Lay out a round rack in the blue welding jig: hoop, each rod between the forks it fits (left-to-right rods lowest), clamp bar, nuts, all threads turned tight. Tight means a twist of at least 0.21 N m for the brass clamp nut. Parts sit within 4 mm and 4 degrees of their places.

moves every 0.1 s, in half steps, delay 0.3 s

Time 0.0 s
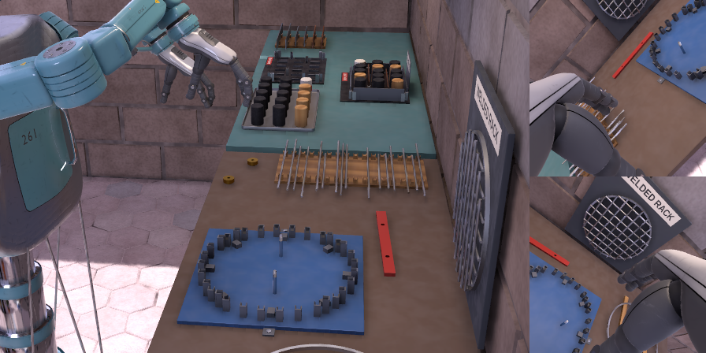C526 R477632609500600500597500475096t515488623i521606624m504606625e420600551 L450670704500600500403500525096t515512623i521394624m504394625e376659745

hold
B501497501
B505490505
B510481511
B516472516
B521464520
B524457524
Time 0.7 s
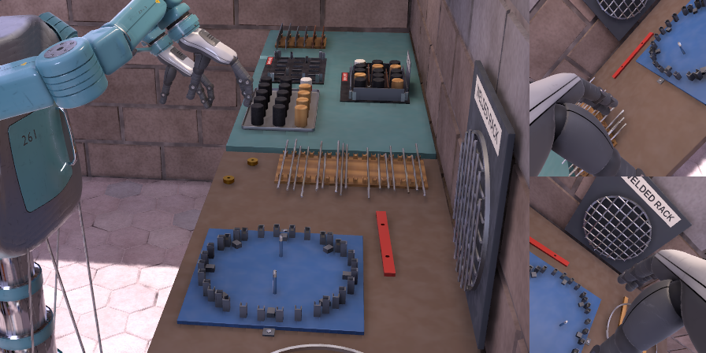C526 R477632608500600500597500476096t515488623i521606624m504606625e421600549 L449670703500600500403500524096t515512623i521394624m504394625e375659743

B527451528
B530446530
B532444532
B533443532
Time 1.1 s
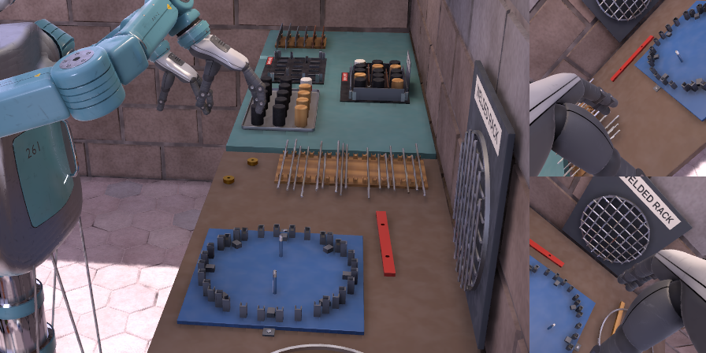C526 R483632597500600500598500483096t515488623i521606624m504606625e430600537 L450670690500600500402500518096t515512623i521394624m504394625e373659728

B532443532
B531445531
B529449529
B526454527
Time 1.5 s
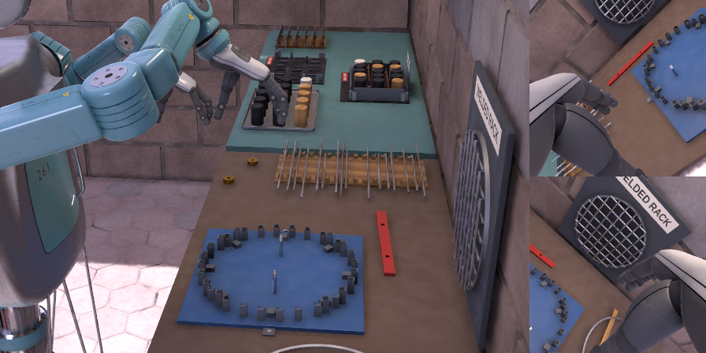C526 R492632584500600500600500491096t515488623i521606624m504606625e446600517 L450670673500600500400500509096t515512623i521394624m504394625e371659702

B522460523
B518467519
B514475514
B509484509
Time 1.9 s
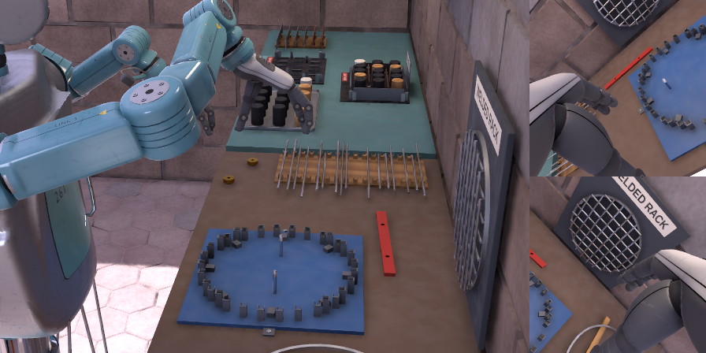C526 R503632571500600500600500500096t515488623i521606624m504606625e463600501 L453669656500600500400500500096t515512623i521394624m504394625e371659677

B504493504
hold
hold
hold
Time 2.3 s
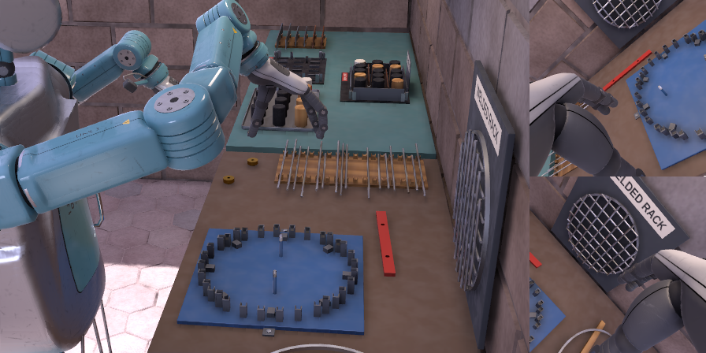C526 R508632564500600500600500505096t515488623i521606624m504606625e472600493 L455669647500600500400500495096t515512623i521394624m504394625e372659665

hold
hold
R500506500e503518502 L499506502e507518495
R499520502e510544506 L501520503e521550487
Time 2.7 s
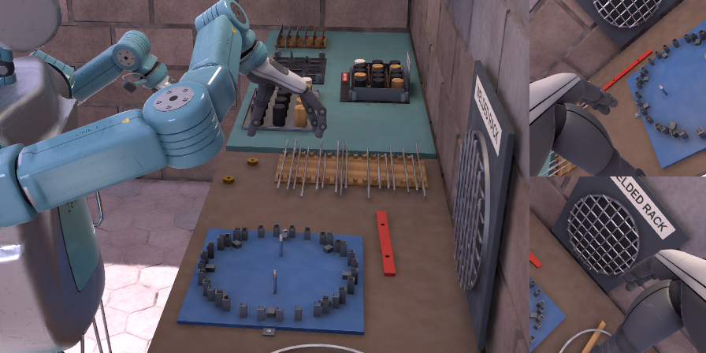C526 R508632565500600500600500505096t515488623i521606624m504606625e472600493 L454670648500600500400500495096t515512623i521394624m504394625e372659665

R502536501e513566510 L503534502e529572482
R504546500e513578510 L506548501499500502500e520566489
R502554501e516584509 L504560500500500504500e508554493
R500554500e514576508 L504560500e502546497
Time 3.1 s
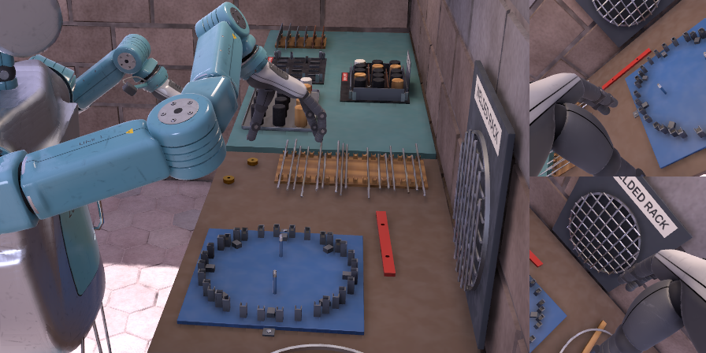C526 R508635565500600500600500505096t515488623i521606624m504606625e473605493 L455673648500600500400500495096t515512623i521394624m504394625e373664664

R500548500e512568507 L504556500501500503500e503542499
R500546500e511566509 L504554500500500504500e504542500
R500544500499500502500e511562509 L504552500e506540501
R500544500e511562509 L506550501501500503500e506542501
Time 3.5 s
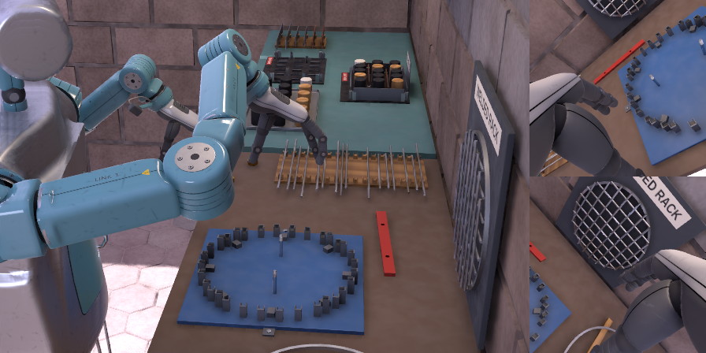C526 R509646565500600500600500505096t515488623i521606624m504606625e476622495 L456685648498600499400498495096t515512623i521394624m504394625e376677662

R500544500e511564509 L504550500501500503500e508542502
R500542500e510564510 L505550499500500504500e508542502
R500540500e510564510 L504550500e506540501
R497536501e510558510 L506546501498500503500e508540502
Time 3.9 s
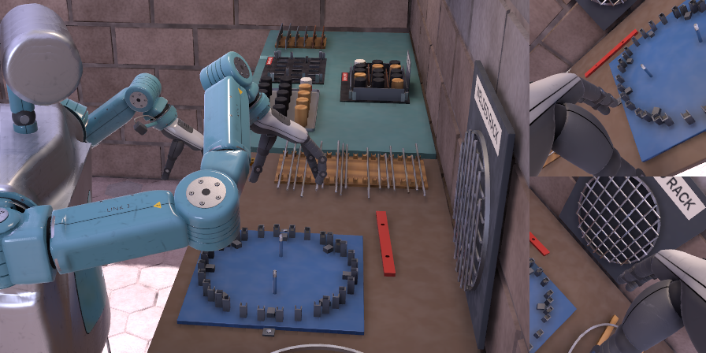C526 R509655565499600500600501505096t515488623i521606624m504606625e478635497 L457695648495600500400495495096t515512623i521394624m504394625e377686662

R497526501e509542508 L504534500e511536504
R497512501501500498500 L502518501e508520502
R498502499 L500504500502500501500
hold
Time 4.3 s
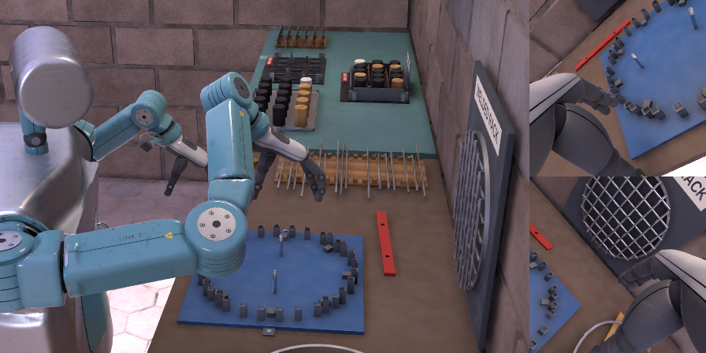C526 R508664565499600500600501505096t515488623i521606624m504606625e481649499 L458706648492600499400492495096t515512623i521394624m504394625e378695662

L500502500500500500500
R502504501
Rt500501500i500499500m500499500 Lt500499500i500501500m500501500
R502508488500494500500t500506501i500494501m500493500e505500475 Lt500494501i500506501m500507500
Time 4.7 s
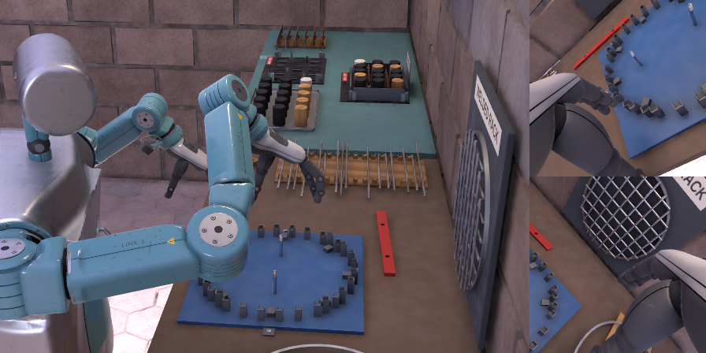C526 R508664565500600500600500505096t515488623i521606624m504606625e481651499 L458707648492600500400492495096t515512623i521394624m504394625e380697663

R507516467500484500500t500511501i500489501m500488500e510500446 Lt500489501i500511501m500512500
R512526447500474500500t500515501i500486501m500488500e511502416 Lt500485501i500514501m500512500
R512532435500468500500t500513500i500488500m500488500e507502396 Lt500487500i500512500m500512500
R513536429500466500500t500512500i500489500m500488500e498504386 Lt500488500i500511500m500512500
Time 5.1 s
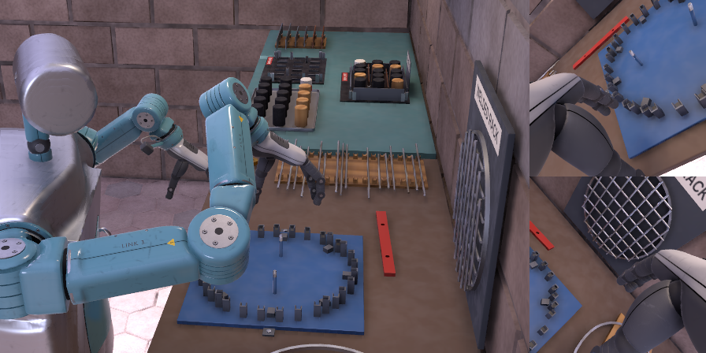C526 R509666563500600500600500508095t515492624i521601625m504602625e482651498 L458708649492600499400492495095t515508624i521399625m504398625e379697662

R514536427499464502500t500512500i500489500m500488500e491518391 Lt500488500i500511500m500512500
R515538426499462502500t500514500i500488500m500488500 Lt500486500i500512500m500512500
R515538426499462502500t500512500i500489500m500488500 Lt500488500i500512500m500512500
R515536426500464500500t500510500i500489500m500488500 Lt500490500i500511500m500512500
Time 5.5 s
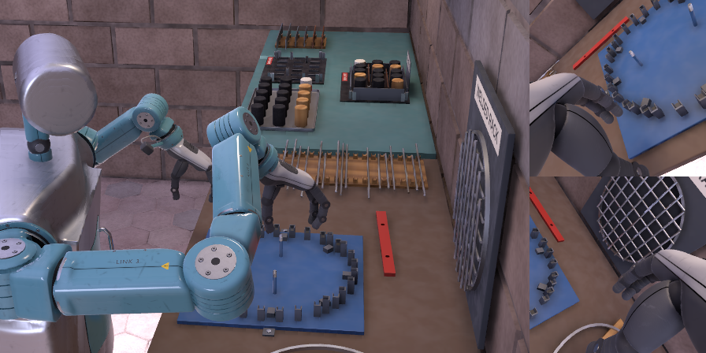C526 R511672549501600500595499531064t515508624i521586626m504587625e483652477 L458707648492600499400492495063t515492624i521414625m504413625e379697662

R515536426500464500500t500502500i500494500m500495500e467546421 Lt500498500i500506500m500505500
R515538426500464500500t500502500i500496500m500496500 Lt500498500i500504500m500504500
R518538425500464500500t500499500m500499500 Lt500501500m500501500
R516538424500462500500t501509498i500493498m500496499 Lt500491498i500507498m500504499
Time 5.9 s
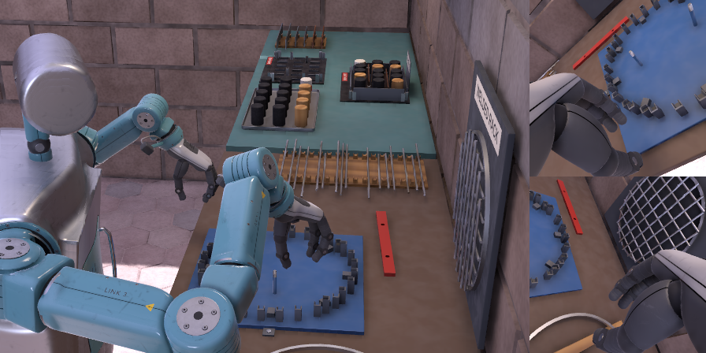C526 R514679536500600500585500553038t515520624i521574626m504574625e478660457 L458708648492600499400492495038t515480624i521427626m504426625e379697662

R515538426499462502500t500503500i500499500m500499500 Lt500497500i500501500m500501500
R515538426499462502500t500507499i500496499m500497499 Lt500493499i500504499m500502499
R517536427500462500500t499498501i500503501m500501501 Lt500502501i500497501m500499501
R515536426498464499500
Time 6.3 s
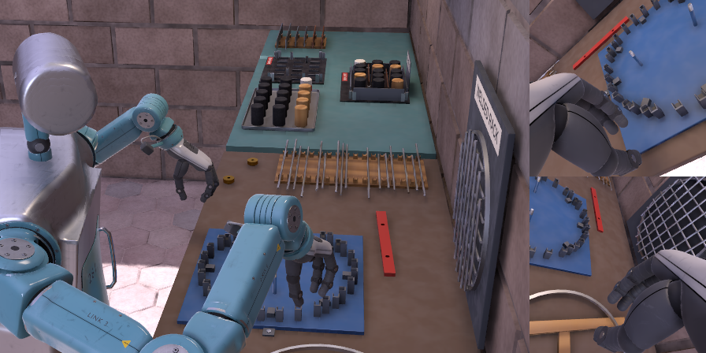C526 R517688517500600500564499577028t516525624i521567625m504569625e470667442 L458708648492600499400492495028t515475624i521434625m504431625e379697662

R515536426498464499500
R515538426498462499500
R515538426500462500500 Li500499500
R515538426500462500500
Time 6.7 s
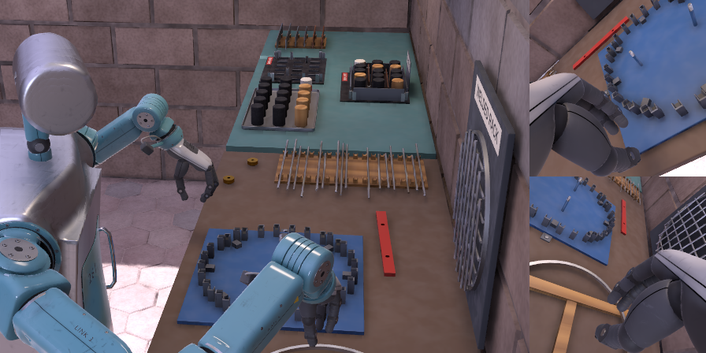C526 R520695504500600500545500590028t515526624i521568625m504569626e463671434 L458708648492600499400492495028t515474624i521432625m504430626e379697662

R515538426498462499500
R516538428498462499500
R516538428498462499500
R513542436498470499500
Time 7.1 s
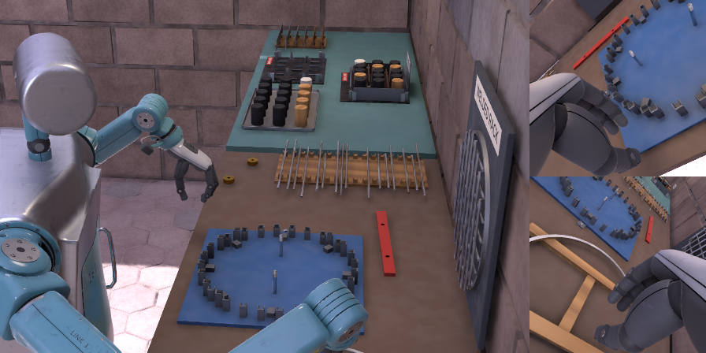C526 R523703487500600501518499598030t515524625i521569626m504570626e461673433 L458708648492600499400492495030t515476625i521431626m504430626e379697662

R511546449498482499500
R507548467498492499500
R503542486
R501528498
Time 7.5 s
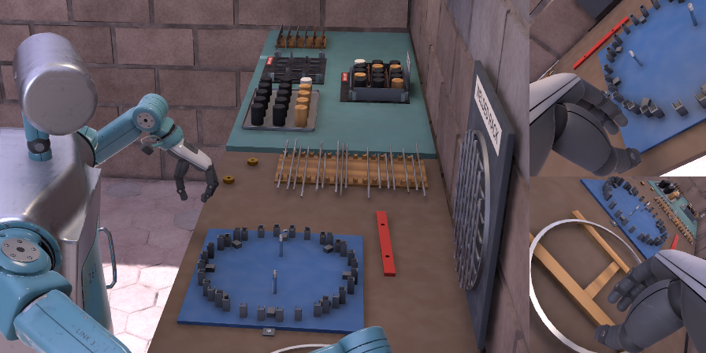C526 R526713471500600501491499600030t515524625i521569626m504570626e463674436 L458708648492600499400492495030t515476625i521431625m504430626e379697662

hold
hold
R500500500
hold
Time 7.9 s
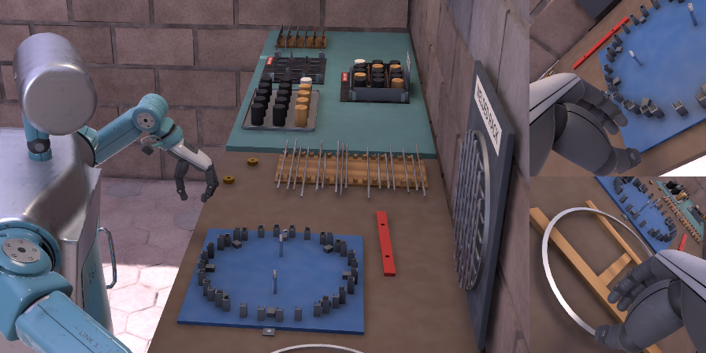C526 R527720468501600500489500599030t515524625i521569626m504570626e464676437 L458708648492600499400492495030t515476625i521431625m504430626e379697662

L501500498
L503502495497502501500
L509506492494504499500e509510496
L516510484492508498500e516518493
L522512478488510498500e520520493
L529514470483514497500e526522492
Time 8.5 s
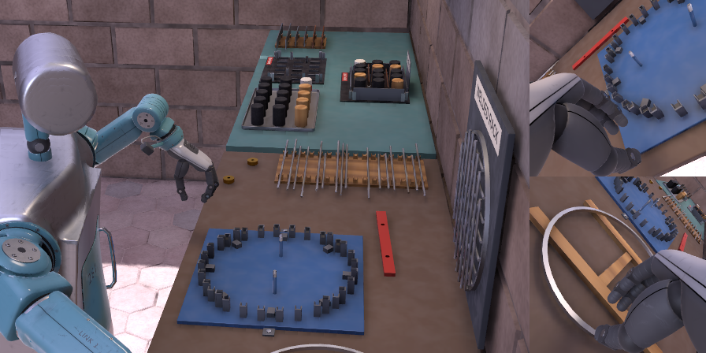C526 R527720468501600500489500599030t515524625i521569626m504570626e463676437 L458708648492600499400492496030t515476625i521431625m504430626e379697663

L535516463481516496500e534526489
L540516454480520495500e539528488
L547516446476522493500e546530485
Re501492498 L553512436474526492500e554530482
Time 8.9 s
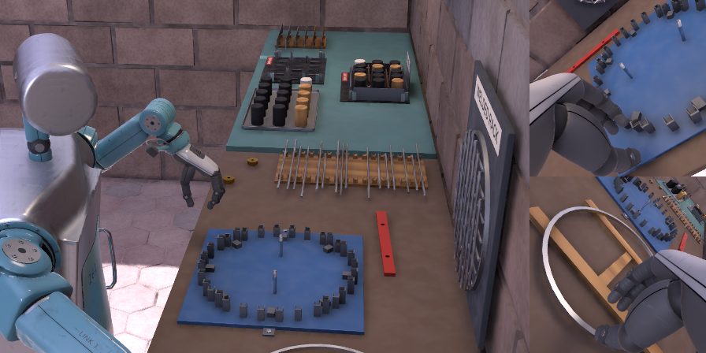C526 R527720468501600500489500599030t515524625i521569626m504570626e463676437 L462710644493599492400493502030t515476625i521431625m504430626e384701661

L556510426474530492500e562528480
L559504416474532492500e569526480
L561500406474534490500e576522476
L563494398475536488500
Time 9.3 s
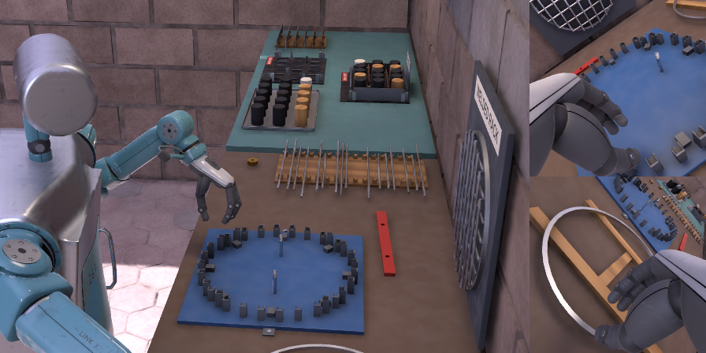C526 R527720468501600500489500599030t515524625i521569626m504570626e464676437 L472713631494597475402499521030t515476625i521431625m504430626e394707658

L560490391477540487500
L557484385480542486500e590502471
L551480379482542487500e592492472
L544478378486540488500e593484470
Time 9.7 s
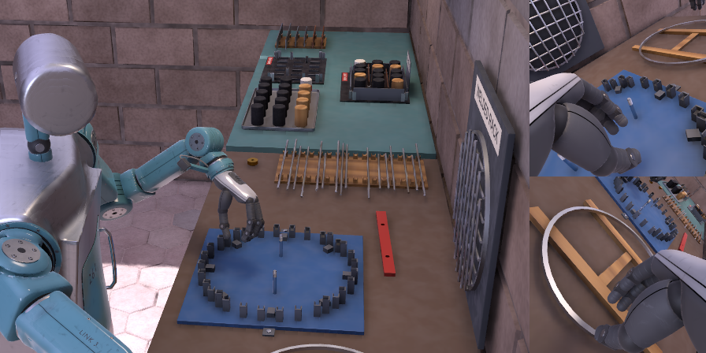C526 R527720468501600500489500599030t515524625i521569626m504570626e463675437 L485713610491591459411511544030t515476625i521431625m504430626e410711653

L539476379491540488500e594476469
L532478384495540488500e591466469
L524482389501538487500e587458469
L520486396503536486500e582450469
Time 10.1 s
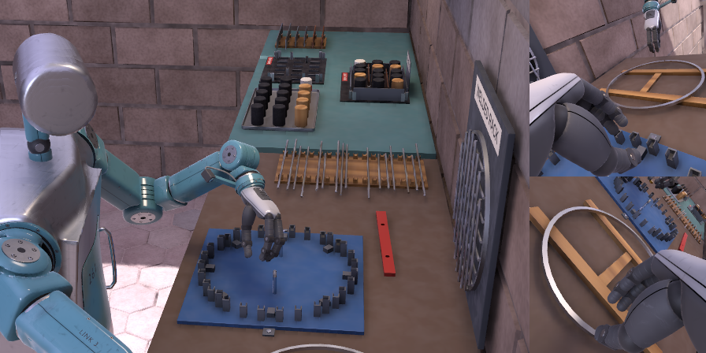C526 R527720468501600500489500599030t515524625i521569626m504570626e463675437 L496709585485586452430525567030t515476625i521431625m504430626e430710647

L518490409508532486500e577444470
L516496419511528485500e570438471
L515502433515526486500e563436471
L519506446517522487500e554434473
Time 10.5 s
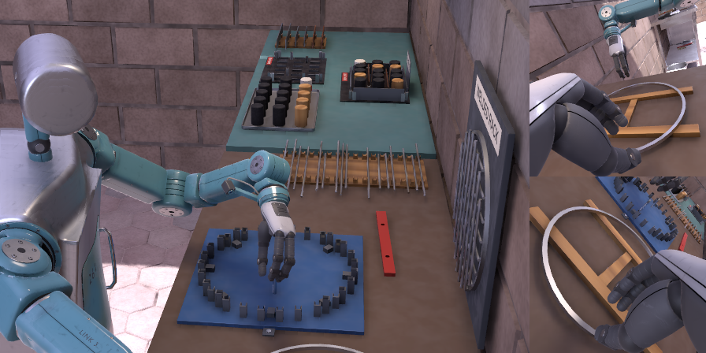C526 R527720468501600500489500599030t515524625i521569626m504570626e463675437 L501705561479588458455530584030t515476625i521431625m504430626e449701640

L521508459518518485500e546432476
L523508472518514485500e538434478
L526508483520510486500e531440478
L528508491520508486500e527442481
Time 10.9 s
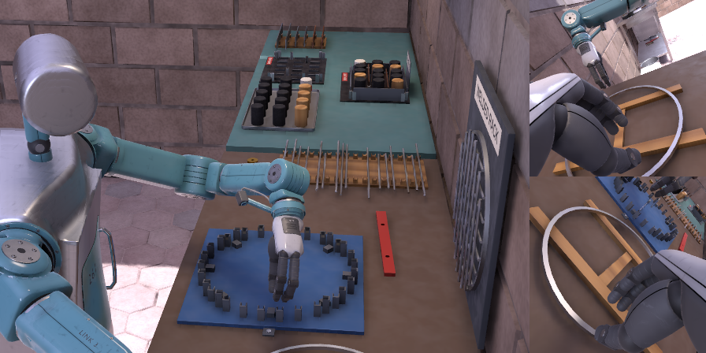C526 R527720468501600500489500599030t515524625i521569626m504570626e464676437 L504706547481594472475523594030t515476625i521431625m504430626e463687633

L531506499518506485500e521444484
L530504503516504488500e515450486
L527502506513502489500e511458488
L521502507512502491500e508470491
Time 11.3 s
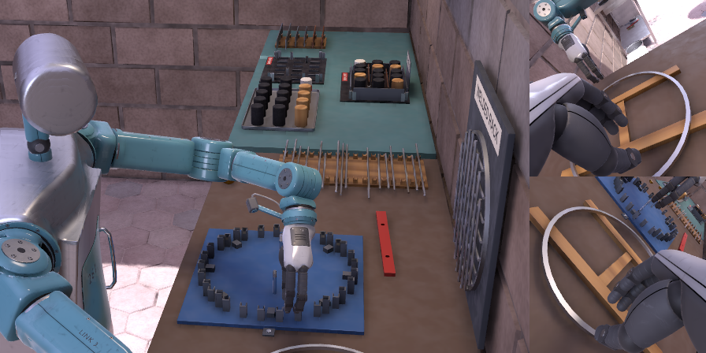C526 R527720468501600500489500599030t515524625i521569626m504570626e463676437 L509708543488598485485513598030t515476625i521431625m504430626e470674628

L517500507509502492500e506476494
L513500505506500494500e505482496
hold
hold
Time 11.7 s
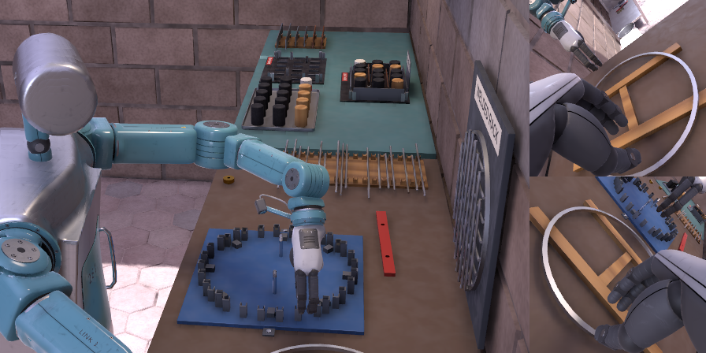C526 R527720468501600500489500599030t515524625i521569626m504570626e463675437 L516709545497600497489502599030t515476625i521431625m504430626e473665626

hold
hold
R500512500t500503500i500498500m500497500 L500518500t500497500i500502500m500503500
R501524498t500505499i500497499m500498499 L500536500t500496499i500503499m500502499
R501534498t501515497i500491498m500494498 L500554500t501484496i500510498m500506498
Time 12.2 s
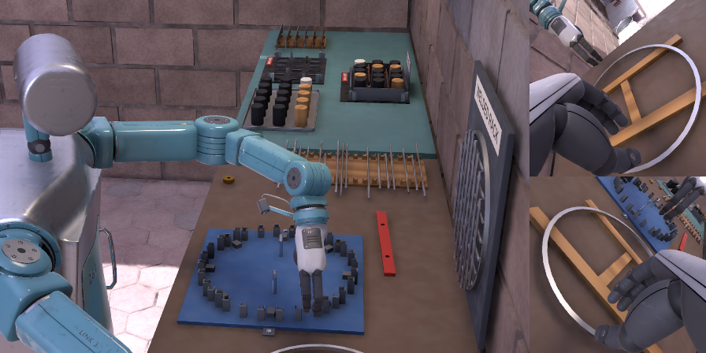C526 R527720468501600500489500599030t515524625i521569626m504570626e463676437 L518709545500600500489500599030t515476625i521431625m504430626e473663625

R500536500t500503499i500498499m500498499 L502562501t500498500i500501500m500502500
R500538500500498500500t501510498i500494499m500496499 L500568500t501489498i500506499m500505499
R501538498t500494502i500503502m500500501 L500568500t499506502i500498501m500500501
R501534498t500502500i500499500m500499500 L500562500e496526491
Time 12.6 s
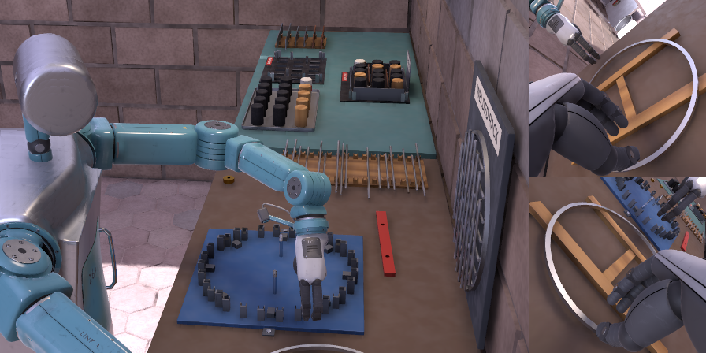C526 R527725468501600500489500599021t515530624i521565625m504567625e463677437 L518715545500600500489500599021t515470624i521435625m504433625e473666625

R500528500t499493502i500503501m500501501 L500552500i500497501
R498522499 L498538499m500499500
R498518499 L499528502
Rt500498500 L500516500
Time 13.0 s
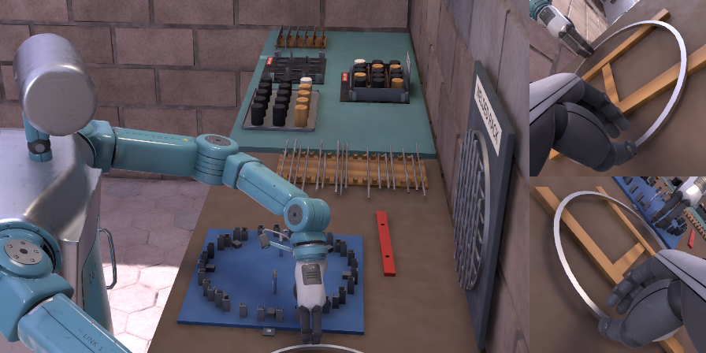C526 R527732468501600500488500599016t516533624i521563625m504564625e464680439 L518728546500600500489500599015t516467624i521437625m504436625e472674623

hold
hold
hold
hold
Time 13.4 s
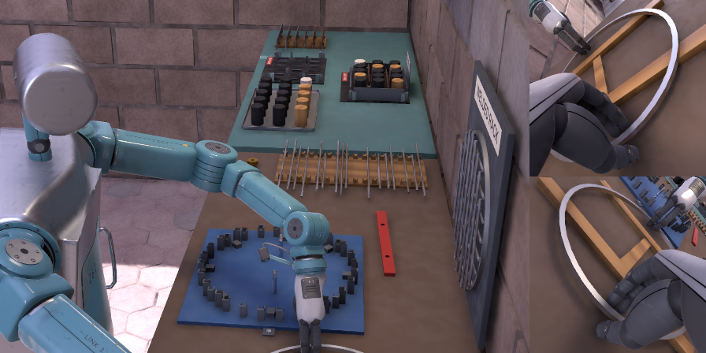C526 R527736468501600500488500599021t515529625i521565625m504565625e464681440 L518736546500600500489500599021t515471625i521435625m504435625e471677622

hold
L501498503
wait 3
Rt500506500i500495500m500495500 Lt500494500i500505500m500505500
hold
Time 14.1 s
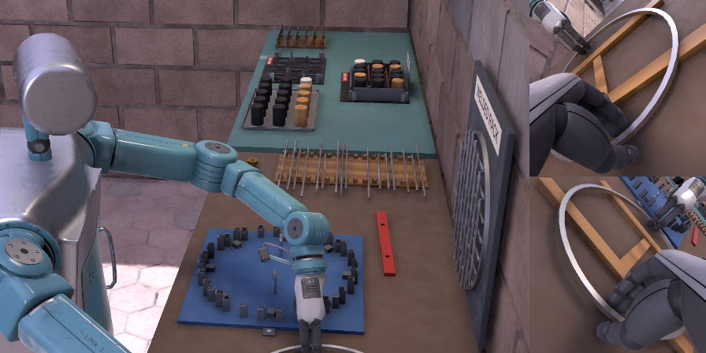C526 R527736468501600500488500599022t515528624i521565625m504565625e464681440 L518736546500600500489500599022t515472625i521435625m504435625e471677622

Ri500495500m500495500 Lt500494500i500505500m500505500
Rt500505500i500494500m500495500 Lt500495500i500505500m500505500
Rt500505500i500495500m500495500 Lt500495500i500505500m500505500
Rt500505500i500494500m500495500 Lt500495500i500506500m500505500
Rt500505500i500495500m500494500 Lt500495500i500506500m500501500
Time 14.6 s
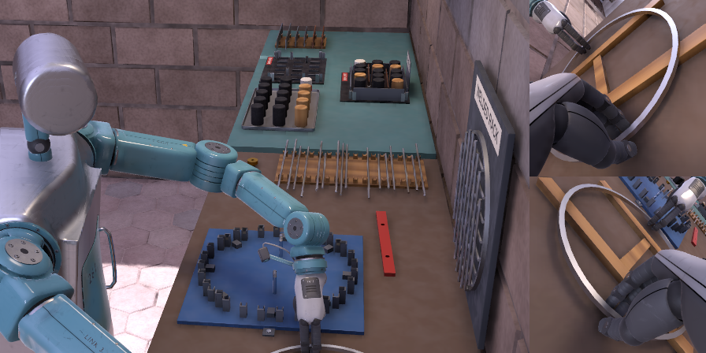C526 R527736468501600500488500599011t515534625i521560626m504560625e464681440 L518736546500600500489500599011t515466625i521440625m504440625e471677622

Rt501507498i500494498m500497499 Lt501493497i500505498m500503498
Rt503523490i499485493m500492495 Lt503477490i499515493m500508496
Rt505536480i498476487m501488492 Lt505464480i498524487m501514493
Rt505539477i497474485m501486492 Lt506462477i497526485m501515492
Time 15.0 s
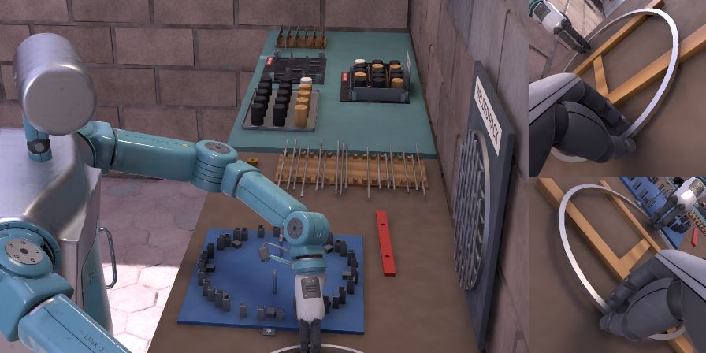C526 R527736468501600500488500599004t515537625i521556626m504556626e464681440 L518736546500600500489500599004t515462625i521444626m504443626e471677622

Rt505539477i497473485m501485492 Lt506462478i497526486
Rt505538478
hold
hold
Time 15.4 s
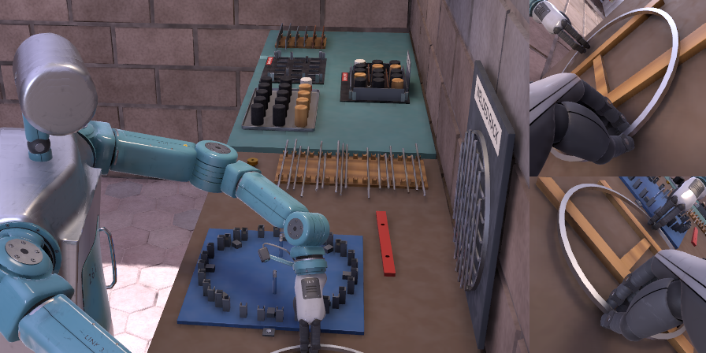C526 R527736468501600500488500599000t516540624i521554625m505555625e464681440 L518736546500600500489500599000t515460624i522445625m506444625e471677622

hold
R500492500 L500492500
R500482500 L500482500
R500466500 L500466500
R500454500 L500452500
R500442500 L500440500
R500434500 L500434500
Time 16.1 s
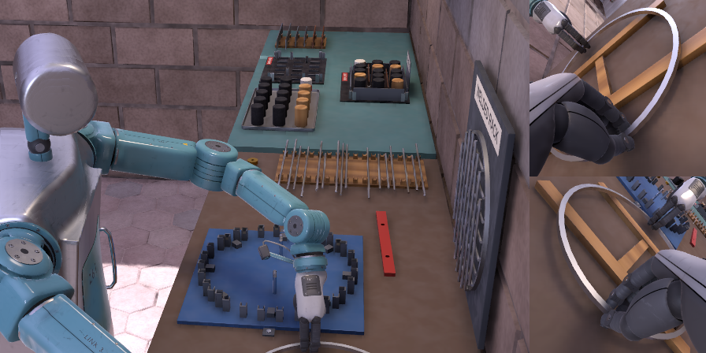C526 R527734468500600500488500599000t516539624i521554625m505555625e464681440 L518734546500600500489500599000t516460624i522445625m506444625e471676623

R500434500 L498436499e508458507
R500444500 L498444499502500501500e505466503
R500460500 L500460500e502480501
L500480500e503488499
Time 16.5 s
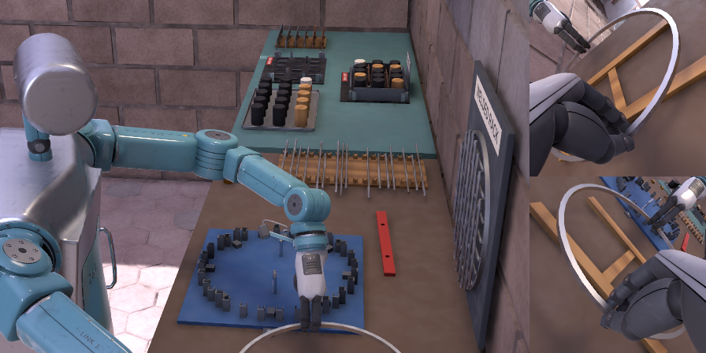C526 R527721468501600500488500599000t516539624i521554625m505555625e464677438 L518721546500600500489500599000t516460624i522445625m506444625e472671624

hold
hold
hold
B500502499
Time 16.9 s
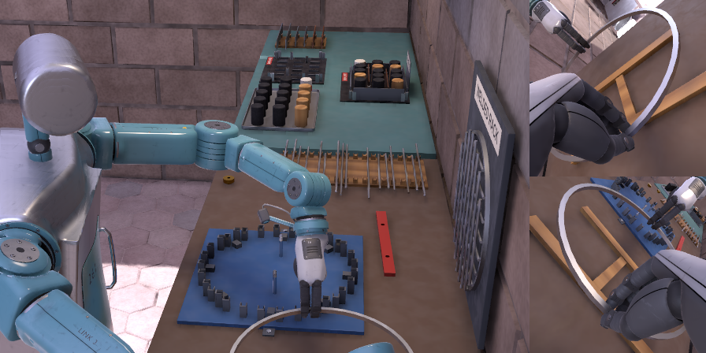C526 R527715468501600500489500599000t516539624i521554625m505555625e464674437 L518714546500600500489500599000t516460624i522445625m506444625e473665625

B500508497
R499498502 B500516494
B500525491
B500532489
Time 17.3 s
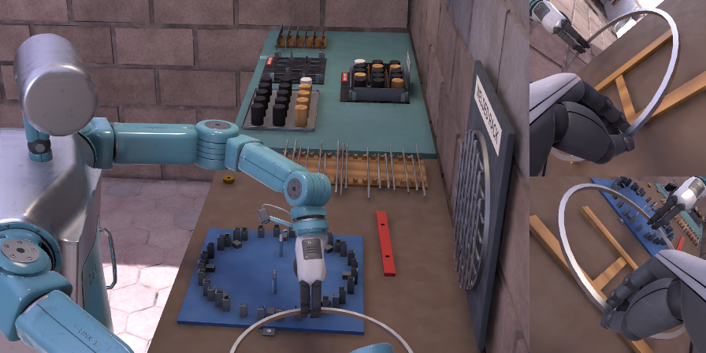C526 R527715468501600500489500599000t516539624i521554625m505555625e464674437 L518714546500600500489500599000t516460624i522445625m506444625e473665625

B500539486
B500546483
B501552480
B501557479
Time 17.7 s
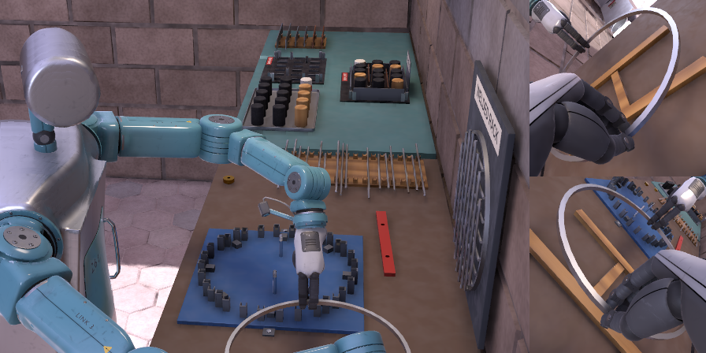C526 R524715476501600500492500600000t516539624i521554625m505555625e461674445 L518714554500600500492500600000t516460624i522445625m506444625e475665633

B501562477
B501565476
B502567475
B502569475
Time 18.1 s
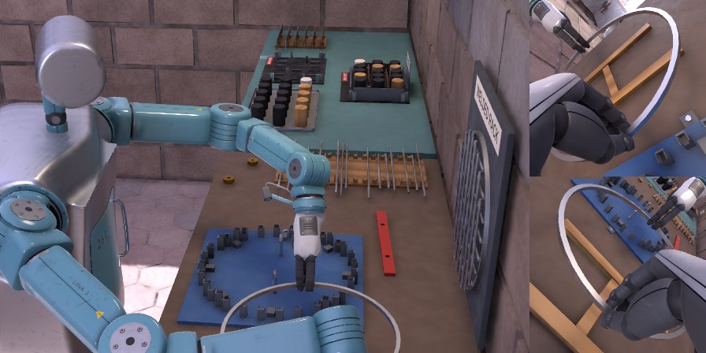C526 R519715491501600500498500600000t516539624i521554625m505555625e454674463 L517715570500600500498500600000t516460624i522445625m506444625e479665650

B501569474
B501569474
B501567475
B502565476
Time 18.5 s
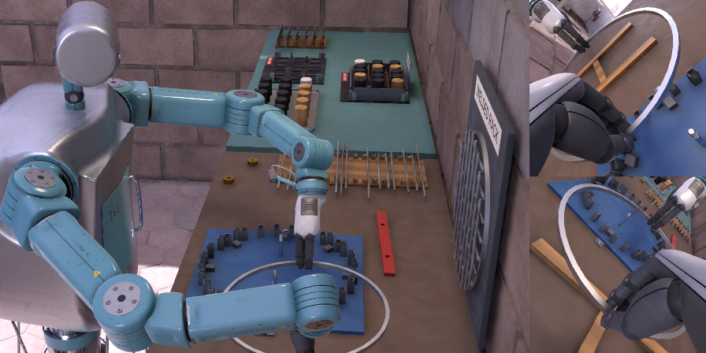C526 R514715511501600500506500600000t516539624i521554625m505555625e448674488 L519715590500600500506500600000t516460624i522445625m506444625e487665673

B502561477
B501557479
B500552481
B500546483
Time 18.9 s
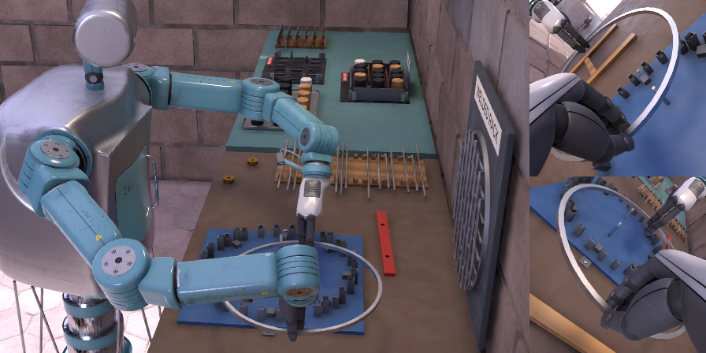C526 R511715531501600500513500599000t516539624i521554625m505555625e443674513 L522714609500600500513500599000t516460624i522445625m506444625e496665694

B501539485
B501532488
B500524491
B500516494
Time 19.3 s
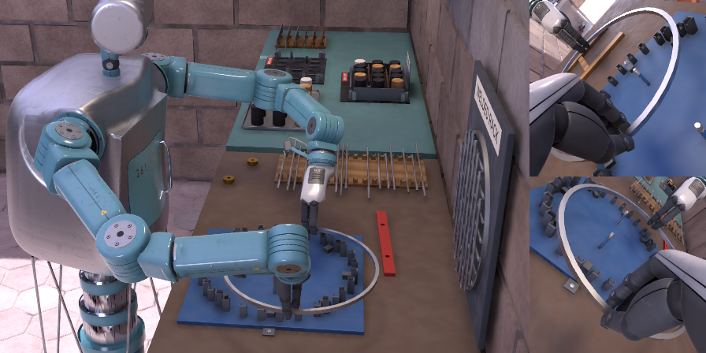C526 R510715547501600500519500598000t516539624i521554625m505555625e440674534 L525714624500600500519500598000t516460624i522445625m506444625e505665711

B500508497
hold
hold
hold
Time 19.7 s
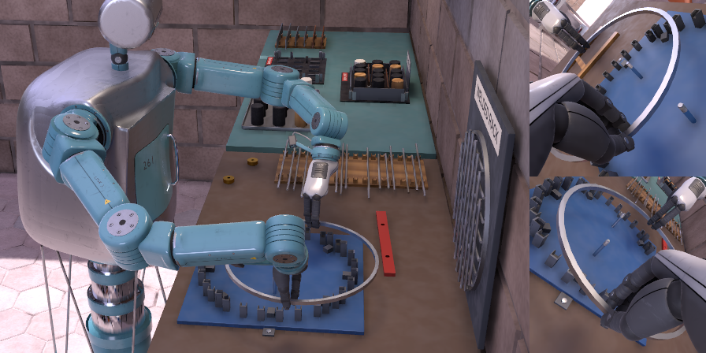C526 R509715553501600500521500598000t516539624i521554625m505555625e440674543 L526714630500600500521500598000t516460624i522445625m506444625e509665719

hold
R501498503 L498498503
R499498513500494500500 L484498516500494500500
R499498525500486500500 L466498531500488500500
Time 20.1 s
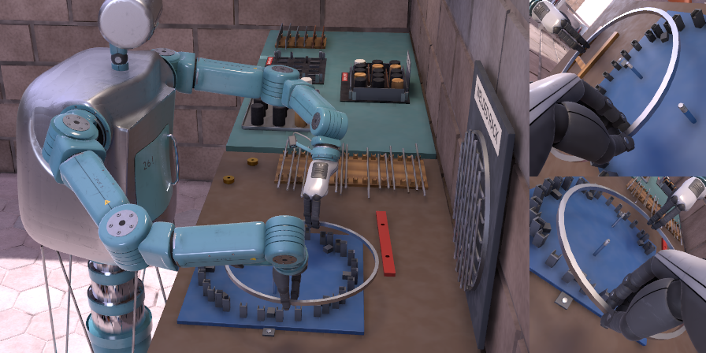C526 R509715553501600500521500598000t516539624i521554625m505555625e440674544 L526714629500600500521500598000t516460624i522445625m506444625e509665719

R501498535500484500500 L457498540500484500500
R502498536500484500500 L456498541500482500500
R501500535500482500500 L455498539500484500500
R500498537500482500500 L455498539500484500500
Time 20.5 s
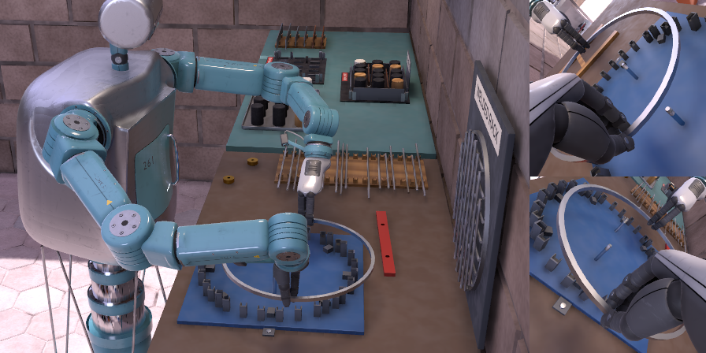C526 R509715556500600500517500599000t516539624i521554625m505555625e441674544 L523714633500600500517500599000t516460624i522445625m506444625e510665724

R501498538500484500500 L455500539501484503500e491488548
R501500538500484500500 L456500537501484503500
R501502538500484500500 L457502535500484500500
R501508538500484500500 L458508533500484500500
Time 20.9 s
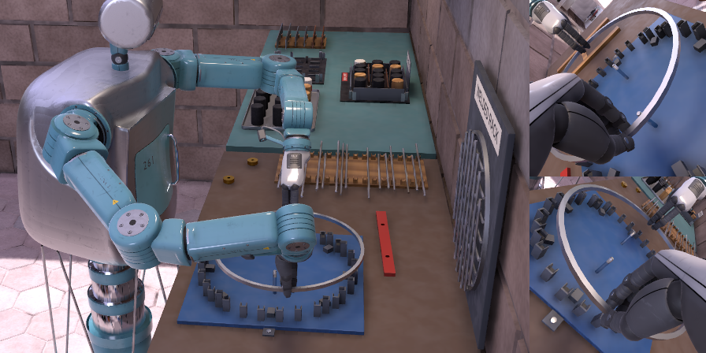C526 R510715564501600500503500600000t516539624i521554625m505555625e443675547 L512714642500600500503500600000t516460624i522445625m506444625e508663737

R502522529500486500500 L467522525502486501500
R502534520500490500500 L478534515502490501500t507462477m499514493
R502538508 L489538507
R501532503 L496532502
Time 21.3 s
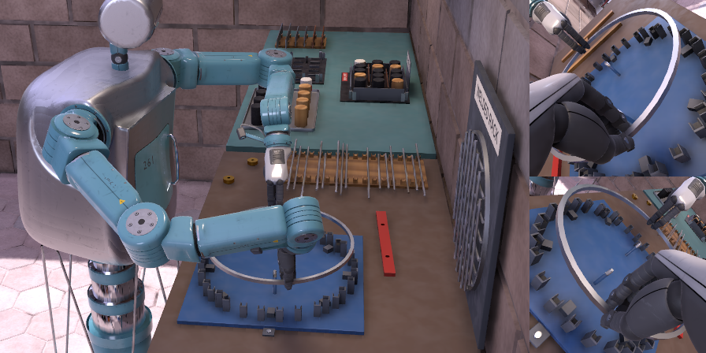C526 R510716571501600500492500600000t516539624i521554625m505555625e446676549 L504715649500600500493500600000t515460624i522445625m506444625e506663746

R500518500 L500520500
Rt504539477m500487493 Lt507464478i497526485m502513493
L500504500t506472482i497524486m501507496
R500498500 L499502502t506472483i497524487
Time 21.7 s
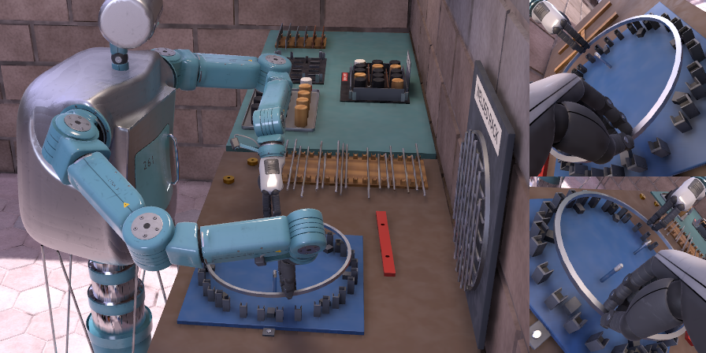C526 R511724574500600501488500599000t516540624i521554625m505554625e447679551 L501723651500600500488500599000t515452621i522448624m503450623e505667747

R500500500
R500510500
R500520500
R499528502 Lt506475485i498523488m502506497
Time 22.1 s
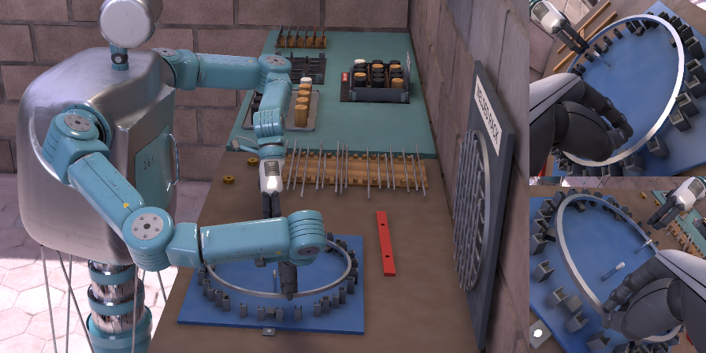C526 R511724574500600500488500599000t515540624i521554625m502555625e447680552 L501724651500600500488500599000t514450620i522448624m503451622e505667747

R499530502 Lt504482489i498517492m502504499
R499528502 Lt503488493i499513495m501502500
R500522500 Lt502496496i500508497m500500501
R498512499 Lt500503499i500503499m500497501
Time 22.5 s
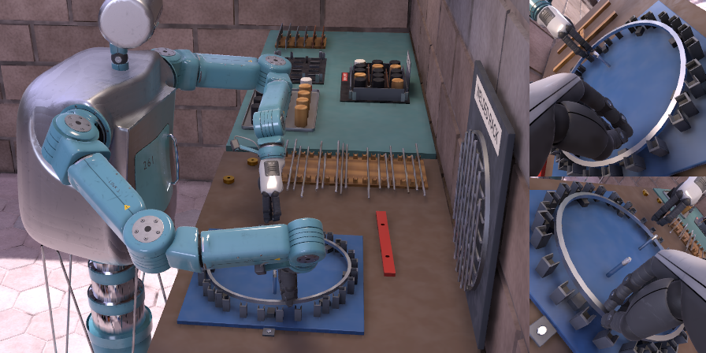C526 R511729574500600500488500599000t515540624i521554625m502555625e447681552 L501724651500600501488499599000t514450621i521447625m503451622e505667747

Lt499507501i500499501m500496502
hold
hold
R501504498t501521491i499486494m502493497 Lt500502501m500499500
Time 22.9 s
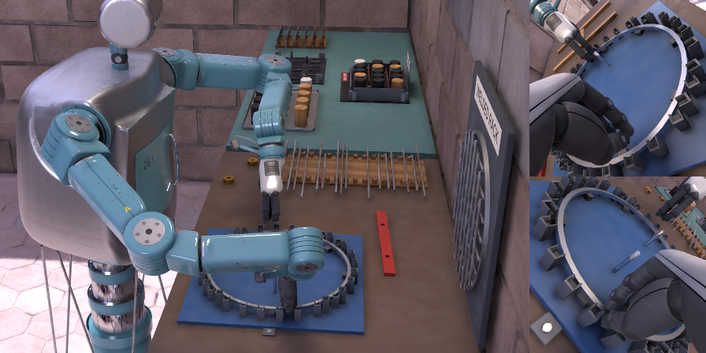C526 R510733574501600501488499599000t515539624i521554625m502554625e447683553 L501724652500600500488499599000t515454620i523447625m504450624e505667747

Rt500499500i500499500m500499500 Lt500505502i499496500m500496500
Ri500501500m500501500 Lt501509502i499493500m500493500
Rt500499500i499502500m499502500 Lt501509502i499492500m500493501
R500502500t500499500i500502500m499503500 Lm500495500
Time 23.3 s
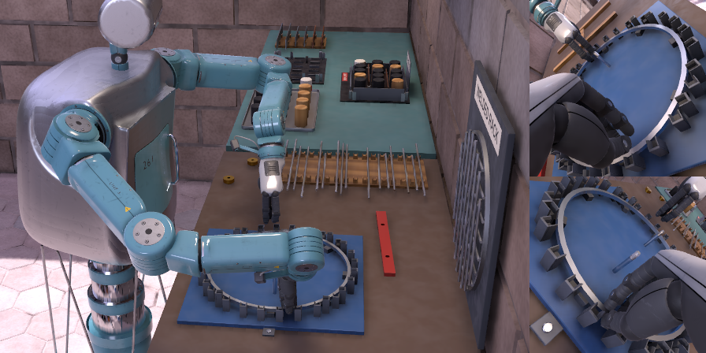C526 R510733574501600501488499599001t515539624i522554625m503555625e447683553 L501724652500600500488499599000t514459622i523446626m504446625e505667747

Rt500498500i500503500m499503500
Rt500495500i500505500m501505500
Lt501500500i499501499
Rt500497500m502502500
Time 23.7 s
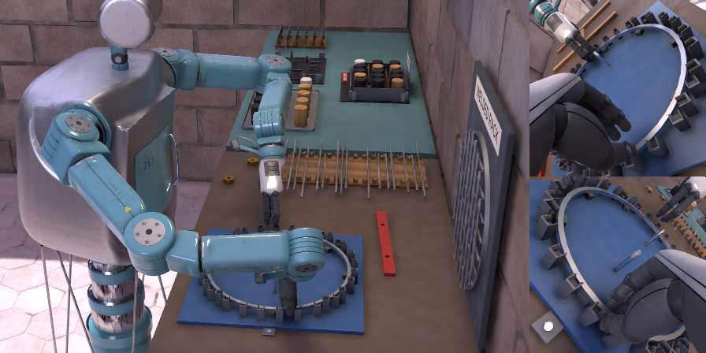C526 R510733574501600500488500599006t515536624i521557626m502557625e447683553 L501724651500600501488499599014t515468624i522438626m504439625e505667747

Ri500501500
Rm501500500
hold
R500494500 L500492500
R500484500 L500478500
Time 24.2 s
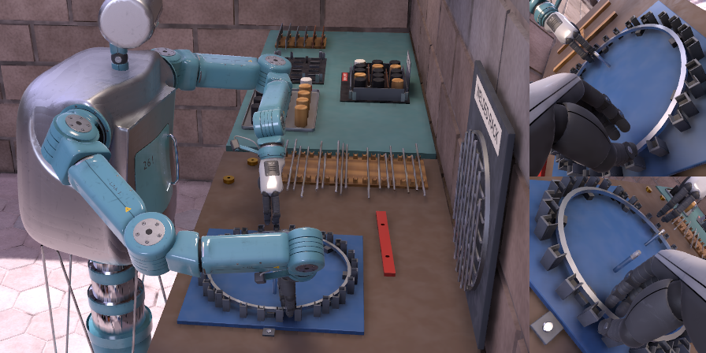C526 R510733574501600500488500599014t515532624i521561626m504561625e447683553 L501724651500600501488499599014t515468624i521439625m504438625e505667747

R500472500 L500460500
R500462500 L500444500e504464500
R500452500499498497500e500476488 L505432507e501456510
R498446499500496496500e499474486 L512424523e492456526
R497446498502492492500 L524428546503498502500e485460538
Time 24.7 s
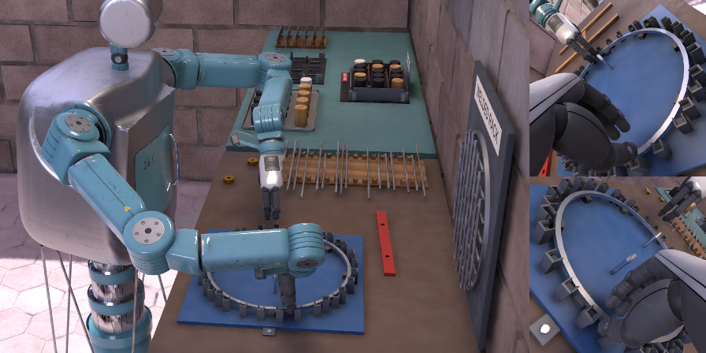C526 R510730574501600500488500599015t515532624i521561626m504561625e447682553 L501719652500600500488500599014t515468624i521439625m504438625e505665747

R498450496504486484500 L539444568509494505500e477466552
R497452494505480480500 L550458582516492509500e476470546
R496454491506480478500 L553466588521492512500
R494456490506480478500 L553466588524490514500
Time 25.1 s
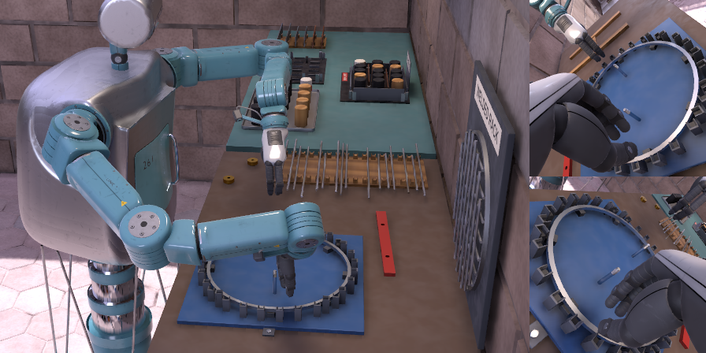C526 R510719574504600501485500599015t515532624i521561626m504561625e446678550 L504704657499600501488499599014t515468624i521439625m504438625e504656752

R495458488505480480500 L553466588525490512500
R495456488505480480500 L552468587525490512500
R495456485506482478500 L553468588525490512500
R495456485504482477500 L553468588525490512500
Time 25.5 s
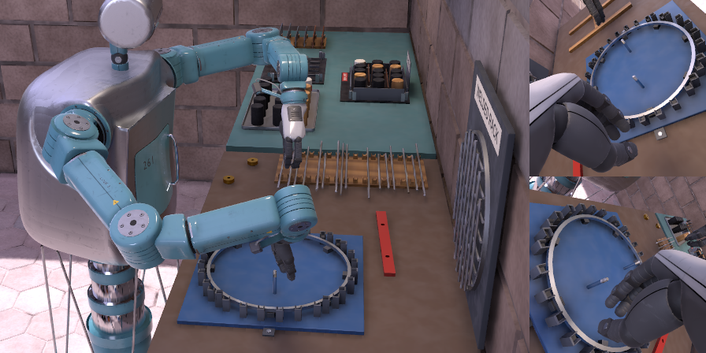C526 R510710572518598505473500596015t515532624i521561626m504561625e443675547 L513697673493599512483487598014t515468624i521439625m504438625e499651761

R495456485506480478500 L554468586525490512500e500478496
R495458485505480480500 L554468586525488512500e503476490
R497458485505480480500 L553468588525488512500e505478487
R495458485503480479500 L553470588525490512500e509476480
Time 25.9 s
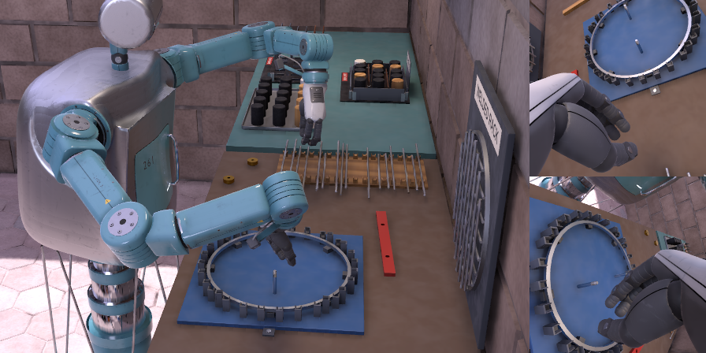C526 R509699569534593513458503591015t515532624i521561626m504561625e440673544 L525689695481593530478466591014t515468624i521439625m504438625e497648764

R495456485506480478500 L553470588526490510500
R495458485506480478500e492480491 L554470586526490510500
R497458485506482478500e490476490 L552472583525492512500
R497458485505482480500e489476491 L547474575524492511500e518472453
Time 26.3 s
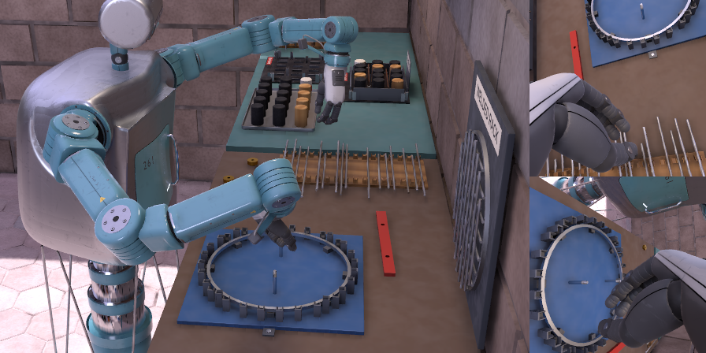C526 R509690567546586522446508584015t515532624i521561626m504561625e439670542 L536681714469585543475449582014t515468624i521439625m504438625e498643762

R497460485505482480500 L540478567521492507500e516472452
R496462486505482480500 L534482554518494505500
R497468489503486483500 L527486541516496504500
R500478493501490489500e497486498 L517492526
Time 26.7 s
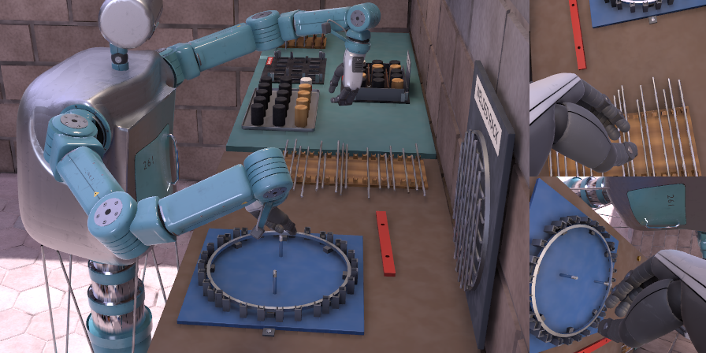C526 R508680564555577532436514576015t515532624i521561626m504561625e437666540 L547675732459573554475434571014t515468624i521439625m504438625e501638754

L509498512506500501500
hold
R500502500500500500500
hold
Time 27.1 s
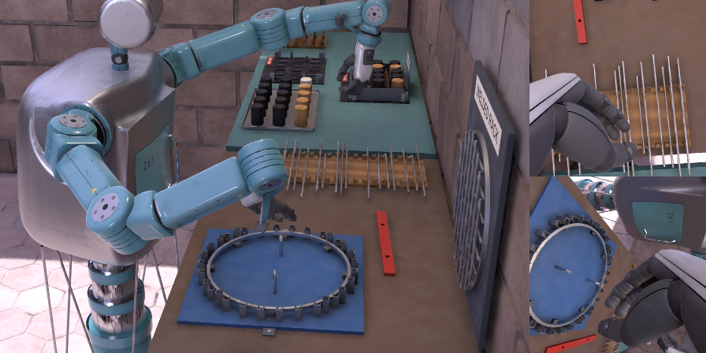C526 R508674562560570539431521569015t515532624i521561626m504561625e437663540 L552671740454567559475427564014t515468624i521439625m504438625e504635745

hold
hold
L499500497
hold
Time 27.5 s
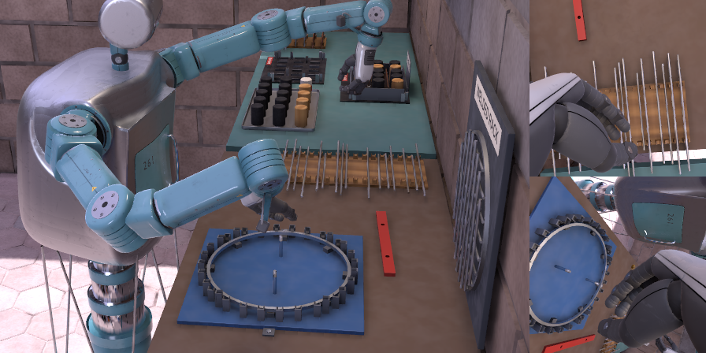C526 R508673562560569540430521568015t515532624i521561626m504561625e437662540 L552671741454566560475426562014t515468624i521439625m504438625e504636743

hold
hold
L512492500501492487500
L524484498502484476500
L529480498504482472500
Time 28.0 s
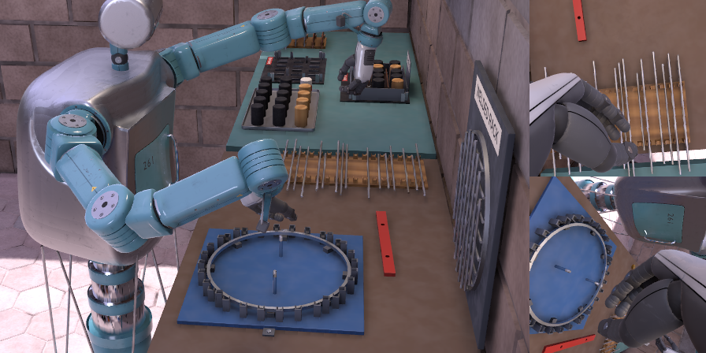C526 R508673562560569540430521569015t515532624i521561626m504561625e437662540 L552671741454566560475426562014t515468624i521439625m504438625e504636744

L530480496505482471500
R500500500 L530480496503482470500
L529482498502482471500
L529482498504482472500
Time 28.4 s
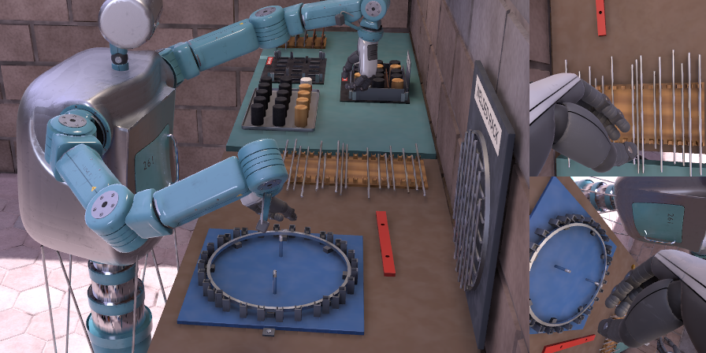C526 R508673562560569540430521569015t515532624i521561626m504561625e437662540 L556669741457570557463429559014t515468624i521439625m504438625e503634745

L527482497504484472500
L527480497505484471500
L527480497503482470500
L527482497504482472500
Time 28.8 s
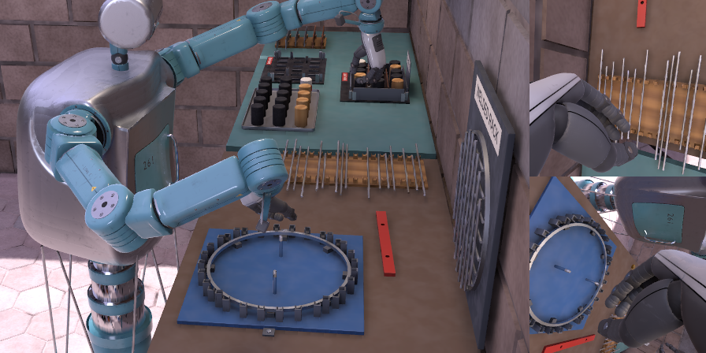C526 R508673562560569540430521569015t515532624i521561626m504561625e437662540 L563665740467577554438439550014t515468624i521439625m504438625e502631747

L524486498502486476500
R500500500 L515492497502492485500e495490504
hold
hold
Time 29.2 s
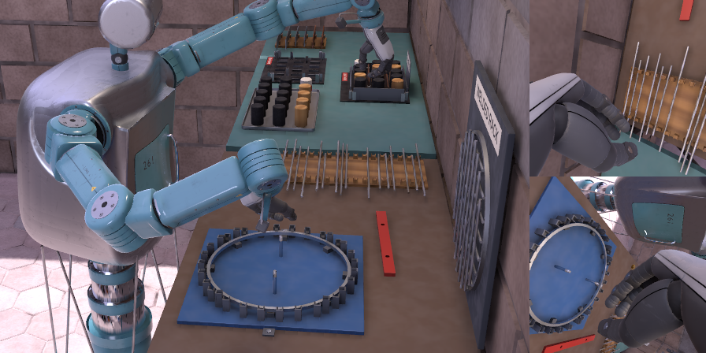C526 R508673562560569540430521569015t515532624i521561626m504561625e437662540 L569661739477582552421453539014t515468624i521439625m504438625e500630750

L500500500
Li500499500
Lt499504502i501493502m500498501
Lt499518503i502479503m501486503
Lt500533501i502465501m502471503
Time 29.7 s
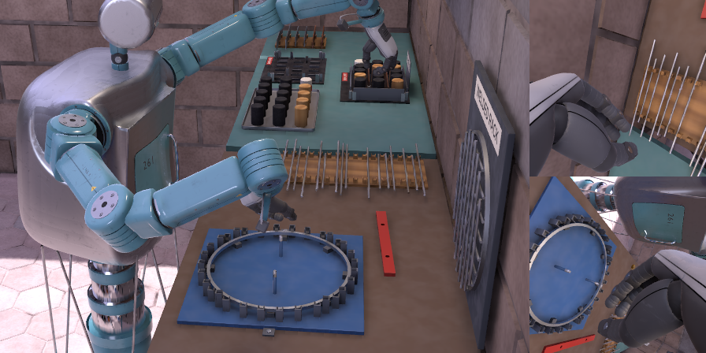C526 R508673562560569540430521569015t515532624i521561626m504561625e437662540 L571660739480583552417458535014t515468624i521439625m504438625e499628750

Lt501538497i502464497m502463500
Lt501529496i501475496m502470498
Li501488497m501481497
hold
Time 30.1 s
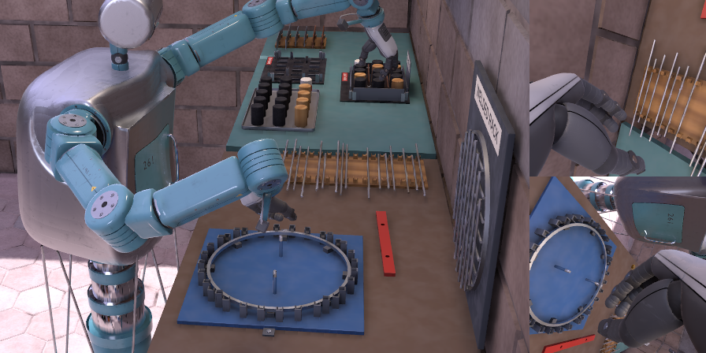C526 R508673562560569540430521569015t515532624i521561626m504561625e437662540 L571660739480583552417458536046t515484627i522419628m504425628e499628750

hold
hold
L506522497494496494500t500491502i500507501m500504500
L515546495488494489500t500485502i500513501m500510500
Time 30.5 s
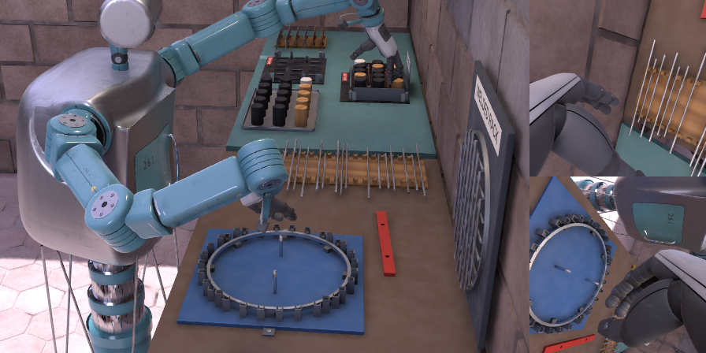C526 R508673562560569540430521569015t515532624i521561626m504561625e437662540 L571660739480583552417458536096t515512623i524394624m506394626e499628750

L521568496484492484500t500484501i500514501m500512500
L525580493481490480500t500488500i500512500m500511500
L528590491478488478500t499490500i500512500m500512500
L529594489476488477500t499488500i500511500m500512500
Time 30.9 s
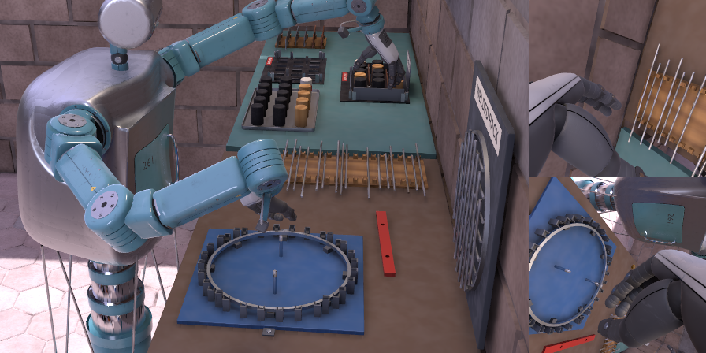C526 R508673562560569540430521569015t515532624i521561626m504561625e437662540 L574666738483587547414464535085t516502625i524404626m506400625e499631753

L529596489477488475500t500487500i500511500m500512500e487542534
L529598489475488474500t500490500i500512500m500512500
L529598489475490474500t500491500i500512500m500512500
L531598490475490474500t500491500i500513500m500512500
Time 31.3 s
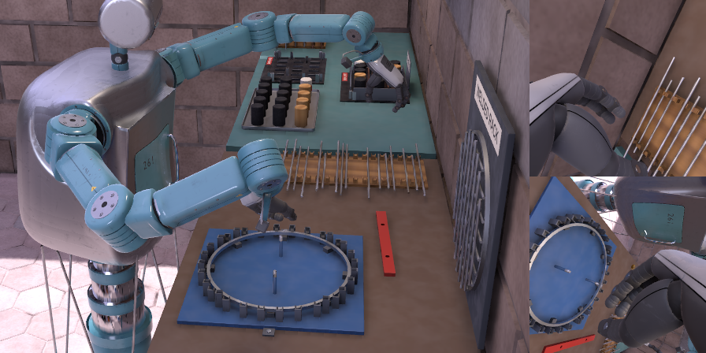C526 R508673562560569540430521569015t515532624i521561626m504561625e437662540 L580686735494595532406484531056t515488625i524419626m506415626e498641761

L534596489475488474500t500490500i500513500m500512500
L538592485476488477500t500489500i500506500m500513500
L551568479478490478500t500493500i500506500m500506500
L563540474480490479500t500495500m500506500e528532456
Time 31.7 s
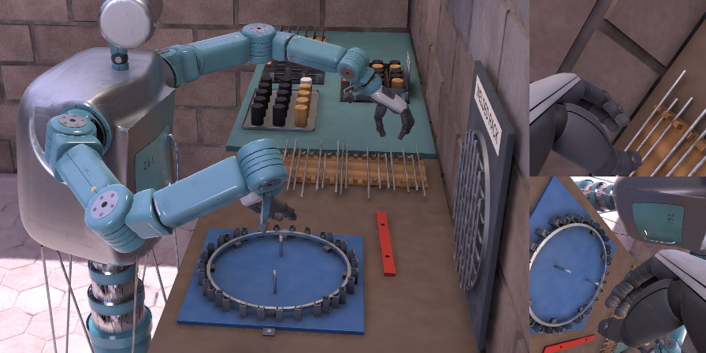C526 R508673562560569540430521569015t515532624i521561626m504561625e437662540 L587707732510598514403506524030t515477625i524433626m506429626e496651766

L561520475483492481500t500497499i500503499m500502499
L549512479487494486500t501488496i499506497m500507497
L528506488493496492500t500498500i500500499m500501500
Li500498501
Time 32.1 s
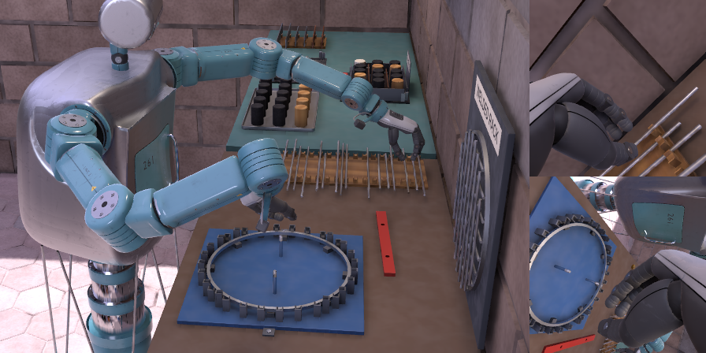C526 R508673562560569540430521569015t515532624i521561626m504561625e437662540 L599719726524597500404524514013t515468625i524441626m506439626e499660761

L502498501
hold
L502502504
L507508520
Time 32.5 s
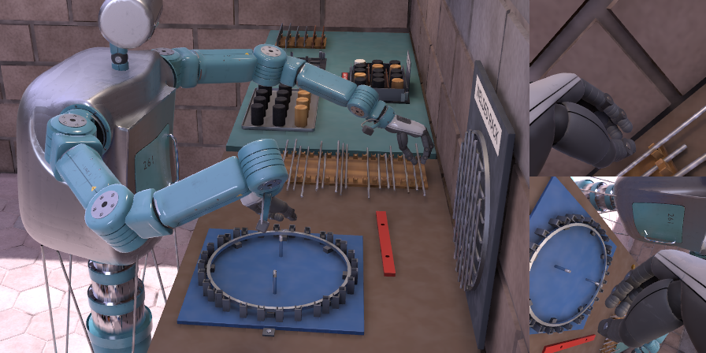C526 R508673562560569540430521569015t515532624i521561626m504561625e437662540 L604721724529596496405529511008t515465624i524441625m506441625e502663756

L511518541
L515526559
L518530570
L517534563
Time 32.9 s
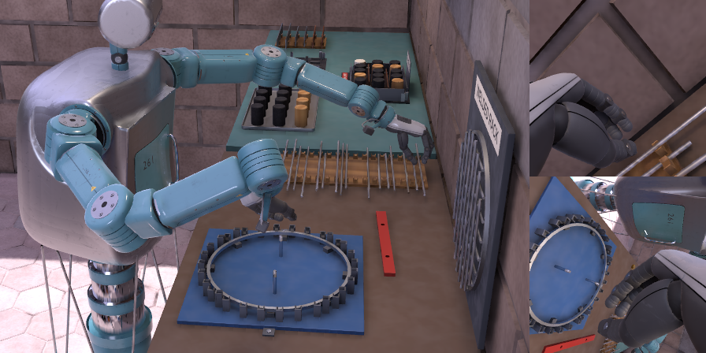C526 R508673562560569540430521569015t515532624i521561626m504561625e437662540 L605722727529596496405529511009t515465625i524441626m506441626e502664755

L514538547
L508538526
L504532509
L502518501
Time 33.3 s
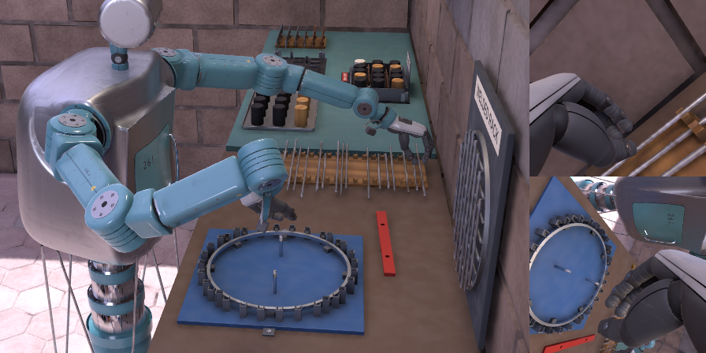C526 R508673562560569540430521569015t515532624i521561626m504561625e437662540 L608727739529596496405529511009t515465625i524441626m506441626e502669753

hold
Lt500501500
hold
hold
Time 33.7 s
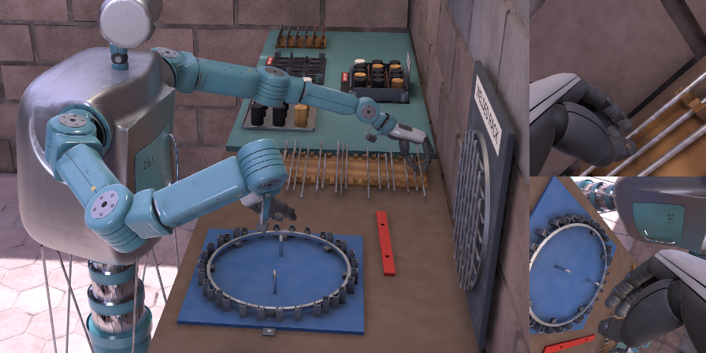C526 R508673562560569540430521569015t515532624i521561626m504561625e437662540 L609734742529596496405529511009t515465625i524441626m506441626e503675746

Lt500496500i500506500m500505500
L500502500
Lt500495500i500506500m500506500
Lt500499499i500502499m500501499
Lt500495498i499503498m500502498
Lt501490496i499504497m500504497
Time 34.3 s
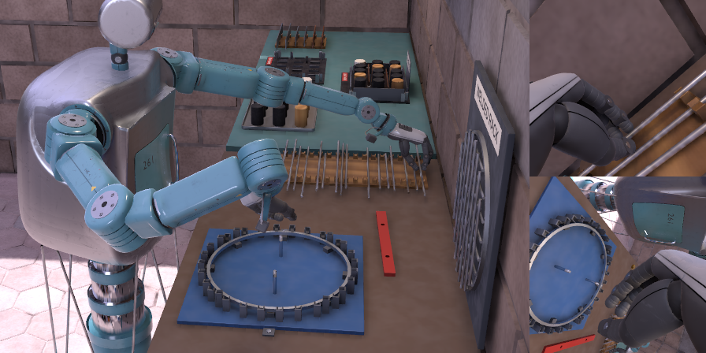C526 R508673562560569540430521569015t515532624i521561626m504561625e437662540 L609734742529596496405529511003t515463625i524444626m506444626e503675746

Li499504498
hold
Li499505499
hold
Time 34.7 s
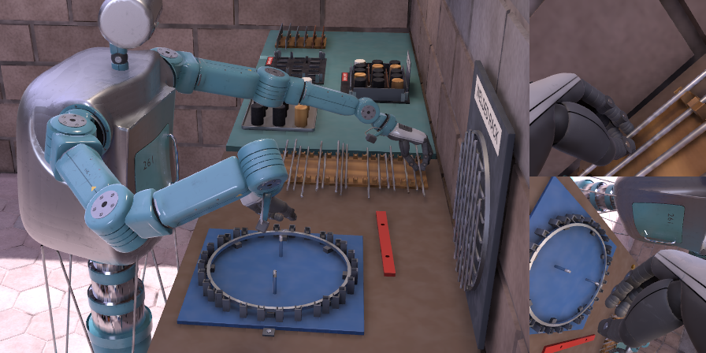C526 R508673562560569540430521569015t515532624i521561626m504561625e437662540 L609734742529596496405529511002t515463624i524445625m506445625e503675746

L500494500
L500486500
L500472500
L500458500
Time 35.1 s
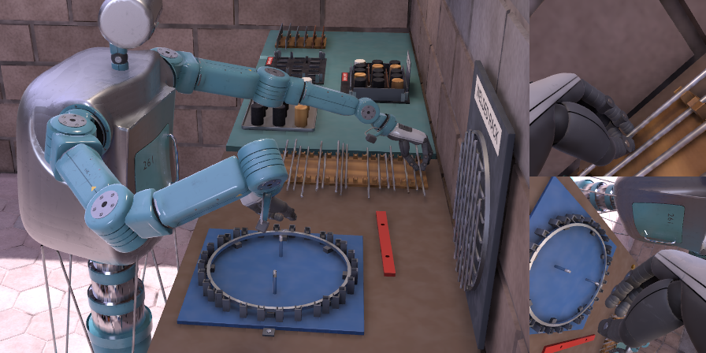C526 R508673562560569540430521569015t515532624i521561626m504561625e437662540 L609734742529596496405529511001t515461624i524445625m506445625e503675746

L498452499
L498452499
L498462499e498468520
L500478500
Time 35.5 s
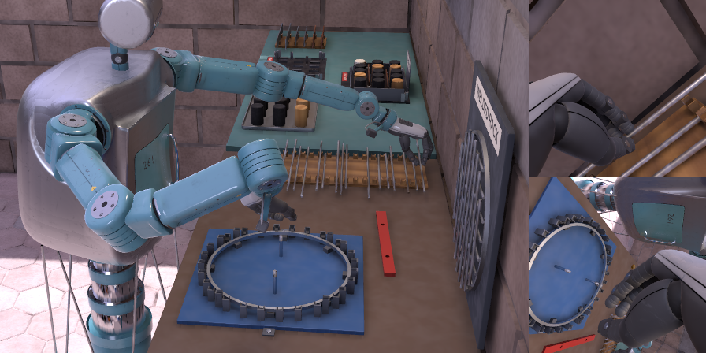C526 R508673562560569540430521569015t515532624i521561626m504561625e437662540 L609729742529596496405529511001t515462624i524445626m506445625e503672750

hold
hold
hold
L488500484
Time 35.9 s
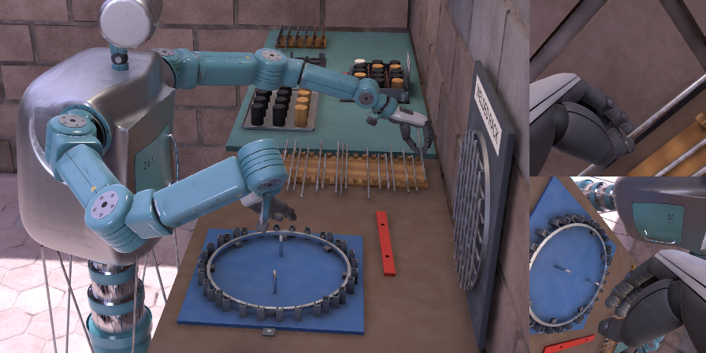C526 R508673562560569540430521569015t515532624i521561626m504561625e437662540 L609721742529596496405529511001t515462624i524445626m506445625e502666754

L478498467501500503500
L465498452
L457498443500500504500
L447498431499500506500
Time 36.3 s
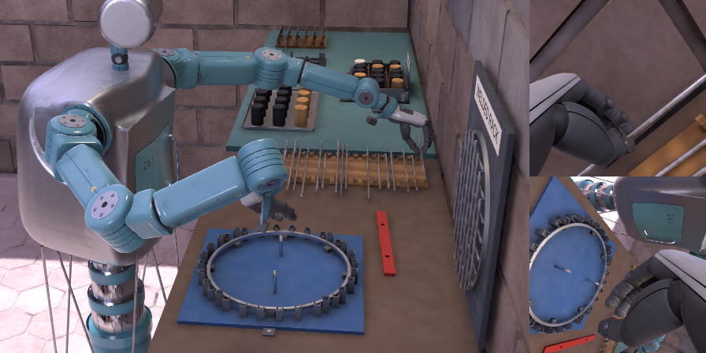C526 R508673562560569540430521569015t515532624i521561626m504561625e437662540 L608721741529596496405529511001t515462624i524445626m506445625e502665755

L443496422499498506500
L441496418500498504500
L439496414501500505500
L437498413500500507500e503494495
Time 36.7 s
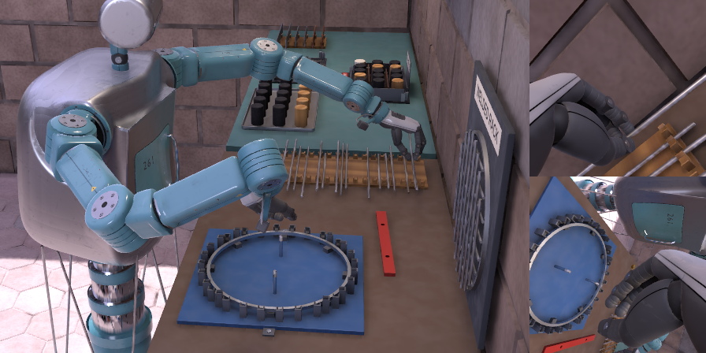C526 R508673562560569540430521569015t515532624i521561626m504561625e437662540 L600721731527596497404527511001t515462624i524445626m506445625e499660761

L438498411499500506500e511492485
L439498414499500506500
L439498414500500507500
L439496414500500507500
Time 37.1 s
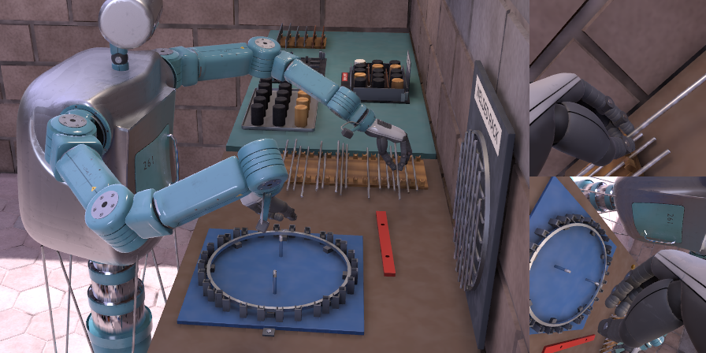C526 R508673562560569540430521569015t515532624i521561626m504561625e437662540 L586720711523597497403523511001t515462624i524445626m506445625e498660763

L439496414500500507500
L439496414500500507500e521496459
L437498413500500507500e523494448
L437498413499500506500e522496446
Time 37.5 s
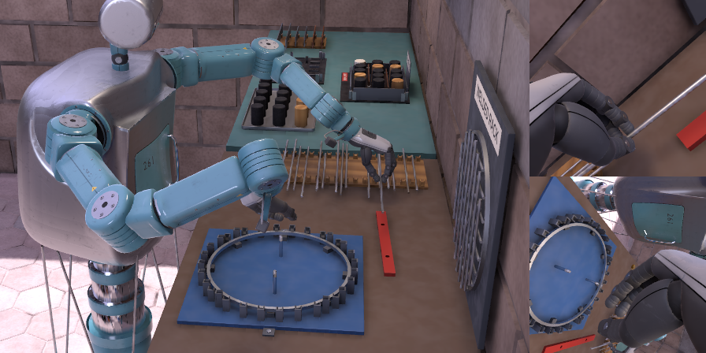C526 R508673562560569540430521569015t515532624i521561626m504561625e437662540 L572719693518598498402519510001t515462624i524445626m506445625e501659758

L437498413499500506500e521500438
L438498416500500507500e521502436
L439496414500500507500e517502429
L439496414501500505500e515502426
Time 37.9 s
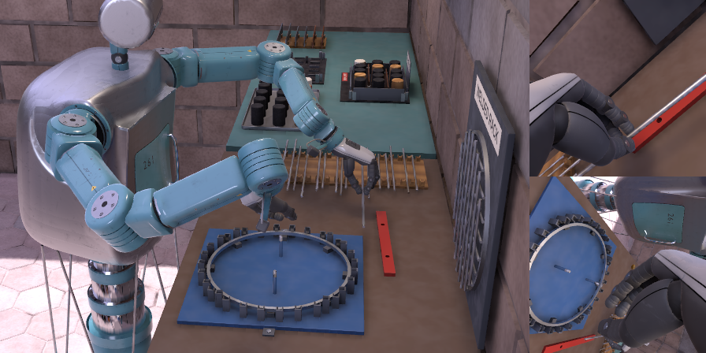C526 R508673562560569540430521569015t515532624i521561626m504561625e437662540 L558719675514599497402514510001t515462624i524445626m506445625e506659747

L439496414501500505500e511502421
L438498416500500507500e507504419
L439498414499500506500e502504416
L439498414499500506500e497504413
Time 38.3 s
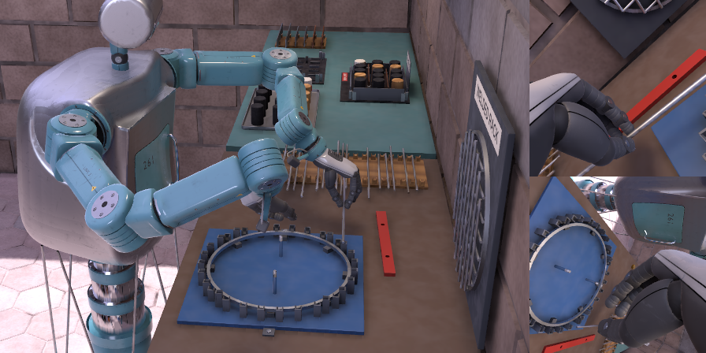C526 R508673562560569540430521569015t515532624i521561626m504561625e437662540 L545718657510600498401510510001t515462624i524445626m506445625e509659733

L439496414500500504500e491504412
L438496416500500504500e484506410
L438496416500500507500e479506412
L440498420e474506416
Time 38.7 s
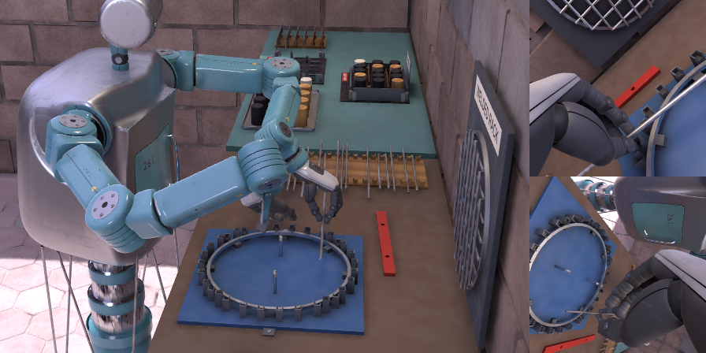C526 R508673562560569540430521569015t515532624i521561626m504561625e437662540 L533718641506600498401506510001t515462624i524445626m506445625e510660715

L446502425500500504500e470518423
L458516444e473534443
L472530464
L488534481
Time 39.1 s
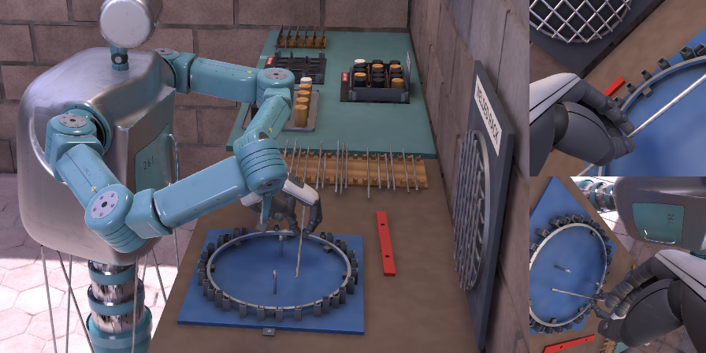C526 R508673562560569540430521569015t515532624i521561626m504561625e437662540 L518717621501600499400501509001t515462624i524445626m506445625e505661696

L497532494e491528492
L500520500e496524500
hold
hold
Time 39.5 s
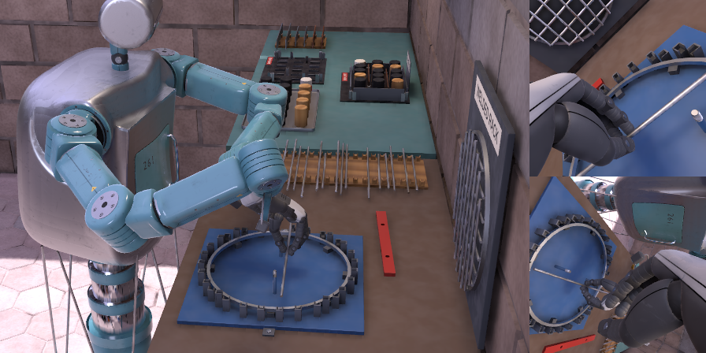C526 R508673562560569540430521569015t515532624i521561626m504561625e437662540 L511722612500600499400500509001t515462624i524445626m506445625e501667687

hold
L500508500498500499500
L499516502497500501500
L499522502497502501500
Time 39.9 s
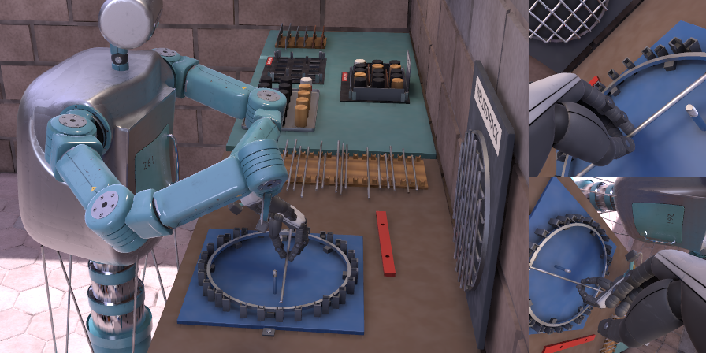C526 R508673562560569540430521569015t515532624i521561626m504561625e437662540 L511725612500600498400500509001t515462624i524445626m506445625e500670687

L502522501e497522505
L500520500t502491497m500503499e494526503
L500516500e495524501
hold
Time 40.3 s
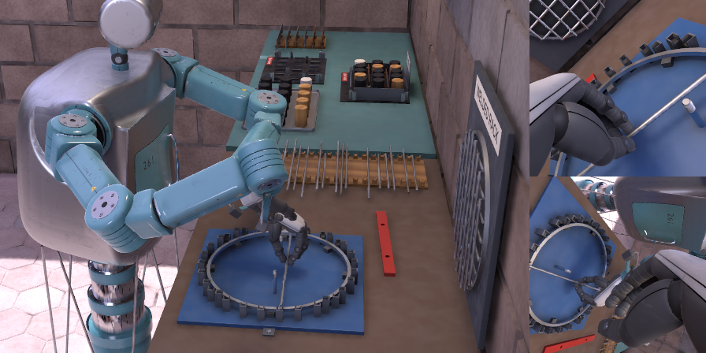C526 R508673562560569540430521569015t515532624i521561626m504561625e437662540 L511728612500600497401500510001t515462624i524445626m506445625e500672688

hold
hold
L500500500
Lt501493498i499504499m500503499
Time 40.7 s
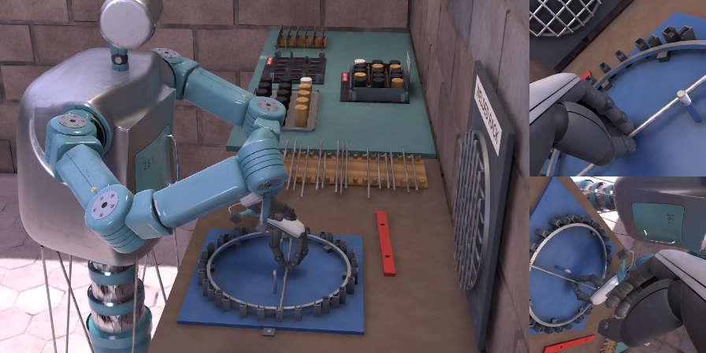C526 R508673562560569540430521569015t515532624i521561626m504561625e437662540 L511731612500600497401500510001t516462624i524445626m507445625e499677688

Lt500498500i500501500m500501500
Lt500501500i500499500m500499500
Lt500501500i500499500m500498500
Lt500502500i500498500m500498500
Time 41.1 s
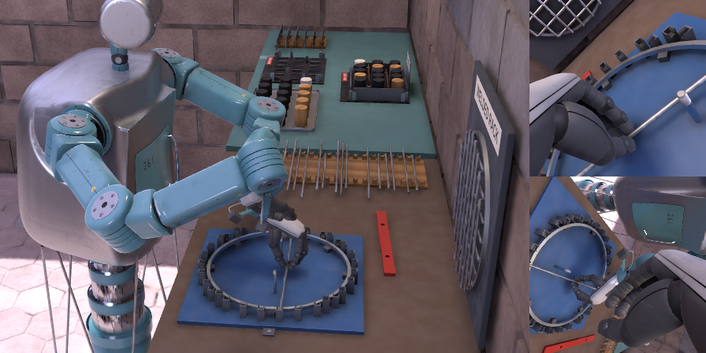C526 R508673562560569540430521569015t515532624i521561626m504561625e437662540 L511731612500600497401500510002t516462624i524445626m507445625e499677688

Li500498500m500498500
hold
Li500497500m500498500
hold
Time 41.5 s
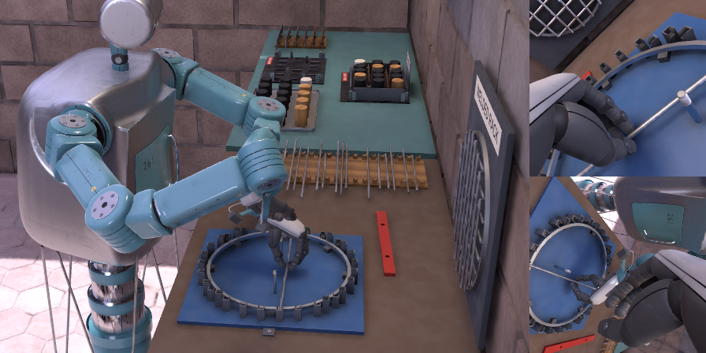C526 R508673562560569540430521569015t515532624i521561626m504561625e437662540 L511731612500600497401500510005t515464624i524444626m507443626e499677688

Li500499500
Lt500501500
hold
L500498500
L500484500
L502466501
L505446507
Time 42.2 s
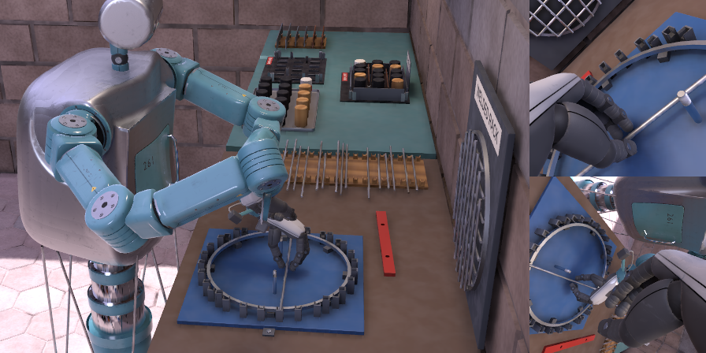C526 R508673562560569540430521569015t515532624i521561626m504561625e437662540 L511731612500600497401500510009t515465624i524441626m507441626e499677688

L511438518
L527452545
L544476576e532482573
L554492591
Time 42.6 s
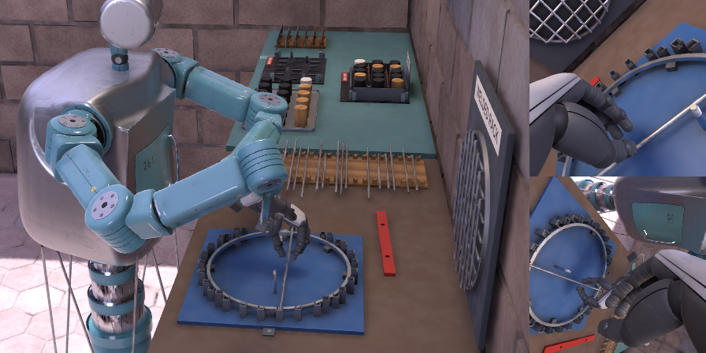C526 R508673562560569540430521569015t515532624i521561626m504561625e437662540 L512723613500600497401500510009t515465624i524441626m507441626e500674689

L557498595501500498500
L555500594
L556500592e510492596
L558500593e504488594
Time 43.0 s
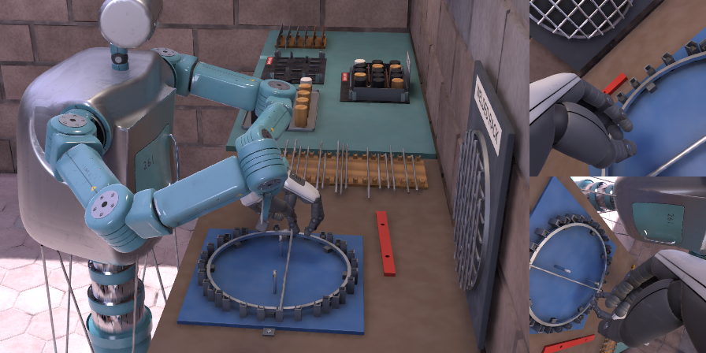C526 R508673562560569540430521569015t515532624i521561626m504561625e437662540 L521718629500600497401501510009t515465624i524441626m507441626e506670703

L557500595503500499500e498488591
L555502594e492492590
L555500594e487492587
L555500594e482490584
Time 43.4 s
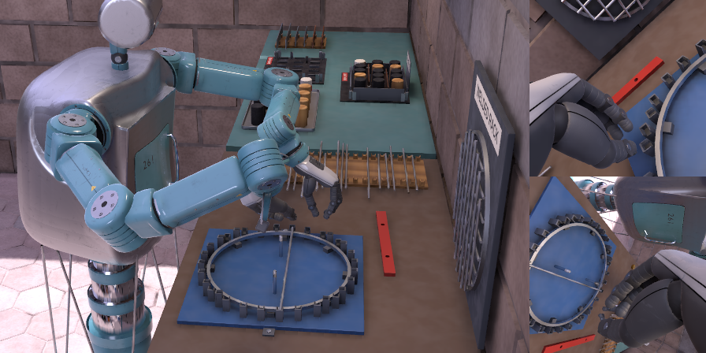C526 R508673562560569540430521569015t515532624i521561626m504561625e437662540 L533718649501600497401501510009t515465624i524441626m507441626e509669724

L555500594501500498500
L555500594
L557500595
L557500595
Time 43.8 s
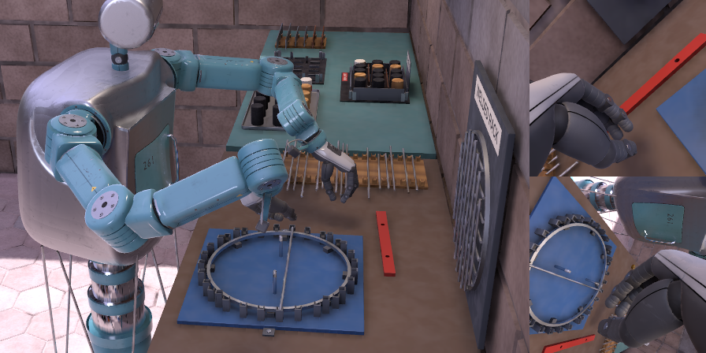C526 R508673562560569540430521569015t515532624i521561626m504561625e437662540 L545718669501600498401501510009t515465624i524441626m507441626e506667743

L556500592501500498500e472488553
L556500592e474486545
L555500594e478488538
L555500594
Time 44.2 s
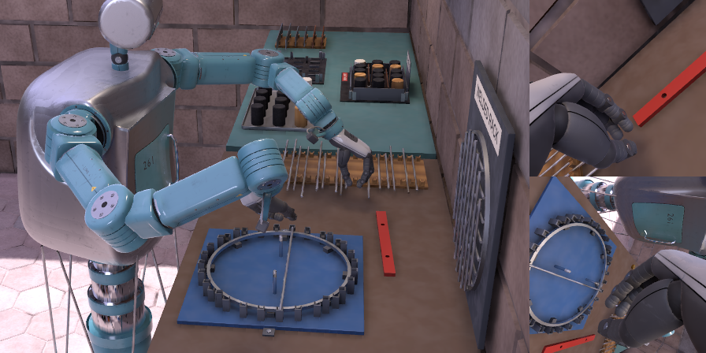C526 R508673562560569540430521569015t515532624i521561626m504561625e437662540 L556718686502600498401502510009t515465624i524441626m507441626e501666757

L555500594501500498500
L555500594
L555502594
L552506587501500498500
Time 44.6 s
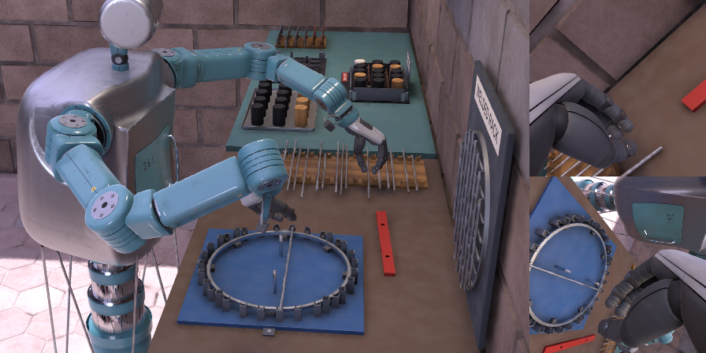C526 R508673562560569540430521569015t515532624i521561626m504561625e437662540 L569718708502600499401502511009t515465624i524441626m507441626e496663766

L548512578
L538512563
L529508546
L516504525
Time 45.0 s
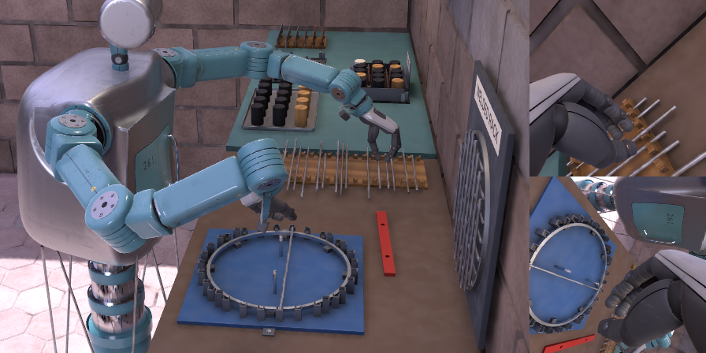C526 R508673562560569540430521569015t515532624i521561626m504561625e437662540 L580718725503600499401503511009t515465624i524441626m507441626e493664769

hold
hold
hold
L508516518e502498497
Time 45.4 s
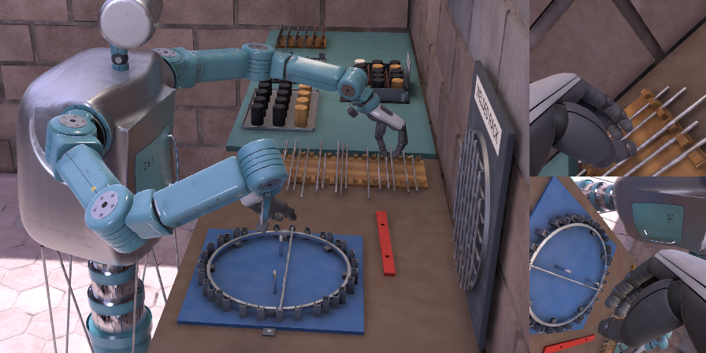C526 R508673562560569540430521569015t515532624i521561626m504561625e437662540 L586720736503600499401503511009t515465624i524441626m507441626e494665768

L514534536500502500500
L517546539
L515552534
L510546522
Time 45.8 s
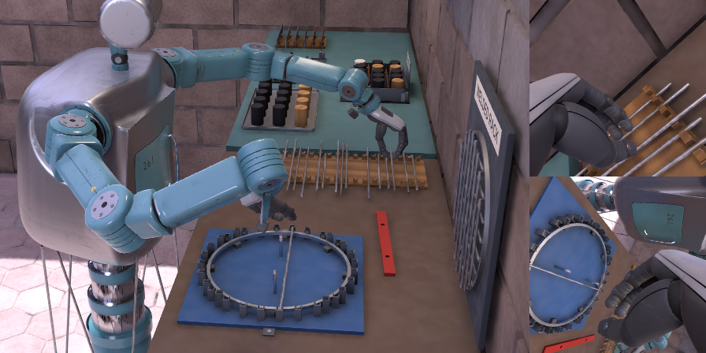C526 R508673562560569540430521569015t515532624i521561626m504561625e437662540 L587722738503600499401503511009t515465624i524441626m507441626e494665767

L504536509
L499520502
hold
hold
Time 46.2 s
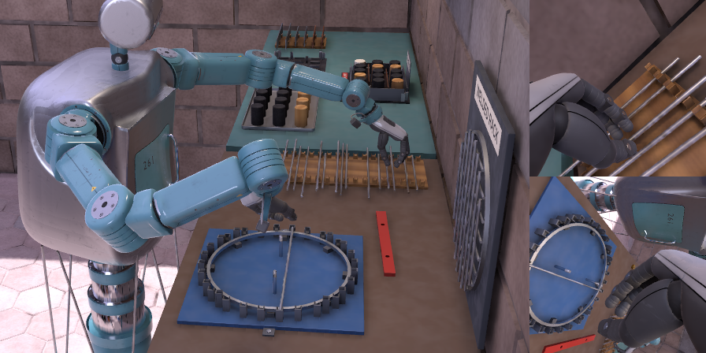C526 R508673562560569540430521569015t515532624i521561626m504561625e437662540 L590733744503600499401503512009t515465624i524441626m507441626e496669764

hold
L501498498t500495500i500506500m500506500
L503498499
Lt500495500i500507500m500506500
L500500500t500498499i499503499m499502499
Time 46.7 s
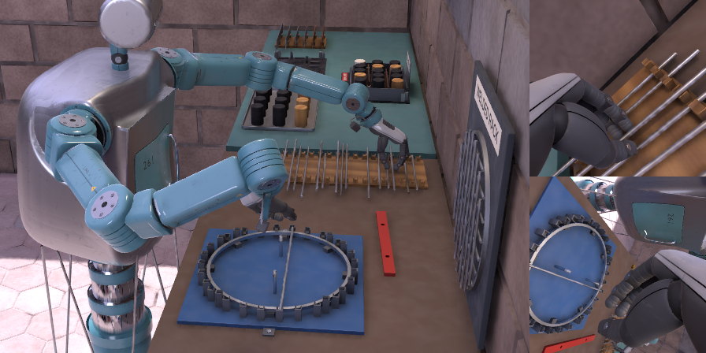C526 R508673562560569540430521569015t515532624i521561626m504561625e437662540 L590734744503600499401503512009t515465624i524441626m507441626e496670764

Lt500494498i499504498m499502498
L500498500t501490496i498506497m499504497
L497490501i499504498
L497480501i499503498
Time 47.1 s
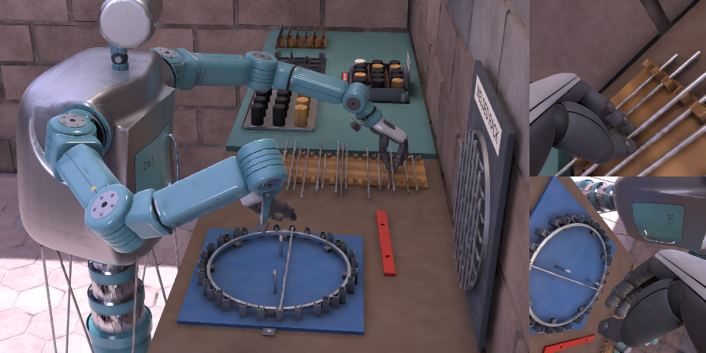C526 R508673562560569540430521569015t515532624i521561626m504561625e437662540 L590734744503600499401504512003t515463625i524446627m507445626e496670764

L500466500i499503498m500502499
L501454498i500501498
L500450500
L500454500t502488497i499503498m500504499
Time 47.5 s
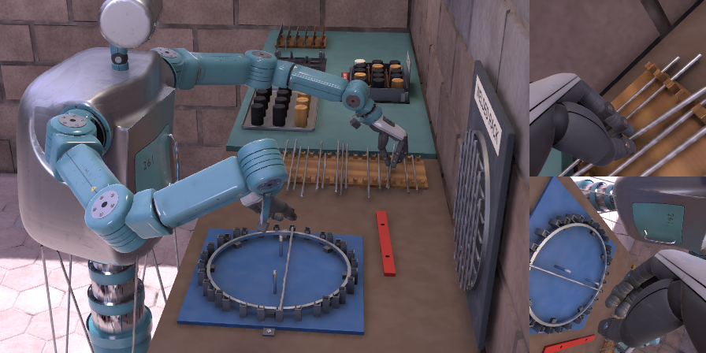C526 R508673562560569540430521569015t515532624i521561626m504561625e437662540 L590731744503600499401503512001t514463624i523449626m506446625e495669765

L500472500t501495499i499503499m500503499
Li499504499
hold
hold
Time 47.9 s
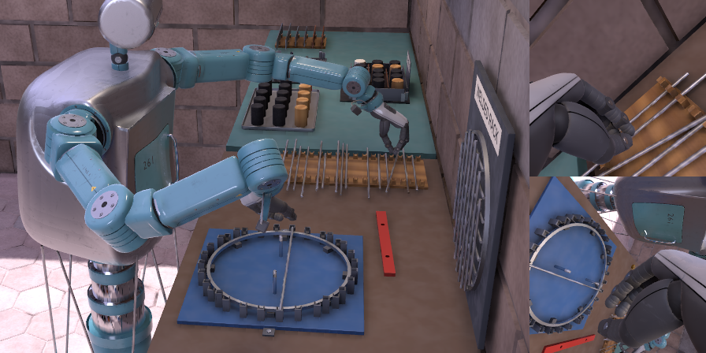C526 R508673562560569540430521569015t515532624i521561626m504561625e437662540 L590721744503600499401504512000t515456623i524448625m506448624e495665766

L483502497496504500500i499503499
L466504495489508499500t500501500i500499500m500498500
L451504493482512499500t500507501i500494500m500494501
L446506490479514500500t500508501i501492500m500493501
L446506490479512500500t500507501i500494500
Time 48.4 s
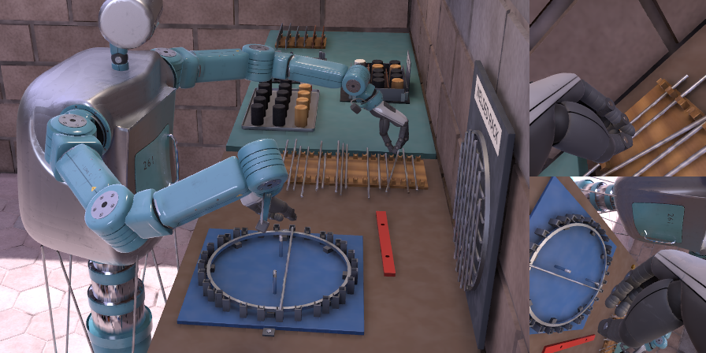C526 R508673562560569540430521569015t515532624i521561626m504561625e437662540 L589721744503600498401504513000t515457623i524449625m506448624e494665768

L450506490482512499500
L458504492487510499500
L469504494488508500500
L483502497
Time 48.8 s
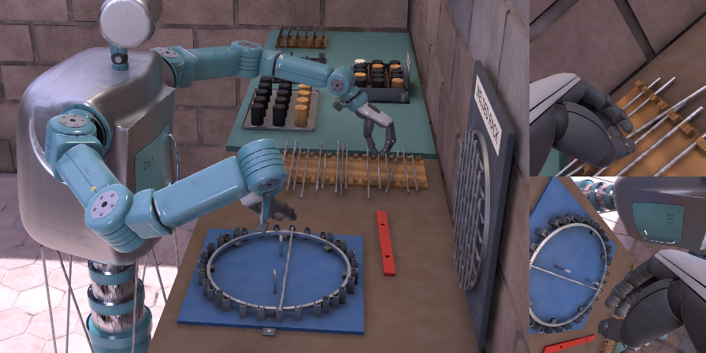C526 R508673562560569540430521569015t515532624i521561626m504561625e437662540 L579722742504599486402506520005t515463624i524443625m506442625e485665777

L495500497497502501500
L500500500
hold
hold
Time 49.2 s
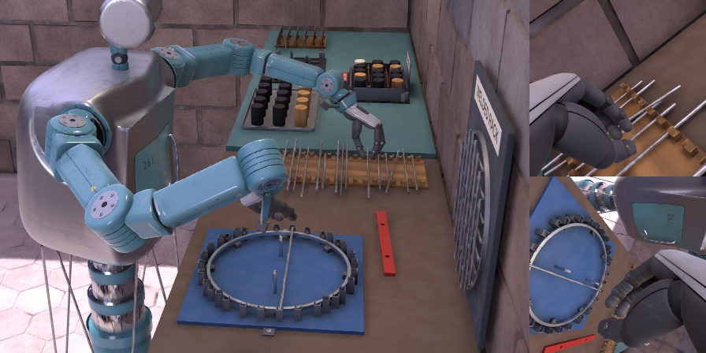C526 R508673562560569540430521569015t515532624i521561626m504561625e437662540 L571723740503597477404509525009t515465624i524441625m506441625e480665782

L492484498502498501500
L480468495503498502500
L454474488512492507500
L432490482520488509500
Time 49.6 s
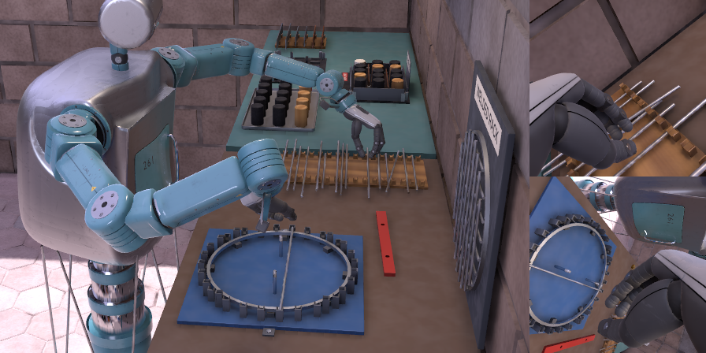C526 R508673562560569540430521569015t515532624i521561626m504561625e437662540 L571723740503597476404509526009t515465624i524441625m506441625e480665782

L421502480525484509500
L425508482523484508500
L438510483518486508500
L454510488515490506500
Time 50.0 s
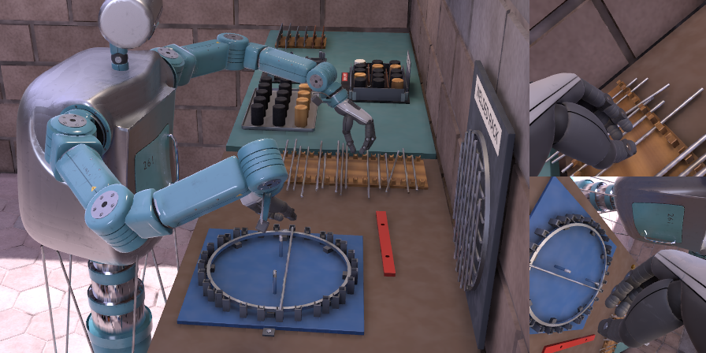C526 R508673562560569540430521569015t515532624i521561626m504561625e437662540 L562718738500599485402503521009t515465624i524441625m506441625e475662785

L474506492509496505500
hold
L498500499
L500500500500500500500
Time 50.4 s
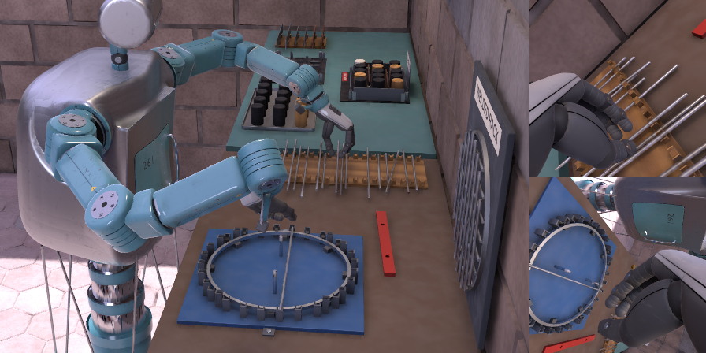C526 R508673562560569540430521569015t515532624i521561626m504561625e437662540 L548720735496600499401496511009t515465624i524441625m506441625e472660787

hold
hold
L504510516500500493500
L508520534498500483500
L510528552497500477500
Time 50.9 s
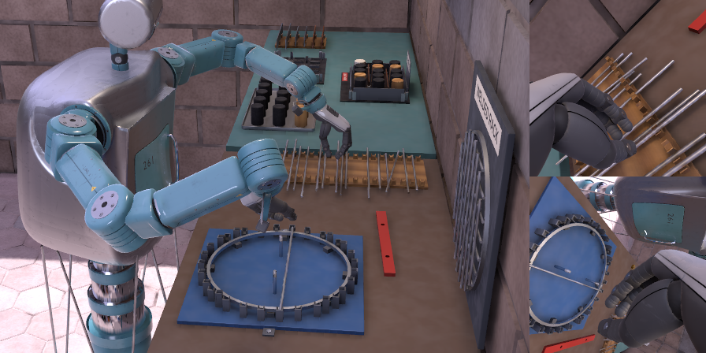C526 R508673562560569540430521569015t515532624i521561626m504561625e437662540 L547720735495600501401495511009t515465624i524441625m506441625e472661787

L512532555498502476500
L510538547498502483500
L507542532
L504536516
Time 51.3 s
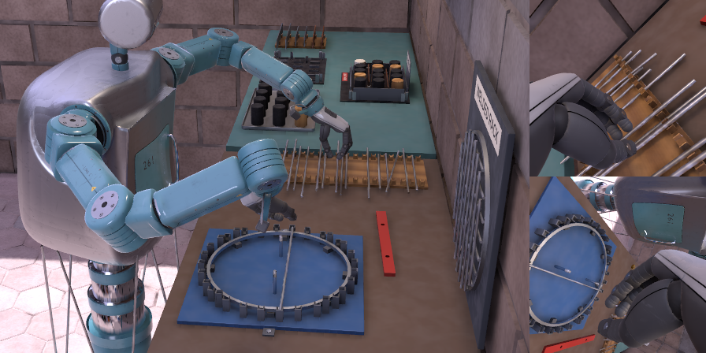C526 R508673562560569540430521569015t515532624i521561626m504561625e437662540 L548723740503600500401503511009t515465624i524441625m506441625e467660790

L501528505
L500516500
hold
hold
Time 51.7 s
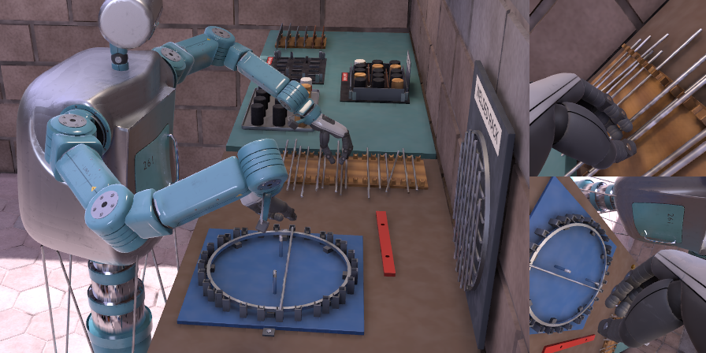C526 R508673562560569540430521569015t515532624i521561626m504561625e437662540 L551731748512599498401512511009t515465624i524441625m506441625e465660791

hold
L500498500t500496500i500505500m500505500
hold
L502498501t500496500i500505500m500505500
Lt500500499i500501500m500501500
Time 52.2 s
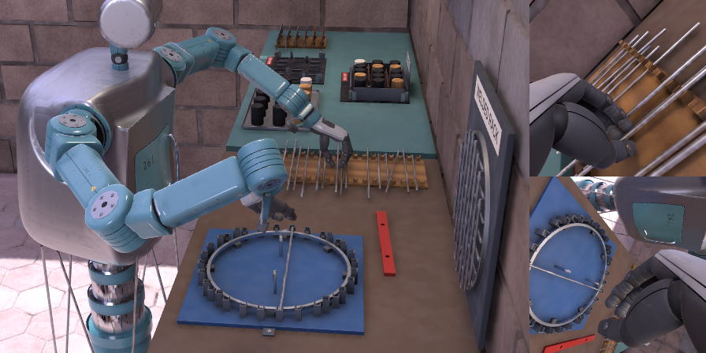C526 R508673562560569540430521569015t515532624i521561626m504561625e437662540 L551734749512599498401512511009t515465624i524441625m506441625e465661791

Lt500496499i499502499m500502499
Lt501492497i499503498m500503498
Lt501491497i499504498m500504497
Lt501491497
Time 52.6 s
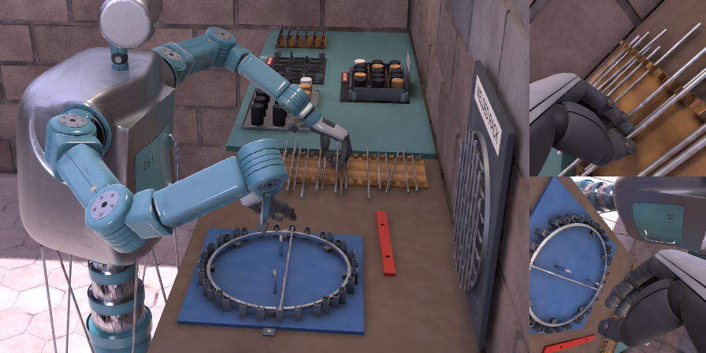C526 R508673562560569540430521569015t515532624i521561626m504561625e437662540 L551734749512599498401512511004t515463624i524445626m507445626e465661791

Li499504499m499504498
hold
L500494500
L500484500
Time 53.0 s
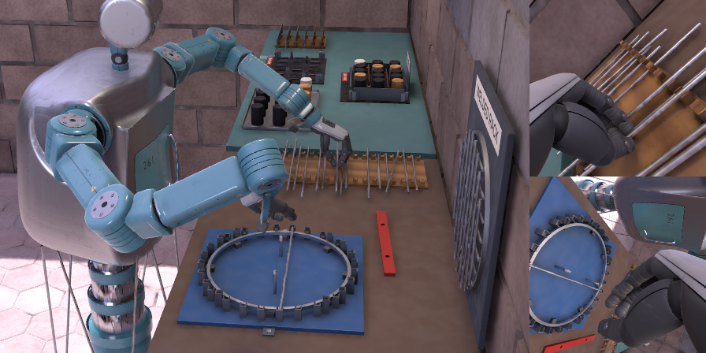C526 R508673562560569540430521569015t515532624i521561626m504561625e437662540 L551734749512599498401512511001t515462624i524445625m507445625e465661791

L500470500
L498460499
L498452499
L500452500
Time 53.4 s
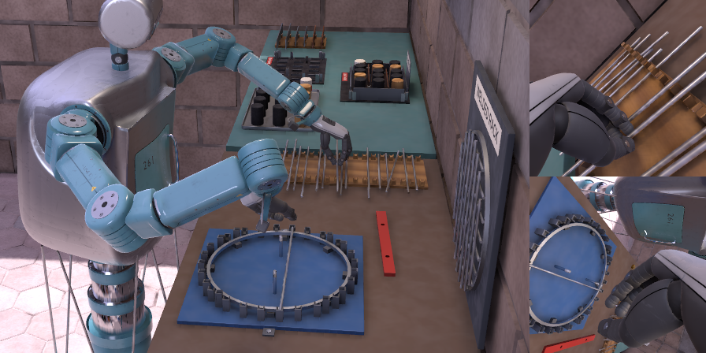C526 R508673562560569540430521569015t515532624i521561626m504561625e437662540 L551732749512599498401512511001t515462624i523445625m506445625e465660791

L500464500
L500482500
hold
hold
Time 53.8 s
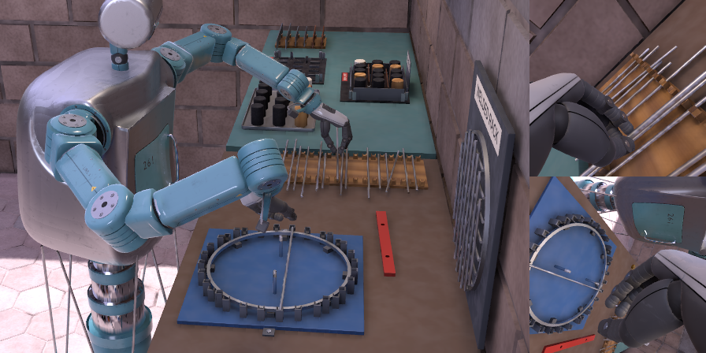C526 R508673562560569540430521569015t515532624i521561626m504561625e437662540 L551722749512599498401513511001t515462624i523445625m506445625e463658792

L494500483
L487498463
L480498442501500503500
L476498429
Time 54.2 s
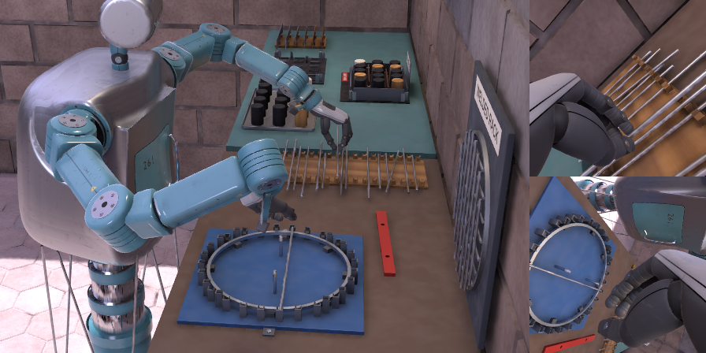C526 R508673562560569540430521569015t515532624i521561626m504561625e437662540 L551721749512599498401512511001t515462624i523445625m506445625e462657792

L471498414501500503500
L467498405
L465496400501502503500
L465496397500502504500
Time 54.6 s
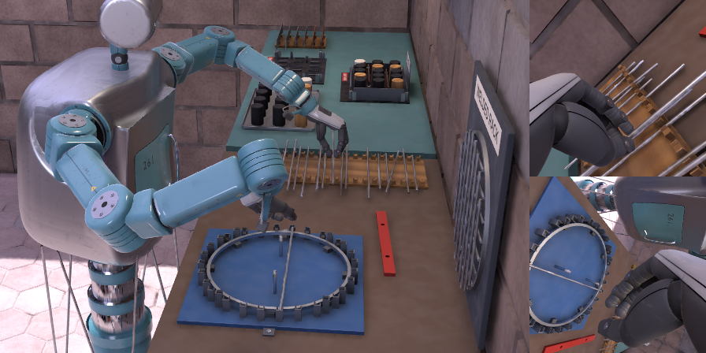C526 R508673562560569540430521569015t515532624i521561626m504561625e437662540 L546721735511599499401511511001t515462624i523445625m506445625e466659791

L465498397
L465498397501500503500e566530445
L463496396501500503500t500492498m500503499e570528434
L463496396501502503500e568530426
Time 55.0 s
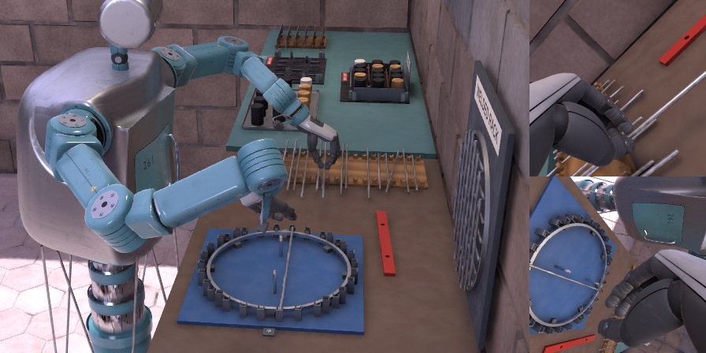C526 R508673562560569540430521569015t515532624i521561626m504561625e437662540 L539720717509600499401509512001t515462624i523445625m506445625e476665785

L465498397500502504500e564532417
L465498397e560530407
L464498399501500503500e555526400
L464496399501500503500e547524393
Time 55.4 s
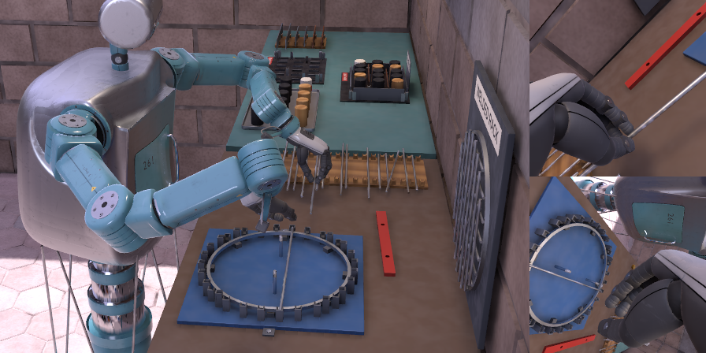C526 R508673562560569540430521569015t515532624i521561626m504561625e437662540 L531719695507600499401507512001t515461624i523445625m506445625e490672771

L465496397i499505498m500505498e538520390
L465498397501500503500e530516388
L465496397e521514387
L465496397498502503500e511510389
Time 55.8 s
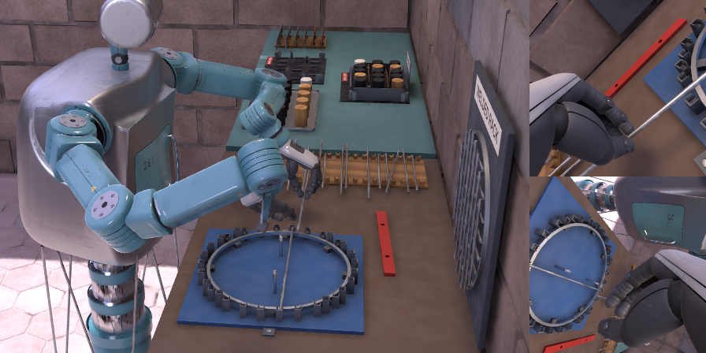C526 R508673562560569540430521569015t515532624i521561626m504561625e437662540 L522719670505600500401505513001t515461624i523445625m506445625e501677750

L463498396498502503500e502506388
L462498398e499490389
L462496398501500503500e500464392
L465496400t501495498e492456397
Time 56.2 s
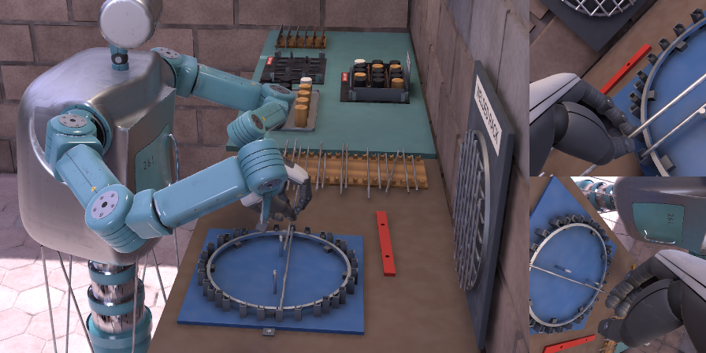C526 R508673562560569540430521569015t515532624i521561626m504561625e437662540 L515718648503600500401503513001t515461624i523446625m507445625e506680725

L468498403501500503500t501495498e481468404
L468500410e476470413
L473514430499502502500e476484433
L482528451e478502458
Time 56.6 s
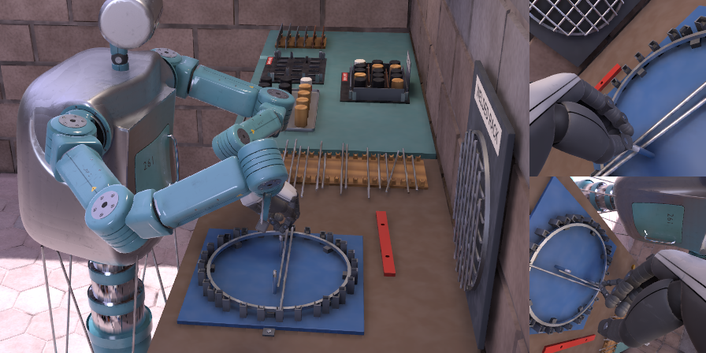C526 R508673562560569540430521569015t515532624i521561626m504561625e437662540 L507718627501600501401501513000t515457623i523448624m506448624e505675702

L491536476t500503502i501499501m500500501
L497534494t500500502i501501501m500502501
L500522500i501502501
L502508501t500498499i500501500m500502499
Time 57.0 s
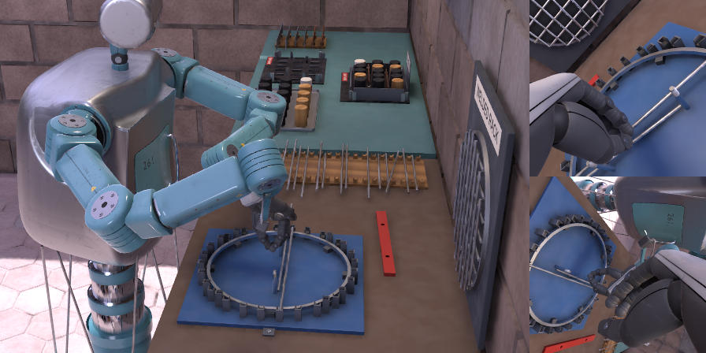C526 R508673562560569540430521569015t515532624i521561626m504561625e437662540 L501722613500600501401500514000t515457623i523448624m506448624e499672687

Lt501492497i499504499m500504498
Lt500495498i499502499m500503499
hold
Lt500496499
L503500499t500496499m499502499
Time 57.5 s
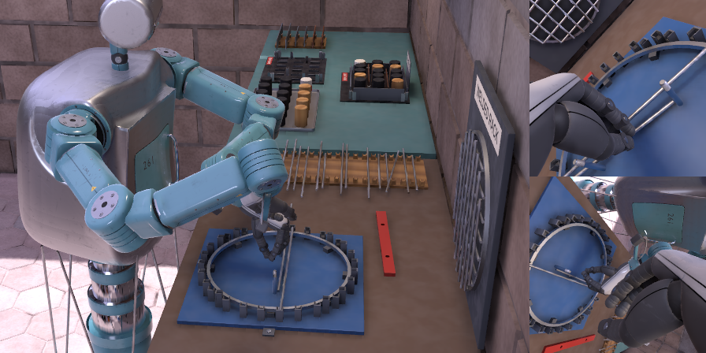C526 R508673562560569540430521569015t515532624i521561626m504561625e437662540 L501725613500600500401500514000t515458624i524449625m507449625e498674686

L513500498t500500499i500499500m500499499
L523500497500498500500t500505500i500495500m500494500
L528500495t500507500i501492500m500492500
L528502495500498500500i500494500
L527504497500498500500
L524510498498498499500
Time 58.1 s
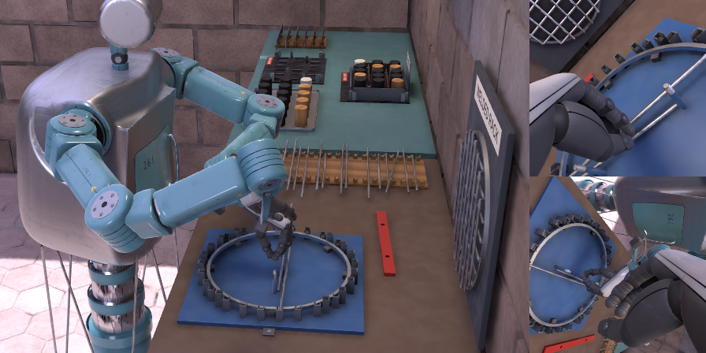C526 R508673562560569540430521569015t515532624i521561626m504561625e437662540 L504725612500600500401500513000t515459624i524447625m507448625e499674686

L517518498
L507524500
L501524498500500500500
L500520500
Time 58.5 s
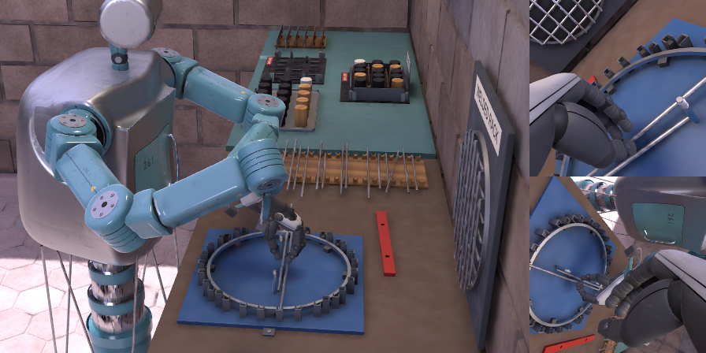C526 R508673562560569540430521569015t515532624i521561626m504561625e437662540 L510726612500600500401500512008t515465624i524442625m506441625e499674687

L500512500
hold
hold
Lt500499500m500501500
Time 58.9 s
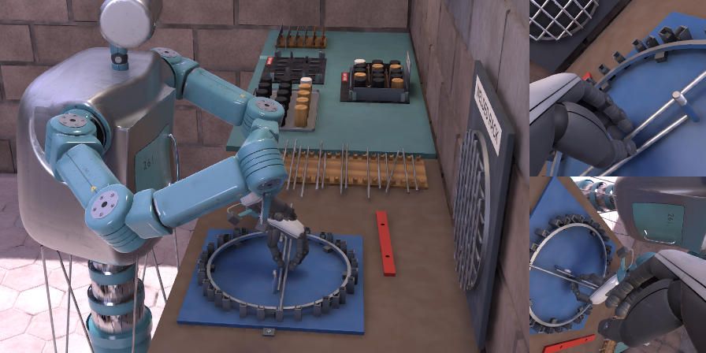C526 R508673562560569540430521569015t515532624i521561626m504561625e437662540 L511731611500600500401500512008t515465624i524442625m506441625e498677687

Lt500495500i500504500m500505500
hold
Li500505500m500505500
Lt500499500i500501500m500501499
Lt501495498i500502499m500503498
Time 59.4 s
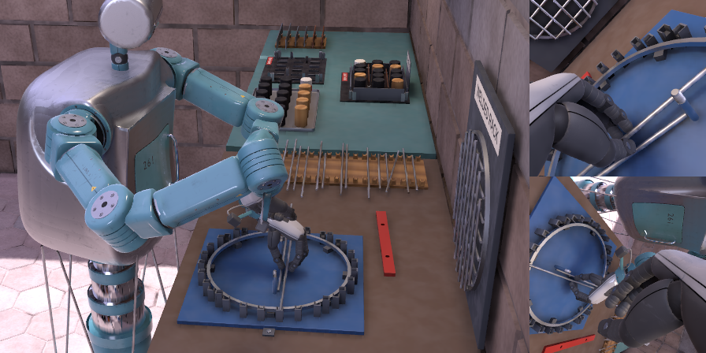C526 R508673562560569540430521569015t515532624i521561626m504561625e437662540 L511732611500600500401500512004t515463624i524443625m506443626e498677687

Lt501490496i499503498m499504497
hold
Li499504499m499505498
Li499504499m500505498
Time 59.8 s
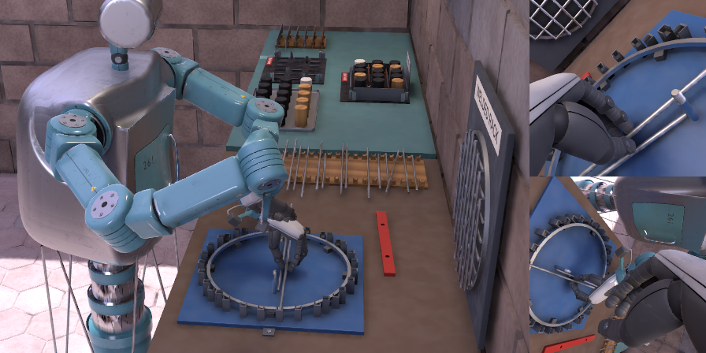C526 R508673562560569540430521569015t515532624i521561626m504561625e437662540 L511732611500600500401500512003t515463625i524445626m507445626e498677687

hold
hold
hold
L500490500
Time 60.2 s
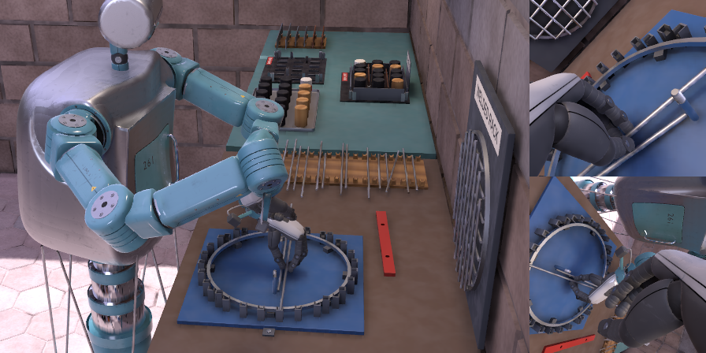C526 R508673562560569540430521569015t515532624i521561626m504561625e437662540 L511732611500600500401500512002t515461624i524445625m506445625e498677687

L500480500
L500466500e505478499
L500452500e508470498
L500446500
L500448500
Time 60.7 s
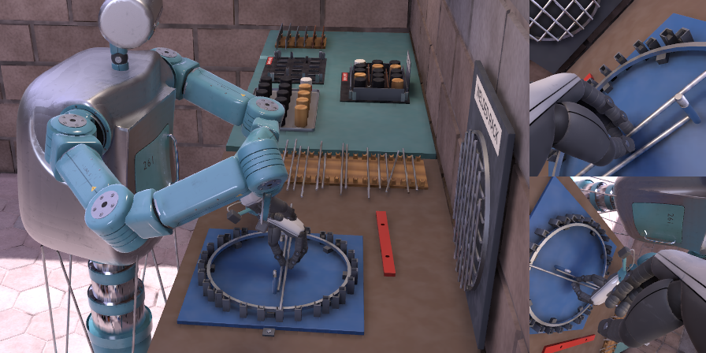C526 R508673562560569540430521569015t515532624i521561626m504561625e437662540 L511730611500600500401500512002t515461624i524445625m507445625e498676687

L500464500
L498484499
hold
L500500500
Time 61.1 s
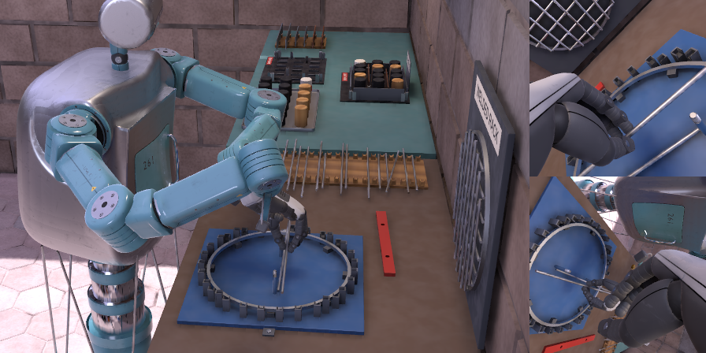C526 R508673562560569540430521569015t515532624i521561626m504561625e437662540 L511718611500600500401500512002t515461624i524445625m507445625e500670687

hold
hold
L482500503502500501500
L462504506
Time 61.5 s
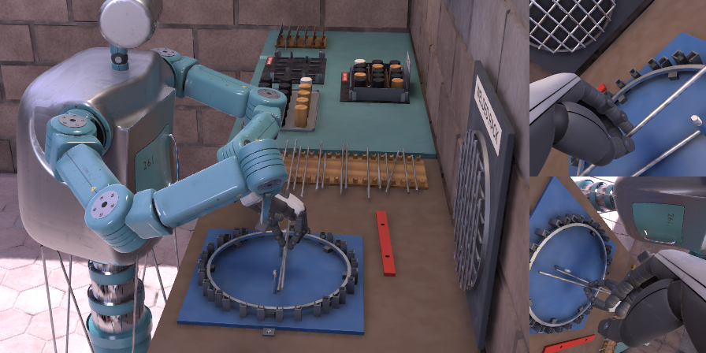C526 R508673562560569540430521569015t515532624i521561626m504561625e437662540 L511717611500600500401500512002t515461624i524445625m507445625e500669686

L455516506503502499500
L462532506
L477538503
L492534502e496512500
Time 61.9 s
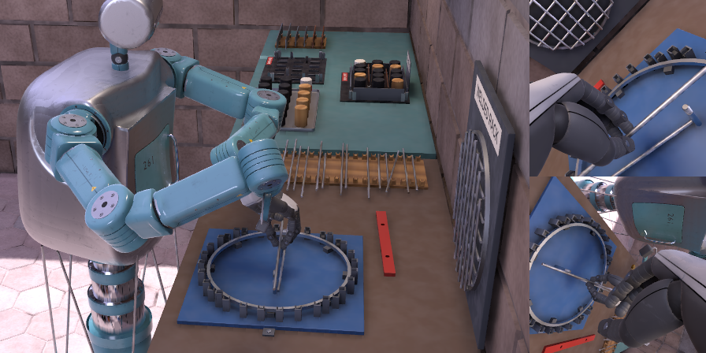C526 R508673562560569540430521569015t515532624i521561626m504561625e437662540 L506718612500600501401500512002t515461624i524445625m507445625e500670686

L498520499
L500506500
hold
hold
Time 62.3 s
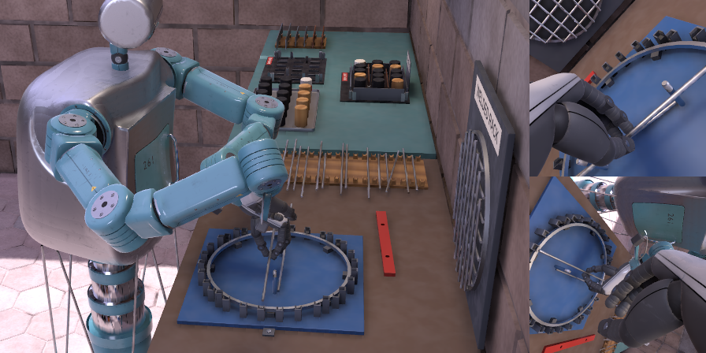C526 R508673562560569540430521569015t515532624i521561626m504561625e437662540 L501725613501600502401500512002t515461624i524445625m507445625e498674686

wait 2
L501508503497502501500
L500516504495502501500
L500520504495502501500
L500520500
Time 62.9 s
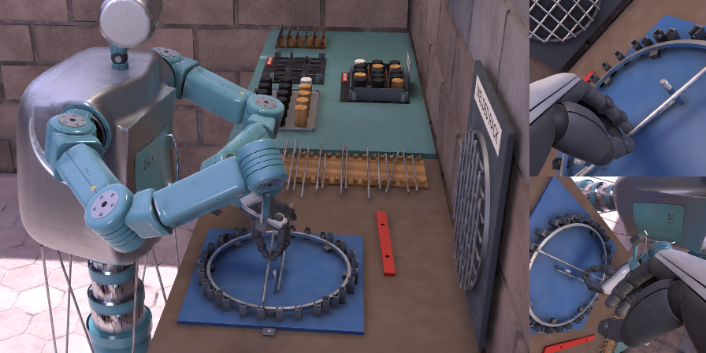C526 R508673562560569540430521569015t515532624i521561626m504561625e437662540 L501725613500600502401500512002t515461624i524445625m507445625e498674686

L500520500
L500518500
hold
hold
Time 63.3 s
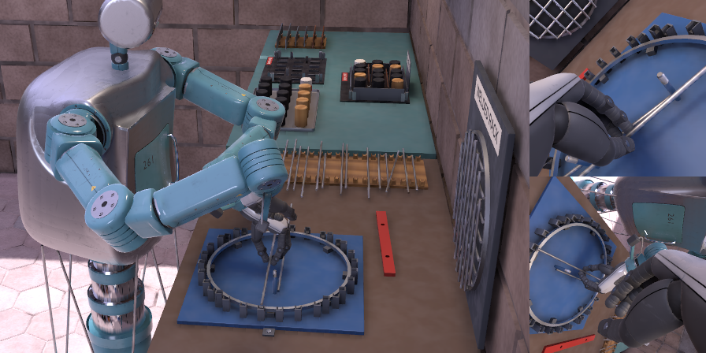C526 R508673562560569540430521569015t515532624i521561626m504561625e437662540 L501729614500600499401500514002t515461624i524445625m507445625e498677688

hold
L500492500
L500480500
L500472500
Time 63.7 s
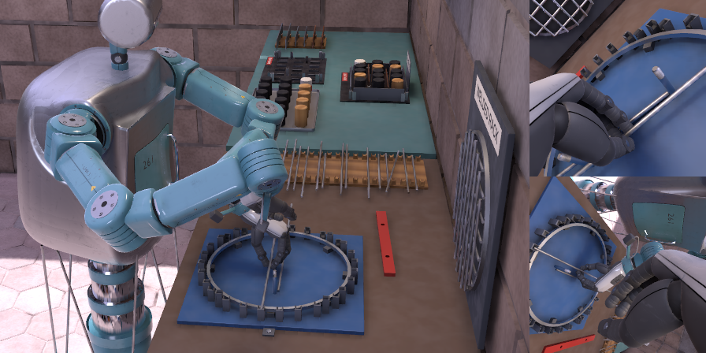C526 R508673562560569540430521569015t515532624i521561626m504561625e437662540 L501731613499600499401500514001t515461624i523445625m506446625e498678688

L502474501t500493498i499505498
L502484501
hold
hold
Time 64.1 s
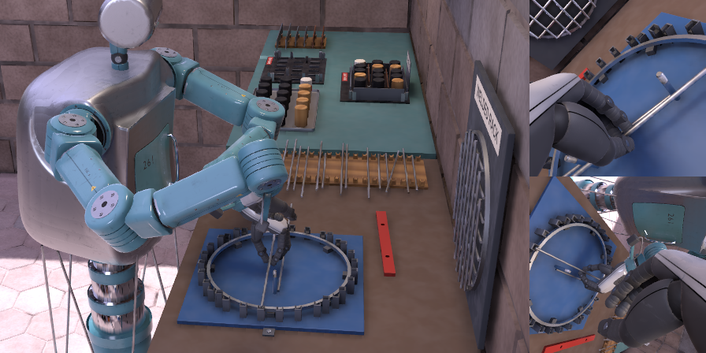C526 R508673562560569540430521569015t515532624i521561626m504561625e437662540 L501728613499600499401500514001t515461623i523445625m506446625e499677688

L498508503498496499500
L497516505498494499500
L498520503
L501520503500498500500e500504500
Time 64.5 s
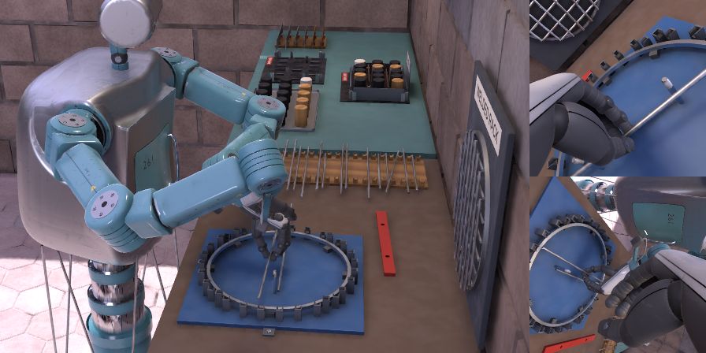C526 R508673562560569540430521569015t515532624i521561626m504561625e437662540 L502726614499600499401500514000t515461624i523446625m506446625e499676688

L500520500
L500516500
L500508500
hold
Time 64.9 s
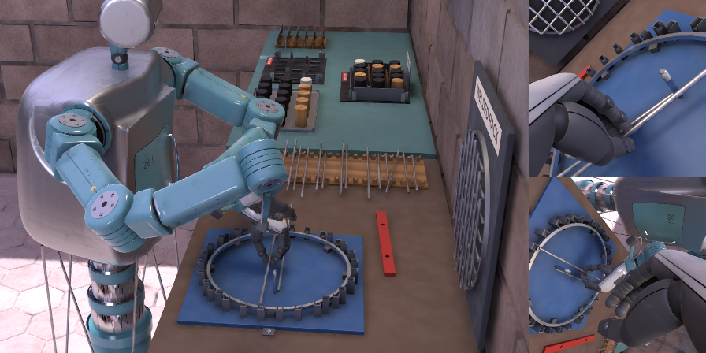C526 R508673562560569540430521569015t515532624i521561626m504561625e437662540 L501730614500600498401500511000t515461624i523446625m506446625e498678688

hold
hold
L500490500t500496499
L500480500
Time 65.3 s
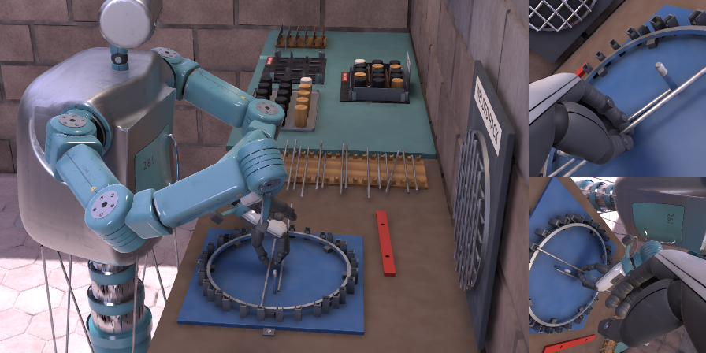C526 R508673562560569540430521569015t515532624i521561626m504561625e437662540 L501732614500600498401500511000t515458623i523447624m506448624e498678688

L500474500
L500474500
L500484500i500501500
L500494500
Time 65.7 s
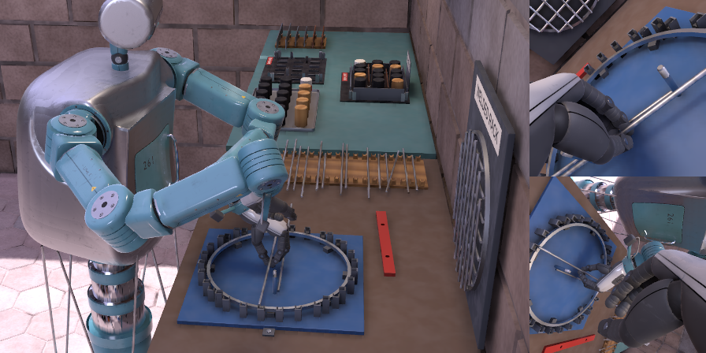C526 R508673562560569540430521569015t515532624i521561626m504561625e437662540 L501730614500600498401500511000t515458623i523447624m506448624e499678688

hold
Lt501495498i500502499m500502499
L500500500500498500500
L498500499496494500500
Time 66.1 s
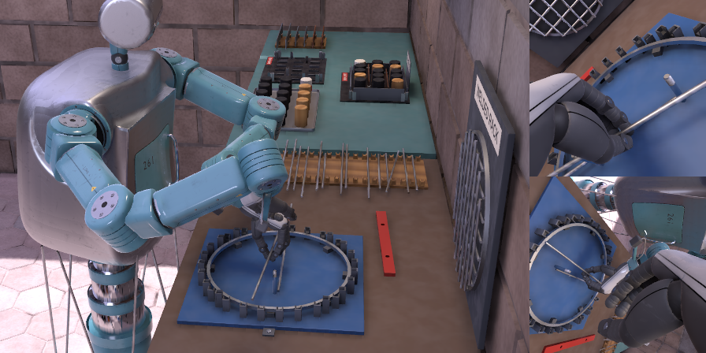C526 R508673562560569540430521569015t515532624i521561626m504561625e437662540 L501727614500600498401500511000t515458623i523447625m506448624e499676688

L498502499492488502500
L498502499490486501500
L499502497490486501500
hold
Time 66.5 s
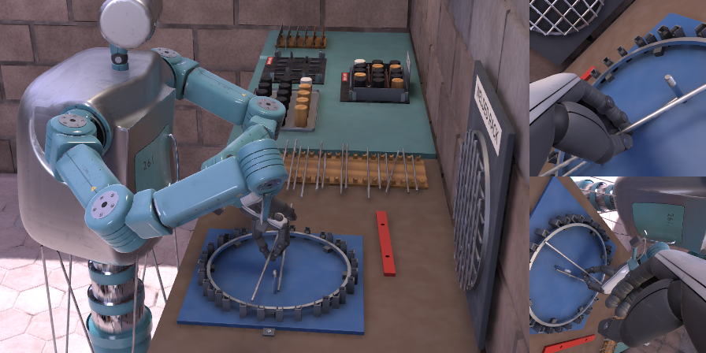C526 R508673562560569540430521569015t515532624i521561626m504561625e437662540 L501727614500600497400500509000t515457623i524447624m506448624e499676688

hold
Lt500504502i500498501m500498501
Lt500501500i500499500m499500500
L500502500500498500500t501496498i499502499m500502499
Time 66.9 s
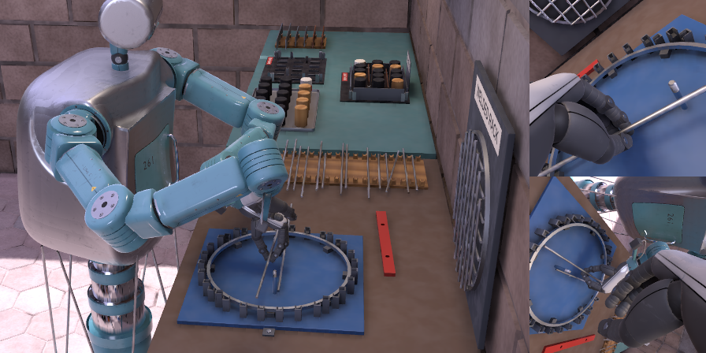C526 R508673562560569540430521569015t515532624i521561626m504561625e437662540 L501727614499600490400499500000t515457623i524447624m506448624e498679688

L498508499505494499500t501494498m500503499
L497516501510490499500m500503499
L498520499507492500500
L498520499503496499500
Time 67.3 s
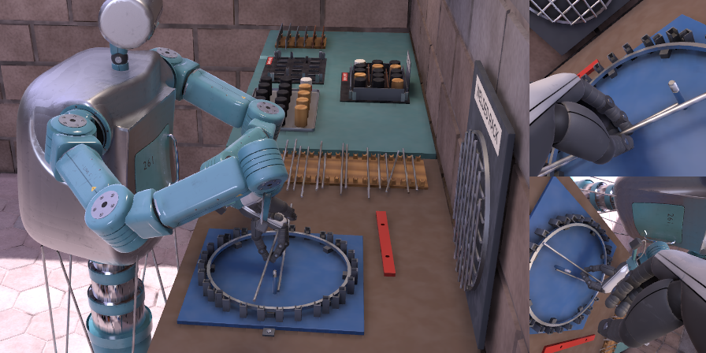C526 R508673562560569540430521569015t515532624i521561626m504561625e437662540 L501727614499600490400499500000t515459623i524446625m506447625e498679688

L500518500
L500516500e498500499
L500510500
hold
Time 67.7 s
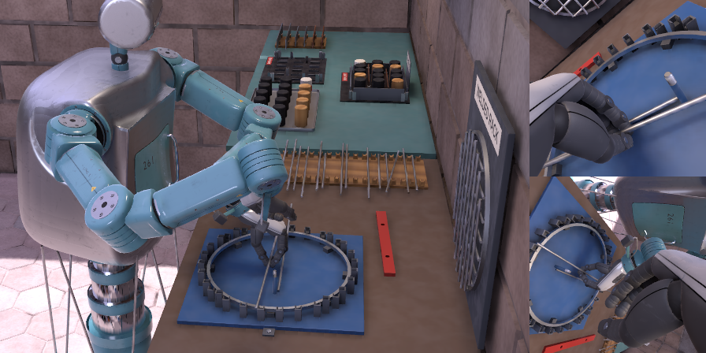C526 R508673562560569540430521569015t515532624i521561626m504561625e437662540 L501731614500600495400500494000t515457623i523447624m506448624e496680685

hold
hold
L500490500
L500478500
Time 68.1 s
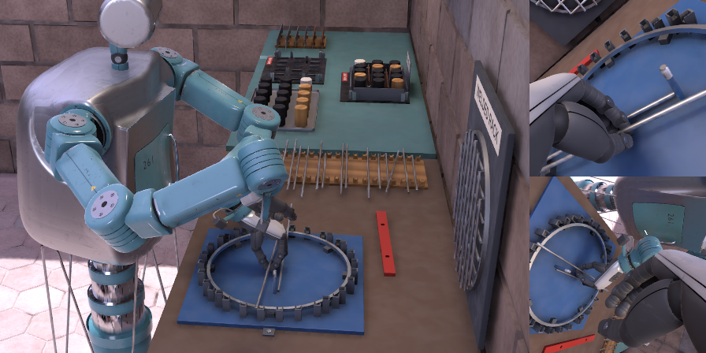C526 R508673562560569540430521569015t515532624i521561626m504561625e437662540 L501734614501600495400500494000t515457623i523447624m506448624e495680685

L500472500
L500474500
L500484500
hold
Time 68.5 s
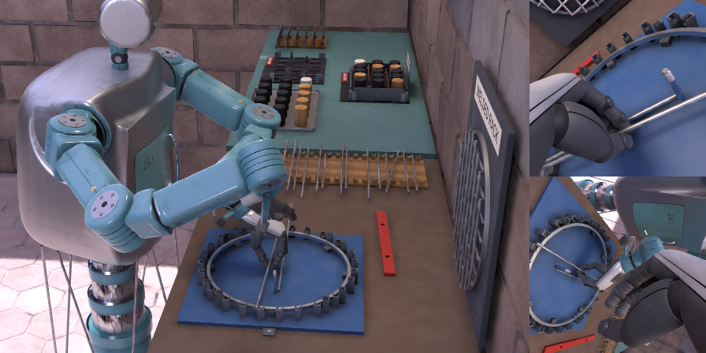C526 R508673562560569540430521569015t515532624i521561626m504561625e437662540 L501732614501600495400500494000t515457623i523447624m506448624e496680685

hold
L500502500497496501500
L499504497496494500500
L499506497496494500500
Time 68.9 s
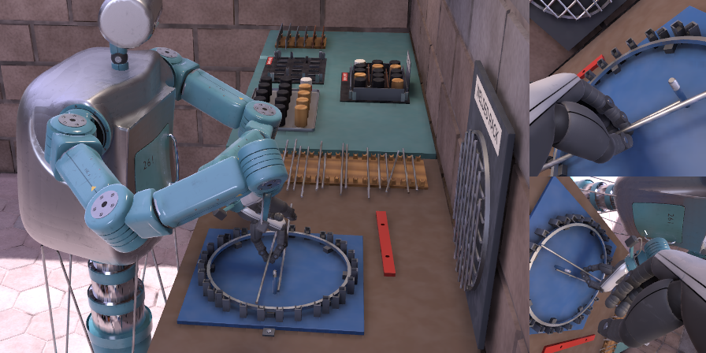C526 R508673562560569540430521569015t515532624i521561626m504561625e437662540 L501728614500600495400500494000t515457623i523447624m506448624e496678685

L499506497495494501500
L499508497
L501510498497496501500
hold
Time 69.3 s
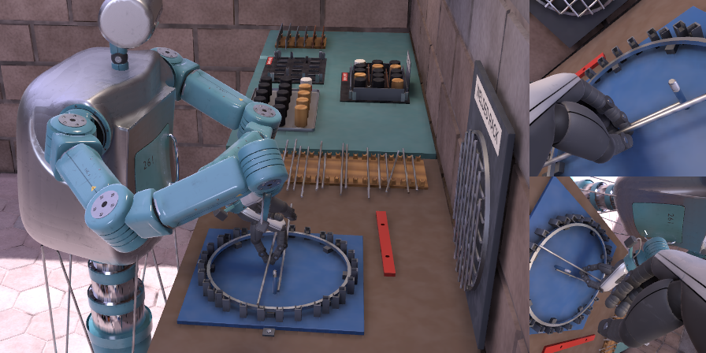C526 R508673562560569540430521569015t515532624i521561626m504561625e437662540 L501729613501600493400500491000t515457623i523447624m506448624e496679685

hold
hold
L499504497
L499508495
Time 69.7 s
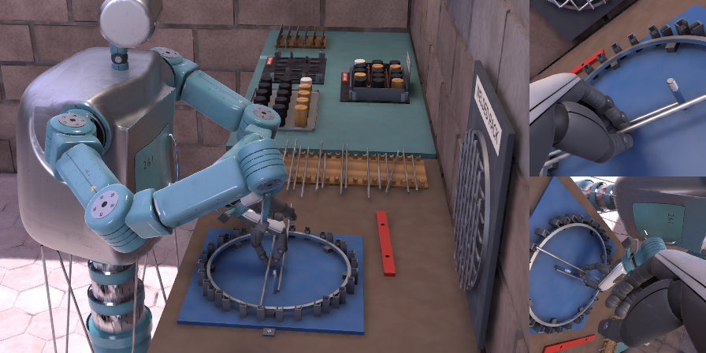C526 R508673562560569540430521569015t515532624i521561626m504561625e437662540 L501731613500600490401499488000t515457623i523447624m506448624e495681685

L498510496
L499508497
L500506500
hold
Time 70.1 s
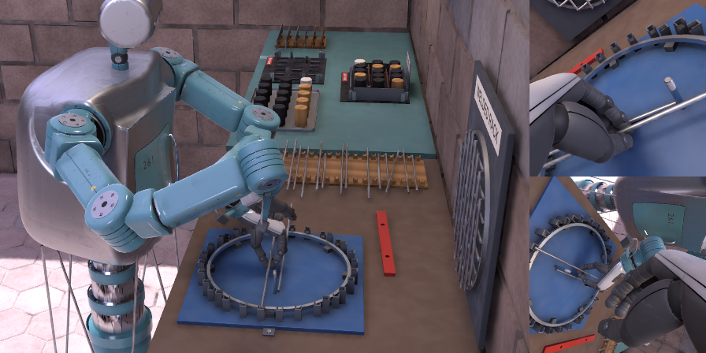C526 R508673562560569540430521569015t515532624i521561626m504561625e437662540 L500732612500600490401499488000t515457623i523447624m506448624e495681684

hold
hold
L501502498
L501504498
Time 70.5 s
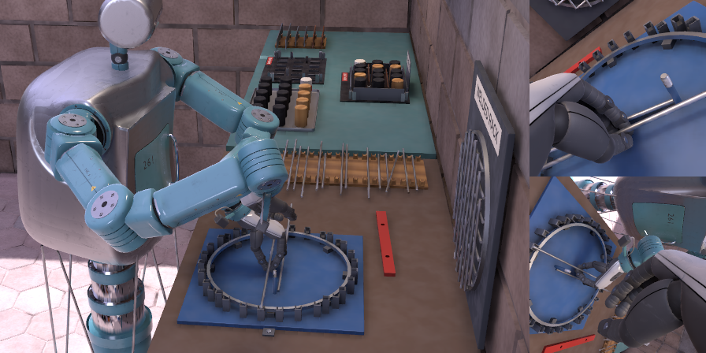C526 R508673562560569540430521569015t515532624i521561626m504561625e437662540 L500733612500600490401499488000t515457623i523447624m506448624e495682684

L501506498
L501508498
hold
hold
hold
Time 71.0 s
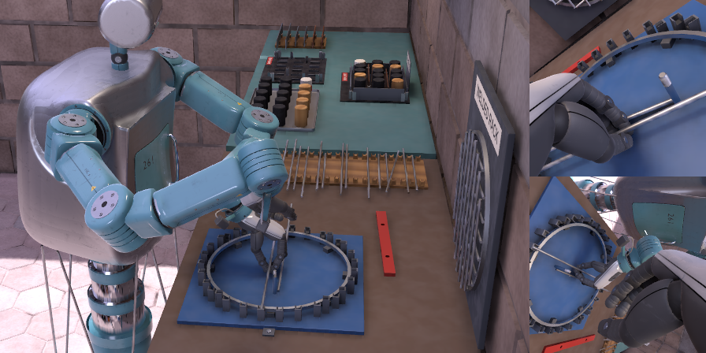C526 R508673562560569540430521569015t515532624i521561626m504561625e437662540 L501734612500600490401499488000t515457623i523447624m506448624e494682684

Lt500497499i500501500m500501499
Lt500502500i500498500m500497500
Lt500508501i501494501m500493501
Lt500510501i501493501m500492501
hold
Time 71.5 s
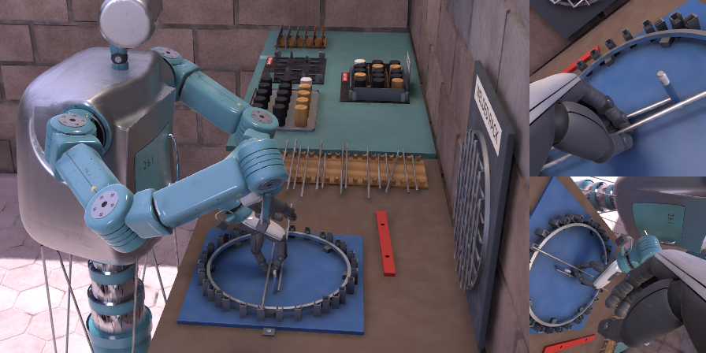C526 R508673562560569540430521569015t515532624i521561626m504561625e437662540 L500734612500600490401499488000t515457623i523447624m506448624e494682684

hold
hold
Lm500499500
hold
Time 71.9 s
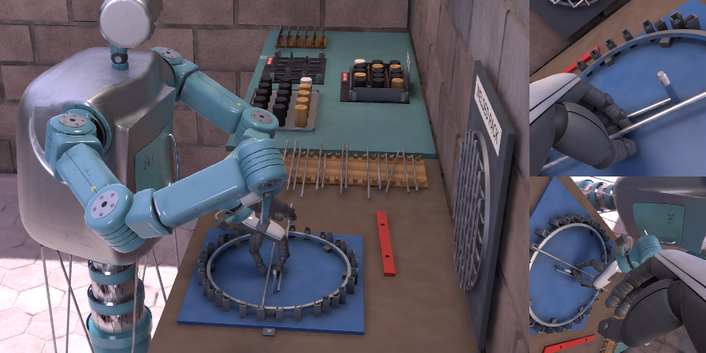C526 R508673562560569540430521569015t515532624i521561626m504561625e437662540 L501734612500600490401499488010t515466624i524440625m506441625e494682684

L502500501
hold
hold
L501492498
L501480498
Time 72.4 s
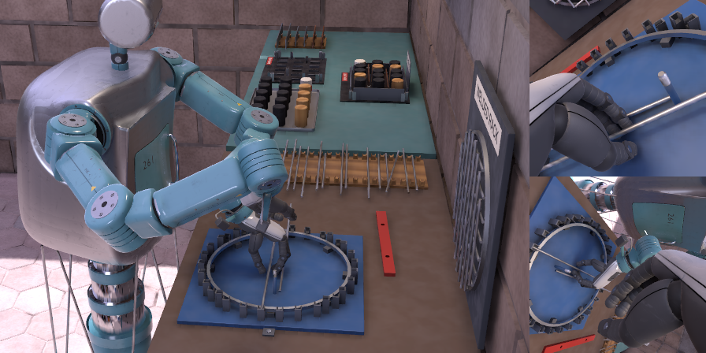C526 R508673562560569540430521569015t515532624i521561626m504561625e437662540 L501734612500600491401499488012t515467624i524440625m506439625e494682684

L500466500502504501500
L500454500508510507500e511468497
L505446503512514511500e519450499
L509440512515518513500e526430508
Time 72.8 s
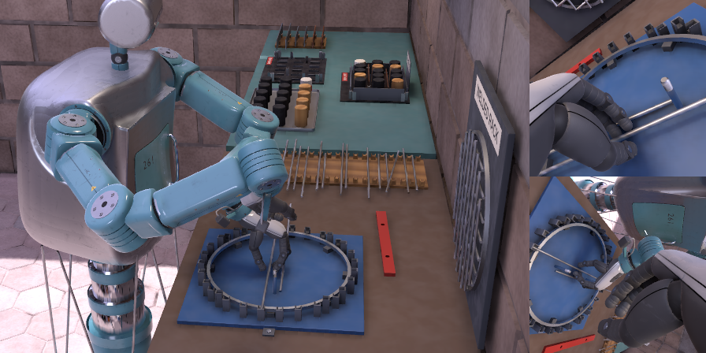C526 R508673562560569540430521569015t515532624i521561626m504561625e437662540 L501731612500600491401499488012t515467624i524440625m506439625e494681684

L516450528515520513500e531428522
L522472542515520513500e529450537
L523492548514516512500e525478542
L519498539510514510500
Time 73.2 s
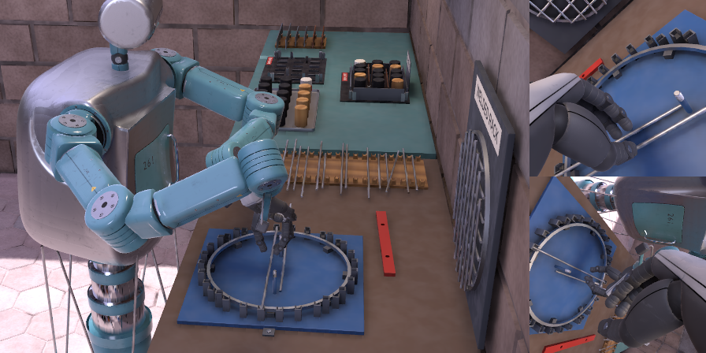C526 R508673562560569540430521569015t515532624i521561626m504561625e437662540 L502720614492600500400492499012t515467624i524440625m506439625e498671684

L513500526508510507500
hold
hold
hold
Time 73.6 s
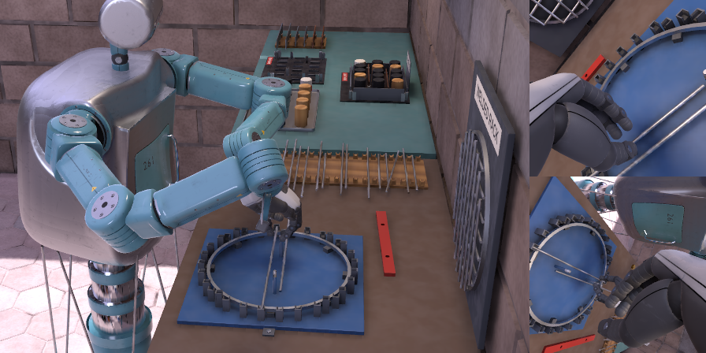C526 R508673562560569540430521569015t515532624i521561626m504561625e437662540 L506718622485598509402484509012t515467624i524440625m506439625e504665692

L505504512i499501500
L508506523t500496499i499503499m500502499
L511506529t500500501i500501500m501500500
L509506528t500497499i500502499m500502499
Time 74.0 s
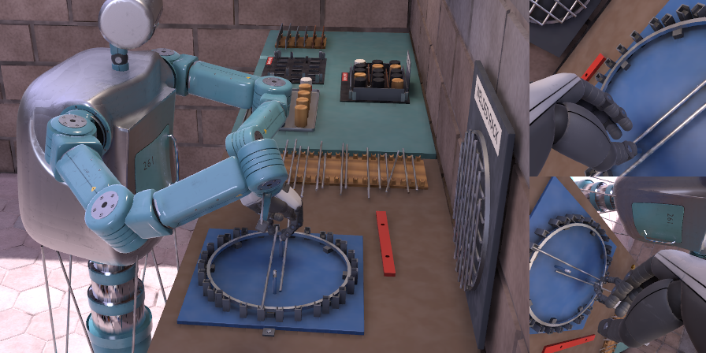C526 R508673562560569540430521569015t515532624i521561626m504561625e437662540 L506718624484598512402483511012t515467624i524440625m506439625e504664693

L509506528t500494498i500503499m500503499
L509508528t500499500i500499500m499500500
L509508528t500498500i500501500m500501500
L510510527t500496499i499502500m500501500
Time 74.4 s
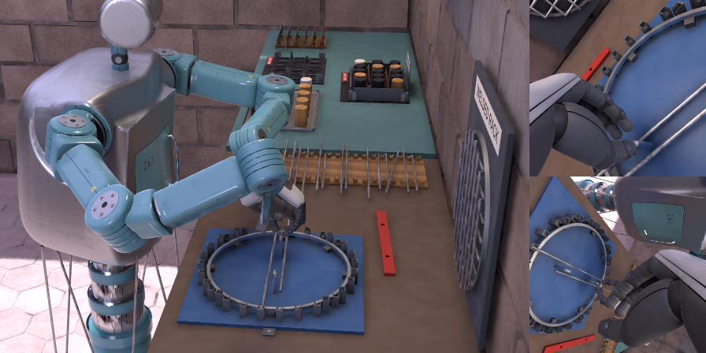C526 R508673562560569540430521569015t515532624i521561626m504561625e437662540 L508719630484598511402483510009t515465624i524442625m507440624e506665699

L509516521t501494498m500502499
L504524514t500504501i500498501m500499501
L501528505
L502530501i501497501e497510501
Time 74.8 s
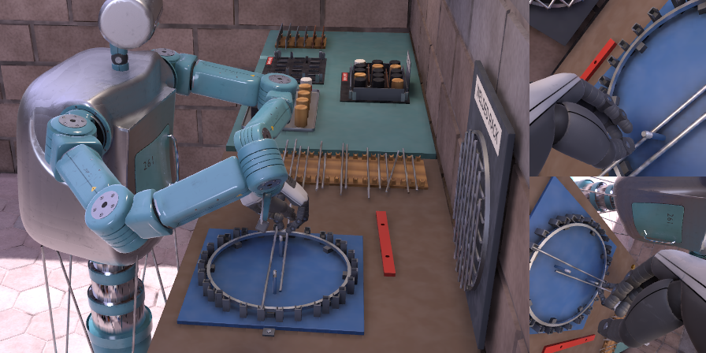C526 R508673562560569540430521569015t515532624i521561626m504561625e437662540 L511721636484598511402483510003t515461623i523444624m506442624e507666705

L502530501e497508501
L500530500
L500528500
L498524499
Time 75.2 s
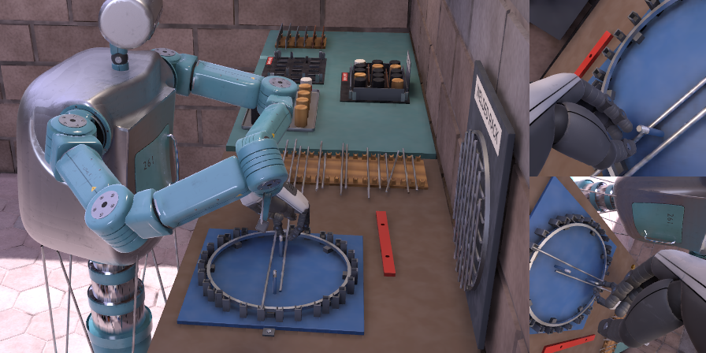C526 R508673562560569540430521569015t515532624i521561626m504561625e437662540 L511727637484598512402483510009t515465624i524441625m506441625e507669706

L500514500
hold
hold
hold
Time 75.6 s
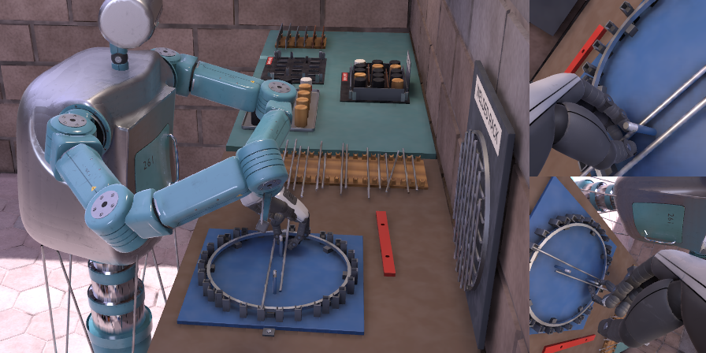C526 R508673562560569540430521569015t515532624i521561626m504561625e437662540 L511733637484598512402483510009t515466624i524441626m506441625e507672706

Lt500496500i500505500m500505500
hold
Lt500496500i500506500m500505500
Lt500501500i500503500m500505500
Lt500497499i499503499m500501499
Lt501492497i499504498m500502498
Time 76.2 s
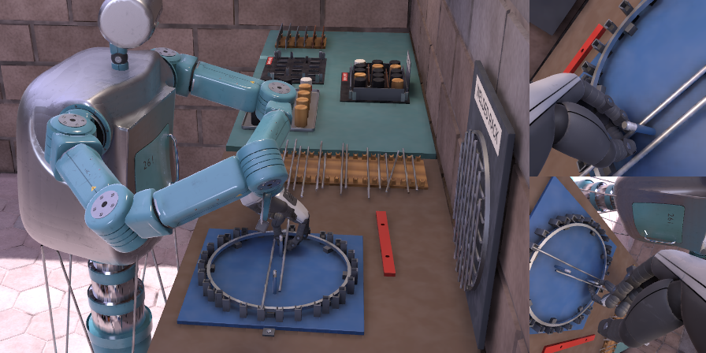C526 R508673562560569540430521569015t515532624i521561626m504561625e437662540 L511733637484598512402483510004t515464624i524444626m506444625e507672706

Lt501489497m500502498
hold
Li499505498m499504498
hold
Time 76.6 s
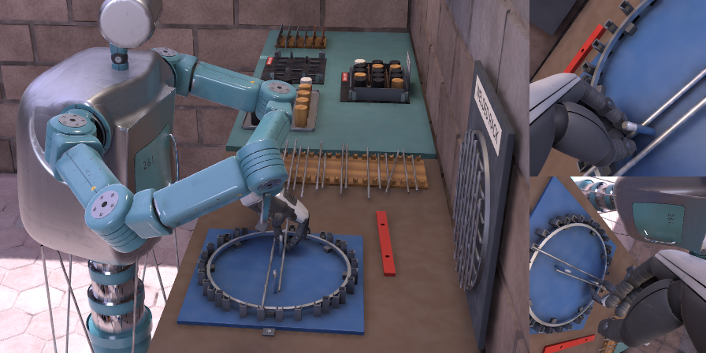C526 R508673562560569540430521569015t515532624i521561626m504561625e437662540 L511733637484598512402483510003t515464624i524446626m506446625e507672706

hold
hold
L500492500
L500480500
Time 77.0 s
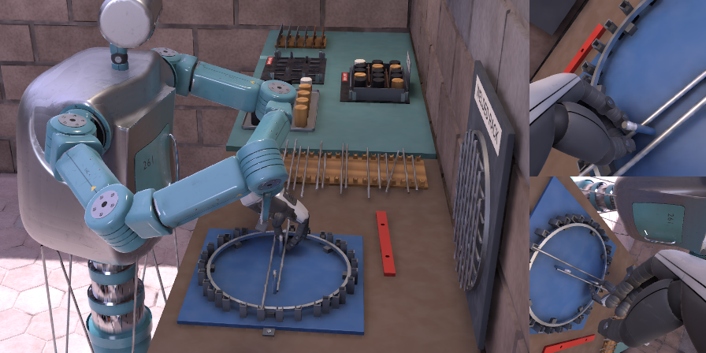C526 R508673562560569540430521569015t515532624i521561626m504561625e437662540 L511733637484598512402483510002t515462624i524446626m506445625e507672706

L500466500
L500450500
L500442500
L500442500e505466499
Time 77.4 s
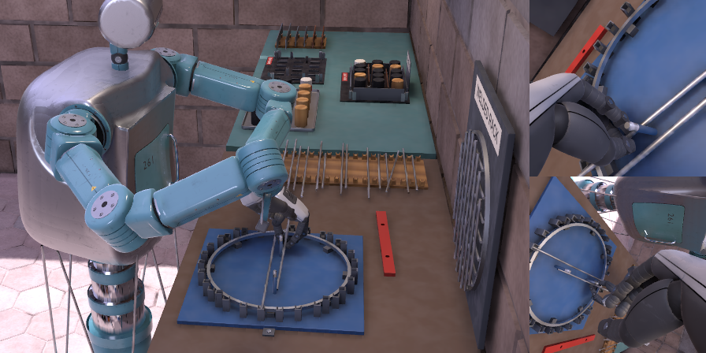C526 R508673562560569540430521569015t515532624i521561626m504561625e437662540 L511732637484598512402483510002t515462624i524446626m506445625e507671706

L500456500e504472500
hold
L500496500
hold
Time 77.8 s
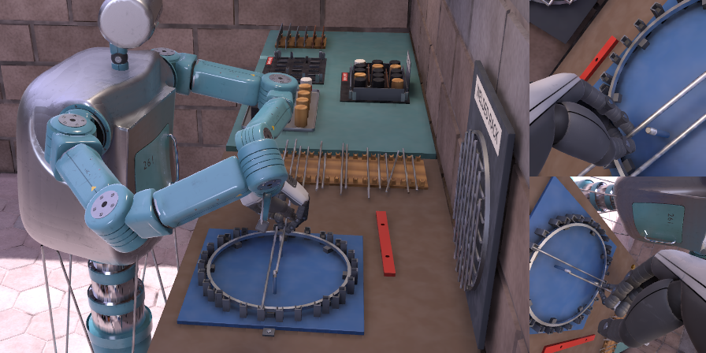C526 R508673562560569540430521569015t515532624i521561626m504561625e437662540 L511720637484598512402483511002t515462624i524446625m506445625e508666707

hold
L498500483498500496500
L499498465493498492500
L498498448491498488500
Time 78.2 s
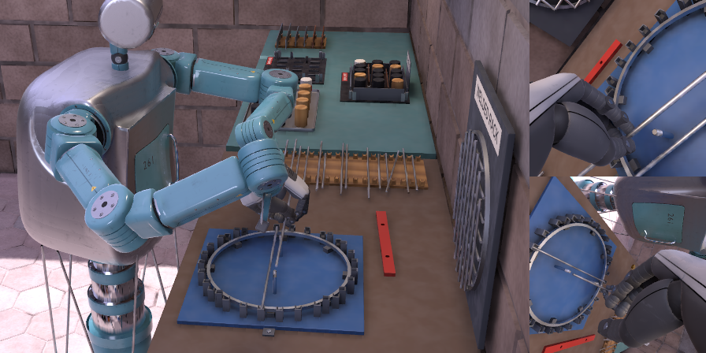C526 R508673562560569540430521569015t515532624i521561626m504561625e437662540 L511717637484598512402483510002t515462624i524446625m506445625e508664707

L498500439489500487500
L498500432488500484500
L497500429488498484500e479498444
L497504436491498488500e479498449
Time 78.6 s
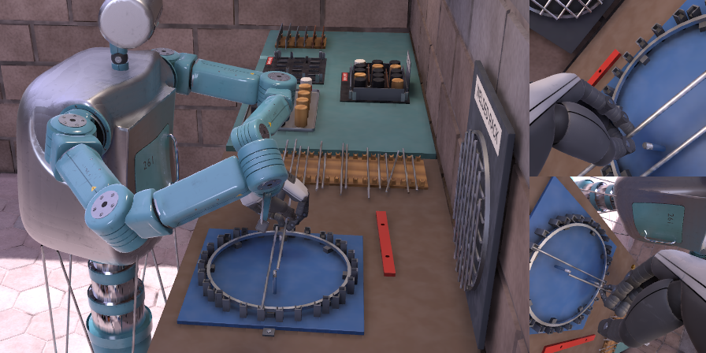C526 R508673562560569540430521569015t515532624i521561626m504561625e437662540 L511717632488599508401487510002t515462624i524446625m506445625e507664701

L499512449
L501522470
L501524489
L501516498
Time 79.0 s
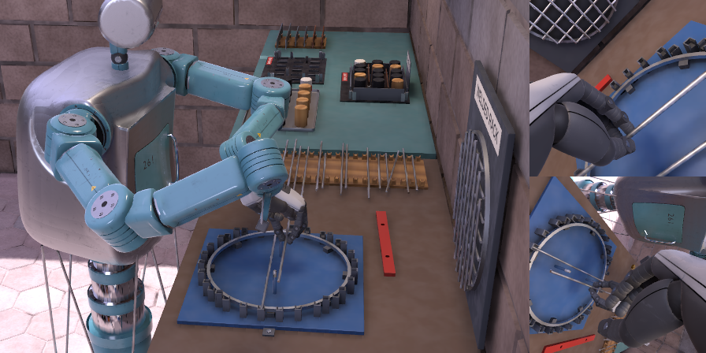C526 R508673562560569540430521569015t515532624i521561626m504561625e437662540 L511718616499600500400499510002t515462624i524446625m506445625e502665690

hold
hold
hold
L502508501
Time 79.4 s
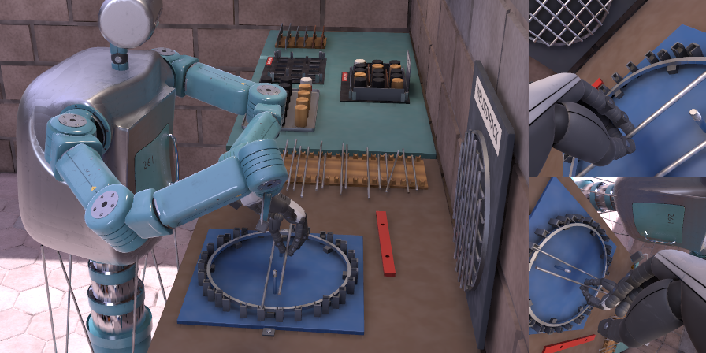C526 R508673562560569540430521569015t515532624i521561626m504561625e437662540 L511722612500600500400500510002t515462624i524446625m506445625e500667687

L502518501e497520501
L500524500e495528501
L500524500e495526501
L500524500
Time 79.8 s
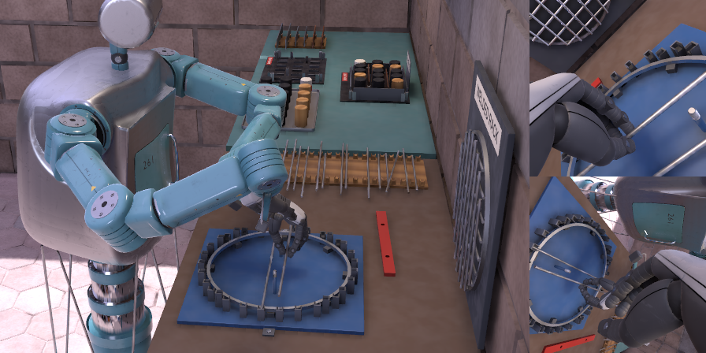C526 R508673562560569540430521569015t515532624i521561626m504561625e437662540 L511723612500600499400500510002t515462624i524446625m506445625e500668687

L500524500
L500520500
L500518500e494520499
L500512500e496518500
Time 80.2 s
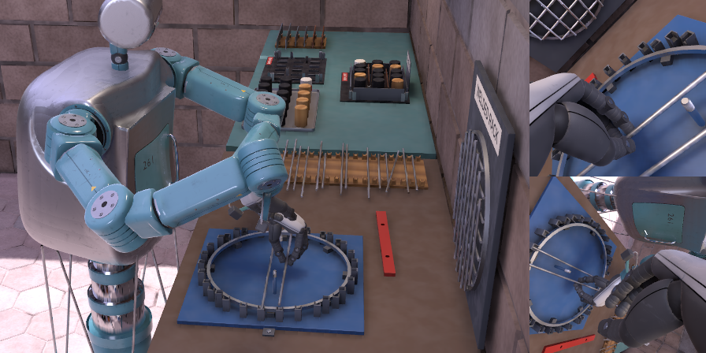C526 R508673562560569540430521569015t515532624i521561626m504561625e437662540 L511728612499600499400499510002t515462624i524446625m506445625e499673687

hold
hold
hold
Lt500495498i499503499m500502499
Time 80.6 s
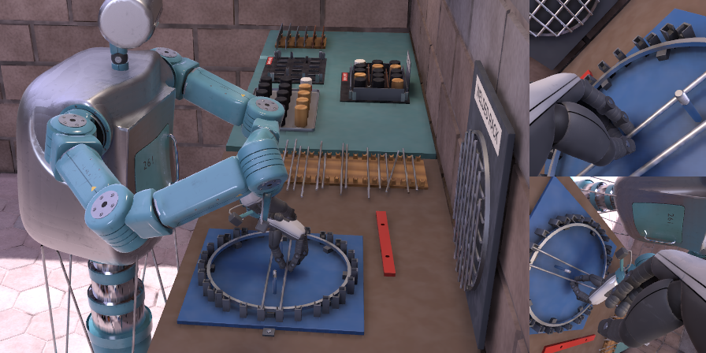C526 R508673562560569540430521569015t515532624i521561626m504561625e437662540 L511732612500600499400500510002t515462624i524446625m506445625e498676687

Lt500499500i500501500m500501500
Lt500501500i500499500m500499500
Lt500502500i500498500m500498500
Lt500502500i500497500m500497500
hold
Li500497500
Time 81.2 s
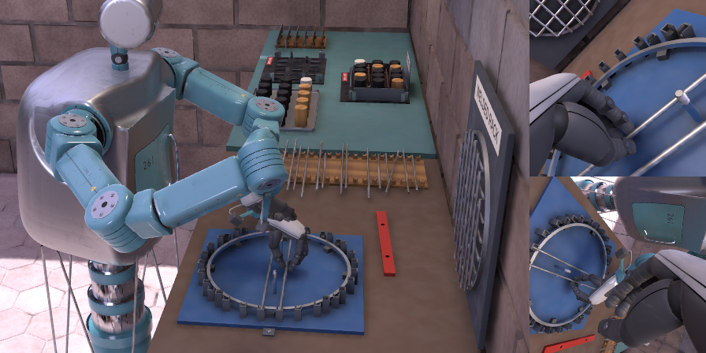C526 R508673562560569540430521569015t515532624i521561626m504561625e437662540 L511732612500600499400500510003t515464625i524445626m506445625e498676687

Lm500499500
hold
hold
L500492500
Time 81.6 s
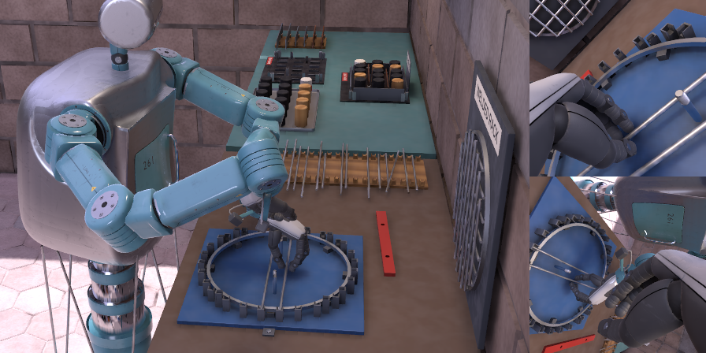C526 R508673562560569540430521569015t515532624i521561626m504561625e437662540 L511732612500600499400500510008t515466624i524443626m506442625e498676687

L500478500m500499500
L501458503
L500440507
L504442530
L512460564501500498500
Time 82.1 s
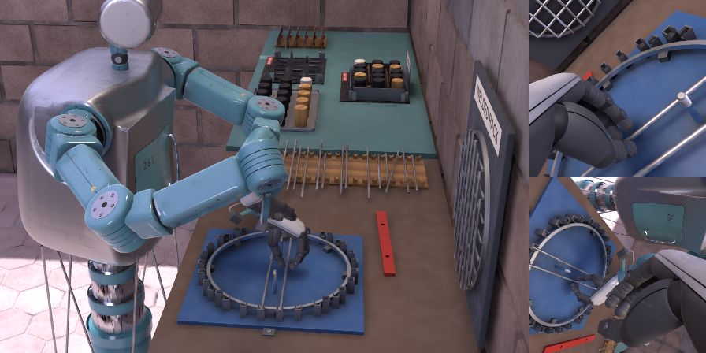C526 R508673562560569540430521569015t515532624i521561626m504561625e437662540 L511730612500600499400500510009t515466624i524441626m506441625e499675687

L517480591e534488582
L519492600e530492596
L518498602e523496601
L517502604e517498604
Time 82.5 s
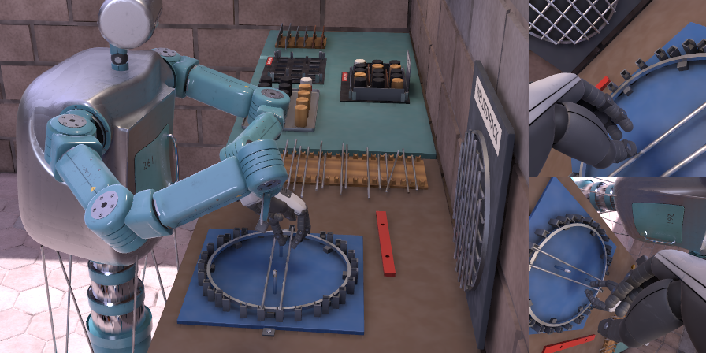C526 R508673562560569540430521569015t515532624i521561626m504561625e437662540 L512719616500600499401500510010t515466624i524441626m506441625e503671694

L518502605
L519500603501500498500
L519500603
L518500602e484488608
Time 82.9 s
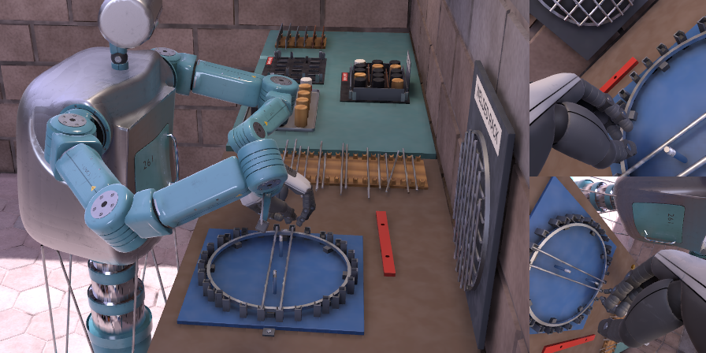C526 R508673562560569540430521569015t515532624i521561626m504561625e437662540 L516718638501600499401501510010t515466624i524441626m506441625e508670715

L519500603e477484609
L519500603e466484607
L518500605e455486610
L517500604501502498500e446484603
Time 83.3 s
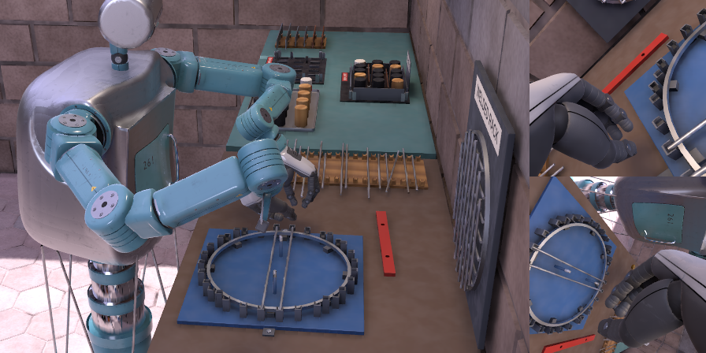C526 R508673562560569540430521569015t515532624i521561626m504561625e437662540 L520718663502600499401502510010t515466624i524441626m506441625e507669738

L517502604
L519500603
L519500603
L517500604
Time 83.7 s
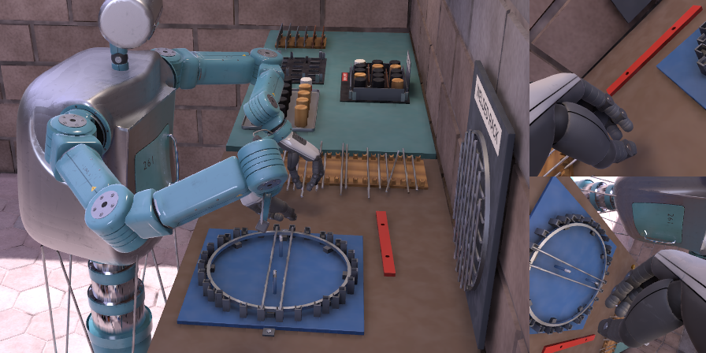C526 R508673562560569540430521569015t515532624i521561626m504561625e437662540 L524718682502600499401502510010t515466624i524441626m506441625e498666762

L518500605
L519502603501500498500
L517506599
L516510592
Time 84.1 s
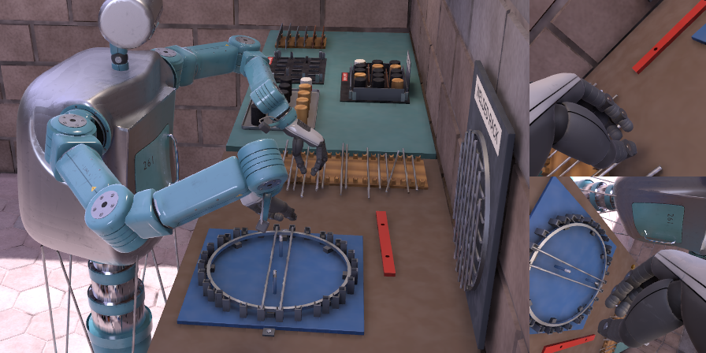C526 R508673562560569540430521569015t515532624i521561626m504561625e437662540 L528718704502600499401502511010t515466624i524441626m506441625e482662781

L515510578
L511510562
L507508541
hold
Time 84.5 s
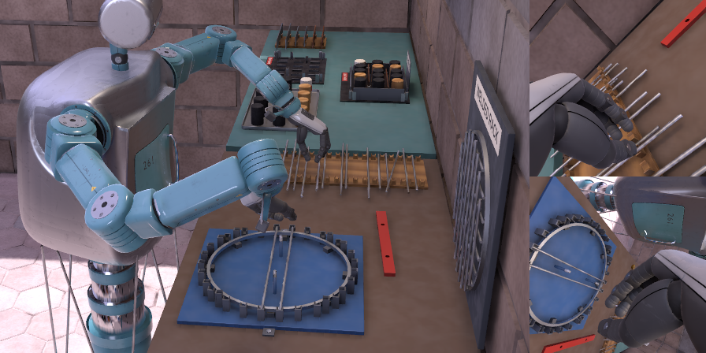C526 R508673562560569540430521569015t515532624i521561626m504561625e437662540 L532719728503600500401503511010t515466624i524441626m506441625e465658791

hold
hold
L500500500
L501502503
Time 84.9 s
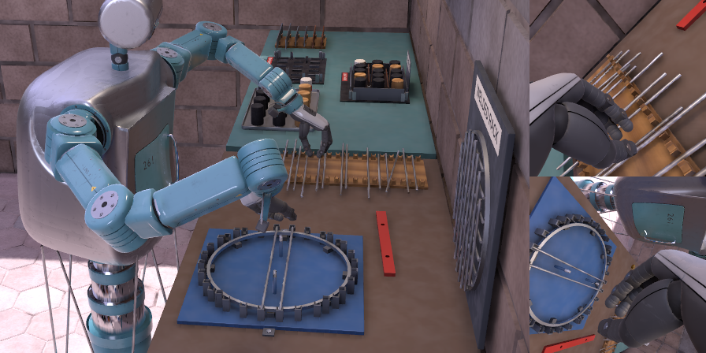C526 R508673562560569540430521569015t515532624i521561626m504561625e437662540 L534721737503600500401503511010t515466624i524441626m506441625e460656793

L504510516
L510518531
L513526546
L516534553
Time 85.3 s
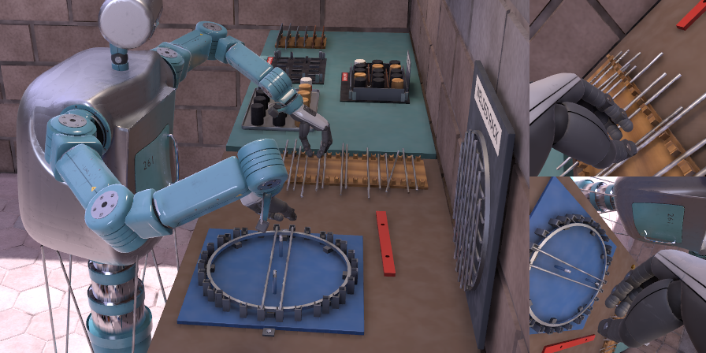C526 R508673562560569540430521569015t515532624i521561626m504561625e437662540 L534721737503600500401503511010t515466624i524441626m506441625e460656793

L514540545
L508540530
L504534514
L502526504
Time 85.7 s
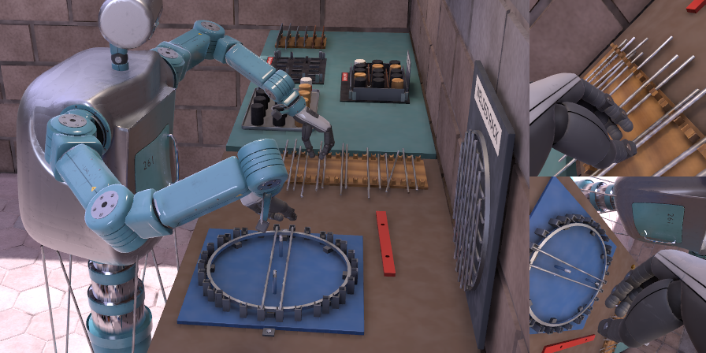C526 R508673562560569540430521569015t515532624i521561626m504561625e437662540 L537726746503600500401503511010t515466624i524441626m506441625e458656794

L502514501
L500506500
hold
hold
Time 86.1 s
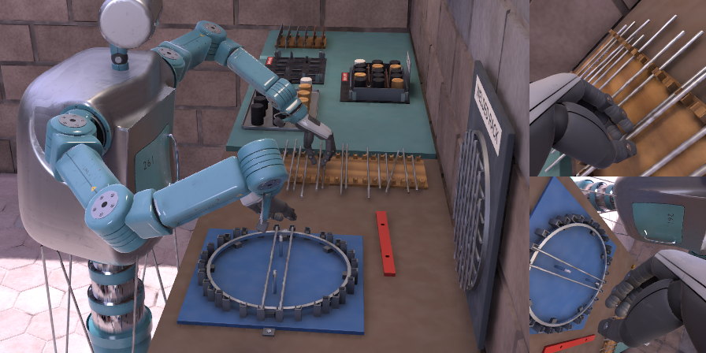C526 R508673562560569540430521569015t515532624i521561626m504561625e437662540 L538733750503600500401503511010t515466624i524441626m506441625e459657794

Lt500497500i500504500m500503500
Lt500494500i500506500m500505500
Li499506500
Lt500495500i499506500m500505500
Lt500497499i499503499m500501499
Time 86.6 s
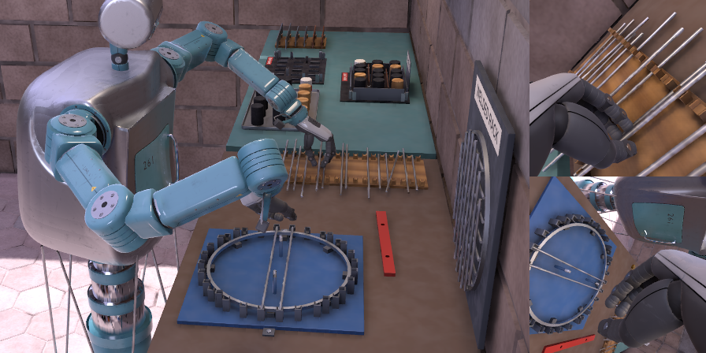C526 R508673562560569540430521569015t515532624i521561626m504561625e437662540 L538734750503600500401503511009t515465625i524442626m506441625e459657793

Lt501493497i499505498m500502498
Lt501489496i498506497m500504497
Li499504497
Lm500503499
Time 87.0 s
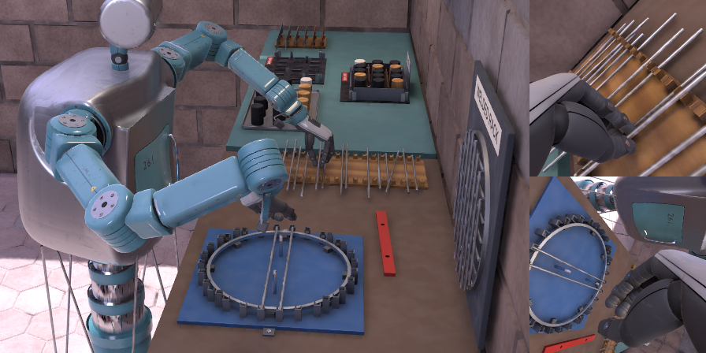C526 R508673562560569540430521569015t515532624i521561626m504561625e437662540 L538734750503600500401503511003t515463625i524445627m506445626e459657793

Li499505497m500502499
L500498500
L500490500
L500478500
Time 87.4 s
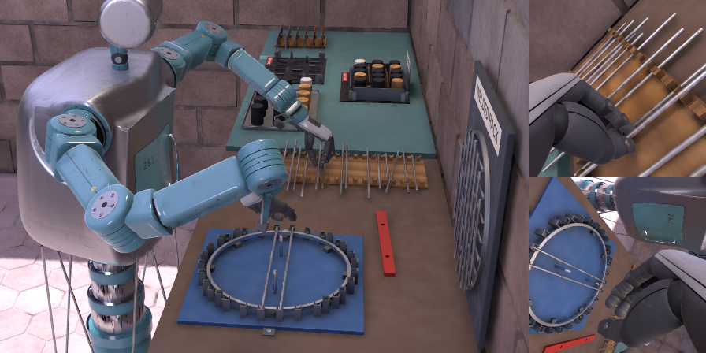C526 R508673562560569540430521569015t515532624i521561626m504561625e437662540 L538734750503600500401503511001t515462625i524446627m506445625e459657793

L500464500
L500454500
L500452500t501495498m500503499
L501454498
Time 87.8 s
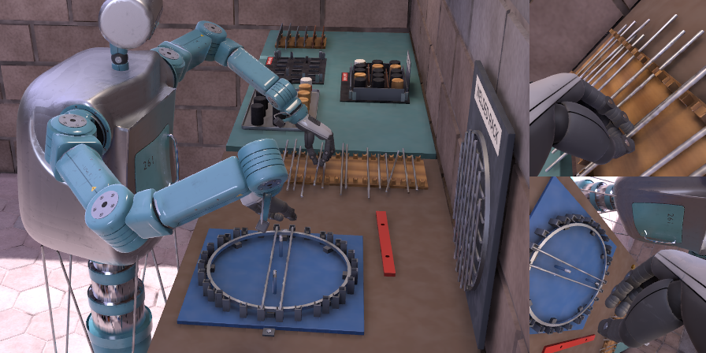C526 R508673562560569540430521569015t515532624i521561626m504561625e437662540 L538732750503600500401503511001t515462624i524445626m507444625e458657794

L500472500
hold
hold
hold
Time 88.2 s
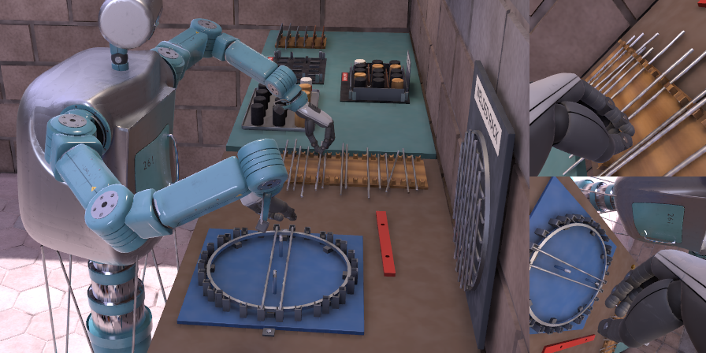C526 R508673562560569540430521569015t515532624i521561626m504561625e437662540 L538723750503600500401503511000t515456623i524448625m506447624e455655795

L496500484t501497499i499502499m500501500
L489498466t500502500i500499500m500498500
L486498455t500507501i500494500m500495501
L484498452t500508501i500493500m500494501
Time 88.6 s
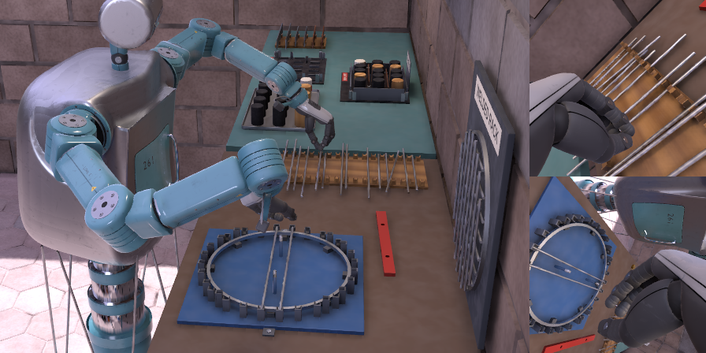C526 R508673562560569540430521569015t515532624i521561626m504561625e437662540 L538721750503600500401503511000t515457623i524448625m507447624e455654795

L485500457
L488500465i500497501
L493500480
hold
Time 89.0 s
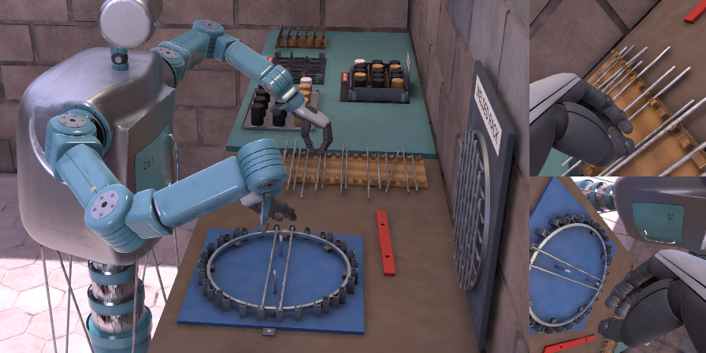C526 R508673562560569540430521569015t515532624i521561626m504561625e437662540 L535721741503600500401503511005t515463624i523443625m507442625e458655794

L500500500
hold
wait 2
L506510517
L511520534500502500500
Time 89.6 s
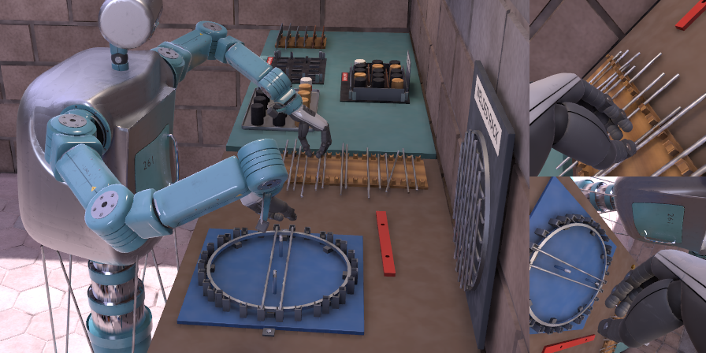C526 R508673562560569540430521569015t515532624i521561626m504561625e437662540 L533721737503600500401503511009t515465624i523441626m507441625e460656793

L514528547
L519532552
L516538544501502498500
L510540531
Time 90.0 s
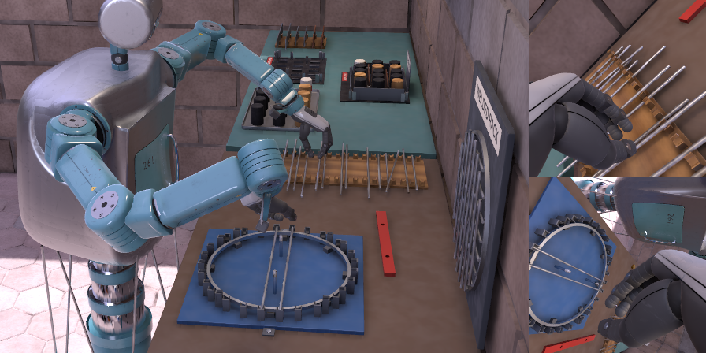C526 R508673562560569540430521569015t515532624i521561626m504561625e437662540 L535723742503600500401503512009t515465624i523441626m507441625e459656794

L504536516
L501528505
L500514500
hold
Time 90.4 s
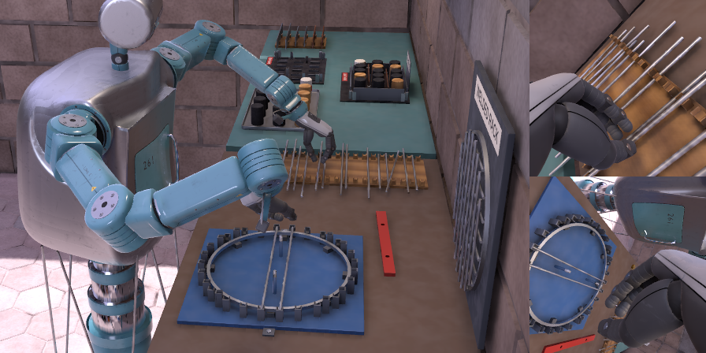C526 R508673562560569540430521569015t515532624i521561626m504561625e437662540 L538731750503600500401503513009t515465624i523441626m507441625e458656794

hold
Lt500496501i500506500m500505500
L501500498
Lt500496500i500506499m500505500
Lt500498499i500502499m500501499
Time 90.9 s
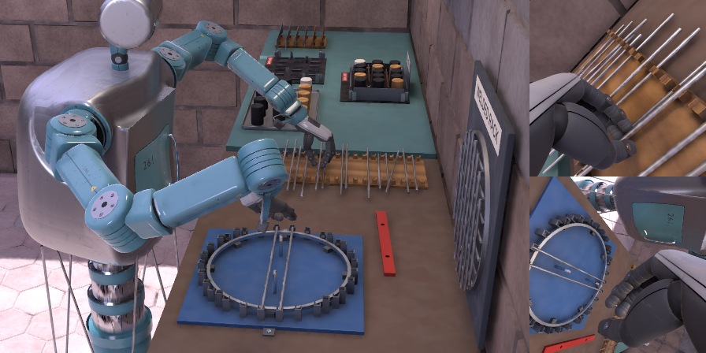C526 R508673562560569540430521569015t515532624i521561626m504561625e437662540 L538734750504600500401504513009t515465624i523441626m507441625e459657794

Lt501494498i500503499m500502499
Lt501490497i499505498m499503498
Lt501489496i499506498m499504498
Lt501490497
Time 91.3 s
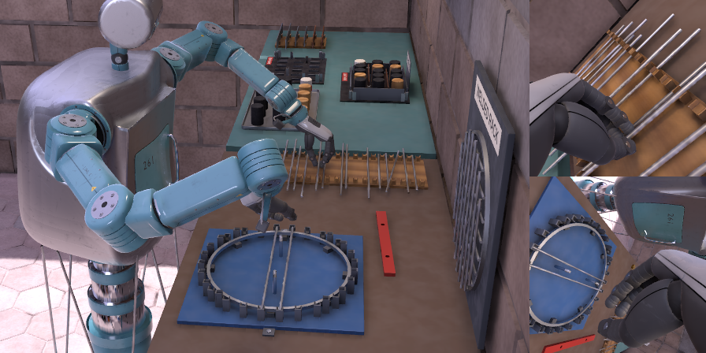C526 R508673562560569540430521569015t515532624i521561626m504561625e437662540 L538734750504600500401504513003t515463625i524445626m507445625e459657794

hold
hold
L500494500
L500486500
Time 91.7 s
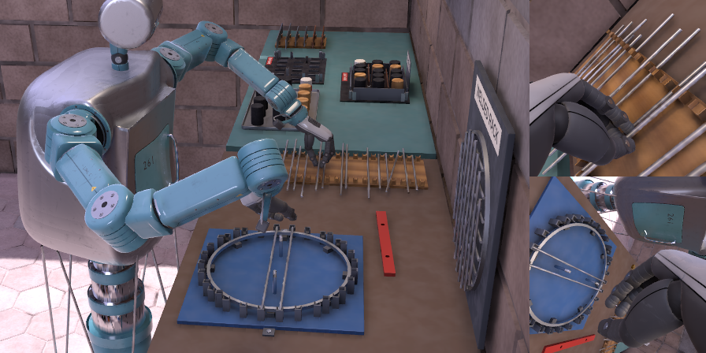C526 R508673562560569540430521569015t515532624i521561626m504561625e437662540 L538734750504600500401504513001t515462624i524445626m506445625e459657793

L500472500
L500458500
L500450500
L500450500
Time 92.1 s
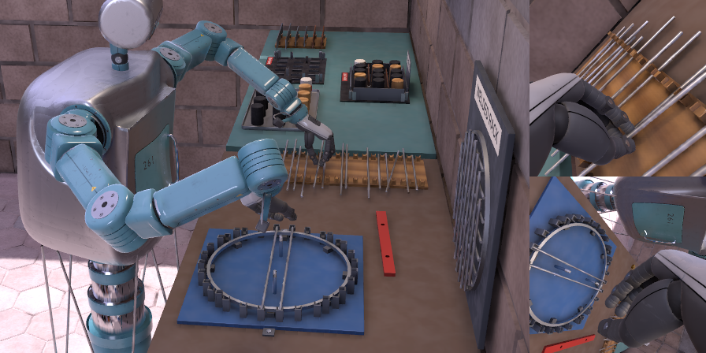C526 R508673562560569540430521569015t515532624i521561626m504561625e437662540 L538732750504600500401504513001t515462624i524446626m506445625e459657794

L500464500
L500482500
hold
hold
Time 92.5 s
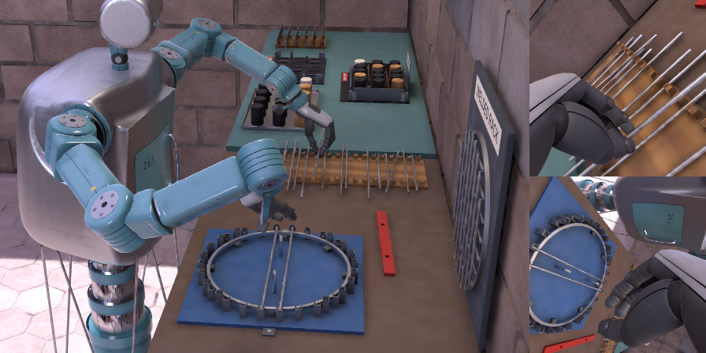C526 R508673562560569540430521569015t515532624i521561626m504561625e437662540 L538723750504600500401504513001t515462624i524446626m506445625e456654795

hold
L498500480
L494498458
L493498436499500502500
L492498422
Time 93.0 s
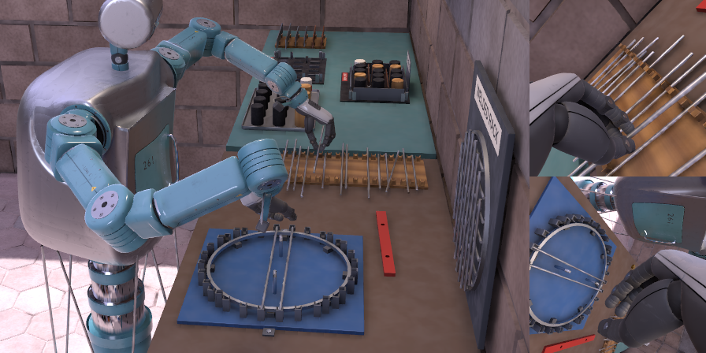C526 R508673562560569540430521569015t515532624i521561626m504561625e437662540 L538721750504600500401504513001t515462624i524446626m506445625e455654795

L489498406
L488496396500498500500
L488496392
L487496389e582526450
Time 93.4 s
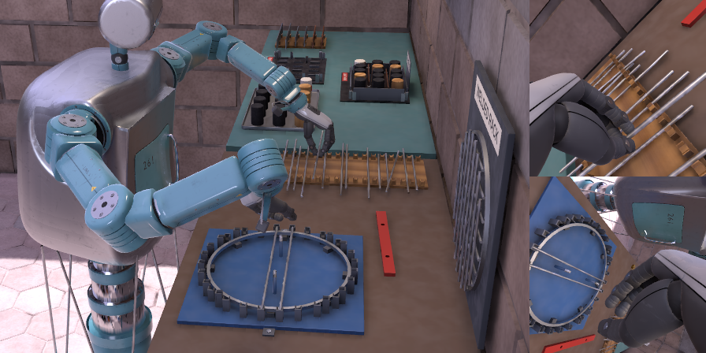C526 R508673562560569540430521569015t515532624i521561626m504561625e437662540 L537721740503600500401503513001t515462624i524446626m506445625e461657793

L486496388499500502500
L486496388
L486498388
L487498389
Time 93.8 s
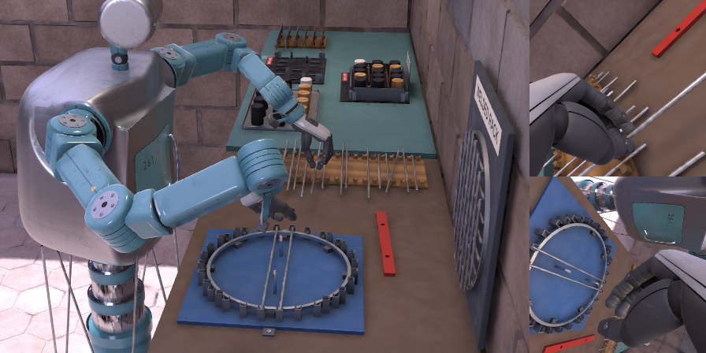C526 R508673562560569540430521569015t515532624i521561626m504561625e437662540 L534720715503600500401503512001t515462624i524446626m506445625e477663784

L487496389
L487496389499498502500e561518394
L487496386e554512390
L486496388e544510387
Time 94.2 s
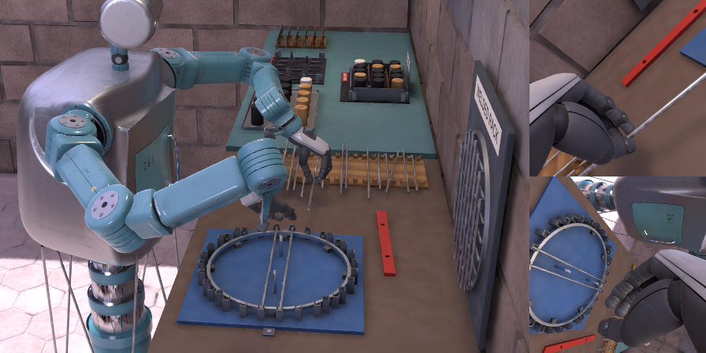C526 R508673562560569540430521569015t515532624i521561626m504561625e437662540 L530719691502600500401502512001t515462624i524446626m506445625e493669767

L486496388e533510385
L487496389500500500500e522508386
L487496389e513506385
L486496388e505502387
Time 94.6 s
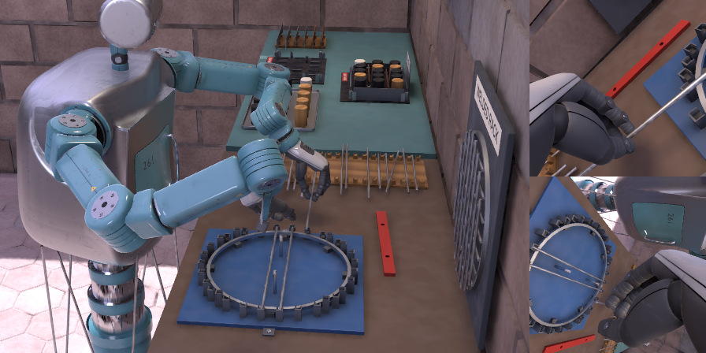C526 R508673562560569540430521569015t515532624i521561626m504561625e437662540 L527719667501600500401501511001t515462624i524446626m506445625e505673744

L486496388499500502500e496498387
L487496389e486496391
L487496394e481494397
L488498401t501490497i498506498e475490403
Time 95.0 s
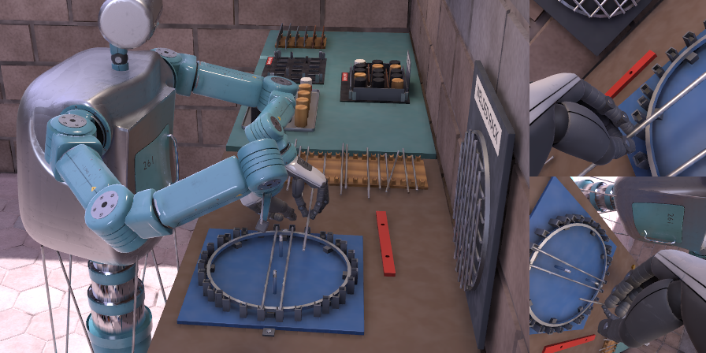C526 R508673562560569540430521569015t515532624i521561626m504561625e437662540 L524718643501600500401501511001t515462624i524446626m506445625e508674719

L489502415e476478417
L491508431498500499500e478478434
L496520459
L498526483
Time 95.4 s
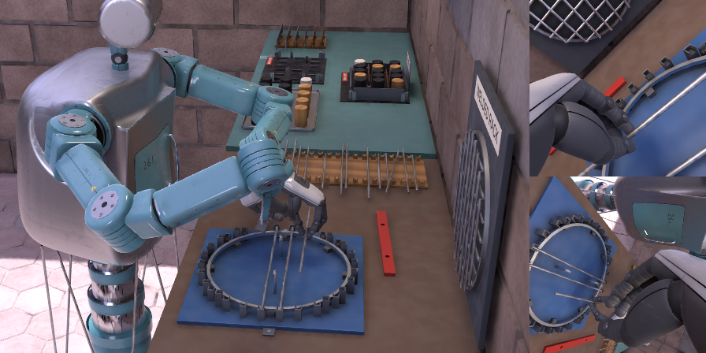C526 R508673562560569540430521569015t515532624i521561626m504561625e437662540 L522717621500600500401500510001t515462624i524446626m506445625e504672697

L501520498
hold
hold
hold
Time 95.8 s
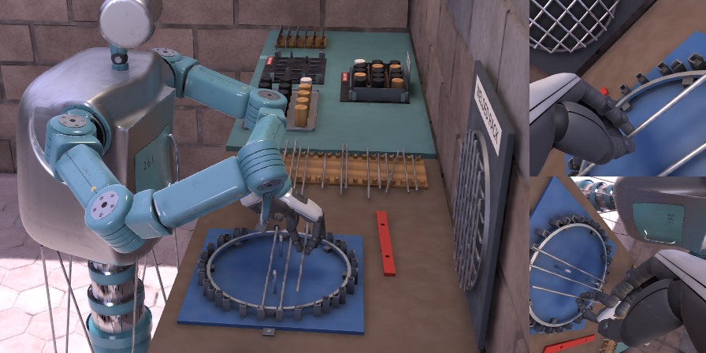C526 R508673562560569540430521569015t515532624i521561626m504561625e437662540 L520720611500600500401500510001t515462624i524446626m506445625e500671687

L498508499
L498518499499498502500
L498522499
L500522500498498499500
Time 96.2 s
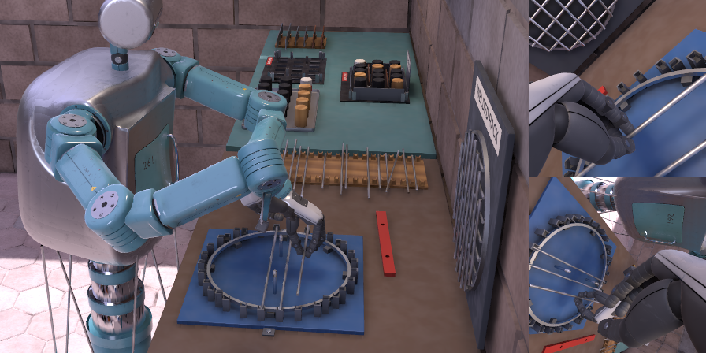C526 R508673562560569540430521569015t515532624i521561626m504561625e437662540 L520722611500600499401500510001t515462624i524446626m506445625e500672687

L500522500
L500522500
L500520500
L500518500
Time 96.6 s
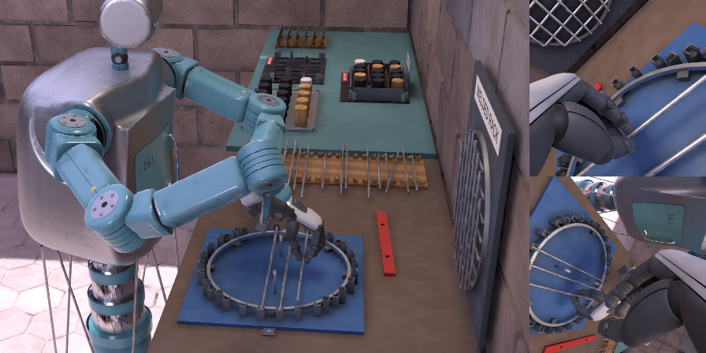C526 R508673562560569540430521569015t515532624i521561626m504561625e437662540 L520726611500600499400500509001t515462624i524446626m506445625e499674687

L500512500
hold
hold
Lt501492497i499504498m500502499
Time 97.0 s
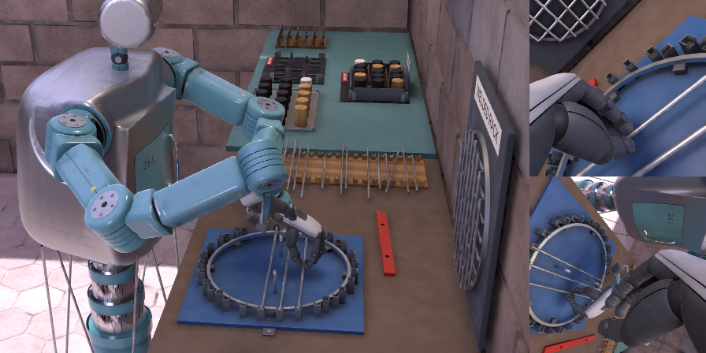C526 R508673562560569540430521569015t515532624i521561626m504561625e437662540 L520730611500600498400500509001t515462624i524446626m506445625e498677687

Lt500497499i500502499m500501499
Lt500501500i500499500m500499500
Lt500501500i500499500m500499500
Lt500502500i500498500m500498500
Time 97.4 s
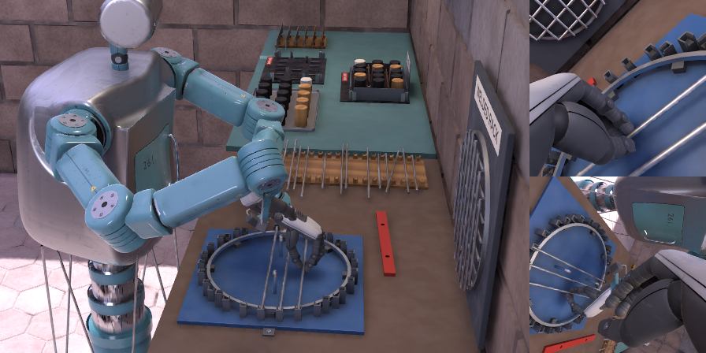C526 R508673562560569540430521569015t515532624i521561626m504561625e437662540 L520731611500600498400500509002t515462624i524446626m506445625e498677687

Lt500502500i500497500m500497500
Lt500502500
Li500497500m500499500
hold
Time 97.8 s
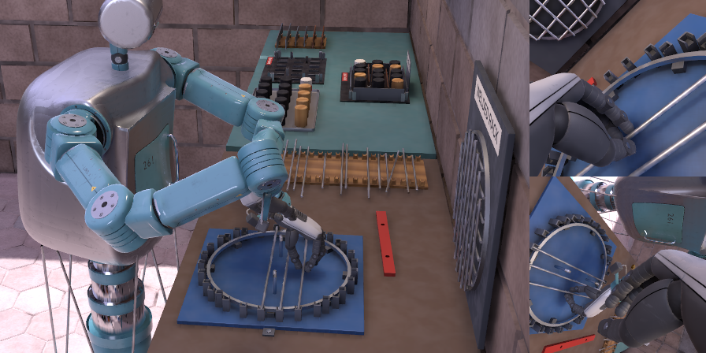C526 R508673562560569540430521569015t515532624i521561626m504561625e437662540 L520731611500600498400500509005t515464625i524444626m506444625e498677687

Li500499500
L500498500t501500500
L500488500m500499500
L500474500
L500462500e507474500
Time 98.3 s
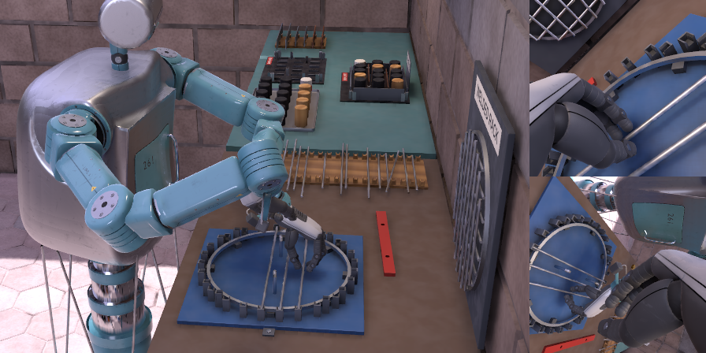C526 R508673562560569540430521569015t515532624i521561626m504561625e437662540 L520731611500600498400500509010t514466625i524441626m506441625e498677687

L498454499
L500452500
L500456500
L500474500
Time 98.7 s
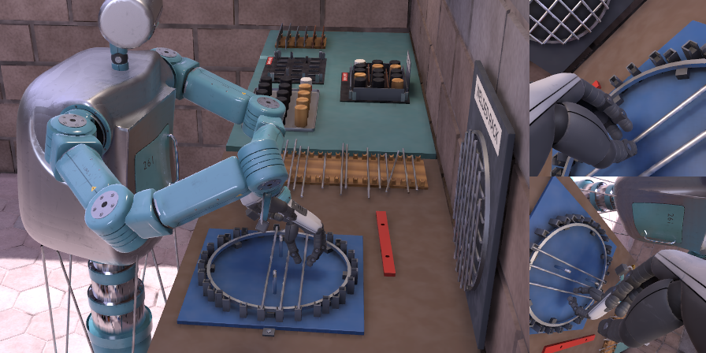C526 R508673562560569540430521569015t515532624i521561626m504561625e437662540 L520728611500600498400500509010t515466625i524441626m506441625e499674687

hold
hold
hold
Lt500505501i500493502m500503498
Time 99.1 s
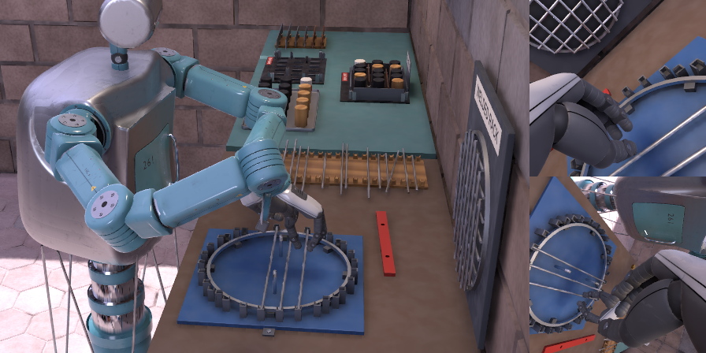C526 R508673562560569540430521569015t515532624i521561626m504561625e437662540 L520718611500600498400500509010t515466625i524441626m506441625e500670687

Lt499518502i498478503m499513486
Lt499534501i496465501m499517467
Lt500540498i493463497m500512457
Lt501531496i493474495m501503465
L500498500
hold
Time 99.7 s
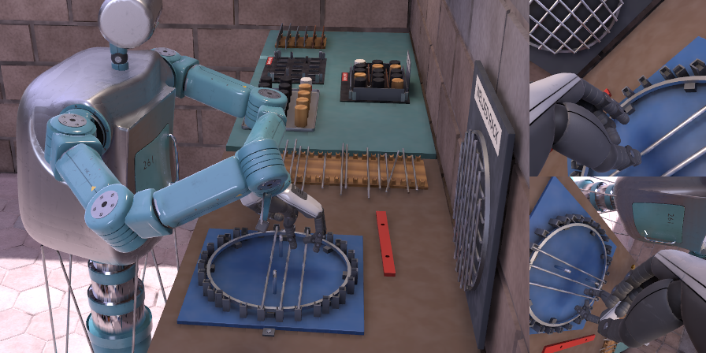C526 R508673562560569540430521569015t515532624i521561626m504561625e437662540 L520718611500600498400500509029t514482627i523420629m505454610e500670687

Lm500500498
hold
L504500509t500490501i500504501
L511500529t500484502i500510502
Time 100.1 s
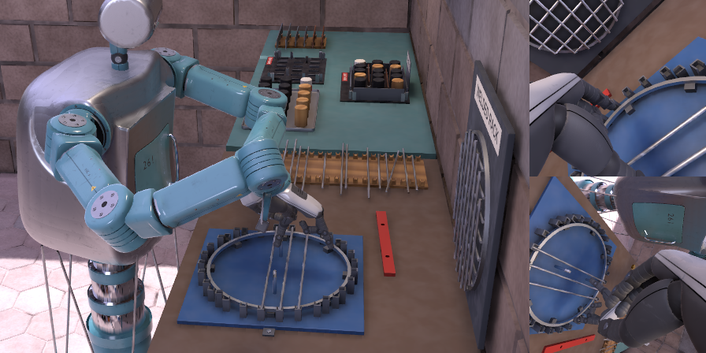C526 R508673562560569540430521569015t515532624i521561626m504561625e437662540 L520718611500600498400500509070t515511623i516395624m506457575e500670687

L520502553497500501500t500484499i500511501
L527502573t500487493i500513497
L534500586496500502500t500488485i499511492e530500593
L536500594495500501500t500490485i499512485e527498603
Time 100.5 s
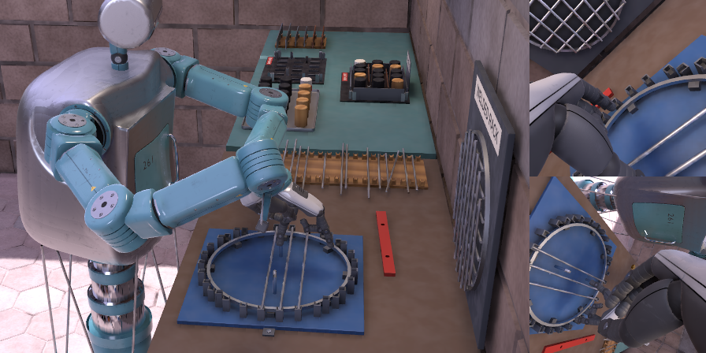C526 R508673562560569540430521569015t515532624i521561626m504561625e437662540 L521718613500600498400500509061t516504624i516399625m506457574e501670690

L537500600496500500500t501491489i501511485e518500609
L538500602496500500500t501488495i501510490e508500611
L539500601495500501500i502510496e500498608
L539500601t501488499i501510499e492496606
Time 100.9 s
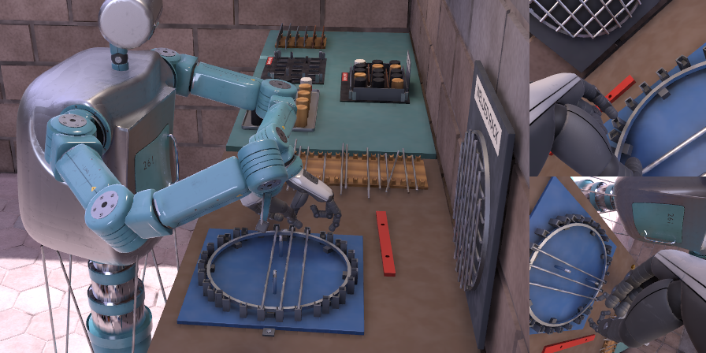C526 R508673562560569540430521569015t515532624i521561626m504561625e437662540 L528718630500600495400500509035t516487612i515417618m506457574e508671709

L539500601497500501500t501493499i502512500e484496604
L539500601496502500500i501511500e476494602
L539502601495502501500t501498500i501505500e470492596
L539500601495500501500t500495500i500504500e465490589
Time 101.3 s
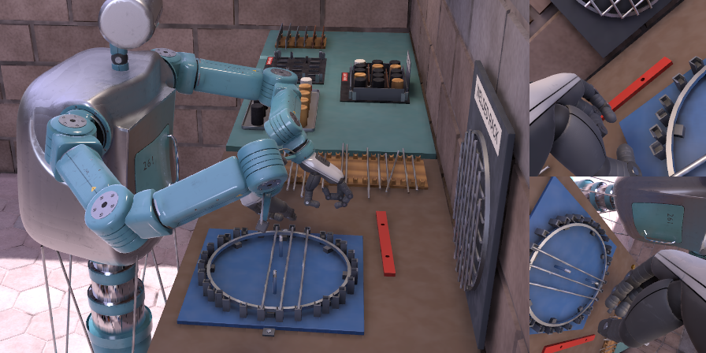C526 R508673562560569540430521569015t515532624i521561626m504561625e437662540 L535718649499600492400500509019t517476607i517428608m506457574e508670732

L537500600t499504500i500502499e461488584
L539500601496500500500t500503500i500501500e458488577
L539500601495500501500t500498500i500501500e457488572
L539500601496500500500t500496500e456488565
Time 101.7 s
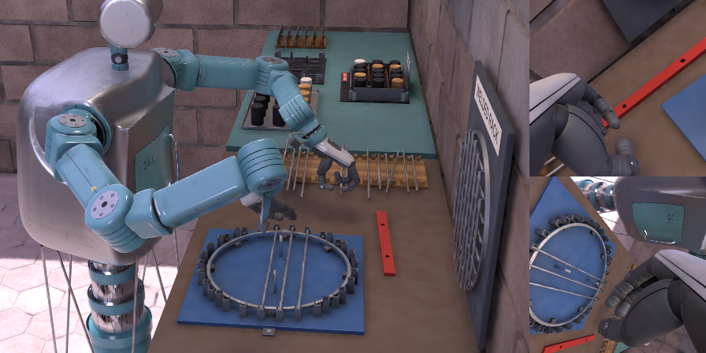C526 R508673562560569540430521569015t515532624i521561626m504561625e437662540 L544718671499599488400500510007t518470606i518439608m506457574e502669753

L539500601496500500500t500496500e457486556
L539500601496500500500t500500499i500502499
L539502601496500500500i500501500
L537508600495500501500t500500499i500501499
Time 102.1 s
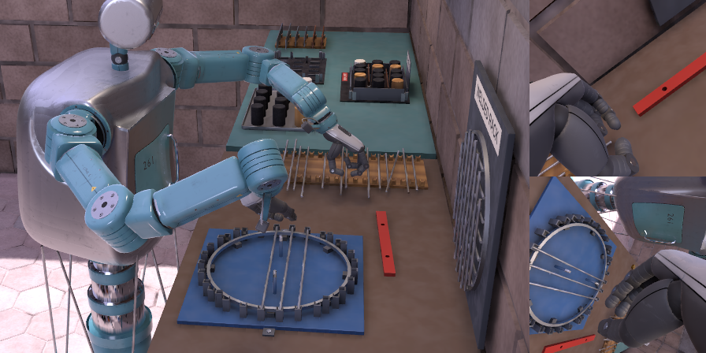C526 R508673562560569540430521569015t515532624i521561626m504561625e437662540 L552718692498599485400500510006t517469607i518440608m506457574e493666769

L537514597t500497499i500503499m500500499
L534524586496500500500t501495499i501505498m500500497
L529532574m500500497
L522532559498500499500t500500501i500498501m500499501
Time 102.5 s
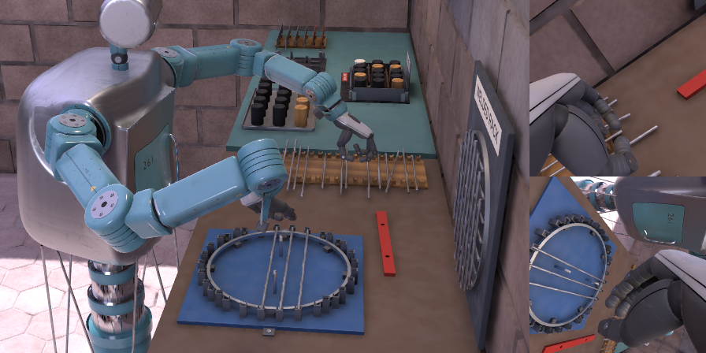C526 R508673562560569540430521569015t515532624i521561626m504561625e437662540 L561718713498598481401500510004t517468606i518441608m506457574e485664778

L514524540498500499500m500500502
L507510520
Lm500500501
L500500500
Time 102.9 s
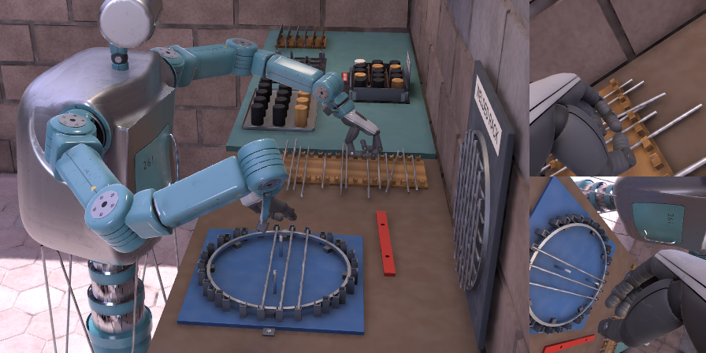C526 R508673562560569540430521569015t515532624i521561626m504561625e437662540 L568724732498598478401500510000t518464605i519444606m506457571e482665780

hold
L502506504
L506514517
L513526530500502500500
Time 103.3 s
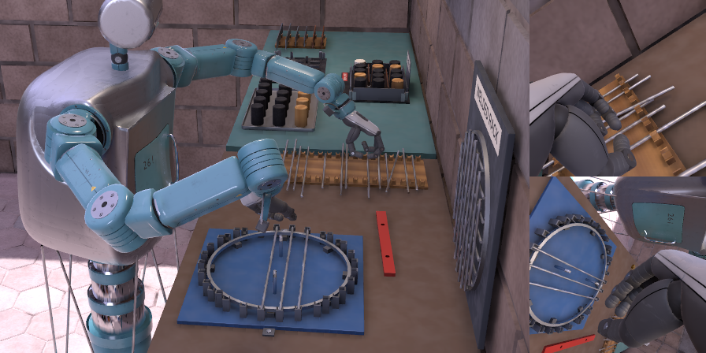C526 R508673562560569540430521569015t515532624i521561626m504561625e437662540 L569726734498597478401500510001t518465606i519441608m506457574e482665780

L517536539
L514546536
L508548523
L504546509e508512491
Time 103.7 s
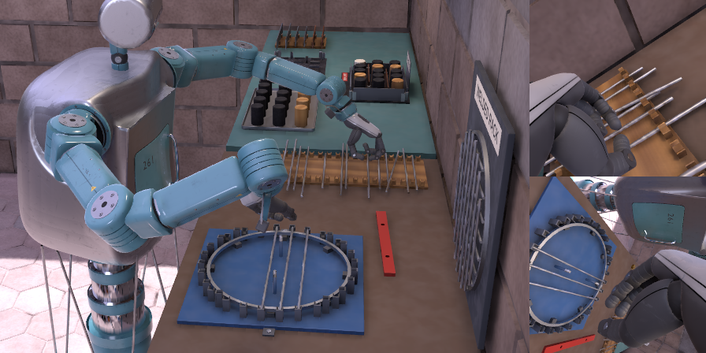C526 R508673562560569540430521569015t515532624i521561626m504561625e437662540 L570728738498597478401500511002t518465606i519441608m506457574e482666780

L501536503e509508492
L500524500
hold
hold
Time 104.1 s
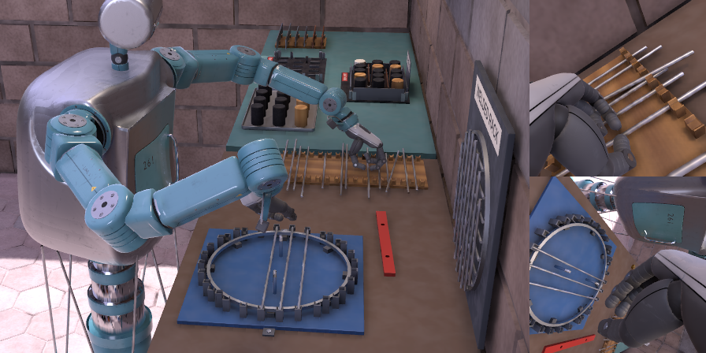C526 R508673562560569540430521569015t515532624i521561626m504561625e437662540 L572739743498597478401500511002t518465606i519441608m506457574e484670778

Li499498501
hold
Lt500496500i500503501
L499506502501500503500i500504501
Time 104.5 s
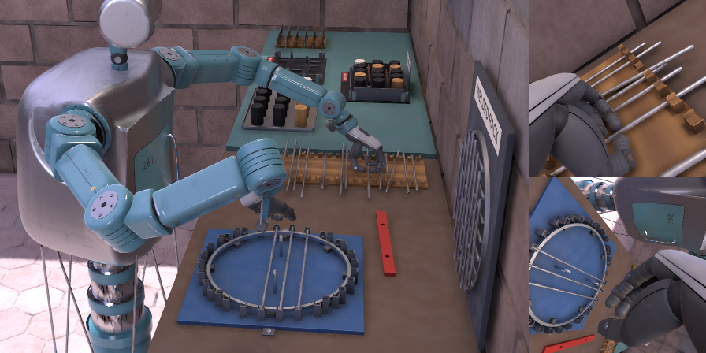C526 R508673562560569540430521569015t515532624i521561626m504561625e437662540 L572741743499597477401501511001t518465606i519442607m506457574e484670777

Lt500496500
L499506502i500499500
hold
Lt500502500i500502500
Lt500500499i501505499m500500498
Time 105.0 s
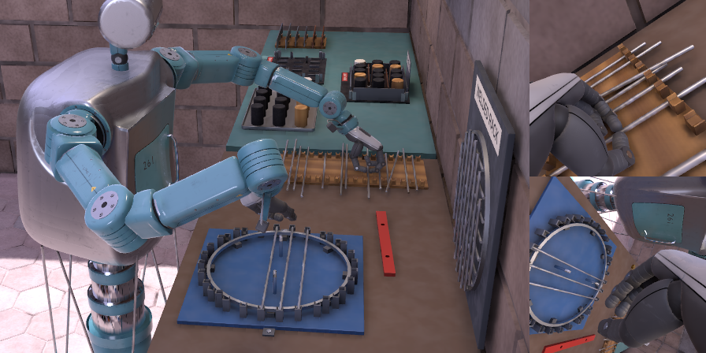C526 R508673562560569540430521569015t515532624i521561626m504561625e437662540 L573741743498597477401501511000t518462606i519445608m506457574e484670777

Lm500500497
Lm500500497
Lt500498499m500500497
Li500504498m500500497
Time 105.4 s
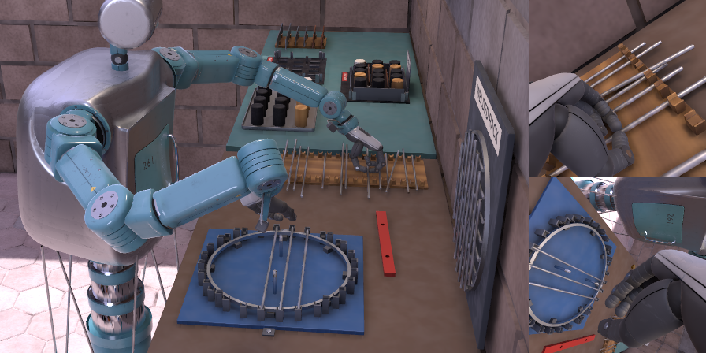C526 R508673562560569540430521569015t515532624i521561626m504561625e437662540 L573741743498597478401501511000t518462606i519445608m506457573e484671777

Lt500497499i500505498m500500497
L496502500m500500497
L496492500m500500497
L497480501m500500497
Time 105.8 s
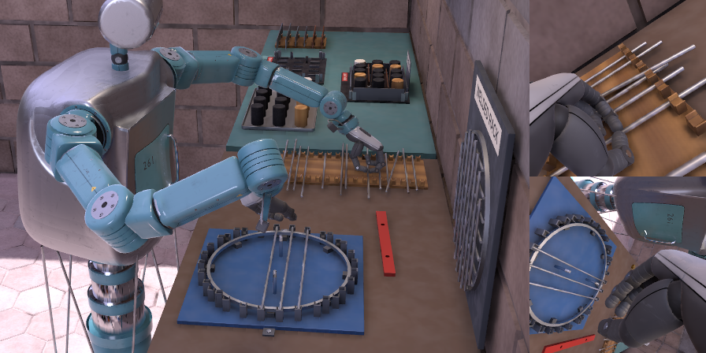C526 R508673562560569540430521569015t515532624i521561626m504561625e437662540 L573741743498597478401501511000t518462605i519446607m506456569e484671777

L497464501i501505497m500500497
L497450501m500499498
L500442500t501498499i501503498m500499498
L501442498t500500499i500502499m500499500
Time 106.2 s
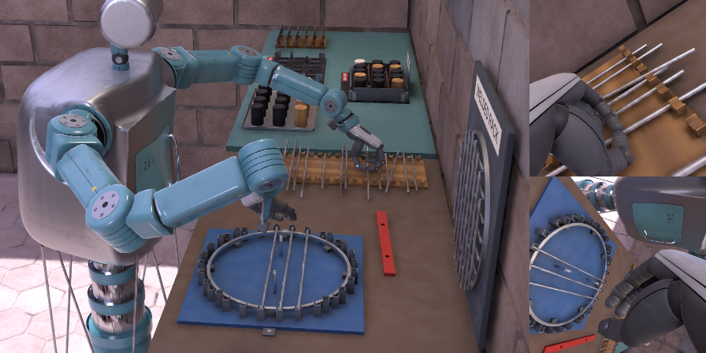C526 R508673562560569540430521569015t515532624i521561626m504561625e437662540 L573738743497597478401500511000t518462606i519446608m506456565e484670777

L500448500t500499499m500500502
L500458500i500503498
L500478500t501497499m500500501
L500494500i501503498
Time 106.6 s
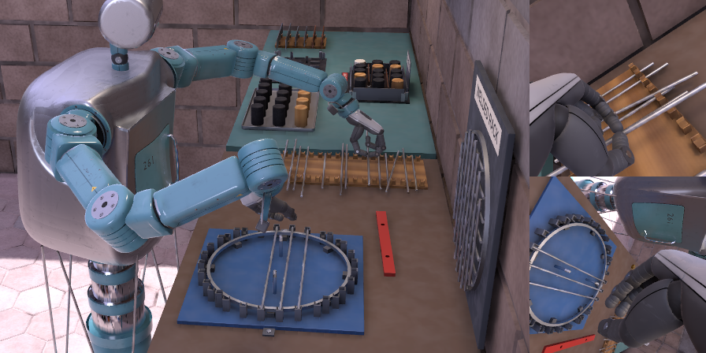C526 R508673562560569540430521569015t515532624i521561626m504561625e437662540 L572728743498597478401500511000t518462606i519446608m506455563e482666780

Lt501496498i501504497m500500499
Lm500500498
L497500494t501495498i501505498
L487500479m500499499
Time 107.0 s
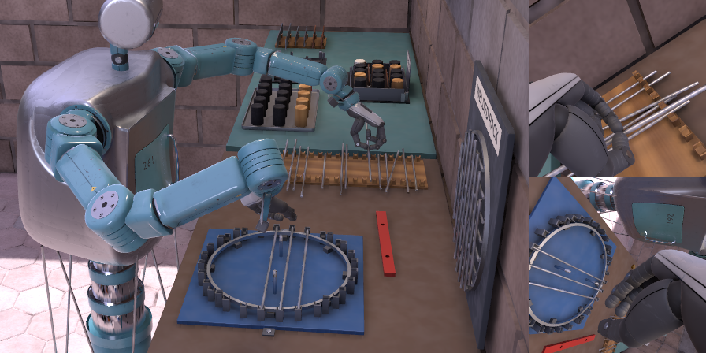C526 R508673562560569540430521569015t515532624i521561626m504561625e437662540 L572723743498597478401500511000t518463606i519446608m506456565e482664780

L478498462
L468498447
L461498436
L453498425497500501500
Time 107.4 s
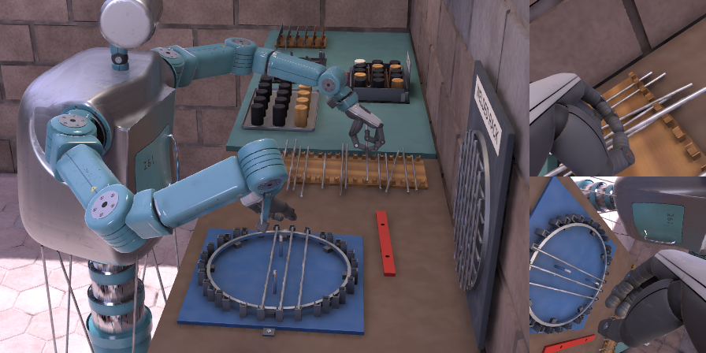C526 R508673562560569540430521569015t515532624i521561626m504561625e437662540 L571723741498597478401500511000t518463606i519447608m506455563e481664781

L449496416
L448496410e507498495
L446496409e512500491
L446496409e518506485
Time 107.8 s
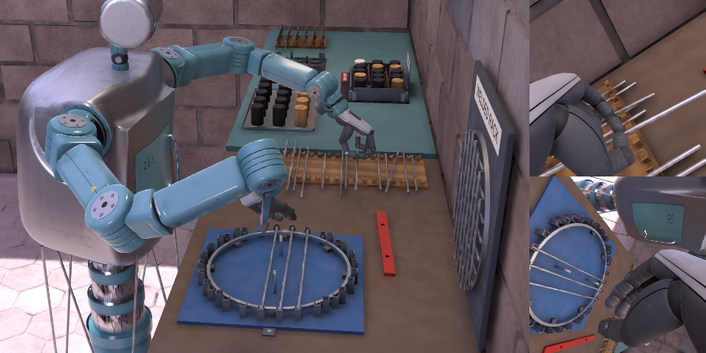C526 R508673562560569540430521569015t515532624i521561626m504561625e437662540 L562722726498597477401500511000t518462606i519447608m506455563e480664782

L444496408497500501500e524510479
L446498409
L446496409
L446496409499500502500
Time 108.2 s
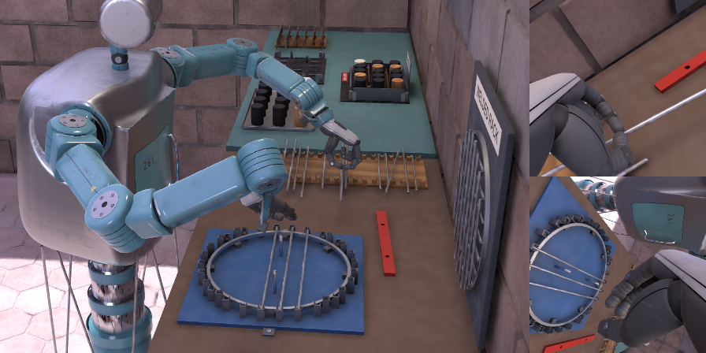C526 R508673562560569540430521569015t515532624i521561626m504561625e437662540 L550721707498597477401500511000t518462606i519447608m506455563e482665780

L445496411
L445498411499500502500
L446498409e544518435
L446496409e544518426
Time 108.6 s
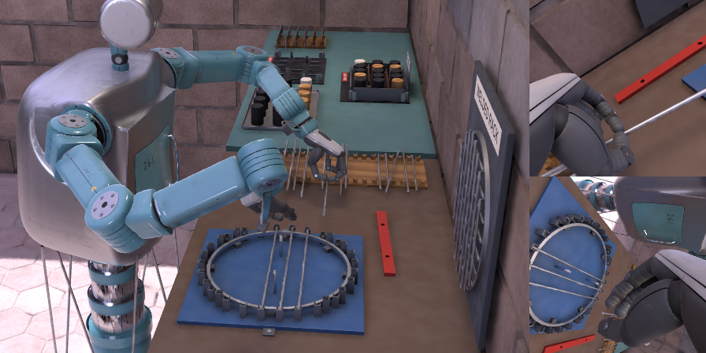C526 R508673562560569540430521569015t515532624i521561626m504561625e437662540 L538721687497597476401500511000t518462606i519447608m506455563e489668773

L444496408498500499500e540520417
L444498408e536522412
L446496409e531520405
L445496411499500502500e524520401
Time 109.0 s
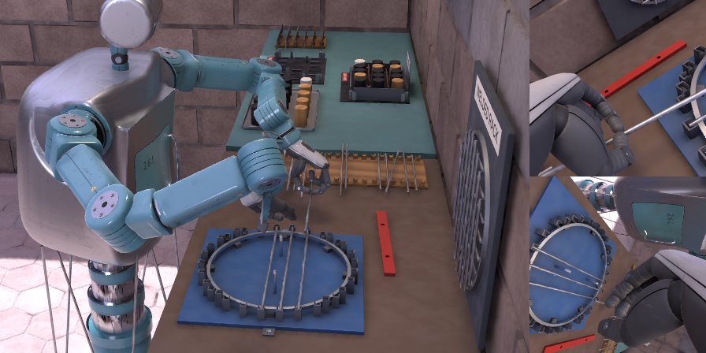C526 R508673562560569540430521569015t515532624i521561626m504561625e437662540 L526720668497597475401500511000t518462606i519447608m506455563e498673759

L445496411e519518398
L446498409e512516394
L446496409498500499500e504512392
L446496409e494510393
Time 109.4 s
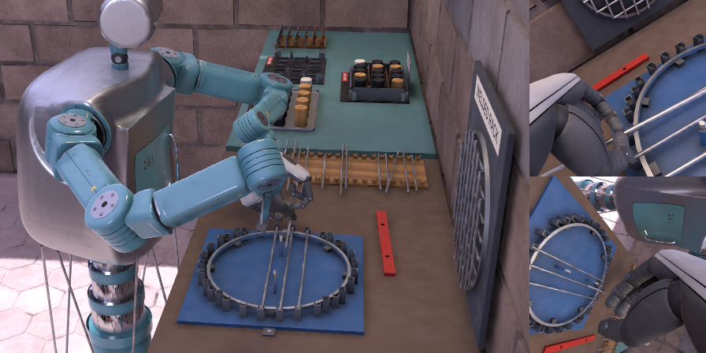C526 R508673562560569540430521569015t515532624i521561626m504561625e437662540 L516719651497597474401500510000t518462606i519447609m506455563e505677739

L447496412e488508396
L448498417497500501500e481506404
L455502426e478506418
L464512442e478508437
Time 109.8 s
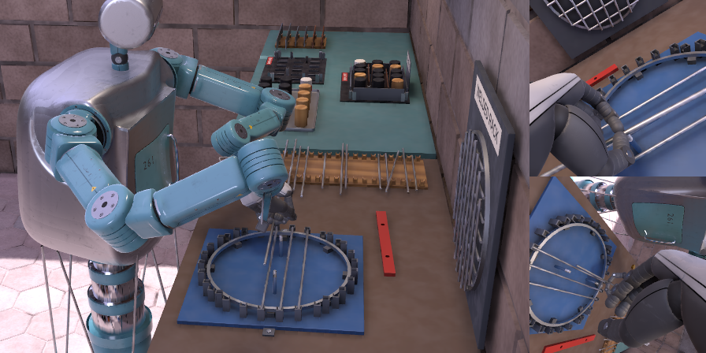C526 R508673562560569540430521569015t515532624i521561626m504561625e437662540 L502719629497596474401500510000t518462606i519447609m506455563e506680716

L474524460
L488530481
L498528496
hold
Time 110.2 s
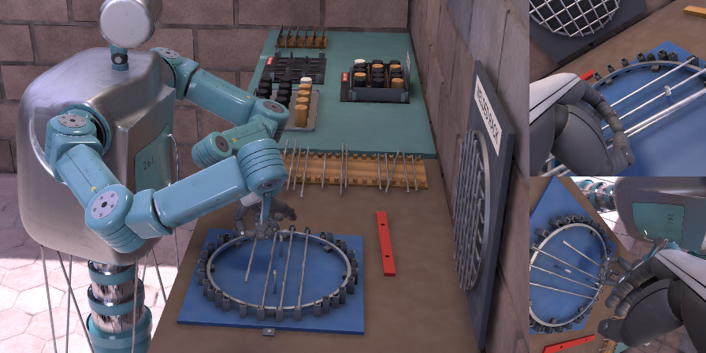C526 R508673562560569540430521569015t515532624i521561626m504561625e437662540 L493720615497596473401500510000t518462606i519447609m506455563e501682698

L502504501
hold
hold
L500508500
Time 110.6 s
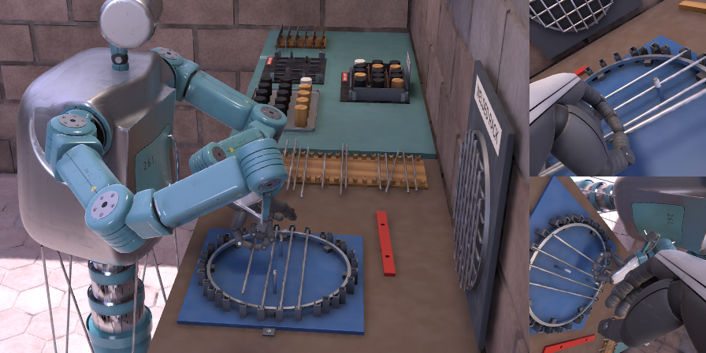C526 R508673562560569540430521569015t515532624i521561626m504561625e437662540 L493725614497596473401500510000t518462606i519447609m506455563e499684696

L500518500497500501500
L500524500495498501500
L499526502495498501500
L500524500496498500500
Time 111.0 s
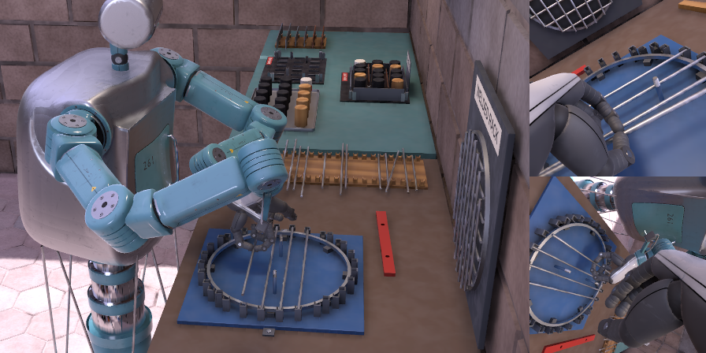C526 R508673562560569540430521569015t515532624i521561626m504561625e437662540 L493726614497596472401500510000t518462606i519447609m506455563e499685696

L500524500
L500522500
L500520500e498502503
L500512500
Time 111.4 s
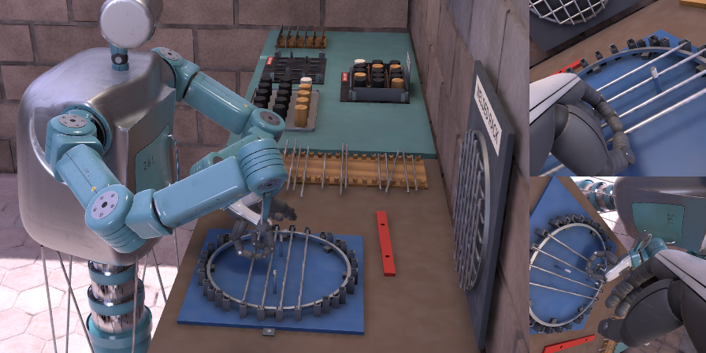C526 R508673562560569540430521569015t515532624i521561626m504561625e437662540 L493731614497595469400500509000t518462606i519447609m506455563e498688698

hold
hold
hold
hold
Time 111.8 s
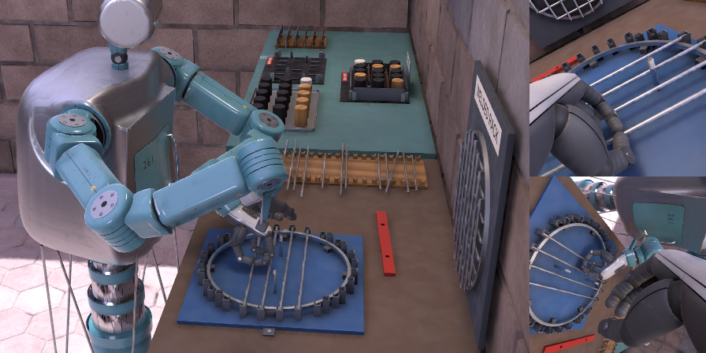C526 R508673562560569540430521569015t515532624i521561626m504561625e437662540 L492735614497595469400500509000t518462606i519447608m506455563e498689698

hold
hold
hold
Lt500496498i500504497
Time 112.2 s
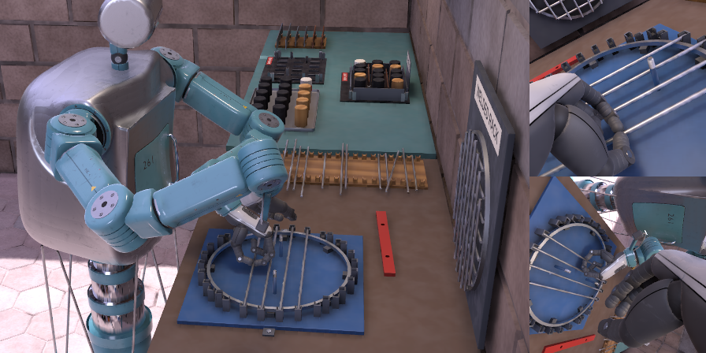C526 R508673562560569540430521569015t515532624i521561626m504561625e437662540 L492735614497595469400500509000t518463606i519447608m506455563e498689698

Lt500498499i500501499
Lt500501500i500499500
hold
Lt500503500i500498500
Lt500503500i500497500
Lt500506500i499493500m500501502
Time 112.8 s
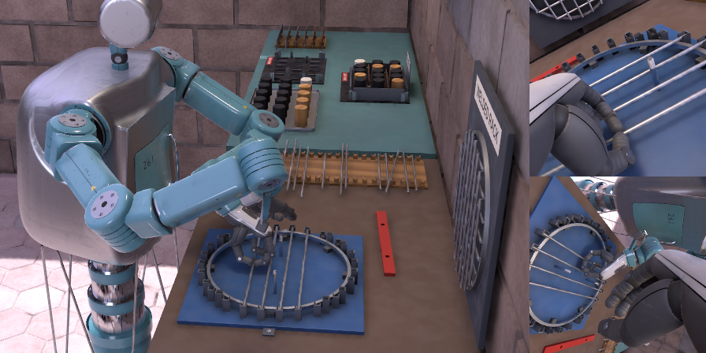C526 R508673562560569540430521569015t515532624i521561626m504561625e437662540 L492735614497595469400500509000t518463606i519446608m506455563e498689698

Lt500505501i499492500m500501505
Lt500503500m500500506
Lm500500506
Lm500500505
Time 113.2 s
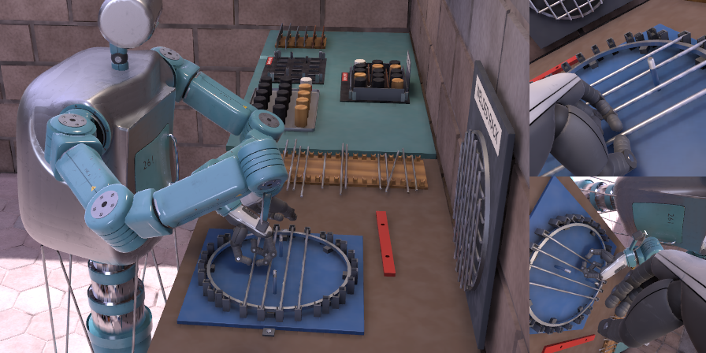C526 R508673562560569540430521569015t515532624i521561626m504561625e437662540 L493735614497595469400500509002t518466606i519443608m506455564e498689698

Li499498500m500501505
L502500501
L502488501i499497500
L502472501
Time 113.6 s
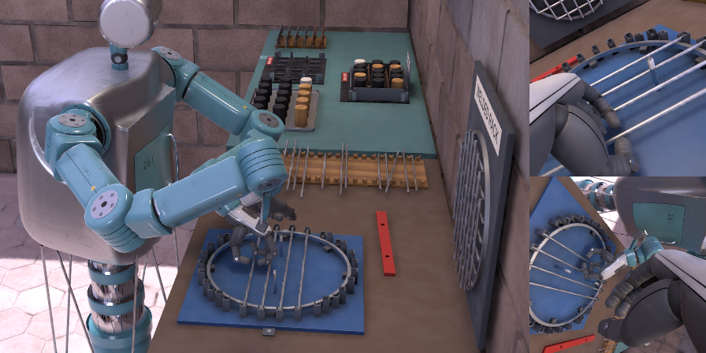C526 R508673562560569540430521569015t515532624i521561626m504561625e437662540 L492734614497595469400500509007t518469606i518439608m506456572e498689698

L500452500i499500500
L498440499i500501500
L498440499e512470491
L500446500i500501500e511470493
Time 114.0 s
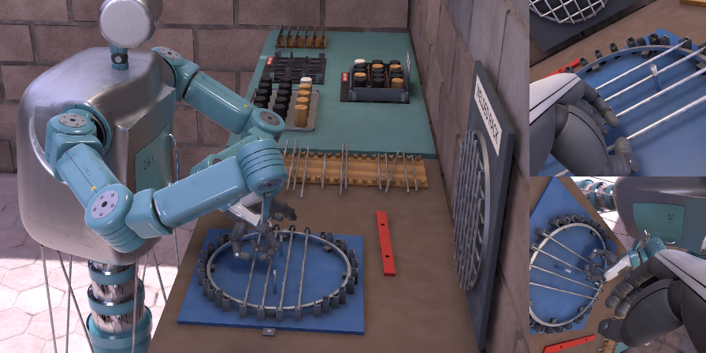C526 R508673562560569540430521569015t515532624i521561626m504561625e437662540 L493731614497595469400500509008t518469606i518436608m506456574e498688698

L500466500
hold
hold
L501500498
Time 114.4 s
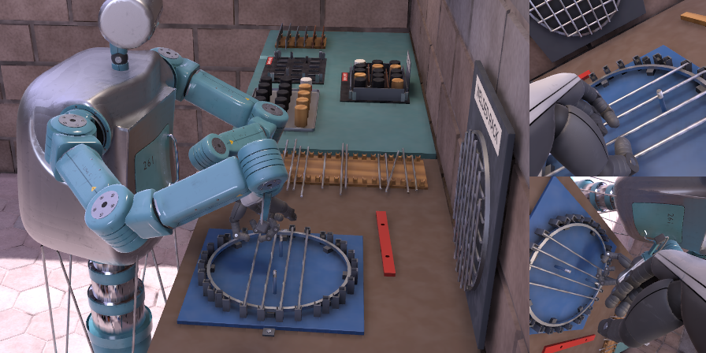C526 R508673562560569540430521569015t515532624i521561626m504561625e437662540 L493718614497595469400500509007t518469606i518437608m506456574e500683697

B500500499
B499504490
B497511474
B495519458
B494522450
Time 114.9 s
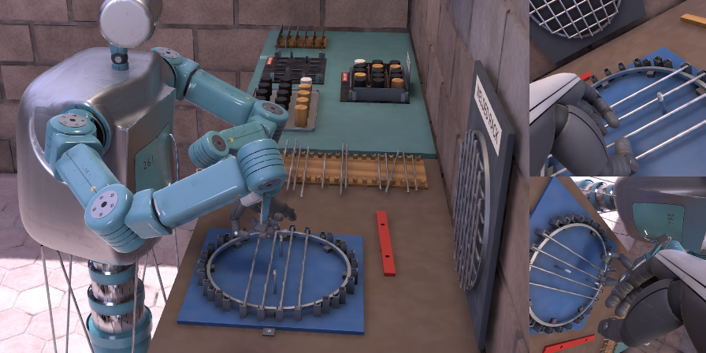C526 R507673561561569540431521569015t515532624i521561626m504561625e437662540 L492718613497595469400500509007t518469606i518437608m506456574e500682696

B494521451
B495516463
B498508482
hold
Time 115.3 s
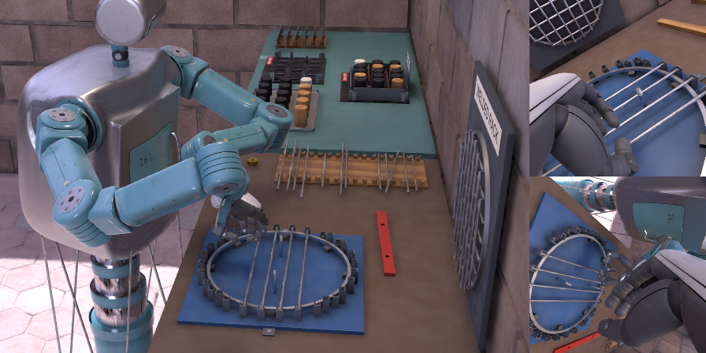C526 R495673558565569533438521576015t515532624i521561626m504561625e422662544 L486718611493595470402500520007t518469606i518437608m506456574e503682692

hold
hold
hold
hold
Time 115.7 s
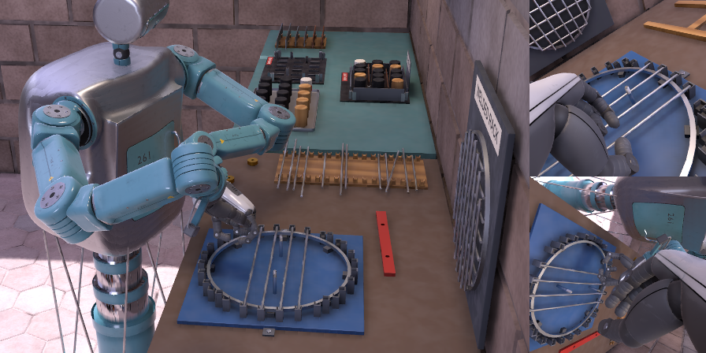C526 R488673556567569529444521580015t515532624i521561626m504561625e413662547 L482718610491595470404500527007t518469606i518437608m506456574e505682689

hold
R502500501 L515500518t500499500i500502500
R505498503 L531500538i500501500
R509498505497498501500 L545500558t500497499i500503499m500500498
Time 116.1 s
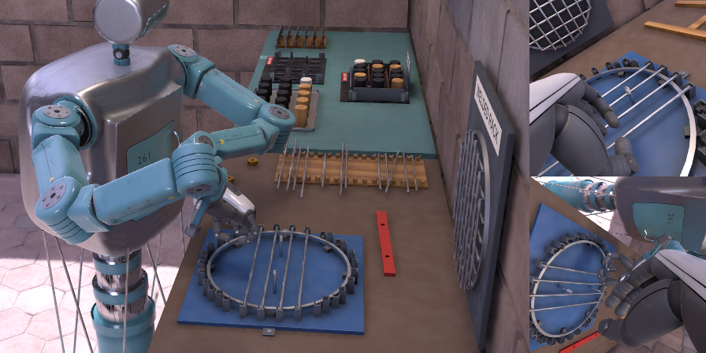C526 R488673556567569529444521580015t515532624i521561626m504561625e414662547 L482718610491595470404500527007t518469606i518437608m506456574e505682689

R509498505 L554500570t500498500i500501500m499500500e537494581
R507498504 L561500579503500499500t500498499i500502499m499500500e536488594
R507498504 L564500581t500500501i500501500m500500501e529488602
R509498505497498501500 L565500583t500501500e524486608
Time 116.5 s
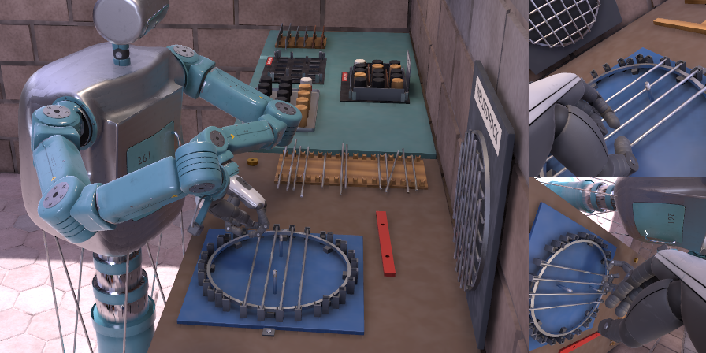C526 R489673556566569529443522579015t515532624i521561626m504561625e415662547 L489718619491595470404500527005t518468606i518439608m506456573e509683698

R509498505 L567500584t500498499i500503499m500500499e515484610
R509498505 L568500583t500500499i500501500m500500501e507482612
R509498505497498501500e506490501 L565500583t500498499i500502499m500500499e496480611
R510498506e506486501 L565500583t500501501i500500501m500500501e489476609
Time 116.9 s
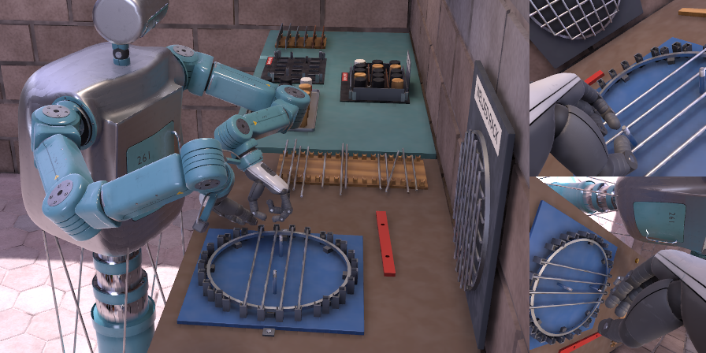C526 R490672557566570528442522578015t515532624i521561626m504561625e417661548 L503718636492595471404500527004t518467606i518440607m506457574e515680719

R510496506497498501500e508486502 L567500584503500499500t500498500i500502499m500500499
R510498506e510490503 L565500583t500500501i500499501m500500501
R510496506497498501500 L566498582
R510498506 L567500584
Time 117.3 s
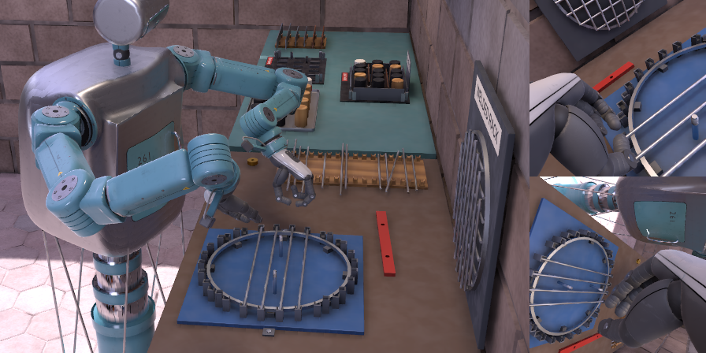C526 R492672558565570528441523578015t515532624i521561626m504561625e418659548 L516718652492595471404500527002t518466605i518441607m506457573e515676743

R512498507497498501500 L567500584
R512498507497498501500 L565500583503500499500
R510496506 L565500583
R509496505497500501500 L565500583
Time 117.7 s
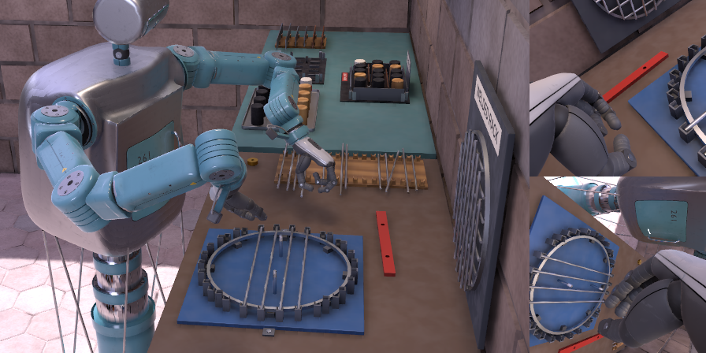C526 R495671560564571528440524576015t515532624i521561626m504561625e421658549 L532718672492596472404500527002t518465606i518440608m506457574e509670764

R509498505 L565500583
R509500505497498501500 L565500583
R509498505 L568500583
R509498505499498502500 L568500583501500498500
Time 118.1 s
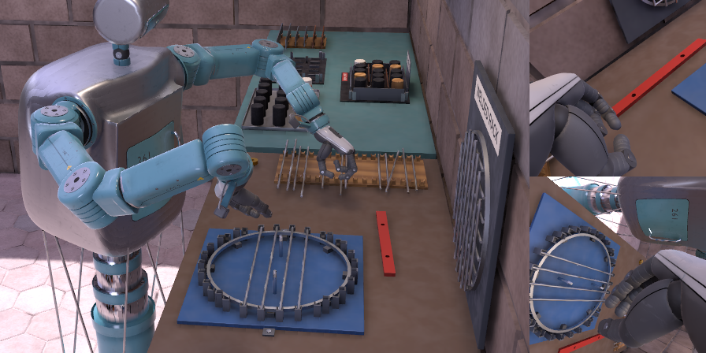C526 R497671561564572527439525575015t515532624i521561626m504561625e423657551 L546718689492596473404500527002t518466606i518440608m506457574e500665777

R509498505 L565500583
R507498504497500501500 L564500585503500499500
R507498504 L565500583
R507498504498498499500 L566504582
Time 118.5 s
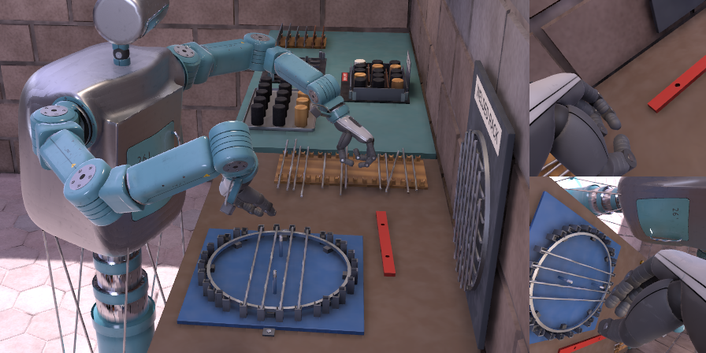C526 R499670562563573527438525574015t515532624i521561626m504561625e426656552 L560718707492596473404500527002t518466606i518440608m506457574e495662783

R507498504 L564512581e509496492
R505500503499498502500 L559522575503502499500e512504486
R503500502 L553528565e518512480
R503498502 L539534552
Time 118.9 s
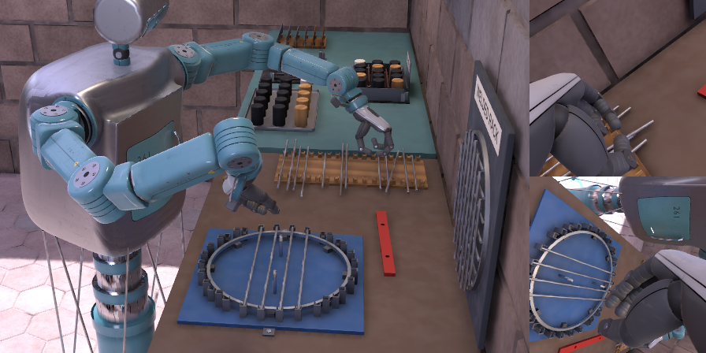C526 R500670563563573527438527574015t515532624i521561626m504561625e427655553 L574718725492596474404500527002t518466606i518440608m506457574e494661783

R503498502498500499500 L531524538
L516514521
R502500501 L505504507
hold
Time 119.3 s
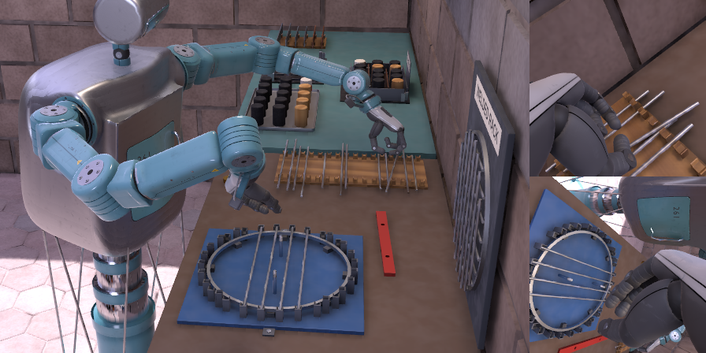C526 R501670563562574527437526573015t515532624i521561626m504561625e429654553 L584724737492596474404500528002t518466606i518440608m506457574e498663779

hold
L510518510
L520536521
L522552522
L516558516
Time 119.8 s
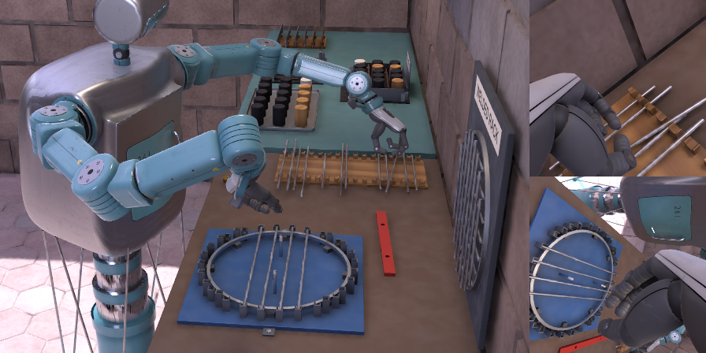C526 R501670564562574526437527573015t515532624i521561626m504561625e429654554 L586725739492596475404500528002t518466606i518440608m506457574e499664778

L508550507
L502536501
L500518500
hold
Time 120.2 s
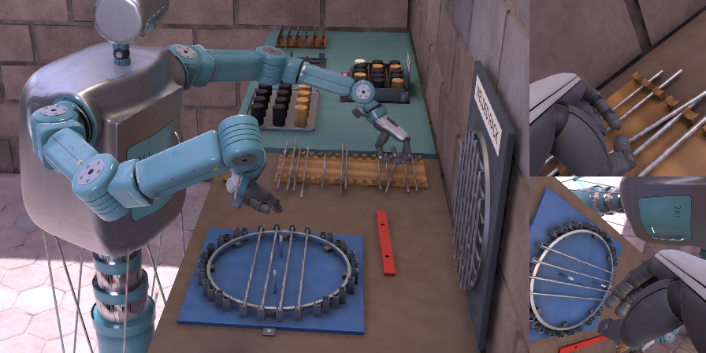C526 R501670564562574526437527573015t515532624i521561626m504561625e429654554 L590735743492596475404500528002t518466606i518440608m506457574e503670773

hold
hold
hold
hold
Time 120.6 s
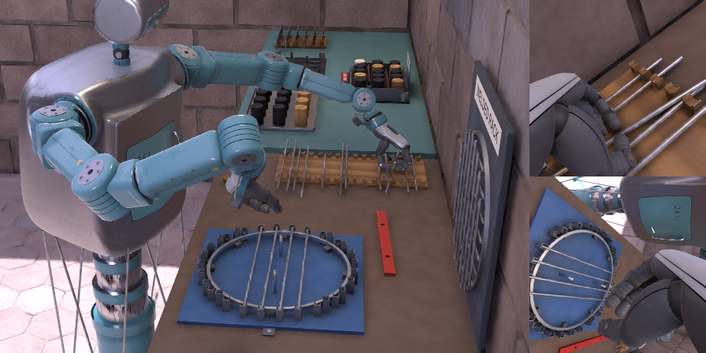C526 R501670564562574526437527573015t515532624i521561626m504561625e429654554 L590740743492596475404500528002t518465606i518440608m506457574e503672771

hold
Lt499499501i500503500
Lt500496501i501505500
Li501505500
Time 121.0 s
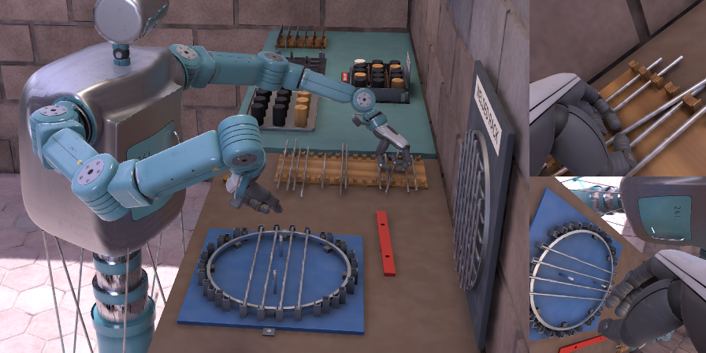C526 R501670564562574526437527573015t515532624i521561626m504561625e429654554 L590740743492597475404500528001t518465606i518440608m506457574e503672771

Lt500497500i500505500
Li500505500
Lt500503499i500501499
Lt500500498i500502497m500500499
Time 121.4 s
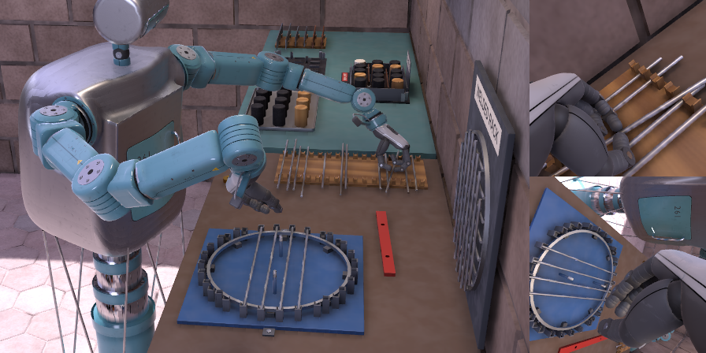C526 R501670564562574526437527573015t515532624i521561626m504561625e429654554 L590740743492597475404500528000t518462607i519444608m506457574e503672771

Lt500499498i500502498m500500497
Lt500497499i501504499
Lt500497499i501504499m500500497
Lt500498500i500503499m500500497
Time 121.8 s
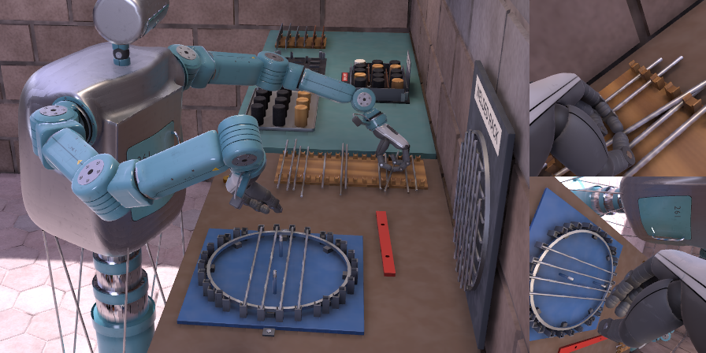C526 R501670564562574526437527573015t515532624i521561626m504561625e429654554 L590740743492597475404500528000t518463606i519446608m506457574e503672771

Lt500499499i500502499m500500497
L500500500
L500492500m500499498
L500482500
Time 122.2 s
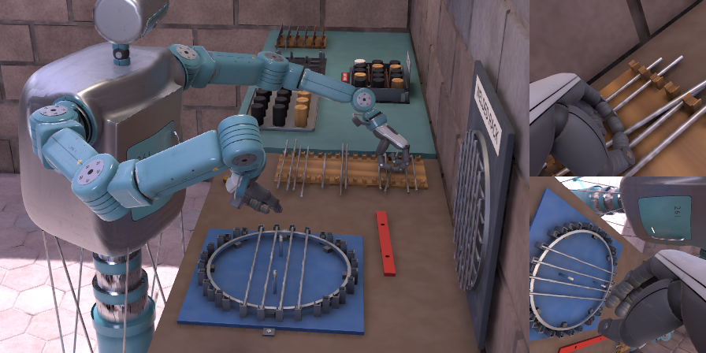C526 R501670564562574526437527573015t515532624i521561626m504561625e429654554 L590740743492597475404500528000t518463606i519447608m506457571e503672771

L500468500
L500458500
L500450500t500497499
L500446500t500496499i500503499
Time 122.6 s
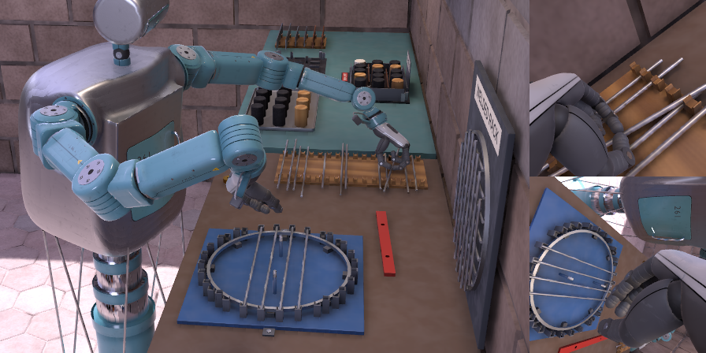C526 R501670564562574526437527573015t515532624i521561626m504561625e429654554 L590739743492597475404500528000t518464606i519447608m506456568e503672772

L501448498i501503498m500500499
L500456500m500500498
L500476500t501495498i501504497m500500497
L500492500t501495497i501505497
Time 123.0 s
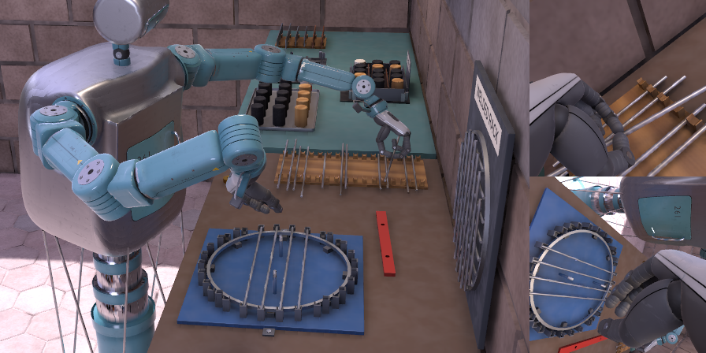C526 R501670564562574526437527573015t515532624i521561626m504561625e429654554 L590730743492597475404500528000t518463606i519447608m506456567e502667774

Lm500499498
hold
L499500497
L492500482
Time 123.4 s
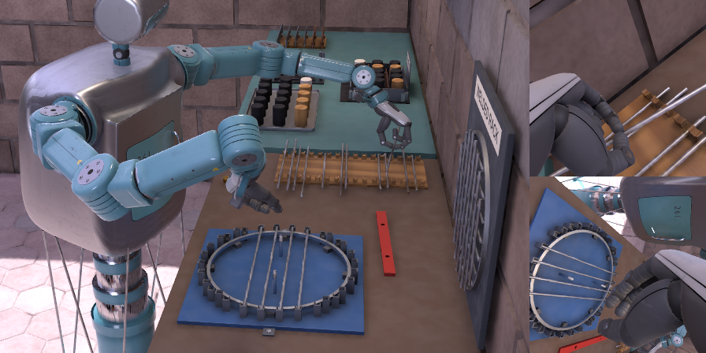C526 R501670564562574526437527573015t515532624i521561626m504561625e429654554 L590722743492597475404500528000t518463606i519447608m506456564e501665775

L484498463500498500500
L474498444
L469496429500498500500e491486511
L463496416500496500500e496486507
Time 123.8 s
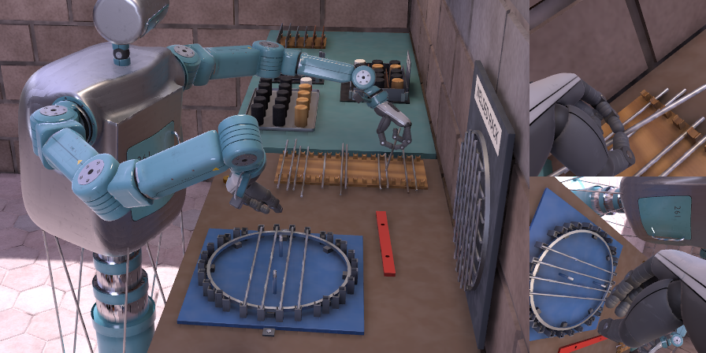C526 R501670564562574526437527573015t515532624i521561626m504561625e429654554 L590722742492596475404500528000t518463606i520447608m506455563e501665776

L460496405500496500500
L456496399500496500500
L456496399500496500500
L456496399500496500500
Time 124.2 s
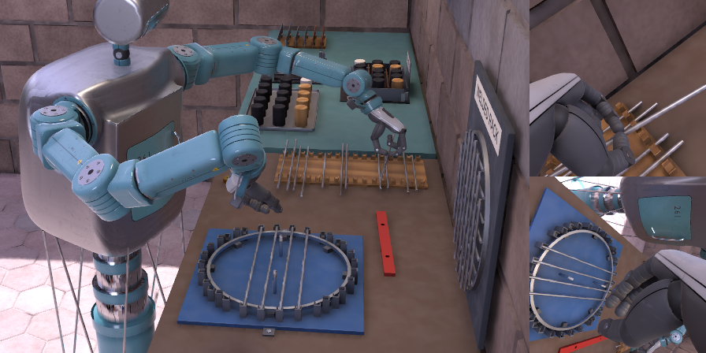C526 R501670564562574526437527573015t515532624i521561626m504561625e429654554 L584722730493597475403500526000t518463606i520447608m506455563e499663778

L456496399500496500500
L455496398500496500500
L455496398500496500500e532506456
L455496398499496502500
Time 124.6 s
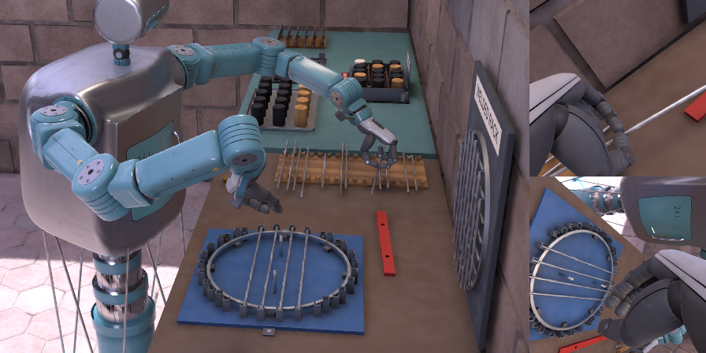C526 R501670564562574526437527573015t515532624i521561626m504561625e429654554 L575721709494597476403500524000t518463606i520447608m506455563e502663775

L456496399500496500500
L456496399502496501500
L455496398502496501500
L455496398500496500500e531510418
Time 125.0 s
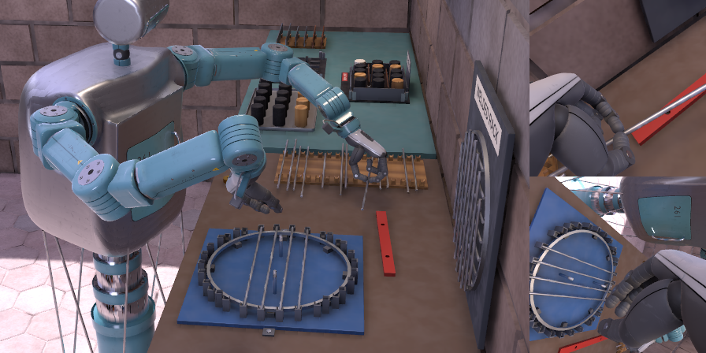C526 R501670564562574526437527573015t515532624i521561626m504561625e429654554 L564720685495597476402500520000t518463606i520447608m506455563e508665766

L455498398500496500500e526508414
L456496399500496500500e523508407
L456496399500496500500e516510403
L454496400500496500500e511508400
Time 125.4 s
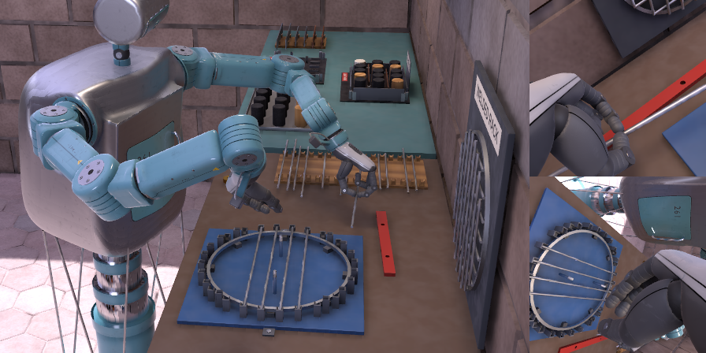C526 R501670564562574526437527573015t515532624i521561626m504561625e429654554 L555720666495597476402500518000t518463606i520447608m506455563e515669751

L454496400500496500500e504506396
L455498401501496498500e496504394
L456496399501496498500e487502394
L457496402e481502397
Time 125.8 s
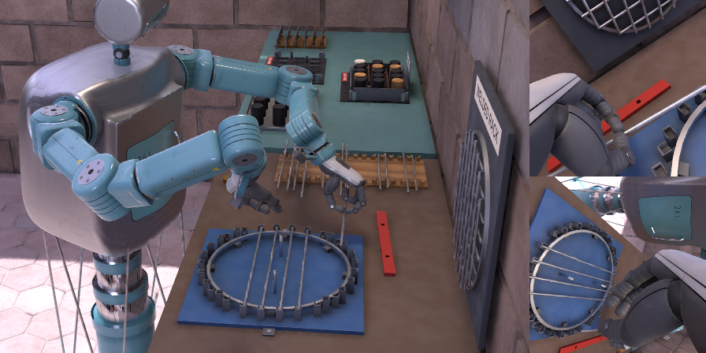C526 R501670564562574526437527573015t515532624i521561626m504561625e429654554 L544719641496597476401500514000t518463606i520447608m506455563e518670730

L459500410500498500500e475502407
L470516432e476508429
L479532456e478516453
L491540479e485520478
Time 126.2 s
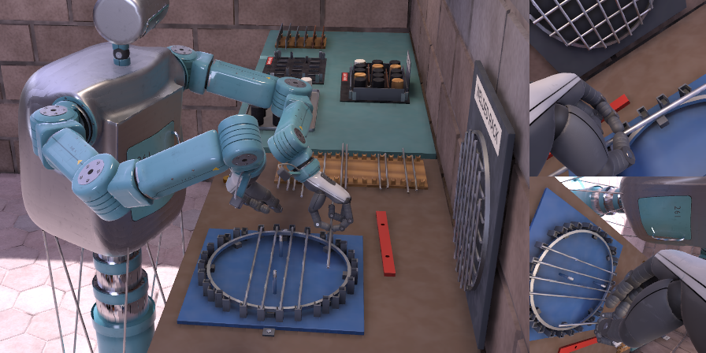C526 R501670564562574526437527573015t515532624i521561626m504561625e429654554 L535718620497597477401500512000t518463606i520447608m506455563e516671708

L497534494e492516493
L500522500t501497499i500503498
Lt501498499i500502498m500501501
Lm500501502
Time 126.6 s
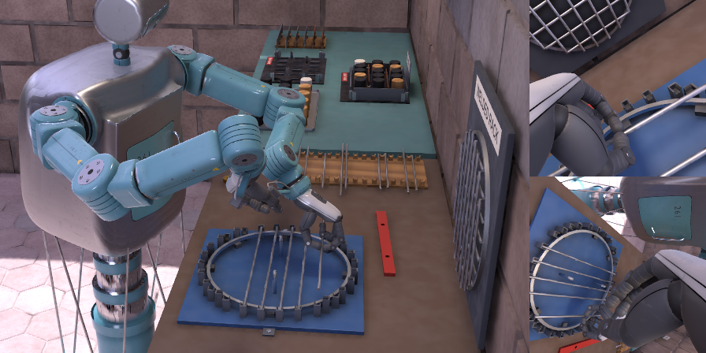C526 R501670564562574526437527573015t515532624i521561626m504561625e429654554 L530724610498597477401500511000t518463606i520447608m506455563e511674697

Lt500498499i500502499m500501503
hold
L499500502497504501500
L497498501493508500500
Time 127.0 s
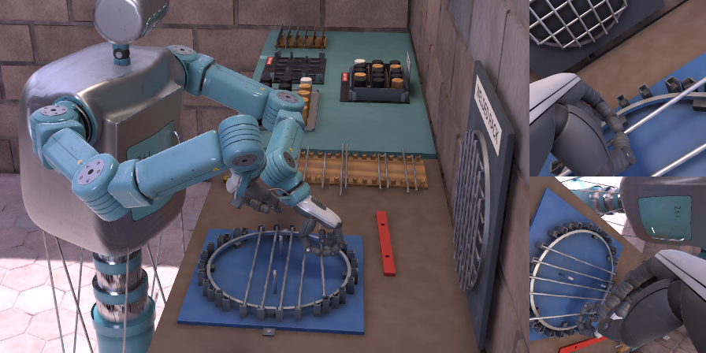C526 R501670564562574526437527573015t515532624i521561626m504561625e429654554 L530726609498597477401500511000t518463606i519447608m506455564e511675697

L497498501491510500500
L497498501491510500500
hold
L500500500
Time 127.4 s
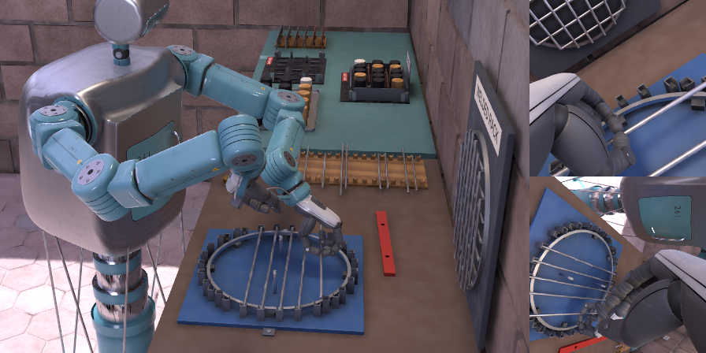C526 R501670564562574526437527573015t515532624i521561626m504561625e429654554 L530726609497597476401500513000t518463606i519447608m506456566e512676699

hold
hold
L500510500495502501500
L502520501490502501500
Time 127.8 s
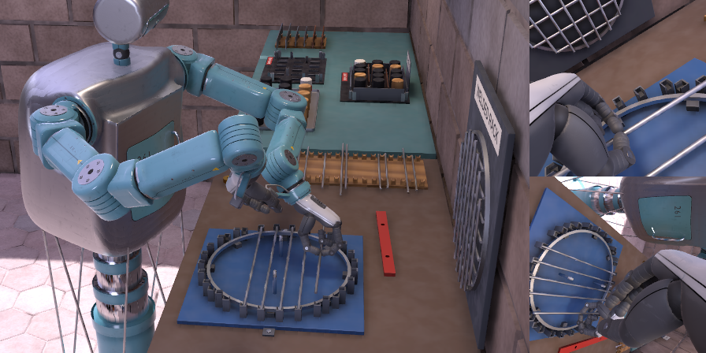C526 R501670564562574526437527573015t515532624i521561626m504561625e429654554 L529726609496596471402501518000t518463606i519447608m506456566e512676701

L501526503490500501500
L499528502493500500500
L500526500
L500522500
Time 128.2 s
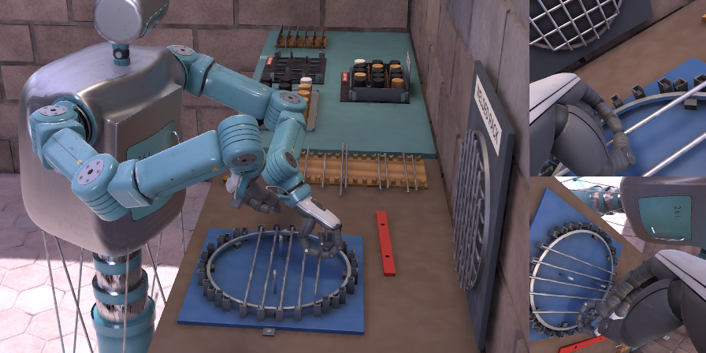C526 R501670564562574526437527573015t515532624i521561626m504561625e429654554 L529728609495595468402501519000t518463606i519447608m506456566e512678703

L500512500
hold
hold
hold
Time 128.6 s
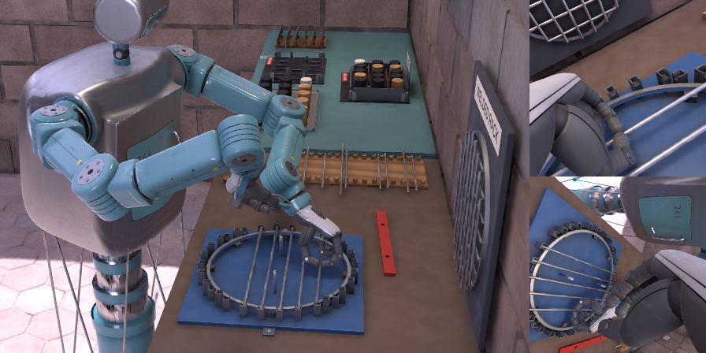C526 R501670564562574526437527573015t515532624i521561626m504561625e429654554 L530733609495593465402501519000t518463606i519447608m506456566e511682704

Lt500499499i500501499m500500501
Lt499500500i500501500m500500501
Lt500501500i500499500m500500499
Lt500502500i500498500m500500499
Lt501503500i500497500
Lt500503500i499494500m500500502
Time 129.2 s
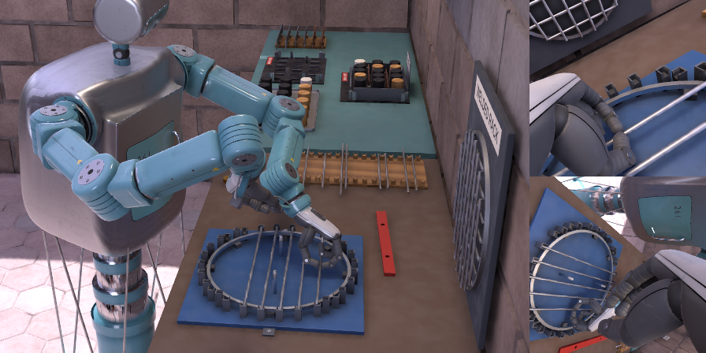C526 R501670564562574526437527573015t515532624i521561626m504561625e429654554 L529734609495593465402501519000t518463606i519447608m507456567e511682704

Lt500501500m500499504
Lm500500506
Lm500501505
Lm500501504
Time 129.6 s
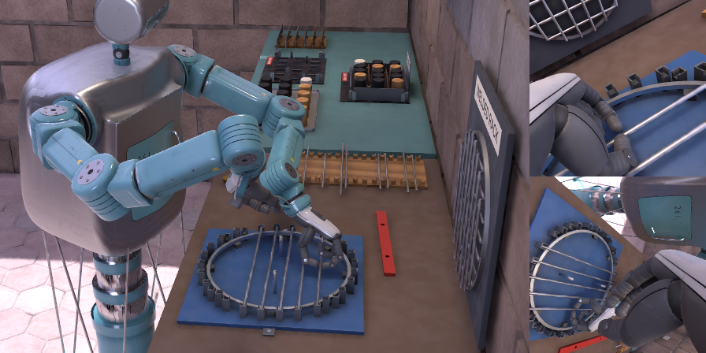C526 R501670564562574526437527573015t515532624i521561626m504561625e429654554 L529734609495593465402501519001t518466606i519444608m507456566e511682704

L500492500
L500476500
L502456501m500500501e511474504
L502438501e514464503
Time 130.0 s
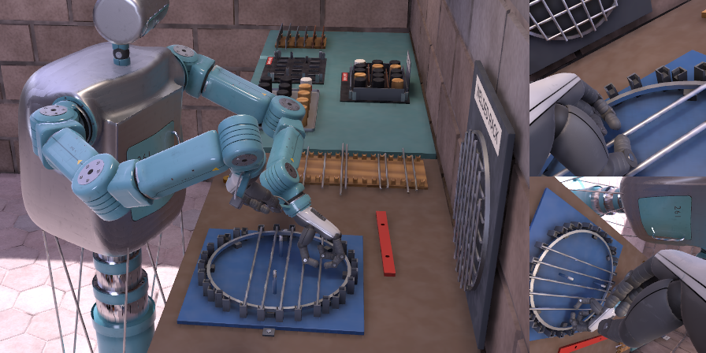C526 R501670564562574526437527573015t515532624i521561626m504561625e429654554 L529734609495593465402501519002t518466606i518440608m507457572e511682704

L510436519e518464522
L525448549e521472549
L539468577502500501500e521480572
L545486590503498499500e517486583
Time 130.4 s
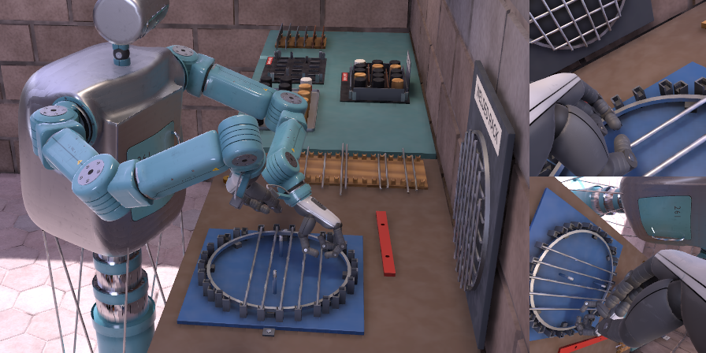C526 R501670564562574526437527573015t515532624i521561626m504561625e429654554 L530726609495593465402502519002t518466606i518440608m507457574e513677705

L548496594503498499500
L548500594504498500500
L548502594
L548500594e495486585
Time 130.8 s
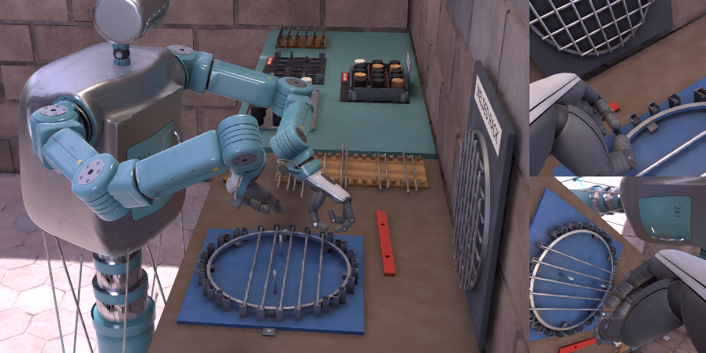C526 R501670564562574526437527573015t515532624i521561626m504561625e429654554 L537718624495594466402502518002t518466606i518440608m507457574e518673719

L548500594504500500500e490482582
L548500594504498500500e486484577
L547500596e481484577
L547500596503498499500
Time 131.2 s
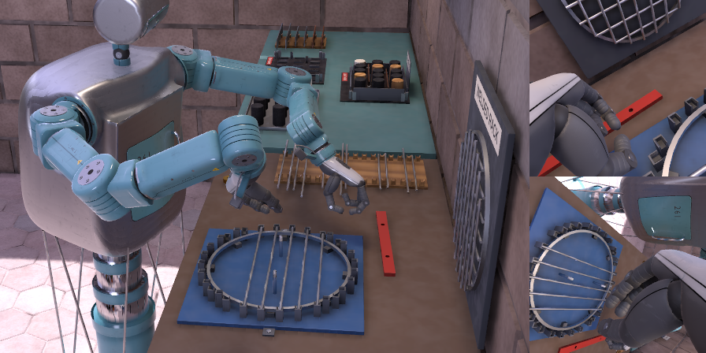C526 R501670564562574526437527573015t515532624i521561626m504561625e429654554 L547718644496594467402501517002t518466606i518440608m507457574e518671737

L548500594504498500500
L548500594
L549500595503498499500
L549500595503498499500
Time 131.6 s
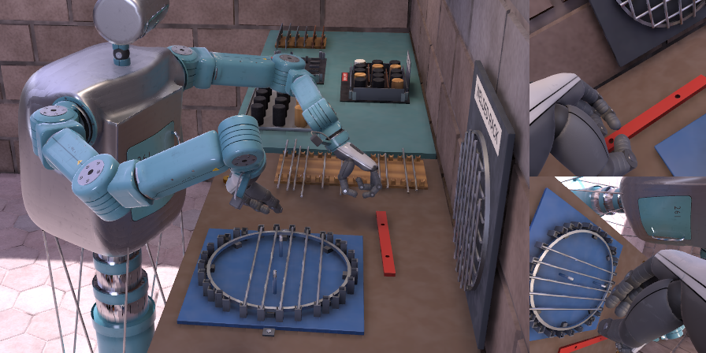C526 R501670564562574526437527573015t515532624i521561626m504561625e429654554 L557718664496595470401501516002t518466606i518440608m507457574e514668754

L548500594504498500500
L548500594e480480535
L548500594e479484532
L547498596503498499500
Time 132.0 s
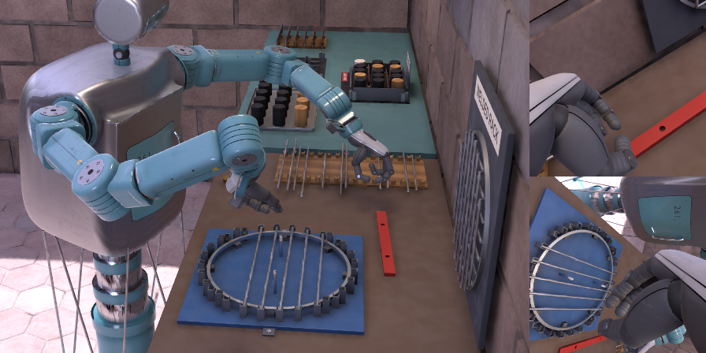C526 R501670564562574526437527573015t515532624i521561626m504561625e429654554 L568718684496596472401501515002t518466606i518440608m507457574e508666765

L547502596504498500500
L548500594
L548502594503498499500
L548506594504498498500
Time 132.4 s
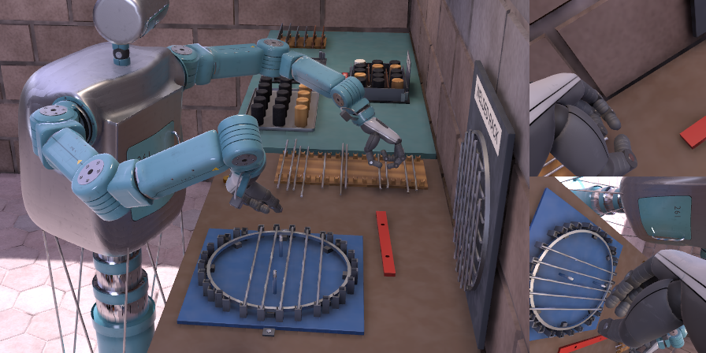C526 R501670564562574526437527573015t515532624i521561626m504561625e429654554 L577718702496596473401500514002t518466606i518440608m507457574e504663773

L543518589
L540530578504498500500
L532532565
L524530551
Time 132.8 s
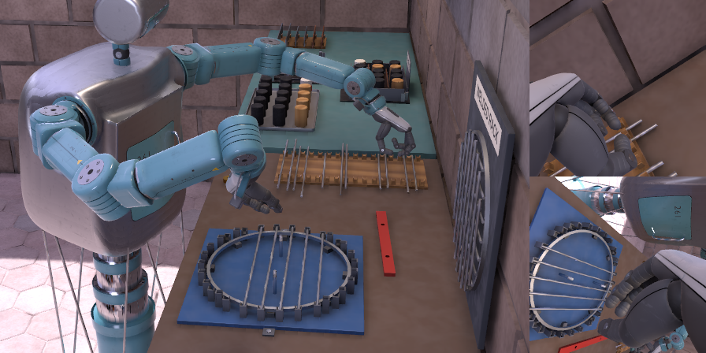C526 R501670564562574526437527573015t515532624i521561626m504561625e429654554 L589718725497597475401500513002t518466606i518440608m507457574e502663775

L516520532
L507510516
hold
hold
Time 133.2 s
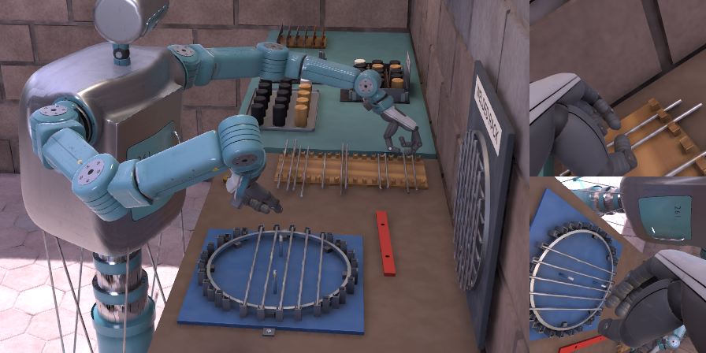C526 R501670564562574526437527573015t515532624i521561626m504561625e429654554 L596725739497597477401500512002t518466606i518440608m507457574e504666772

L507518511
L515538522
L515556522
L510562515
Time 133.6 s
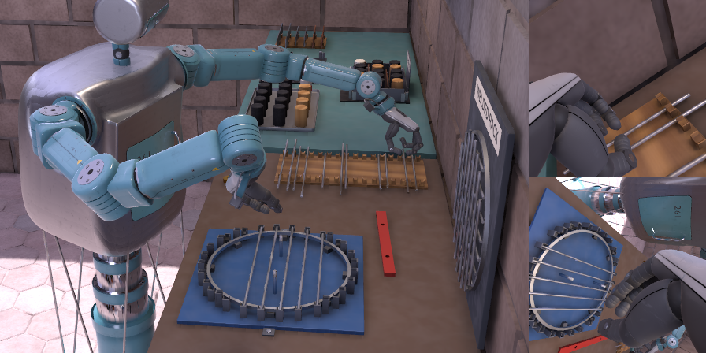C526 R501670564562574526437527573015t515532624i521561626m504561625e429654554 L597726741497597477401500512002t518466606i518440608m507457574e505667771

L504552509
L501536503
L500518500
L498510499502500501500
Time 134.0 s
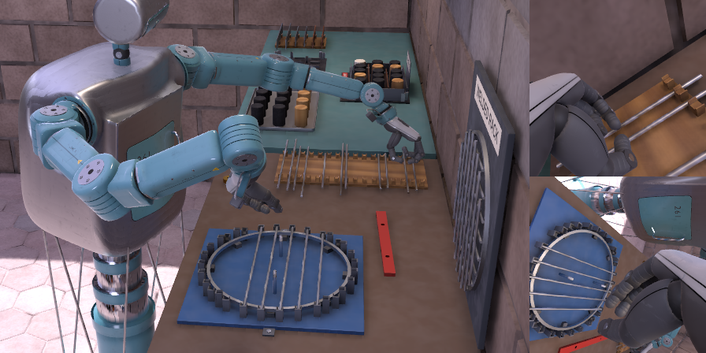C526 R501670564562574526437527573015t515532624i521561626m504561625e429654554 L599736745497597477401500512002t518466606i518440608m507457574e507673764

hold
hold
L497510501t499498500i500501501
Lt499496500i500504501
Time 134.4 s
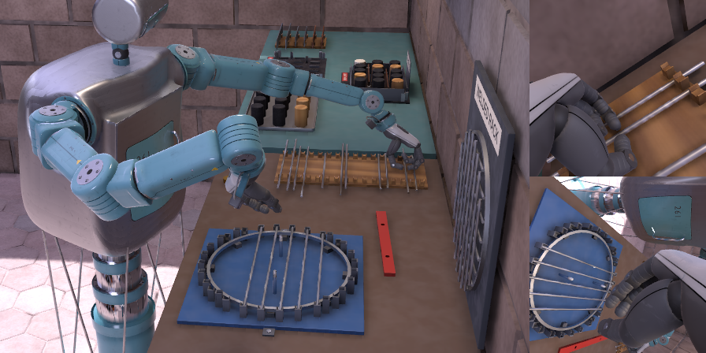C526 R501670564562574526437527573015t515532624i521561626m504561625e429654554 L600740746498597477401501512002t518466606i518441607m507457574e508675762

L496510500
Lt500497500i500504501
L496508500t500498500i500504500
Lt500498500i500505500
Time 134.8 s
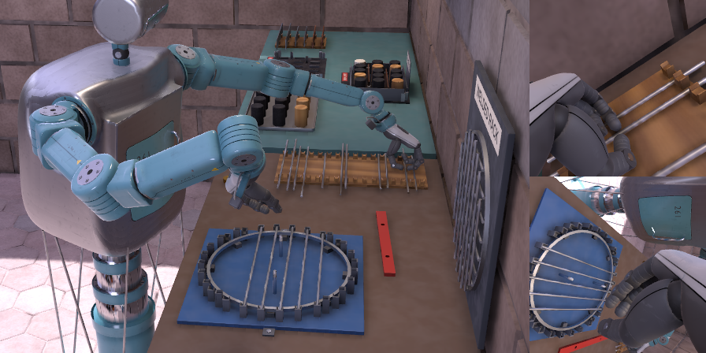C526 R501670564562574526437527573015t515532624i521561626m504561625e429654554 L600740746498597477401501512001t518465606i518442607m507457574e508675762

L496498500t500497500e501488505
L496488500t500500499i500502499
L497474501t501497497i501503497m500500498
L501458498t501496496i501504496m500500497
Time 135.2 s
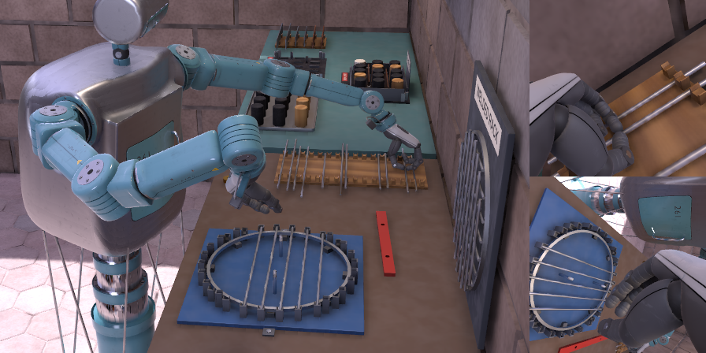C526 R501670564562574526437527573015t515532624i521561626m504561625e429654554 L600740746498597477401501512000t517462607i519445609m507457574e508675763

L500446500t501497498i501502498m500500497
L500440500t500498499m500500497
L500446500t500497499m500500497
L500456500t500497498i500503498m500500497
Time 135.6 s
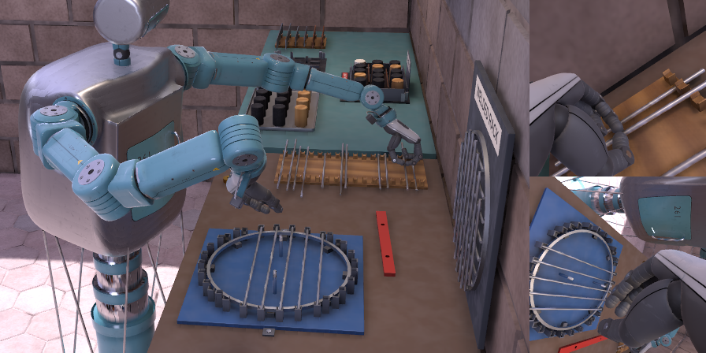C526 R501670564562574526437527573015t515532624i521561626m504561625e429654554 L599735746497597478401500512000t518462606i519446608m507457572e507671765

L500474500t500496498m500500497
Li500504498m500500497
Lt501495497m500500497
Lm500500497
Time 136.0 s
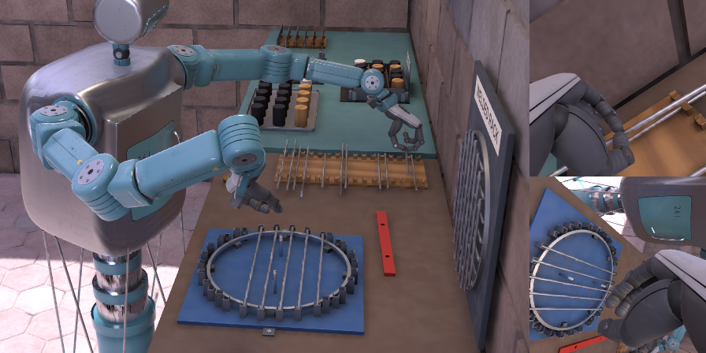C526 R501670564562574526437527573015t515532624i521561626m504561625e429654554 L599724746497597478401500512000t518462606i519446608m507457569e506666769

L498500496i501505497m500499498
L487498486m500499498
L475498472
L462498458
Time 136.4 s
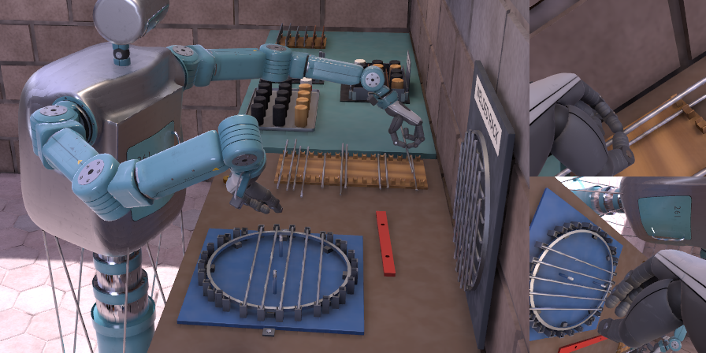C526 R501670564562574526437527573015t515532624i521561626m504561625e429654554 L600723746497597478401500512000t518462606i519446608m507457565e506666769

L451498444
L441498434
L436496427
L433496420
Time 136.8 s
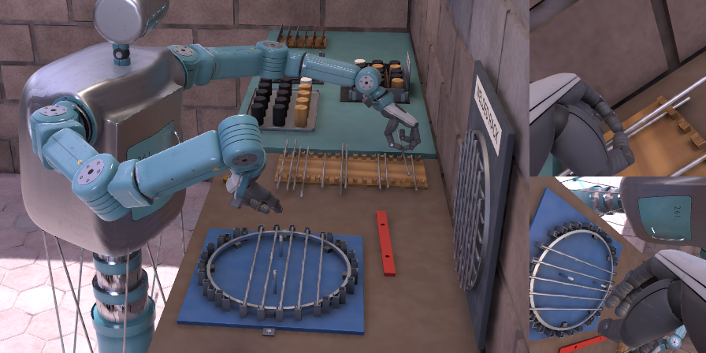C526 R501670564562574526437527573015t515532624i521561626m504561625e429654554 L595723740497597478401500512000t518462606i519446608m507456563e503664773

L429496418
L429496418e493492508
L429496418497502501500
L429496418
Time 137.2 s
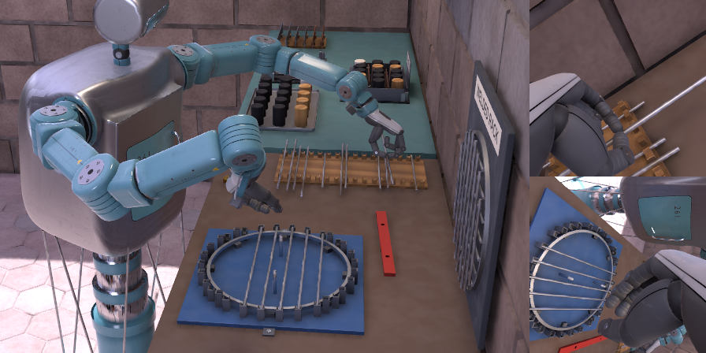C526 R501670564562574526437527573015t515532624i521561626m504561625e429654554 L581722725498598478401500512000t518462606i519446608m507456563e498662779

L429498418
L430498416
L429498418
L429498418
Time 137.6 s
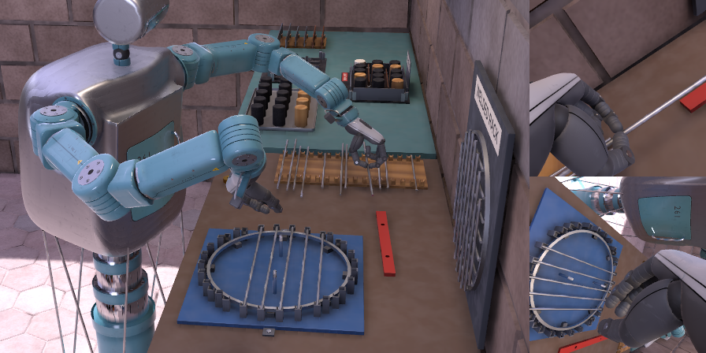C526 R501670564562574526437527573015t515532624i521561626m504561625e429654554 L566721708498597477401500513000t518462606i519446608m507456563e498662779

L431496419e532508461
L429496418
L429496418
L428498420
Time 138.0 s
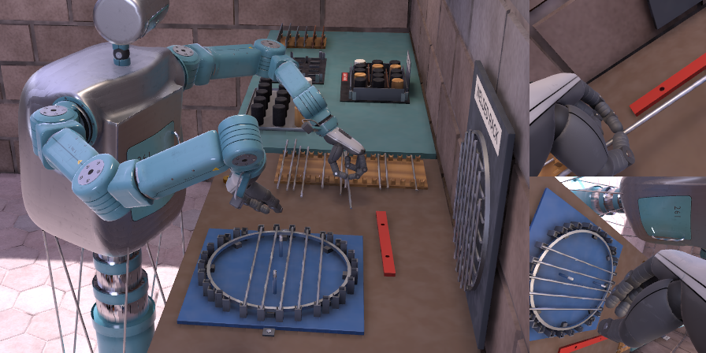C526 R501670564562574526437527573015t515532624i521561626m504561625e429654554 L551721691497597477401500513000t518462606i519446608m507456563e503665774

L430498421499502502500
L429498418e533520418
L429498418e530518407
L429496418e525518399
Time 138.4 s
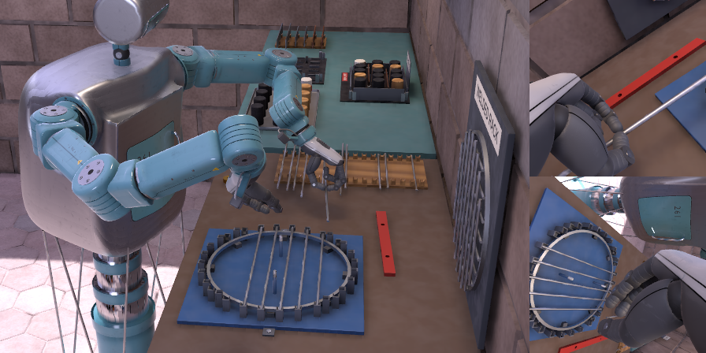C526 R501670564562574526437527573015t515532624i521561626m504561625e429654554 L535720674497597477401500512000t518462606i519446608m507456563e510668762

L428496420e517520394
L430496421498500499500e509520392
L431498419e499518389
L429498418e491516387
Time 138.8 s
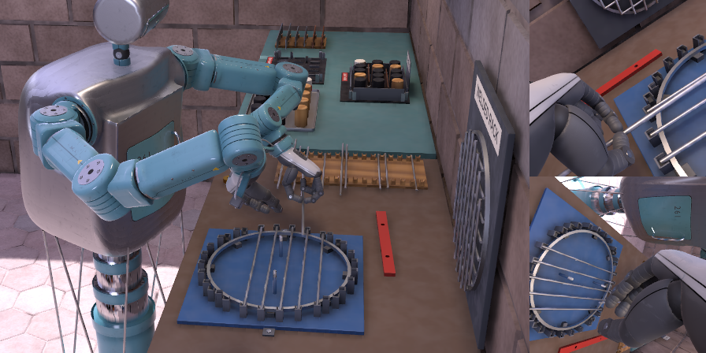C526 R501670564562574526437527573015t515532624i521561626m504561625e429654554 L520719656497597476401500513000t518462606i519446608m507456563e516673742

L428496420e481514388
L428498420e475512391
L430498421e467508396
L434498423e466492402
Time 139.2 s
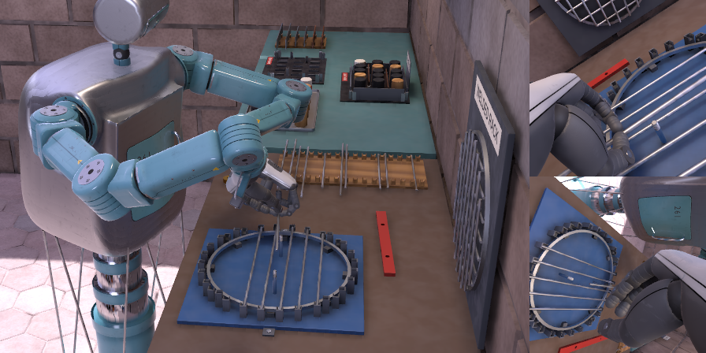C526 R501670564562574526437527573015t515532624i521561626m504561625e429654554 L505719639497597476401500513000t518462606i519446608m507456563e516677718

L439502430e466482414
L455520449e471494442
L475540472e478516474
L490544490e488520493
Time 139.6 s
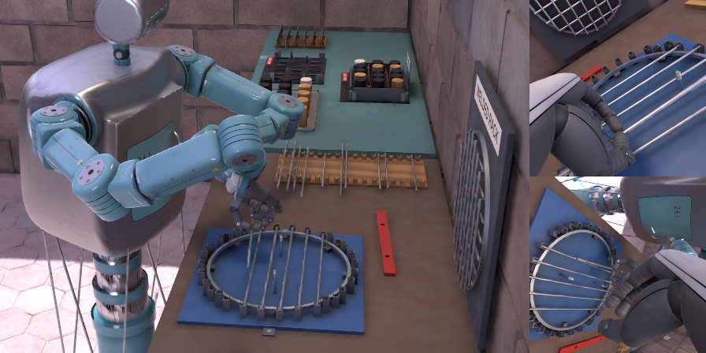C526 R501670564562574526437527573015t515532624i521561626m504561625e429654554 L490718622497597476401500513000t518462606i519446608m507456563e510678696

R500500500 L498536496t500495497i501504498m500499499
L500520500i501503499m500499500
L500506500t499497498i500502499m500500501
Lm500501503
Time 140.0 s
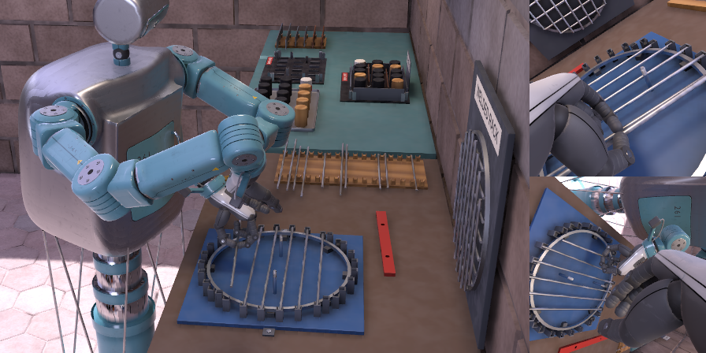C526 R501670564562574526437527573015t515532624i521561626m504561625e429654554 L483725615497597476401500513000t518462606i519446608m507456563e505679687

Lm500501503
Lm500500503
L500500500495496501500
L499500502492492502500
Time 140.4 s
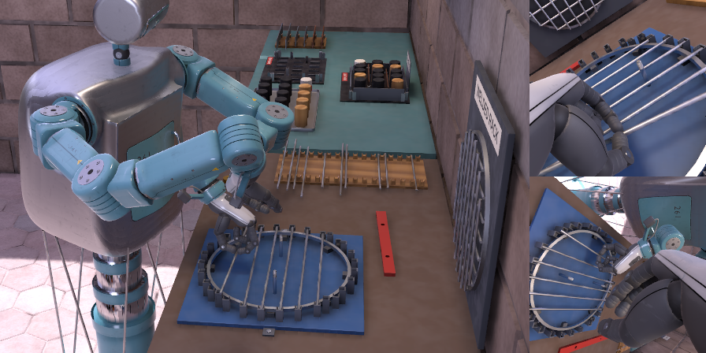C526 R501670564562574526437527573015t515532624i521561626m504561625e429654554 L483728615497597476401500513000t517462606i519445608m507456564e504680687

L499500502489490503500
L500500500489490503500
L500500500495492501500
hold
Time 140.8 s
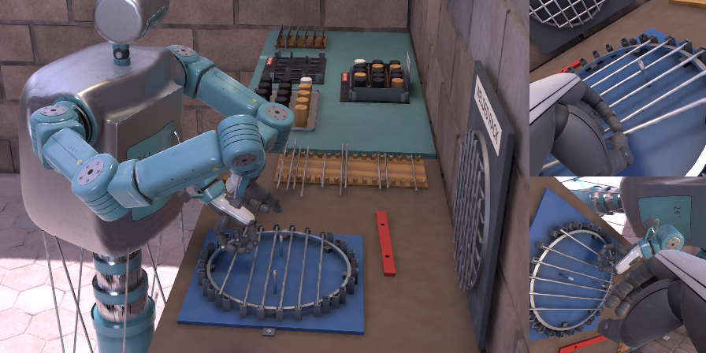C526 R501670564562574526437527573015t515532624i521561626m504561625e429654554 L483728615497596473401500511000t517462606i519445608m507456567e504681688

L498500499
hold
hold
L500508500498498499500
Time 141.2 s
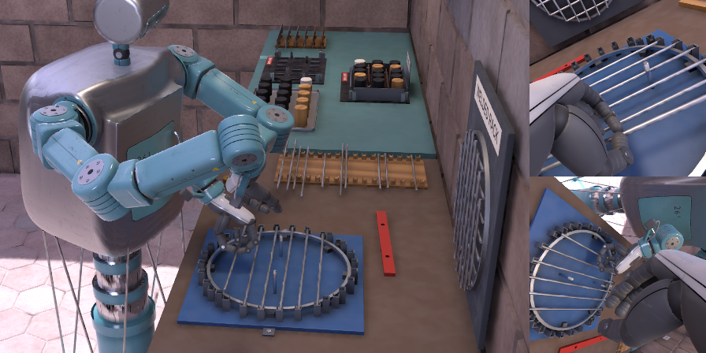C526 R501670564562574526437527573015t515532624i521561626m504561625e429654554 L483728615497595468400499505000t517462606i519445608m507456567e504683689

L497518501497496501500
L497524501497496501500
L499524502
L500522500t501498499m500501501
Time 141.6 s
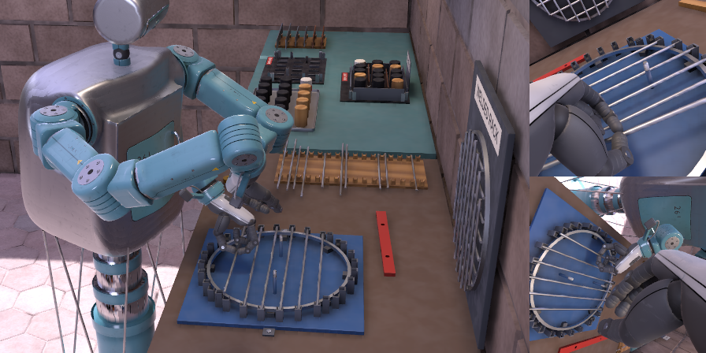C526 R501670564562574526437527573015t515532624i521561626m504561625e429654554 L483728615498595468400499504000t517462606i519445608m507456567e503683689

L500518500
L500510500
hold
hold
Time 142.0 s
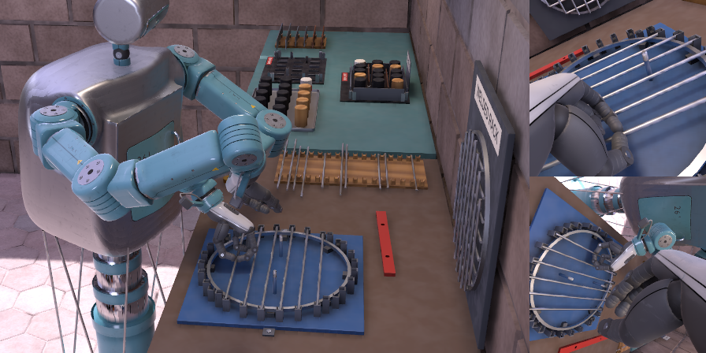C526 R501670564562574526437527573015t515532624i521561626m504561625e429654554 L483733615498594466400499503000t517462606i519445608m507456567e502686689

hold
Lt500499500i500501499
Lt501500500i500501500
Lt500501500i500499500
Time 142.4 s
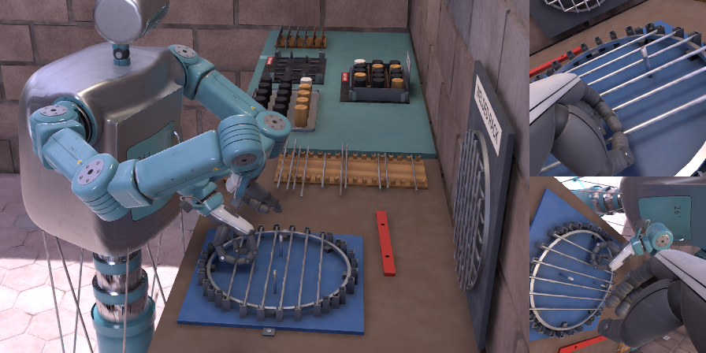C526 R501670564562574526437527573015t515532624i521561626m504561625e429654554 L483735615498594466400499503000t517462606i519445608m507457568e502687689

Lt500502500i500498500
Lt500503500i500497500
Li499495500m500500502
Lm500500505
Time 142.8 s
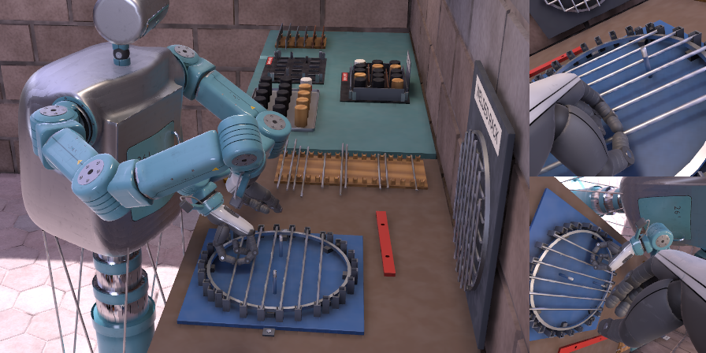C526 R501670564562574526437527573015t515532624i521561626m504561625e429654554 L483734615498594466400499503000t517462606i519445608m507457568e502687689

Lt500501500m499500505
Lm499500504
Li500500499
L500492500
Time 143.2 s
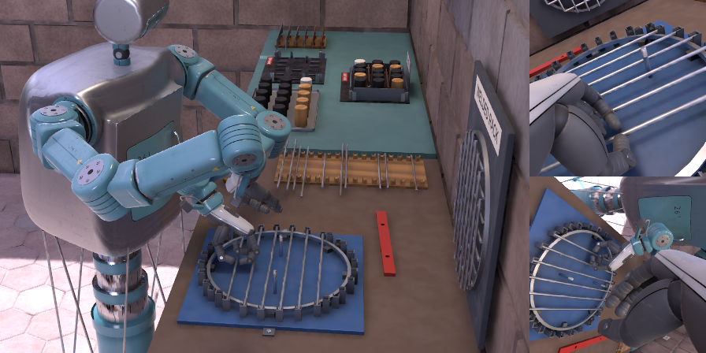C526 R501670564562574526437527573015t515532624i521561626m504561625e429654554 L483734615498594466400499503001t517465606i518440608m507457571e502687689

L500476500m500500501e505484496
L500456500i500501500e508474493
L500438500e509470492
L513434517e520470509
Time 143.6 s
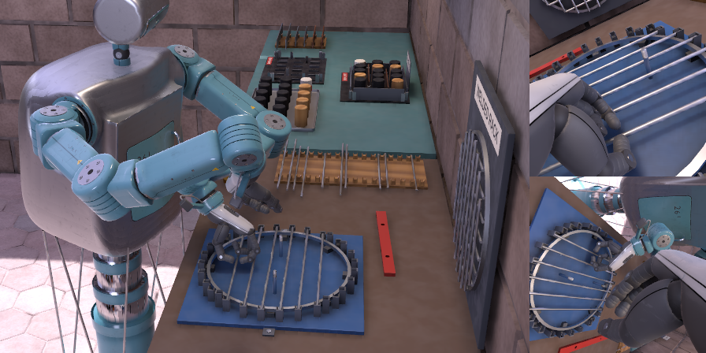C526 R501670564562574526437527573015t515532624i521561626m504561625e429654554 L483733615498594467400499503002t517466606i518440608m506457573e502687689

L532446544e534474540
L550466570502500501500e543480570
L559486582503502499500e543484589
L561498586503502499500e540488603
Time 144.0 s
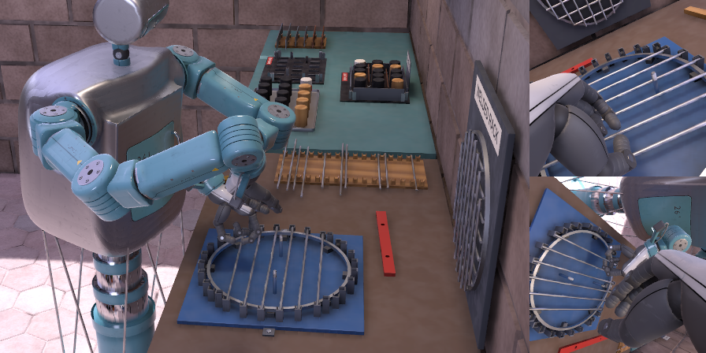C526 R501670563562574526437527573015t515532624i521561626m504561625e429654554 L484722616498594466400499503002t517466606i518440608m506457574e505681689

L563500587503502499500e532488608
L563500587e523484612
L563500587503502499500e514480616
L563500587504502500500e503478619
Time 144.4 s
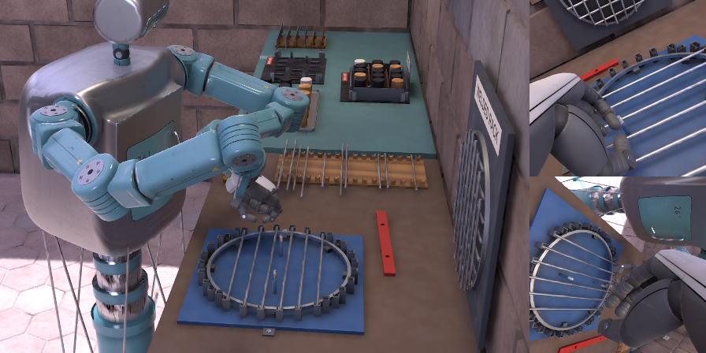C526 R501670564562574526437527573015t515532624i521561626m504561625e429654554 L495718632498595468400499504002t517466606i518440608m506457574e514677707

L563500587e493476621
L563500587503502499500e483476619
L563500587503502499500e473474616
L563500587503502499500e464474611
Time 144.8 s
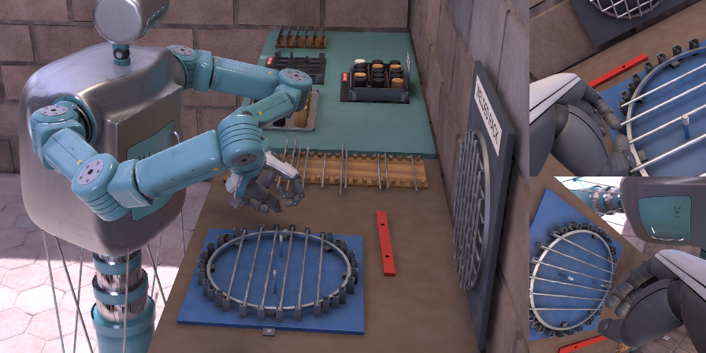C526 R501670564562574526437527573015t515532624i521561626m504561625e429654554 L511718653498595469400499505002t517466606i518440608m506457574e518673732

L563500587e457474604
L563500587503502499500e452474592
L563500587
L563500587503502499500
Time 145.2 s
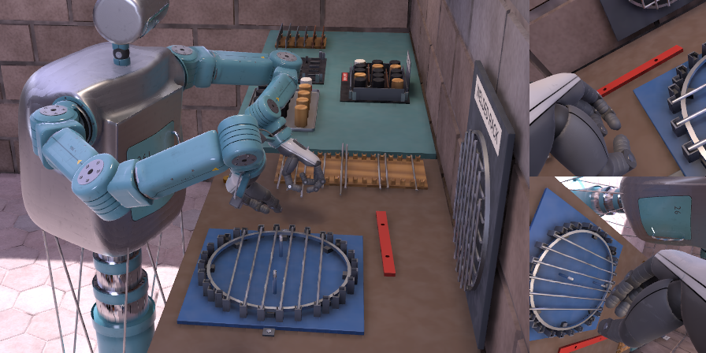C526 R501670564562574526437527573015t515532624i521561626m504561625e429654554 L523718669498596471400499507002t517466606i518440608m506457574e512668757

L563500587
L563500587503500499500
L562500589503502499500
L562500589503502499500
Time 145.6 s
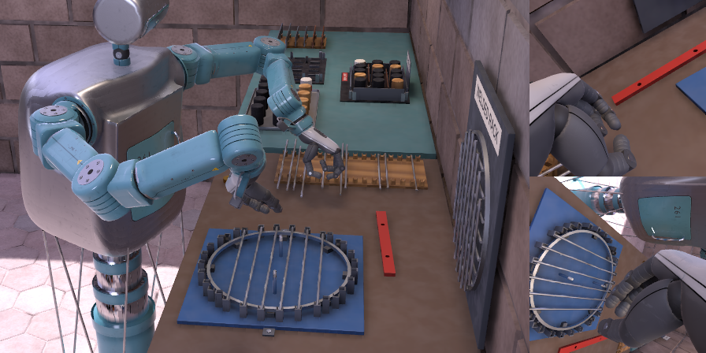C526 R501670564562574526437527573015t515532624i521561626m504561625e429654554 L536718688497596472400500508002t517466606i518440608m506457574e502663776

L563498587503502499500
L563500587
L563500587503502499500
L563502587
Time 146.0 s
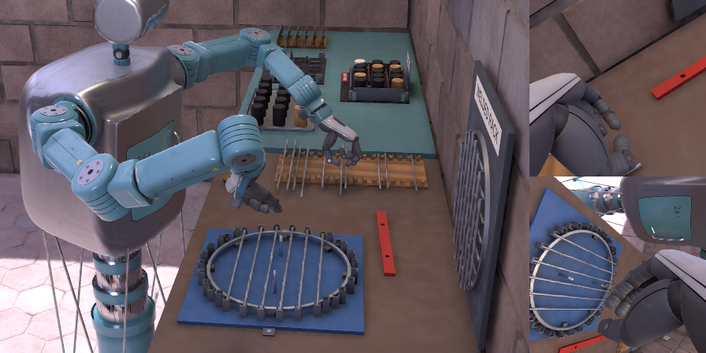C526 R501670564562574526437527573015t515532624i521561626m504561625e429654554 L550718707497597474400500509002t517466606i518440608m506457574e492659785

L563506587503502499500
L559516582503502499500
L553530572503502499500
L544534560
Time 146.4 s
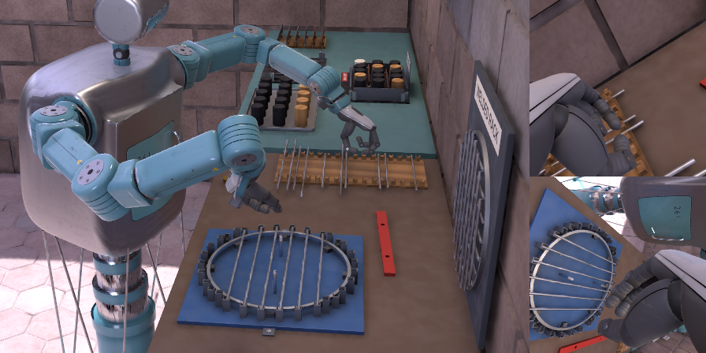C526 R501670564562574526437527573015t515532624i521561626m504561625e429654554 L564718725497597475401500511002t517466606i518440608m506457574e488658788

L532530548504500498500
L522520531
L510510515
hold
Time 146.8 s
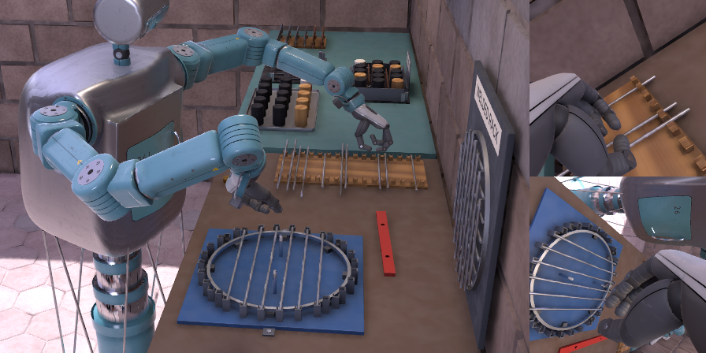C526 R501670564562574526437527573015t515532624i521561626m504561625e429654554 L576724742497597477401500512002t517466606i518440608m506457574e490659787

hold
L506520497
L512542495e518508485
L511558497e523510481
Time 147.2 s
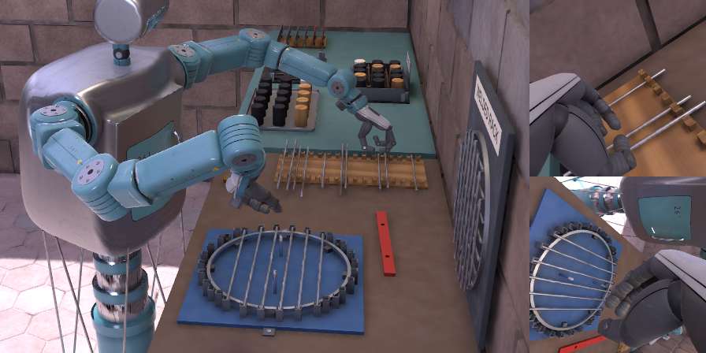C526 R501670564562574526437527573015t515532624i521561626m504561625e429654554 L578726745498597478401500512002t517466606i518440608m506457574e491660786

L508556498
L501548498
L498536499
L499518502
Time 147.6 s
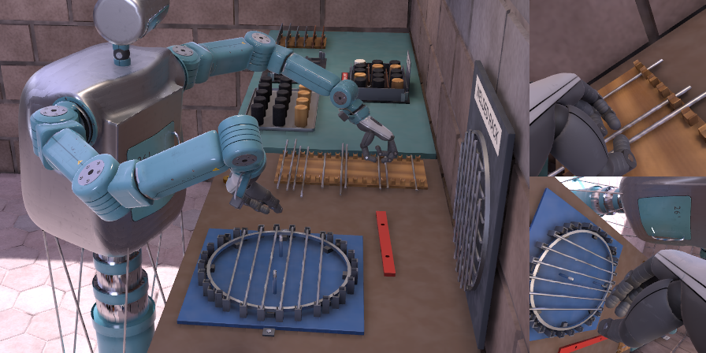C526 R501670563562574526437527573015t515532624i521561626m504561625e429654554 L580735744498597478401500512002t517466606i518440608m506457574e494662783

L497510501
L497510501501500503500i500499501
hold
hold
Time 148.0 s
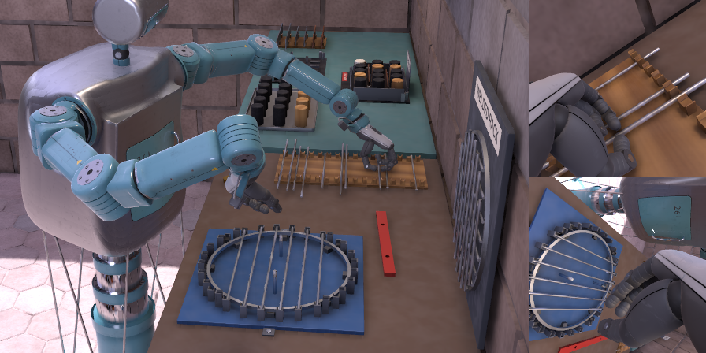C526 R501670563562574526437527573015t515532624i521561626m504561625e429654554 L580740744498597477401501512001t517466606i518441607m506457574e496664782

Li499498502
L498508499
Lt500496500i500503501
L497508501
Lt500496500i500503501
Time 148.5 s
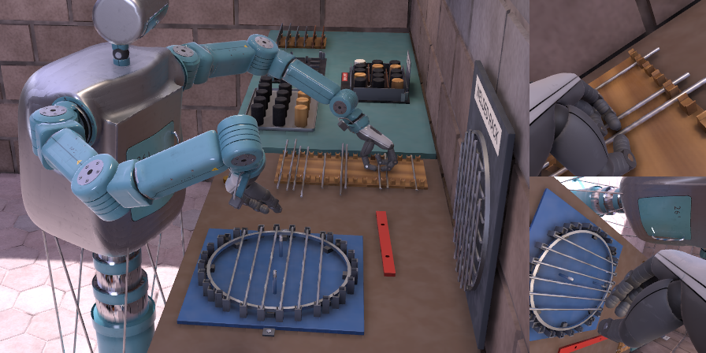C526 R501670563562574526437527573015t515532624i521561626m504561625e429654554 L581740744499597477401501512001t517465606i519441607m506457574e496664782

Li500504501
Lt500498500
Lt500501499i500500499
Lt501499497i501502498m500499498
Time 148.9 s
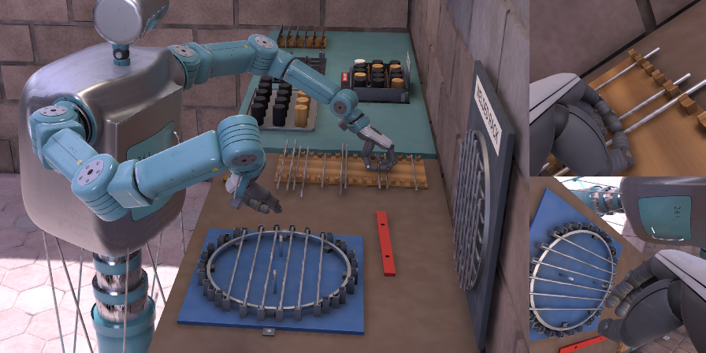C526 R501670563562574526437527573015t515532624i521561626m504561625e429654554 L581740744499597477401501512000t517462606i519444607m506457574e496664782

Lt501497497i501503498m500500497
Lm500500497
Lm500500497
Lm500500497
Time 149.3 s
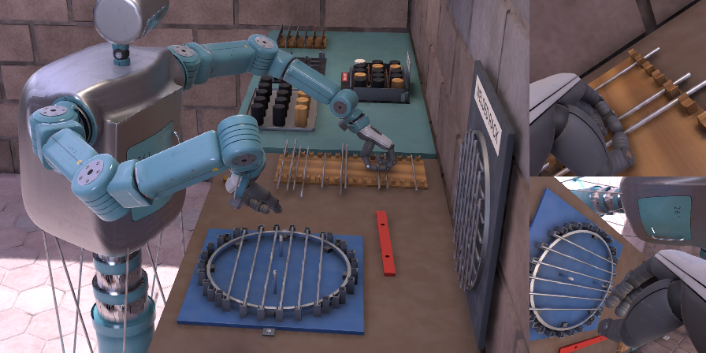C526 R501670563562574526437527573015t515532624i521561626m504561625e429654554 L581740744498597477401501512000t518462606i519446606m506456573e496664781

Lm500500497
L496502500m500500497
L496492500m500500497
L498478499i500504499m500500497
L501462498t500497499m500500497
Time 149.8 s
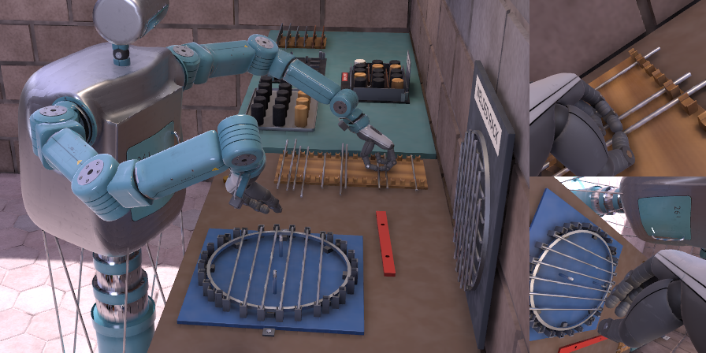C526 R501670563562574526437527573015t515532624i521561626m504561625e429654554 L581740744498597477401501512000t518463606i520446606m506457569e496664781

L502452501m500499498
L502444501t500497499i500502499m500499498
L500446500
L500450500m500499499
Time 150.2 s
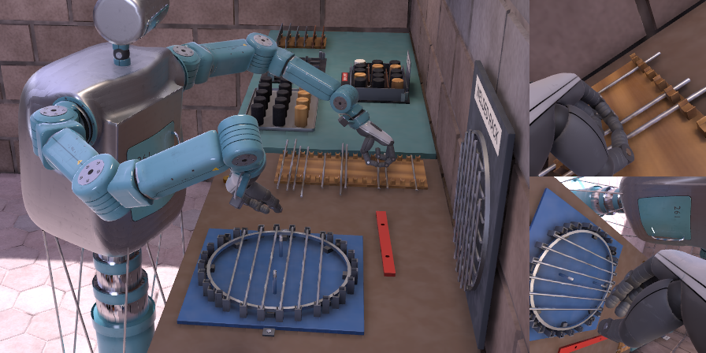C526 R501670564562574526437527573015t515532624i521561626m504561625e429654554 L580736744498597478401500512000t518460604i519448606m506457565e495663783

L500466500t500497499
Lt500499500i500501500m500499499
Lt500500501i500500501m500500502
Lm500501503
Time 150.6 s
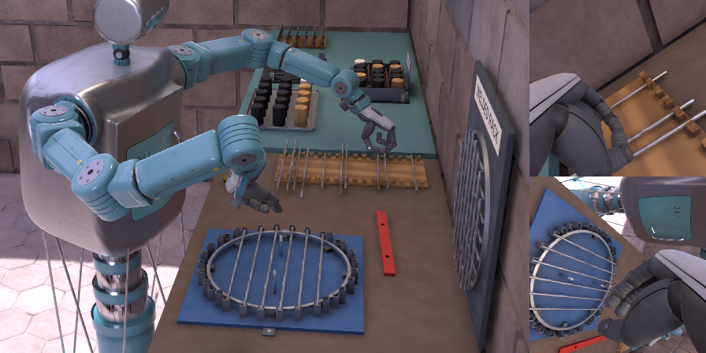C526 R501670564562574526437527573015t515532624i521561626m504561625e429654554 L580725744498597478401500512000t518460605i519448606m506455563e493660785

Lm500500502
L493508500m500500502
L483520502t500502500i500497500m500500502
L480520502t500505500i499494500m500502505
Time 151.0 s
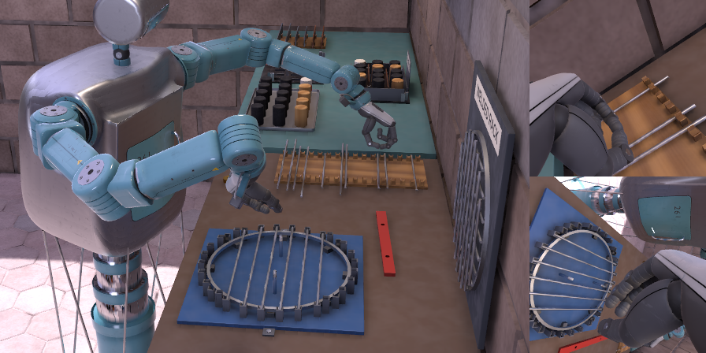C526 R501670564562574526437527573015t515532624i521561626m504561625e429654554 L580723744497597478401500512000t518460606i519448607m506455563e492659785

Li499493500m500501504
hold
Lm500500502
Lm500500502
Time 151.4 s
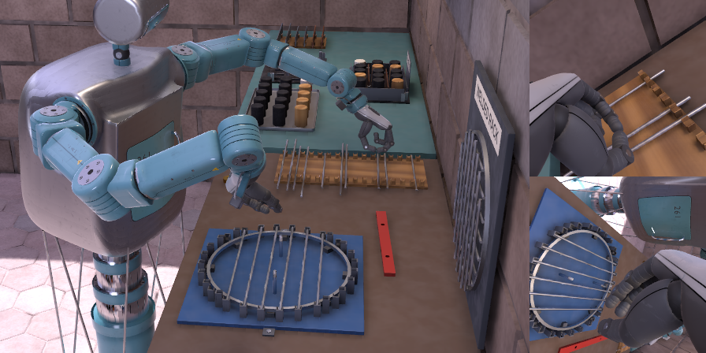C526 R501670564562574526437527573015t515532624i521561626m504561625e429654554 L578726745497597478401500512000t518462606i519445607m506456567e491659786

L504514500m500500502
L512534500m500500502
L514552499500502500500m500500502
L511560497m500500502
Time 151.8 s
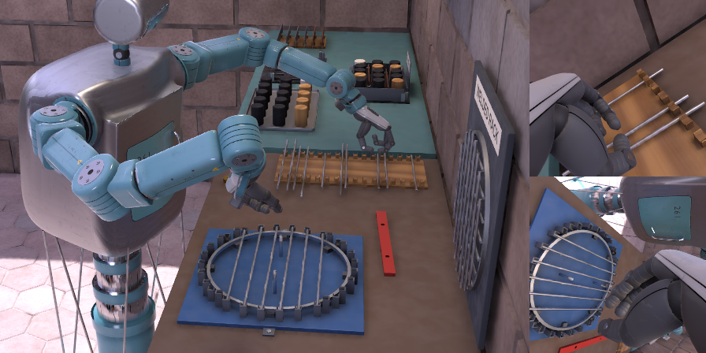C526 R501670564562574526437527573015t515532624i521561626m504561625e429654554 L577726745497597478401500512002t518465606i518440607m506457571e491659786

L504556500m500500502
L502542501
L500524500
Li500500501
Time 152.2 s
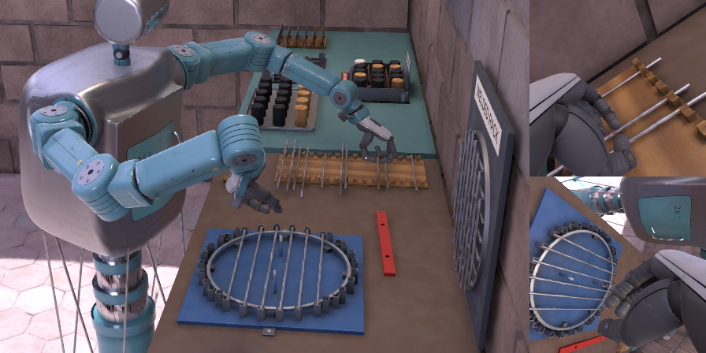C526 R501670564562574526437527573015t515532624i521561626m504561625e429654554 L580735744497597478401500513002t518466606i518440608m506457573e494663783

L497512501
hold
Li499498503
Lt500496500i500503502
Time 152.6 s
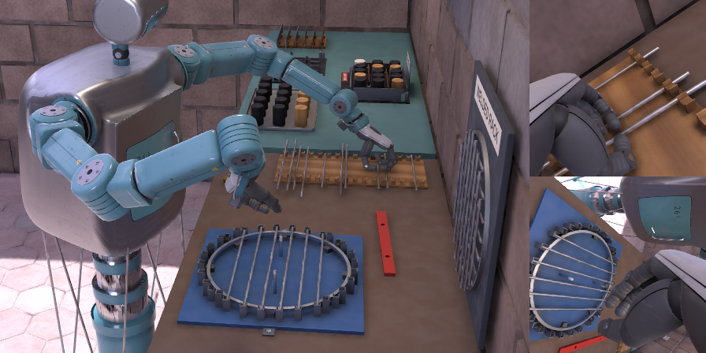C526 R501670563562574526437527573015t515532624i521561626m504561625e429654554 L580740744498597477401501512001t518466606i519441606m506457574e495664782

L494512499
Li500504501
L493512500t500498501i500504501
Li500504501
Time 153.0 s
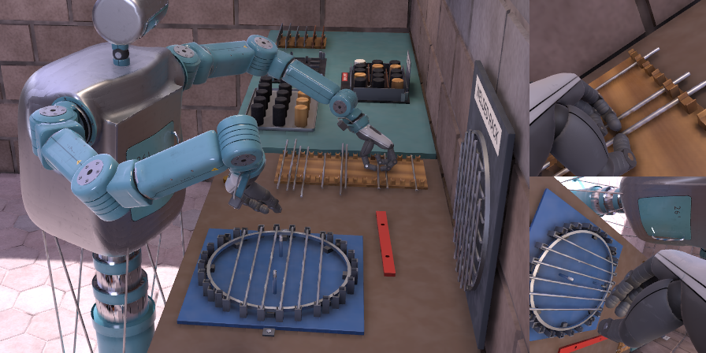C526 R501670563562574526437527573015t515532624i521561626m504561625e429654554 L580740744499597477401502512000t518464606i519443607m506457574e495664782

Lt500502500i500500499
L496504500t500500498i500502498m500500499
L496494500t500498498m500500497
L497480501t500495498i501505499
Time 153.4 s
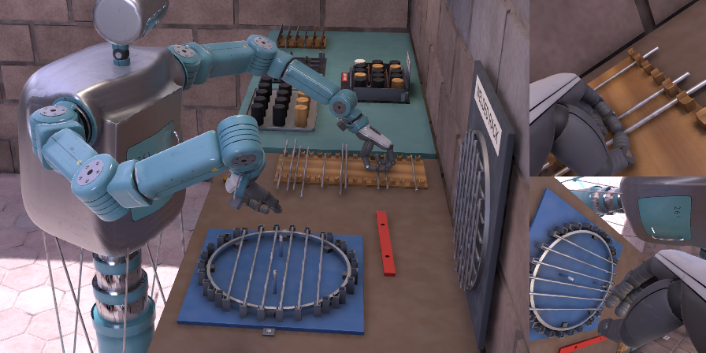C526 R501670563562574526437527573015t515532624i521561626m504561625e429654554 L580740744499597477401502512000t518462607i519446609m506457574e495664782

L500462500i501505498m500500497
L500450500m500500497
L501444498t500497499i500503499m500500497
L503444499m500500497
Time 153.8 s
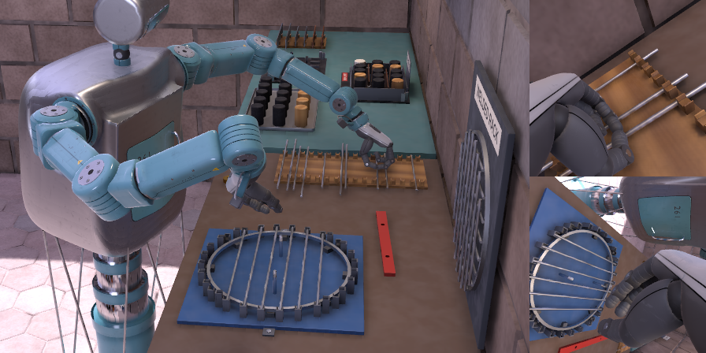C526 R501670564562574526437527573015t515532624i521561626m504561625e429654554 L579738745497597478401500513000t518460605i519448607m507457571e495664783

L501450498m500500497
L500466500t501496499i501503499m500500497
Lt501496498m500500497
Lt500499500i500501500
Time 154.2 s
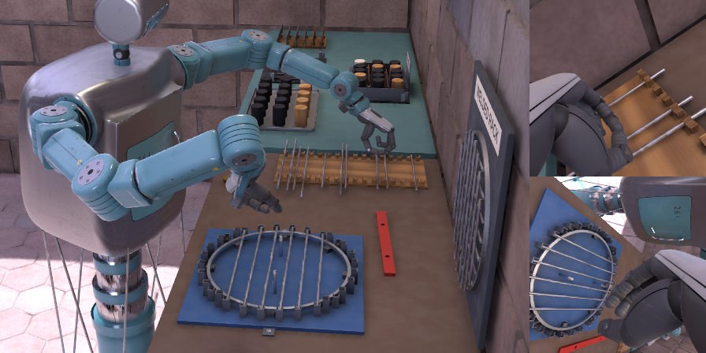C526 R501670564562574526437527573015t515532624i521561626m504561625e429654554 L580726744497597478401500513000t518460605i519449607m507457568e493661785

L500500500m500499500
Lm500499501
L496502500t500500499i500500499m500500502
L490508501t500503500i500496500m500499504
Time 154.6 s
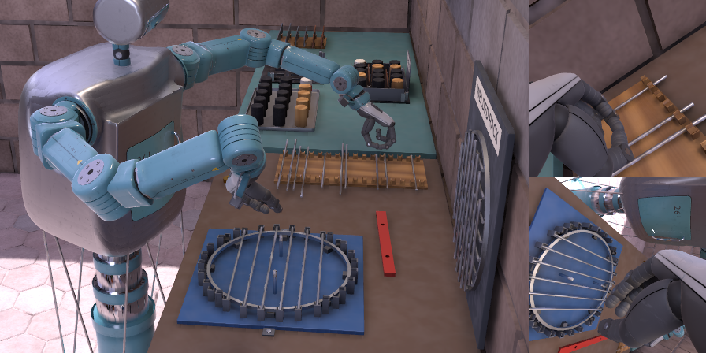C526 R501670564562574526437527573015t515532624i521561626m504561625e429654554 L580723744497597478401500513000t518460606i520449607m507457565e492660785

L485512503t500505500i499493500m500500504
L481514501t500505501i499493501
L486512501m500500502
Lm500500502
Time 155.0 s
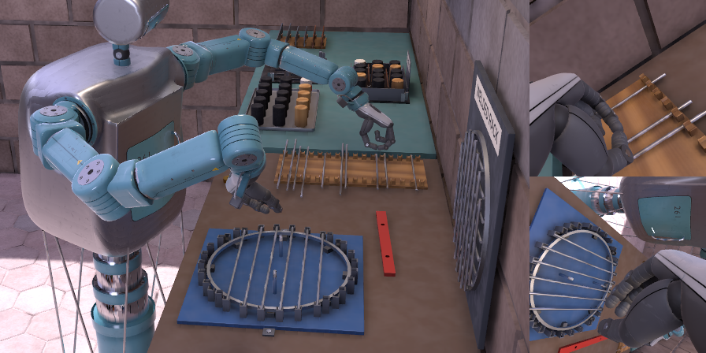C526 R501670564562574526437527573015t515532624i521561626m504561625e429654554 L578724744497597478401500512000t517461606i519446607m507456568e491660786

hold
L500500500m499500502
Lm499500502
L504512500m500500502
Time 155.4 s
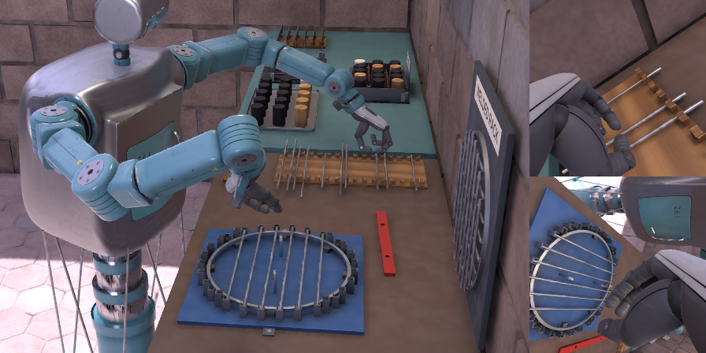C526 R501670564562574526437527573015t515532624i521561626m504561625e429654554 L576726745497597478401500513002t517466607i518440608m507456571e489659787

L514534499m500500502
L515552497
L510560499
L504554500e519510483
L502542501
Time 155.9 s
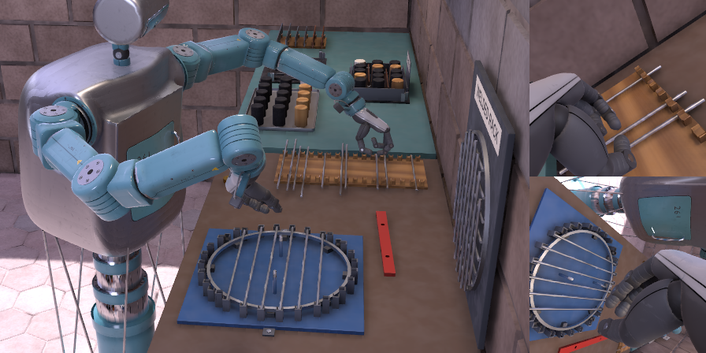C526 R501670564562574526437527573015t515532624i521561626m504561625e429654554 L577729745497597478401500513003t517466607i518440608m506456573e491660786

L502522501
L500512500
hold
hold
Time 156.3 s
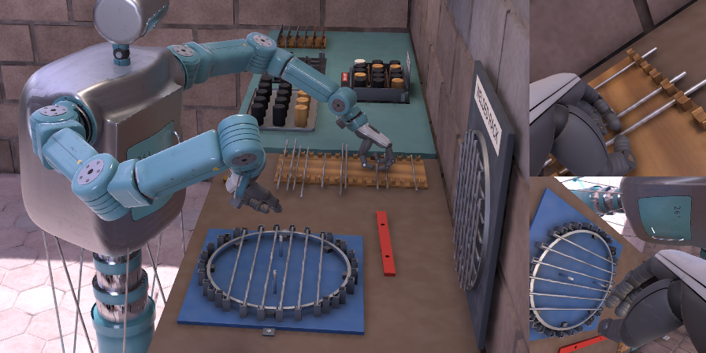C526 R501670564562574526437527573015t515532624i521561626m504561625e429654554 L579740744497597477401500513003t517466607i518440608m506456574e495663782

hold
Lt500495500i500504501
L495508501
Li500504501
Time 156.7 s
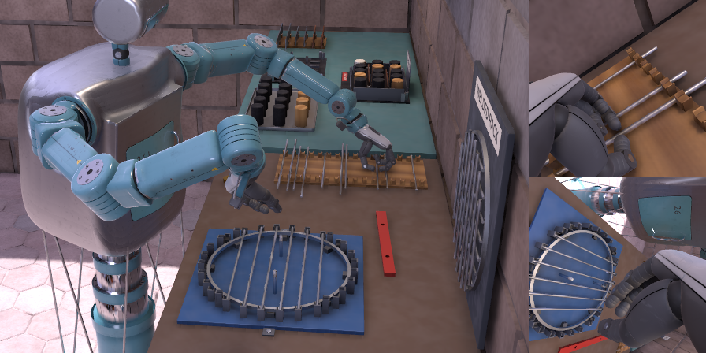C526 R501670563562574526437527573015t515532624i521561626m504561625e429654554 L579740744498597477401501512002t517466607i518441607m506456574e495663782

Li501505500
Lt500499500i501506499
Lt500497500i501506499
L495502501t500500499i500501499
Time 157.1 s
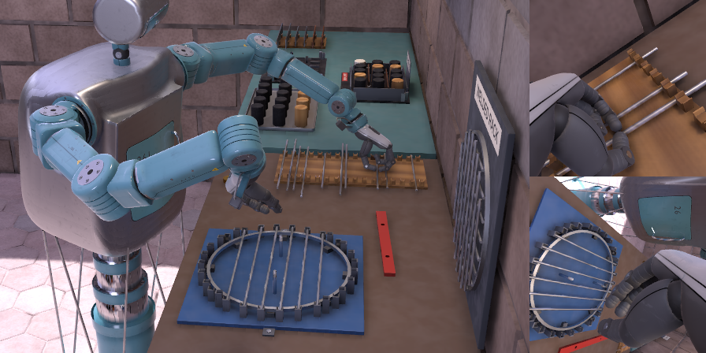C526 R501670563562574526437527573015t515532624i521561626m504561625e429654554 L579740744499597477401502512000t518462607i518442609m506456574e495663782

L495492501t500497498i500503498m500500499
L497474501t501496496i501505496m500500497
L498458499t501496497i501506496
L501446498i501504498m500500497
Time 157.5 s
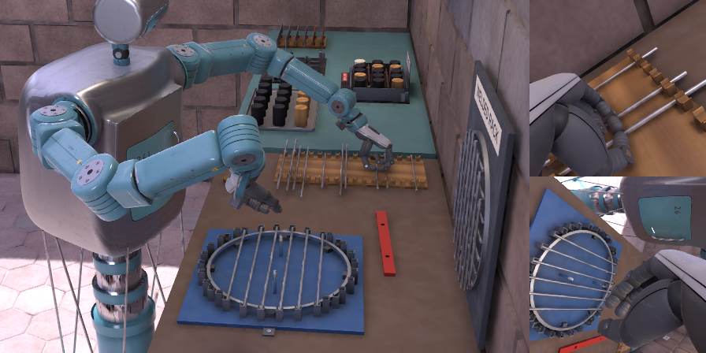C526 R501670563562574526437527573015t515532624i521561626m504561625e429654554 L579740744499597477401501512000t517461608i519445609m506456574e495663783

L503442499t500497499m500500497
L502446501m500500497
L500456500m500500497
L500474500i500504498m500500497
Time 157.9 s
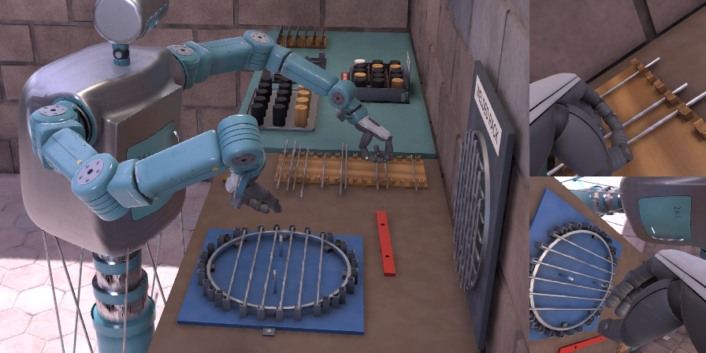C526 R501670564562574526437527573015t515532624i521561626m504561625e429654554 L579732744497597478401500513000t518459605i519447607m506456571e493661784

Lt500498499i500502499m500500497
Lt500499500i500501500
Lm500499500
Lm500500501
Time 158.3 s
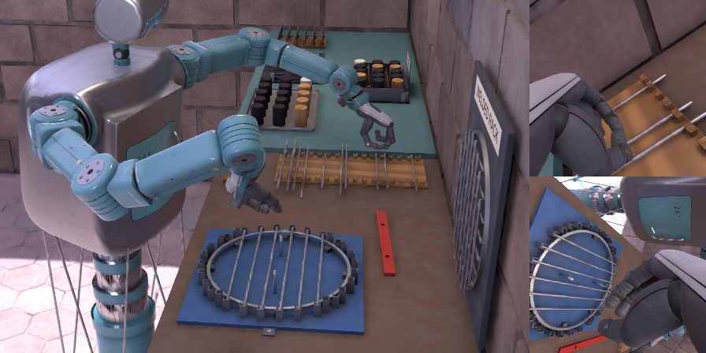C526 R501670564562574526437527573015t515532624i521561626m504561625e429654554 L579723744497597478401500512000t518459605i519448607m506456567e491659786

L493508500499498497500t500501500i500499500m500500502
L487514502500498493500t500504500i499496500m500501504
L485514503499498486500t500506501i499494500m500500503
L486512501498500483500m500502505
L491508500499500490500
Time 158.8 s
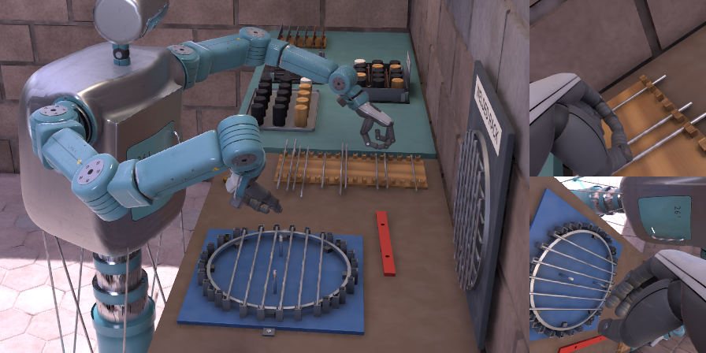C526 R501670564562574526437527573015t515532624i521561626m504561625e429654554 L579723744498597478401501512000t518459606i519447608m506456566e491659786

Li500498500m500501504
L500500500t500501500i500499500
hold
Lm500499501
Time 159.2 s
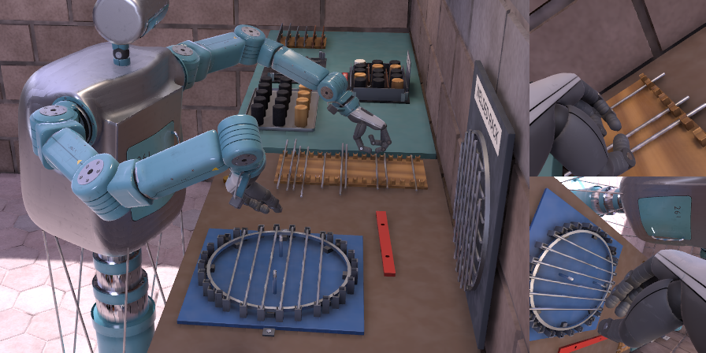C526 R501670564562574526437527573015t515532624i521561626m504561625e429654554 L576726745507597477401510511000t517465607i518441608m506458571e487659789

hold
L504510500
L513530498
L515550497
L513560498
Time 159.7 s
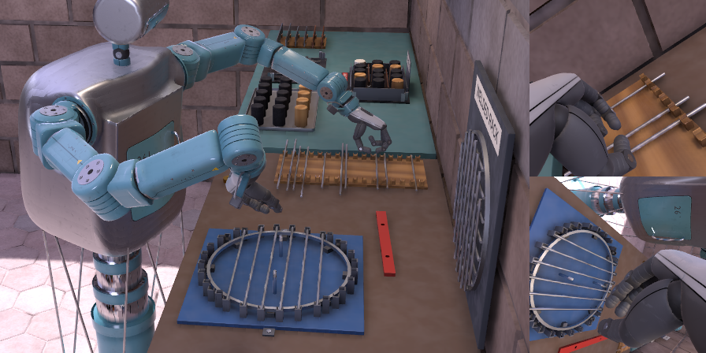C526 R501670564562574526437527573015t515532624i521561626m504561625e429654554 L576726745507597477401510511002t517466607i518440608m506457574e487659789

L507556500
L502542501
L499526502
hold
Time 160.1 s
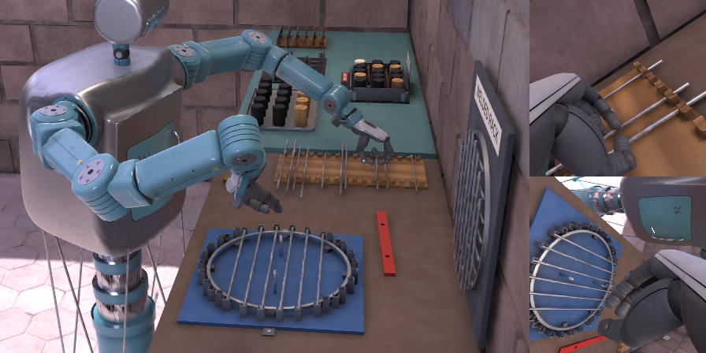C526 R501670564562574526437527573015t515532624i521561626m504561625e429654554 L579736744507597477401510511002t517466607i518440608m506457574e491662786

L500506500
hold
hold
hold
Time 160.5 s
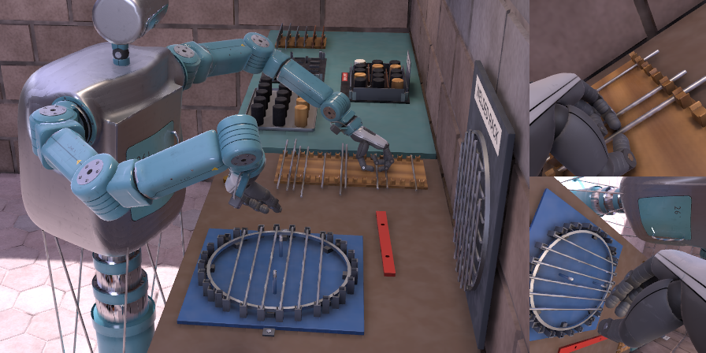C526 R501670563562574526437527573015t515532624i521561626m504561625e429654554 L579740744507597477401510511001t518465606i518440608m506457574e493663784

Lt500498501i500503500
Lt500496501i500505500
L503506499
Li501505500
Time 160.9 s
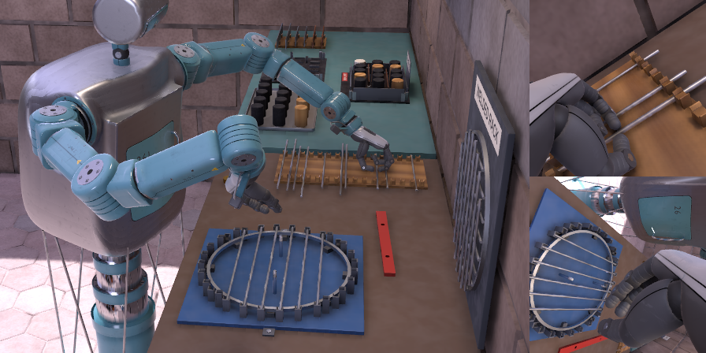C526 R501670563562574526437527573015t515532624i521561626m504561625e429654554 L579740744507597477401510511001t518465606i518440608m506457574e493663784

Li501505500
Lt500499500i501505500
Lt500502499i500501498
Lt500499498i500503497m500500498
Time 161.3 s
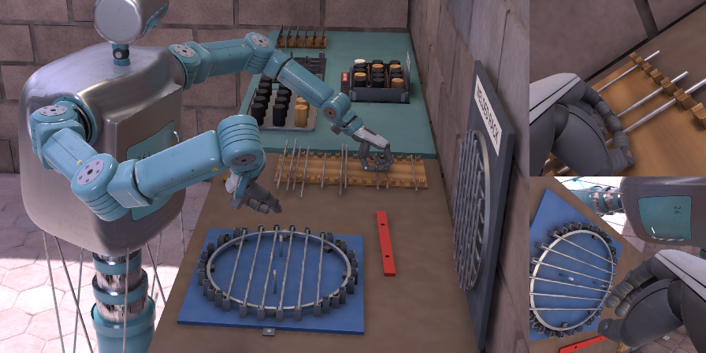C526 R501670563562574526437527573015t515532624i521561626m504561625e429654554 L579740744508597477401511511000t518462606i519445608m506457574e493664784

Lt500498498i500504497m500500497
Li501504498m500500497
Lm500500497
Lm500500497
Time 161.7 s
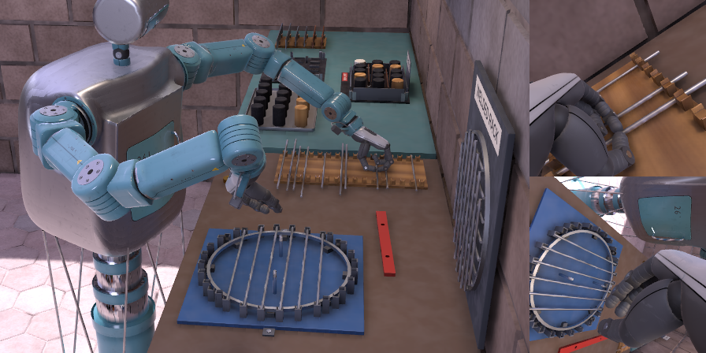C526 R501670563562574526437527573015t515532624i521561626m504561625e429654554 L580740744508597476401511511000t518462605i519446608m506457573e493664784

L497504501m500500497
L497494501m500500497
L497484501m500500497
L497468501m500500497
L497454501t501496498i501505497m500500497
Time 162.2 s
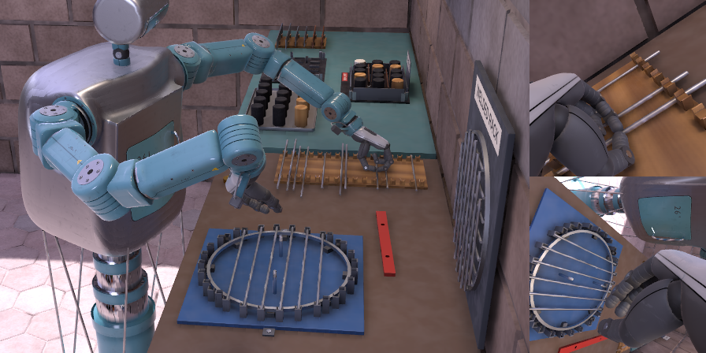C526 R501670564562574526437527573015t515532624i521561626m504561625e429654554 L580740744508597476401511511000t518462605i519446608m507457569e493664784

L498446499t500497499i500503498m500499498
L500442500t500498499i500502499
L500446500m500499501
L500456500i500503499
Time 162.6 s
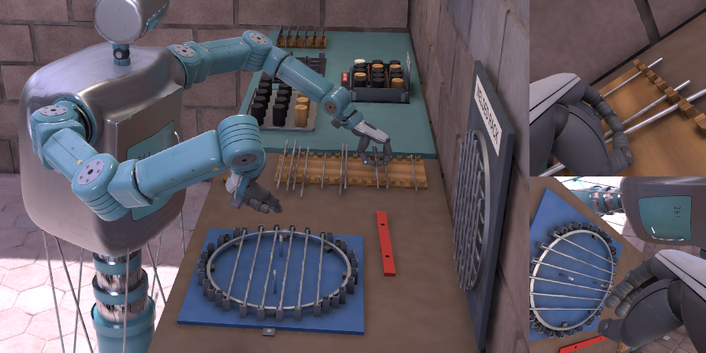C526 R501670564562574526437527573015t515532624i521561626m504561625e429654554 L579736744507597477401510511000t518463606i519446608m507457566e491662786

L499476497t501497499
L500492500t501496498i501504498m500500499
hold
Lt501495498
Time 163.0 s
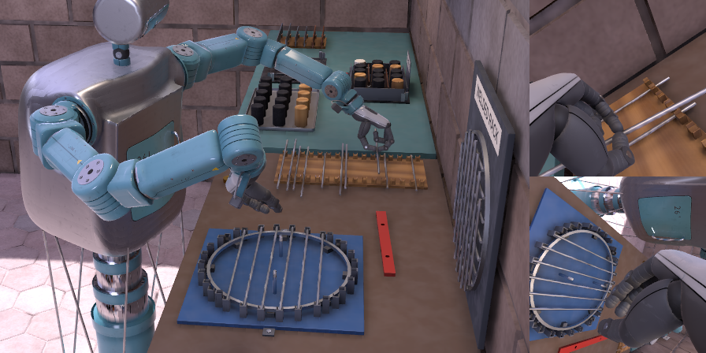C526 R501670564562574526437527573015t515532624i521561626m504561625e429654554 L579724744507597477401510511000t518463606i519446608m507456565e489659788

Li501505497m500499499
hold
L497500489
L492498470
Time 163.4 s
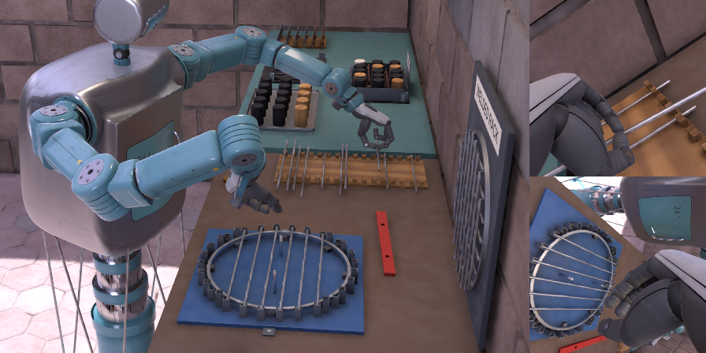C526 R501670564562574526437527573015t515532624i521561626m504561625e429654554 L579723744507597477401510511000t518463606i519447608m507456564e488659788

L488498449
L482498435499500502500
L478496421i500504498m500500499
L474496409499500502500t501496498i500503498
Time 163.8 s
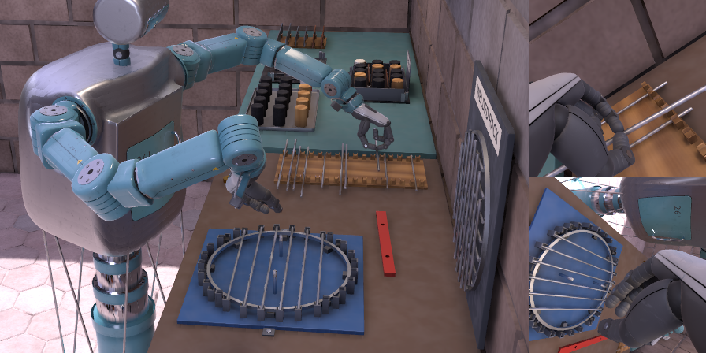C526 R501670564562574526437527573015t515532624i521561626m504561625e429654554 L578723742507597477401510511000t518463606i519447608m507455563e489659788

L472496401m500501500e530502476
L472496396498500503500t500498499i500502499m500501502
L472494396t500497499m500501503
L471498398500498504500m500500503
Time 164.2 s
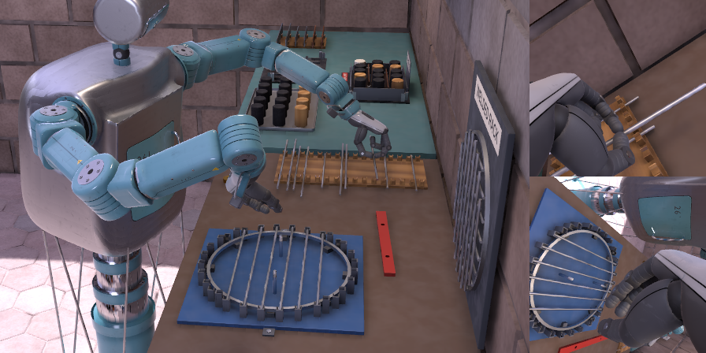C526 R501670564562574526437527573015t515532624i521561626m504561625e429654554 L574722728506597476401509511000t518463606i519447608m507455563e492660785

L472496396t501497498
L470496395
L472496396499500502500i501503498
L471496398498500503500e544508431
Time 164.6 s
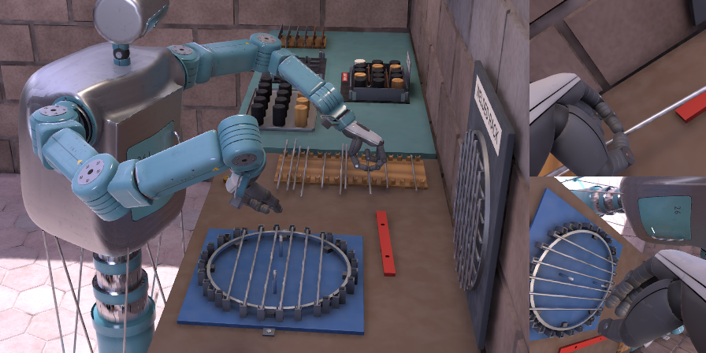C526 R501670564562574526437527573015t515532624i521561626m504561625e429654554 L567721704504597476401507510000t518463607i519447608m507456565e500662777

L471496398e542504427
L472496396499500502500
L472496396500498504500i500502499
L471496398
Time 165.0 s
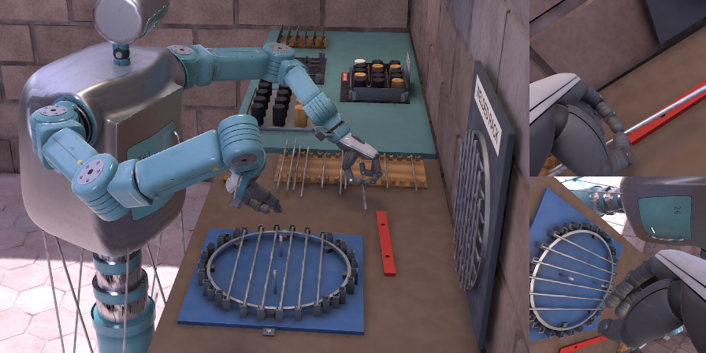C526 R501670564562574526437527573015t515532624i521561626m504561625e429654554 L561720681503597475401505510000t518463606i519447608m507455566e509665764

L471496398499500502500e523506407
L469496397499500502500m500501501e518504404
L470496395499500502500e511506400
L472496396499500502500e504504401
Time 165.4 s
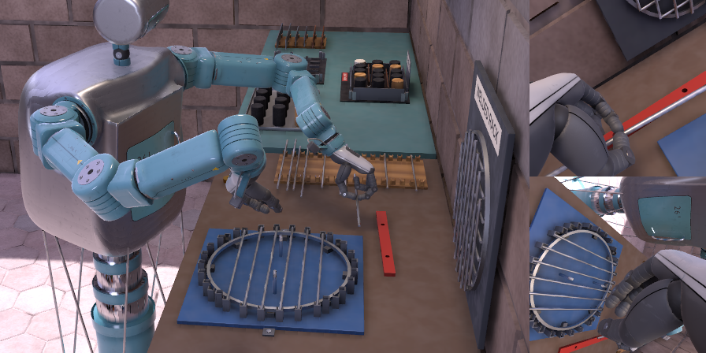C526 R501670564562574526437527573015t515532624i521561626m504561625e429654554 L554720659501597475400503509000t518463606i519447608m507455566e517667746

L472496396499500502500e498502400
L471496398499498502500i500503498e490502400
L472496401499498502500i500502499e482502402
L473496406499500502500e476500408
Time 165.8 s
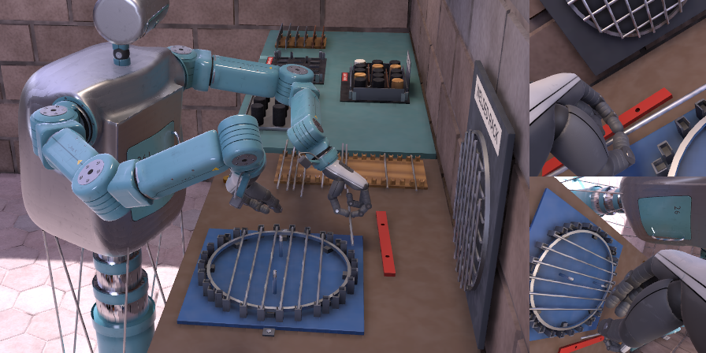C526 R501670563562574526437527573015t515532624i521561626m504561625e429654554 L548719637499597475400502509000t518463606i519447608m507456567e519668725

L476510424499500502500i501503498e475506426
L484528447t501496498m500499499e479514449
L493540473i501504498m500499498
L499538490t500497499i500502499
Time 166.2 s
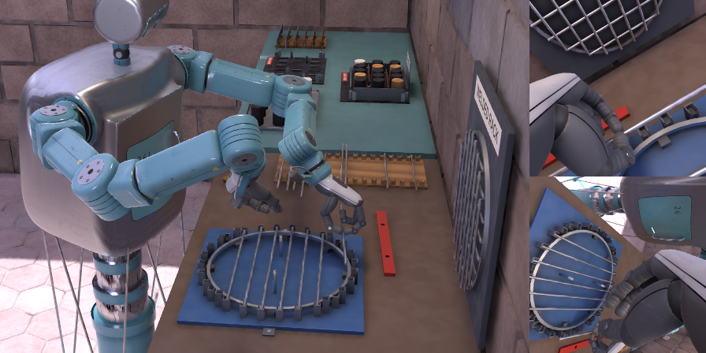C526 R501670564562574526437527573015t515532624i521561626m504561625e429654554 L542718616498597475400500508000t518463606i519447608m507456567e515668704

L501524498m500500501
L500512500
hold
hold
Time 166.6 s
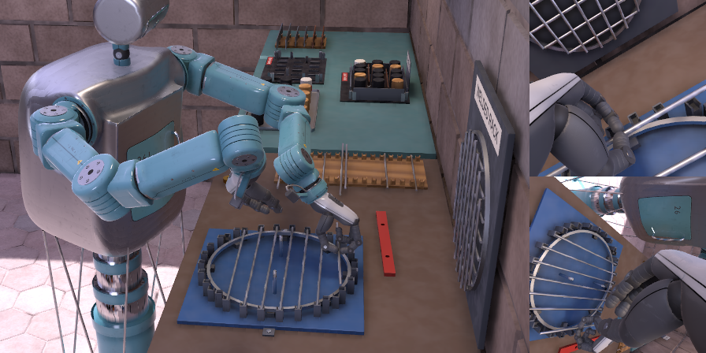C526 R501670563562574526437527573015t515532624i521561626m504561625e429654554 L539725609498597475400500508000t518463606i519447608m507455565e512672696

hold
hold
L500500500493504500500
L499500502488508500500
L499500502484510500500
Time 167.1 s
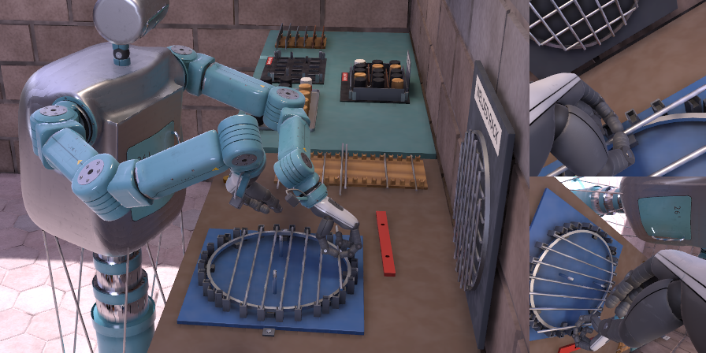C526 R501670564562574526437527573015t515532624i521561626m504561625e429654554 L539727609498597474400500508000t518463607i519446608m507456567e511673696

L499500502484510500500
L499500502484510500500
L499500502484510500500
L499502502486510501500
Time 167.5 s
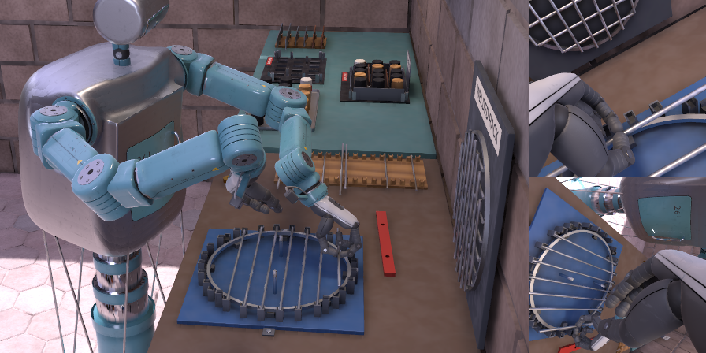C526 R501670564562574526437527573015t515532624i521561626m504561625e429654554 L539727608496594467401500513000t518462607i519446608m507456567e513674701

L499502502486510501500
hold
hold
hold
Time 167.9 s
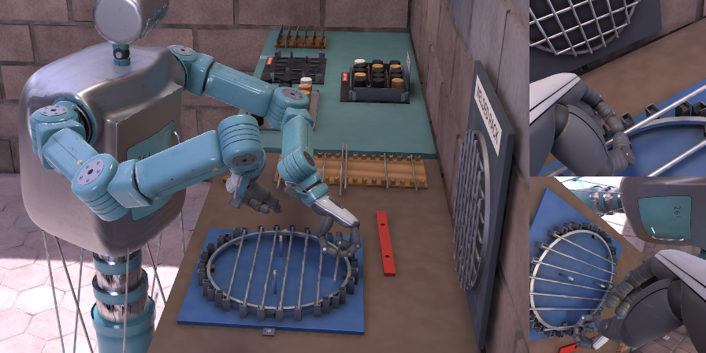C526 R501670564562574526437527573015t515532624i521561626m504561625e429654554 L539727608493590457402502520000t518462607i519446608m507456567e514677707

hold
L500510500503498499500
L501522498503496499500
L501528498503496499500e495506488
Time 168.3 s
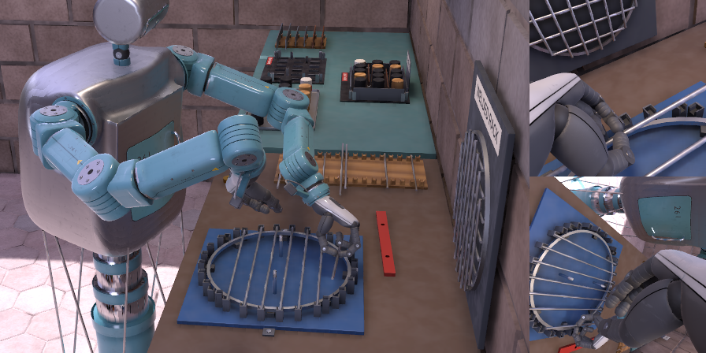C526 R501670563562574526437527573015t515532624i521561626m504561625e429654554 L539727608492588454403503522000t518462607i519446608m507456567e514678709

L501526498503498499500
L500524500
L499524502
L500514500m500500501
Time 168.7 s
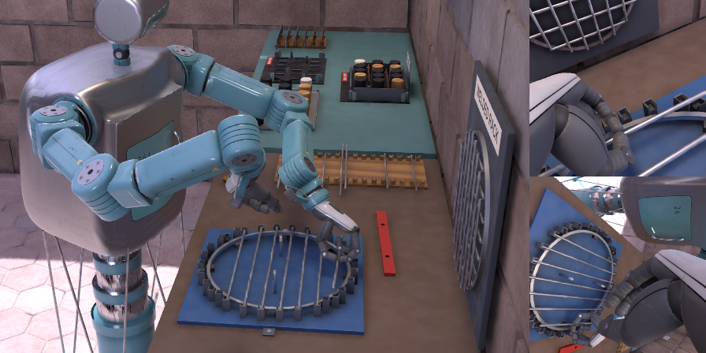C526 R501670564562574526437527573015t515532624i521561626m504561625e429654554 L539730608493589455402502520000t518462607i519446608m507456567e514679708

hold
Li501503498
L500506500t501496498m500500499
L500504500i501504498m500500498
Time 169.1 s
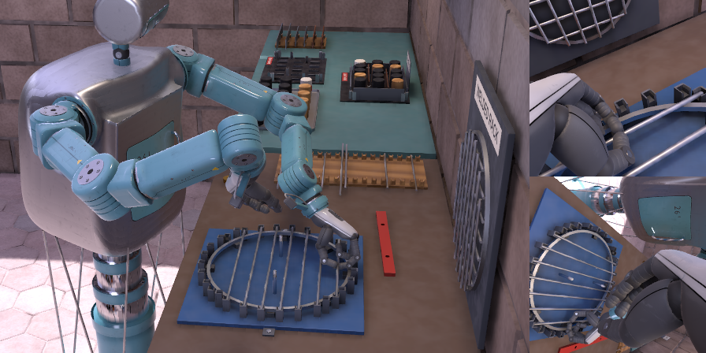C526 R501670564562574526437527573015t515532624i521561626m504561625e429654554 L539734608494589456402503520000t518462607i519446608m507456567e513681707

L500496500t501495497i501505498m500500497
L498486499
L500476500m500499498
L500472500t500495497i500504497m500499498
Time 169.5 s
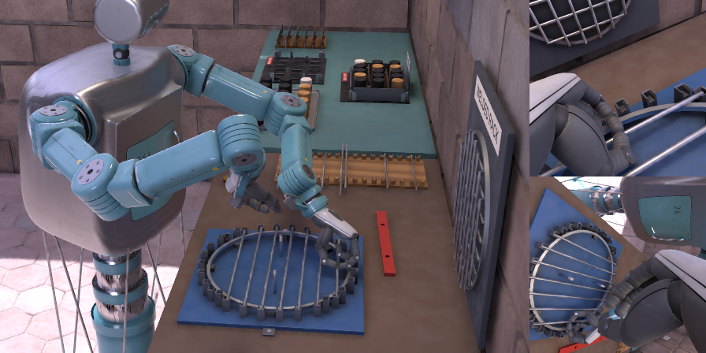C526 R501670564562574526437527573015t515532624i521561626m504561625e429654554 L539734608494590456402503520000t518463607i519446608m507456566e513681707

L500482500t500497498i500503498m500499500
Li500502498m500501502
Lm500501503
Li500502499m500501503
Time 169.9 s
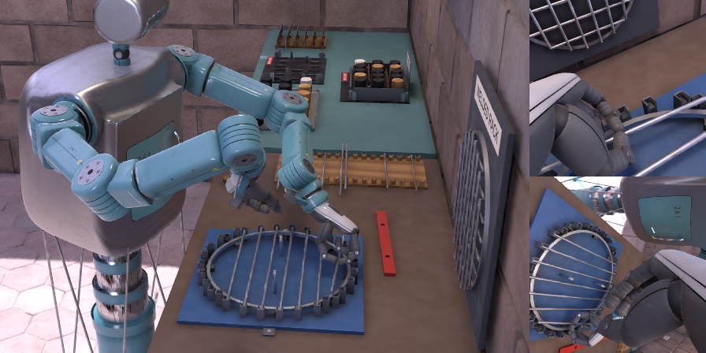C526 R501670564562574526437527573015t515532624i521561626m504561625e429654554 L539730608493590456402503520000t518462606i520447609m507455563e513679707

L500502500
L499510497495496501500
L498518496490492501500
L499522497
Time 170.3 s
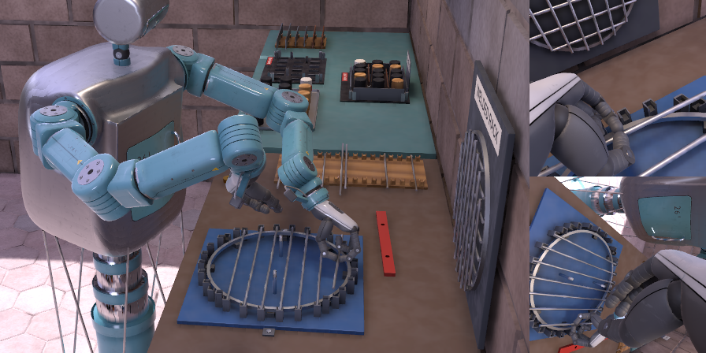C526 R501670564562574526437527573015t515532624i521561626m504561625e429654554 L539729608493590456402503520000t518462606i519446608m507456566e514679707

L498522499
Lm500500501
hold
L501504498i501504498m500499500
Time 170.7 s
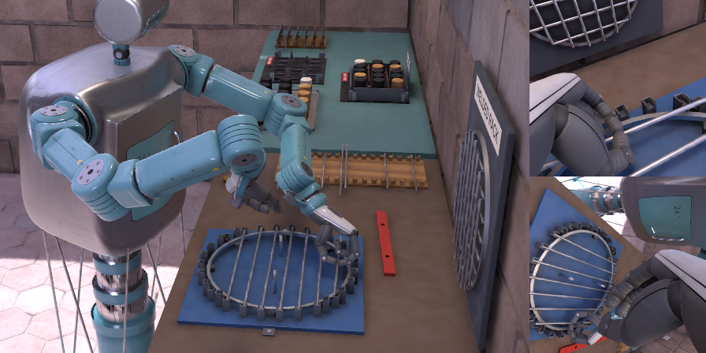C526 R501670564562574526437527573015t515532624i521561626m504561625e429654554 L539732607494588452401503517000t518462606i519446608m507456567e513682707

Lt500496499m500499499
L501502498t500495498i501505497m500499498
L500494500m500499498e504490500
L500484500t500494497i501505497m500499498e508484502
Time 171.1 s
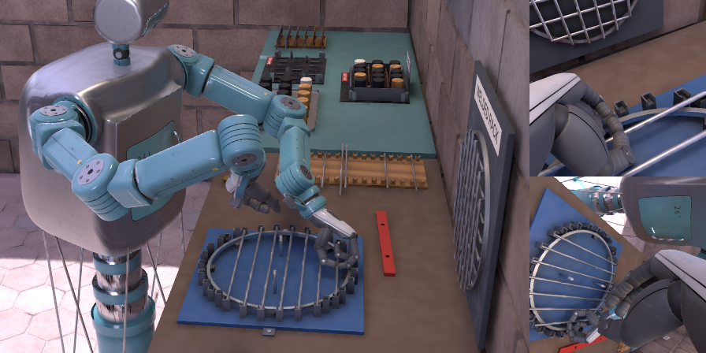C526 R501670564562574526437527573015t515532624i521561626m504561625e429654554 L539734607495587452401503516000t518462606i519446608m507457567e512683707

L500474500t500495498
L500472500t500497498i500503498
L500482500t500497499m500501501
Lm500501503
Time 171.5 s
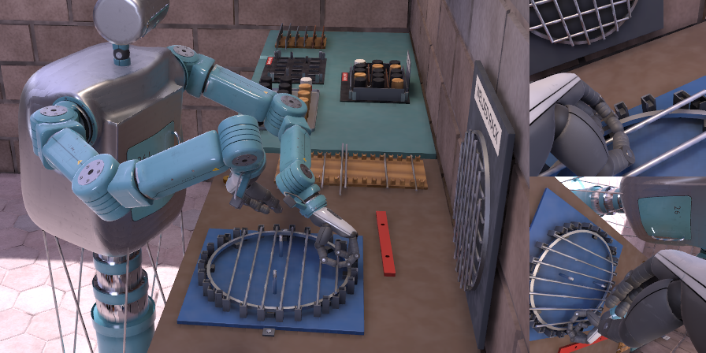C526 R501670563562574526437527573015t515532624i521561626m504561625e429654554 L539732607495588452401503516000t518462606i519447608m507455564e513681707

hold
hold
L500504500505500499500
L501508498513498498500
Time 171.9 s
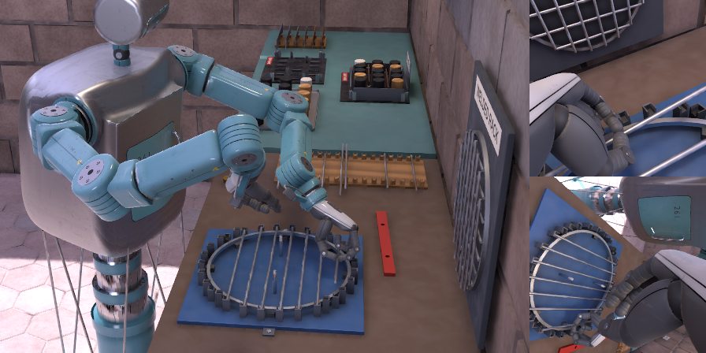C526 R501670564562574526437527573015t515532624i521561626m504561625e429654554 L539729607495588452401503516000t518462607i519447608m507456565e514679708

L501508498517498498500
L500508500517498498500
L499512502513498498500
L500516500507498500500
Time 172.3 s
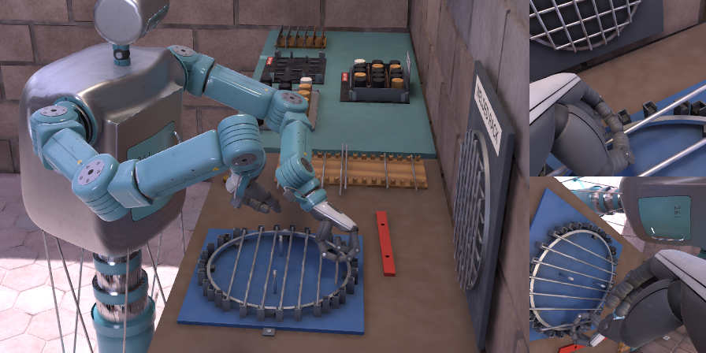C526 R501670564562574526437527573015t515532624i521561626m504561625e429654554 L539729608495589454401503516000t518462607i519447608m507456566e513679706

L500520500
L500518500502500501500
L500512500
Lt501497498m499500501
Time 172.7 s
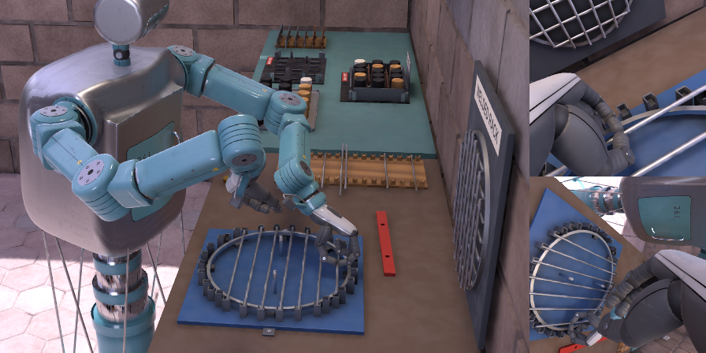C526 R501670564562574526437527573015t515532624i521561626m504561625e429654554 L539732608497593464401503515000t518462607i519447608m507456566e512678702

hold
Lt501496498i501504498m499500500
Lm500499498
L498504499503500499500t500495497i501505497
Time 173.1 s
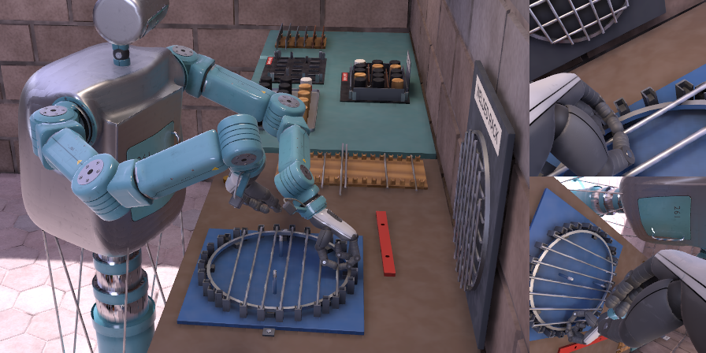C526 R501670564562574526437527573015t515532624i521561626m504561625e429654554 L539734608497594465401502515000t518462607i519447608m507456566e512679701

L498504499506500501500m500499497
hold
L499502497502502501500
hold
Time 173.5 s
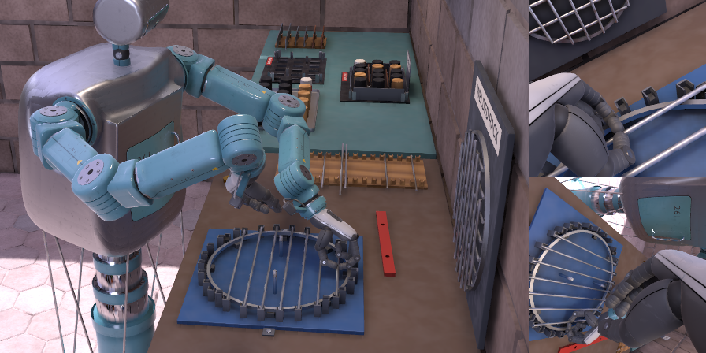C526 R501670564562574526437527573015t515532624i521561626m504561625e429654554 L539734608498594465401503514000t518462607i519447608m506455565e512679701

hold
Lt500497499i500503499
Lt499500500i500501500
Lt500501500i500499500
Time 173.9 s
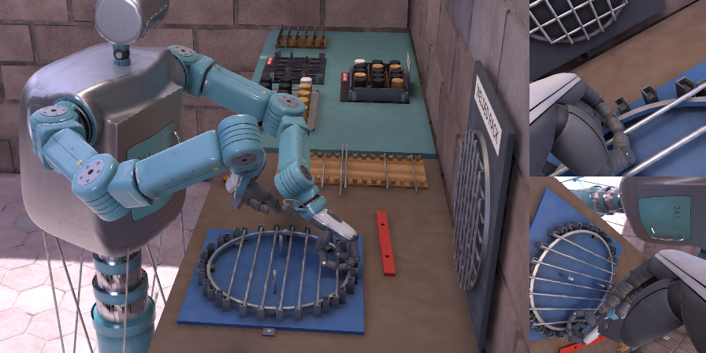C526 R501670564562574526437527573015t515532624i521561626m504561625e429654554 L539734608497595467401502515000t518462606i519447608m506455563e511679700

Lt500502500i500498500
Lt501503500i500497500
Lt500504500i499496500
Lt500506501i499492500m500501505
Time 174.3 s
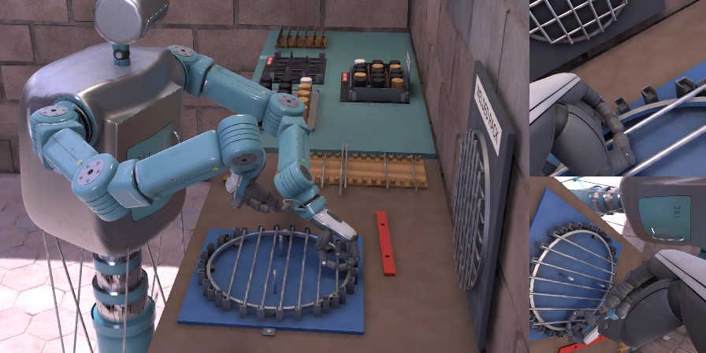C526 R501670564562574526437527573015t515532624i521561626m504561625e429654554 L539734608497595467401502515000t518463607i519447609m506455563e511679700

Lt499503500i499493499m500500506
Lm500503508
Lm500500511
Lm500499510
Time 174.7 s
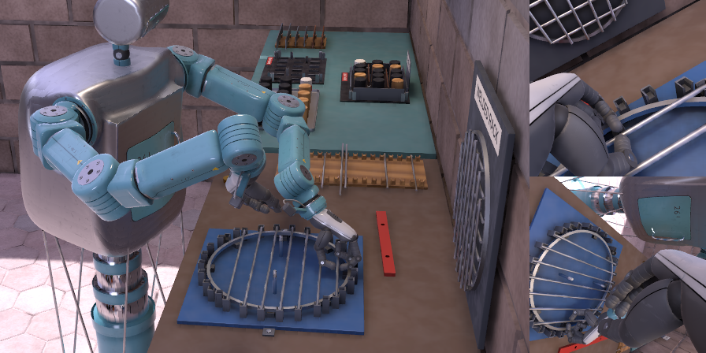C526 R501670564562574526437527573015t515532624i521561626m504561625e429654554 L539734608497595467401502515003t518467607i518442608m506456564e511679700

Lm500497508
L500496500m499498505
L500480500e504482500
L502454501m500500501e510470503
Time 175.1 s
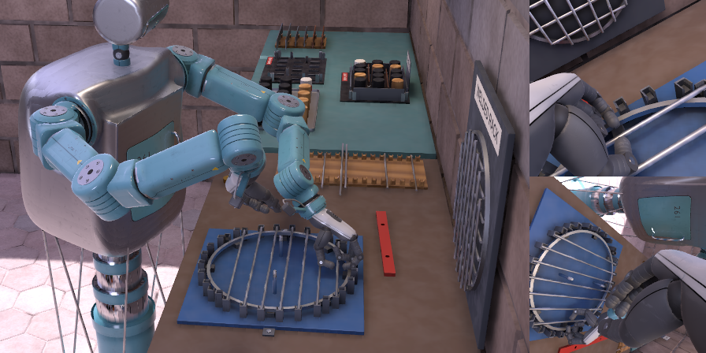C526 R501670564562574526437527573015t515532624i521561626m504561625e429654554 L539734608497594467401502515006t517468607i518437608m507458575e511679700

L501430503m500500499e513462505
L508432523i500501500m500501498
L520448558502500501500m500501498
L528470588m500501498
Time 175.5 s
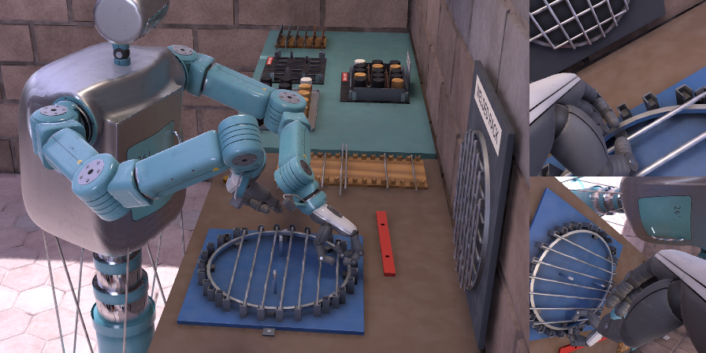C526 R501670563562574526437527573015t515532624i521561626m504561625e429654554 L539729608497595467401502515007t517468607i518437608m506456579e512675701

L531486603503498499500m500500498e521488597
L532498606m500500498e514488600
L533500607503500502500e505490600
L533500607503500502500m500500498e498490596
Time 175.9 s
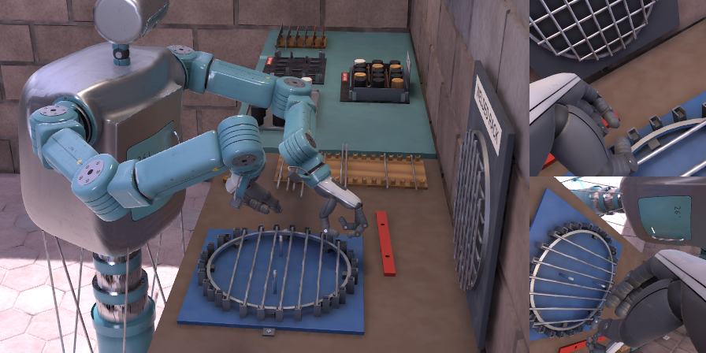C526 R501670563562574526437527573015t515532624i521561626m504561625e429654554 L542719616497595468401502515006t517468607i518438608m506457577e517670712

L533500607e491490596
L532502606503500499500e486490593
L533500607e480486592
L533500607503498502500
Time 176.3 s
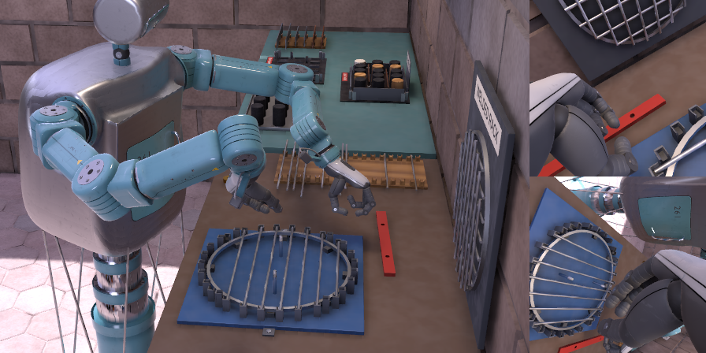C526 R501670564562574526437527573015t515532624i521561626m504561625e429654554 L550718642497595470401502514006t517468607i518438608m506457575e519668733

L533500607503498502500
L533500607
L533500607503500499500
L532500606
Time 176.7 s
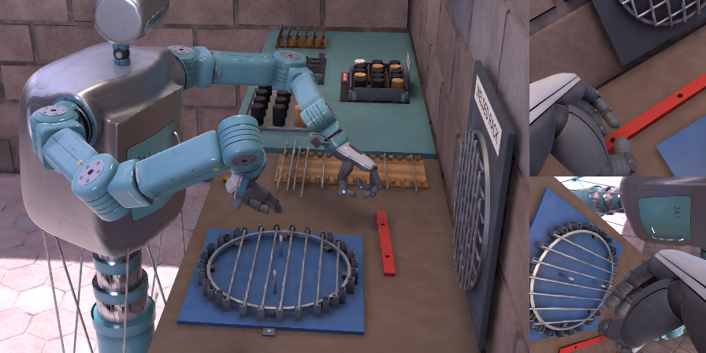C526 R501670563562574526437527573015t515532624i521561626m504561625e429654554 L556718662498596471401502514006t517468607i518438608m506457574e515665753

L532500606503498502500
L533500607
L533500607503500499500
L533500607503500499500
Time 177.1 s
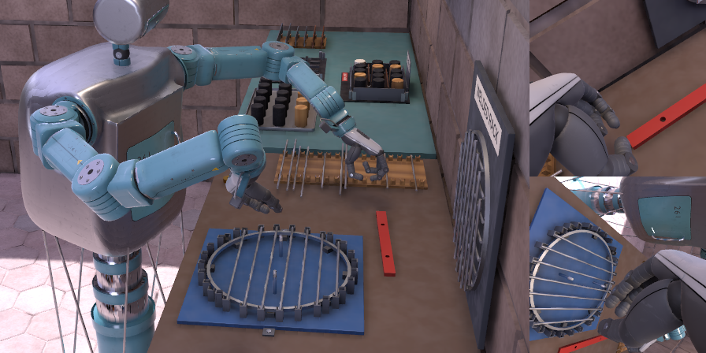C526 R501670564562574526437527573015t515532624i521561626m504561625e429654554 L564718687498596473401501513006t517468607i518438608m506457574e507663769

L533500607503498499500
L533502607503498499500
L533506607
L532514601503500502500
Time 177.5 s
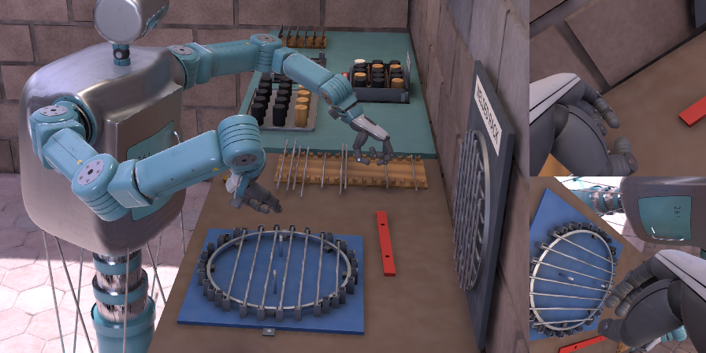C526 R501670564562574526437527573015t515532624i521561626m504561625e429654554 L571718710497597475401501513006t517468607i518438608m506457574e499661779

L528528592
L524534576503500499500e499498502
L519532559
L512518539
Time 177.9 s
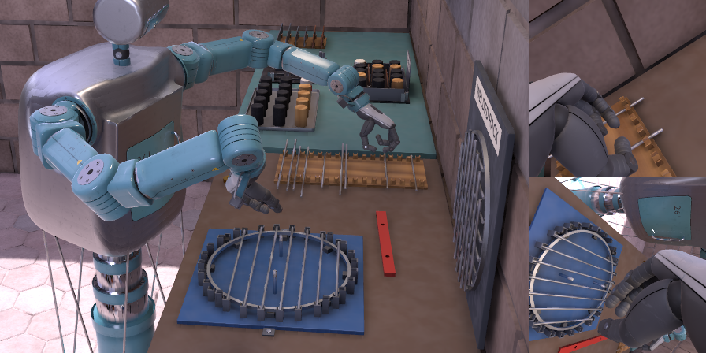C526 R501670564562574526437527573015t515532624i521561626m504561625e429654554 L578719733497597476401500512006t517468607i518438608m506457574e494660784

L504510516503498499500
hold
hold
hold
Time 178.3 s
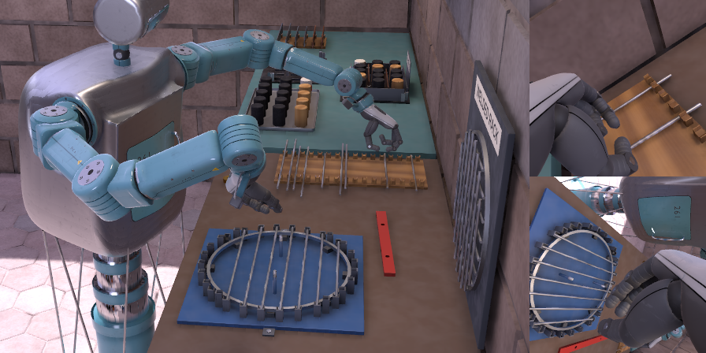C526 R501670564562574526437527573015t515532624i521561626m504561625e429654554 L582725745497597477401500512006t517468607i518438608m506457574e494660784

L508520498
L515542497
L515558497
L510560499
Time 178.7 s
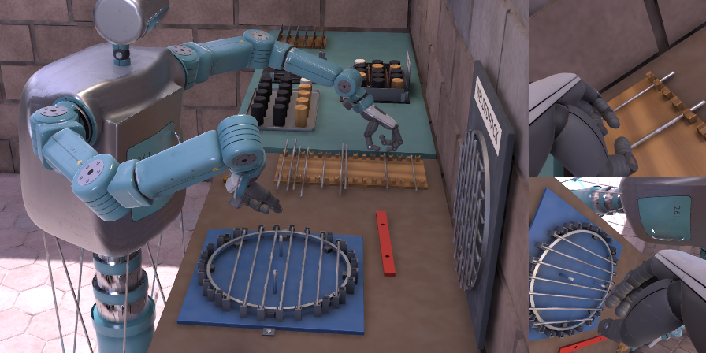C526 R501670564562574526437527573015t515532624i521561626m504561625e429654554 L583726746498598478401500511006t517468607i518438608m506457574e494660784

L503550499
L500534500
L500518500
hold
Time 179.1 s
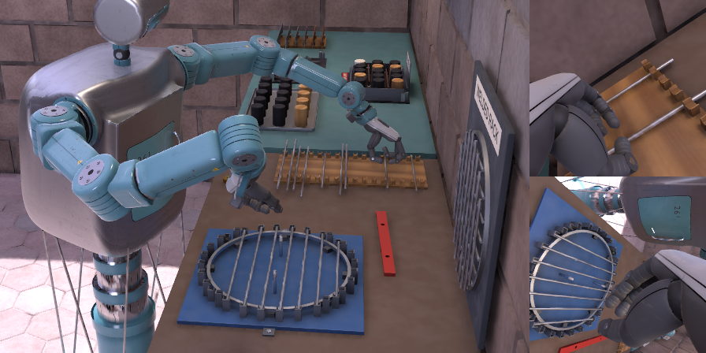C526 R501670564562574526437527573015t515532624i521561626m504561625e429654554 L586736746498598478401500511006t517468607i518438608m506457574e498664779

hold
Lt500501500
Lt500498500i500503500
Lt500495500i500505500
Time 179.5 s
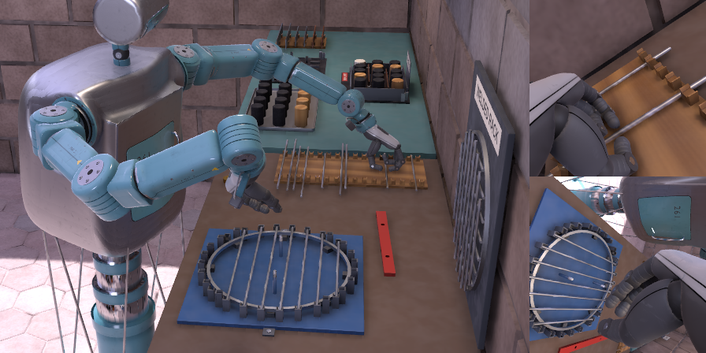C526 R501670564562574526437527573015t515532624i521561626m504561625e429654554 L585741745498598478401500511006t517468606i518438608m506457574e499666778

hold
Li500505500
Li500505500
hold
Lt500499500i500500501
Lt500498500i500499500
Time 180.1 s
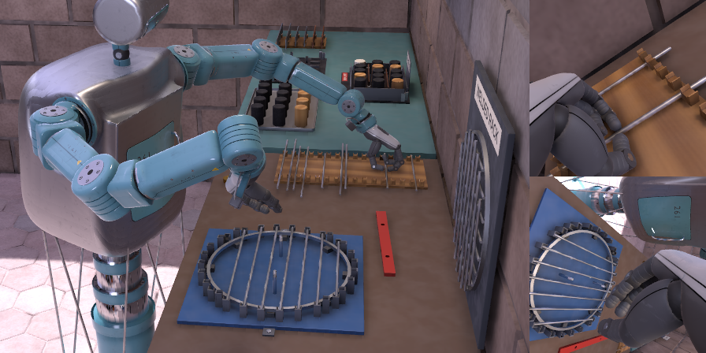C526 R501670563562574526437527573015t515532624i521561626m504561625e429654554 L586741745498598478401500511000t517464606i518442608m506457574e499666778

Lt500497501
Lt500497500
Lt500497500
Lt500501500i500501500
Lt500499499i500503499m500500499
Lm500500497
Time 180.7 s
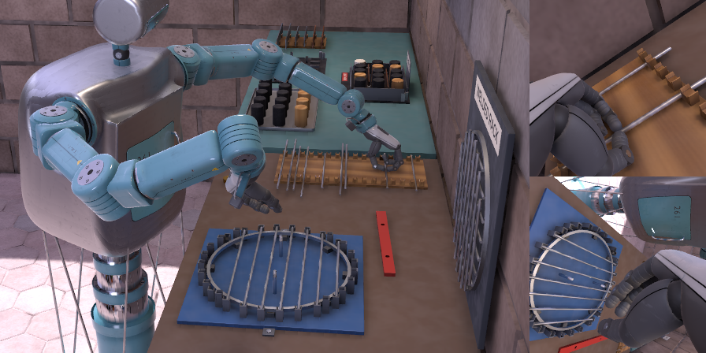C526 R501670564562574526437527573015t515532624i521561626m504561625e429654554 L586741745498598478401500511000t518461606i519444608m506457574e499666778

Lt501498499i501503499
Lm500500497
Lm500500497
Lm500500497
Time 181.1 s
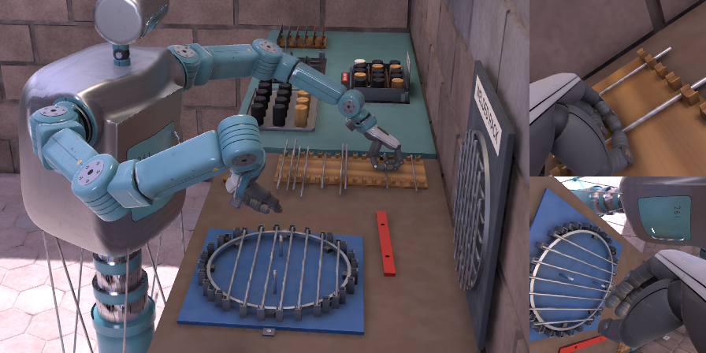C526 R501670563562574526437527573015t515532624i521561626m504561625e429654554 L586741745498598478401500511000t517461606i519444607m506457572e499666778

L498500499
L498492499m500499498
L498482499m500499498
L500468500t500497499i500504498
L500456500m500500498
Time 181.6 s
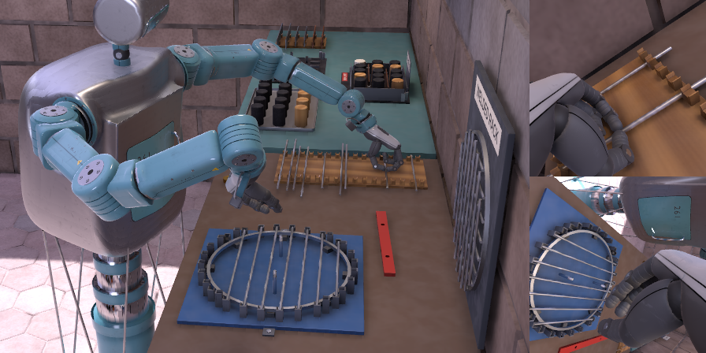C526 R501670564562574526437527573015t515532624i521561626m504561625e429654554 L586741746498598478401500511000t518461606i519445608m506457568e499666778

L502446501t500499500i500502499m500500499
L500442500t500498499
L500446500m500500501
L500456500t500497498i500503498
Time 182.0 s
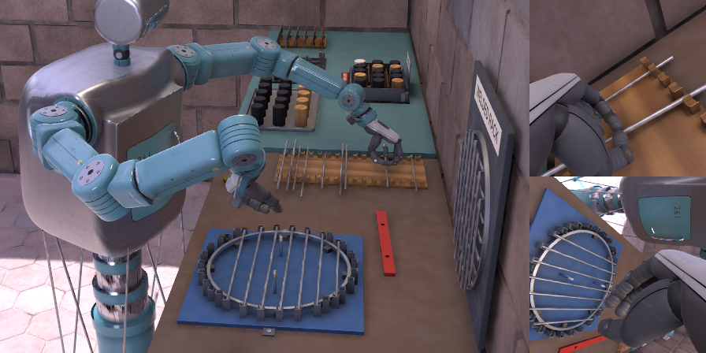C526 R501670564562574526437527573015t515532624i521561626m504561625e429654554 L586735745498598478401500511000t518461606i519445608m506456566e498664780

L500474500m500500499
Lt500496498i501504498
Lm500499498
Lm500499498
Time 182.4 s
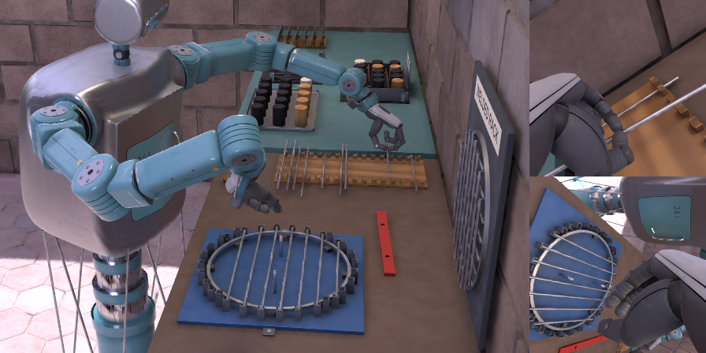C526 R501670564562574526437527573015t515532624i521561626m504561625e429654554 L586724745498598478401500511000t518461606i519445608m506456566e496661782

L499500497t501495497i501505497
L488500484
L474498469
L460498454
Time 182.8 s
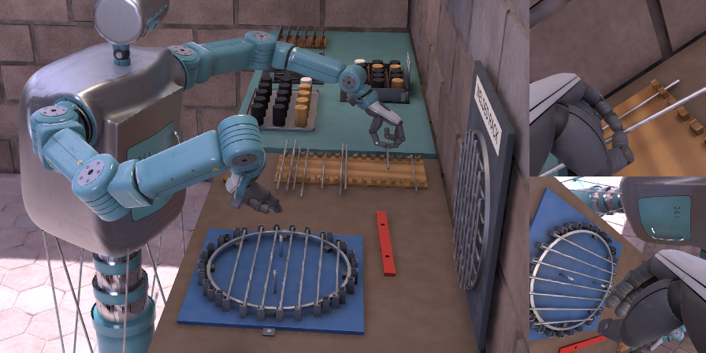C526 R501670564562574526437527573015t515532624i521561626m504561625e429654554 L586723745498598478401500511000t518461606i519445608m506455565e496661782

L450498442
L441498430499500502500t500496498m500500499
L435496421t500495497
L429496418497500501500
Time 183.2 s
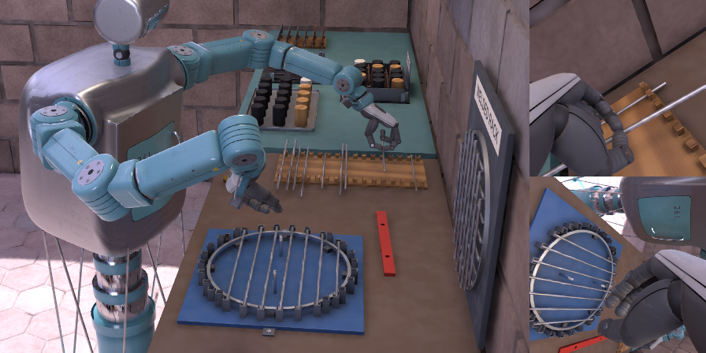C526 R501670564562574526437527573015t515532624i521561626m504561625e429654554 L581722740498598478401500511000t518461606i519445608m506455563e493660784

L429498415
L429498415
L429498415e517500487
L427498414
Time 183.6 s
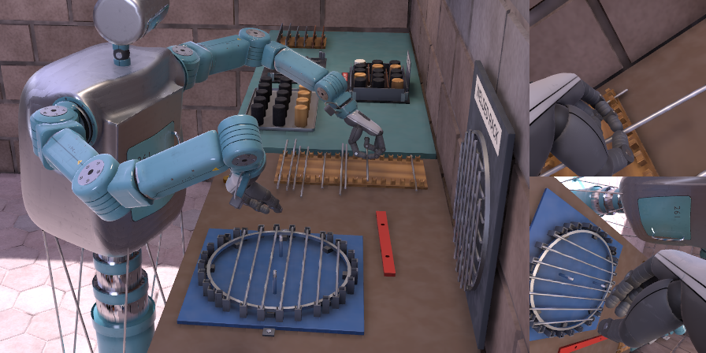C526 R501670564562574526437527573015t515532624i521561626m504561625e429654554 L567722724498597478401500511000t518461606i519445608m506455563e491659786

L429496415
L429498415499500502500
L429498415
L429498415
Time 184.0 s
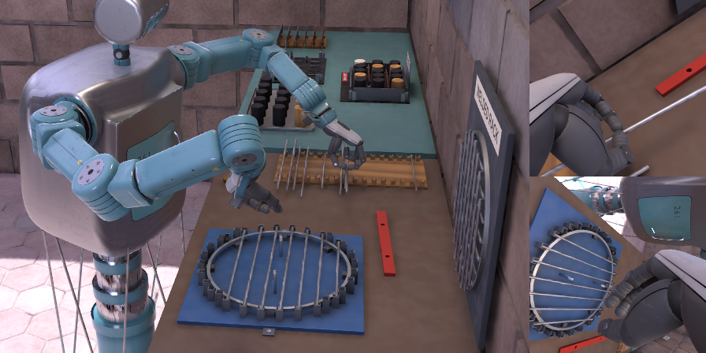C526 R501670564562574526437527573015t515532624i521561626m504561625e429654554 L553721708498597477401500511000t518461606i519445608m506455563e494660783

L429498415e550518432
L429498415499500502500t500496498i500504498e552518421
L430496414t500495498e551522411
L429496415i501505497e546526400
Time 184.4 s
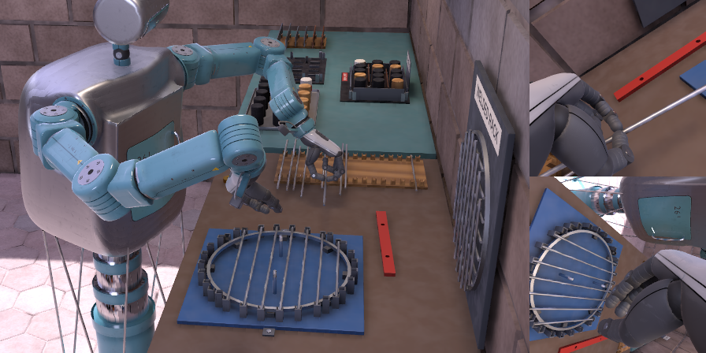C526 R501670564562574526437527573015t515532624i521561626m504561625e429654554 L536721688498597477401500511000t518461606i519445608m506455563e502664774

L429496415e539526391
L429498415e531526382
L429498415e520526376
L427498414e511524372
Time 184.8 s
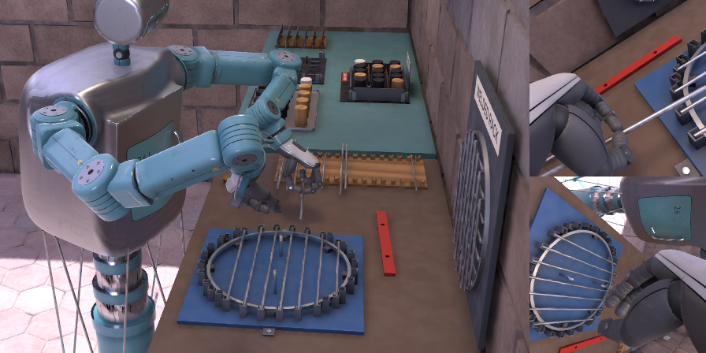C526 R501670564562574526437527573015t515532624i521561626m504561625e429654554 L520720670497597476401500511000t518461606i519445608m506455563e513669755

L427498414497500501500e497522372
L429498415e486514375
L429496415e478504377
L429496415e467502380
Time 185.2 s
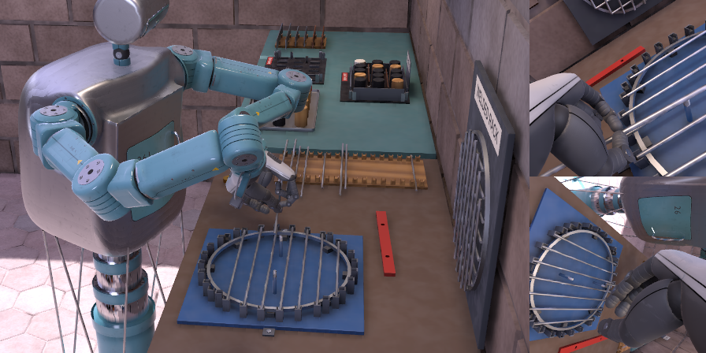C526 R501670564562574526437527573015t515532624i521561626m504561625e429654554 L505719652497597476401500511000t518461606i519445608m506455563e518674729

L428498417e458508388
L430498421e452508399
L436500427497498501500e449506411
L450516442
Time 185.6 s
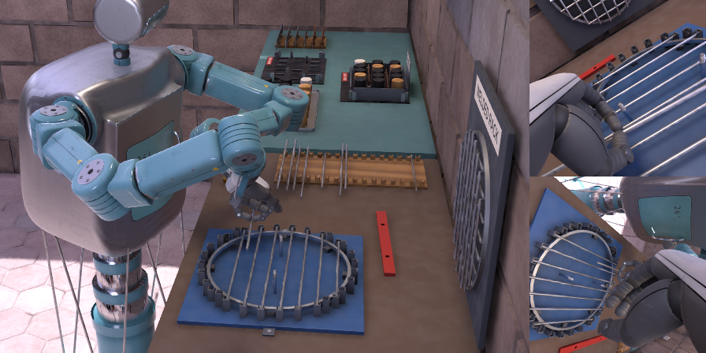C526 R501670564562574526437527573015t515532624i521561626m504561625e429654554 L489719634497597475401500510000t518461606i519445608m506455563e513676703

L467532461
L485538482500502500500
L496536495
L500522500t500497498i500504498
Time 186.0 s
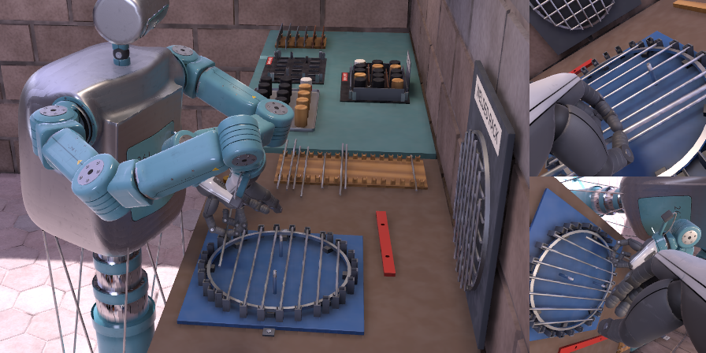C526 R501670563562574526437527573015t515532624i521561626m504561625e429654554 L477719620497597475400500509000t518461606i519445608m506455563e503678684

Lt500498499i500502499m500501502
Lm500501503
Lm500501504
hold
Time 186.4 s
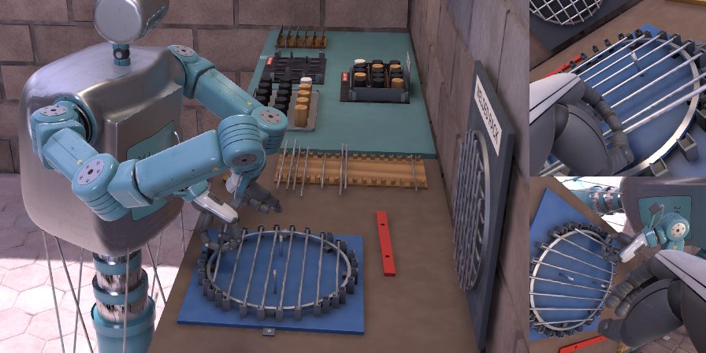C526 R501670564562574526437527573015t515532624i521561626m504561625e429654554 L474727616497597475400500510000t518461606i519445608m506455563e500682683

L499500502494502499500
L499498502488504500500e506512517
L499498502486506501500
L499500502487506502500
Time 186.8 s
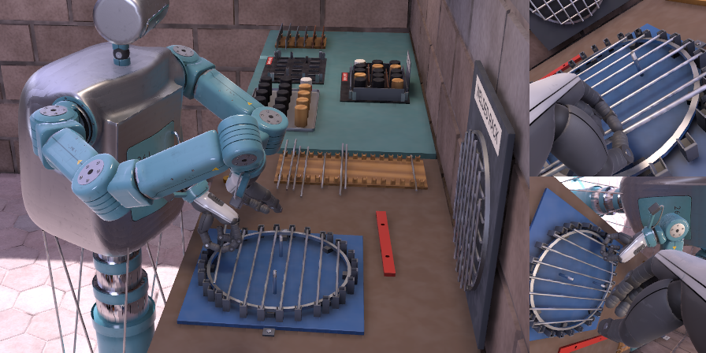C526 R501670564562574526437527573015t515532624i521561626m504561625e429654554 L474727616497597475401500510000t518461606i519445608m506456566e500682683

L499500502493504500500
L500500500
hold
hold
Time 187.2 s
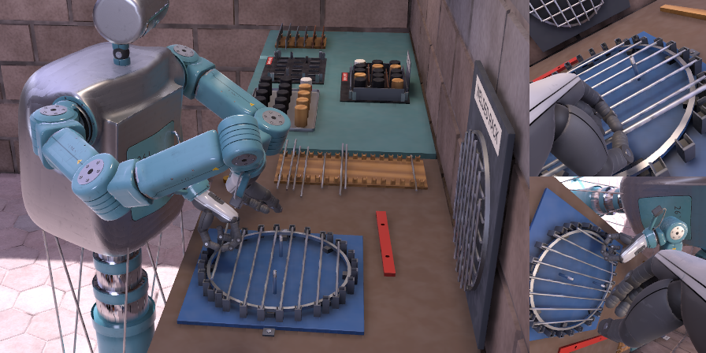C526 R501670564562574526437527573015t515532624i521561626m504561625e429654554 L474727616496594466401500514000t518461606i519445608m506456567e502684687

L500510500
L500520500
L500526500
L500526500e493522505
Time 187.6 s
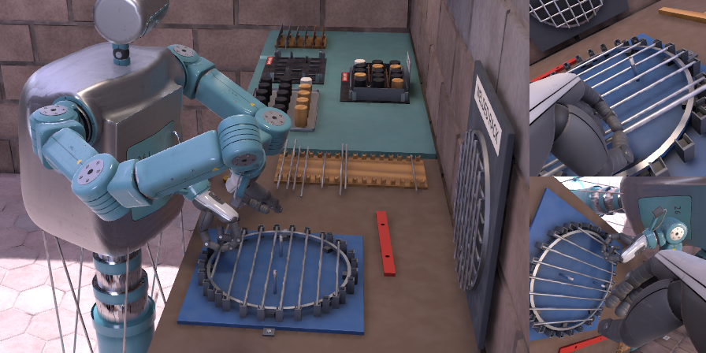C526 R501670564562574526437527573015t515532624i521561626m504561625e429654554 L474727616496594465401501514000t518461606i519445608m506456567e502684687

L500526500
L500522500
L499514502i501503498m500500501
L498510503503500499500
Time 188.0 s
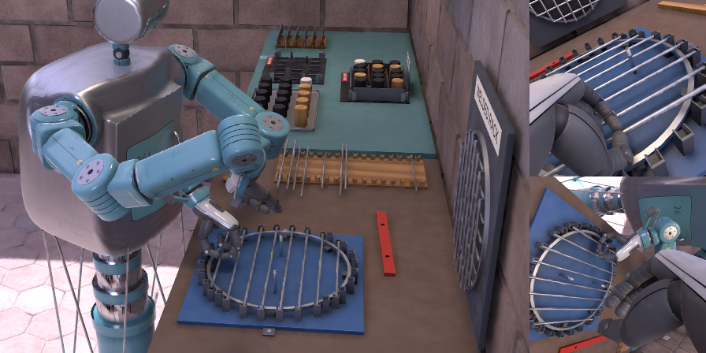C526 R501670564562574526437527573015t515532624i521561626m504561625e429654554 L474732616496594466401501514000t518461606i519445608m506456567e501687688

Lt499497498i501504498m500500499
hold
Lt498496497i500505497m500500497
hold
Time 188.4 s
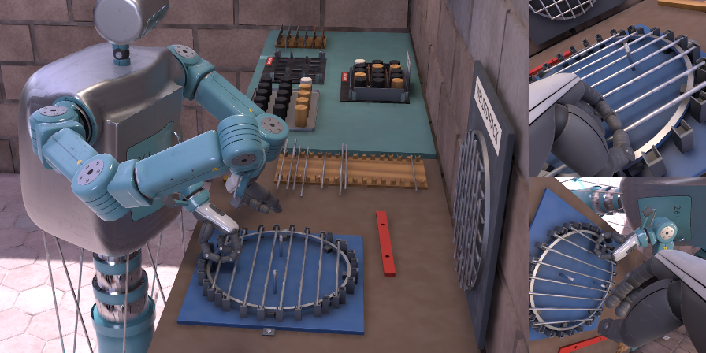C526 R501670563562574526437527573015t515532624i521561626m504561625e429654554 L474734616495594466401500514000t519460606i519445608m506456567e501688688

L498504503m500499498
L497504505504502498500m500499498
L498504503508502498500e494508499
hold
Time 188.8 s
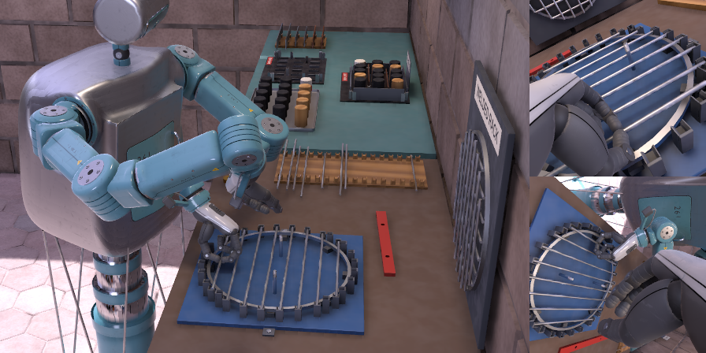C526 R501670563562574526437527573015t515532624i521561626m504561625e429654554 L474734616495594466401500514000t519460606i519445608m506456565e501688688

hold
hold
L497502505500504500500
L497502505500508500500
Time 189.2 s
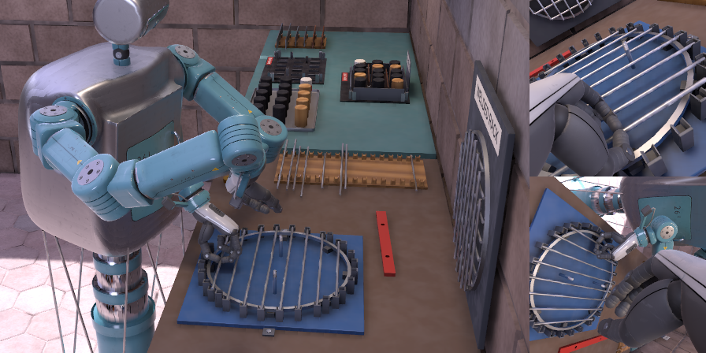C526 R501670563562574526437527573015t515532624i521561626m504561625e429654554 L474734616496595470401500514000t519460606i519445608m506455563e500689688

hold
hold
L499500506499500506500
L501496505498498512500
L501492505497498517500
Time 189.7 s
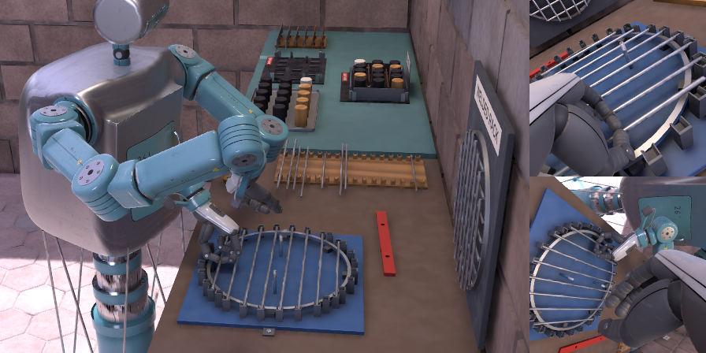C526 R501670563562574526437527573015t515532624i521561626m504561625e429654554 L474734616494595470401500517000t520460606i519445608m506455563e500689688

L502492504497498517500
L502498501499498511500i501504498
L502504501499498506500t499497498
L502508501m500500501
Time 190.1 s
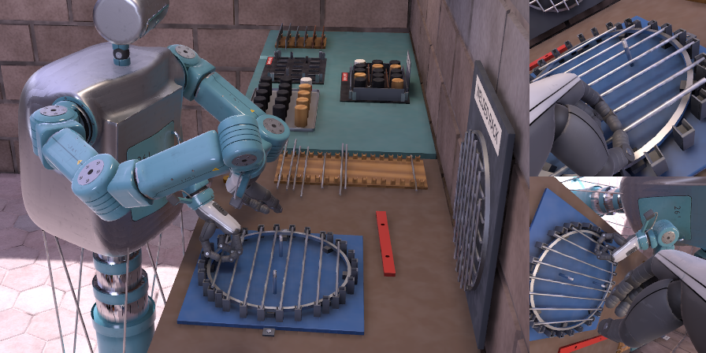C526 R501670564562574526437527573015t515532624i521561626m504561625e429654554 L473733616487594469402492515000t518461606i519445608m506455563e501690691

L502510501t499498499i500502499m500500502
Lm500501503
L500506500i500502499m500501503
Lt499497499i500503499
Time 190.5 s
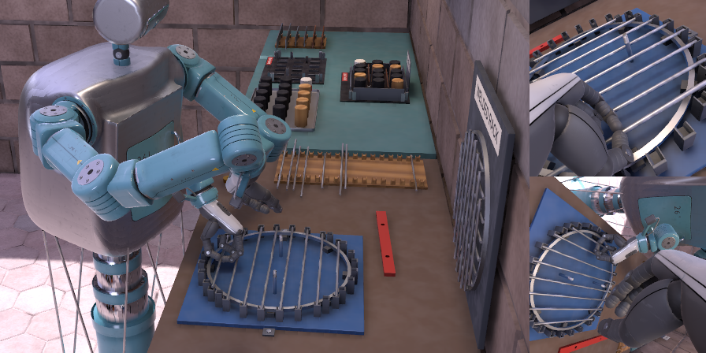C526 R501670564562574526437527573015t515532624i521561626m504561625e429654554 L474734616482593467402486514000t518461606i519445608m506455563e502691693

Li501503498m500499500
Li501503499m500499499
Lt500499500i500501500m500500499
Lt500501500i500499500m500501500
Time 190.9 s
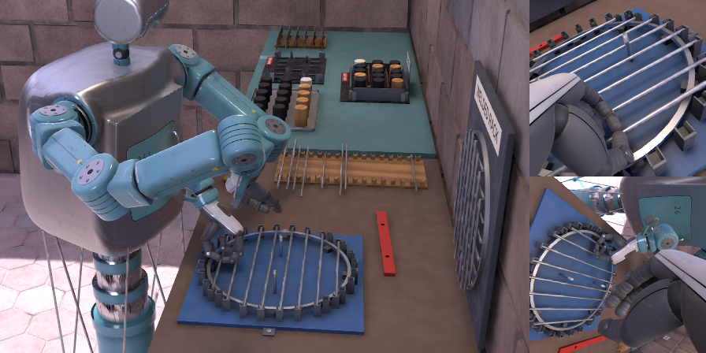C526 R501670564562574526437527573015t515532624i521561626m504561625e429654554 L474734616482593467402486514000t518461606i519445608m506456566e502691693

Lt500502500i499498500
Lt500503500i500497500
Lt499503500i499497500
Lt499507500i499493500m500500502
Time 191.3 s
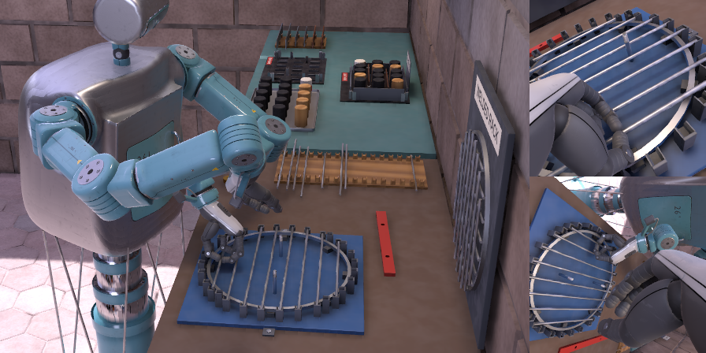C526 R501670564562574526437527573015t515532624i521561626m504561625e429654554 L474734616482593467402486514000t518461606i519445608m507456565e502691693

Lt499508501i499492500m500500505
Lt499510502i499491501m500500502
Li499492502m500500502
Lt498505501i498493503m500500502
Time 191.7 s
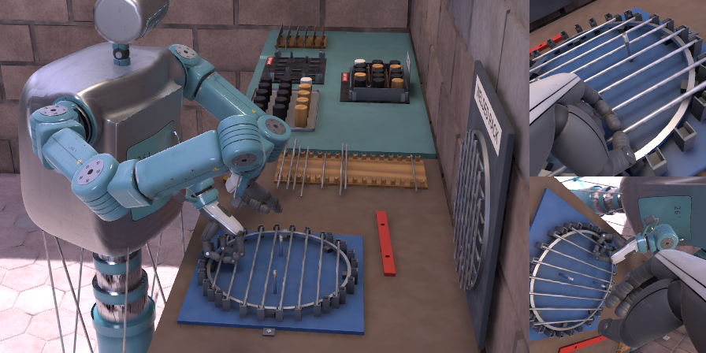C526 R501670564562574526437527573015t515532624i521561626m504561625e429654554 L474734616482593467402486514000t519463605i519443607m507456566e502691693

Li498493503m500500505
L506502501t498501500i498493503m500500502
L505490503t498499499i498492503m500500502
L506474501m500500502
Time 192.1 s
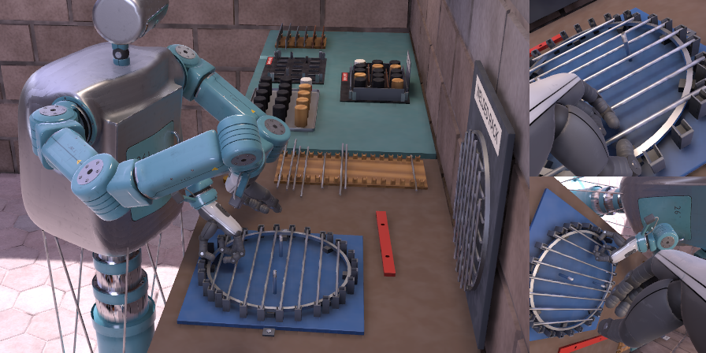C526 R501670564562574526437527573015t515532624i521561626m504561625e429654554 L473734616482593467402487514009t518472607i518439606m507457570e501691693

L504454500t500498500
L500440500t501497500i500503499e510470487
L497438501i501505498e511464485
L498446499i501505498e511462485
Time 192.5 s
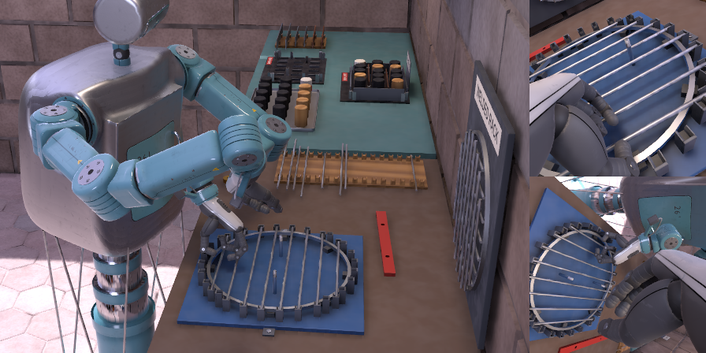C526 R501670564562574526437527573015t515532624i521561626m504561625e429654554 L474732616483593467402487514012t516472606i517432609m507457573e502690693

L500470500e508474491
L500490500i500502500
hold
hold
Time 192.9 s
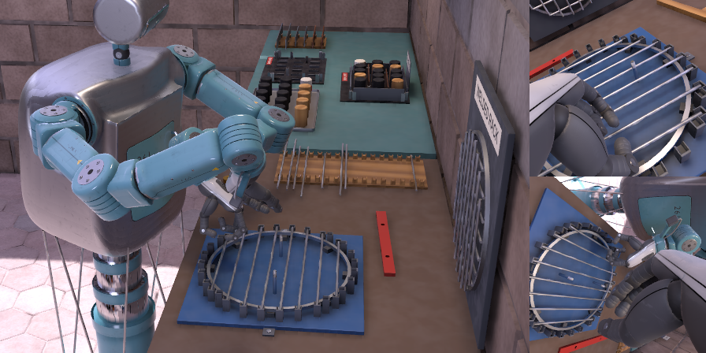C526 R501670564562574526437527573015t515532624i521561626m504561625e429654554 L474718616483593467402487514007t517469606i518436608m507457574e504684690

hold
Lt501503504i499496506m499500504
Lt501514514i500483515m499496521
Lt501527518i502468517m498475542
Lt498536513i507463509m499451546
Lt499530504i505477502m501442529
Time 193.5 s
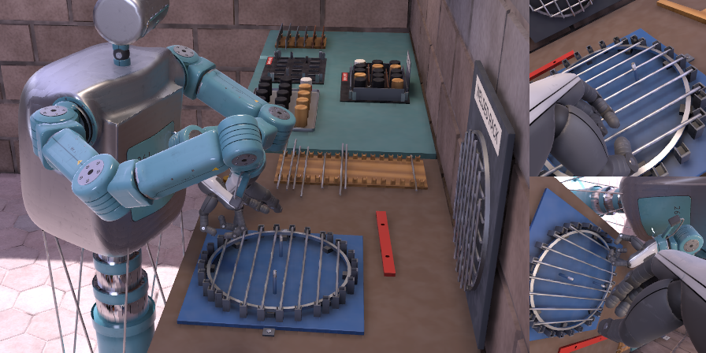C526 R501670564562574526437527573015t515532624i521561626m504561625e429654554 L474718616483593467402486514007t517469607i517437609m506457575e505682689

Lt497518499i504491499
Lt498508498i502496499m502479500
hold
hold
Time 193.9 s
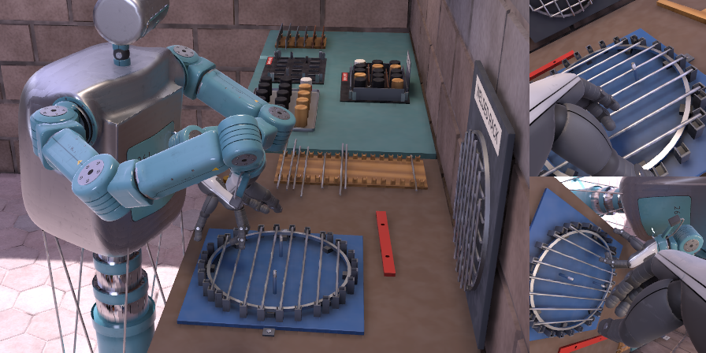C526 R501670564562574526437527573015t515532624i521561626m504561625e429654554 L474718616482593467402486514083t517504625i522398625m505414625e505682689

L515500518503500499500t500493501i500507501m500505500e516484516
L534500538504500498500t500487501i500512501m500511500e530470536
L549498556505500496500t500484501i500512501m500512500e539472557
L557500569506500497500t500487500i500511500m500512500e537482572
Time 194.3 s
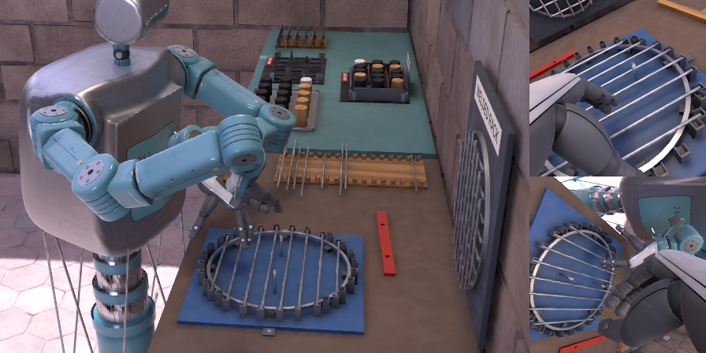C526 R501670564562574526437527573015t515532624i521561626m504561625e429654554 L474718616482593467402486514096t515512623i524394624m507394625e505682689

L562500577506500497500t500488500i500512500m500512500e535486587
L567498580507500495500t500486500i500511500m500512500e531484594
L568498583507500495500t500486500i500511500m500512500e524482599
L567500584507498495500t500488500i500511500m500512500e518482602
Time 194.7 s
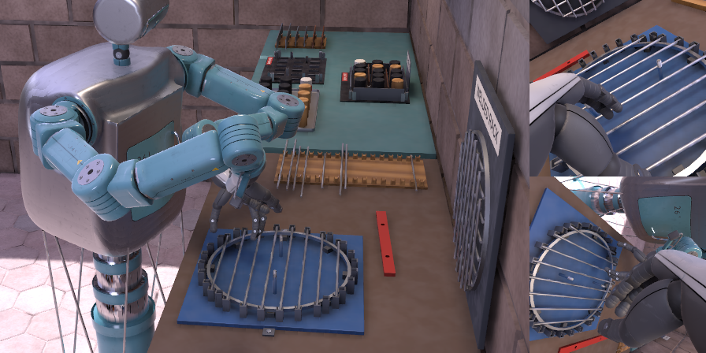C526 R501670564562574526437527573015t515532624i521561626m504561625e429654554 L481718625484594470402488514077t516498624i524406626m507405625e512677701

L564500585507498495500t500491500i500512500m500512500e511480605
L564500585507500495500t500491500i500513500m500512500e501478607
L564500585509500496500t500491500i500513500m500512500e494478607
L561500586508500498500t500490500i500511500m500512500
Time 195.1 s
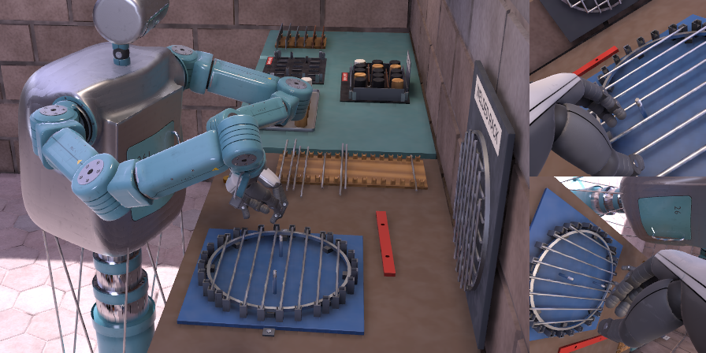C526 R501670564562574526437527573015t515532624i521561626m504561625e429654554 L496718643487596475401491513048t515483624i524420626m506419625e518674722

L559500587506500497500t500494500m500506500
L560500589507500495500m500505500
L557500590507498495500i500502499m500502499
L556500592507498495500t500495499i500503499m500504499
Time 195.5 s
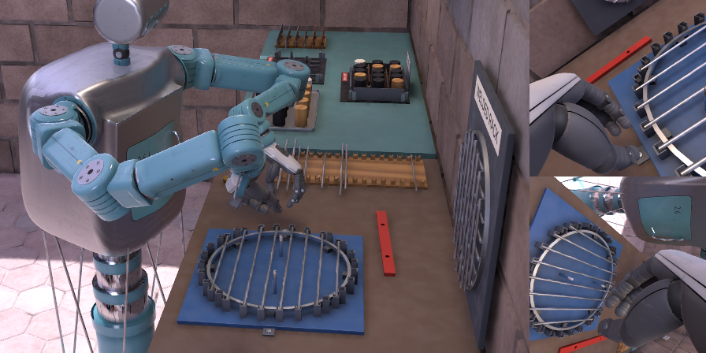C526 R501670564562574526437527573015t515532624i521561626m504561625e429654554 L511718663491598480401493512019t515471625i524437626m506436626e516669745

L554500591507500495500t500499500i500501500m500501500
L553500593507500495500t500496499i500502500m500502500
L552500594507500495500t499500500i500499500m500499500
L551500596507500495500m500499500
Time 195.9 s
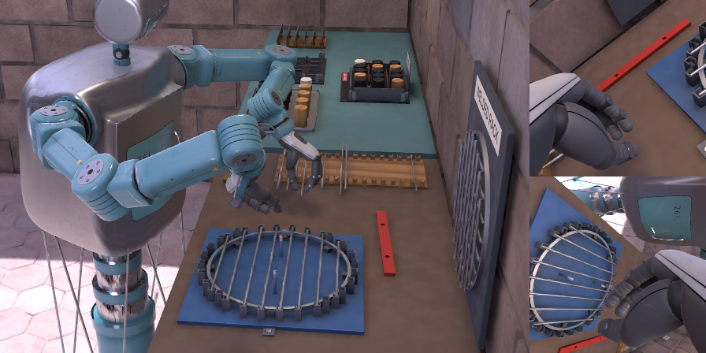C526 R501670564562574526437527573015t515532624i521561626m504561625e429654554 L524718683494599485401496512010t516467624i524442625m506441625e508665766

L549500595507498495500i500498500
L548500594507498495500t500501500
L547500596507500495500
L547502596507500495500
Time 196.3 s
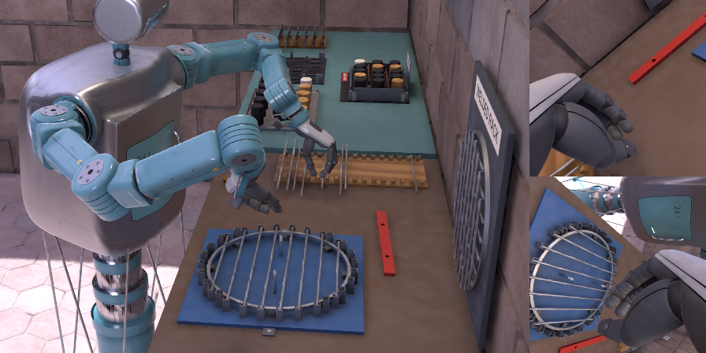C526 R501670564562574526437527573015t515532624i521561626m504561625e429654554 L535718703498600491401499512008t515465624i524442625m506441625e496661782

L542508591506500497500
L538512582506500497500
L531512566505498496500
L522510550504498498500
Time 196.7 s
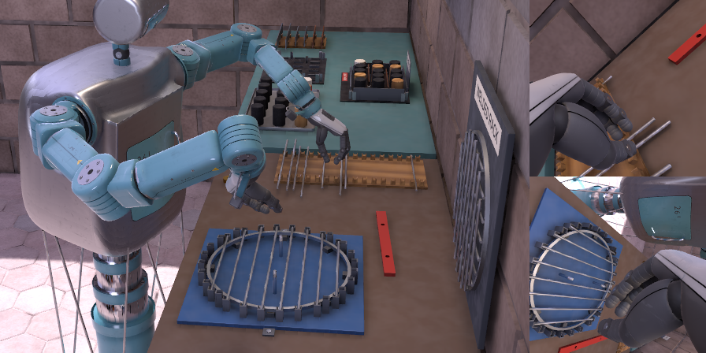C526 R501670564562574526437527573015t515532624i521561626m504561625e429654554 L546718724501600496401501511010t515466624i524441625m506441625e484657791

L512506528
L504502509501500498500
hold
hold
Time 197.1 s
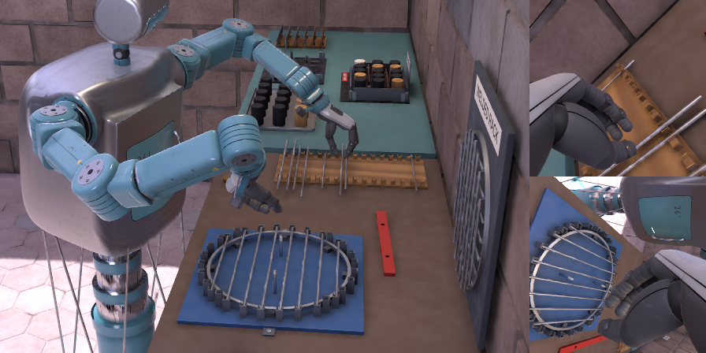C526 R501670564562574526437527573015t515532624i521561626m504561625e429654554 L553721738503600499401503511010t515466624i524441625m506441625e479655794

L508516518
L516532537
L519544543
L518550538500502500500
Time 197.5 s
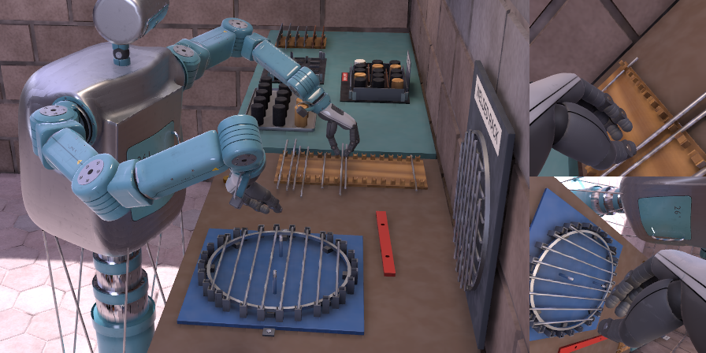C526 R501670564562574526437527573015t515532624i521561626m504561625e429654554 L553721739504600500401504511010t515466624i524441625m506441625e478654794

L509546524
L502536508
L499520502
L500506500
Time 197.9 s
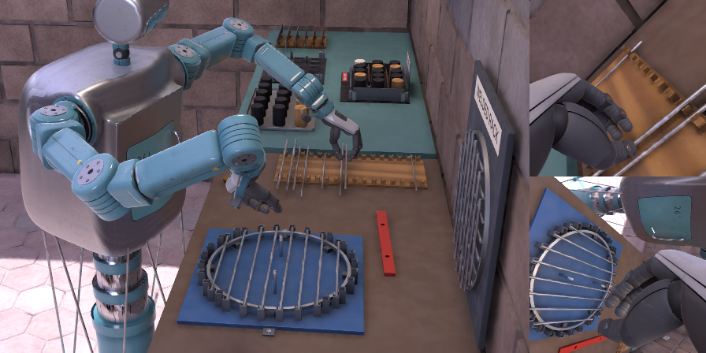C526 R501670564562574526437527573015t515532624i521561626m504561625e429654554 L557729747503600500401503512010t515466624i524441625m506441625e479655794

hold
hold
Lt500496500i500504500m500505500
hold
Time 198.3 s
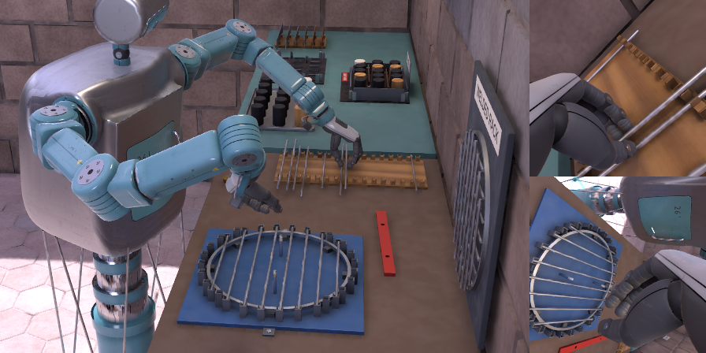C526 R501670564562574526437527573015t515532624i521561626m504561625e429654554 L557734748504600500401504512010t515466624i524441625m506441625e480656794

Lt500496500i500505500m500505500
Lt500496500m500500499
Lt500498499i500501499m500502499
Lt501495498i499502499m499504498
Lt501492497i499504498m499506498
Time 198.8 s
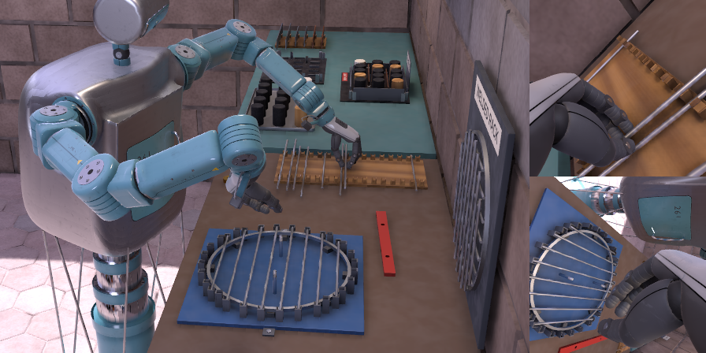C526 R501670564562574526437527573015t515532624i521561626m504561625e429654554 L557734748504600500401504512004t515463624i524444626m507444626e480656794

hold
hold
hold
Lm500504498
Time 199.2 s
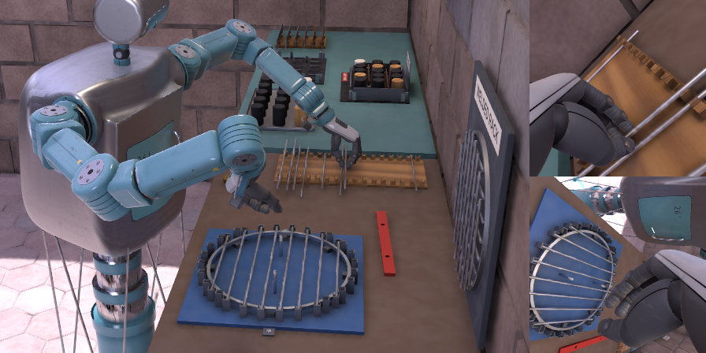C526 R501670564562574526437527573015t515532624i521561626m504561625e429654554 L557734748504600500401504512002t515462624i524444625m506445625e480656794

hold
L500494500
L500484500
L500470500
L500458500
L500452500
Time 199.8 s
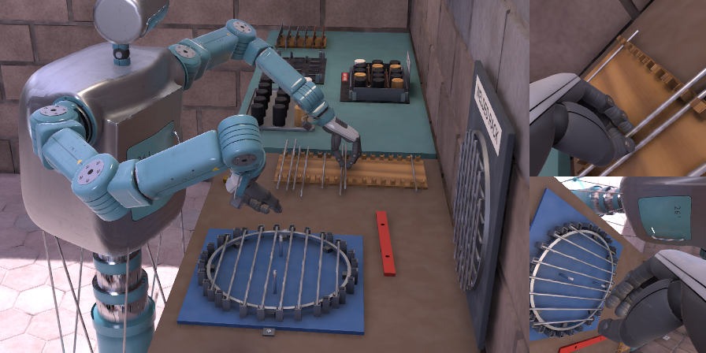C526 R501670564562574526437527573015t515532624i521561626m504561625e429654554 L557734748503600500401503512002t515462624i524445625m506445625e480656794

L500452500e486498508
L500464500
L501482498
hold
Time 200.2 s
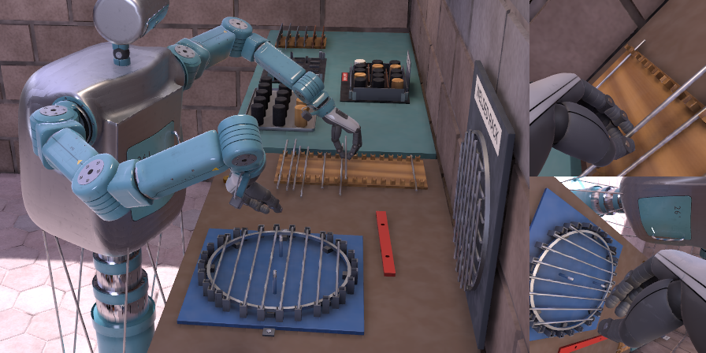C526 R501670564562574526437527573015t515532624i521561626m504561625e429654554 L557727748504600500401504512002t515462624i524445625m506445625e477654795

L500500500
hold
hold
L494500483497506498500
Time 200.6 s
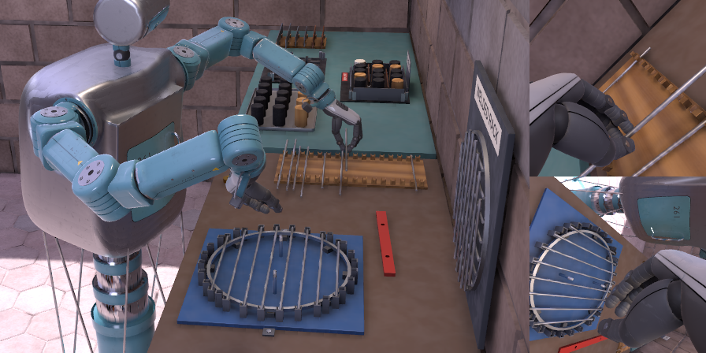C526 R501670564562574526437527573015t515532624i521561626m504561625e429654553 L557721748504600500401504512002t515462624i524445625m506445625e476654795

L484498463494514494500
L477498448492522493500
L471498437491526492500
L467498428489530491500
L465498425489532491500
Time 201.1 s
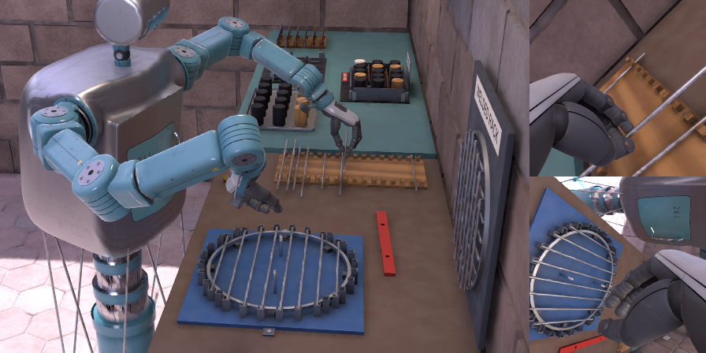C526 R501670564562574526437527573015t515532624i521561626m504561625e429654553 L556721746505600498401505515002t515462624i524445625m506445625e475654796

L466498423489532491500
L466498423487532490500
L466498423487532490500
L467498421487532490500
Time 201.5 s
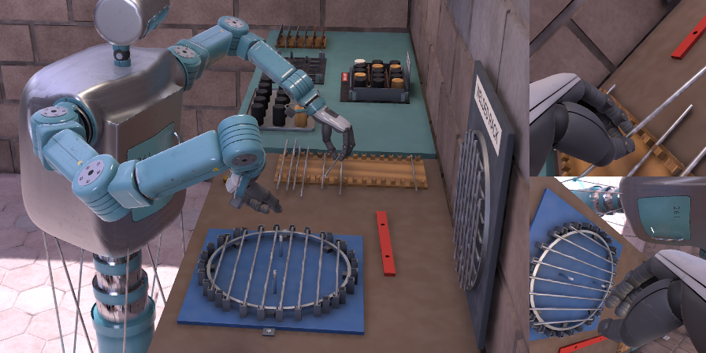C526 R501670564562574526437527573015t515532624i521561626m504561625e429654553 L549721730510599489408514536002t515462624i524445625m506445625e475654796

L467498421489532491500
L466498423489534491500
L468498424488532489500
L468498424487532490500
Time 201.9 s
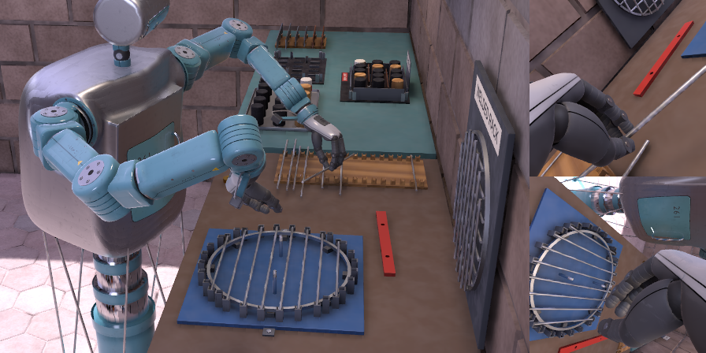C526 R501670564562574526437527573015t515532624i521561626m504561625e429654553 L542720713513596477420524555002t515462624i524445625m506445625e478655794

L466498423489532491500
L467498421487532490500e542514471
L467498421487534490500e542516467
L469496422488534489500e543516465
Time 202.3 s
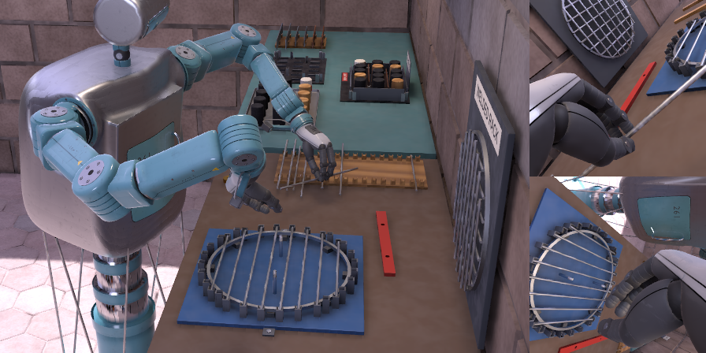C526 R501670564562574526437527573015t515532624i521561626m504561625e429654553 L535720696513593466437534570002t515462624i524445625m506445625e484659791

L468500424489532491500e541526461
L469496422489532491500e542522459
L468498424489532491500e543520453
L469498422488532489500e544520447
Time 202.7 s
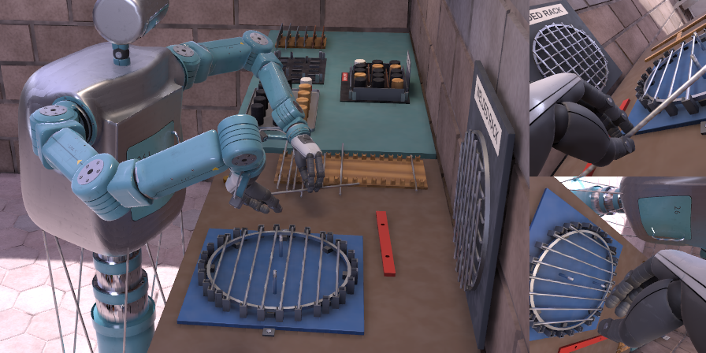C526 R501670564562574526437527573015t515532624i521561626m504561625e429654554 L527719679510589455459545579002t515462624i524445625m506445625e493663784

L469498422487532490500
L469498422487532490500
L469498422489532491500
L469498425489530491500
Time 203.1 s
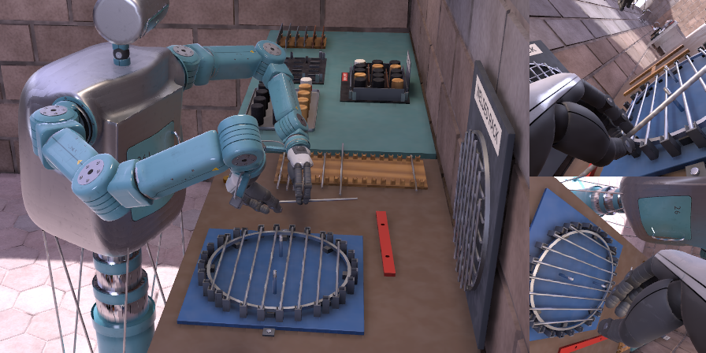C526 R501670564562574526437527573015t515532624i521561626m504561625e429654554 L521719664505585447479553582002t515462624i524445625m506445625e502667774

L474502432492522493500t500492498
L477508443496512495500
L485518466
L494526487
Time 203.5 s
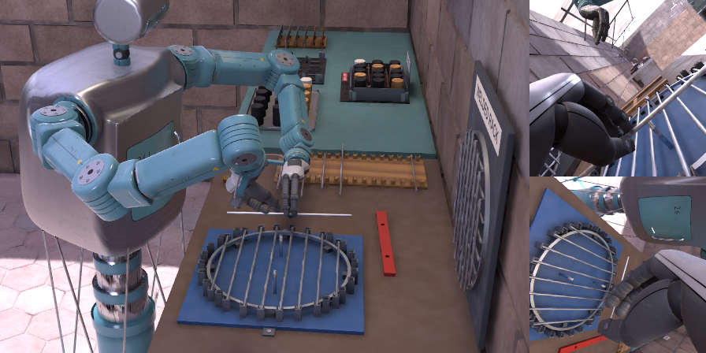C526 R501670564562574526437527573015t515532624i521561626m504561625e429654554 L513718645496579439505561579002t515462624i524445625m506445625e511670760

L498520499
L500506500
hold
hold
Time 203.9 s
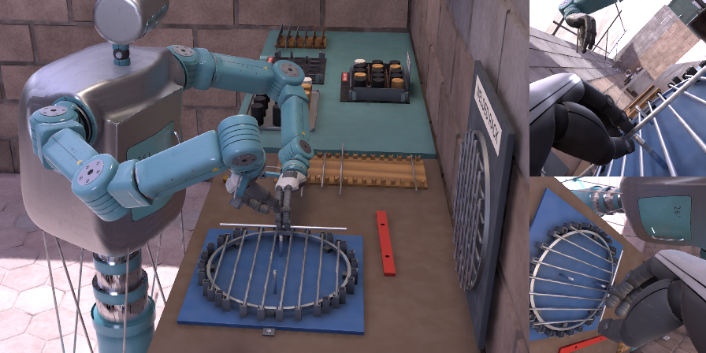C526 R501670563562574526437527573015t515532624i521561626m504561625e429654554 L509721637494578438510563577002t515462624i524445625m506445625e513675752

L502510501
L502520501
L500524500499502502500
L498524499
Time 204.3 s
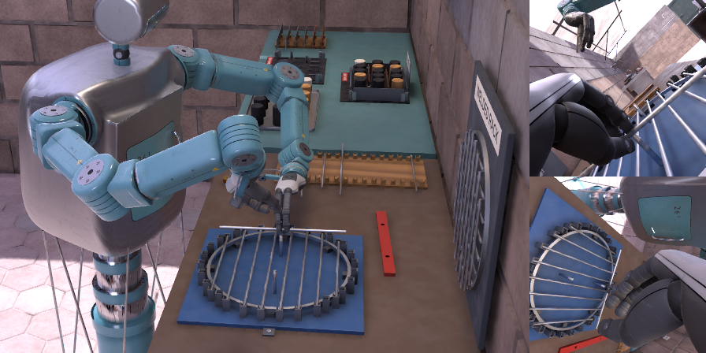C526 R501670564562574526437527573015t515532624i521561626m504561625e429654554 L509722637495578437510563577002t515462624i524445625m506445625e513676752

L500524500
L500520500
L500512500
hold
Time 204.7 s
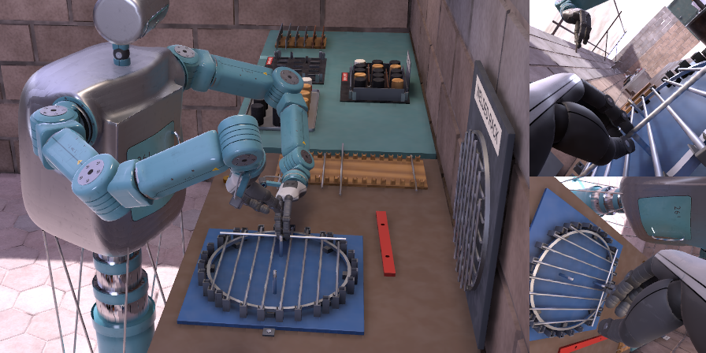C526 R501670564562574526437527573015t515532624i521561626m504561625e429654554 L509728637493578437510563577002t515462624i524445625m506445625e512678751

hold
hold
Lt500496499i499502500m500502500
Lt500499500i500500501m500501500
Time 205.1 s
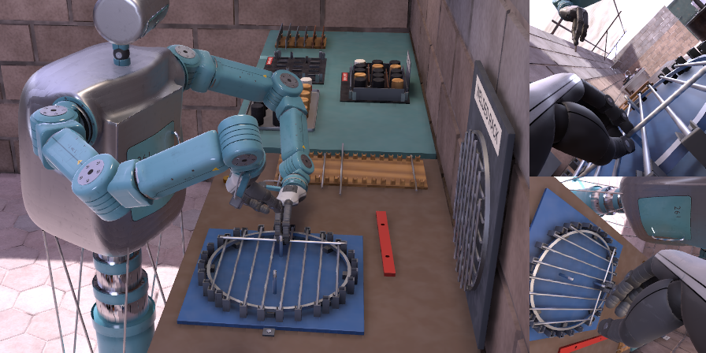C526 R501670564562574526437527573015t515532624i521561626m504561625e429654554 L509730637493578437510563577002t515462624i524445625m506445625e512680750

Lt500501500i500499500m500499500
Lt500502499i500498499m500498499
Lt500502499i500498499m500497499
Lt500501500m500498500
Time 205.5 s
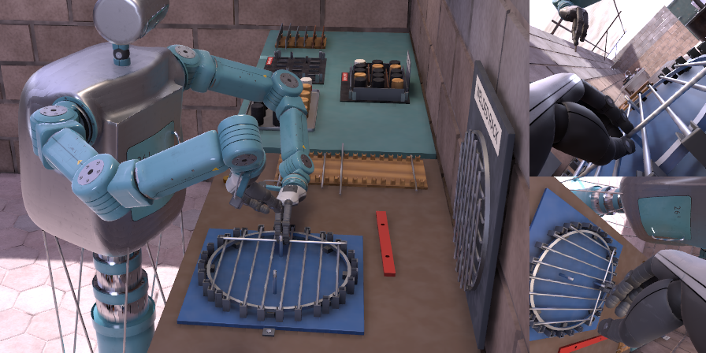C526 R501670564562574526437527573015t515532624i521561626m504561625e429654554 L509730637493578437510563577003t515463625i524444626m506445626e512680750

Lm500498500
Li500499500
Lm500499500
hold
L500494500i500499501
L500484500
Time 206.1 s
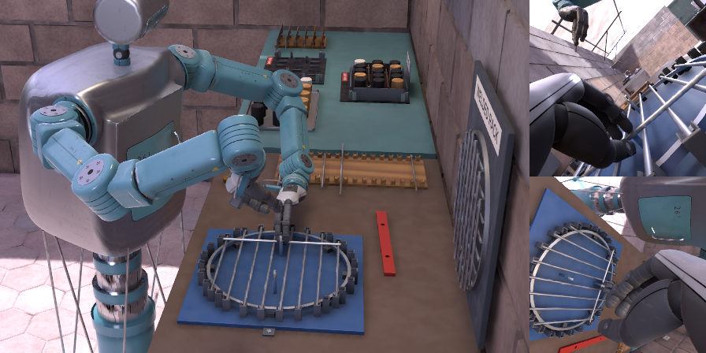C526 R501670564562574526437527573015t515532624i521561626m504561625e429654554 L509730637493578437510563577008t515465624i524442625m506441625e512680751

L500472500
L500462500
L500458500
L500460500
L500470500
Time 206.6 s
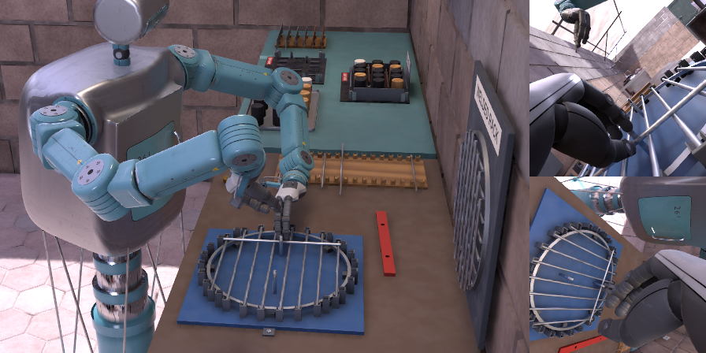C526 R501670564562574526437527573015t515532624i521561626m504561625e429654554 L509727637493578437510563577009t515465624i524441626m506441625e512678751

L500486500
hold
hold
Lt500502500i500498500
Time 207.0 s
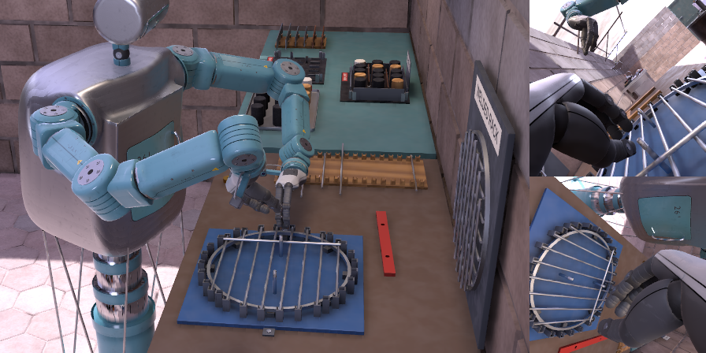C526 R501670564562574526437527573015t515532624i521561626m504561625e429654554 L509719637494578437510563577009t515465624i524441626m506441625e513673752

Lt500511502i499486503m499507493
Lt500528502i498470502m499517476
Lt501539500i495461499m499516459
Lt501537497i496467496m501506461
Li494481495m501500476
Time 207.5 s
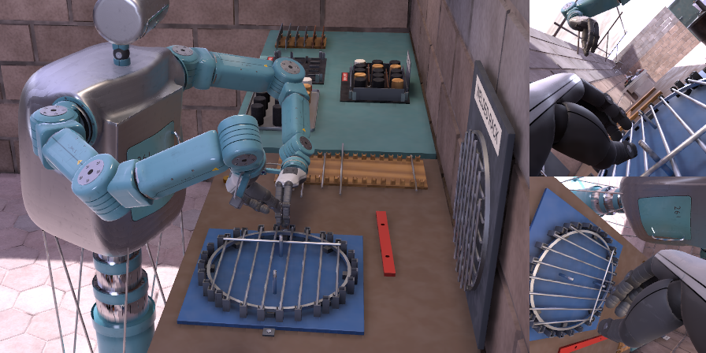C526 R501670564562574526437527573015t515532624i521561626m504561625e429654554 L509718637493578437510563577016t514471626i524433628m506445621e514672752

Li495493497m501499491
Lm500500495
hold
L502500501t500494501i500501500
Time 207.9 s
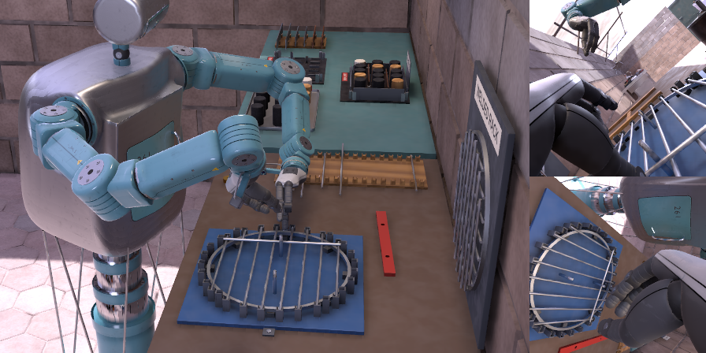C526 R501670564562574526437527573015t515532624i521561626m504561625e429654554 L509718637493578437510563577068t515510624i518397625m506457578e514672752

L513498514501494503500t500488501i500506500
L526498531504488505500t500485501i500510500
L541500549505480507500t500487496
L555500561506476510500t500489490i500509492
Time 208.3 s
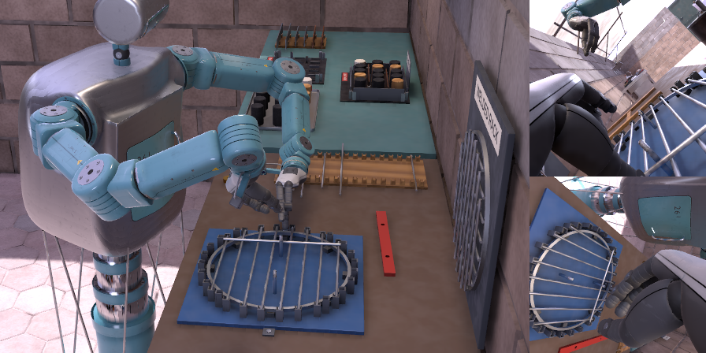C526 R501670563562574526437527573015t515532624i521561626m504561625e429654554 L510718637494578437510563577065t515509624i515401626m506457574e514672752

L561500571506472513500t500488483i500511484
L565500576507470511500t500491486i500511483
L566500577506470513500t501489491i501509489
L568500578508470514500t501489496i502510496
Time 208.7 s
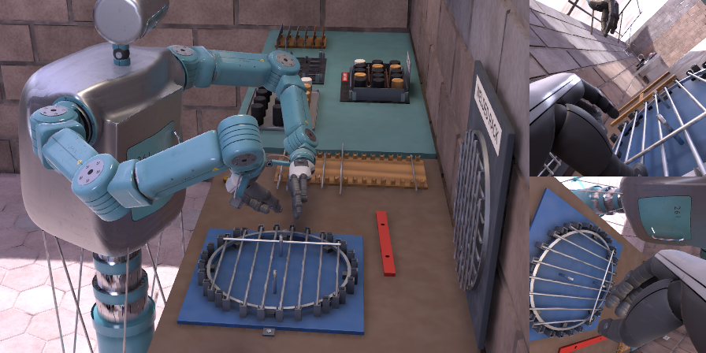C526 R501670564562574526437527573015t515532624i521561626m504561625e429654554 L518718646497579439497561579044t516493621i515412624m506457574e510670761

L568498578509470512500t501490499i501510499
L566498577507470511500t501491500i502512500
L566500577506470513500i501505500
L568500578508470514500t501496500i501505500
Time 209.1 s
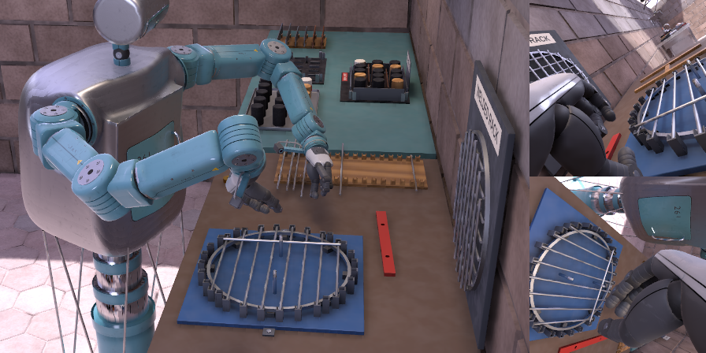C526 R501670564562574526437527573015t515532624i521561626m504561625e429654554 L534718665503583444471554579021t517478607i517428608m506457574e505664771

L569498576509470512500t500499500i500501500
L569498576509468512500t499504499i500504499m500500499
L566500577507468511500t500501500i500501500m500499500
L567500575507470511500
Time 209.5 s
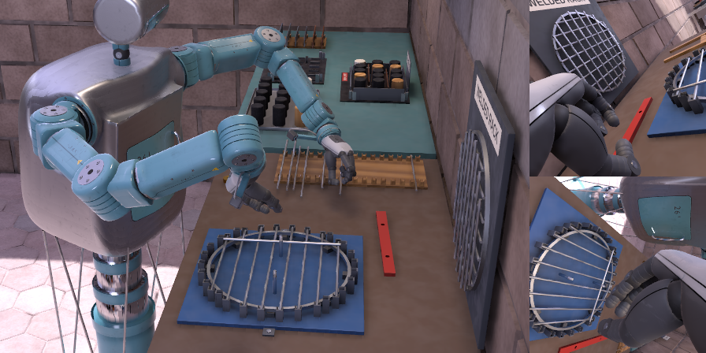C526 R501670564562574526437527573015t515532624i521561626m504561625e429654554 L549718682507586450449546573009t518471607i518436608m506457574e501657777

L558500563507474511500t500497499i500502499m500500499
L544500548507480508500t500497500i499500500m500500501
L533502539505484507500t500498499i500502499m500501500
L533500539505486507500t500499500i500499500m500500501
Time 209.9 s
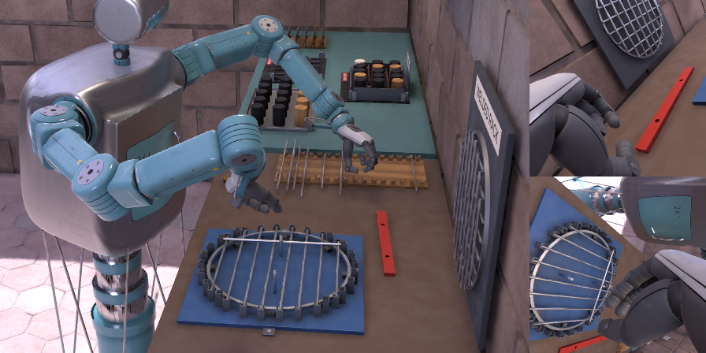C526 R501670564562574526437527573015t515532624i521561626m504561625e429654554 L564718698510590457430537561010t518472607i518437608m506456574e499650778

L544498548507480508500t500499500
L558498563507474511500
L566500574506470513500
L568500578508468514500
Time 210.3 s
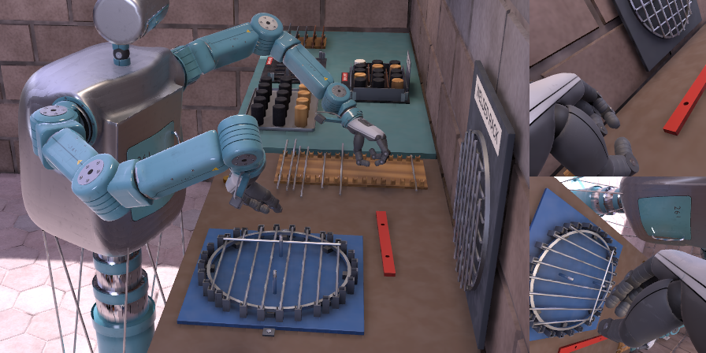C526 R501670564562574526437527573015t515532624i521561626m504561625e429654554 L570718706510591460423532555006t518469606i518438607m506457574e499648778

L568504578509468512500
L569508576507470511500
L563520571507470511500
L557530562507472511500
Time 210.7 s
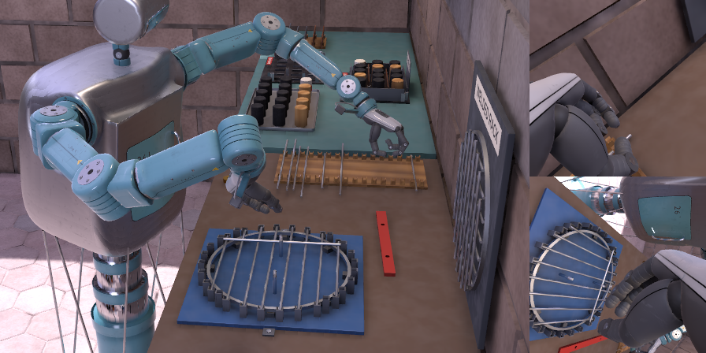C526 R501670564562574526437527573015t515532624i521561626m504561625e429654554 L584718721509594467411522539007t517469606i518437607m506457574e501647776

L546530549507478508500
L535528539506482506500
L523518525502488504500
hold
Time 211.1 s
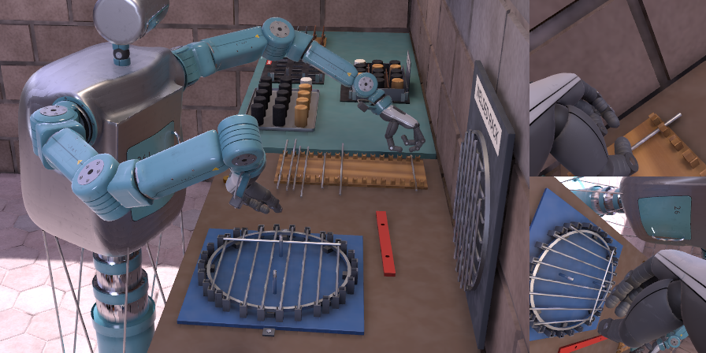C526 R501670564562574526437527573015t515532624i521561626m504561625e429654554 L597722736507596474403512520007t517469606i518437607m506457574e507649769

hold
L500500500
hold
hold
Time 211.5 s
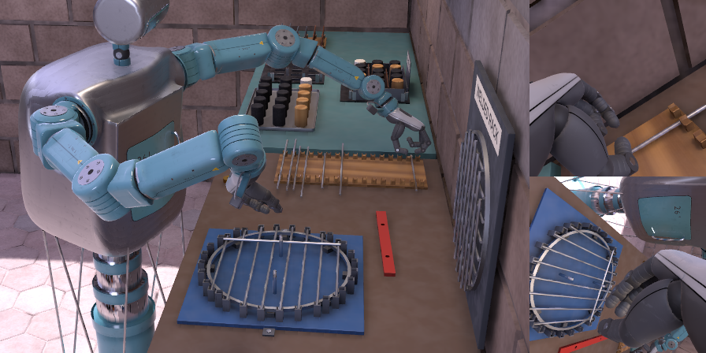C526 R501670564562574526437527573015t515532624i521561626m504561625e429654554 L602726742506597476401509511007t517469606i518437607m506457574e510653764

L505514499
L514534499
L516552500
L511562501
L503554502
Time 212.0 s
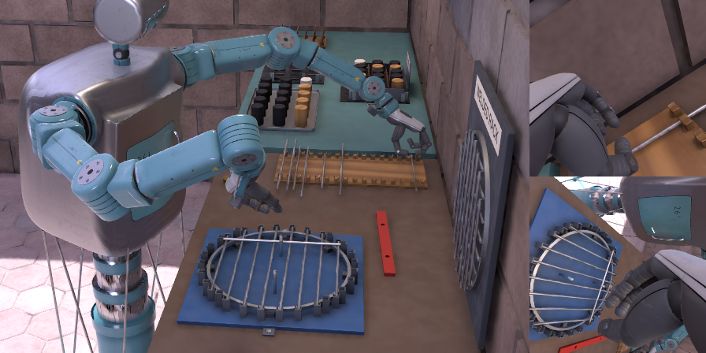C526 R501670564562574526437527573015t515532624i521561626m504561625e429654554 L603727742506597476401509511007t517469606i518437607m506457574e511654763

L502540501
L500522500
L500510500
hold
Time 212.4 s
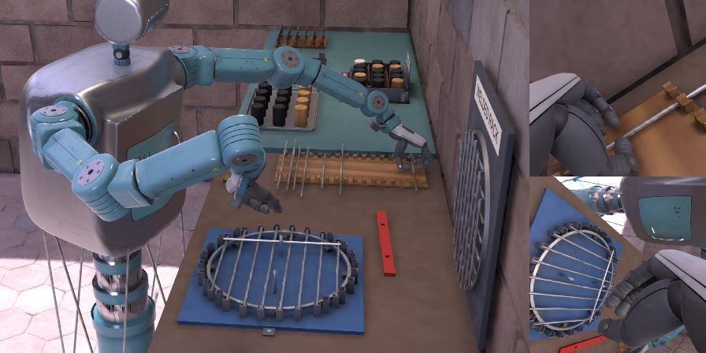C526 R501670564562574526437527573015t515532624i521561626m504561625e429654554 L605739742506597476401509511007t517469606i518437607m506457574e513665757

hold
Lt499497501i500503500
Lt499496501i500504500
Li500504500
Li501505500
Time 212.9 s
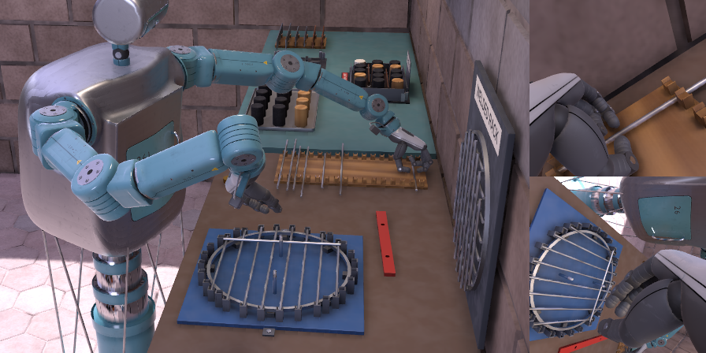C526 R501670563562574526437527573015t515532624i521561626m504561625e429654554 L605740742506597476401509511006t518468605i518437607m506457574e513668755

Lt500499501i501505500
Lt500499501i501505500
Lt500499501i500505500
Lt500498501i499500500
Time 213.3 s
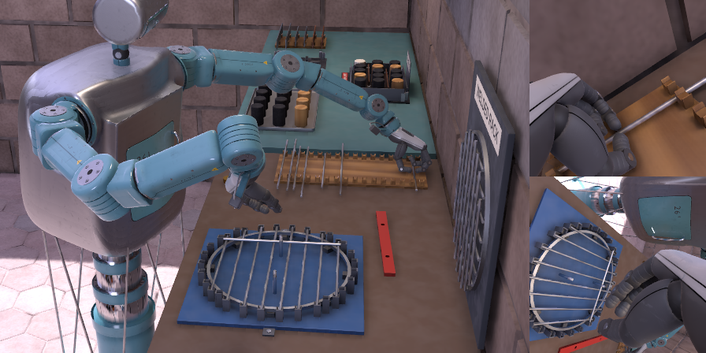C526 R501670563562574526437527573015t515532624i521561626m504561625e429654554 L605741742506597476401509511000t518464605i519442608m506457574e513668755

Lt500498501
L498504499502502501500t500497501
Lt500497501i500499500
Lt499497501
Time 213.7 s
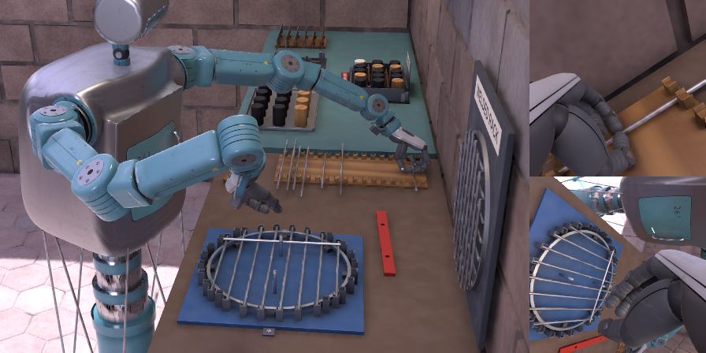C526 R501670563562574526437527573015t515532624i521561626m504561625e429654554 L605740742506597476401509511000t518463606i519445608m506457574e513668755

Lt499500500i500502499
Lt500499499i501505498m500500498
L500502500m500500497
L500494500t500498499m500500497
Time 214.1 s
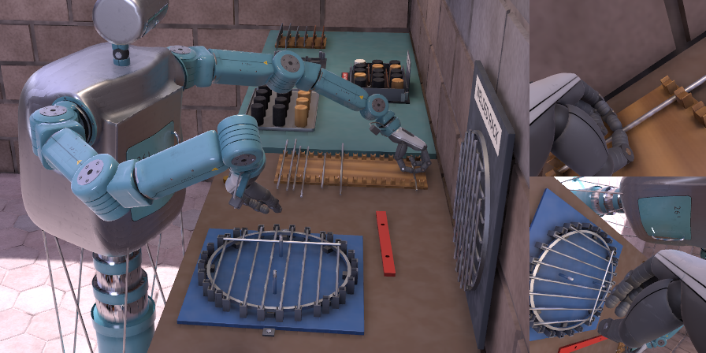C526 R501670563562574526437527573015t515532624i521561626m504561625e429654554 L605740742506597477401509512000t518459606i519443608m506456574e513668755

L500480500t500497498m500500497
L500464500t500497498m500500497
L500454500t500498499i500502499m500500497
L500446500m500500497
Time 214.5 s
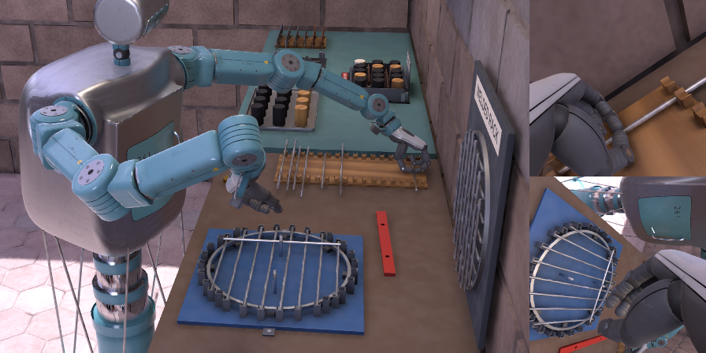C526 R501670564562574526437527573015t515532624i521561626m504561625e429654554 L605740742505597477401508512000t518461606i519445608m506456571e513668755

L500442500
L500446500
L500460500
L500480500
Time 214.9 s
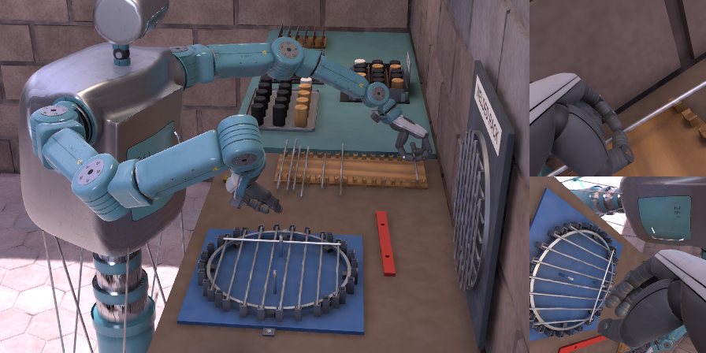C526 R501670564562574526437527573015t515532624i521561626m504561625e429654554 L605731742506597477401509512000t518461606i519445608m506456568e513660759

L500494500
hold
hold
L486498485500506500500
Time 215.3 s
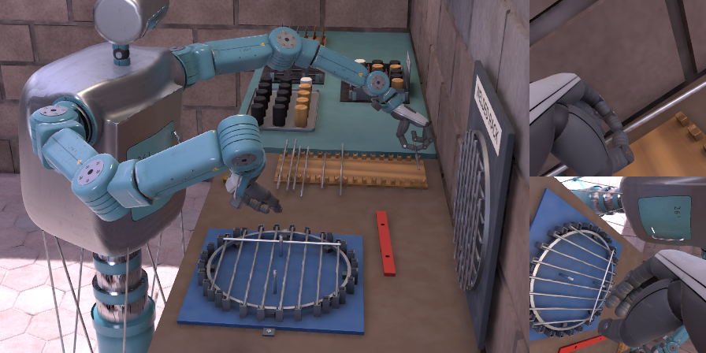C526 R501670564562574526437527573015t515532624i521561626m504561625e429654554 L605723742506597477401509512000t518461606i519445608m506456567e512653761

L470498467500514500500
L457496455500522500500
L448496445502526501500
L437498434501532503500
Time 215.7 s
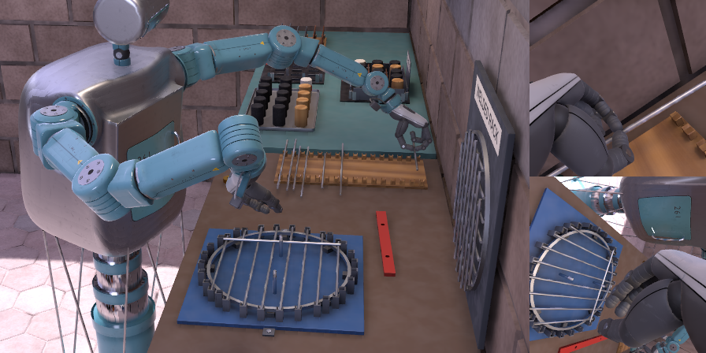C526 R501670564562574526437527573015t515532624i521561626m504561625e429654554 L604723741505597477401508513000t518461606i519445608m506456567e511653762

L430496425501536503500m500500501
L426496421501538503500m500499500
L426496421501538503500t500497498i500503498m500500499
L426496421501538503500i501504498m500499498
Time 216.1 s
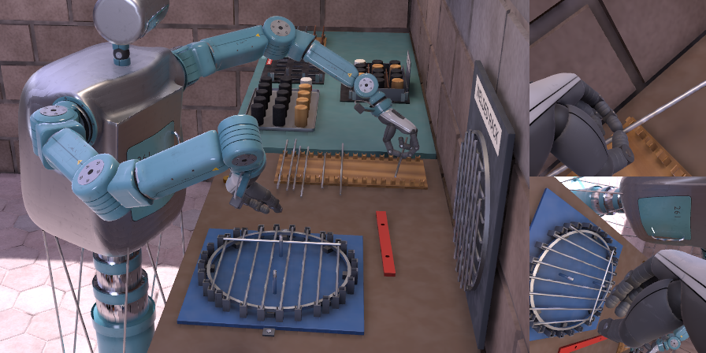C526 R501670564562574526437527573015t515532624i521561626m504561625e429654554 L591722727499597477407508535000t518461606i519445608m506456567e508648767

L426496421501536503500t501496498m500500497
L424496420501538503500i501505497
L424496420501538503500m500500498
L424496420501538503500t500495497
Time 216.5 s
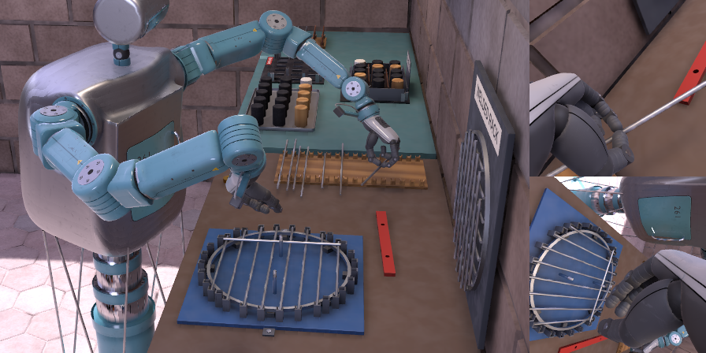C526 R501670564562574526437527573015t515532624i521561626m504561625e429654554 L575721710492598480420506559000t518461606i519445608m506456566e506644769

L426496421501538503500m500499499
L424496420501538503500
L424496420501536503500t500497498i500503498
L425496418502536501500t500498499i500502499m500501501
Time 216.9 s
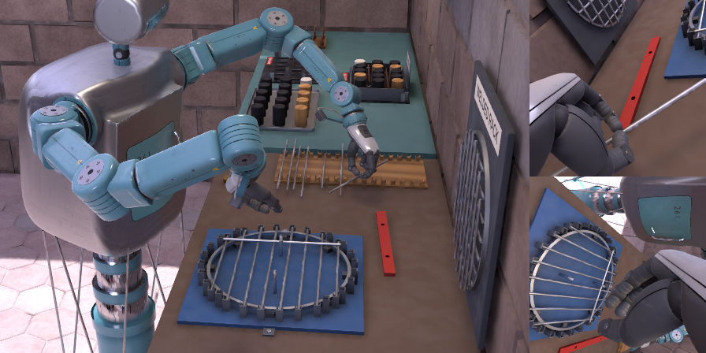C526 R501670564562574526437527573015t515532624i521561626m504561625e429654554 L560721696486598483436504577000t518461606i519445608m506456564e507642767

L424496420501538503500m500501502
L424496420501538503500m500501503
L426496421501538503500m500500503
L426496421502538501500
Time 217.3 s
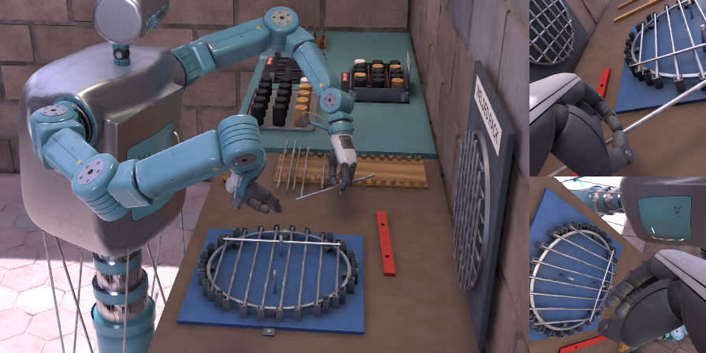C526 R501670564562574526437527573015t515532624i521561626m504561625e429654554 L542720677481598490463502593000t518461606i519445608m506455564e511639759

L426496421501536503500
L427496422501536503500
L432498426501532503500
L444510440502520501500
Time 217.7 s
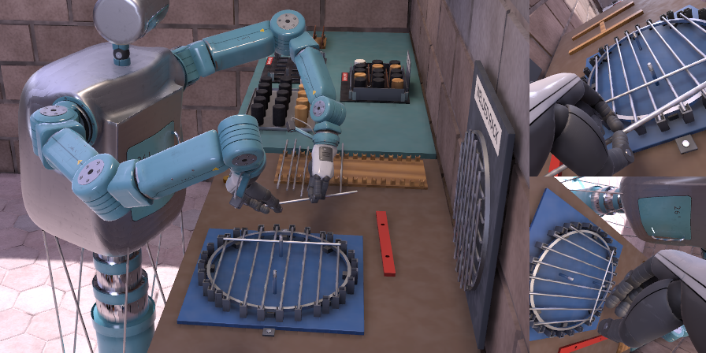C526 R501670564562574526437527573015t515532624i521561626m504561625e429654554 L525719660478598497490501600000t518461606i519445608m506456567e515638747

L458522457500510500500
L478532478
L492534493e505524491
L500522500e503520502
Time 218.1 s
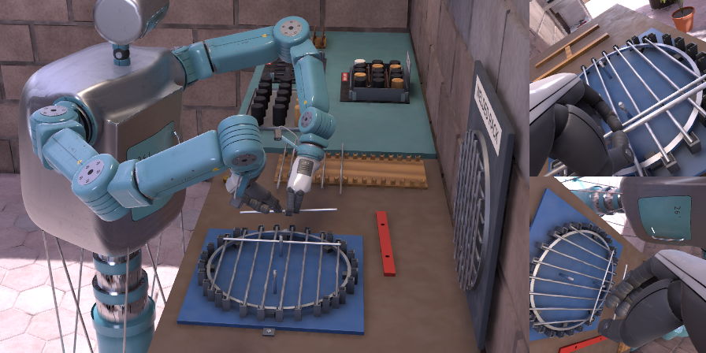C526 R501670563562574526437527573015t515532624i521561626m504561625e429654554 L512720646477597503510499600000t518461606i519445608m506456567e518639732

hold
hold
hold
L503510502501502505500
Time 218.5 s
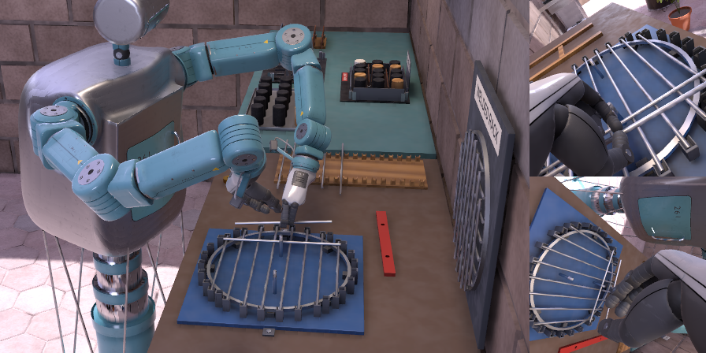C526 R501670564562574526437527573015t515532624i521561626m504561625e429654554 L510726644477597503511500599000t518461606i519445608m506456567e519643728

L503520502501502510500
L503526502501502510500
L502526501
L500524500499502502500
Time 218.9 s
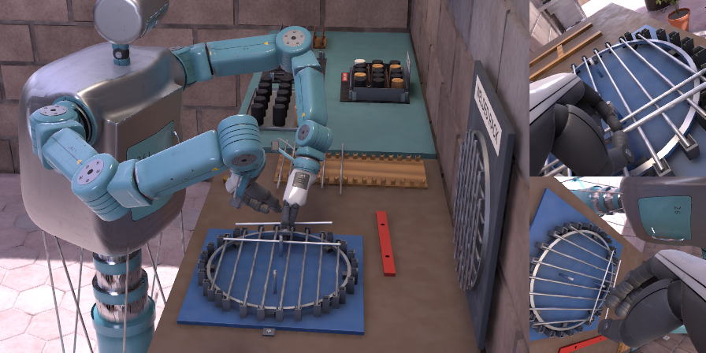C526 R501670564562574526437527573015t515532624i521561626m504561625e429654554 L510727645474597503511500599000t518461606i519445608m506456567e519644728

L500522500
L502514501
Lm500500501
Lt500497499i500502499
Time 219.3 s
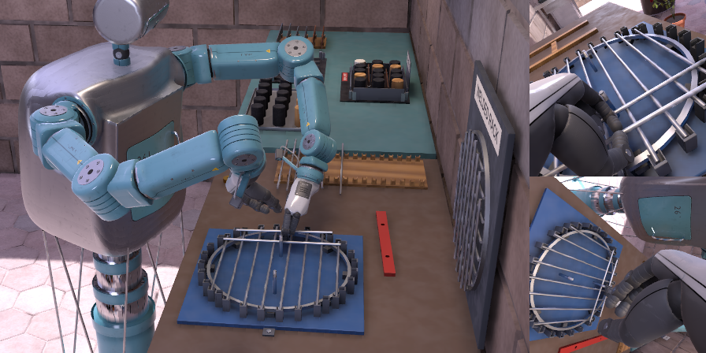C526 R501670563562574526437527573015t515532624i521561626m504561625e429654554 L510732645471596504513500599000t518461606i519445608m506456567e520651728

L501506503502500501500i500503499m500500499
Lt500496499m500500498
Lt501495498i501504499m500500497
hold
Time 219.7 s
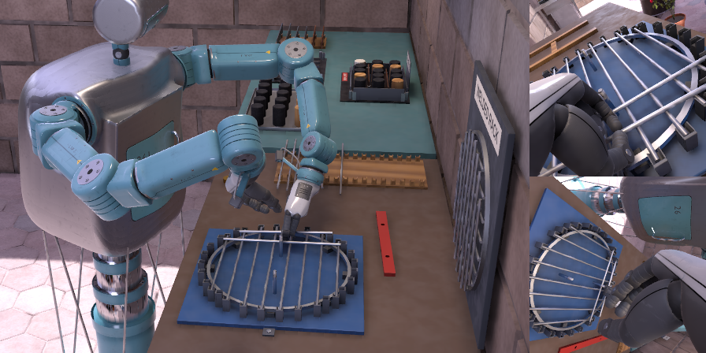C526 R501670564562574526437527573015t515532624i521561626m504561625e429654554 L510733645471596503513500599000t518461606i519445607m506456567e520652728

L500496500m500499498
L500486500t500495498m500499498
L500476500t500496498
L499474502t500497499i500502499m500501500
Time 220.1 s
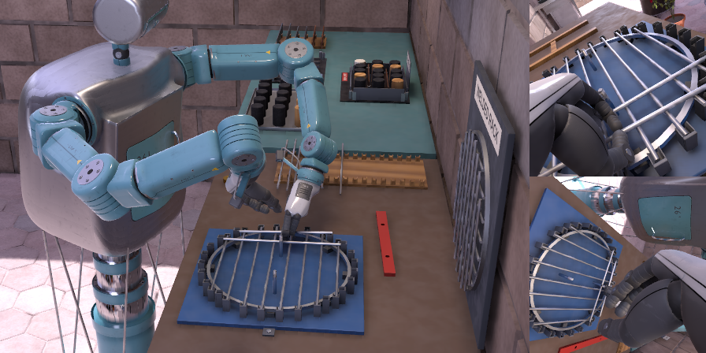C526 R501670564562574526437527573015t515532624i521561626m504561625e429654554 L510733645471595504513500599000t519461606i519445608m506456565e520652728

L499484502t500498499m500501502
L500494500m500501503
Lm500500503
hold
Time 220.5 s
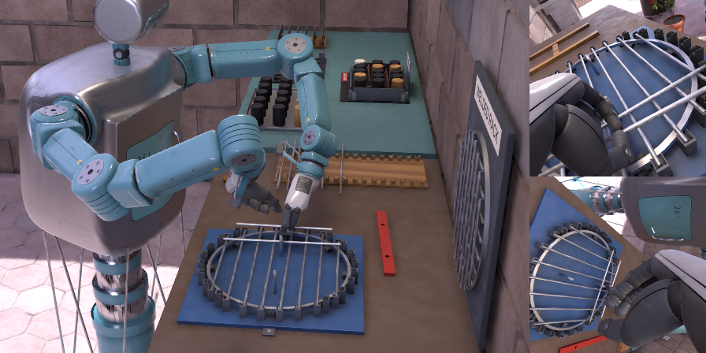C526 R501670564562574526437527573015t515532624i521561626m504561625e429654554 L510728645471596504513500599000t518461606i519445608m506455563e520649728

L500502500
L500512500500498504500
L500522500500496507500
L502526501
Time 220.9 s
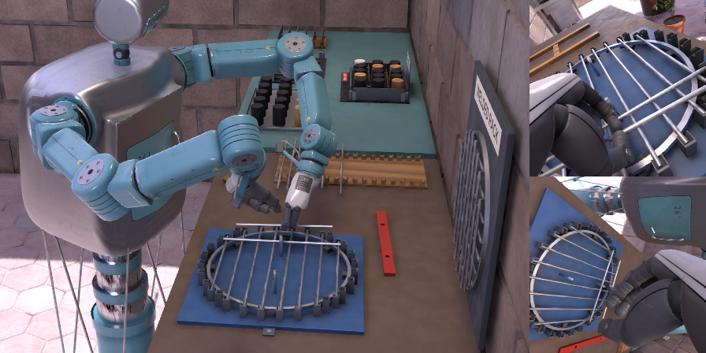C526 R501670564562574526437527573015t515532624i521561626m504561625e429654554 L510728645471595504513500599000t518461606i519445608m506456566e520648728

L500524500
L500514500
L500508500m500500501
hold
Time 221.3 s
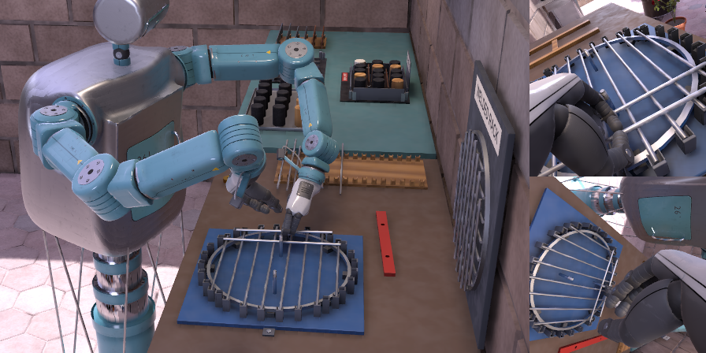C526 R501670564562574526437527573015t515532624i521561626m504561625e429654554 L510732645467594504511500599000t518461606i519445608m506456566e520652728

Lt500497498
hold
Lm500500499e500520507
Le499538522
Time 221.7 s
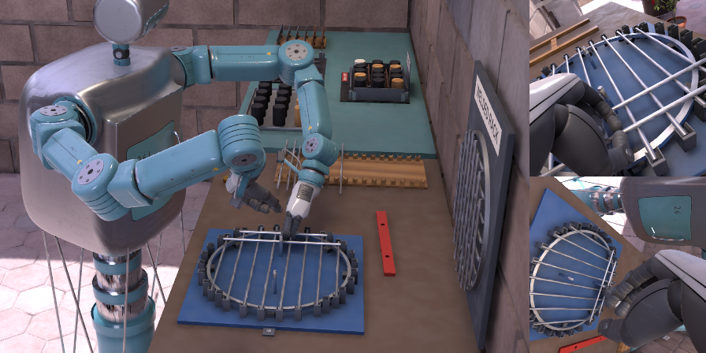C526 R501670564562574526437527573015t515532624i521561626m504561625e429654554 L510733645467594504511500599000t518461606i519445608m506456567e520653728

Le498548524
Lm500500501e495550520
Le494552519
Le490554517
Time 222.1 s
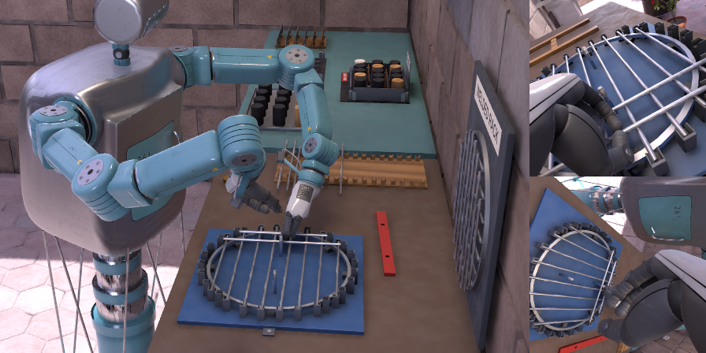C526 R501670564562574526437527573015t515532624i521561626m504561625e429654554 L510733645467594504511500599000t518461606i519445608m507456566e520657730

Le489558512
Lt501498499e487556511
Le484556507
Lt500497499e481558505
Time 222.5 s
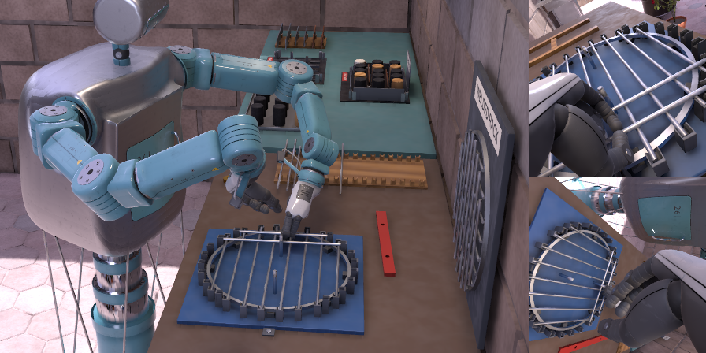C526 R501670564562574526437527573015t515532624i521561626m504561625e429654554 L510733645468595504511500599000t518461606i519445608m507456567e519668734

Lt500498499e479558500
Le477558496
Lt500497499e474558492
Le472558489
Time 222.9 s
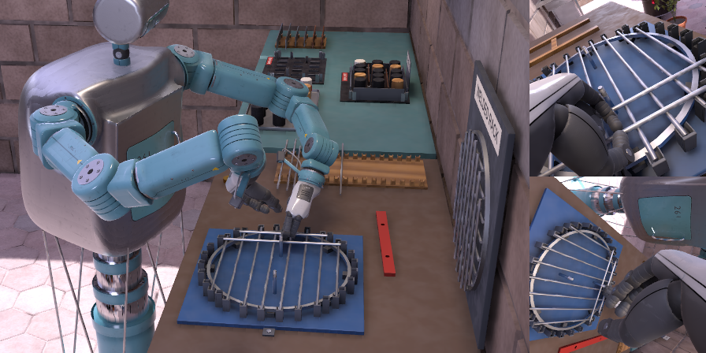C526 R501670564562574526437527573015t515532624i521561626m504561625e429654554 L510733645467594503511500599000t518461606i519445608m507456567e515680736

Le469558485
Le465556480
Lt500497498i500503498m500500499e464554475
L500502500e462552469
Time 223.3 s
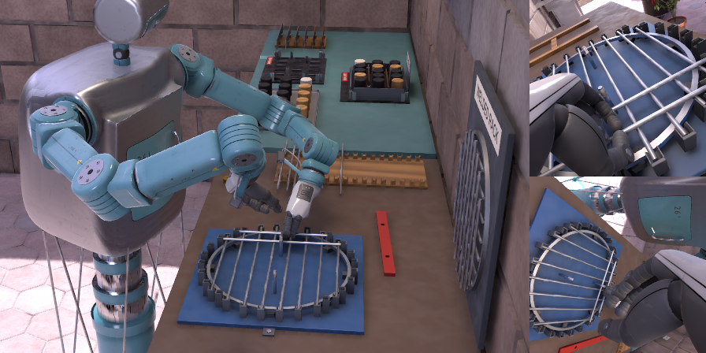C526 R501670564562574526437527573015t515532624i521561626m504561625e429654554 L510733645467594503511500599000t518461606i519445608m507456567e510692735

Lt500499499i500501499e473536478
Lt500501500i500499500m500500501
Lm500500501
Lt500502500i500498500
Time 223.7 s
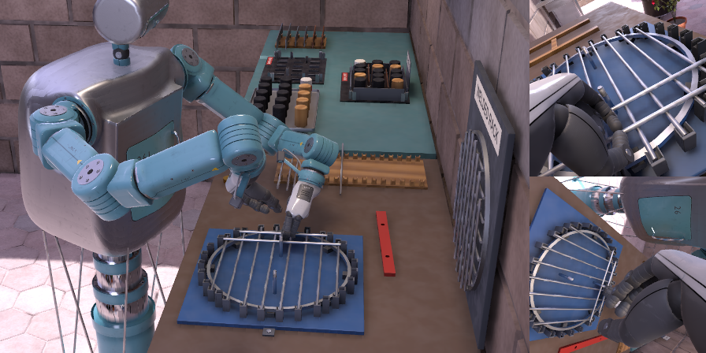C526 R501670564562574526437527573015t515532624i521561626m504561625e429654554 L510733645467594503511500599000t518461606i519445608m507456567e502704730

Lt500503500i500497500
Lt500505500i499495500
Lt500506501i499494500m500500502
Li499496500m500501505
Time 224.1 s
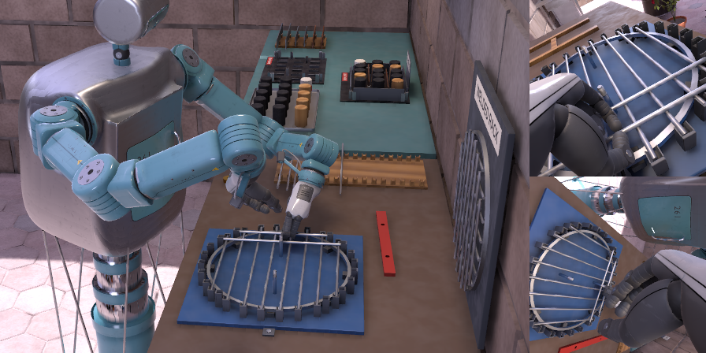C526 R501670564562574526437527573015t515532624i521561626m504561625e429654554 L510734645468595503511500599000t518462606i519444608m507456567e501706729

Lt500503500m500500502
Lm500500502
Lm500500502
Li500498500m500501503
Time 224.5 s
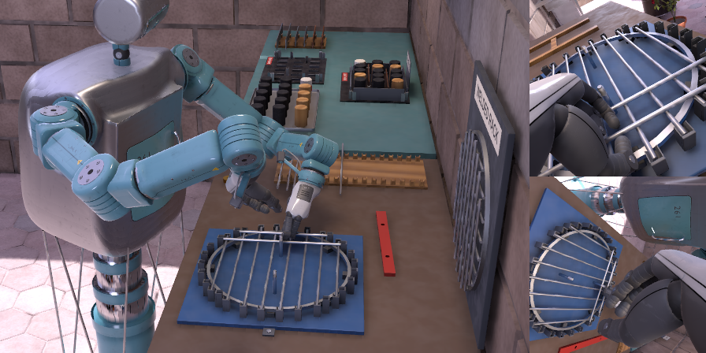C526 R501670564562574526437527573015t515532624i521561626m504561625e429654554 L510733645468595503511500599005t518468607i518438607m507457571e501706729

L500488500m500500502
L500470500i500498501m500500502
L501448503
L501434505i500501500
L510440527502490501500
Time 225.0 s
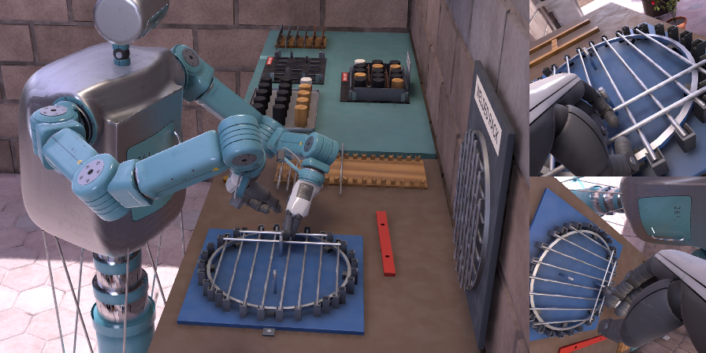C526 R501670564562574526437527573015t515532624i521561626m504561625e429654554 L510732645468595503511500599007t518469606i518437607m507457573e501705729

L522458554503476499500
L528478571501468498500e471526550
L530492577501466498500e437566513
L531502578503464499500e428576489
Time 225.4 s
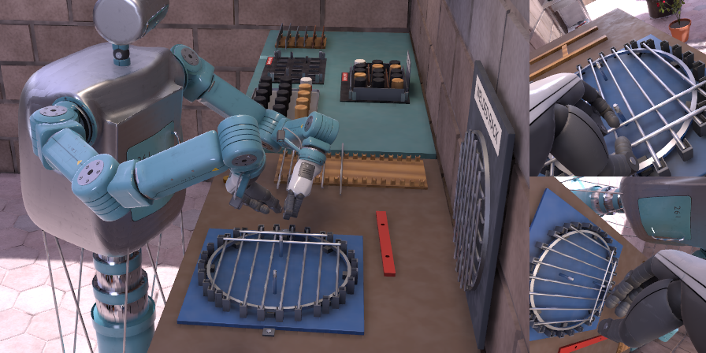C526 R501670563562574526437527573015t515532624i521561626m504561625e429654554 L512719649468595502506500600007t518469606i518437608m507457574e504701730

L532504581503462499500e435560488
L532504581504462498500e448544494
L532502581504464498500e457530498
L530502580504464498500e465524501
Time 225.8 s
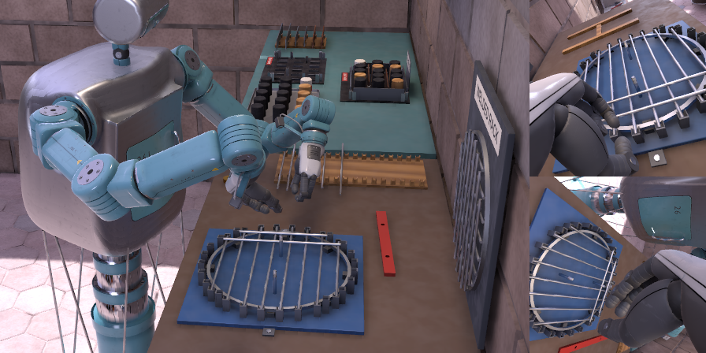C526 R501670563562574526437527573015t515532624i521561626m504561625e429654554 L519718665469595494480499598006t518469606i518437608m507457574e494711736

L530502580503464499500e470518504
L530504580503464499500e475514504
L531502578504464498500e480510507
L531500578504464498500e483508509
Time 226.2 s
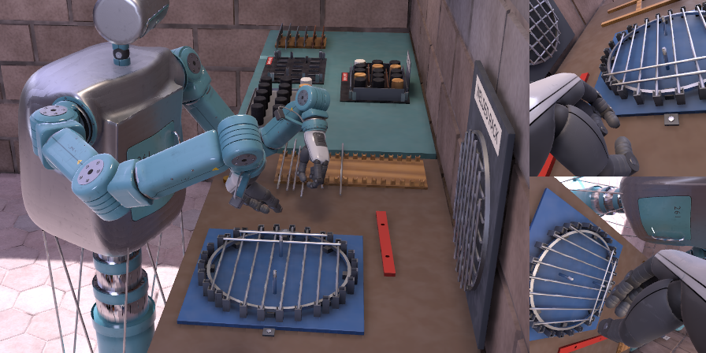C526 R501670564562574526437527573015t515532624i521561626m504561625e429654554 L526718681474596488454499589006t518469606i518437608m507457574e485719736

L531500578504464498500e486506508
L531500578504464498500e489504507
L531502578504464498500e491504508
L531502578503464499500e495502509
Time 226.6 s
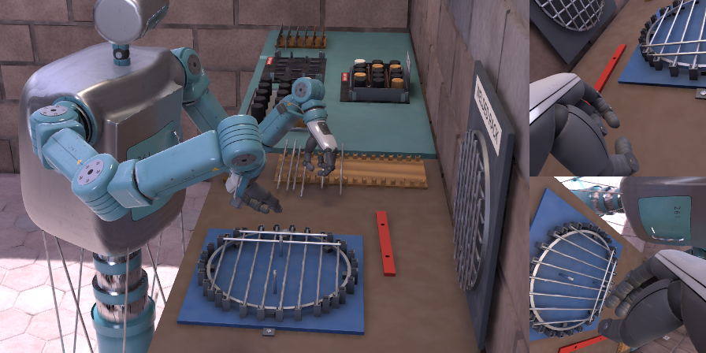C526 R501670564562574526437527573015t515532624i521561626m504561625e429654554 L533718698479596482432498573006t518469606i518437608m507457574e480721737

L531500578503464499500e498500508
L530504577504464498500e496500507
L530510577502462497500e493502508
L529520574502462497500e488506505
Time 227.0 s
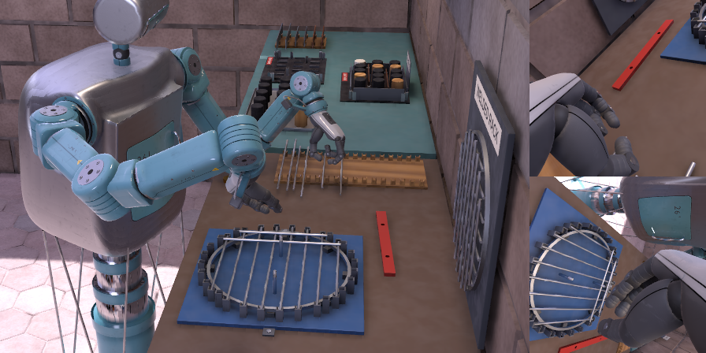C526 R501670564562574526437527573015t515532624i521561626m504561625e429654554 L540718715485597479415498552006t518469606i518437608m507457574e478722739

L528528569504464498500e485506503
L524532560504470498500e486506501
L519528548504476498500e488506498
L511516529501484498500e493504496
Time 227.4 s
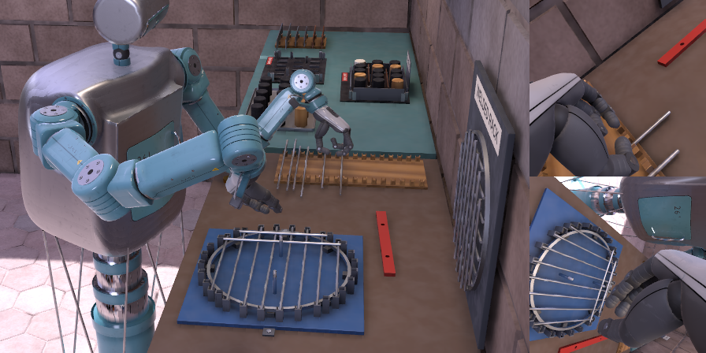C526 R501670564562574526437527573015t515532624i521561626m504561625e429654554 L547721731493597477404499527006t518469606i518437608m507457574e477722740

hold
hold
L500500500
L502502501
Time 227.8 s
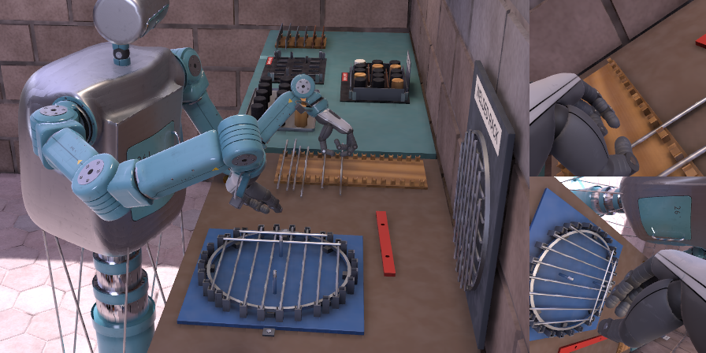C526 R501670564562574526437527573015t515532624i521561626m504561625e429654554 L550726739497597477401500512006t518469606i518437608m507457574e475723740

L506508513
L512516528
L517528542
L520538550
L514546540
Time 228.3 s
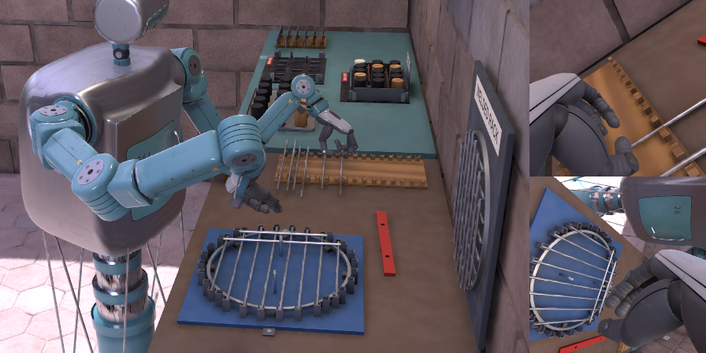C526 R501670563562574526437527573015t515532624i521561626m504561625e429654554 L551726740497597477401500512006t518469606i518437608m507457574e474723741

L507550520
L503544506
L502532501
L500518500
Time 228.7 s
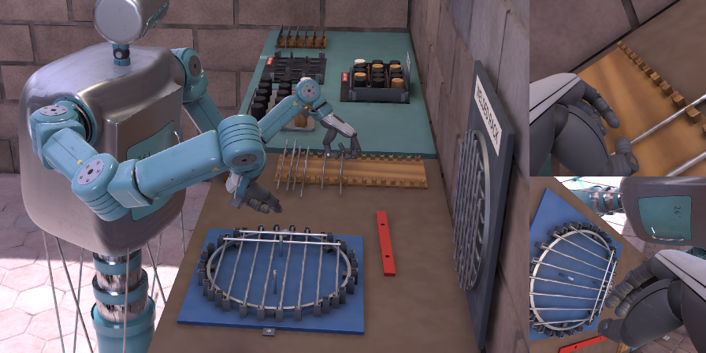C526 R501670564562574526437527573015t515532624i521561626m504561625e429654554 L554733749497597477401500512006t518469606i518437608m507457574e474722744

hold
hold
Lt499499501i500501501
Lt499495501i500504501
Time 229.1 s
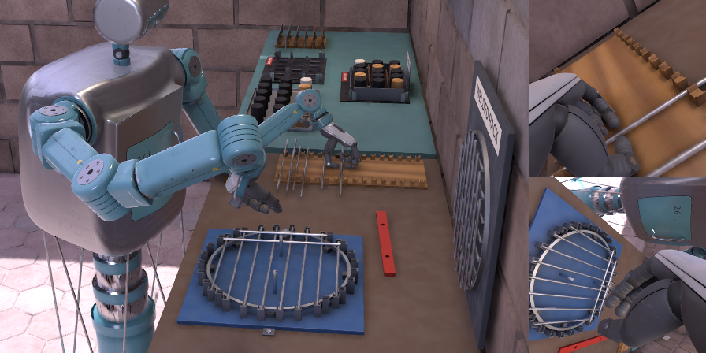C526 R501670563562574526437527573015t515532624i521561626m504561625e429654554 L555741750498597477401500512006t518469606i518437607m507457574e472723744

L499504502i500505500
Li501505500
Li501505500
Li501505500
Lt499499500i500505500
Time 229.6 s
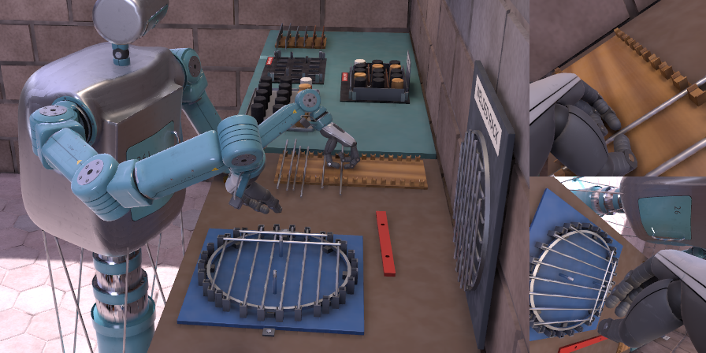C526 R501670563562574526437527573015t515532624i521561626m504561625e429654554 L555740750498597477401500512002t518466606i518440608m507457574e472723744

Lt499498500i500505500
Lt500500501i499500500
Lt500500499i500501499m500500499
Lt500498498i500502498m500500497
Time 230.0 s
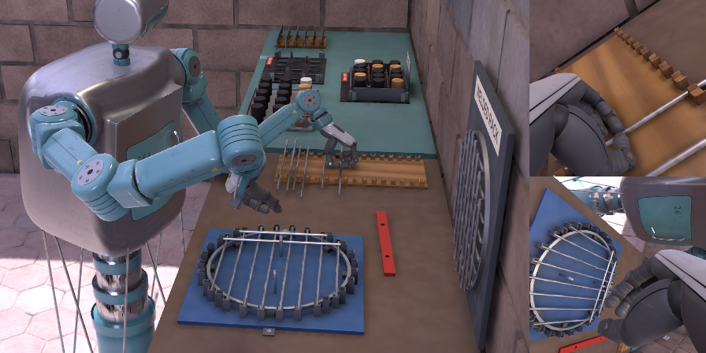C526 R501670563562574526437527573015t515532624i521561626m504561625e429654554 L555741750498597477401500512000t518463606i519447608m507457574e472723744

hold
Li500503499m500500497
Lt500497499m500500497
Li500504499m500500497
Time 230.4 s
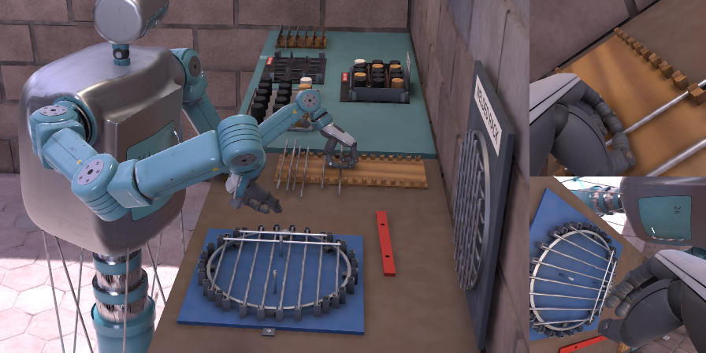C526 R501670563562574526437527573015t515532624i521561626m504561625e429654554 L555741750498597477401500512000t518463605i519447607m507457573e472723744

L500496500
L498486499t501496499i501504498m500500497
L501470498t500496499i501504498m500500497
L501458498t500498500i500503499m500500497
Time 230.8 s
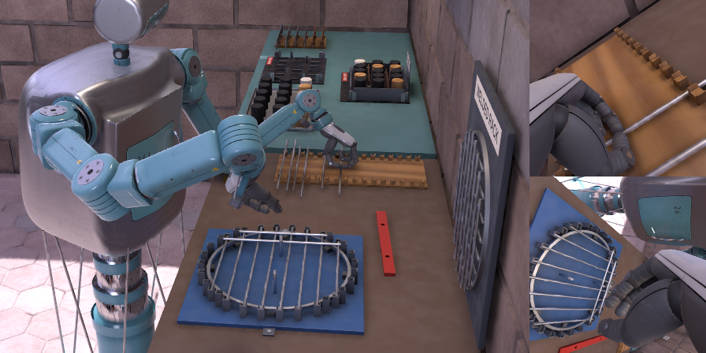C526 R501670563562574526437527573015t515532624i521561626m504561625e429654554 L555741751498597477401500512000t518463605i519447607m507457569e472723744

L500448500i500502499m500499498
L500442500t500498499i500503498m500499500
L500444500i501503498
L500452500t501496498i501504497
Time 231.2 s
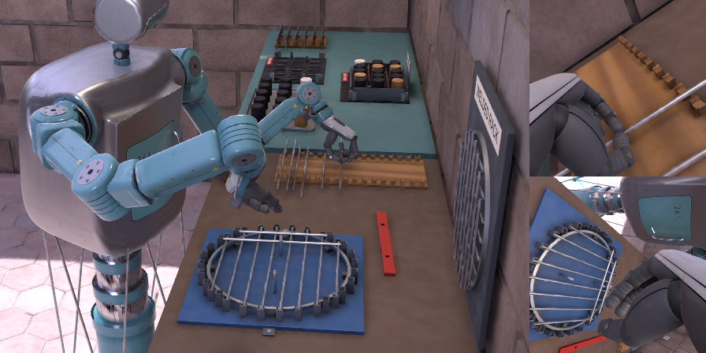C526 R501670564562574526437527573015t515532624i521561626m504561625e429654554 L555734750497597477401500512000t518463606i519447608m507457566e474722745

L500470500m500500499
Lt500495498i501505497m500500498
L500498500
Lm500499498
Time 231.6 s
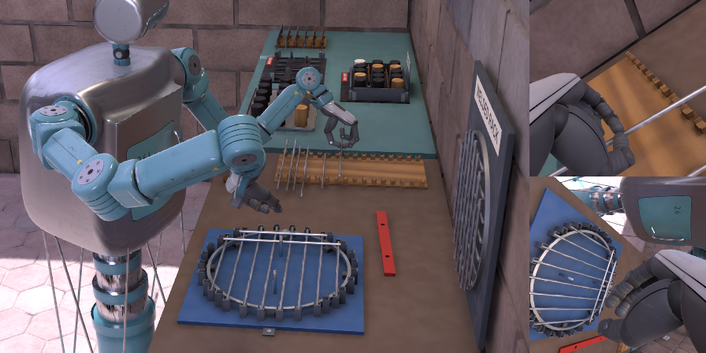C526 R501670564562574526437527573015t515532624i521561626m504561625e429654554 L555723750498597478401500512000t518463606i519448608m507456566e479719747

hold
L496500486500504500500
L489498466500512500500
L482498446500518500500
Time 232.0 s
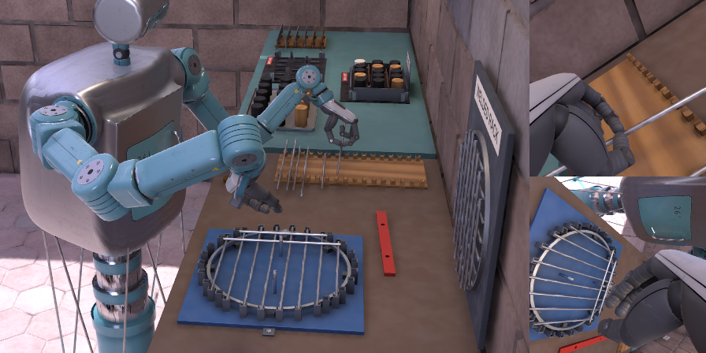C526 R501670564562574526437527573015t515532624i521561626m504561625e429654554 L555723750497597477401500512000t518463606i519447608m507455563e479719747

L478498434500522500500
L474498421500528500500
L469496409500532500500
L466496402499534502500
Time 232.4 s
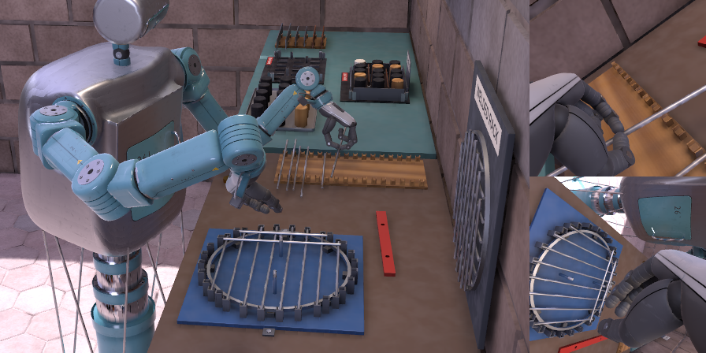C526 R501670564562574526437527573015t515532624i521561626m504561625e429654554 L552722742495597478402500521000t518463606i519447608m507455563e479720745

L465496400499536502500
L466496398500536500500
L466496398500536500500
L465496400499534502500e503502479
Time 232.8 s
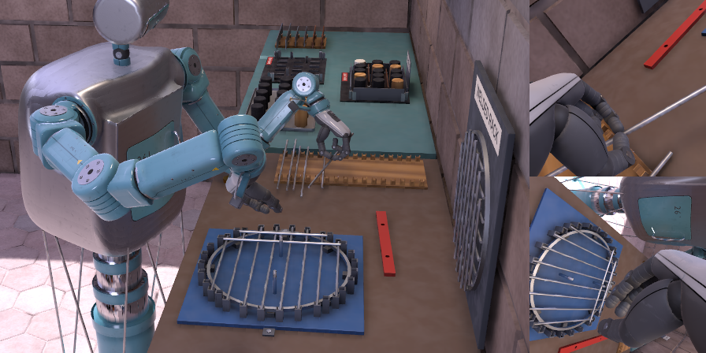C526 R501670564562574526437527573015t515532624i521561626m504561625e429654554 L545722723490597480410500543000t518463606i519447608m507455563e477722740

L465496400497534501500e505500482
L467496401497536501500e509498484
L466496398497536501500e516492488
L466496398500534500500e518492480
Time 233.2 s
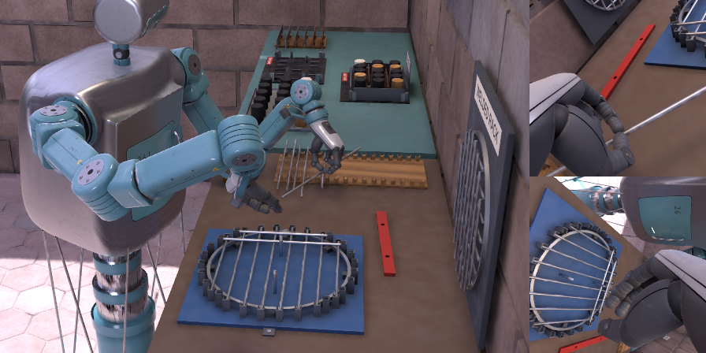C526 R501670563562574526437527573015t515532624i521561626m504561625e429654554 L537721701485598484424499565000t518463606i519447608m507455563e477723734

L465496400500534500500e523488481
L466494398497536501500e527486474
L465496400497536501500e528484468
L466496398497534501500e532480468
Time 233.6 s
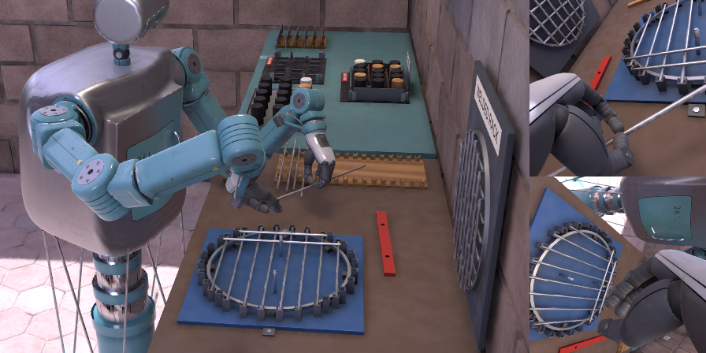C526 R501670564562574526437527573015t515532624i521561626m504561625e429654554 L529720680481598488444499583000t518463606i519447608m507455563e480722730

L466496398499534502500e539472472
L466496398500534500500e541468468
L466496398498534499500e539464460
L466494398497536501500e538460453
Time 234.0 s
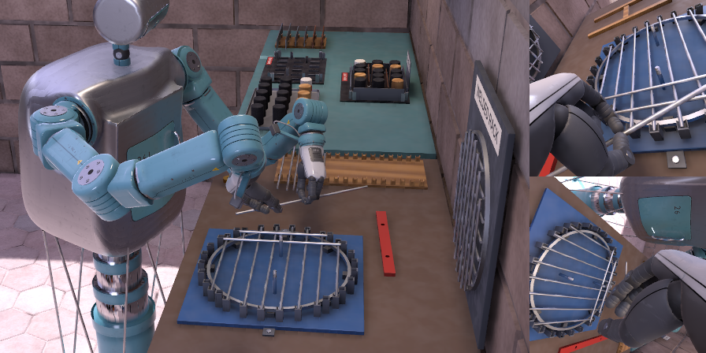C526 R501670564562574526437527573015t515532624i521561626m504561625e429654554 L521719658478597493467500595000t518463606i519447608m507455563e486718724

L466494398497536501500e532458440
L468496403497532501500
L468498408497530501500
L475508423498520499500
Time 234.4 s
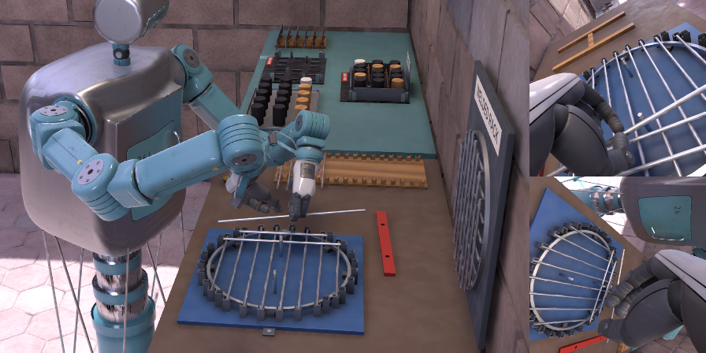C526 R501670564562574526437527573015t515532624i521561626m504561625e429654554 L514718637477597499493499600000t518463606i519447608m507455563e495710715

L482520443500508500500
L490530469
L497532489498500499500
L500524500
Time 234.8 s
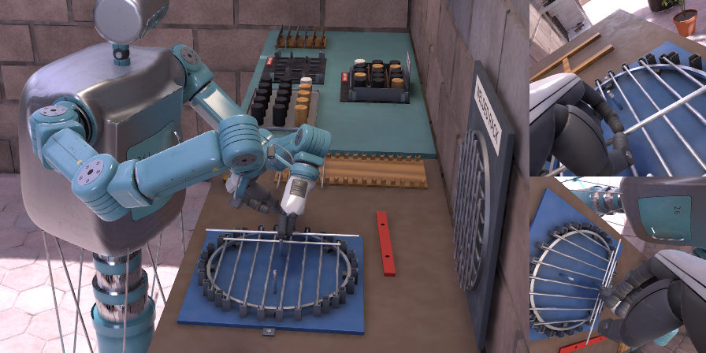C526 R501670563562574526437527573015t515532624i521561626m504561625e429654554 L507720619477597503512500599000t518463606i519447608m507455563e497703700

hold
hold
hold
L500510500501498503500
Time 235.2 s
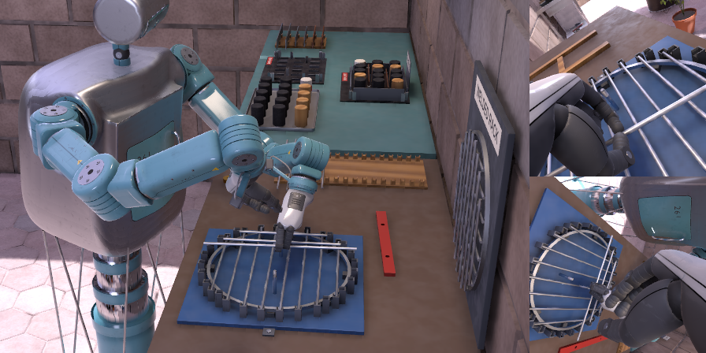C526 R501670564562574526437527573015t515532624i521561626m504561625e429654554 L507725616477597503512500599000t518463606i519447608m507455563e495704698

L502522501501494505500
L502528501501494505500
L502526501500496504500
L500524500
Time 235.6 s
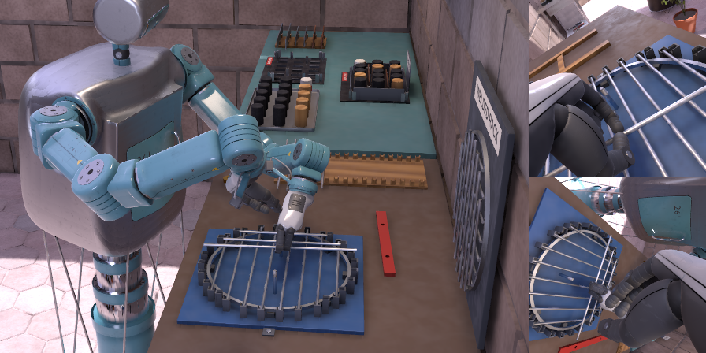C526 R501670564562574526437527573015t515532624i521561626m504561625e429654554 L507727616476597503511500599000t518463606i519447608m507455563e494704698

L499522502
L500514500
hold
hold
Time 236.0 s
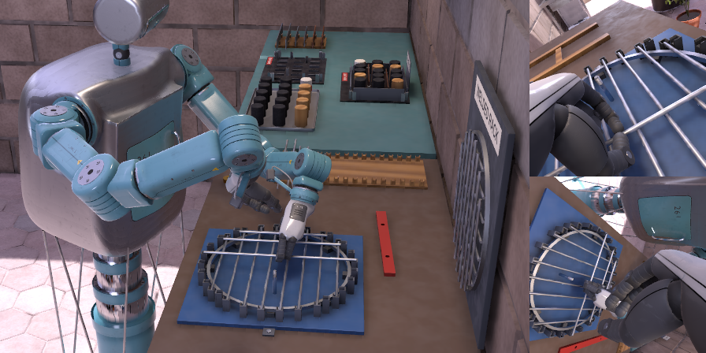C526 R501670564562574526437527573015t515532624i521561626m504561625e429654554 L507732616473596502508500600000t518463606i519447608m507455563e493706699

L500502500t501497498i501504497
Lt500499499i500501499
Lt500501500i500499500
Lt500501500i500498500
L500500500t500502500i500498500
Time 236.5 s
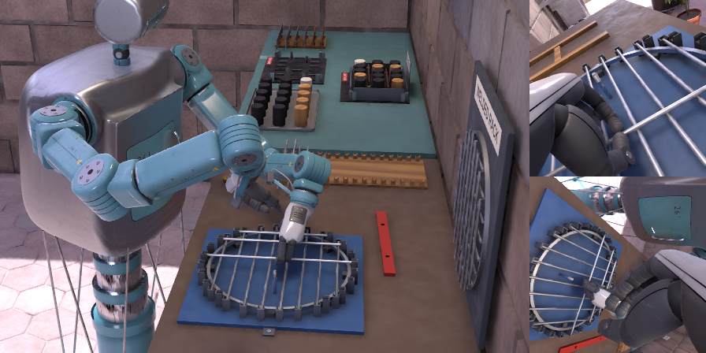C526 R501670564562574526437527573015t515532624i521561626m504561625e429654554 L507733616473596502508500600000t518463606i519448608m507455563e492707700

Lt500503500i500497500
Lt500507500i499493500m500501502
Lt500506501i499492500m500501505
Lt500503501i499494500m500502507
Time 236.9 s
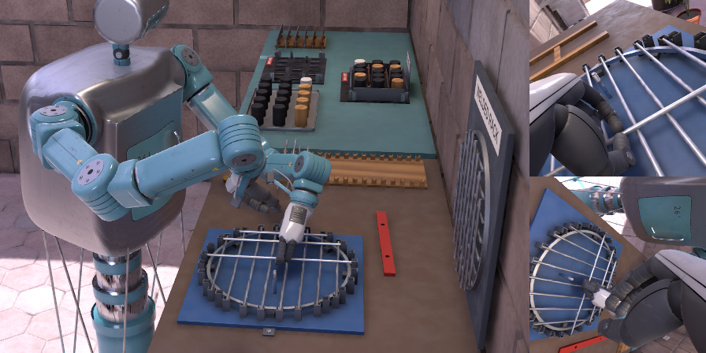C526 R501670564562574526437527573015t515532624i521561626m504561625e429654554 L507733616473596502508500600000t518464606i520446608m507455563e492707700

Lt500499500i499497500m499501507
Lm499500506
hold
L500498500
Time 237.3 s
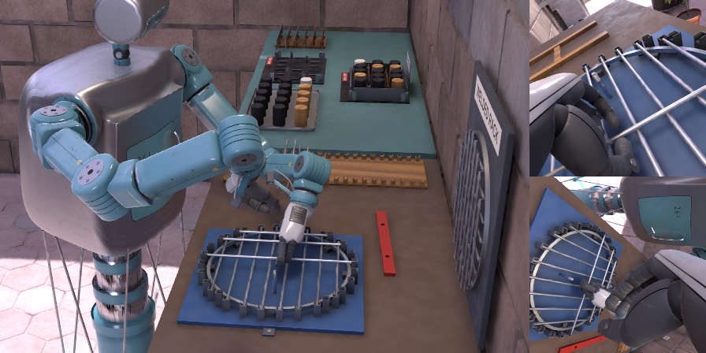C526 R501670564562574526437527573015t515532624i521561626m504561625e429654554 L507733616473596502508500600008t518470607i519438608m507456567e492707700

L500486500m500500501
L500472500m500500501
L500456500
L500446500
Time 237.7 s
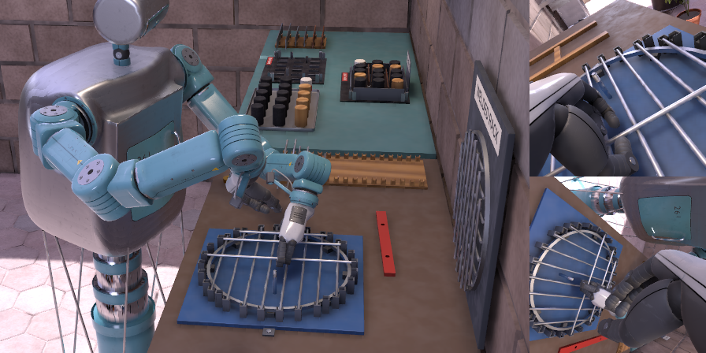C526 R501670564562574526437527573015t515532624i521561626m504561625e429654554 L507733616473596502508500600007t518469606i518437608m506456573e492707700

L500444500
L500450500
L500470500
hold
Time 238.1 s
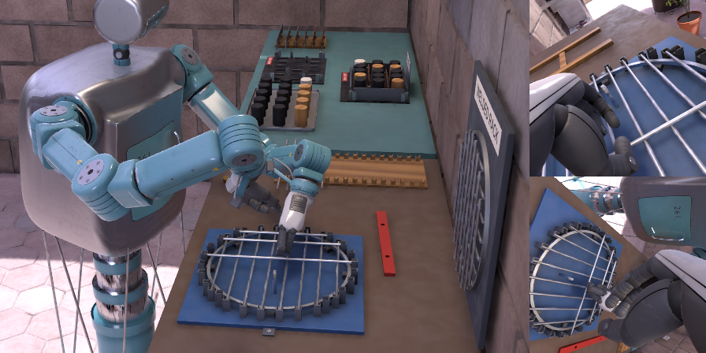C526 R501670564562574526437527573015t515532624i521561626m504561625e429654554 L507725616474596502508500600007t518468606i518437608m506456574e495704699

hold
hold
B500496500
B500485500
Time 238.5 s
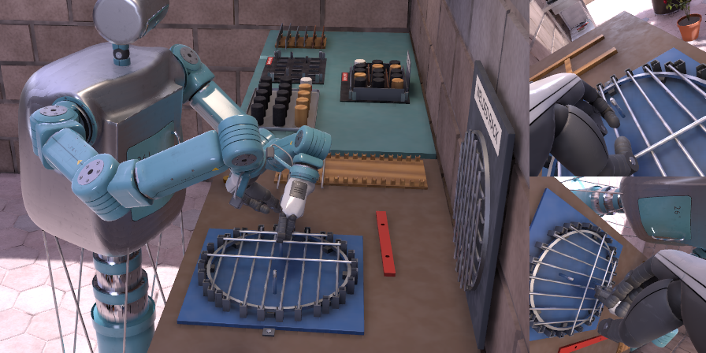C526 R501670564562574526437527573015t515532624i521561626m504561625e429654554 L507718616473596502508500600007t518468606i518437608m506456574e496702697

B500470500
B499456500
B499447501
B499444501
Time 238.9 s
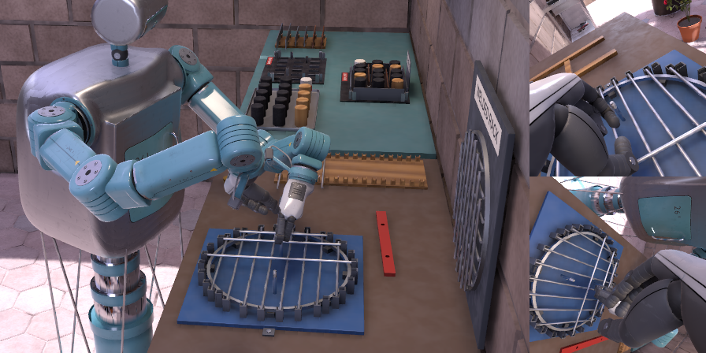C526 R500670561562574526437527573015t515532624i521561626m504561625e428654551 L505718613473596502508500600007t518468606i518437608m506456574e495702695

B500446500
B500454500
B500466500
B500481500
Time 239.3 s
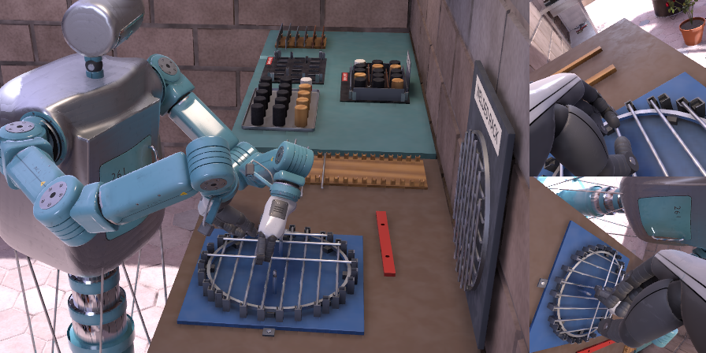C526 R489670539562574526437527573015t515532624i521561626m504561625e418654532 L494718592473596502508500600007t518468606i518437608m506456574e485702676

hold
hold
hold
hold
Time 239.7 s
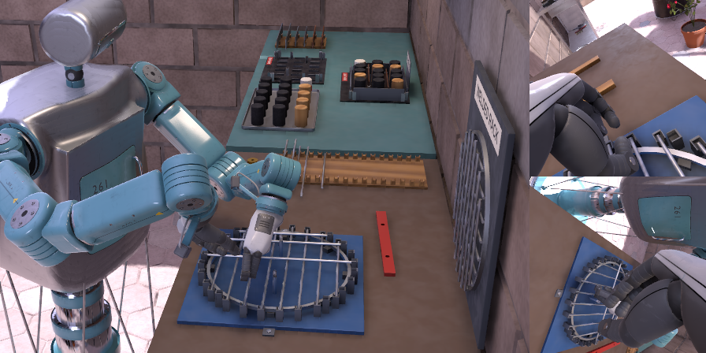C526 R483670527562574526437527573015t515532624i521561626m504561625e411654518 L488718580474596503508500600007t518468606i518437608m506456574e478702662

hold
hold
hold
R504500505 L507500525500494500500
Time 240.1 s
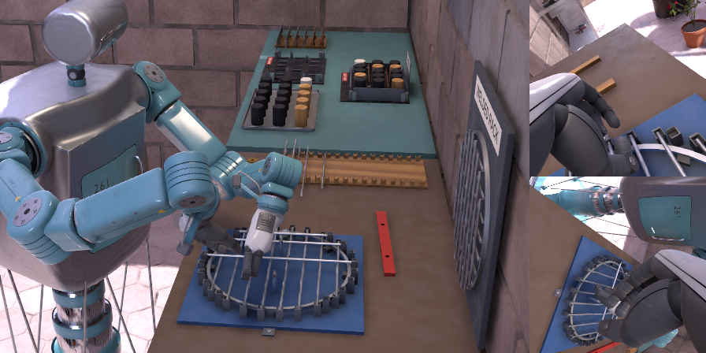C526 R483670528562574526437527573015t515532624i521561626m504561625e411654518 L489718581473596502508500600007t518468606i518437608m506456574e478702662

R507502508 L515498550500488500500
R508502514500498500500 L522500575500480500500
R510500515503498499500 L525500590500476500500
R512500516 L527500601502474501500e481538570
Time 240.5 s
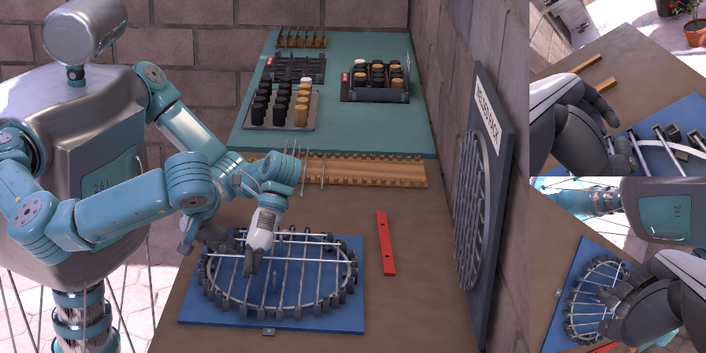C526 R484670528562574526437527573015t515532624i521561626m504561625e411654518 L490718584474596501505500600007t518468606i518437608m506456574e478703664

R512502516 L530500605503474499500e466544552
R512502519500498500500 L531502607503472499500e459542543
R514502520503498499500 L531502607502472501500e464534544
R516502521503498499500 L531500607502472501500e469526547
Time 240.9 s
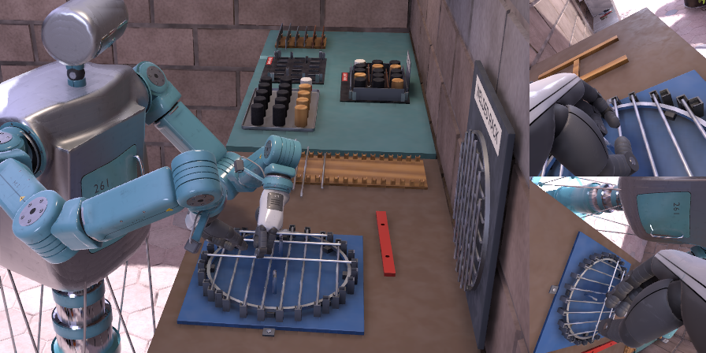C526 R486670532562573528436526572015t515532624i521561626m504561625e413654519 L495718604474596497488500599007t518468606i518437608m506456574e477710678

R517504523503498499500 L531500607503472499500e473520547
R518502524 L531500607503472499500e477516549
R518502524503498499500 L531502607503474499500e479510553
R519502527503496499500 L531502607502474501500e480506555
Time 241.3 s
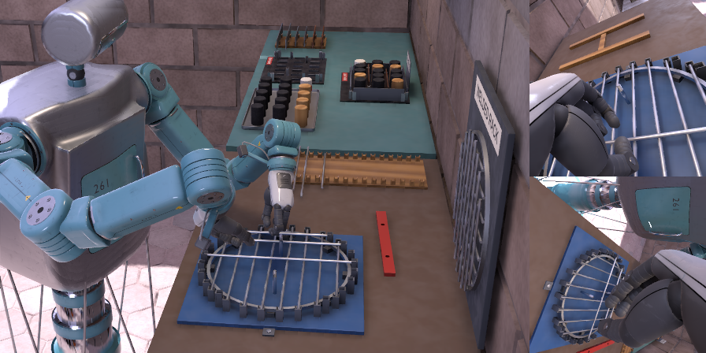C526 R489670535562573529436526572015t515532624i521561626m504561625e416655521 L501718623475597492470500595007t518468606i518437608m506456574e469717688

R521504528 L531500607502472501500e482502556
R520504530503498499500 L531500607501472498500e483500555
R520504530503498499500 L531500607501472498500
R521502528503498499500 L529500606503472499500
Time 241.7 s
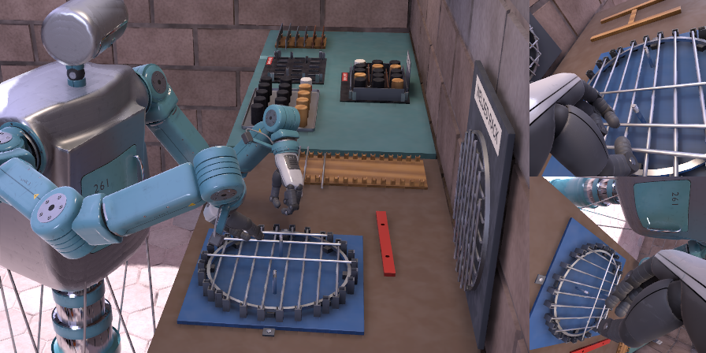C526 R493671541562572532434525571015t515532624i521561626m504561625e419655523 L508718646478597488451499587007t518468606i518437608m506456574e464720700

R521502528503498499500 L529500606503472499500
R521502528503498499500 L531500607502472501500
R518504524503498499500 L531500607500472500500
R517502523503498499500 L529500606501472498500
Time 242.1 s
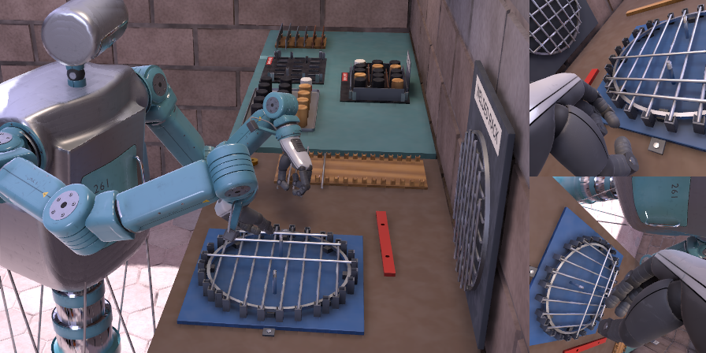C526 R497672547561571534433524571015t515532624i521561626m504561625e423655527 L515718669481597484434499575007t518468606i518437608m506456574e460720711

R517502523503498499500 L529500606503472499500
R516502521 L529500606503472499500e498486529
R514502520500498500500 L532500606503472499500
R512502519501498498500 L530502605503472499500
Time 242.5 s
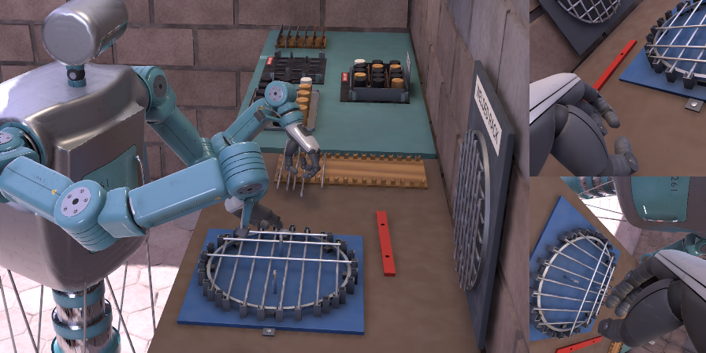C526 R502672554561570537432522570015t515532624i521561626m504561625e427655530 L522718695486597480418500557007t518468606i518437608m506456574e457718720

R512502516503498499500 L529502606503472499500
R510502515 L529504606501472498500
R511500513 L528508604501472498500
R509500512500498500500 L526520596503474499500
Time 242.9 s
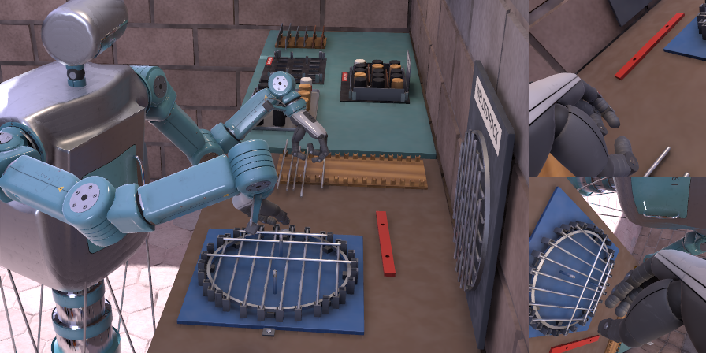C526 R505673558561569538431522569015t515532624i521561626m504561625e430655533 L529718717490597479408499539007t518468606i518437608m506456574e457714727

R507500511 L524532583503476499500
R507502508 L520534566503480499500
R507502508503500499500 L513526549501486498500
L507514527501492498500
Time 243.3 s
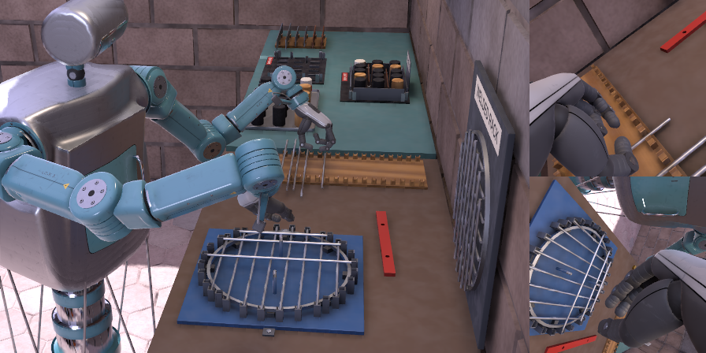C526 R507673561560569540430521568015t515532624i521561626m504561625e432654536 L535721739495597477402499521007t518468606i518437608m506456574e458710733

L502506508
hold
hold
L509520496
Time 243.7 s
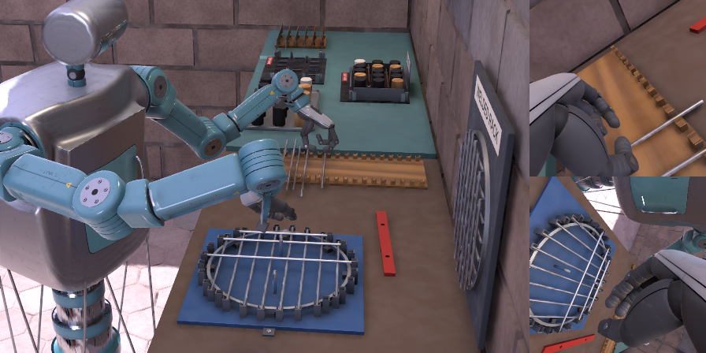C526 R508673562560569540430521569015t515532624i521561626m504561625e433655537 L538725748497597477401500512007t518468606i518437608m506456574e458708735

L519542495
L516558496
L511560497
L504550498
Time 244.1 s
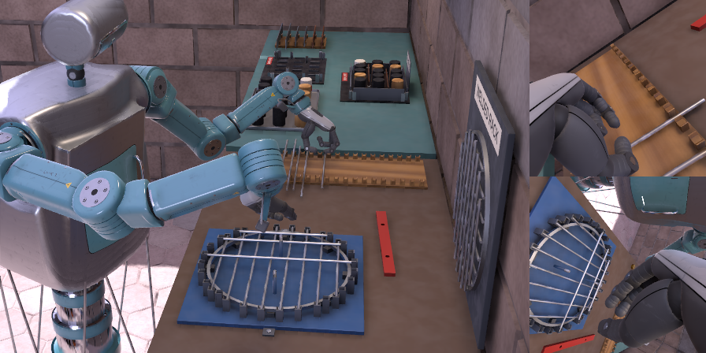C526 R508673562560569540430521569015t515532624i521561626m504561625e433654537 L539728747497597478401500512007t518468606i518437608m506456574e458708734

L501534498e501510487
L500518500
hold
L500504500
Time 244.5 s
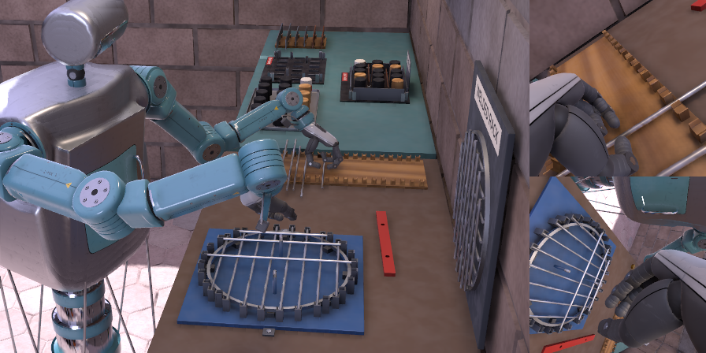C526 R508673562560569540430521569015t515532624i521561626m504561625e433655537 L541739747497597478401500512007t518468606i518437608m506456574e458710732

hold
Lt500498500i500503500
Lt499496500i500505500
L499504502
Li501505500
Lt500498500i501505500
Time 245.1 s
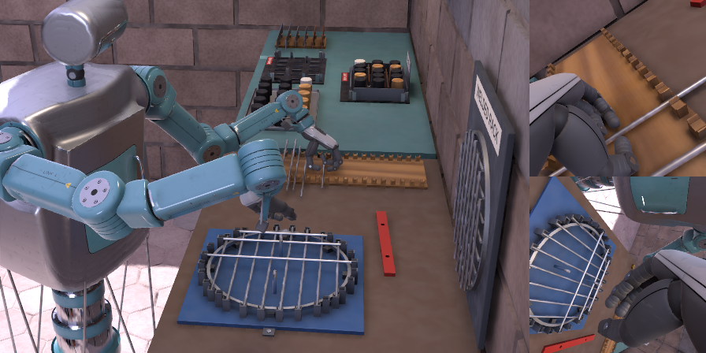C526 R508673562560569540430521569015t515532624i521561626m504561625e433655537 L541741746498597478401500512006t518468606i518438608m506456574e458711731

Lt500498501
Lt500498501i500504501
Lt500498500i500504500
Lt500497500i500501500
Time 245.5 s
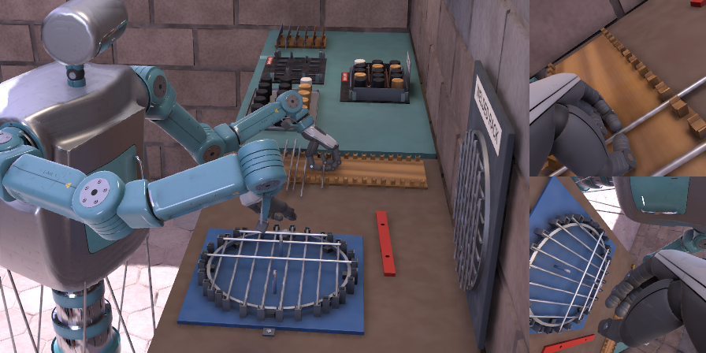C526 R508673562560569540430521569015t515532624i521561626m504561625e433655537 L541741747498597478401501512000t518465606i519443608m506456574e458711731

L500504500t500501499i500501499
Lt500499499i500503498m500500498
Lm500500497
Lt500497499m500500497
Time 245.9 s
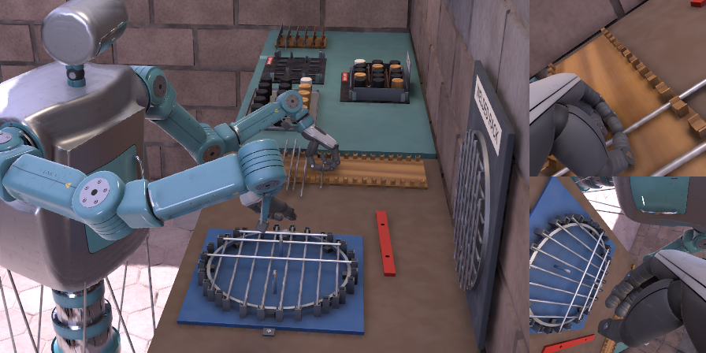C526 R508673562560569540430521569015t515532624i521561626m504561625e433655537 L541741747498597478401501512000t518463606i519447608m506456574e458711731

Lm500500497
Li501504499m500500497
Lt501496498i501504498m500500497
hold
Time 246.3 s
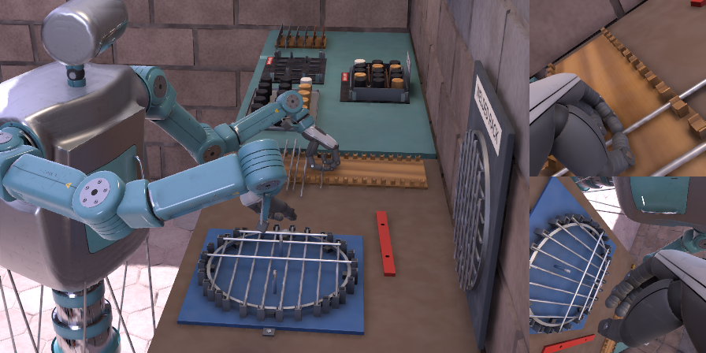C526 R508673562560569540430521569015t515532624i521561626m504561625e433655537 L541741747498597478401500512000t518463605i519447607m506456572e458711731

L500494500i500504498m500500497
L498482499
L500466500t500496499m500500497
L499456502t500498500i501502499m500499498
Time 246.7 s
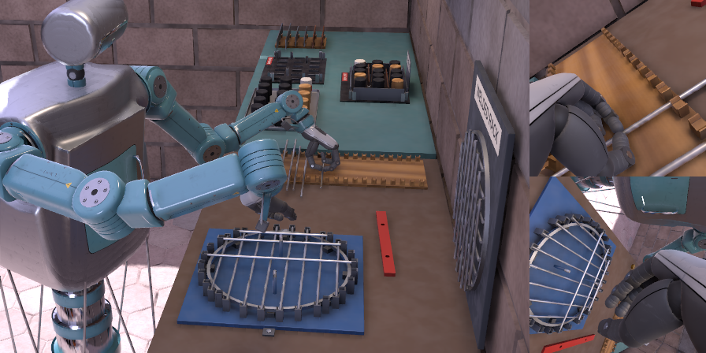C526 R508673562560569540430521569015t515532624i521561626m504561625e433655537 L541741747498597478401500512000t518463605i519447607m506456568e458711731

L500446500i500502499m500499500
L500442500m500500501
L500446500t500498499m500500502
L500456500i501503498
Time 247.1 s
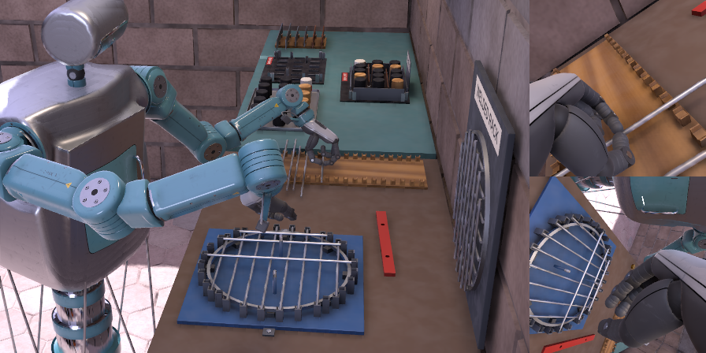C526 R508673562560569540430521569015t515532624i521561626m504561625e433654537 L541735747498597478401500512000t518463606i519447608m506456565e459710732

L500474500t500497498
Li501504498m500500499
Lt500496498m500500498
L500500500i500505497m500500497
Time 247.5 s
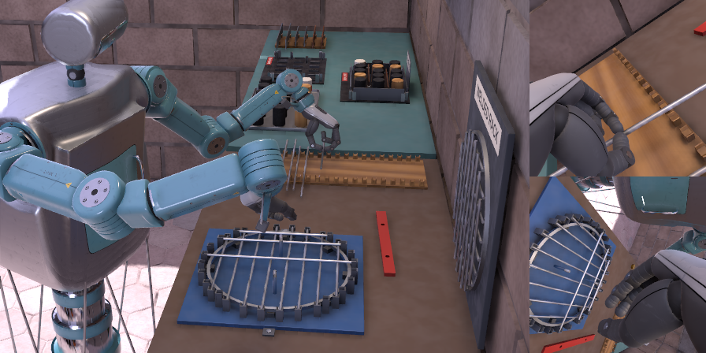C526 R508673562560569540430521569015t515532624i521561626m504561625e433654537 L541725747498597478401500512000t518463606i519447608m506456566e461707734

hold
Lt501495498i501505497
hold
L502500501
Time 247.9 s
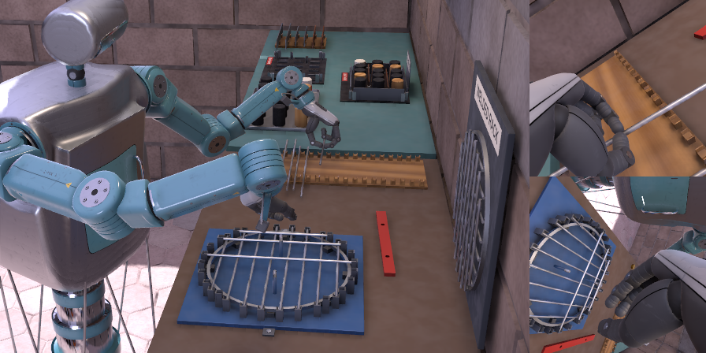C526 R508673562560569540430521569015t515532624i521561626m504561625e433655537 L541723747498597478401500512000t518463606i519447608m506456565e461706735

hold
hold
hold
L495498481500506500500
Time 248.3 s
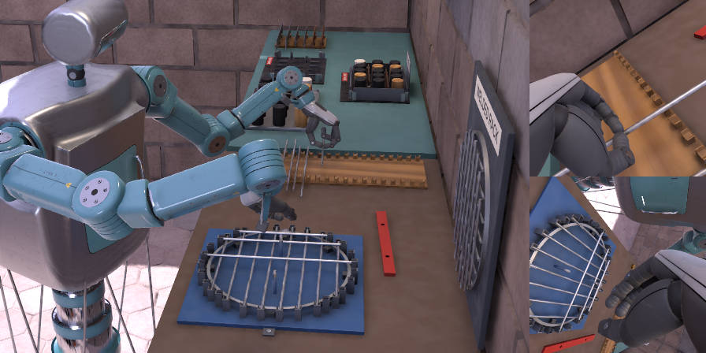C526 R508673562560569540430521569015t515532624i521561626m504561625e433655537 L541723747498597478401500512000t518463606i519447608m506456563e461706735

L491498460500512500500
L486498439500516500500
L484498424500520500500t500496498m500499499
L481498408499526502500i501504497m500499500
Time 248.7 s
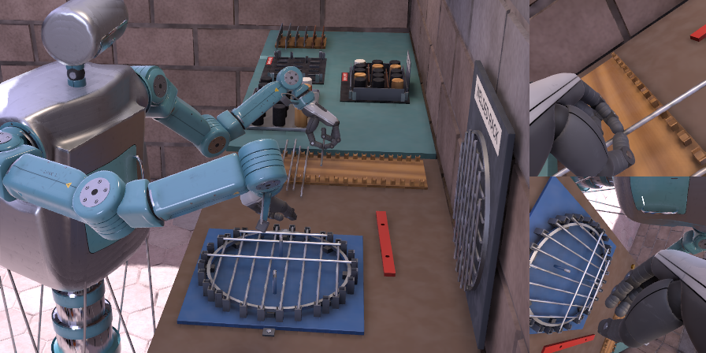C526 R508673562560569540430521569015t515532624i521561626m504561625e433654537 L541722744497597478401500514000t518463606i519447608m506456563e461706734

L479498400499528502500i501505497e499522469
L477496395500530500500t500495498e501522466
L476496392500530500500
L477496390499530502500
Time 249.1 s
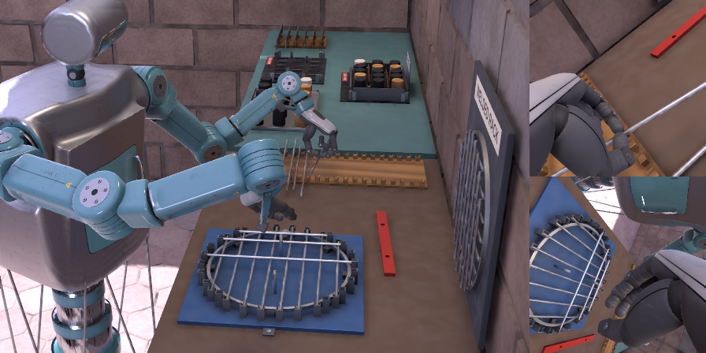C526 R508673562560569540430521569015t515532624i521561626m504561625e433654537 L537722727493597479405500530000t518463606i519447608m506455563e459710731

L476498392497530501500m500500499
L476498392497530501500
L476496392499530502500
L477496390499530502500
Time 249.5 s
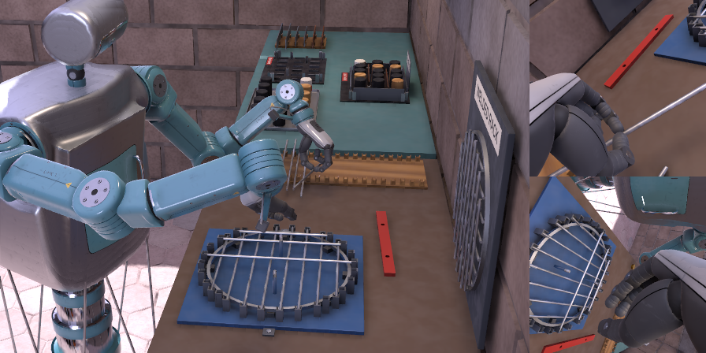C526 R508673562560569540430521569015t515532624i521561626m504561625e433654537 L531721704488598481414499550000t518463606i519447608m506455563e460715724

L477496390498530499500e519508455
L475496391498530499500e519508451
L476496392498530499500e522504450
L476498392499530502500t501496498i501504497m500500501
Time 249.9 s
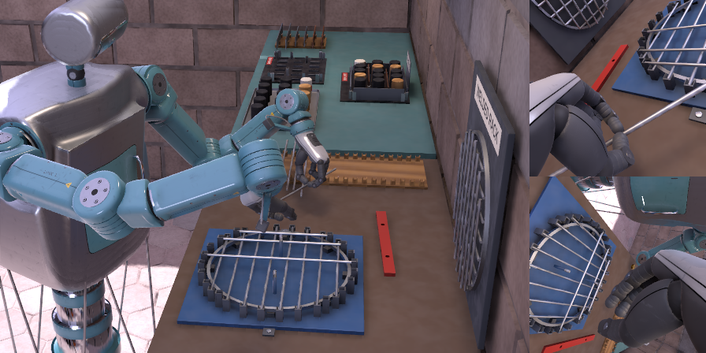C526 R508673562560569540430521569015t515532624i521561626m504561625e433654537 L527721684485597484425499566000t518463606i519447608m506455562e462717717

L477498390499530502500i501505497
L477496390498530499500
L476496392498530499500t500495498
L476496392499530502500
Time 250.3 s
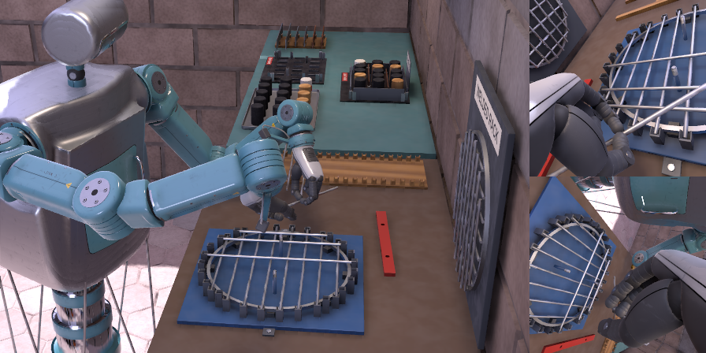C526 R508673562560569540430521569015t515532624i521561626m504561625e433655537 L520720658481597488444499583000t518463606i519447608m506455563e466718706

L477496390499530502500
L476496389498530499500m500500499
L475496391498530499500e524476442
L475496391498530499500e531466453
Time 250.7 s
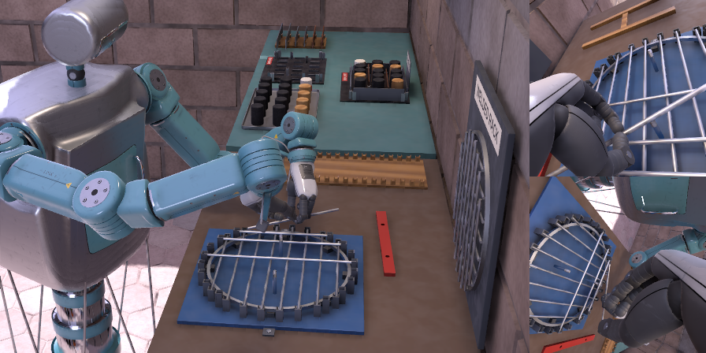C526 R508673562560569540430521569015t515532624i521561626m504561625e433655537 L515719635478597493464499593000t518463606i519447608m506455563e472716694

L476496392498530499500e539456460
L476498392497530501500e536452449
L476498392499528502500
L477496395497526501500
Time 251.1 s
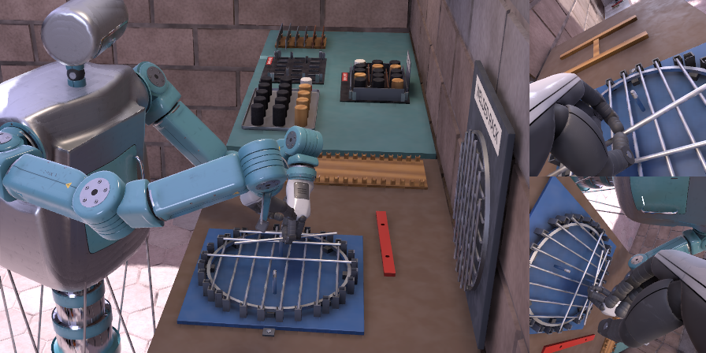C526 R508673562560569540430521569015t515532624i521561626m504561625e433655537 L510719611477597498486499599000t518463606i519447608m506455562e477710682

L478498402498524499500
L484514424498516499500
L489530447
L494538474
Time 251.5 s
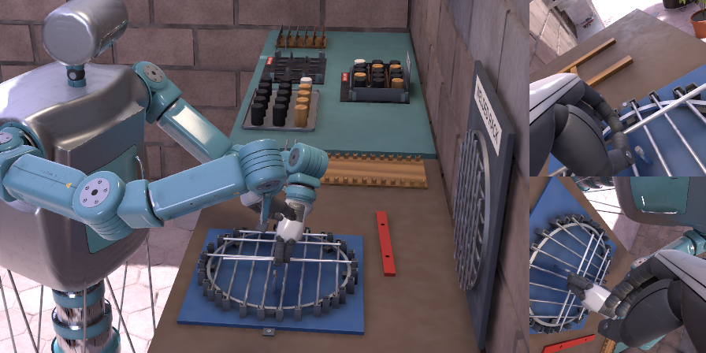C526 R508673562560569540430521569015t515532624i521561626m504561625e433655537 L505718591477597502505499600000t518463606i519447608m506455562e482700667

L498534492
L500522500t501496498
Lt500498499i500504498m500501501
Li500503498m500501503
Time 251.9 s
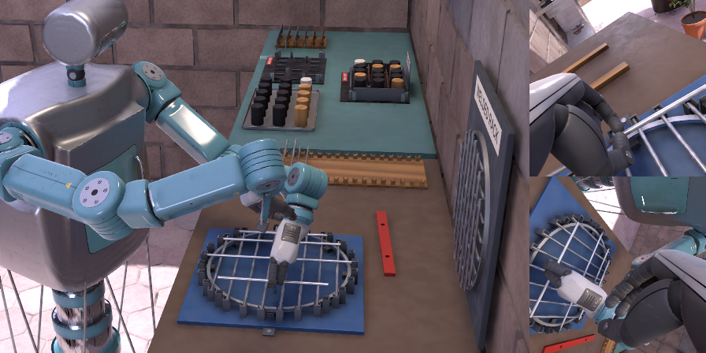C526 R508673562560569540430521569015t515532624i521561626m504561625e433655537 L502723579477597503512500599000t518463606i519447608m506455562e481696658

Lm500501504
L501500503
L501508503501502503500m500500503
L500518500
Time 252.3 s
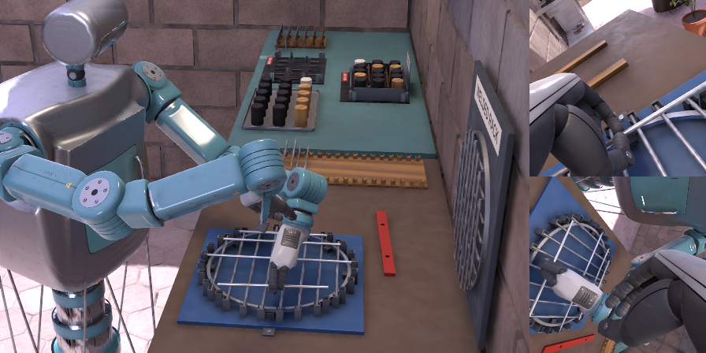C526 R508673562560569540430521569015t515532624i521561626m504561625e433655537 L502726579477597503512500599000t518463607i519447608m506456563e480697658

L498522499501502503500
L497524501
L500522500499500502500e503502506
L500520500e505498507
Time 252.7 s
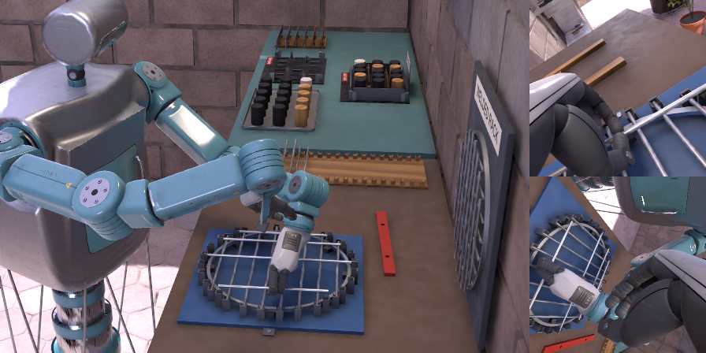C526 R508673562560569540430521569015t515532624i521561626m504561625e433655537 L502729579476597503513500599000t518463607i519447608m506456567e480697658

L502512501e504498505
hold
hold
hold
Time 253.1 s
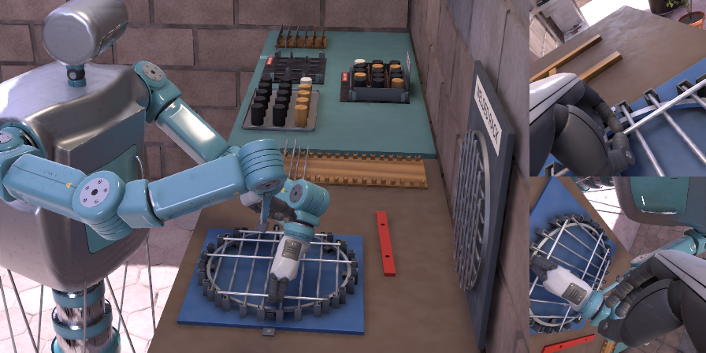C526 R508673562560569540430521569015t515532624i521561626m504561625e433654537 L502733579475597503513500599000t518463606i519447608m506456567e480697659

Lt500499499i500502498
Li500501500
Lt500501500i500499500
Lt500502500
Lt500503500i500498500
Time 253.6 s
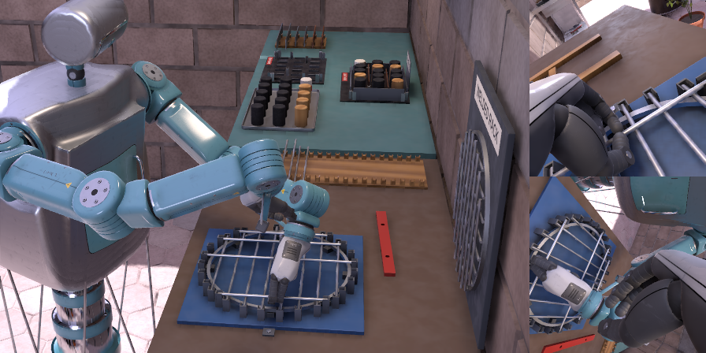C526 R508673562560569540430521569015t515532624i521561626m504561625e433655537 L502733579475597503513500599000t518463606i519447608m506456567e480697659

Lt500503500i500497500
Lt500506502i499492500m500500501
Lt500505501i499492500m500500502
Lt500502500m500500502
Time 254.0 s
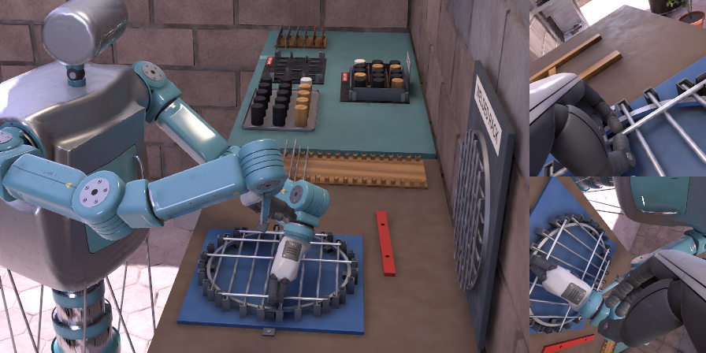C526 R508673562560569540430521569015t515532624i521561626m504561625e433654537 L502733580475597503513500599000t517465606i519446608m506456568e480697659

Lm500501505
hold
Lm500500504
L500498500i500500499
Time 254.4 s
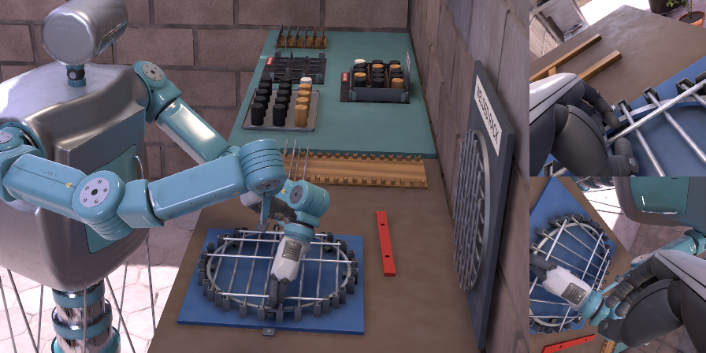C526 R508673562560569540430521569015t515532624i521561626m504561625e433654537 L502733580475597503513500599007t517469607i518437608m506456570e480697659

L500486500
L500470500
L500454500
L500446500
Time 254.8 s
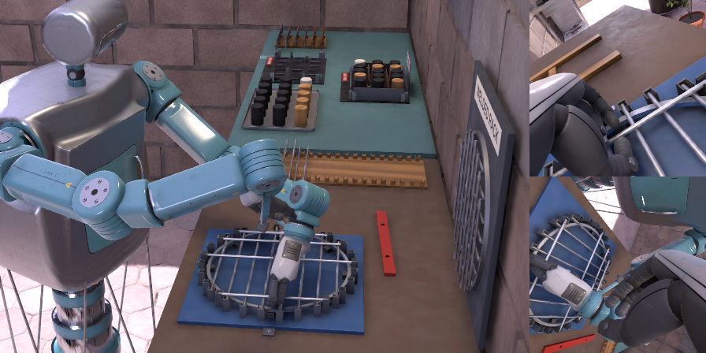C526 R508673562560569540430521569015t515532624i521561626m504561625e433654537 L502733580475597503513500599007t517469606i518437608m506456574e480697659

L500444500
L500450500
L500470500
hold
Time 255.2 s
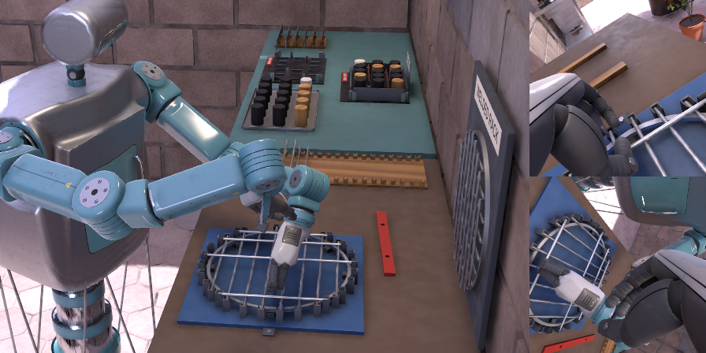C526 R508673562560569540430521569015t515532624i521561626m504561625e433654537 L502723580475597503513500599007t517469606i518437608m506456574e482695659

hold
hold
Lt500501501i500499502m500500501
Lt501507509i499491511m499499510
Lt501521517i500476518m498487534
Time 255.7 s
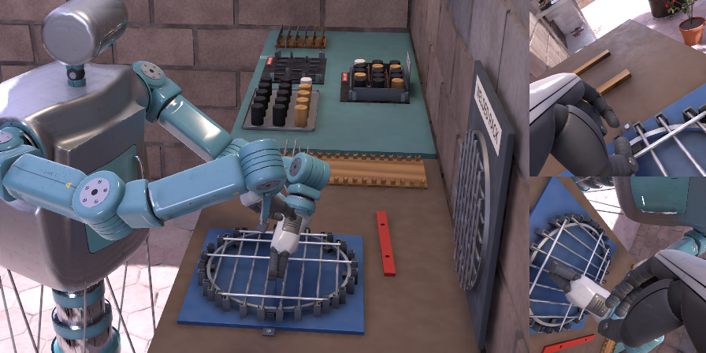C526 R508673562560569540430521569015t515532624i521561626m504561625e433655537 L502718580475597503513500599007t517469606i518437608m506456574e484692659

Lt499535516i501467515m499457548
Lt500532509i504470506m501442539
Lt498523501i506484500m502450518
Lt498512498i505492498m502473502
Lm501490499
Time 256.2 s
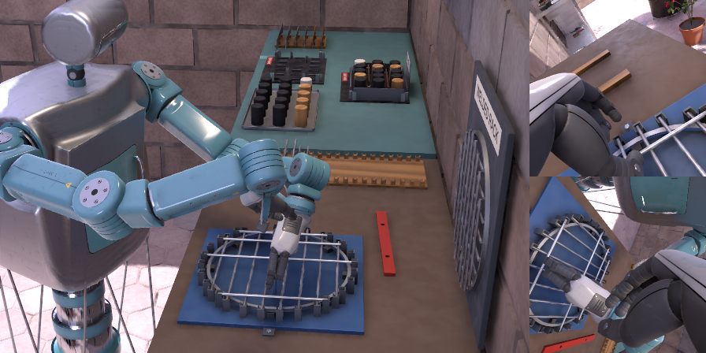C526 R508673562560569540430521569015t515532624i521561626m504561625e433654537 L502718580475597503513500599044t518488623i517413626m505445608e484692659

hold
L500500512501496498500t499493501i501507501m500506500
L501500535501490498500t499489501i500512501m500512500
L501500563501482498500t500488501i500512500m500512500
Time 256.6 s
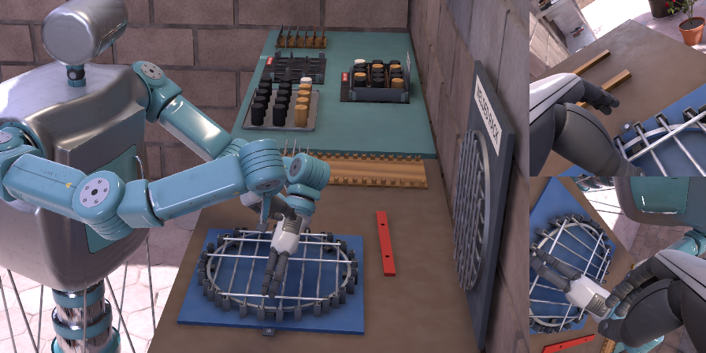C526 R508673562560569540430521569015t515532624i521561626m504561625e433654537 L502718580475597503513500599096t516511624i523396625m507396626e484692659

L502500584500476496500t500488500i500510500m500512500
L502500598501474494500t500488500i500511500m500512500e490552591
L501500607503472495500t500488500i500512500m500512500e483546594
L500500608502470497500t500487500i500511500m500512500e469548582
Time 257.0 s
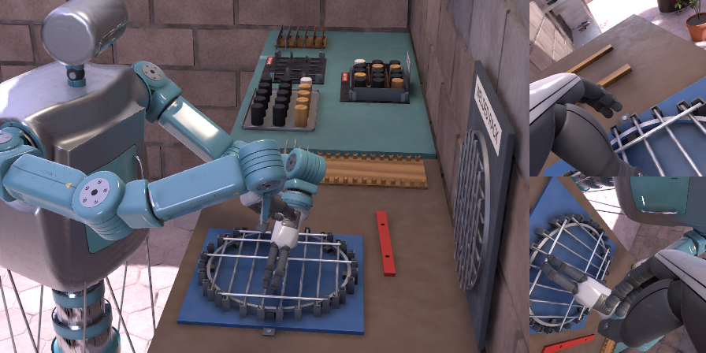C526 R508673562560569540430521569015t515532624i521561626m504561625e433654537 L502718586476597502505500600081t515502624i524406626m507405625e484697666

L502500609503470495500t500489500i500511500m500512500e448556555
L502500609503470495500t500490500i500512500m500512500e436558535
L502500609503470495500t500491500i500512500m500512500e438550531
L502500609503468495500t500491500i500513500m500513500e443540534
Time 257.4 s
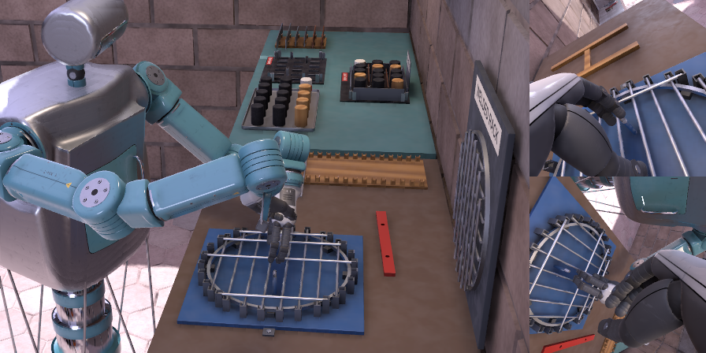C526 R508673562560569541430521569015t515532624i521561626m504561625e433654537 L503718605480598498487499599057t515490624i524418626m507417625e480708685

L502500609503468495500t500490500i500508500m500511500e449532537
L502500609503470495500t500489500i500506500m500506500e453524542
L502502609503470495500t500498499i500503499m500502499e455518546
L502502609503470495500t500495498i500506498m500504498e455514550
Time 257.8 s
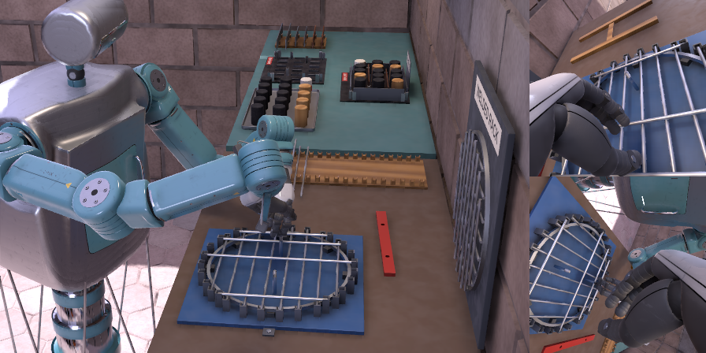C526 R508673562560569541430521569015t515532624i521561626m504561625e433655537 L504718629485599495465500594031t515478625i524432626m507432626e467719694

L502500609503470495500t500497500i500502500m500501500e457510551
L502500609503470495500t500496500i500501500m500501500
L504500610503470495500t500494499i499501500m500502500
L502502609503470495500t500500501i500499500m500499500
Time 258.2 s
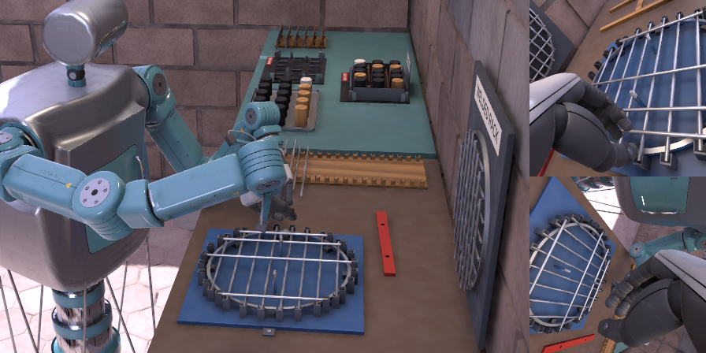C526 R508673562560569541430521569015t515532624i521561626m504561625e433655537 L504718655492599493442501581013t515469624i524441625m507440625e457723704

L503502608503468495500t500501501
L503500608501468494500t500502501
L503500608501470494500
L502502609503470495500
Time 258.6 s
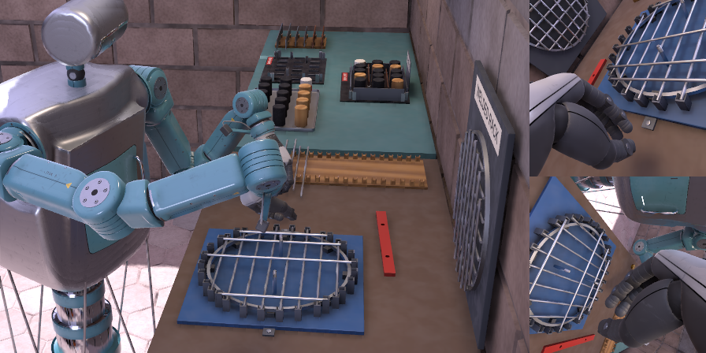C526 R508673562560569540430521569015t515532624i521561626m504561625e433655537 L505718676497600493427503568006t515464623i523443625m507442625e447724714

L502502609503468495500
L501502607503468495500
L501502607503470495500
L502506605503470495500
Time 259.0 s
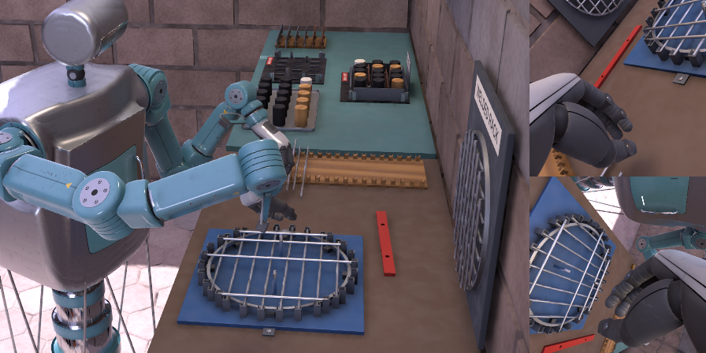C526 R508673562560569540430521569015t515532624i521561626m504561625e433655537 L506718702503600493412506548009t515465624i524441625m507440625e438724720

L502510598503472495500
L502512582503476495500
L503512564502480497500
L501510542501486498500
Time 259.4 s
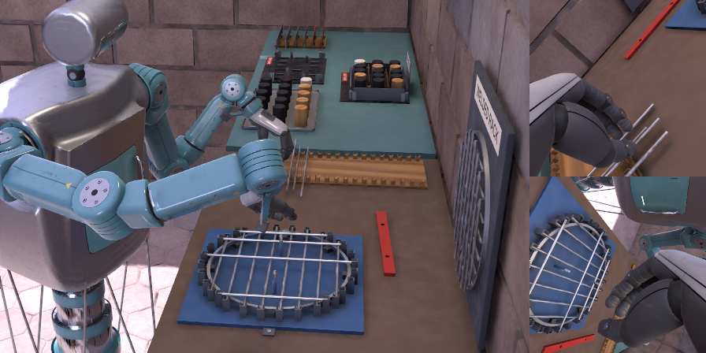C526 R508673562560569540430521569015t515532624i521561626m504561625e433655537 L507718725509600496404509527009t515465624i524441625m507440625e433723723

L501504519
hold
hold
hold
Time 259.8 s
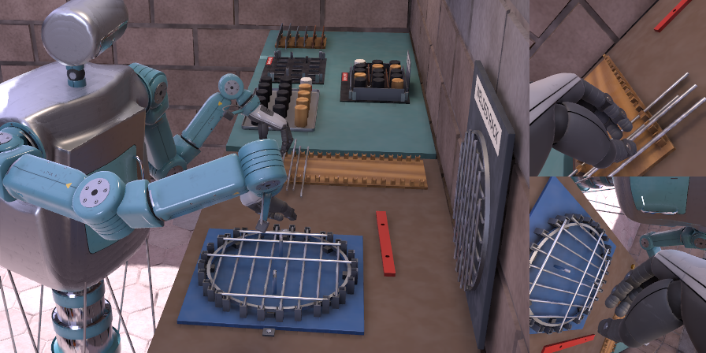C526 R508673562560569540430521569015t515532624i521561626m504561625e433655537 L507721739512599498401512512009t515465624i524441625m507440625e431723724

hold
L504510516
L511520536
L516526553
L518532557
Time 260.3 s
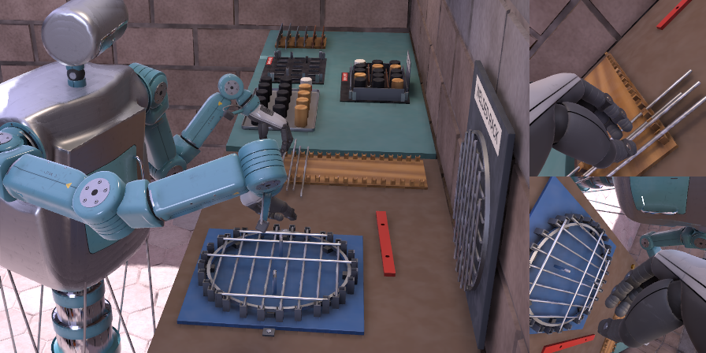C526 R508673562560569540430521569015t515532624i521561626m504561625e433655537 L508721740512599499401512512009t515465624i524441625m507440625e431723724

L514538547
L511542534501498498500
L503536518
L501528505
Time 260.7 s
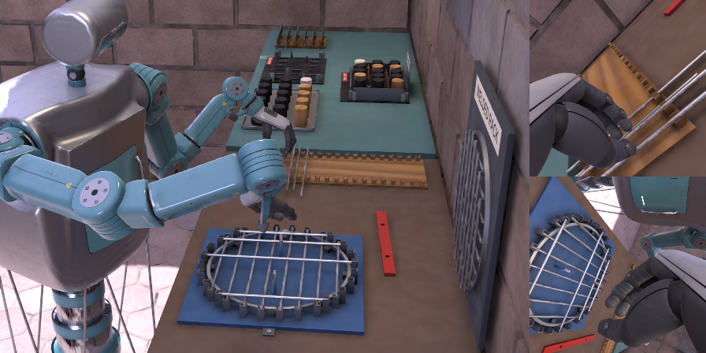C526 R508673562560569540430521569015t515532624i521561626m504561625e433655537 L511726749512599498401512512009t515465624i524441625m507440625e432722727

L500516500
hold
hold
hold
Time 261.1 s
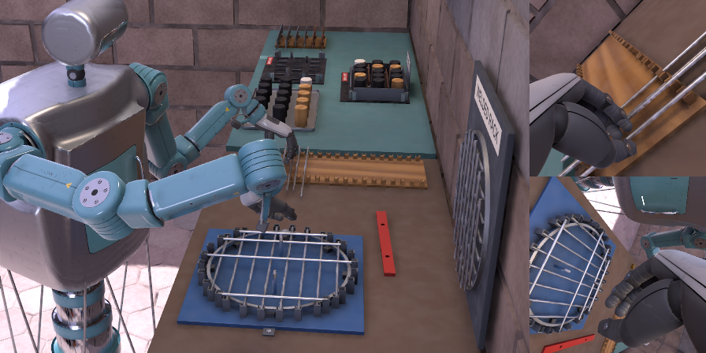C526 R508673562560569540430521569015t515532624i521561626m504561625e433655537 L512733754512599498401512511009t515465624i524441625m507440625e431722725

Lt500495500i500504500m500504500
hold
Lt500495500i500505500m500505500
Lt500499500i500501500m500505500
Lt500496498i500501499m500501499
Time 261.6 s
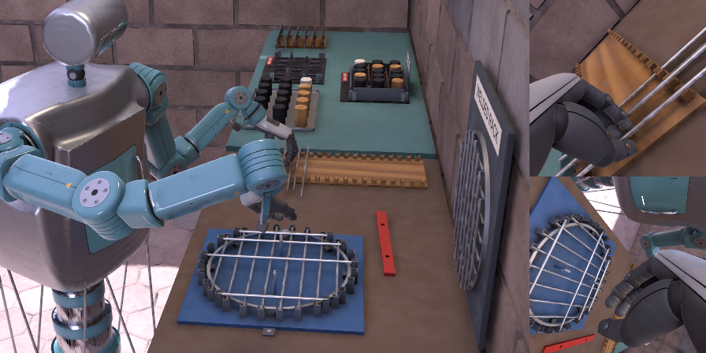C526 R508673562560569540430521569015t515532624i521561626m504561625e433655537 L512734754512599499401512511006t515463625i524442625m507442625e431723725

Lt501491497i499503499m499502498
L500500500t501489496i499504498
Lm499504498
Lt501491497
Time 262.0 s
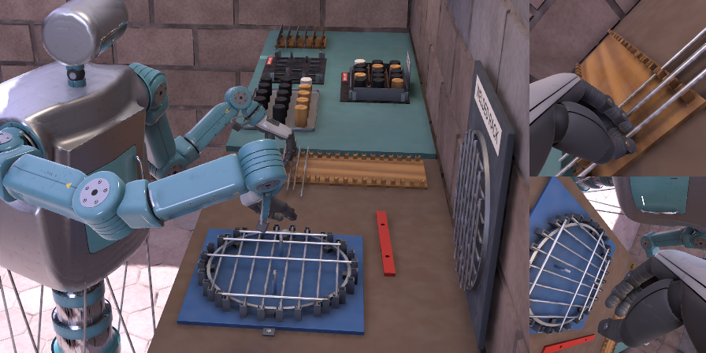C526 R508673562560569540430521569015t515532624i521561626m504561625e433655537 L512734754512599499401512511003t515462625i524444625m507444625e431723725

hold
hold
hold
L500494500
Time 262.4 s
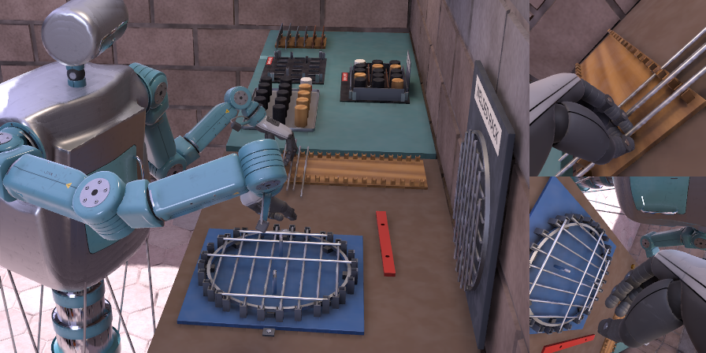C526 R508673562560569540430521569015t515532624i521561626m504561625e433655537 L512734754512599499401512511002t515461624i524444625m506444625e431723725

L500484500
L500470500
L500458500
L500452500
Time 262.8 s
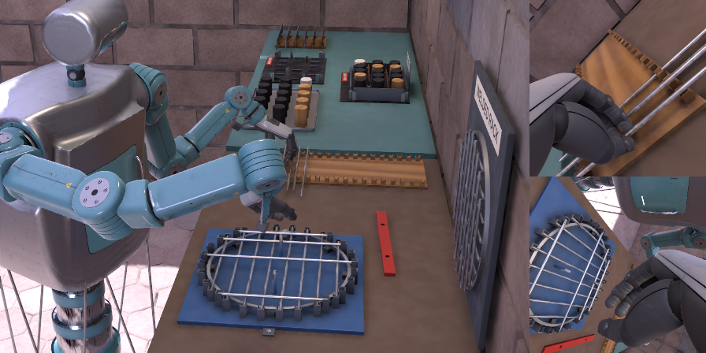C526 R508673562560569540430521569015t515532624i521561626m504561625e433655537 L512733754512599499401512511002t515461624i524444625m506444625e431723725

L502452501
L502464501
L500482500
hold
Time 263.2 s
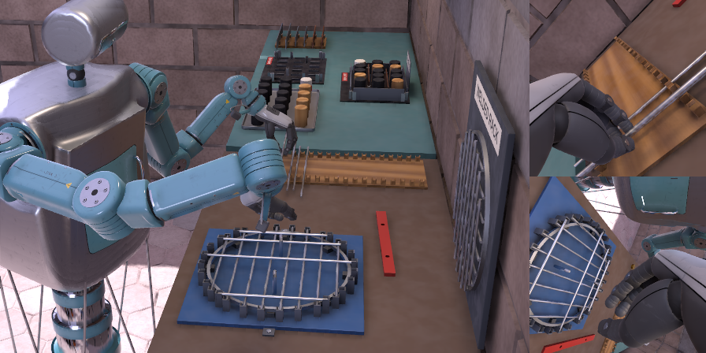C526 R508673562560569540430521569015t515532624i521561626m504561625e433655537 L512725754512599499401512511002t515461624i524444625m506444625e433721728

hold
hold
L498498483498506499500
L499498462497512498500
L498498443495518497500
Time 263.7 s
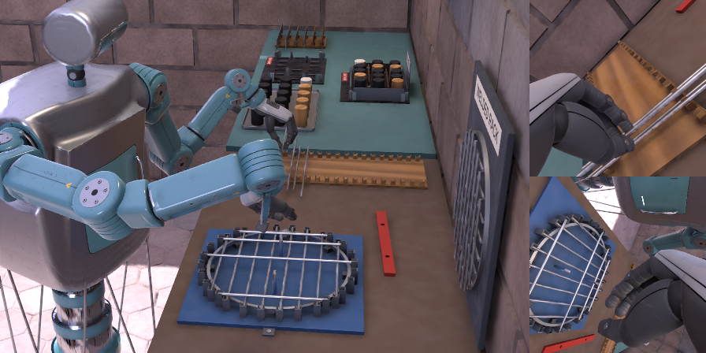C526 R508673562560569540430521569015t515532624i521561626m504561625e433655537 L512721754512599499401512511002t515461624i524444625m506444625e435719731

L497500429494522494500
L496498415492524493500t500492498i499505499
L495498405490528494500
L496498399488530493500
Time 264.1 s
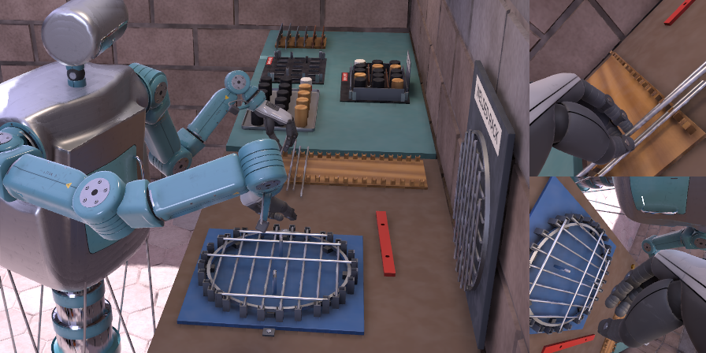C526 R508673562560569540430521569015t515532624i521561626m504561625e433655537 L512721747513599496403514519002t515461624i524444625m506444625e435720729

L497498397489532491500
L495498396489532491500
L495498396491532492500
L497498397491530492500
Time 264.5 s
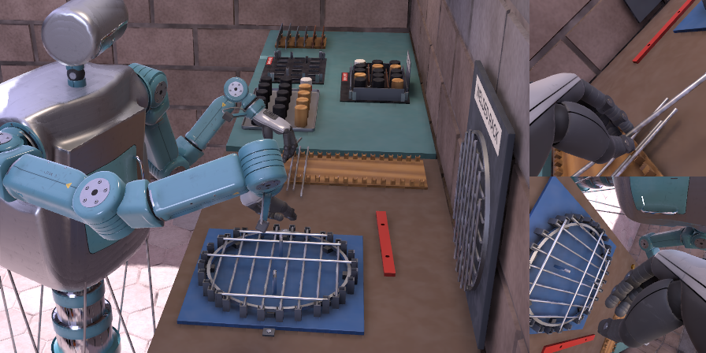C526 R508673562560569540430521569015t515532624i521561626m504561625e433655537 L511721730516598488408520534002t515461624i524444625m506444625e433724722

L497498397488530493500
L497498397488532493500e495504488
L497498397489532491500e494502494
L496498399491532492500e498500499
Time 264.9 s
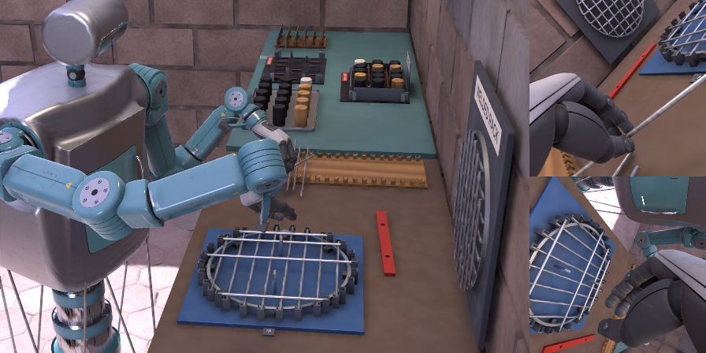C526 R508673562560569540430521569015t515532624i521561626m504561625e433655537 L510720704518595476421529554002t515461625i524445625m506444625e433727715

L497498397489532491500e505500499
L497498397488532493500
L497500397488530493500
L498498395491530492500e526504475
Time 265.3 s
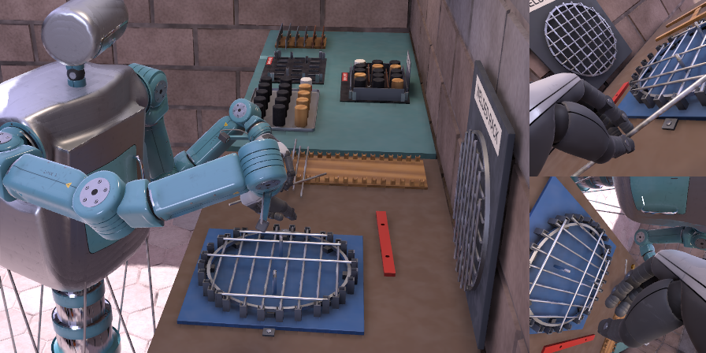C526 R508673562560569540430521569015t515532624i521561626m504561625e433654537 L509719681516592464438538568002t515461625i524445625m506444625e433728712

L498498395491530492500e529498489
L497498397489532491500e535498483
L499498398489532491500e536500465
L500498396489530491500e543496469
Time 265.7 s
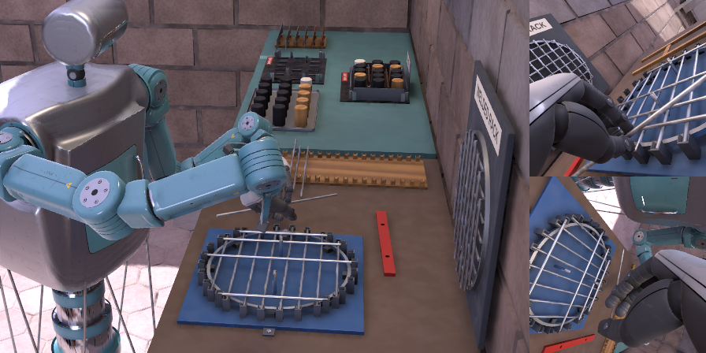C526 R508673562560569540430521569015t515532624i521561626m504561625e433655537 L508719658512588454457546577002t515461625i524445625m506444625e437728708

L498498395489530491500e546490476
L497500397491530492500
L499498398491530492500e552486461
L498498402491530492500e555484465
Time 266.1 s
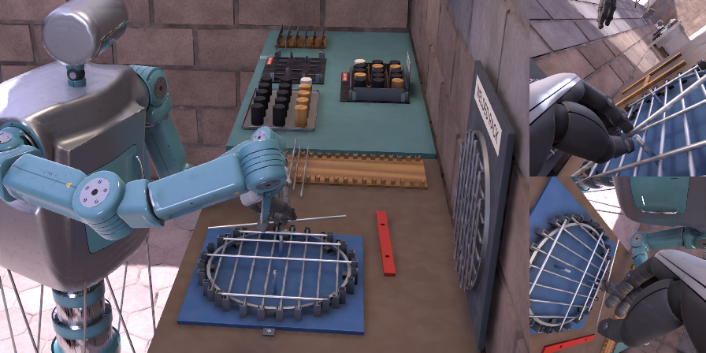C526 R508673562560569540430521569015t515532624i521561626m504561625e433654537 L507719636505584446478554581002t515461625i524445625m506444625e445728703

L499498409491526492500e553480468
L499502421493518496500e543480474
L499508437495510497500e526486475
L499520465e512494491
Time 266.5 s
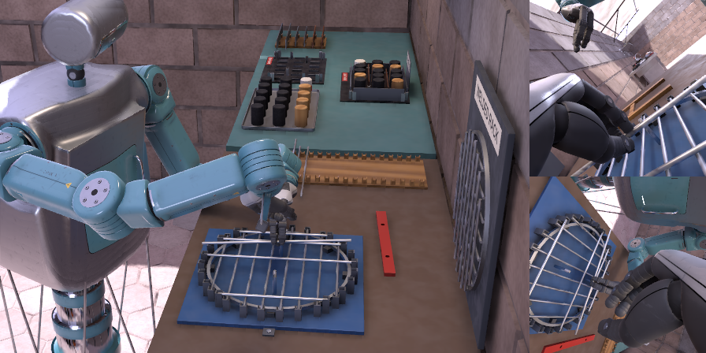C526 R508673562560569540430521569015t515532624i521561626m504561625e433655537 L506718613497580440500560580002t515461625i524445625m506444625e456725695

L501526487e507498508
L503518499500500500500e505498512
hold
L500500500
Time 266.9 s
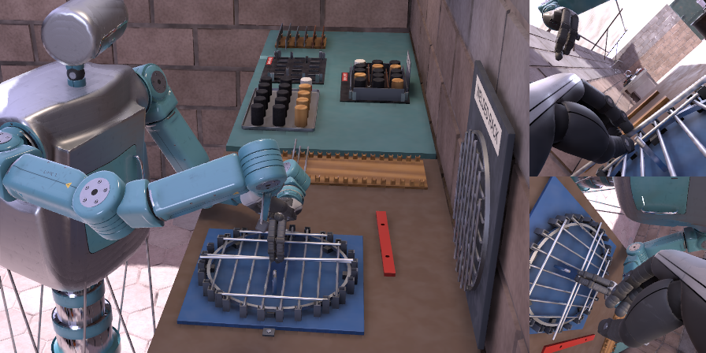C526 R508673562560569540430521569015t515532624i521561626m504561625e433654537 L505720600493578438509563577002t515461625i524445625m506444625e462722690

Lt502491496
L500502500
L500510500501498503500
L500518500500498507500
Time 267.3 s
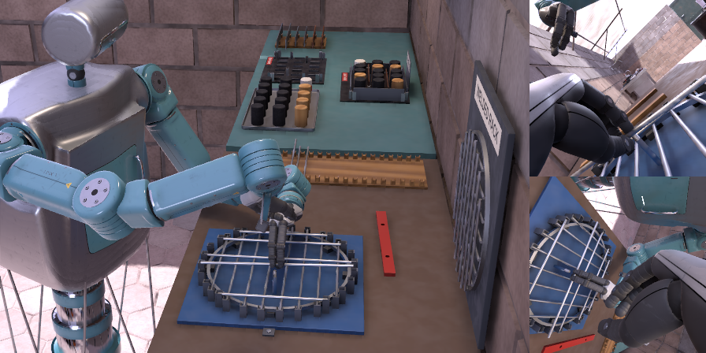C526 R508673562560569540430521569015t515532624i521561626m504561625e433655537 L505723600493578438509563577002t515461625i524445625m506444625e463721692

L499524502500498507500
L501524503501498505500
L500522500
L500520500
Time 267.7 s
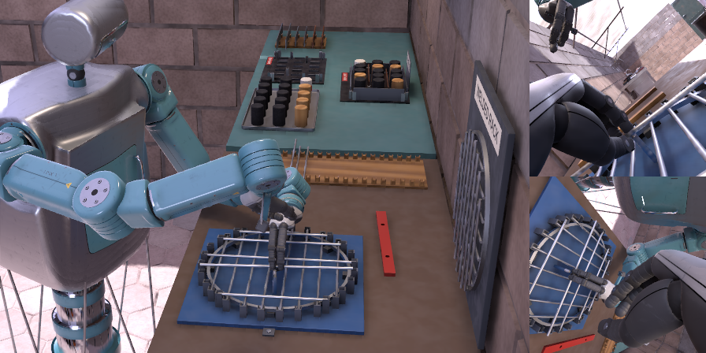C526 R508673562560569540430521569015t515532624i521561626m504561625e433655537 L505725599491578438507563577002t515461624i524445625m506444625e462722692

L500512500
hold
Lt501492498i499505498
hold
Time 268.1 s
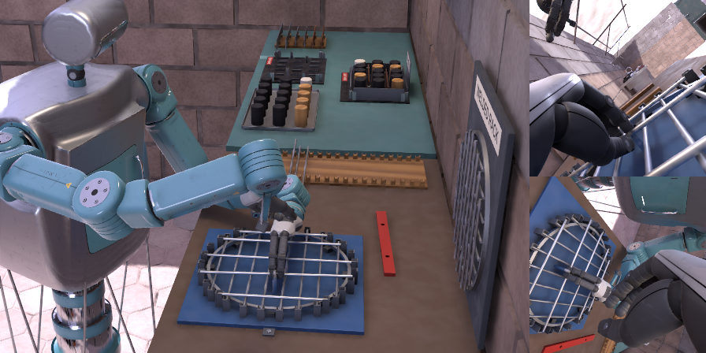C526 R508673562560569540430521569015t515532624i521561626m504561625e433655537 L505729600490578438505563578002t515461624i524445625m506444625e461722692

hold
L500502500501500503500
L500504500500500504500
hold
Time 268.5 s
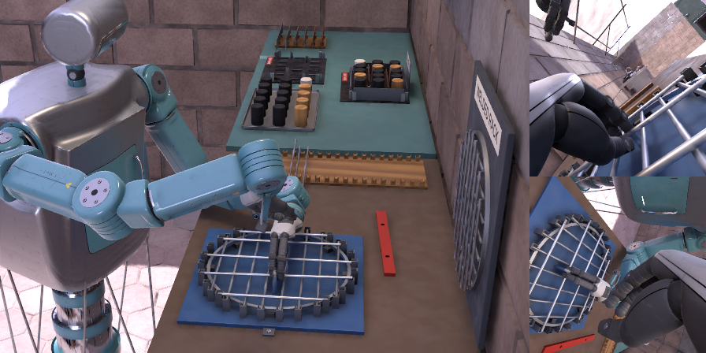C526 R508673562560569540430521569015t515532624i521561626m504561625e433655537 L505730600490578438505563578001t515461624i524445625m506444625e461723692

hold
hold
Lt501494498i499504498m500504498
Lt500498500i500501500m500501500
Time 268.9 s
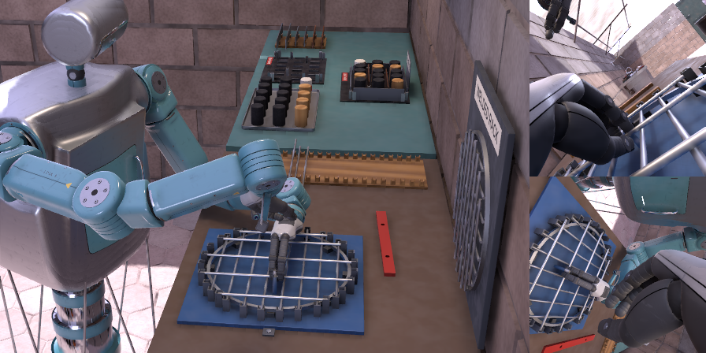C526 R508673562560569540430521569015t515532624i521561626m504561625e433655537 L505730599488578438504563578002t515461624i524444625m506443625e461723691

Lt500501500i500499500m500499500
Lt500501500i500499500m500498500
Lt500502500i500498500m500498500
Li500498500m500498500
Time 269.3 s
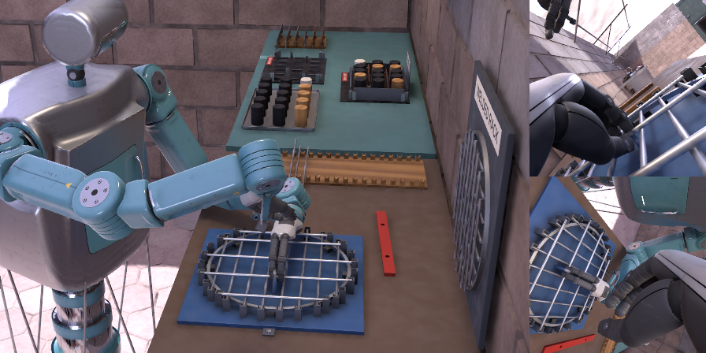C526 R508673562560569540430521569015t515532624i521561626m504561625e433655537 L505730599489578438504563578002t515461624i524444625m506443625e461723691

Lm500499500
Lt500501500
Lt500501500
hold
L500498500t501501500
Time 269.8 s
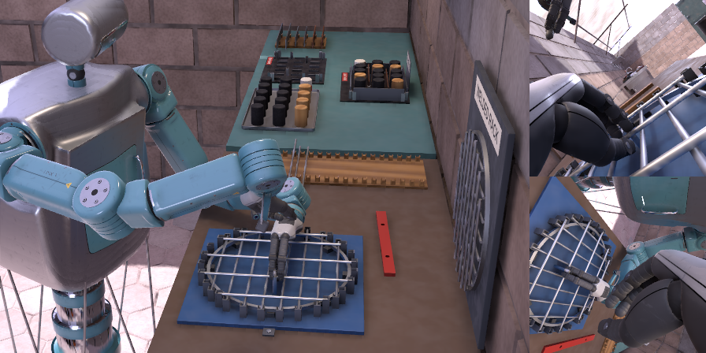C526 R508673562560569540430521569015t515532624i521561626m504561625e433655537 L505730600489578438504563578008t514464624i524441625m506441625e461723691

L500484500
L502468501
L502450508502500501500
L501442522502496501500
L501456554504486505500
L502478584509474508500
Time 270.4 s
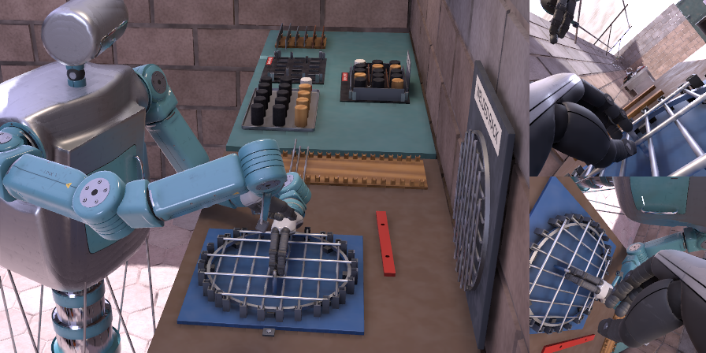C526 R508673562560569540430521569015t515532624i521561626m504561625e433655537 L505726600489578438504563578009t515465624i524441625m506441625e462722692

L503492599513470510500e462508575
L504496601513468510500
L504500601514468508500
L504500601514468508500
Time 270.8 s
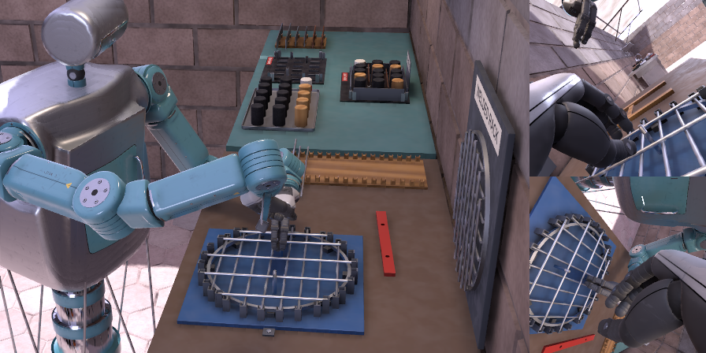C526 R508673562560569540430521569015t515532624i521561626m504561625e433655537 L506718613494581441491558581009t515465624i524441625m506441625e461722701

L504500601513468510500
L504500601513470510500
L504500601514470508500
L504500601514468508500
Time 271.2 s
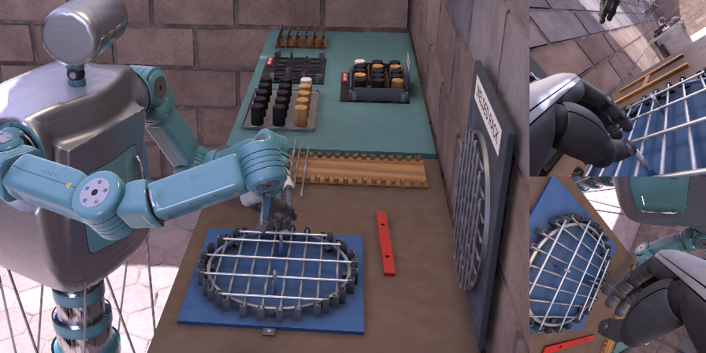C526 R508673562560569541430521569015t515532624i521561626m504561625e433655537 L507718635502586449468549581009t515465624i524441625m506441625e452721717

L504500601514468508500
L507500601514468508500
L507498601513468510500
L507500601513468510500
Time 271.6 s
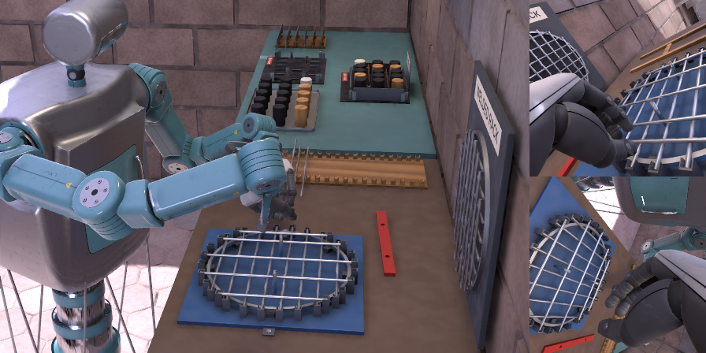C526 R508673562560569541430521569015t515532624i521561626m504561625e433655537 L509718658507591458447539575009t515465624i524441625m506441625e443718729

L505500600514468508500e468490519
L504500601514468508500e475502499
L506500602514468508500e486512485
L507500601513468510500e495514481
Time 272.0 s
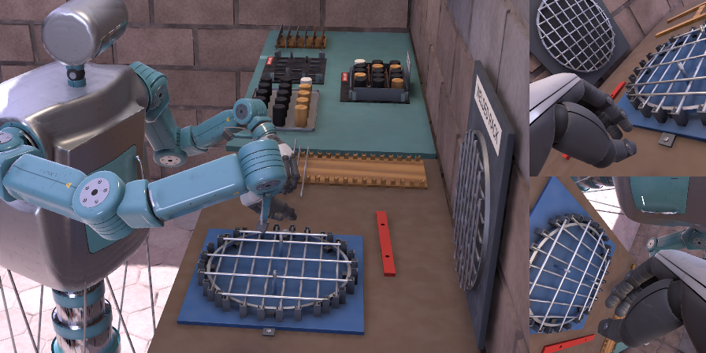C526 R508673562560569540430521569015t515532624i521561626m504561625e433655537 L510718680510595469428528563009t515465624i524441625m506441625e434715737

L507500601513468510500e502508488
L507500601516468509500e506504494
L507502601516468509500e510500499
L508504599513468510500e509496505
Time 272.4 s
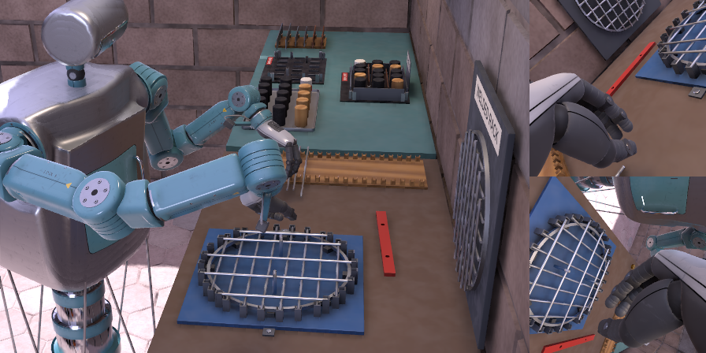C526 R508673562560569540430521569015t515532624i521561626m504561625e433655537 L512718702510598480413518546009t515465624i524441625m506441625e430717735

L506508594513470510500e507492508
L507512585512474507500
L505512567510478506500
L503510550509484505500
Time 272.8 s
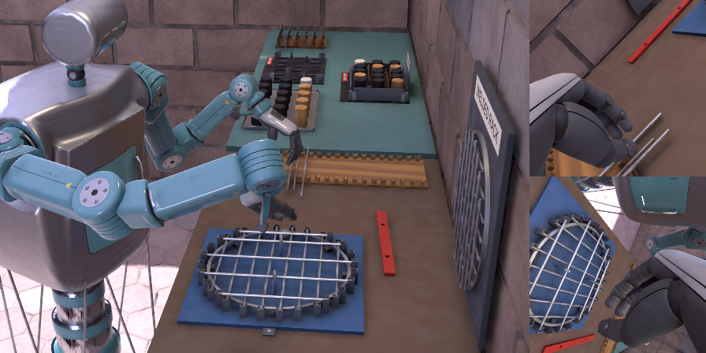C526 R508673562560569540430521569015t515532624i521561626m504561625e433655537 L513718721507599491405510529009t515465624i524441625m506441625e431717735

L502504529506490501500
hold
L500500500500500500500
hold
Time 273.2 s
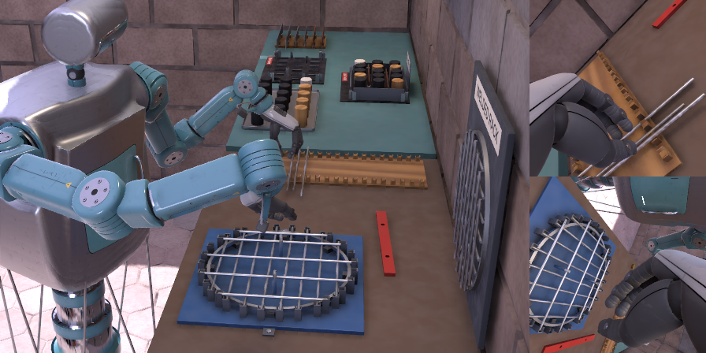C526 R508673562560569540430521569015t515532624i521561626m504561625e433654537 L514721737503600499401503512009t515465624i524441625m506441625e432715737

hold
L506510517
L511520536
L517528551
L518532557
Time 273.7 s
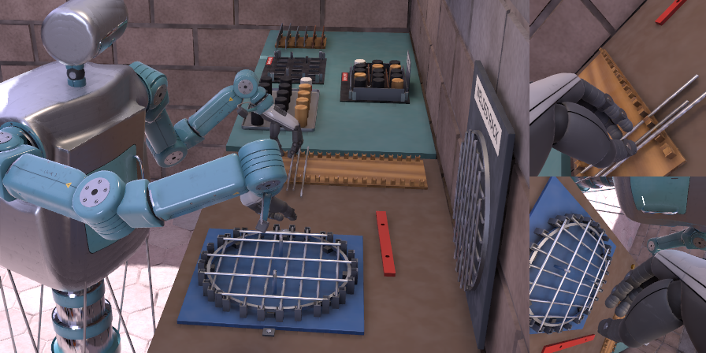C526 R508673562560569540430521569015t515532624i521561626m504561625e433654537 L514721738503600500401503512009t515465624i524441625m506441625e432715737

L513538549
L511540534
L504536516
L502528504
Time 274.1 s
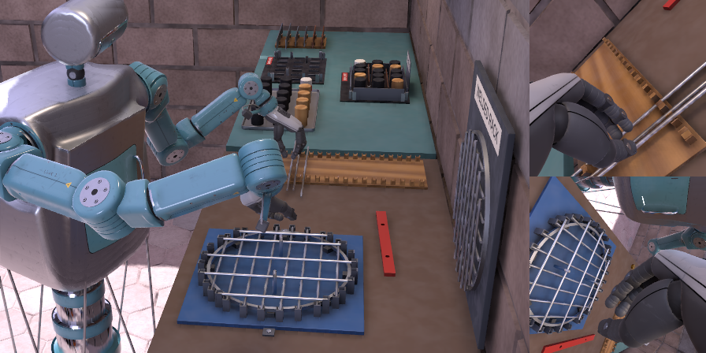C526 R508673562560569540430521569015t515532624i521561626m504561625e433654537 L517726748503600499401503512009t515465624i524441625m506441625e432714738

L500516500
L500506500
hold
hold
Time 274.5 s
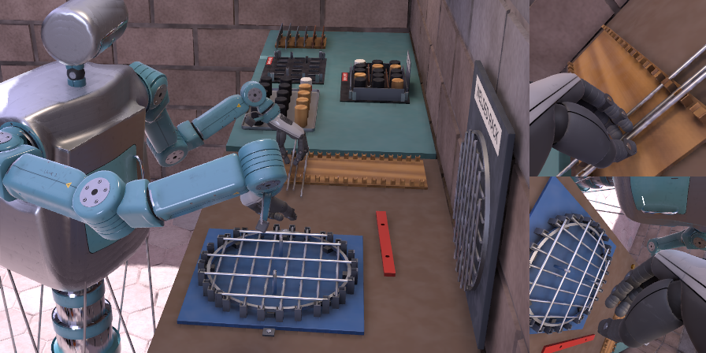C526 R508673562560569540430521569015t515532624i521561626m504561625e433654537 L519733752503600499401503512009t515465624i524441625m506441625e432715737

Lt500497500i500503500m500503500
Lt500495500i500505500m500505500
Lt500495500i500505500m500505500
Lt500495500i500504500m500505500
Lt500496499i499502499m500501499
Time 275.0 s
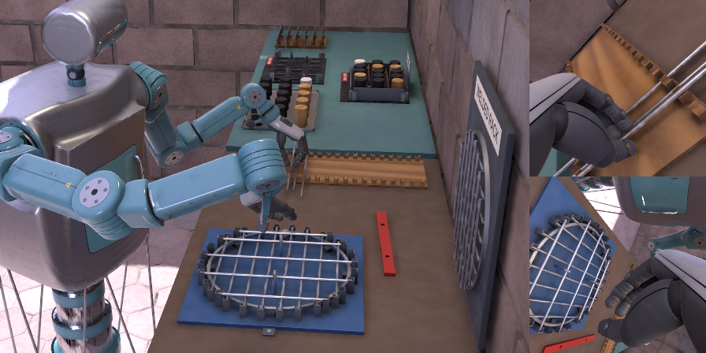C526 R508673562560569540430521569015t515532624i521561626m504561625e433654537 L519734752503600500401503512008t515465624i524442625m506441625e432715737

Lt500492497i499503498m500502498
L500500500t501489496i499504498m500503498
Lt501490496i499505498m500504498
Lt501490497i499506499m500505498
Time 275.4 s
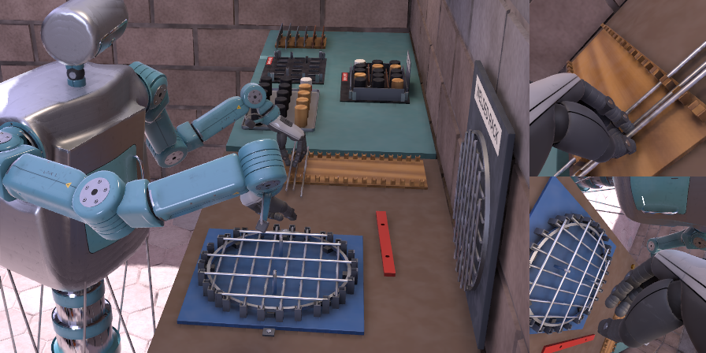C526 R508673562560569540430521569015t515532624i521561626m504561625e433654537 L519734752503600500401503512003t515463625i524445626m506445626e432715737

Li498506498m499506498
L500498500
L500488500
L500478500
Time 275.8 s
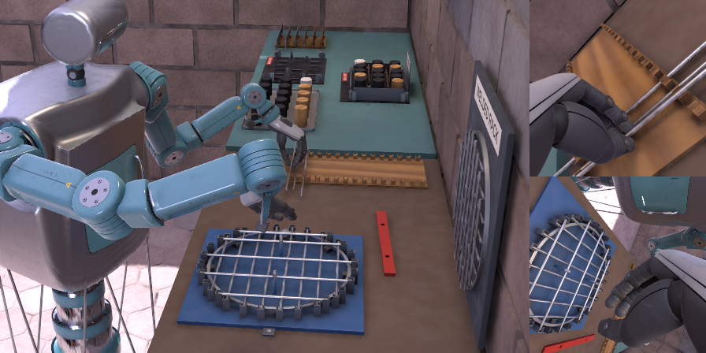C526 R508673562560569540430521569015t515532624i521561626m504561625e433654537 L519734752503600500401503512001t515461624i524445626m507444625e432715737

L500464500
L500454500
L500450500
L500456500
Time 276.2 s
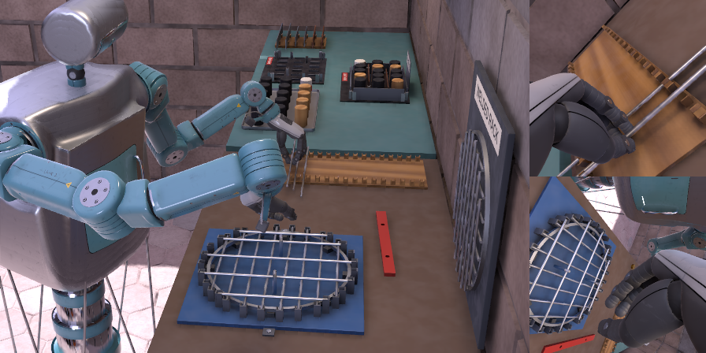C526 R508673562560569540430521569015t515532624i521561626m504561625e433654537 L519732752503600500401503512001t515462625i523445625m506445626e432714738

L502472501
hold
L500498500
hold
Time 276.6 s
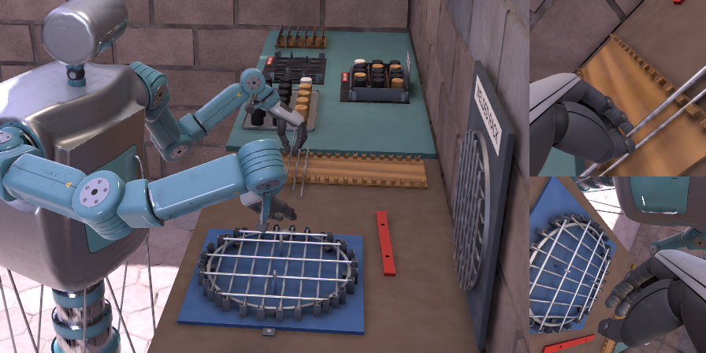C526 R508673562560569540430521569015t515532624i521561626m504561625e433654537 L519723752503600500401503512001t515462625i523445625m506445626e435711741

L499500497
L498500480500506500500
L497498461500512500500
L494498441500520500500
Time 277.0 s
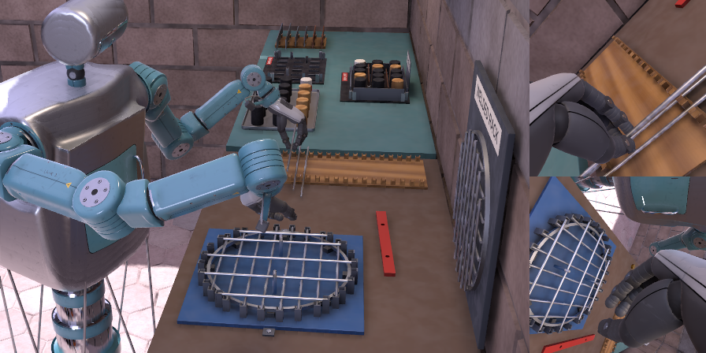C526 R508673562560569540430521569015t515532624i521561626m504561625e433654537 L519721752503600500401503512001t515462625i523445625m506445626e436711741

L494498425500524500500
L493498411500528500500
L492496401500532500500
L492496394502536501500
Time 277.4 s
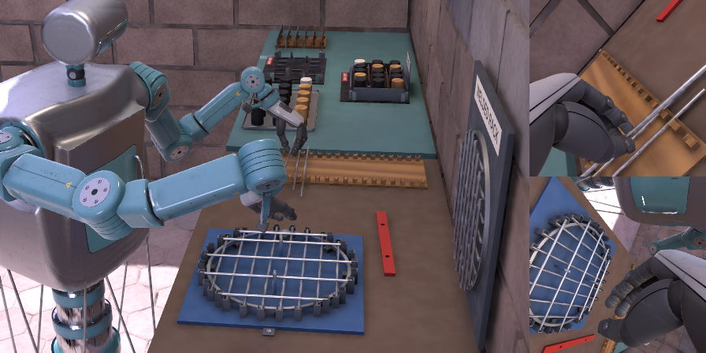C526 R508673562560569540430521569015t515532624i521561626m504561625e433654537 L518721743503600500403503522001t515462625i523445625m506445626e435712740

L491498391502536501500
L491498391499536502500
L490496393499536502500
L490496393500536500500
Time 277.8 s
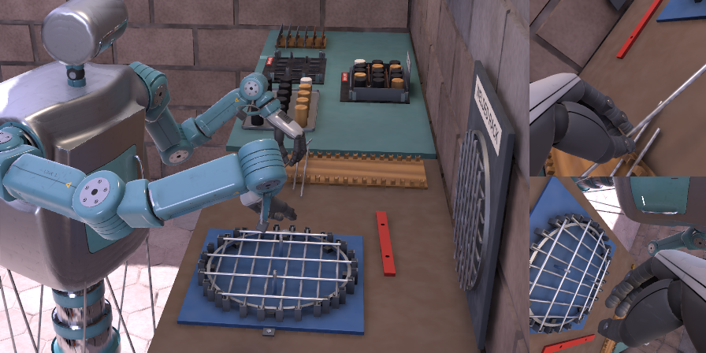C526 R508673562560569540430521569015t515532624i521561626m504561625e433654537 L516720721503600500411503545001t515462625i523445625m506445626e436714738

L491496391498536499500
L493496392497534501500i500504499e544494491
L493496392499534502500e552492486
L493496392500536500500e558496475
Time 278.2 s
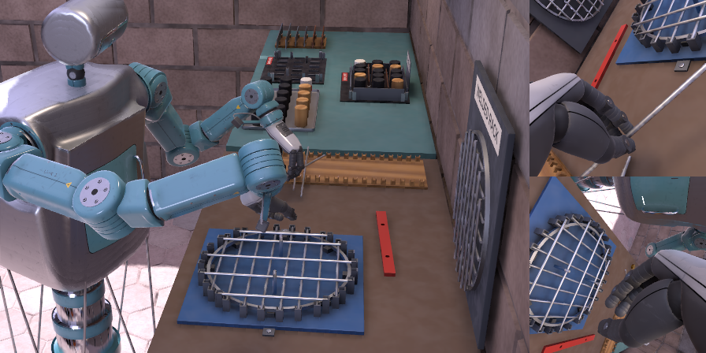C526 R508673562560569540430521569015t515532624i521561626m504561625e433654537 L513720698503600500426502567001t515462625i523445625m506445626e442714736

L493496392500536500500
L491498391500536500500
L491496391499536502500
L492496389497536501500
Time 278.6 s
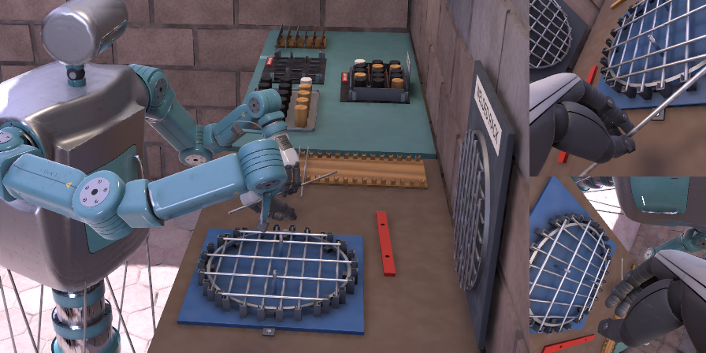C526 R508673562560569540430521569015t515532624i521561626m504561625e433654537 L512719678502600500443501582001t515462625i524445626m506445626e452713732

L494496390497534501500
L493496392500534500500
L493496392500536500500
L491496391500536500500
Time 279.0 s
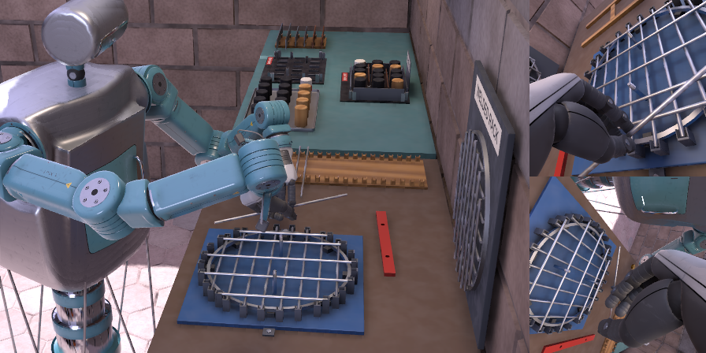C526 R508673562560569540430521569015t515532624i521561626m504561625e433655537 L509719652501600500469501595001t515462625i524445626m506445626e466712721

L491496391500534500500
L492496397498534499500
L492500405498530499500
L493512424497518501500
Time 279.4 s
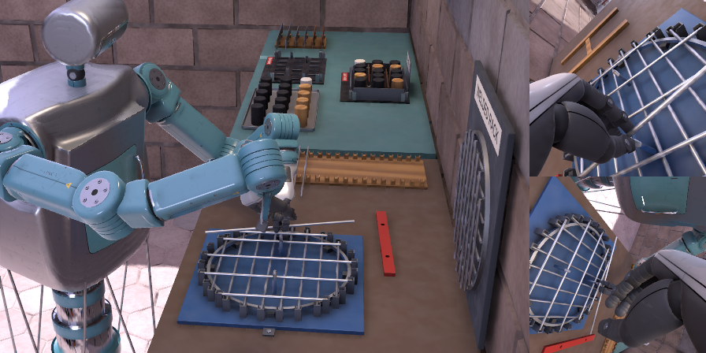C526 R508673562560569540430521569015t515532624i521561626m504561625e433655537 L507718631501600501492500600001t515462625i524445626m506445626e476711704

L495524444500508500500
L498532471500502500500
L499530490
L500520500
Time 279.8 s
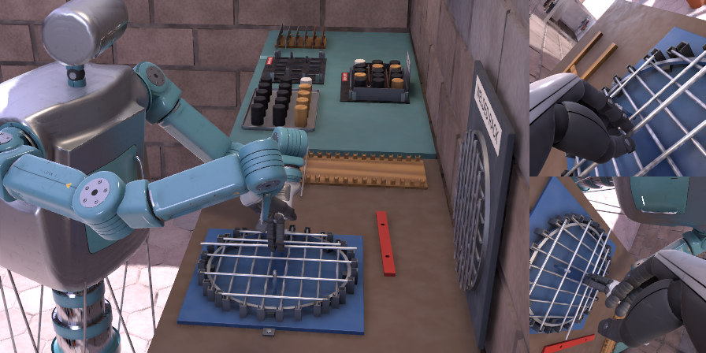C526 R508673562560569540430521569015t515532624i521561626m504561625e433655537 L506720610501600500513500599001t515462625i524445626m506445626e481707687

hold
hold
hold
L499512502
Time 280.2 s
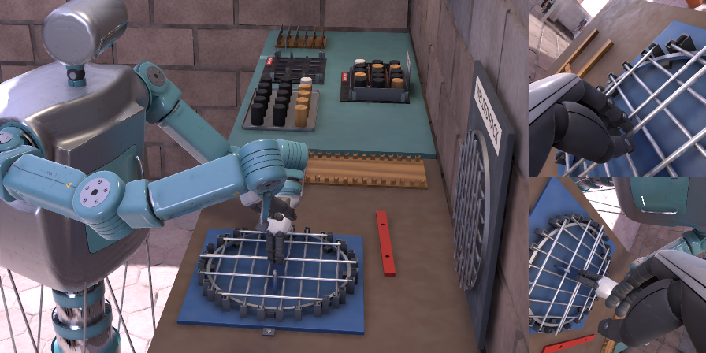C526 R508673562560569540430521569015t515532624i521561626m504561625e433655537 L505725608501600500513500599001t515462625i524445626m506445626e480709685

L499522502
L499526502
L502524501
L500514500
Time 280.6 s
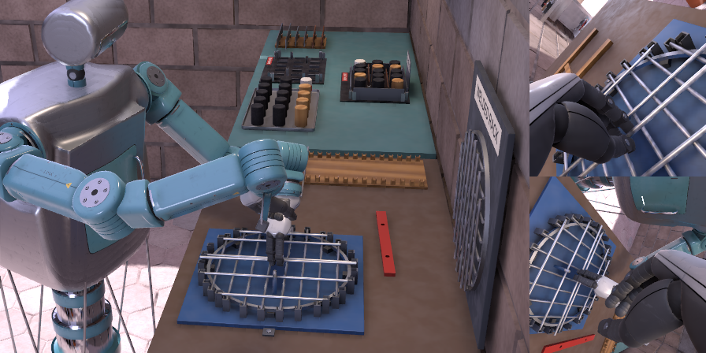C526 R508673562560569540430521569015t515532624i521561626m504561625e433655537 L505726608501600500513500599001t515462625i524445626m506445626e479709686

L500506500
Li498506498
hold
Lt500492497i499504498m500503498
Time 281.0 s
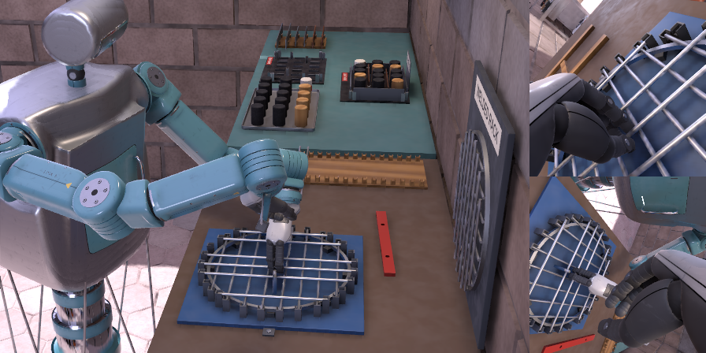C526 R508673562560569540430521569015t515532624i521561626m504561625e433655537 L505730608501600500513500599001t515461625i524445626m506445626e478710687

Lt500497499i500501499m500501499
Lt500501500i501499500m500499500
Lt500501500i500499500m500499500
Lt500502500i500498500m500498500
Lt500503500i500497500m500498500
Lt500504500i500496500m500497500
Lt500502500i500498500
Lm500499500
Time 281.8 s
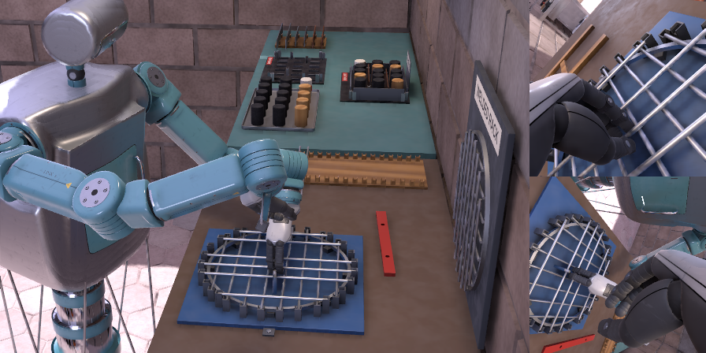C526 R508673562560569540430521569015t515532624i521561626m504561625e433655537 L505730608501600500513500599004t515463625i524443626m506443626e478711687

hold
L500498500
L500488500i500501500
L500476500
L500464500
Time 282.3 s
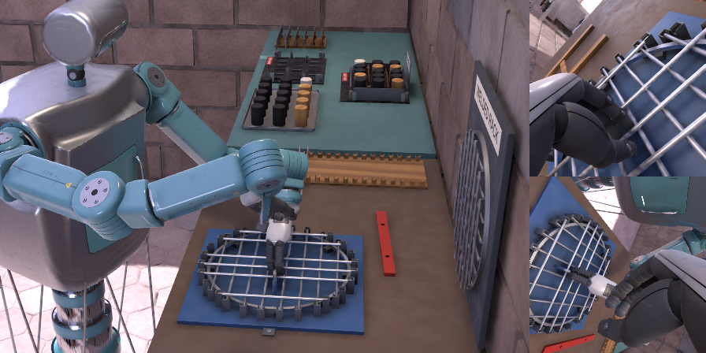C526 R508673562560569540430521569015t515532624i521561626m504561625e433655537 L505730608501600500513500599011t515466625i524440626m506441626e478711687

L500456500
L500454500499502502500
L500460500e509488484
L501476498
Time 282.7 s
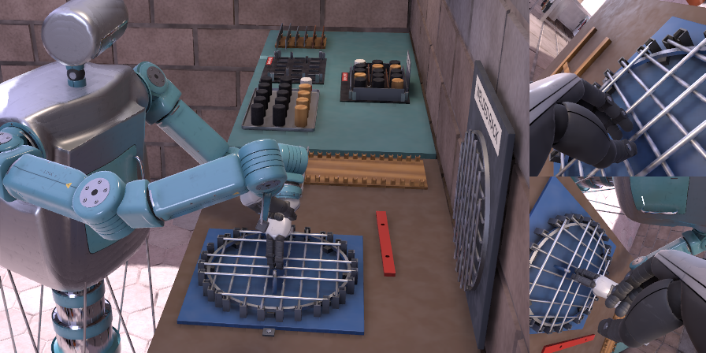C526 R508673562560569540430521569015t515532624i521561626m504561625e433655537 L505727608501600500513500599010t515466625i524441626m506441626e479709686

hold
hold
hold
Lt500501500i500498500m500501499
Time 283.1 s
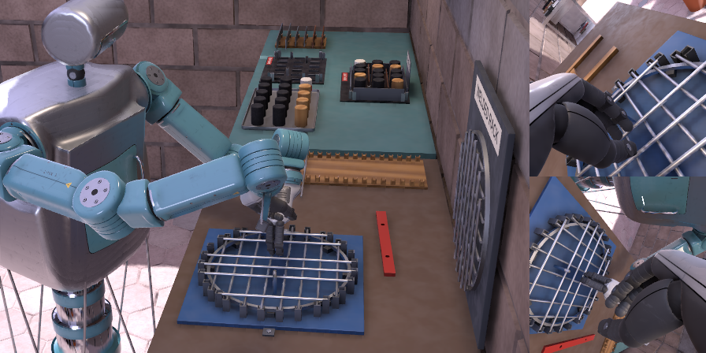C526 R508673562560569540430521569015t515532624i521561626m504561625e433654537 L505718608500600500514500599010t515466625i524441626m506441626e481707684

Lt500510502i499486503m499508492
Lt499527502i498470502m499517475
Lt500539499i496461499m500516459
Lt501537496i493467495m501506461
Lt501524496m501500476
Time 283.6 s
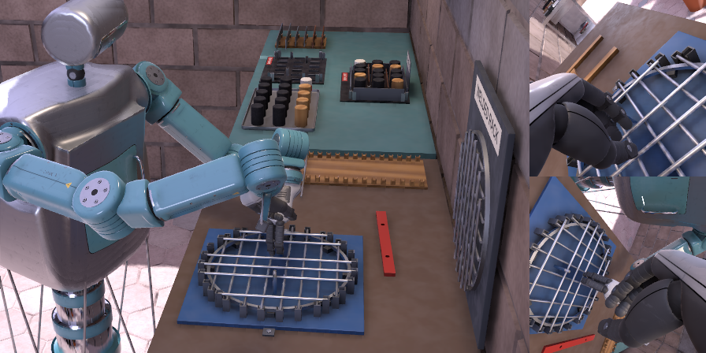C526 R508673562560569540430521569015t515532624i521561626m504561625e433655537 L505718608500600500514500599016t515471626i524433628m505446621e481706683

Li495492497
Lm500500496
hold
Lm500499498
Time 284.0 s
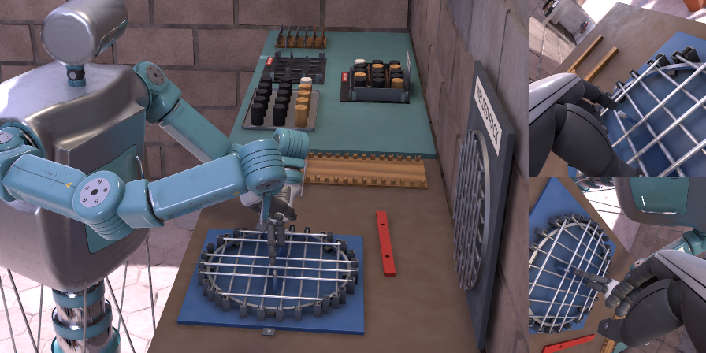C526 R508673562560569540430521569015t515532624i521561626m504561625e433655537 L505718608500600500514500599069t515511623i517396624m506457578e481706683

hold
L500500507500498500500t500496501i500511502
L501500531500490500500t500490501i500516501
L505500556497482501500t500489501i500517496
L507500580496474502500t500488500i500514489
L509500597495468504500t500489495i501513483
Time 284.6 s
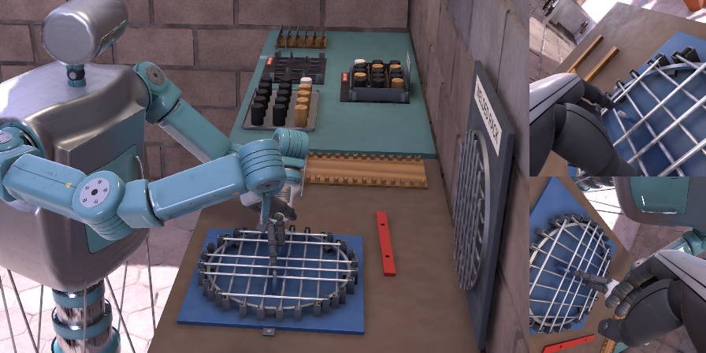C526 R508673562560569540430521569015t515532624i521561626m504561625e433655537 L505718608500600500514500599071t515512623i516396624m506456574e481707684

L510500607495466504500t500488488i501511487
L511500610494466503500t500487483i501510493
L511500610495464501500t501490487i501510499
L510502612496464502500t501488492i501512500
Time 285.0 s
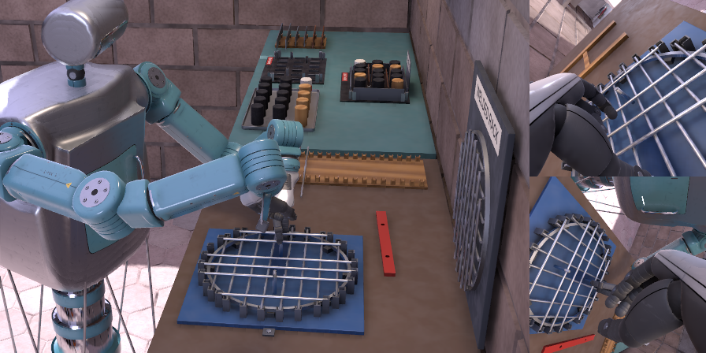C526 R508673562560569540430521569015t515532624i521561626m504561625e433655537 L507718624499600497495503600044t516497624i516419614m506456574e477711698

L510502612495464504500t501490497i501512500e442506573
L510500612495464504500t501489499i501505500
L509500609495464504500t501492500i501504500
L511500610496464502500t500494500i500502500
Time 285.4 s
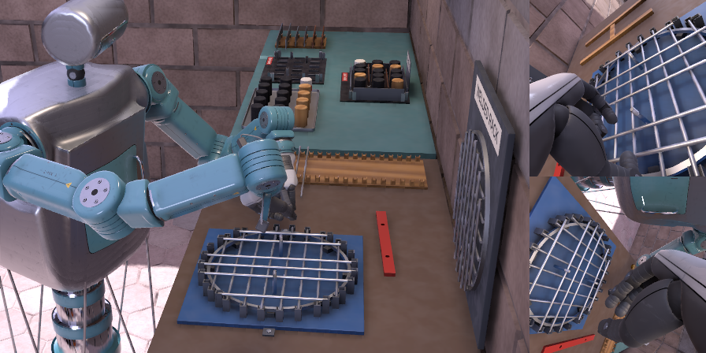C526 R508673562560569541430521569015t515532624i521561626m504561625e433655537 L509718647499600492469507595023t517482607i517432608m506456574e467713718

L510502612496466502500t500493500
L510502612495464504500t499503499i500503499m500500499
L510502612495464504500t500504500i500501500m500501500
L510502612495464504500t500498500m500500501
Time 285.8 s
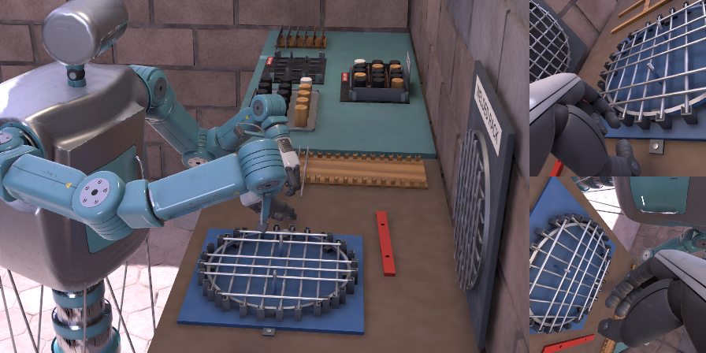C526 R508673562560569541430521569015t515532624i521561626m504561625e433655537 L512718671499599487445510583008t518471607i518439608m506456574e453714730

L510502612495464504500t501497500m500500501
L511502610495464504500t501496500
L511502610496464502500t500500499i500501499
L510502612496464502500t500498499i500503499m500500498
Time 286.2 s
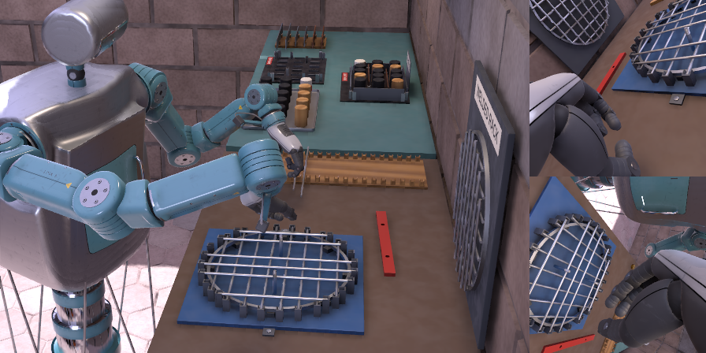C526 R508673562560569540430521569015t515532624i521561626m504561625e433655537 L514718695500599483425512565007t517471606i518441608m506457574e442714736

L508506611495464504500t500498500i500499500m500499500
L508512606495464504500t500499500i500501500m500500499
L509526597496466502500t500499501i500499501m500500501
L507536585496470502500
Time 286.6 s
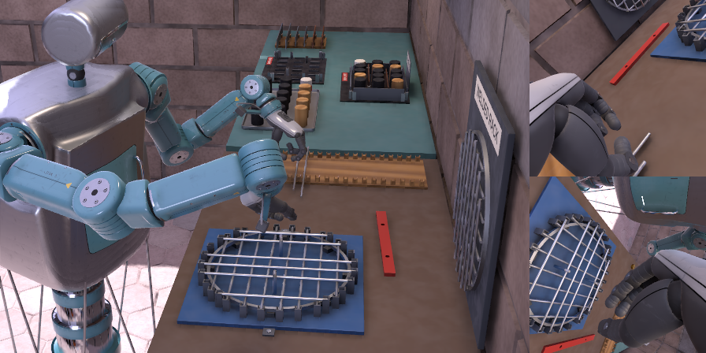C526 R508673562560569540430521569015t515532624i521561626m504561625e433655537 L516718715503598480412512546004t518468606i518441608m506457575e436714738

L506534566497476501500i500499500
L504526546499482502500
L503514523
L500504507
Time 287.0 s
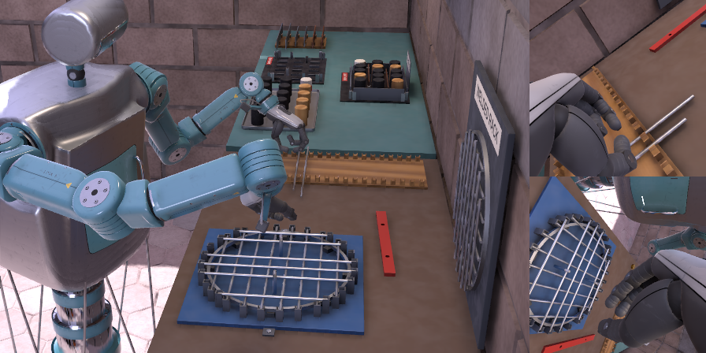C526 R508673562560569540430521569015t515532624i521561626m504561625e433655537 L518722739506597476402511519002t518466607i518441608m506457574e433714739

hold
hold
L507510511
L514524524
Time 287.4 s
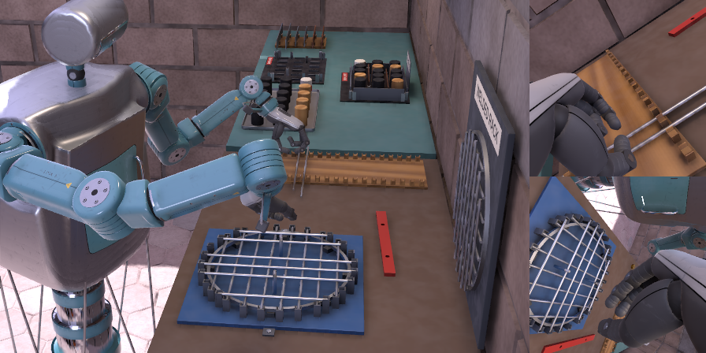C526 R508673562560569540430521569015t515532624i521561626m504561625e433655537 L519726745507597476401510512002t518466607i518440608m506457574e433714738

L517536531
L515544530500498500500
L510546519
L505544507
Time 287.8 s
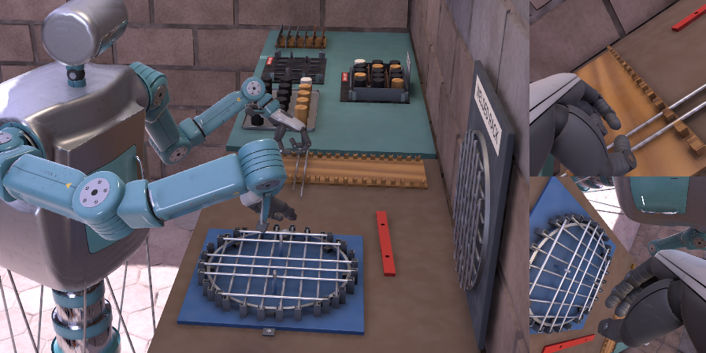C526 R508673562560569540430521569015t515532624i521561626m504561625e433655537 L520728748507597476401510512002t518466607i518440608m506457574e434713739

L502536501
L500526500
L500514500
hold
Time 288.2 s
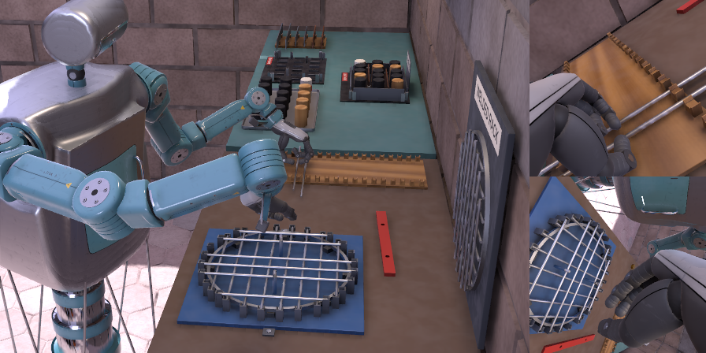C526 R508673562560569540430521569015t515532624i521561626m504561625e433655537 L523739752507597476401510511002t518466607i518440608m506457574e435714738

hold
L501506498t499499501i500503500
Lt499496501i500505500
hold
Li501505500
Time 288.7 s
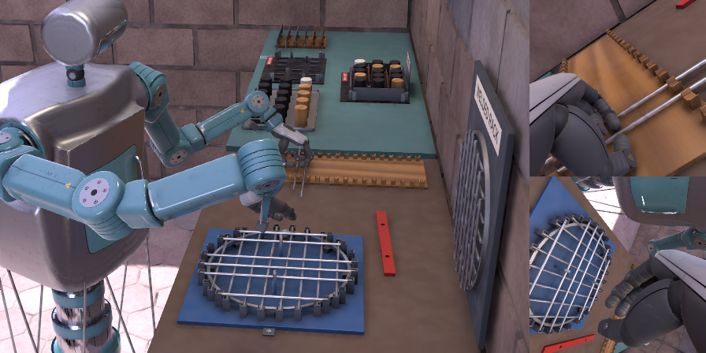C526 R508673562560569540430521569015t515532624i521561626m504561625e433655537 L522740752507597477401510511002t518465606i518440608m506457574e435715737

Li501505500
Lt500499500
Lt500502500i500501499
Lt500500498i500503497m500500498
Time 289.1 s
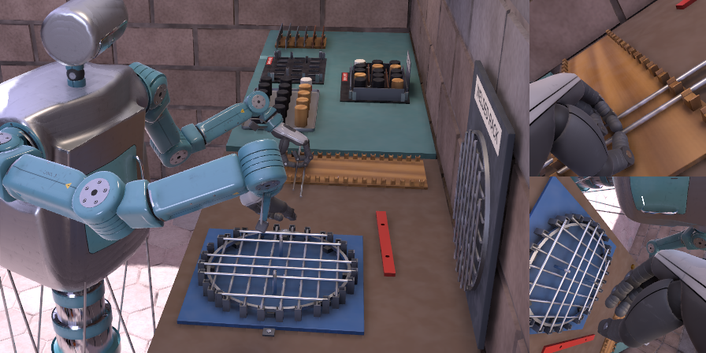C526 R508673562560569540430521569015t515532624i521561626m504561625e433655537 L523740752508597477401511511000t517462606i519444608m506457574e435715737

Lt501498498i501504497m500500497
Lm500500497
Lt501497499i501505498m500500497
Lm500500497
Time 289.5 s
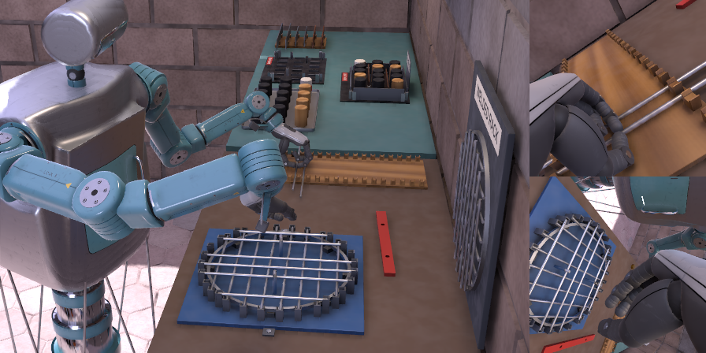C526 R508673562560569540430521569015t515532624i521561626m504561625e433655537 L523740752508597477401510511000t517462605i519446608m506457573e435715737

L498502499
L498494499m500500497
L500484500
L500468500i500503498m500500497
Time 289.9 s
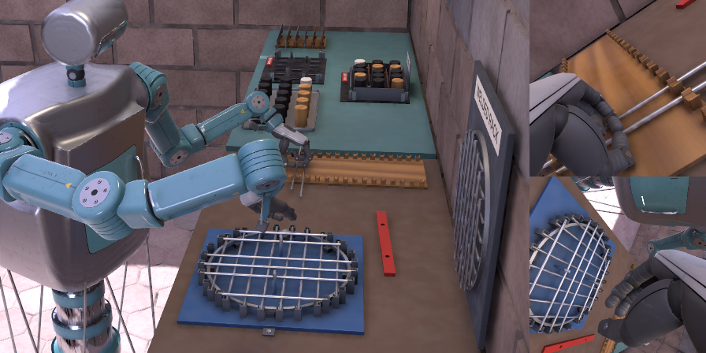C526 R508673562560569540430521569015t515532624i521561626m504561625e433655537 L523741752508597477401510511000t518462605i519446608m506457570e435715737

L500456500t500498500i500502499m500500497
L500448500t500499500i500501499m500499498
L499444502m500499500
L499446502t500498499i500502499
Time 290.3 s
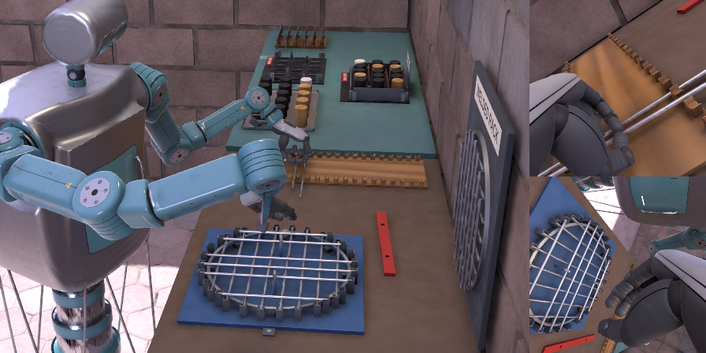C526 R508673562560569540430521569015t515532624i521561626m504561625e433655537 L523736752507597477401510511000t518463606i519447608m506456566e435714738

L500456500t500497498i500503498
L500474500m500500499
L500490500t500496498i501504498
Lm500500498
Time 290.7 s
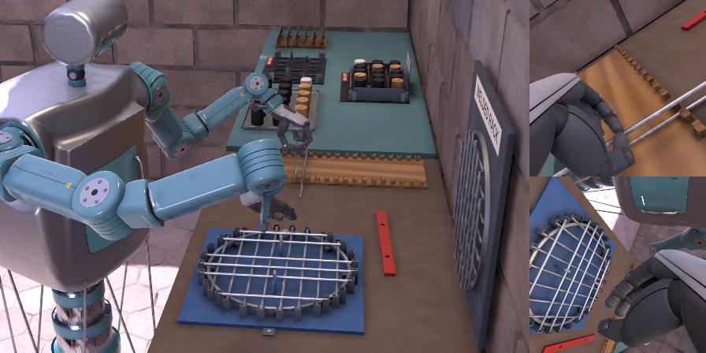C526 R508673562560569540430521569015t515532624i521561626m504561625e433655537 L522725752507597477401510511000t518463606i519447608m506456566e436711741

hold
L497500501t501495498i501505497
L487500502m500499499
L472500505501500503500
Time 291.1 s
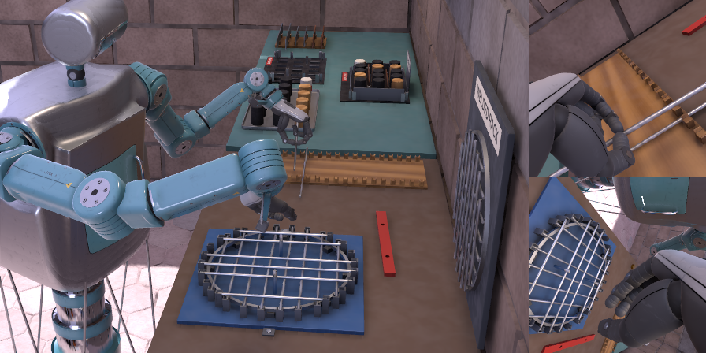C526 R508673562560569540430521569015t515532624i521561626m504561625e433655537 L522723752507597477401510511000t518463606i519447608m506456564e437710742

L460502505499502506500e480506495
L458506506499502506500
L470516504500500504500
L485522503500500504500
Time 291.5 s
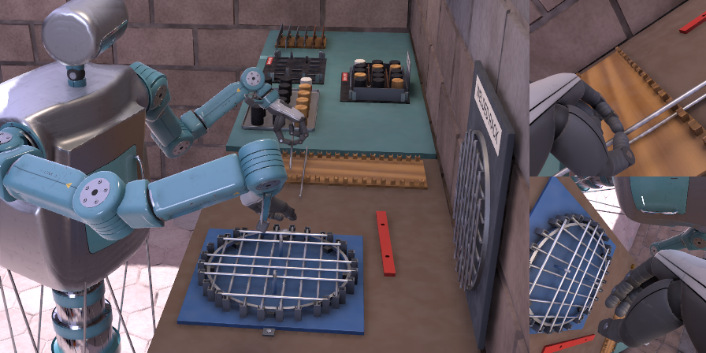C526 R508673562560569540430521569015t515532624i521561626m504561625e433655537 L518723753506597477401509511000t518463606i519447608m506455563e435710742

L495516501
L500506500
hold
hold
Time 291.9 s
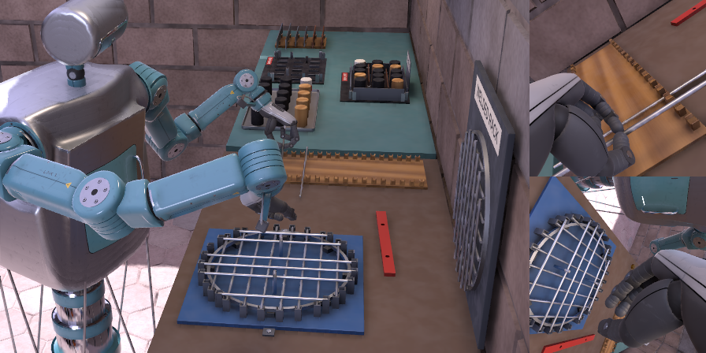C526 R508673562560569540430521569015t515532624i521561626m504561625e433654537 L513726754503597476401506511000t518463606i519447608m506455563e431712741

L500508500
L500518500502500501500
L502526501
L502526501
L501526498
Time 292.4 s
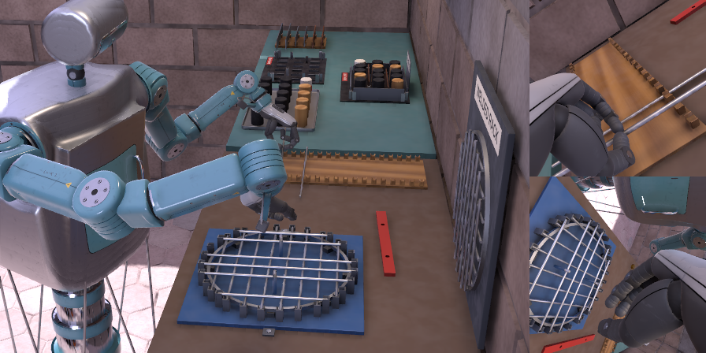C526 R508673562560569540430521569015t515532624i521561626m504561625e433654537 L513727754503597476401505512000t518463606i519447608m506455563e431712741

L501526498501500498500
L500522500
L500518500t500496498i500503498
L500510500t500498499i500502499m500501501
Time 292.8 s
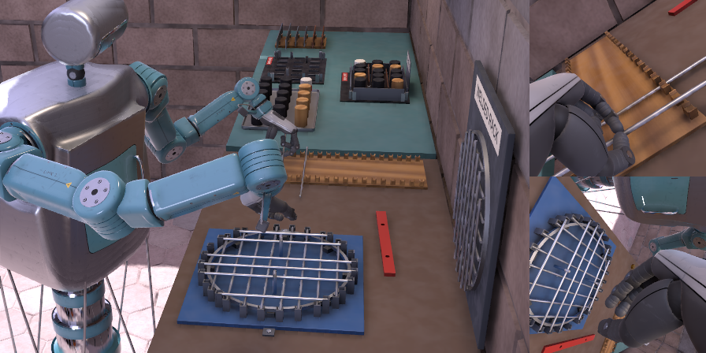C526 R508673562560569540430521569015t515532624i521561626m504561625e433654537 L513732754502597477401505512000t518463606i519447608m506455563e430713739

L500504500m500501503
hold
Lm500501503
hold
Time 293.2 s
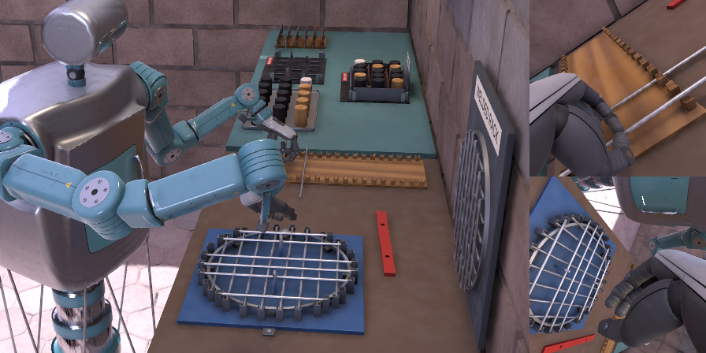C526 R508673562560569540430521569015t515532624i521561626m504561625e433654537 L513736754503597477401506512000t518463606i519447608m506455563e429714738

Lt500499500i500501500m500500499
Lt500501500i500499500
Lt500502500i500498500
Lt500503500i500497500
Lt500503500i499496500
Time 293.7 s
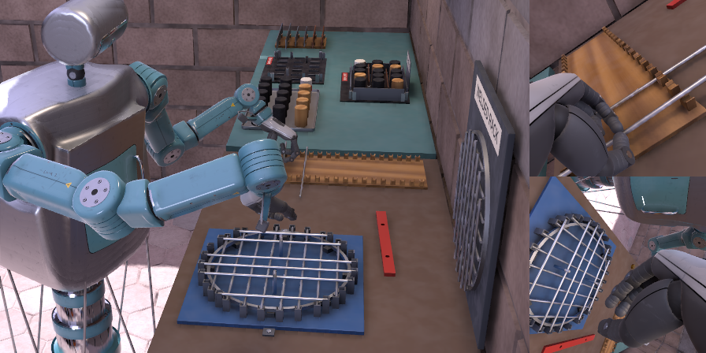C526 R508673562560569540430521569015t515532624i521561626m504561625e433654537 L513737754503597477401506512000t518463606i519447608m507456566e429714738

Lt500506500i499492500m500500504
Lt500503500m500500506
Lm500501507
Lm500500505
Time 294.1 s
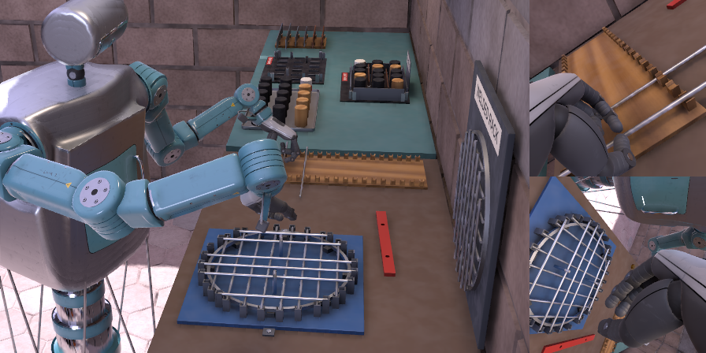C526 R508673562560569540430521569015t515532624i521561626m504561625e433654537 L513736754503597477401506512000t518465607i519444608m507456565e429714738

Lm500500504
hold
L500498500
L500484500
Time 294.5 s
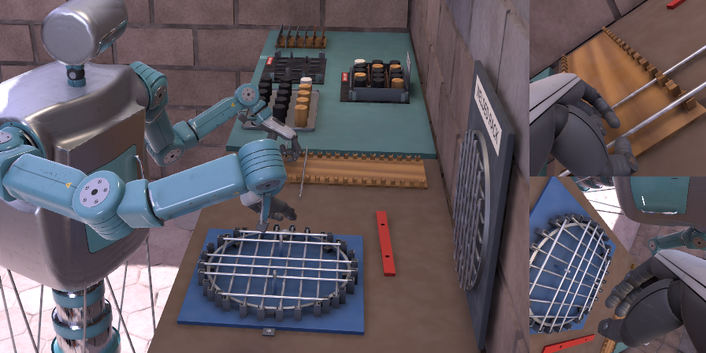C526 R508673562560569540430521569015t515532624i521561626m504561625e433654537 L513736754503597477401506512006t518468607i518437608m507457571e429714738

L500466500
L500446500
L502434497
L515432478501500503500
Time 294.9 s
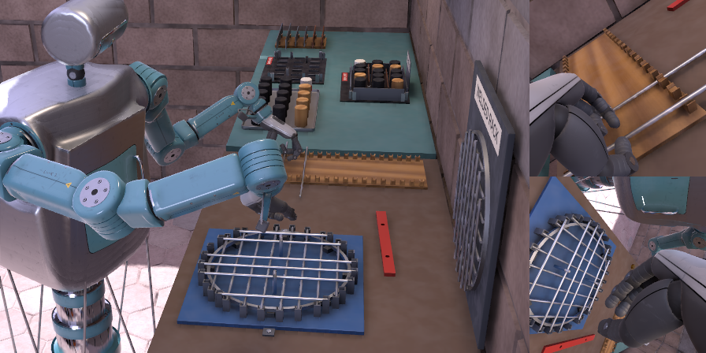C526 R508673562560569540430521569015t515532624i521561626m504561625e433654537 L513735754503597477401505512007t518469607i518437608m507456574e430714738

L529446457500500504500
L539482439499500506500
L541520436499500506500
L535534446500500504500e526518475
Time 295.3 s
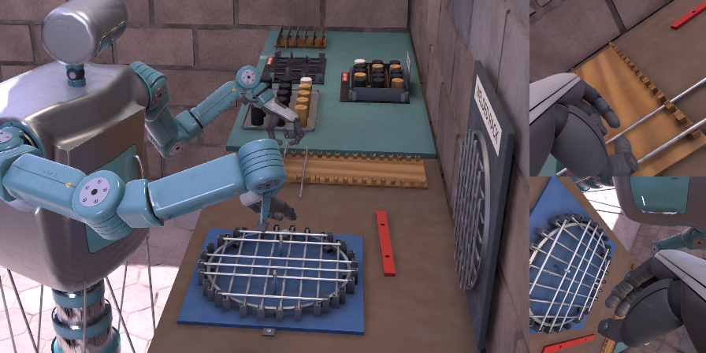C526 R508673562560569540430521569015t515532624i521561626m504561625e433654537 L514722752502597478401505512007t518469607i518437608m507456574e433710742

L526530462501500503500e524522470
L515516478e516514479
hold
L500500500
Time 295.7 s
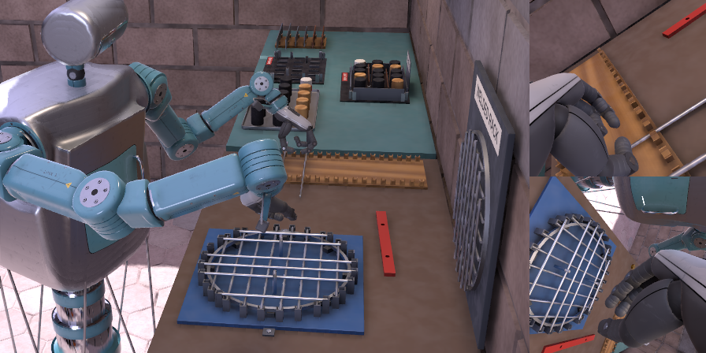C526 R508673562560569540430521569015t515532624i521561626m504561625e433655537 L523724739498597478401500512007t518469607i518437608m507456574e439711741

hold
L501502503
L505512515
L510522531
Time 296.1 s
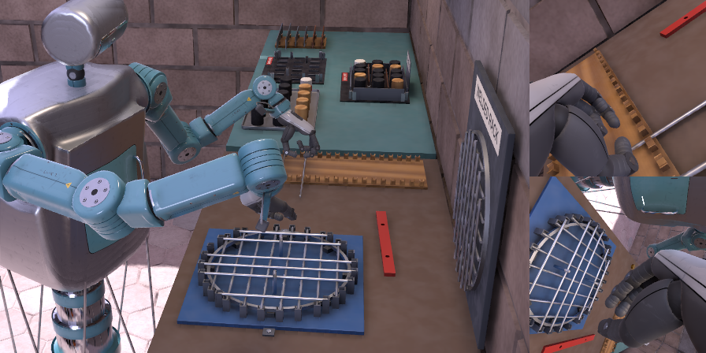C526 R508673562560569540430521569015t515532624i521561626m504561625e433654537 L524725737497597478401500511007t518469607i518437608m507456574e441713738

L514534540
L514542540
L509548528
L503548515
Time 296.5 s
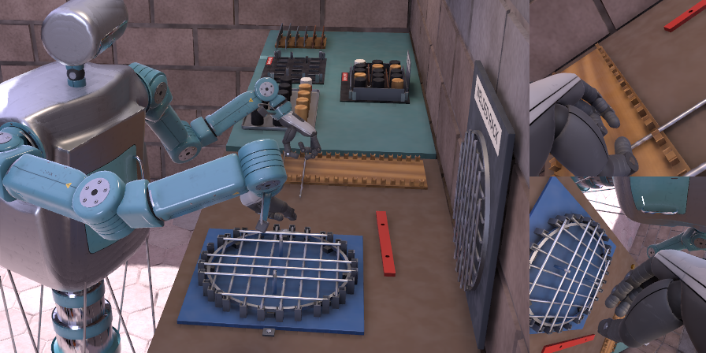C526 R508673562560569540430521569015t515532624i521561626m504561625e433655537 L525729741497597478401500512007t518469607i518437608m507456574e441712738

L501540505
L500528500
L500514500
hold
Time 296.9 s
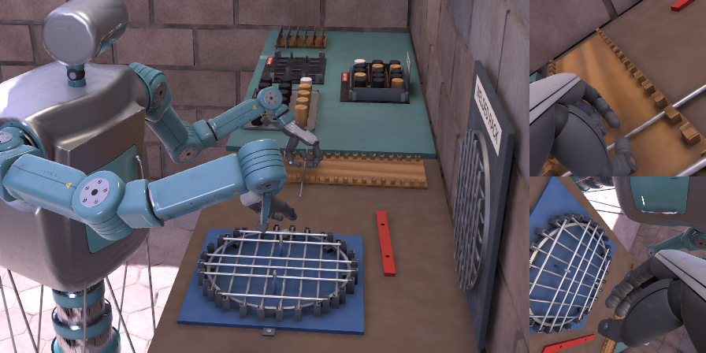C526 R508673562560569540430521569015t515532624i521561626m504561625e433655537 L527737746497597477401500512007t518469607i518437608m507456574e442712738

hold
Li500501500
hold
Lt500495500i501505500
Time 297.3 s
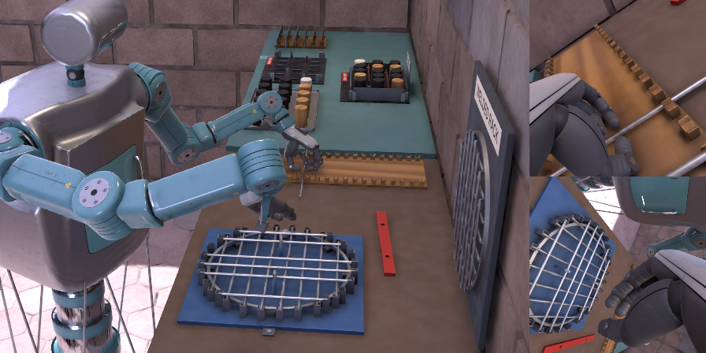C526 R508673562560569540430521569015t515532624i521561626m504561625e433655537 L527741746498597478401500512006t518468606i518437608m507456574e441713737

hold
Li501505500
Li500505500
L499504497i500505500
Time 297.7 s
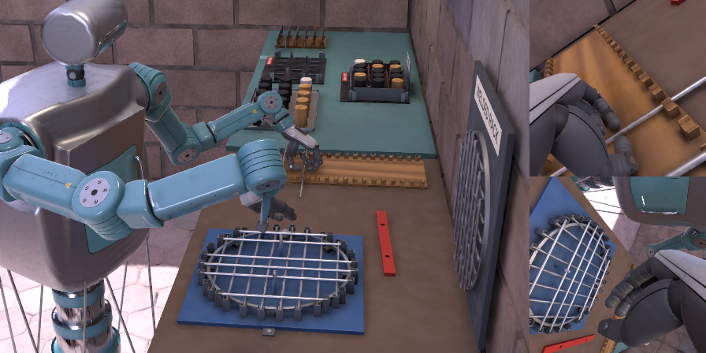C526 R508673562560569540430521569015t515532624i521561626m504561625e433655537 L527741747498598478401500511003t518466606i518440608m507456574e441713737

Lt500499500i500505500
Lt500498500i500499500
Lt500497500i500499500
Lt500501500i500501500
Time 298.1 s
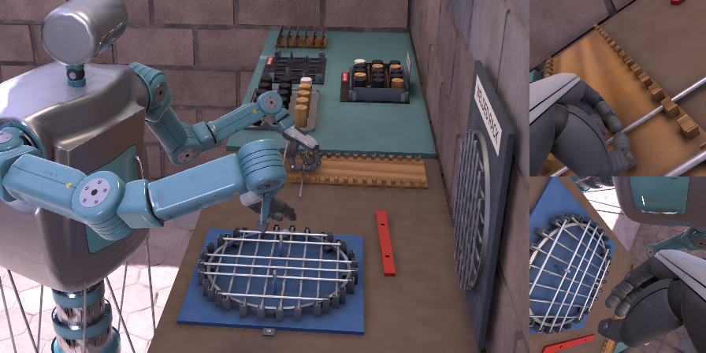C526 R508673562560569540430521569015t515532624i521561626m504561625e433655537 L527741746498598478401500511000t518463606i519445608m507456574e441713737

Lt500500499i501505498m500500498
Lm500500497
Lt500498499m500500497
Li500503499m500500497
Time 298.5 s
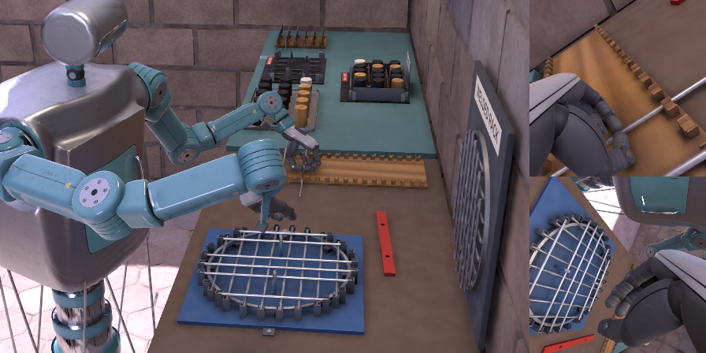C526 R508673562560569540430521569015t515532624i521561626m504561625e433655537 L527741746498598478401500511000t518462606i519445608m507456574e441713737

Lt500497499m500500497
L498498499t500496499i500504499m500500497
L497490501i501504498m500500497
L500476500
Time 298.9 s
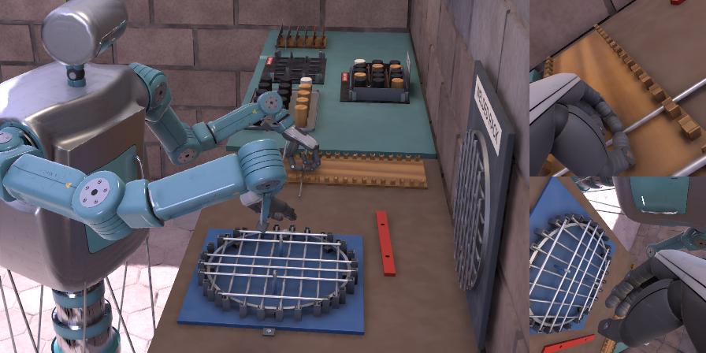C526 R508673562560569540430521569015t515532624i521561626m504561625e433655537 L527741746498598478401500511000t518463605i519447607m507456570e441713737

L500460500t500497499i501504498m500500497
L500450500t500499499i500502499
L500444500m500500499
L502442501t500498499i500503499
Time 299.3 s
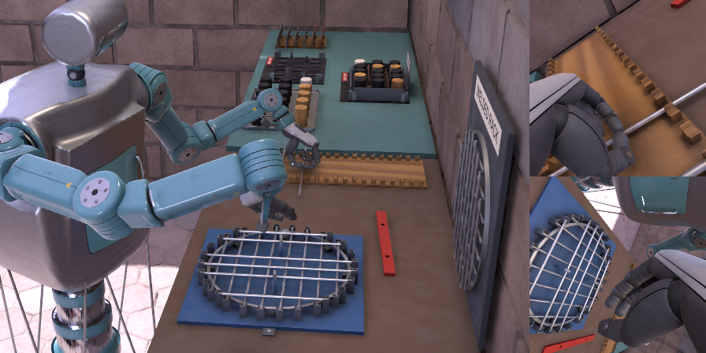C526 R508673562560569540430521569015t515532624i521561626m504561625e433655537 L527739746497597478401500511000t518463606i519447608m507456567e441713738

L500448500
L500464500t501496499i501503498
L500484500t501496498i501504497m500499499
Lt501495498m500499498
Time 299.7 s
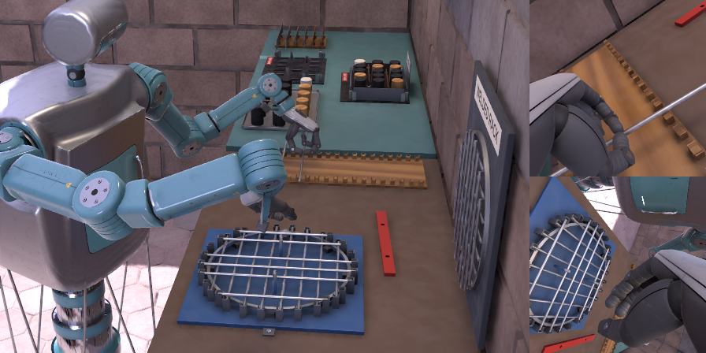C526 R508673562560569540430521569015t515532624i521561626m504561625e433655537 L527726746498598478401500511000t518463606i519447608m507456566e444710741

Lt500495497
Li501505497m500500498
L499498506
L496498516499500497500
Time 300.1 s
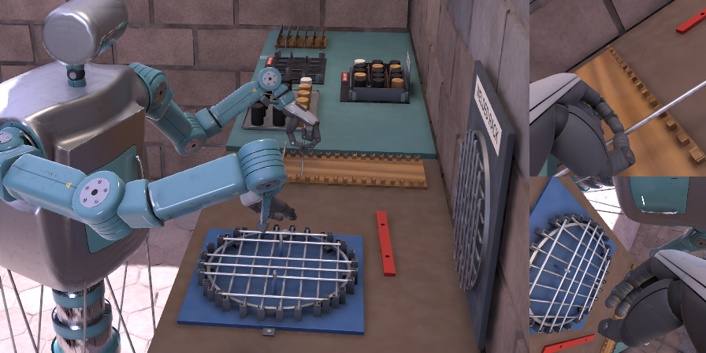C526 R508673562560569540430521569015t515532624i521561626m504561625e433655537 L527723746497597478401500511000t518463606i519447608m507455564e445708742

L495502525500500496500
L493510528499500495500
L494514522499500495500
L496518511500500496500
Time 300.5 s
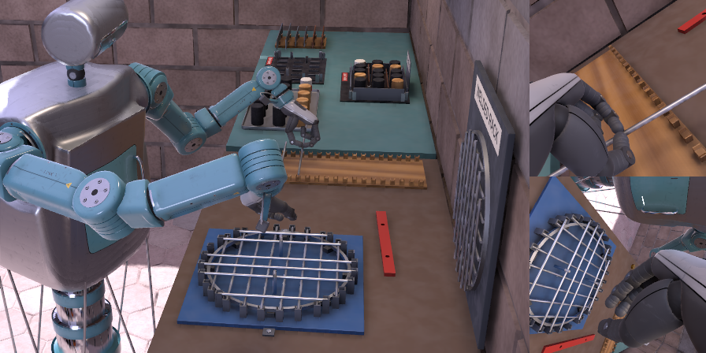C526 R508673562560569540430521569015t515532624i521561626m504561625e433655537 L527722749499597478401501511000t518463606i519447608m507455563e444708742

L498516503
L500510500
hold
hold
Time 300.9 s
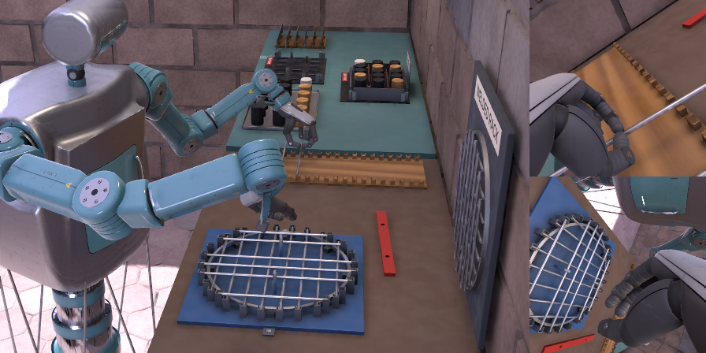C526 R508673562560569540430521569015t515532624i521561626m504561625e433655537 L526725752502597477401505512000t518463606i519447608m507455563e443709742

hold
L500508500498498499500
L500518500
L500524500497498501500
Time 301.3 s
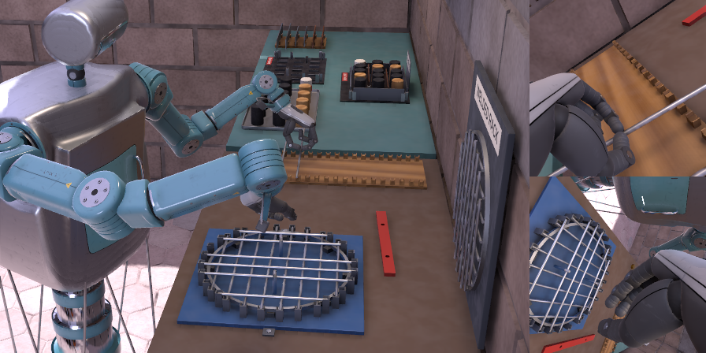C526 R508673562560569540430521569015t515532624i521561626m504561625e433655537 L526726752502597477401505512000t518463606i519447608m507455563e442709742

L500526500497498501500
L500526500
L500524500
L500522500
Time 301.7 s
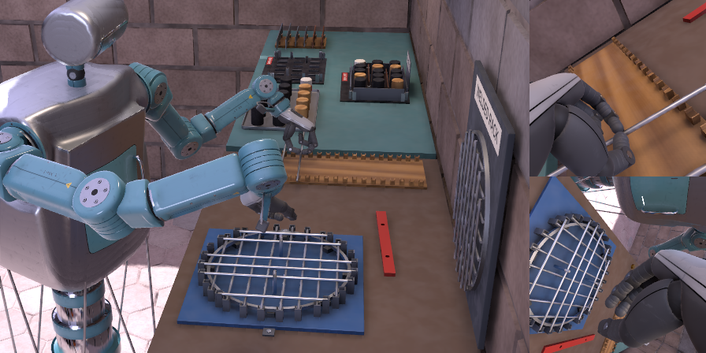C526 R508673562560569540430521569015t515532624i521561626m504561625e433655537 L526730752502597476401505510000t518463606i519447608m507455563e442710741

L500520500
hold
hold
L500500500
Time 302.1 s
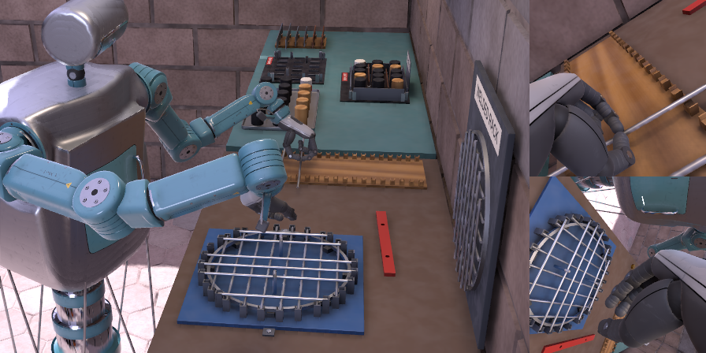C526 R508673562560569540430521569015t515532624i521561626m504561625e433655537 L526735752502597475401505510000t518463606i519447608m507455563e441712739

hold
Lt500496498i500504498
Lt500499499i500501499
Lt500501500i500499500
Lt500502500
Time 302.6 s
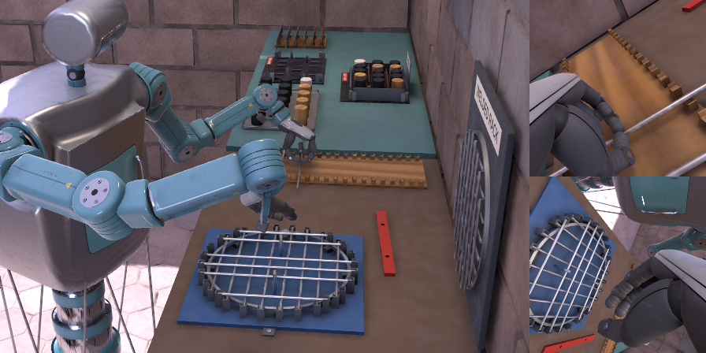C526 R508673562560569540430521569015t515532624i521561626m504561625e433655537 L526736752502597475401505510000t518463606i519447608m507455563e441712739

Lt500502500i500498500
Lt500503500i500497500
Lt500506501i499492500m500501502
Lt500505501i499492500m500501506
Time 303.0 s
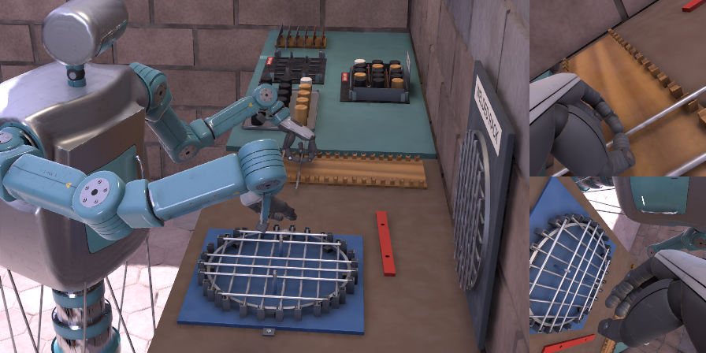C526 R508673562560569540430521569015t515532624i521561626m504561625e433655537 L526736752502597475401505510000t518464606i519446608m507455563e441712739

Lt500502500m500501508
Lm500501507
Lm499500505
Lm499500504
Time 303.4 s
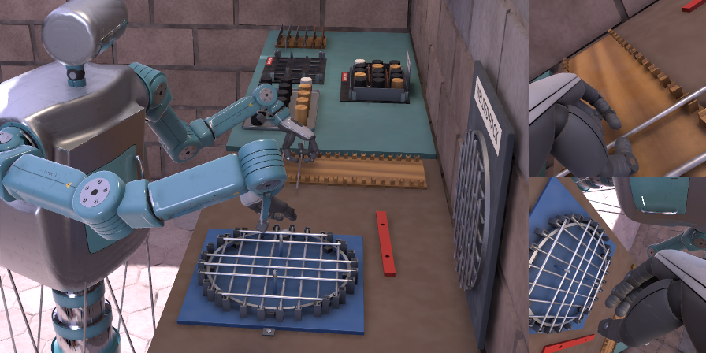C526 R508673562560569540430521569015t515532624i521561626m504561625e433655537 L526736752502597476401505510006t518469607i518440608m507456565e441712739

L500498500
L500488500
L500478500
L500466500
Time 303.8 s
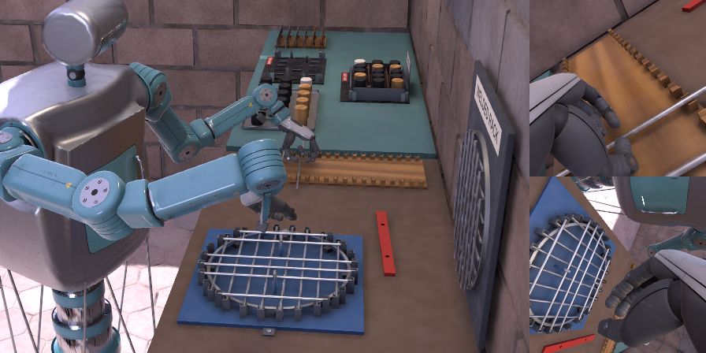C526 R508673562560569540430521569015t515532624i521561626m504561625e433655537 L526736752502597476401505510006t518469606i518437608m506457573e441712739

L500456500
L500446500
L500444500
L500450500
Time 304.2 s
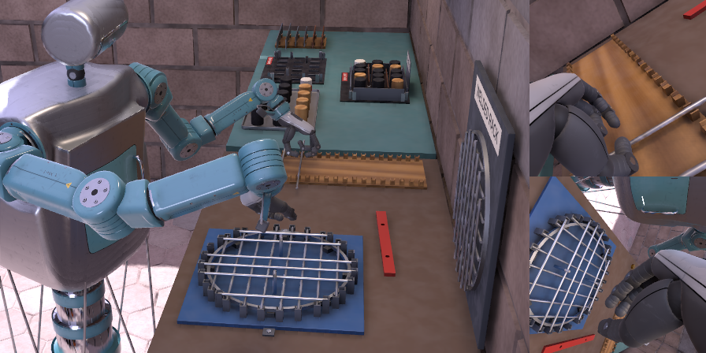C526 R508673562560569540430521569015t515532624i521561626m504561625e433655537 L526731752502597476401505510007t518469606i518437608m506457574e441711740

L500460500
L500476500
hold
hold
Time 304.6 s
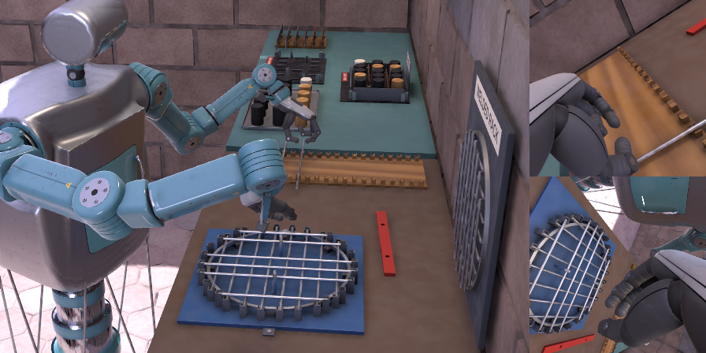C526 R508673562560569540430521569015t515532624i521561626m504561625e433655537 L526720752502597476401505510007t518469606i518437608m506457574e443707743

hold
Lt500501501i499499502m500499501
Lt500507509i499491511m500499511
Lt501521517i499476517m499485535
Lt499534516i502465513m498463547
Lt499533509i506469505m499442538
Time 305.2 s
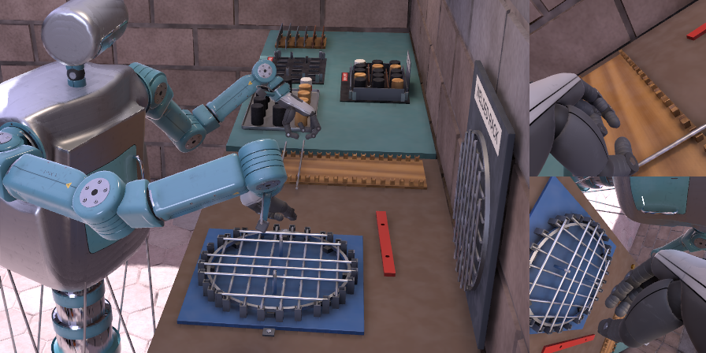C526 R508673562560569540430521569015t515532624i521561626m504561625e433655537 L526718752502597476401505510008t518469607i518436610m506457575e444706744

Lt498523501i504482499m500450517
Lt498512498i505493499m502470503
Lm502488499
Li502497499
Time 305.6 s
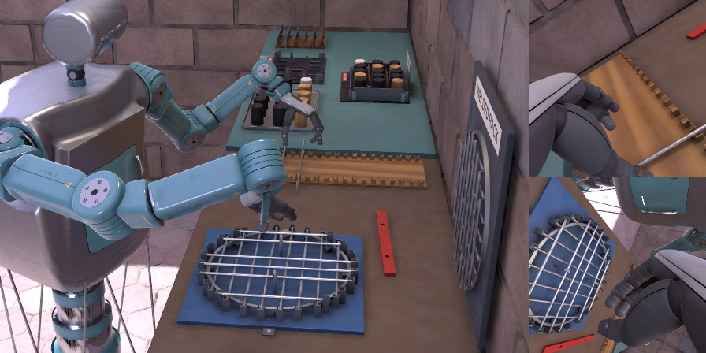C526 R508673562560569540430521569015t515532624i521561626m504561625e433655537 L526718752502597476401505510072t517500625i519402626m504424622e444706744

L498500499t500495501i501502501m501502500
L482498492507500500500t500489501i500508501m500509500
L460500482514500499500t500488501i500512501m500512500
L441504473522500499500t500488500i500511500m500512500
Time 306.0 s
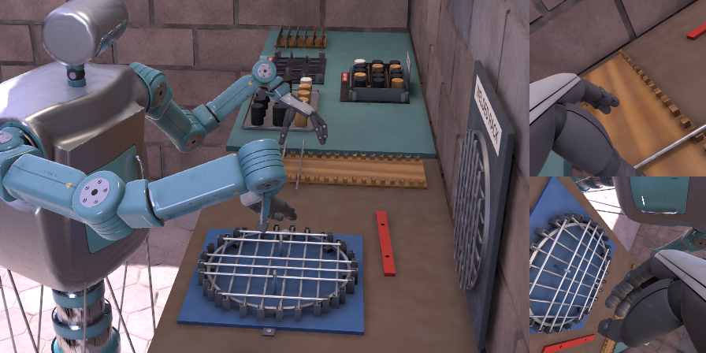C526 R508673562560569540430521569015t515532624i521561626m504561625e433655537 L526718752502597476401505510096t515512623i524395625m506394625e444706744

L435508469526500499500t500489500i500509499m500512500
L440512472525502501500t499488500i500510499m500512500
L453514478520502502500t500486500i500511500m500512500
L473510487511500501500t500488500i500512500m500512500
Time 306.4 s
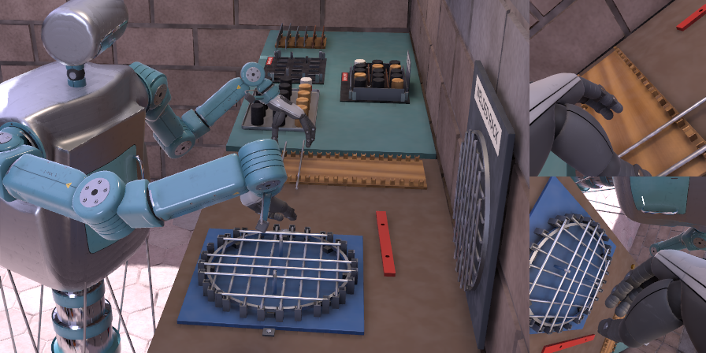C526 R508673562560569540430521569015t515532624i521561626m504561625e433655537 L517718749504599488401505510074t516497625i524409626m506407625e437710742

L490504494t500490500i500512500m500512500
Lt500491500i500512500m500512500
Lt500491500i500512500m500512500
Lt500490500i500512500m500512500
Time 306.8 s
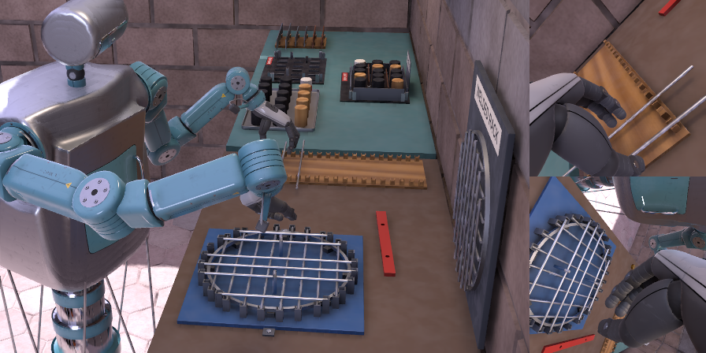C526 R508673562560569540430521569015t515532624i521561626m504561625e433655537 L508721745504600500401504511049t515484625i524420625m506420625e426714739

Lt500489500i500505500m500505500
Lt500496500i500505500m500505500
Lt500496500i500504500m500504500
Lt500498499i500503499m500503499
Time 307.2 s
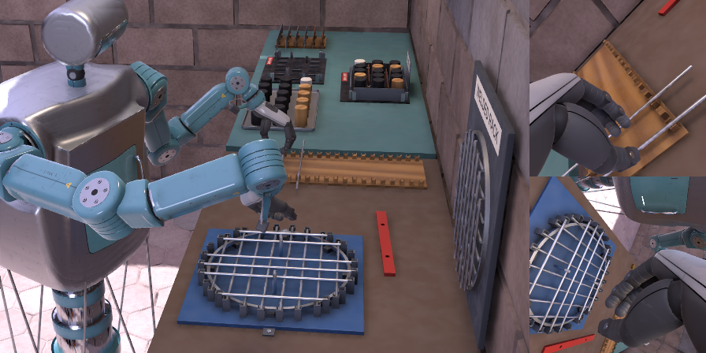C526 R508673562560569540430521569015t515532624i521561626m504561625e433655537 L508721745503600500401503511023t515474625i524435626m506435625e426714739

L504504509t500493498i500504499m500504499
L507514525t500498500i500501500m500501500
L512524539t500496499i500502500m500502500
L515532550500502500500t501494498i499503499m500503499
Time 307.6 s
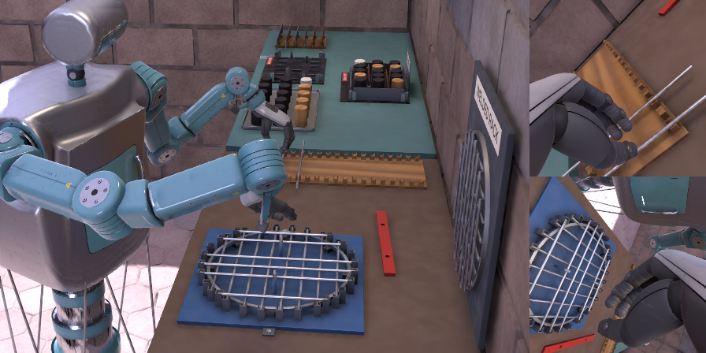C526 R508673562560569540430521569015t515532624i521561626m504561625e433655537 L508721745503600499401503511011t515467624i524441625m506441625e426714739

L514536547t500501500i500499500m500499500
L510540535
L504540521t499505502
L502532508
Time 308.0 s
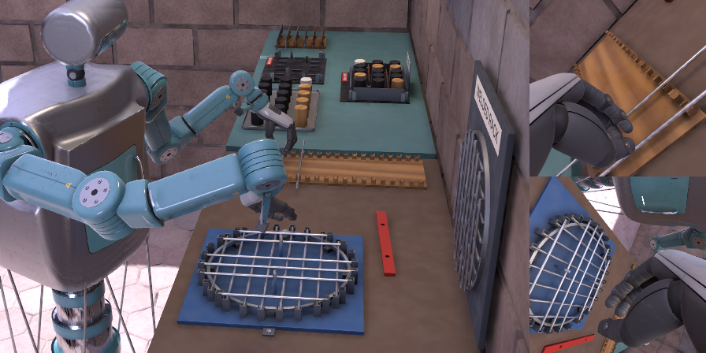C526 R508673562560569540430521569015t515532624i521561626m504561625e433655537 L511726754503600499401503512002t516461623i523444624m506443624e427713740

L501520503
hold
hold
hold
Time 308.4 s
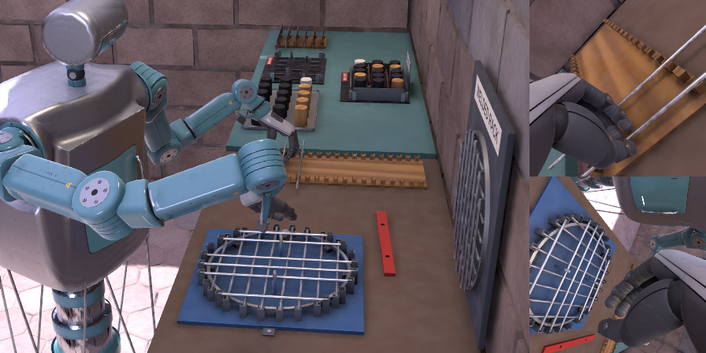C526 R508673562560569540430521569015t515532624i521561626m504561625e433655537 L512734758503600499401503512009t515465624i524441625m506441625e427714739

Lt500494500i500504500m500504500
L499500497
Lt500494500i500504500m500504500
Lt500498499i500501500m501500500
L500502500t501494498i500501499m500502499
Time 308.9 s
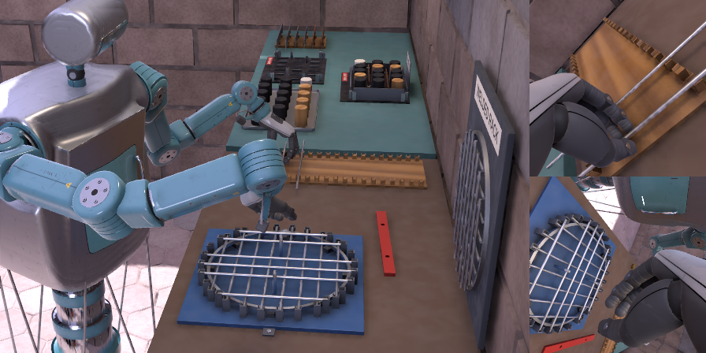C526 R508673562560569540430521569015t515532624i521561626m504561625e433655537 L512734758503600499401503512006t515463625i524443625m506443625e427714738

Lt501491496i499503498m500503498
Lt501490497i499504499m499504498
Li499504499
hold
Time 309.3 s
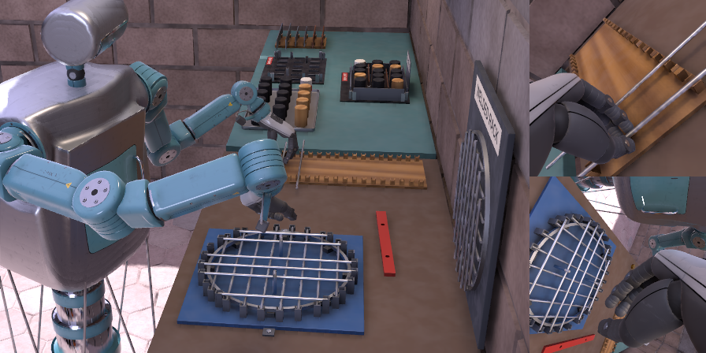C526 R508673562560569540430521569015t515532624i521561626m504561625e433655537 L512734757503600499401503512003t515461625i524444625m507444625e427714738

Lm500505498
L500494500
L500484500
L500470500
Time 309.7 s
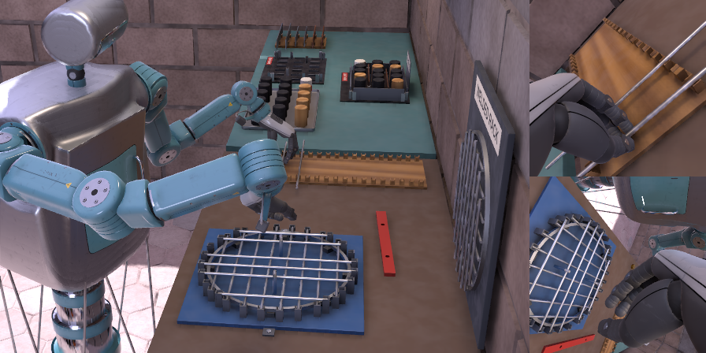C526 R508673562560569540430521569015t515532624i521561626m504561625e433655537 L512734757503600499401503512002t515460624i524444625m506444625e427714738

L500458500
L500452500
L500452500
L502462501
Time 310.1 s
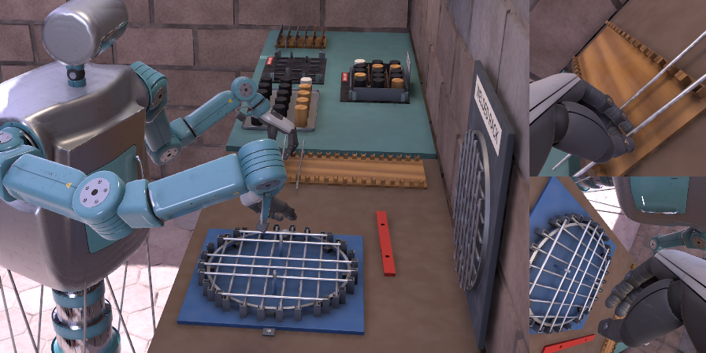C526 R508673562560569540430521569015t515532624i521561626m504561625e433655537 L512730757503600499401503512002t515461624i524444625m507444625e427714739

hold
L500496500
hold
hold
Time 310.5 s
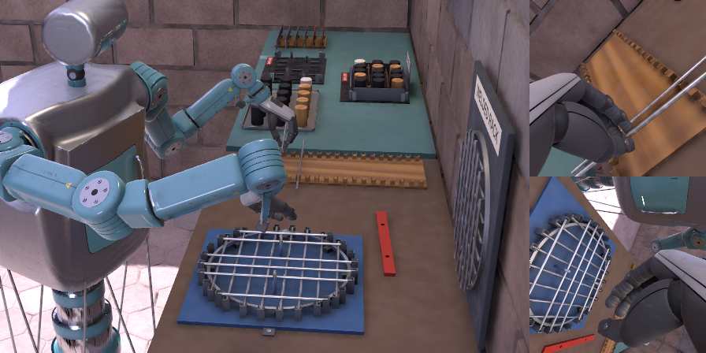C526 R508673562560569540430521569015t515532624i521561626m504561625e433655537 L512721758503600499401503512002t515461624i524444625m507444625e430711742

L499500481500504500500
L499498458500510500500
L498498439500516500500
L499498426500520500500
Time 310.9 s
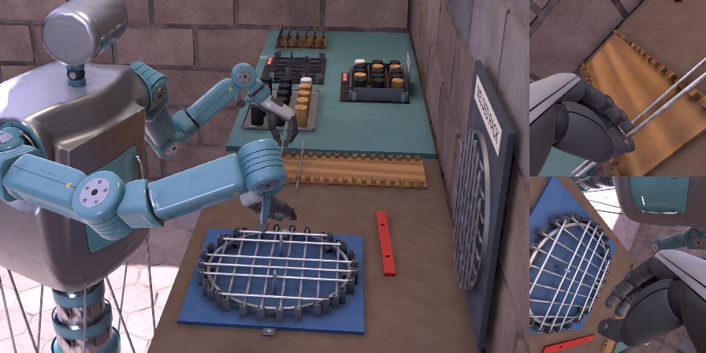C526 R508673562560569540430521569015t515532624i521561626m504561625e433655537 L512721757503600499401503512002t515461624i524444625m507444625e430710743

L500498412500524500500
L498498402500528500500
L498498395499530502500
L498498391499530502500
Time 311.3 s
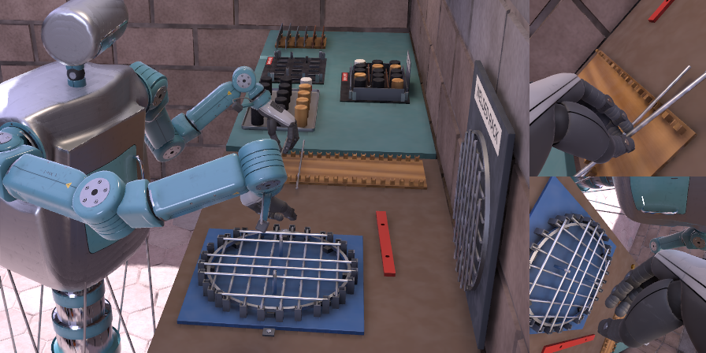C526 R508673562560569540430521569015t515532624i521561626m504561625e433655537 L512721743503600499403503524002t515461624i524444625m507444625e429712741

L498496391500530500500
L497496392500530500500
L497496392499528502500
L497498392499528502500
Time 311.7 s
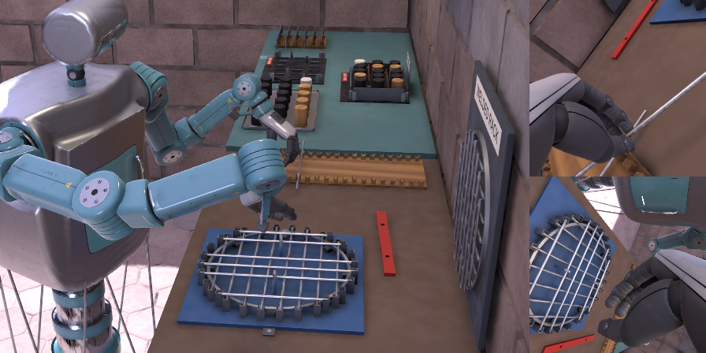C526 R508673562560569540430521569015t515532624i521561626m504561625e433655537 L511721721502600499411502545002t515461624i524444625m507444625e432714738

L500498392500530500500
L500498392500530500500
L497496392497530501500
L497496392497530501500e558508459
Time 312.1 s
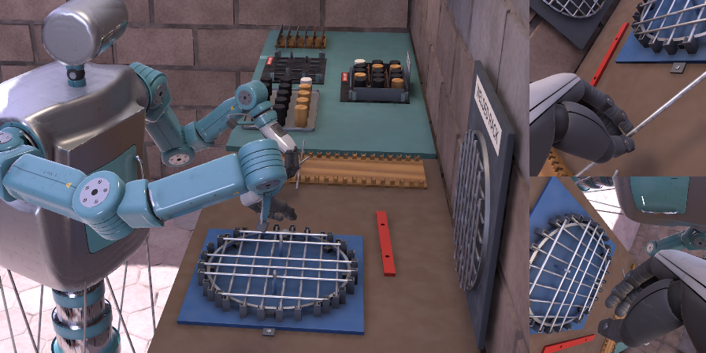C526 R508673562560569540430521569015t515532624i521561626m504561625e433655537 L510720700502600500420501561002t515461624i524444625m507444625e438714736

L500498392499528502500e561512445
L500498392499528502500e562508441
L498496391500530500500e560502440
L498496391498530499500
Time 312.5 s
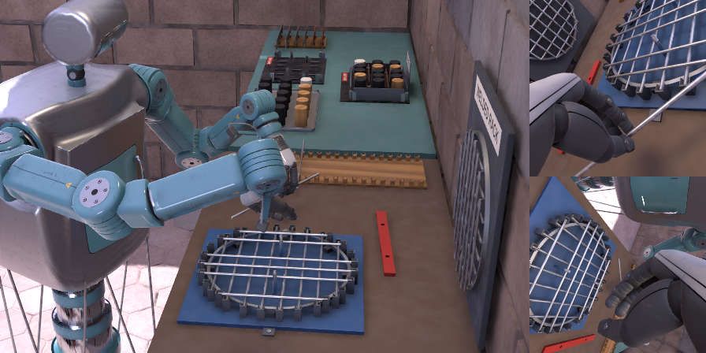C526 R508673562560569540430521569015t515532624i521561626m504561625e433655537 L509719674501600499438501578002t515461624i524444625m507444625e450715731

L498496391497530501500
L497498392499530502500
L497498392500528500500
L498498391498528499500
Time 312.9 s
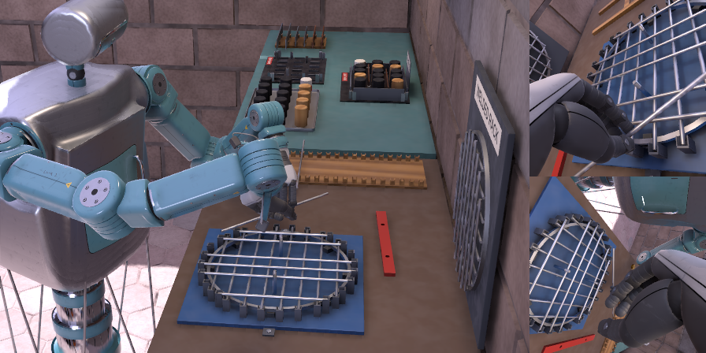C526 R508673562560569540430521569015t515532624i521561626m504561625e433654537 L509719651500600500456501590002t515461624i524444625m507444625e463715718

L498496391497530501500
L497496392499530502500
L497498392500528500500
L497498392500528500500
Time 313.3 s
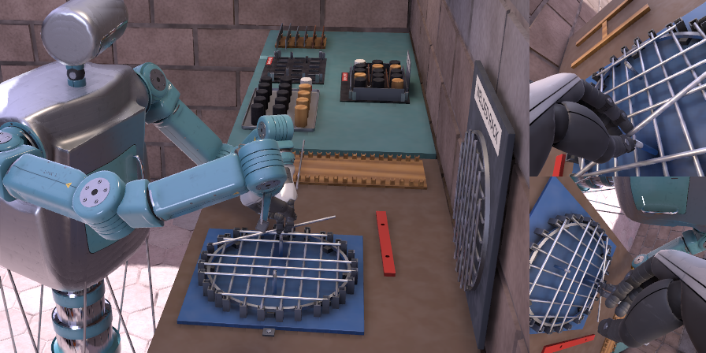C526 R508673562560569540430521569015t515532624i521561626m504561625e433654537 L508719628500600500477500597002t515461624i524444625m507444625e473714701

L499496398497528501500
L499498405497526501500
L498506418498516499500
L497514436500508500500
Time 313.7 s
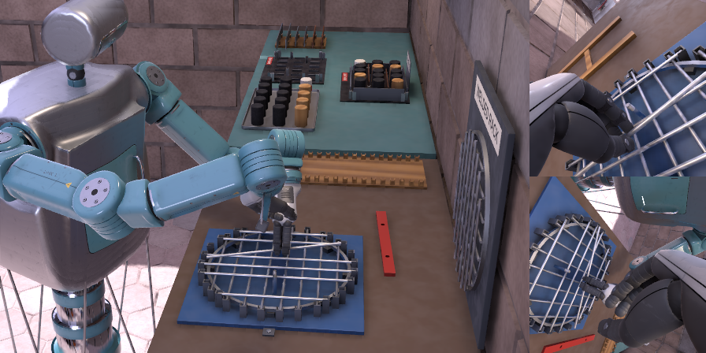C526 R508673562560569540430521569015t515532624i521561626m504561625e433654537 L507718608499600501495499600002t515461624i524444625m507444625e479708682

L499524465
L501528489
L500520500498500499500
hold
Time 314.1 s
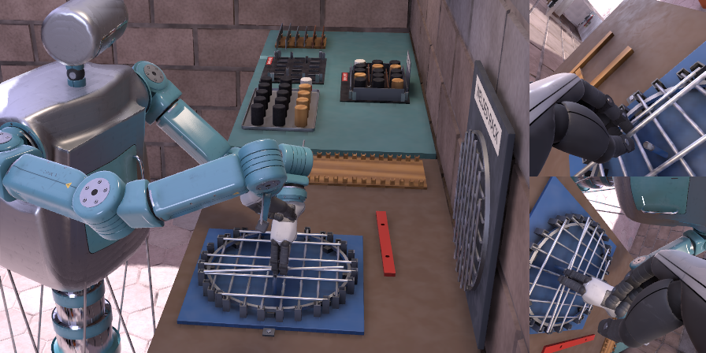C526 R508673562560569540430521569015t515532624i521561626m504561625e433654537 L507719590499600501509499600002t515461624i524444625m507444625e481702669

hold
L502512501500506507500
L503524502501510514500
L502526501
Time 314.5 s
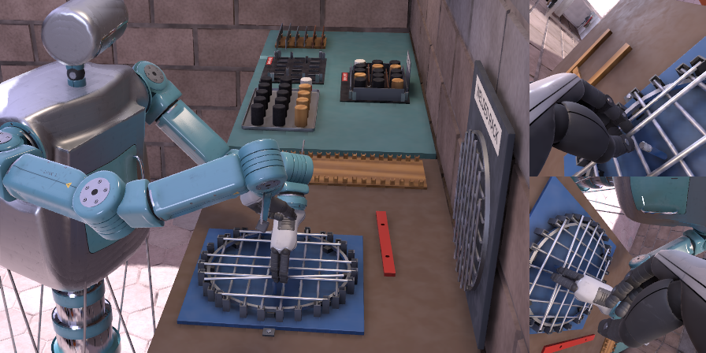C526 R508673562560569540430521569015t515532624i521561626m504561625e433654537 L507723588499600500509500600002t515461624i524444625m507444625e480703668

L499524502500502504500
L499516502
hold
hold
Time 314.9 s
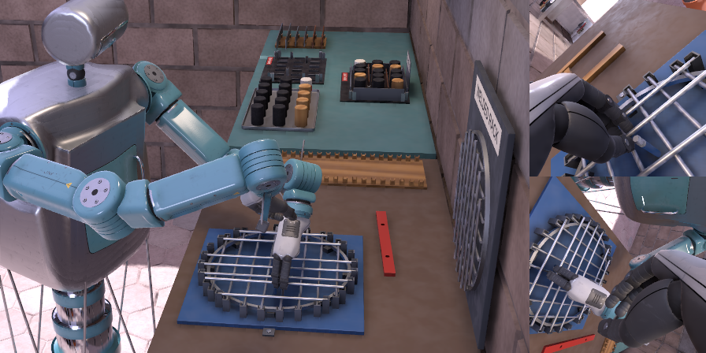C526 R508673562560569540430521569015t515532624i521561626m504561625e433654537 L507728589492600501514500599002t515461624i524444625m507444625e480703667

Lt501494498m499503499
Lt500498500i500501500m500501500
Lt500501500i500499500m500499500
Lt500501500i500499500
Lt500502500i500498500m500498500
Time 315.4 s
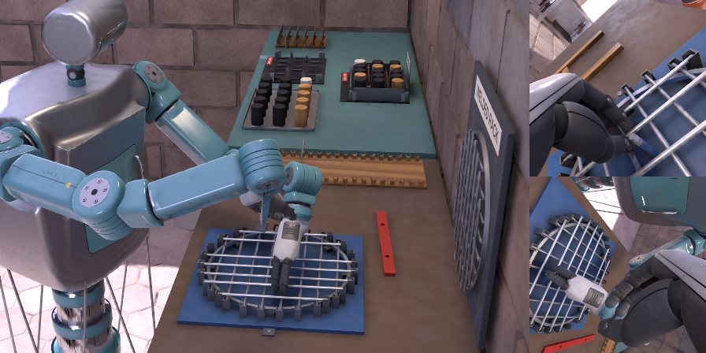C526 R508673562560569540430521569015t515532624i521561626m504561625e433654537 L507729589492600501514500599002t515461624i524444625m507444625e480703668

Lt500503500i500498500m500497500
Li500498500
Lt500504500i500499500
Li500501500m500498500
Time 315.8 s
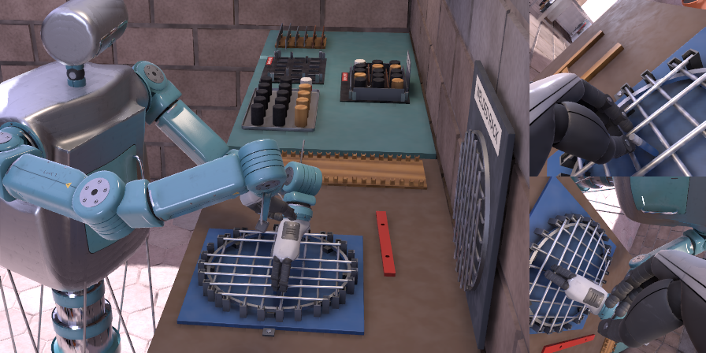C526 R508673562560569540430521569015t515532624i521561626m504561625e433655537 L507729589492600501514500599004t515462624i524442626m507443625e480703668

Lt500504500
L500500500i500501500
L500486500
L501468503t500502501
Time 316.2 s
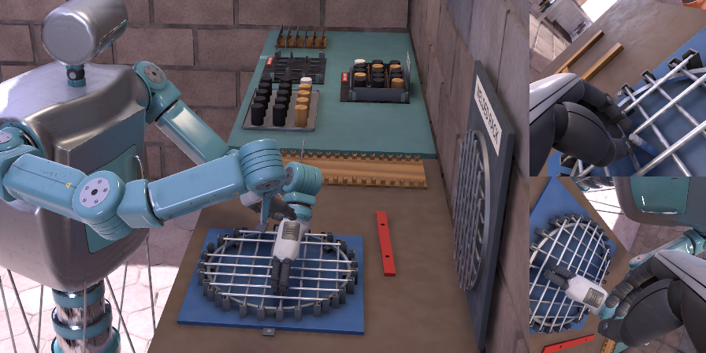C526 R508673562560569540430521569015t515532624i521561626m504561625e433654537 L507729589492600501514500599007t515463624i524440626m507441625e480703668

L502450517500496500500m500501501
L504444537501490498500t500500501
L505462567501482498500t500499500
L507486596500472500500
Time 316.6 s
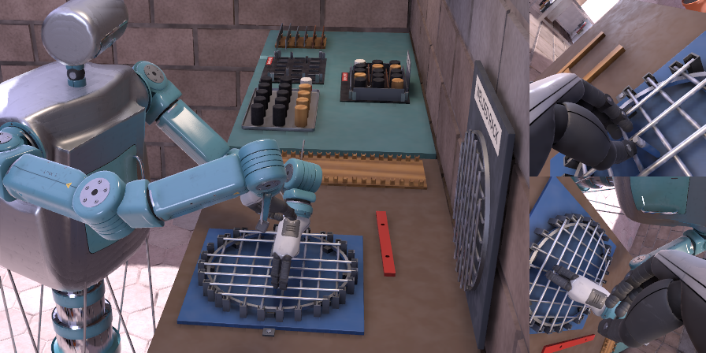C526 R508673562560569540430521569015t515532624i521561626m504561625e433655537 L507726589492600501514500599011t515466624i524441626m507440625e481702667

L508498611500466500500
L510500612501466498500
L510500612501466498500
L510502612503466499500
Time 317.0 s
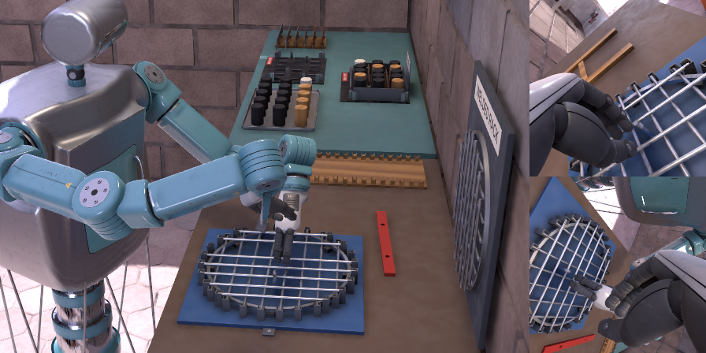C526 R508673562560569541430521569015t515532624i521561626m504561625e433654537 L508718599493600500504500600010t515466625i524441626m507440626e481705678

L508502611503466499500
L508500611501466498500e460518574
L508500611501466498500e451524553
L508500611503468499500e449526540
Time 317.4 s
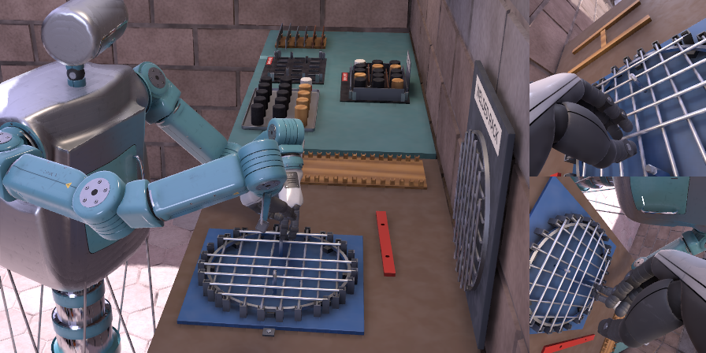C526 R508673562560569541430521569015t515532624i521561626m504561625e433654537 L510718623495600498478500598009t515466625i524441626m507441626e477711698

L510502612503466499500e450520538
L510502612501466498500e450514538
L510500612501466498500e452510539
L509500609503466499500e457504540
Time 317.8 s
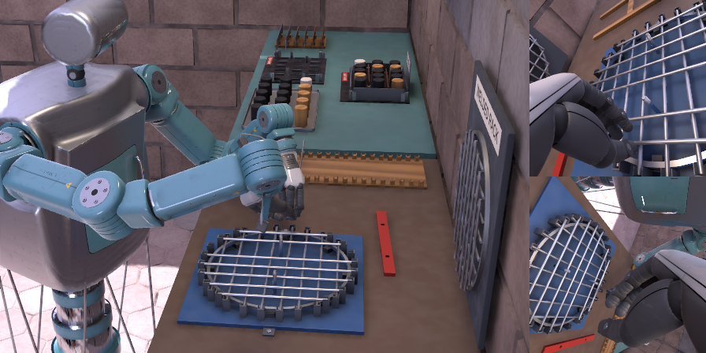C526 R508673562560569540430521569015t515532624i521561626m504561625e433655537 L512718650497600498452500588009t515466625i524441626m507441626e467716711

L509502609503466499500
L510502612501466498500
L510502612501466498500
L510500612503466499500
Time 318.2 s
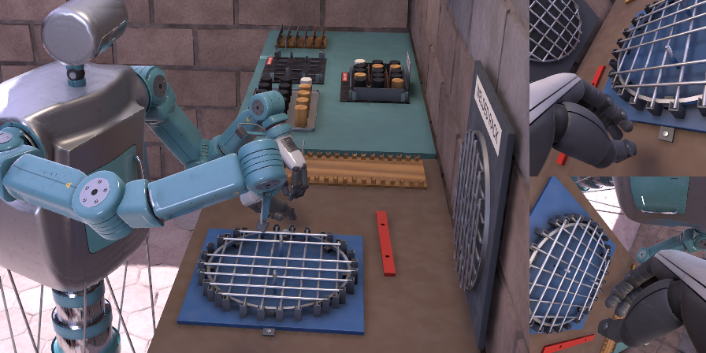C526 R508673562560569540430521569015t515532624i521561626m504561625e433654537 L515718674498600497431501573009t515466625i524441626m507441626e456718720

L510500612503466499500
L508500611501466498500
L508502611502466497500
L509504609502466497500
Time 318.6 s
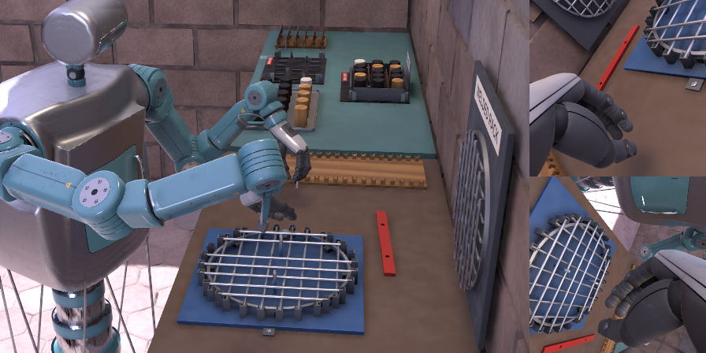C526 R508673562560569540430521569015t515532624i521561626m504561625e433654537 L517718697500600498415501553009t515466625i524441626m507441626e448718727

L509508602503468499500
L509512593503470499500
L506514577501476498500
L504512558501482498500
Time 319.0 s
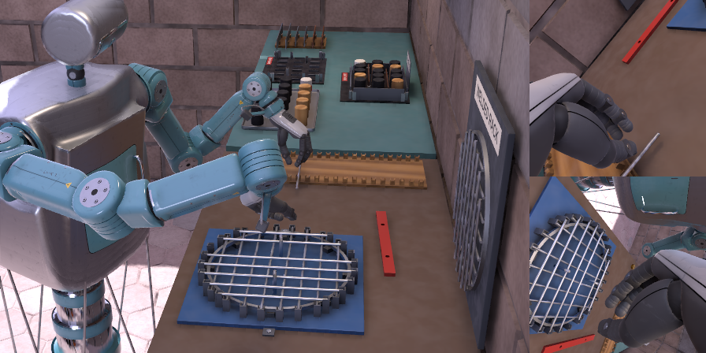C526 R508673562560569540430521569015t515532624i521561626m504561625e433654537 L519718721502600498405503531009t515466625i524441626m507441626e443717731

L501506531
L501502510502496501500
hold
hold
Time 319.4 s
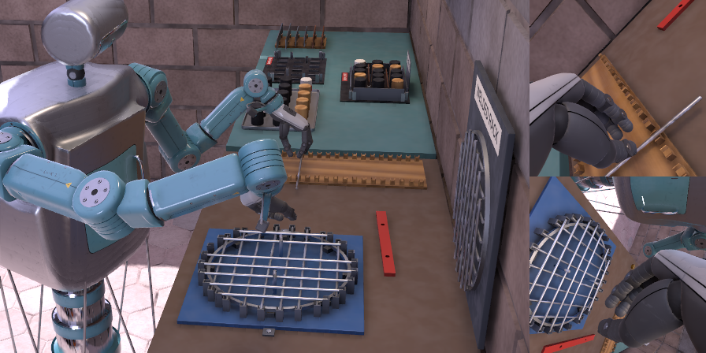C526 R508673562560569540430521569015t515532624i521561626m504561625e433654537 L521720738503600499401503513009t515466625i524441626m507441626e441717732

L506508517
L512516539
L516526557
L516530565
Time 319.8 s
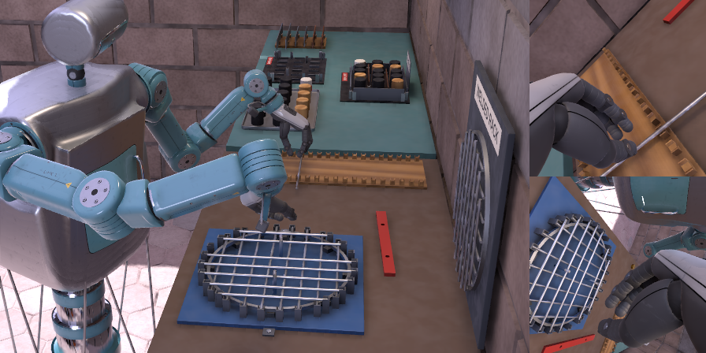C526 R508673562560569540430521569015t515532624i521561626m504561625e433654537 L521721739503600500401503511009t515466625i524441626m507441626e441717733

L516536557
L513540542501500498500
L506538522
L500530507
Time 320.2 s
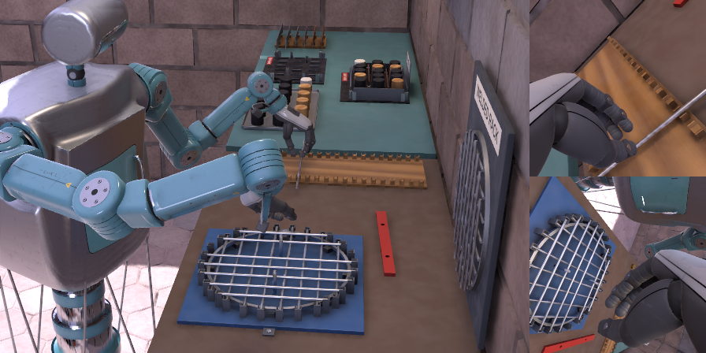C526 R508673562560569540430521569015t515532624i521561626m504561625e433654537 L524726750503600499401503511009t515466625i524441626m507441626e442715735

L500516500
L501506498
hold
hold
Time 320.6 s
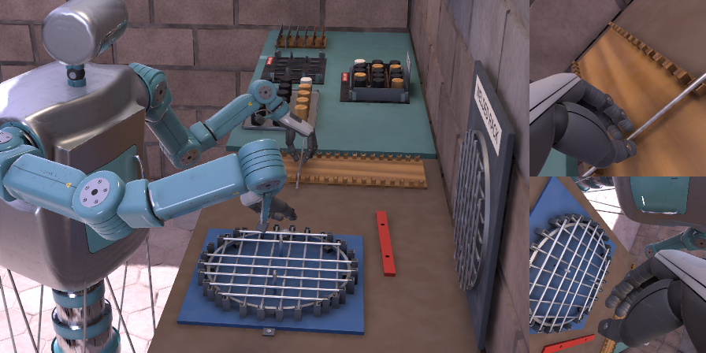C526 R508673562560569540430521569015t515532624i521561626m504561625e433654537 L525733756503600500401503511009t515466625i524441626m507441626e441715735

Lt500497500i500504500m500504500
L498500499t500494500i500506500m500506500
L497500501i500506500m500506500
Li500503500m500506500
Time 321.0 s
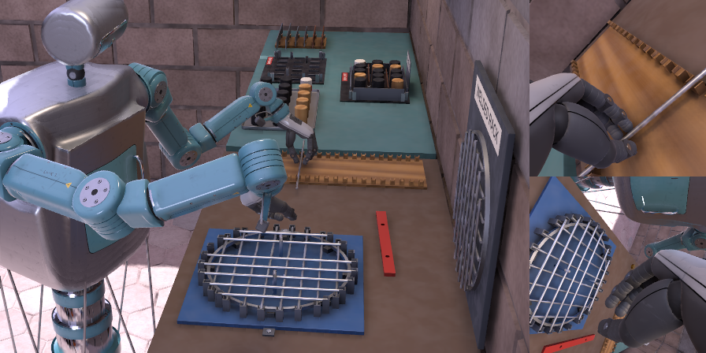C526 R508673562560569540430521569015t515532624i521561626m504561625e433654537 L526734756504600500401504511009t515466625i524441626m507441626e441715734

Lt500495498i499503498m500502498
Lt501491496i498504497m499503497
Lt501489496i498505498m499503497
Lm499505498
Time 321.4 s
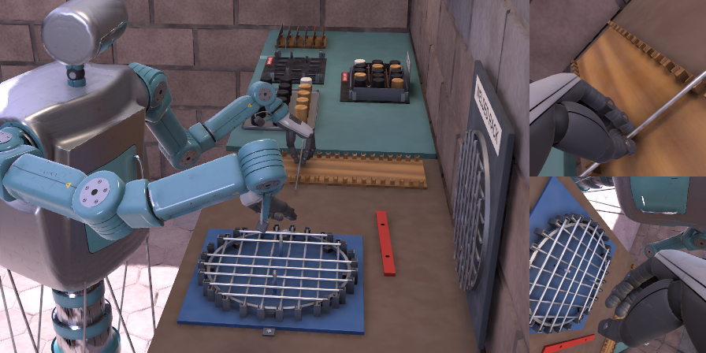C526 R508673562560569540430521569015t515532624i521561626m504561625e433654537 L525734756504600500401504511003t515463625i524445626m507445627e441715734

hold
Li499506498
L500498500
L500488500
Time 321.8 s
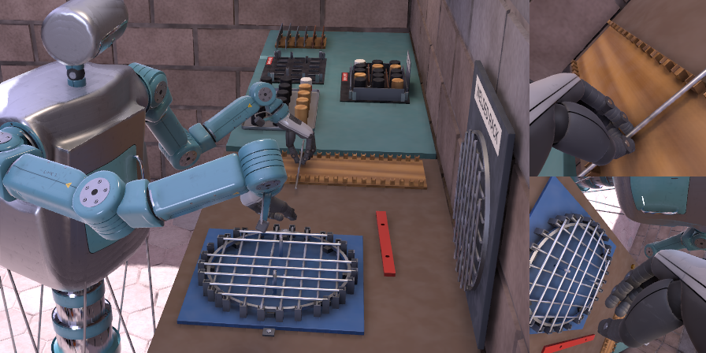C526 R508673562560569540430521569015t515532624i521561626m504561625e433654537 L525734756503600500401503511001t515462624i523445626m506445626e441715734

L500478500
L502464501
L502456501
L502450501
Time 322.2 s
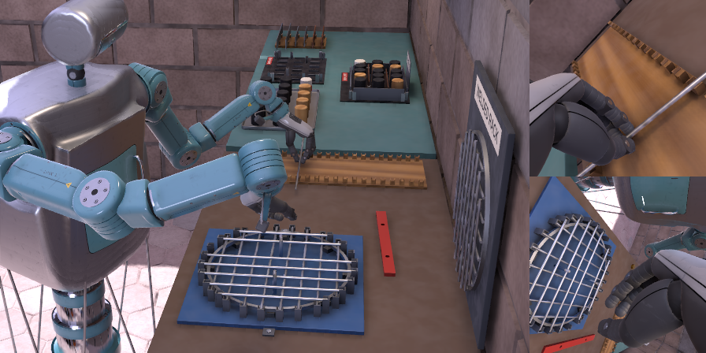C526 R508673562560569540430521569015t515532624i521561626m504561625e433654537 L525733756503600500401503511001t515462624i524446626m506446626e441715735

L500454500
L500472500
hold
hold
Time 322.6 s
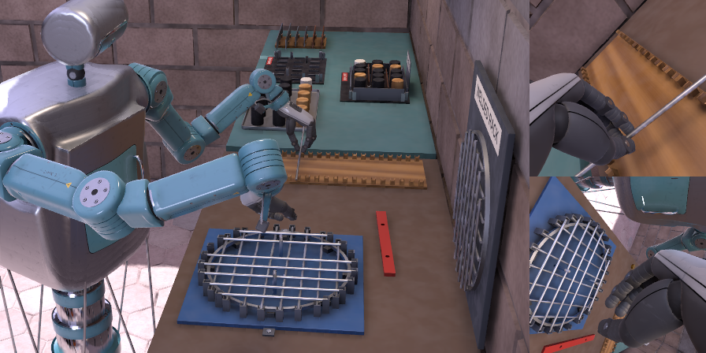C526 R508673562560569540430521569015t515532624i521561626m504561625e433654537 L525723756504600500401504511001t515462624i524446626m506446626e444712737

L498498480500508500500
L496498459500514500500
L494498439499520502500
L493498427499526502500
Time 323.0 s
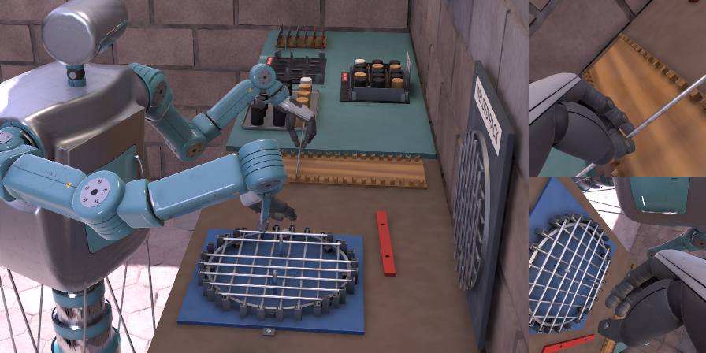C526 R508673562560569540430521569015t515532624i521561626m504561625e433654537 L525721756504600500401504512001t515462624i524446626m506446626e445711738

L492498413500532500500
L491496403500534500500
L490496397499536502500
L490496397499538502500
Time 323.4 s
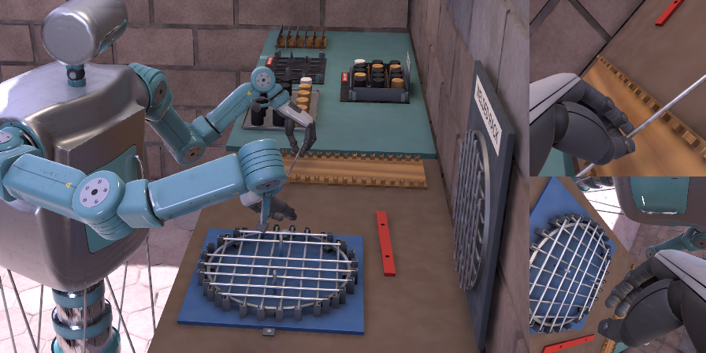C526 R508673562560569540430521569015t515532624i521561626m504561625e433654537 L524721744503600499403503525001t515462624i524446626m506446626e444713737

L490498397499538502500
L490496397499536502500
L490496397499536502500
L490496397499536502500
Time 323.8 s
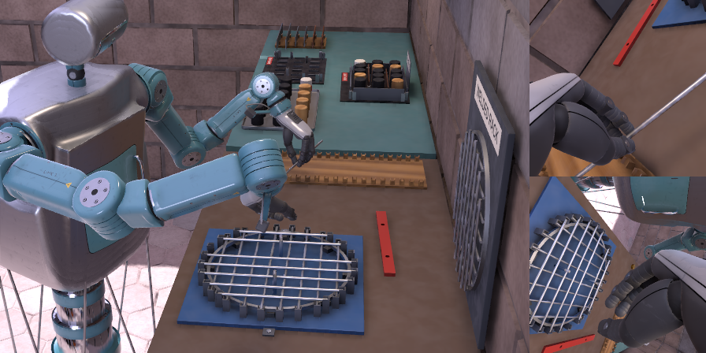C526 R508673562560569540430521569015t515532624i521561626m504561625e433654537 L522720723502600499413502550001t515462624i524446626m506446626e445715734

L490496397499538502500
L490496397500538500500
L491496396500536500500
L491496396499536502500
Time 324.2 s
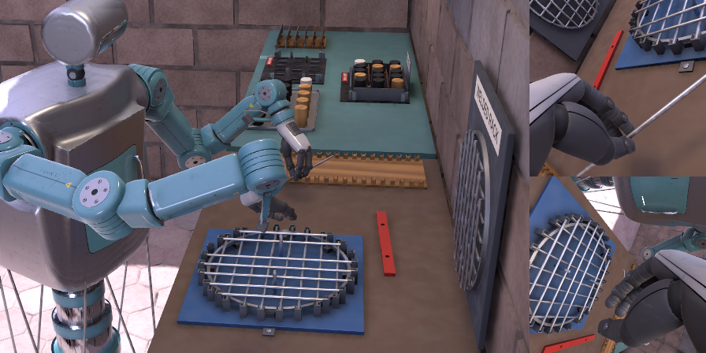C526 R508673562560569540430521569015t515532624i521561626m504561625e433654537 L519719701501600499430501571001t515462624i524446626m506446626e450715731

L491496398499536502500
L491496398497536501500
L490496397497536501500
L488496396499536502500
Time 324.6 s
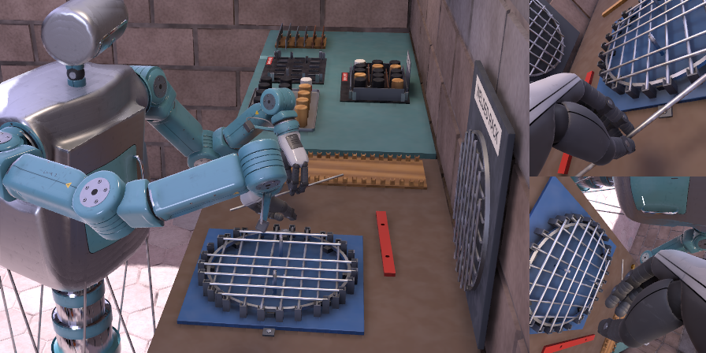C526 R508673562560569540430521569015t515532624i521561626m504561625e433654537 L517719676500600500455500589001t515462624i524446626m506446626e458714726

L490496397500536500500e546494432
L490496397500536500500e543494425
L490496400499536502500
L492496405499534502500
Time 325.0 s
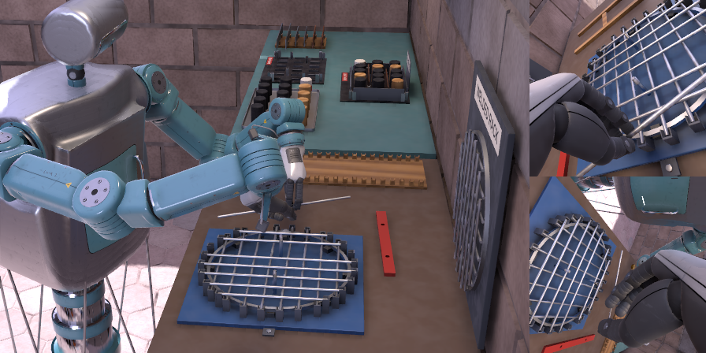C526 R508673562560569540430521569015t515532624i521561626m504561625e433654537 L514718656499600500477500597001t515462624i524446626m506446626e469713715

L492500417497524501500
L492508433498514499500
L495518460
L500526484
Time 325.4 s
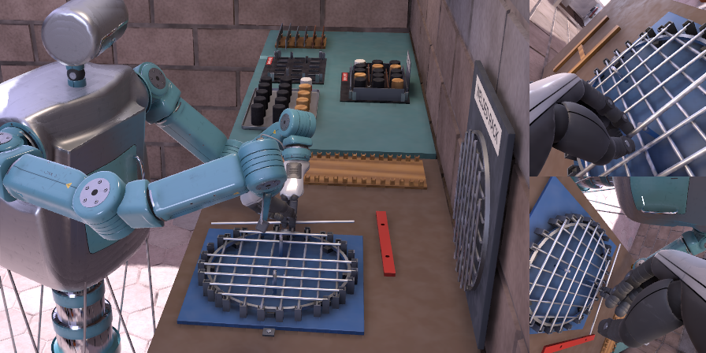C526 R508673562560569540430521569015t515532624i521561626m504561625e433655537 L512717633498600501506499600001t515462624i524446626m506446626e477710700

L499520497
hold
hold
hold
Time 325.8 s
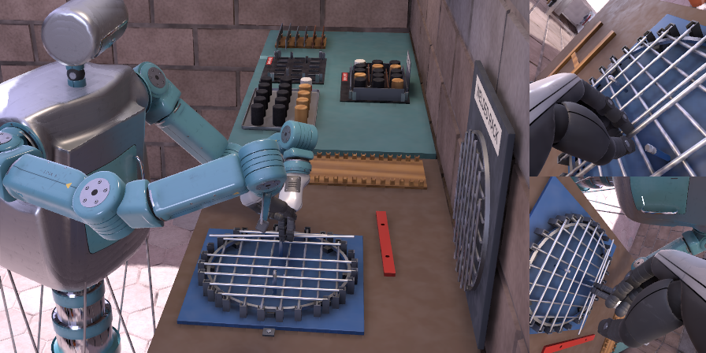C526 R508673562560569540430521569015t515532624i521561626m504561625e433655537 L511721626498600501510499600001t515462624i524446626m506446626e478710694

L502510501501502503500
L502520501500502504500
L500524500500502504500
L500524500501502503500
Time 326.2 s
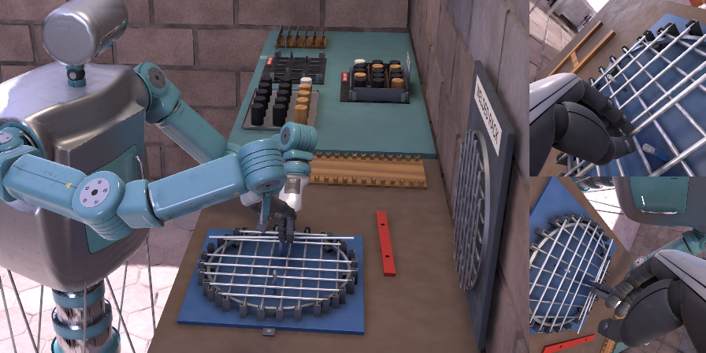C526 R508673562560569540430521569015t515532624i521561626m504561625e433655537 L511722625499600500509500600001t515462624i524446626m506446626e478711694

L500524500
L500522500
L500512500
hold
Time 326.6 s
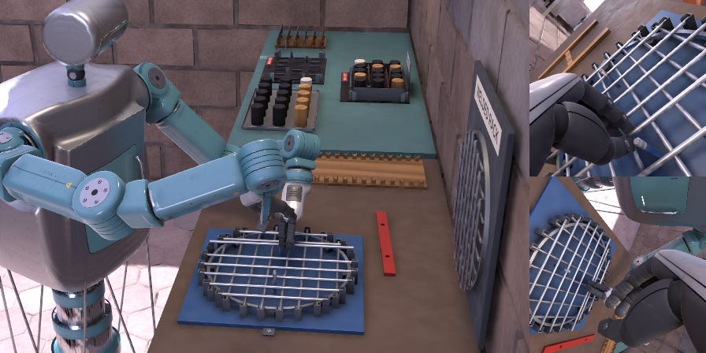C526 R508673562560569540430521569015t515532624i521561626m504561625e433655537 L511727626496600501511500599001t515462624i524446626m506446626e477712694

hold
hold
Lt500490497m500503498
L500500500
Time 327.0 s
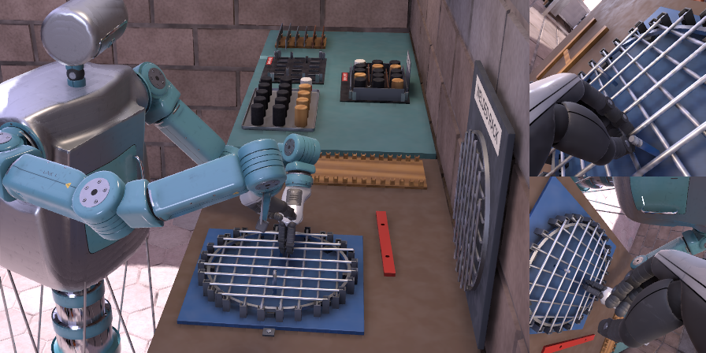C526 R508673562560569540430521569015t515532624i521561626m504561625e433655537 L511729625496600501511500599001t515462624i524446626m506446625e476712695

L500490500
L500480500
L500472500
L500476500
hold
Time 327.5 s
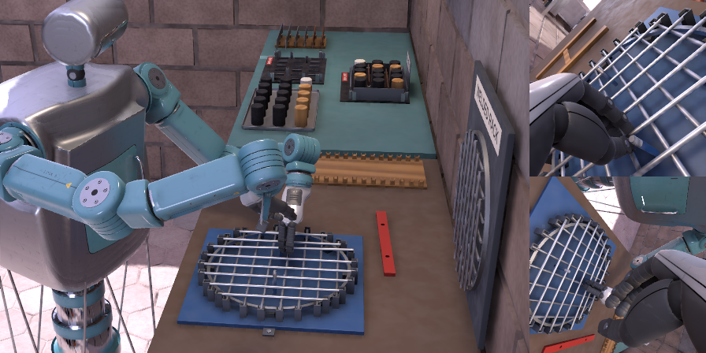C526 R508673562560569540430521569015t515532624i521561626m504561625e433655537 L511728625496600501511500599001t515462624i524446626m506445625e476712694

hold
hold
L499510502500496504500
L499522502500490507500
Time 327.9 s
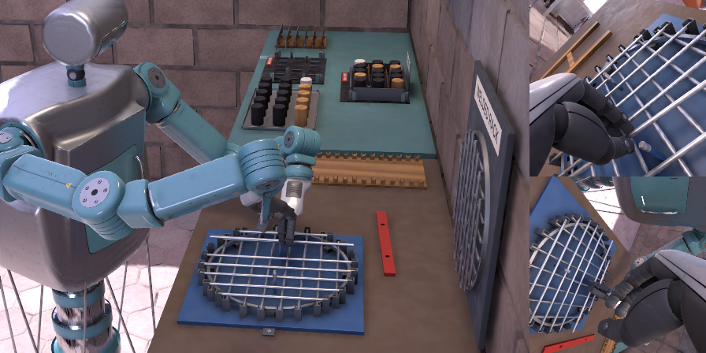C526 R508673562560569540430521569015t515532624i521561626m504561625e433655537 L511724625496600501511500599001t514462624i524446626m506445625e478711694

L499526502
L500522500
L500512500
L500504500
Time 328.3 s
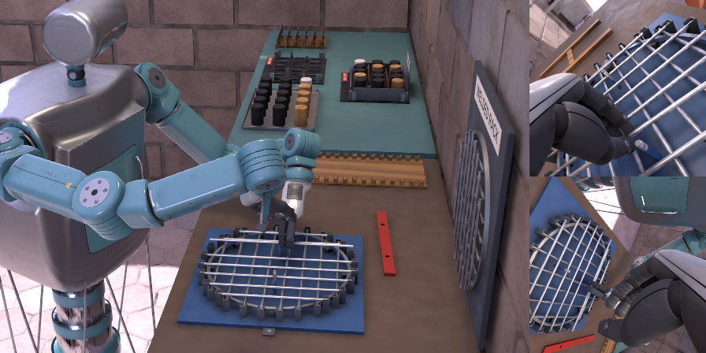C526 R508673562560569540430521569015t515532624i521561626m504561625e433655537 L511726626493600501508500600001t514462624i524446626m506445625e477712694

hold
hold
L500504500501500503500
L501504498500500504500
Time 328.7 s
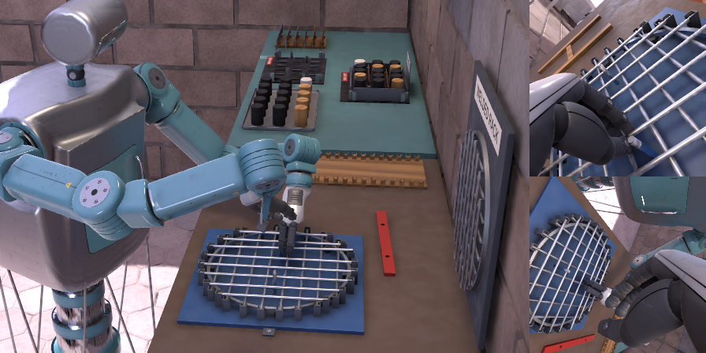C526 R508673562560569540430521569015t515532624i521561626m504561625e433655537 L511729626493600501507500600001t514462624i524446626m506445625e476712695

hold
hold
Lt501493498i499504499m500503500
Lt500497500i500501500m500501500
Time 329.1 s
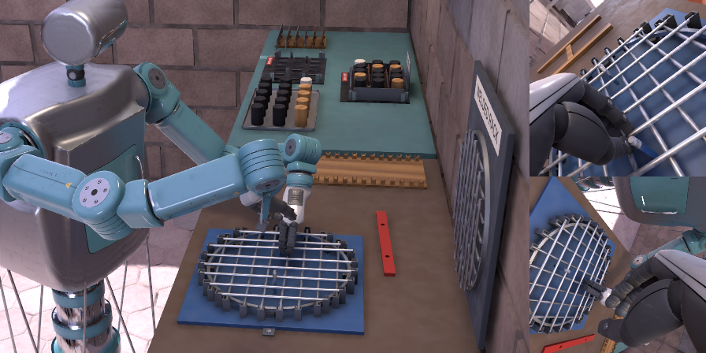C526 R508673562560569540430521569015t515532624i521561626m504561625e433655537 L511729626492600501507500600001t514462624i524446626m506445625e476712694

Lt500501500i500499500m500499500
Lt500501500m500498500
Lt500502500i500498500m500498500
Lt500503500i500497500m500497500
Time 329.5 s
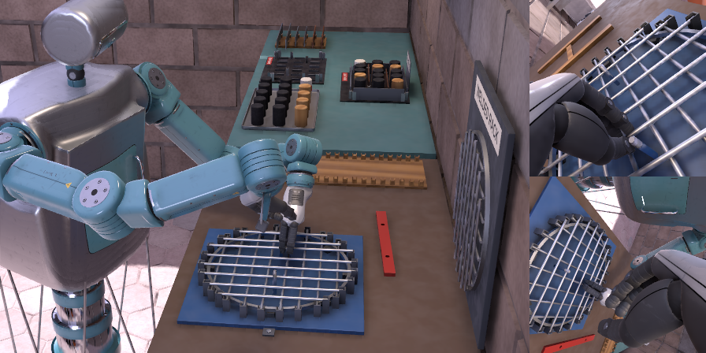C526 R508673562560569540430521569015t515532624i521561626m504561625e433655537 L511729626491600501507500600002t514463625i524446626m507446625e476712694

Lt500504500m500497500
Lm500497500
Lt500504500
L499504502t500504500m500498500
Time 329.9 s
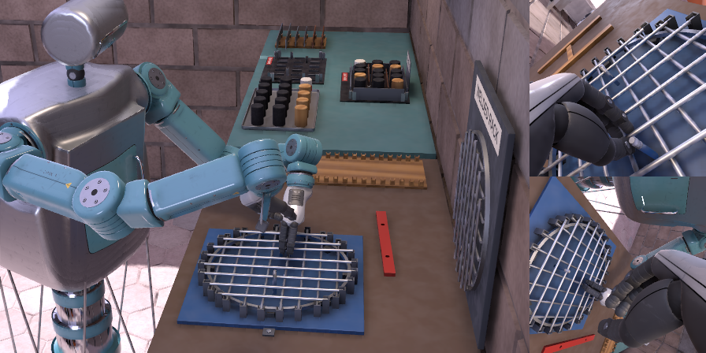C526 R508673562560569540430521569015t515532624i521561626m504561625e433655537 L511729625491600501507500600005t514463624i524443626m507443625e476712694

Lt500504500
Lt500504501
L500502500t500504501
L500494500t501502501i500500499m500498501
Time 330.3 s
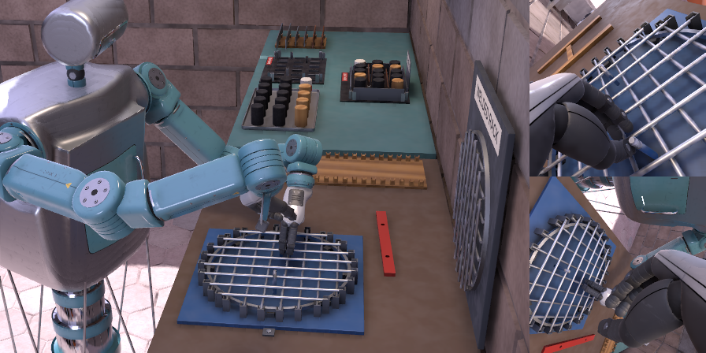C526 R508673562560569540430521569015t515532624i521561626m504561625e433655537 L511729625491600501507500600008t514465624i524442626m506441624e476712694

L499482502t501497499i500502498m500501500e503496490
L500466500t501491498i499503498m500503499
L500458500t501491498i499503499
L500458500t500502501i500498501m500499501
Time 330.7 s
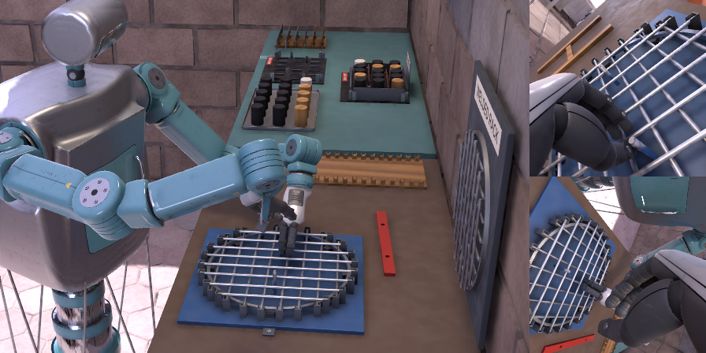C526 R508673562560569540430521569015t515532624i521561626m504561625e433655537 L511729625491600501507500600012t514468624i524442626m506440625e476712694

L500464500t500501500i500499500m500500501
L500478500t500505502i501497501m500499501
hold
hold
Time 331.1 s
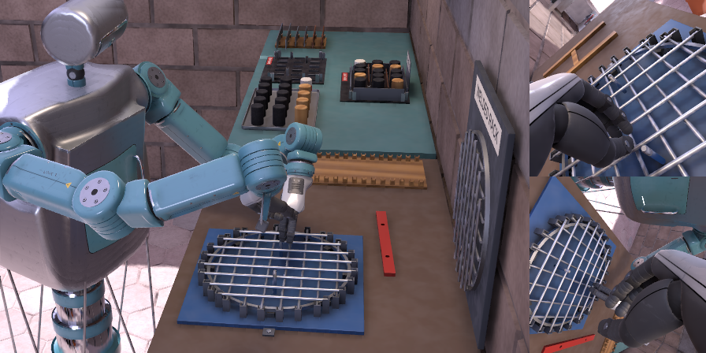C526 R508673562560569540430521569015t515532624i521561626m504561625e433654537 L511721626491600501507500600002t516460623i523444624m506442624e478710692

Lt500501500
B500501501
B500506505
B499516514
B498528525
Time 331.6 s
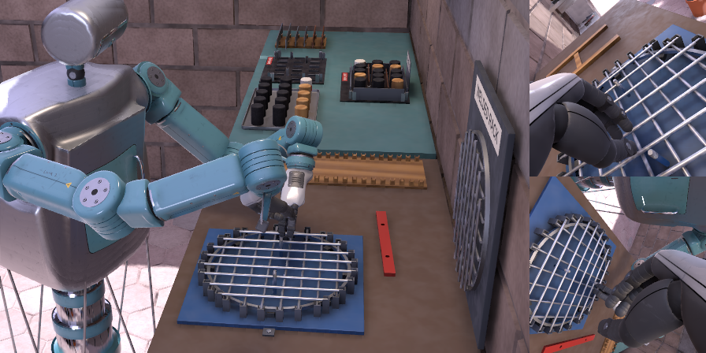C526 R508673562560569540430521569015t515532624i521561626m504561625e433654537 L511718626491600501507500600009t515465625i524442625m507441625e479709692

L501500505 B498538535
B497547543
B496554550
B495560555
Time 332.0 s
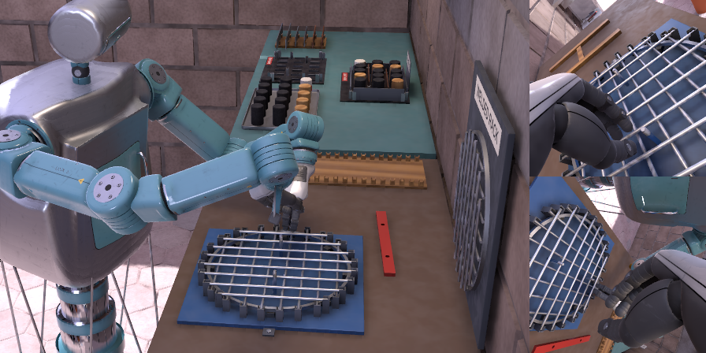C526 R513673572559568543428521566015t515532624i521561626m504561625e440654545 L514718636491600501503500600009t515466624i524442625m507441625e480709702

B495563558
B495564559
B495563559
B495561556
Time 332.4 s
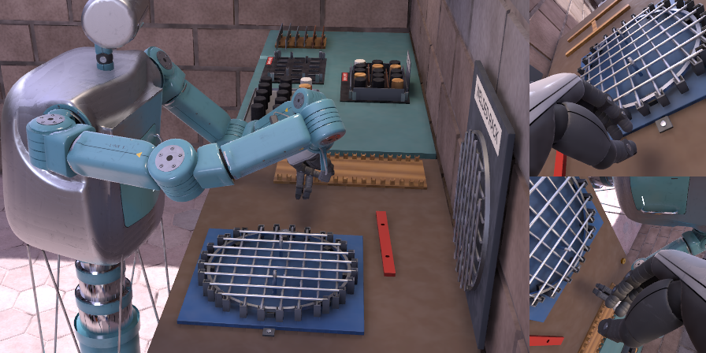C526 R531673615552569551419521554015t515532624i521561626m504561625e462654576 L522718678491600499488500599009t515466624i524442625m507441625e479709737

B495556552
B496550546
B497541538
B498532529
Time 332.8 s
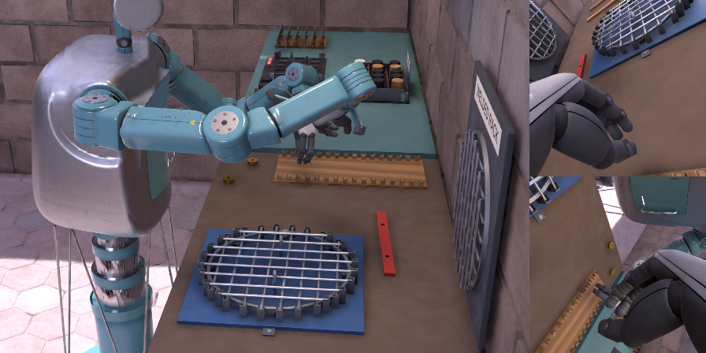C526 R544673669541569560410521539015t515532624i521561626m504561625e483654618 L524718729491600497470500595009t515466624i524442625m507441625e470709779

B499521520
B499510510
hold
hold
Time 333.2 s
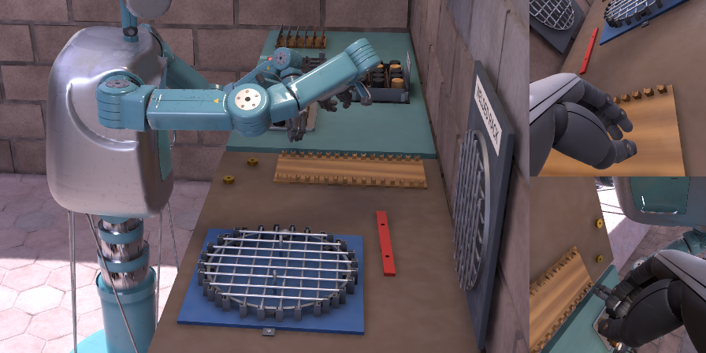C526 R546673703535569564406521528015t515532624i521561626m504561625e492654648 L519718761492600496460500591009t515466624i524442625m507441625e460709806

hold
hold
hold
hold
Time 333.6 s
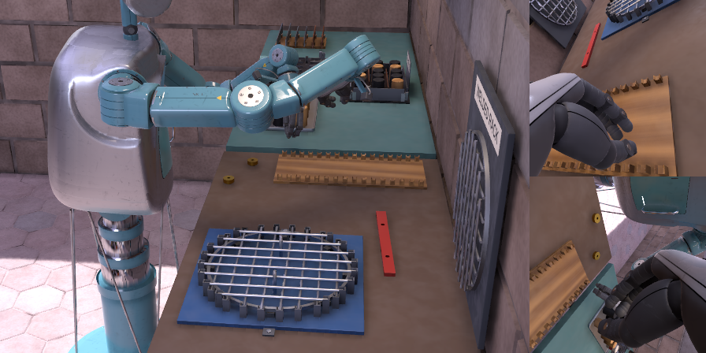C526 R546673710533569565406521526015t515532624i521561626m504561625e493654652 L518718767492600496457500590009t515466624i524442625m507441625e458709810

hold
Rt500498501i500504501m500499499
Rt500487502i499516503m501490490
Rt500472502i496531502m501482472
Rt501462499i496537498m502483458
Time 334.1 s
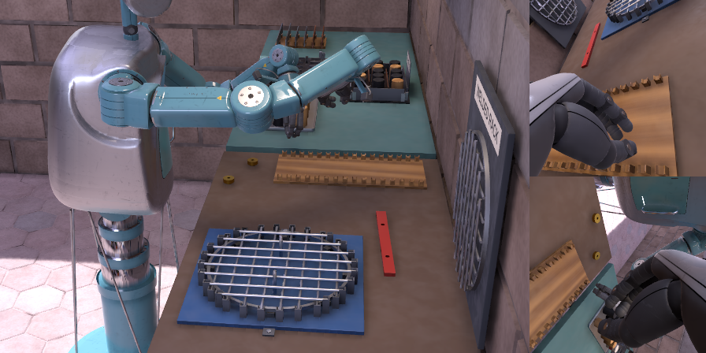C526 R546673710533569565406521526015t515532624i521561626m504561625e493654652 L518718767492600496457500590009t515466624i524442625m507441625e458709810

Rt501468496i495528495m501495463
Rm501500478
Rm500501491
Rm500499496
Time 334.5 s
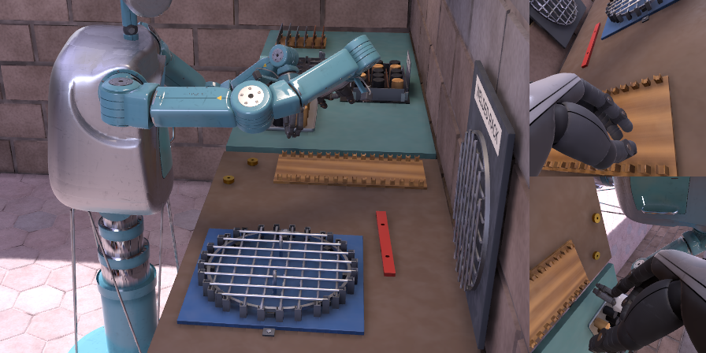C526 R546673710533569565406521526045t515507627i518591628m505543598e493654652 L518718767492600496457500590009t515466624i524442625m507441625e458709810

Rm500500498
R501500498500502500500t500507501i500498500 Lt500502500i500497500m500497500
R501508494496512502500t500513502i500492501 L498500499t500508500i500491500m500492500
R502516488491526504500t500515500i500489500 L496500500500502500500t500513500i500486500m500486500
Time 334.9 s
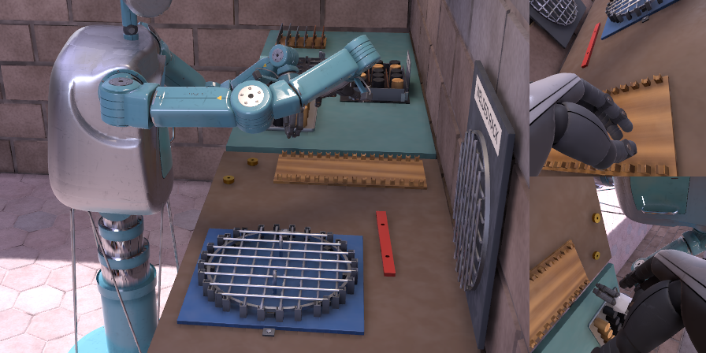C526 R546673710533569565406521526069t516489623i515602625m506543575e493654652 L518718767492600496457500590009t515466624i524442625m507441625e458709810

R504520484491534504500t500514493 L494500499500504500500t500514500i500486500m500486500
R505520482493534505500t500512487 L493500500
R507520483492534507500t500511484i500495490 L493500500501502498500
R507520483491534508500t500510488i500489483 L493500500501504498500
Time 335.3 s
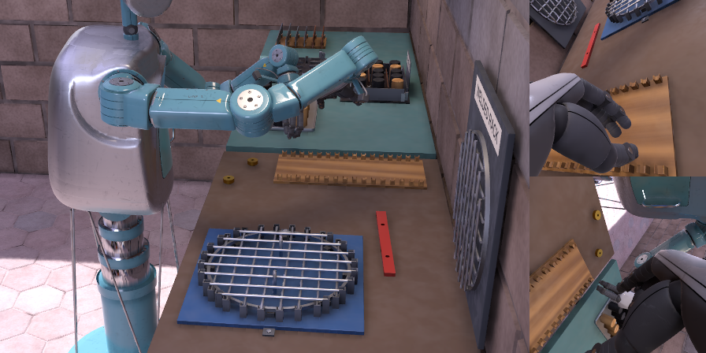C526 R546674710536570561407520531057t516497624i515595627m506544574e492657649 L518718767492600496457500590018t515470624i524436625m507436625e458709810

R507520483491534508500i501489484 L493500500
R507520483492534507500i501490490 L491500500500504500500e495496513
R507520483493534508500t501504499i501497497 L491500500500504500500e496494519
R506520485492534509500i500497499 L491498500501504498500e496494519
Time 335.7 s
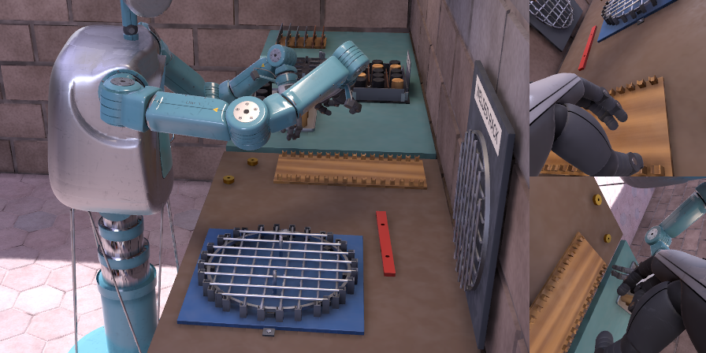C526 R548679705548577543419519555033t516515609i515583617m506544574e490660642 L516718767492600497460500592041t515481624i524425625m507425625e457709810

R507522483494534510500t500501500i500498499 L491498500499504497500e496498511
R507520483495534509500t500506499i501492498m500500498 L491500500498504499500
R508520482495534509500t500501500i500498500m501500500 L491502500500504500500
R509520484496534511500t501505499i501494499m500500499e495498488 L489500499500506500500
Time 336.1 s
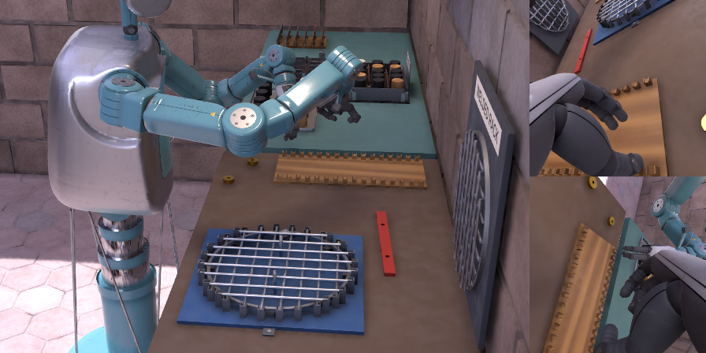C526 R550683701551581528432519571024t516520606i517575608m506544574e489662637 L514718767492600497462500593042t515482624i524425625m507424625e456708813

R509520484498534512500t500498500i499502501m500500501 L489500499501506498500
R510518483497534510500i500502501 L488500500501504498500
R510520483499534511500t500497501 L488500500500504500500
R510520483499534511500 L488500500500506500500e494494515
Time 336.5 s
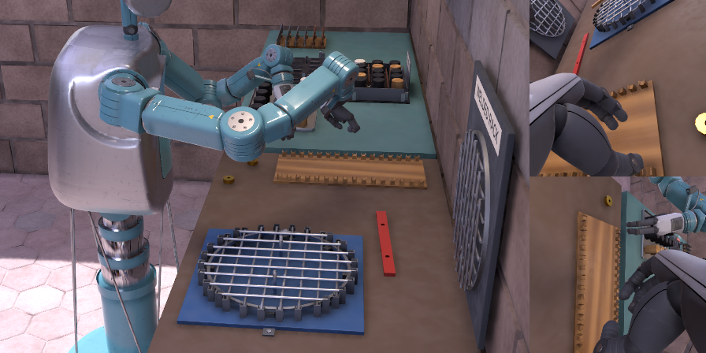C526 R552689696550586510453517587018t517524606i517570607m507544574e488663634 L512718767493600497466500594042t515482624i524425625m507424625e455709814

R510522483499534511500 L489500499501506498500e495490520
R510520483500534512500 L488498498501506498500e494492519
R511520481500534512500 L487500499500506500500e495496513
R511520481500534512500 L488500500498506499500
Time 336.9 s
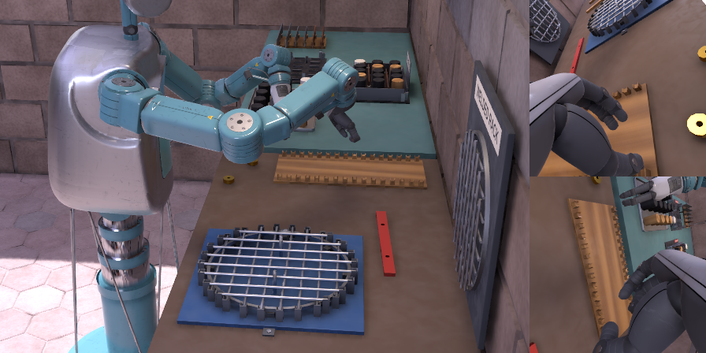C526 R554693692543590496475516596021t517522606i517572608m506544574e487664633 L509718767494600498469500595042t515482624i524425625m507424625e454709816

R510522483503534511500 L488500500501506498500
R510520483503534511500 L488500500501506498500
R509520480503534511500 L487500499
R511520481504534509500 L487500499500504500500
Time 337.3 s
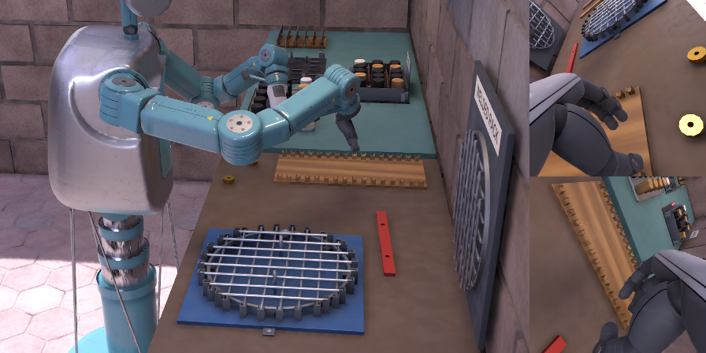C526 R555697688533593487499514599021t517522607i517572608m506544574e486664632 L507718767495600498474501596042t515482624i524425625m507424625e453708819

R511522481506536510500 L489500499500506500500
R511522481506534510500 L489500499501506498500
R509520480507534508500 L488500500501506498500
R510520478507534508500 L487500499501506498500e495496513
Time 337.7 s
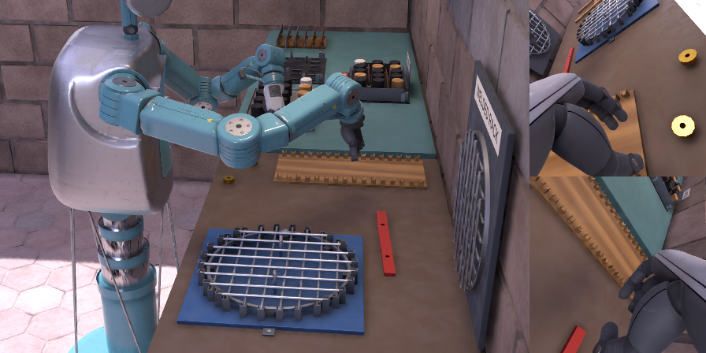C526 R557702684521596483523512597021t517522607i517572608m506544574e486666631 L504718767496600499477500597042t515482624i524425625m507424625e452708820

R510520478508534507500 L488500500500506500500e495490518
R512522479508534507500 L491500500500504500500e495490518
R509520480508534507500 L489500499498504499500e495494513
R510522478509534508500 L488500500499506497500e495500509
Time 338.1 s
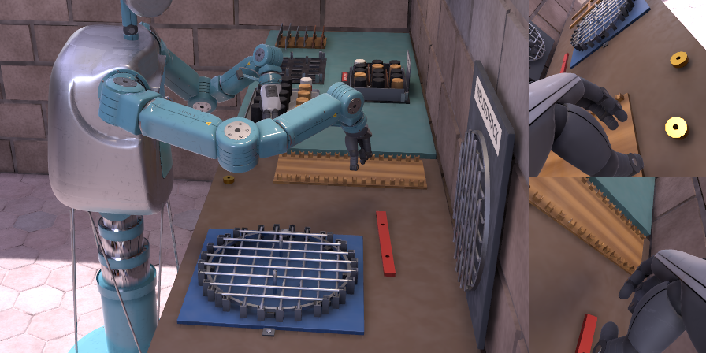C526 R559706679510598483546510588021t517522607i517572608m506544574e485668630 L502718767497600500481500598042t515482624i524425625m507424625e451708821

R510520478510534506500e494504487 L489500499e496502502
R509518475509534505500 L491500500500504500500
R509518475510534503500 L491500500500504500500
R510518478511534504500 L491500500500504500500
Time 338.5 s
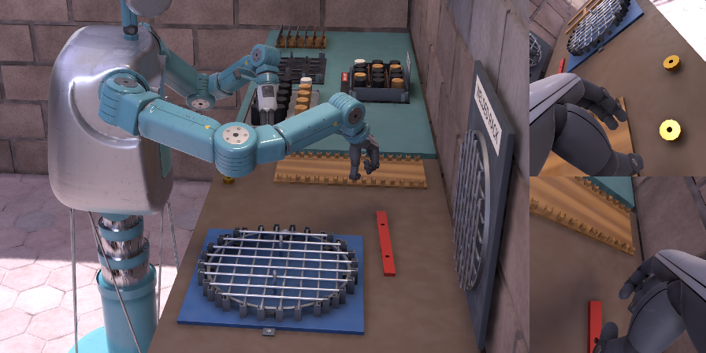C526 R560710675502599487564509576021t517522607i517572608m506544574e484670628 L500718767498600499484501599042t515482624i524425625m507424625e450707824

R509518475511534504500 L491500500500504500500
R510516474510534503500 L493500500501504498500
R509516475511534501500 L493500500501504498500
R510516474512534500500 L493500500
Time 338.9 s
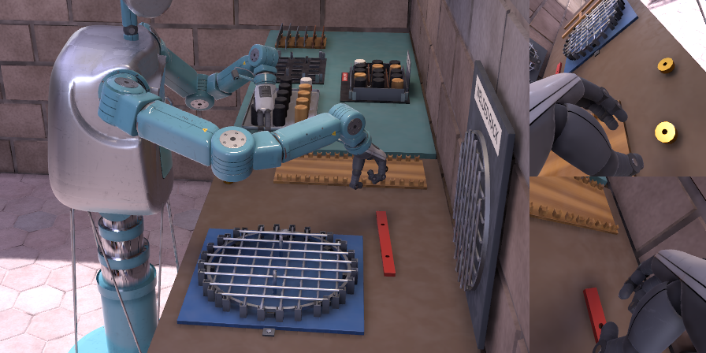C526 R562715670495600497583506556021t517522607i517572608m506544574e482672626 L497718767499600499488500599042t515482624i524425625m507424625e449707824

R509516473512534500500 L491500500500504500500
R509514473512534500500 L494500499
R510512474510534499500 L494500499500502500500
R509514473510534499500 L494500499500502500500
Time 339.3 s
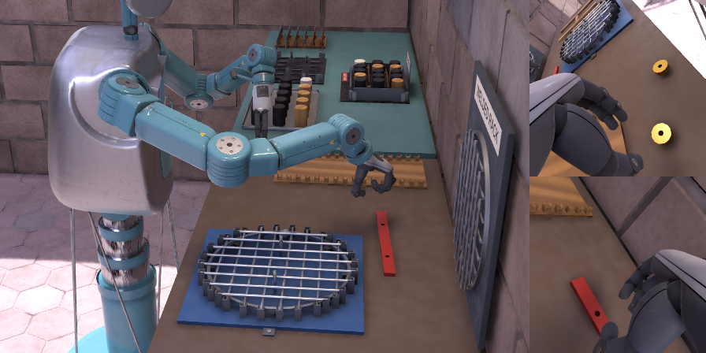C526 R564718666494600505593504536021t517522607i517572608m506544574e480674623 L496717767499600500490500600042t515482624i524425625m507424625e448707825

R509514473511534497500 L496500500
R508514474511534497500 L496500500500502500500
R504510484506522497500
L497500501500502500500
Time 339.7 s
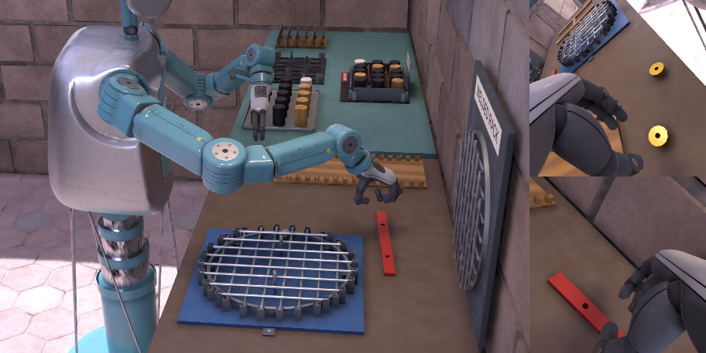C526 R567721660497599516600502509021t517522607i517572608m506544574e477676621 L494717766500600500493500600042t515482624i524425625m507424625e448707825

hold
R500500500 L500500500
hold
hold
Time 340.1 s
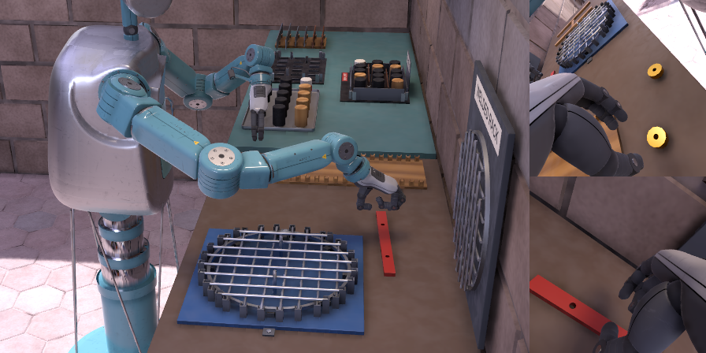C526 R568723656502598521600499493021t517522607i517572608m506544574e475678619 L494717766500600500494500600042t515482624i524425625m507424625e447707825

hold
L501498498
hold
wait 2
R506516490 L495518493
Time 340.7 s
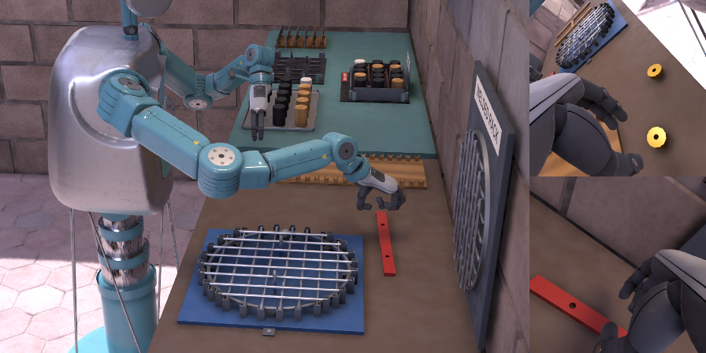C526 R568723656502598521600499493021t517522607i517572608m506544574e475678619 L494717766500600500494500600042t515482624i524425625m507424625e448707825

R511534476 L488538484
R513552469e504508509 L487552479
R516558468 L486560480
R511560476 L491562488
R506556490 L496556495
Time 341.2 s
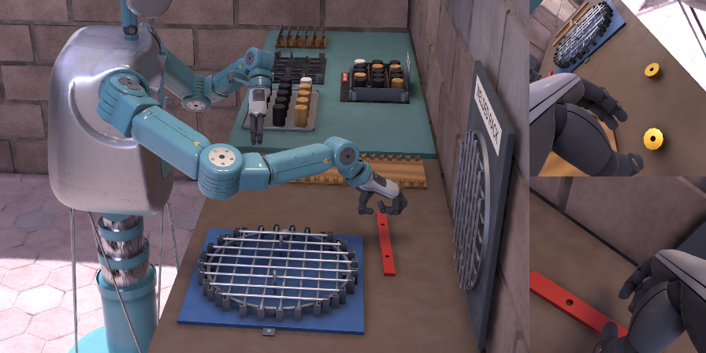C526 R569727654502598521600500493021t517522607i517572608m506544574e475679620 L493721765500600500494500600042t515482624i524425625m507424625e446709825

R503544495 L498542499
R500532500 L497530501
R498518499 L500516500
L500506500
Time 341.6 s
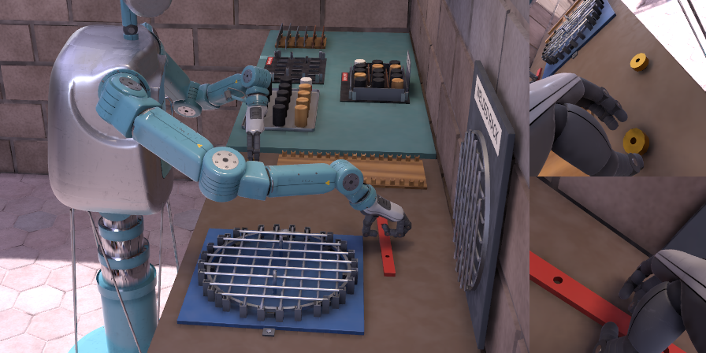C526 R571739649502598521600500493021t517522607i517572608m506544574e476682623 L491733762500600500494500600042t515482624i524425625m507424625e440713824

R497508501499500502500
Rt499498500
Ri499500500
Rt500501500i500497500 Lt500497500i500502500m500502500
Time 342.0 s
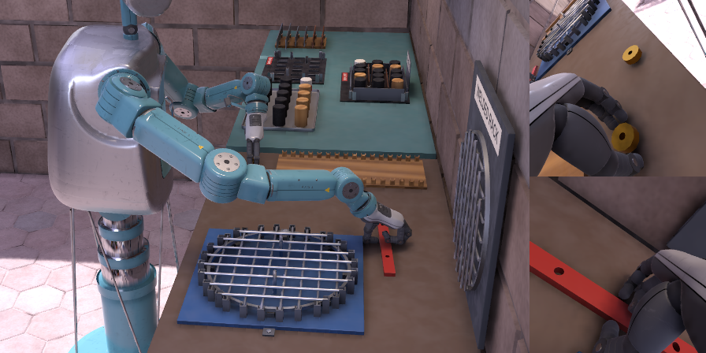C526 R572742649502598521600499493020t517523606i517572608m506544574e477684625 L491738762500600500494500600042t515482624i524425625m507424625e438714823

Rt500503501i500495501 Lt500491500i500508500m500508500
Lt500495500i500506500m500506500
Rt500503501i500495501 Lt500494499i500503499m500502499
Rt500503500i500495500 Lt500499500i500501500m500501500
R500508500i501495500 Lt500497500i500504500m500504500
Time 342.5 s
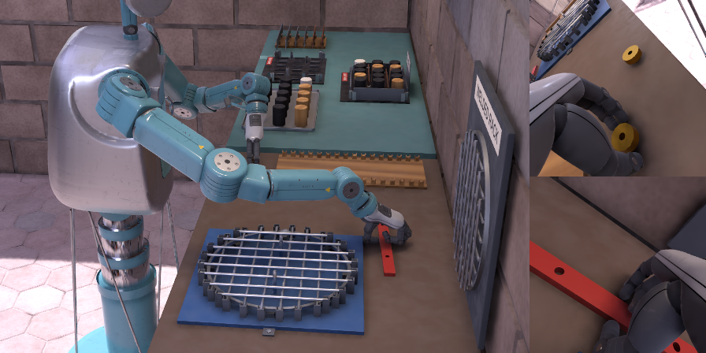C526 R572742649502598521600500493018t517524606i517569607m506544574e477684625 L490738762500600500494500600037t515479624i524427625m507427625e438714823

Rt501503500i501495500 Li500503501m500504501
Rt500500501i500499500 Lt500496500i500504500m500504500
Rt500504499i501496498m500500499 Lt500494499i499502499m500501499
Rt500509497i501492496m500500497 Lt501485496i499506498m500505497
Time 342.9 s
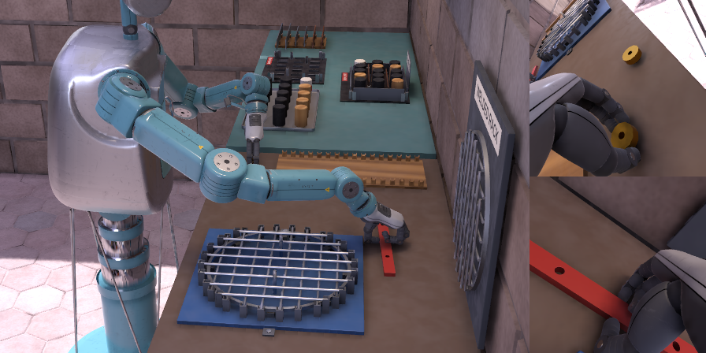C526 R571742649502598521600500493013t517526606i518564608m506544574e477684625 L490738762500600500494500600028t515474624i524431625m507431625e438714823

Rt501512496i502488494 Lt502477493i498509497m499509496
Rm500500497 Li499510497m499510496
Rt501512495i503486493m500500497 Lt502478493i498512497m499511497
Rm500500497
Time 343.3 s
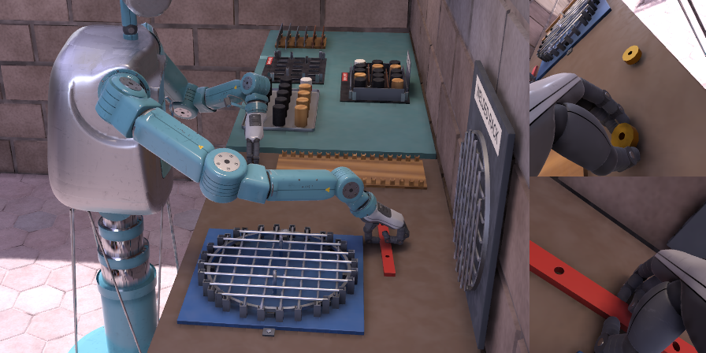C526 R571742649502598521600500493011t518528606i518564608m506544573e477684625 L490738762500600500494500600025t515473624i524433625m507433625e438714823

Ri502486493m500500497
hold
Rt500512495m500500497
hold
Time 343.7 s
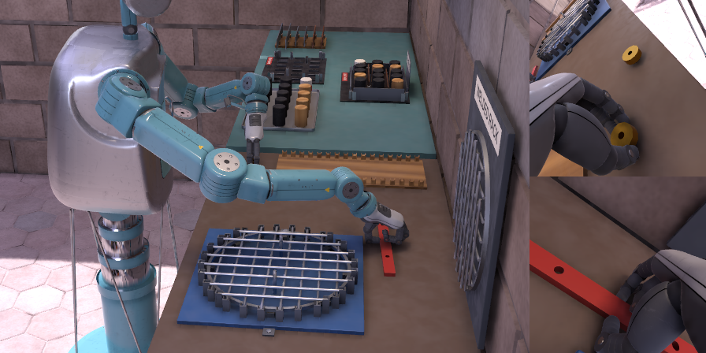C526 R571742649502598521600500493011t518528606i519564608m506544569e477684625 L490738762500600500494500600023t515472624i524433625m506434625e438714823

R500506500 L503498499
R500498500m500500497 L503492499
R500488500 L500482500
R500472500 L500468500
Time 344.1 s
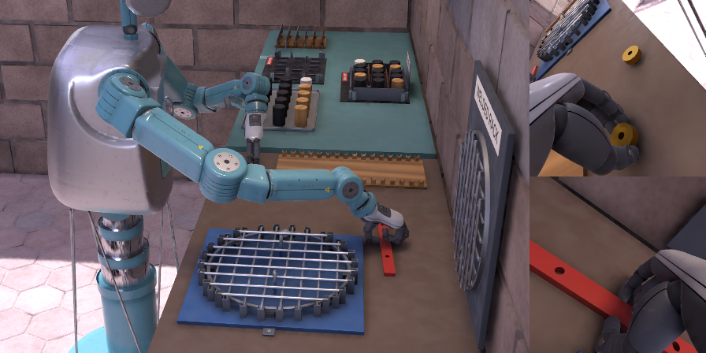C526 R571742649502598521600500493011t517528606i518564608m506544566e477684625 L490738762500600500494500600023t515472624i523433625m505434625e438714823

R500454500t501511495i503487494m500501499 L499458502
R500440500t501512494i503486493 L500446500
R500430500i503486492 L498438499
R502426501 L500436500
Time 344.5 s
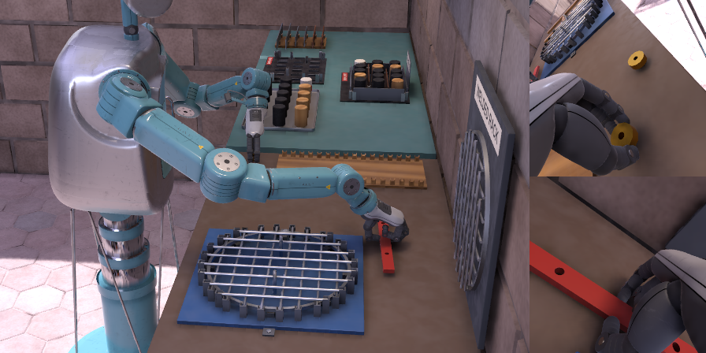C526 R571739649501598520600500493011t518528607i518564609m506544563e476683624 L491733762500600500494500600023t515472624i523433625m505434625e439713824

R500430500 L500438500e532484496
R500440500 L500444500500500500500
R500450500 L500454500e525478505
R498470499 L498474499e514482508
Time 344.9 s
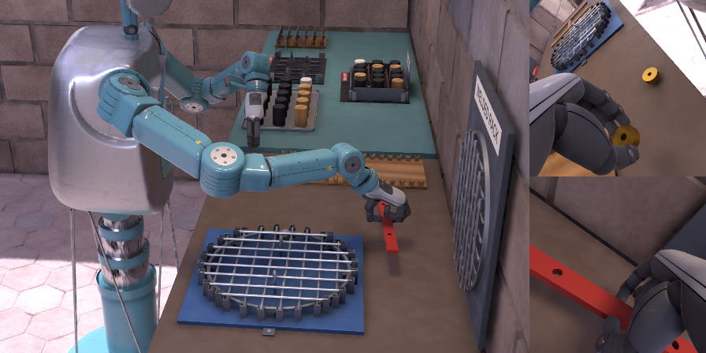C526 R571726649501598520600500493011t518528607i519563609m506545563e476678621 L491720762500600500494500600023t515472624i524433625m505434625e445709824

L497492501
L499500502
hold
R498498499 L500500500t501479493m501510496
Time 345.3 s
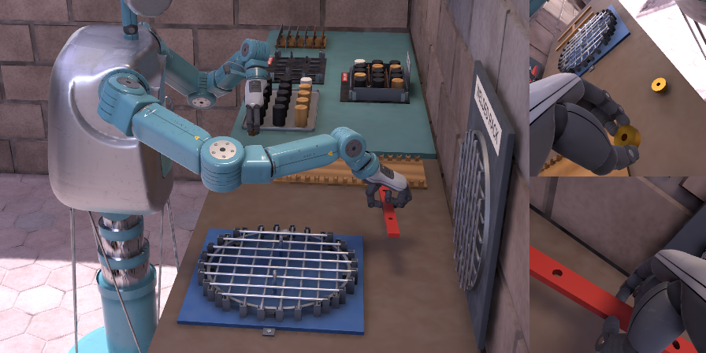C526 R571718649501598520600500493011t518528607i519563609m506545563e477674619 L491712762500600500494500600023t515472624i524433625m505434625e450705824

R483496493
R469496482
R451496472500502500500
R441496466502502501500e448494442
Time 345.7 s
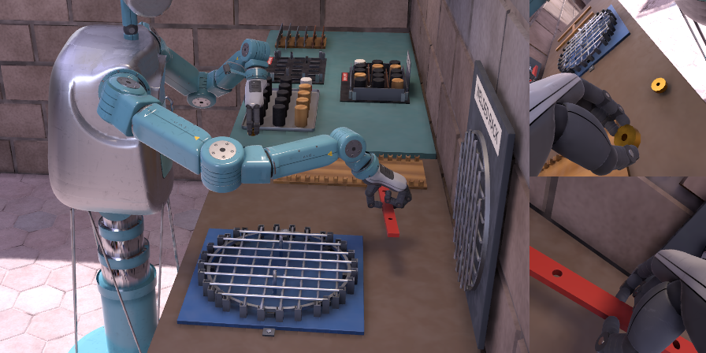C526 R571718649501598521600500493011t518528607i519563609m506545563e477674619 L491712762500600500494500600023t515472624i524433625m506434625e450705825

R429496459e436488435
R420498454502502501500e427484435
R415496451e420480438
R415496451502502501500e417474443
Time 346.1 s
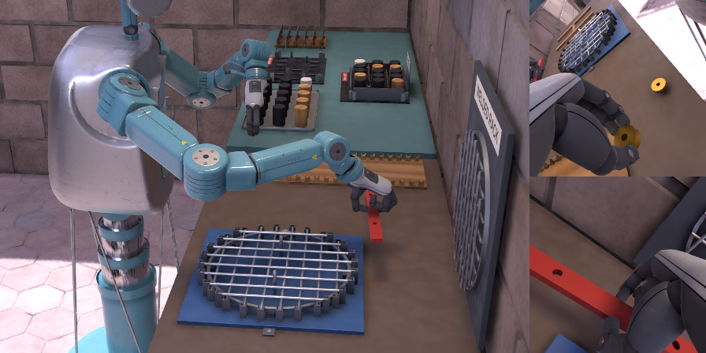C526 R560718643502598521600500492011t518528607i519563609m506545563e468674610 L491712762500600500494500600023t515472624i524433625m506434625e450705825

R415496451e416466450
R415496451502502501500e416458457
R415496451
R416498450502502501500
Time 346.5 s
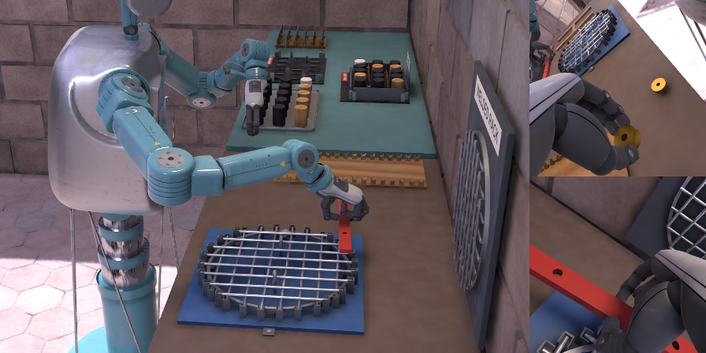C526 R544718634502598521600500491011t518528607i519563609m506545563e452670597 L491712762500600500494500600023t515472624i524433625m506434625e450705825

R418496451
R420496454502502501500
R429496459
R439498465
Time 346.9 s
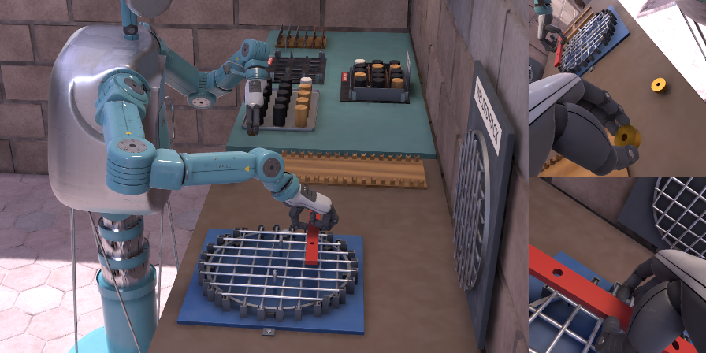C526 R524718622502597523599500489011t518528607i519563609m506545563e434660589 L491712762500600500494500600023t515472624i524433625m506434625e450705825

R453498473
R465498480500502500500
R481496489
hold
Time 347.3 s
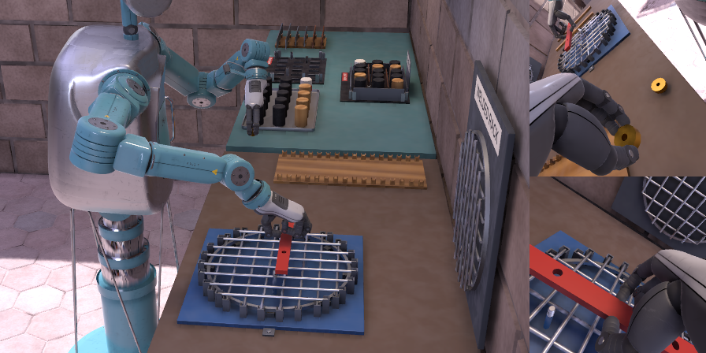C526 R511718615503597523599500488011t518528607i518563609m506545563e419648588 L491712762500600500494500600023t515472624i524433625m506434625e450705825

hold
hold
R500506500
R500514500502498501500
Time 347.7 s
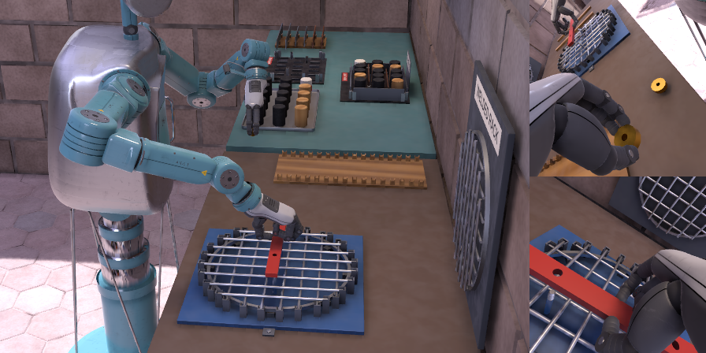C526 R506718612503597523599500487011t518528607i518563609m506545563e415644588 L491712762500600500494500600023t515472624i524433625m506434625e450705825

R498520499
R498520499
R499518502
R499518502
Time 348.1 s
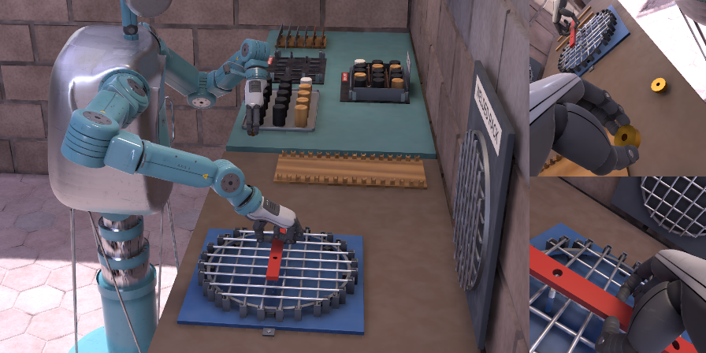C526 R506720612502597524599501488011t518528607i518563609m506545563e416645588 L491712762500600500494500600023t515472624i524433625m506434625e450705825

R500518500
R500518500
R500518500
R499518502
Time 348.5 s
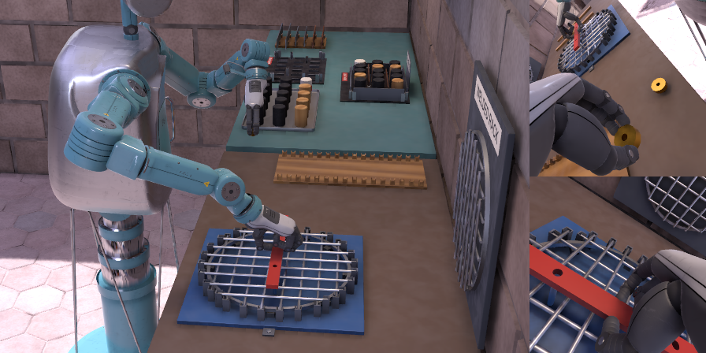C526 R506725612502597524599501488011t518528607i518563609m506545563e417647588 L491712762500600500494500600023t515472624i524433625m506434625e450705825

R500516500
R500514500
R500508500
hold
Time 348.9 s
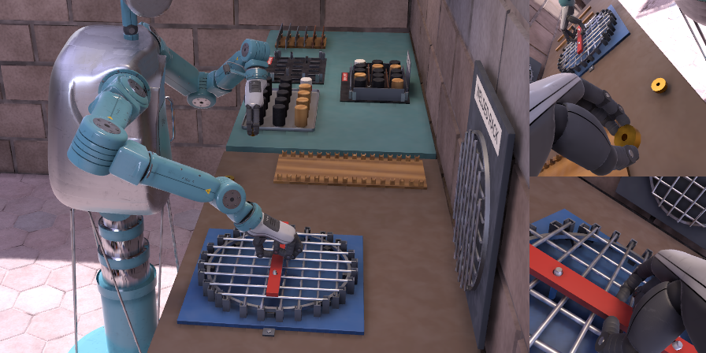C526 R506729612502597524599501488011t518528607i518563609m506545563e419649588 L491712762500600500494500600023t515472624i524433625m506434625e450705825

hold
R499500502502500501500t501510496i501489495
Rt500503498i500496498
Rt500499500i500501500
R498500499t500498500
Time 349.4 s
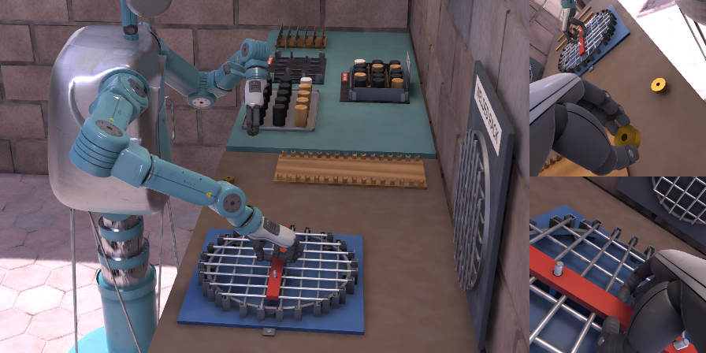C526 R506731612502597524599501488011t518528607i519563609m506545563e420650588 L491712762500600500494500600023t515472624i524433625m506434625e450705825

Rt500497500i500502500
Rt500497500i500502500
Rt499495500i499507499m500500502
Rt499495500i499508499m500499506
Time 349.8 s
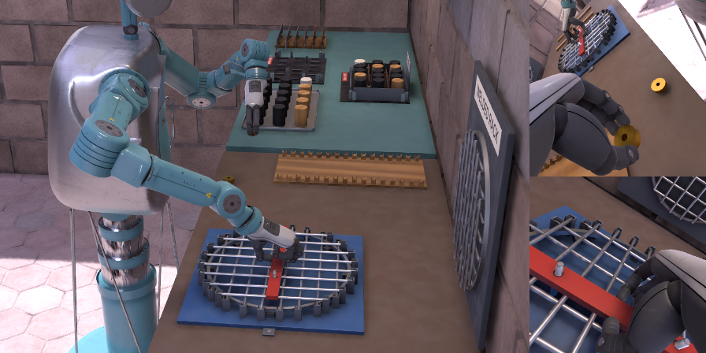C526 R506731613502597525599501488013t517527607i518565609m506545563e420650588 L491712762500600500494500600023t515472624i524433625m506434625e450705825

Rt499497499i499506499
Ri499502499m500500506
Rm500500506
hold
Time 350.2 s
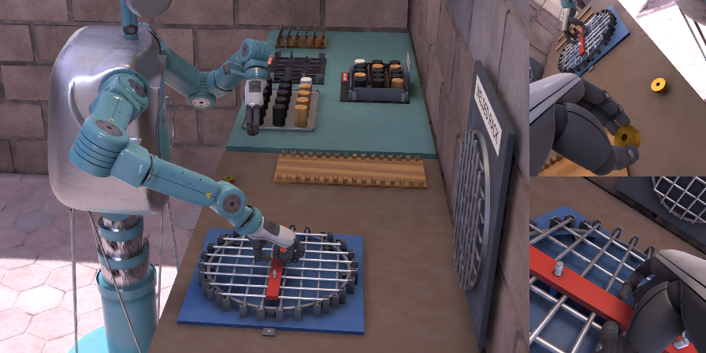C526 R506731612502597525599501488019t517523607i518569609m506545564e420649588 L491712762500600500494500600023t515472624i524433625m506434625e450705825

R500498500m500500503
R500488500
R500472500m500500501
R500456500
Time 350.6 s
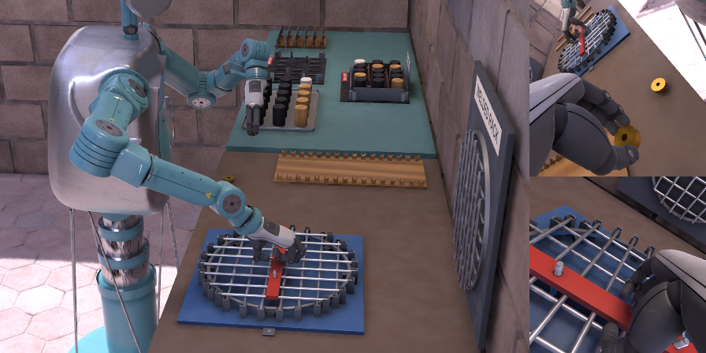C526 R506731612502597525599501488022t516521606i517573608m506544572e420649588 L491712762500600500494500600023t515472624i524433625m506434625e450705825

R500444500
R502442501e478486501
R500448500
R499470502
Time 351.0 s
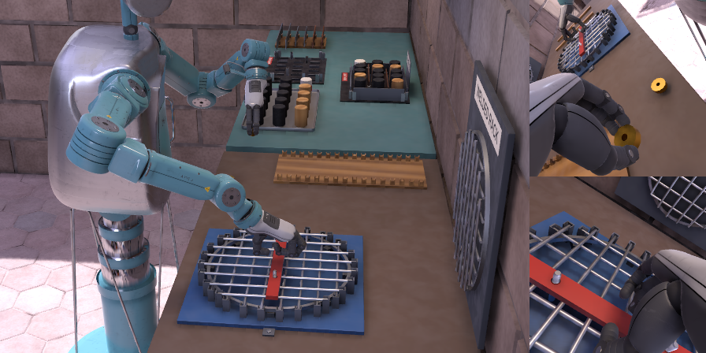C526 R506728612502597525599501488022t516521606i517573608m506544574e418647588 L491712762500600500494500600023t515472624i524433625m506434625e450705825

R500490500
hold
hold
hold
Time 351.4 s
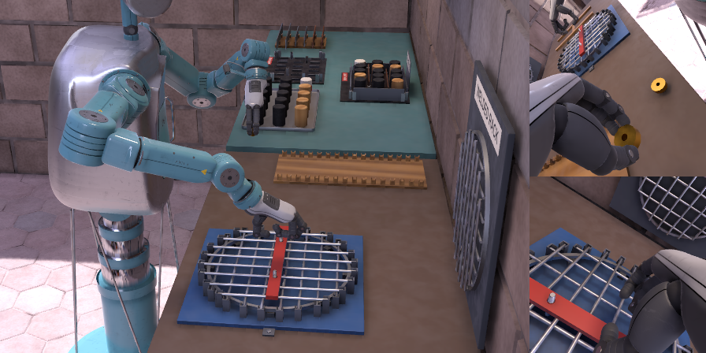C526 R506716612502597525599501488022t516521606i517573608m506544574e415645588 L491712762500600500494500600023t515472624i524433625m506434625e450705825

hold
Rt500500501i500501502m500500501
Rt501495509i500508511m499501512
Rt501484516i501520517m498514535
Rt502473516i505527514m499537547
Rt499472508i507523506m501557538
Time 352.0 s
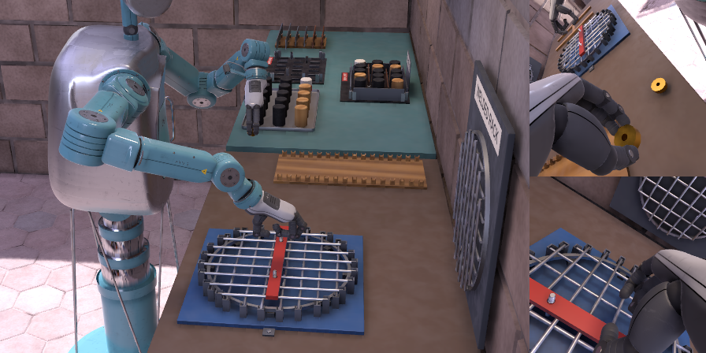C526 R506716612502597525599501488022t516521607i516573608m506544574e415645588 L491712762500600500494500600023t515472624i524433625m506434625e450705825

Rt498482501m502550517
Rt497492498i504504499
Rm501512499
hold
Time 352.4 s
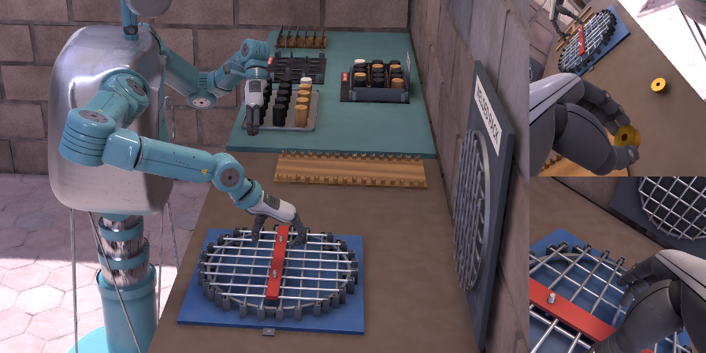C526 R506716612502597525599501488088t517493624i522604625m505587626e415645588 L491712762500600500494500600023t515472624i524433625m506434625e450705825

Ri500501500m500502500
R496500511498494499500t500510502i500494501m500494500 L499500502
R492500530498486499500t500516502i500488501m500488500 L500500504
R489500551498478496500t500516501i500489500 L500500507
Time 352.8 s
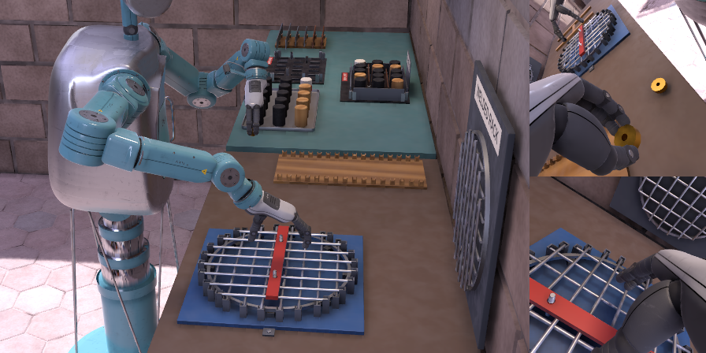C526 R506716613502597525599501488096t515488623i524606624m507606626e415645588 L491712762500600500494500600023t515472624i524433625m506434625e450705825

R486500568498472496500t500511500m500489500 L500500509
R483500578498466496500t500509500i500493499m500488500 L500498509
R480500583496464495500t500512500i500489500m500488500 L500498509
R479500585496464495500t500512500i500487500m500488500 L500500509
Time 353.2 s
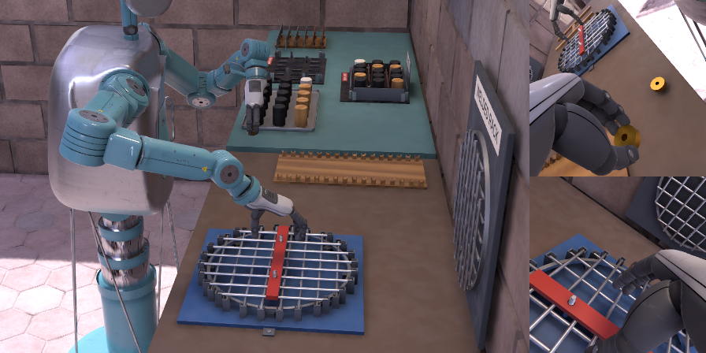C526 R505716620501597523600499500075t515504625i524593626m507595625e415645588 L491712763500600500494500600023t515472624i524433625m506434625e450705825

R479500585498464496500t500503500i500488500m500490500 L500500509
R482498584498464496500t500502500i500495500m500495500 L499500511
R481500586496464495500t500502500i500496500m500496500 L500500512
R481500586496464495500 L500500512
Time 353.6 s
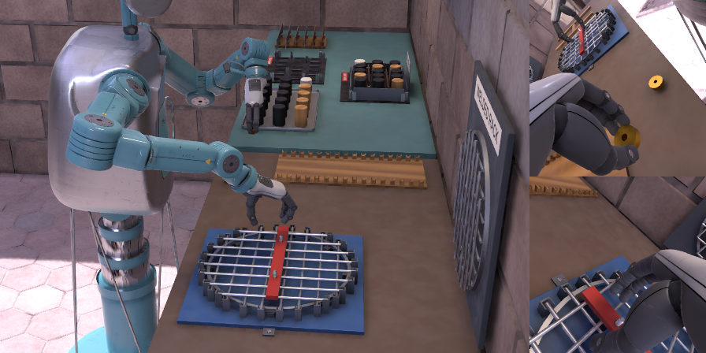C526 R501716636498598520597497523053t515514625i524583625m507582626e418647588 L490712765500600500494500600023t515472624i524433625m506434625e449705826

R479500585497464498500i500498500m500497500 L499500513e493490517
R479500585497464498500t501509498i500495499m500495498 L499500513e492484523
R481498586496464495500t500501500i500500499m500500499 L499498513e492484523
R482500584496464495500t500499500i500501500m500502500 L499498513e493488517
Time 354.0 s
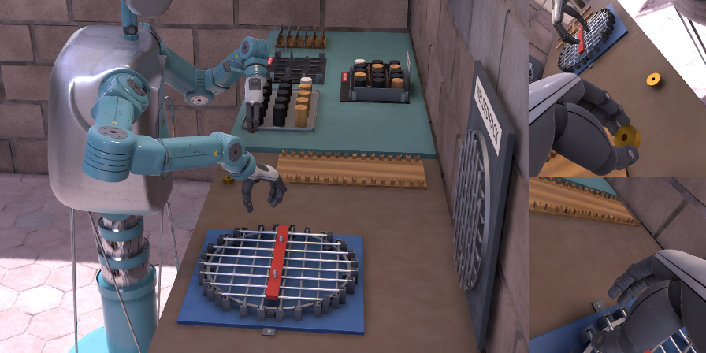C526 R496716656496599516586495551043t515518625i524575625m506576626e424653588 L490712767500600500494500600023t515472624i524433625m506434625e448705828

R480500583498464496500m500503501 L499500513e491492511
R479500585498464496500 L499500513
R479500585496464495500e575546538 L499500511
R479500585496464495500 L499500511
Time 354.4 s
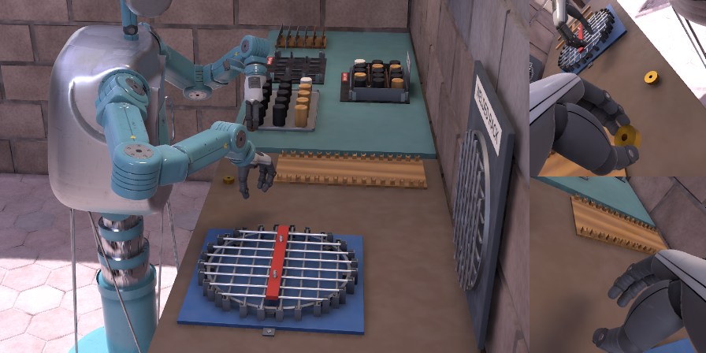C526 R493716672495599512572495570039t515520624i524574625m507574625e436663590 L490712770500600500494500600023t515472624i524433625m506434625e446701832

R481498586496464495500 L500500512
R479500585498464496500 L500500512
R479500585498464496500 L500500509
R479500585498464496500 L500500509
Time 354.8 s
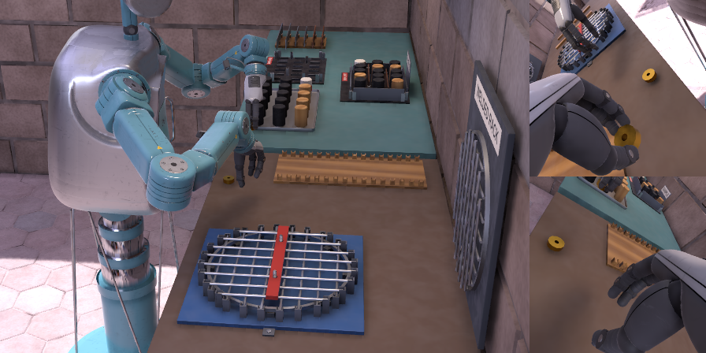C526 R488716690496600508550495586042t515518624i524575625m507576625e452674598 L490712772500600500494500600023t515472624i524433625m506434625e445701834

R479502585496464495500 L500500509
R481504581496464495500 L500500509
R481504577498466496500 L500500507
R482506568498472496500 L499500506
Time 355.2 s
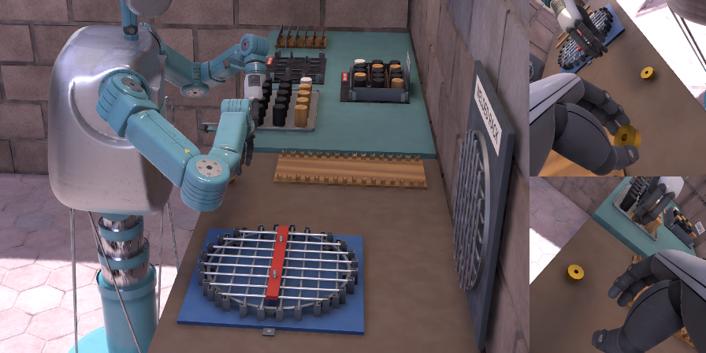C526 R484716710497600504522497598042t515518624i524575625m507576625e468682613 L490712775500600500494500600023t515472624i524433625m506434625e444700835

R487506555498478496500 L499498506
R492504534498484499500 L500498504
R496502516
L500500500
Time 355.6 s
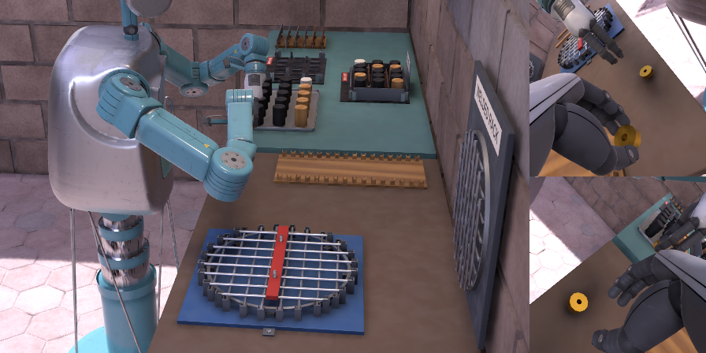C526 R480717725500600500499500600042t515518624i524575625m507576625e479685630 L490712776500600500494500600023t515472624i524433625m506434625e443700836

hold
hold
R496506502500486500500
R493514505500472500500
R492520507500464500500
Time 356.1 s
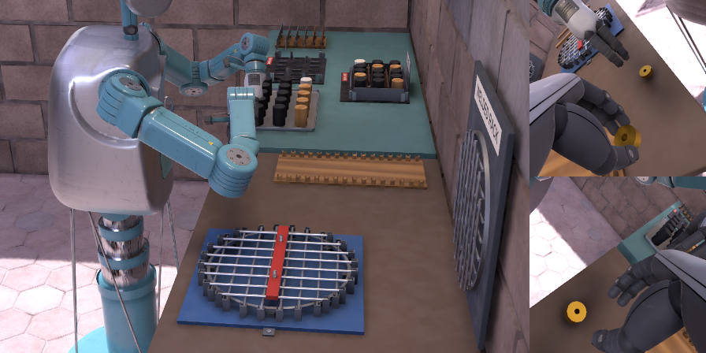C526 R479718729500600500494500600042t515518624i524575625m507576625e481686635 L490712777500600500494500600023t515472624i524433625m506434625e442700836

R491520508500464500500
R491520508500464500500e508498518
R490520506500464500500
R492518507500464500500
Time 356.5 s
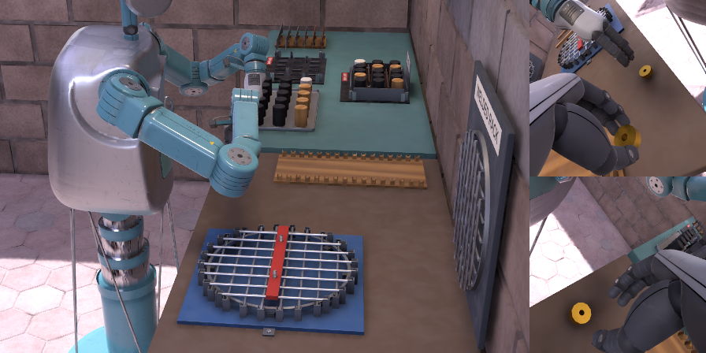C526 R478720730500600500477500597042t515518624i524575625m507576625e482686637 L490712777500600500494500600023t515472624i524433625m506434625e442700836

R492520507500464500500
R492520507500466500500
R493524505500466500500
R494534503500474500500
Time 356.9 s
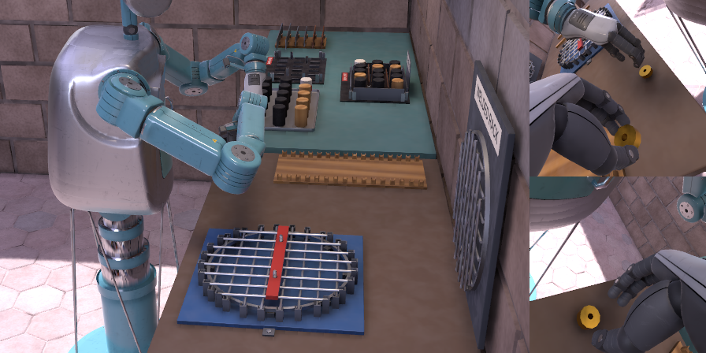C526 R476724731500600500452500588042t515518624i524575625m507576625e483686642 L490712777500600500494500600023t515472624i524433625m506434625e442700836

R496544502500486500500
R497544501
R497536501
R500520500
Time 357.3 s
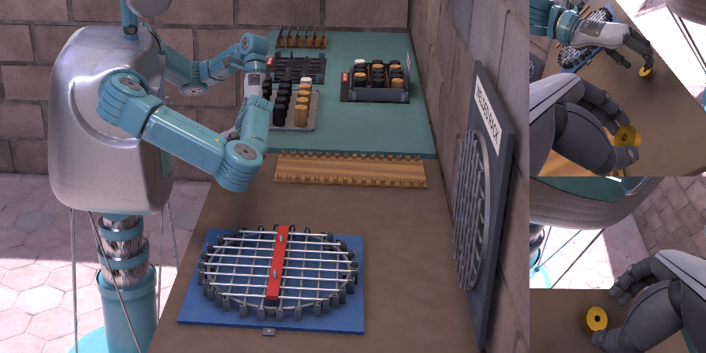C526 R475730732500600500433500574042t515518624i524575625m507576625e484689647 L490712777500600500494500600023t515472624i524433625m506434625e442700836

hold
hold
hold
Rt500506500i500495500m500494500
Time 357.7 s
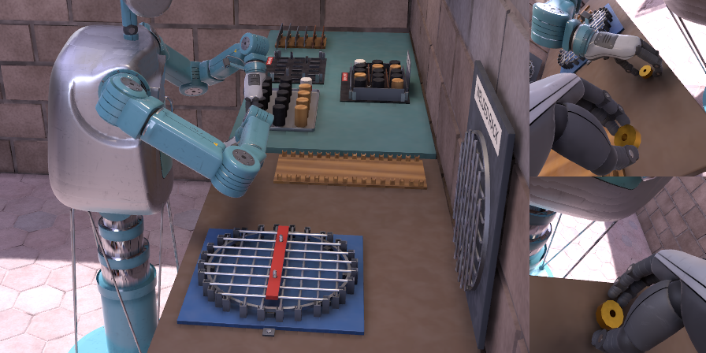C526 R474737733500600500432500573042t515518624i524575625m507576625e482692647 L490712777500600500494500600023t515472624i524433625m506434625e442700836

Rt500511500i500489500m500489500
Rt500504500i500499500m500499500
Rt500509498i499497499m500497499
Rt500499500i500499500m500496500 Lm500511495
Rt500504500i500496500m500496500
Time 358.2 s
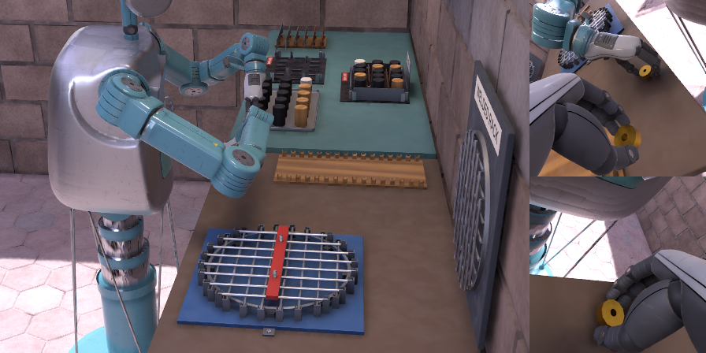C526 R474737732500600500432500573029t515525625i524569625m507568625e482692647 L490712777500600500494500600023t515472624i524433625m506434625e442700836

Rt501508498i500494499m500495499
Rt501517495i499493498m500495497
hold
Ri499492499m499493498
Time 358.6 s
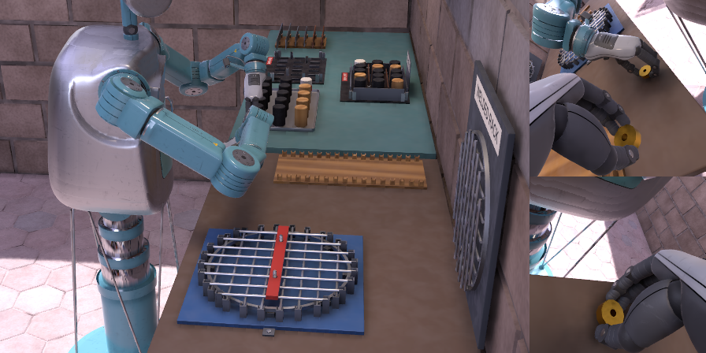C526 R474737732500600500432500573027t515526625i524568625m507567626e482692647 L490712777500600500494500600023t515472624i524434625m506434625e442700836

Rt501514496i499491498
hold
R500494500
R500486500
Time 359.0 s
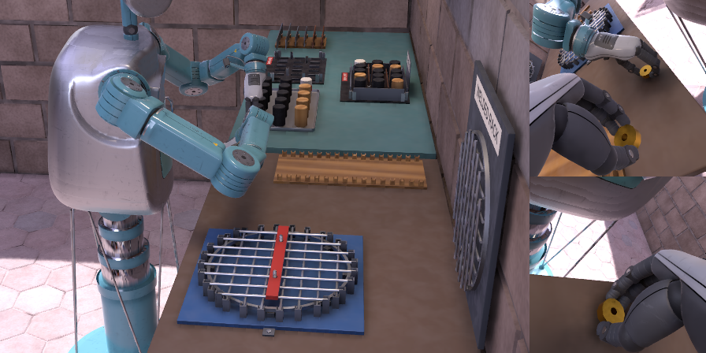C526 R474737732500600500432500573025t515529624i524569625m506568625e482692647 L490712777500600500494500600023t515472624i524434625m506434625e442700836

R500476500
R500466500
R500452500
R500442500500498500500
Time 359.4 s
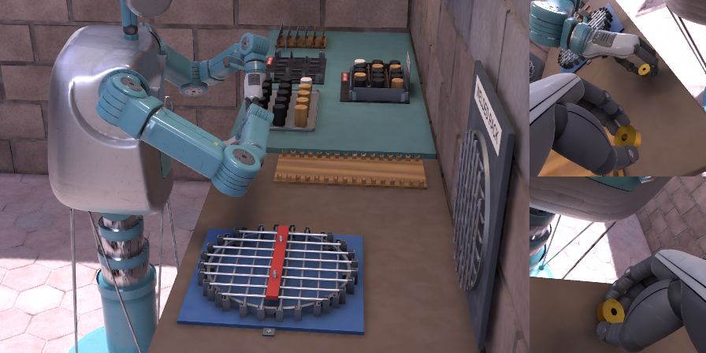C526 R474735732500600500432500573024t515528624i524568625m506567625e482691647 L490712777500600500494500600023t515472624i524434625m506434625e442700836

R499438502
R499436502
R500440500e515466502
R500450500
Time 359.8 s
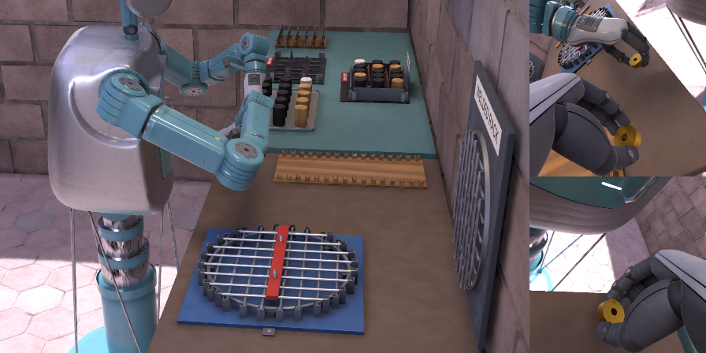C526 R474725732500600500431500572024t515528624i524568625m506567625e485687647 L490712777500600500494500600023t515472624i524434625m506434625e442700836

R500466500
R500484500
hold
hold
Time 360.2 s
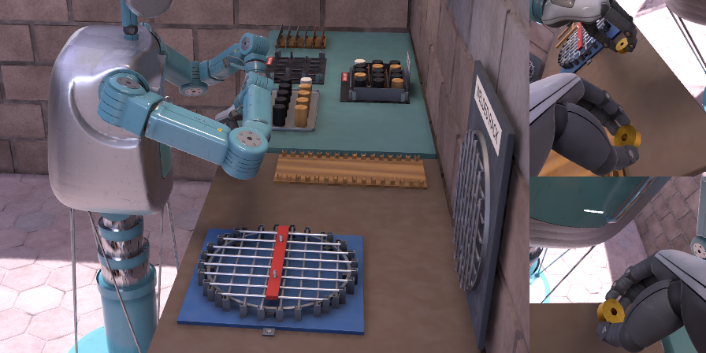C526 R474713733500600500431500572024t515528624i524568625m506567625e488681648 L490712777500600500494500600023t515472624i524434625m506434625e442700836

B500499500
B500494499
B500486497
B500476494
B500466491
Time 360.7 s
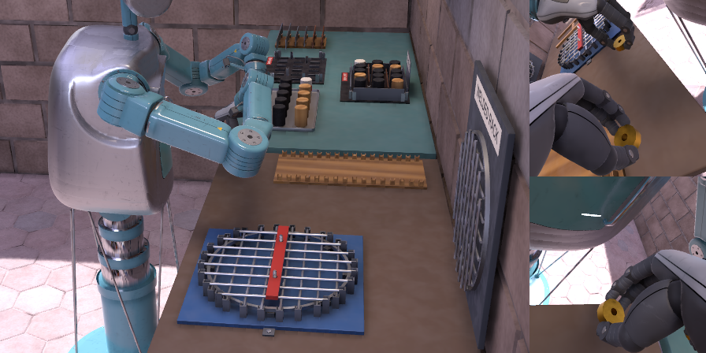C526 R474712732500600500431500572024t515528624i524568625m506567625e488680648 L490712777500600500494500600023t515472624i524434625m506434625e442700836

B500457489
B500449488
B501443487
B501439486
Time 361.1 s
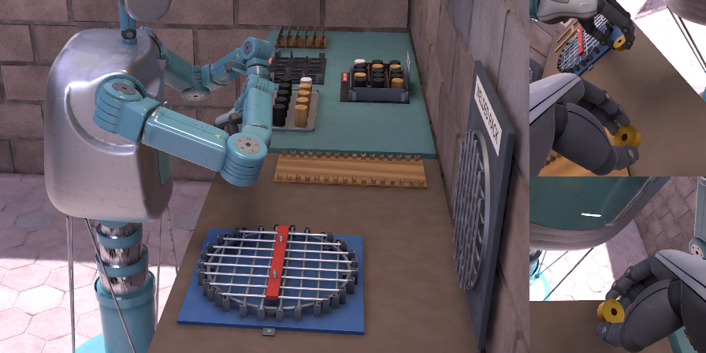C526 R475712719500600500433500574024t515528624i524568625m506567625e487680637 L492712763500600500496500600023t515472624i524434625m506434625e445700825

B500436485
B499433484
B499433484
B500435484
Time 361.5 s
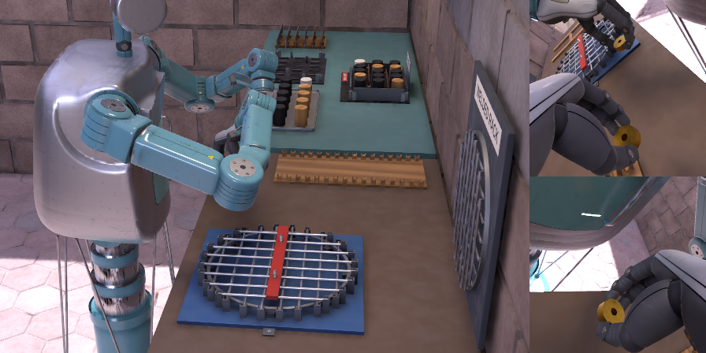C526 R476712690500600500436500577024t515528624i524568625m506567625e485680609 L495712733500600500500500600023t515472624i524434625m506434625e450700799

B500438485
B500441486
Rt501513497i498491498m501492497 B500447487
B500454489
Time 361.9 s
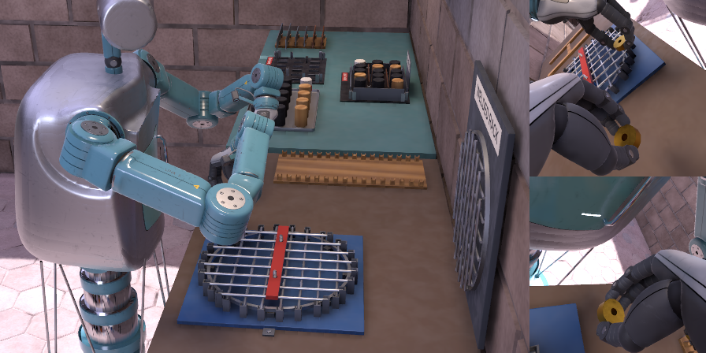C526 R475712656500600500440500580024t515528624i524568625m506567625e480680576 L496712699500600500505500600023t515472624i524434625m506434625e455700767

B500463491
B501472493
B501481495
B500491498
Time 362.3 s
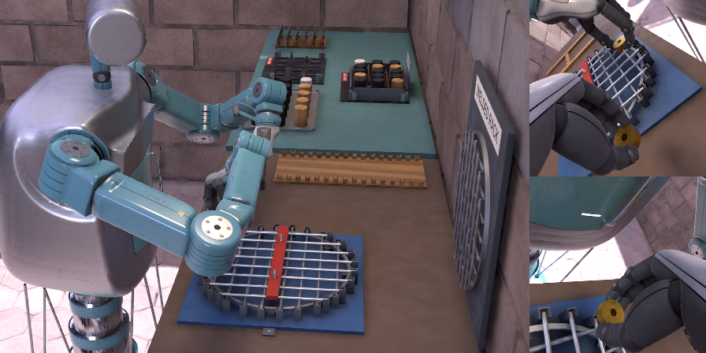C526 R474712631500600500443500582024t515527624i524567625m507566625e475680548 L496712672500600500509500600023t515472624i524434625m506434625e458700741

hold
hold
hold
hold
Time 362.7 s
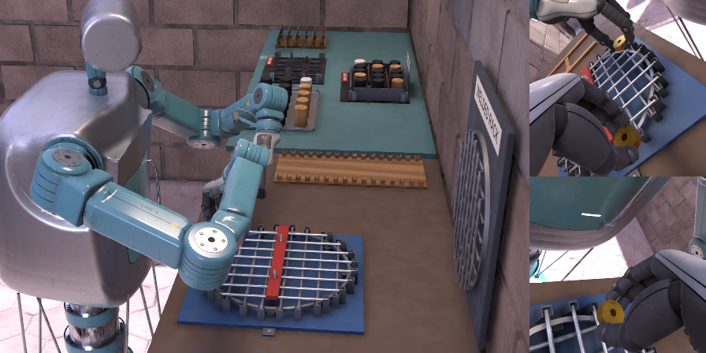C526 R473712623500600500444500583025t515527624i524567625m507566625e473680538 L496712664500600500510500599023t515472624i524434625m506434625e459700731

hold
hold
R508500493500494500500 L503500490500484500500
R515500486500488500500 L507500479500468500500
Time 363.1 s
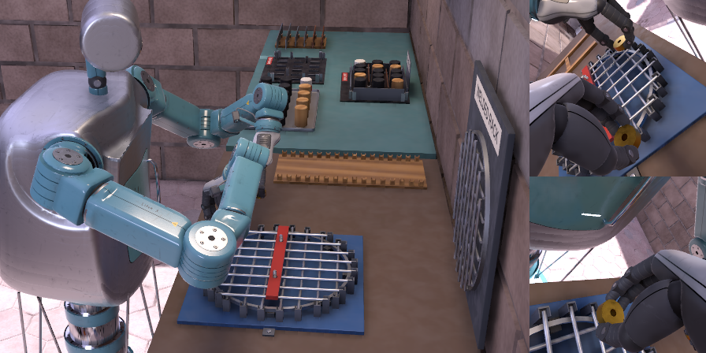C526 R473712623500600500444500583025t515527624i524567625m507566625e473680539 L496712665500600500510500599023t515472624i524434625m506434625e458700731

R521500480500484500500 L510500474500462500500
R524500479500480500500 L510500474500460500500
R526500475500480500500 L510500474500460500500
R526500475500480500500 L509500475498462499500
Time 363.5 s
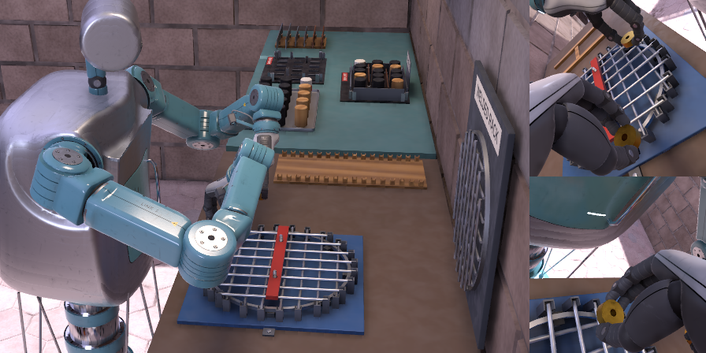C526 R475712621500600500439500579025t515527624i524567625m507566625e473680538 L497712662500600500495500600023t515472624i524434625m506434625e458700731

R526500475498480499500 L509500475499466497500e498540455
R524500479498480499500 L508500477501468498500e494580398
R524500479500480500500 L508500477500466500500e490590361
R525500477500480500500 L509502475500462500500e485572358
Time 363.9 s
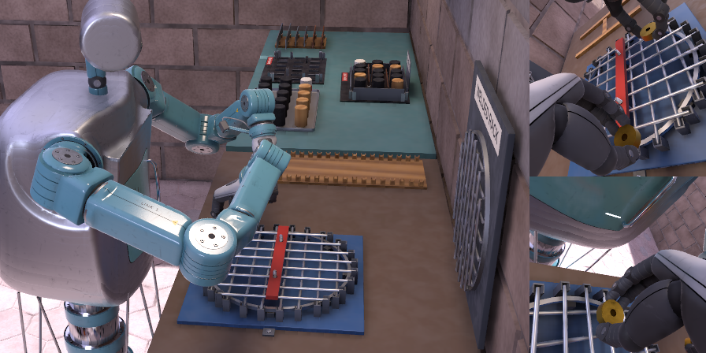C526 R481712616500600500428500569025t515527624i524567625m507566625e474679539 L499712656500600500467500595023t515472624i524434625m506434625e458702728

R526500475500480500500 L508502474502460501500e484548371
R526500475500480500500t502515496m499494498 L507502479502466501500e485528402
R520500481498484499500 L505502487500480500500e490514448
hold
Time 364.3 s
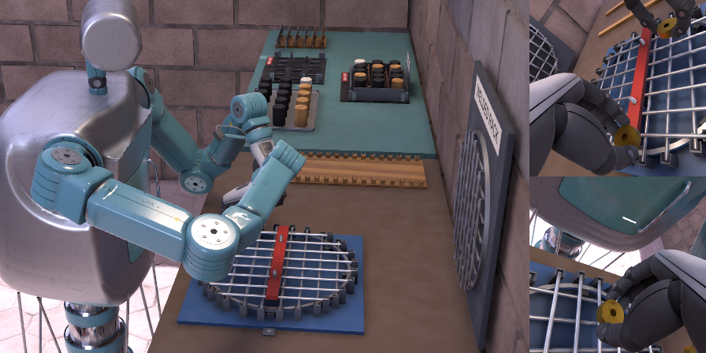C526 R486712611500600500418500558025t515527624i524567625m507566625e475677540 L501712651500600499444501583023t515472624i524434625m506434625e456719703

hold
R500500500500500500500
hold
hold
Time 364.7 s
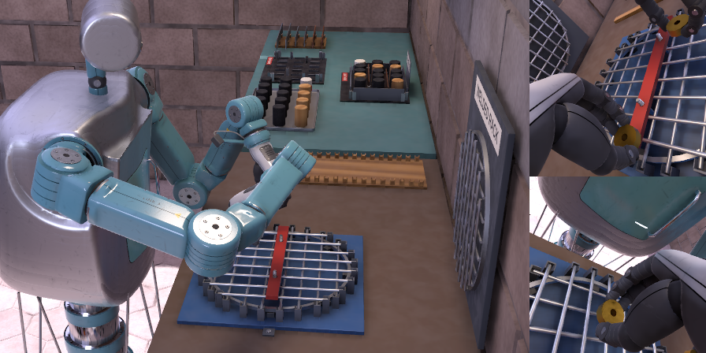C526 R489712608500600500413500550024t516527624i524567625m506566625e476676541 L502713649500600499433500575023t515472624i524434625m506434625e454722690

hold
hold
L499500502
hold
L499500502
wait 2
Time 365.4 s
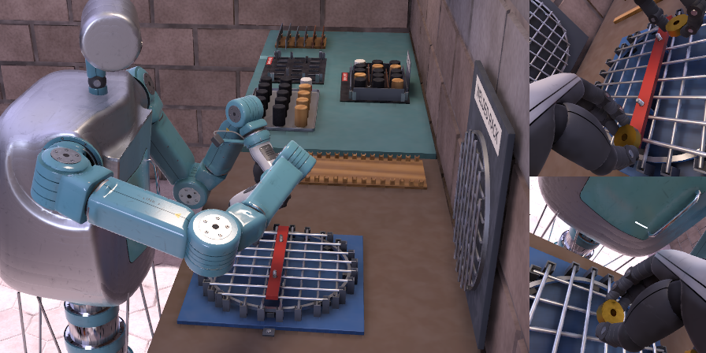C526 R489712608500600500413500550024t516527624i524567625m506566625e476676541 L502713649500600499434500575023t515472624i524434625m506434625e454722691

R508500482500494500500 L502490513500514500500e515490522
R516500463500486500500 L503480523500526500500e528478544
R524500447500478500500t500515496e498484483 L505474528500532500500e532472548
R528500435500474500500e501468478 L504472530500532500500e530472545
R533500427500472500500e502454476 L504472530500532500500e528470544
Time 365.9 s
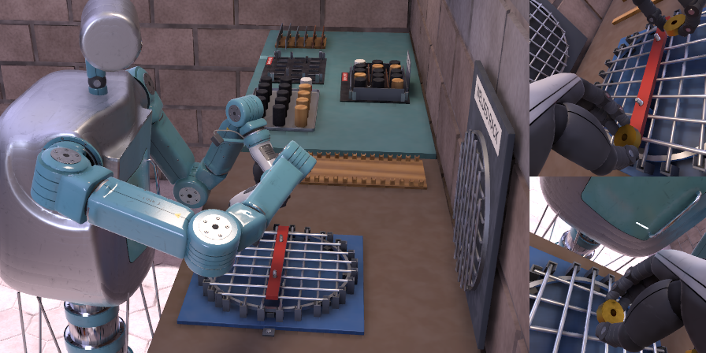C526 R490713607500600500413500549024t516527624i523567625m506566625e476676541 L502712650500600499437500577023t515472624i524434625m506434625e455722692

R534500425500470500500e501450478 L502474529500532500500e527468541
R531500430500472500500e502452485 L502474529500532500500e524468539
R528500440500476500500e501458489 L505474528500532500500e522466538
R521500455500480500500e501464494 L504476525500530500500e521464540
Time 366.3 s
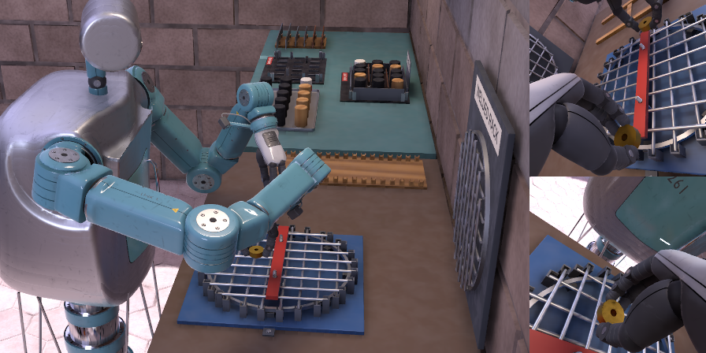C526 R495713594500600500405500532024t515527624i523567625m506566625e475670536 L503706656500600500456500590023t515472624i524434625m506434625e461716702

R515500465498486499500e500472496 L501480522500526500500e515466538
R509500480498492499500e499484497 L501488514500516500500e508478526
hold
Lt503479493m499510496
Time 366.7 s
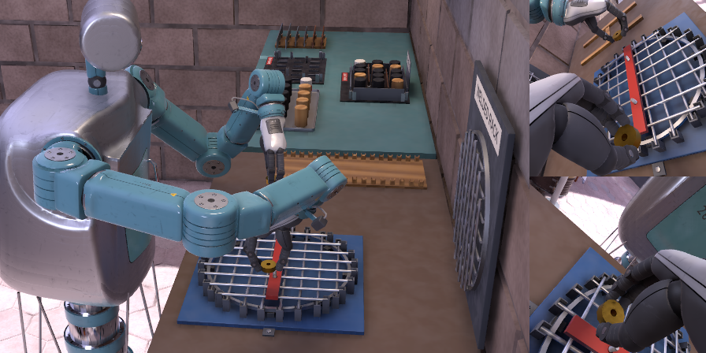C526 R501713581499600501401499515024t515527624i523567625m506566625e476661534 L503701662500600500479500598023t515472624i524434625m506434625e466709711

R499498502
hold
Le497480533
Le494458568
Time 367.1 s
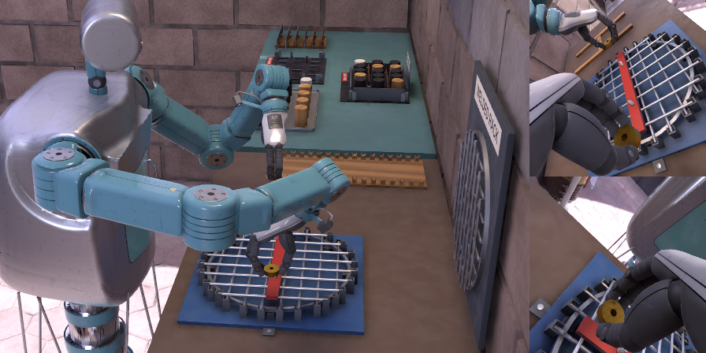C526 R502713578500600500401500511024t515527624i523567625m506566625e476659534 L504700664500600500486500599023t515472624i524434625m506434625e467706714

Le492444578
Le491438573
L501498498t501480493i498512496e490434566
Le491432557
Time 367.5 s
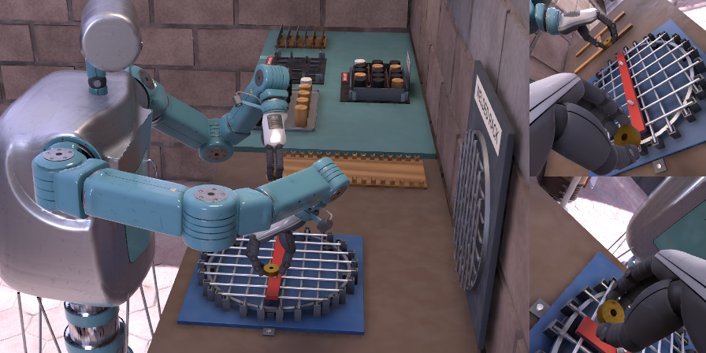C526 R502713578500600500401500511024t515527624i523567625m506566625e476659534 L504700664500600500486500599023t516472624i524433625m505434625e466702721

Le490432550
Le492434542
Le492436534
Le493440528
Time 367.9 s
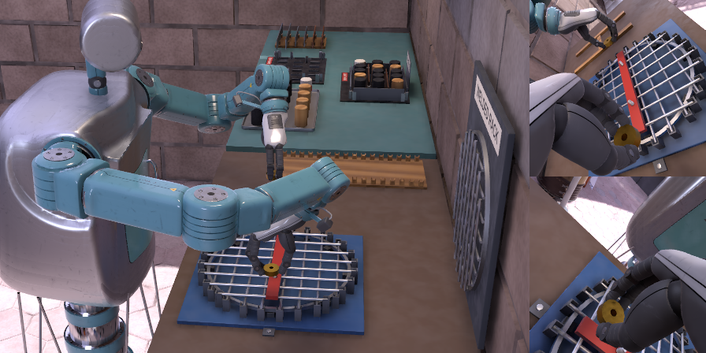C526 R502713578500600500401500511024t515527624i523567625m506566625e476659534 L504699664500600500486500599023t516472624i524434625m505434625e465688735

Le494444522
Le494450519
Le498448512
Le496452511
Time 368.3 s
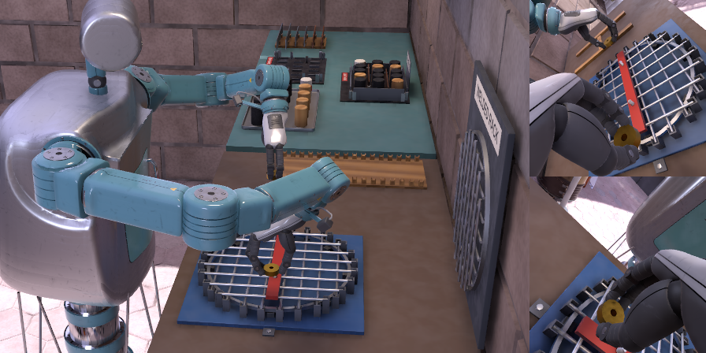C526 R502713578500600500401500511024t515527624i523567625m506566625e476659534 L504699664500600500486500599023t515472624i524434625m505434625e463674742

Le494456510
Lt500479494e496458507
Le497458505
Le499460502
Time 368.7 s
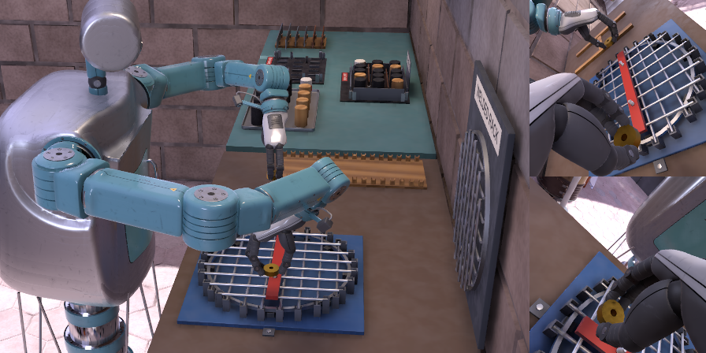C526 R502713578500600500401500511024t515527624i523567625m506566625e476659534 L504699664500600500486500599023t515472624i524434625m505434625e463664745

Le496458502
Le497460501
Le498462499
Le499462497
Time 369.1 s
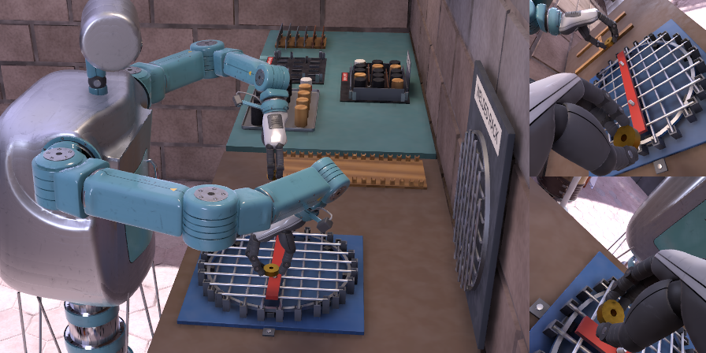C526 R502713578500600500401500511024t515527624i523567625m506566625e476659534 L504699664500600500486500599023t514472624i523434625m505434625e462655746

Re500496500 Le499458495
Le500462493
hold
hold
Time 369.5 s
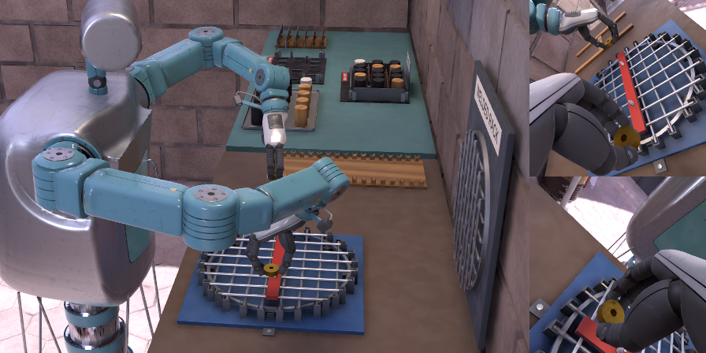C526 R502713578500600500401500511024t515527624i523567625m506566625e476659534 L504699664500600500486500599023t514472624i523434625m505434625e462646746

hold
Lt503479493m501510497
hold
Le497492501
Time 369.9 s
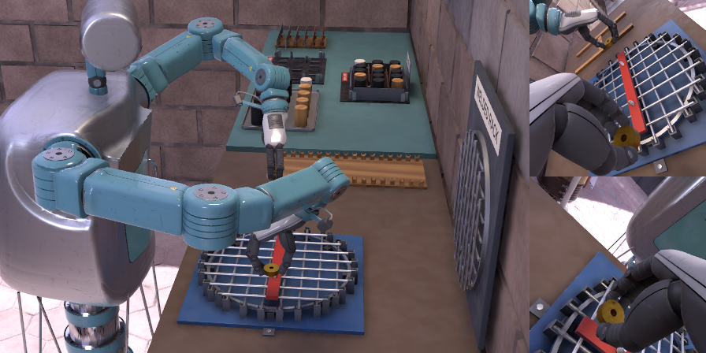C526 R502713578500600500401500511024t515527624i523567625m506566625e476658534 L504700664500600500486500599023t514472624i523434625m505434625e461642745

hold
Le501482494
L501500498497498501500
L502498497488494505500
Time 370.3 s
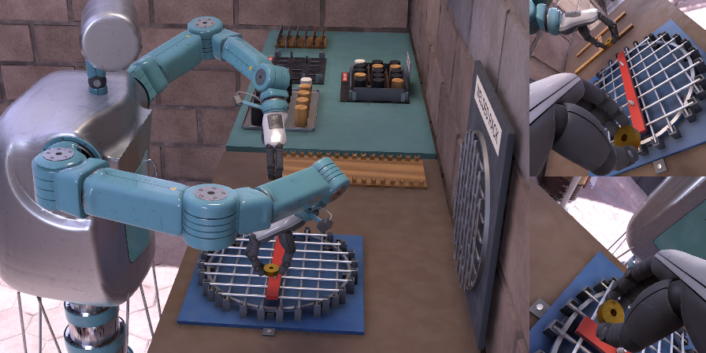C526 R502713578500600500401500511024t515527624i523567625m506566625e476658534 L504700664500600500485500599023t514472624i524434625m506434625e461641745

L504498498481488510500
L505496496478486510500
L506496494476486509500
L504498493476486509500
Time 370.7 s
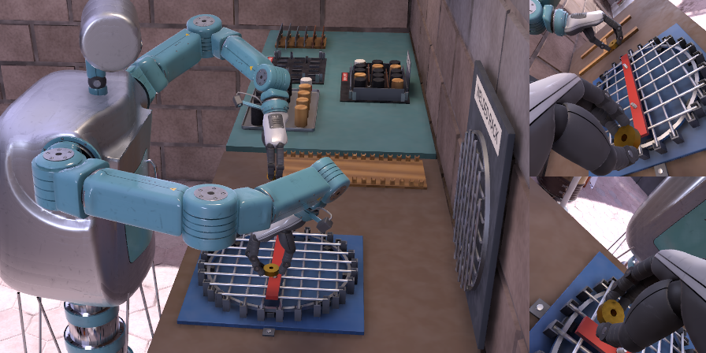C526 R502713578500600500401500511024t515527624i523567625m506566625e476658534 L504699663498600494483505598023t514472624i524434625m506434625e461640745

L504498493476486509500
L506496494478486510500
L505498496478484510500
L503498495481484510500
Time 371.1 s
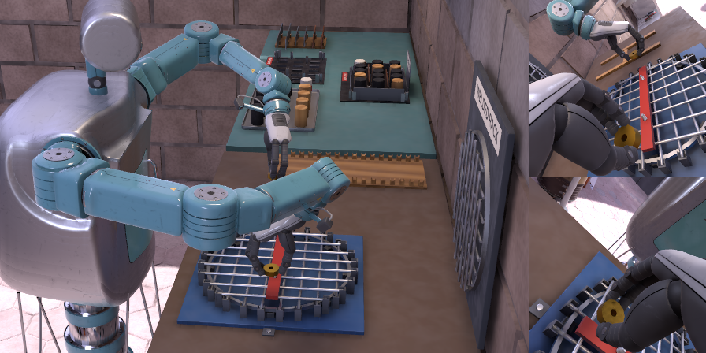C526 R502713578500600500401500511024t515527624i523567625m506566625e476658534 L505699661492597479473518594023t514472624i524434625m506434625e458644748

L504498493482484508500
L504498493482484508500
L504500493481484510500t504479493m500510496
L505498491480480511500
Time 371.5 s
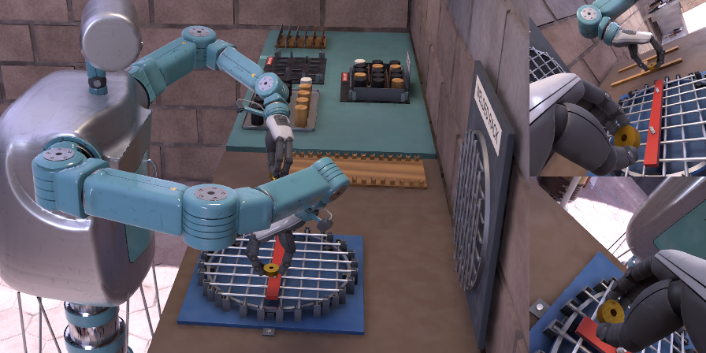C526 R502713578500600500401500511024t515527624i523567625m506566625e476658534 L505698659488591461459531586023t514472624i524434625m506434625e455648750

L508498491479478513500
L507500492479476513500
L506502490481474512500
L508502482489472507500
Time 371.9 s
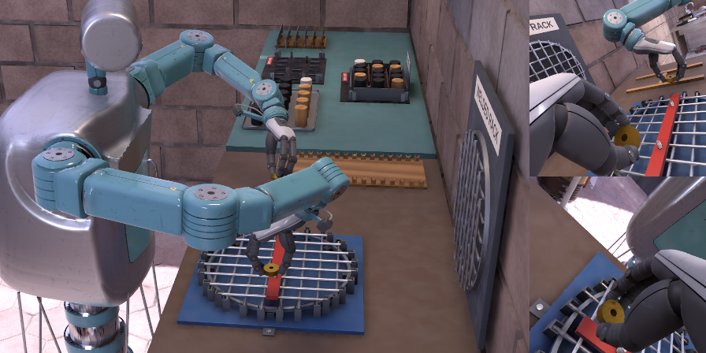C526 R502713578500600500401500511024t515527624i523567625m506566625e476658534 L506697657488584447445539574023t515472624i524434625m506434625e453651751

L509502473495470501500
L509500468500470496500
L508502470507472492500e538436473
L508508477514472496500e538442469
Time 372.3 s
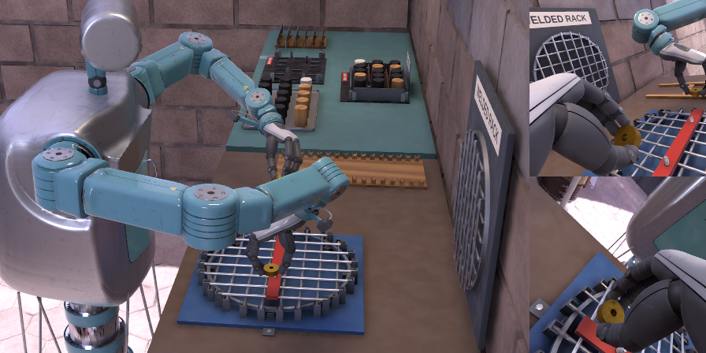C526 R502713578500600500401500511024t515527624i523567625m506566625e476658534 L509697653494577436429542557023t516472624i524434625m506434625e452653752

R500500500 L505520482522470506500e545444461
L503518486526474510500e545442454
L501514487528480511500e542442450
L500514488530486512500e539440444
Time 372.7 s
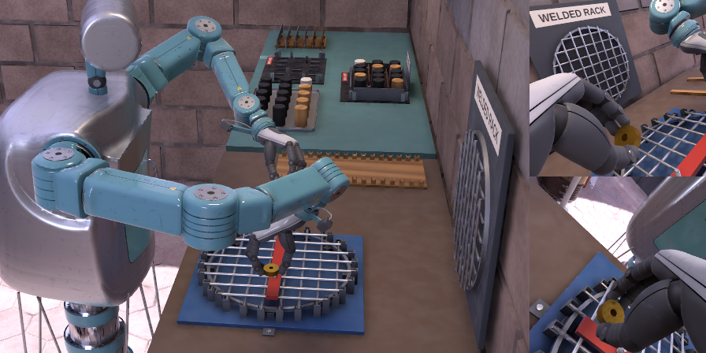C526 R502713578500600500401500511024t515527624i523567625m506566625e476658534 L511699648509580441420541544023t516472624i524434625m506434625e459642747

L499510490531490511500e534434437
L498508492530492508500t501479493e528438435
L499506495529494505500e522450441
L499506495527494506500e519458442
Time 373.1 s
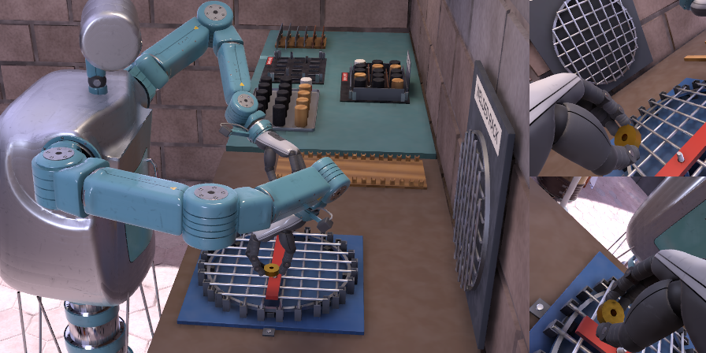C526 R502713578500600500401500511024t515527624i523567625m506566625e476658534 L511702646508592461412525539023t516472624i524434625m506434625e467630737

L498506496527494506500e517462443
L500506496528494507500e517468443
L500506496527494509500e516474444
L498506496521496507500e512484459
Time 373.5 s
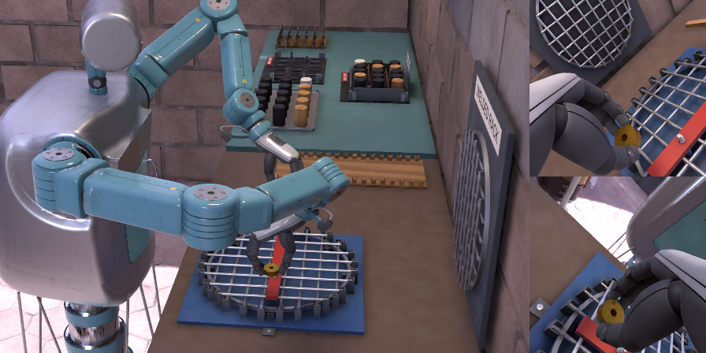C526 R502713578500600500401500511024t515527624i523567625m506566625e476658534 L510704646506598481409513539023t515472624i524434625m506434625e473619724

L498502496513496505500
hold
L501500498502500501500
hold
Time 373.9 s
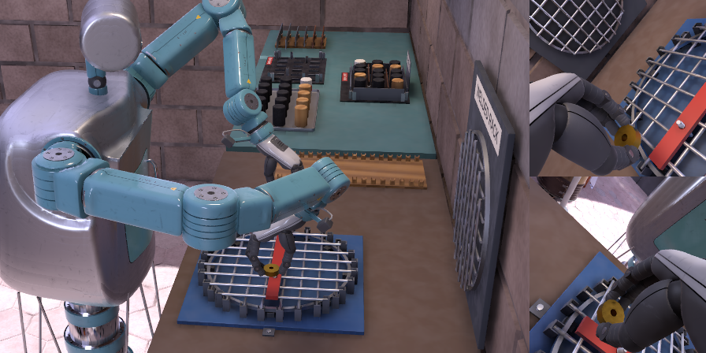C526 R502713578500600500401500511024t515527624i523567625m506566625e476658534 L510706646501600499407501537023t515472624i524434625m506434625e476613713

hold
R501500514e504492509 L498506487500488500500e517520494
R504500530e510486522 L497514473500476500500e536536477
R507500541e513488533 L497518466500470500500e541538464
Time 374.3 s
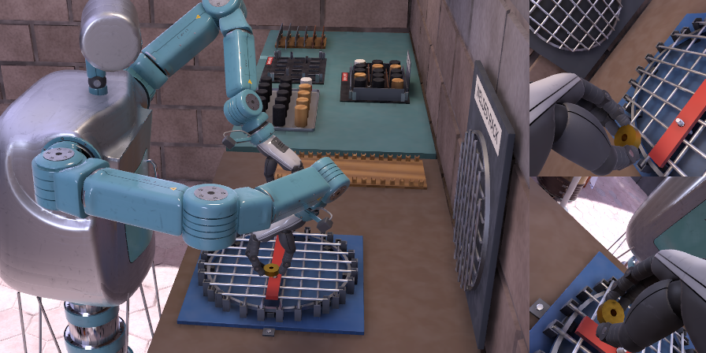C526 R502713578500600500401500511024t515527624i523567625m506566625e476658534 L510706645500600501407500536023t515472624i524434625m506434625e476612711

R506500545 L497518466498468499500e537536455
R504500546 L497516466500468500500e532526444
R503500543 L497516466500468500500
R504500537 L496516468500472500500
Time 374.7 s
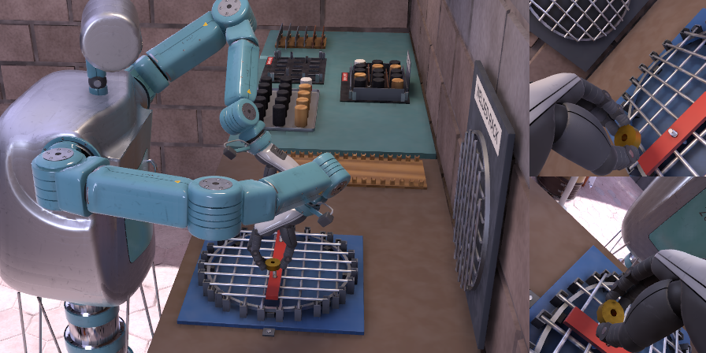C526 R503713585500600500401500511024t515527624i523567625m506566625e478657538 L509709640500600501402500520023t515472624i524434625m506434625e482618706

R503500527 L496514475500476500500
R501498514501500498500 L497508485500486500500
hold
hold
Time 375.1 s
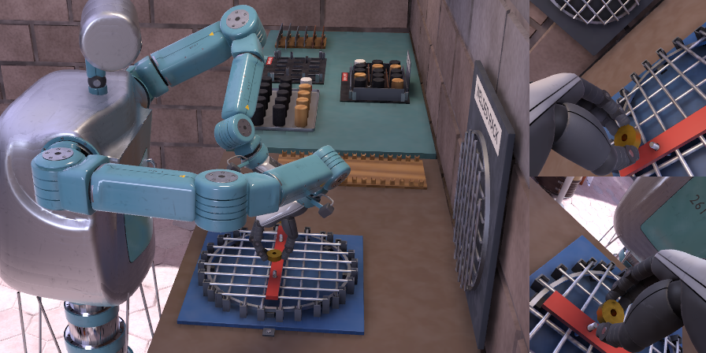C526 R504713593500600500401500511024t515527624i523567625m506566625e480657546 L508712633500600501400500498023t515472624i524434625m506434625e487622694

hold
hold
R500500500 Le510528519
Le518558533
Le520572537
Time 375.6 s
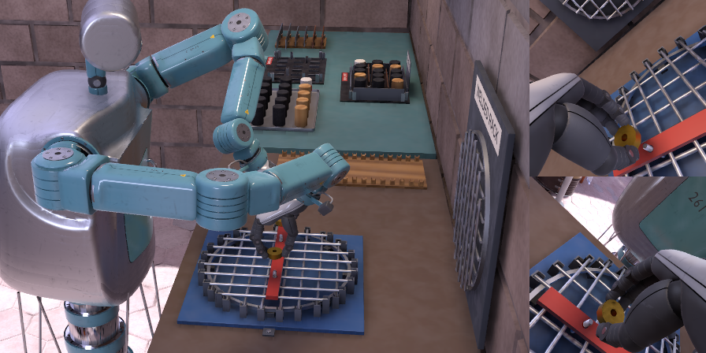C526 R504713594500600500401500511024t515527624i523567625m506566625e480657547 L508713632500600501400500494023t515472624i524434625m506434625e488624690

L502500501e516576537
Le512578528
Le508578526
Le504578521
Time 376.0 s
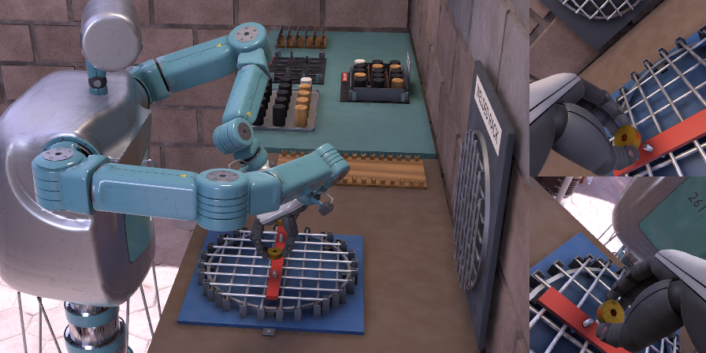C526 R504713595500600500401500511024t515527624i523567625m506566625e480657547 L508713632500600500400500494023t515472624i524434625m506434625e491633696

Le501578514
Le500562509
hold
hold
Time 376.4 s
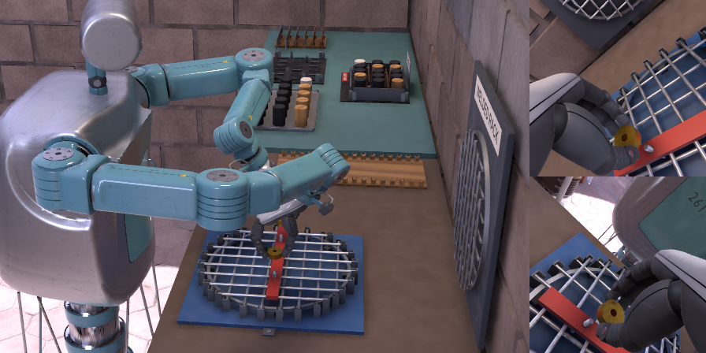C526 R504713594500600500401500511024t515527624i523567625m506566625e480657547 L508713632499600500400499494023t515472624i524434625m506434625e493650701

hold
R500500500
L500500500
R500506500 L500506500
R499514497 L500514500
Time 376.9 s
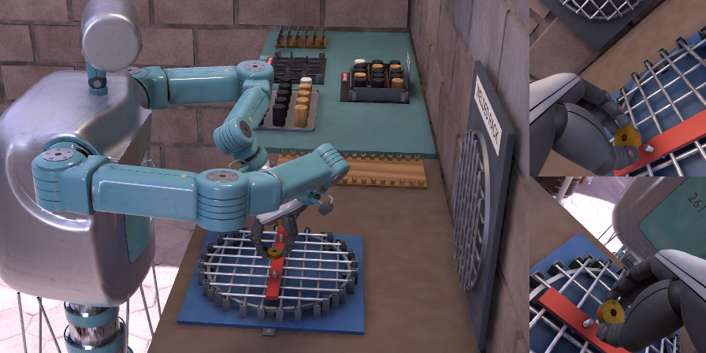C526 R504713594500600500401500511024t515527624i523567625m506566625e480657547 L508713632500600500400500494023t515472624i524434625m506434625e493658703

R499520497 L500520500
R499522497 L502522501
R499522497 L502522501
R499522497 L502520501
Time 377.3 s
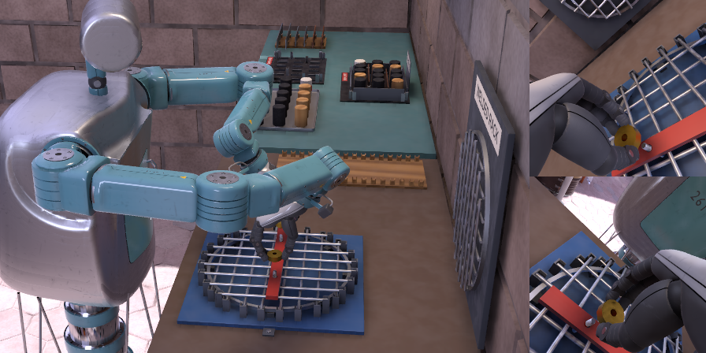C526 R504714594500600500401500511024t515527624i523567625m506566625e480658547 L508714632500600500400500494023t515472624i524434625m506434625e493658703

R501520498 L500520500
R500518500 L498518499
R499512502 L498514499t502478493i499510497
hold
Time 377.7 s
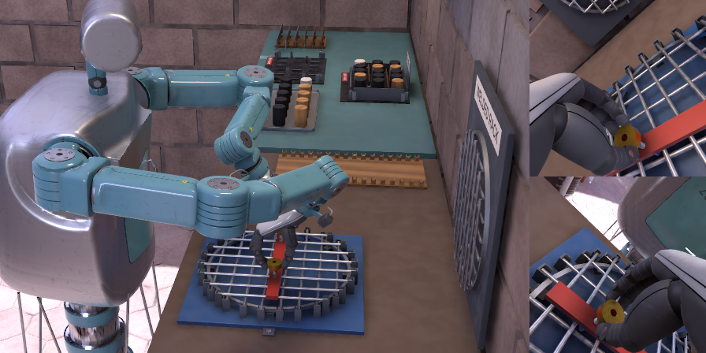C526 R504719594500600500401500511024t515527624i523567625m506566625e480661547 L509719632500600500400500494023t515472624i524434625m506434625e493661703

L498512499
hold
Ri498491497m501495498
hold
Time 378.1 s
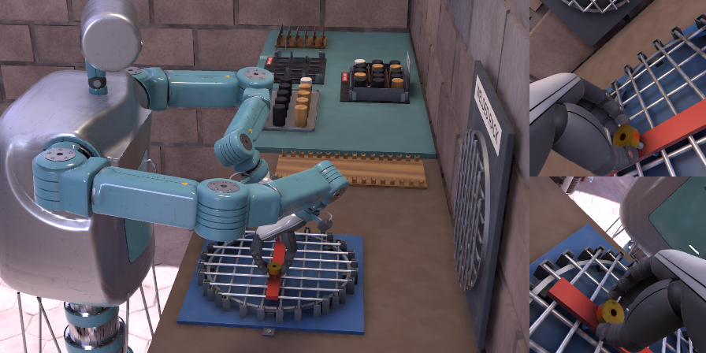C526 R504722594500600500401500511024t515527624i523567625m506566625e480662547 L509720632500600500400500494023t514472624i524434625m506434625e493662702

L498510503
hold
hold
L496510502
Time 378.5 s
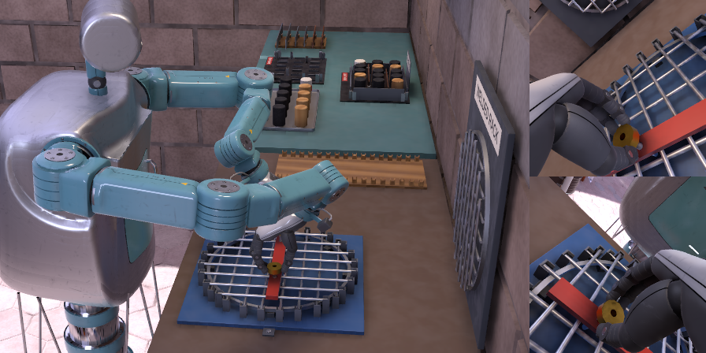C526 R504722594500600500401500511024t515527624i523567625m507566625e480662547 L509720631500600500400500494023t514472624i524434625m506434625e493662702

hold
L496510500
hold
L498510499
Lt504479493
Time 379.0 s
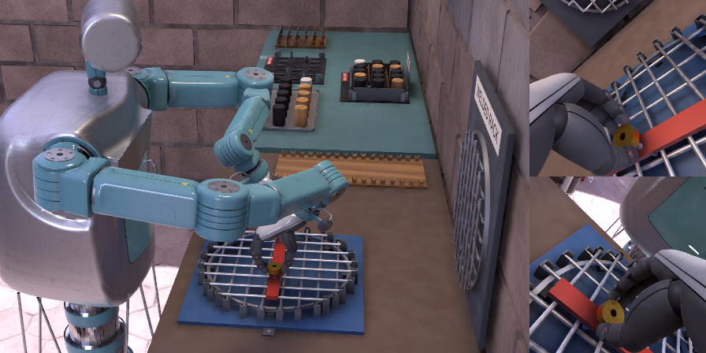C526 R504722594500600500401500511025t514527624i523567625m507566625e480662547 L509720632500600500400500494023t514472624i525434625m506433625e493662703

L499510502
Rt502514497i499492498
hold
hold
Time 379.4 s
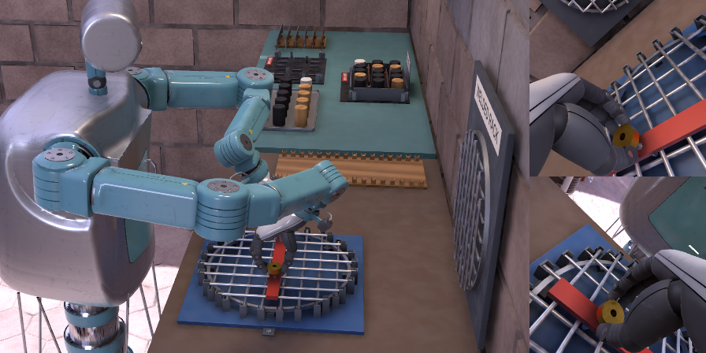C526 R504722594500600500401500511025t514527624i523567625m507566625e480662547 L509720631500600500400500494023t514472624i524434625m506433625e493662702

Rt502515496
L497510501
hold
hold
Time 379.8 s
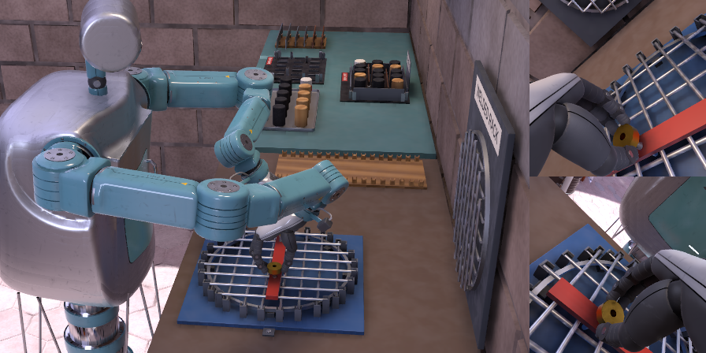C526 R504722594500600500401500511025t515527624i523567625m507566625e480662547 L509720631500600500400500494023t514472624i525434625m506433625e493662702

L498510503
L500510504
L498510503
L496510502
hold
L496510500t504479493i497511497m499511495
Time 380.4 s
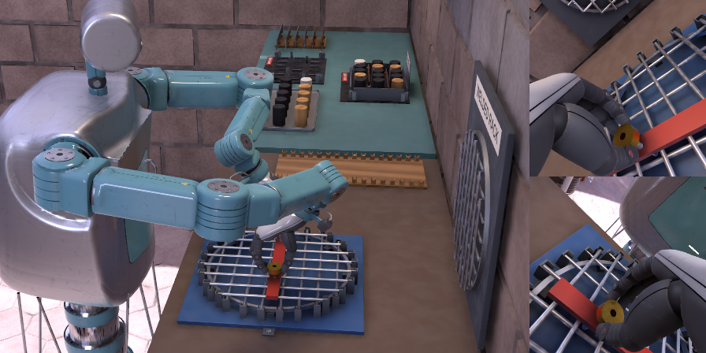C526 R504722594500600500401500511025t515527624i523567625m507566625e480662547 L509720632500600500400500494023t515472624i525434625m506433625e493662703

hold
L497510498
L498510499
L501510498
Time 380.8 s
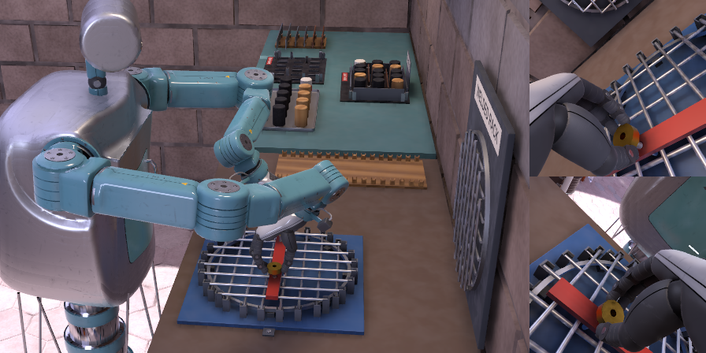C526 R504722594500600500401500511025t515527624i523567625m507566625e480662547 L509720632500600500400500494023t515472624i524434625m506434624e493662702

L502510501
hold
L499510502
hold
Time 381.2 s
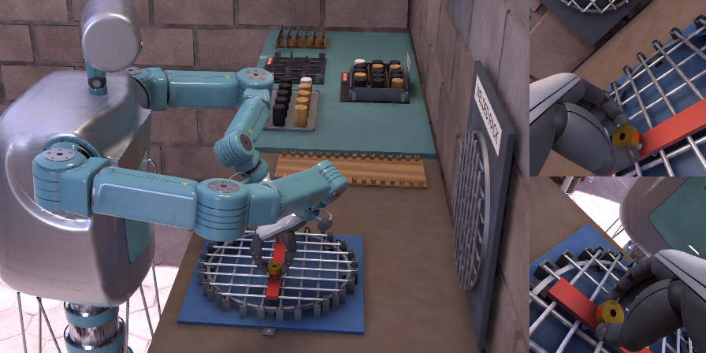C526 R504722594501600500401500511025t515527624i523567625m507566625e480662547 L509720631500600500400500494023t516472624i523434625m505434624e493662702

L496510502
Lt502478493m501510497
hold
hold
L501510503
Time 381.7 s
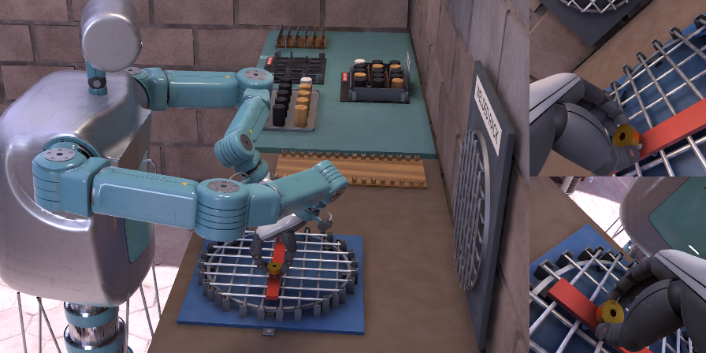C526 R504722594500600500401500511025t515527624i523567625m507566625e480662547 L509720631500600500400500494023t516472624i523434625m505434624e493663702

L500510504
hold
L495510504
L495510501
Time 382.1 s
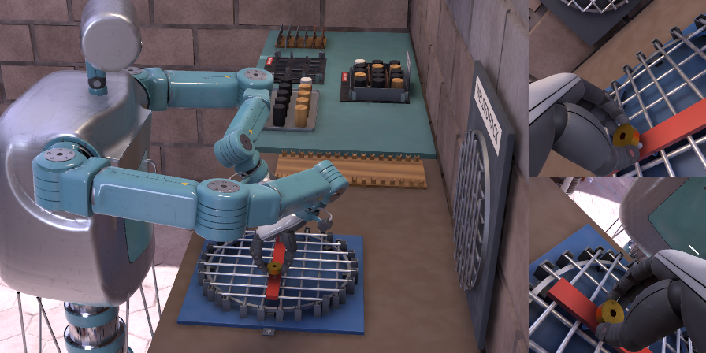C526 R504722594500600500401500511025t515527624i523567625m507566625e480662547 L509720632500600500400500494023t516472624i523434625m506434624e493663703

L496510500
L497510498
L498510496
L499510497
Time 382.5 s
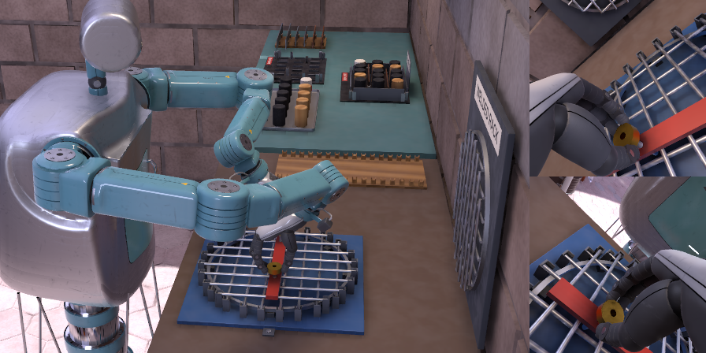C526 R504722594500600500401500511025t515527624i523567625m507566625e480662547 L509720632500600500400500494023t516472624i523433625m506434624e493663703

L501510498
L502510501
hold
L499508502
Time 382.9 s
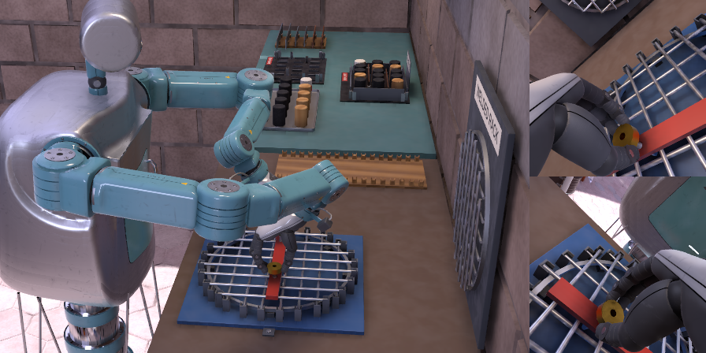C526 R504722594500600500401500511025t515527624i523567625m507566625e480662547 L509720631500600500400500494023t516472624i523434625m506434624e493663702

L496508502
hold
Lt501479493i499511497
hold
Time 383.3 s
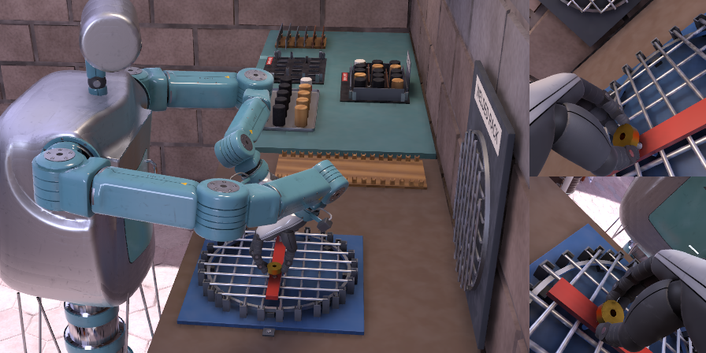C526 R504722594501600500401500511025t515527624i523567625m507566625e480662547 L509720631500600500400500494023t516472624i523434625m506434624e493663702

hold
L499506502
L499502502
L498500499
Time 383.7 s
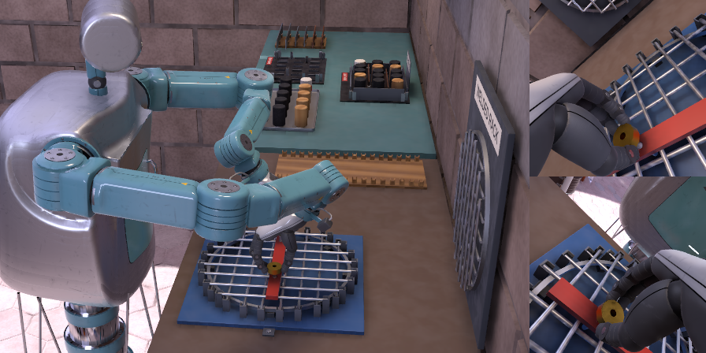C526 R504722594500600500401500511025t515527624i523567625m507566625e480662547 L509720632500600500400500494023t516472624i524434625m507434624e493663702

L498498499
L497496498
L497496498
hold
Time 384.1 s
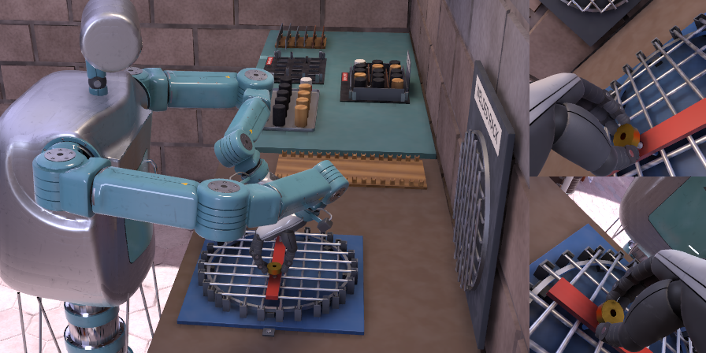C526 R504722594500600500401500511025t515527624i523567625m507566625e480662547 L509720632500600500400500494023t515472624i524434625m507434625e493663702

hold
L497500498504500493500
L495500497508500486500
L495502497e504496481
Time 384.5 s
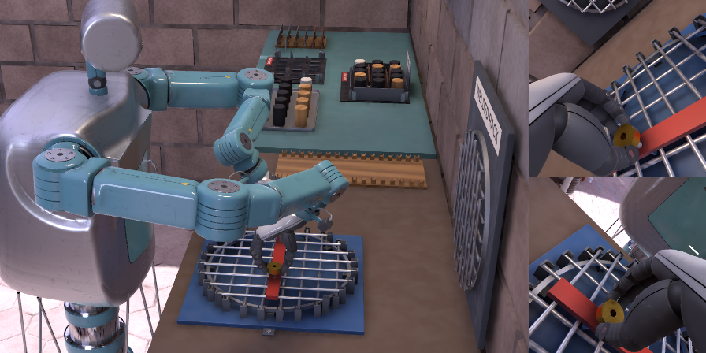C526 R504722594500600500401500511025t515527624i523567625m507566625e480662547 L508720631500600500400500494023t515472624i524434625m507434625e493662702

Le501494494
R500500500 L500502500
L500504500
L500504500
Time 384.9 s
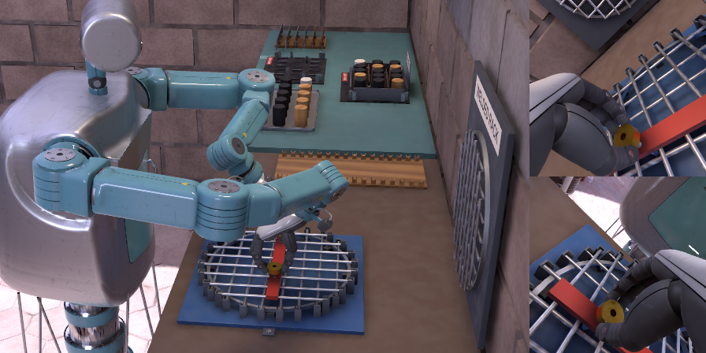C526 R504722594500600500401500511025t515527624i523567625m507566625e480662547 L508720631506600504400506494023t515472624i524434625m507434625e494662699

L500504500
hold
L500502500
L500502500
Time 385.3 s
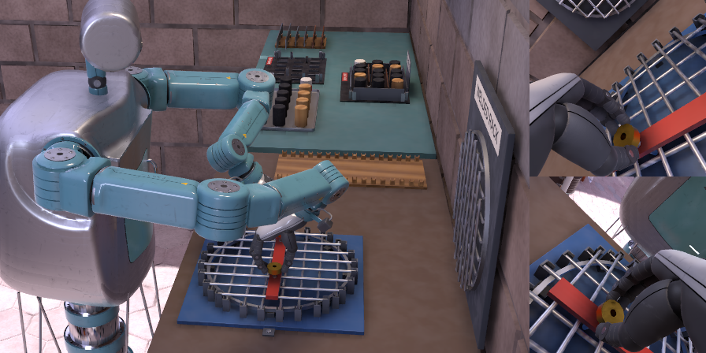C526 R504722594500600500401500511025t515527624i523567625m507566625e480662547 L508720631506600504400506494023t515472624i524434625m507434625e494662699

hold
hold
hold
R500500500500502500500t501515496i500492498m499496499 L502502501497500505500t502481495i498510498m499509497
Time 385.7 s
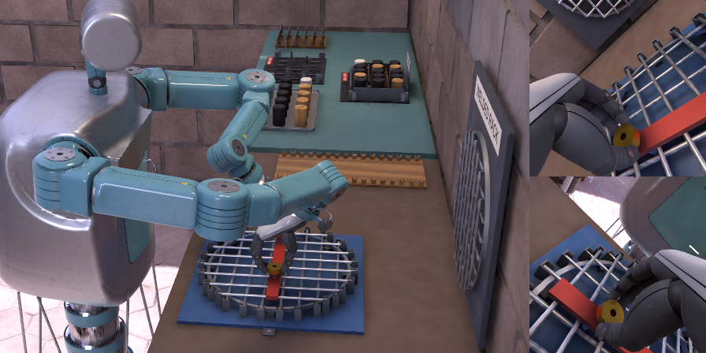C526 R504722594500600500401500511025t515527624i523567625m507566625e480662547 L508721631506600504400506494023t515472624i524434625m507434625e494662699

R500502500 L503506502493502512500t501483495i498509498
R500504500500504500500 L501508503494502510500t501484496i498508498m500508497
R500506500 L499508502498502503500t501485496
R500508500500508500500 L500508500500508500500m500507498
R500510500500514500500e500500493 L499508502500514500500t501485496i498507498m500506498
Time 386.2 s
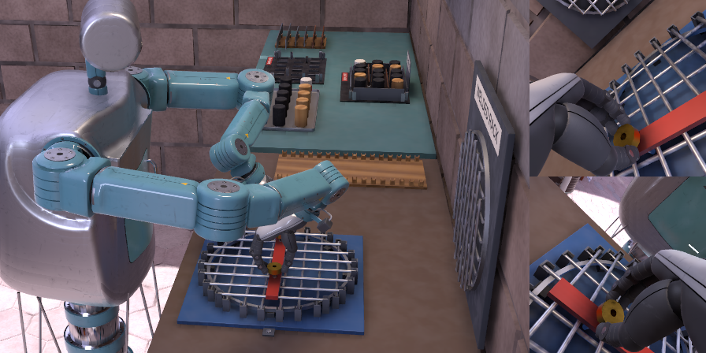C526 R504722594500600500401500512024t515527624i524567625m506567625e480662547 L508722631502600502400502495023t515472624i524434625m506434625e493663701

R500506500500526500500e497498482 L499506502500526500500t501485496
R500504500500542500500t501513497i499494499 L499506502502542501500i499506499m500505499
R498504499500572500500 L499506502501572503500e479480562
R498504499500596500500 L499506502501598503500t500485496
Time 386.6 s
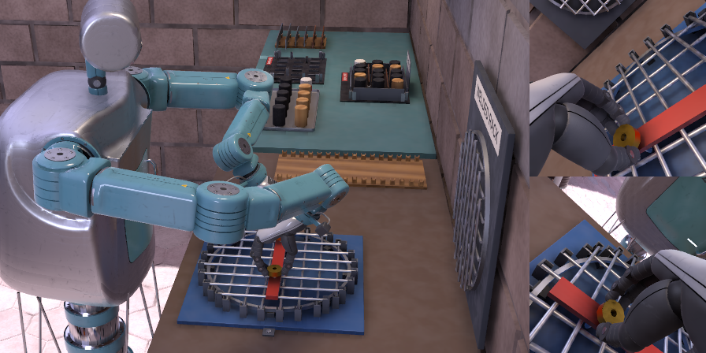C526 R504723594500600500402500518024t515527624i524566625m506567625e480663546 L508723631500600500400500500024t516473624i524434625m506435624e492663703

R498504499502606501500e459500407 L499506502499608502500e468468572
R500504500502606501500t502514496 L499506502499608502500t499486496e478452547
R500502500502592501500 L499504502500592500500i499507498
R500502500502574501500 L499504502500574500500
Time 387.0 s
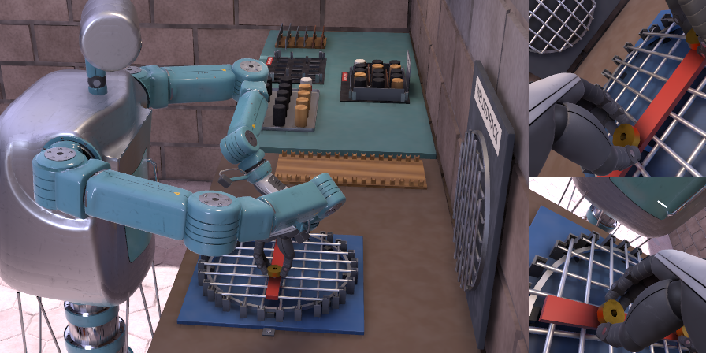C526 R504723594501600499421501562024t514527624i524566625m506567625e475663534 L508723631500600501412500547024t516473624i524434625m506434624e489659715

R500502500500566500500e471482458 L501504503499564502500
R500502500500564500500e474468465 L502504501500562500500
R500504500500564500500 L502504501500564500500e505536496
R500504500500564500500t503513497i498493498e485456482 L502504501502566501500e506570494
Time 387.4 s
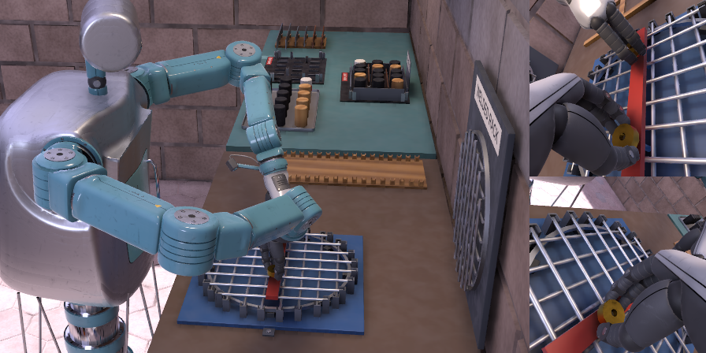C526 R504723593500600500476500597024t514528624i524567625m506567625e467662519 L508723631501600501460500592024t515472624i524434625m506434625e486650720

R500502500500566500500 L502504501501568503500
R498502499500566500500e491484492 L500504500500568500500
R498504499500564500500 L500504500500566500500
R500504500500566500500 L500504500500566500500
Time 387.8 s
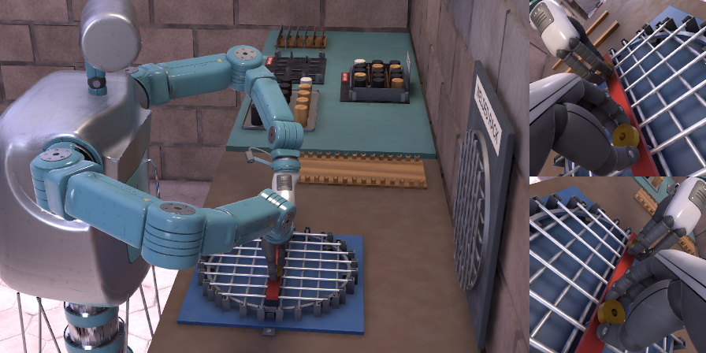C526 R504723593500600499523501597024t514528624i524567625m506567625e463654513 L508723631501600500505500600024t515472624i524434625m506434625e487656719

R500504500499574502500 L500504500502574501500
R500504500500588500500 L500504500502590501500
R500502500500602500500 L500504500500602500500
R502502501500610500500 L498504499500608500500e521496399
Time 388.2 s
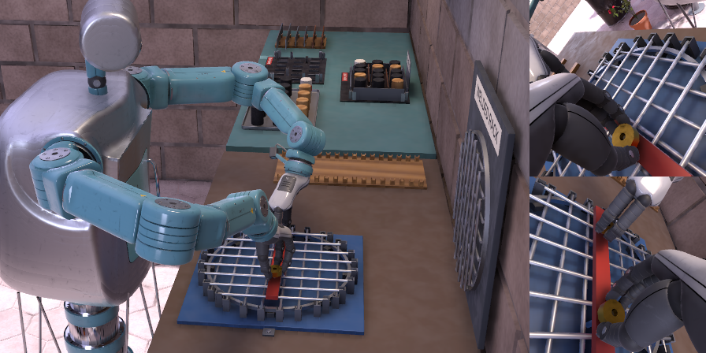C526 R504723594500600499565500576024t515528624i524567625m506567625e461653512 L508723631501600500551500586024t515472624i524434625m506434625e490662712

R502502501500604500500 L498504499503602499500e514482402
R500502500498584499500 L498502499503584499500
R500502500498558499500 L499502502502558501500
R500502500497528501500 L499504502502530501500
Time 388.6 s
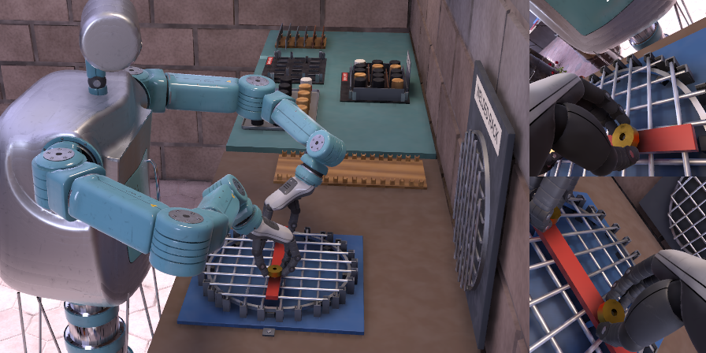C526 R504723594499600500597501525024t515528624i524567625m506567625e467661518 L508723631500600499591500542024t515473624i524434625m506434625e494664694

hold
R501502498499502502500
hold
R500502500500500500500t501508498i499495499m500497499 Lt500492498i499504499m500503499
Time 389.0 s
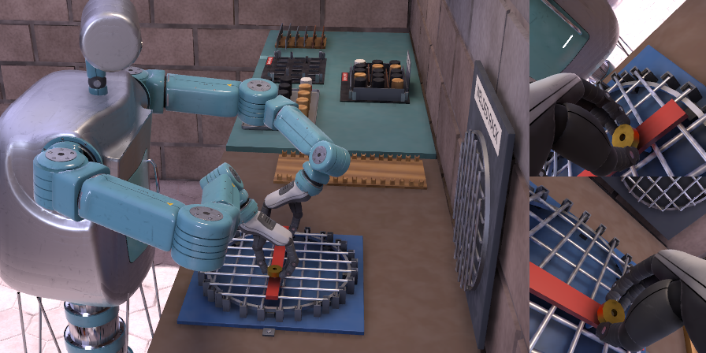C526 R504723594500600500596500473024t515528624i524567625m506567625e473665528 L508723631500600499600500491024t515473624i524434625m506434625e495663682

R500502500498496499500t500501500i500499500m500499500 L499504502500496500500t500499500i500501500m500501500
R501502498500488500500t500499500i500501500m500501500 L499504502500488500500t500501500i500499500m500499500
R501502498500474500500t500499500i500502500m500502500e490488478 L500504500501476498500t500501500i500498500m500498500
R500504500500454500500t500498500i500502500m500503500 L500504500501454498500t500501500i500497500m500498500e499498538
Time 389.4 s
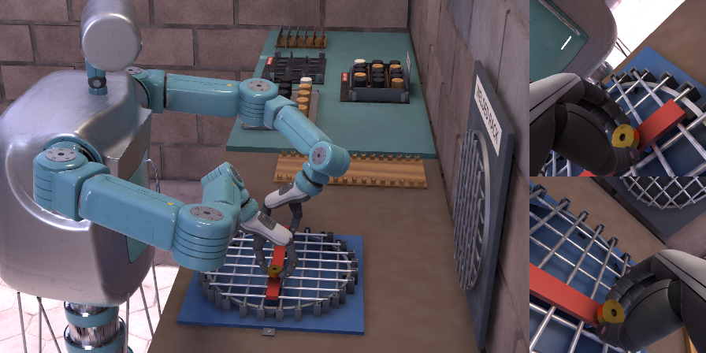C526 R504723594500600500596500471024t515527624i524567625m506567625e473665529 L508723631500600500599500489024t515473624i524434625m506434625e495663682

R500502500499424502500t500498500i500503500m500503500 L500502500500424500500t501502500i500497500m500497500
R500500500499400502500t500497500m500503500 L499500502500400500500t501503500i500497500
R500498500502392501500e452466438 L499500502499392502500t500502500i500498500e481498602
R500500500502396501500e469454462 L500498500497398501500t500501500m500499500
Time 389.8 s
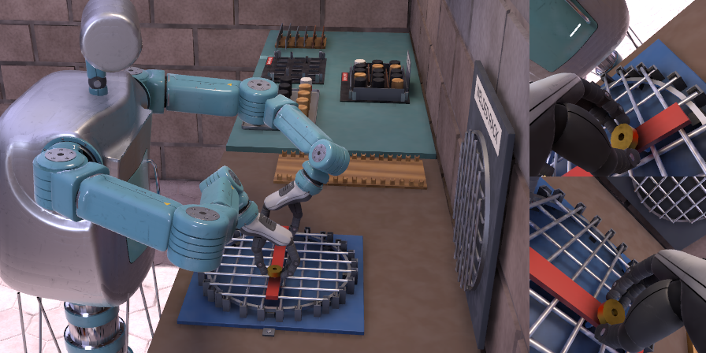C526 R504724594500600500600500491029t515525625i524569625m506569625e470663524 L508724631501600500600499508028t514476624i524432625m506432625e495663687

R500498500503414499500e485448482 L500498500497414501500i500499500m500499500
R500498500503430499500 L500500500497428501500
R503498499502436501500m501500500 L500498500500436500500m500499500
R503498499500438500500 L500498500500438500500e485470535
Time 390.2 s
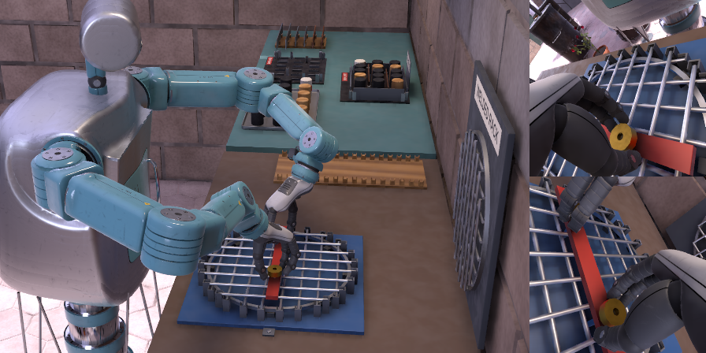C526 R504724594499600499585501553034t515523624i524571625m506571625e462656513 L508724631500600501574499567033t515478624i524429625m506430625e492662706

R503498499500438500500e505530503 L500500500500438500500
R500500500500436500500e503564502 L502500501500438500500e491454520
R498502499500436500500e508568509 L500502500500438500500
R499500502501436498500 L498498499500438500500e494470506
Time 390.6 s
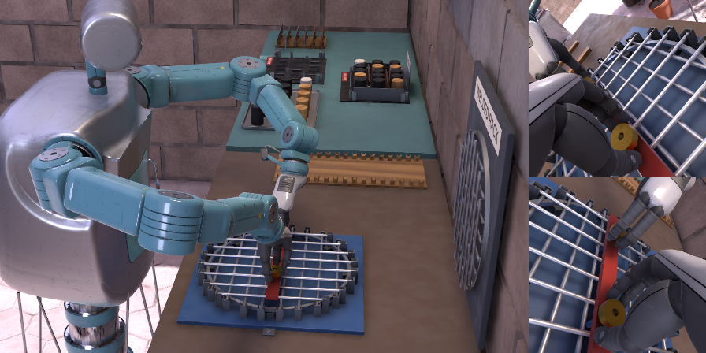C526 R504724594500600499547501588034t515522624i524571625m506572625e462649513 L508724631501600501530499595034t515478624i524429625m506429625e488658717

R499502502500436500500 L497500501499436502500e493504512
R501500503500436500500 L500500500497434501500
R500500500500426500500 L503502499500426500500
R501500498500414500500 L503500499500414500500
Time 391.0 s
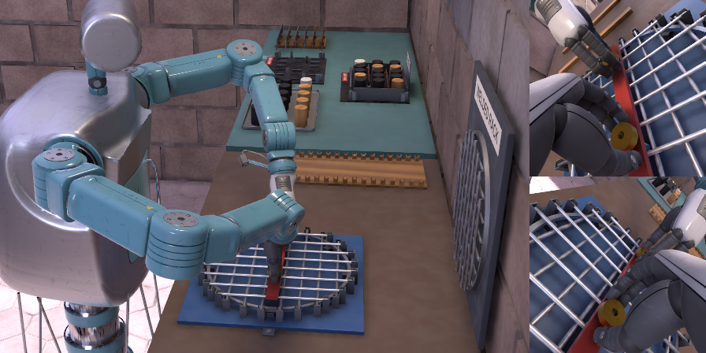C526 R504724593500600500497500600034t515522625i524571625m507572625e464661515 L508724631501600501479499598034t515478624i524429625m506428625e486650720

R500500500500404500500 L503498499498402499500
R499502502498396499500e544496592 L503498499498394499500e529532438
R500500500498396499500e540482592 L501500498499396497500
R501500498498410499500 L501500498501410498500
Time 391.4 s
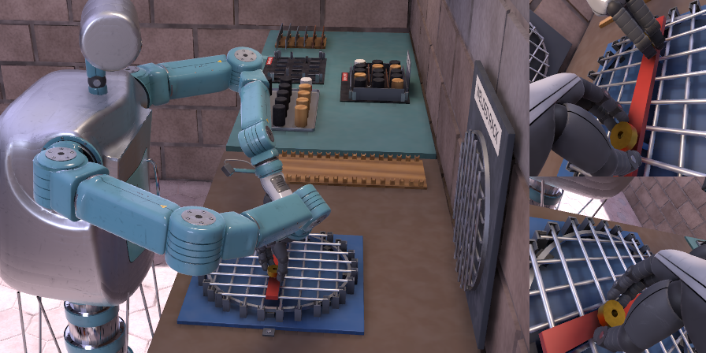C526 R504724594500600500445500584034t515522625i524571625m507572625e471665526 L508724631499600501432499573034t515478624i524429625m506428625e486656720

R501500498498432499500 L500500500500432500500
R501500498498466499500 L498500499502464501500
R500500500498490499500
hold
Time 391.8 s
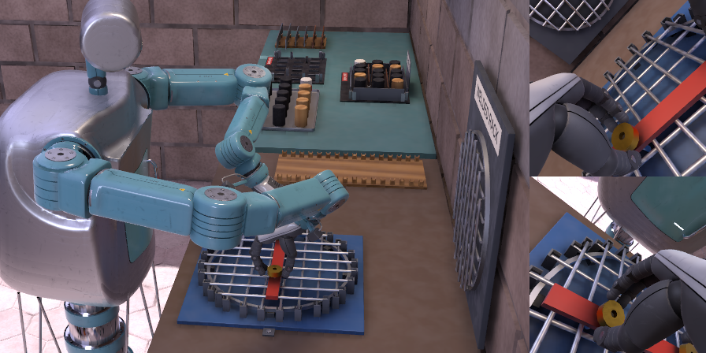C526 R504724594500600501404499527034t515522625i524571625m507572625e479663544 L508724631500600500400500510034t515478624i524429625m506428625e492663706

hold
R502500501500502500500t500505500i500495500m500496500 L500500500500502500500t500495500i500504500m500504500
R501500498500506500500m500495500 L500500500500506500500
R500500500500510500500t500505500i500495500m500495500 L500500500500510500500t500495500i500504500m500504500
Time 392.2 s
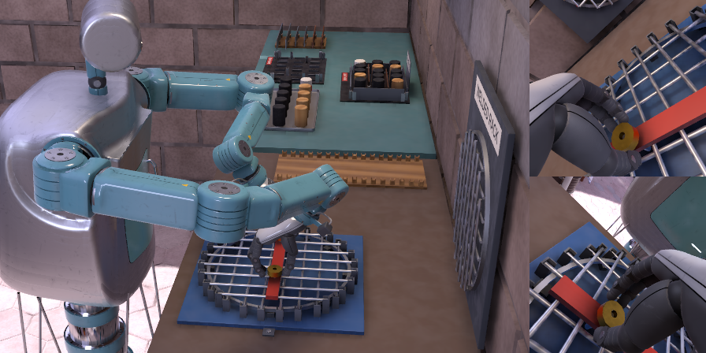C526 R504724594500600500401500511034t515522625i524571625m507572625e480663547 L508724631500600500400500493034t515478624i524429625m506428625e493664701

R500500500500514500500t500501500i500498500m500498500 L500500500500514500500t500499500i500504500m500504500
R500500500500526500500t500506498i500498499m500498499e495496481 L502500501500526500500t500498500i500501500m501500500e493486524
R500502500500542500500t501512497i499496499m499496498 L502500501500542500500t501493498i499503499m500502499
R500500500500572500500t502515496i499494498m499494498 L500500500500570500500t501487497i499505499m500504499
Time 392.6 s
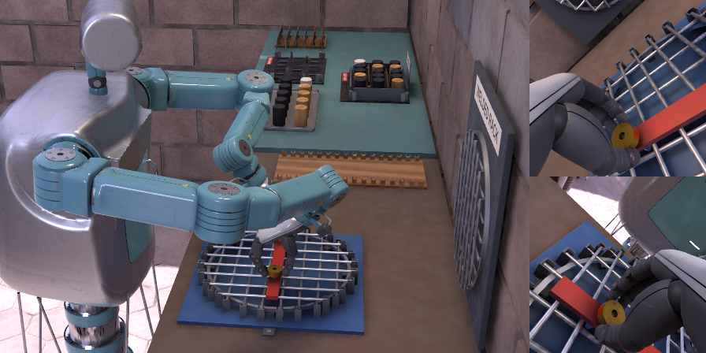C526 R504724594500600500401500515027t515525625i524567626m507568625e480663546 L508724631500600501400500498027t515474624i524431625m506432625e493664702

R500500500500596500500e469500413 L500502500500596500500t501485496m500505498e471474575
R500500500501606498500t502514496i499493498 L499500502500608500500i499506498m500506498
R500500500500604500500 L499500502499606502500t500486496i499506498e478452547
R500500500502590501500 L500500500499590502500i499507498
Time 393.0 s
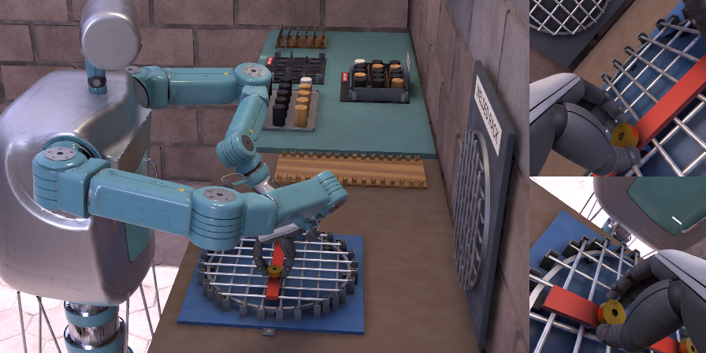C526 R504724594500600500408500538025t514526624i524566625m506567625e477664539 L508724631500600501402499521026t516474624i524433625m506433625e490661710

R500498500502572501500t502514497e465484448 L500500500497572501500m500507498e498454499
R499498502503562499500 L500500500497564501500
R500500500500562500500e477470468 L500500500500562500500e505492491
R500500500500564500500 L501500498501562498500e505538496
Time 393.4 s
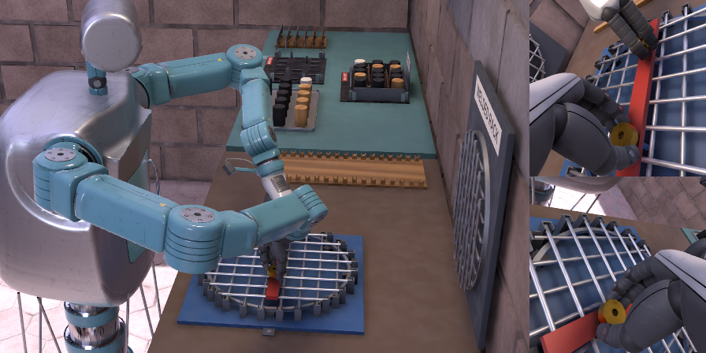C526 R504724594500600499465501594024t514527624i524566625m506566625e469663521 L508724631500600501449499586024t516472624i524433625m506433625e486652720

R500500500500564500500 L500500500500564500500e504566498
R500500500500566500500 L500500500500566500500e507566488
R500500500500566500500e492478491 L498498499500568500500
R500500500502566501500 L498498499500568500500
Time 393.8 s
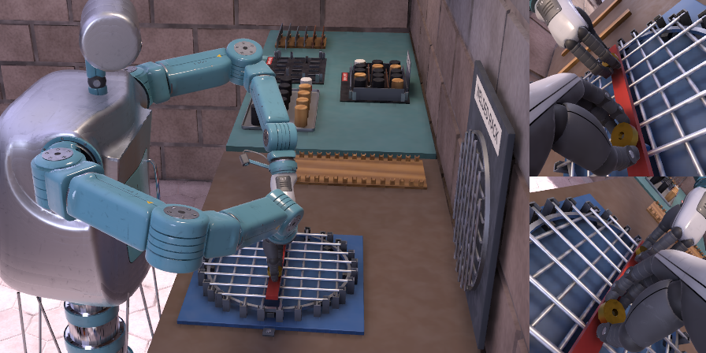C526 R504724594500600499511501599024t514527624i524566625m506566625e463656514 L508724631501600501492499600024t516472624i524433625m506434625e487651719

R500500500502566501500 L498500499500566500500
R500500500500572500500 L497500501500572500500
R500500500500588500500 L499500502500586500500
R502500501500600500500 L500500500501598498500e525500408
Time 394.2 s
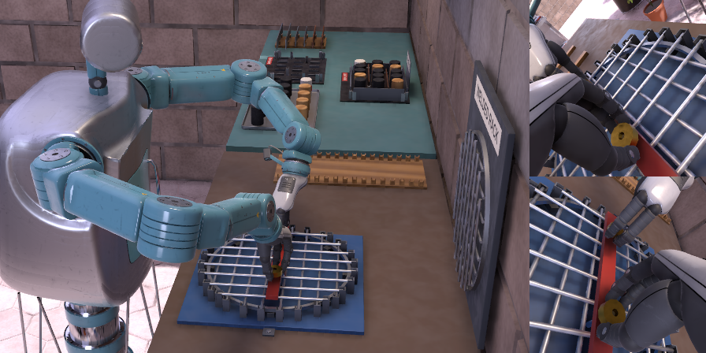C526 R504724594500600499555501584024t514527624i524566625m506567625e461652512 L508724631500600500540500592024t516472624i524433625m506433625e489662714

R502500501500608500500 L498500499501606498500
R502500501499604497500 L497498501501604498500e515484401
R501498498499586497500 L497498501503586499500
R501498498498562499500t504513496 L499498502503562499500
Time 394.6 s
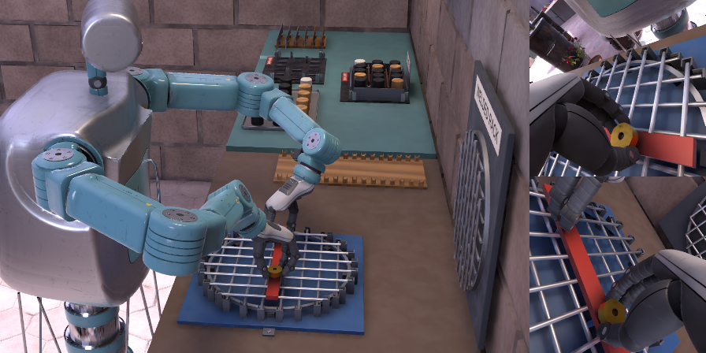C526 R504724594499600500593501537024t514528624i524566625m506567625e464659515 L508724631500600499585501553024t515473624i524433625m506433625e493665699

R500500500499532502500 L499500502501532498500
hold
R500498500
R500498500498500499500
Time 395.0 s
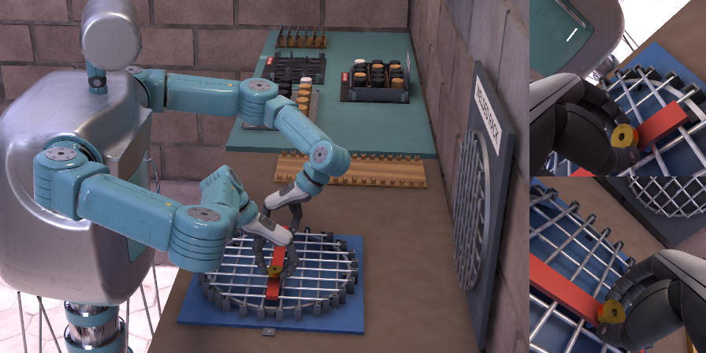C526 R504724594500600500597500476024t515527624i524566625m506566625e472665527 L508724631499600499600501493024t515473624i524434625m506434625e495663683

hold
Rt501514497i498492498
Rt501509498i499495499m500497499 Lt500490498i500503500m500503499
R500500500500496500500t500502500i500499500m500499500 L499500502503496499500t500498500i500501500m500501500
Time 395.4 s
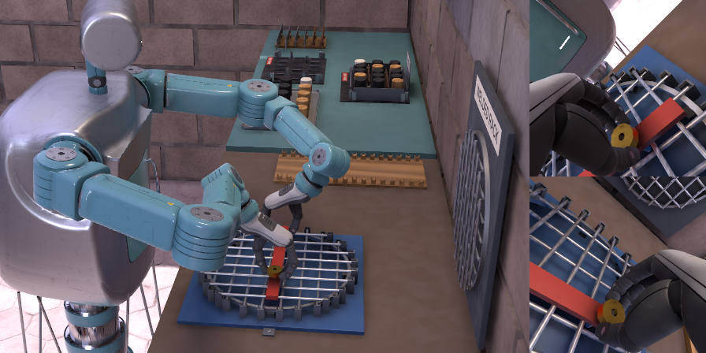C526 R504724594500600500596500472024t516527624i524566625m506566625e472665529 L508724631499600499599501489024t515473624i524434625m506434625e495663682

R500500500500488500500t500499500i500501500m500501500e497490489 L499500502503488499500t500501500i500499500m500499500
R500500500500476500500t500499500i500502500m500502500 L499500502501476498500t500501500i500498500m500498500
R500500500502458501500t500498500i500502500m500503500 L501500503501456498500t500501500i500497500m500497500e500496539
R500500500502428501500t500498500i500503500m500503500 L502502501501426498500t501501500i500497500m500497500
R498502499500402500500t500498500e455472430 L502502501501402498500t501502500e488498590
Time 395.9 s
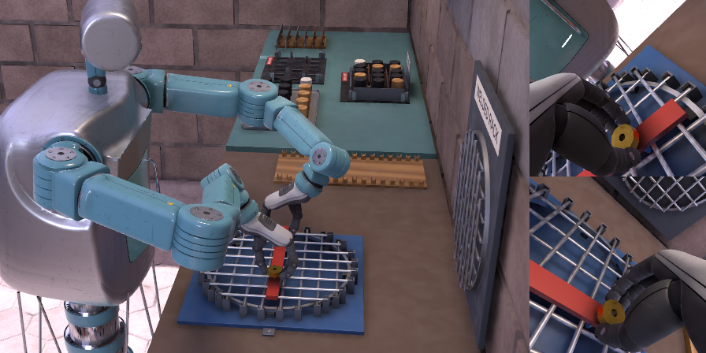C526 R504724594500600499596500474026t516526624i524567625m506566625e472665528 L508724631499600499600501491026t515475624i524434625m506434625e495663682

R498500499500392500500 L500500500500392500500
R498500499500396500500i500501500m500502500e467456458 L499498502498396499500t500501500i500499500m500498500
R500500500502412501500i500501500 L500500500497412501500i500499500e476488578
R502498501502428501500t499499500 L502500501497428501500i500498500
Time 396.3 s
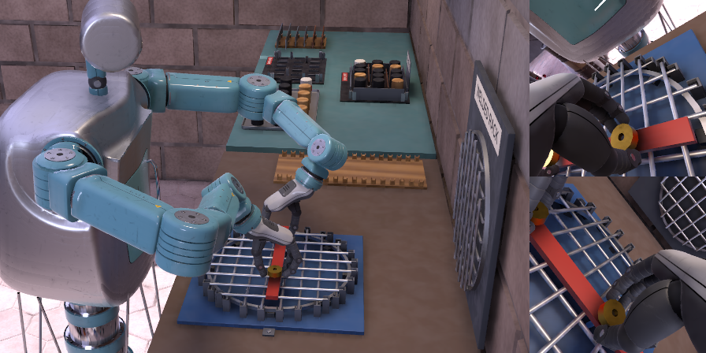C526 R504724594500600499597500524032t516523624i524570625m506570625e466661517 L508724631501600500591499541031t515477624i524431625m506431625e494663695

R503498499502438501500 L502500501500436500500
R501500498500440500500m501500500 L500500500500440500500
R503500499500438500500e506518506 L500500500500440500500e489460531
R502500501500436500500e505552503 L500500500500438500500
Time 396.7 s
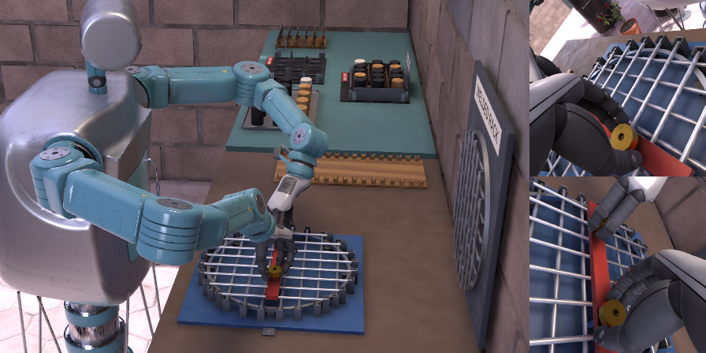C526 R504724594500600499562501578034t516523624i524571625m506572625e461651512 L508724631500600500547500588034t515478624i524429625m506429625e490660712

R497500501500436500500e507566508 L500500500500438500500
R497498501500436500500 L500498500500438500500e493466508
R497500501502438501500 L497500501499438502500e494498510
R501500503502438501500 L500500500497438501500
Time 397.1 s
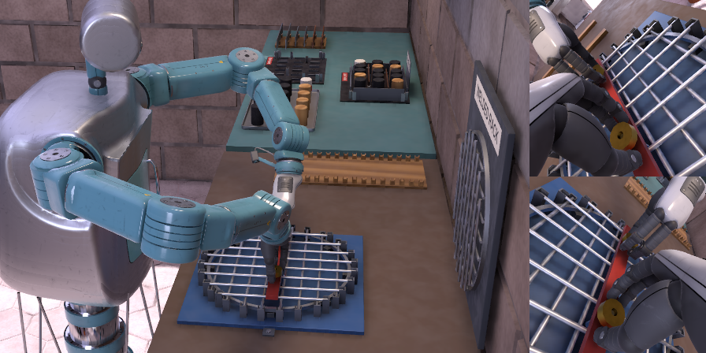C526 R504724594500600499522501598035t515522624i524571625m507572625e463655514 L508724631501600501504499600034t515478624i524428625m506429625e487653718

R500502500500432500500 L500500500500432500500
R500502500499418497500 L503500499500418500500
R500500500499408497500 L503500499498406499500
R500500500498398499500e544498588 L503498499499396497500
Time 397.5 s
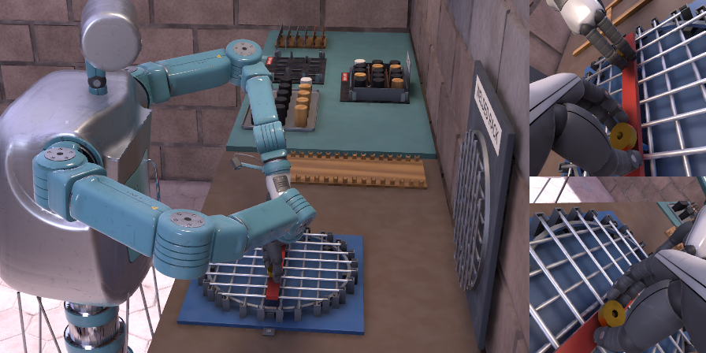C526 R504724594500600500476500597035t515522624i524571625m507572625e467663519 L507724631500600501460499592034t515478624i524428625m506429625e486651720

R501500498498394499500e544484597 L501498498501392498500
R501500498498404499500 L501498498500404500500
R500500500498424499500 L501500498500424500500
R500500500498456499500 L500502500501456498500e511508456
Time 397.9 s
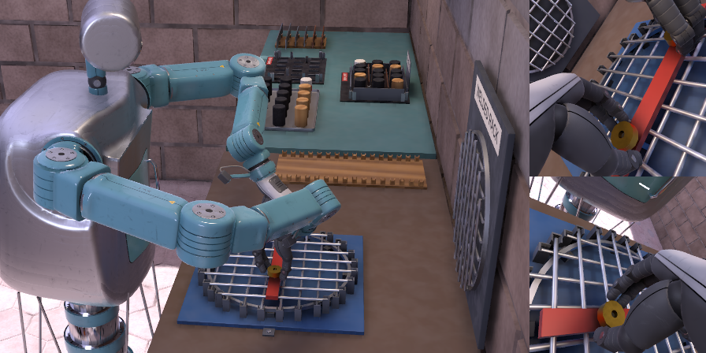C526 R504724594500600501422500562035t515522624i524571625m507572625e475665534 L508724631499600501412499548034t515478624i524428625m506429625e489659715

L500500500501484498500
hold
hold
R500502500500502500500t500503500i500497500m500497500 Lt500496500i500502500m500502500
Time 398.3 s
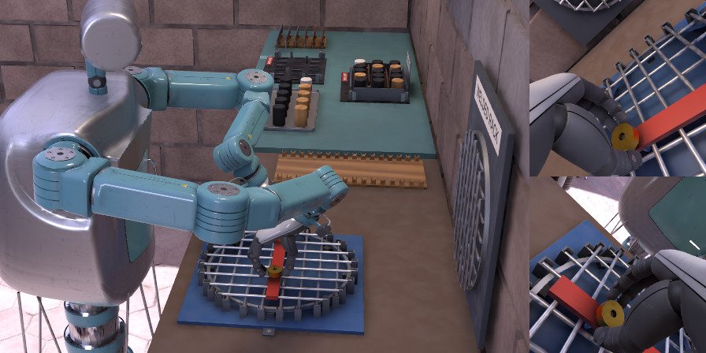C526 R504724594500600501401500512035t515522624i524571625m507572625e480663547 L508724631500600500400500495034t515478624i524428625m506429625e493663702

R500502500500504500500t500505500i500495500m500495500 L500502500500504500500t500494500i500504500m500504500
R500500500500508500500t500505500m500495500 L500502500500510500500m500504500
R500500500500514500500t500501500i500495500m500495500e499494490 L500500500500516500500t499500500i500504500m500504500
R500500500500528500500t500504499i500499500m500499499 L500500500500526500500i500504500m500504500
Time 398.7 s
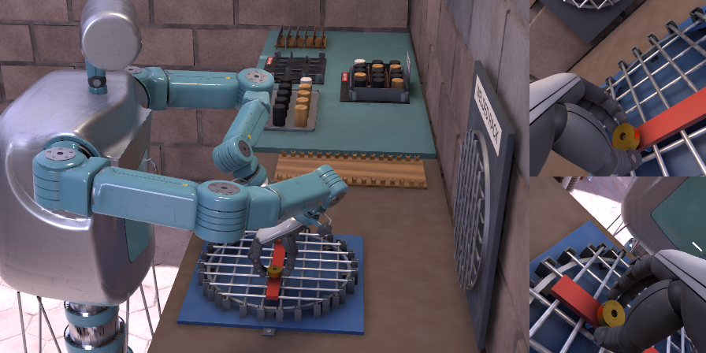C526 R504724594500600500401500512032t515523624i524570625m507570625e480663547 L508724631500600500400500494032t515476625i524429625m506430625e493663701

R500500500500544500500t501510497i499498499m499497498 L500500500500542500500t500497499i499500500m501500500
R500500500500572500500t502515496i499496498m499495497 L500500500502572501500t501490498i499501499m500501499
R500500500500596500500i499494498e469500418 L500500500502596501500t501485496i499504499m500504498e473470575
R500498500502606501500m500494499 L499500502499606502500m500506498
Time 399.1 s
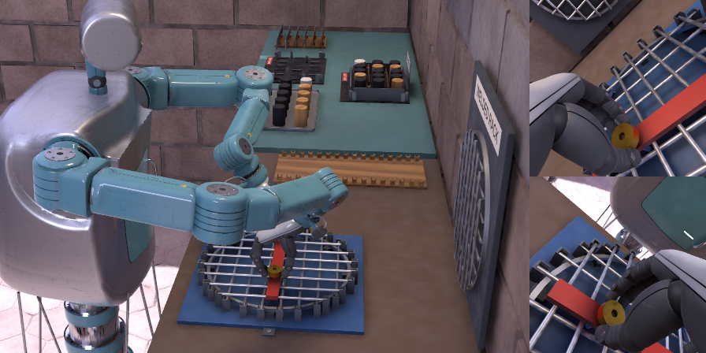C526 R504724594501600500404500528027t515525624i524566626m507567625e479663545 L508724631500600500400500510027t515476625i524433625m506434625e492662704

R500498500502604501500t502513497m500495499e456490412 L500500500499606502500t500486497i500506499e479450545
R500498500502588501500i499494499 L500498500497590501500t500487497m500507498
R498498499502570501500 L498498499497570501500e497452501
R499498502500562500500 L500498500498562499500
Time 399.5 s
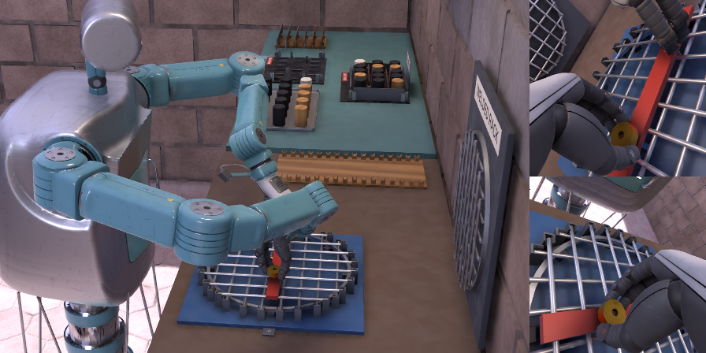C526 R504724594500600500443501582024t515527624i524566625m506566625e473663529 L508724631500600502430499571025t516472624i524432625m506433625e487657718

R500498500500560500500e477472468 L501498498501560498500
R500500500500562500500 L501498498500562500500e504534498
R500500500500564500500 L498498499500564500500e503572502
R500500500500566500500e491454488 L498498499500566500500e504574493
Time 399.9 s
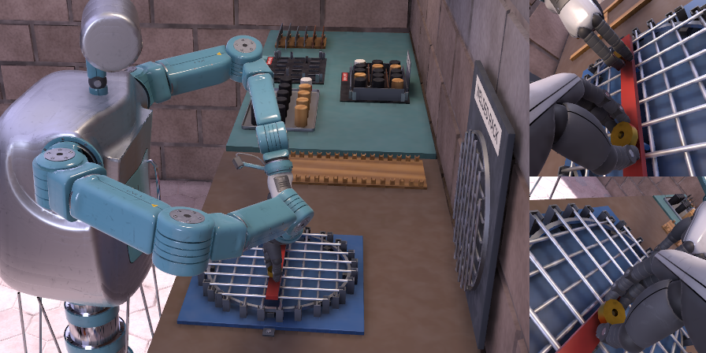C526 R504724594500600500487501599024t515527624i524566625m506566625e466660517 L508724631500600501470499595024t515472624i524432625m506433625e486647719

R498500499500564500500e492472493 L498498499500566500500
R497500501500564500500e492502491 L497498501499566502500
R500500500502564501500 L497498501500566500500
R500500500502570501500 L498498499500570500500
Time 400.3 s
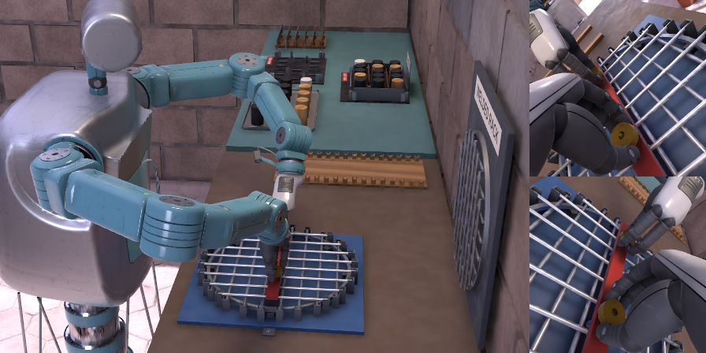C526 R504724594500600499538501592024t515527624i524566625m506566625e462652513 L508724631501600501521499598024t516472624i524433625m506433625e487658718

R500500500500584500500 L498500499500582500500
R500500500498598499500 L497500501501596498500e524502414
R500498500500606500500 L497498501501604498500
R500498500500608500500e550528570 L497498501501606498500e515486401
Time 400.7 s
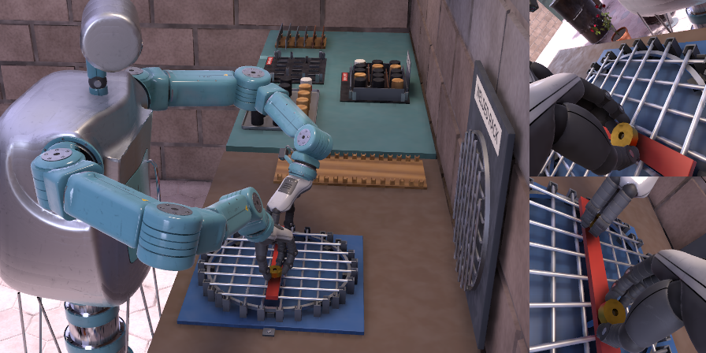C526 R504724594500600500572501569024t514527624i524566625m506567625e461655512 L508724631500600500560500580024t515472624i524433625m506433625e491663709

R500498500498592499500 L497498501503590499500
R500498500498568499500 L497498501503566499500
R500498500498536499500 L499498502503536499500
R500498500498512499500 L499498502501514498500
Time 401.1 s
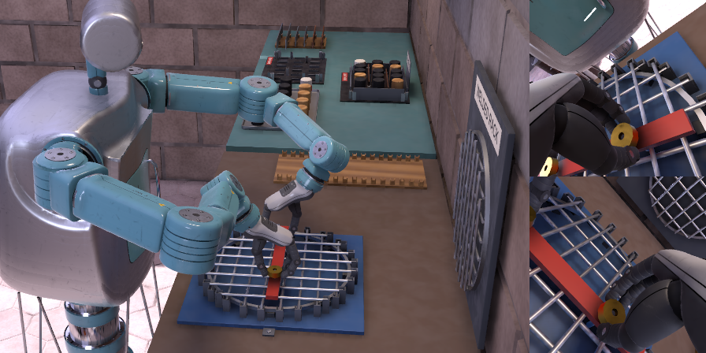C526 R504724594499600500600501494024t514527624i524566625m506567625e468662521 L508724631500600499599500512024t515473624i524433625m506433625e495663690

hold
hold
R500498500500496500500t502510498i499495499m500496499 L499500502501496498500t501489497i499503499m500504498
R500498500500492500500t501503500i500498500m500499500 L499500502501490498500t500496499i500501499m500501499
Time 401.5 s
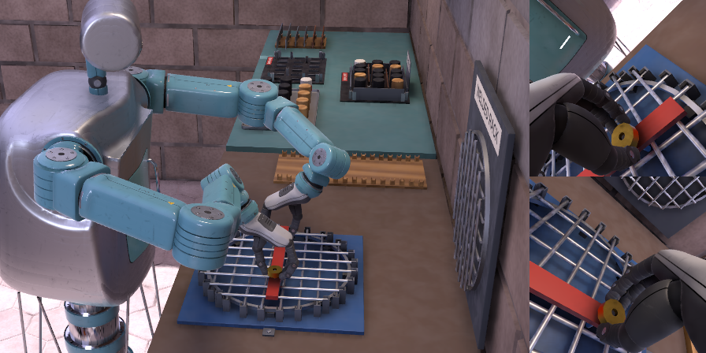C526 R504724594500600500596500472024t515527624i524566625m506566625e473665529 L508724631500600499599500488024t515473625i524434625m506434625e495663682

R500500500500480500500t500499500i500501500m500501500 L499500502503478499500t500501500i500499500m500499500e499494518
R500500500500464500500i500502500m500502500 L499500502503462499500t500501500i500498500m500499500
R500500500499432502500t500499500i500502500m500502500e471476446 L501500503501432498500t501501500i500498500m500498500
R500500500499404502500t499498500i500503500m500503500 L501500503498404499500t501502500i500497500m500497500e491500592
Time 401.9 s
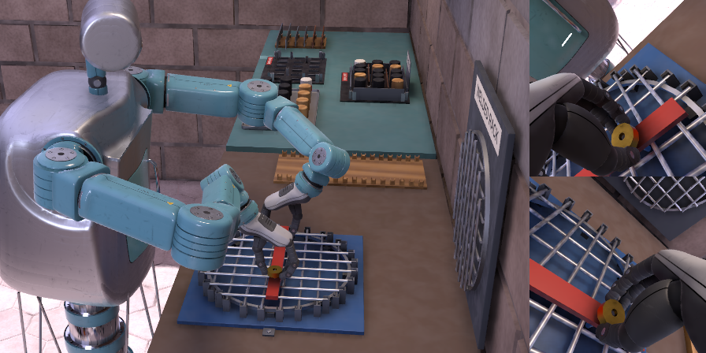C526 R504724594500600500597500476026t515526624i524567626m506567625e472665528 L508724631500600499600500493026t515474625i524433625m506434625e495663683

R498500499500392500500t499497500i500503500 L501500503500392500500t501503500i500497500m500496500
R497500498502394501500e462460453 L500500500500394500500
R498502499502410501500t500499500m500501500e481448477 L500500500498408499500t500502500
R502498501502426501500i500501500m500501500 L501500503497426501500
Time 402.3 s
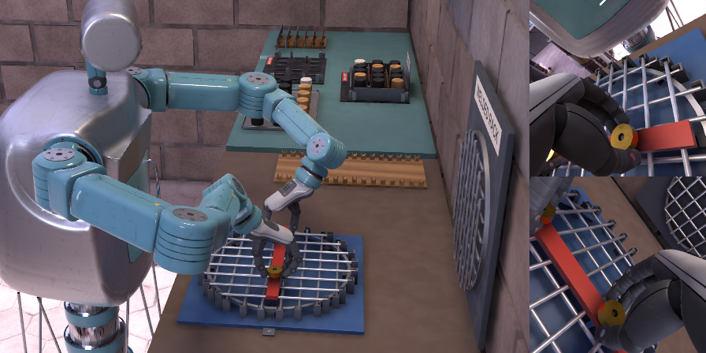C526 R504724594500600499595501530031t515524624i524569626m506570625e467660518 L508724631501600500589500546031t515477625i524431625m506431625e494663694

R502498501502436501500 L502500501497436501500
R501500498502438501500 L500502500500438500500e484476539
R503500499500440500500e504514505 L500500500500440500500e489456531
R502500501500440500500e503550499 L500498500500440500500t500499500
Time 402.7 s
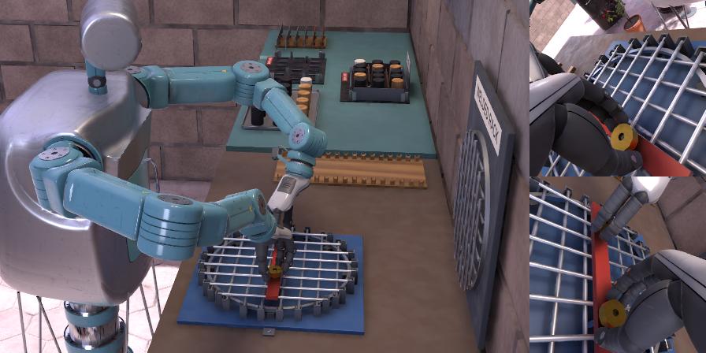C526 R504724594500600499559501580034t514522624i524571626m506571625e462651512 L508724631500600500544500590035t515479625i524429625m506429625e490661712

R498500499500438500500e506566506 L500500500500440500500
R498500499500438500500 L500500500500440500500
R497500501500438500500 L497500501499440502500i500499501e493488512
R499500502500438500500 L498498499499440502500e493530517
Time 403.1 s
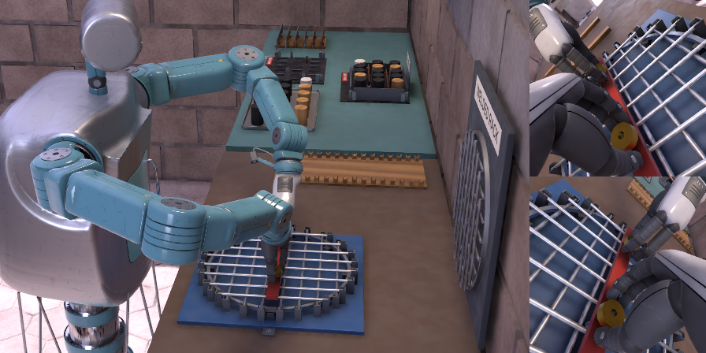C526 R504724594500600499520501598034t514522624i524572626m506571625e463653514 L508724631501600501501499600035t515479625i524429625m506429625e487653718

R500500500500438500500 L502500501500436500500
R500502500500426500500 L503500499500424500500
R500502500500412500500 L503500499498410499500
R502500501500402500500 L503500499499400497500
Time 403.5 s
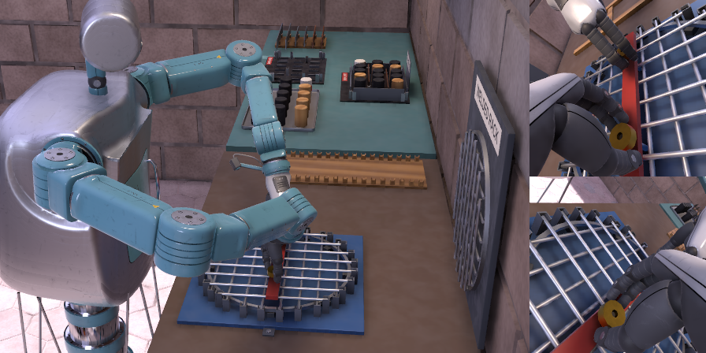C526 R504724594500600500474500597034t514522624i524572626m506571625e467661518 L507724631500600501459499591035t515478625i524428626m506429625e486651720

R502500501498394499500e541494593 L503498499499392497500
R500500500498400499500e534482589 L501498498500398500500
R501500498498414499500 L499500497500414500500
R501500498498442499500 L498500499501444498500
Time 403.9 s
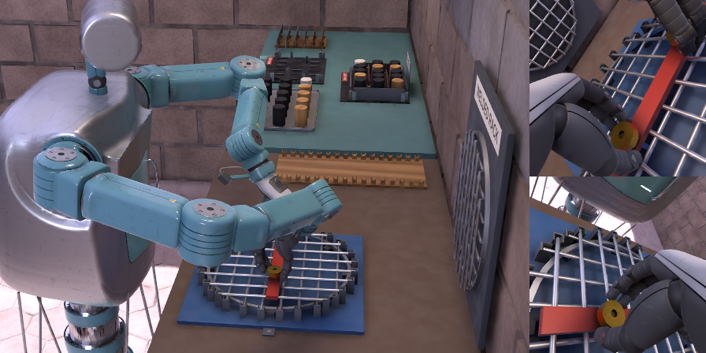C526 R504724594500600501421499561034t514522624i524572626m506571625e474665532 L508724631500600501411500546035t515478625i524428626m506429625e488659717

L498502499503476499500
R500500500500494500500 L500500500502494501500
L500500500
hold
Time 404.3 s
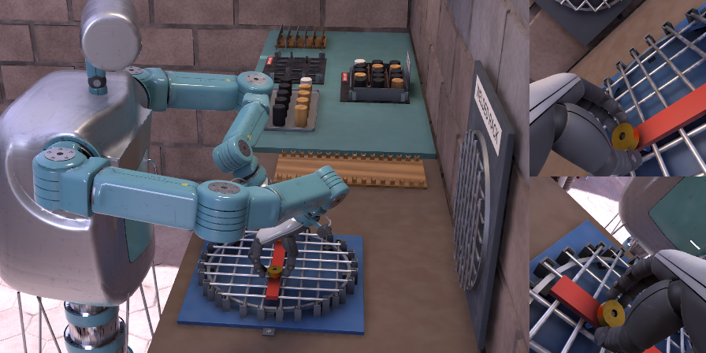C526 R504724594500600501401500514034t514522624i524572626m506571625e480663547 L508724631500600500400500497035t515478625i524428626m506429625e492665702

Rt501501500i500499500 Lt500499500i500502500
R500500500498502499500t501506500i500494500m500495500 L500500500500502500500t500494500i500507500m500504501
R500500500498504499500 L500500500500504500500m500504501
R500500500500508500500t500505500i500494500m500495500 L500500500500506500500t500495500i500506500m500505500
R500500500502512501500t500502500i500499500m501500500 L500500500500510500500t500498499i499503499m500501499
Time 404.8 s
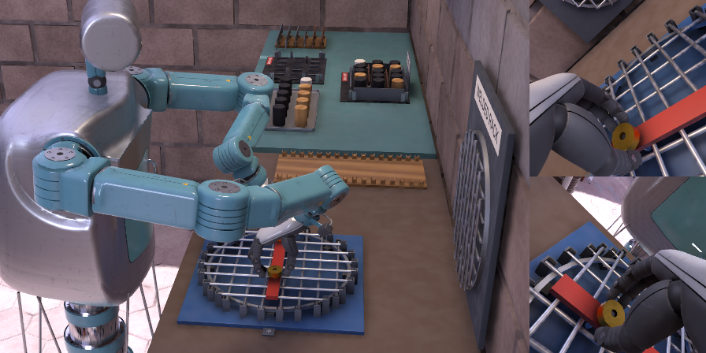C526 R504724594500600500401500511034t515523624i524571626m506571625e480663548 L508724631500600501400500494034t515477625i524429626m506429625e493665702

R498500499500520500500t500507498i499497499m500498499 L500502500500522500500t500493498i499505498m500503498
R498500499500534500500t502513497i499495498m500496498e494496471 L500502500500536500500t501487497i499507498m500504498e493486533
R500500500500560500500t502515496i499493498m500494498 L500500500500560500500t501485496i499508498m500506498
R500500500500588500500 L500500500500588500500
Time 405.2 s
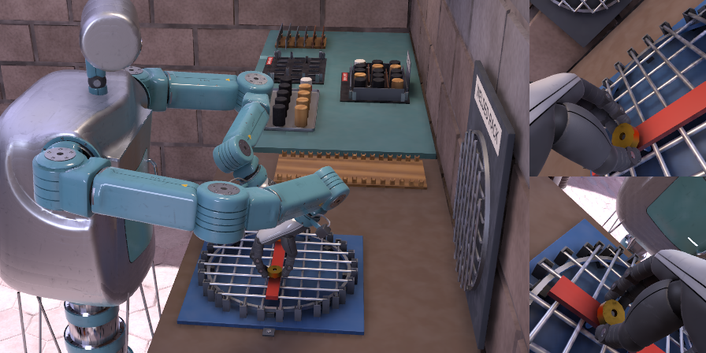C526 R504724594500600500401500517027t515525625i524567626m506567626e480663546 L508724631500600501400500498026t516475625i524433626m506433626e492665703

R500500500501604498500t503515496i499493498m500494498e463498407 L499500502500604500500i499508498e469468574
R500500500501606498500 L499500502499608502500
R498498499502596501500 L500500500499598502500t500486497i499509498e485446531
R500498500502580501500 L500500500497580501500
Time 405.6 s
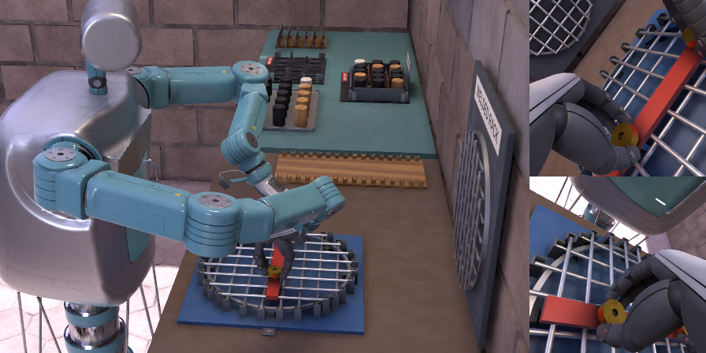C526 R504724594500600500423501564024t514527624i524566625m507567625e476663536 L508724631500600501413499549024t516473624i524434626m506434625e489662713

R500498500502568501500e470480455 L500500500500566500500
R500498500500562500500 L500500500500562500500
R500500500500562500500e480462475 L502500501500562500500t501489497i498508498m500505499e505518496
R500500500500564500500 L500500500500564500500t501490497i498507498m500504499e503554499
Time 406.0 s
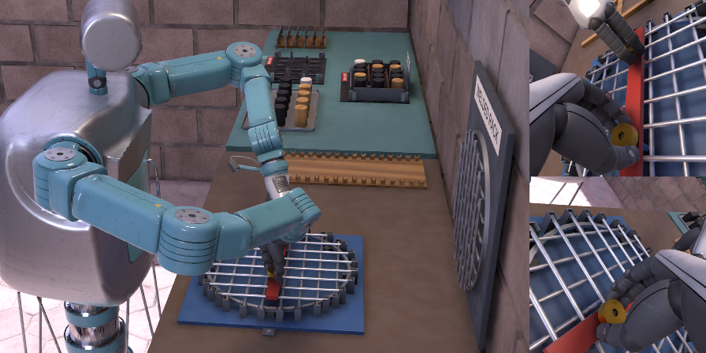C526 R504724594500600500478500598024t514527624i524566625m507567625e468662520 L508724631500600501461500592024t515472624i525434626m506433625e486652721

R500500500500564500500 L500500500500564500500t500488497i498508498e505568491
R500500500500562500500e490468490 L500500500500566500500t500487496m500505498
R498500499500564500500e490496490 L499500502500566500500t500486496i499509497
R497500501500564500500 L497500501500564500500t500491498i499507498m500503499
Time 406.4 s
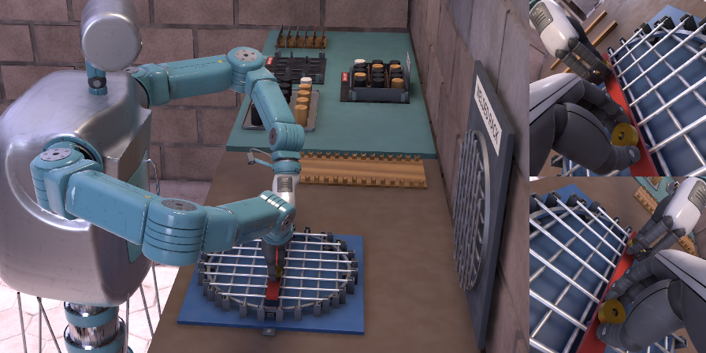C526 R504724594500600499524501597024t514527624i524566625m507567625e463654514 L508724631500600501506499600024t516473624i524434626m506433625e487655719

R499500502500566500500 L498500499500566500500
R500500500499578502500t505514497i498492498m499493498 L500500500500578500500m500504499
R500500500500594500500 L499500502501592498500
R502500501501606498500e536538546 L499500502501602498500e523498407
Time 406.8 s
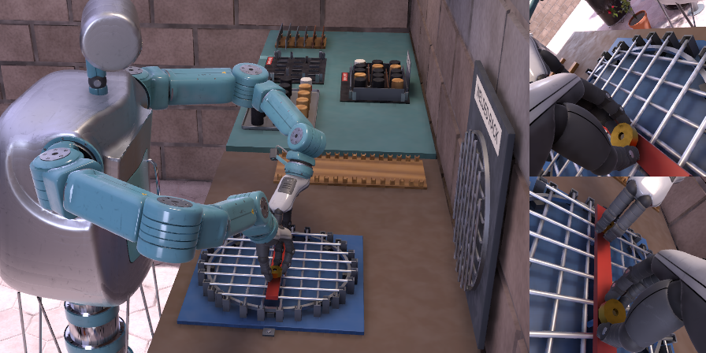C526 R504724594500600499564500576024t514528624i525566625m506567625e461652512 L508724631500600500551500586024t515473624i524434626m506433625e489663713

R502498501501610498500 L497500501500608500500t501490498e519486398
R500498500500596500500 L499498502500596500500t501488497i499507498
R500498500498576499500 L499498502501574498500t502486496i499507498m500504498
R500498500498546499500 L499498502501544498500t502485496i499508498
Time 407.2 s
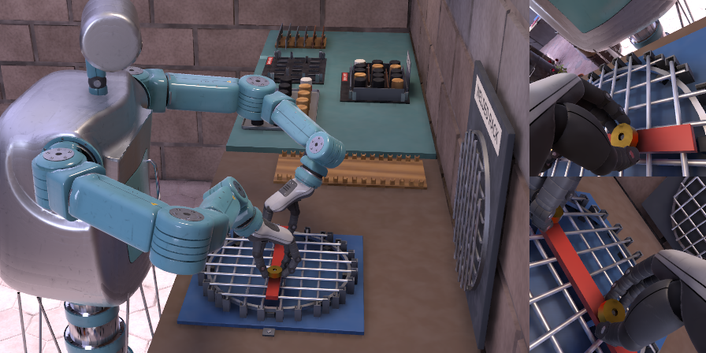C526 R504724594500600500596500528024t516527624i524566625m506566625e465659517 L508724631500600500590500544024t515473624i524434626m506433625e494665697

R500498500497520501500t501515496 L499498502503518499500
Lt501485496m500504499
hold
R500498500500500500500
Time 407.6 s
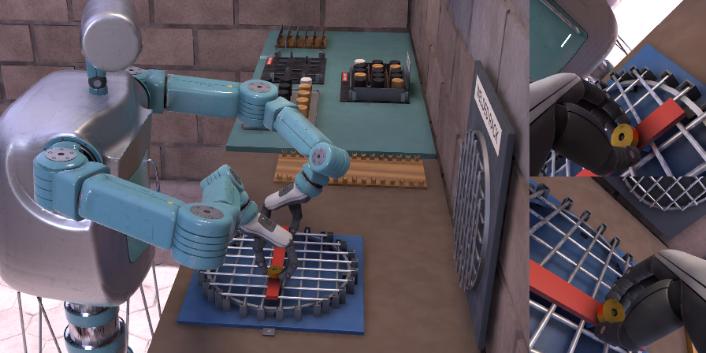C526 R504724594500600500596500472024t517527625i524566625m505566625e472664528 L508724631500600499599500489024t515473624i524435625m506434625e495664683

hold
Rt501510498i499495499m500497499 L499500502t501490498i499505499m500503499
R500498500500496500500t500502500i500499500m500499500 L499500502500496500500t500498500i500501500m500501500
R500500500500488500500t500499500i500501500m500501500 L499500502500488500500t500501500i500499500m500499500e500494512
R500500500500476500500t500499500i500501500m500501500 L499500502500476500500t500501500i500499500m500498500
R500500500500458500500t500498500i500502500m500502500e482482467 L499500502501456498500t500501500i500498500m500497500
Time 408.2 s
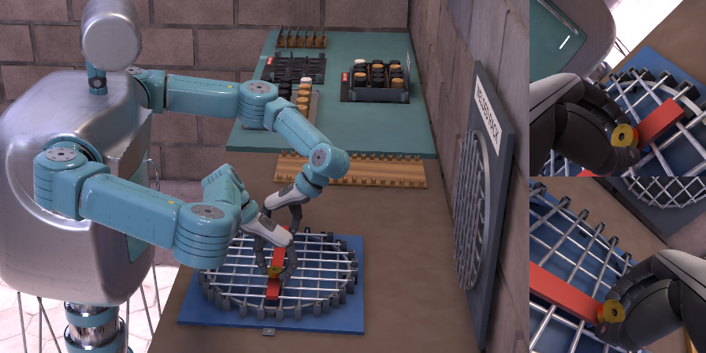C526 R504724594500600500596500471024t516527625i524566625m505566625e473665529 L508724631500600500599500489024t515473624i524434626m506434625e495663682

R500502500500426500500t500498500i500503500m500503500 L500502500499426497500t501502500i500497500m500497500
R498502499500402500500t500496500i500504500m500504500 L500502500498402499500t501504500i500496500m500497500e489502593
R498500499500392500500m500503500 L502500501499392502500
R497500501502396501500t499498500e469454462 L502498501499396502500t500501500i500497500
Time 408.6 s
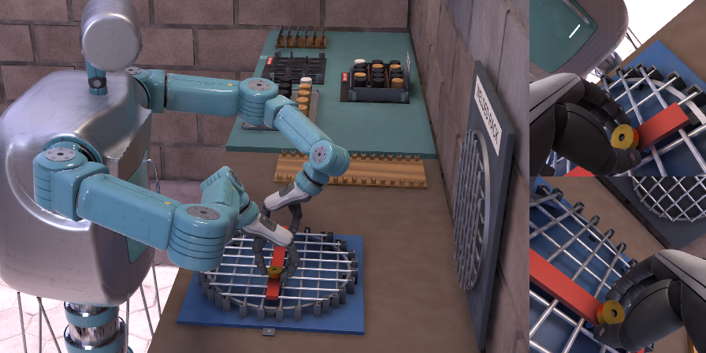C526 R504724594500600500599500489028t516524625i524568626m505568625e471663525 L508724631500600500600500507028t515476625i524433626m506432625e495663686

R500500500502414501500m501501500 L500498500498414499500m500499500
R501498498502430501500e498452499 L500498500498430499500e480484560
R501500498502438501500 L500500500497438501500
R503500499500440500500t500501499 L500500500499440502500
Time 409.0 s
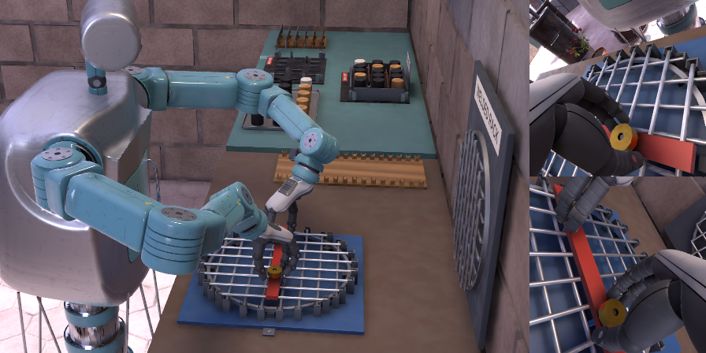C526 R503725594500600499581501559035t516521625i524572626m505571625e462656513 L508724631500600501569499572035t516479625i524429626m506429625e492663705

R502500501500440500500e506518506 L502500501500440500500e488462530
R502498501500440500500e503552499 L502500501500440500500
R498500499500438500500e506568506 L500500500500440500500
R498500499500438500500 L497500501500438500500
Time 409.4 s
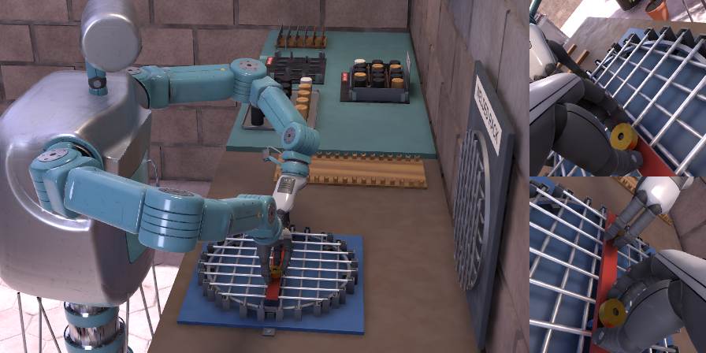C526 R504725594500600499544501590036t516521625i524572626m506572625e463648514 L508724631500600500528500596035t516479625i524428626m506428625e488660716

R497500501500436500500 L497500501499438502500e493494512
R499500502500436500500 L498498499499436502500
R502502501500432500500 L500500500500430500500
R500502500500420500500 L503500499500418500500
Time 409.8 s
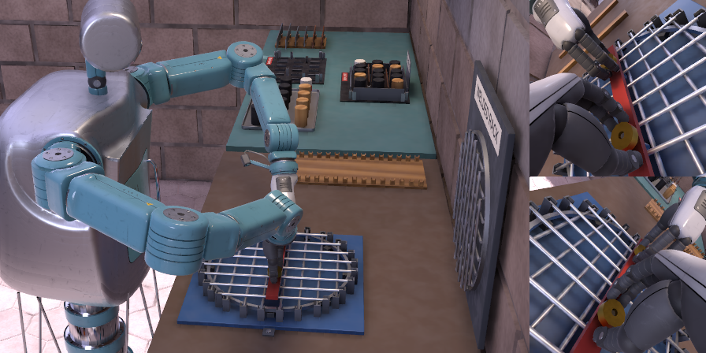C526 R504724593500600500501500600035t516522624i524572626m506572625e464659515 L508724631501600501483499599035t516479625i524428626m506428625e486650719

R500500500500408500500 L503500499498408499500
R500500500500398500500e544500588 L503498499499398497500
R500500500498392499500e540486595 L503498499501392498500
R501500498499404497500 L501500498500402500500
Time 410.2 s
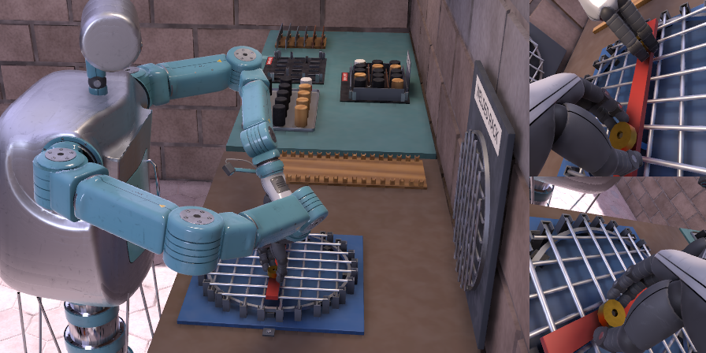C526 R504724594500600500459500591035t516522624i524572626m506572625e470664524 L507724631500600501443499582035t516479625i524428626m506428625e486656720

R501500498498422499500e520488566 L501500498500420500500
R500502500498452499500 L500500500501452498500
R502500501498482499500 L500500500
hold
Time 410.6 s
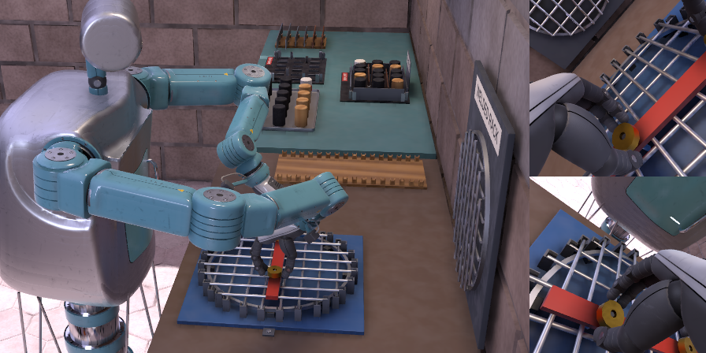C526 R504724594500600501408500539035t516522624i524572626m506572625e479663542 L508724631500600500403499523035t515479625i524428626m506428625e491663707

hold
hold
R500500500500502500500t499501500i500497500m500498500 L500500500500502500500t500496500i500504500m500502500
R500500500500504500500t499504500i500494500m500495500 L500500500499504502500t500493500i500506500m500505500
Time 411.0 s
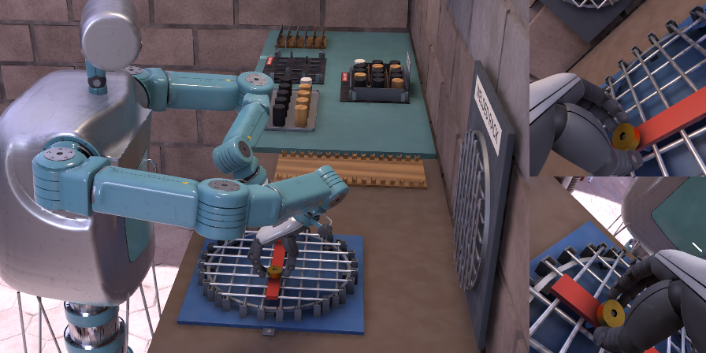C526 R504724594500600500401500512035t516522624i524572626m506572625e480662548 L508724631500600500400500494035t515479625i524428626m506428625e493665702

R500500500500508500500 L500500500499508502500i500507500
R500500500500514500500t500504500i500495500m500495500 L500500500500514500500t500495500i500505500m500505500
R500500500500528500500t500501500i500499500m500499500 L500500500500528500500t500496499i499503499m500501500
R500500500500544500500t501506499i499497499m500497499 L500500500500544500500t500491497i499505498m500502499e490482538
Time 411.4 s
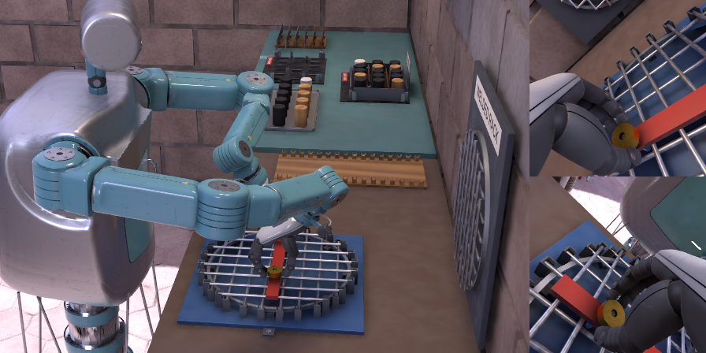C526 R504724594500600500401500514030t515524624i524568626m506569625e480662547 L508724631500600500400500496028t516475625i524432626m506431625e493665702

R500500500500570500500t502512497i499494498m500495498 L500500500500570500500t500485496i498507498m500504498
R500500500501596498500t502513497e472498417 L500500500500596500500t500484496i499508498m500505498
R500500500500606500500t502514497i499492498m500493498 L499500502500608500500i499508498m500506498
R500500500502606501500e454490411 L499500502500606500500e479450545
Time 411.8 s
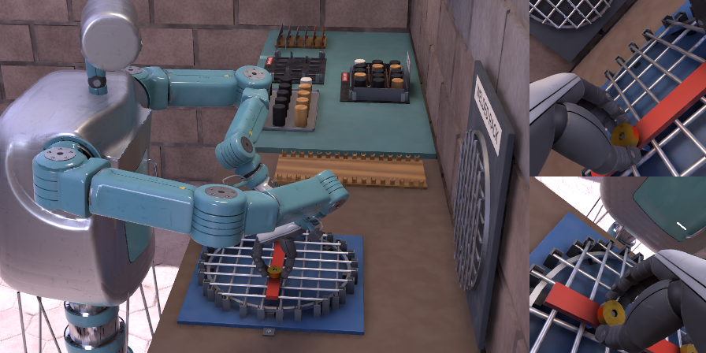C526 R504724594500600500405500533027t515525624i524566626m506567626e479663543 L508724631500600500401500515025t516474625i524433626m506433625e491663707

R500500500502590501500 L500500500499590502500
R498498499500572500500 L500500500499572502500
R500500500500562500500 L500500500497562501500
R500500500501560498500e476470466 L502500501498560499500
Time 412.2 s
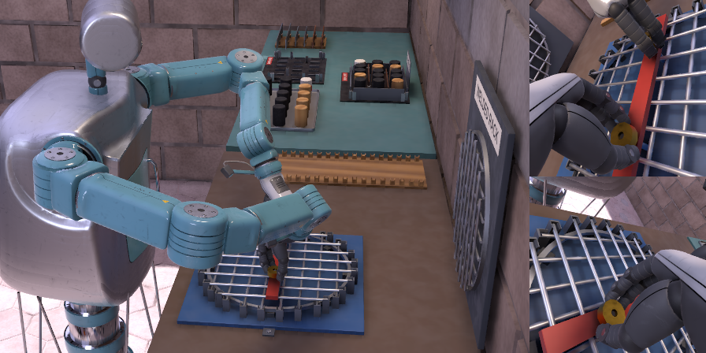C526 R504724594500600500459500591024t515526624i524565625m507566625e471662525 L508724631500600501444499583024t516472624i524433626m506433625e486656720

R501500498500562500500e482456476 L502500501501562498500e506526494
R501500498500564500500 L500498500501564498500e505558496
R501500498500564500500 L500498500500564500500e505566487
R498500499500562500500e490472490 L500498500500564500500
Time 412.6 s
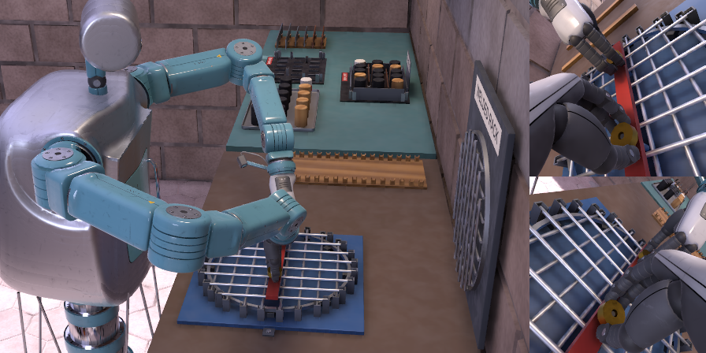C526 R504724594501600499504501600024t514526624i524565625m507566625e465658516 L508724631500600500486500599024t516472625i524433626m506433625e486650719

R497500501502562501500e489514487 L498500499500564500500
R498500499502562501500e489544487 L498500499500564500500
R498500499499566502500 L498498499500566500500
R500502500497582501500 L498500499500580500500
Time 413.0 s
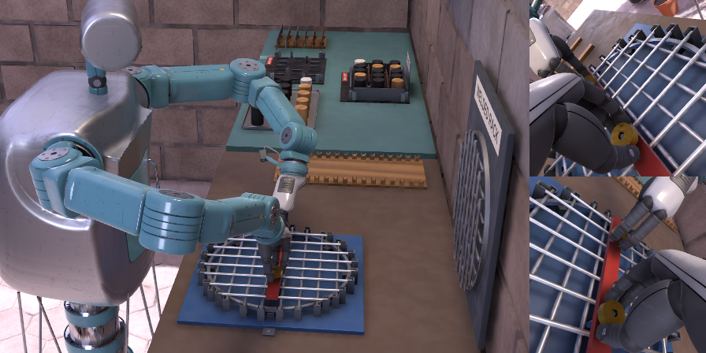C526 R504724594501600499548500588024t514527624i524565625m507566625e462649513 L508724631500600500532500595024t516472625i524433626m506433625e488661717

R500500500498596499500 L498500499501594498500e525504415
R500500500501606498500 L497500501501604498500
R500500500500608500500t504512497m499493497e548532569 L497500501501608498500e516486399
R500498500500594500500 L497498501502592501500
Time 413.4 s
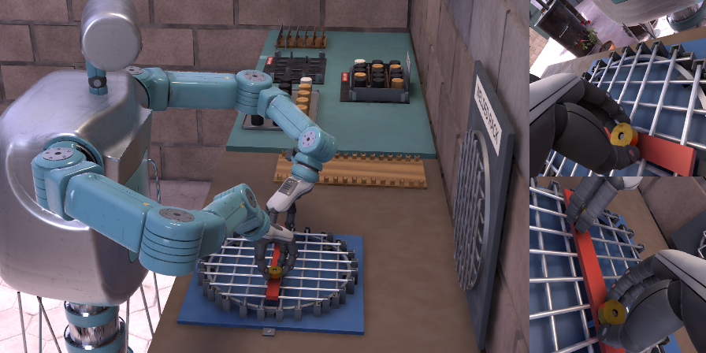C526 R504724594499600499581501558024t514527624i524566625m507566625e462657512 L508724631500600499570500571024t516472625i524434626m506433625e492665705

R500498500498570499500 L497498501503568499500
R498498499498540499500 L497500501501540498500
R498498499497516501500
hold
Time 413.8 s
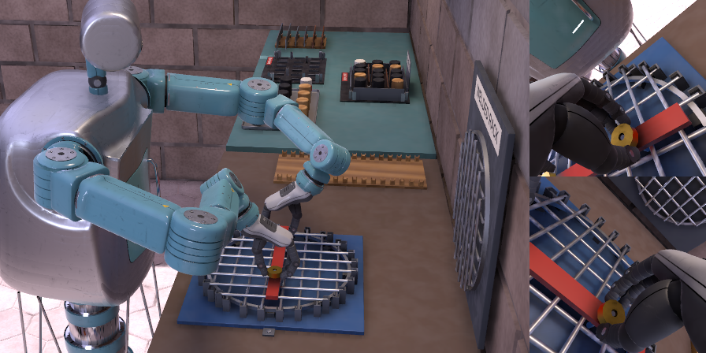C526 R504724594500600501599500489024t515527624i524565625m506566625e470664524 L508724631500600499600501506024t515473625i524434625m506434625e495663686

hold
hold
hold
hold
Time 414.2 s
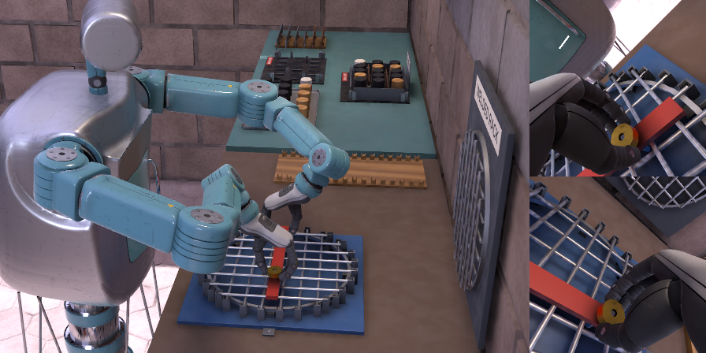C526 R504724594500600500596500471024t516526624i524566625m506566625e472666528 L508724631500600499599500488024t516473625i524435625m506434625e495663682

hold
R499498502500496500500t501507498i499496499m500497499 L499500502501496498500t500491498i499504499m500503499
R499498502500490500500t500501500i500499500m500499500 L499500502501490498500t500499500i500501500m500501500
R497498501500480500500t500499500i500501500m500501500 L499500502501478498500t500501500i500499500m500499500
R497500501500464500500t500498500i500501500m500502500e485484470 L499500502500462500500t500501500i500498500m500498500e501496531
R499500502500434500500t500498500i500502500m500502500 L500500500500432500500t501501500i500497500m500497500
R500500500500406500500t500497500i500502500m500502500 L500500500500406500500t501502500i500497500m500497500
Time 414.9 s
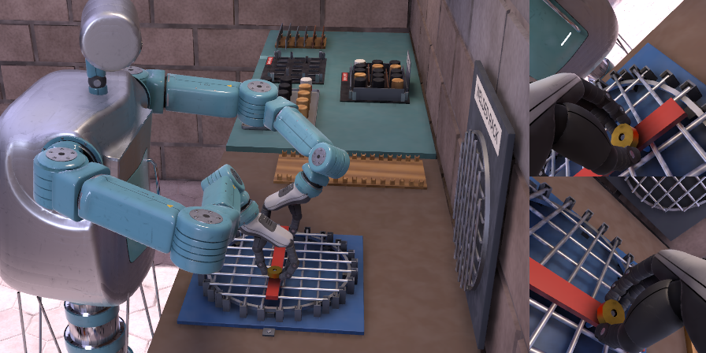C526 R504724594500600500597500477026t516526624i524567626m506566625e472666528 L508724631500600499600500493026t515475625i524434626m506434625e495663683

R498500499500392500500t500497500i500503500m500503500e454466432 L501502503500394500500t501504499i500496500m500496500e484500601
R498500499502392501500t500498500 L502500501500394500500t500503499
R500500500502408501500i500503500e480452475 L502498501500408500500t500501500
R501500498502426501500 L500498500497424501500
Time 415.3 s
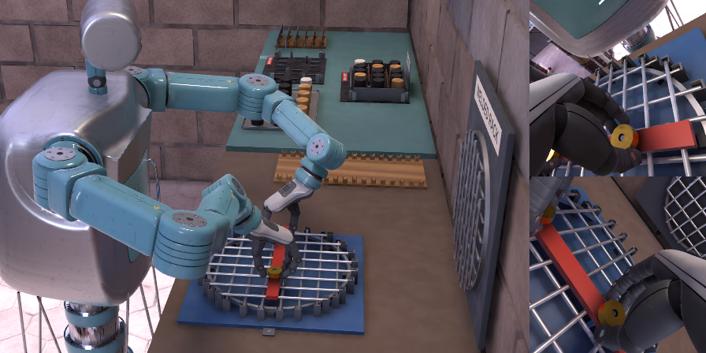C526 R504724594500600499595501530031t516523624i524569626m506569625e466662518 L508724631501600500589500546031t516477625i524431626m506431625e494664694

R501500498502436501500 L499500502497434501500e480482551
R503500499500438500500 L500500500500436500500
R503498499500438500500e508512507 L502500501500438500500e488460530
R500500500500438500500i499499500m501501500e503548502 L500500500500438500500
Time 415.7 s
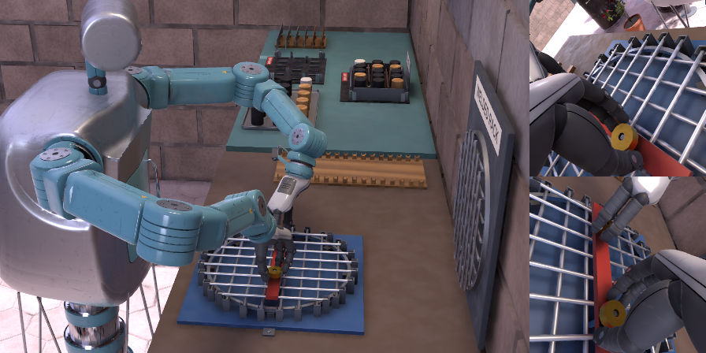C526 R503725594500600499559501581035t516522624i524572626m506571625e461653512 L508724631500600500544500590035t516479625i524428626m506428625e490662712

R498500499500436500500e507564508 L500500500500438500500
R498500499500436500500t499500500 L498498499500438500500e493466508
R499500502502436501500 L497500501499438502500e493498512
R501500503500436500500 L500500500499438502500
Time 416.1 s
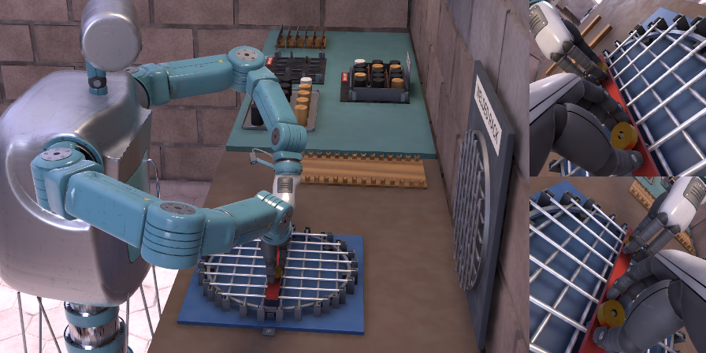C526 R504724594500600499518501598035t516522624i524572626m506572625e463655513 L508724631501600501499499600035t516479625i524428626m506428625e487654718

R500502500500434500500 L502502501500432500500
R500500500500422500500 L503498499501420498500
R500500500501408498500 L501498498498406499500
R500500500499398497500e544500585 L503498499498396499500
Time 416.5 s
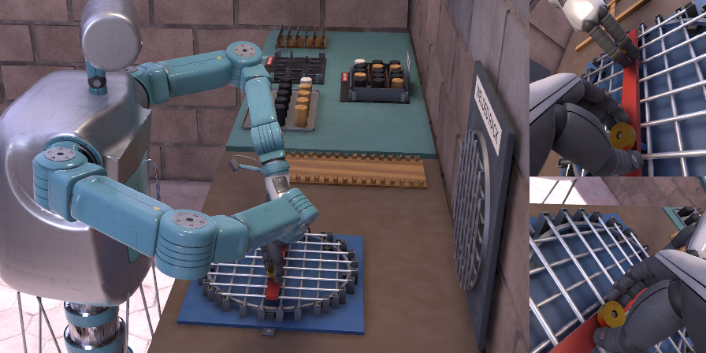C526 R504724594500600500471500596035t515522624i523571626m507572625e467663519 L508724631500600501456499590035t516479625i524428626m506428625e486651720

R500500500498394499500e544486597 L503500499498392499500
R503500499498404499500 L501500498499404497500
R500500500498422499500e521488567 L501500498501422498500
R501500498498452499500 L500500500502452501500
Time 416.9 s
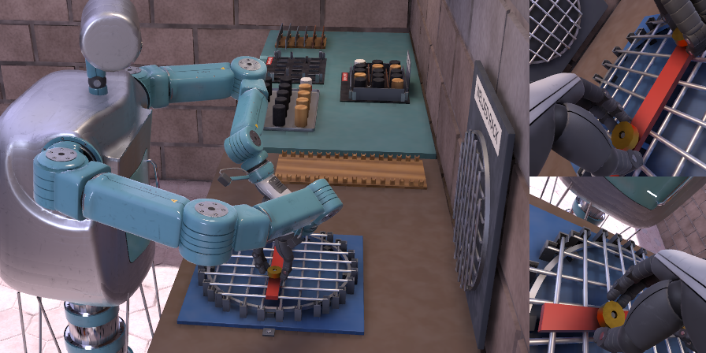C526 R504724594500600501417500556035t515522624i523571626m507572625e475665533 L508724631499600500409499540035t516479625i524428626m506428625e488659715

hold
hold
hold
hold
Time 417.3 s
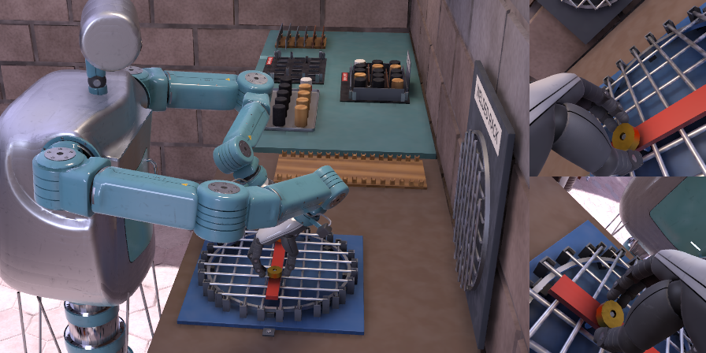C526 R504724594500600501401500512035t515522624i523571626m507572625e480663547 L508724631500600500400500494035t516479625i524428626m506428625e493664702

hold
R500502500
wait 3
Rt500505500i500494500m500495500 Lt499493499i499506500m500505500
R500500500500504500500 L500500500500504500500
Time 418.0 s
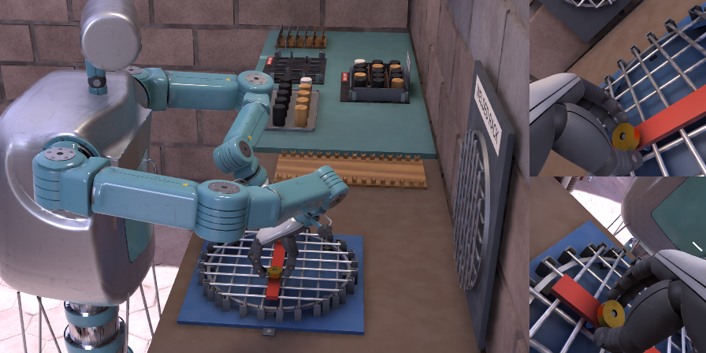C526 R504724594500600500401500512035t515522624i523571626m507572625e480663547 L508724631499600500400499494035t516479625i524428626m506428625e493664702

R500500500500508500500i500493500m500495500 L500500500500510500500t500493500i500506500m500505500
R500500500500514500500t501500500i500498500m500499500 L500500500500514500500t500499500i500501500
R500500500500526500500t501505499i500496499m500498499 L500500500500526500500t500495499i500504499m500501499
R500500500500544500500t501511497i499494498m499495498 L500502500500542500500t501489497i499506498m500503498e491484536
R500500500500572500500t501515496i499493497m499494497e482500439 L500502500500572500500t501485496i499508498m500505498
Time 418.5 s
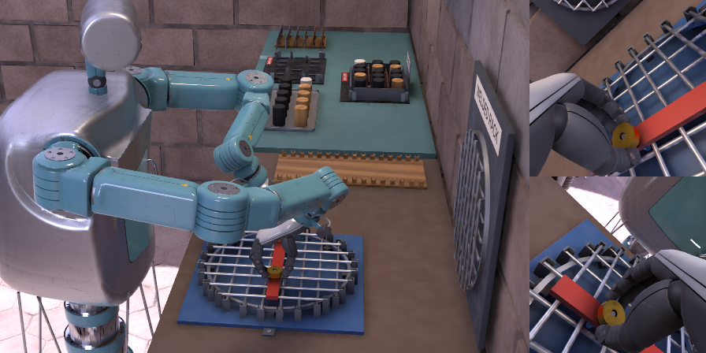C526 R504724594500600500401500516027t515525624i524566626m507568626e480663547 L508724631499600500400499499027t515474625i524432626m506433625e492664702

R502500501500596500500 L500500500500596500500
R502500501500606500500t502514497i499492498m500494498 L500500500500606500500t500486496i499508498m500506499e470466573
R500498500500606500500 L499500502499606502500e478448547
R500498500503590499500 L500500500497590501500
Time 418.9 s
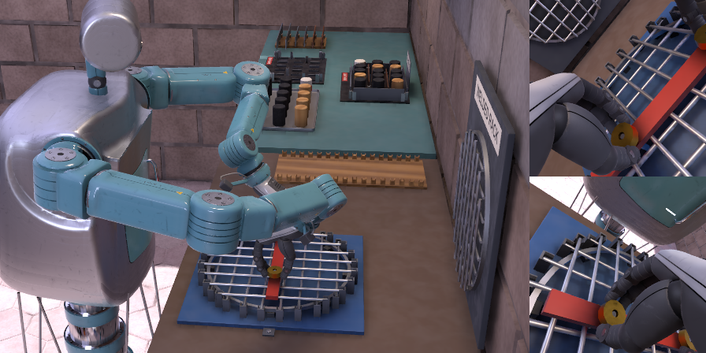C526 R504725594501600500416501554024t514526624i524565625m506566624e477664539 L508724631500600501408499539024t516473624i524433625m506434624e490661710

R500500500503572499500e467484449 L500500500497572501500i498509498e498454499
R500500500502562501500 L500500500500562500500
R502500501500560500500t502511497i499493498m500495499e478472469 L500500500500560500500e506490490
R502500501500562500500 L500500500500562500500e504536498
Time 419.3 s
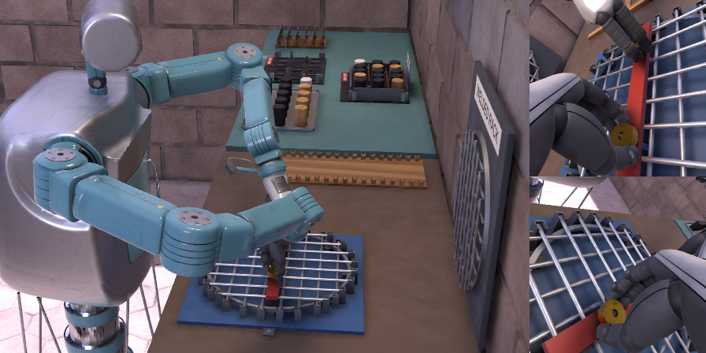C526 R504725594501600500471500596024t514527624i524565626m506566625e468663521 L508724631500600501454500589024t515472624i524433625m506434625e486653720

R503500499500566500500 L500500500500566500500e504568498
R501500498500566500500i498493498 L500500500500568500500e507568488
R498500499500566500500e490480490 L500500500500568500500
R498500499502566501500t502514497i498492498m500494498 L500498500500566500500
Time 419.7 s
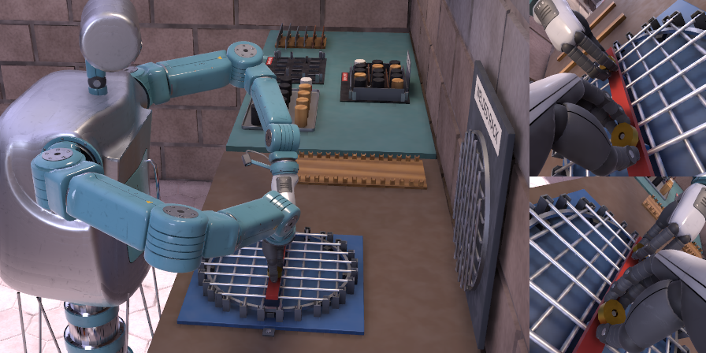C526 R504725594500600499516501599024t515526624i525565625m506566625e464657514 L508724631500600500497500600024t515472624i524433626m506434625e487651719

R500500500502566501500 L497500501500566500500
R500500500499572502500 L497500501501574498500
R500500500497588501500 L499500502501586498500
R501500498500600500500 L500500500501598498500e524502410
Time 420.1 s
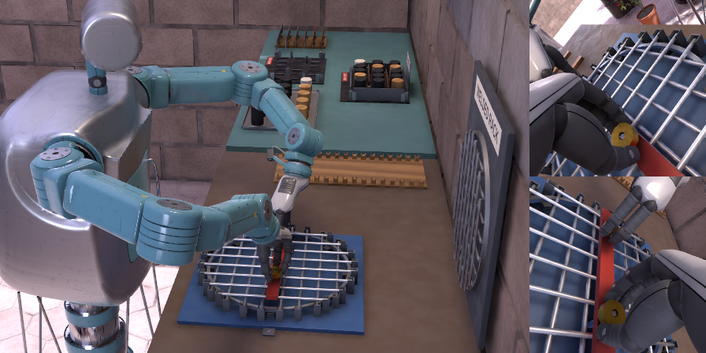C526 R504725594500600500560500580024t514527624i524565626m506566625e461653512 L508724631500600500545500589024t515472624i524433626m506434625e489662714

R501500498501608498500 L497500501501606498500
R500500500498606499500 L497498501501604498500e516486403
R500500500498586499500 L499498502502586501500
R500498500498560499500e529514551 L499498502503560499500
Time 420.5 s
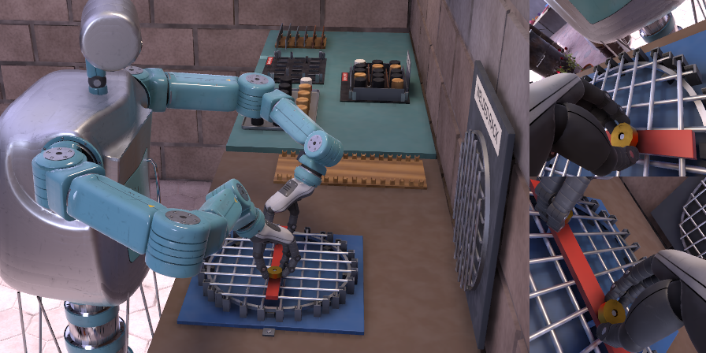C526 R504725594499600500593501537024t514527624i524566626m506567625e464660515 L508724631500600499585500552024t515473624i524434626m506434625e493664699

R500498500500532500500t502513497m500495498 L499498502501530498500
Rt502509498i498493498m500496499
hold
hold
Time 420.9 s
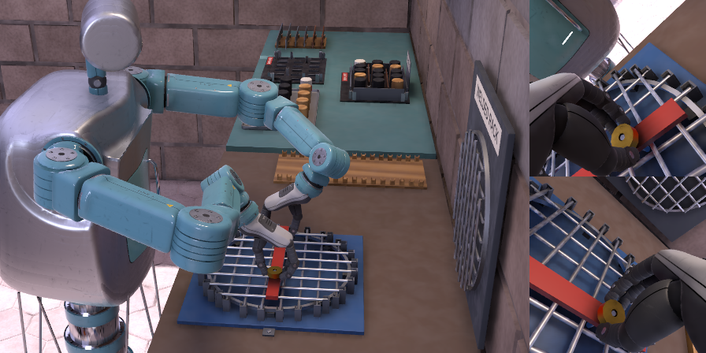C526 R504725594500600500597500476024t515527624i524565626m506566625e472666528 L508724631500600499600500493024t515474624i523434626m506434625e495663683

hold
hold
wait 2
R498498499500496500500t501506499i499496499m500498499 L499500502501496498500t501490498i500505499m500503499
R498498499500490500500t500501500i500499500m500499500 L499500502501490498500t500498500i500501500m500501500
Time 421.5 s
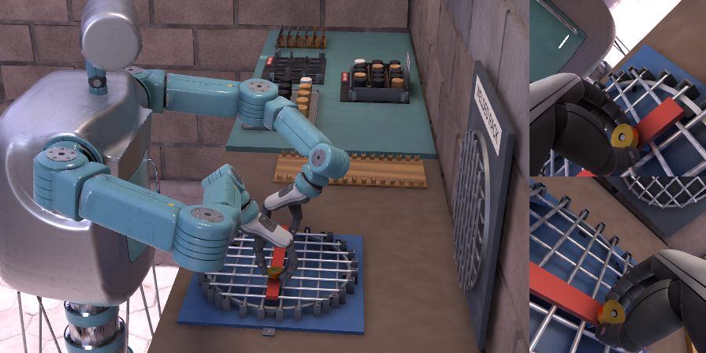C526 R504725594500600500596500471025t515526624i524565626m506566625e473666529 L508724631500600499599500489024t515473624i523434626m506434625e495663682

R498498499500480500500t500499500i500501500m500501500 L499500502500478500500t500501500i500499500m500499500
R499500502500464500500t500499500i500501500m500502500 L499500502500462500500t500501500i499498500m500498500e501498531
R499500502500432500500t499498500i500502500m500502500 L500500500500432500500t501501500i499498500m500498500
R500500500500404500500t500497500i500502500m500503500e456470431 L500500500500406500500t501502500i500497500m500497500
R498500499500394500500t500495500i500504500m500504500 L500500500500394500500t501503500i500496500m500496500e482498600
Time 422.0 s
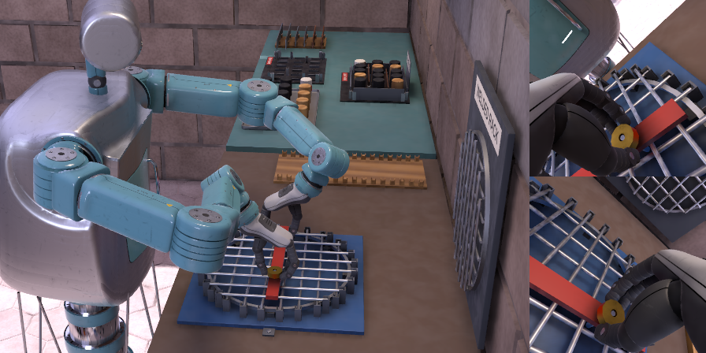C526 R504724594500600500597500476026t516525625i524566626m506567626e471665527 L508724631500600500600500494026t514475625i524434626m506434625e495663684

R497500501502394501500t500497500i500504500 L502500501500394500500i500496500
R500500500502408501500t500499500e481452477 L502498501497408501500t500501500e477488584
R500500500502424501500i500499499 L499500502497424501500i500499500
R496500502502434501500 L499498502498434499500
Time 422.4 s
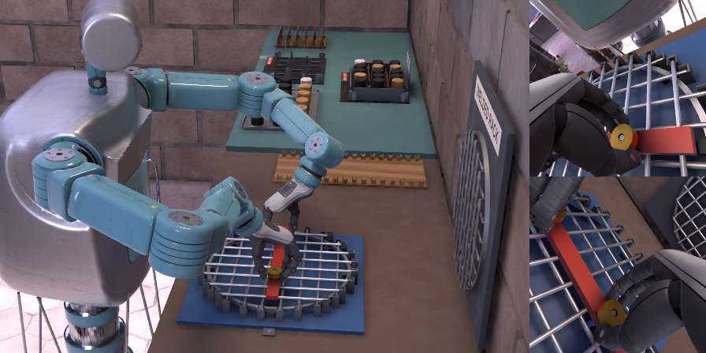C526 R504725594500600499592501539033t516522625i524570626m506570626e464660515 L508725631501600501584499554032t515477625i523430626m506430625e493663699

R493498505502436501500i501495499 L498498499498436499500
R490498506502436501500i502493499e508514507 L498500499500438500500e486460529
R486500508501434503500t499501500i504494499m500499500e506548506 L497498501500438500500
R480500507500432504500e507566508 L497498501500438500500
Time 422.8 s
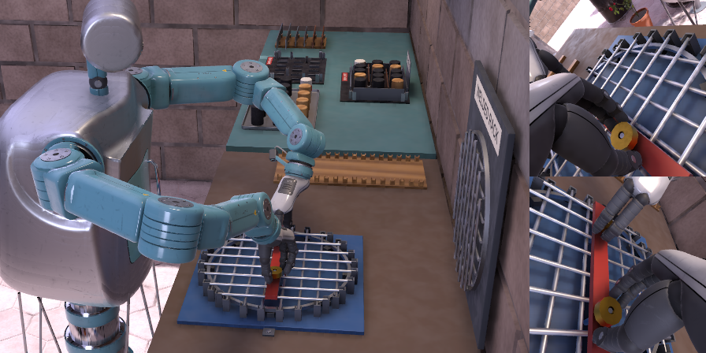C526 R505725593501600499555501583039t516521625i521577626m506572626e462651512 L508725631501600500539499592035t515478625i523428626m506428625e489660714

R474500508500432504500i505496500e514556520 L495498501500438500500
R479498504501432503500i503497500e519536527 L495498501499438502500e494494510
R497500501501434503500e528522539 L498500499499438502500
R502502501501432503500i500499500 L504504500500432500500
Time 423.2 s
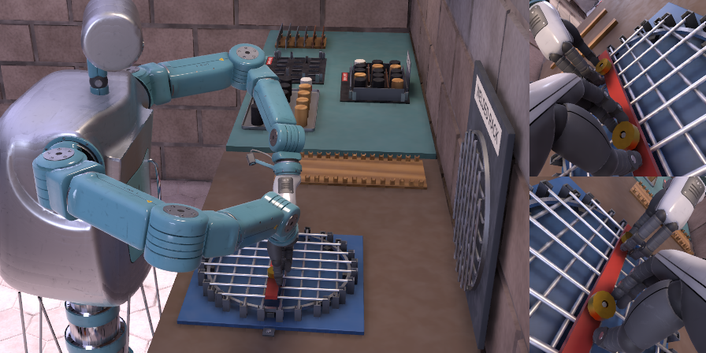C526 R506725593502600499514501599037t515522625i521575625m506572626e463658514 L509725631501600501494499600035t515478625i523428626m506428625e487651719

R499502502500420500500 L503500499501420498500
R498500499498408499500 L503498499498406499500
R500500500498398499500e546498589 L503500499498396499500i501500500
R502500501500392500500e542486596 L503500499498392499500
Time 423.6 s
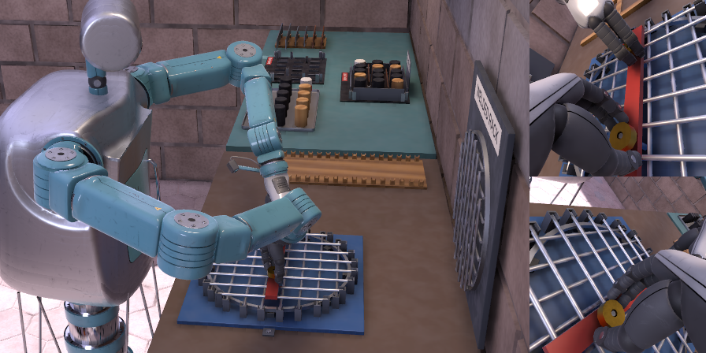C526 R504724594500600500466500594035t515522625i524572626m506572626e468664521 L507725631500600501450499587035t515478625i523428626m506428625e486652720

R502500501500402500500 L501498498501404498500
R500500500498422499500e521488567 L500498500501422498500
R501500498498454499500 L498500499500452500500
R501500498498482499500
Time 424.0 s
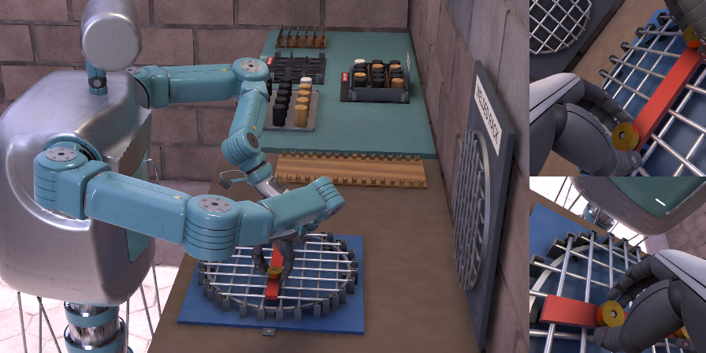C526 R504724594500600501412500547035t515522625i524572626m506572626e477664538 L508725631499600500405499531035t515478625i524428626m506428625e490661711

R500500500
hold
Rt500503500i500497500m500497500 Lt500497500i500504500m501502500
R500500500500502500500t500506500i500494500m500494500 Lt500494500i500507500m501505500
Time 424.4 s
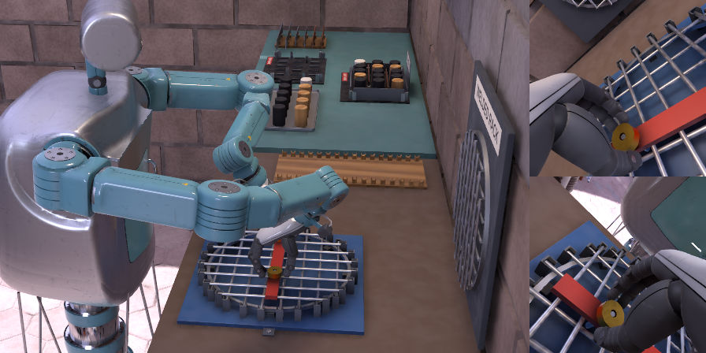C526 R504724594500600501401500511035t515522625i524572626m506572626e480663547 L508724631500600500400500494035t515478625i524428626m506428625e493664702

R500500500500504500500 L500500500500504500500m500505500
R500500500500508500500t500501500i500494500m500495500 L500500500500508500500t500495500i499505500m500505500
R500500500500514500500t500504499i500499500m500498499 L500500500500514500500t500497499i499503499m500501499
R500502500500526500500t501510498i499497499m500496498 L499502502500526500500t501491497i499506498m500503498
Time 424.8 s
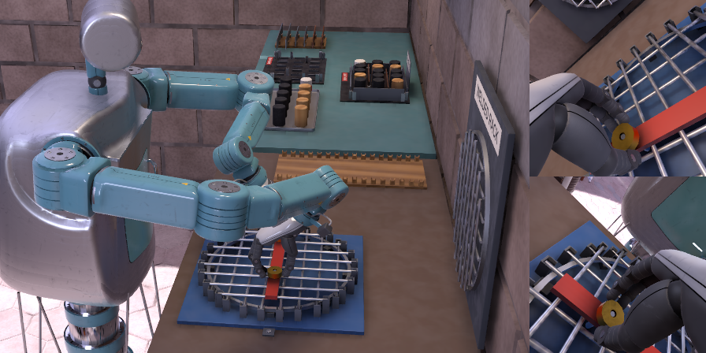C526 R504724594500600500401500512032t515523625i524571626m506570626e480663547 L508724631500600500400500494032t515477625i524430626m506429625e493664702

R500502500500540500500t502516496i499495498m500494497 L499502502500540500500t501486496i499508497m500505497e491484536
R498500499500568500500 L500500500502568501500t501486496i499509497
R498500499500594500500t502516496i499493498m500493498e470498416 L500500500502594501500e473470572
R500500500500606500500 L499500502500606500500t500487497
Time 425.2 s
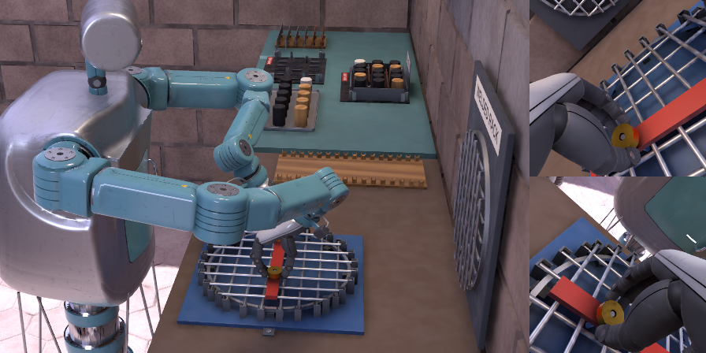C526 R504724594500600500403500523026t515525625i524567626m506566625e479663545 L508724631500600500400500505026t515474624i524433626m507433625e492663705

R500500500500606500500t503515496 L497500501500608500500e477452549
R500500500502592501500 L500500500497592501500
R498498499503574499500e465486445 L500498500497572501500e500450500
R497500501502562501500 L500498500499562502500
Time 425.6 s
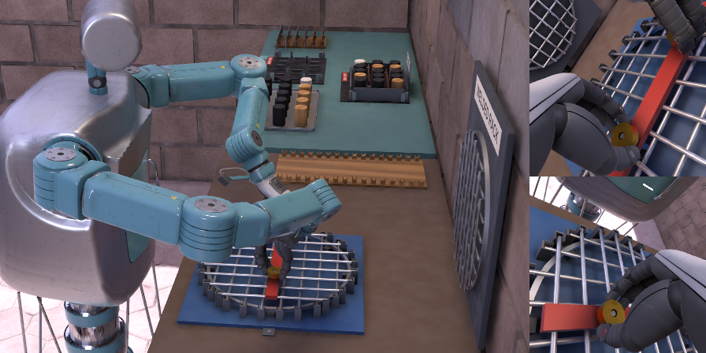C526 R504725594501600499434501575024t514527624i524566625m507566625e474663530 L508725631500600501422499562024t516473624i524434625m507434624e488658717

R499500502500558500500e478476469 L502500501500558500500
R500500500500560500500e482462476 L502498501501560498500e503528499
R500500500500562500500 L500498500500562500500e502568504
R500500500500564500500 L500500500499564502500e504574498
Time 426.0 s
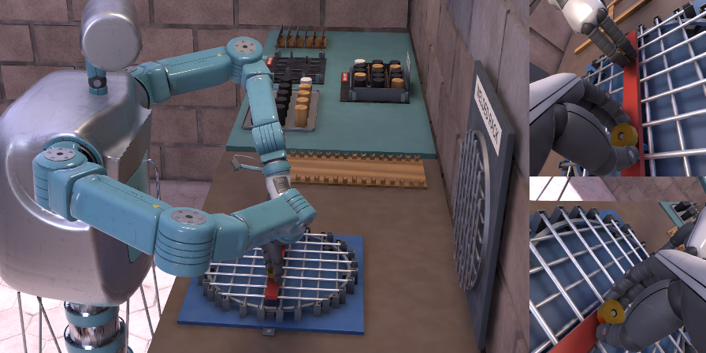C526 R504725594500600500486500599024t514527624i524566625m507566625e466661517 L508725631500600501469499595024t515472624i524434625m507433624e486647719

R498500499500564500500e490474490 L499500502498566499500
R497500501502564501500e490502490 L499498502498568499500
R497500501502566501500 L498498499500566500500
R497500501499570502500 L498500499500568500500
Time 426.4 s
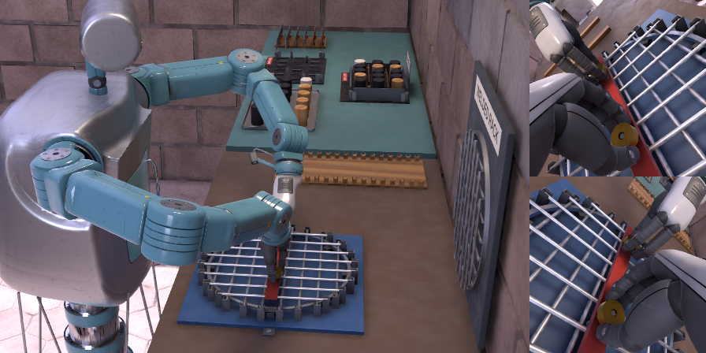C526 R504725594501600499525501597024t514527624i524566625m507566625e463652513 L508725631500600501506499600024t516473624i525434625m507433624e487657718

R499500502499584502500 L498500499501582498500
R500500500500596500500t505515496m499492497 L497498501501596498500
R500500500501606498500e538538550 L497498501501604498500e522500402
R500500500500610500500 L497500501500608500500e516486399
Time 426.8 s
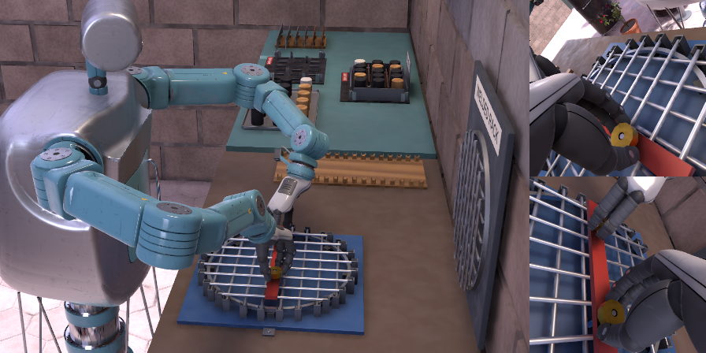C526 R504725594500600499571501570024t514527624i524566625m507567626e461655512 L508725631500600500558500582024t515473624i525434625m507433624e491663709

R499498502498594499500 L499498502500592500500
R499498502498570499500 L499498502503568499500
R499498502498540499500 L499498502503540499500
hold
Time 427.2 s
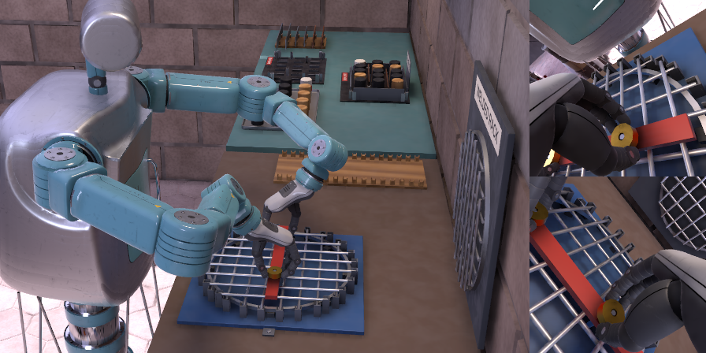C526 R504725594500600500599500514024t515527624i524566625m506566625e468662521 L508725631500600499595500531024t515473624i524434625m507434624e495663690

R500498500499504502500
hold
hold
R499498502498496499500t502512497i499494498m500494498 L499500502501496498500t500488497i499505499m500503500
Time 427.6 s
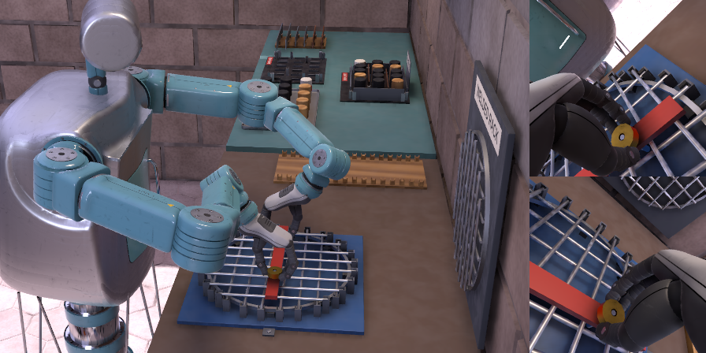C526 R504725594501600500596499472024t515527624i524566625m506566625e472666528 L508724631499600499599501488024t515474624i524435625m507434624e495663682

R499498502500490500500t500505499i500498499m500498499 L499500502501490498500t500496499i500502500m500501500
R500498500500480500500t500499500i500501500m500501500 L499498502501478498500t500501500i500499500m500499500e501492519
R500498500500464500500t500499500i500501500m500501500e486484471 L499500502501462498500t500501500
R500500500499432502500t500498500i500502500m500502500 L500500500501432498500t501501500i500498500m500498500
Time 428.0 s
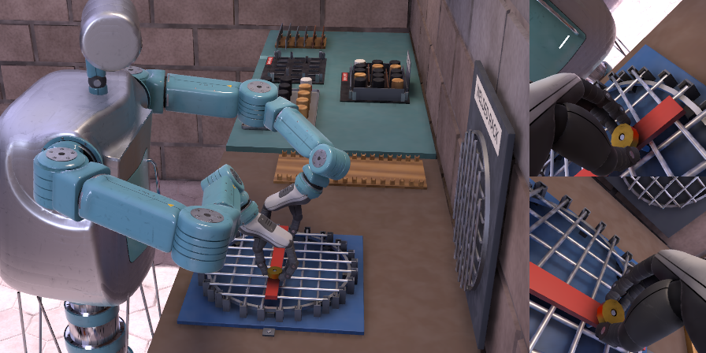C526 R504725594500600500596500472024t516527624i524566625m506566625e472666528 L508724631499600499599501489024t515474624i524435625m507434624e495663682

R500502500499404502500t500498500i500502500m500502500e456470431 L500500500500404500500t501502500i500498500m500497500e491502589
R498500499500394500500t500497500i500503500m500503500 L501500503498392499500t501502500i500497500m500497500
R498500499502394501500m500503500e462460453 L501500503498394499500e477492600
R500500500502408501500e480450475 L500500500497410501500i500497500
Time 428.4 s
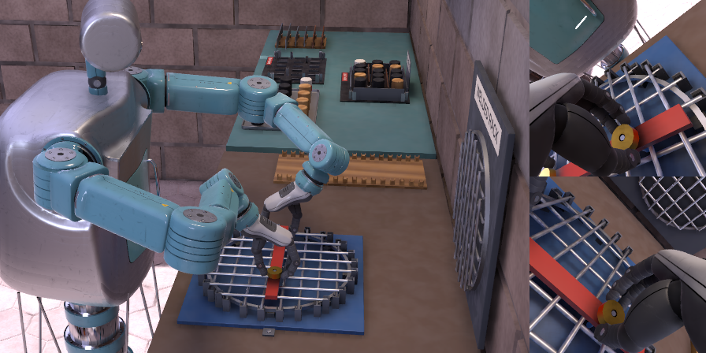C526 R504724594500600499600500501028t516525624i524568625m506568626e469663522 L508724631500600500598500519028t514476624i525433625m507432625e495663689

R501500498502426501500t499499500i500501500 L500500500499426502500i499498500
R501500498502438501500m501501500 L502500501500436500500m500499501
R503500499500440500500 L500498500498438499500e483476541
R503500499500438500500e508510507 L500500500500438500500e486458533
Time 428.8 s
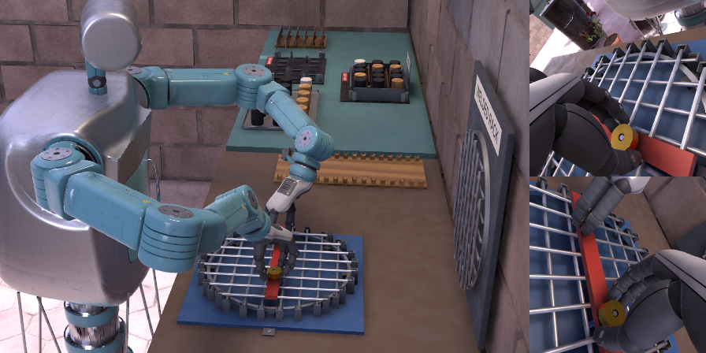C526 R503725594500600499573501569034t516522624i524571625m506571625e462654512 L508724631501600500560499580033t515478624i525430625m507429625e491661708

R502500501500438500500e503546502 L500500500500438500500
R498500499500436500500e504566505 L500500500500438500500
R498500499500436500500 L498500499499438502500
R497500501502438501500 L497500501499440502500e494488510
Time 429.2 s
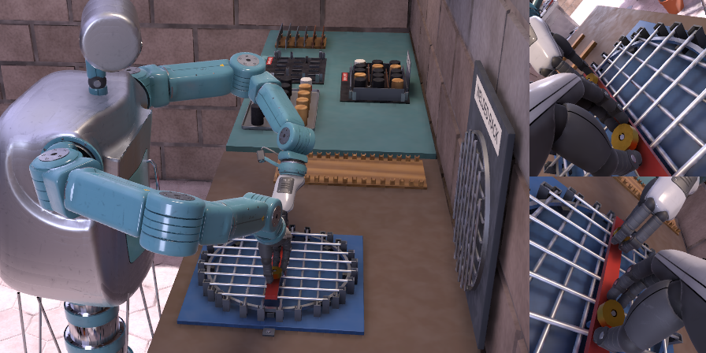C526 R504725594500600499541501591035t515522624i524571625m506572625e463651513 L508724631501600500523500597034t515478624i524429625m507428625e488656717

R499498502501440498500 L498500499499440502500e493530517
R500500500501436498500 L502500501500436500500
R502500501498424499500 L502500501501424498500
R500502500498412499500 L503500499499410497500
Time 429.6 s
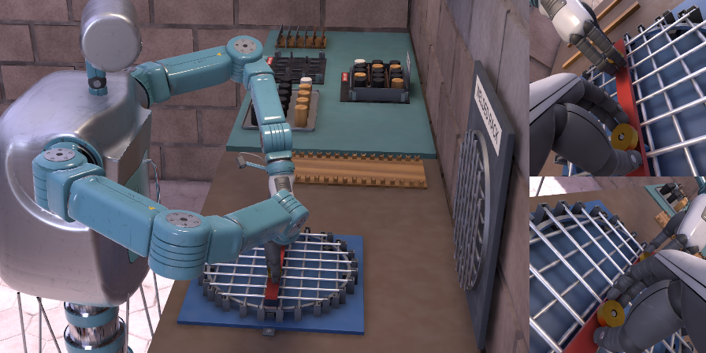C526 R504724594500600500490500600035t515522624i524572625m507572625e465662516 L507724631500600501473499596034t515478624i524429625m507428626e486648719

R500502500500400500500e544504585 L504498498498398499500
R500502500500392500500 L503498499498392499500
R501500498498400499500e534484589 L501500498500400500500
R501500498498418499500 L500500500501416498500
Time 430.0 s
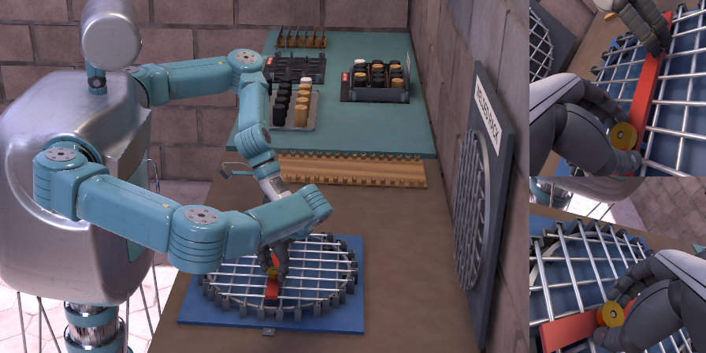C526 R504724594501600500447500585035t515522624i524572625m507572625e472665528 L507725631500600502433499574034t515478624i524429625m507428626e487657719

R503498499498448499500 L500500500501446498500
R500500500498478499500
L500502500502496501500
hold
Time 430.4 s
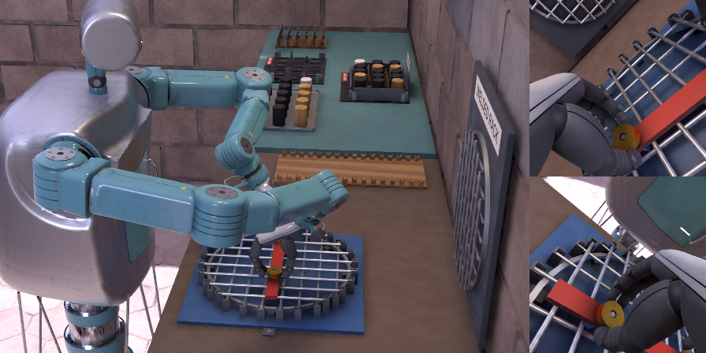C526 R504724594500600501404500528035t515522624i524572625m507572625e479663545 L508724631499600500401499511034t515478624i524429625m507428626e492664704

L498500499500500500500
hold
Rt500504500i500497500m500496500 Lt500496500i500503500m500505500
R500500500500502500500t500506500i500496500m500495500 L500500500500502500500t500494500i500504500m500506500
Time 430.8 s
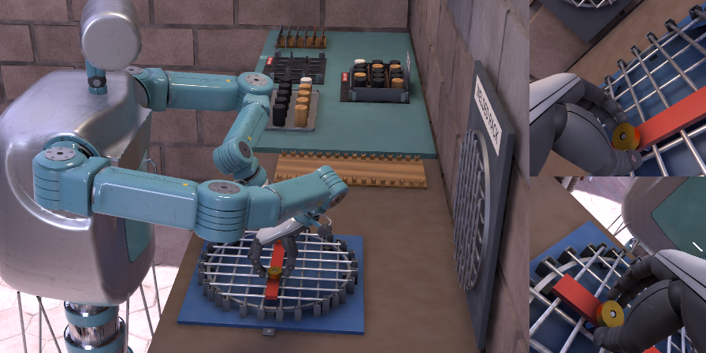C526 R504724594500600501401500512035t515522624i524572625m507572625e480663547 L508724631500600501400500494034t515478624i524429625m507428626e493665702

R500500500500504500500i500496500m500495500 L500500500500506500500i500504500m500506500
R499500502500510500500t500500499i500496500m500495500 L500500500500510500500t500498500i500505500m500504500
R499500502500516500500t500502499i500501500m500499499 L500500500500516500500t500498499i500501500m500502499
R500500500500528500500t501508498i500498499m500497498 L500500500500528500500t500492498i500503499m500504498e495486525
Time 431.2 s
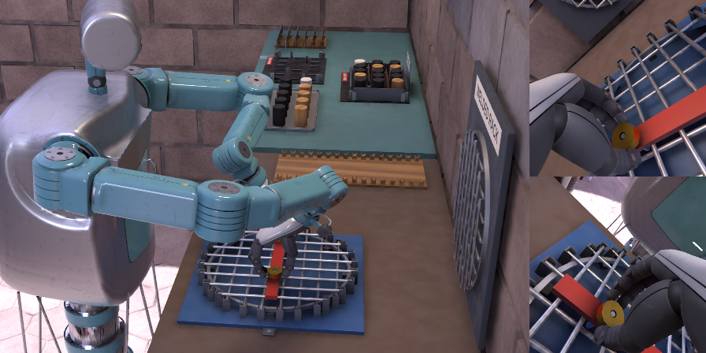C526 R504724594500600500401500512030t515524625i524569625m507569626e480663547 L508724631500600500400500494029t515475624i524431625m507432626e492665702

R500500500500548500500t501514497i499496499m500496498e491498463 L500500500500548500500t501486496i499505498m499506497
R498500499500578500500t501511498i499496499 L500500500500578500500t501485496i499507498m499507497
R498500499500600500500 L500500500500600500500
R498500499502608501500t502510498e457496406 L500500500499606502500t500488497i499505499m500505498e472462565
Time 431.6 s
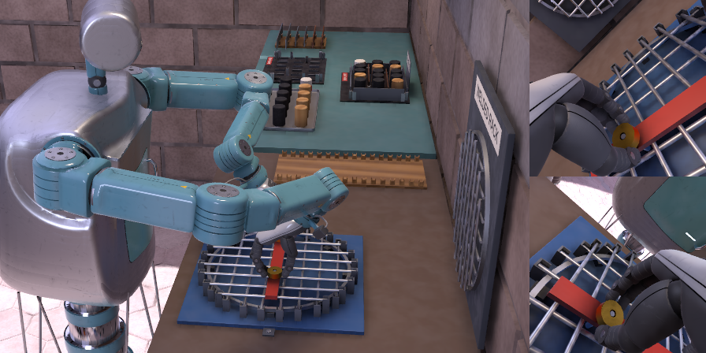C526 R504724594500600500403500525027t515525624i524568625m507567625e479664544 L508724631500600500400500507026t515474624i524432626m507434625e492664705

R498500499502602501500t503513497i500496499m499495498 L498500499499602502500t500487497i499506499m501506498e483442538
R498500499502586501500t503514497i500495499 L498498499500586500500
R497500501502570501500m500494498 L498498499500570500500i499507498
R499498502501562498500i499495499 L498500499500562500500m500507498
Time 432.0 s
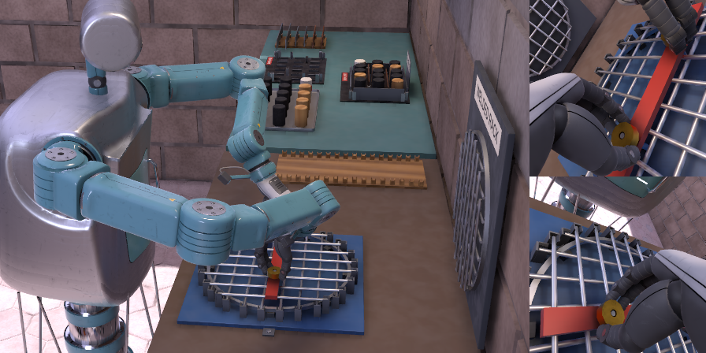C526 R504725594501600499439501579025t514526624i523567625m507566625e473663528 L508725631500600501426499567024t516473624i524433625m506434625e487658719

R499500502501562498500t504514497e478466469 L500500500500562500500t500489497i499506498m500506498
R498500499500564500500 L500498500500564500500t499491498i500504499m500505499e504540498
R498500499500564500500t504513497m499495499 L500498500500566500500i499505499e503572499
R497500501500564500500t503513496m499494498 L499498502499566502500t499489497m500505498
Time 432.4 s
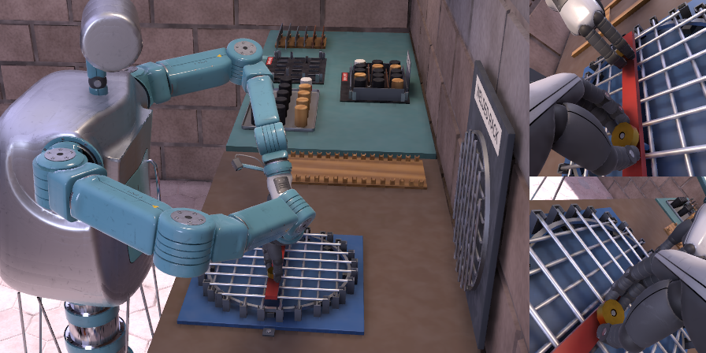C526 R504725594500600500490500599024t514527624i524566625m507566625e465661517 L508725631500600501472499596024t516473624i524433625m506434625e486649719

R497500501500564500500e490486490 L497498501499566502500t500487497i499507499m500507498
R497500501500564500500 L497500501498566499500t500489498i499506499m500506498
R499500502500564500500t503513497i499494498 L497500501498564499500t500492498i499505499m500505498
R499500502500572500500 L497500501501572498500
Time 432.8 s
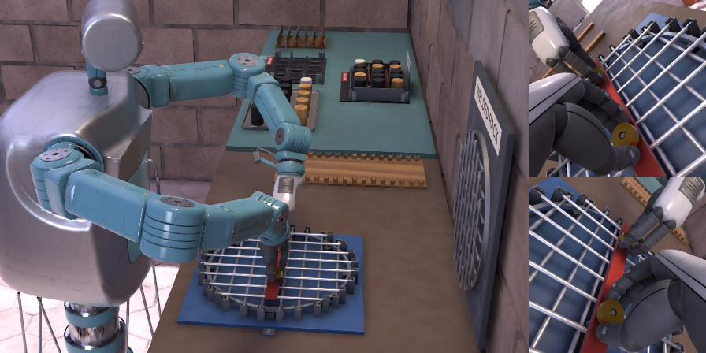C526 R504725594500600499536501593024t515527624i524567625m506566625e462651513 L508725631500600501518499598025t515473624i524432625m506434626e487659717

R499500502500588500500 L497500501503588499500t500490498
R499500502498600499500 L497500501501600498500t501488497i500506498m500506498
R501500503498608499500e546536561 L499500502500606500500t501489497e520492401
R501498503499604497500 L499500502500602500500t501487497
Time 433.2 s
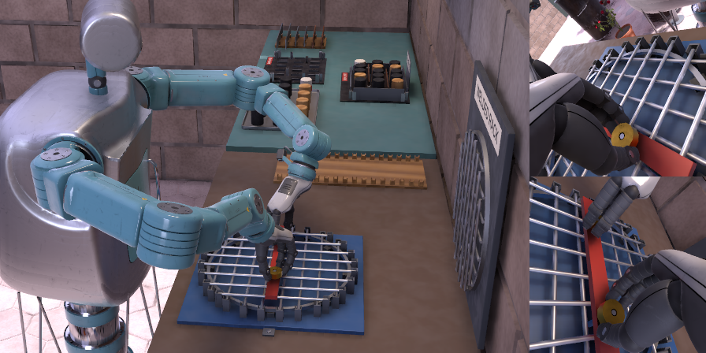C526 R504725594499600500575501566024t514528624i524567625m506566625e461655512 L508725631500600499563500578025t515473624i523432625m506434625e491664708

R500498500499584497500 L499498502503584499500t501485496i499505499m500506498e507484423
R500498500498558499500 L499498502503558499500
R500498500498528499500 L499498502501528498500
L499498502501508498500
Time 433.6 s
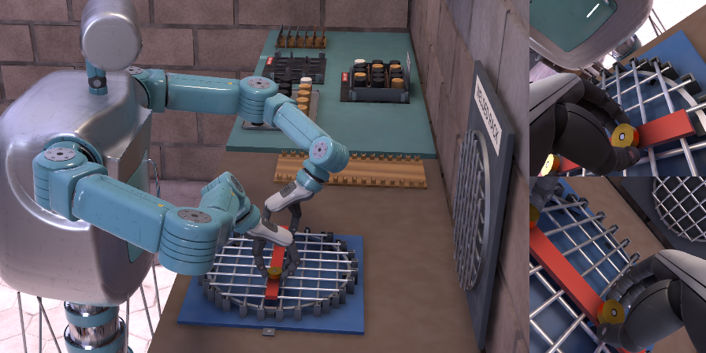C526 R504725594499600500600501506024t514528624i524567625m506566625e469663522 L508725631500600499597501524024t515473624i524434625m506434625e495664688

R502498501498502499500
hold
hold
R500498500500496500500t503508498i499496499m500496499 L499500502t500491498i499503499m500503499
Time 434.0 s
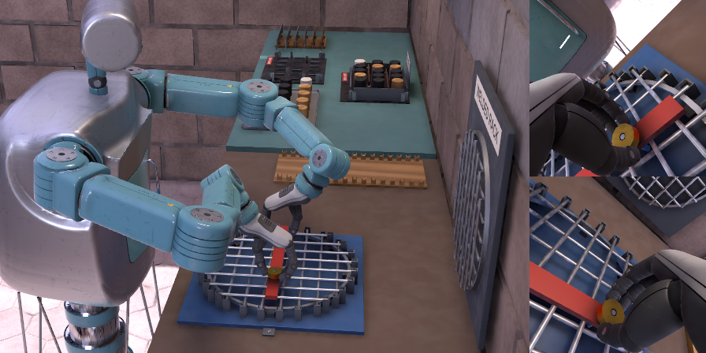C526 R504725594500600500596500472024t514527624i524567625m506566625e472666528 L508724631499600499599501489024t516473624i524434625m506435625e495663682

R500500500500490500500t500501500i500499500m500499500 Lt500499500i500501500m500501500
R500500500500480500500t500499500i500501500m500501500e493488484 L499500502501496498500t500501500i500499500m500499500
R500500500500466500500t500499500i500502500m500502500 L499500502501490498500t500501500i500498500m500498500
R499500502500442500500t500498500i500502500m500503500 L501500503501478498500t500501500i500497500m500497500
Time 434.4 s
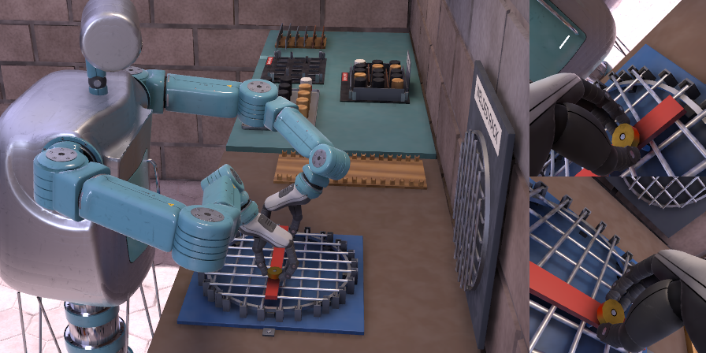C526 R504725594500600500596500472024t514527624i524567625m506566625e472666528 L508725631499600499599501489024t516474624i524434625m506435625e495663682

R500500500500422500500t500498500i500503500m500503500e464478442 L501502503500464500500t500502500i500497500m500497500
R500500500500412500500t500498500i500502500 L500502500500434500500t500503500m500497500
R498500499500410500500t500498500i500501500 L500500500500408500500e491500585
R498500499500410500500m500501500 L501500503500396500500m500497500
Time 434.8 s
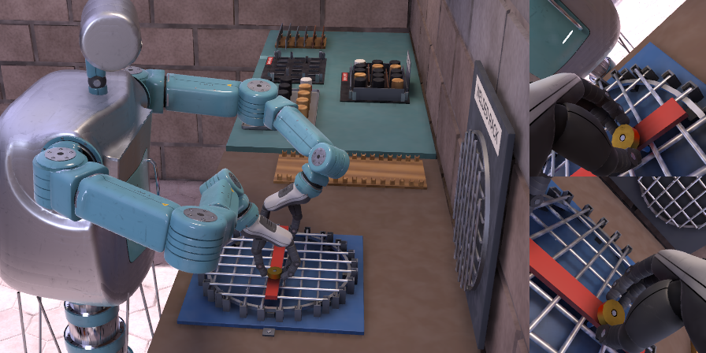C526 R504725594500600500600500491028t514525624i524568625m506568625e469663522 L508724631500600500600500494028t516476625i524432625m506433625e495663684

R500500500501414503500t501499500e487454483 L502498501500396500500i500499500m500498500e479490596
R500500500502424501500t501499500i500501500e501446503 L500500500498408499500t500500499
R503500499502432501500 L502500501498418499500
R503500499500436500500 L502498501498424499500t500499500
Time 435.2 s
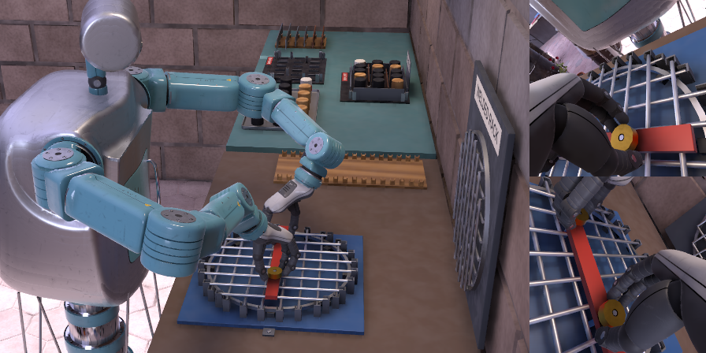C526 R503725594500600499580501560033t514523624i524571625m506571625e462657512 L508725631500600500585499553034t515479625i524430625m506429625e493663699

R502500501500434500500e508526507 L500500500499428502500
R499500502500436500500m501501500 L500500500499434502500
R497500501503456499500 L500498500498458499500
L498498499498484499500
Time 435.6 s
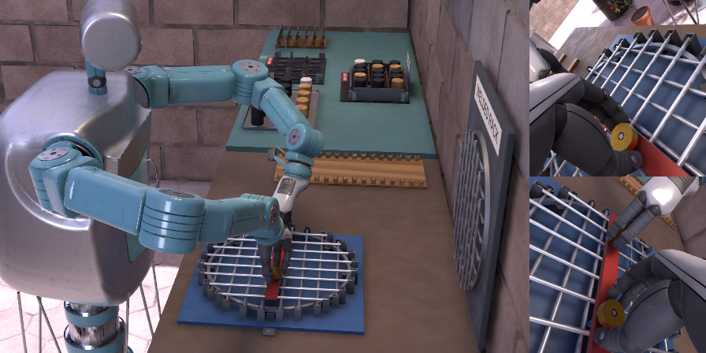C526 R504725594500600499540501592034t515522624i524571625m506571625e463649514 L508725631501600501537499593035t515479624i524429625m506428625e489660714

hold
R500500500
Rt500503500i500499500m500497500 Lt500497500i500502500m500503500
Rt500508500i500493500m500492500 Lt500491500i500508500m500509500
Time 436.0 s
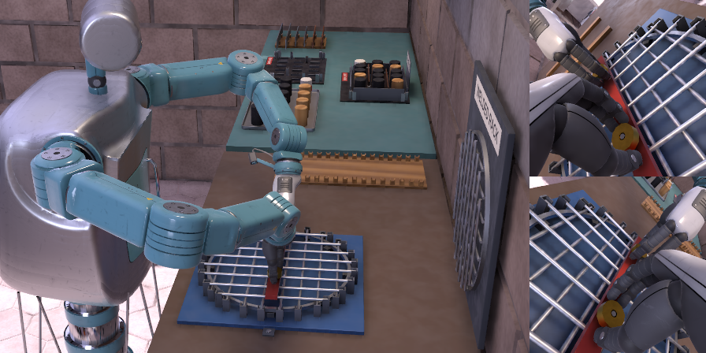C526 R504725594500600500510500599035t515522624i524572625m507572625e464656514 L508724631501600500506500600034t516478625i524429625m506428625e487656719

Rt500512500i500490500m500488500 Lt500488500i500511500m500512500
Rt500505500i500490500m500490500 Lt500497500i500503501m500502500
Rt501508498i499500500m499497498 Lt501485495i499504498m500505497
Rt502524491i498494497m499490494 Lt503469487i498511495m499512493
Rt504539483i497487494m499484491 Lt505460480i497518492m499519490
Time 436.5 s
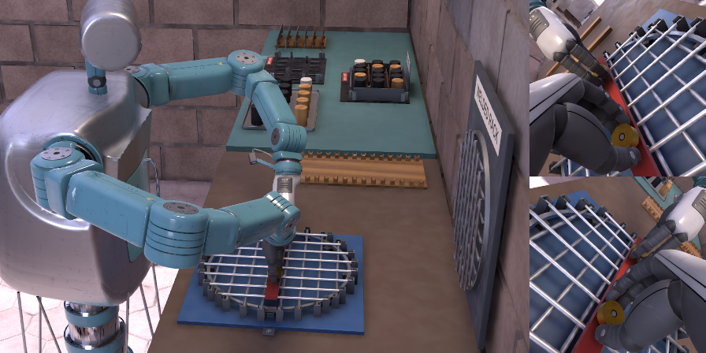C526 R504725594501600500510500599028t515525625i524568625m507568625e464655515 L508724631501600500506500600026t515474625i524433625m506433626e487656719

Rt505541481i498483494m499481491 Lt505462482
Ri498481493m499479490 Lt505461481i497520493m500520491
hold
hold
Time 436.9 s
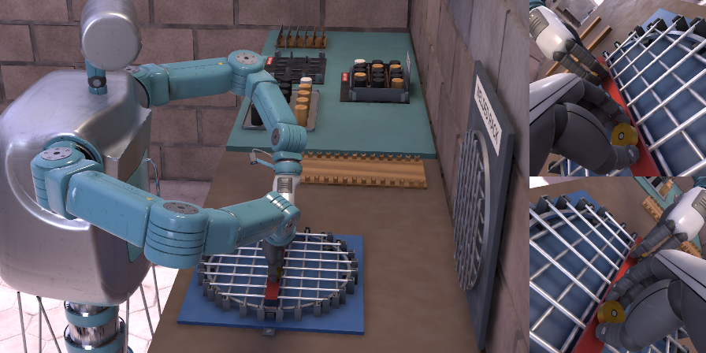C526 R504725594500600500510500599024t515527624i524566625m506566625e464655514 L508725631501600500506500600023t515472624i524434625m506434625e487657719

R499500502500502500500i496482494m499480491
R499500502500504500500 L500500500500504500500
R499498502500518500500 L498500499500520500500
R499498502500532500500 L498500499500534500500e509510484
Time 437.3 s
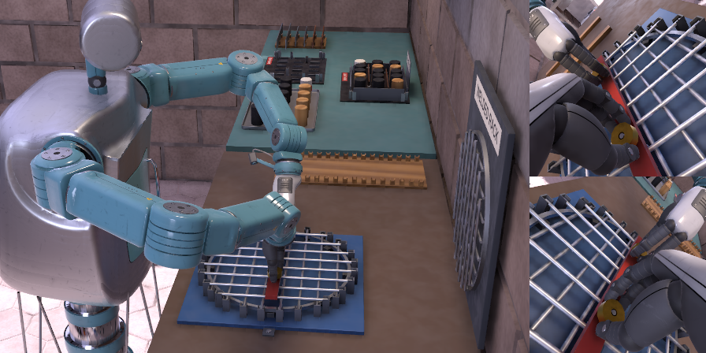C526 R504725594501600500510500599022t516528624i525565625m506566625e464655514 L508725631501600500506500600022t516471624i525434625m506434625e487657719

R501498503500540500500 L498500499500542500500
R501500503500542500500e499464502 L498498499500544500500
R502500501500544500500 L498500499500544500500
R500500500500544500500 L498500499500544500500
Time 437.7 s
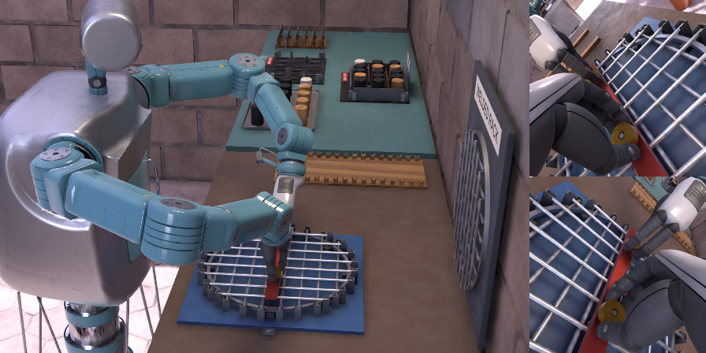C526 R504725594500600500523500597022t515528624i524566625m504565625e463653514 L508725631501600500518500598022t517471624i525434625m506434625e487658718

R502500501500544500500 L497500501502546501500
R502500501500546500500 L497500501502546501500t500461482
R503500499500546500500 L496500500502546501500
R503500499500546500500 L495500501500546500500e513500461
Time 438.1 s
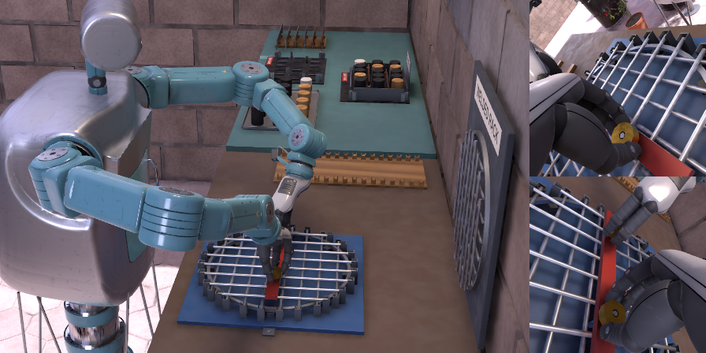C526 R503725594500600500551500586021t511529624i524565625m504565625e462648514 L508725631501600500548500588021t519471624i524434625m506435625e490661712

R504498498498546499500t514539482m501478490 L496500502500546500500
R504498498498546499500 L496500502502546501500t497461481m500517492
R505498496498548499500t518538482 L496500502502546501500
R505498496500548500500 L496500502502546501500
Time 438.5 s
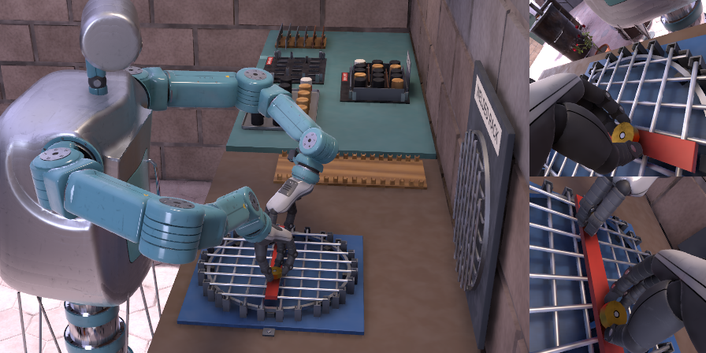C526 R503725594500600500578500563020t505530623i524563624m504567625e462653513 L508725631501600499576500565021t521471624i524434625m505436625e492663704

R496498502500546500500t518539481i496481492m500483491e520510525 L495500504500546500500
R496498502500544500500 L495500504500548500500t494461481
R495498504499544502500 L497500505502548501500
R494498510499544502500t517537482i497478492m500489496 L497500505503548499500e504492456
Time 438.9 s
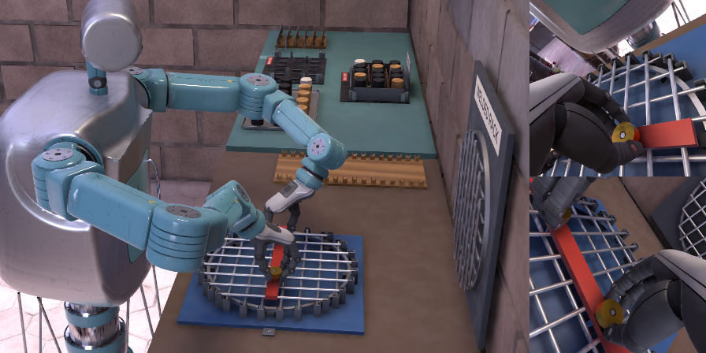C526 R504725593500600500594500534019t506530623i524565625m505563624e464657515 L508725631500600499593500538021t522471624i524433625m505436624e494664695

R495498513499544502500 L497500505501548498500t490461481i497521492m501515493
R495496518502542501500t511533483i499481493m500492496 L497500505500544500500
R498496520502542501500e526508543 L500500500500528500500t488462481i497518494
R498496520502538501500t513531485i499479493m499491496e525506544
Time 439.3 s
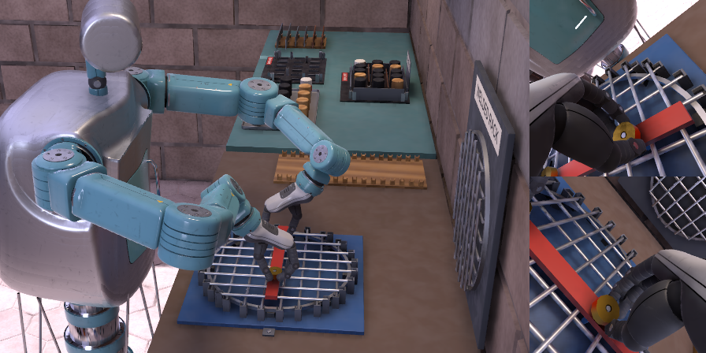C526 R504725591500600499600500501009t508535622i522566625m506554621e468659520 L508725631500600500600500506020t524470624i524435625m505436624e495663687

R496496519500522500500t515527487i497479493m499489496e517502531 L500498500498506499500
R493496517502506501500t513517493 Lt488463481i498516494m498519491
R491498516t513513495i497484494 L497498489498502499500t491465482i499512495m498521490
Rt512509498i498486496m498488496
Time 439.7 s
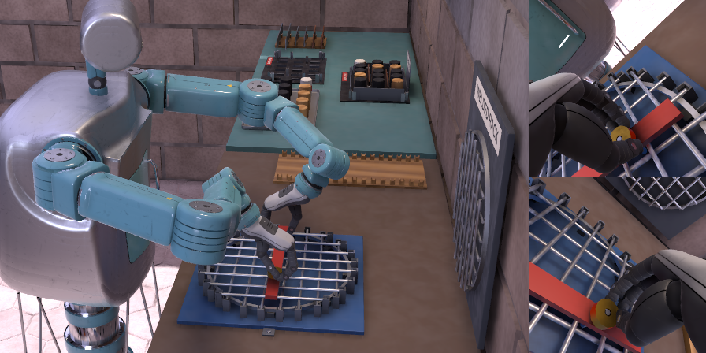C526 R505725592500600499596499472000t505552615i524561624m506556622e472661527 L508725632500600501599500490018t521469623i523438624m508433625e495663683

Rt511506499i498487496m498489496 Lt497473489i499509497m499517493
Rt509498502i499493498m498494497 Lt496490497i499502499m499506498
Rt510482506i500503499m499506499 Lt500501500i499499500m499500500
Rt508471507i500511500m499513500 Lt499501500i499498500m499499500
Rt509468508i500512500m500513500 Lt498501500i499498500m500498500
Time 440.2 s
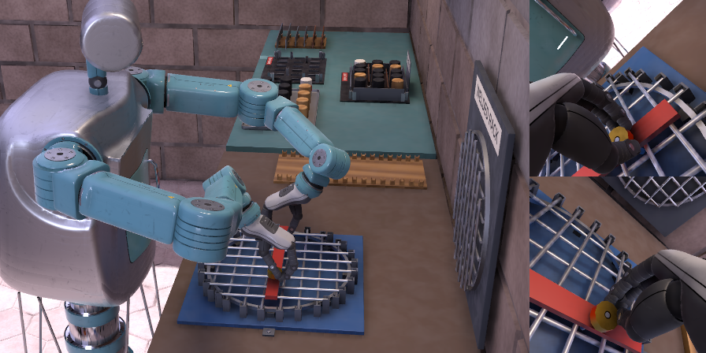C526 R505725592501600499595499470000t505553616i524560625m508557625e473661528 L508725633500600501599500489017t520468623i524440624m508433625e495663683

Rt511464509m500509501 Lt497501500i499499500m500498500
Rt515464507i500503500 Lt496506500i499496500m500495500
Rt519468505 Lt493506500i499493501m500497500
Rt516480501 Lt491506500i500492501m499499500
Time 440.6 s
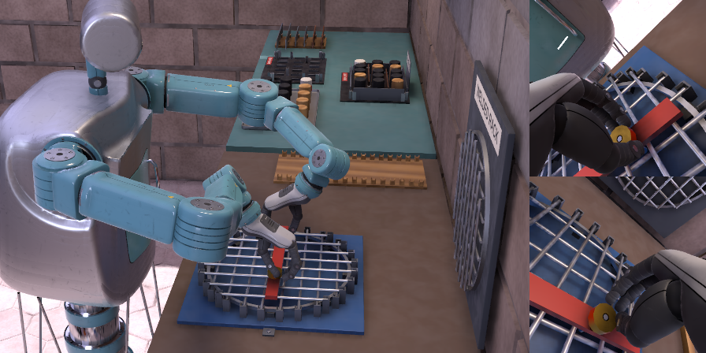C526 R505723592501600500596499471009t503545617i524569625m507568625e473661528 L508725632500600500599500488023t523472624i524435624m507431626e495663682

Rt501504500 Lt494503500i500496501
Rt495512500 Lt498501500
Rt493513500 Lt500499500
Rt497508500
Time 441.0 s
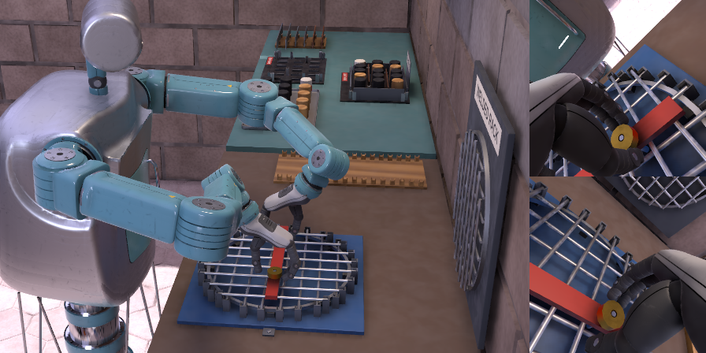C526 R504725594500600500596500472049t521508624i524572625m507572625e473662529 L508725631500600500599500488035t517478624i523429625m507427626e495663682

Rt499504500
hold
hold
L500500500500498500500
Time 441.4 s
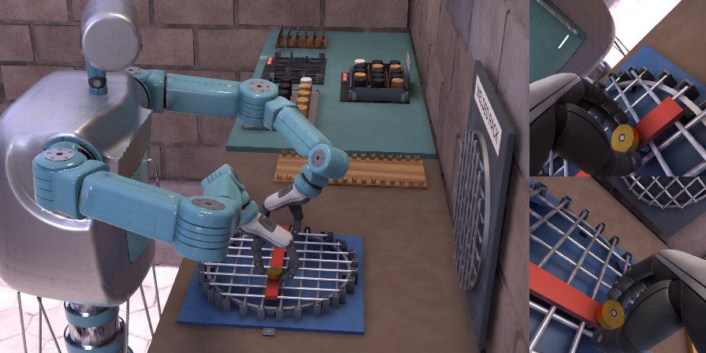C526 R504725594500600500596500472038t516519624i524572625m507572625e473662529 L508725631500600500599500488036t514479624i523428626m506428626e495663682

L500500500500496500500
L500500500500492500500
R500500500500496500500 L500500500500480500500
R500500500500492500500 L500500500500466500500
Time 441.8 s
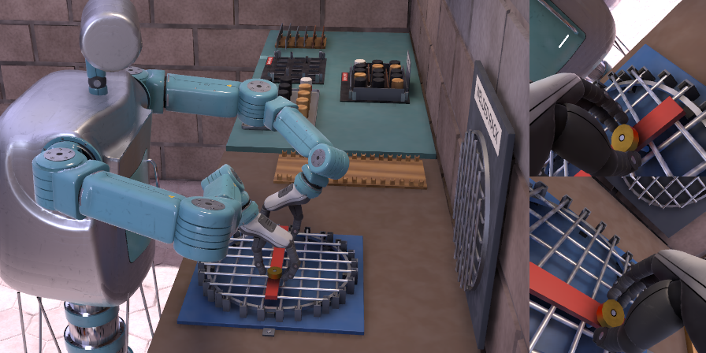C526 R504725594500600500596500472035t515521624i524572625m507572625e473662529 L508724631500600500599500490035t515478624i523428626m506428626e495663682

R499500502500480500500 L500500500500452500500e498498540
R499500502500466500500 L500500500500444500500
R500500500500454500500 L500500500500436500500
R501500498500444500500 L500502500499436502500e490500561
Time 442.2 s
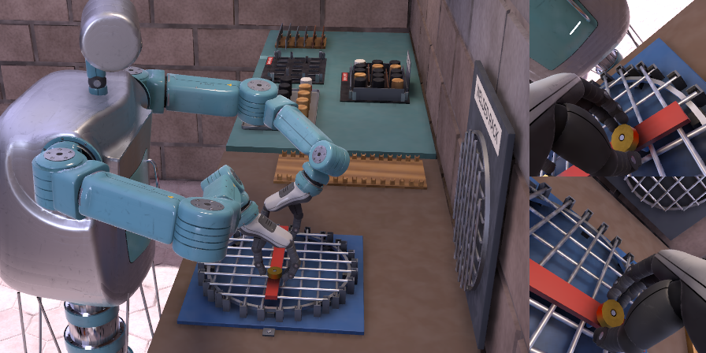C526 R504725594500600500597500476035t515521624i524572625m507572625e473661528 L508725631500600500600500508035t515478624i523428626m506428626e495663685

R500500500500436500500 L500500500497458501500
R500500500500436500500e471480458
R501500498500458500500 L500500500500498500500
R501498498
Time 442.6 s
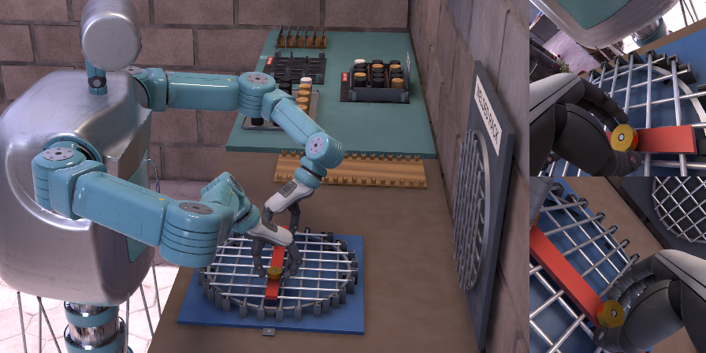C526 R504725594500600500599500512035t515521624i524572625m507572625e469659521 L508725631500600500587500550035t515478624i523428626m506428626e494663697

hold
hold
R500500500t500503500i500498500m500497500 Lt501498501i501503500m500504500
Rt500508500i500492500m500491500 Lt501492501i501509500m500509500
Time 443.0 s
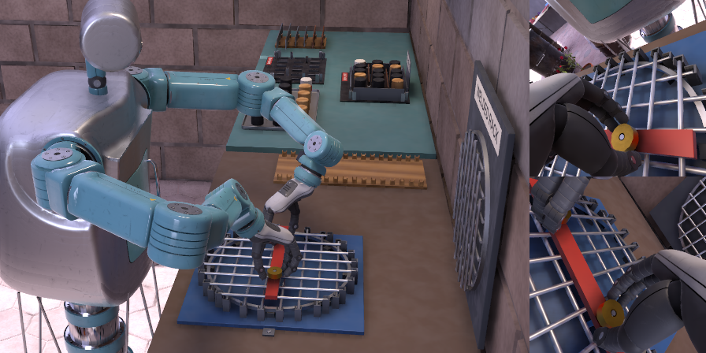C526 R504725594500600499593500536035t515521624i524572625m507572625e465656516 L508725631500600500585500553035t515478624i523428626m506428626e493663699

Rt500512500i500489500m500488500 Lt500488500i500513500m500512500
Rt500511500i500489500m500494500 Lt500495499i499503499m500503499
Rt500508498i499499499m499496498 Lt501484494i498506497m500507495
Rt502524491i498492496m499489494 Lt503469487i498512494m499513492
Rt504537482i497485493m499482490 Lt505461482i498518493m499519491
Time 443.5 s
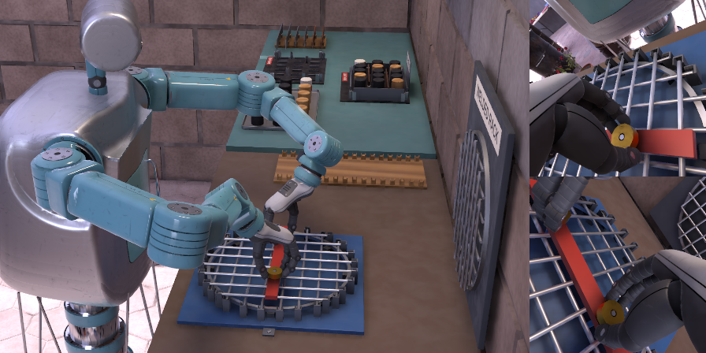C526 R504724594500600499593500536026t515526625i524567626m507566626e465656516 L508725631500600500585500552025t515474625i524434626m506433627e493663699

Rt505539481i497482493m499480490 Li497519494
Rt505540481i497480493m499478490 Lt505462482i497520493m500520491
hold
L498498499500502500500
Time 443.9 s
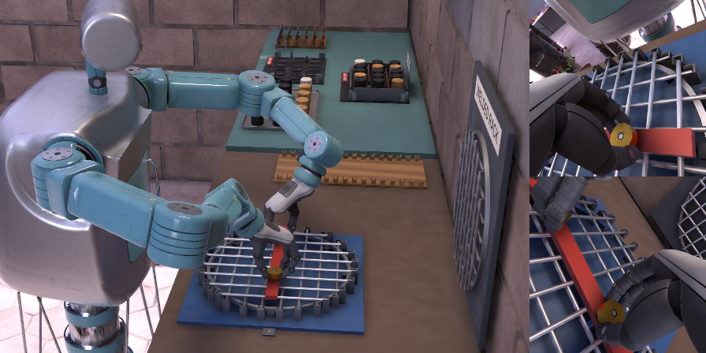C526 R504725594500600499593500536023t515528624i524566625m506566625e465657516 L508725631500600500585500553022t515472624i524434625m506434625e494663699

hold
R500500500500504500500 L497498501500504500500
R500500500500520500500 L497498501500518500500
R500500500500534500500 L497498501500534500500
R500500500500542500500 L496498502502544501500
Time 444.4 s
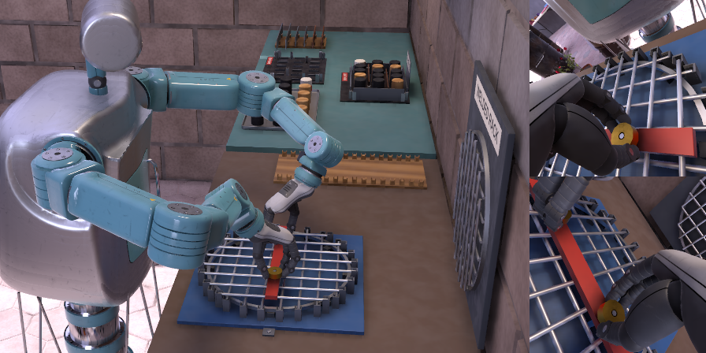C526 R504725594500600500593500536022t515528624i524565625m506565625e465657516 L508725631500600500585500552022t516472624i525435625m508434625e494663699

R501500498500546500500t509540481e522508531 L498498503502548501500
R502500497498548499500 L497498505502548501500t498461481m498518492
R500500496498548499500t514540481m499477489 L500498504500546500500
R499500497500546500500 L500498500500546500500t496464484i496516494m499517493e502492460
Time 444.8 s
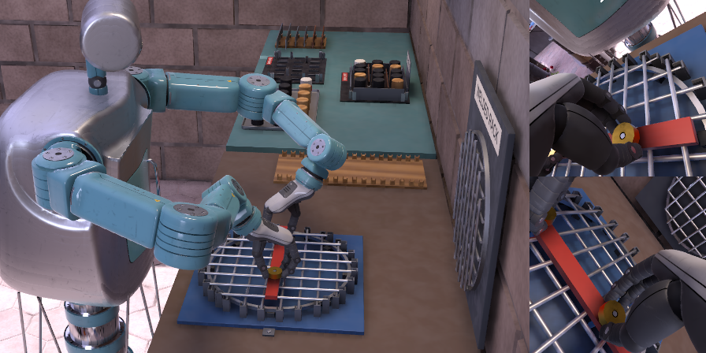C526 R504725594500600500598500521022t511528624i524565625m506566626e467659519 L508725631501600499592500538022t520472624i525435625m507435624e494664693

R499500502500542500500 L498498499501544498500
R498500503500528500500t517540481m497480490 L498498499501528498500t494463483i497517494m501518492
L501498498500512500500
Rt520540481i496481493 Lt491463482
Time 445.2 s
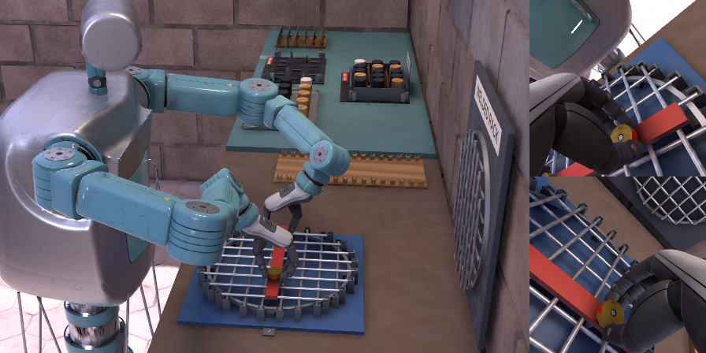C526 R504725593500600500599500484021t507529623i524565625m508564625e472661526 L508725631500600499600500502019t523471624i524437625m505435624e495663685

hold
R500498507t514530488i497483494m501490495 Lt496472489i498513496m500514494
R501498510502500501500t504510497i500493498m501498499 Lt496490498i499504499m500505499
Rt498499500i501499500m500503501 Lt500501500i500499500m500499500
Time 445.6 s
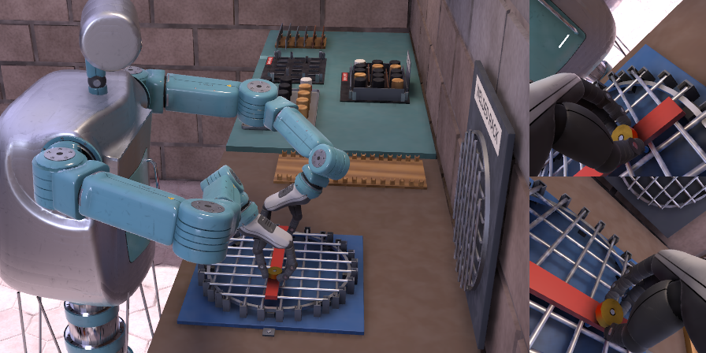C526 R504725593500600499596499472018t507530623i524565625m504561624e473662529 L508725631500600500599500489019t524470624i524436625m506435625e495663682

Rt498498500i501500500m500503501 Lt499501500i500499500
Rt499498500i500501500m500503501 Lt499501500i500499500m500498500
Rt500498500i500502500m500502500 Lt498502500i500498500m500498500
R500500504t502494500i500505500m500506500 Lt497506500i499495500m500495500
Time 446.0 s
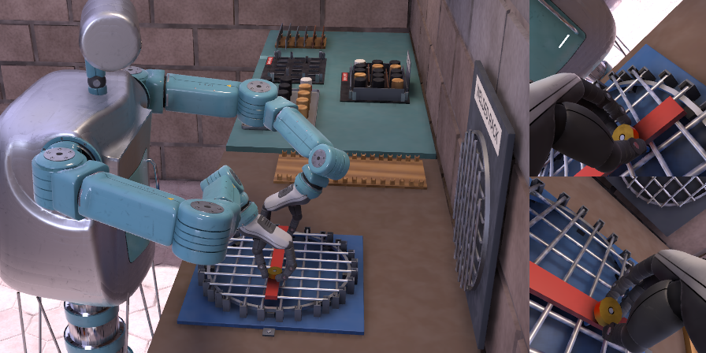C526 R504725593500600500596500471020t508529623i524567625m504560624e473662529 L508725631500600500599500489021t526471624i525435625m506435625e495663682

Rt506488500i500511500m501513500 Lt492513500i499488500m500488500
Rt507487501i500512500m501518500 Lt491514500i499489500m501488500
Rt506492501i500507500m503511501 Lt493508500m501493500
Ri500502500 Li500497500
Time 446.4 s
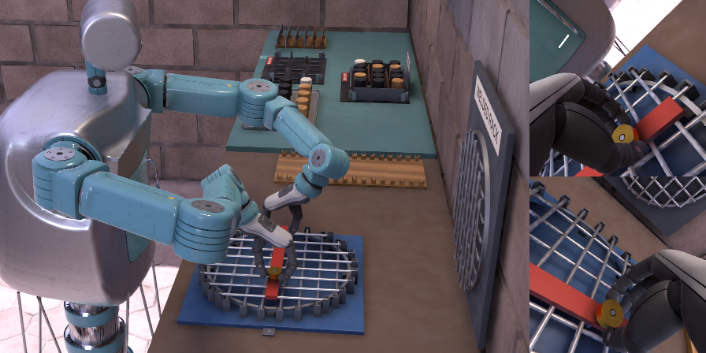C526 R504725594500600500596500471027t507525623i524570626m503566625e473662529 L508724631500600500599500489027t525474624i525432625m506431625e495663682

Rt502500500m502499500
Lt499500500
Rm500499500
hold
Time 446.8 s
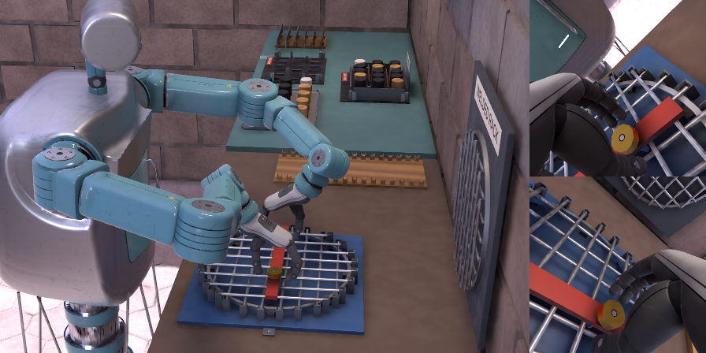C526 R504725594500600500596500471052t514514624i524580626m506581625e473662529 L508724631500600500599500489050t516486624i524421625m507420625e495663682

hold
R500498500 L500498500
R500486500 L500488500
R500472500 L500472500500498500500
R498456499500496500500e500468493 L499458502500492500500
R496446495500488500500e493460480 L500450504500482500500
R488438481500478500500e478458462 L500448512500474500500
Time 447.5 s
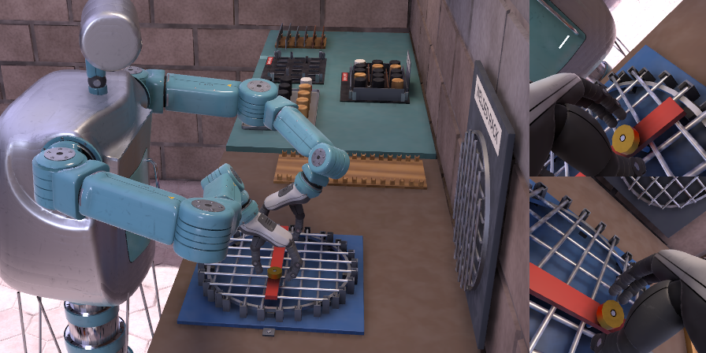C526 R504724594500600500596500471050t515514624i524580626m506580625e473662529 L508724631500600500599500489050t515486624i524421625m507421625e495662682

R474436465500472500500e460458438 L502450520500468500500
R462442450500468500500 L504456530500466500500
R457452443499468502500 L503460539500464500500e491476564
R458460444499470502500 L505466544499464502500e487478566
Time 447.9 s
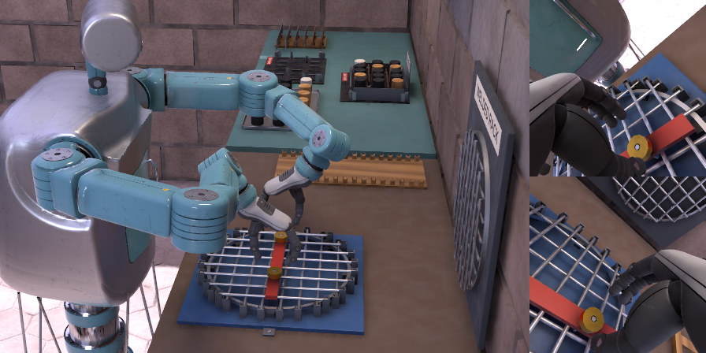C526 R503713592500600500598500480050t515514624i524580626m506579625e471654525 L508714632500600500600500501050t515486624i524421625m507421625e495658687

R464464450500474500500 L505470547499466502500
R472472461500480500500 L505470547500466500500
R485486478499490502500 L505470544500468500500
L502482529500480500500
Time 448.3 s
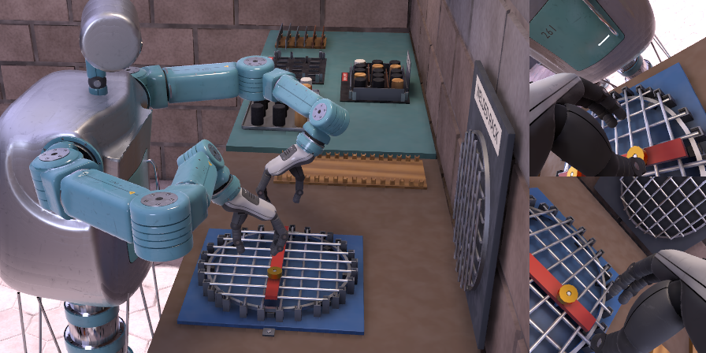C526 R495703582500600500600500500050t515514624i524580626m506579625e457648508 L509706639501600500597499523050t515486624i524421625m507421625e494653700

L503496511500492500500
hold
R501500498
hold
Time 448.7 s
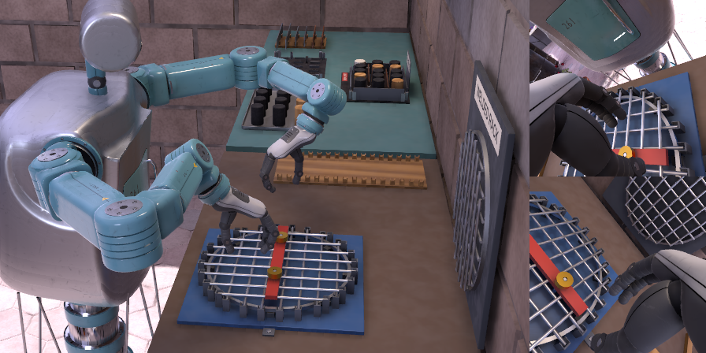C526 R490698576500600499599500512050t515514624i524580626m506579625e448647501 L510699649501600499589500546050t515486624i524421625m507421625e490650712

hold
hold
hold
hold
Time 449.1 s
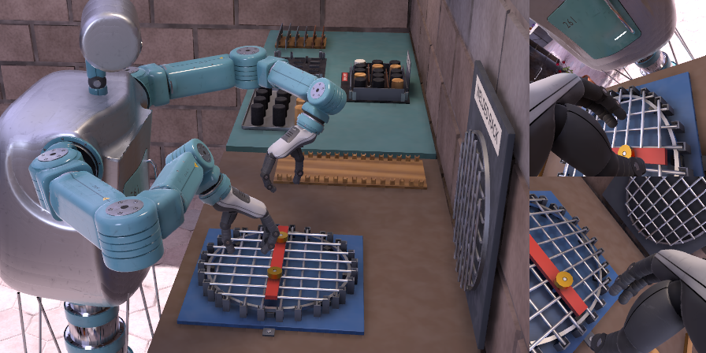C526 R490698575500600499599500512050t515514624i524580626m506579625e448647501 L510699649501600500588500547050t515486624i524421625m507421625e490651712

hold
hold
hold
hold
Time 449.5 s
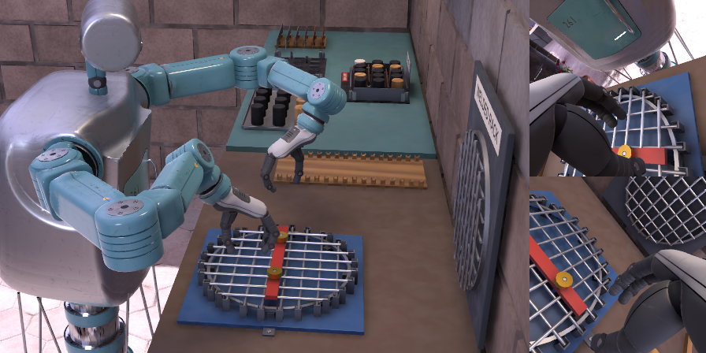C526 R490698575500600499599500512050t515514624i524580626m506579625e448647501 L510700649501600500588500547050t515486624i524421625m507421625e490651712

hold
hold
hold
hold
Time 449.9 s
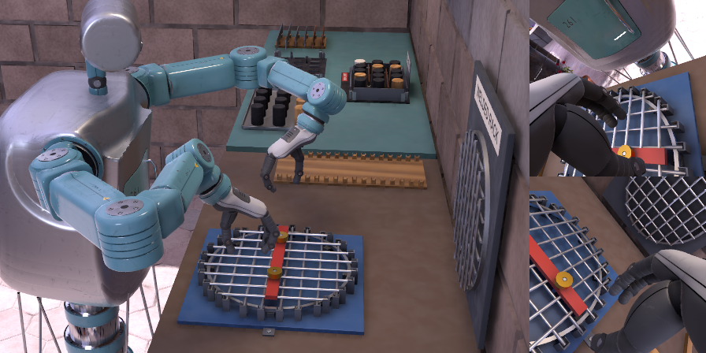C526 R490698575500600499599500512050t515514624i524580626m506579625e448647501 L510700649501600500588500547050t515486624i524421625m507421625e490651712

done
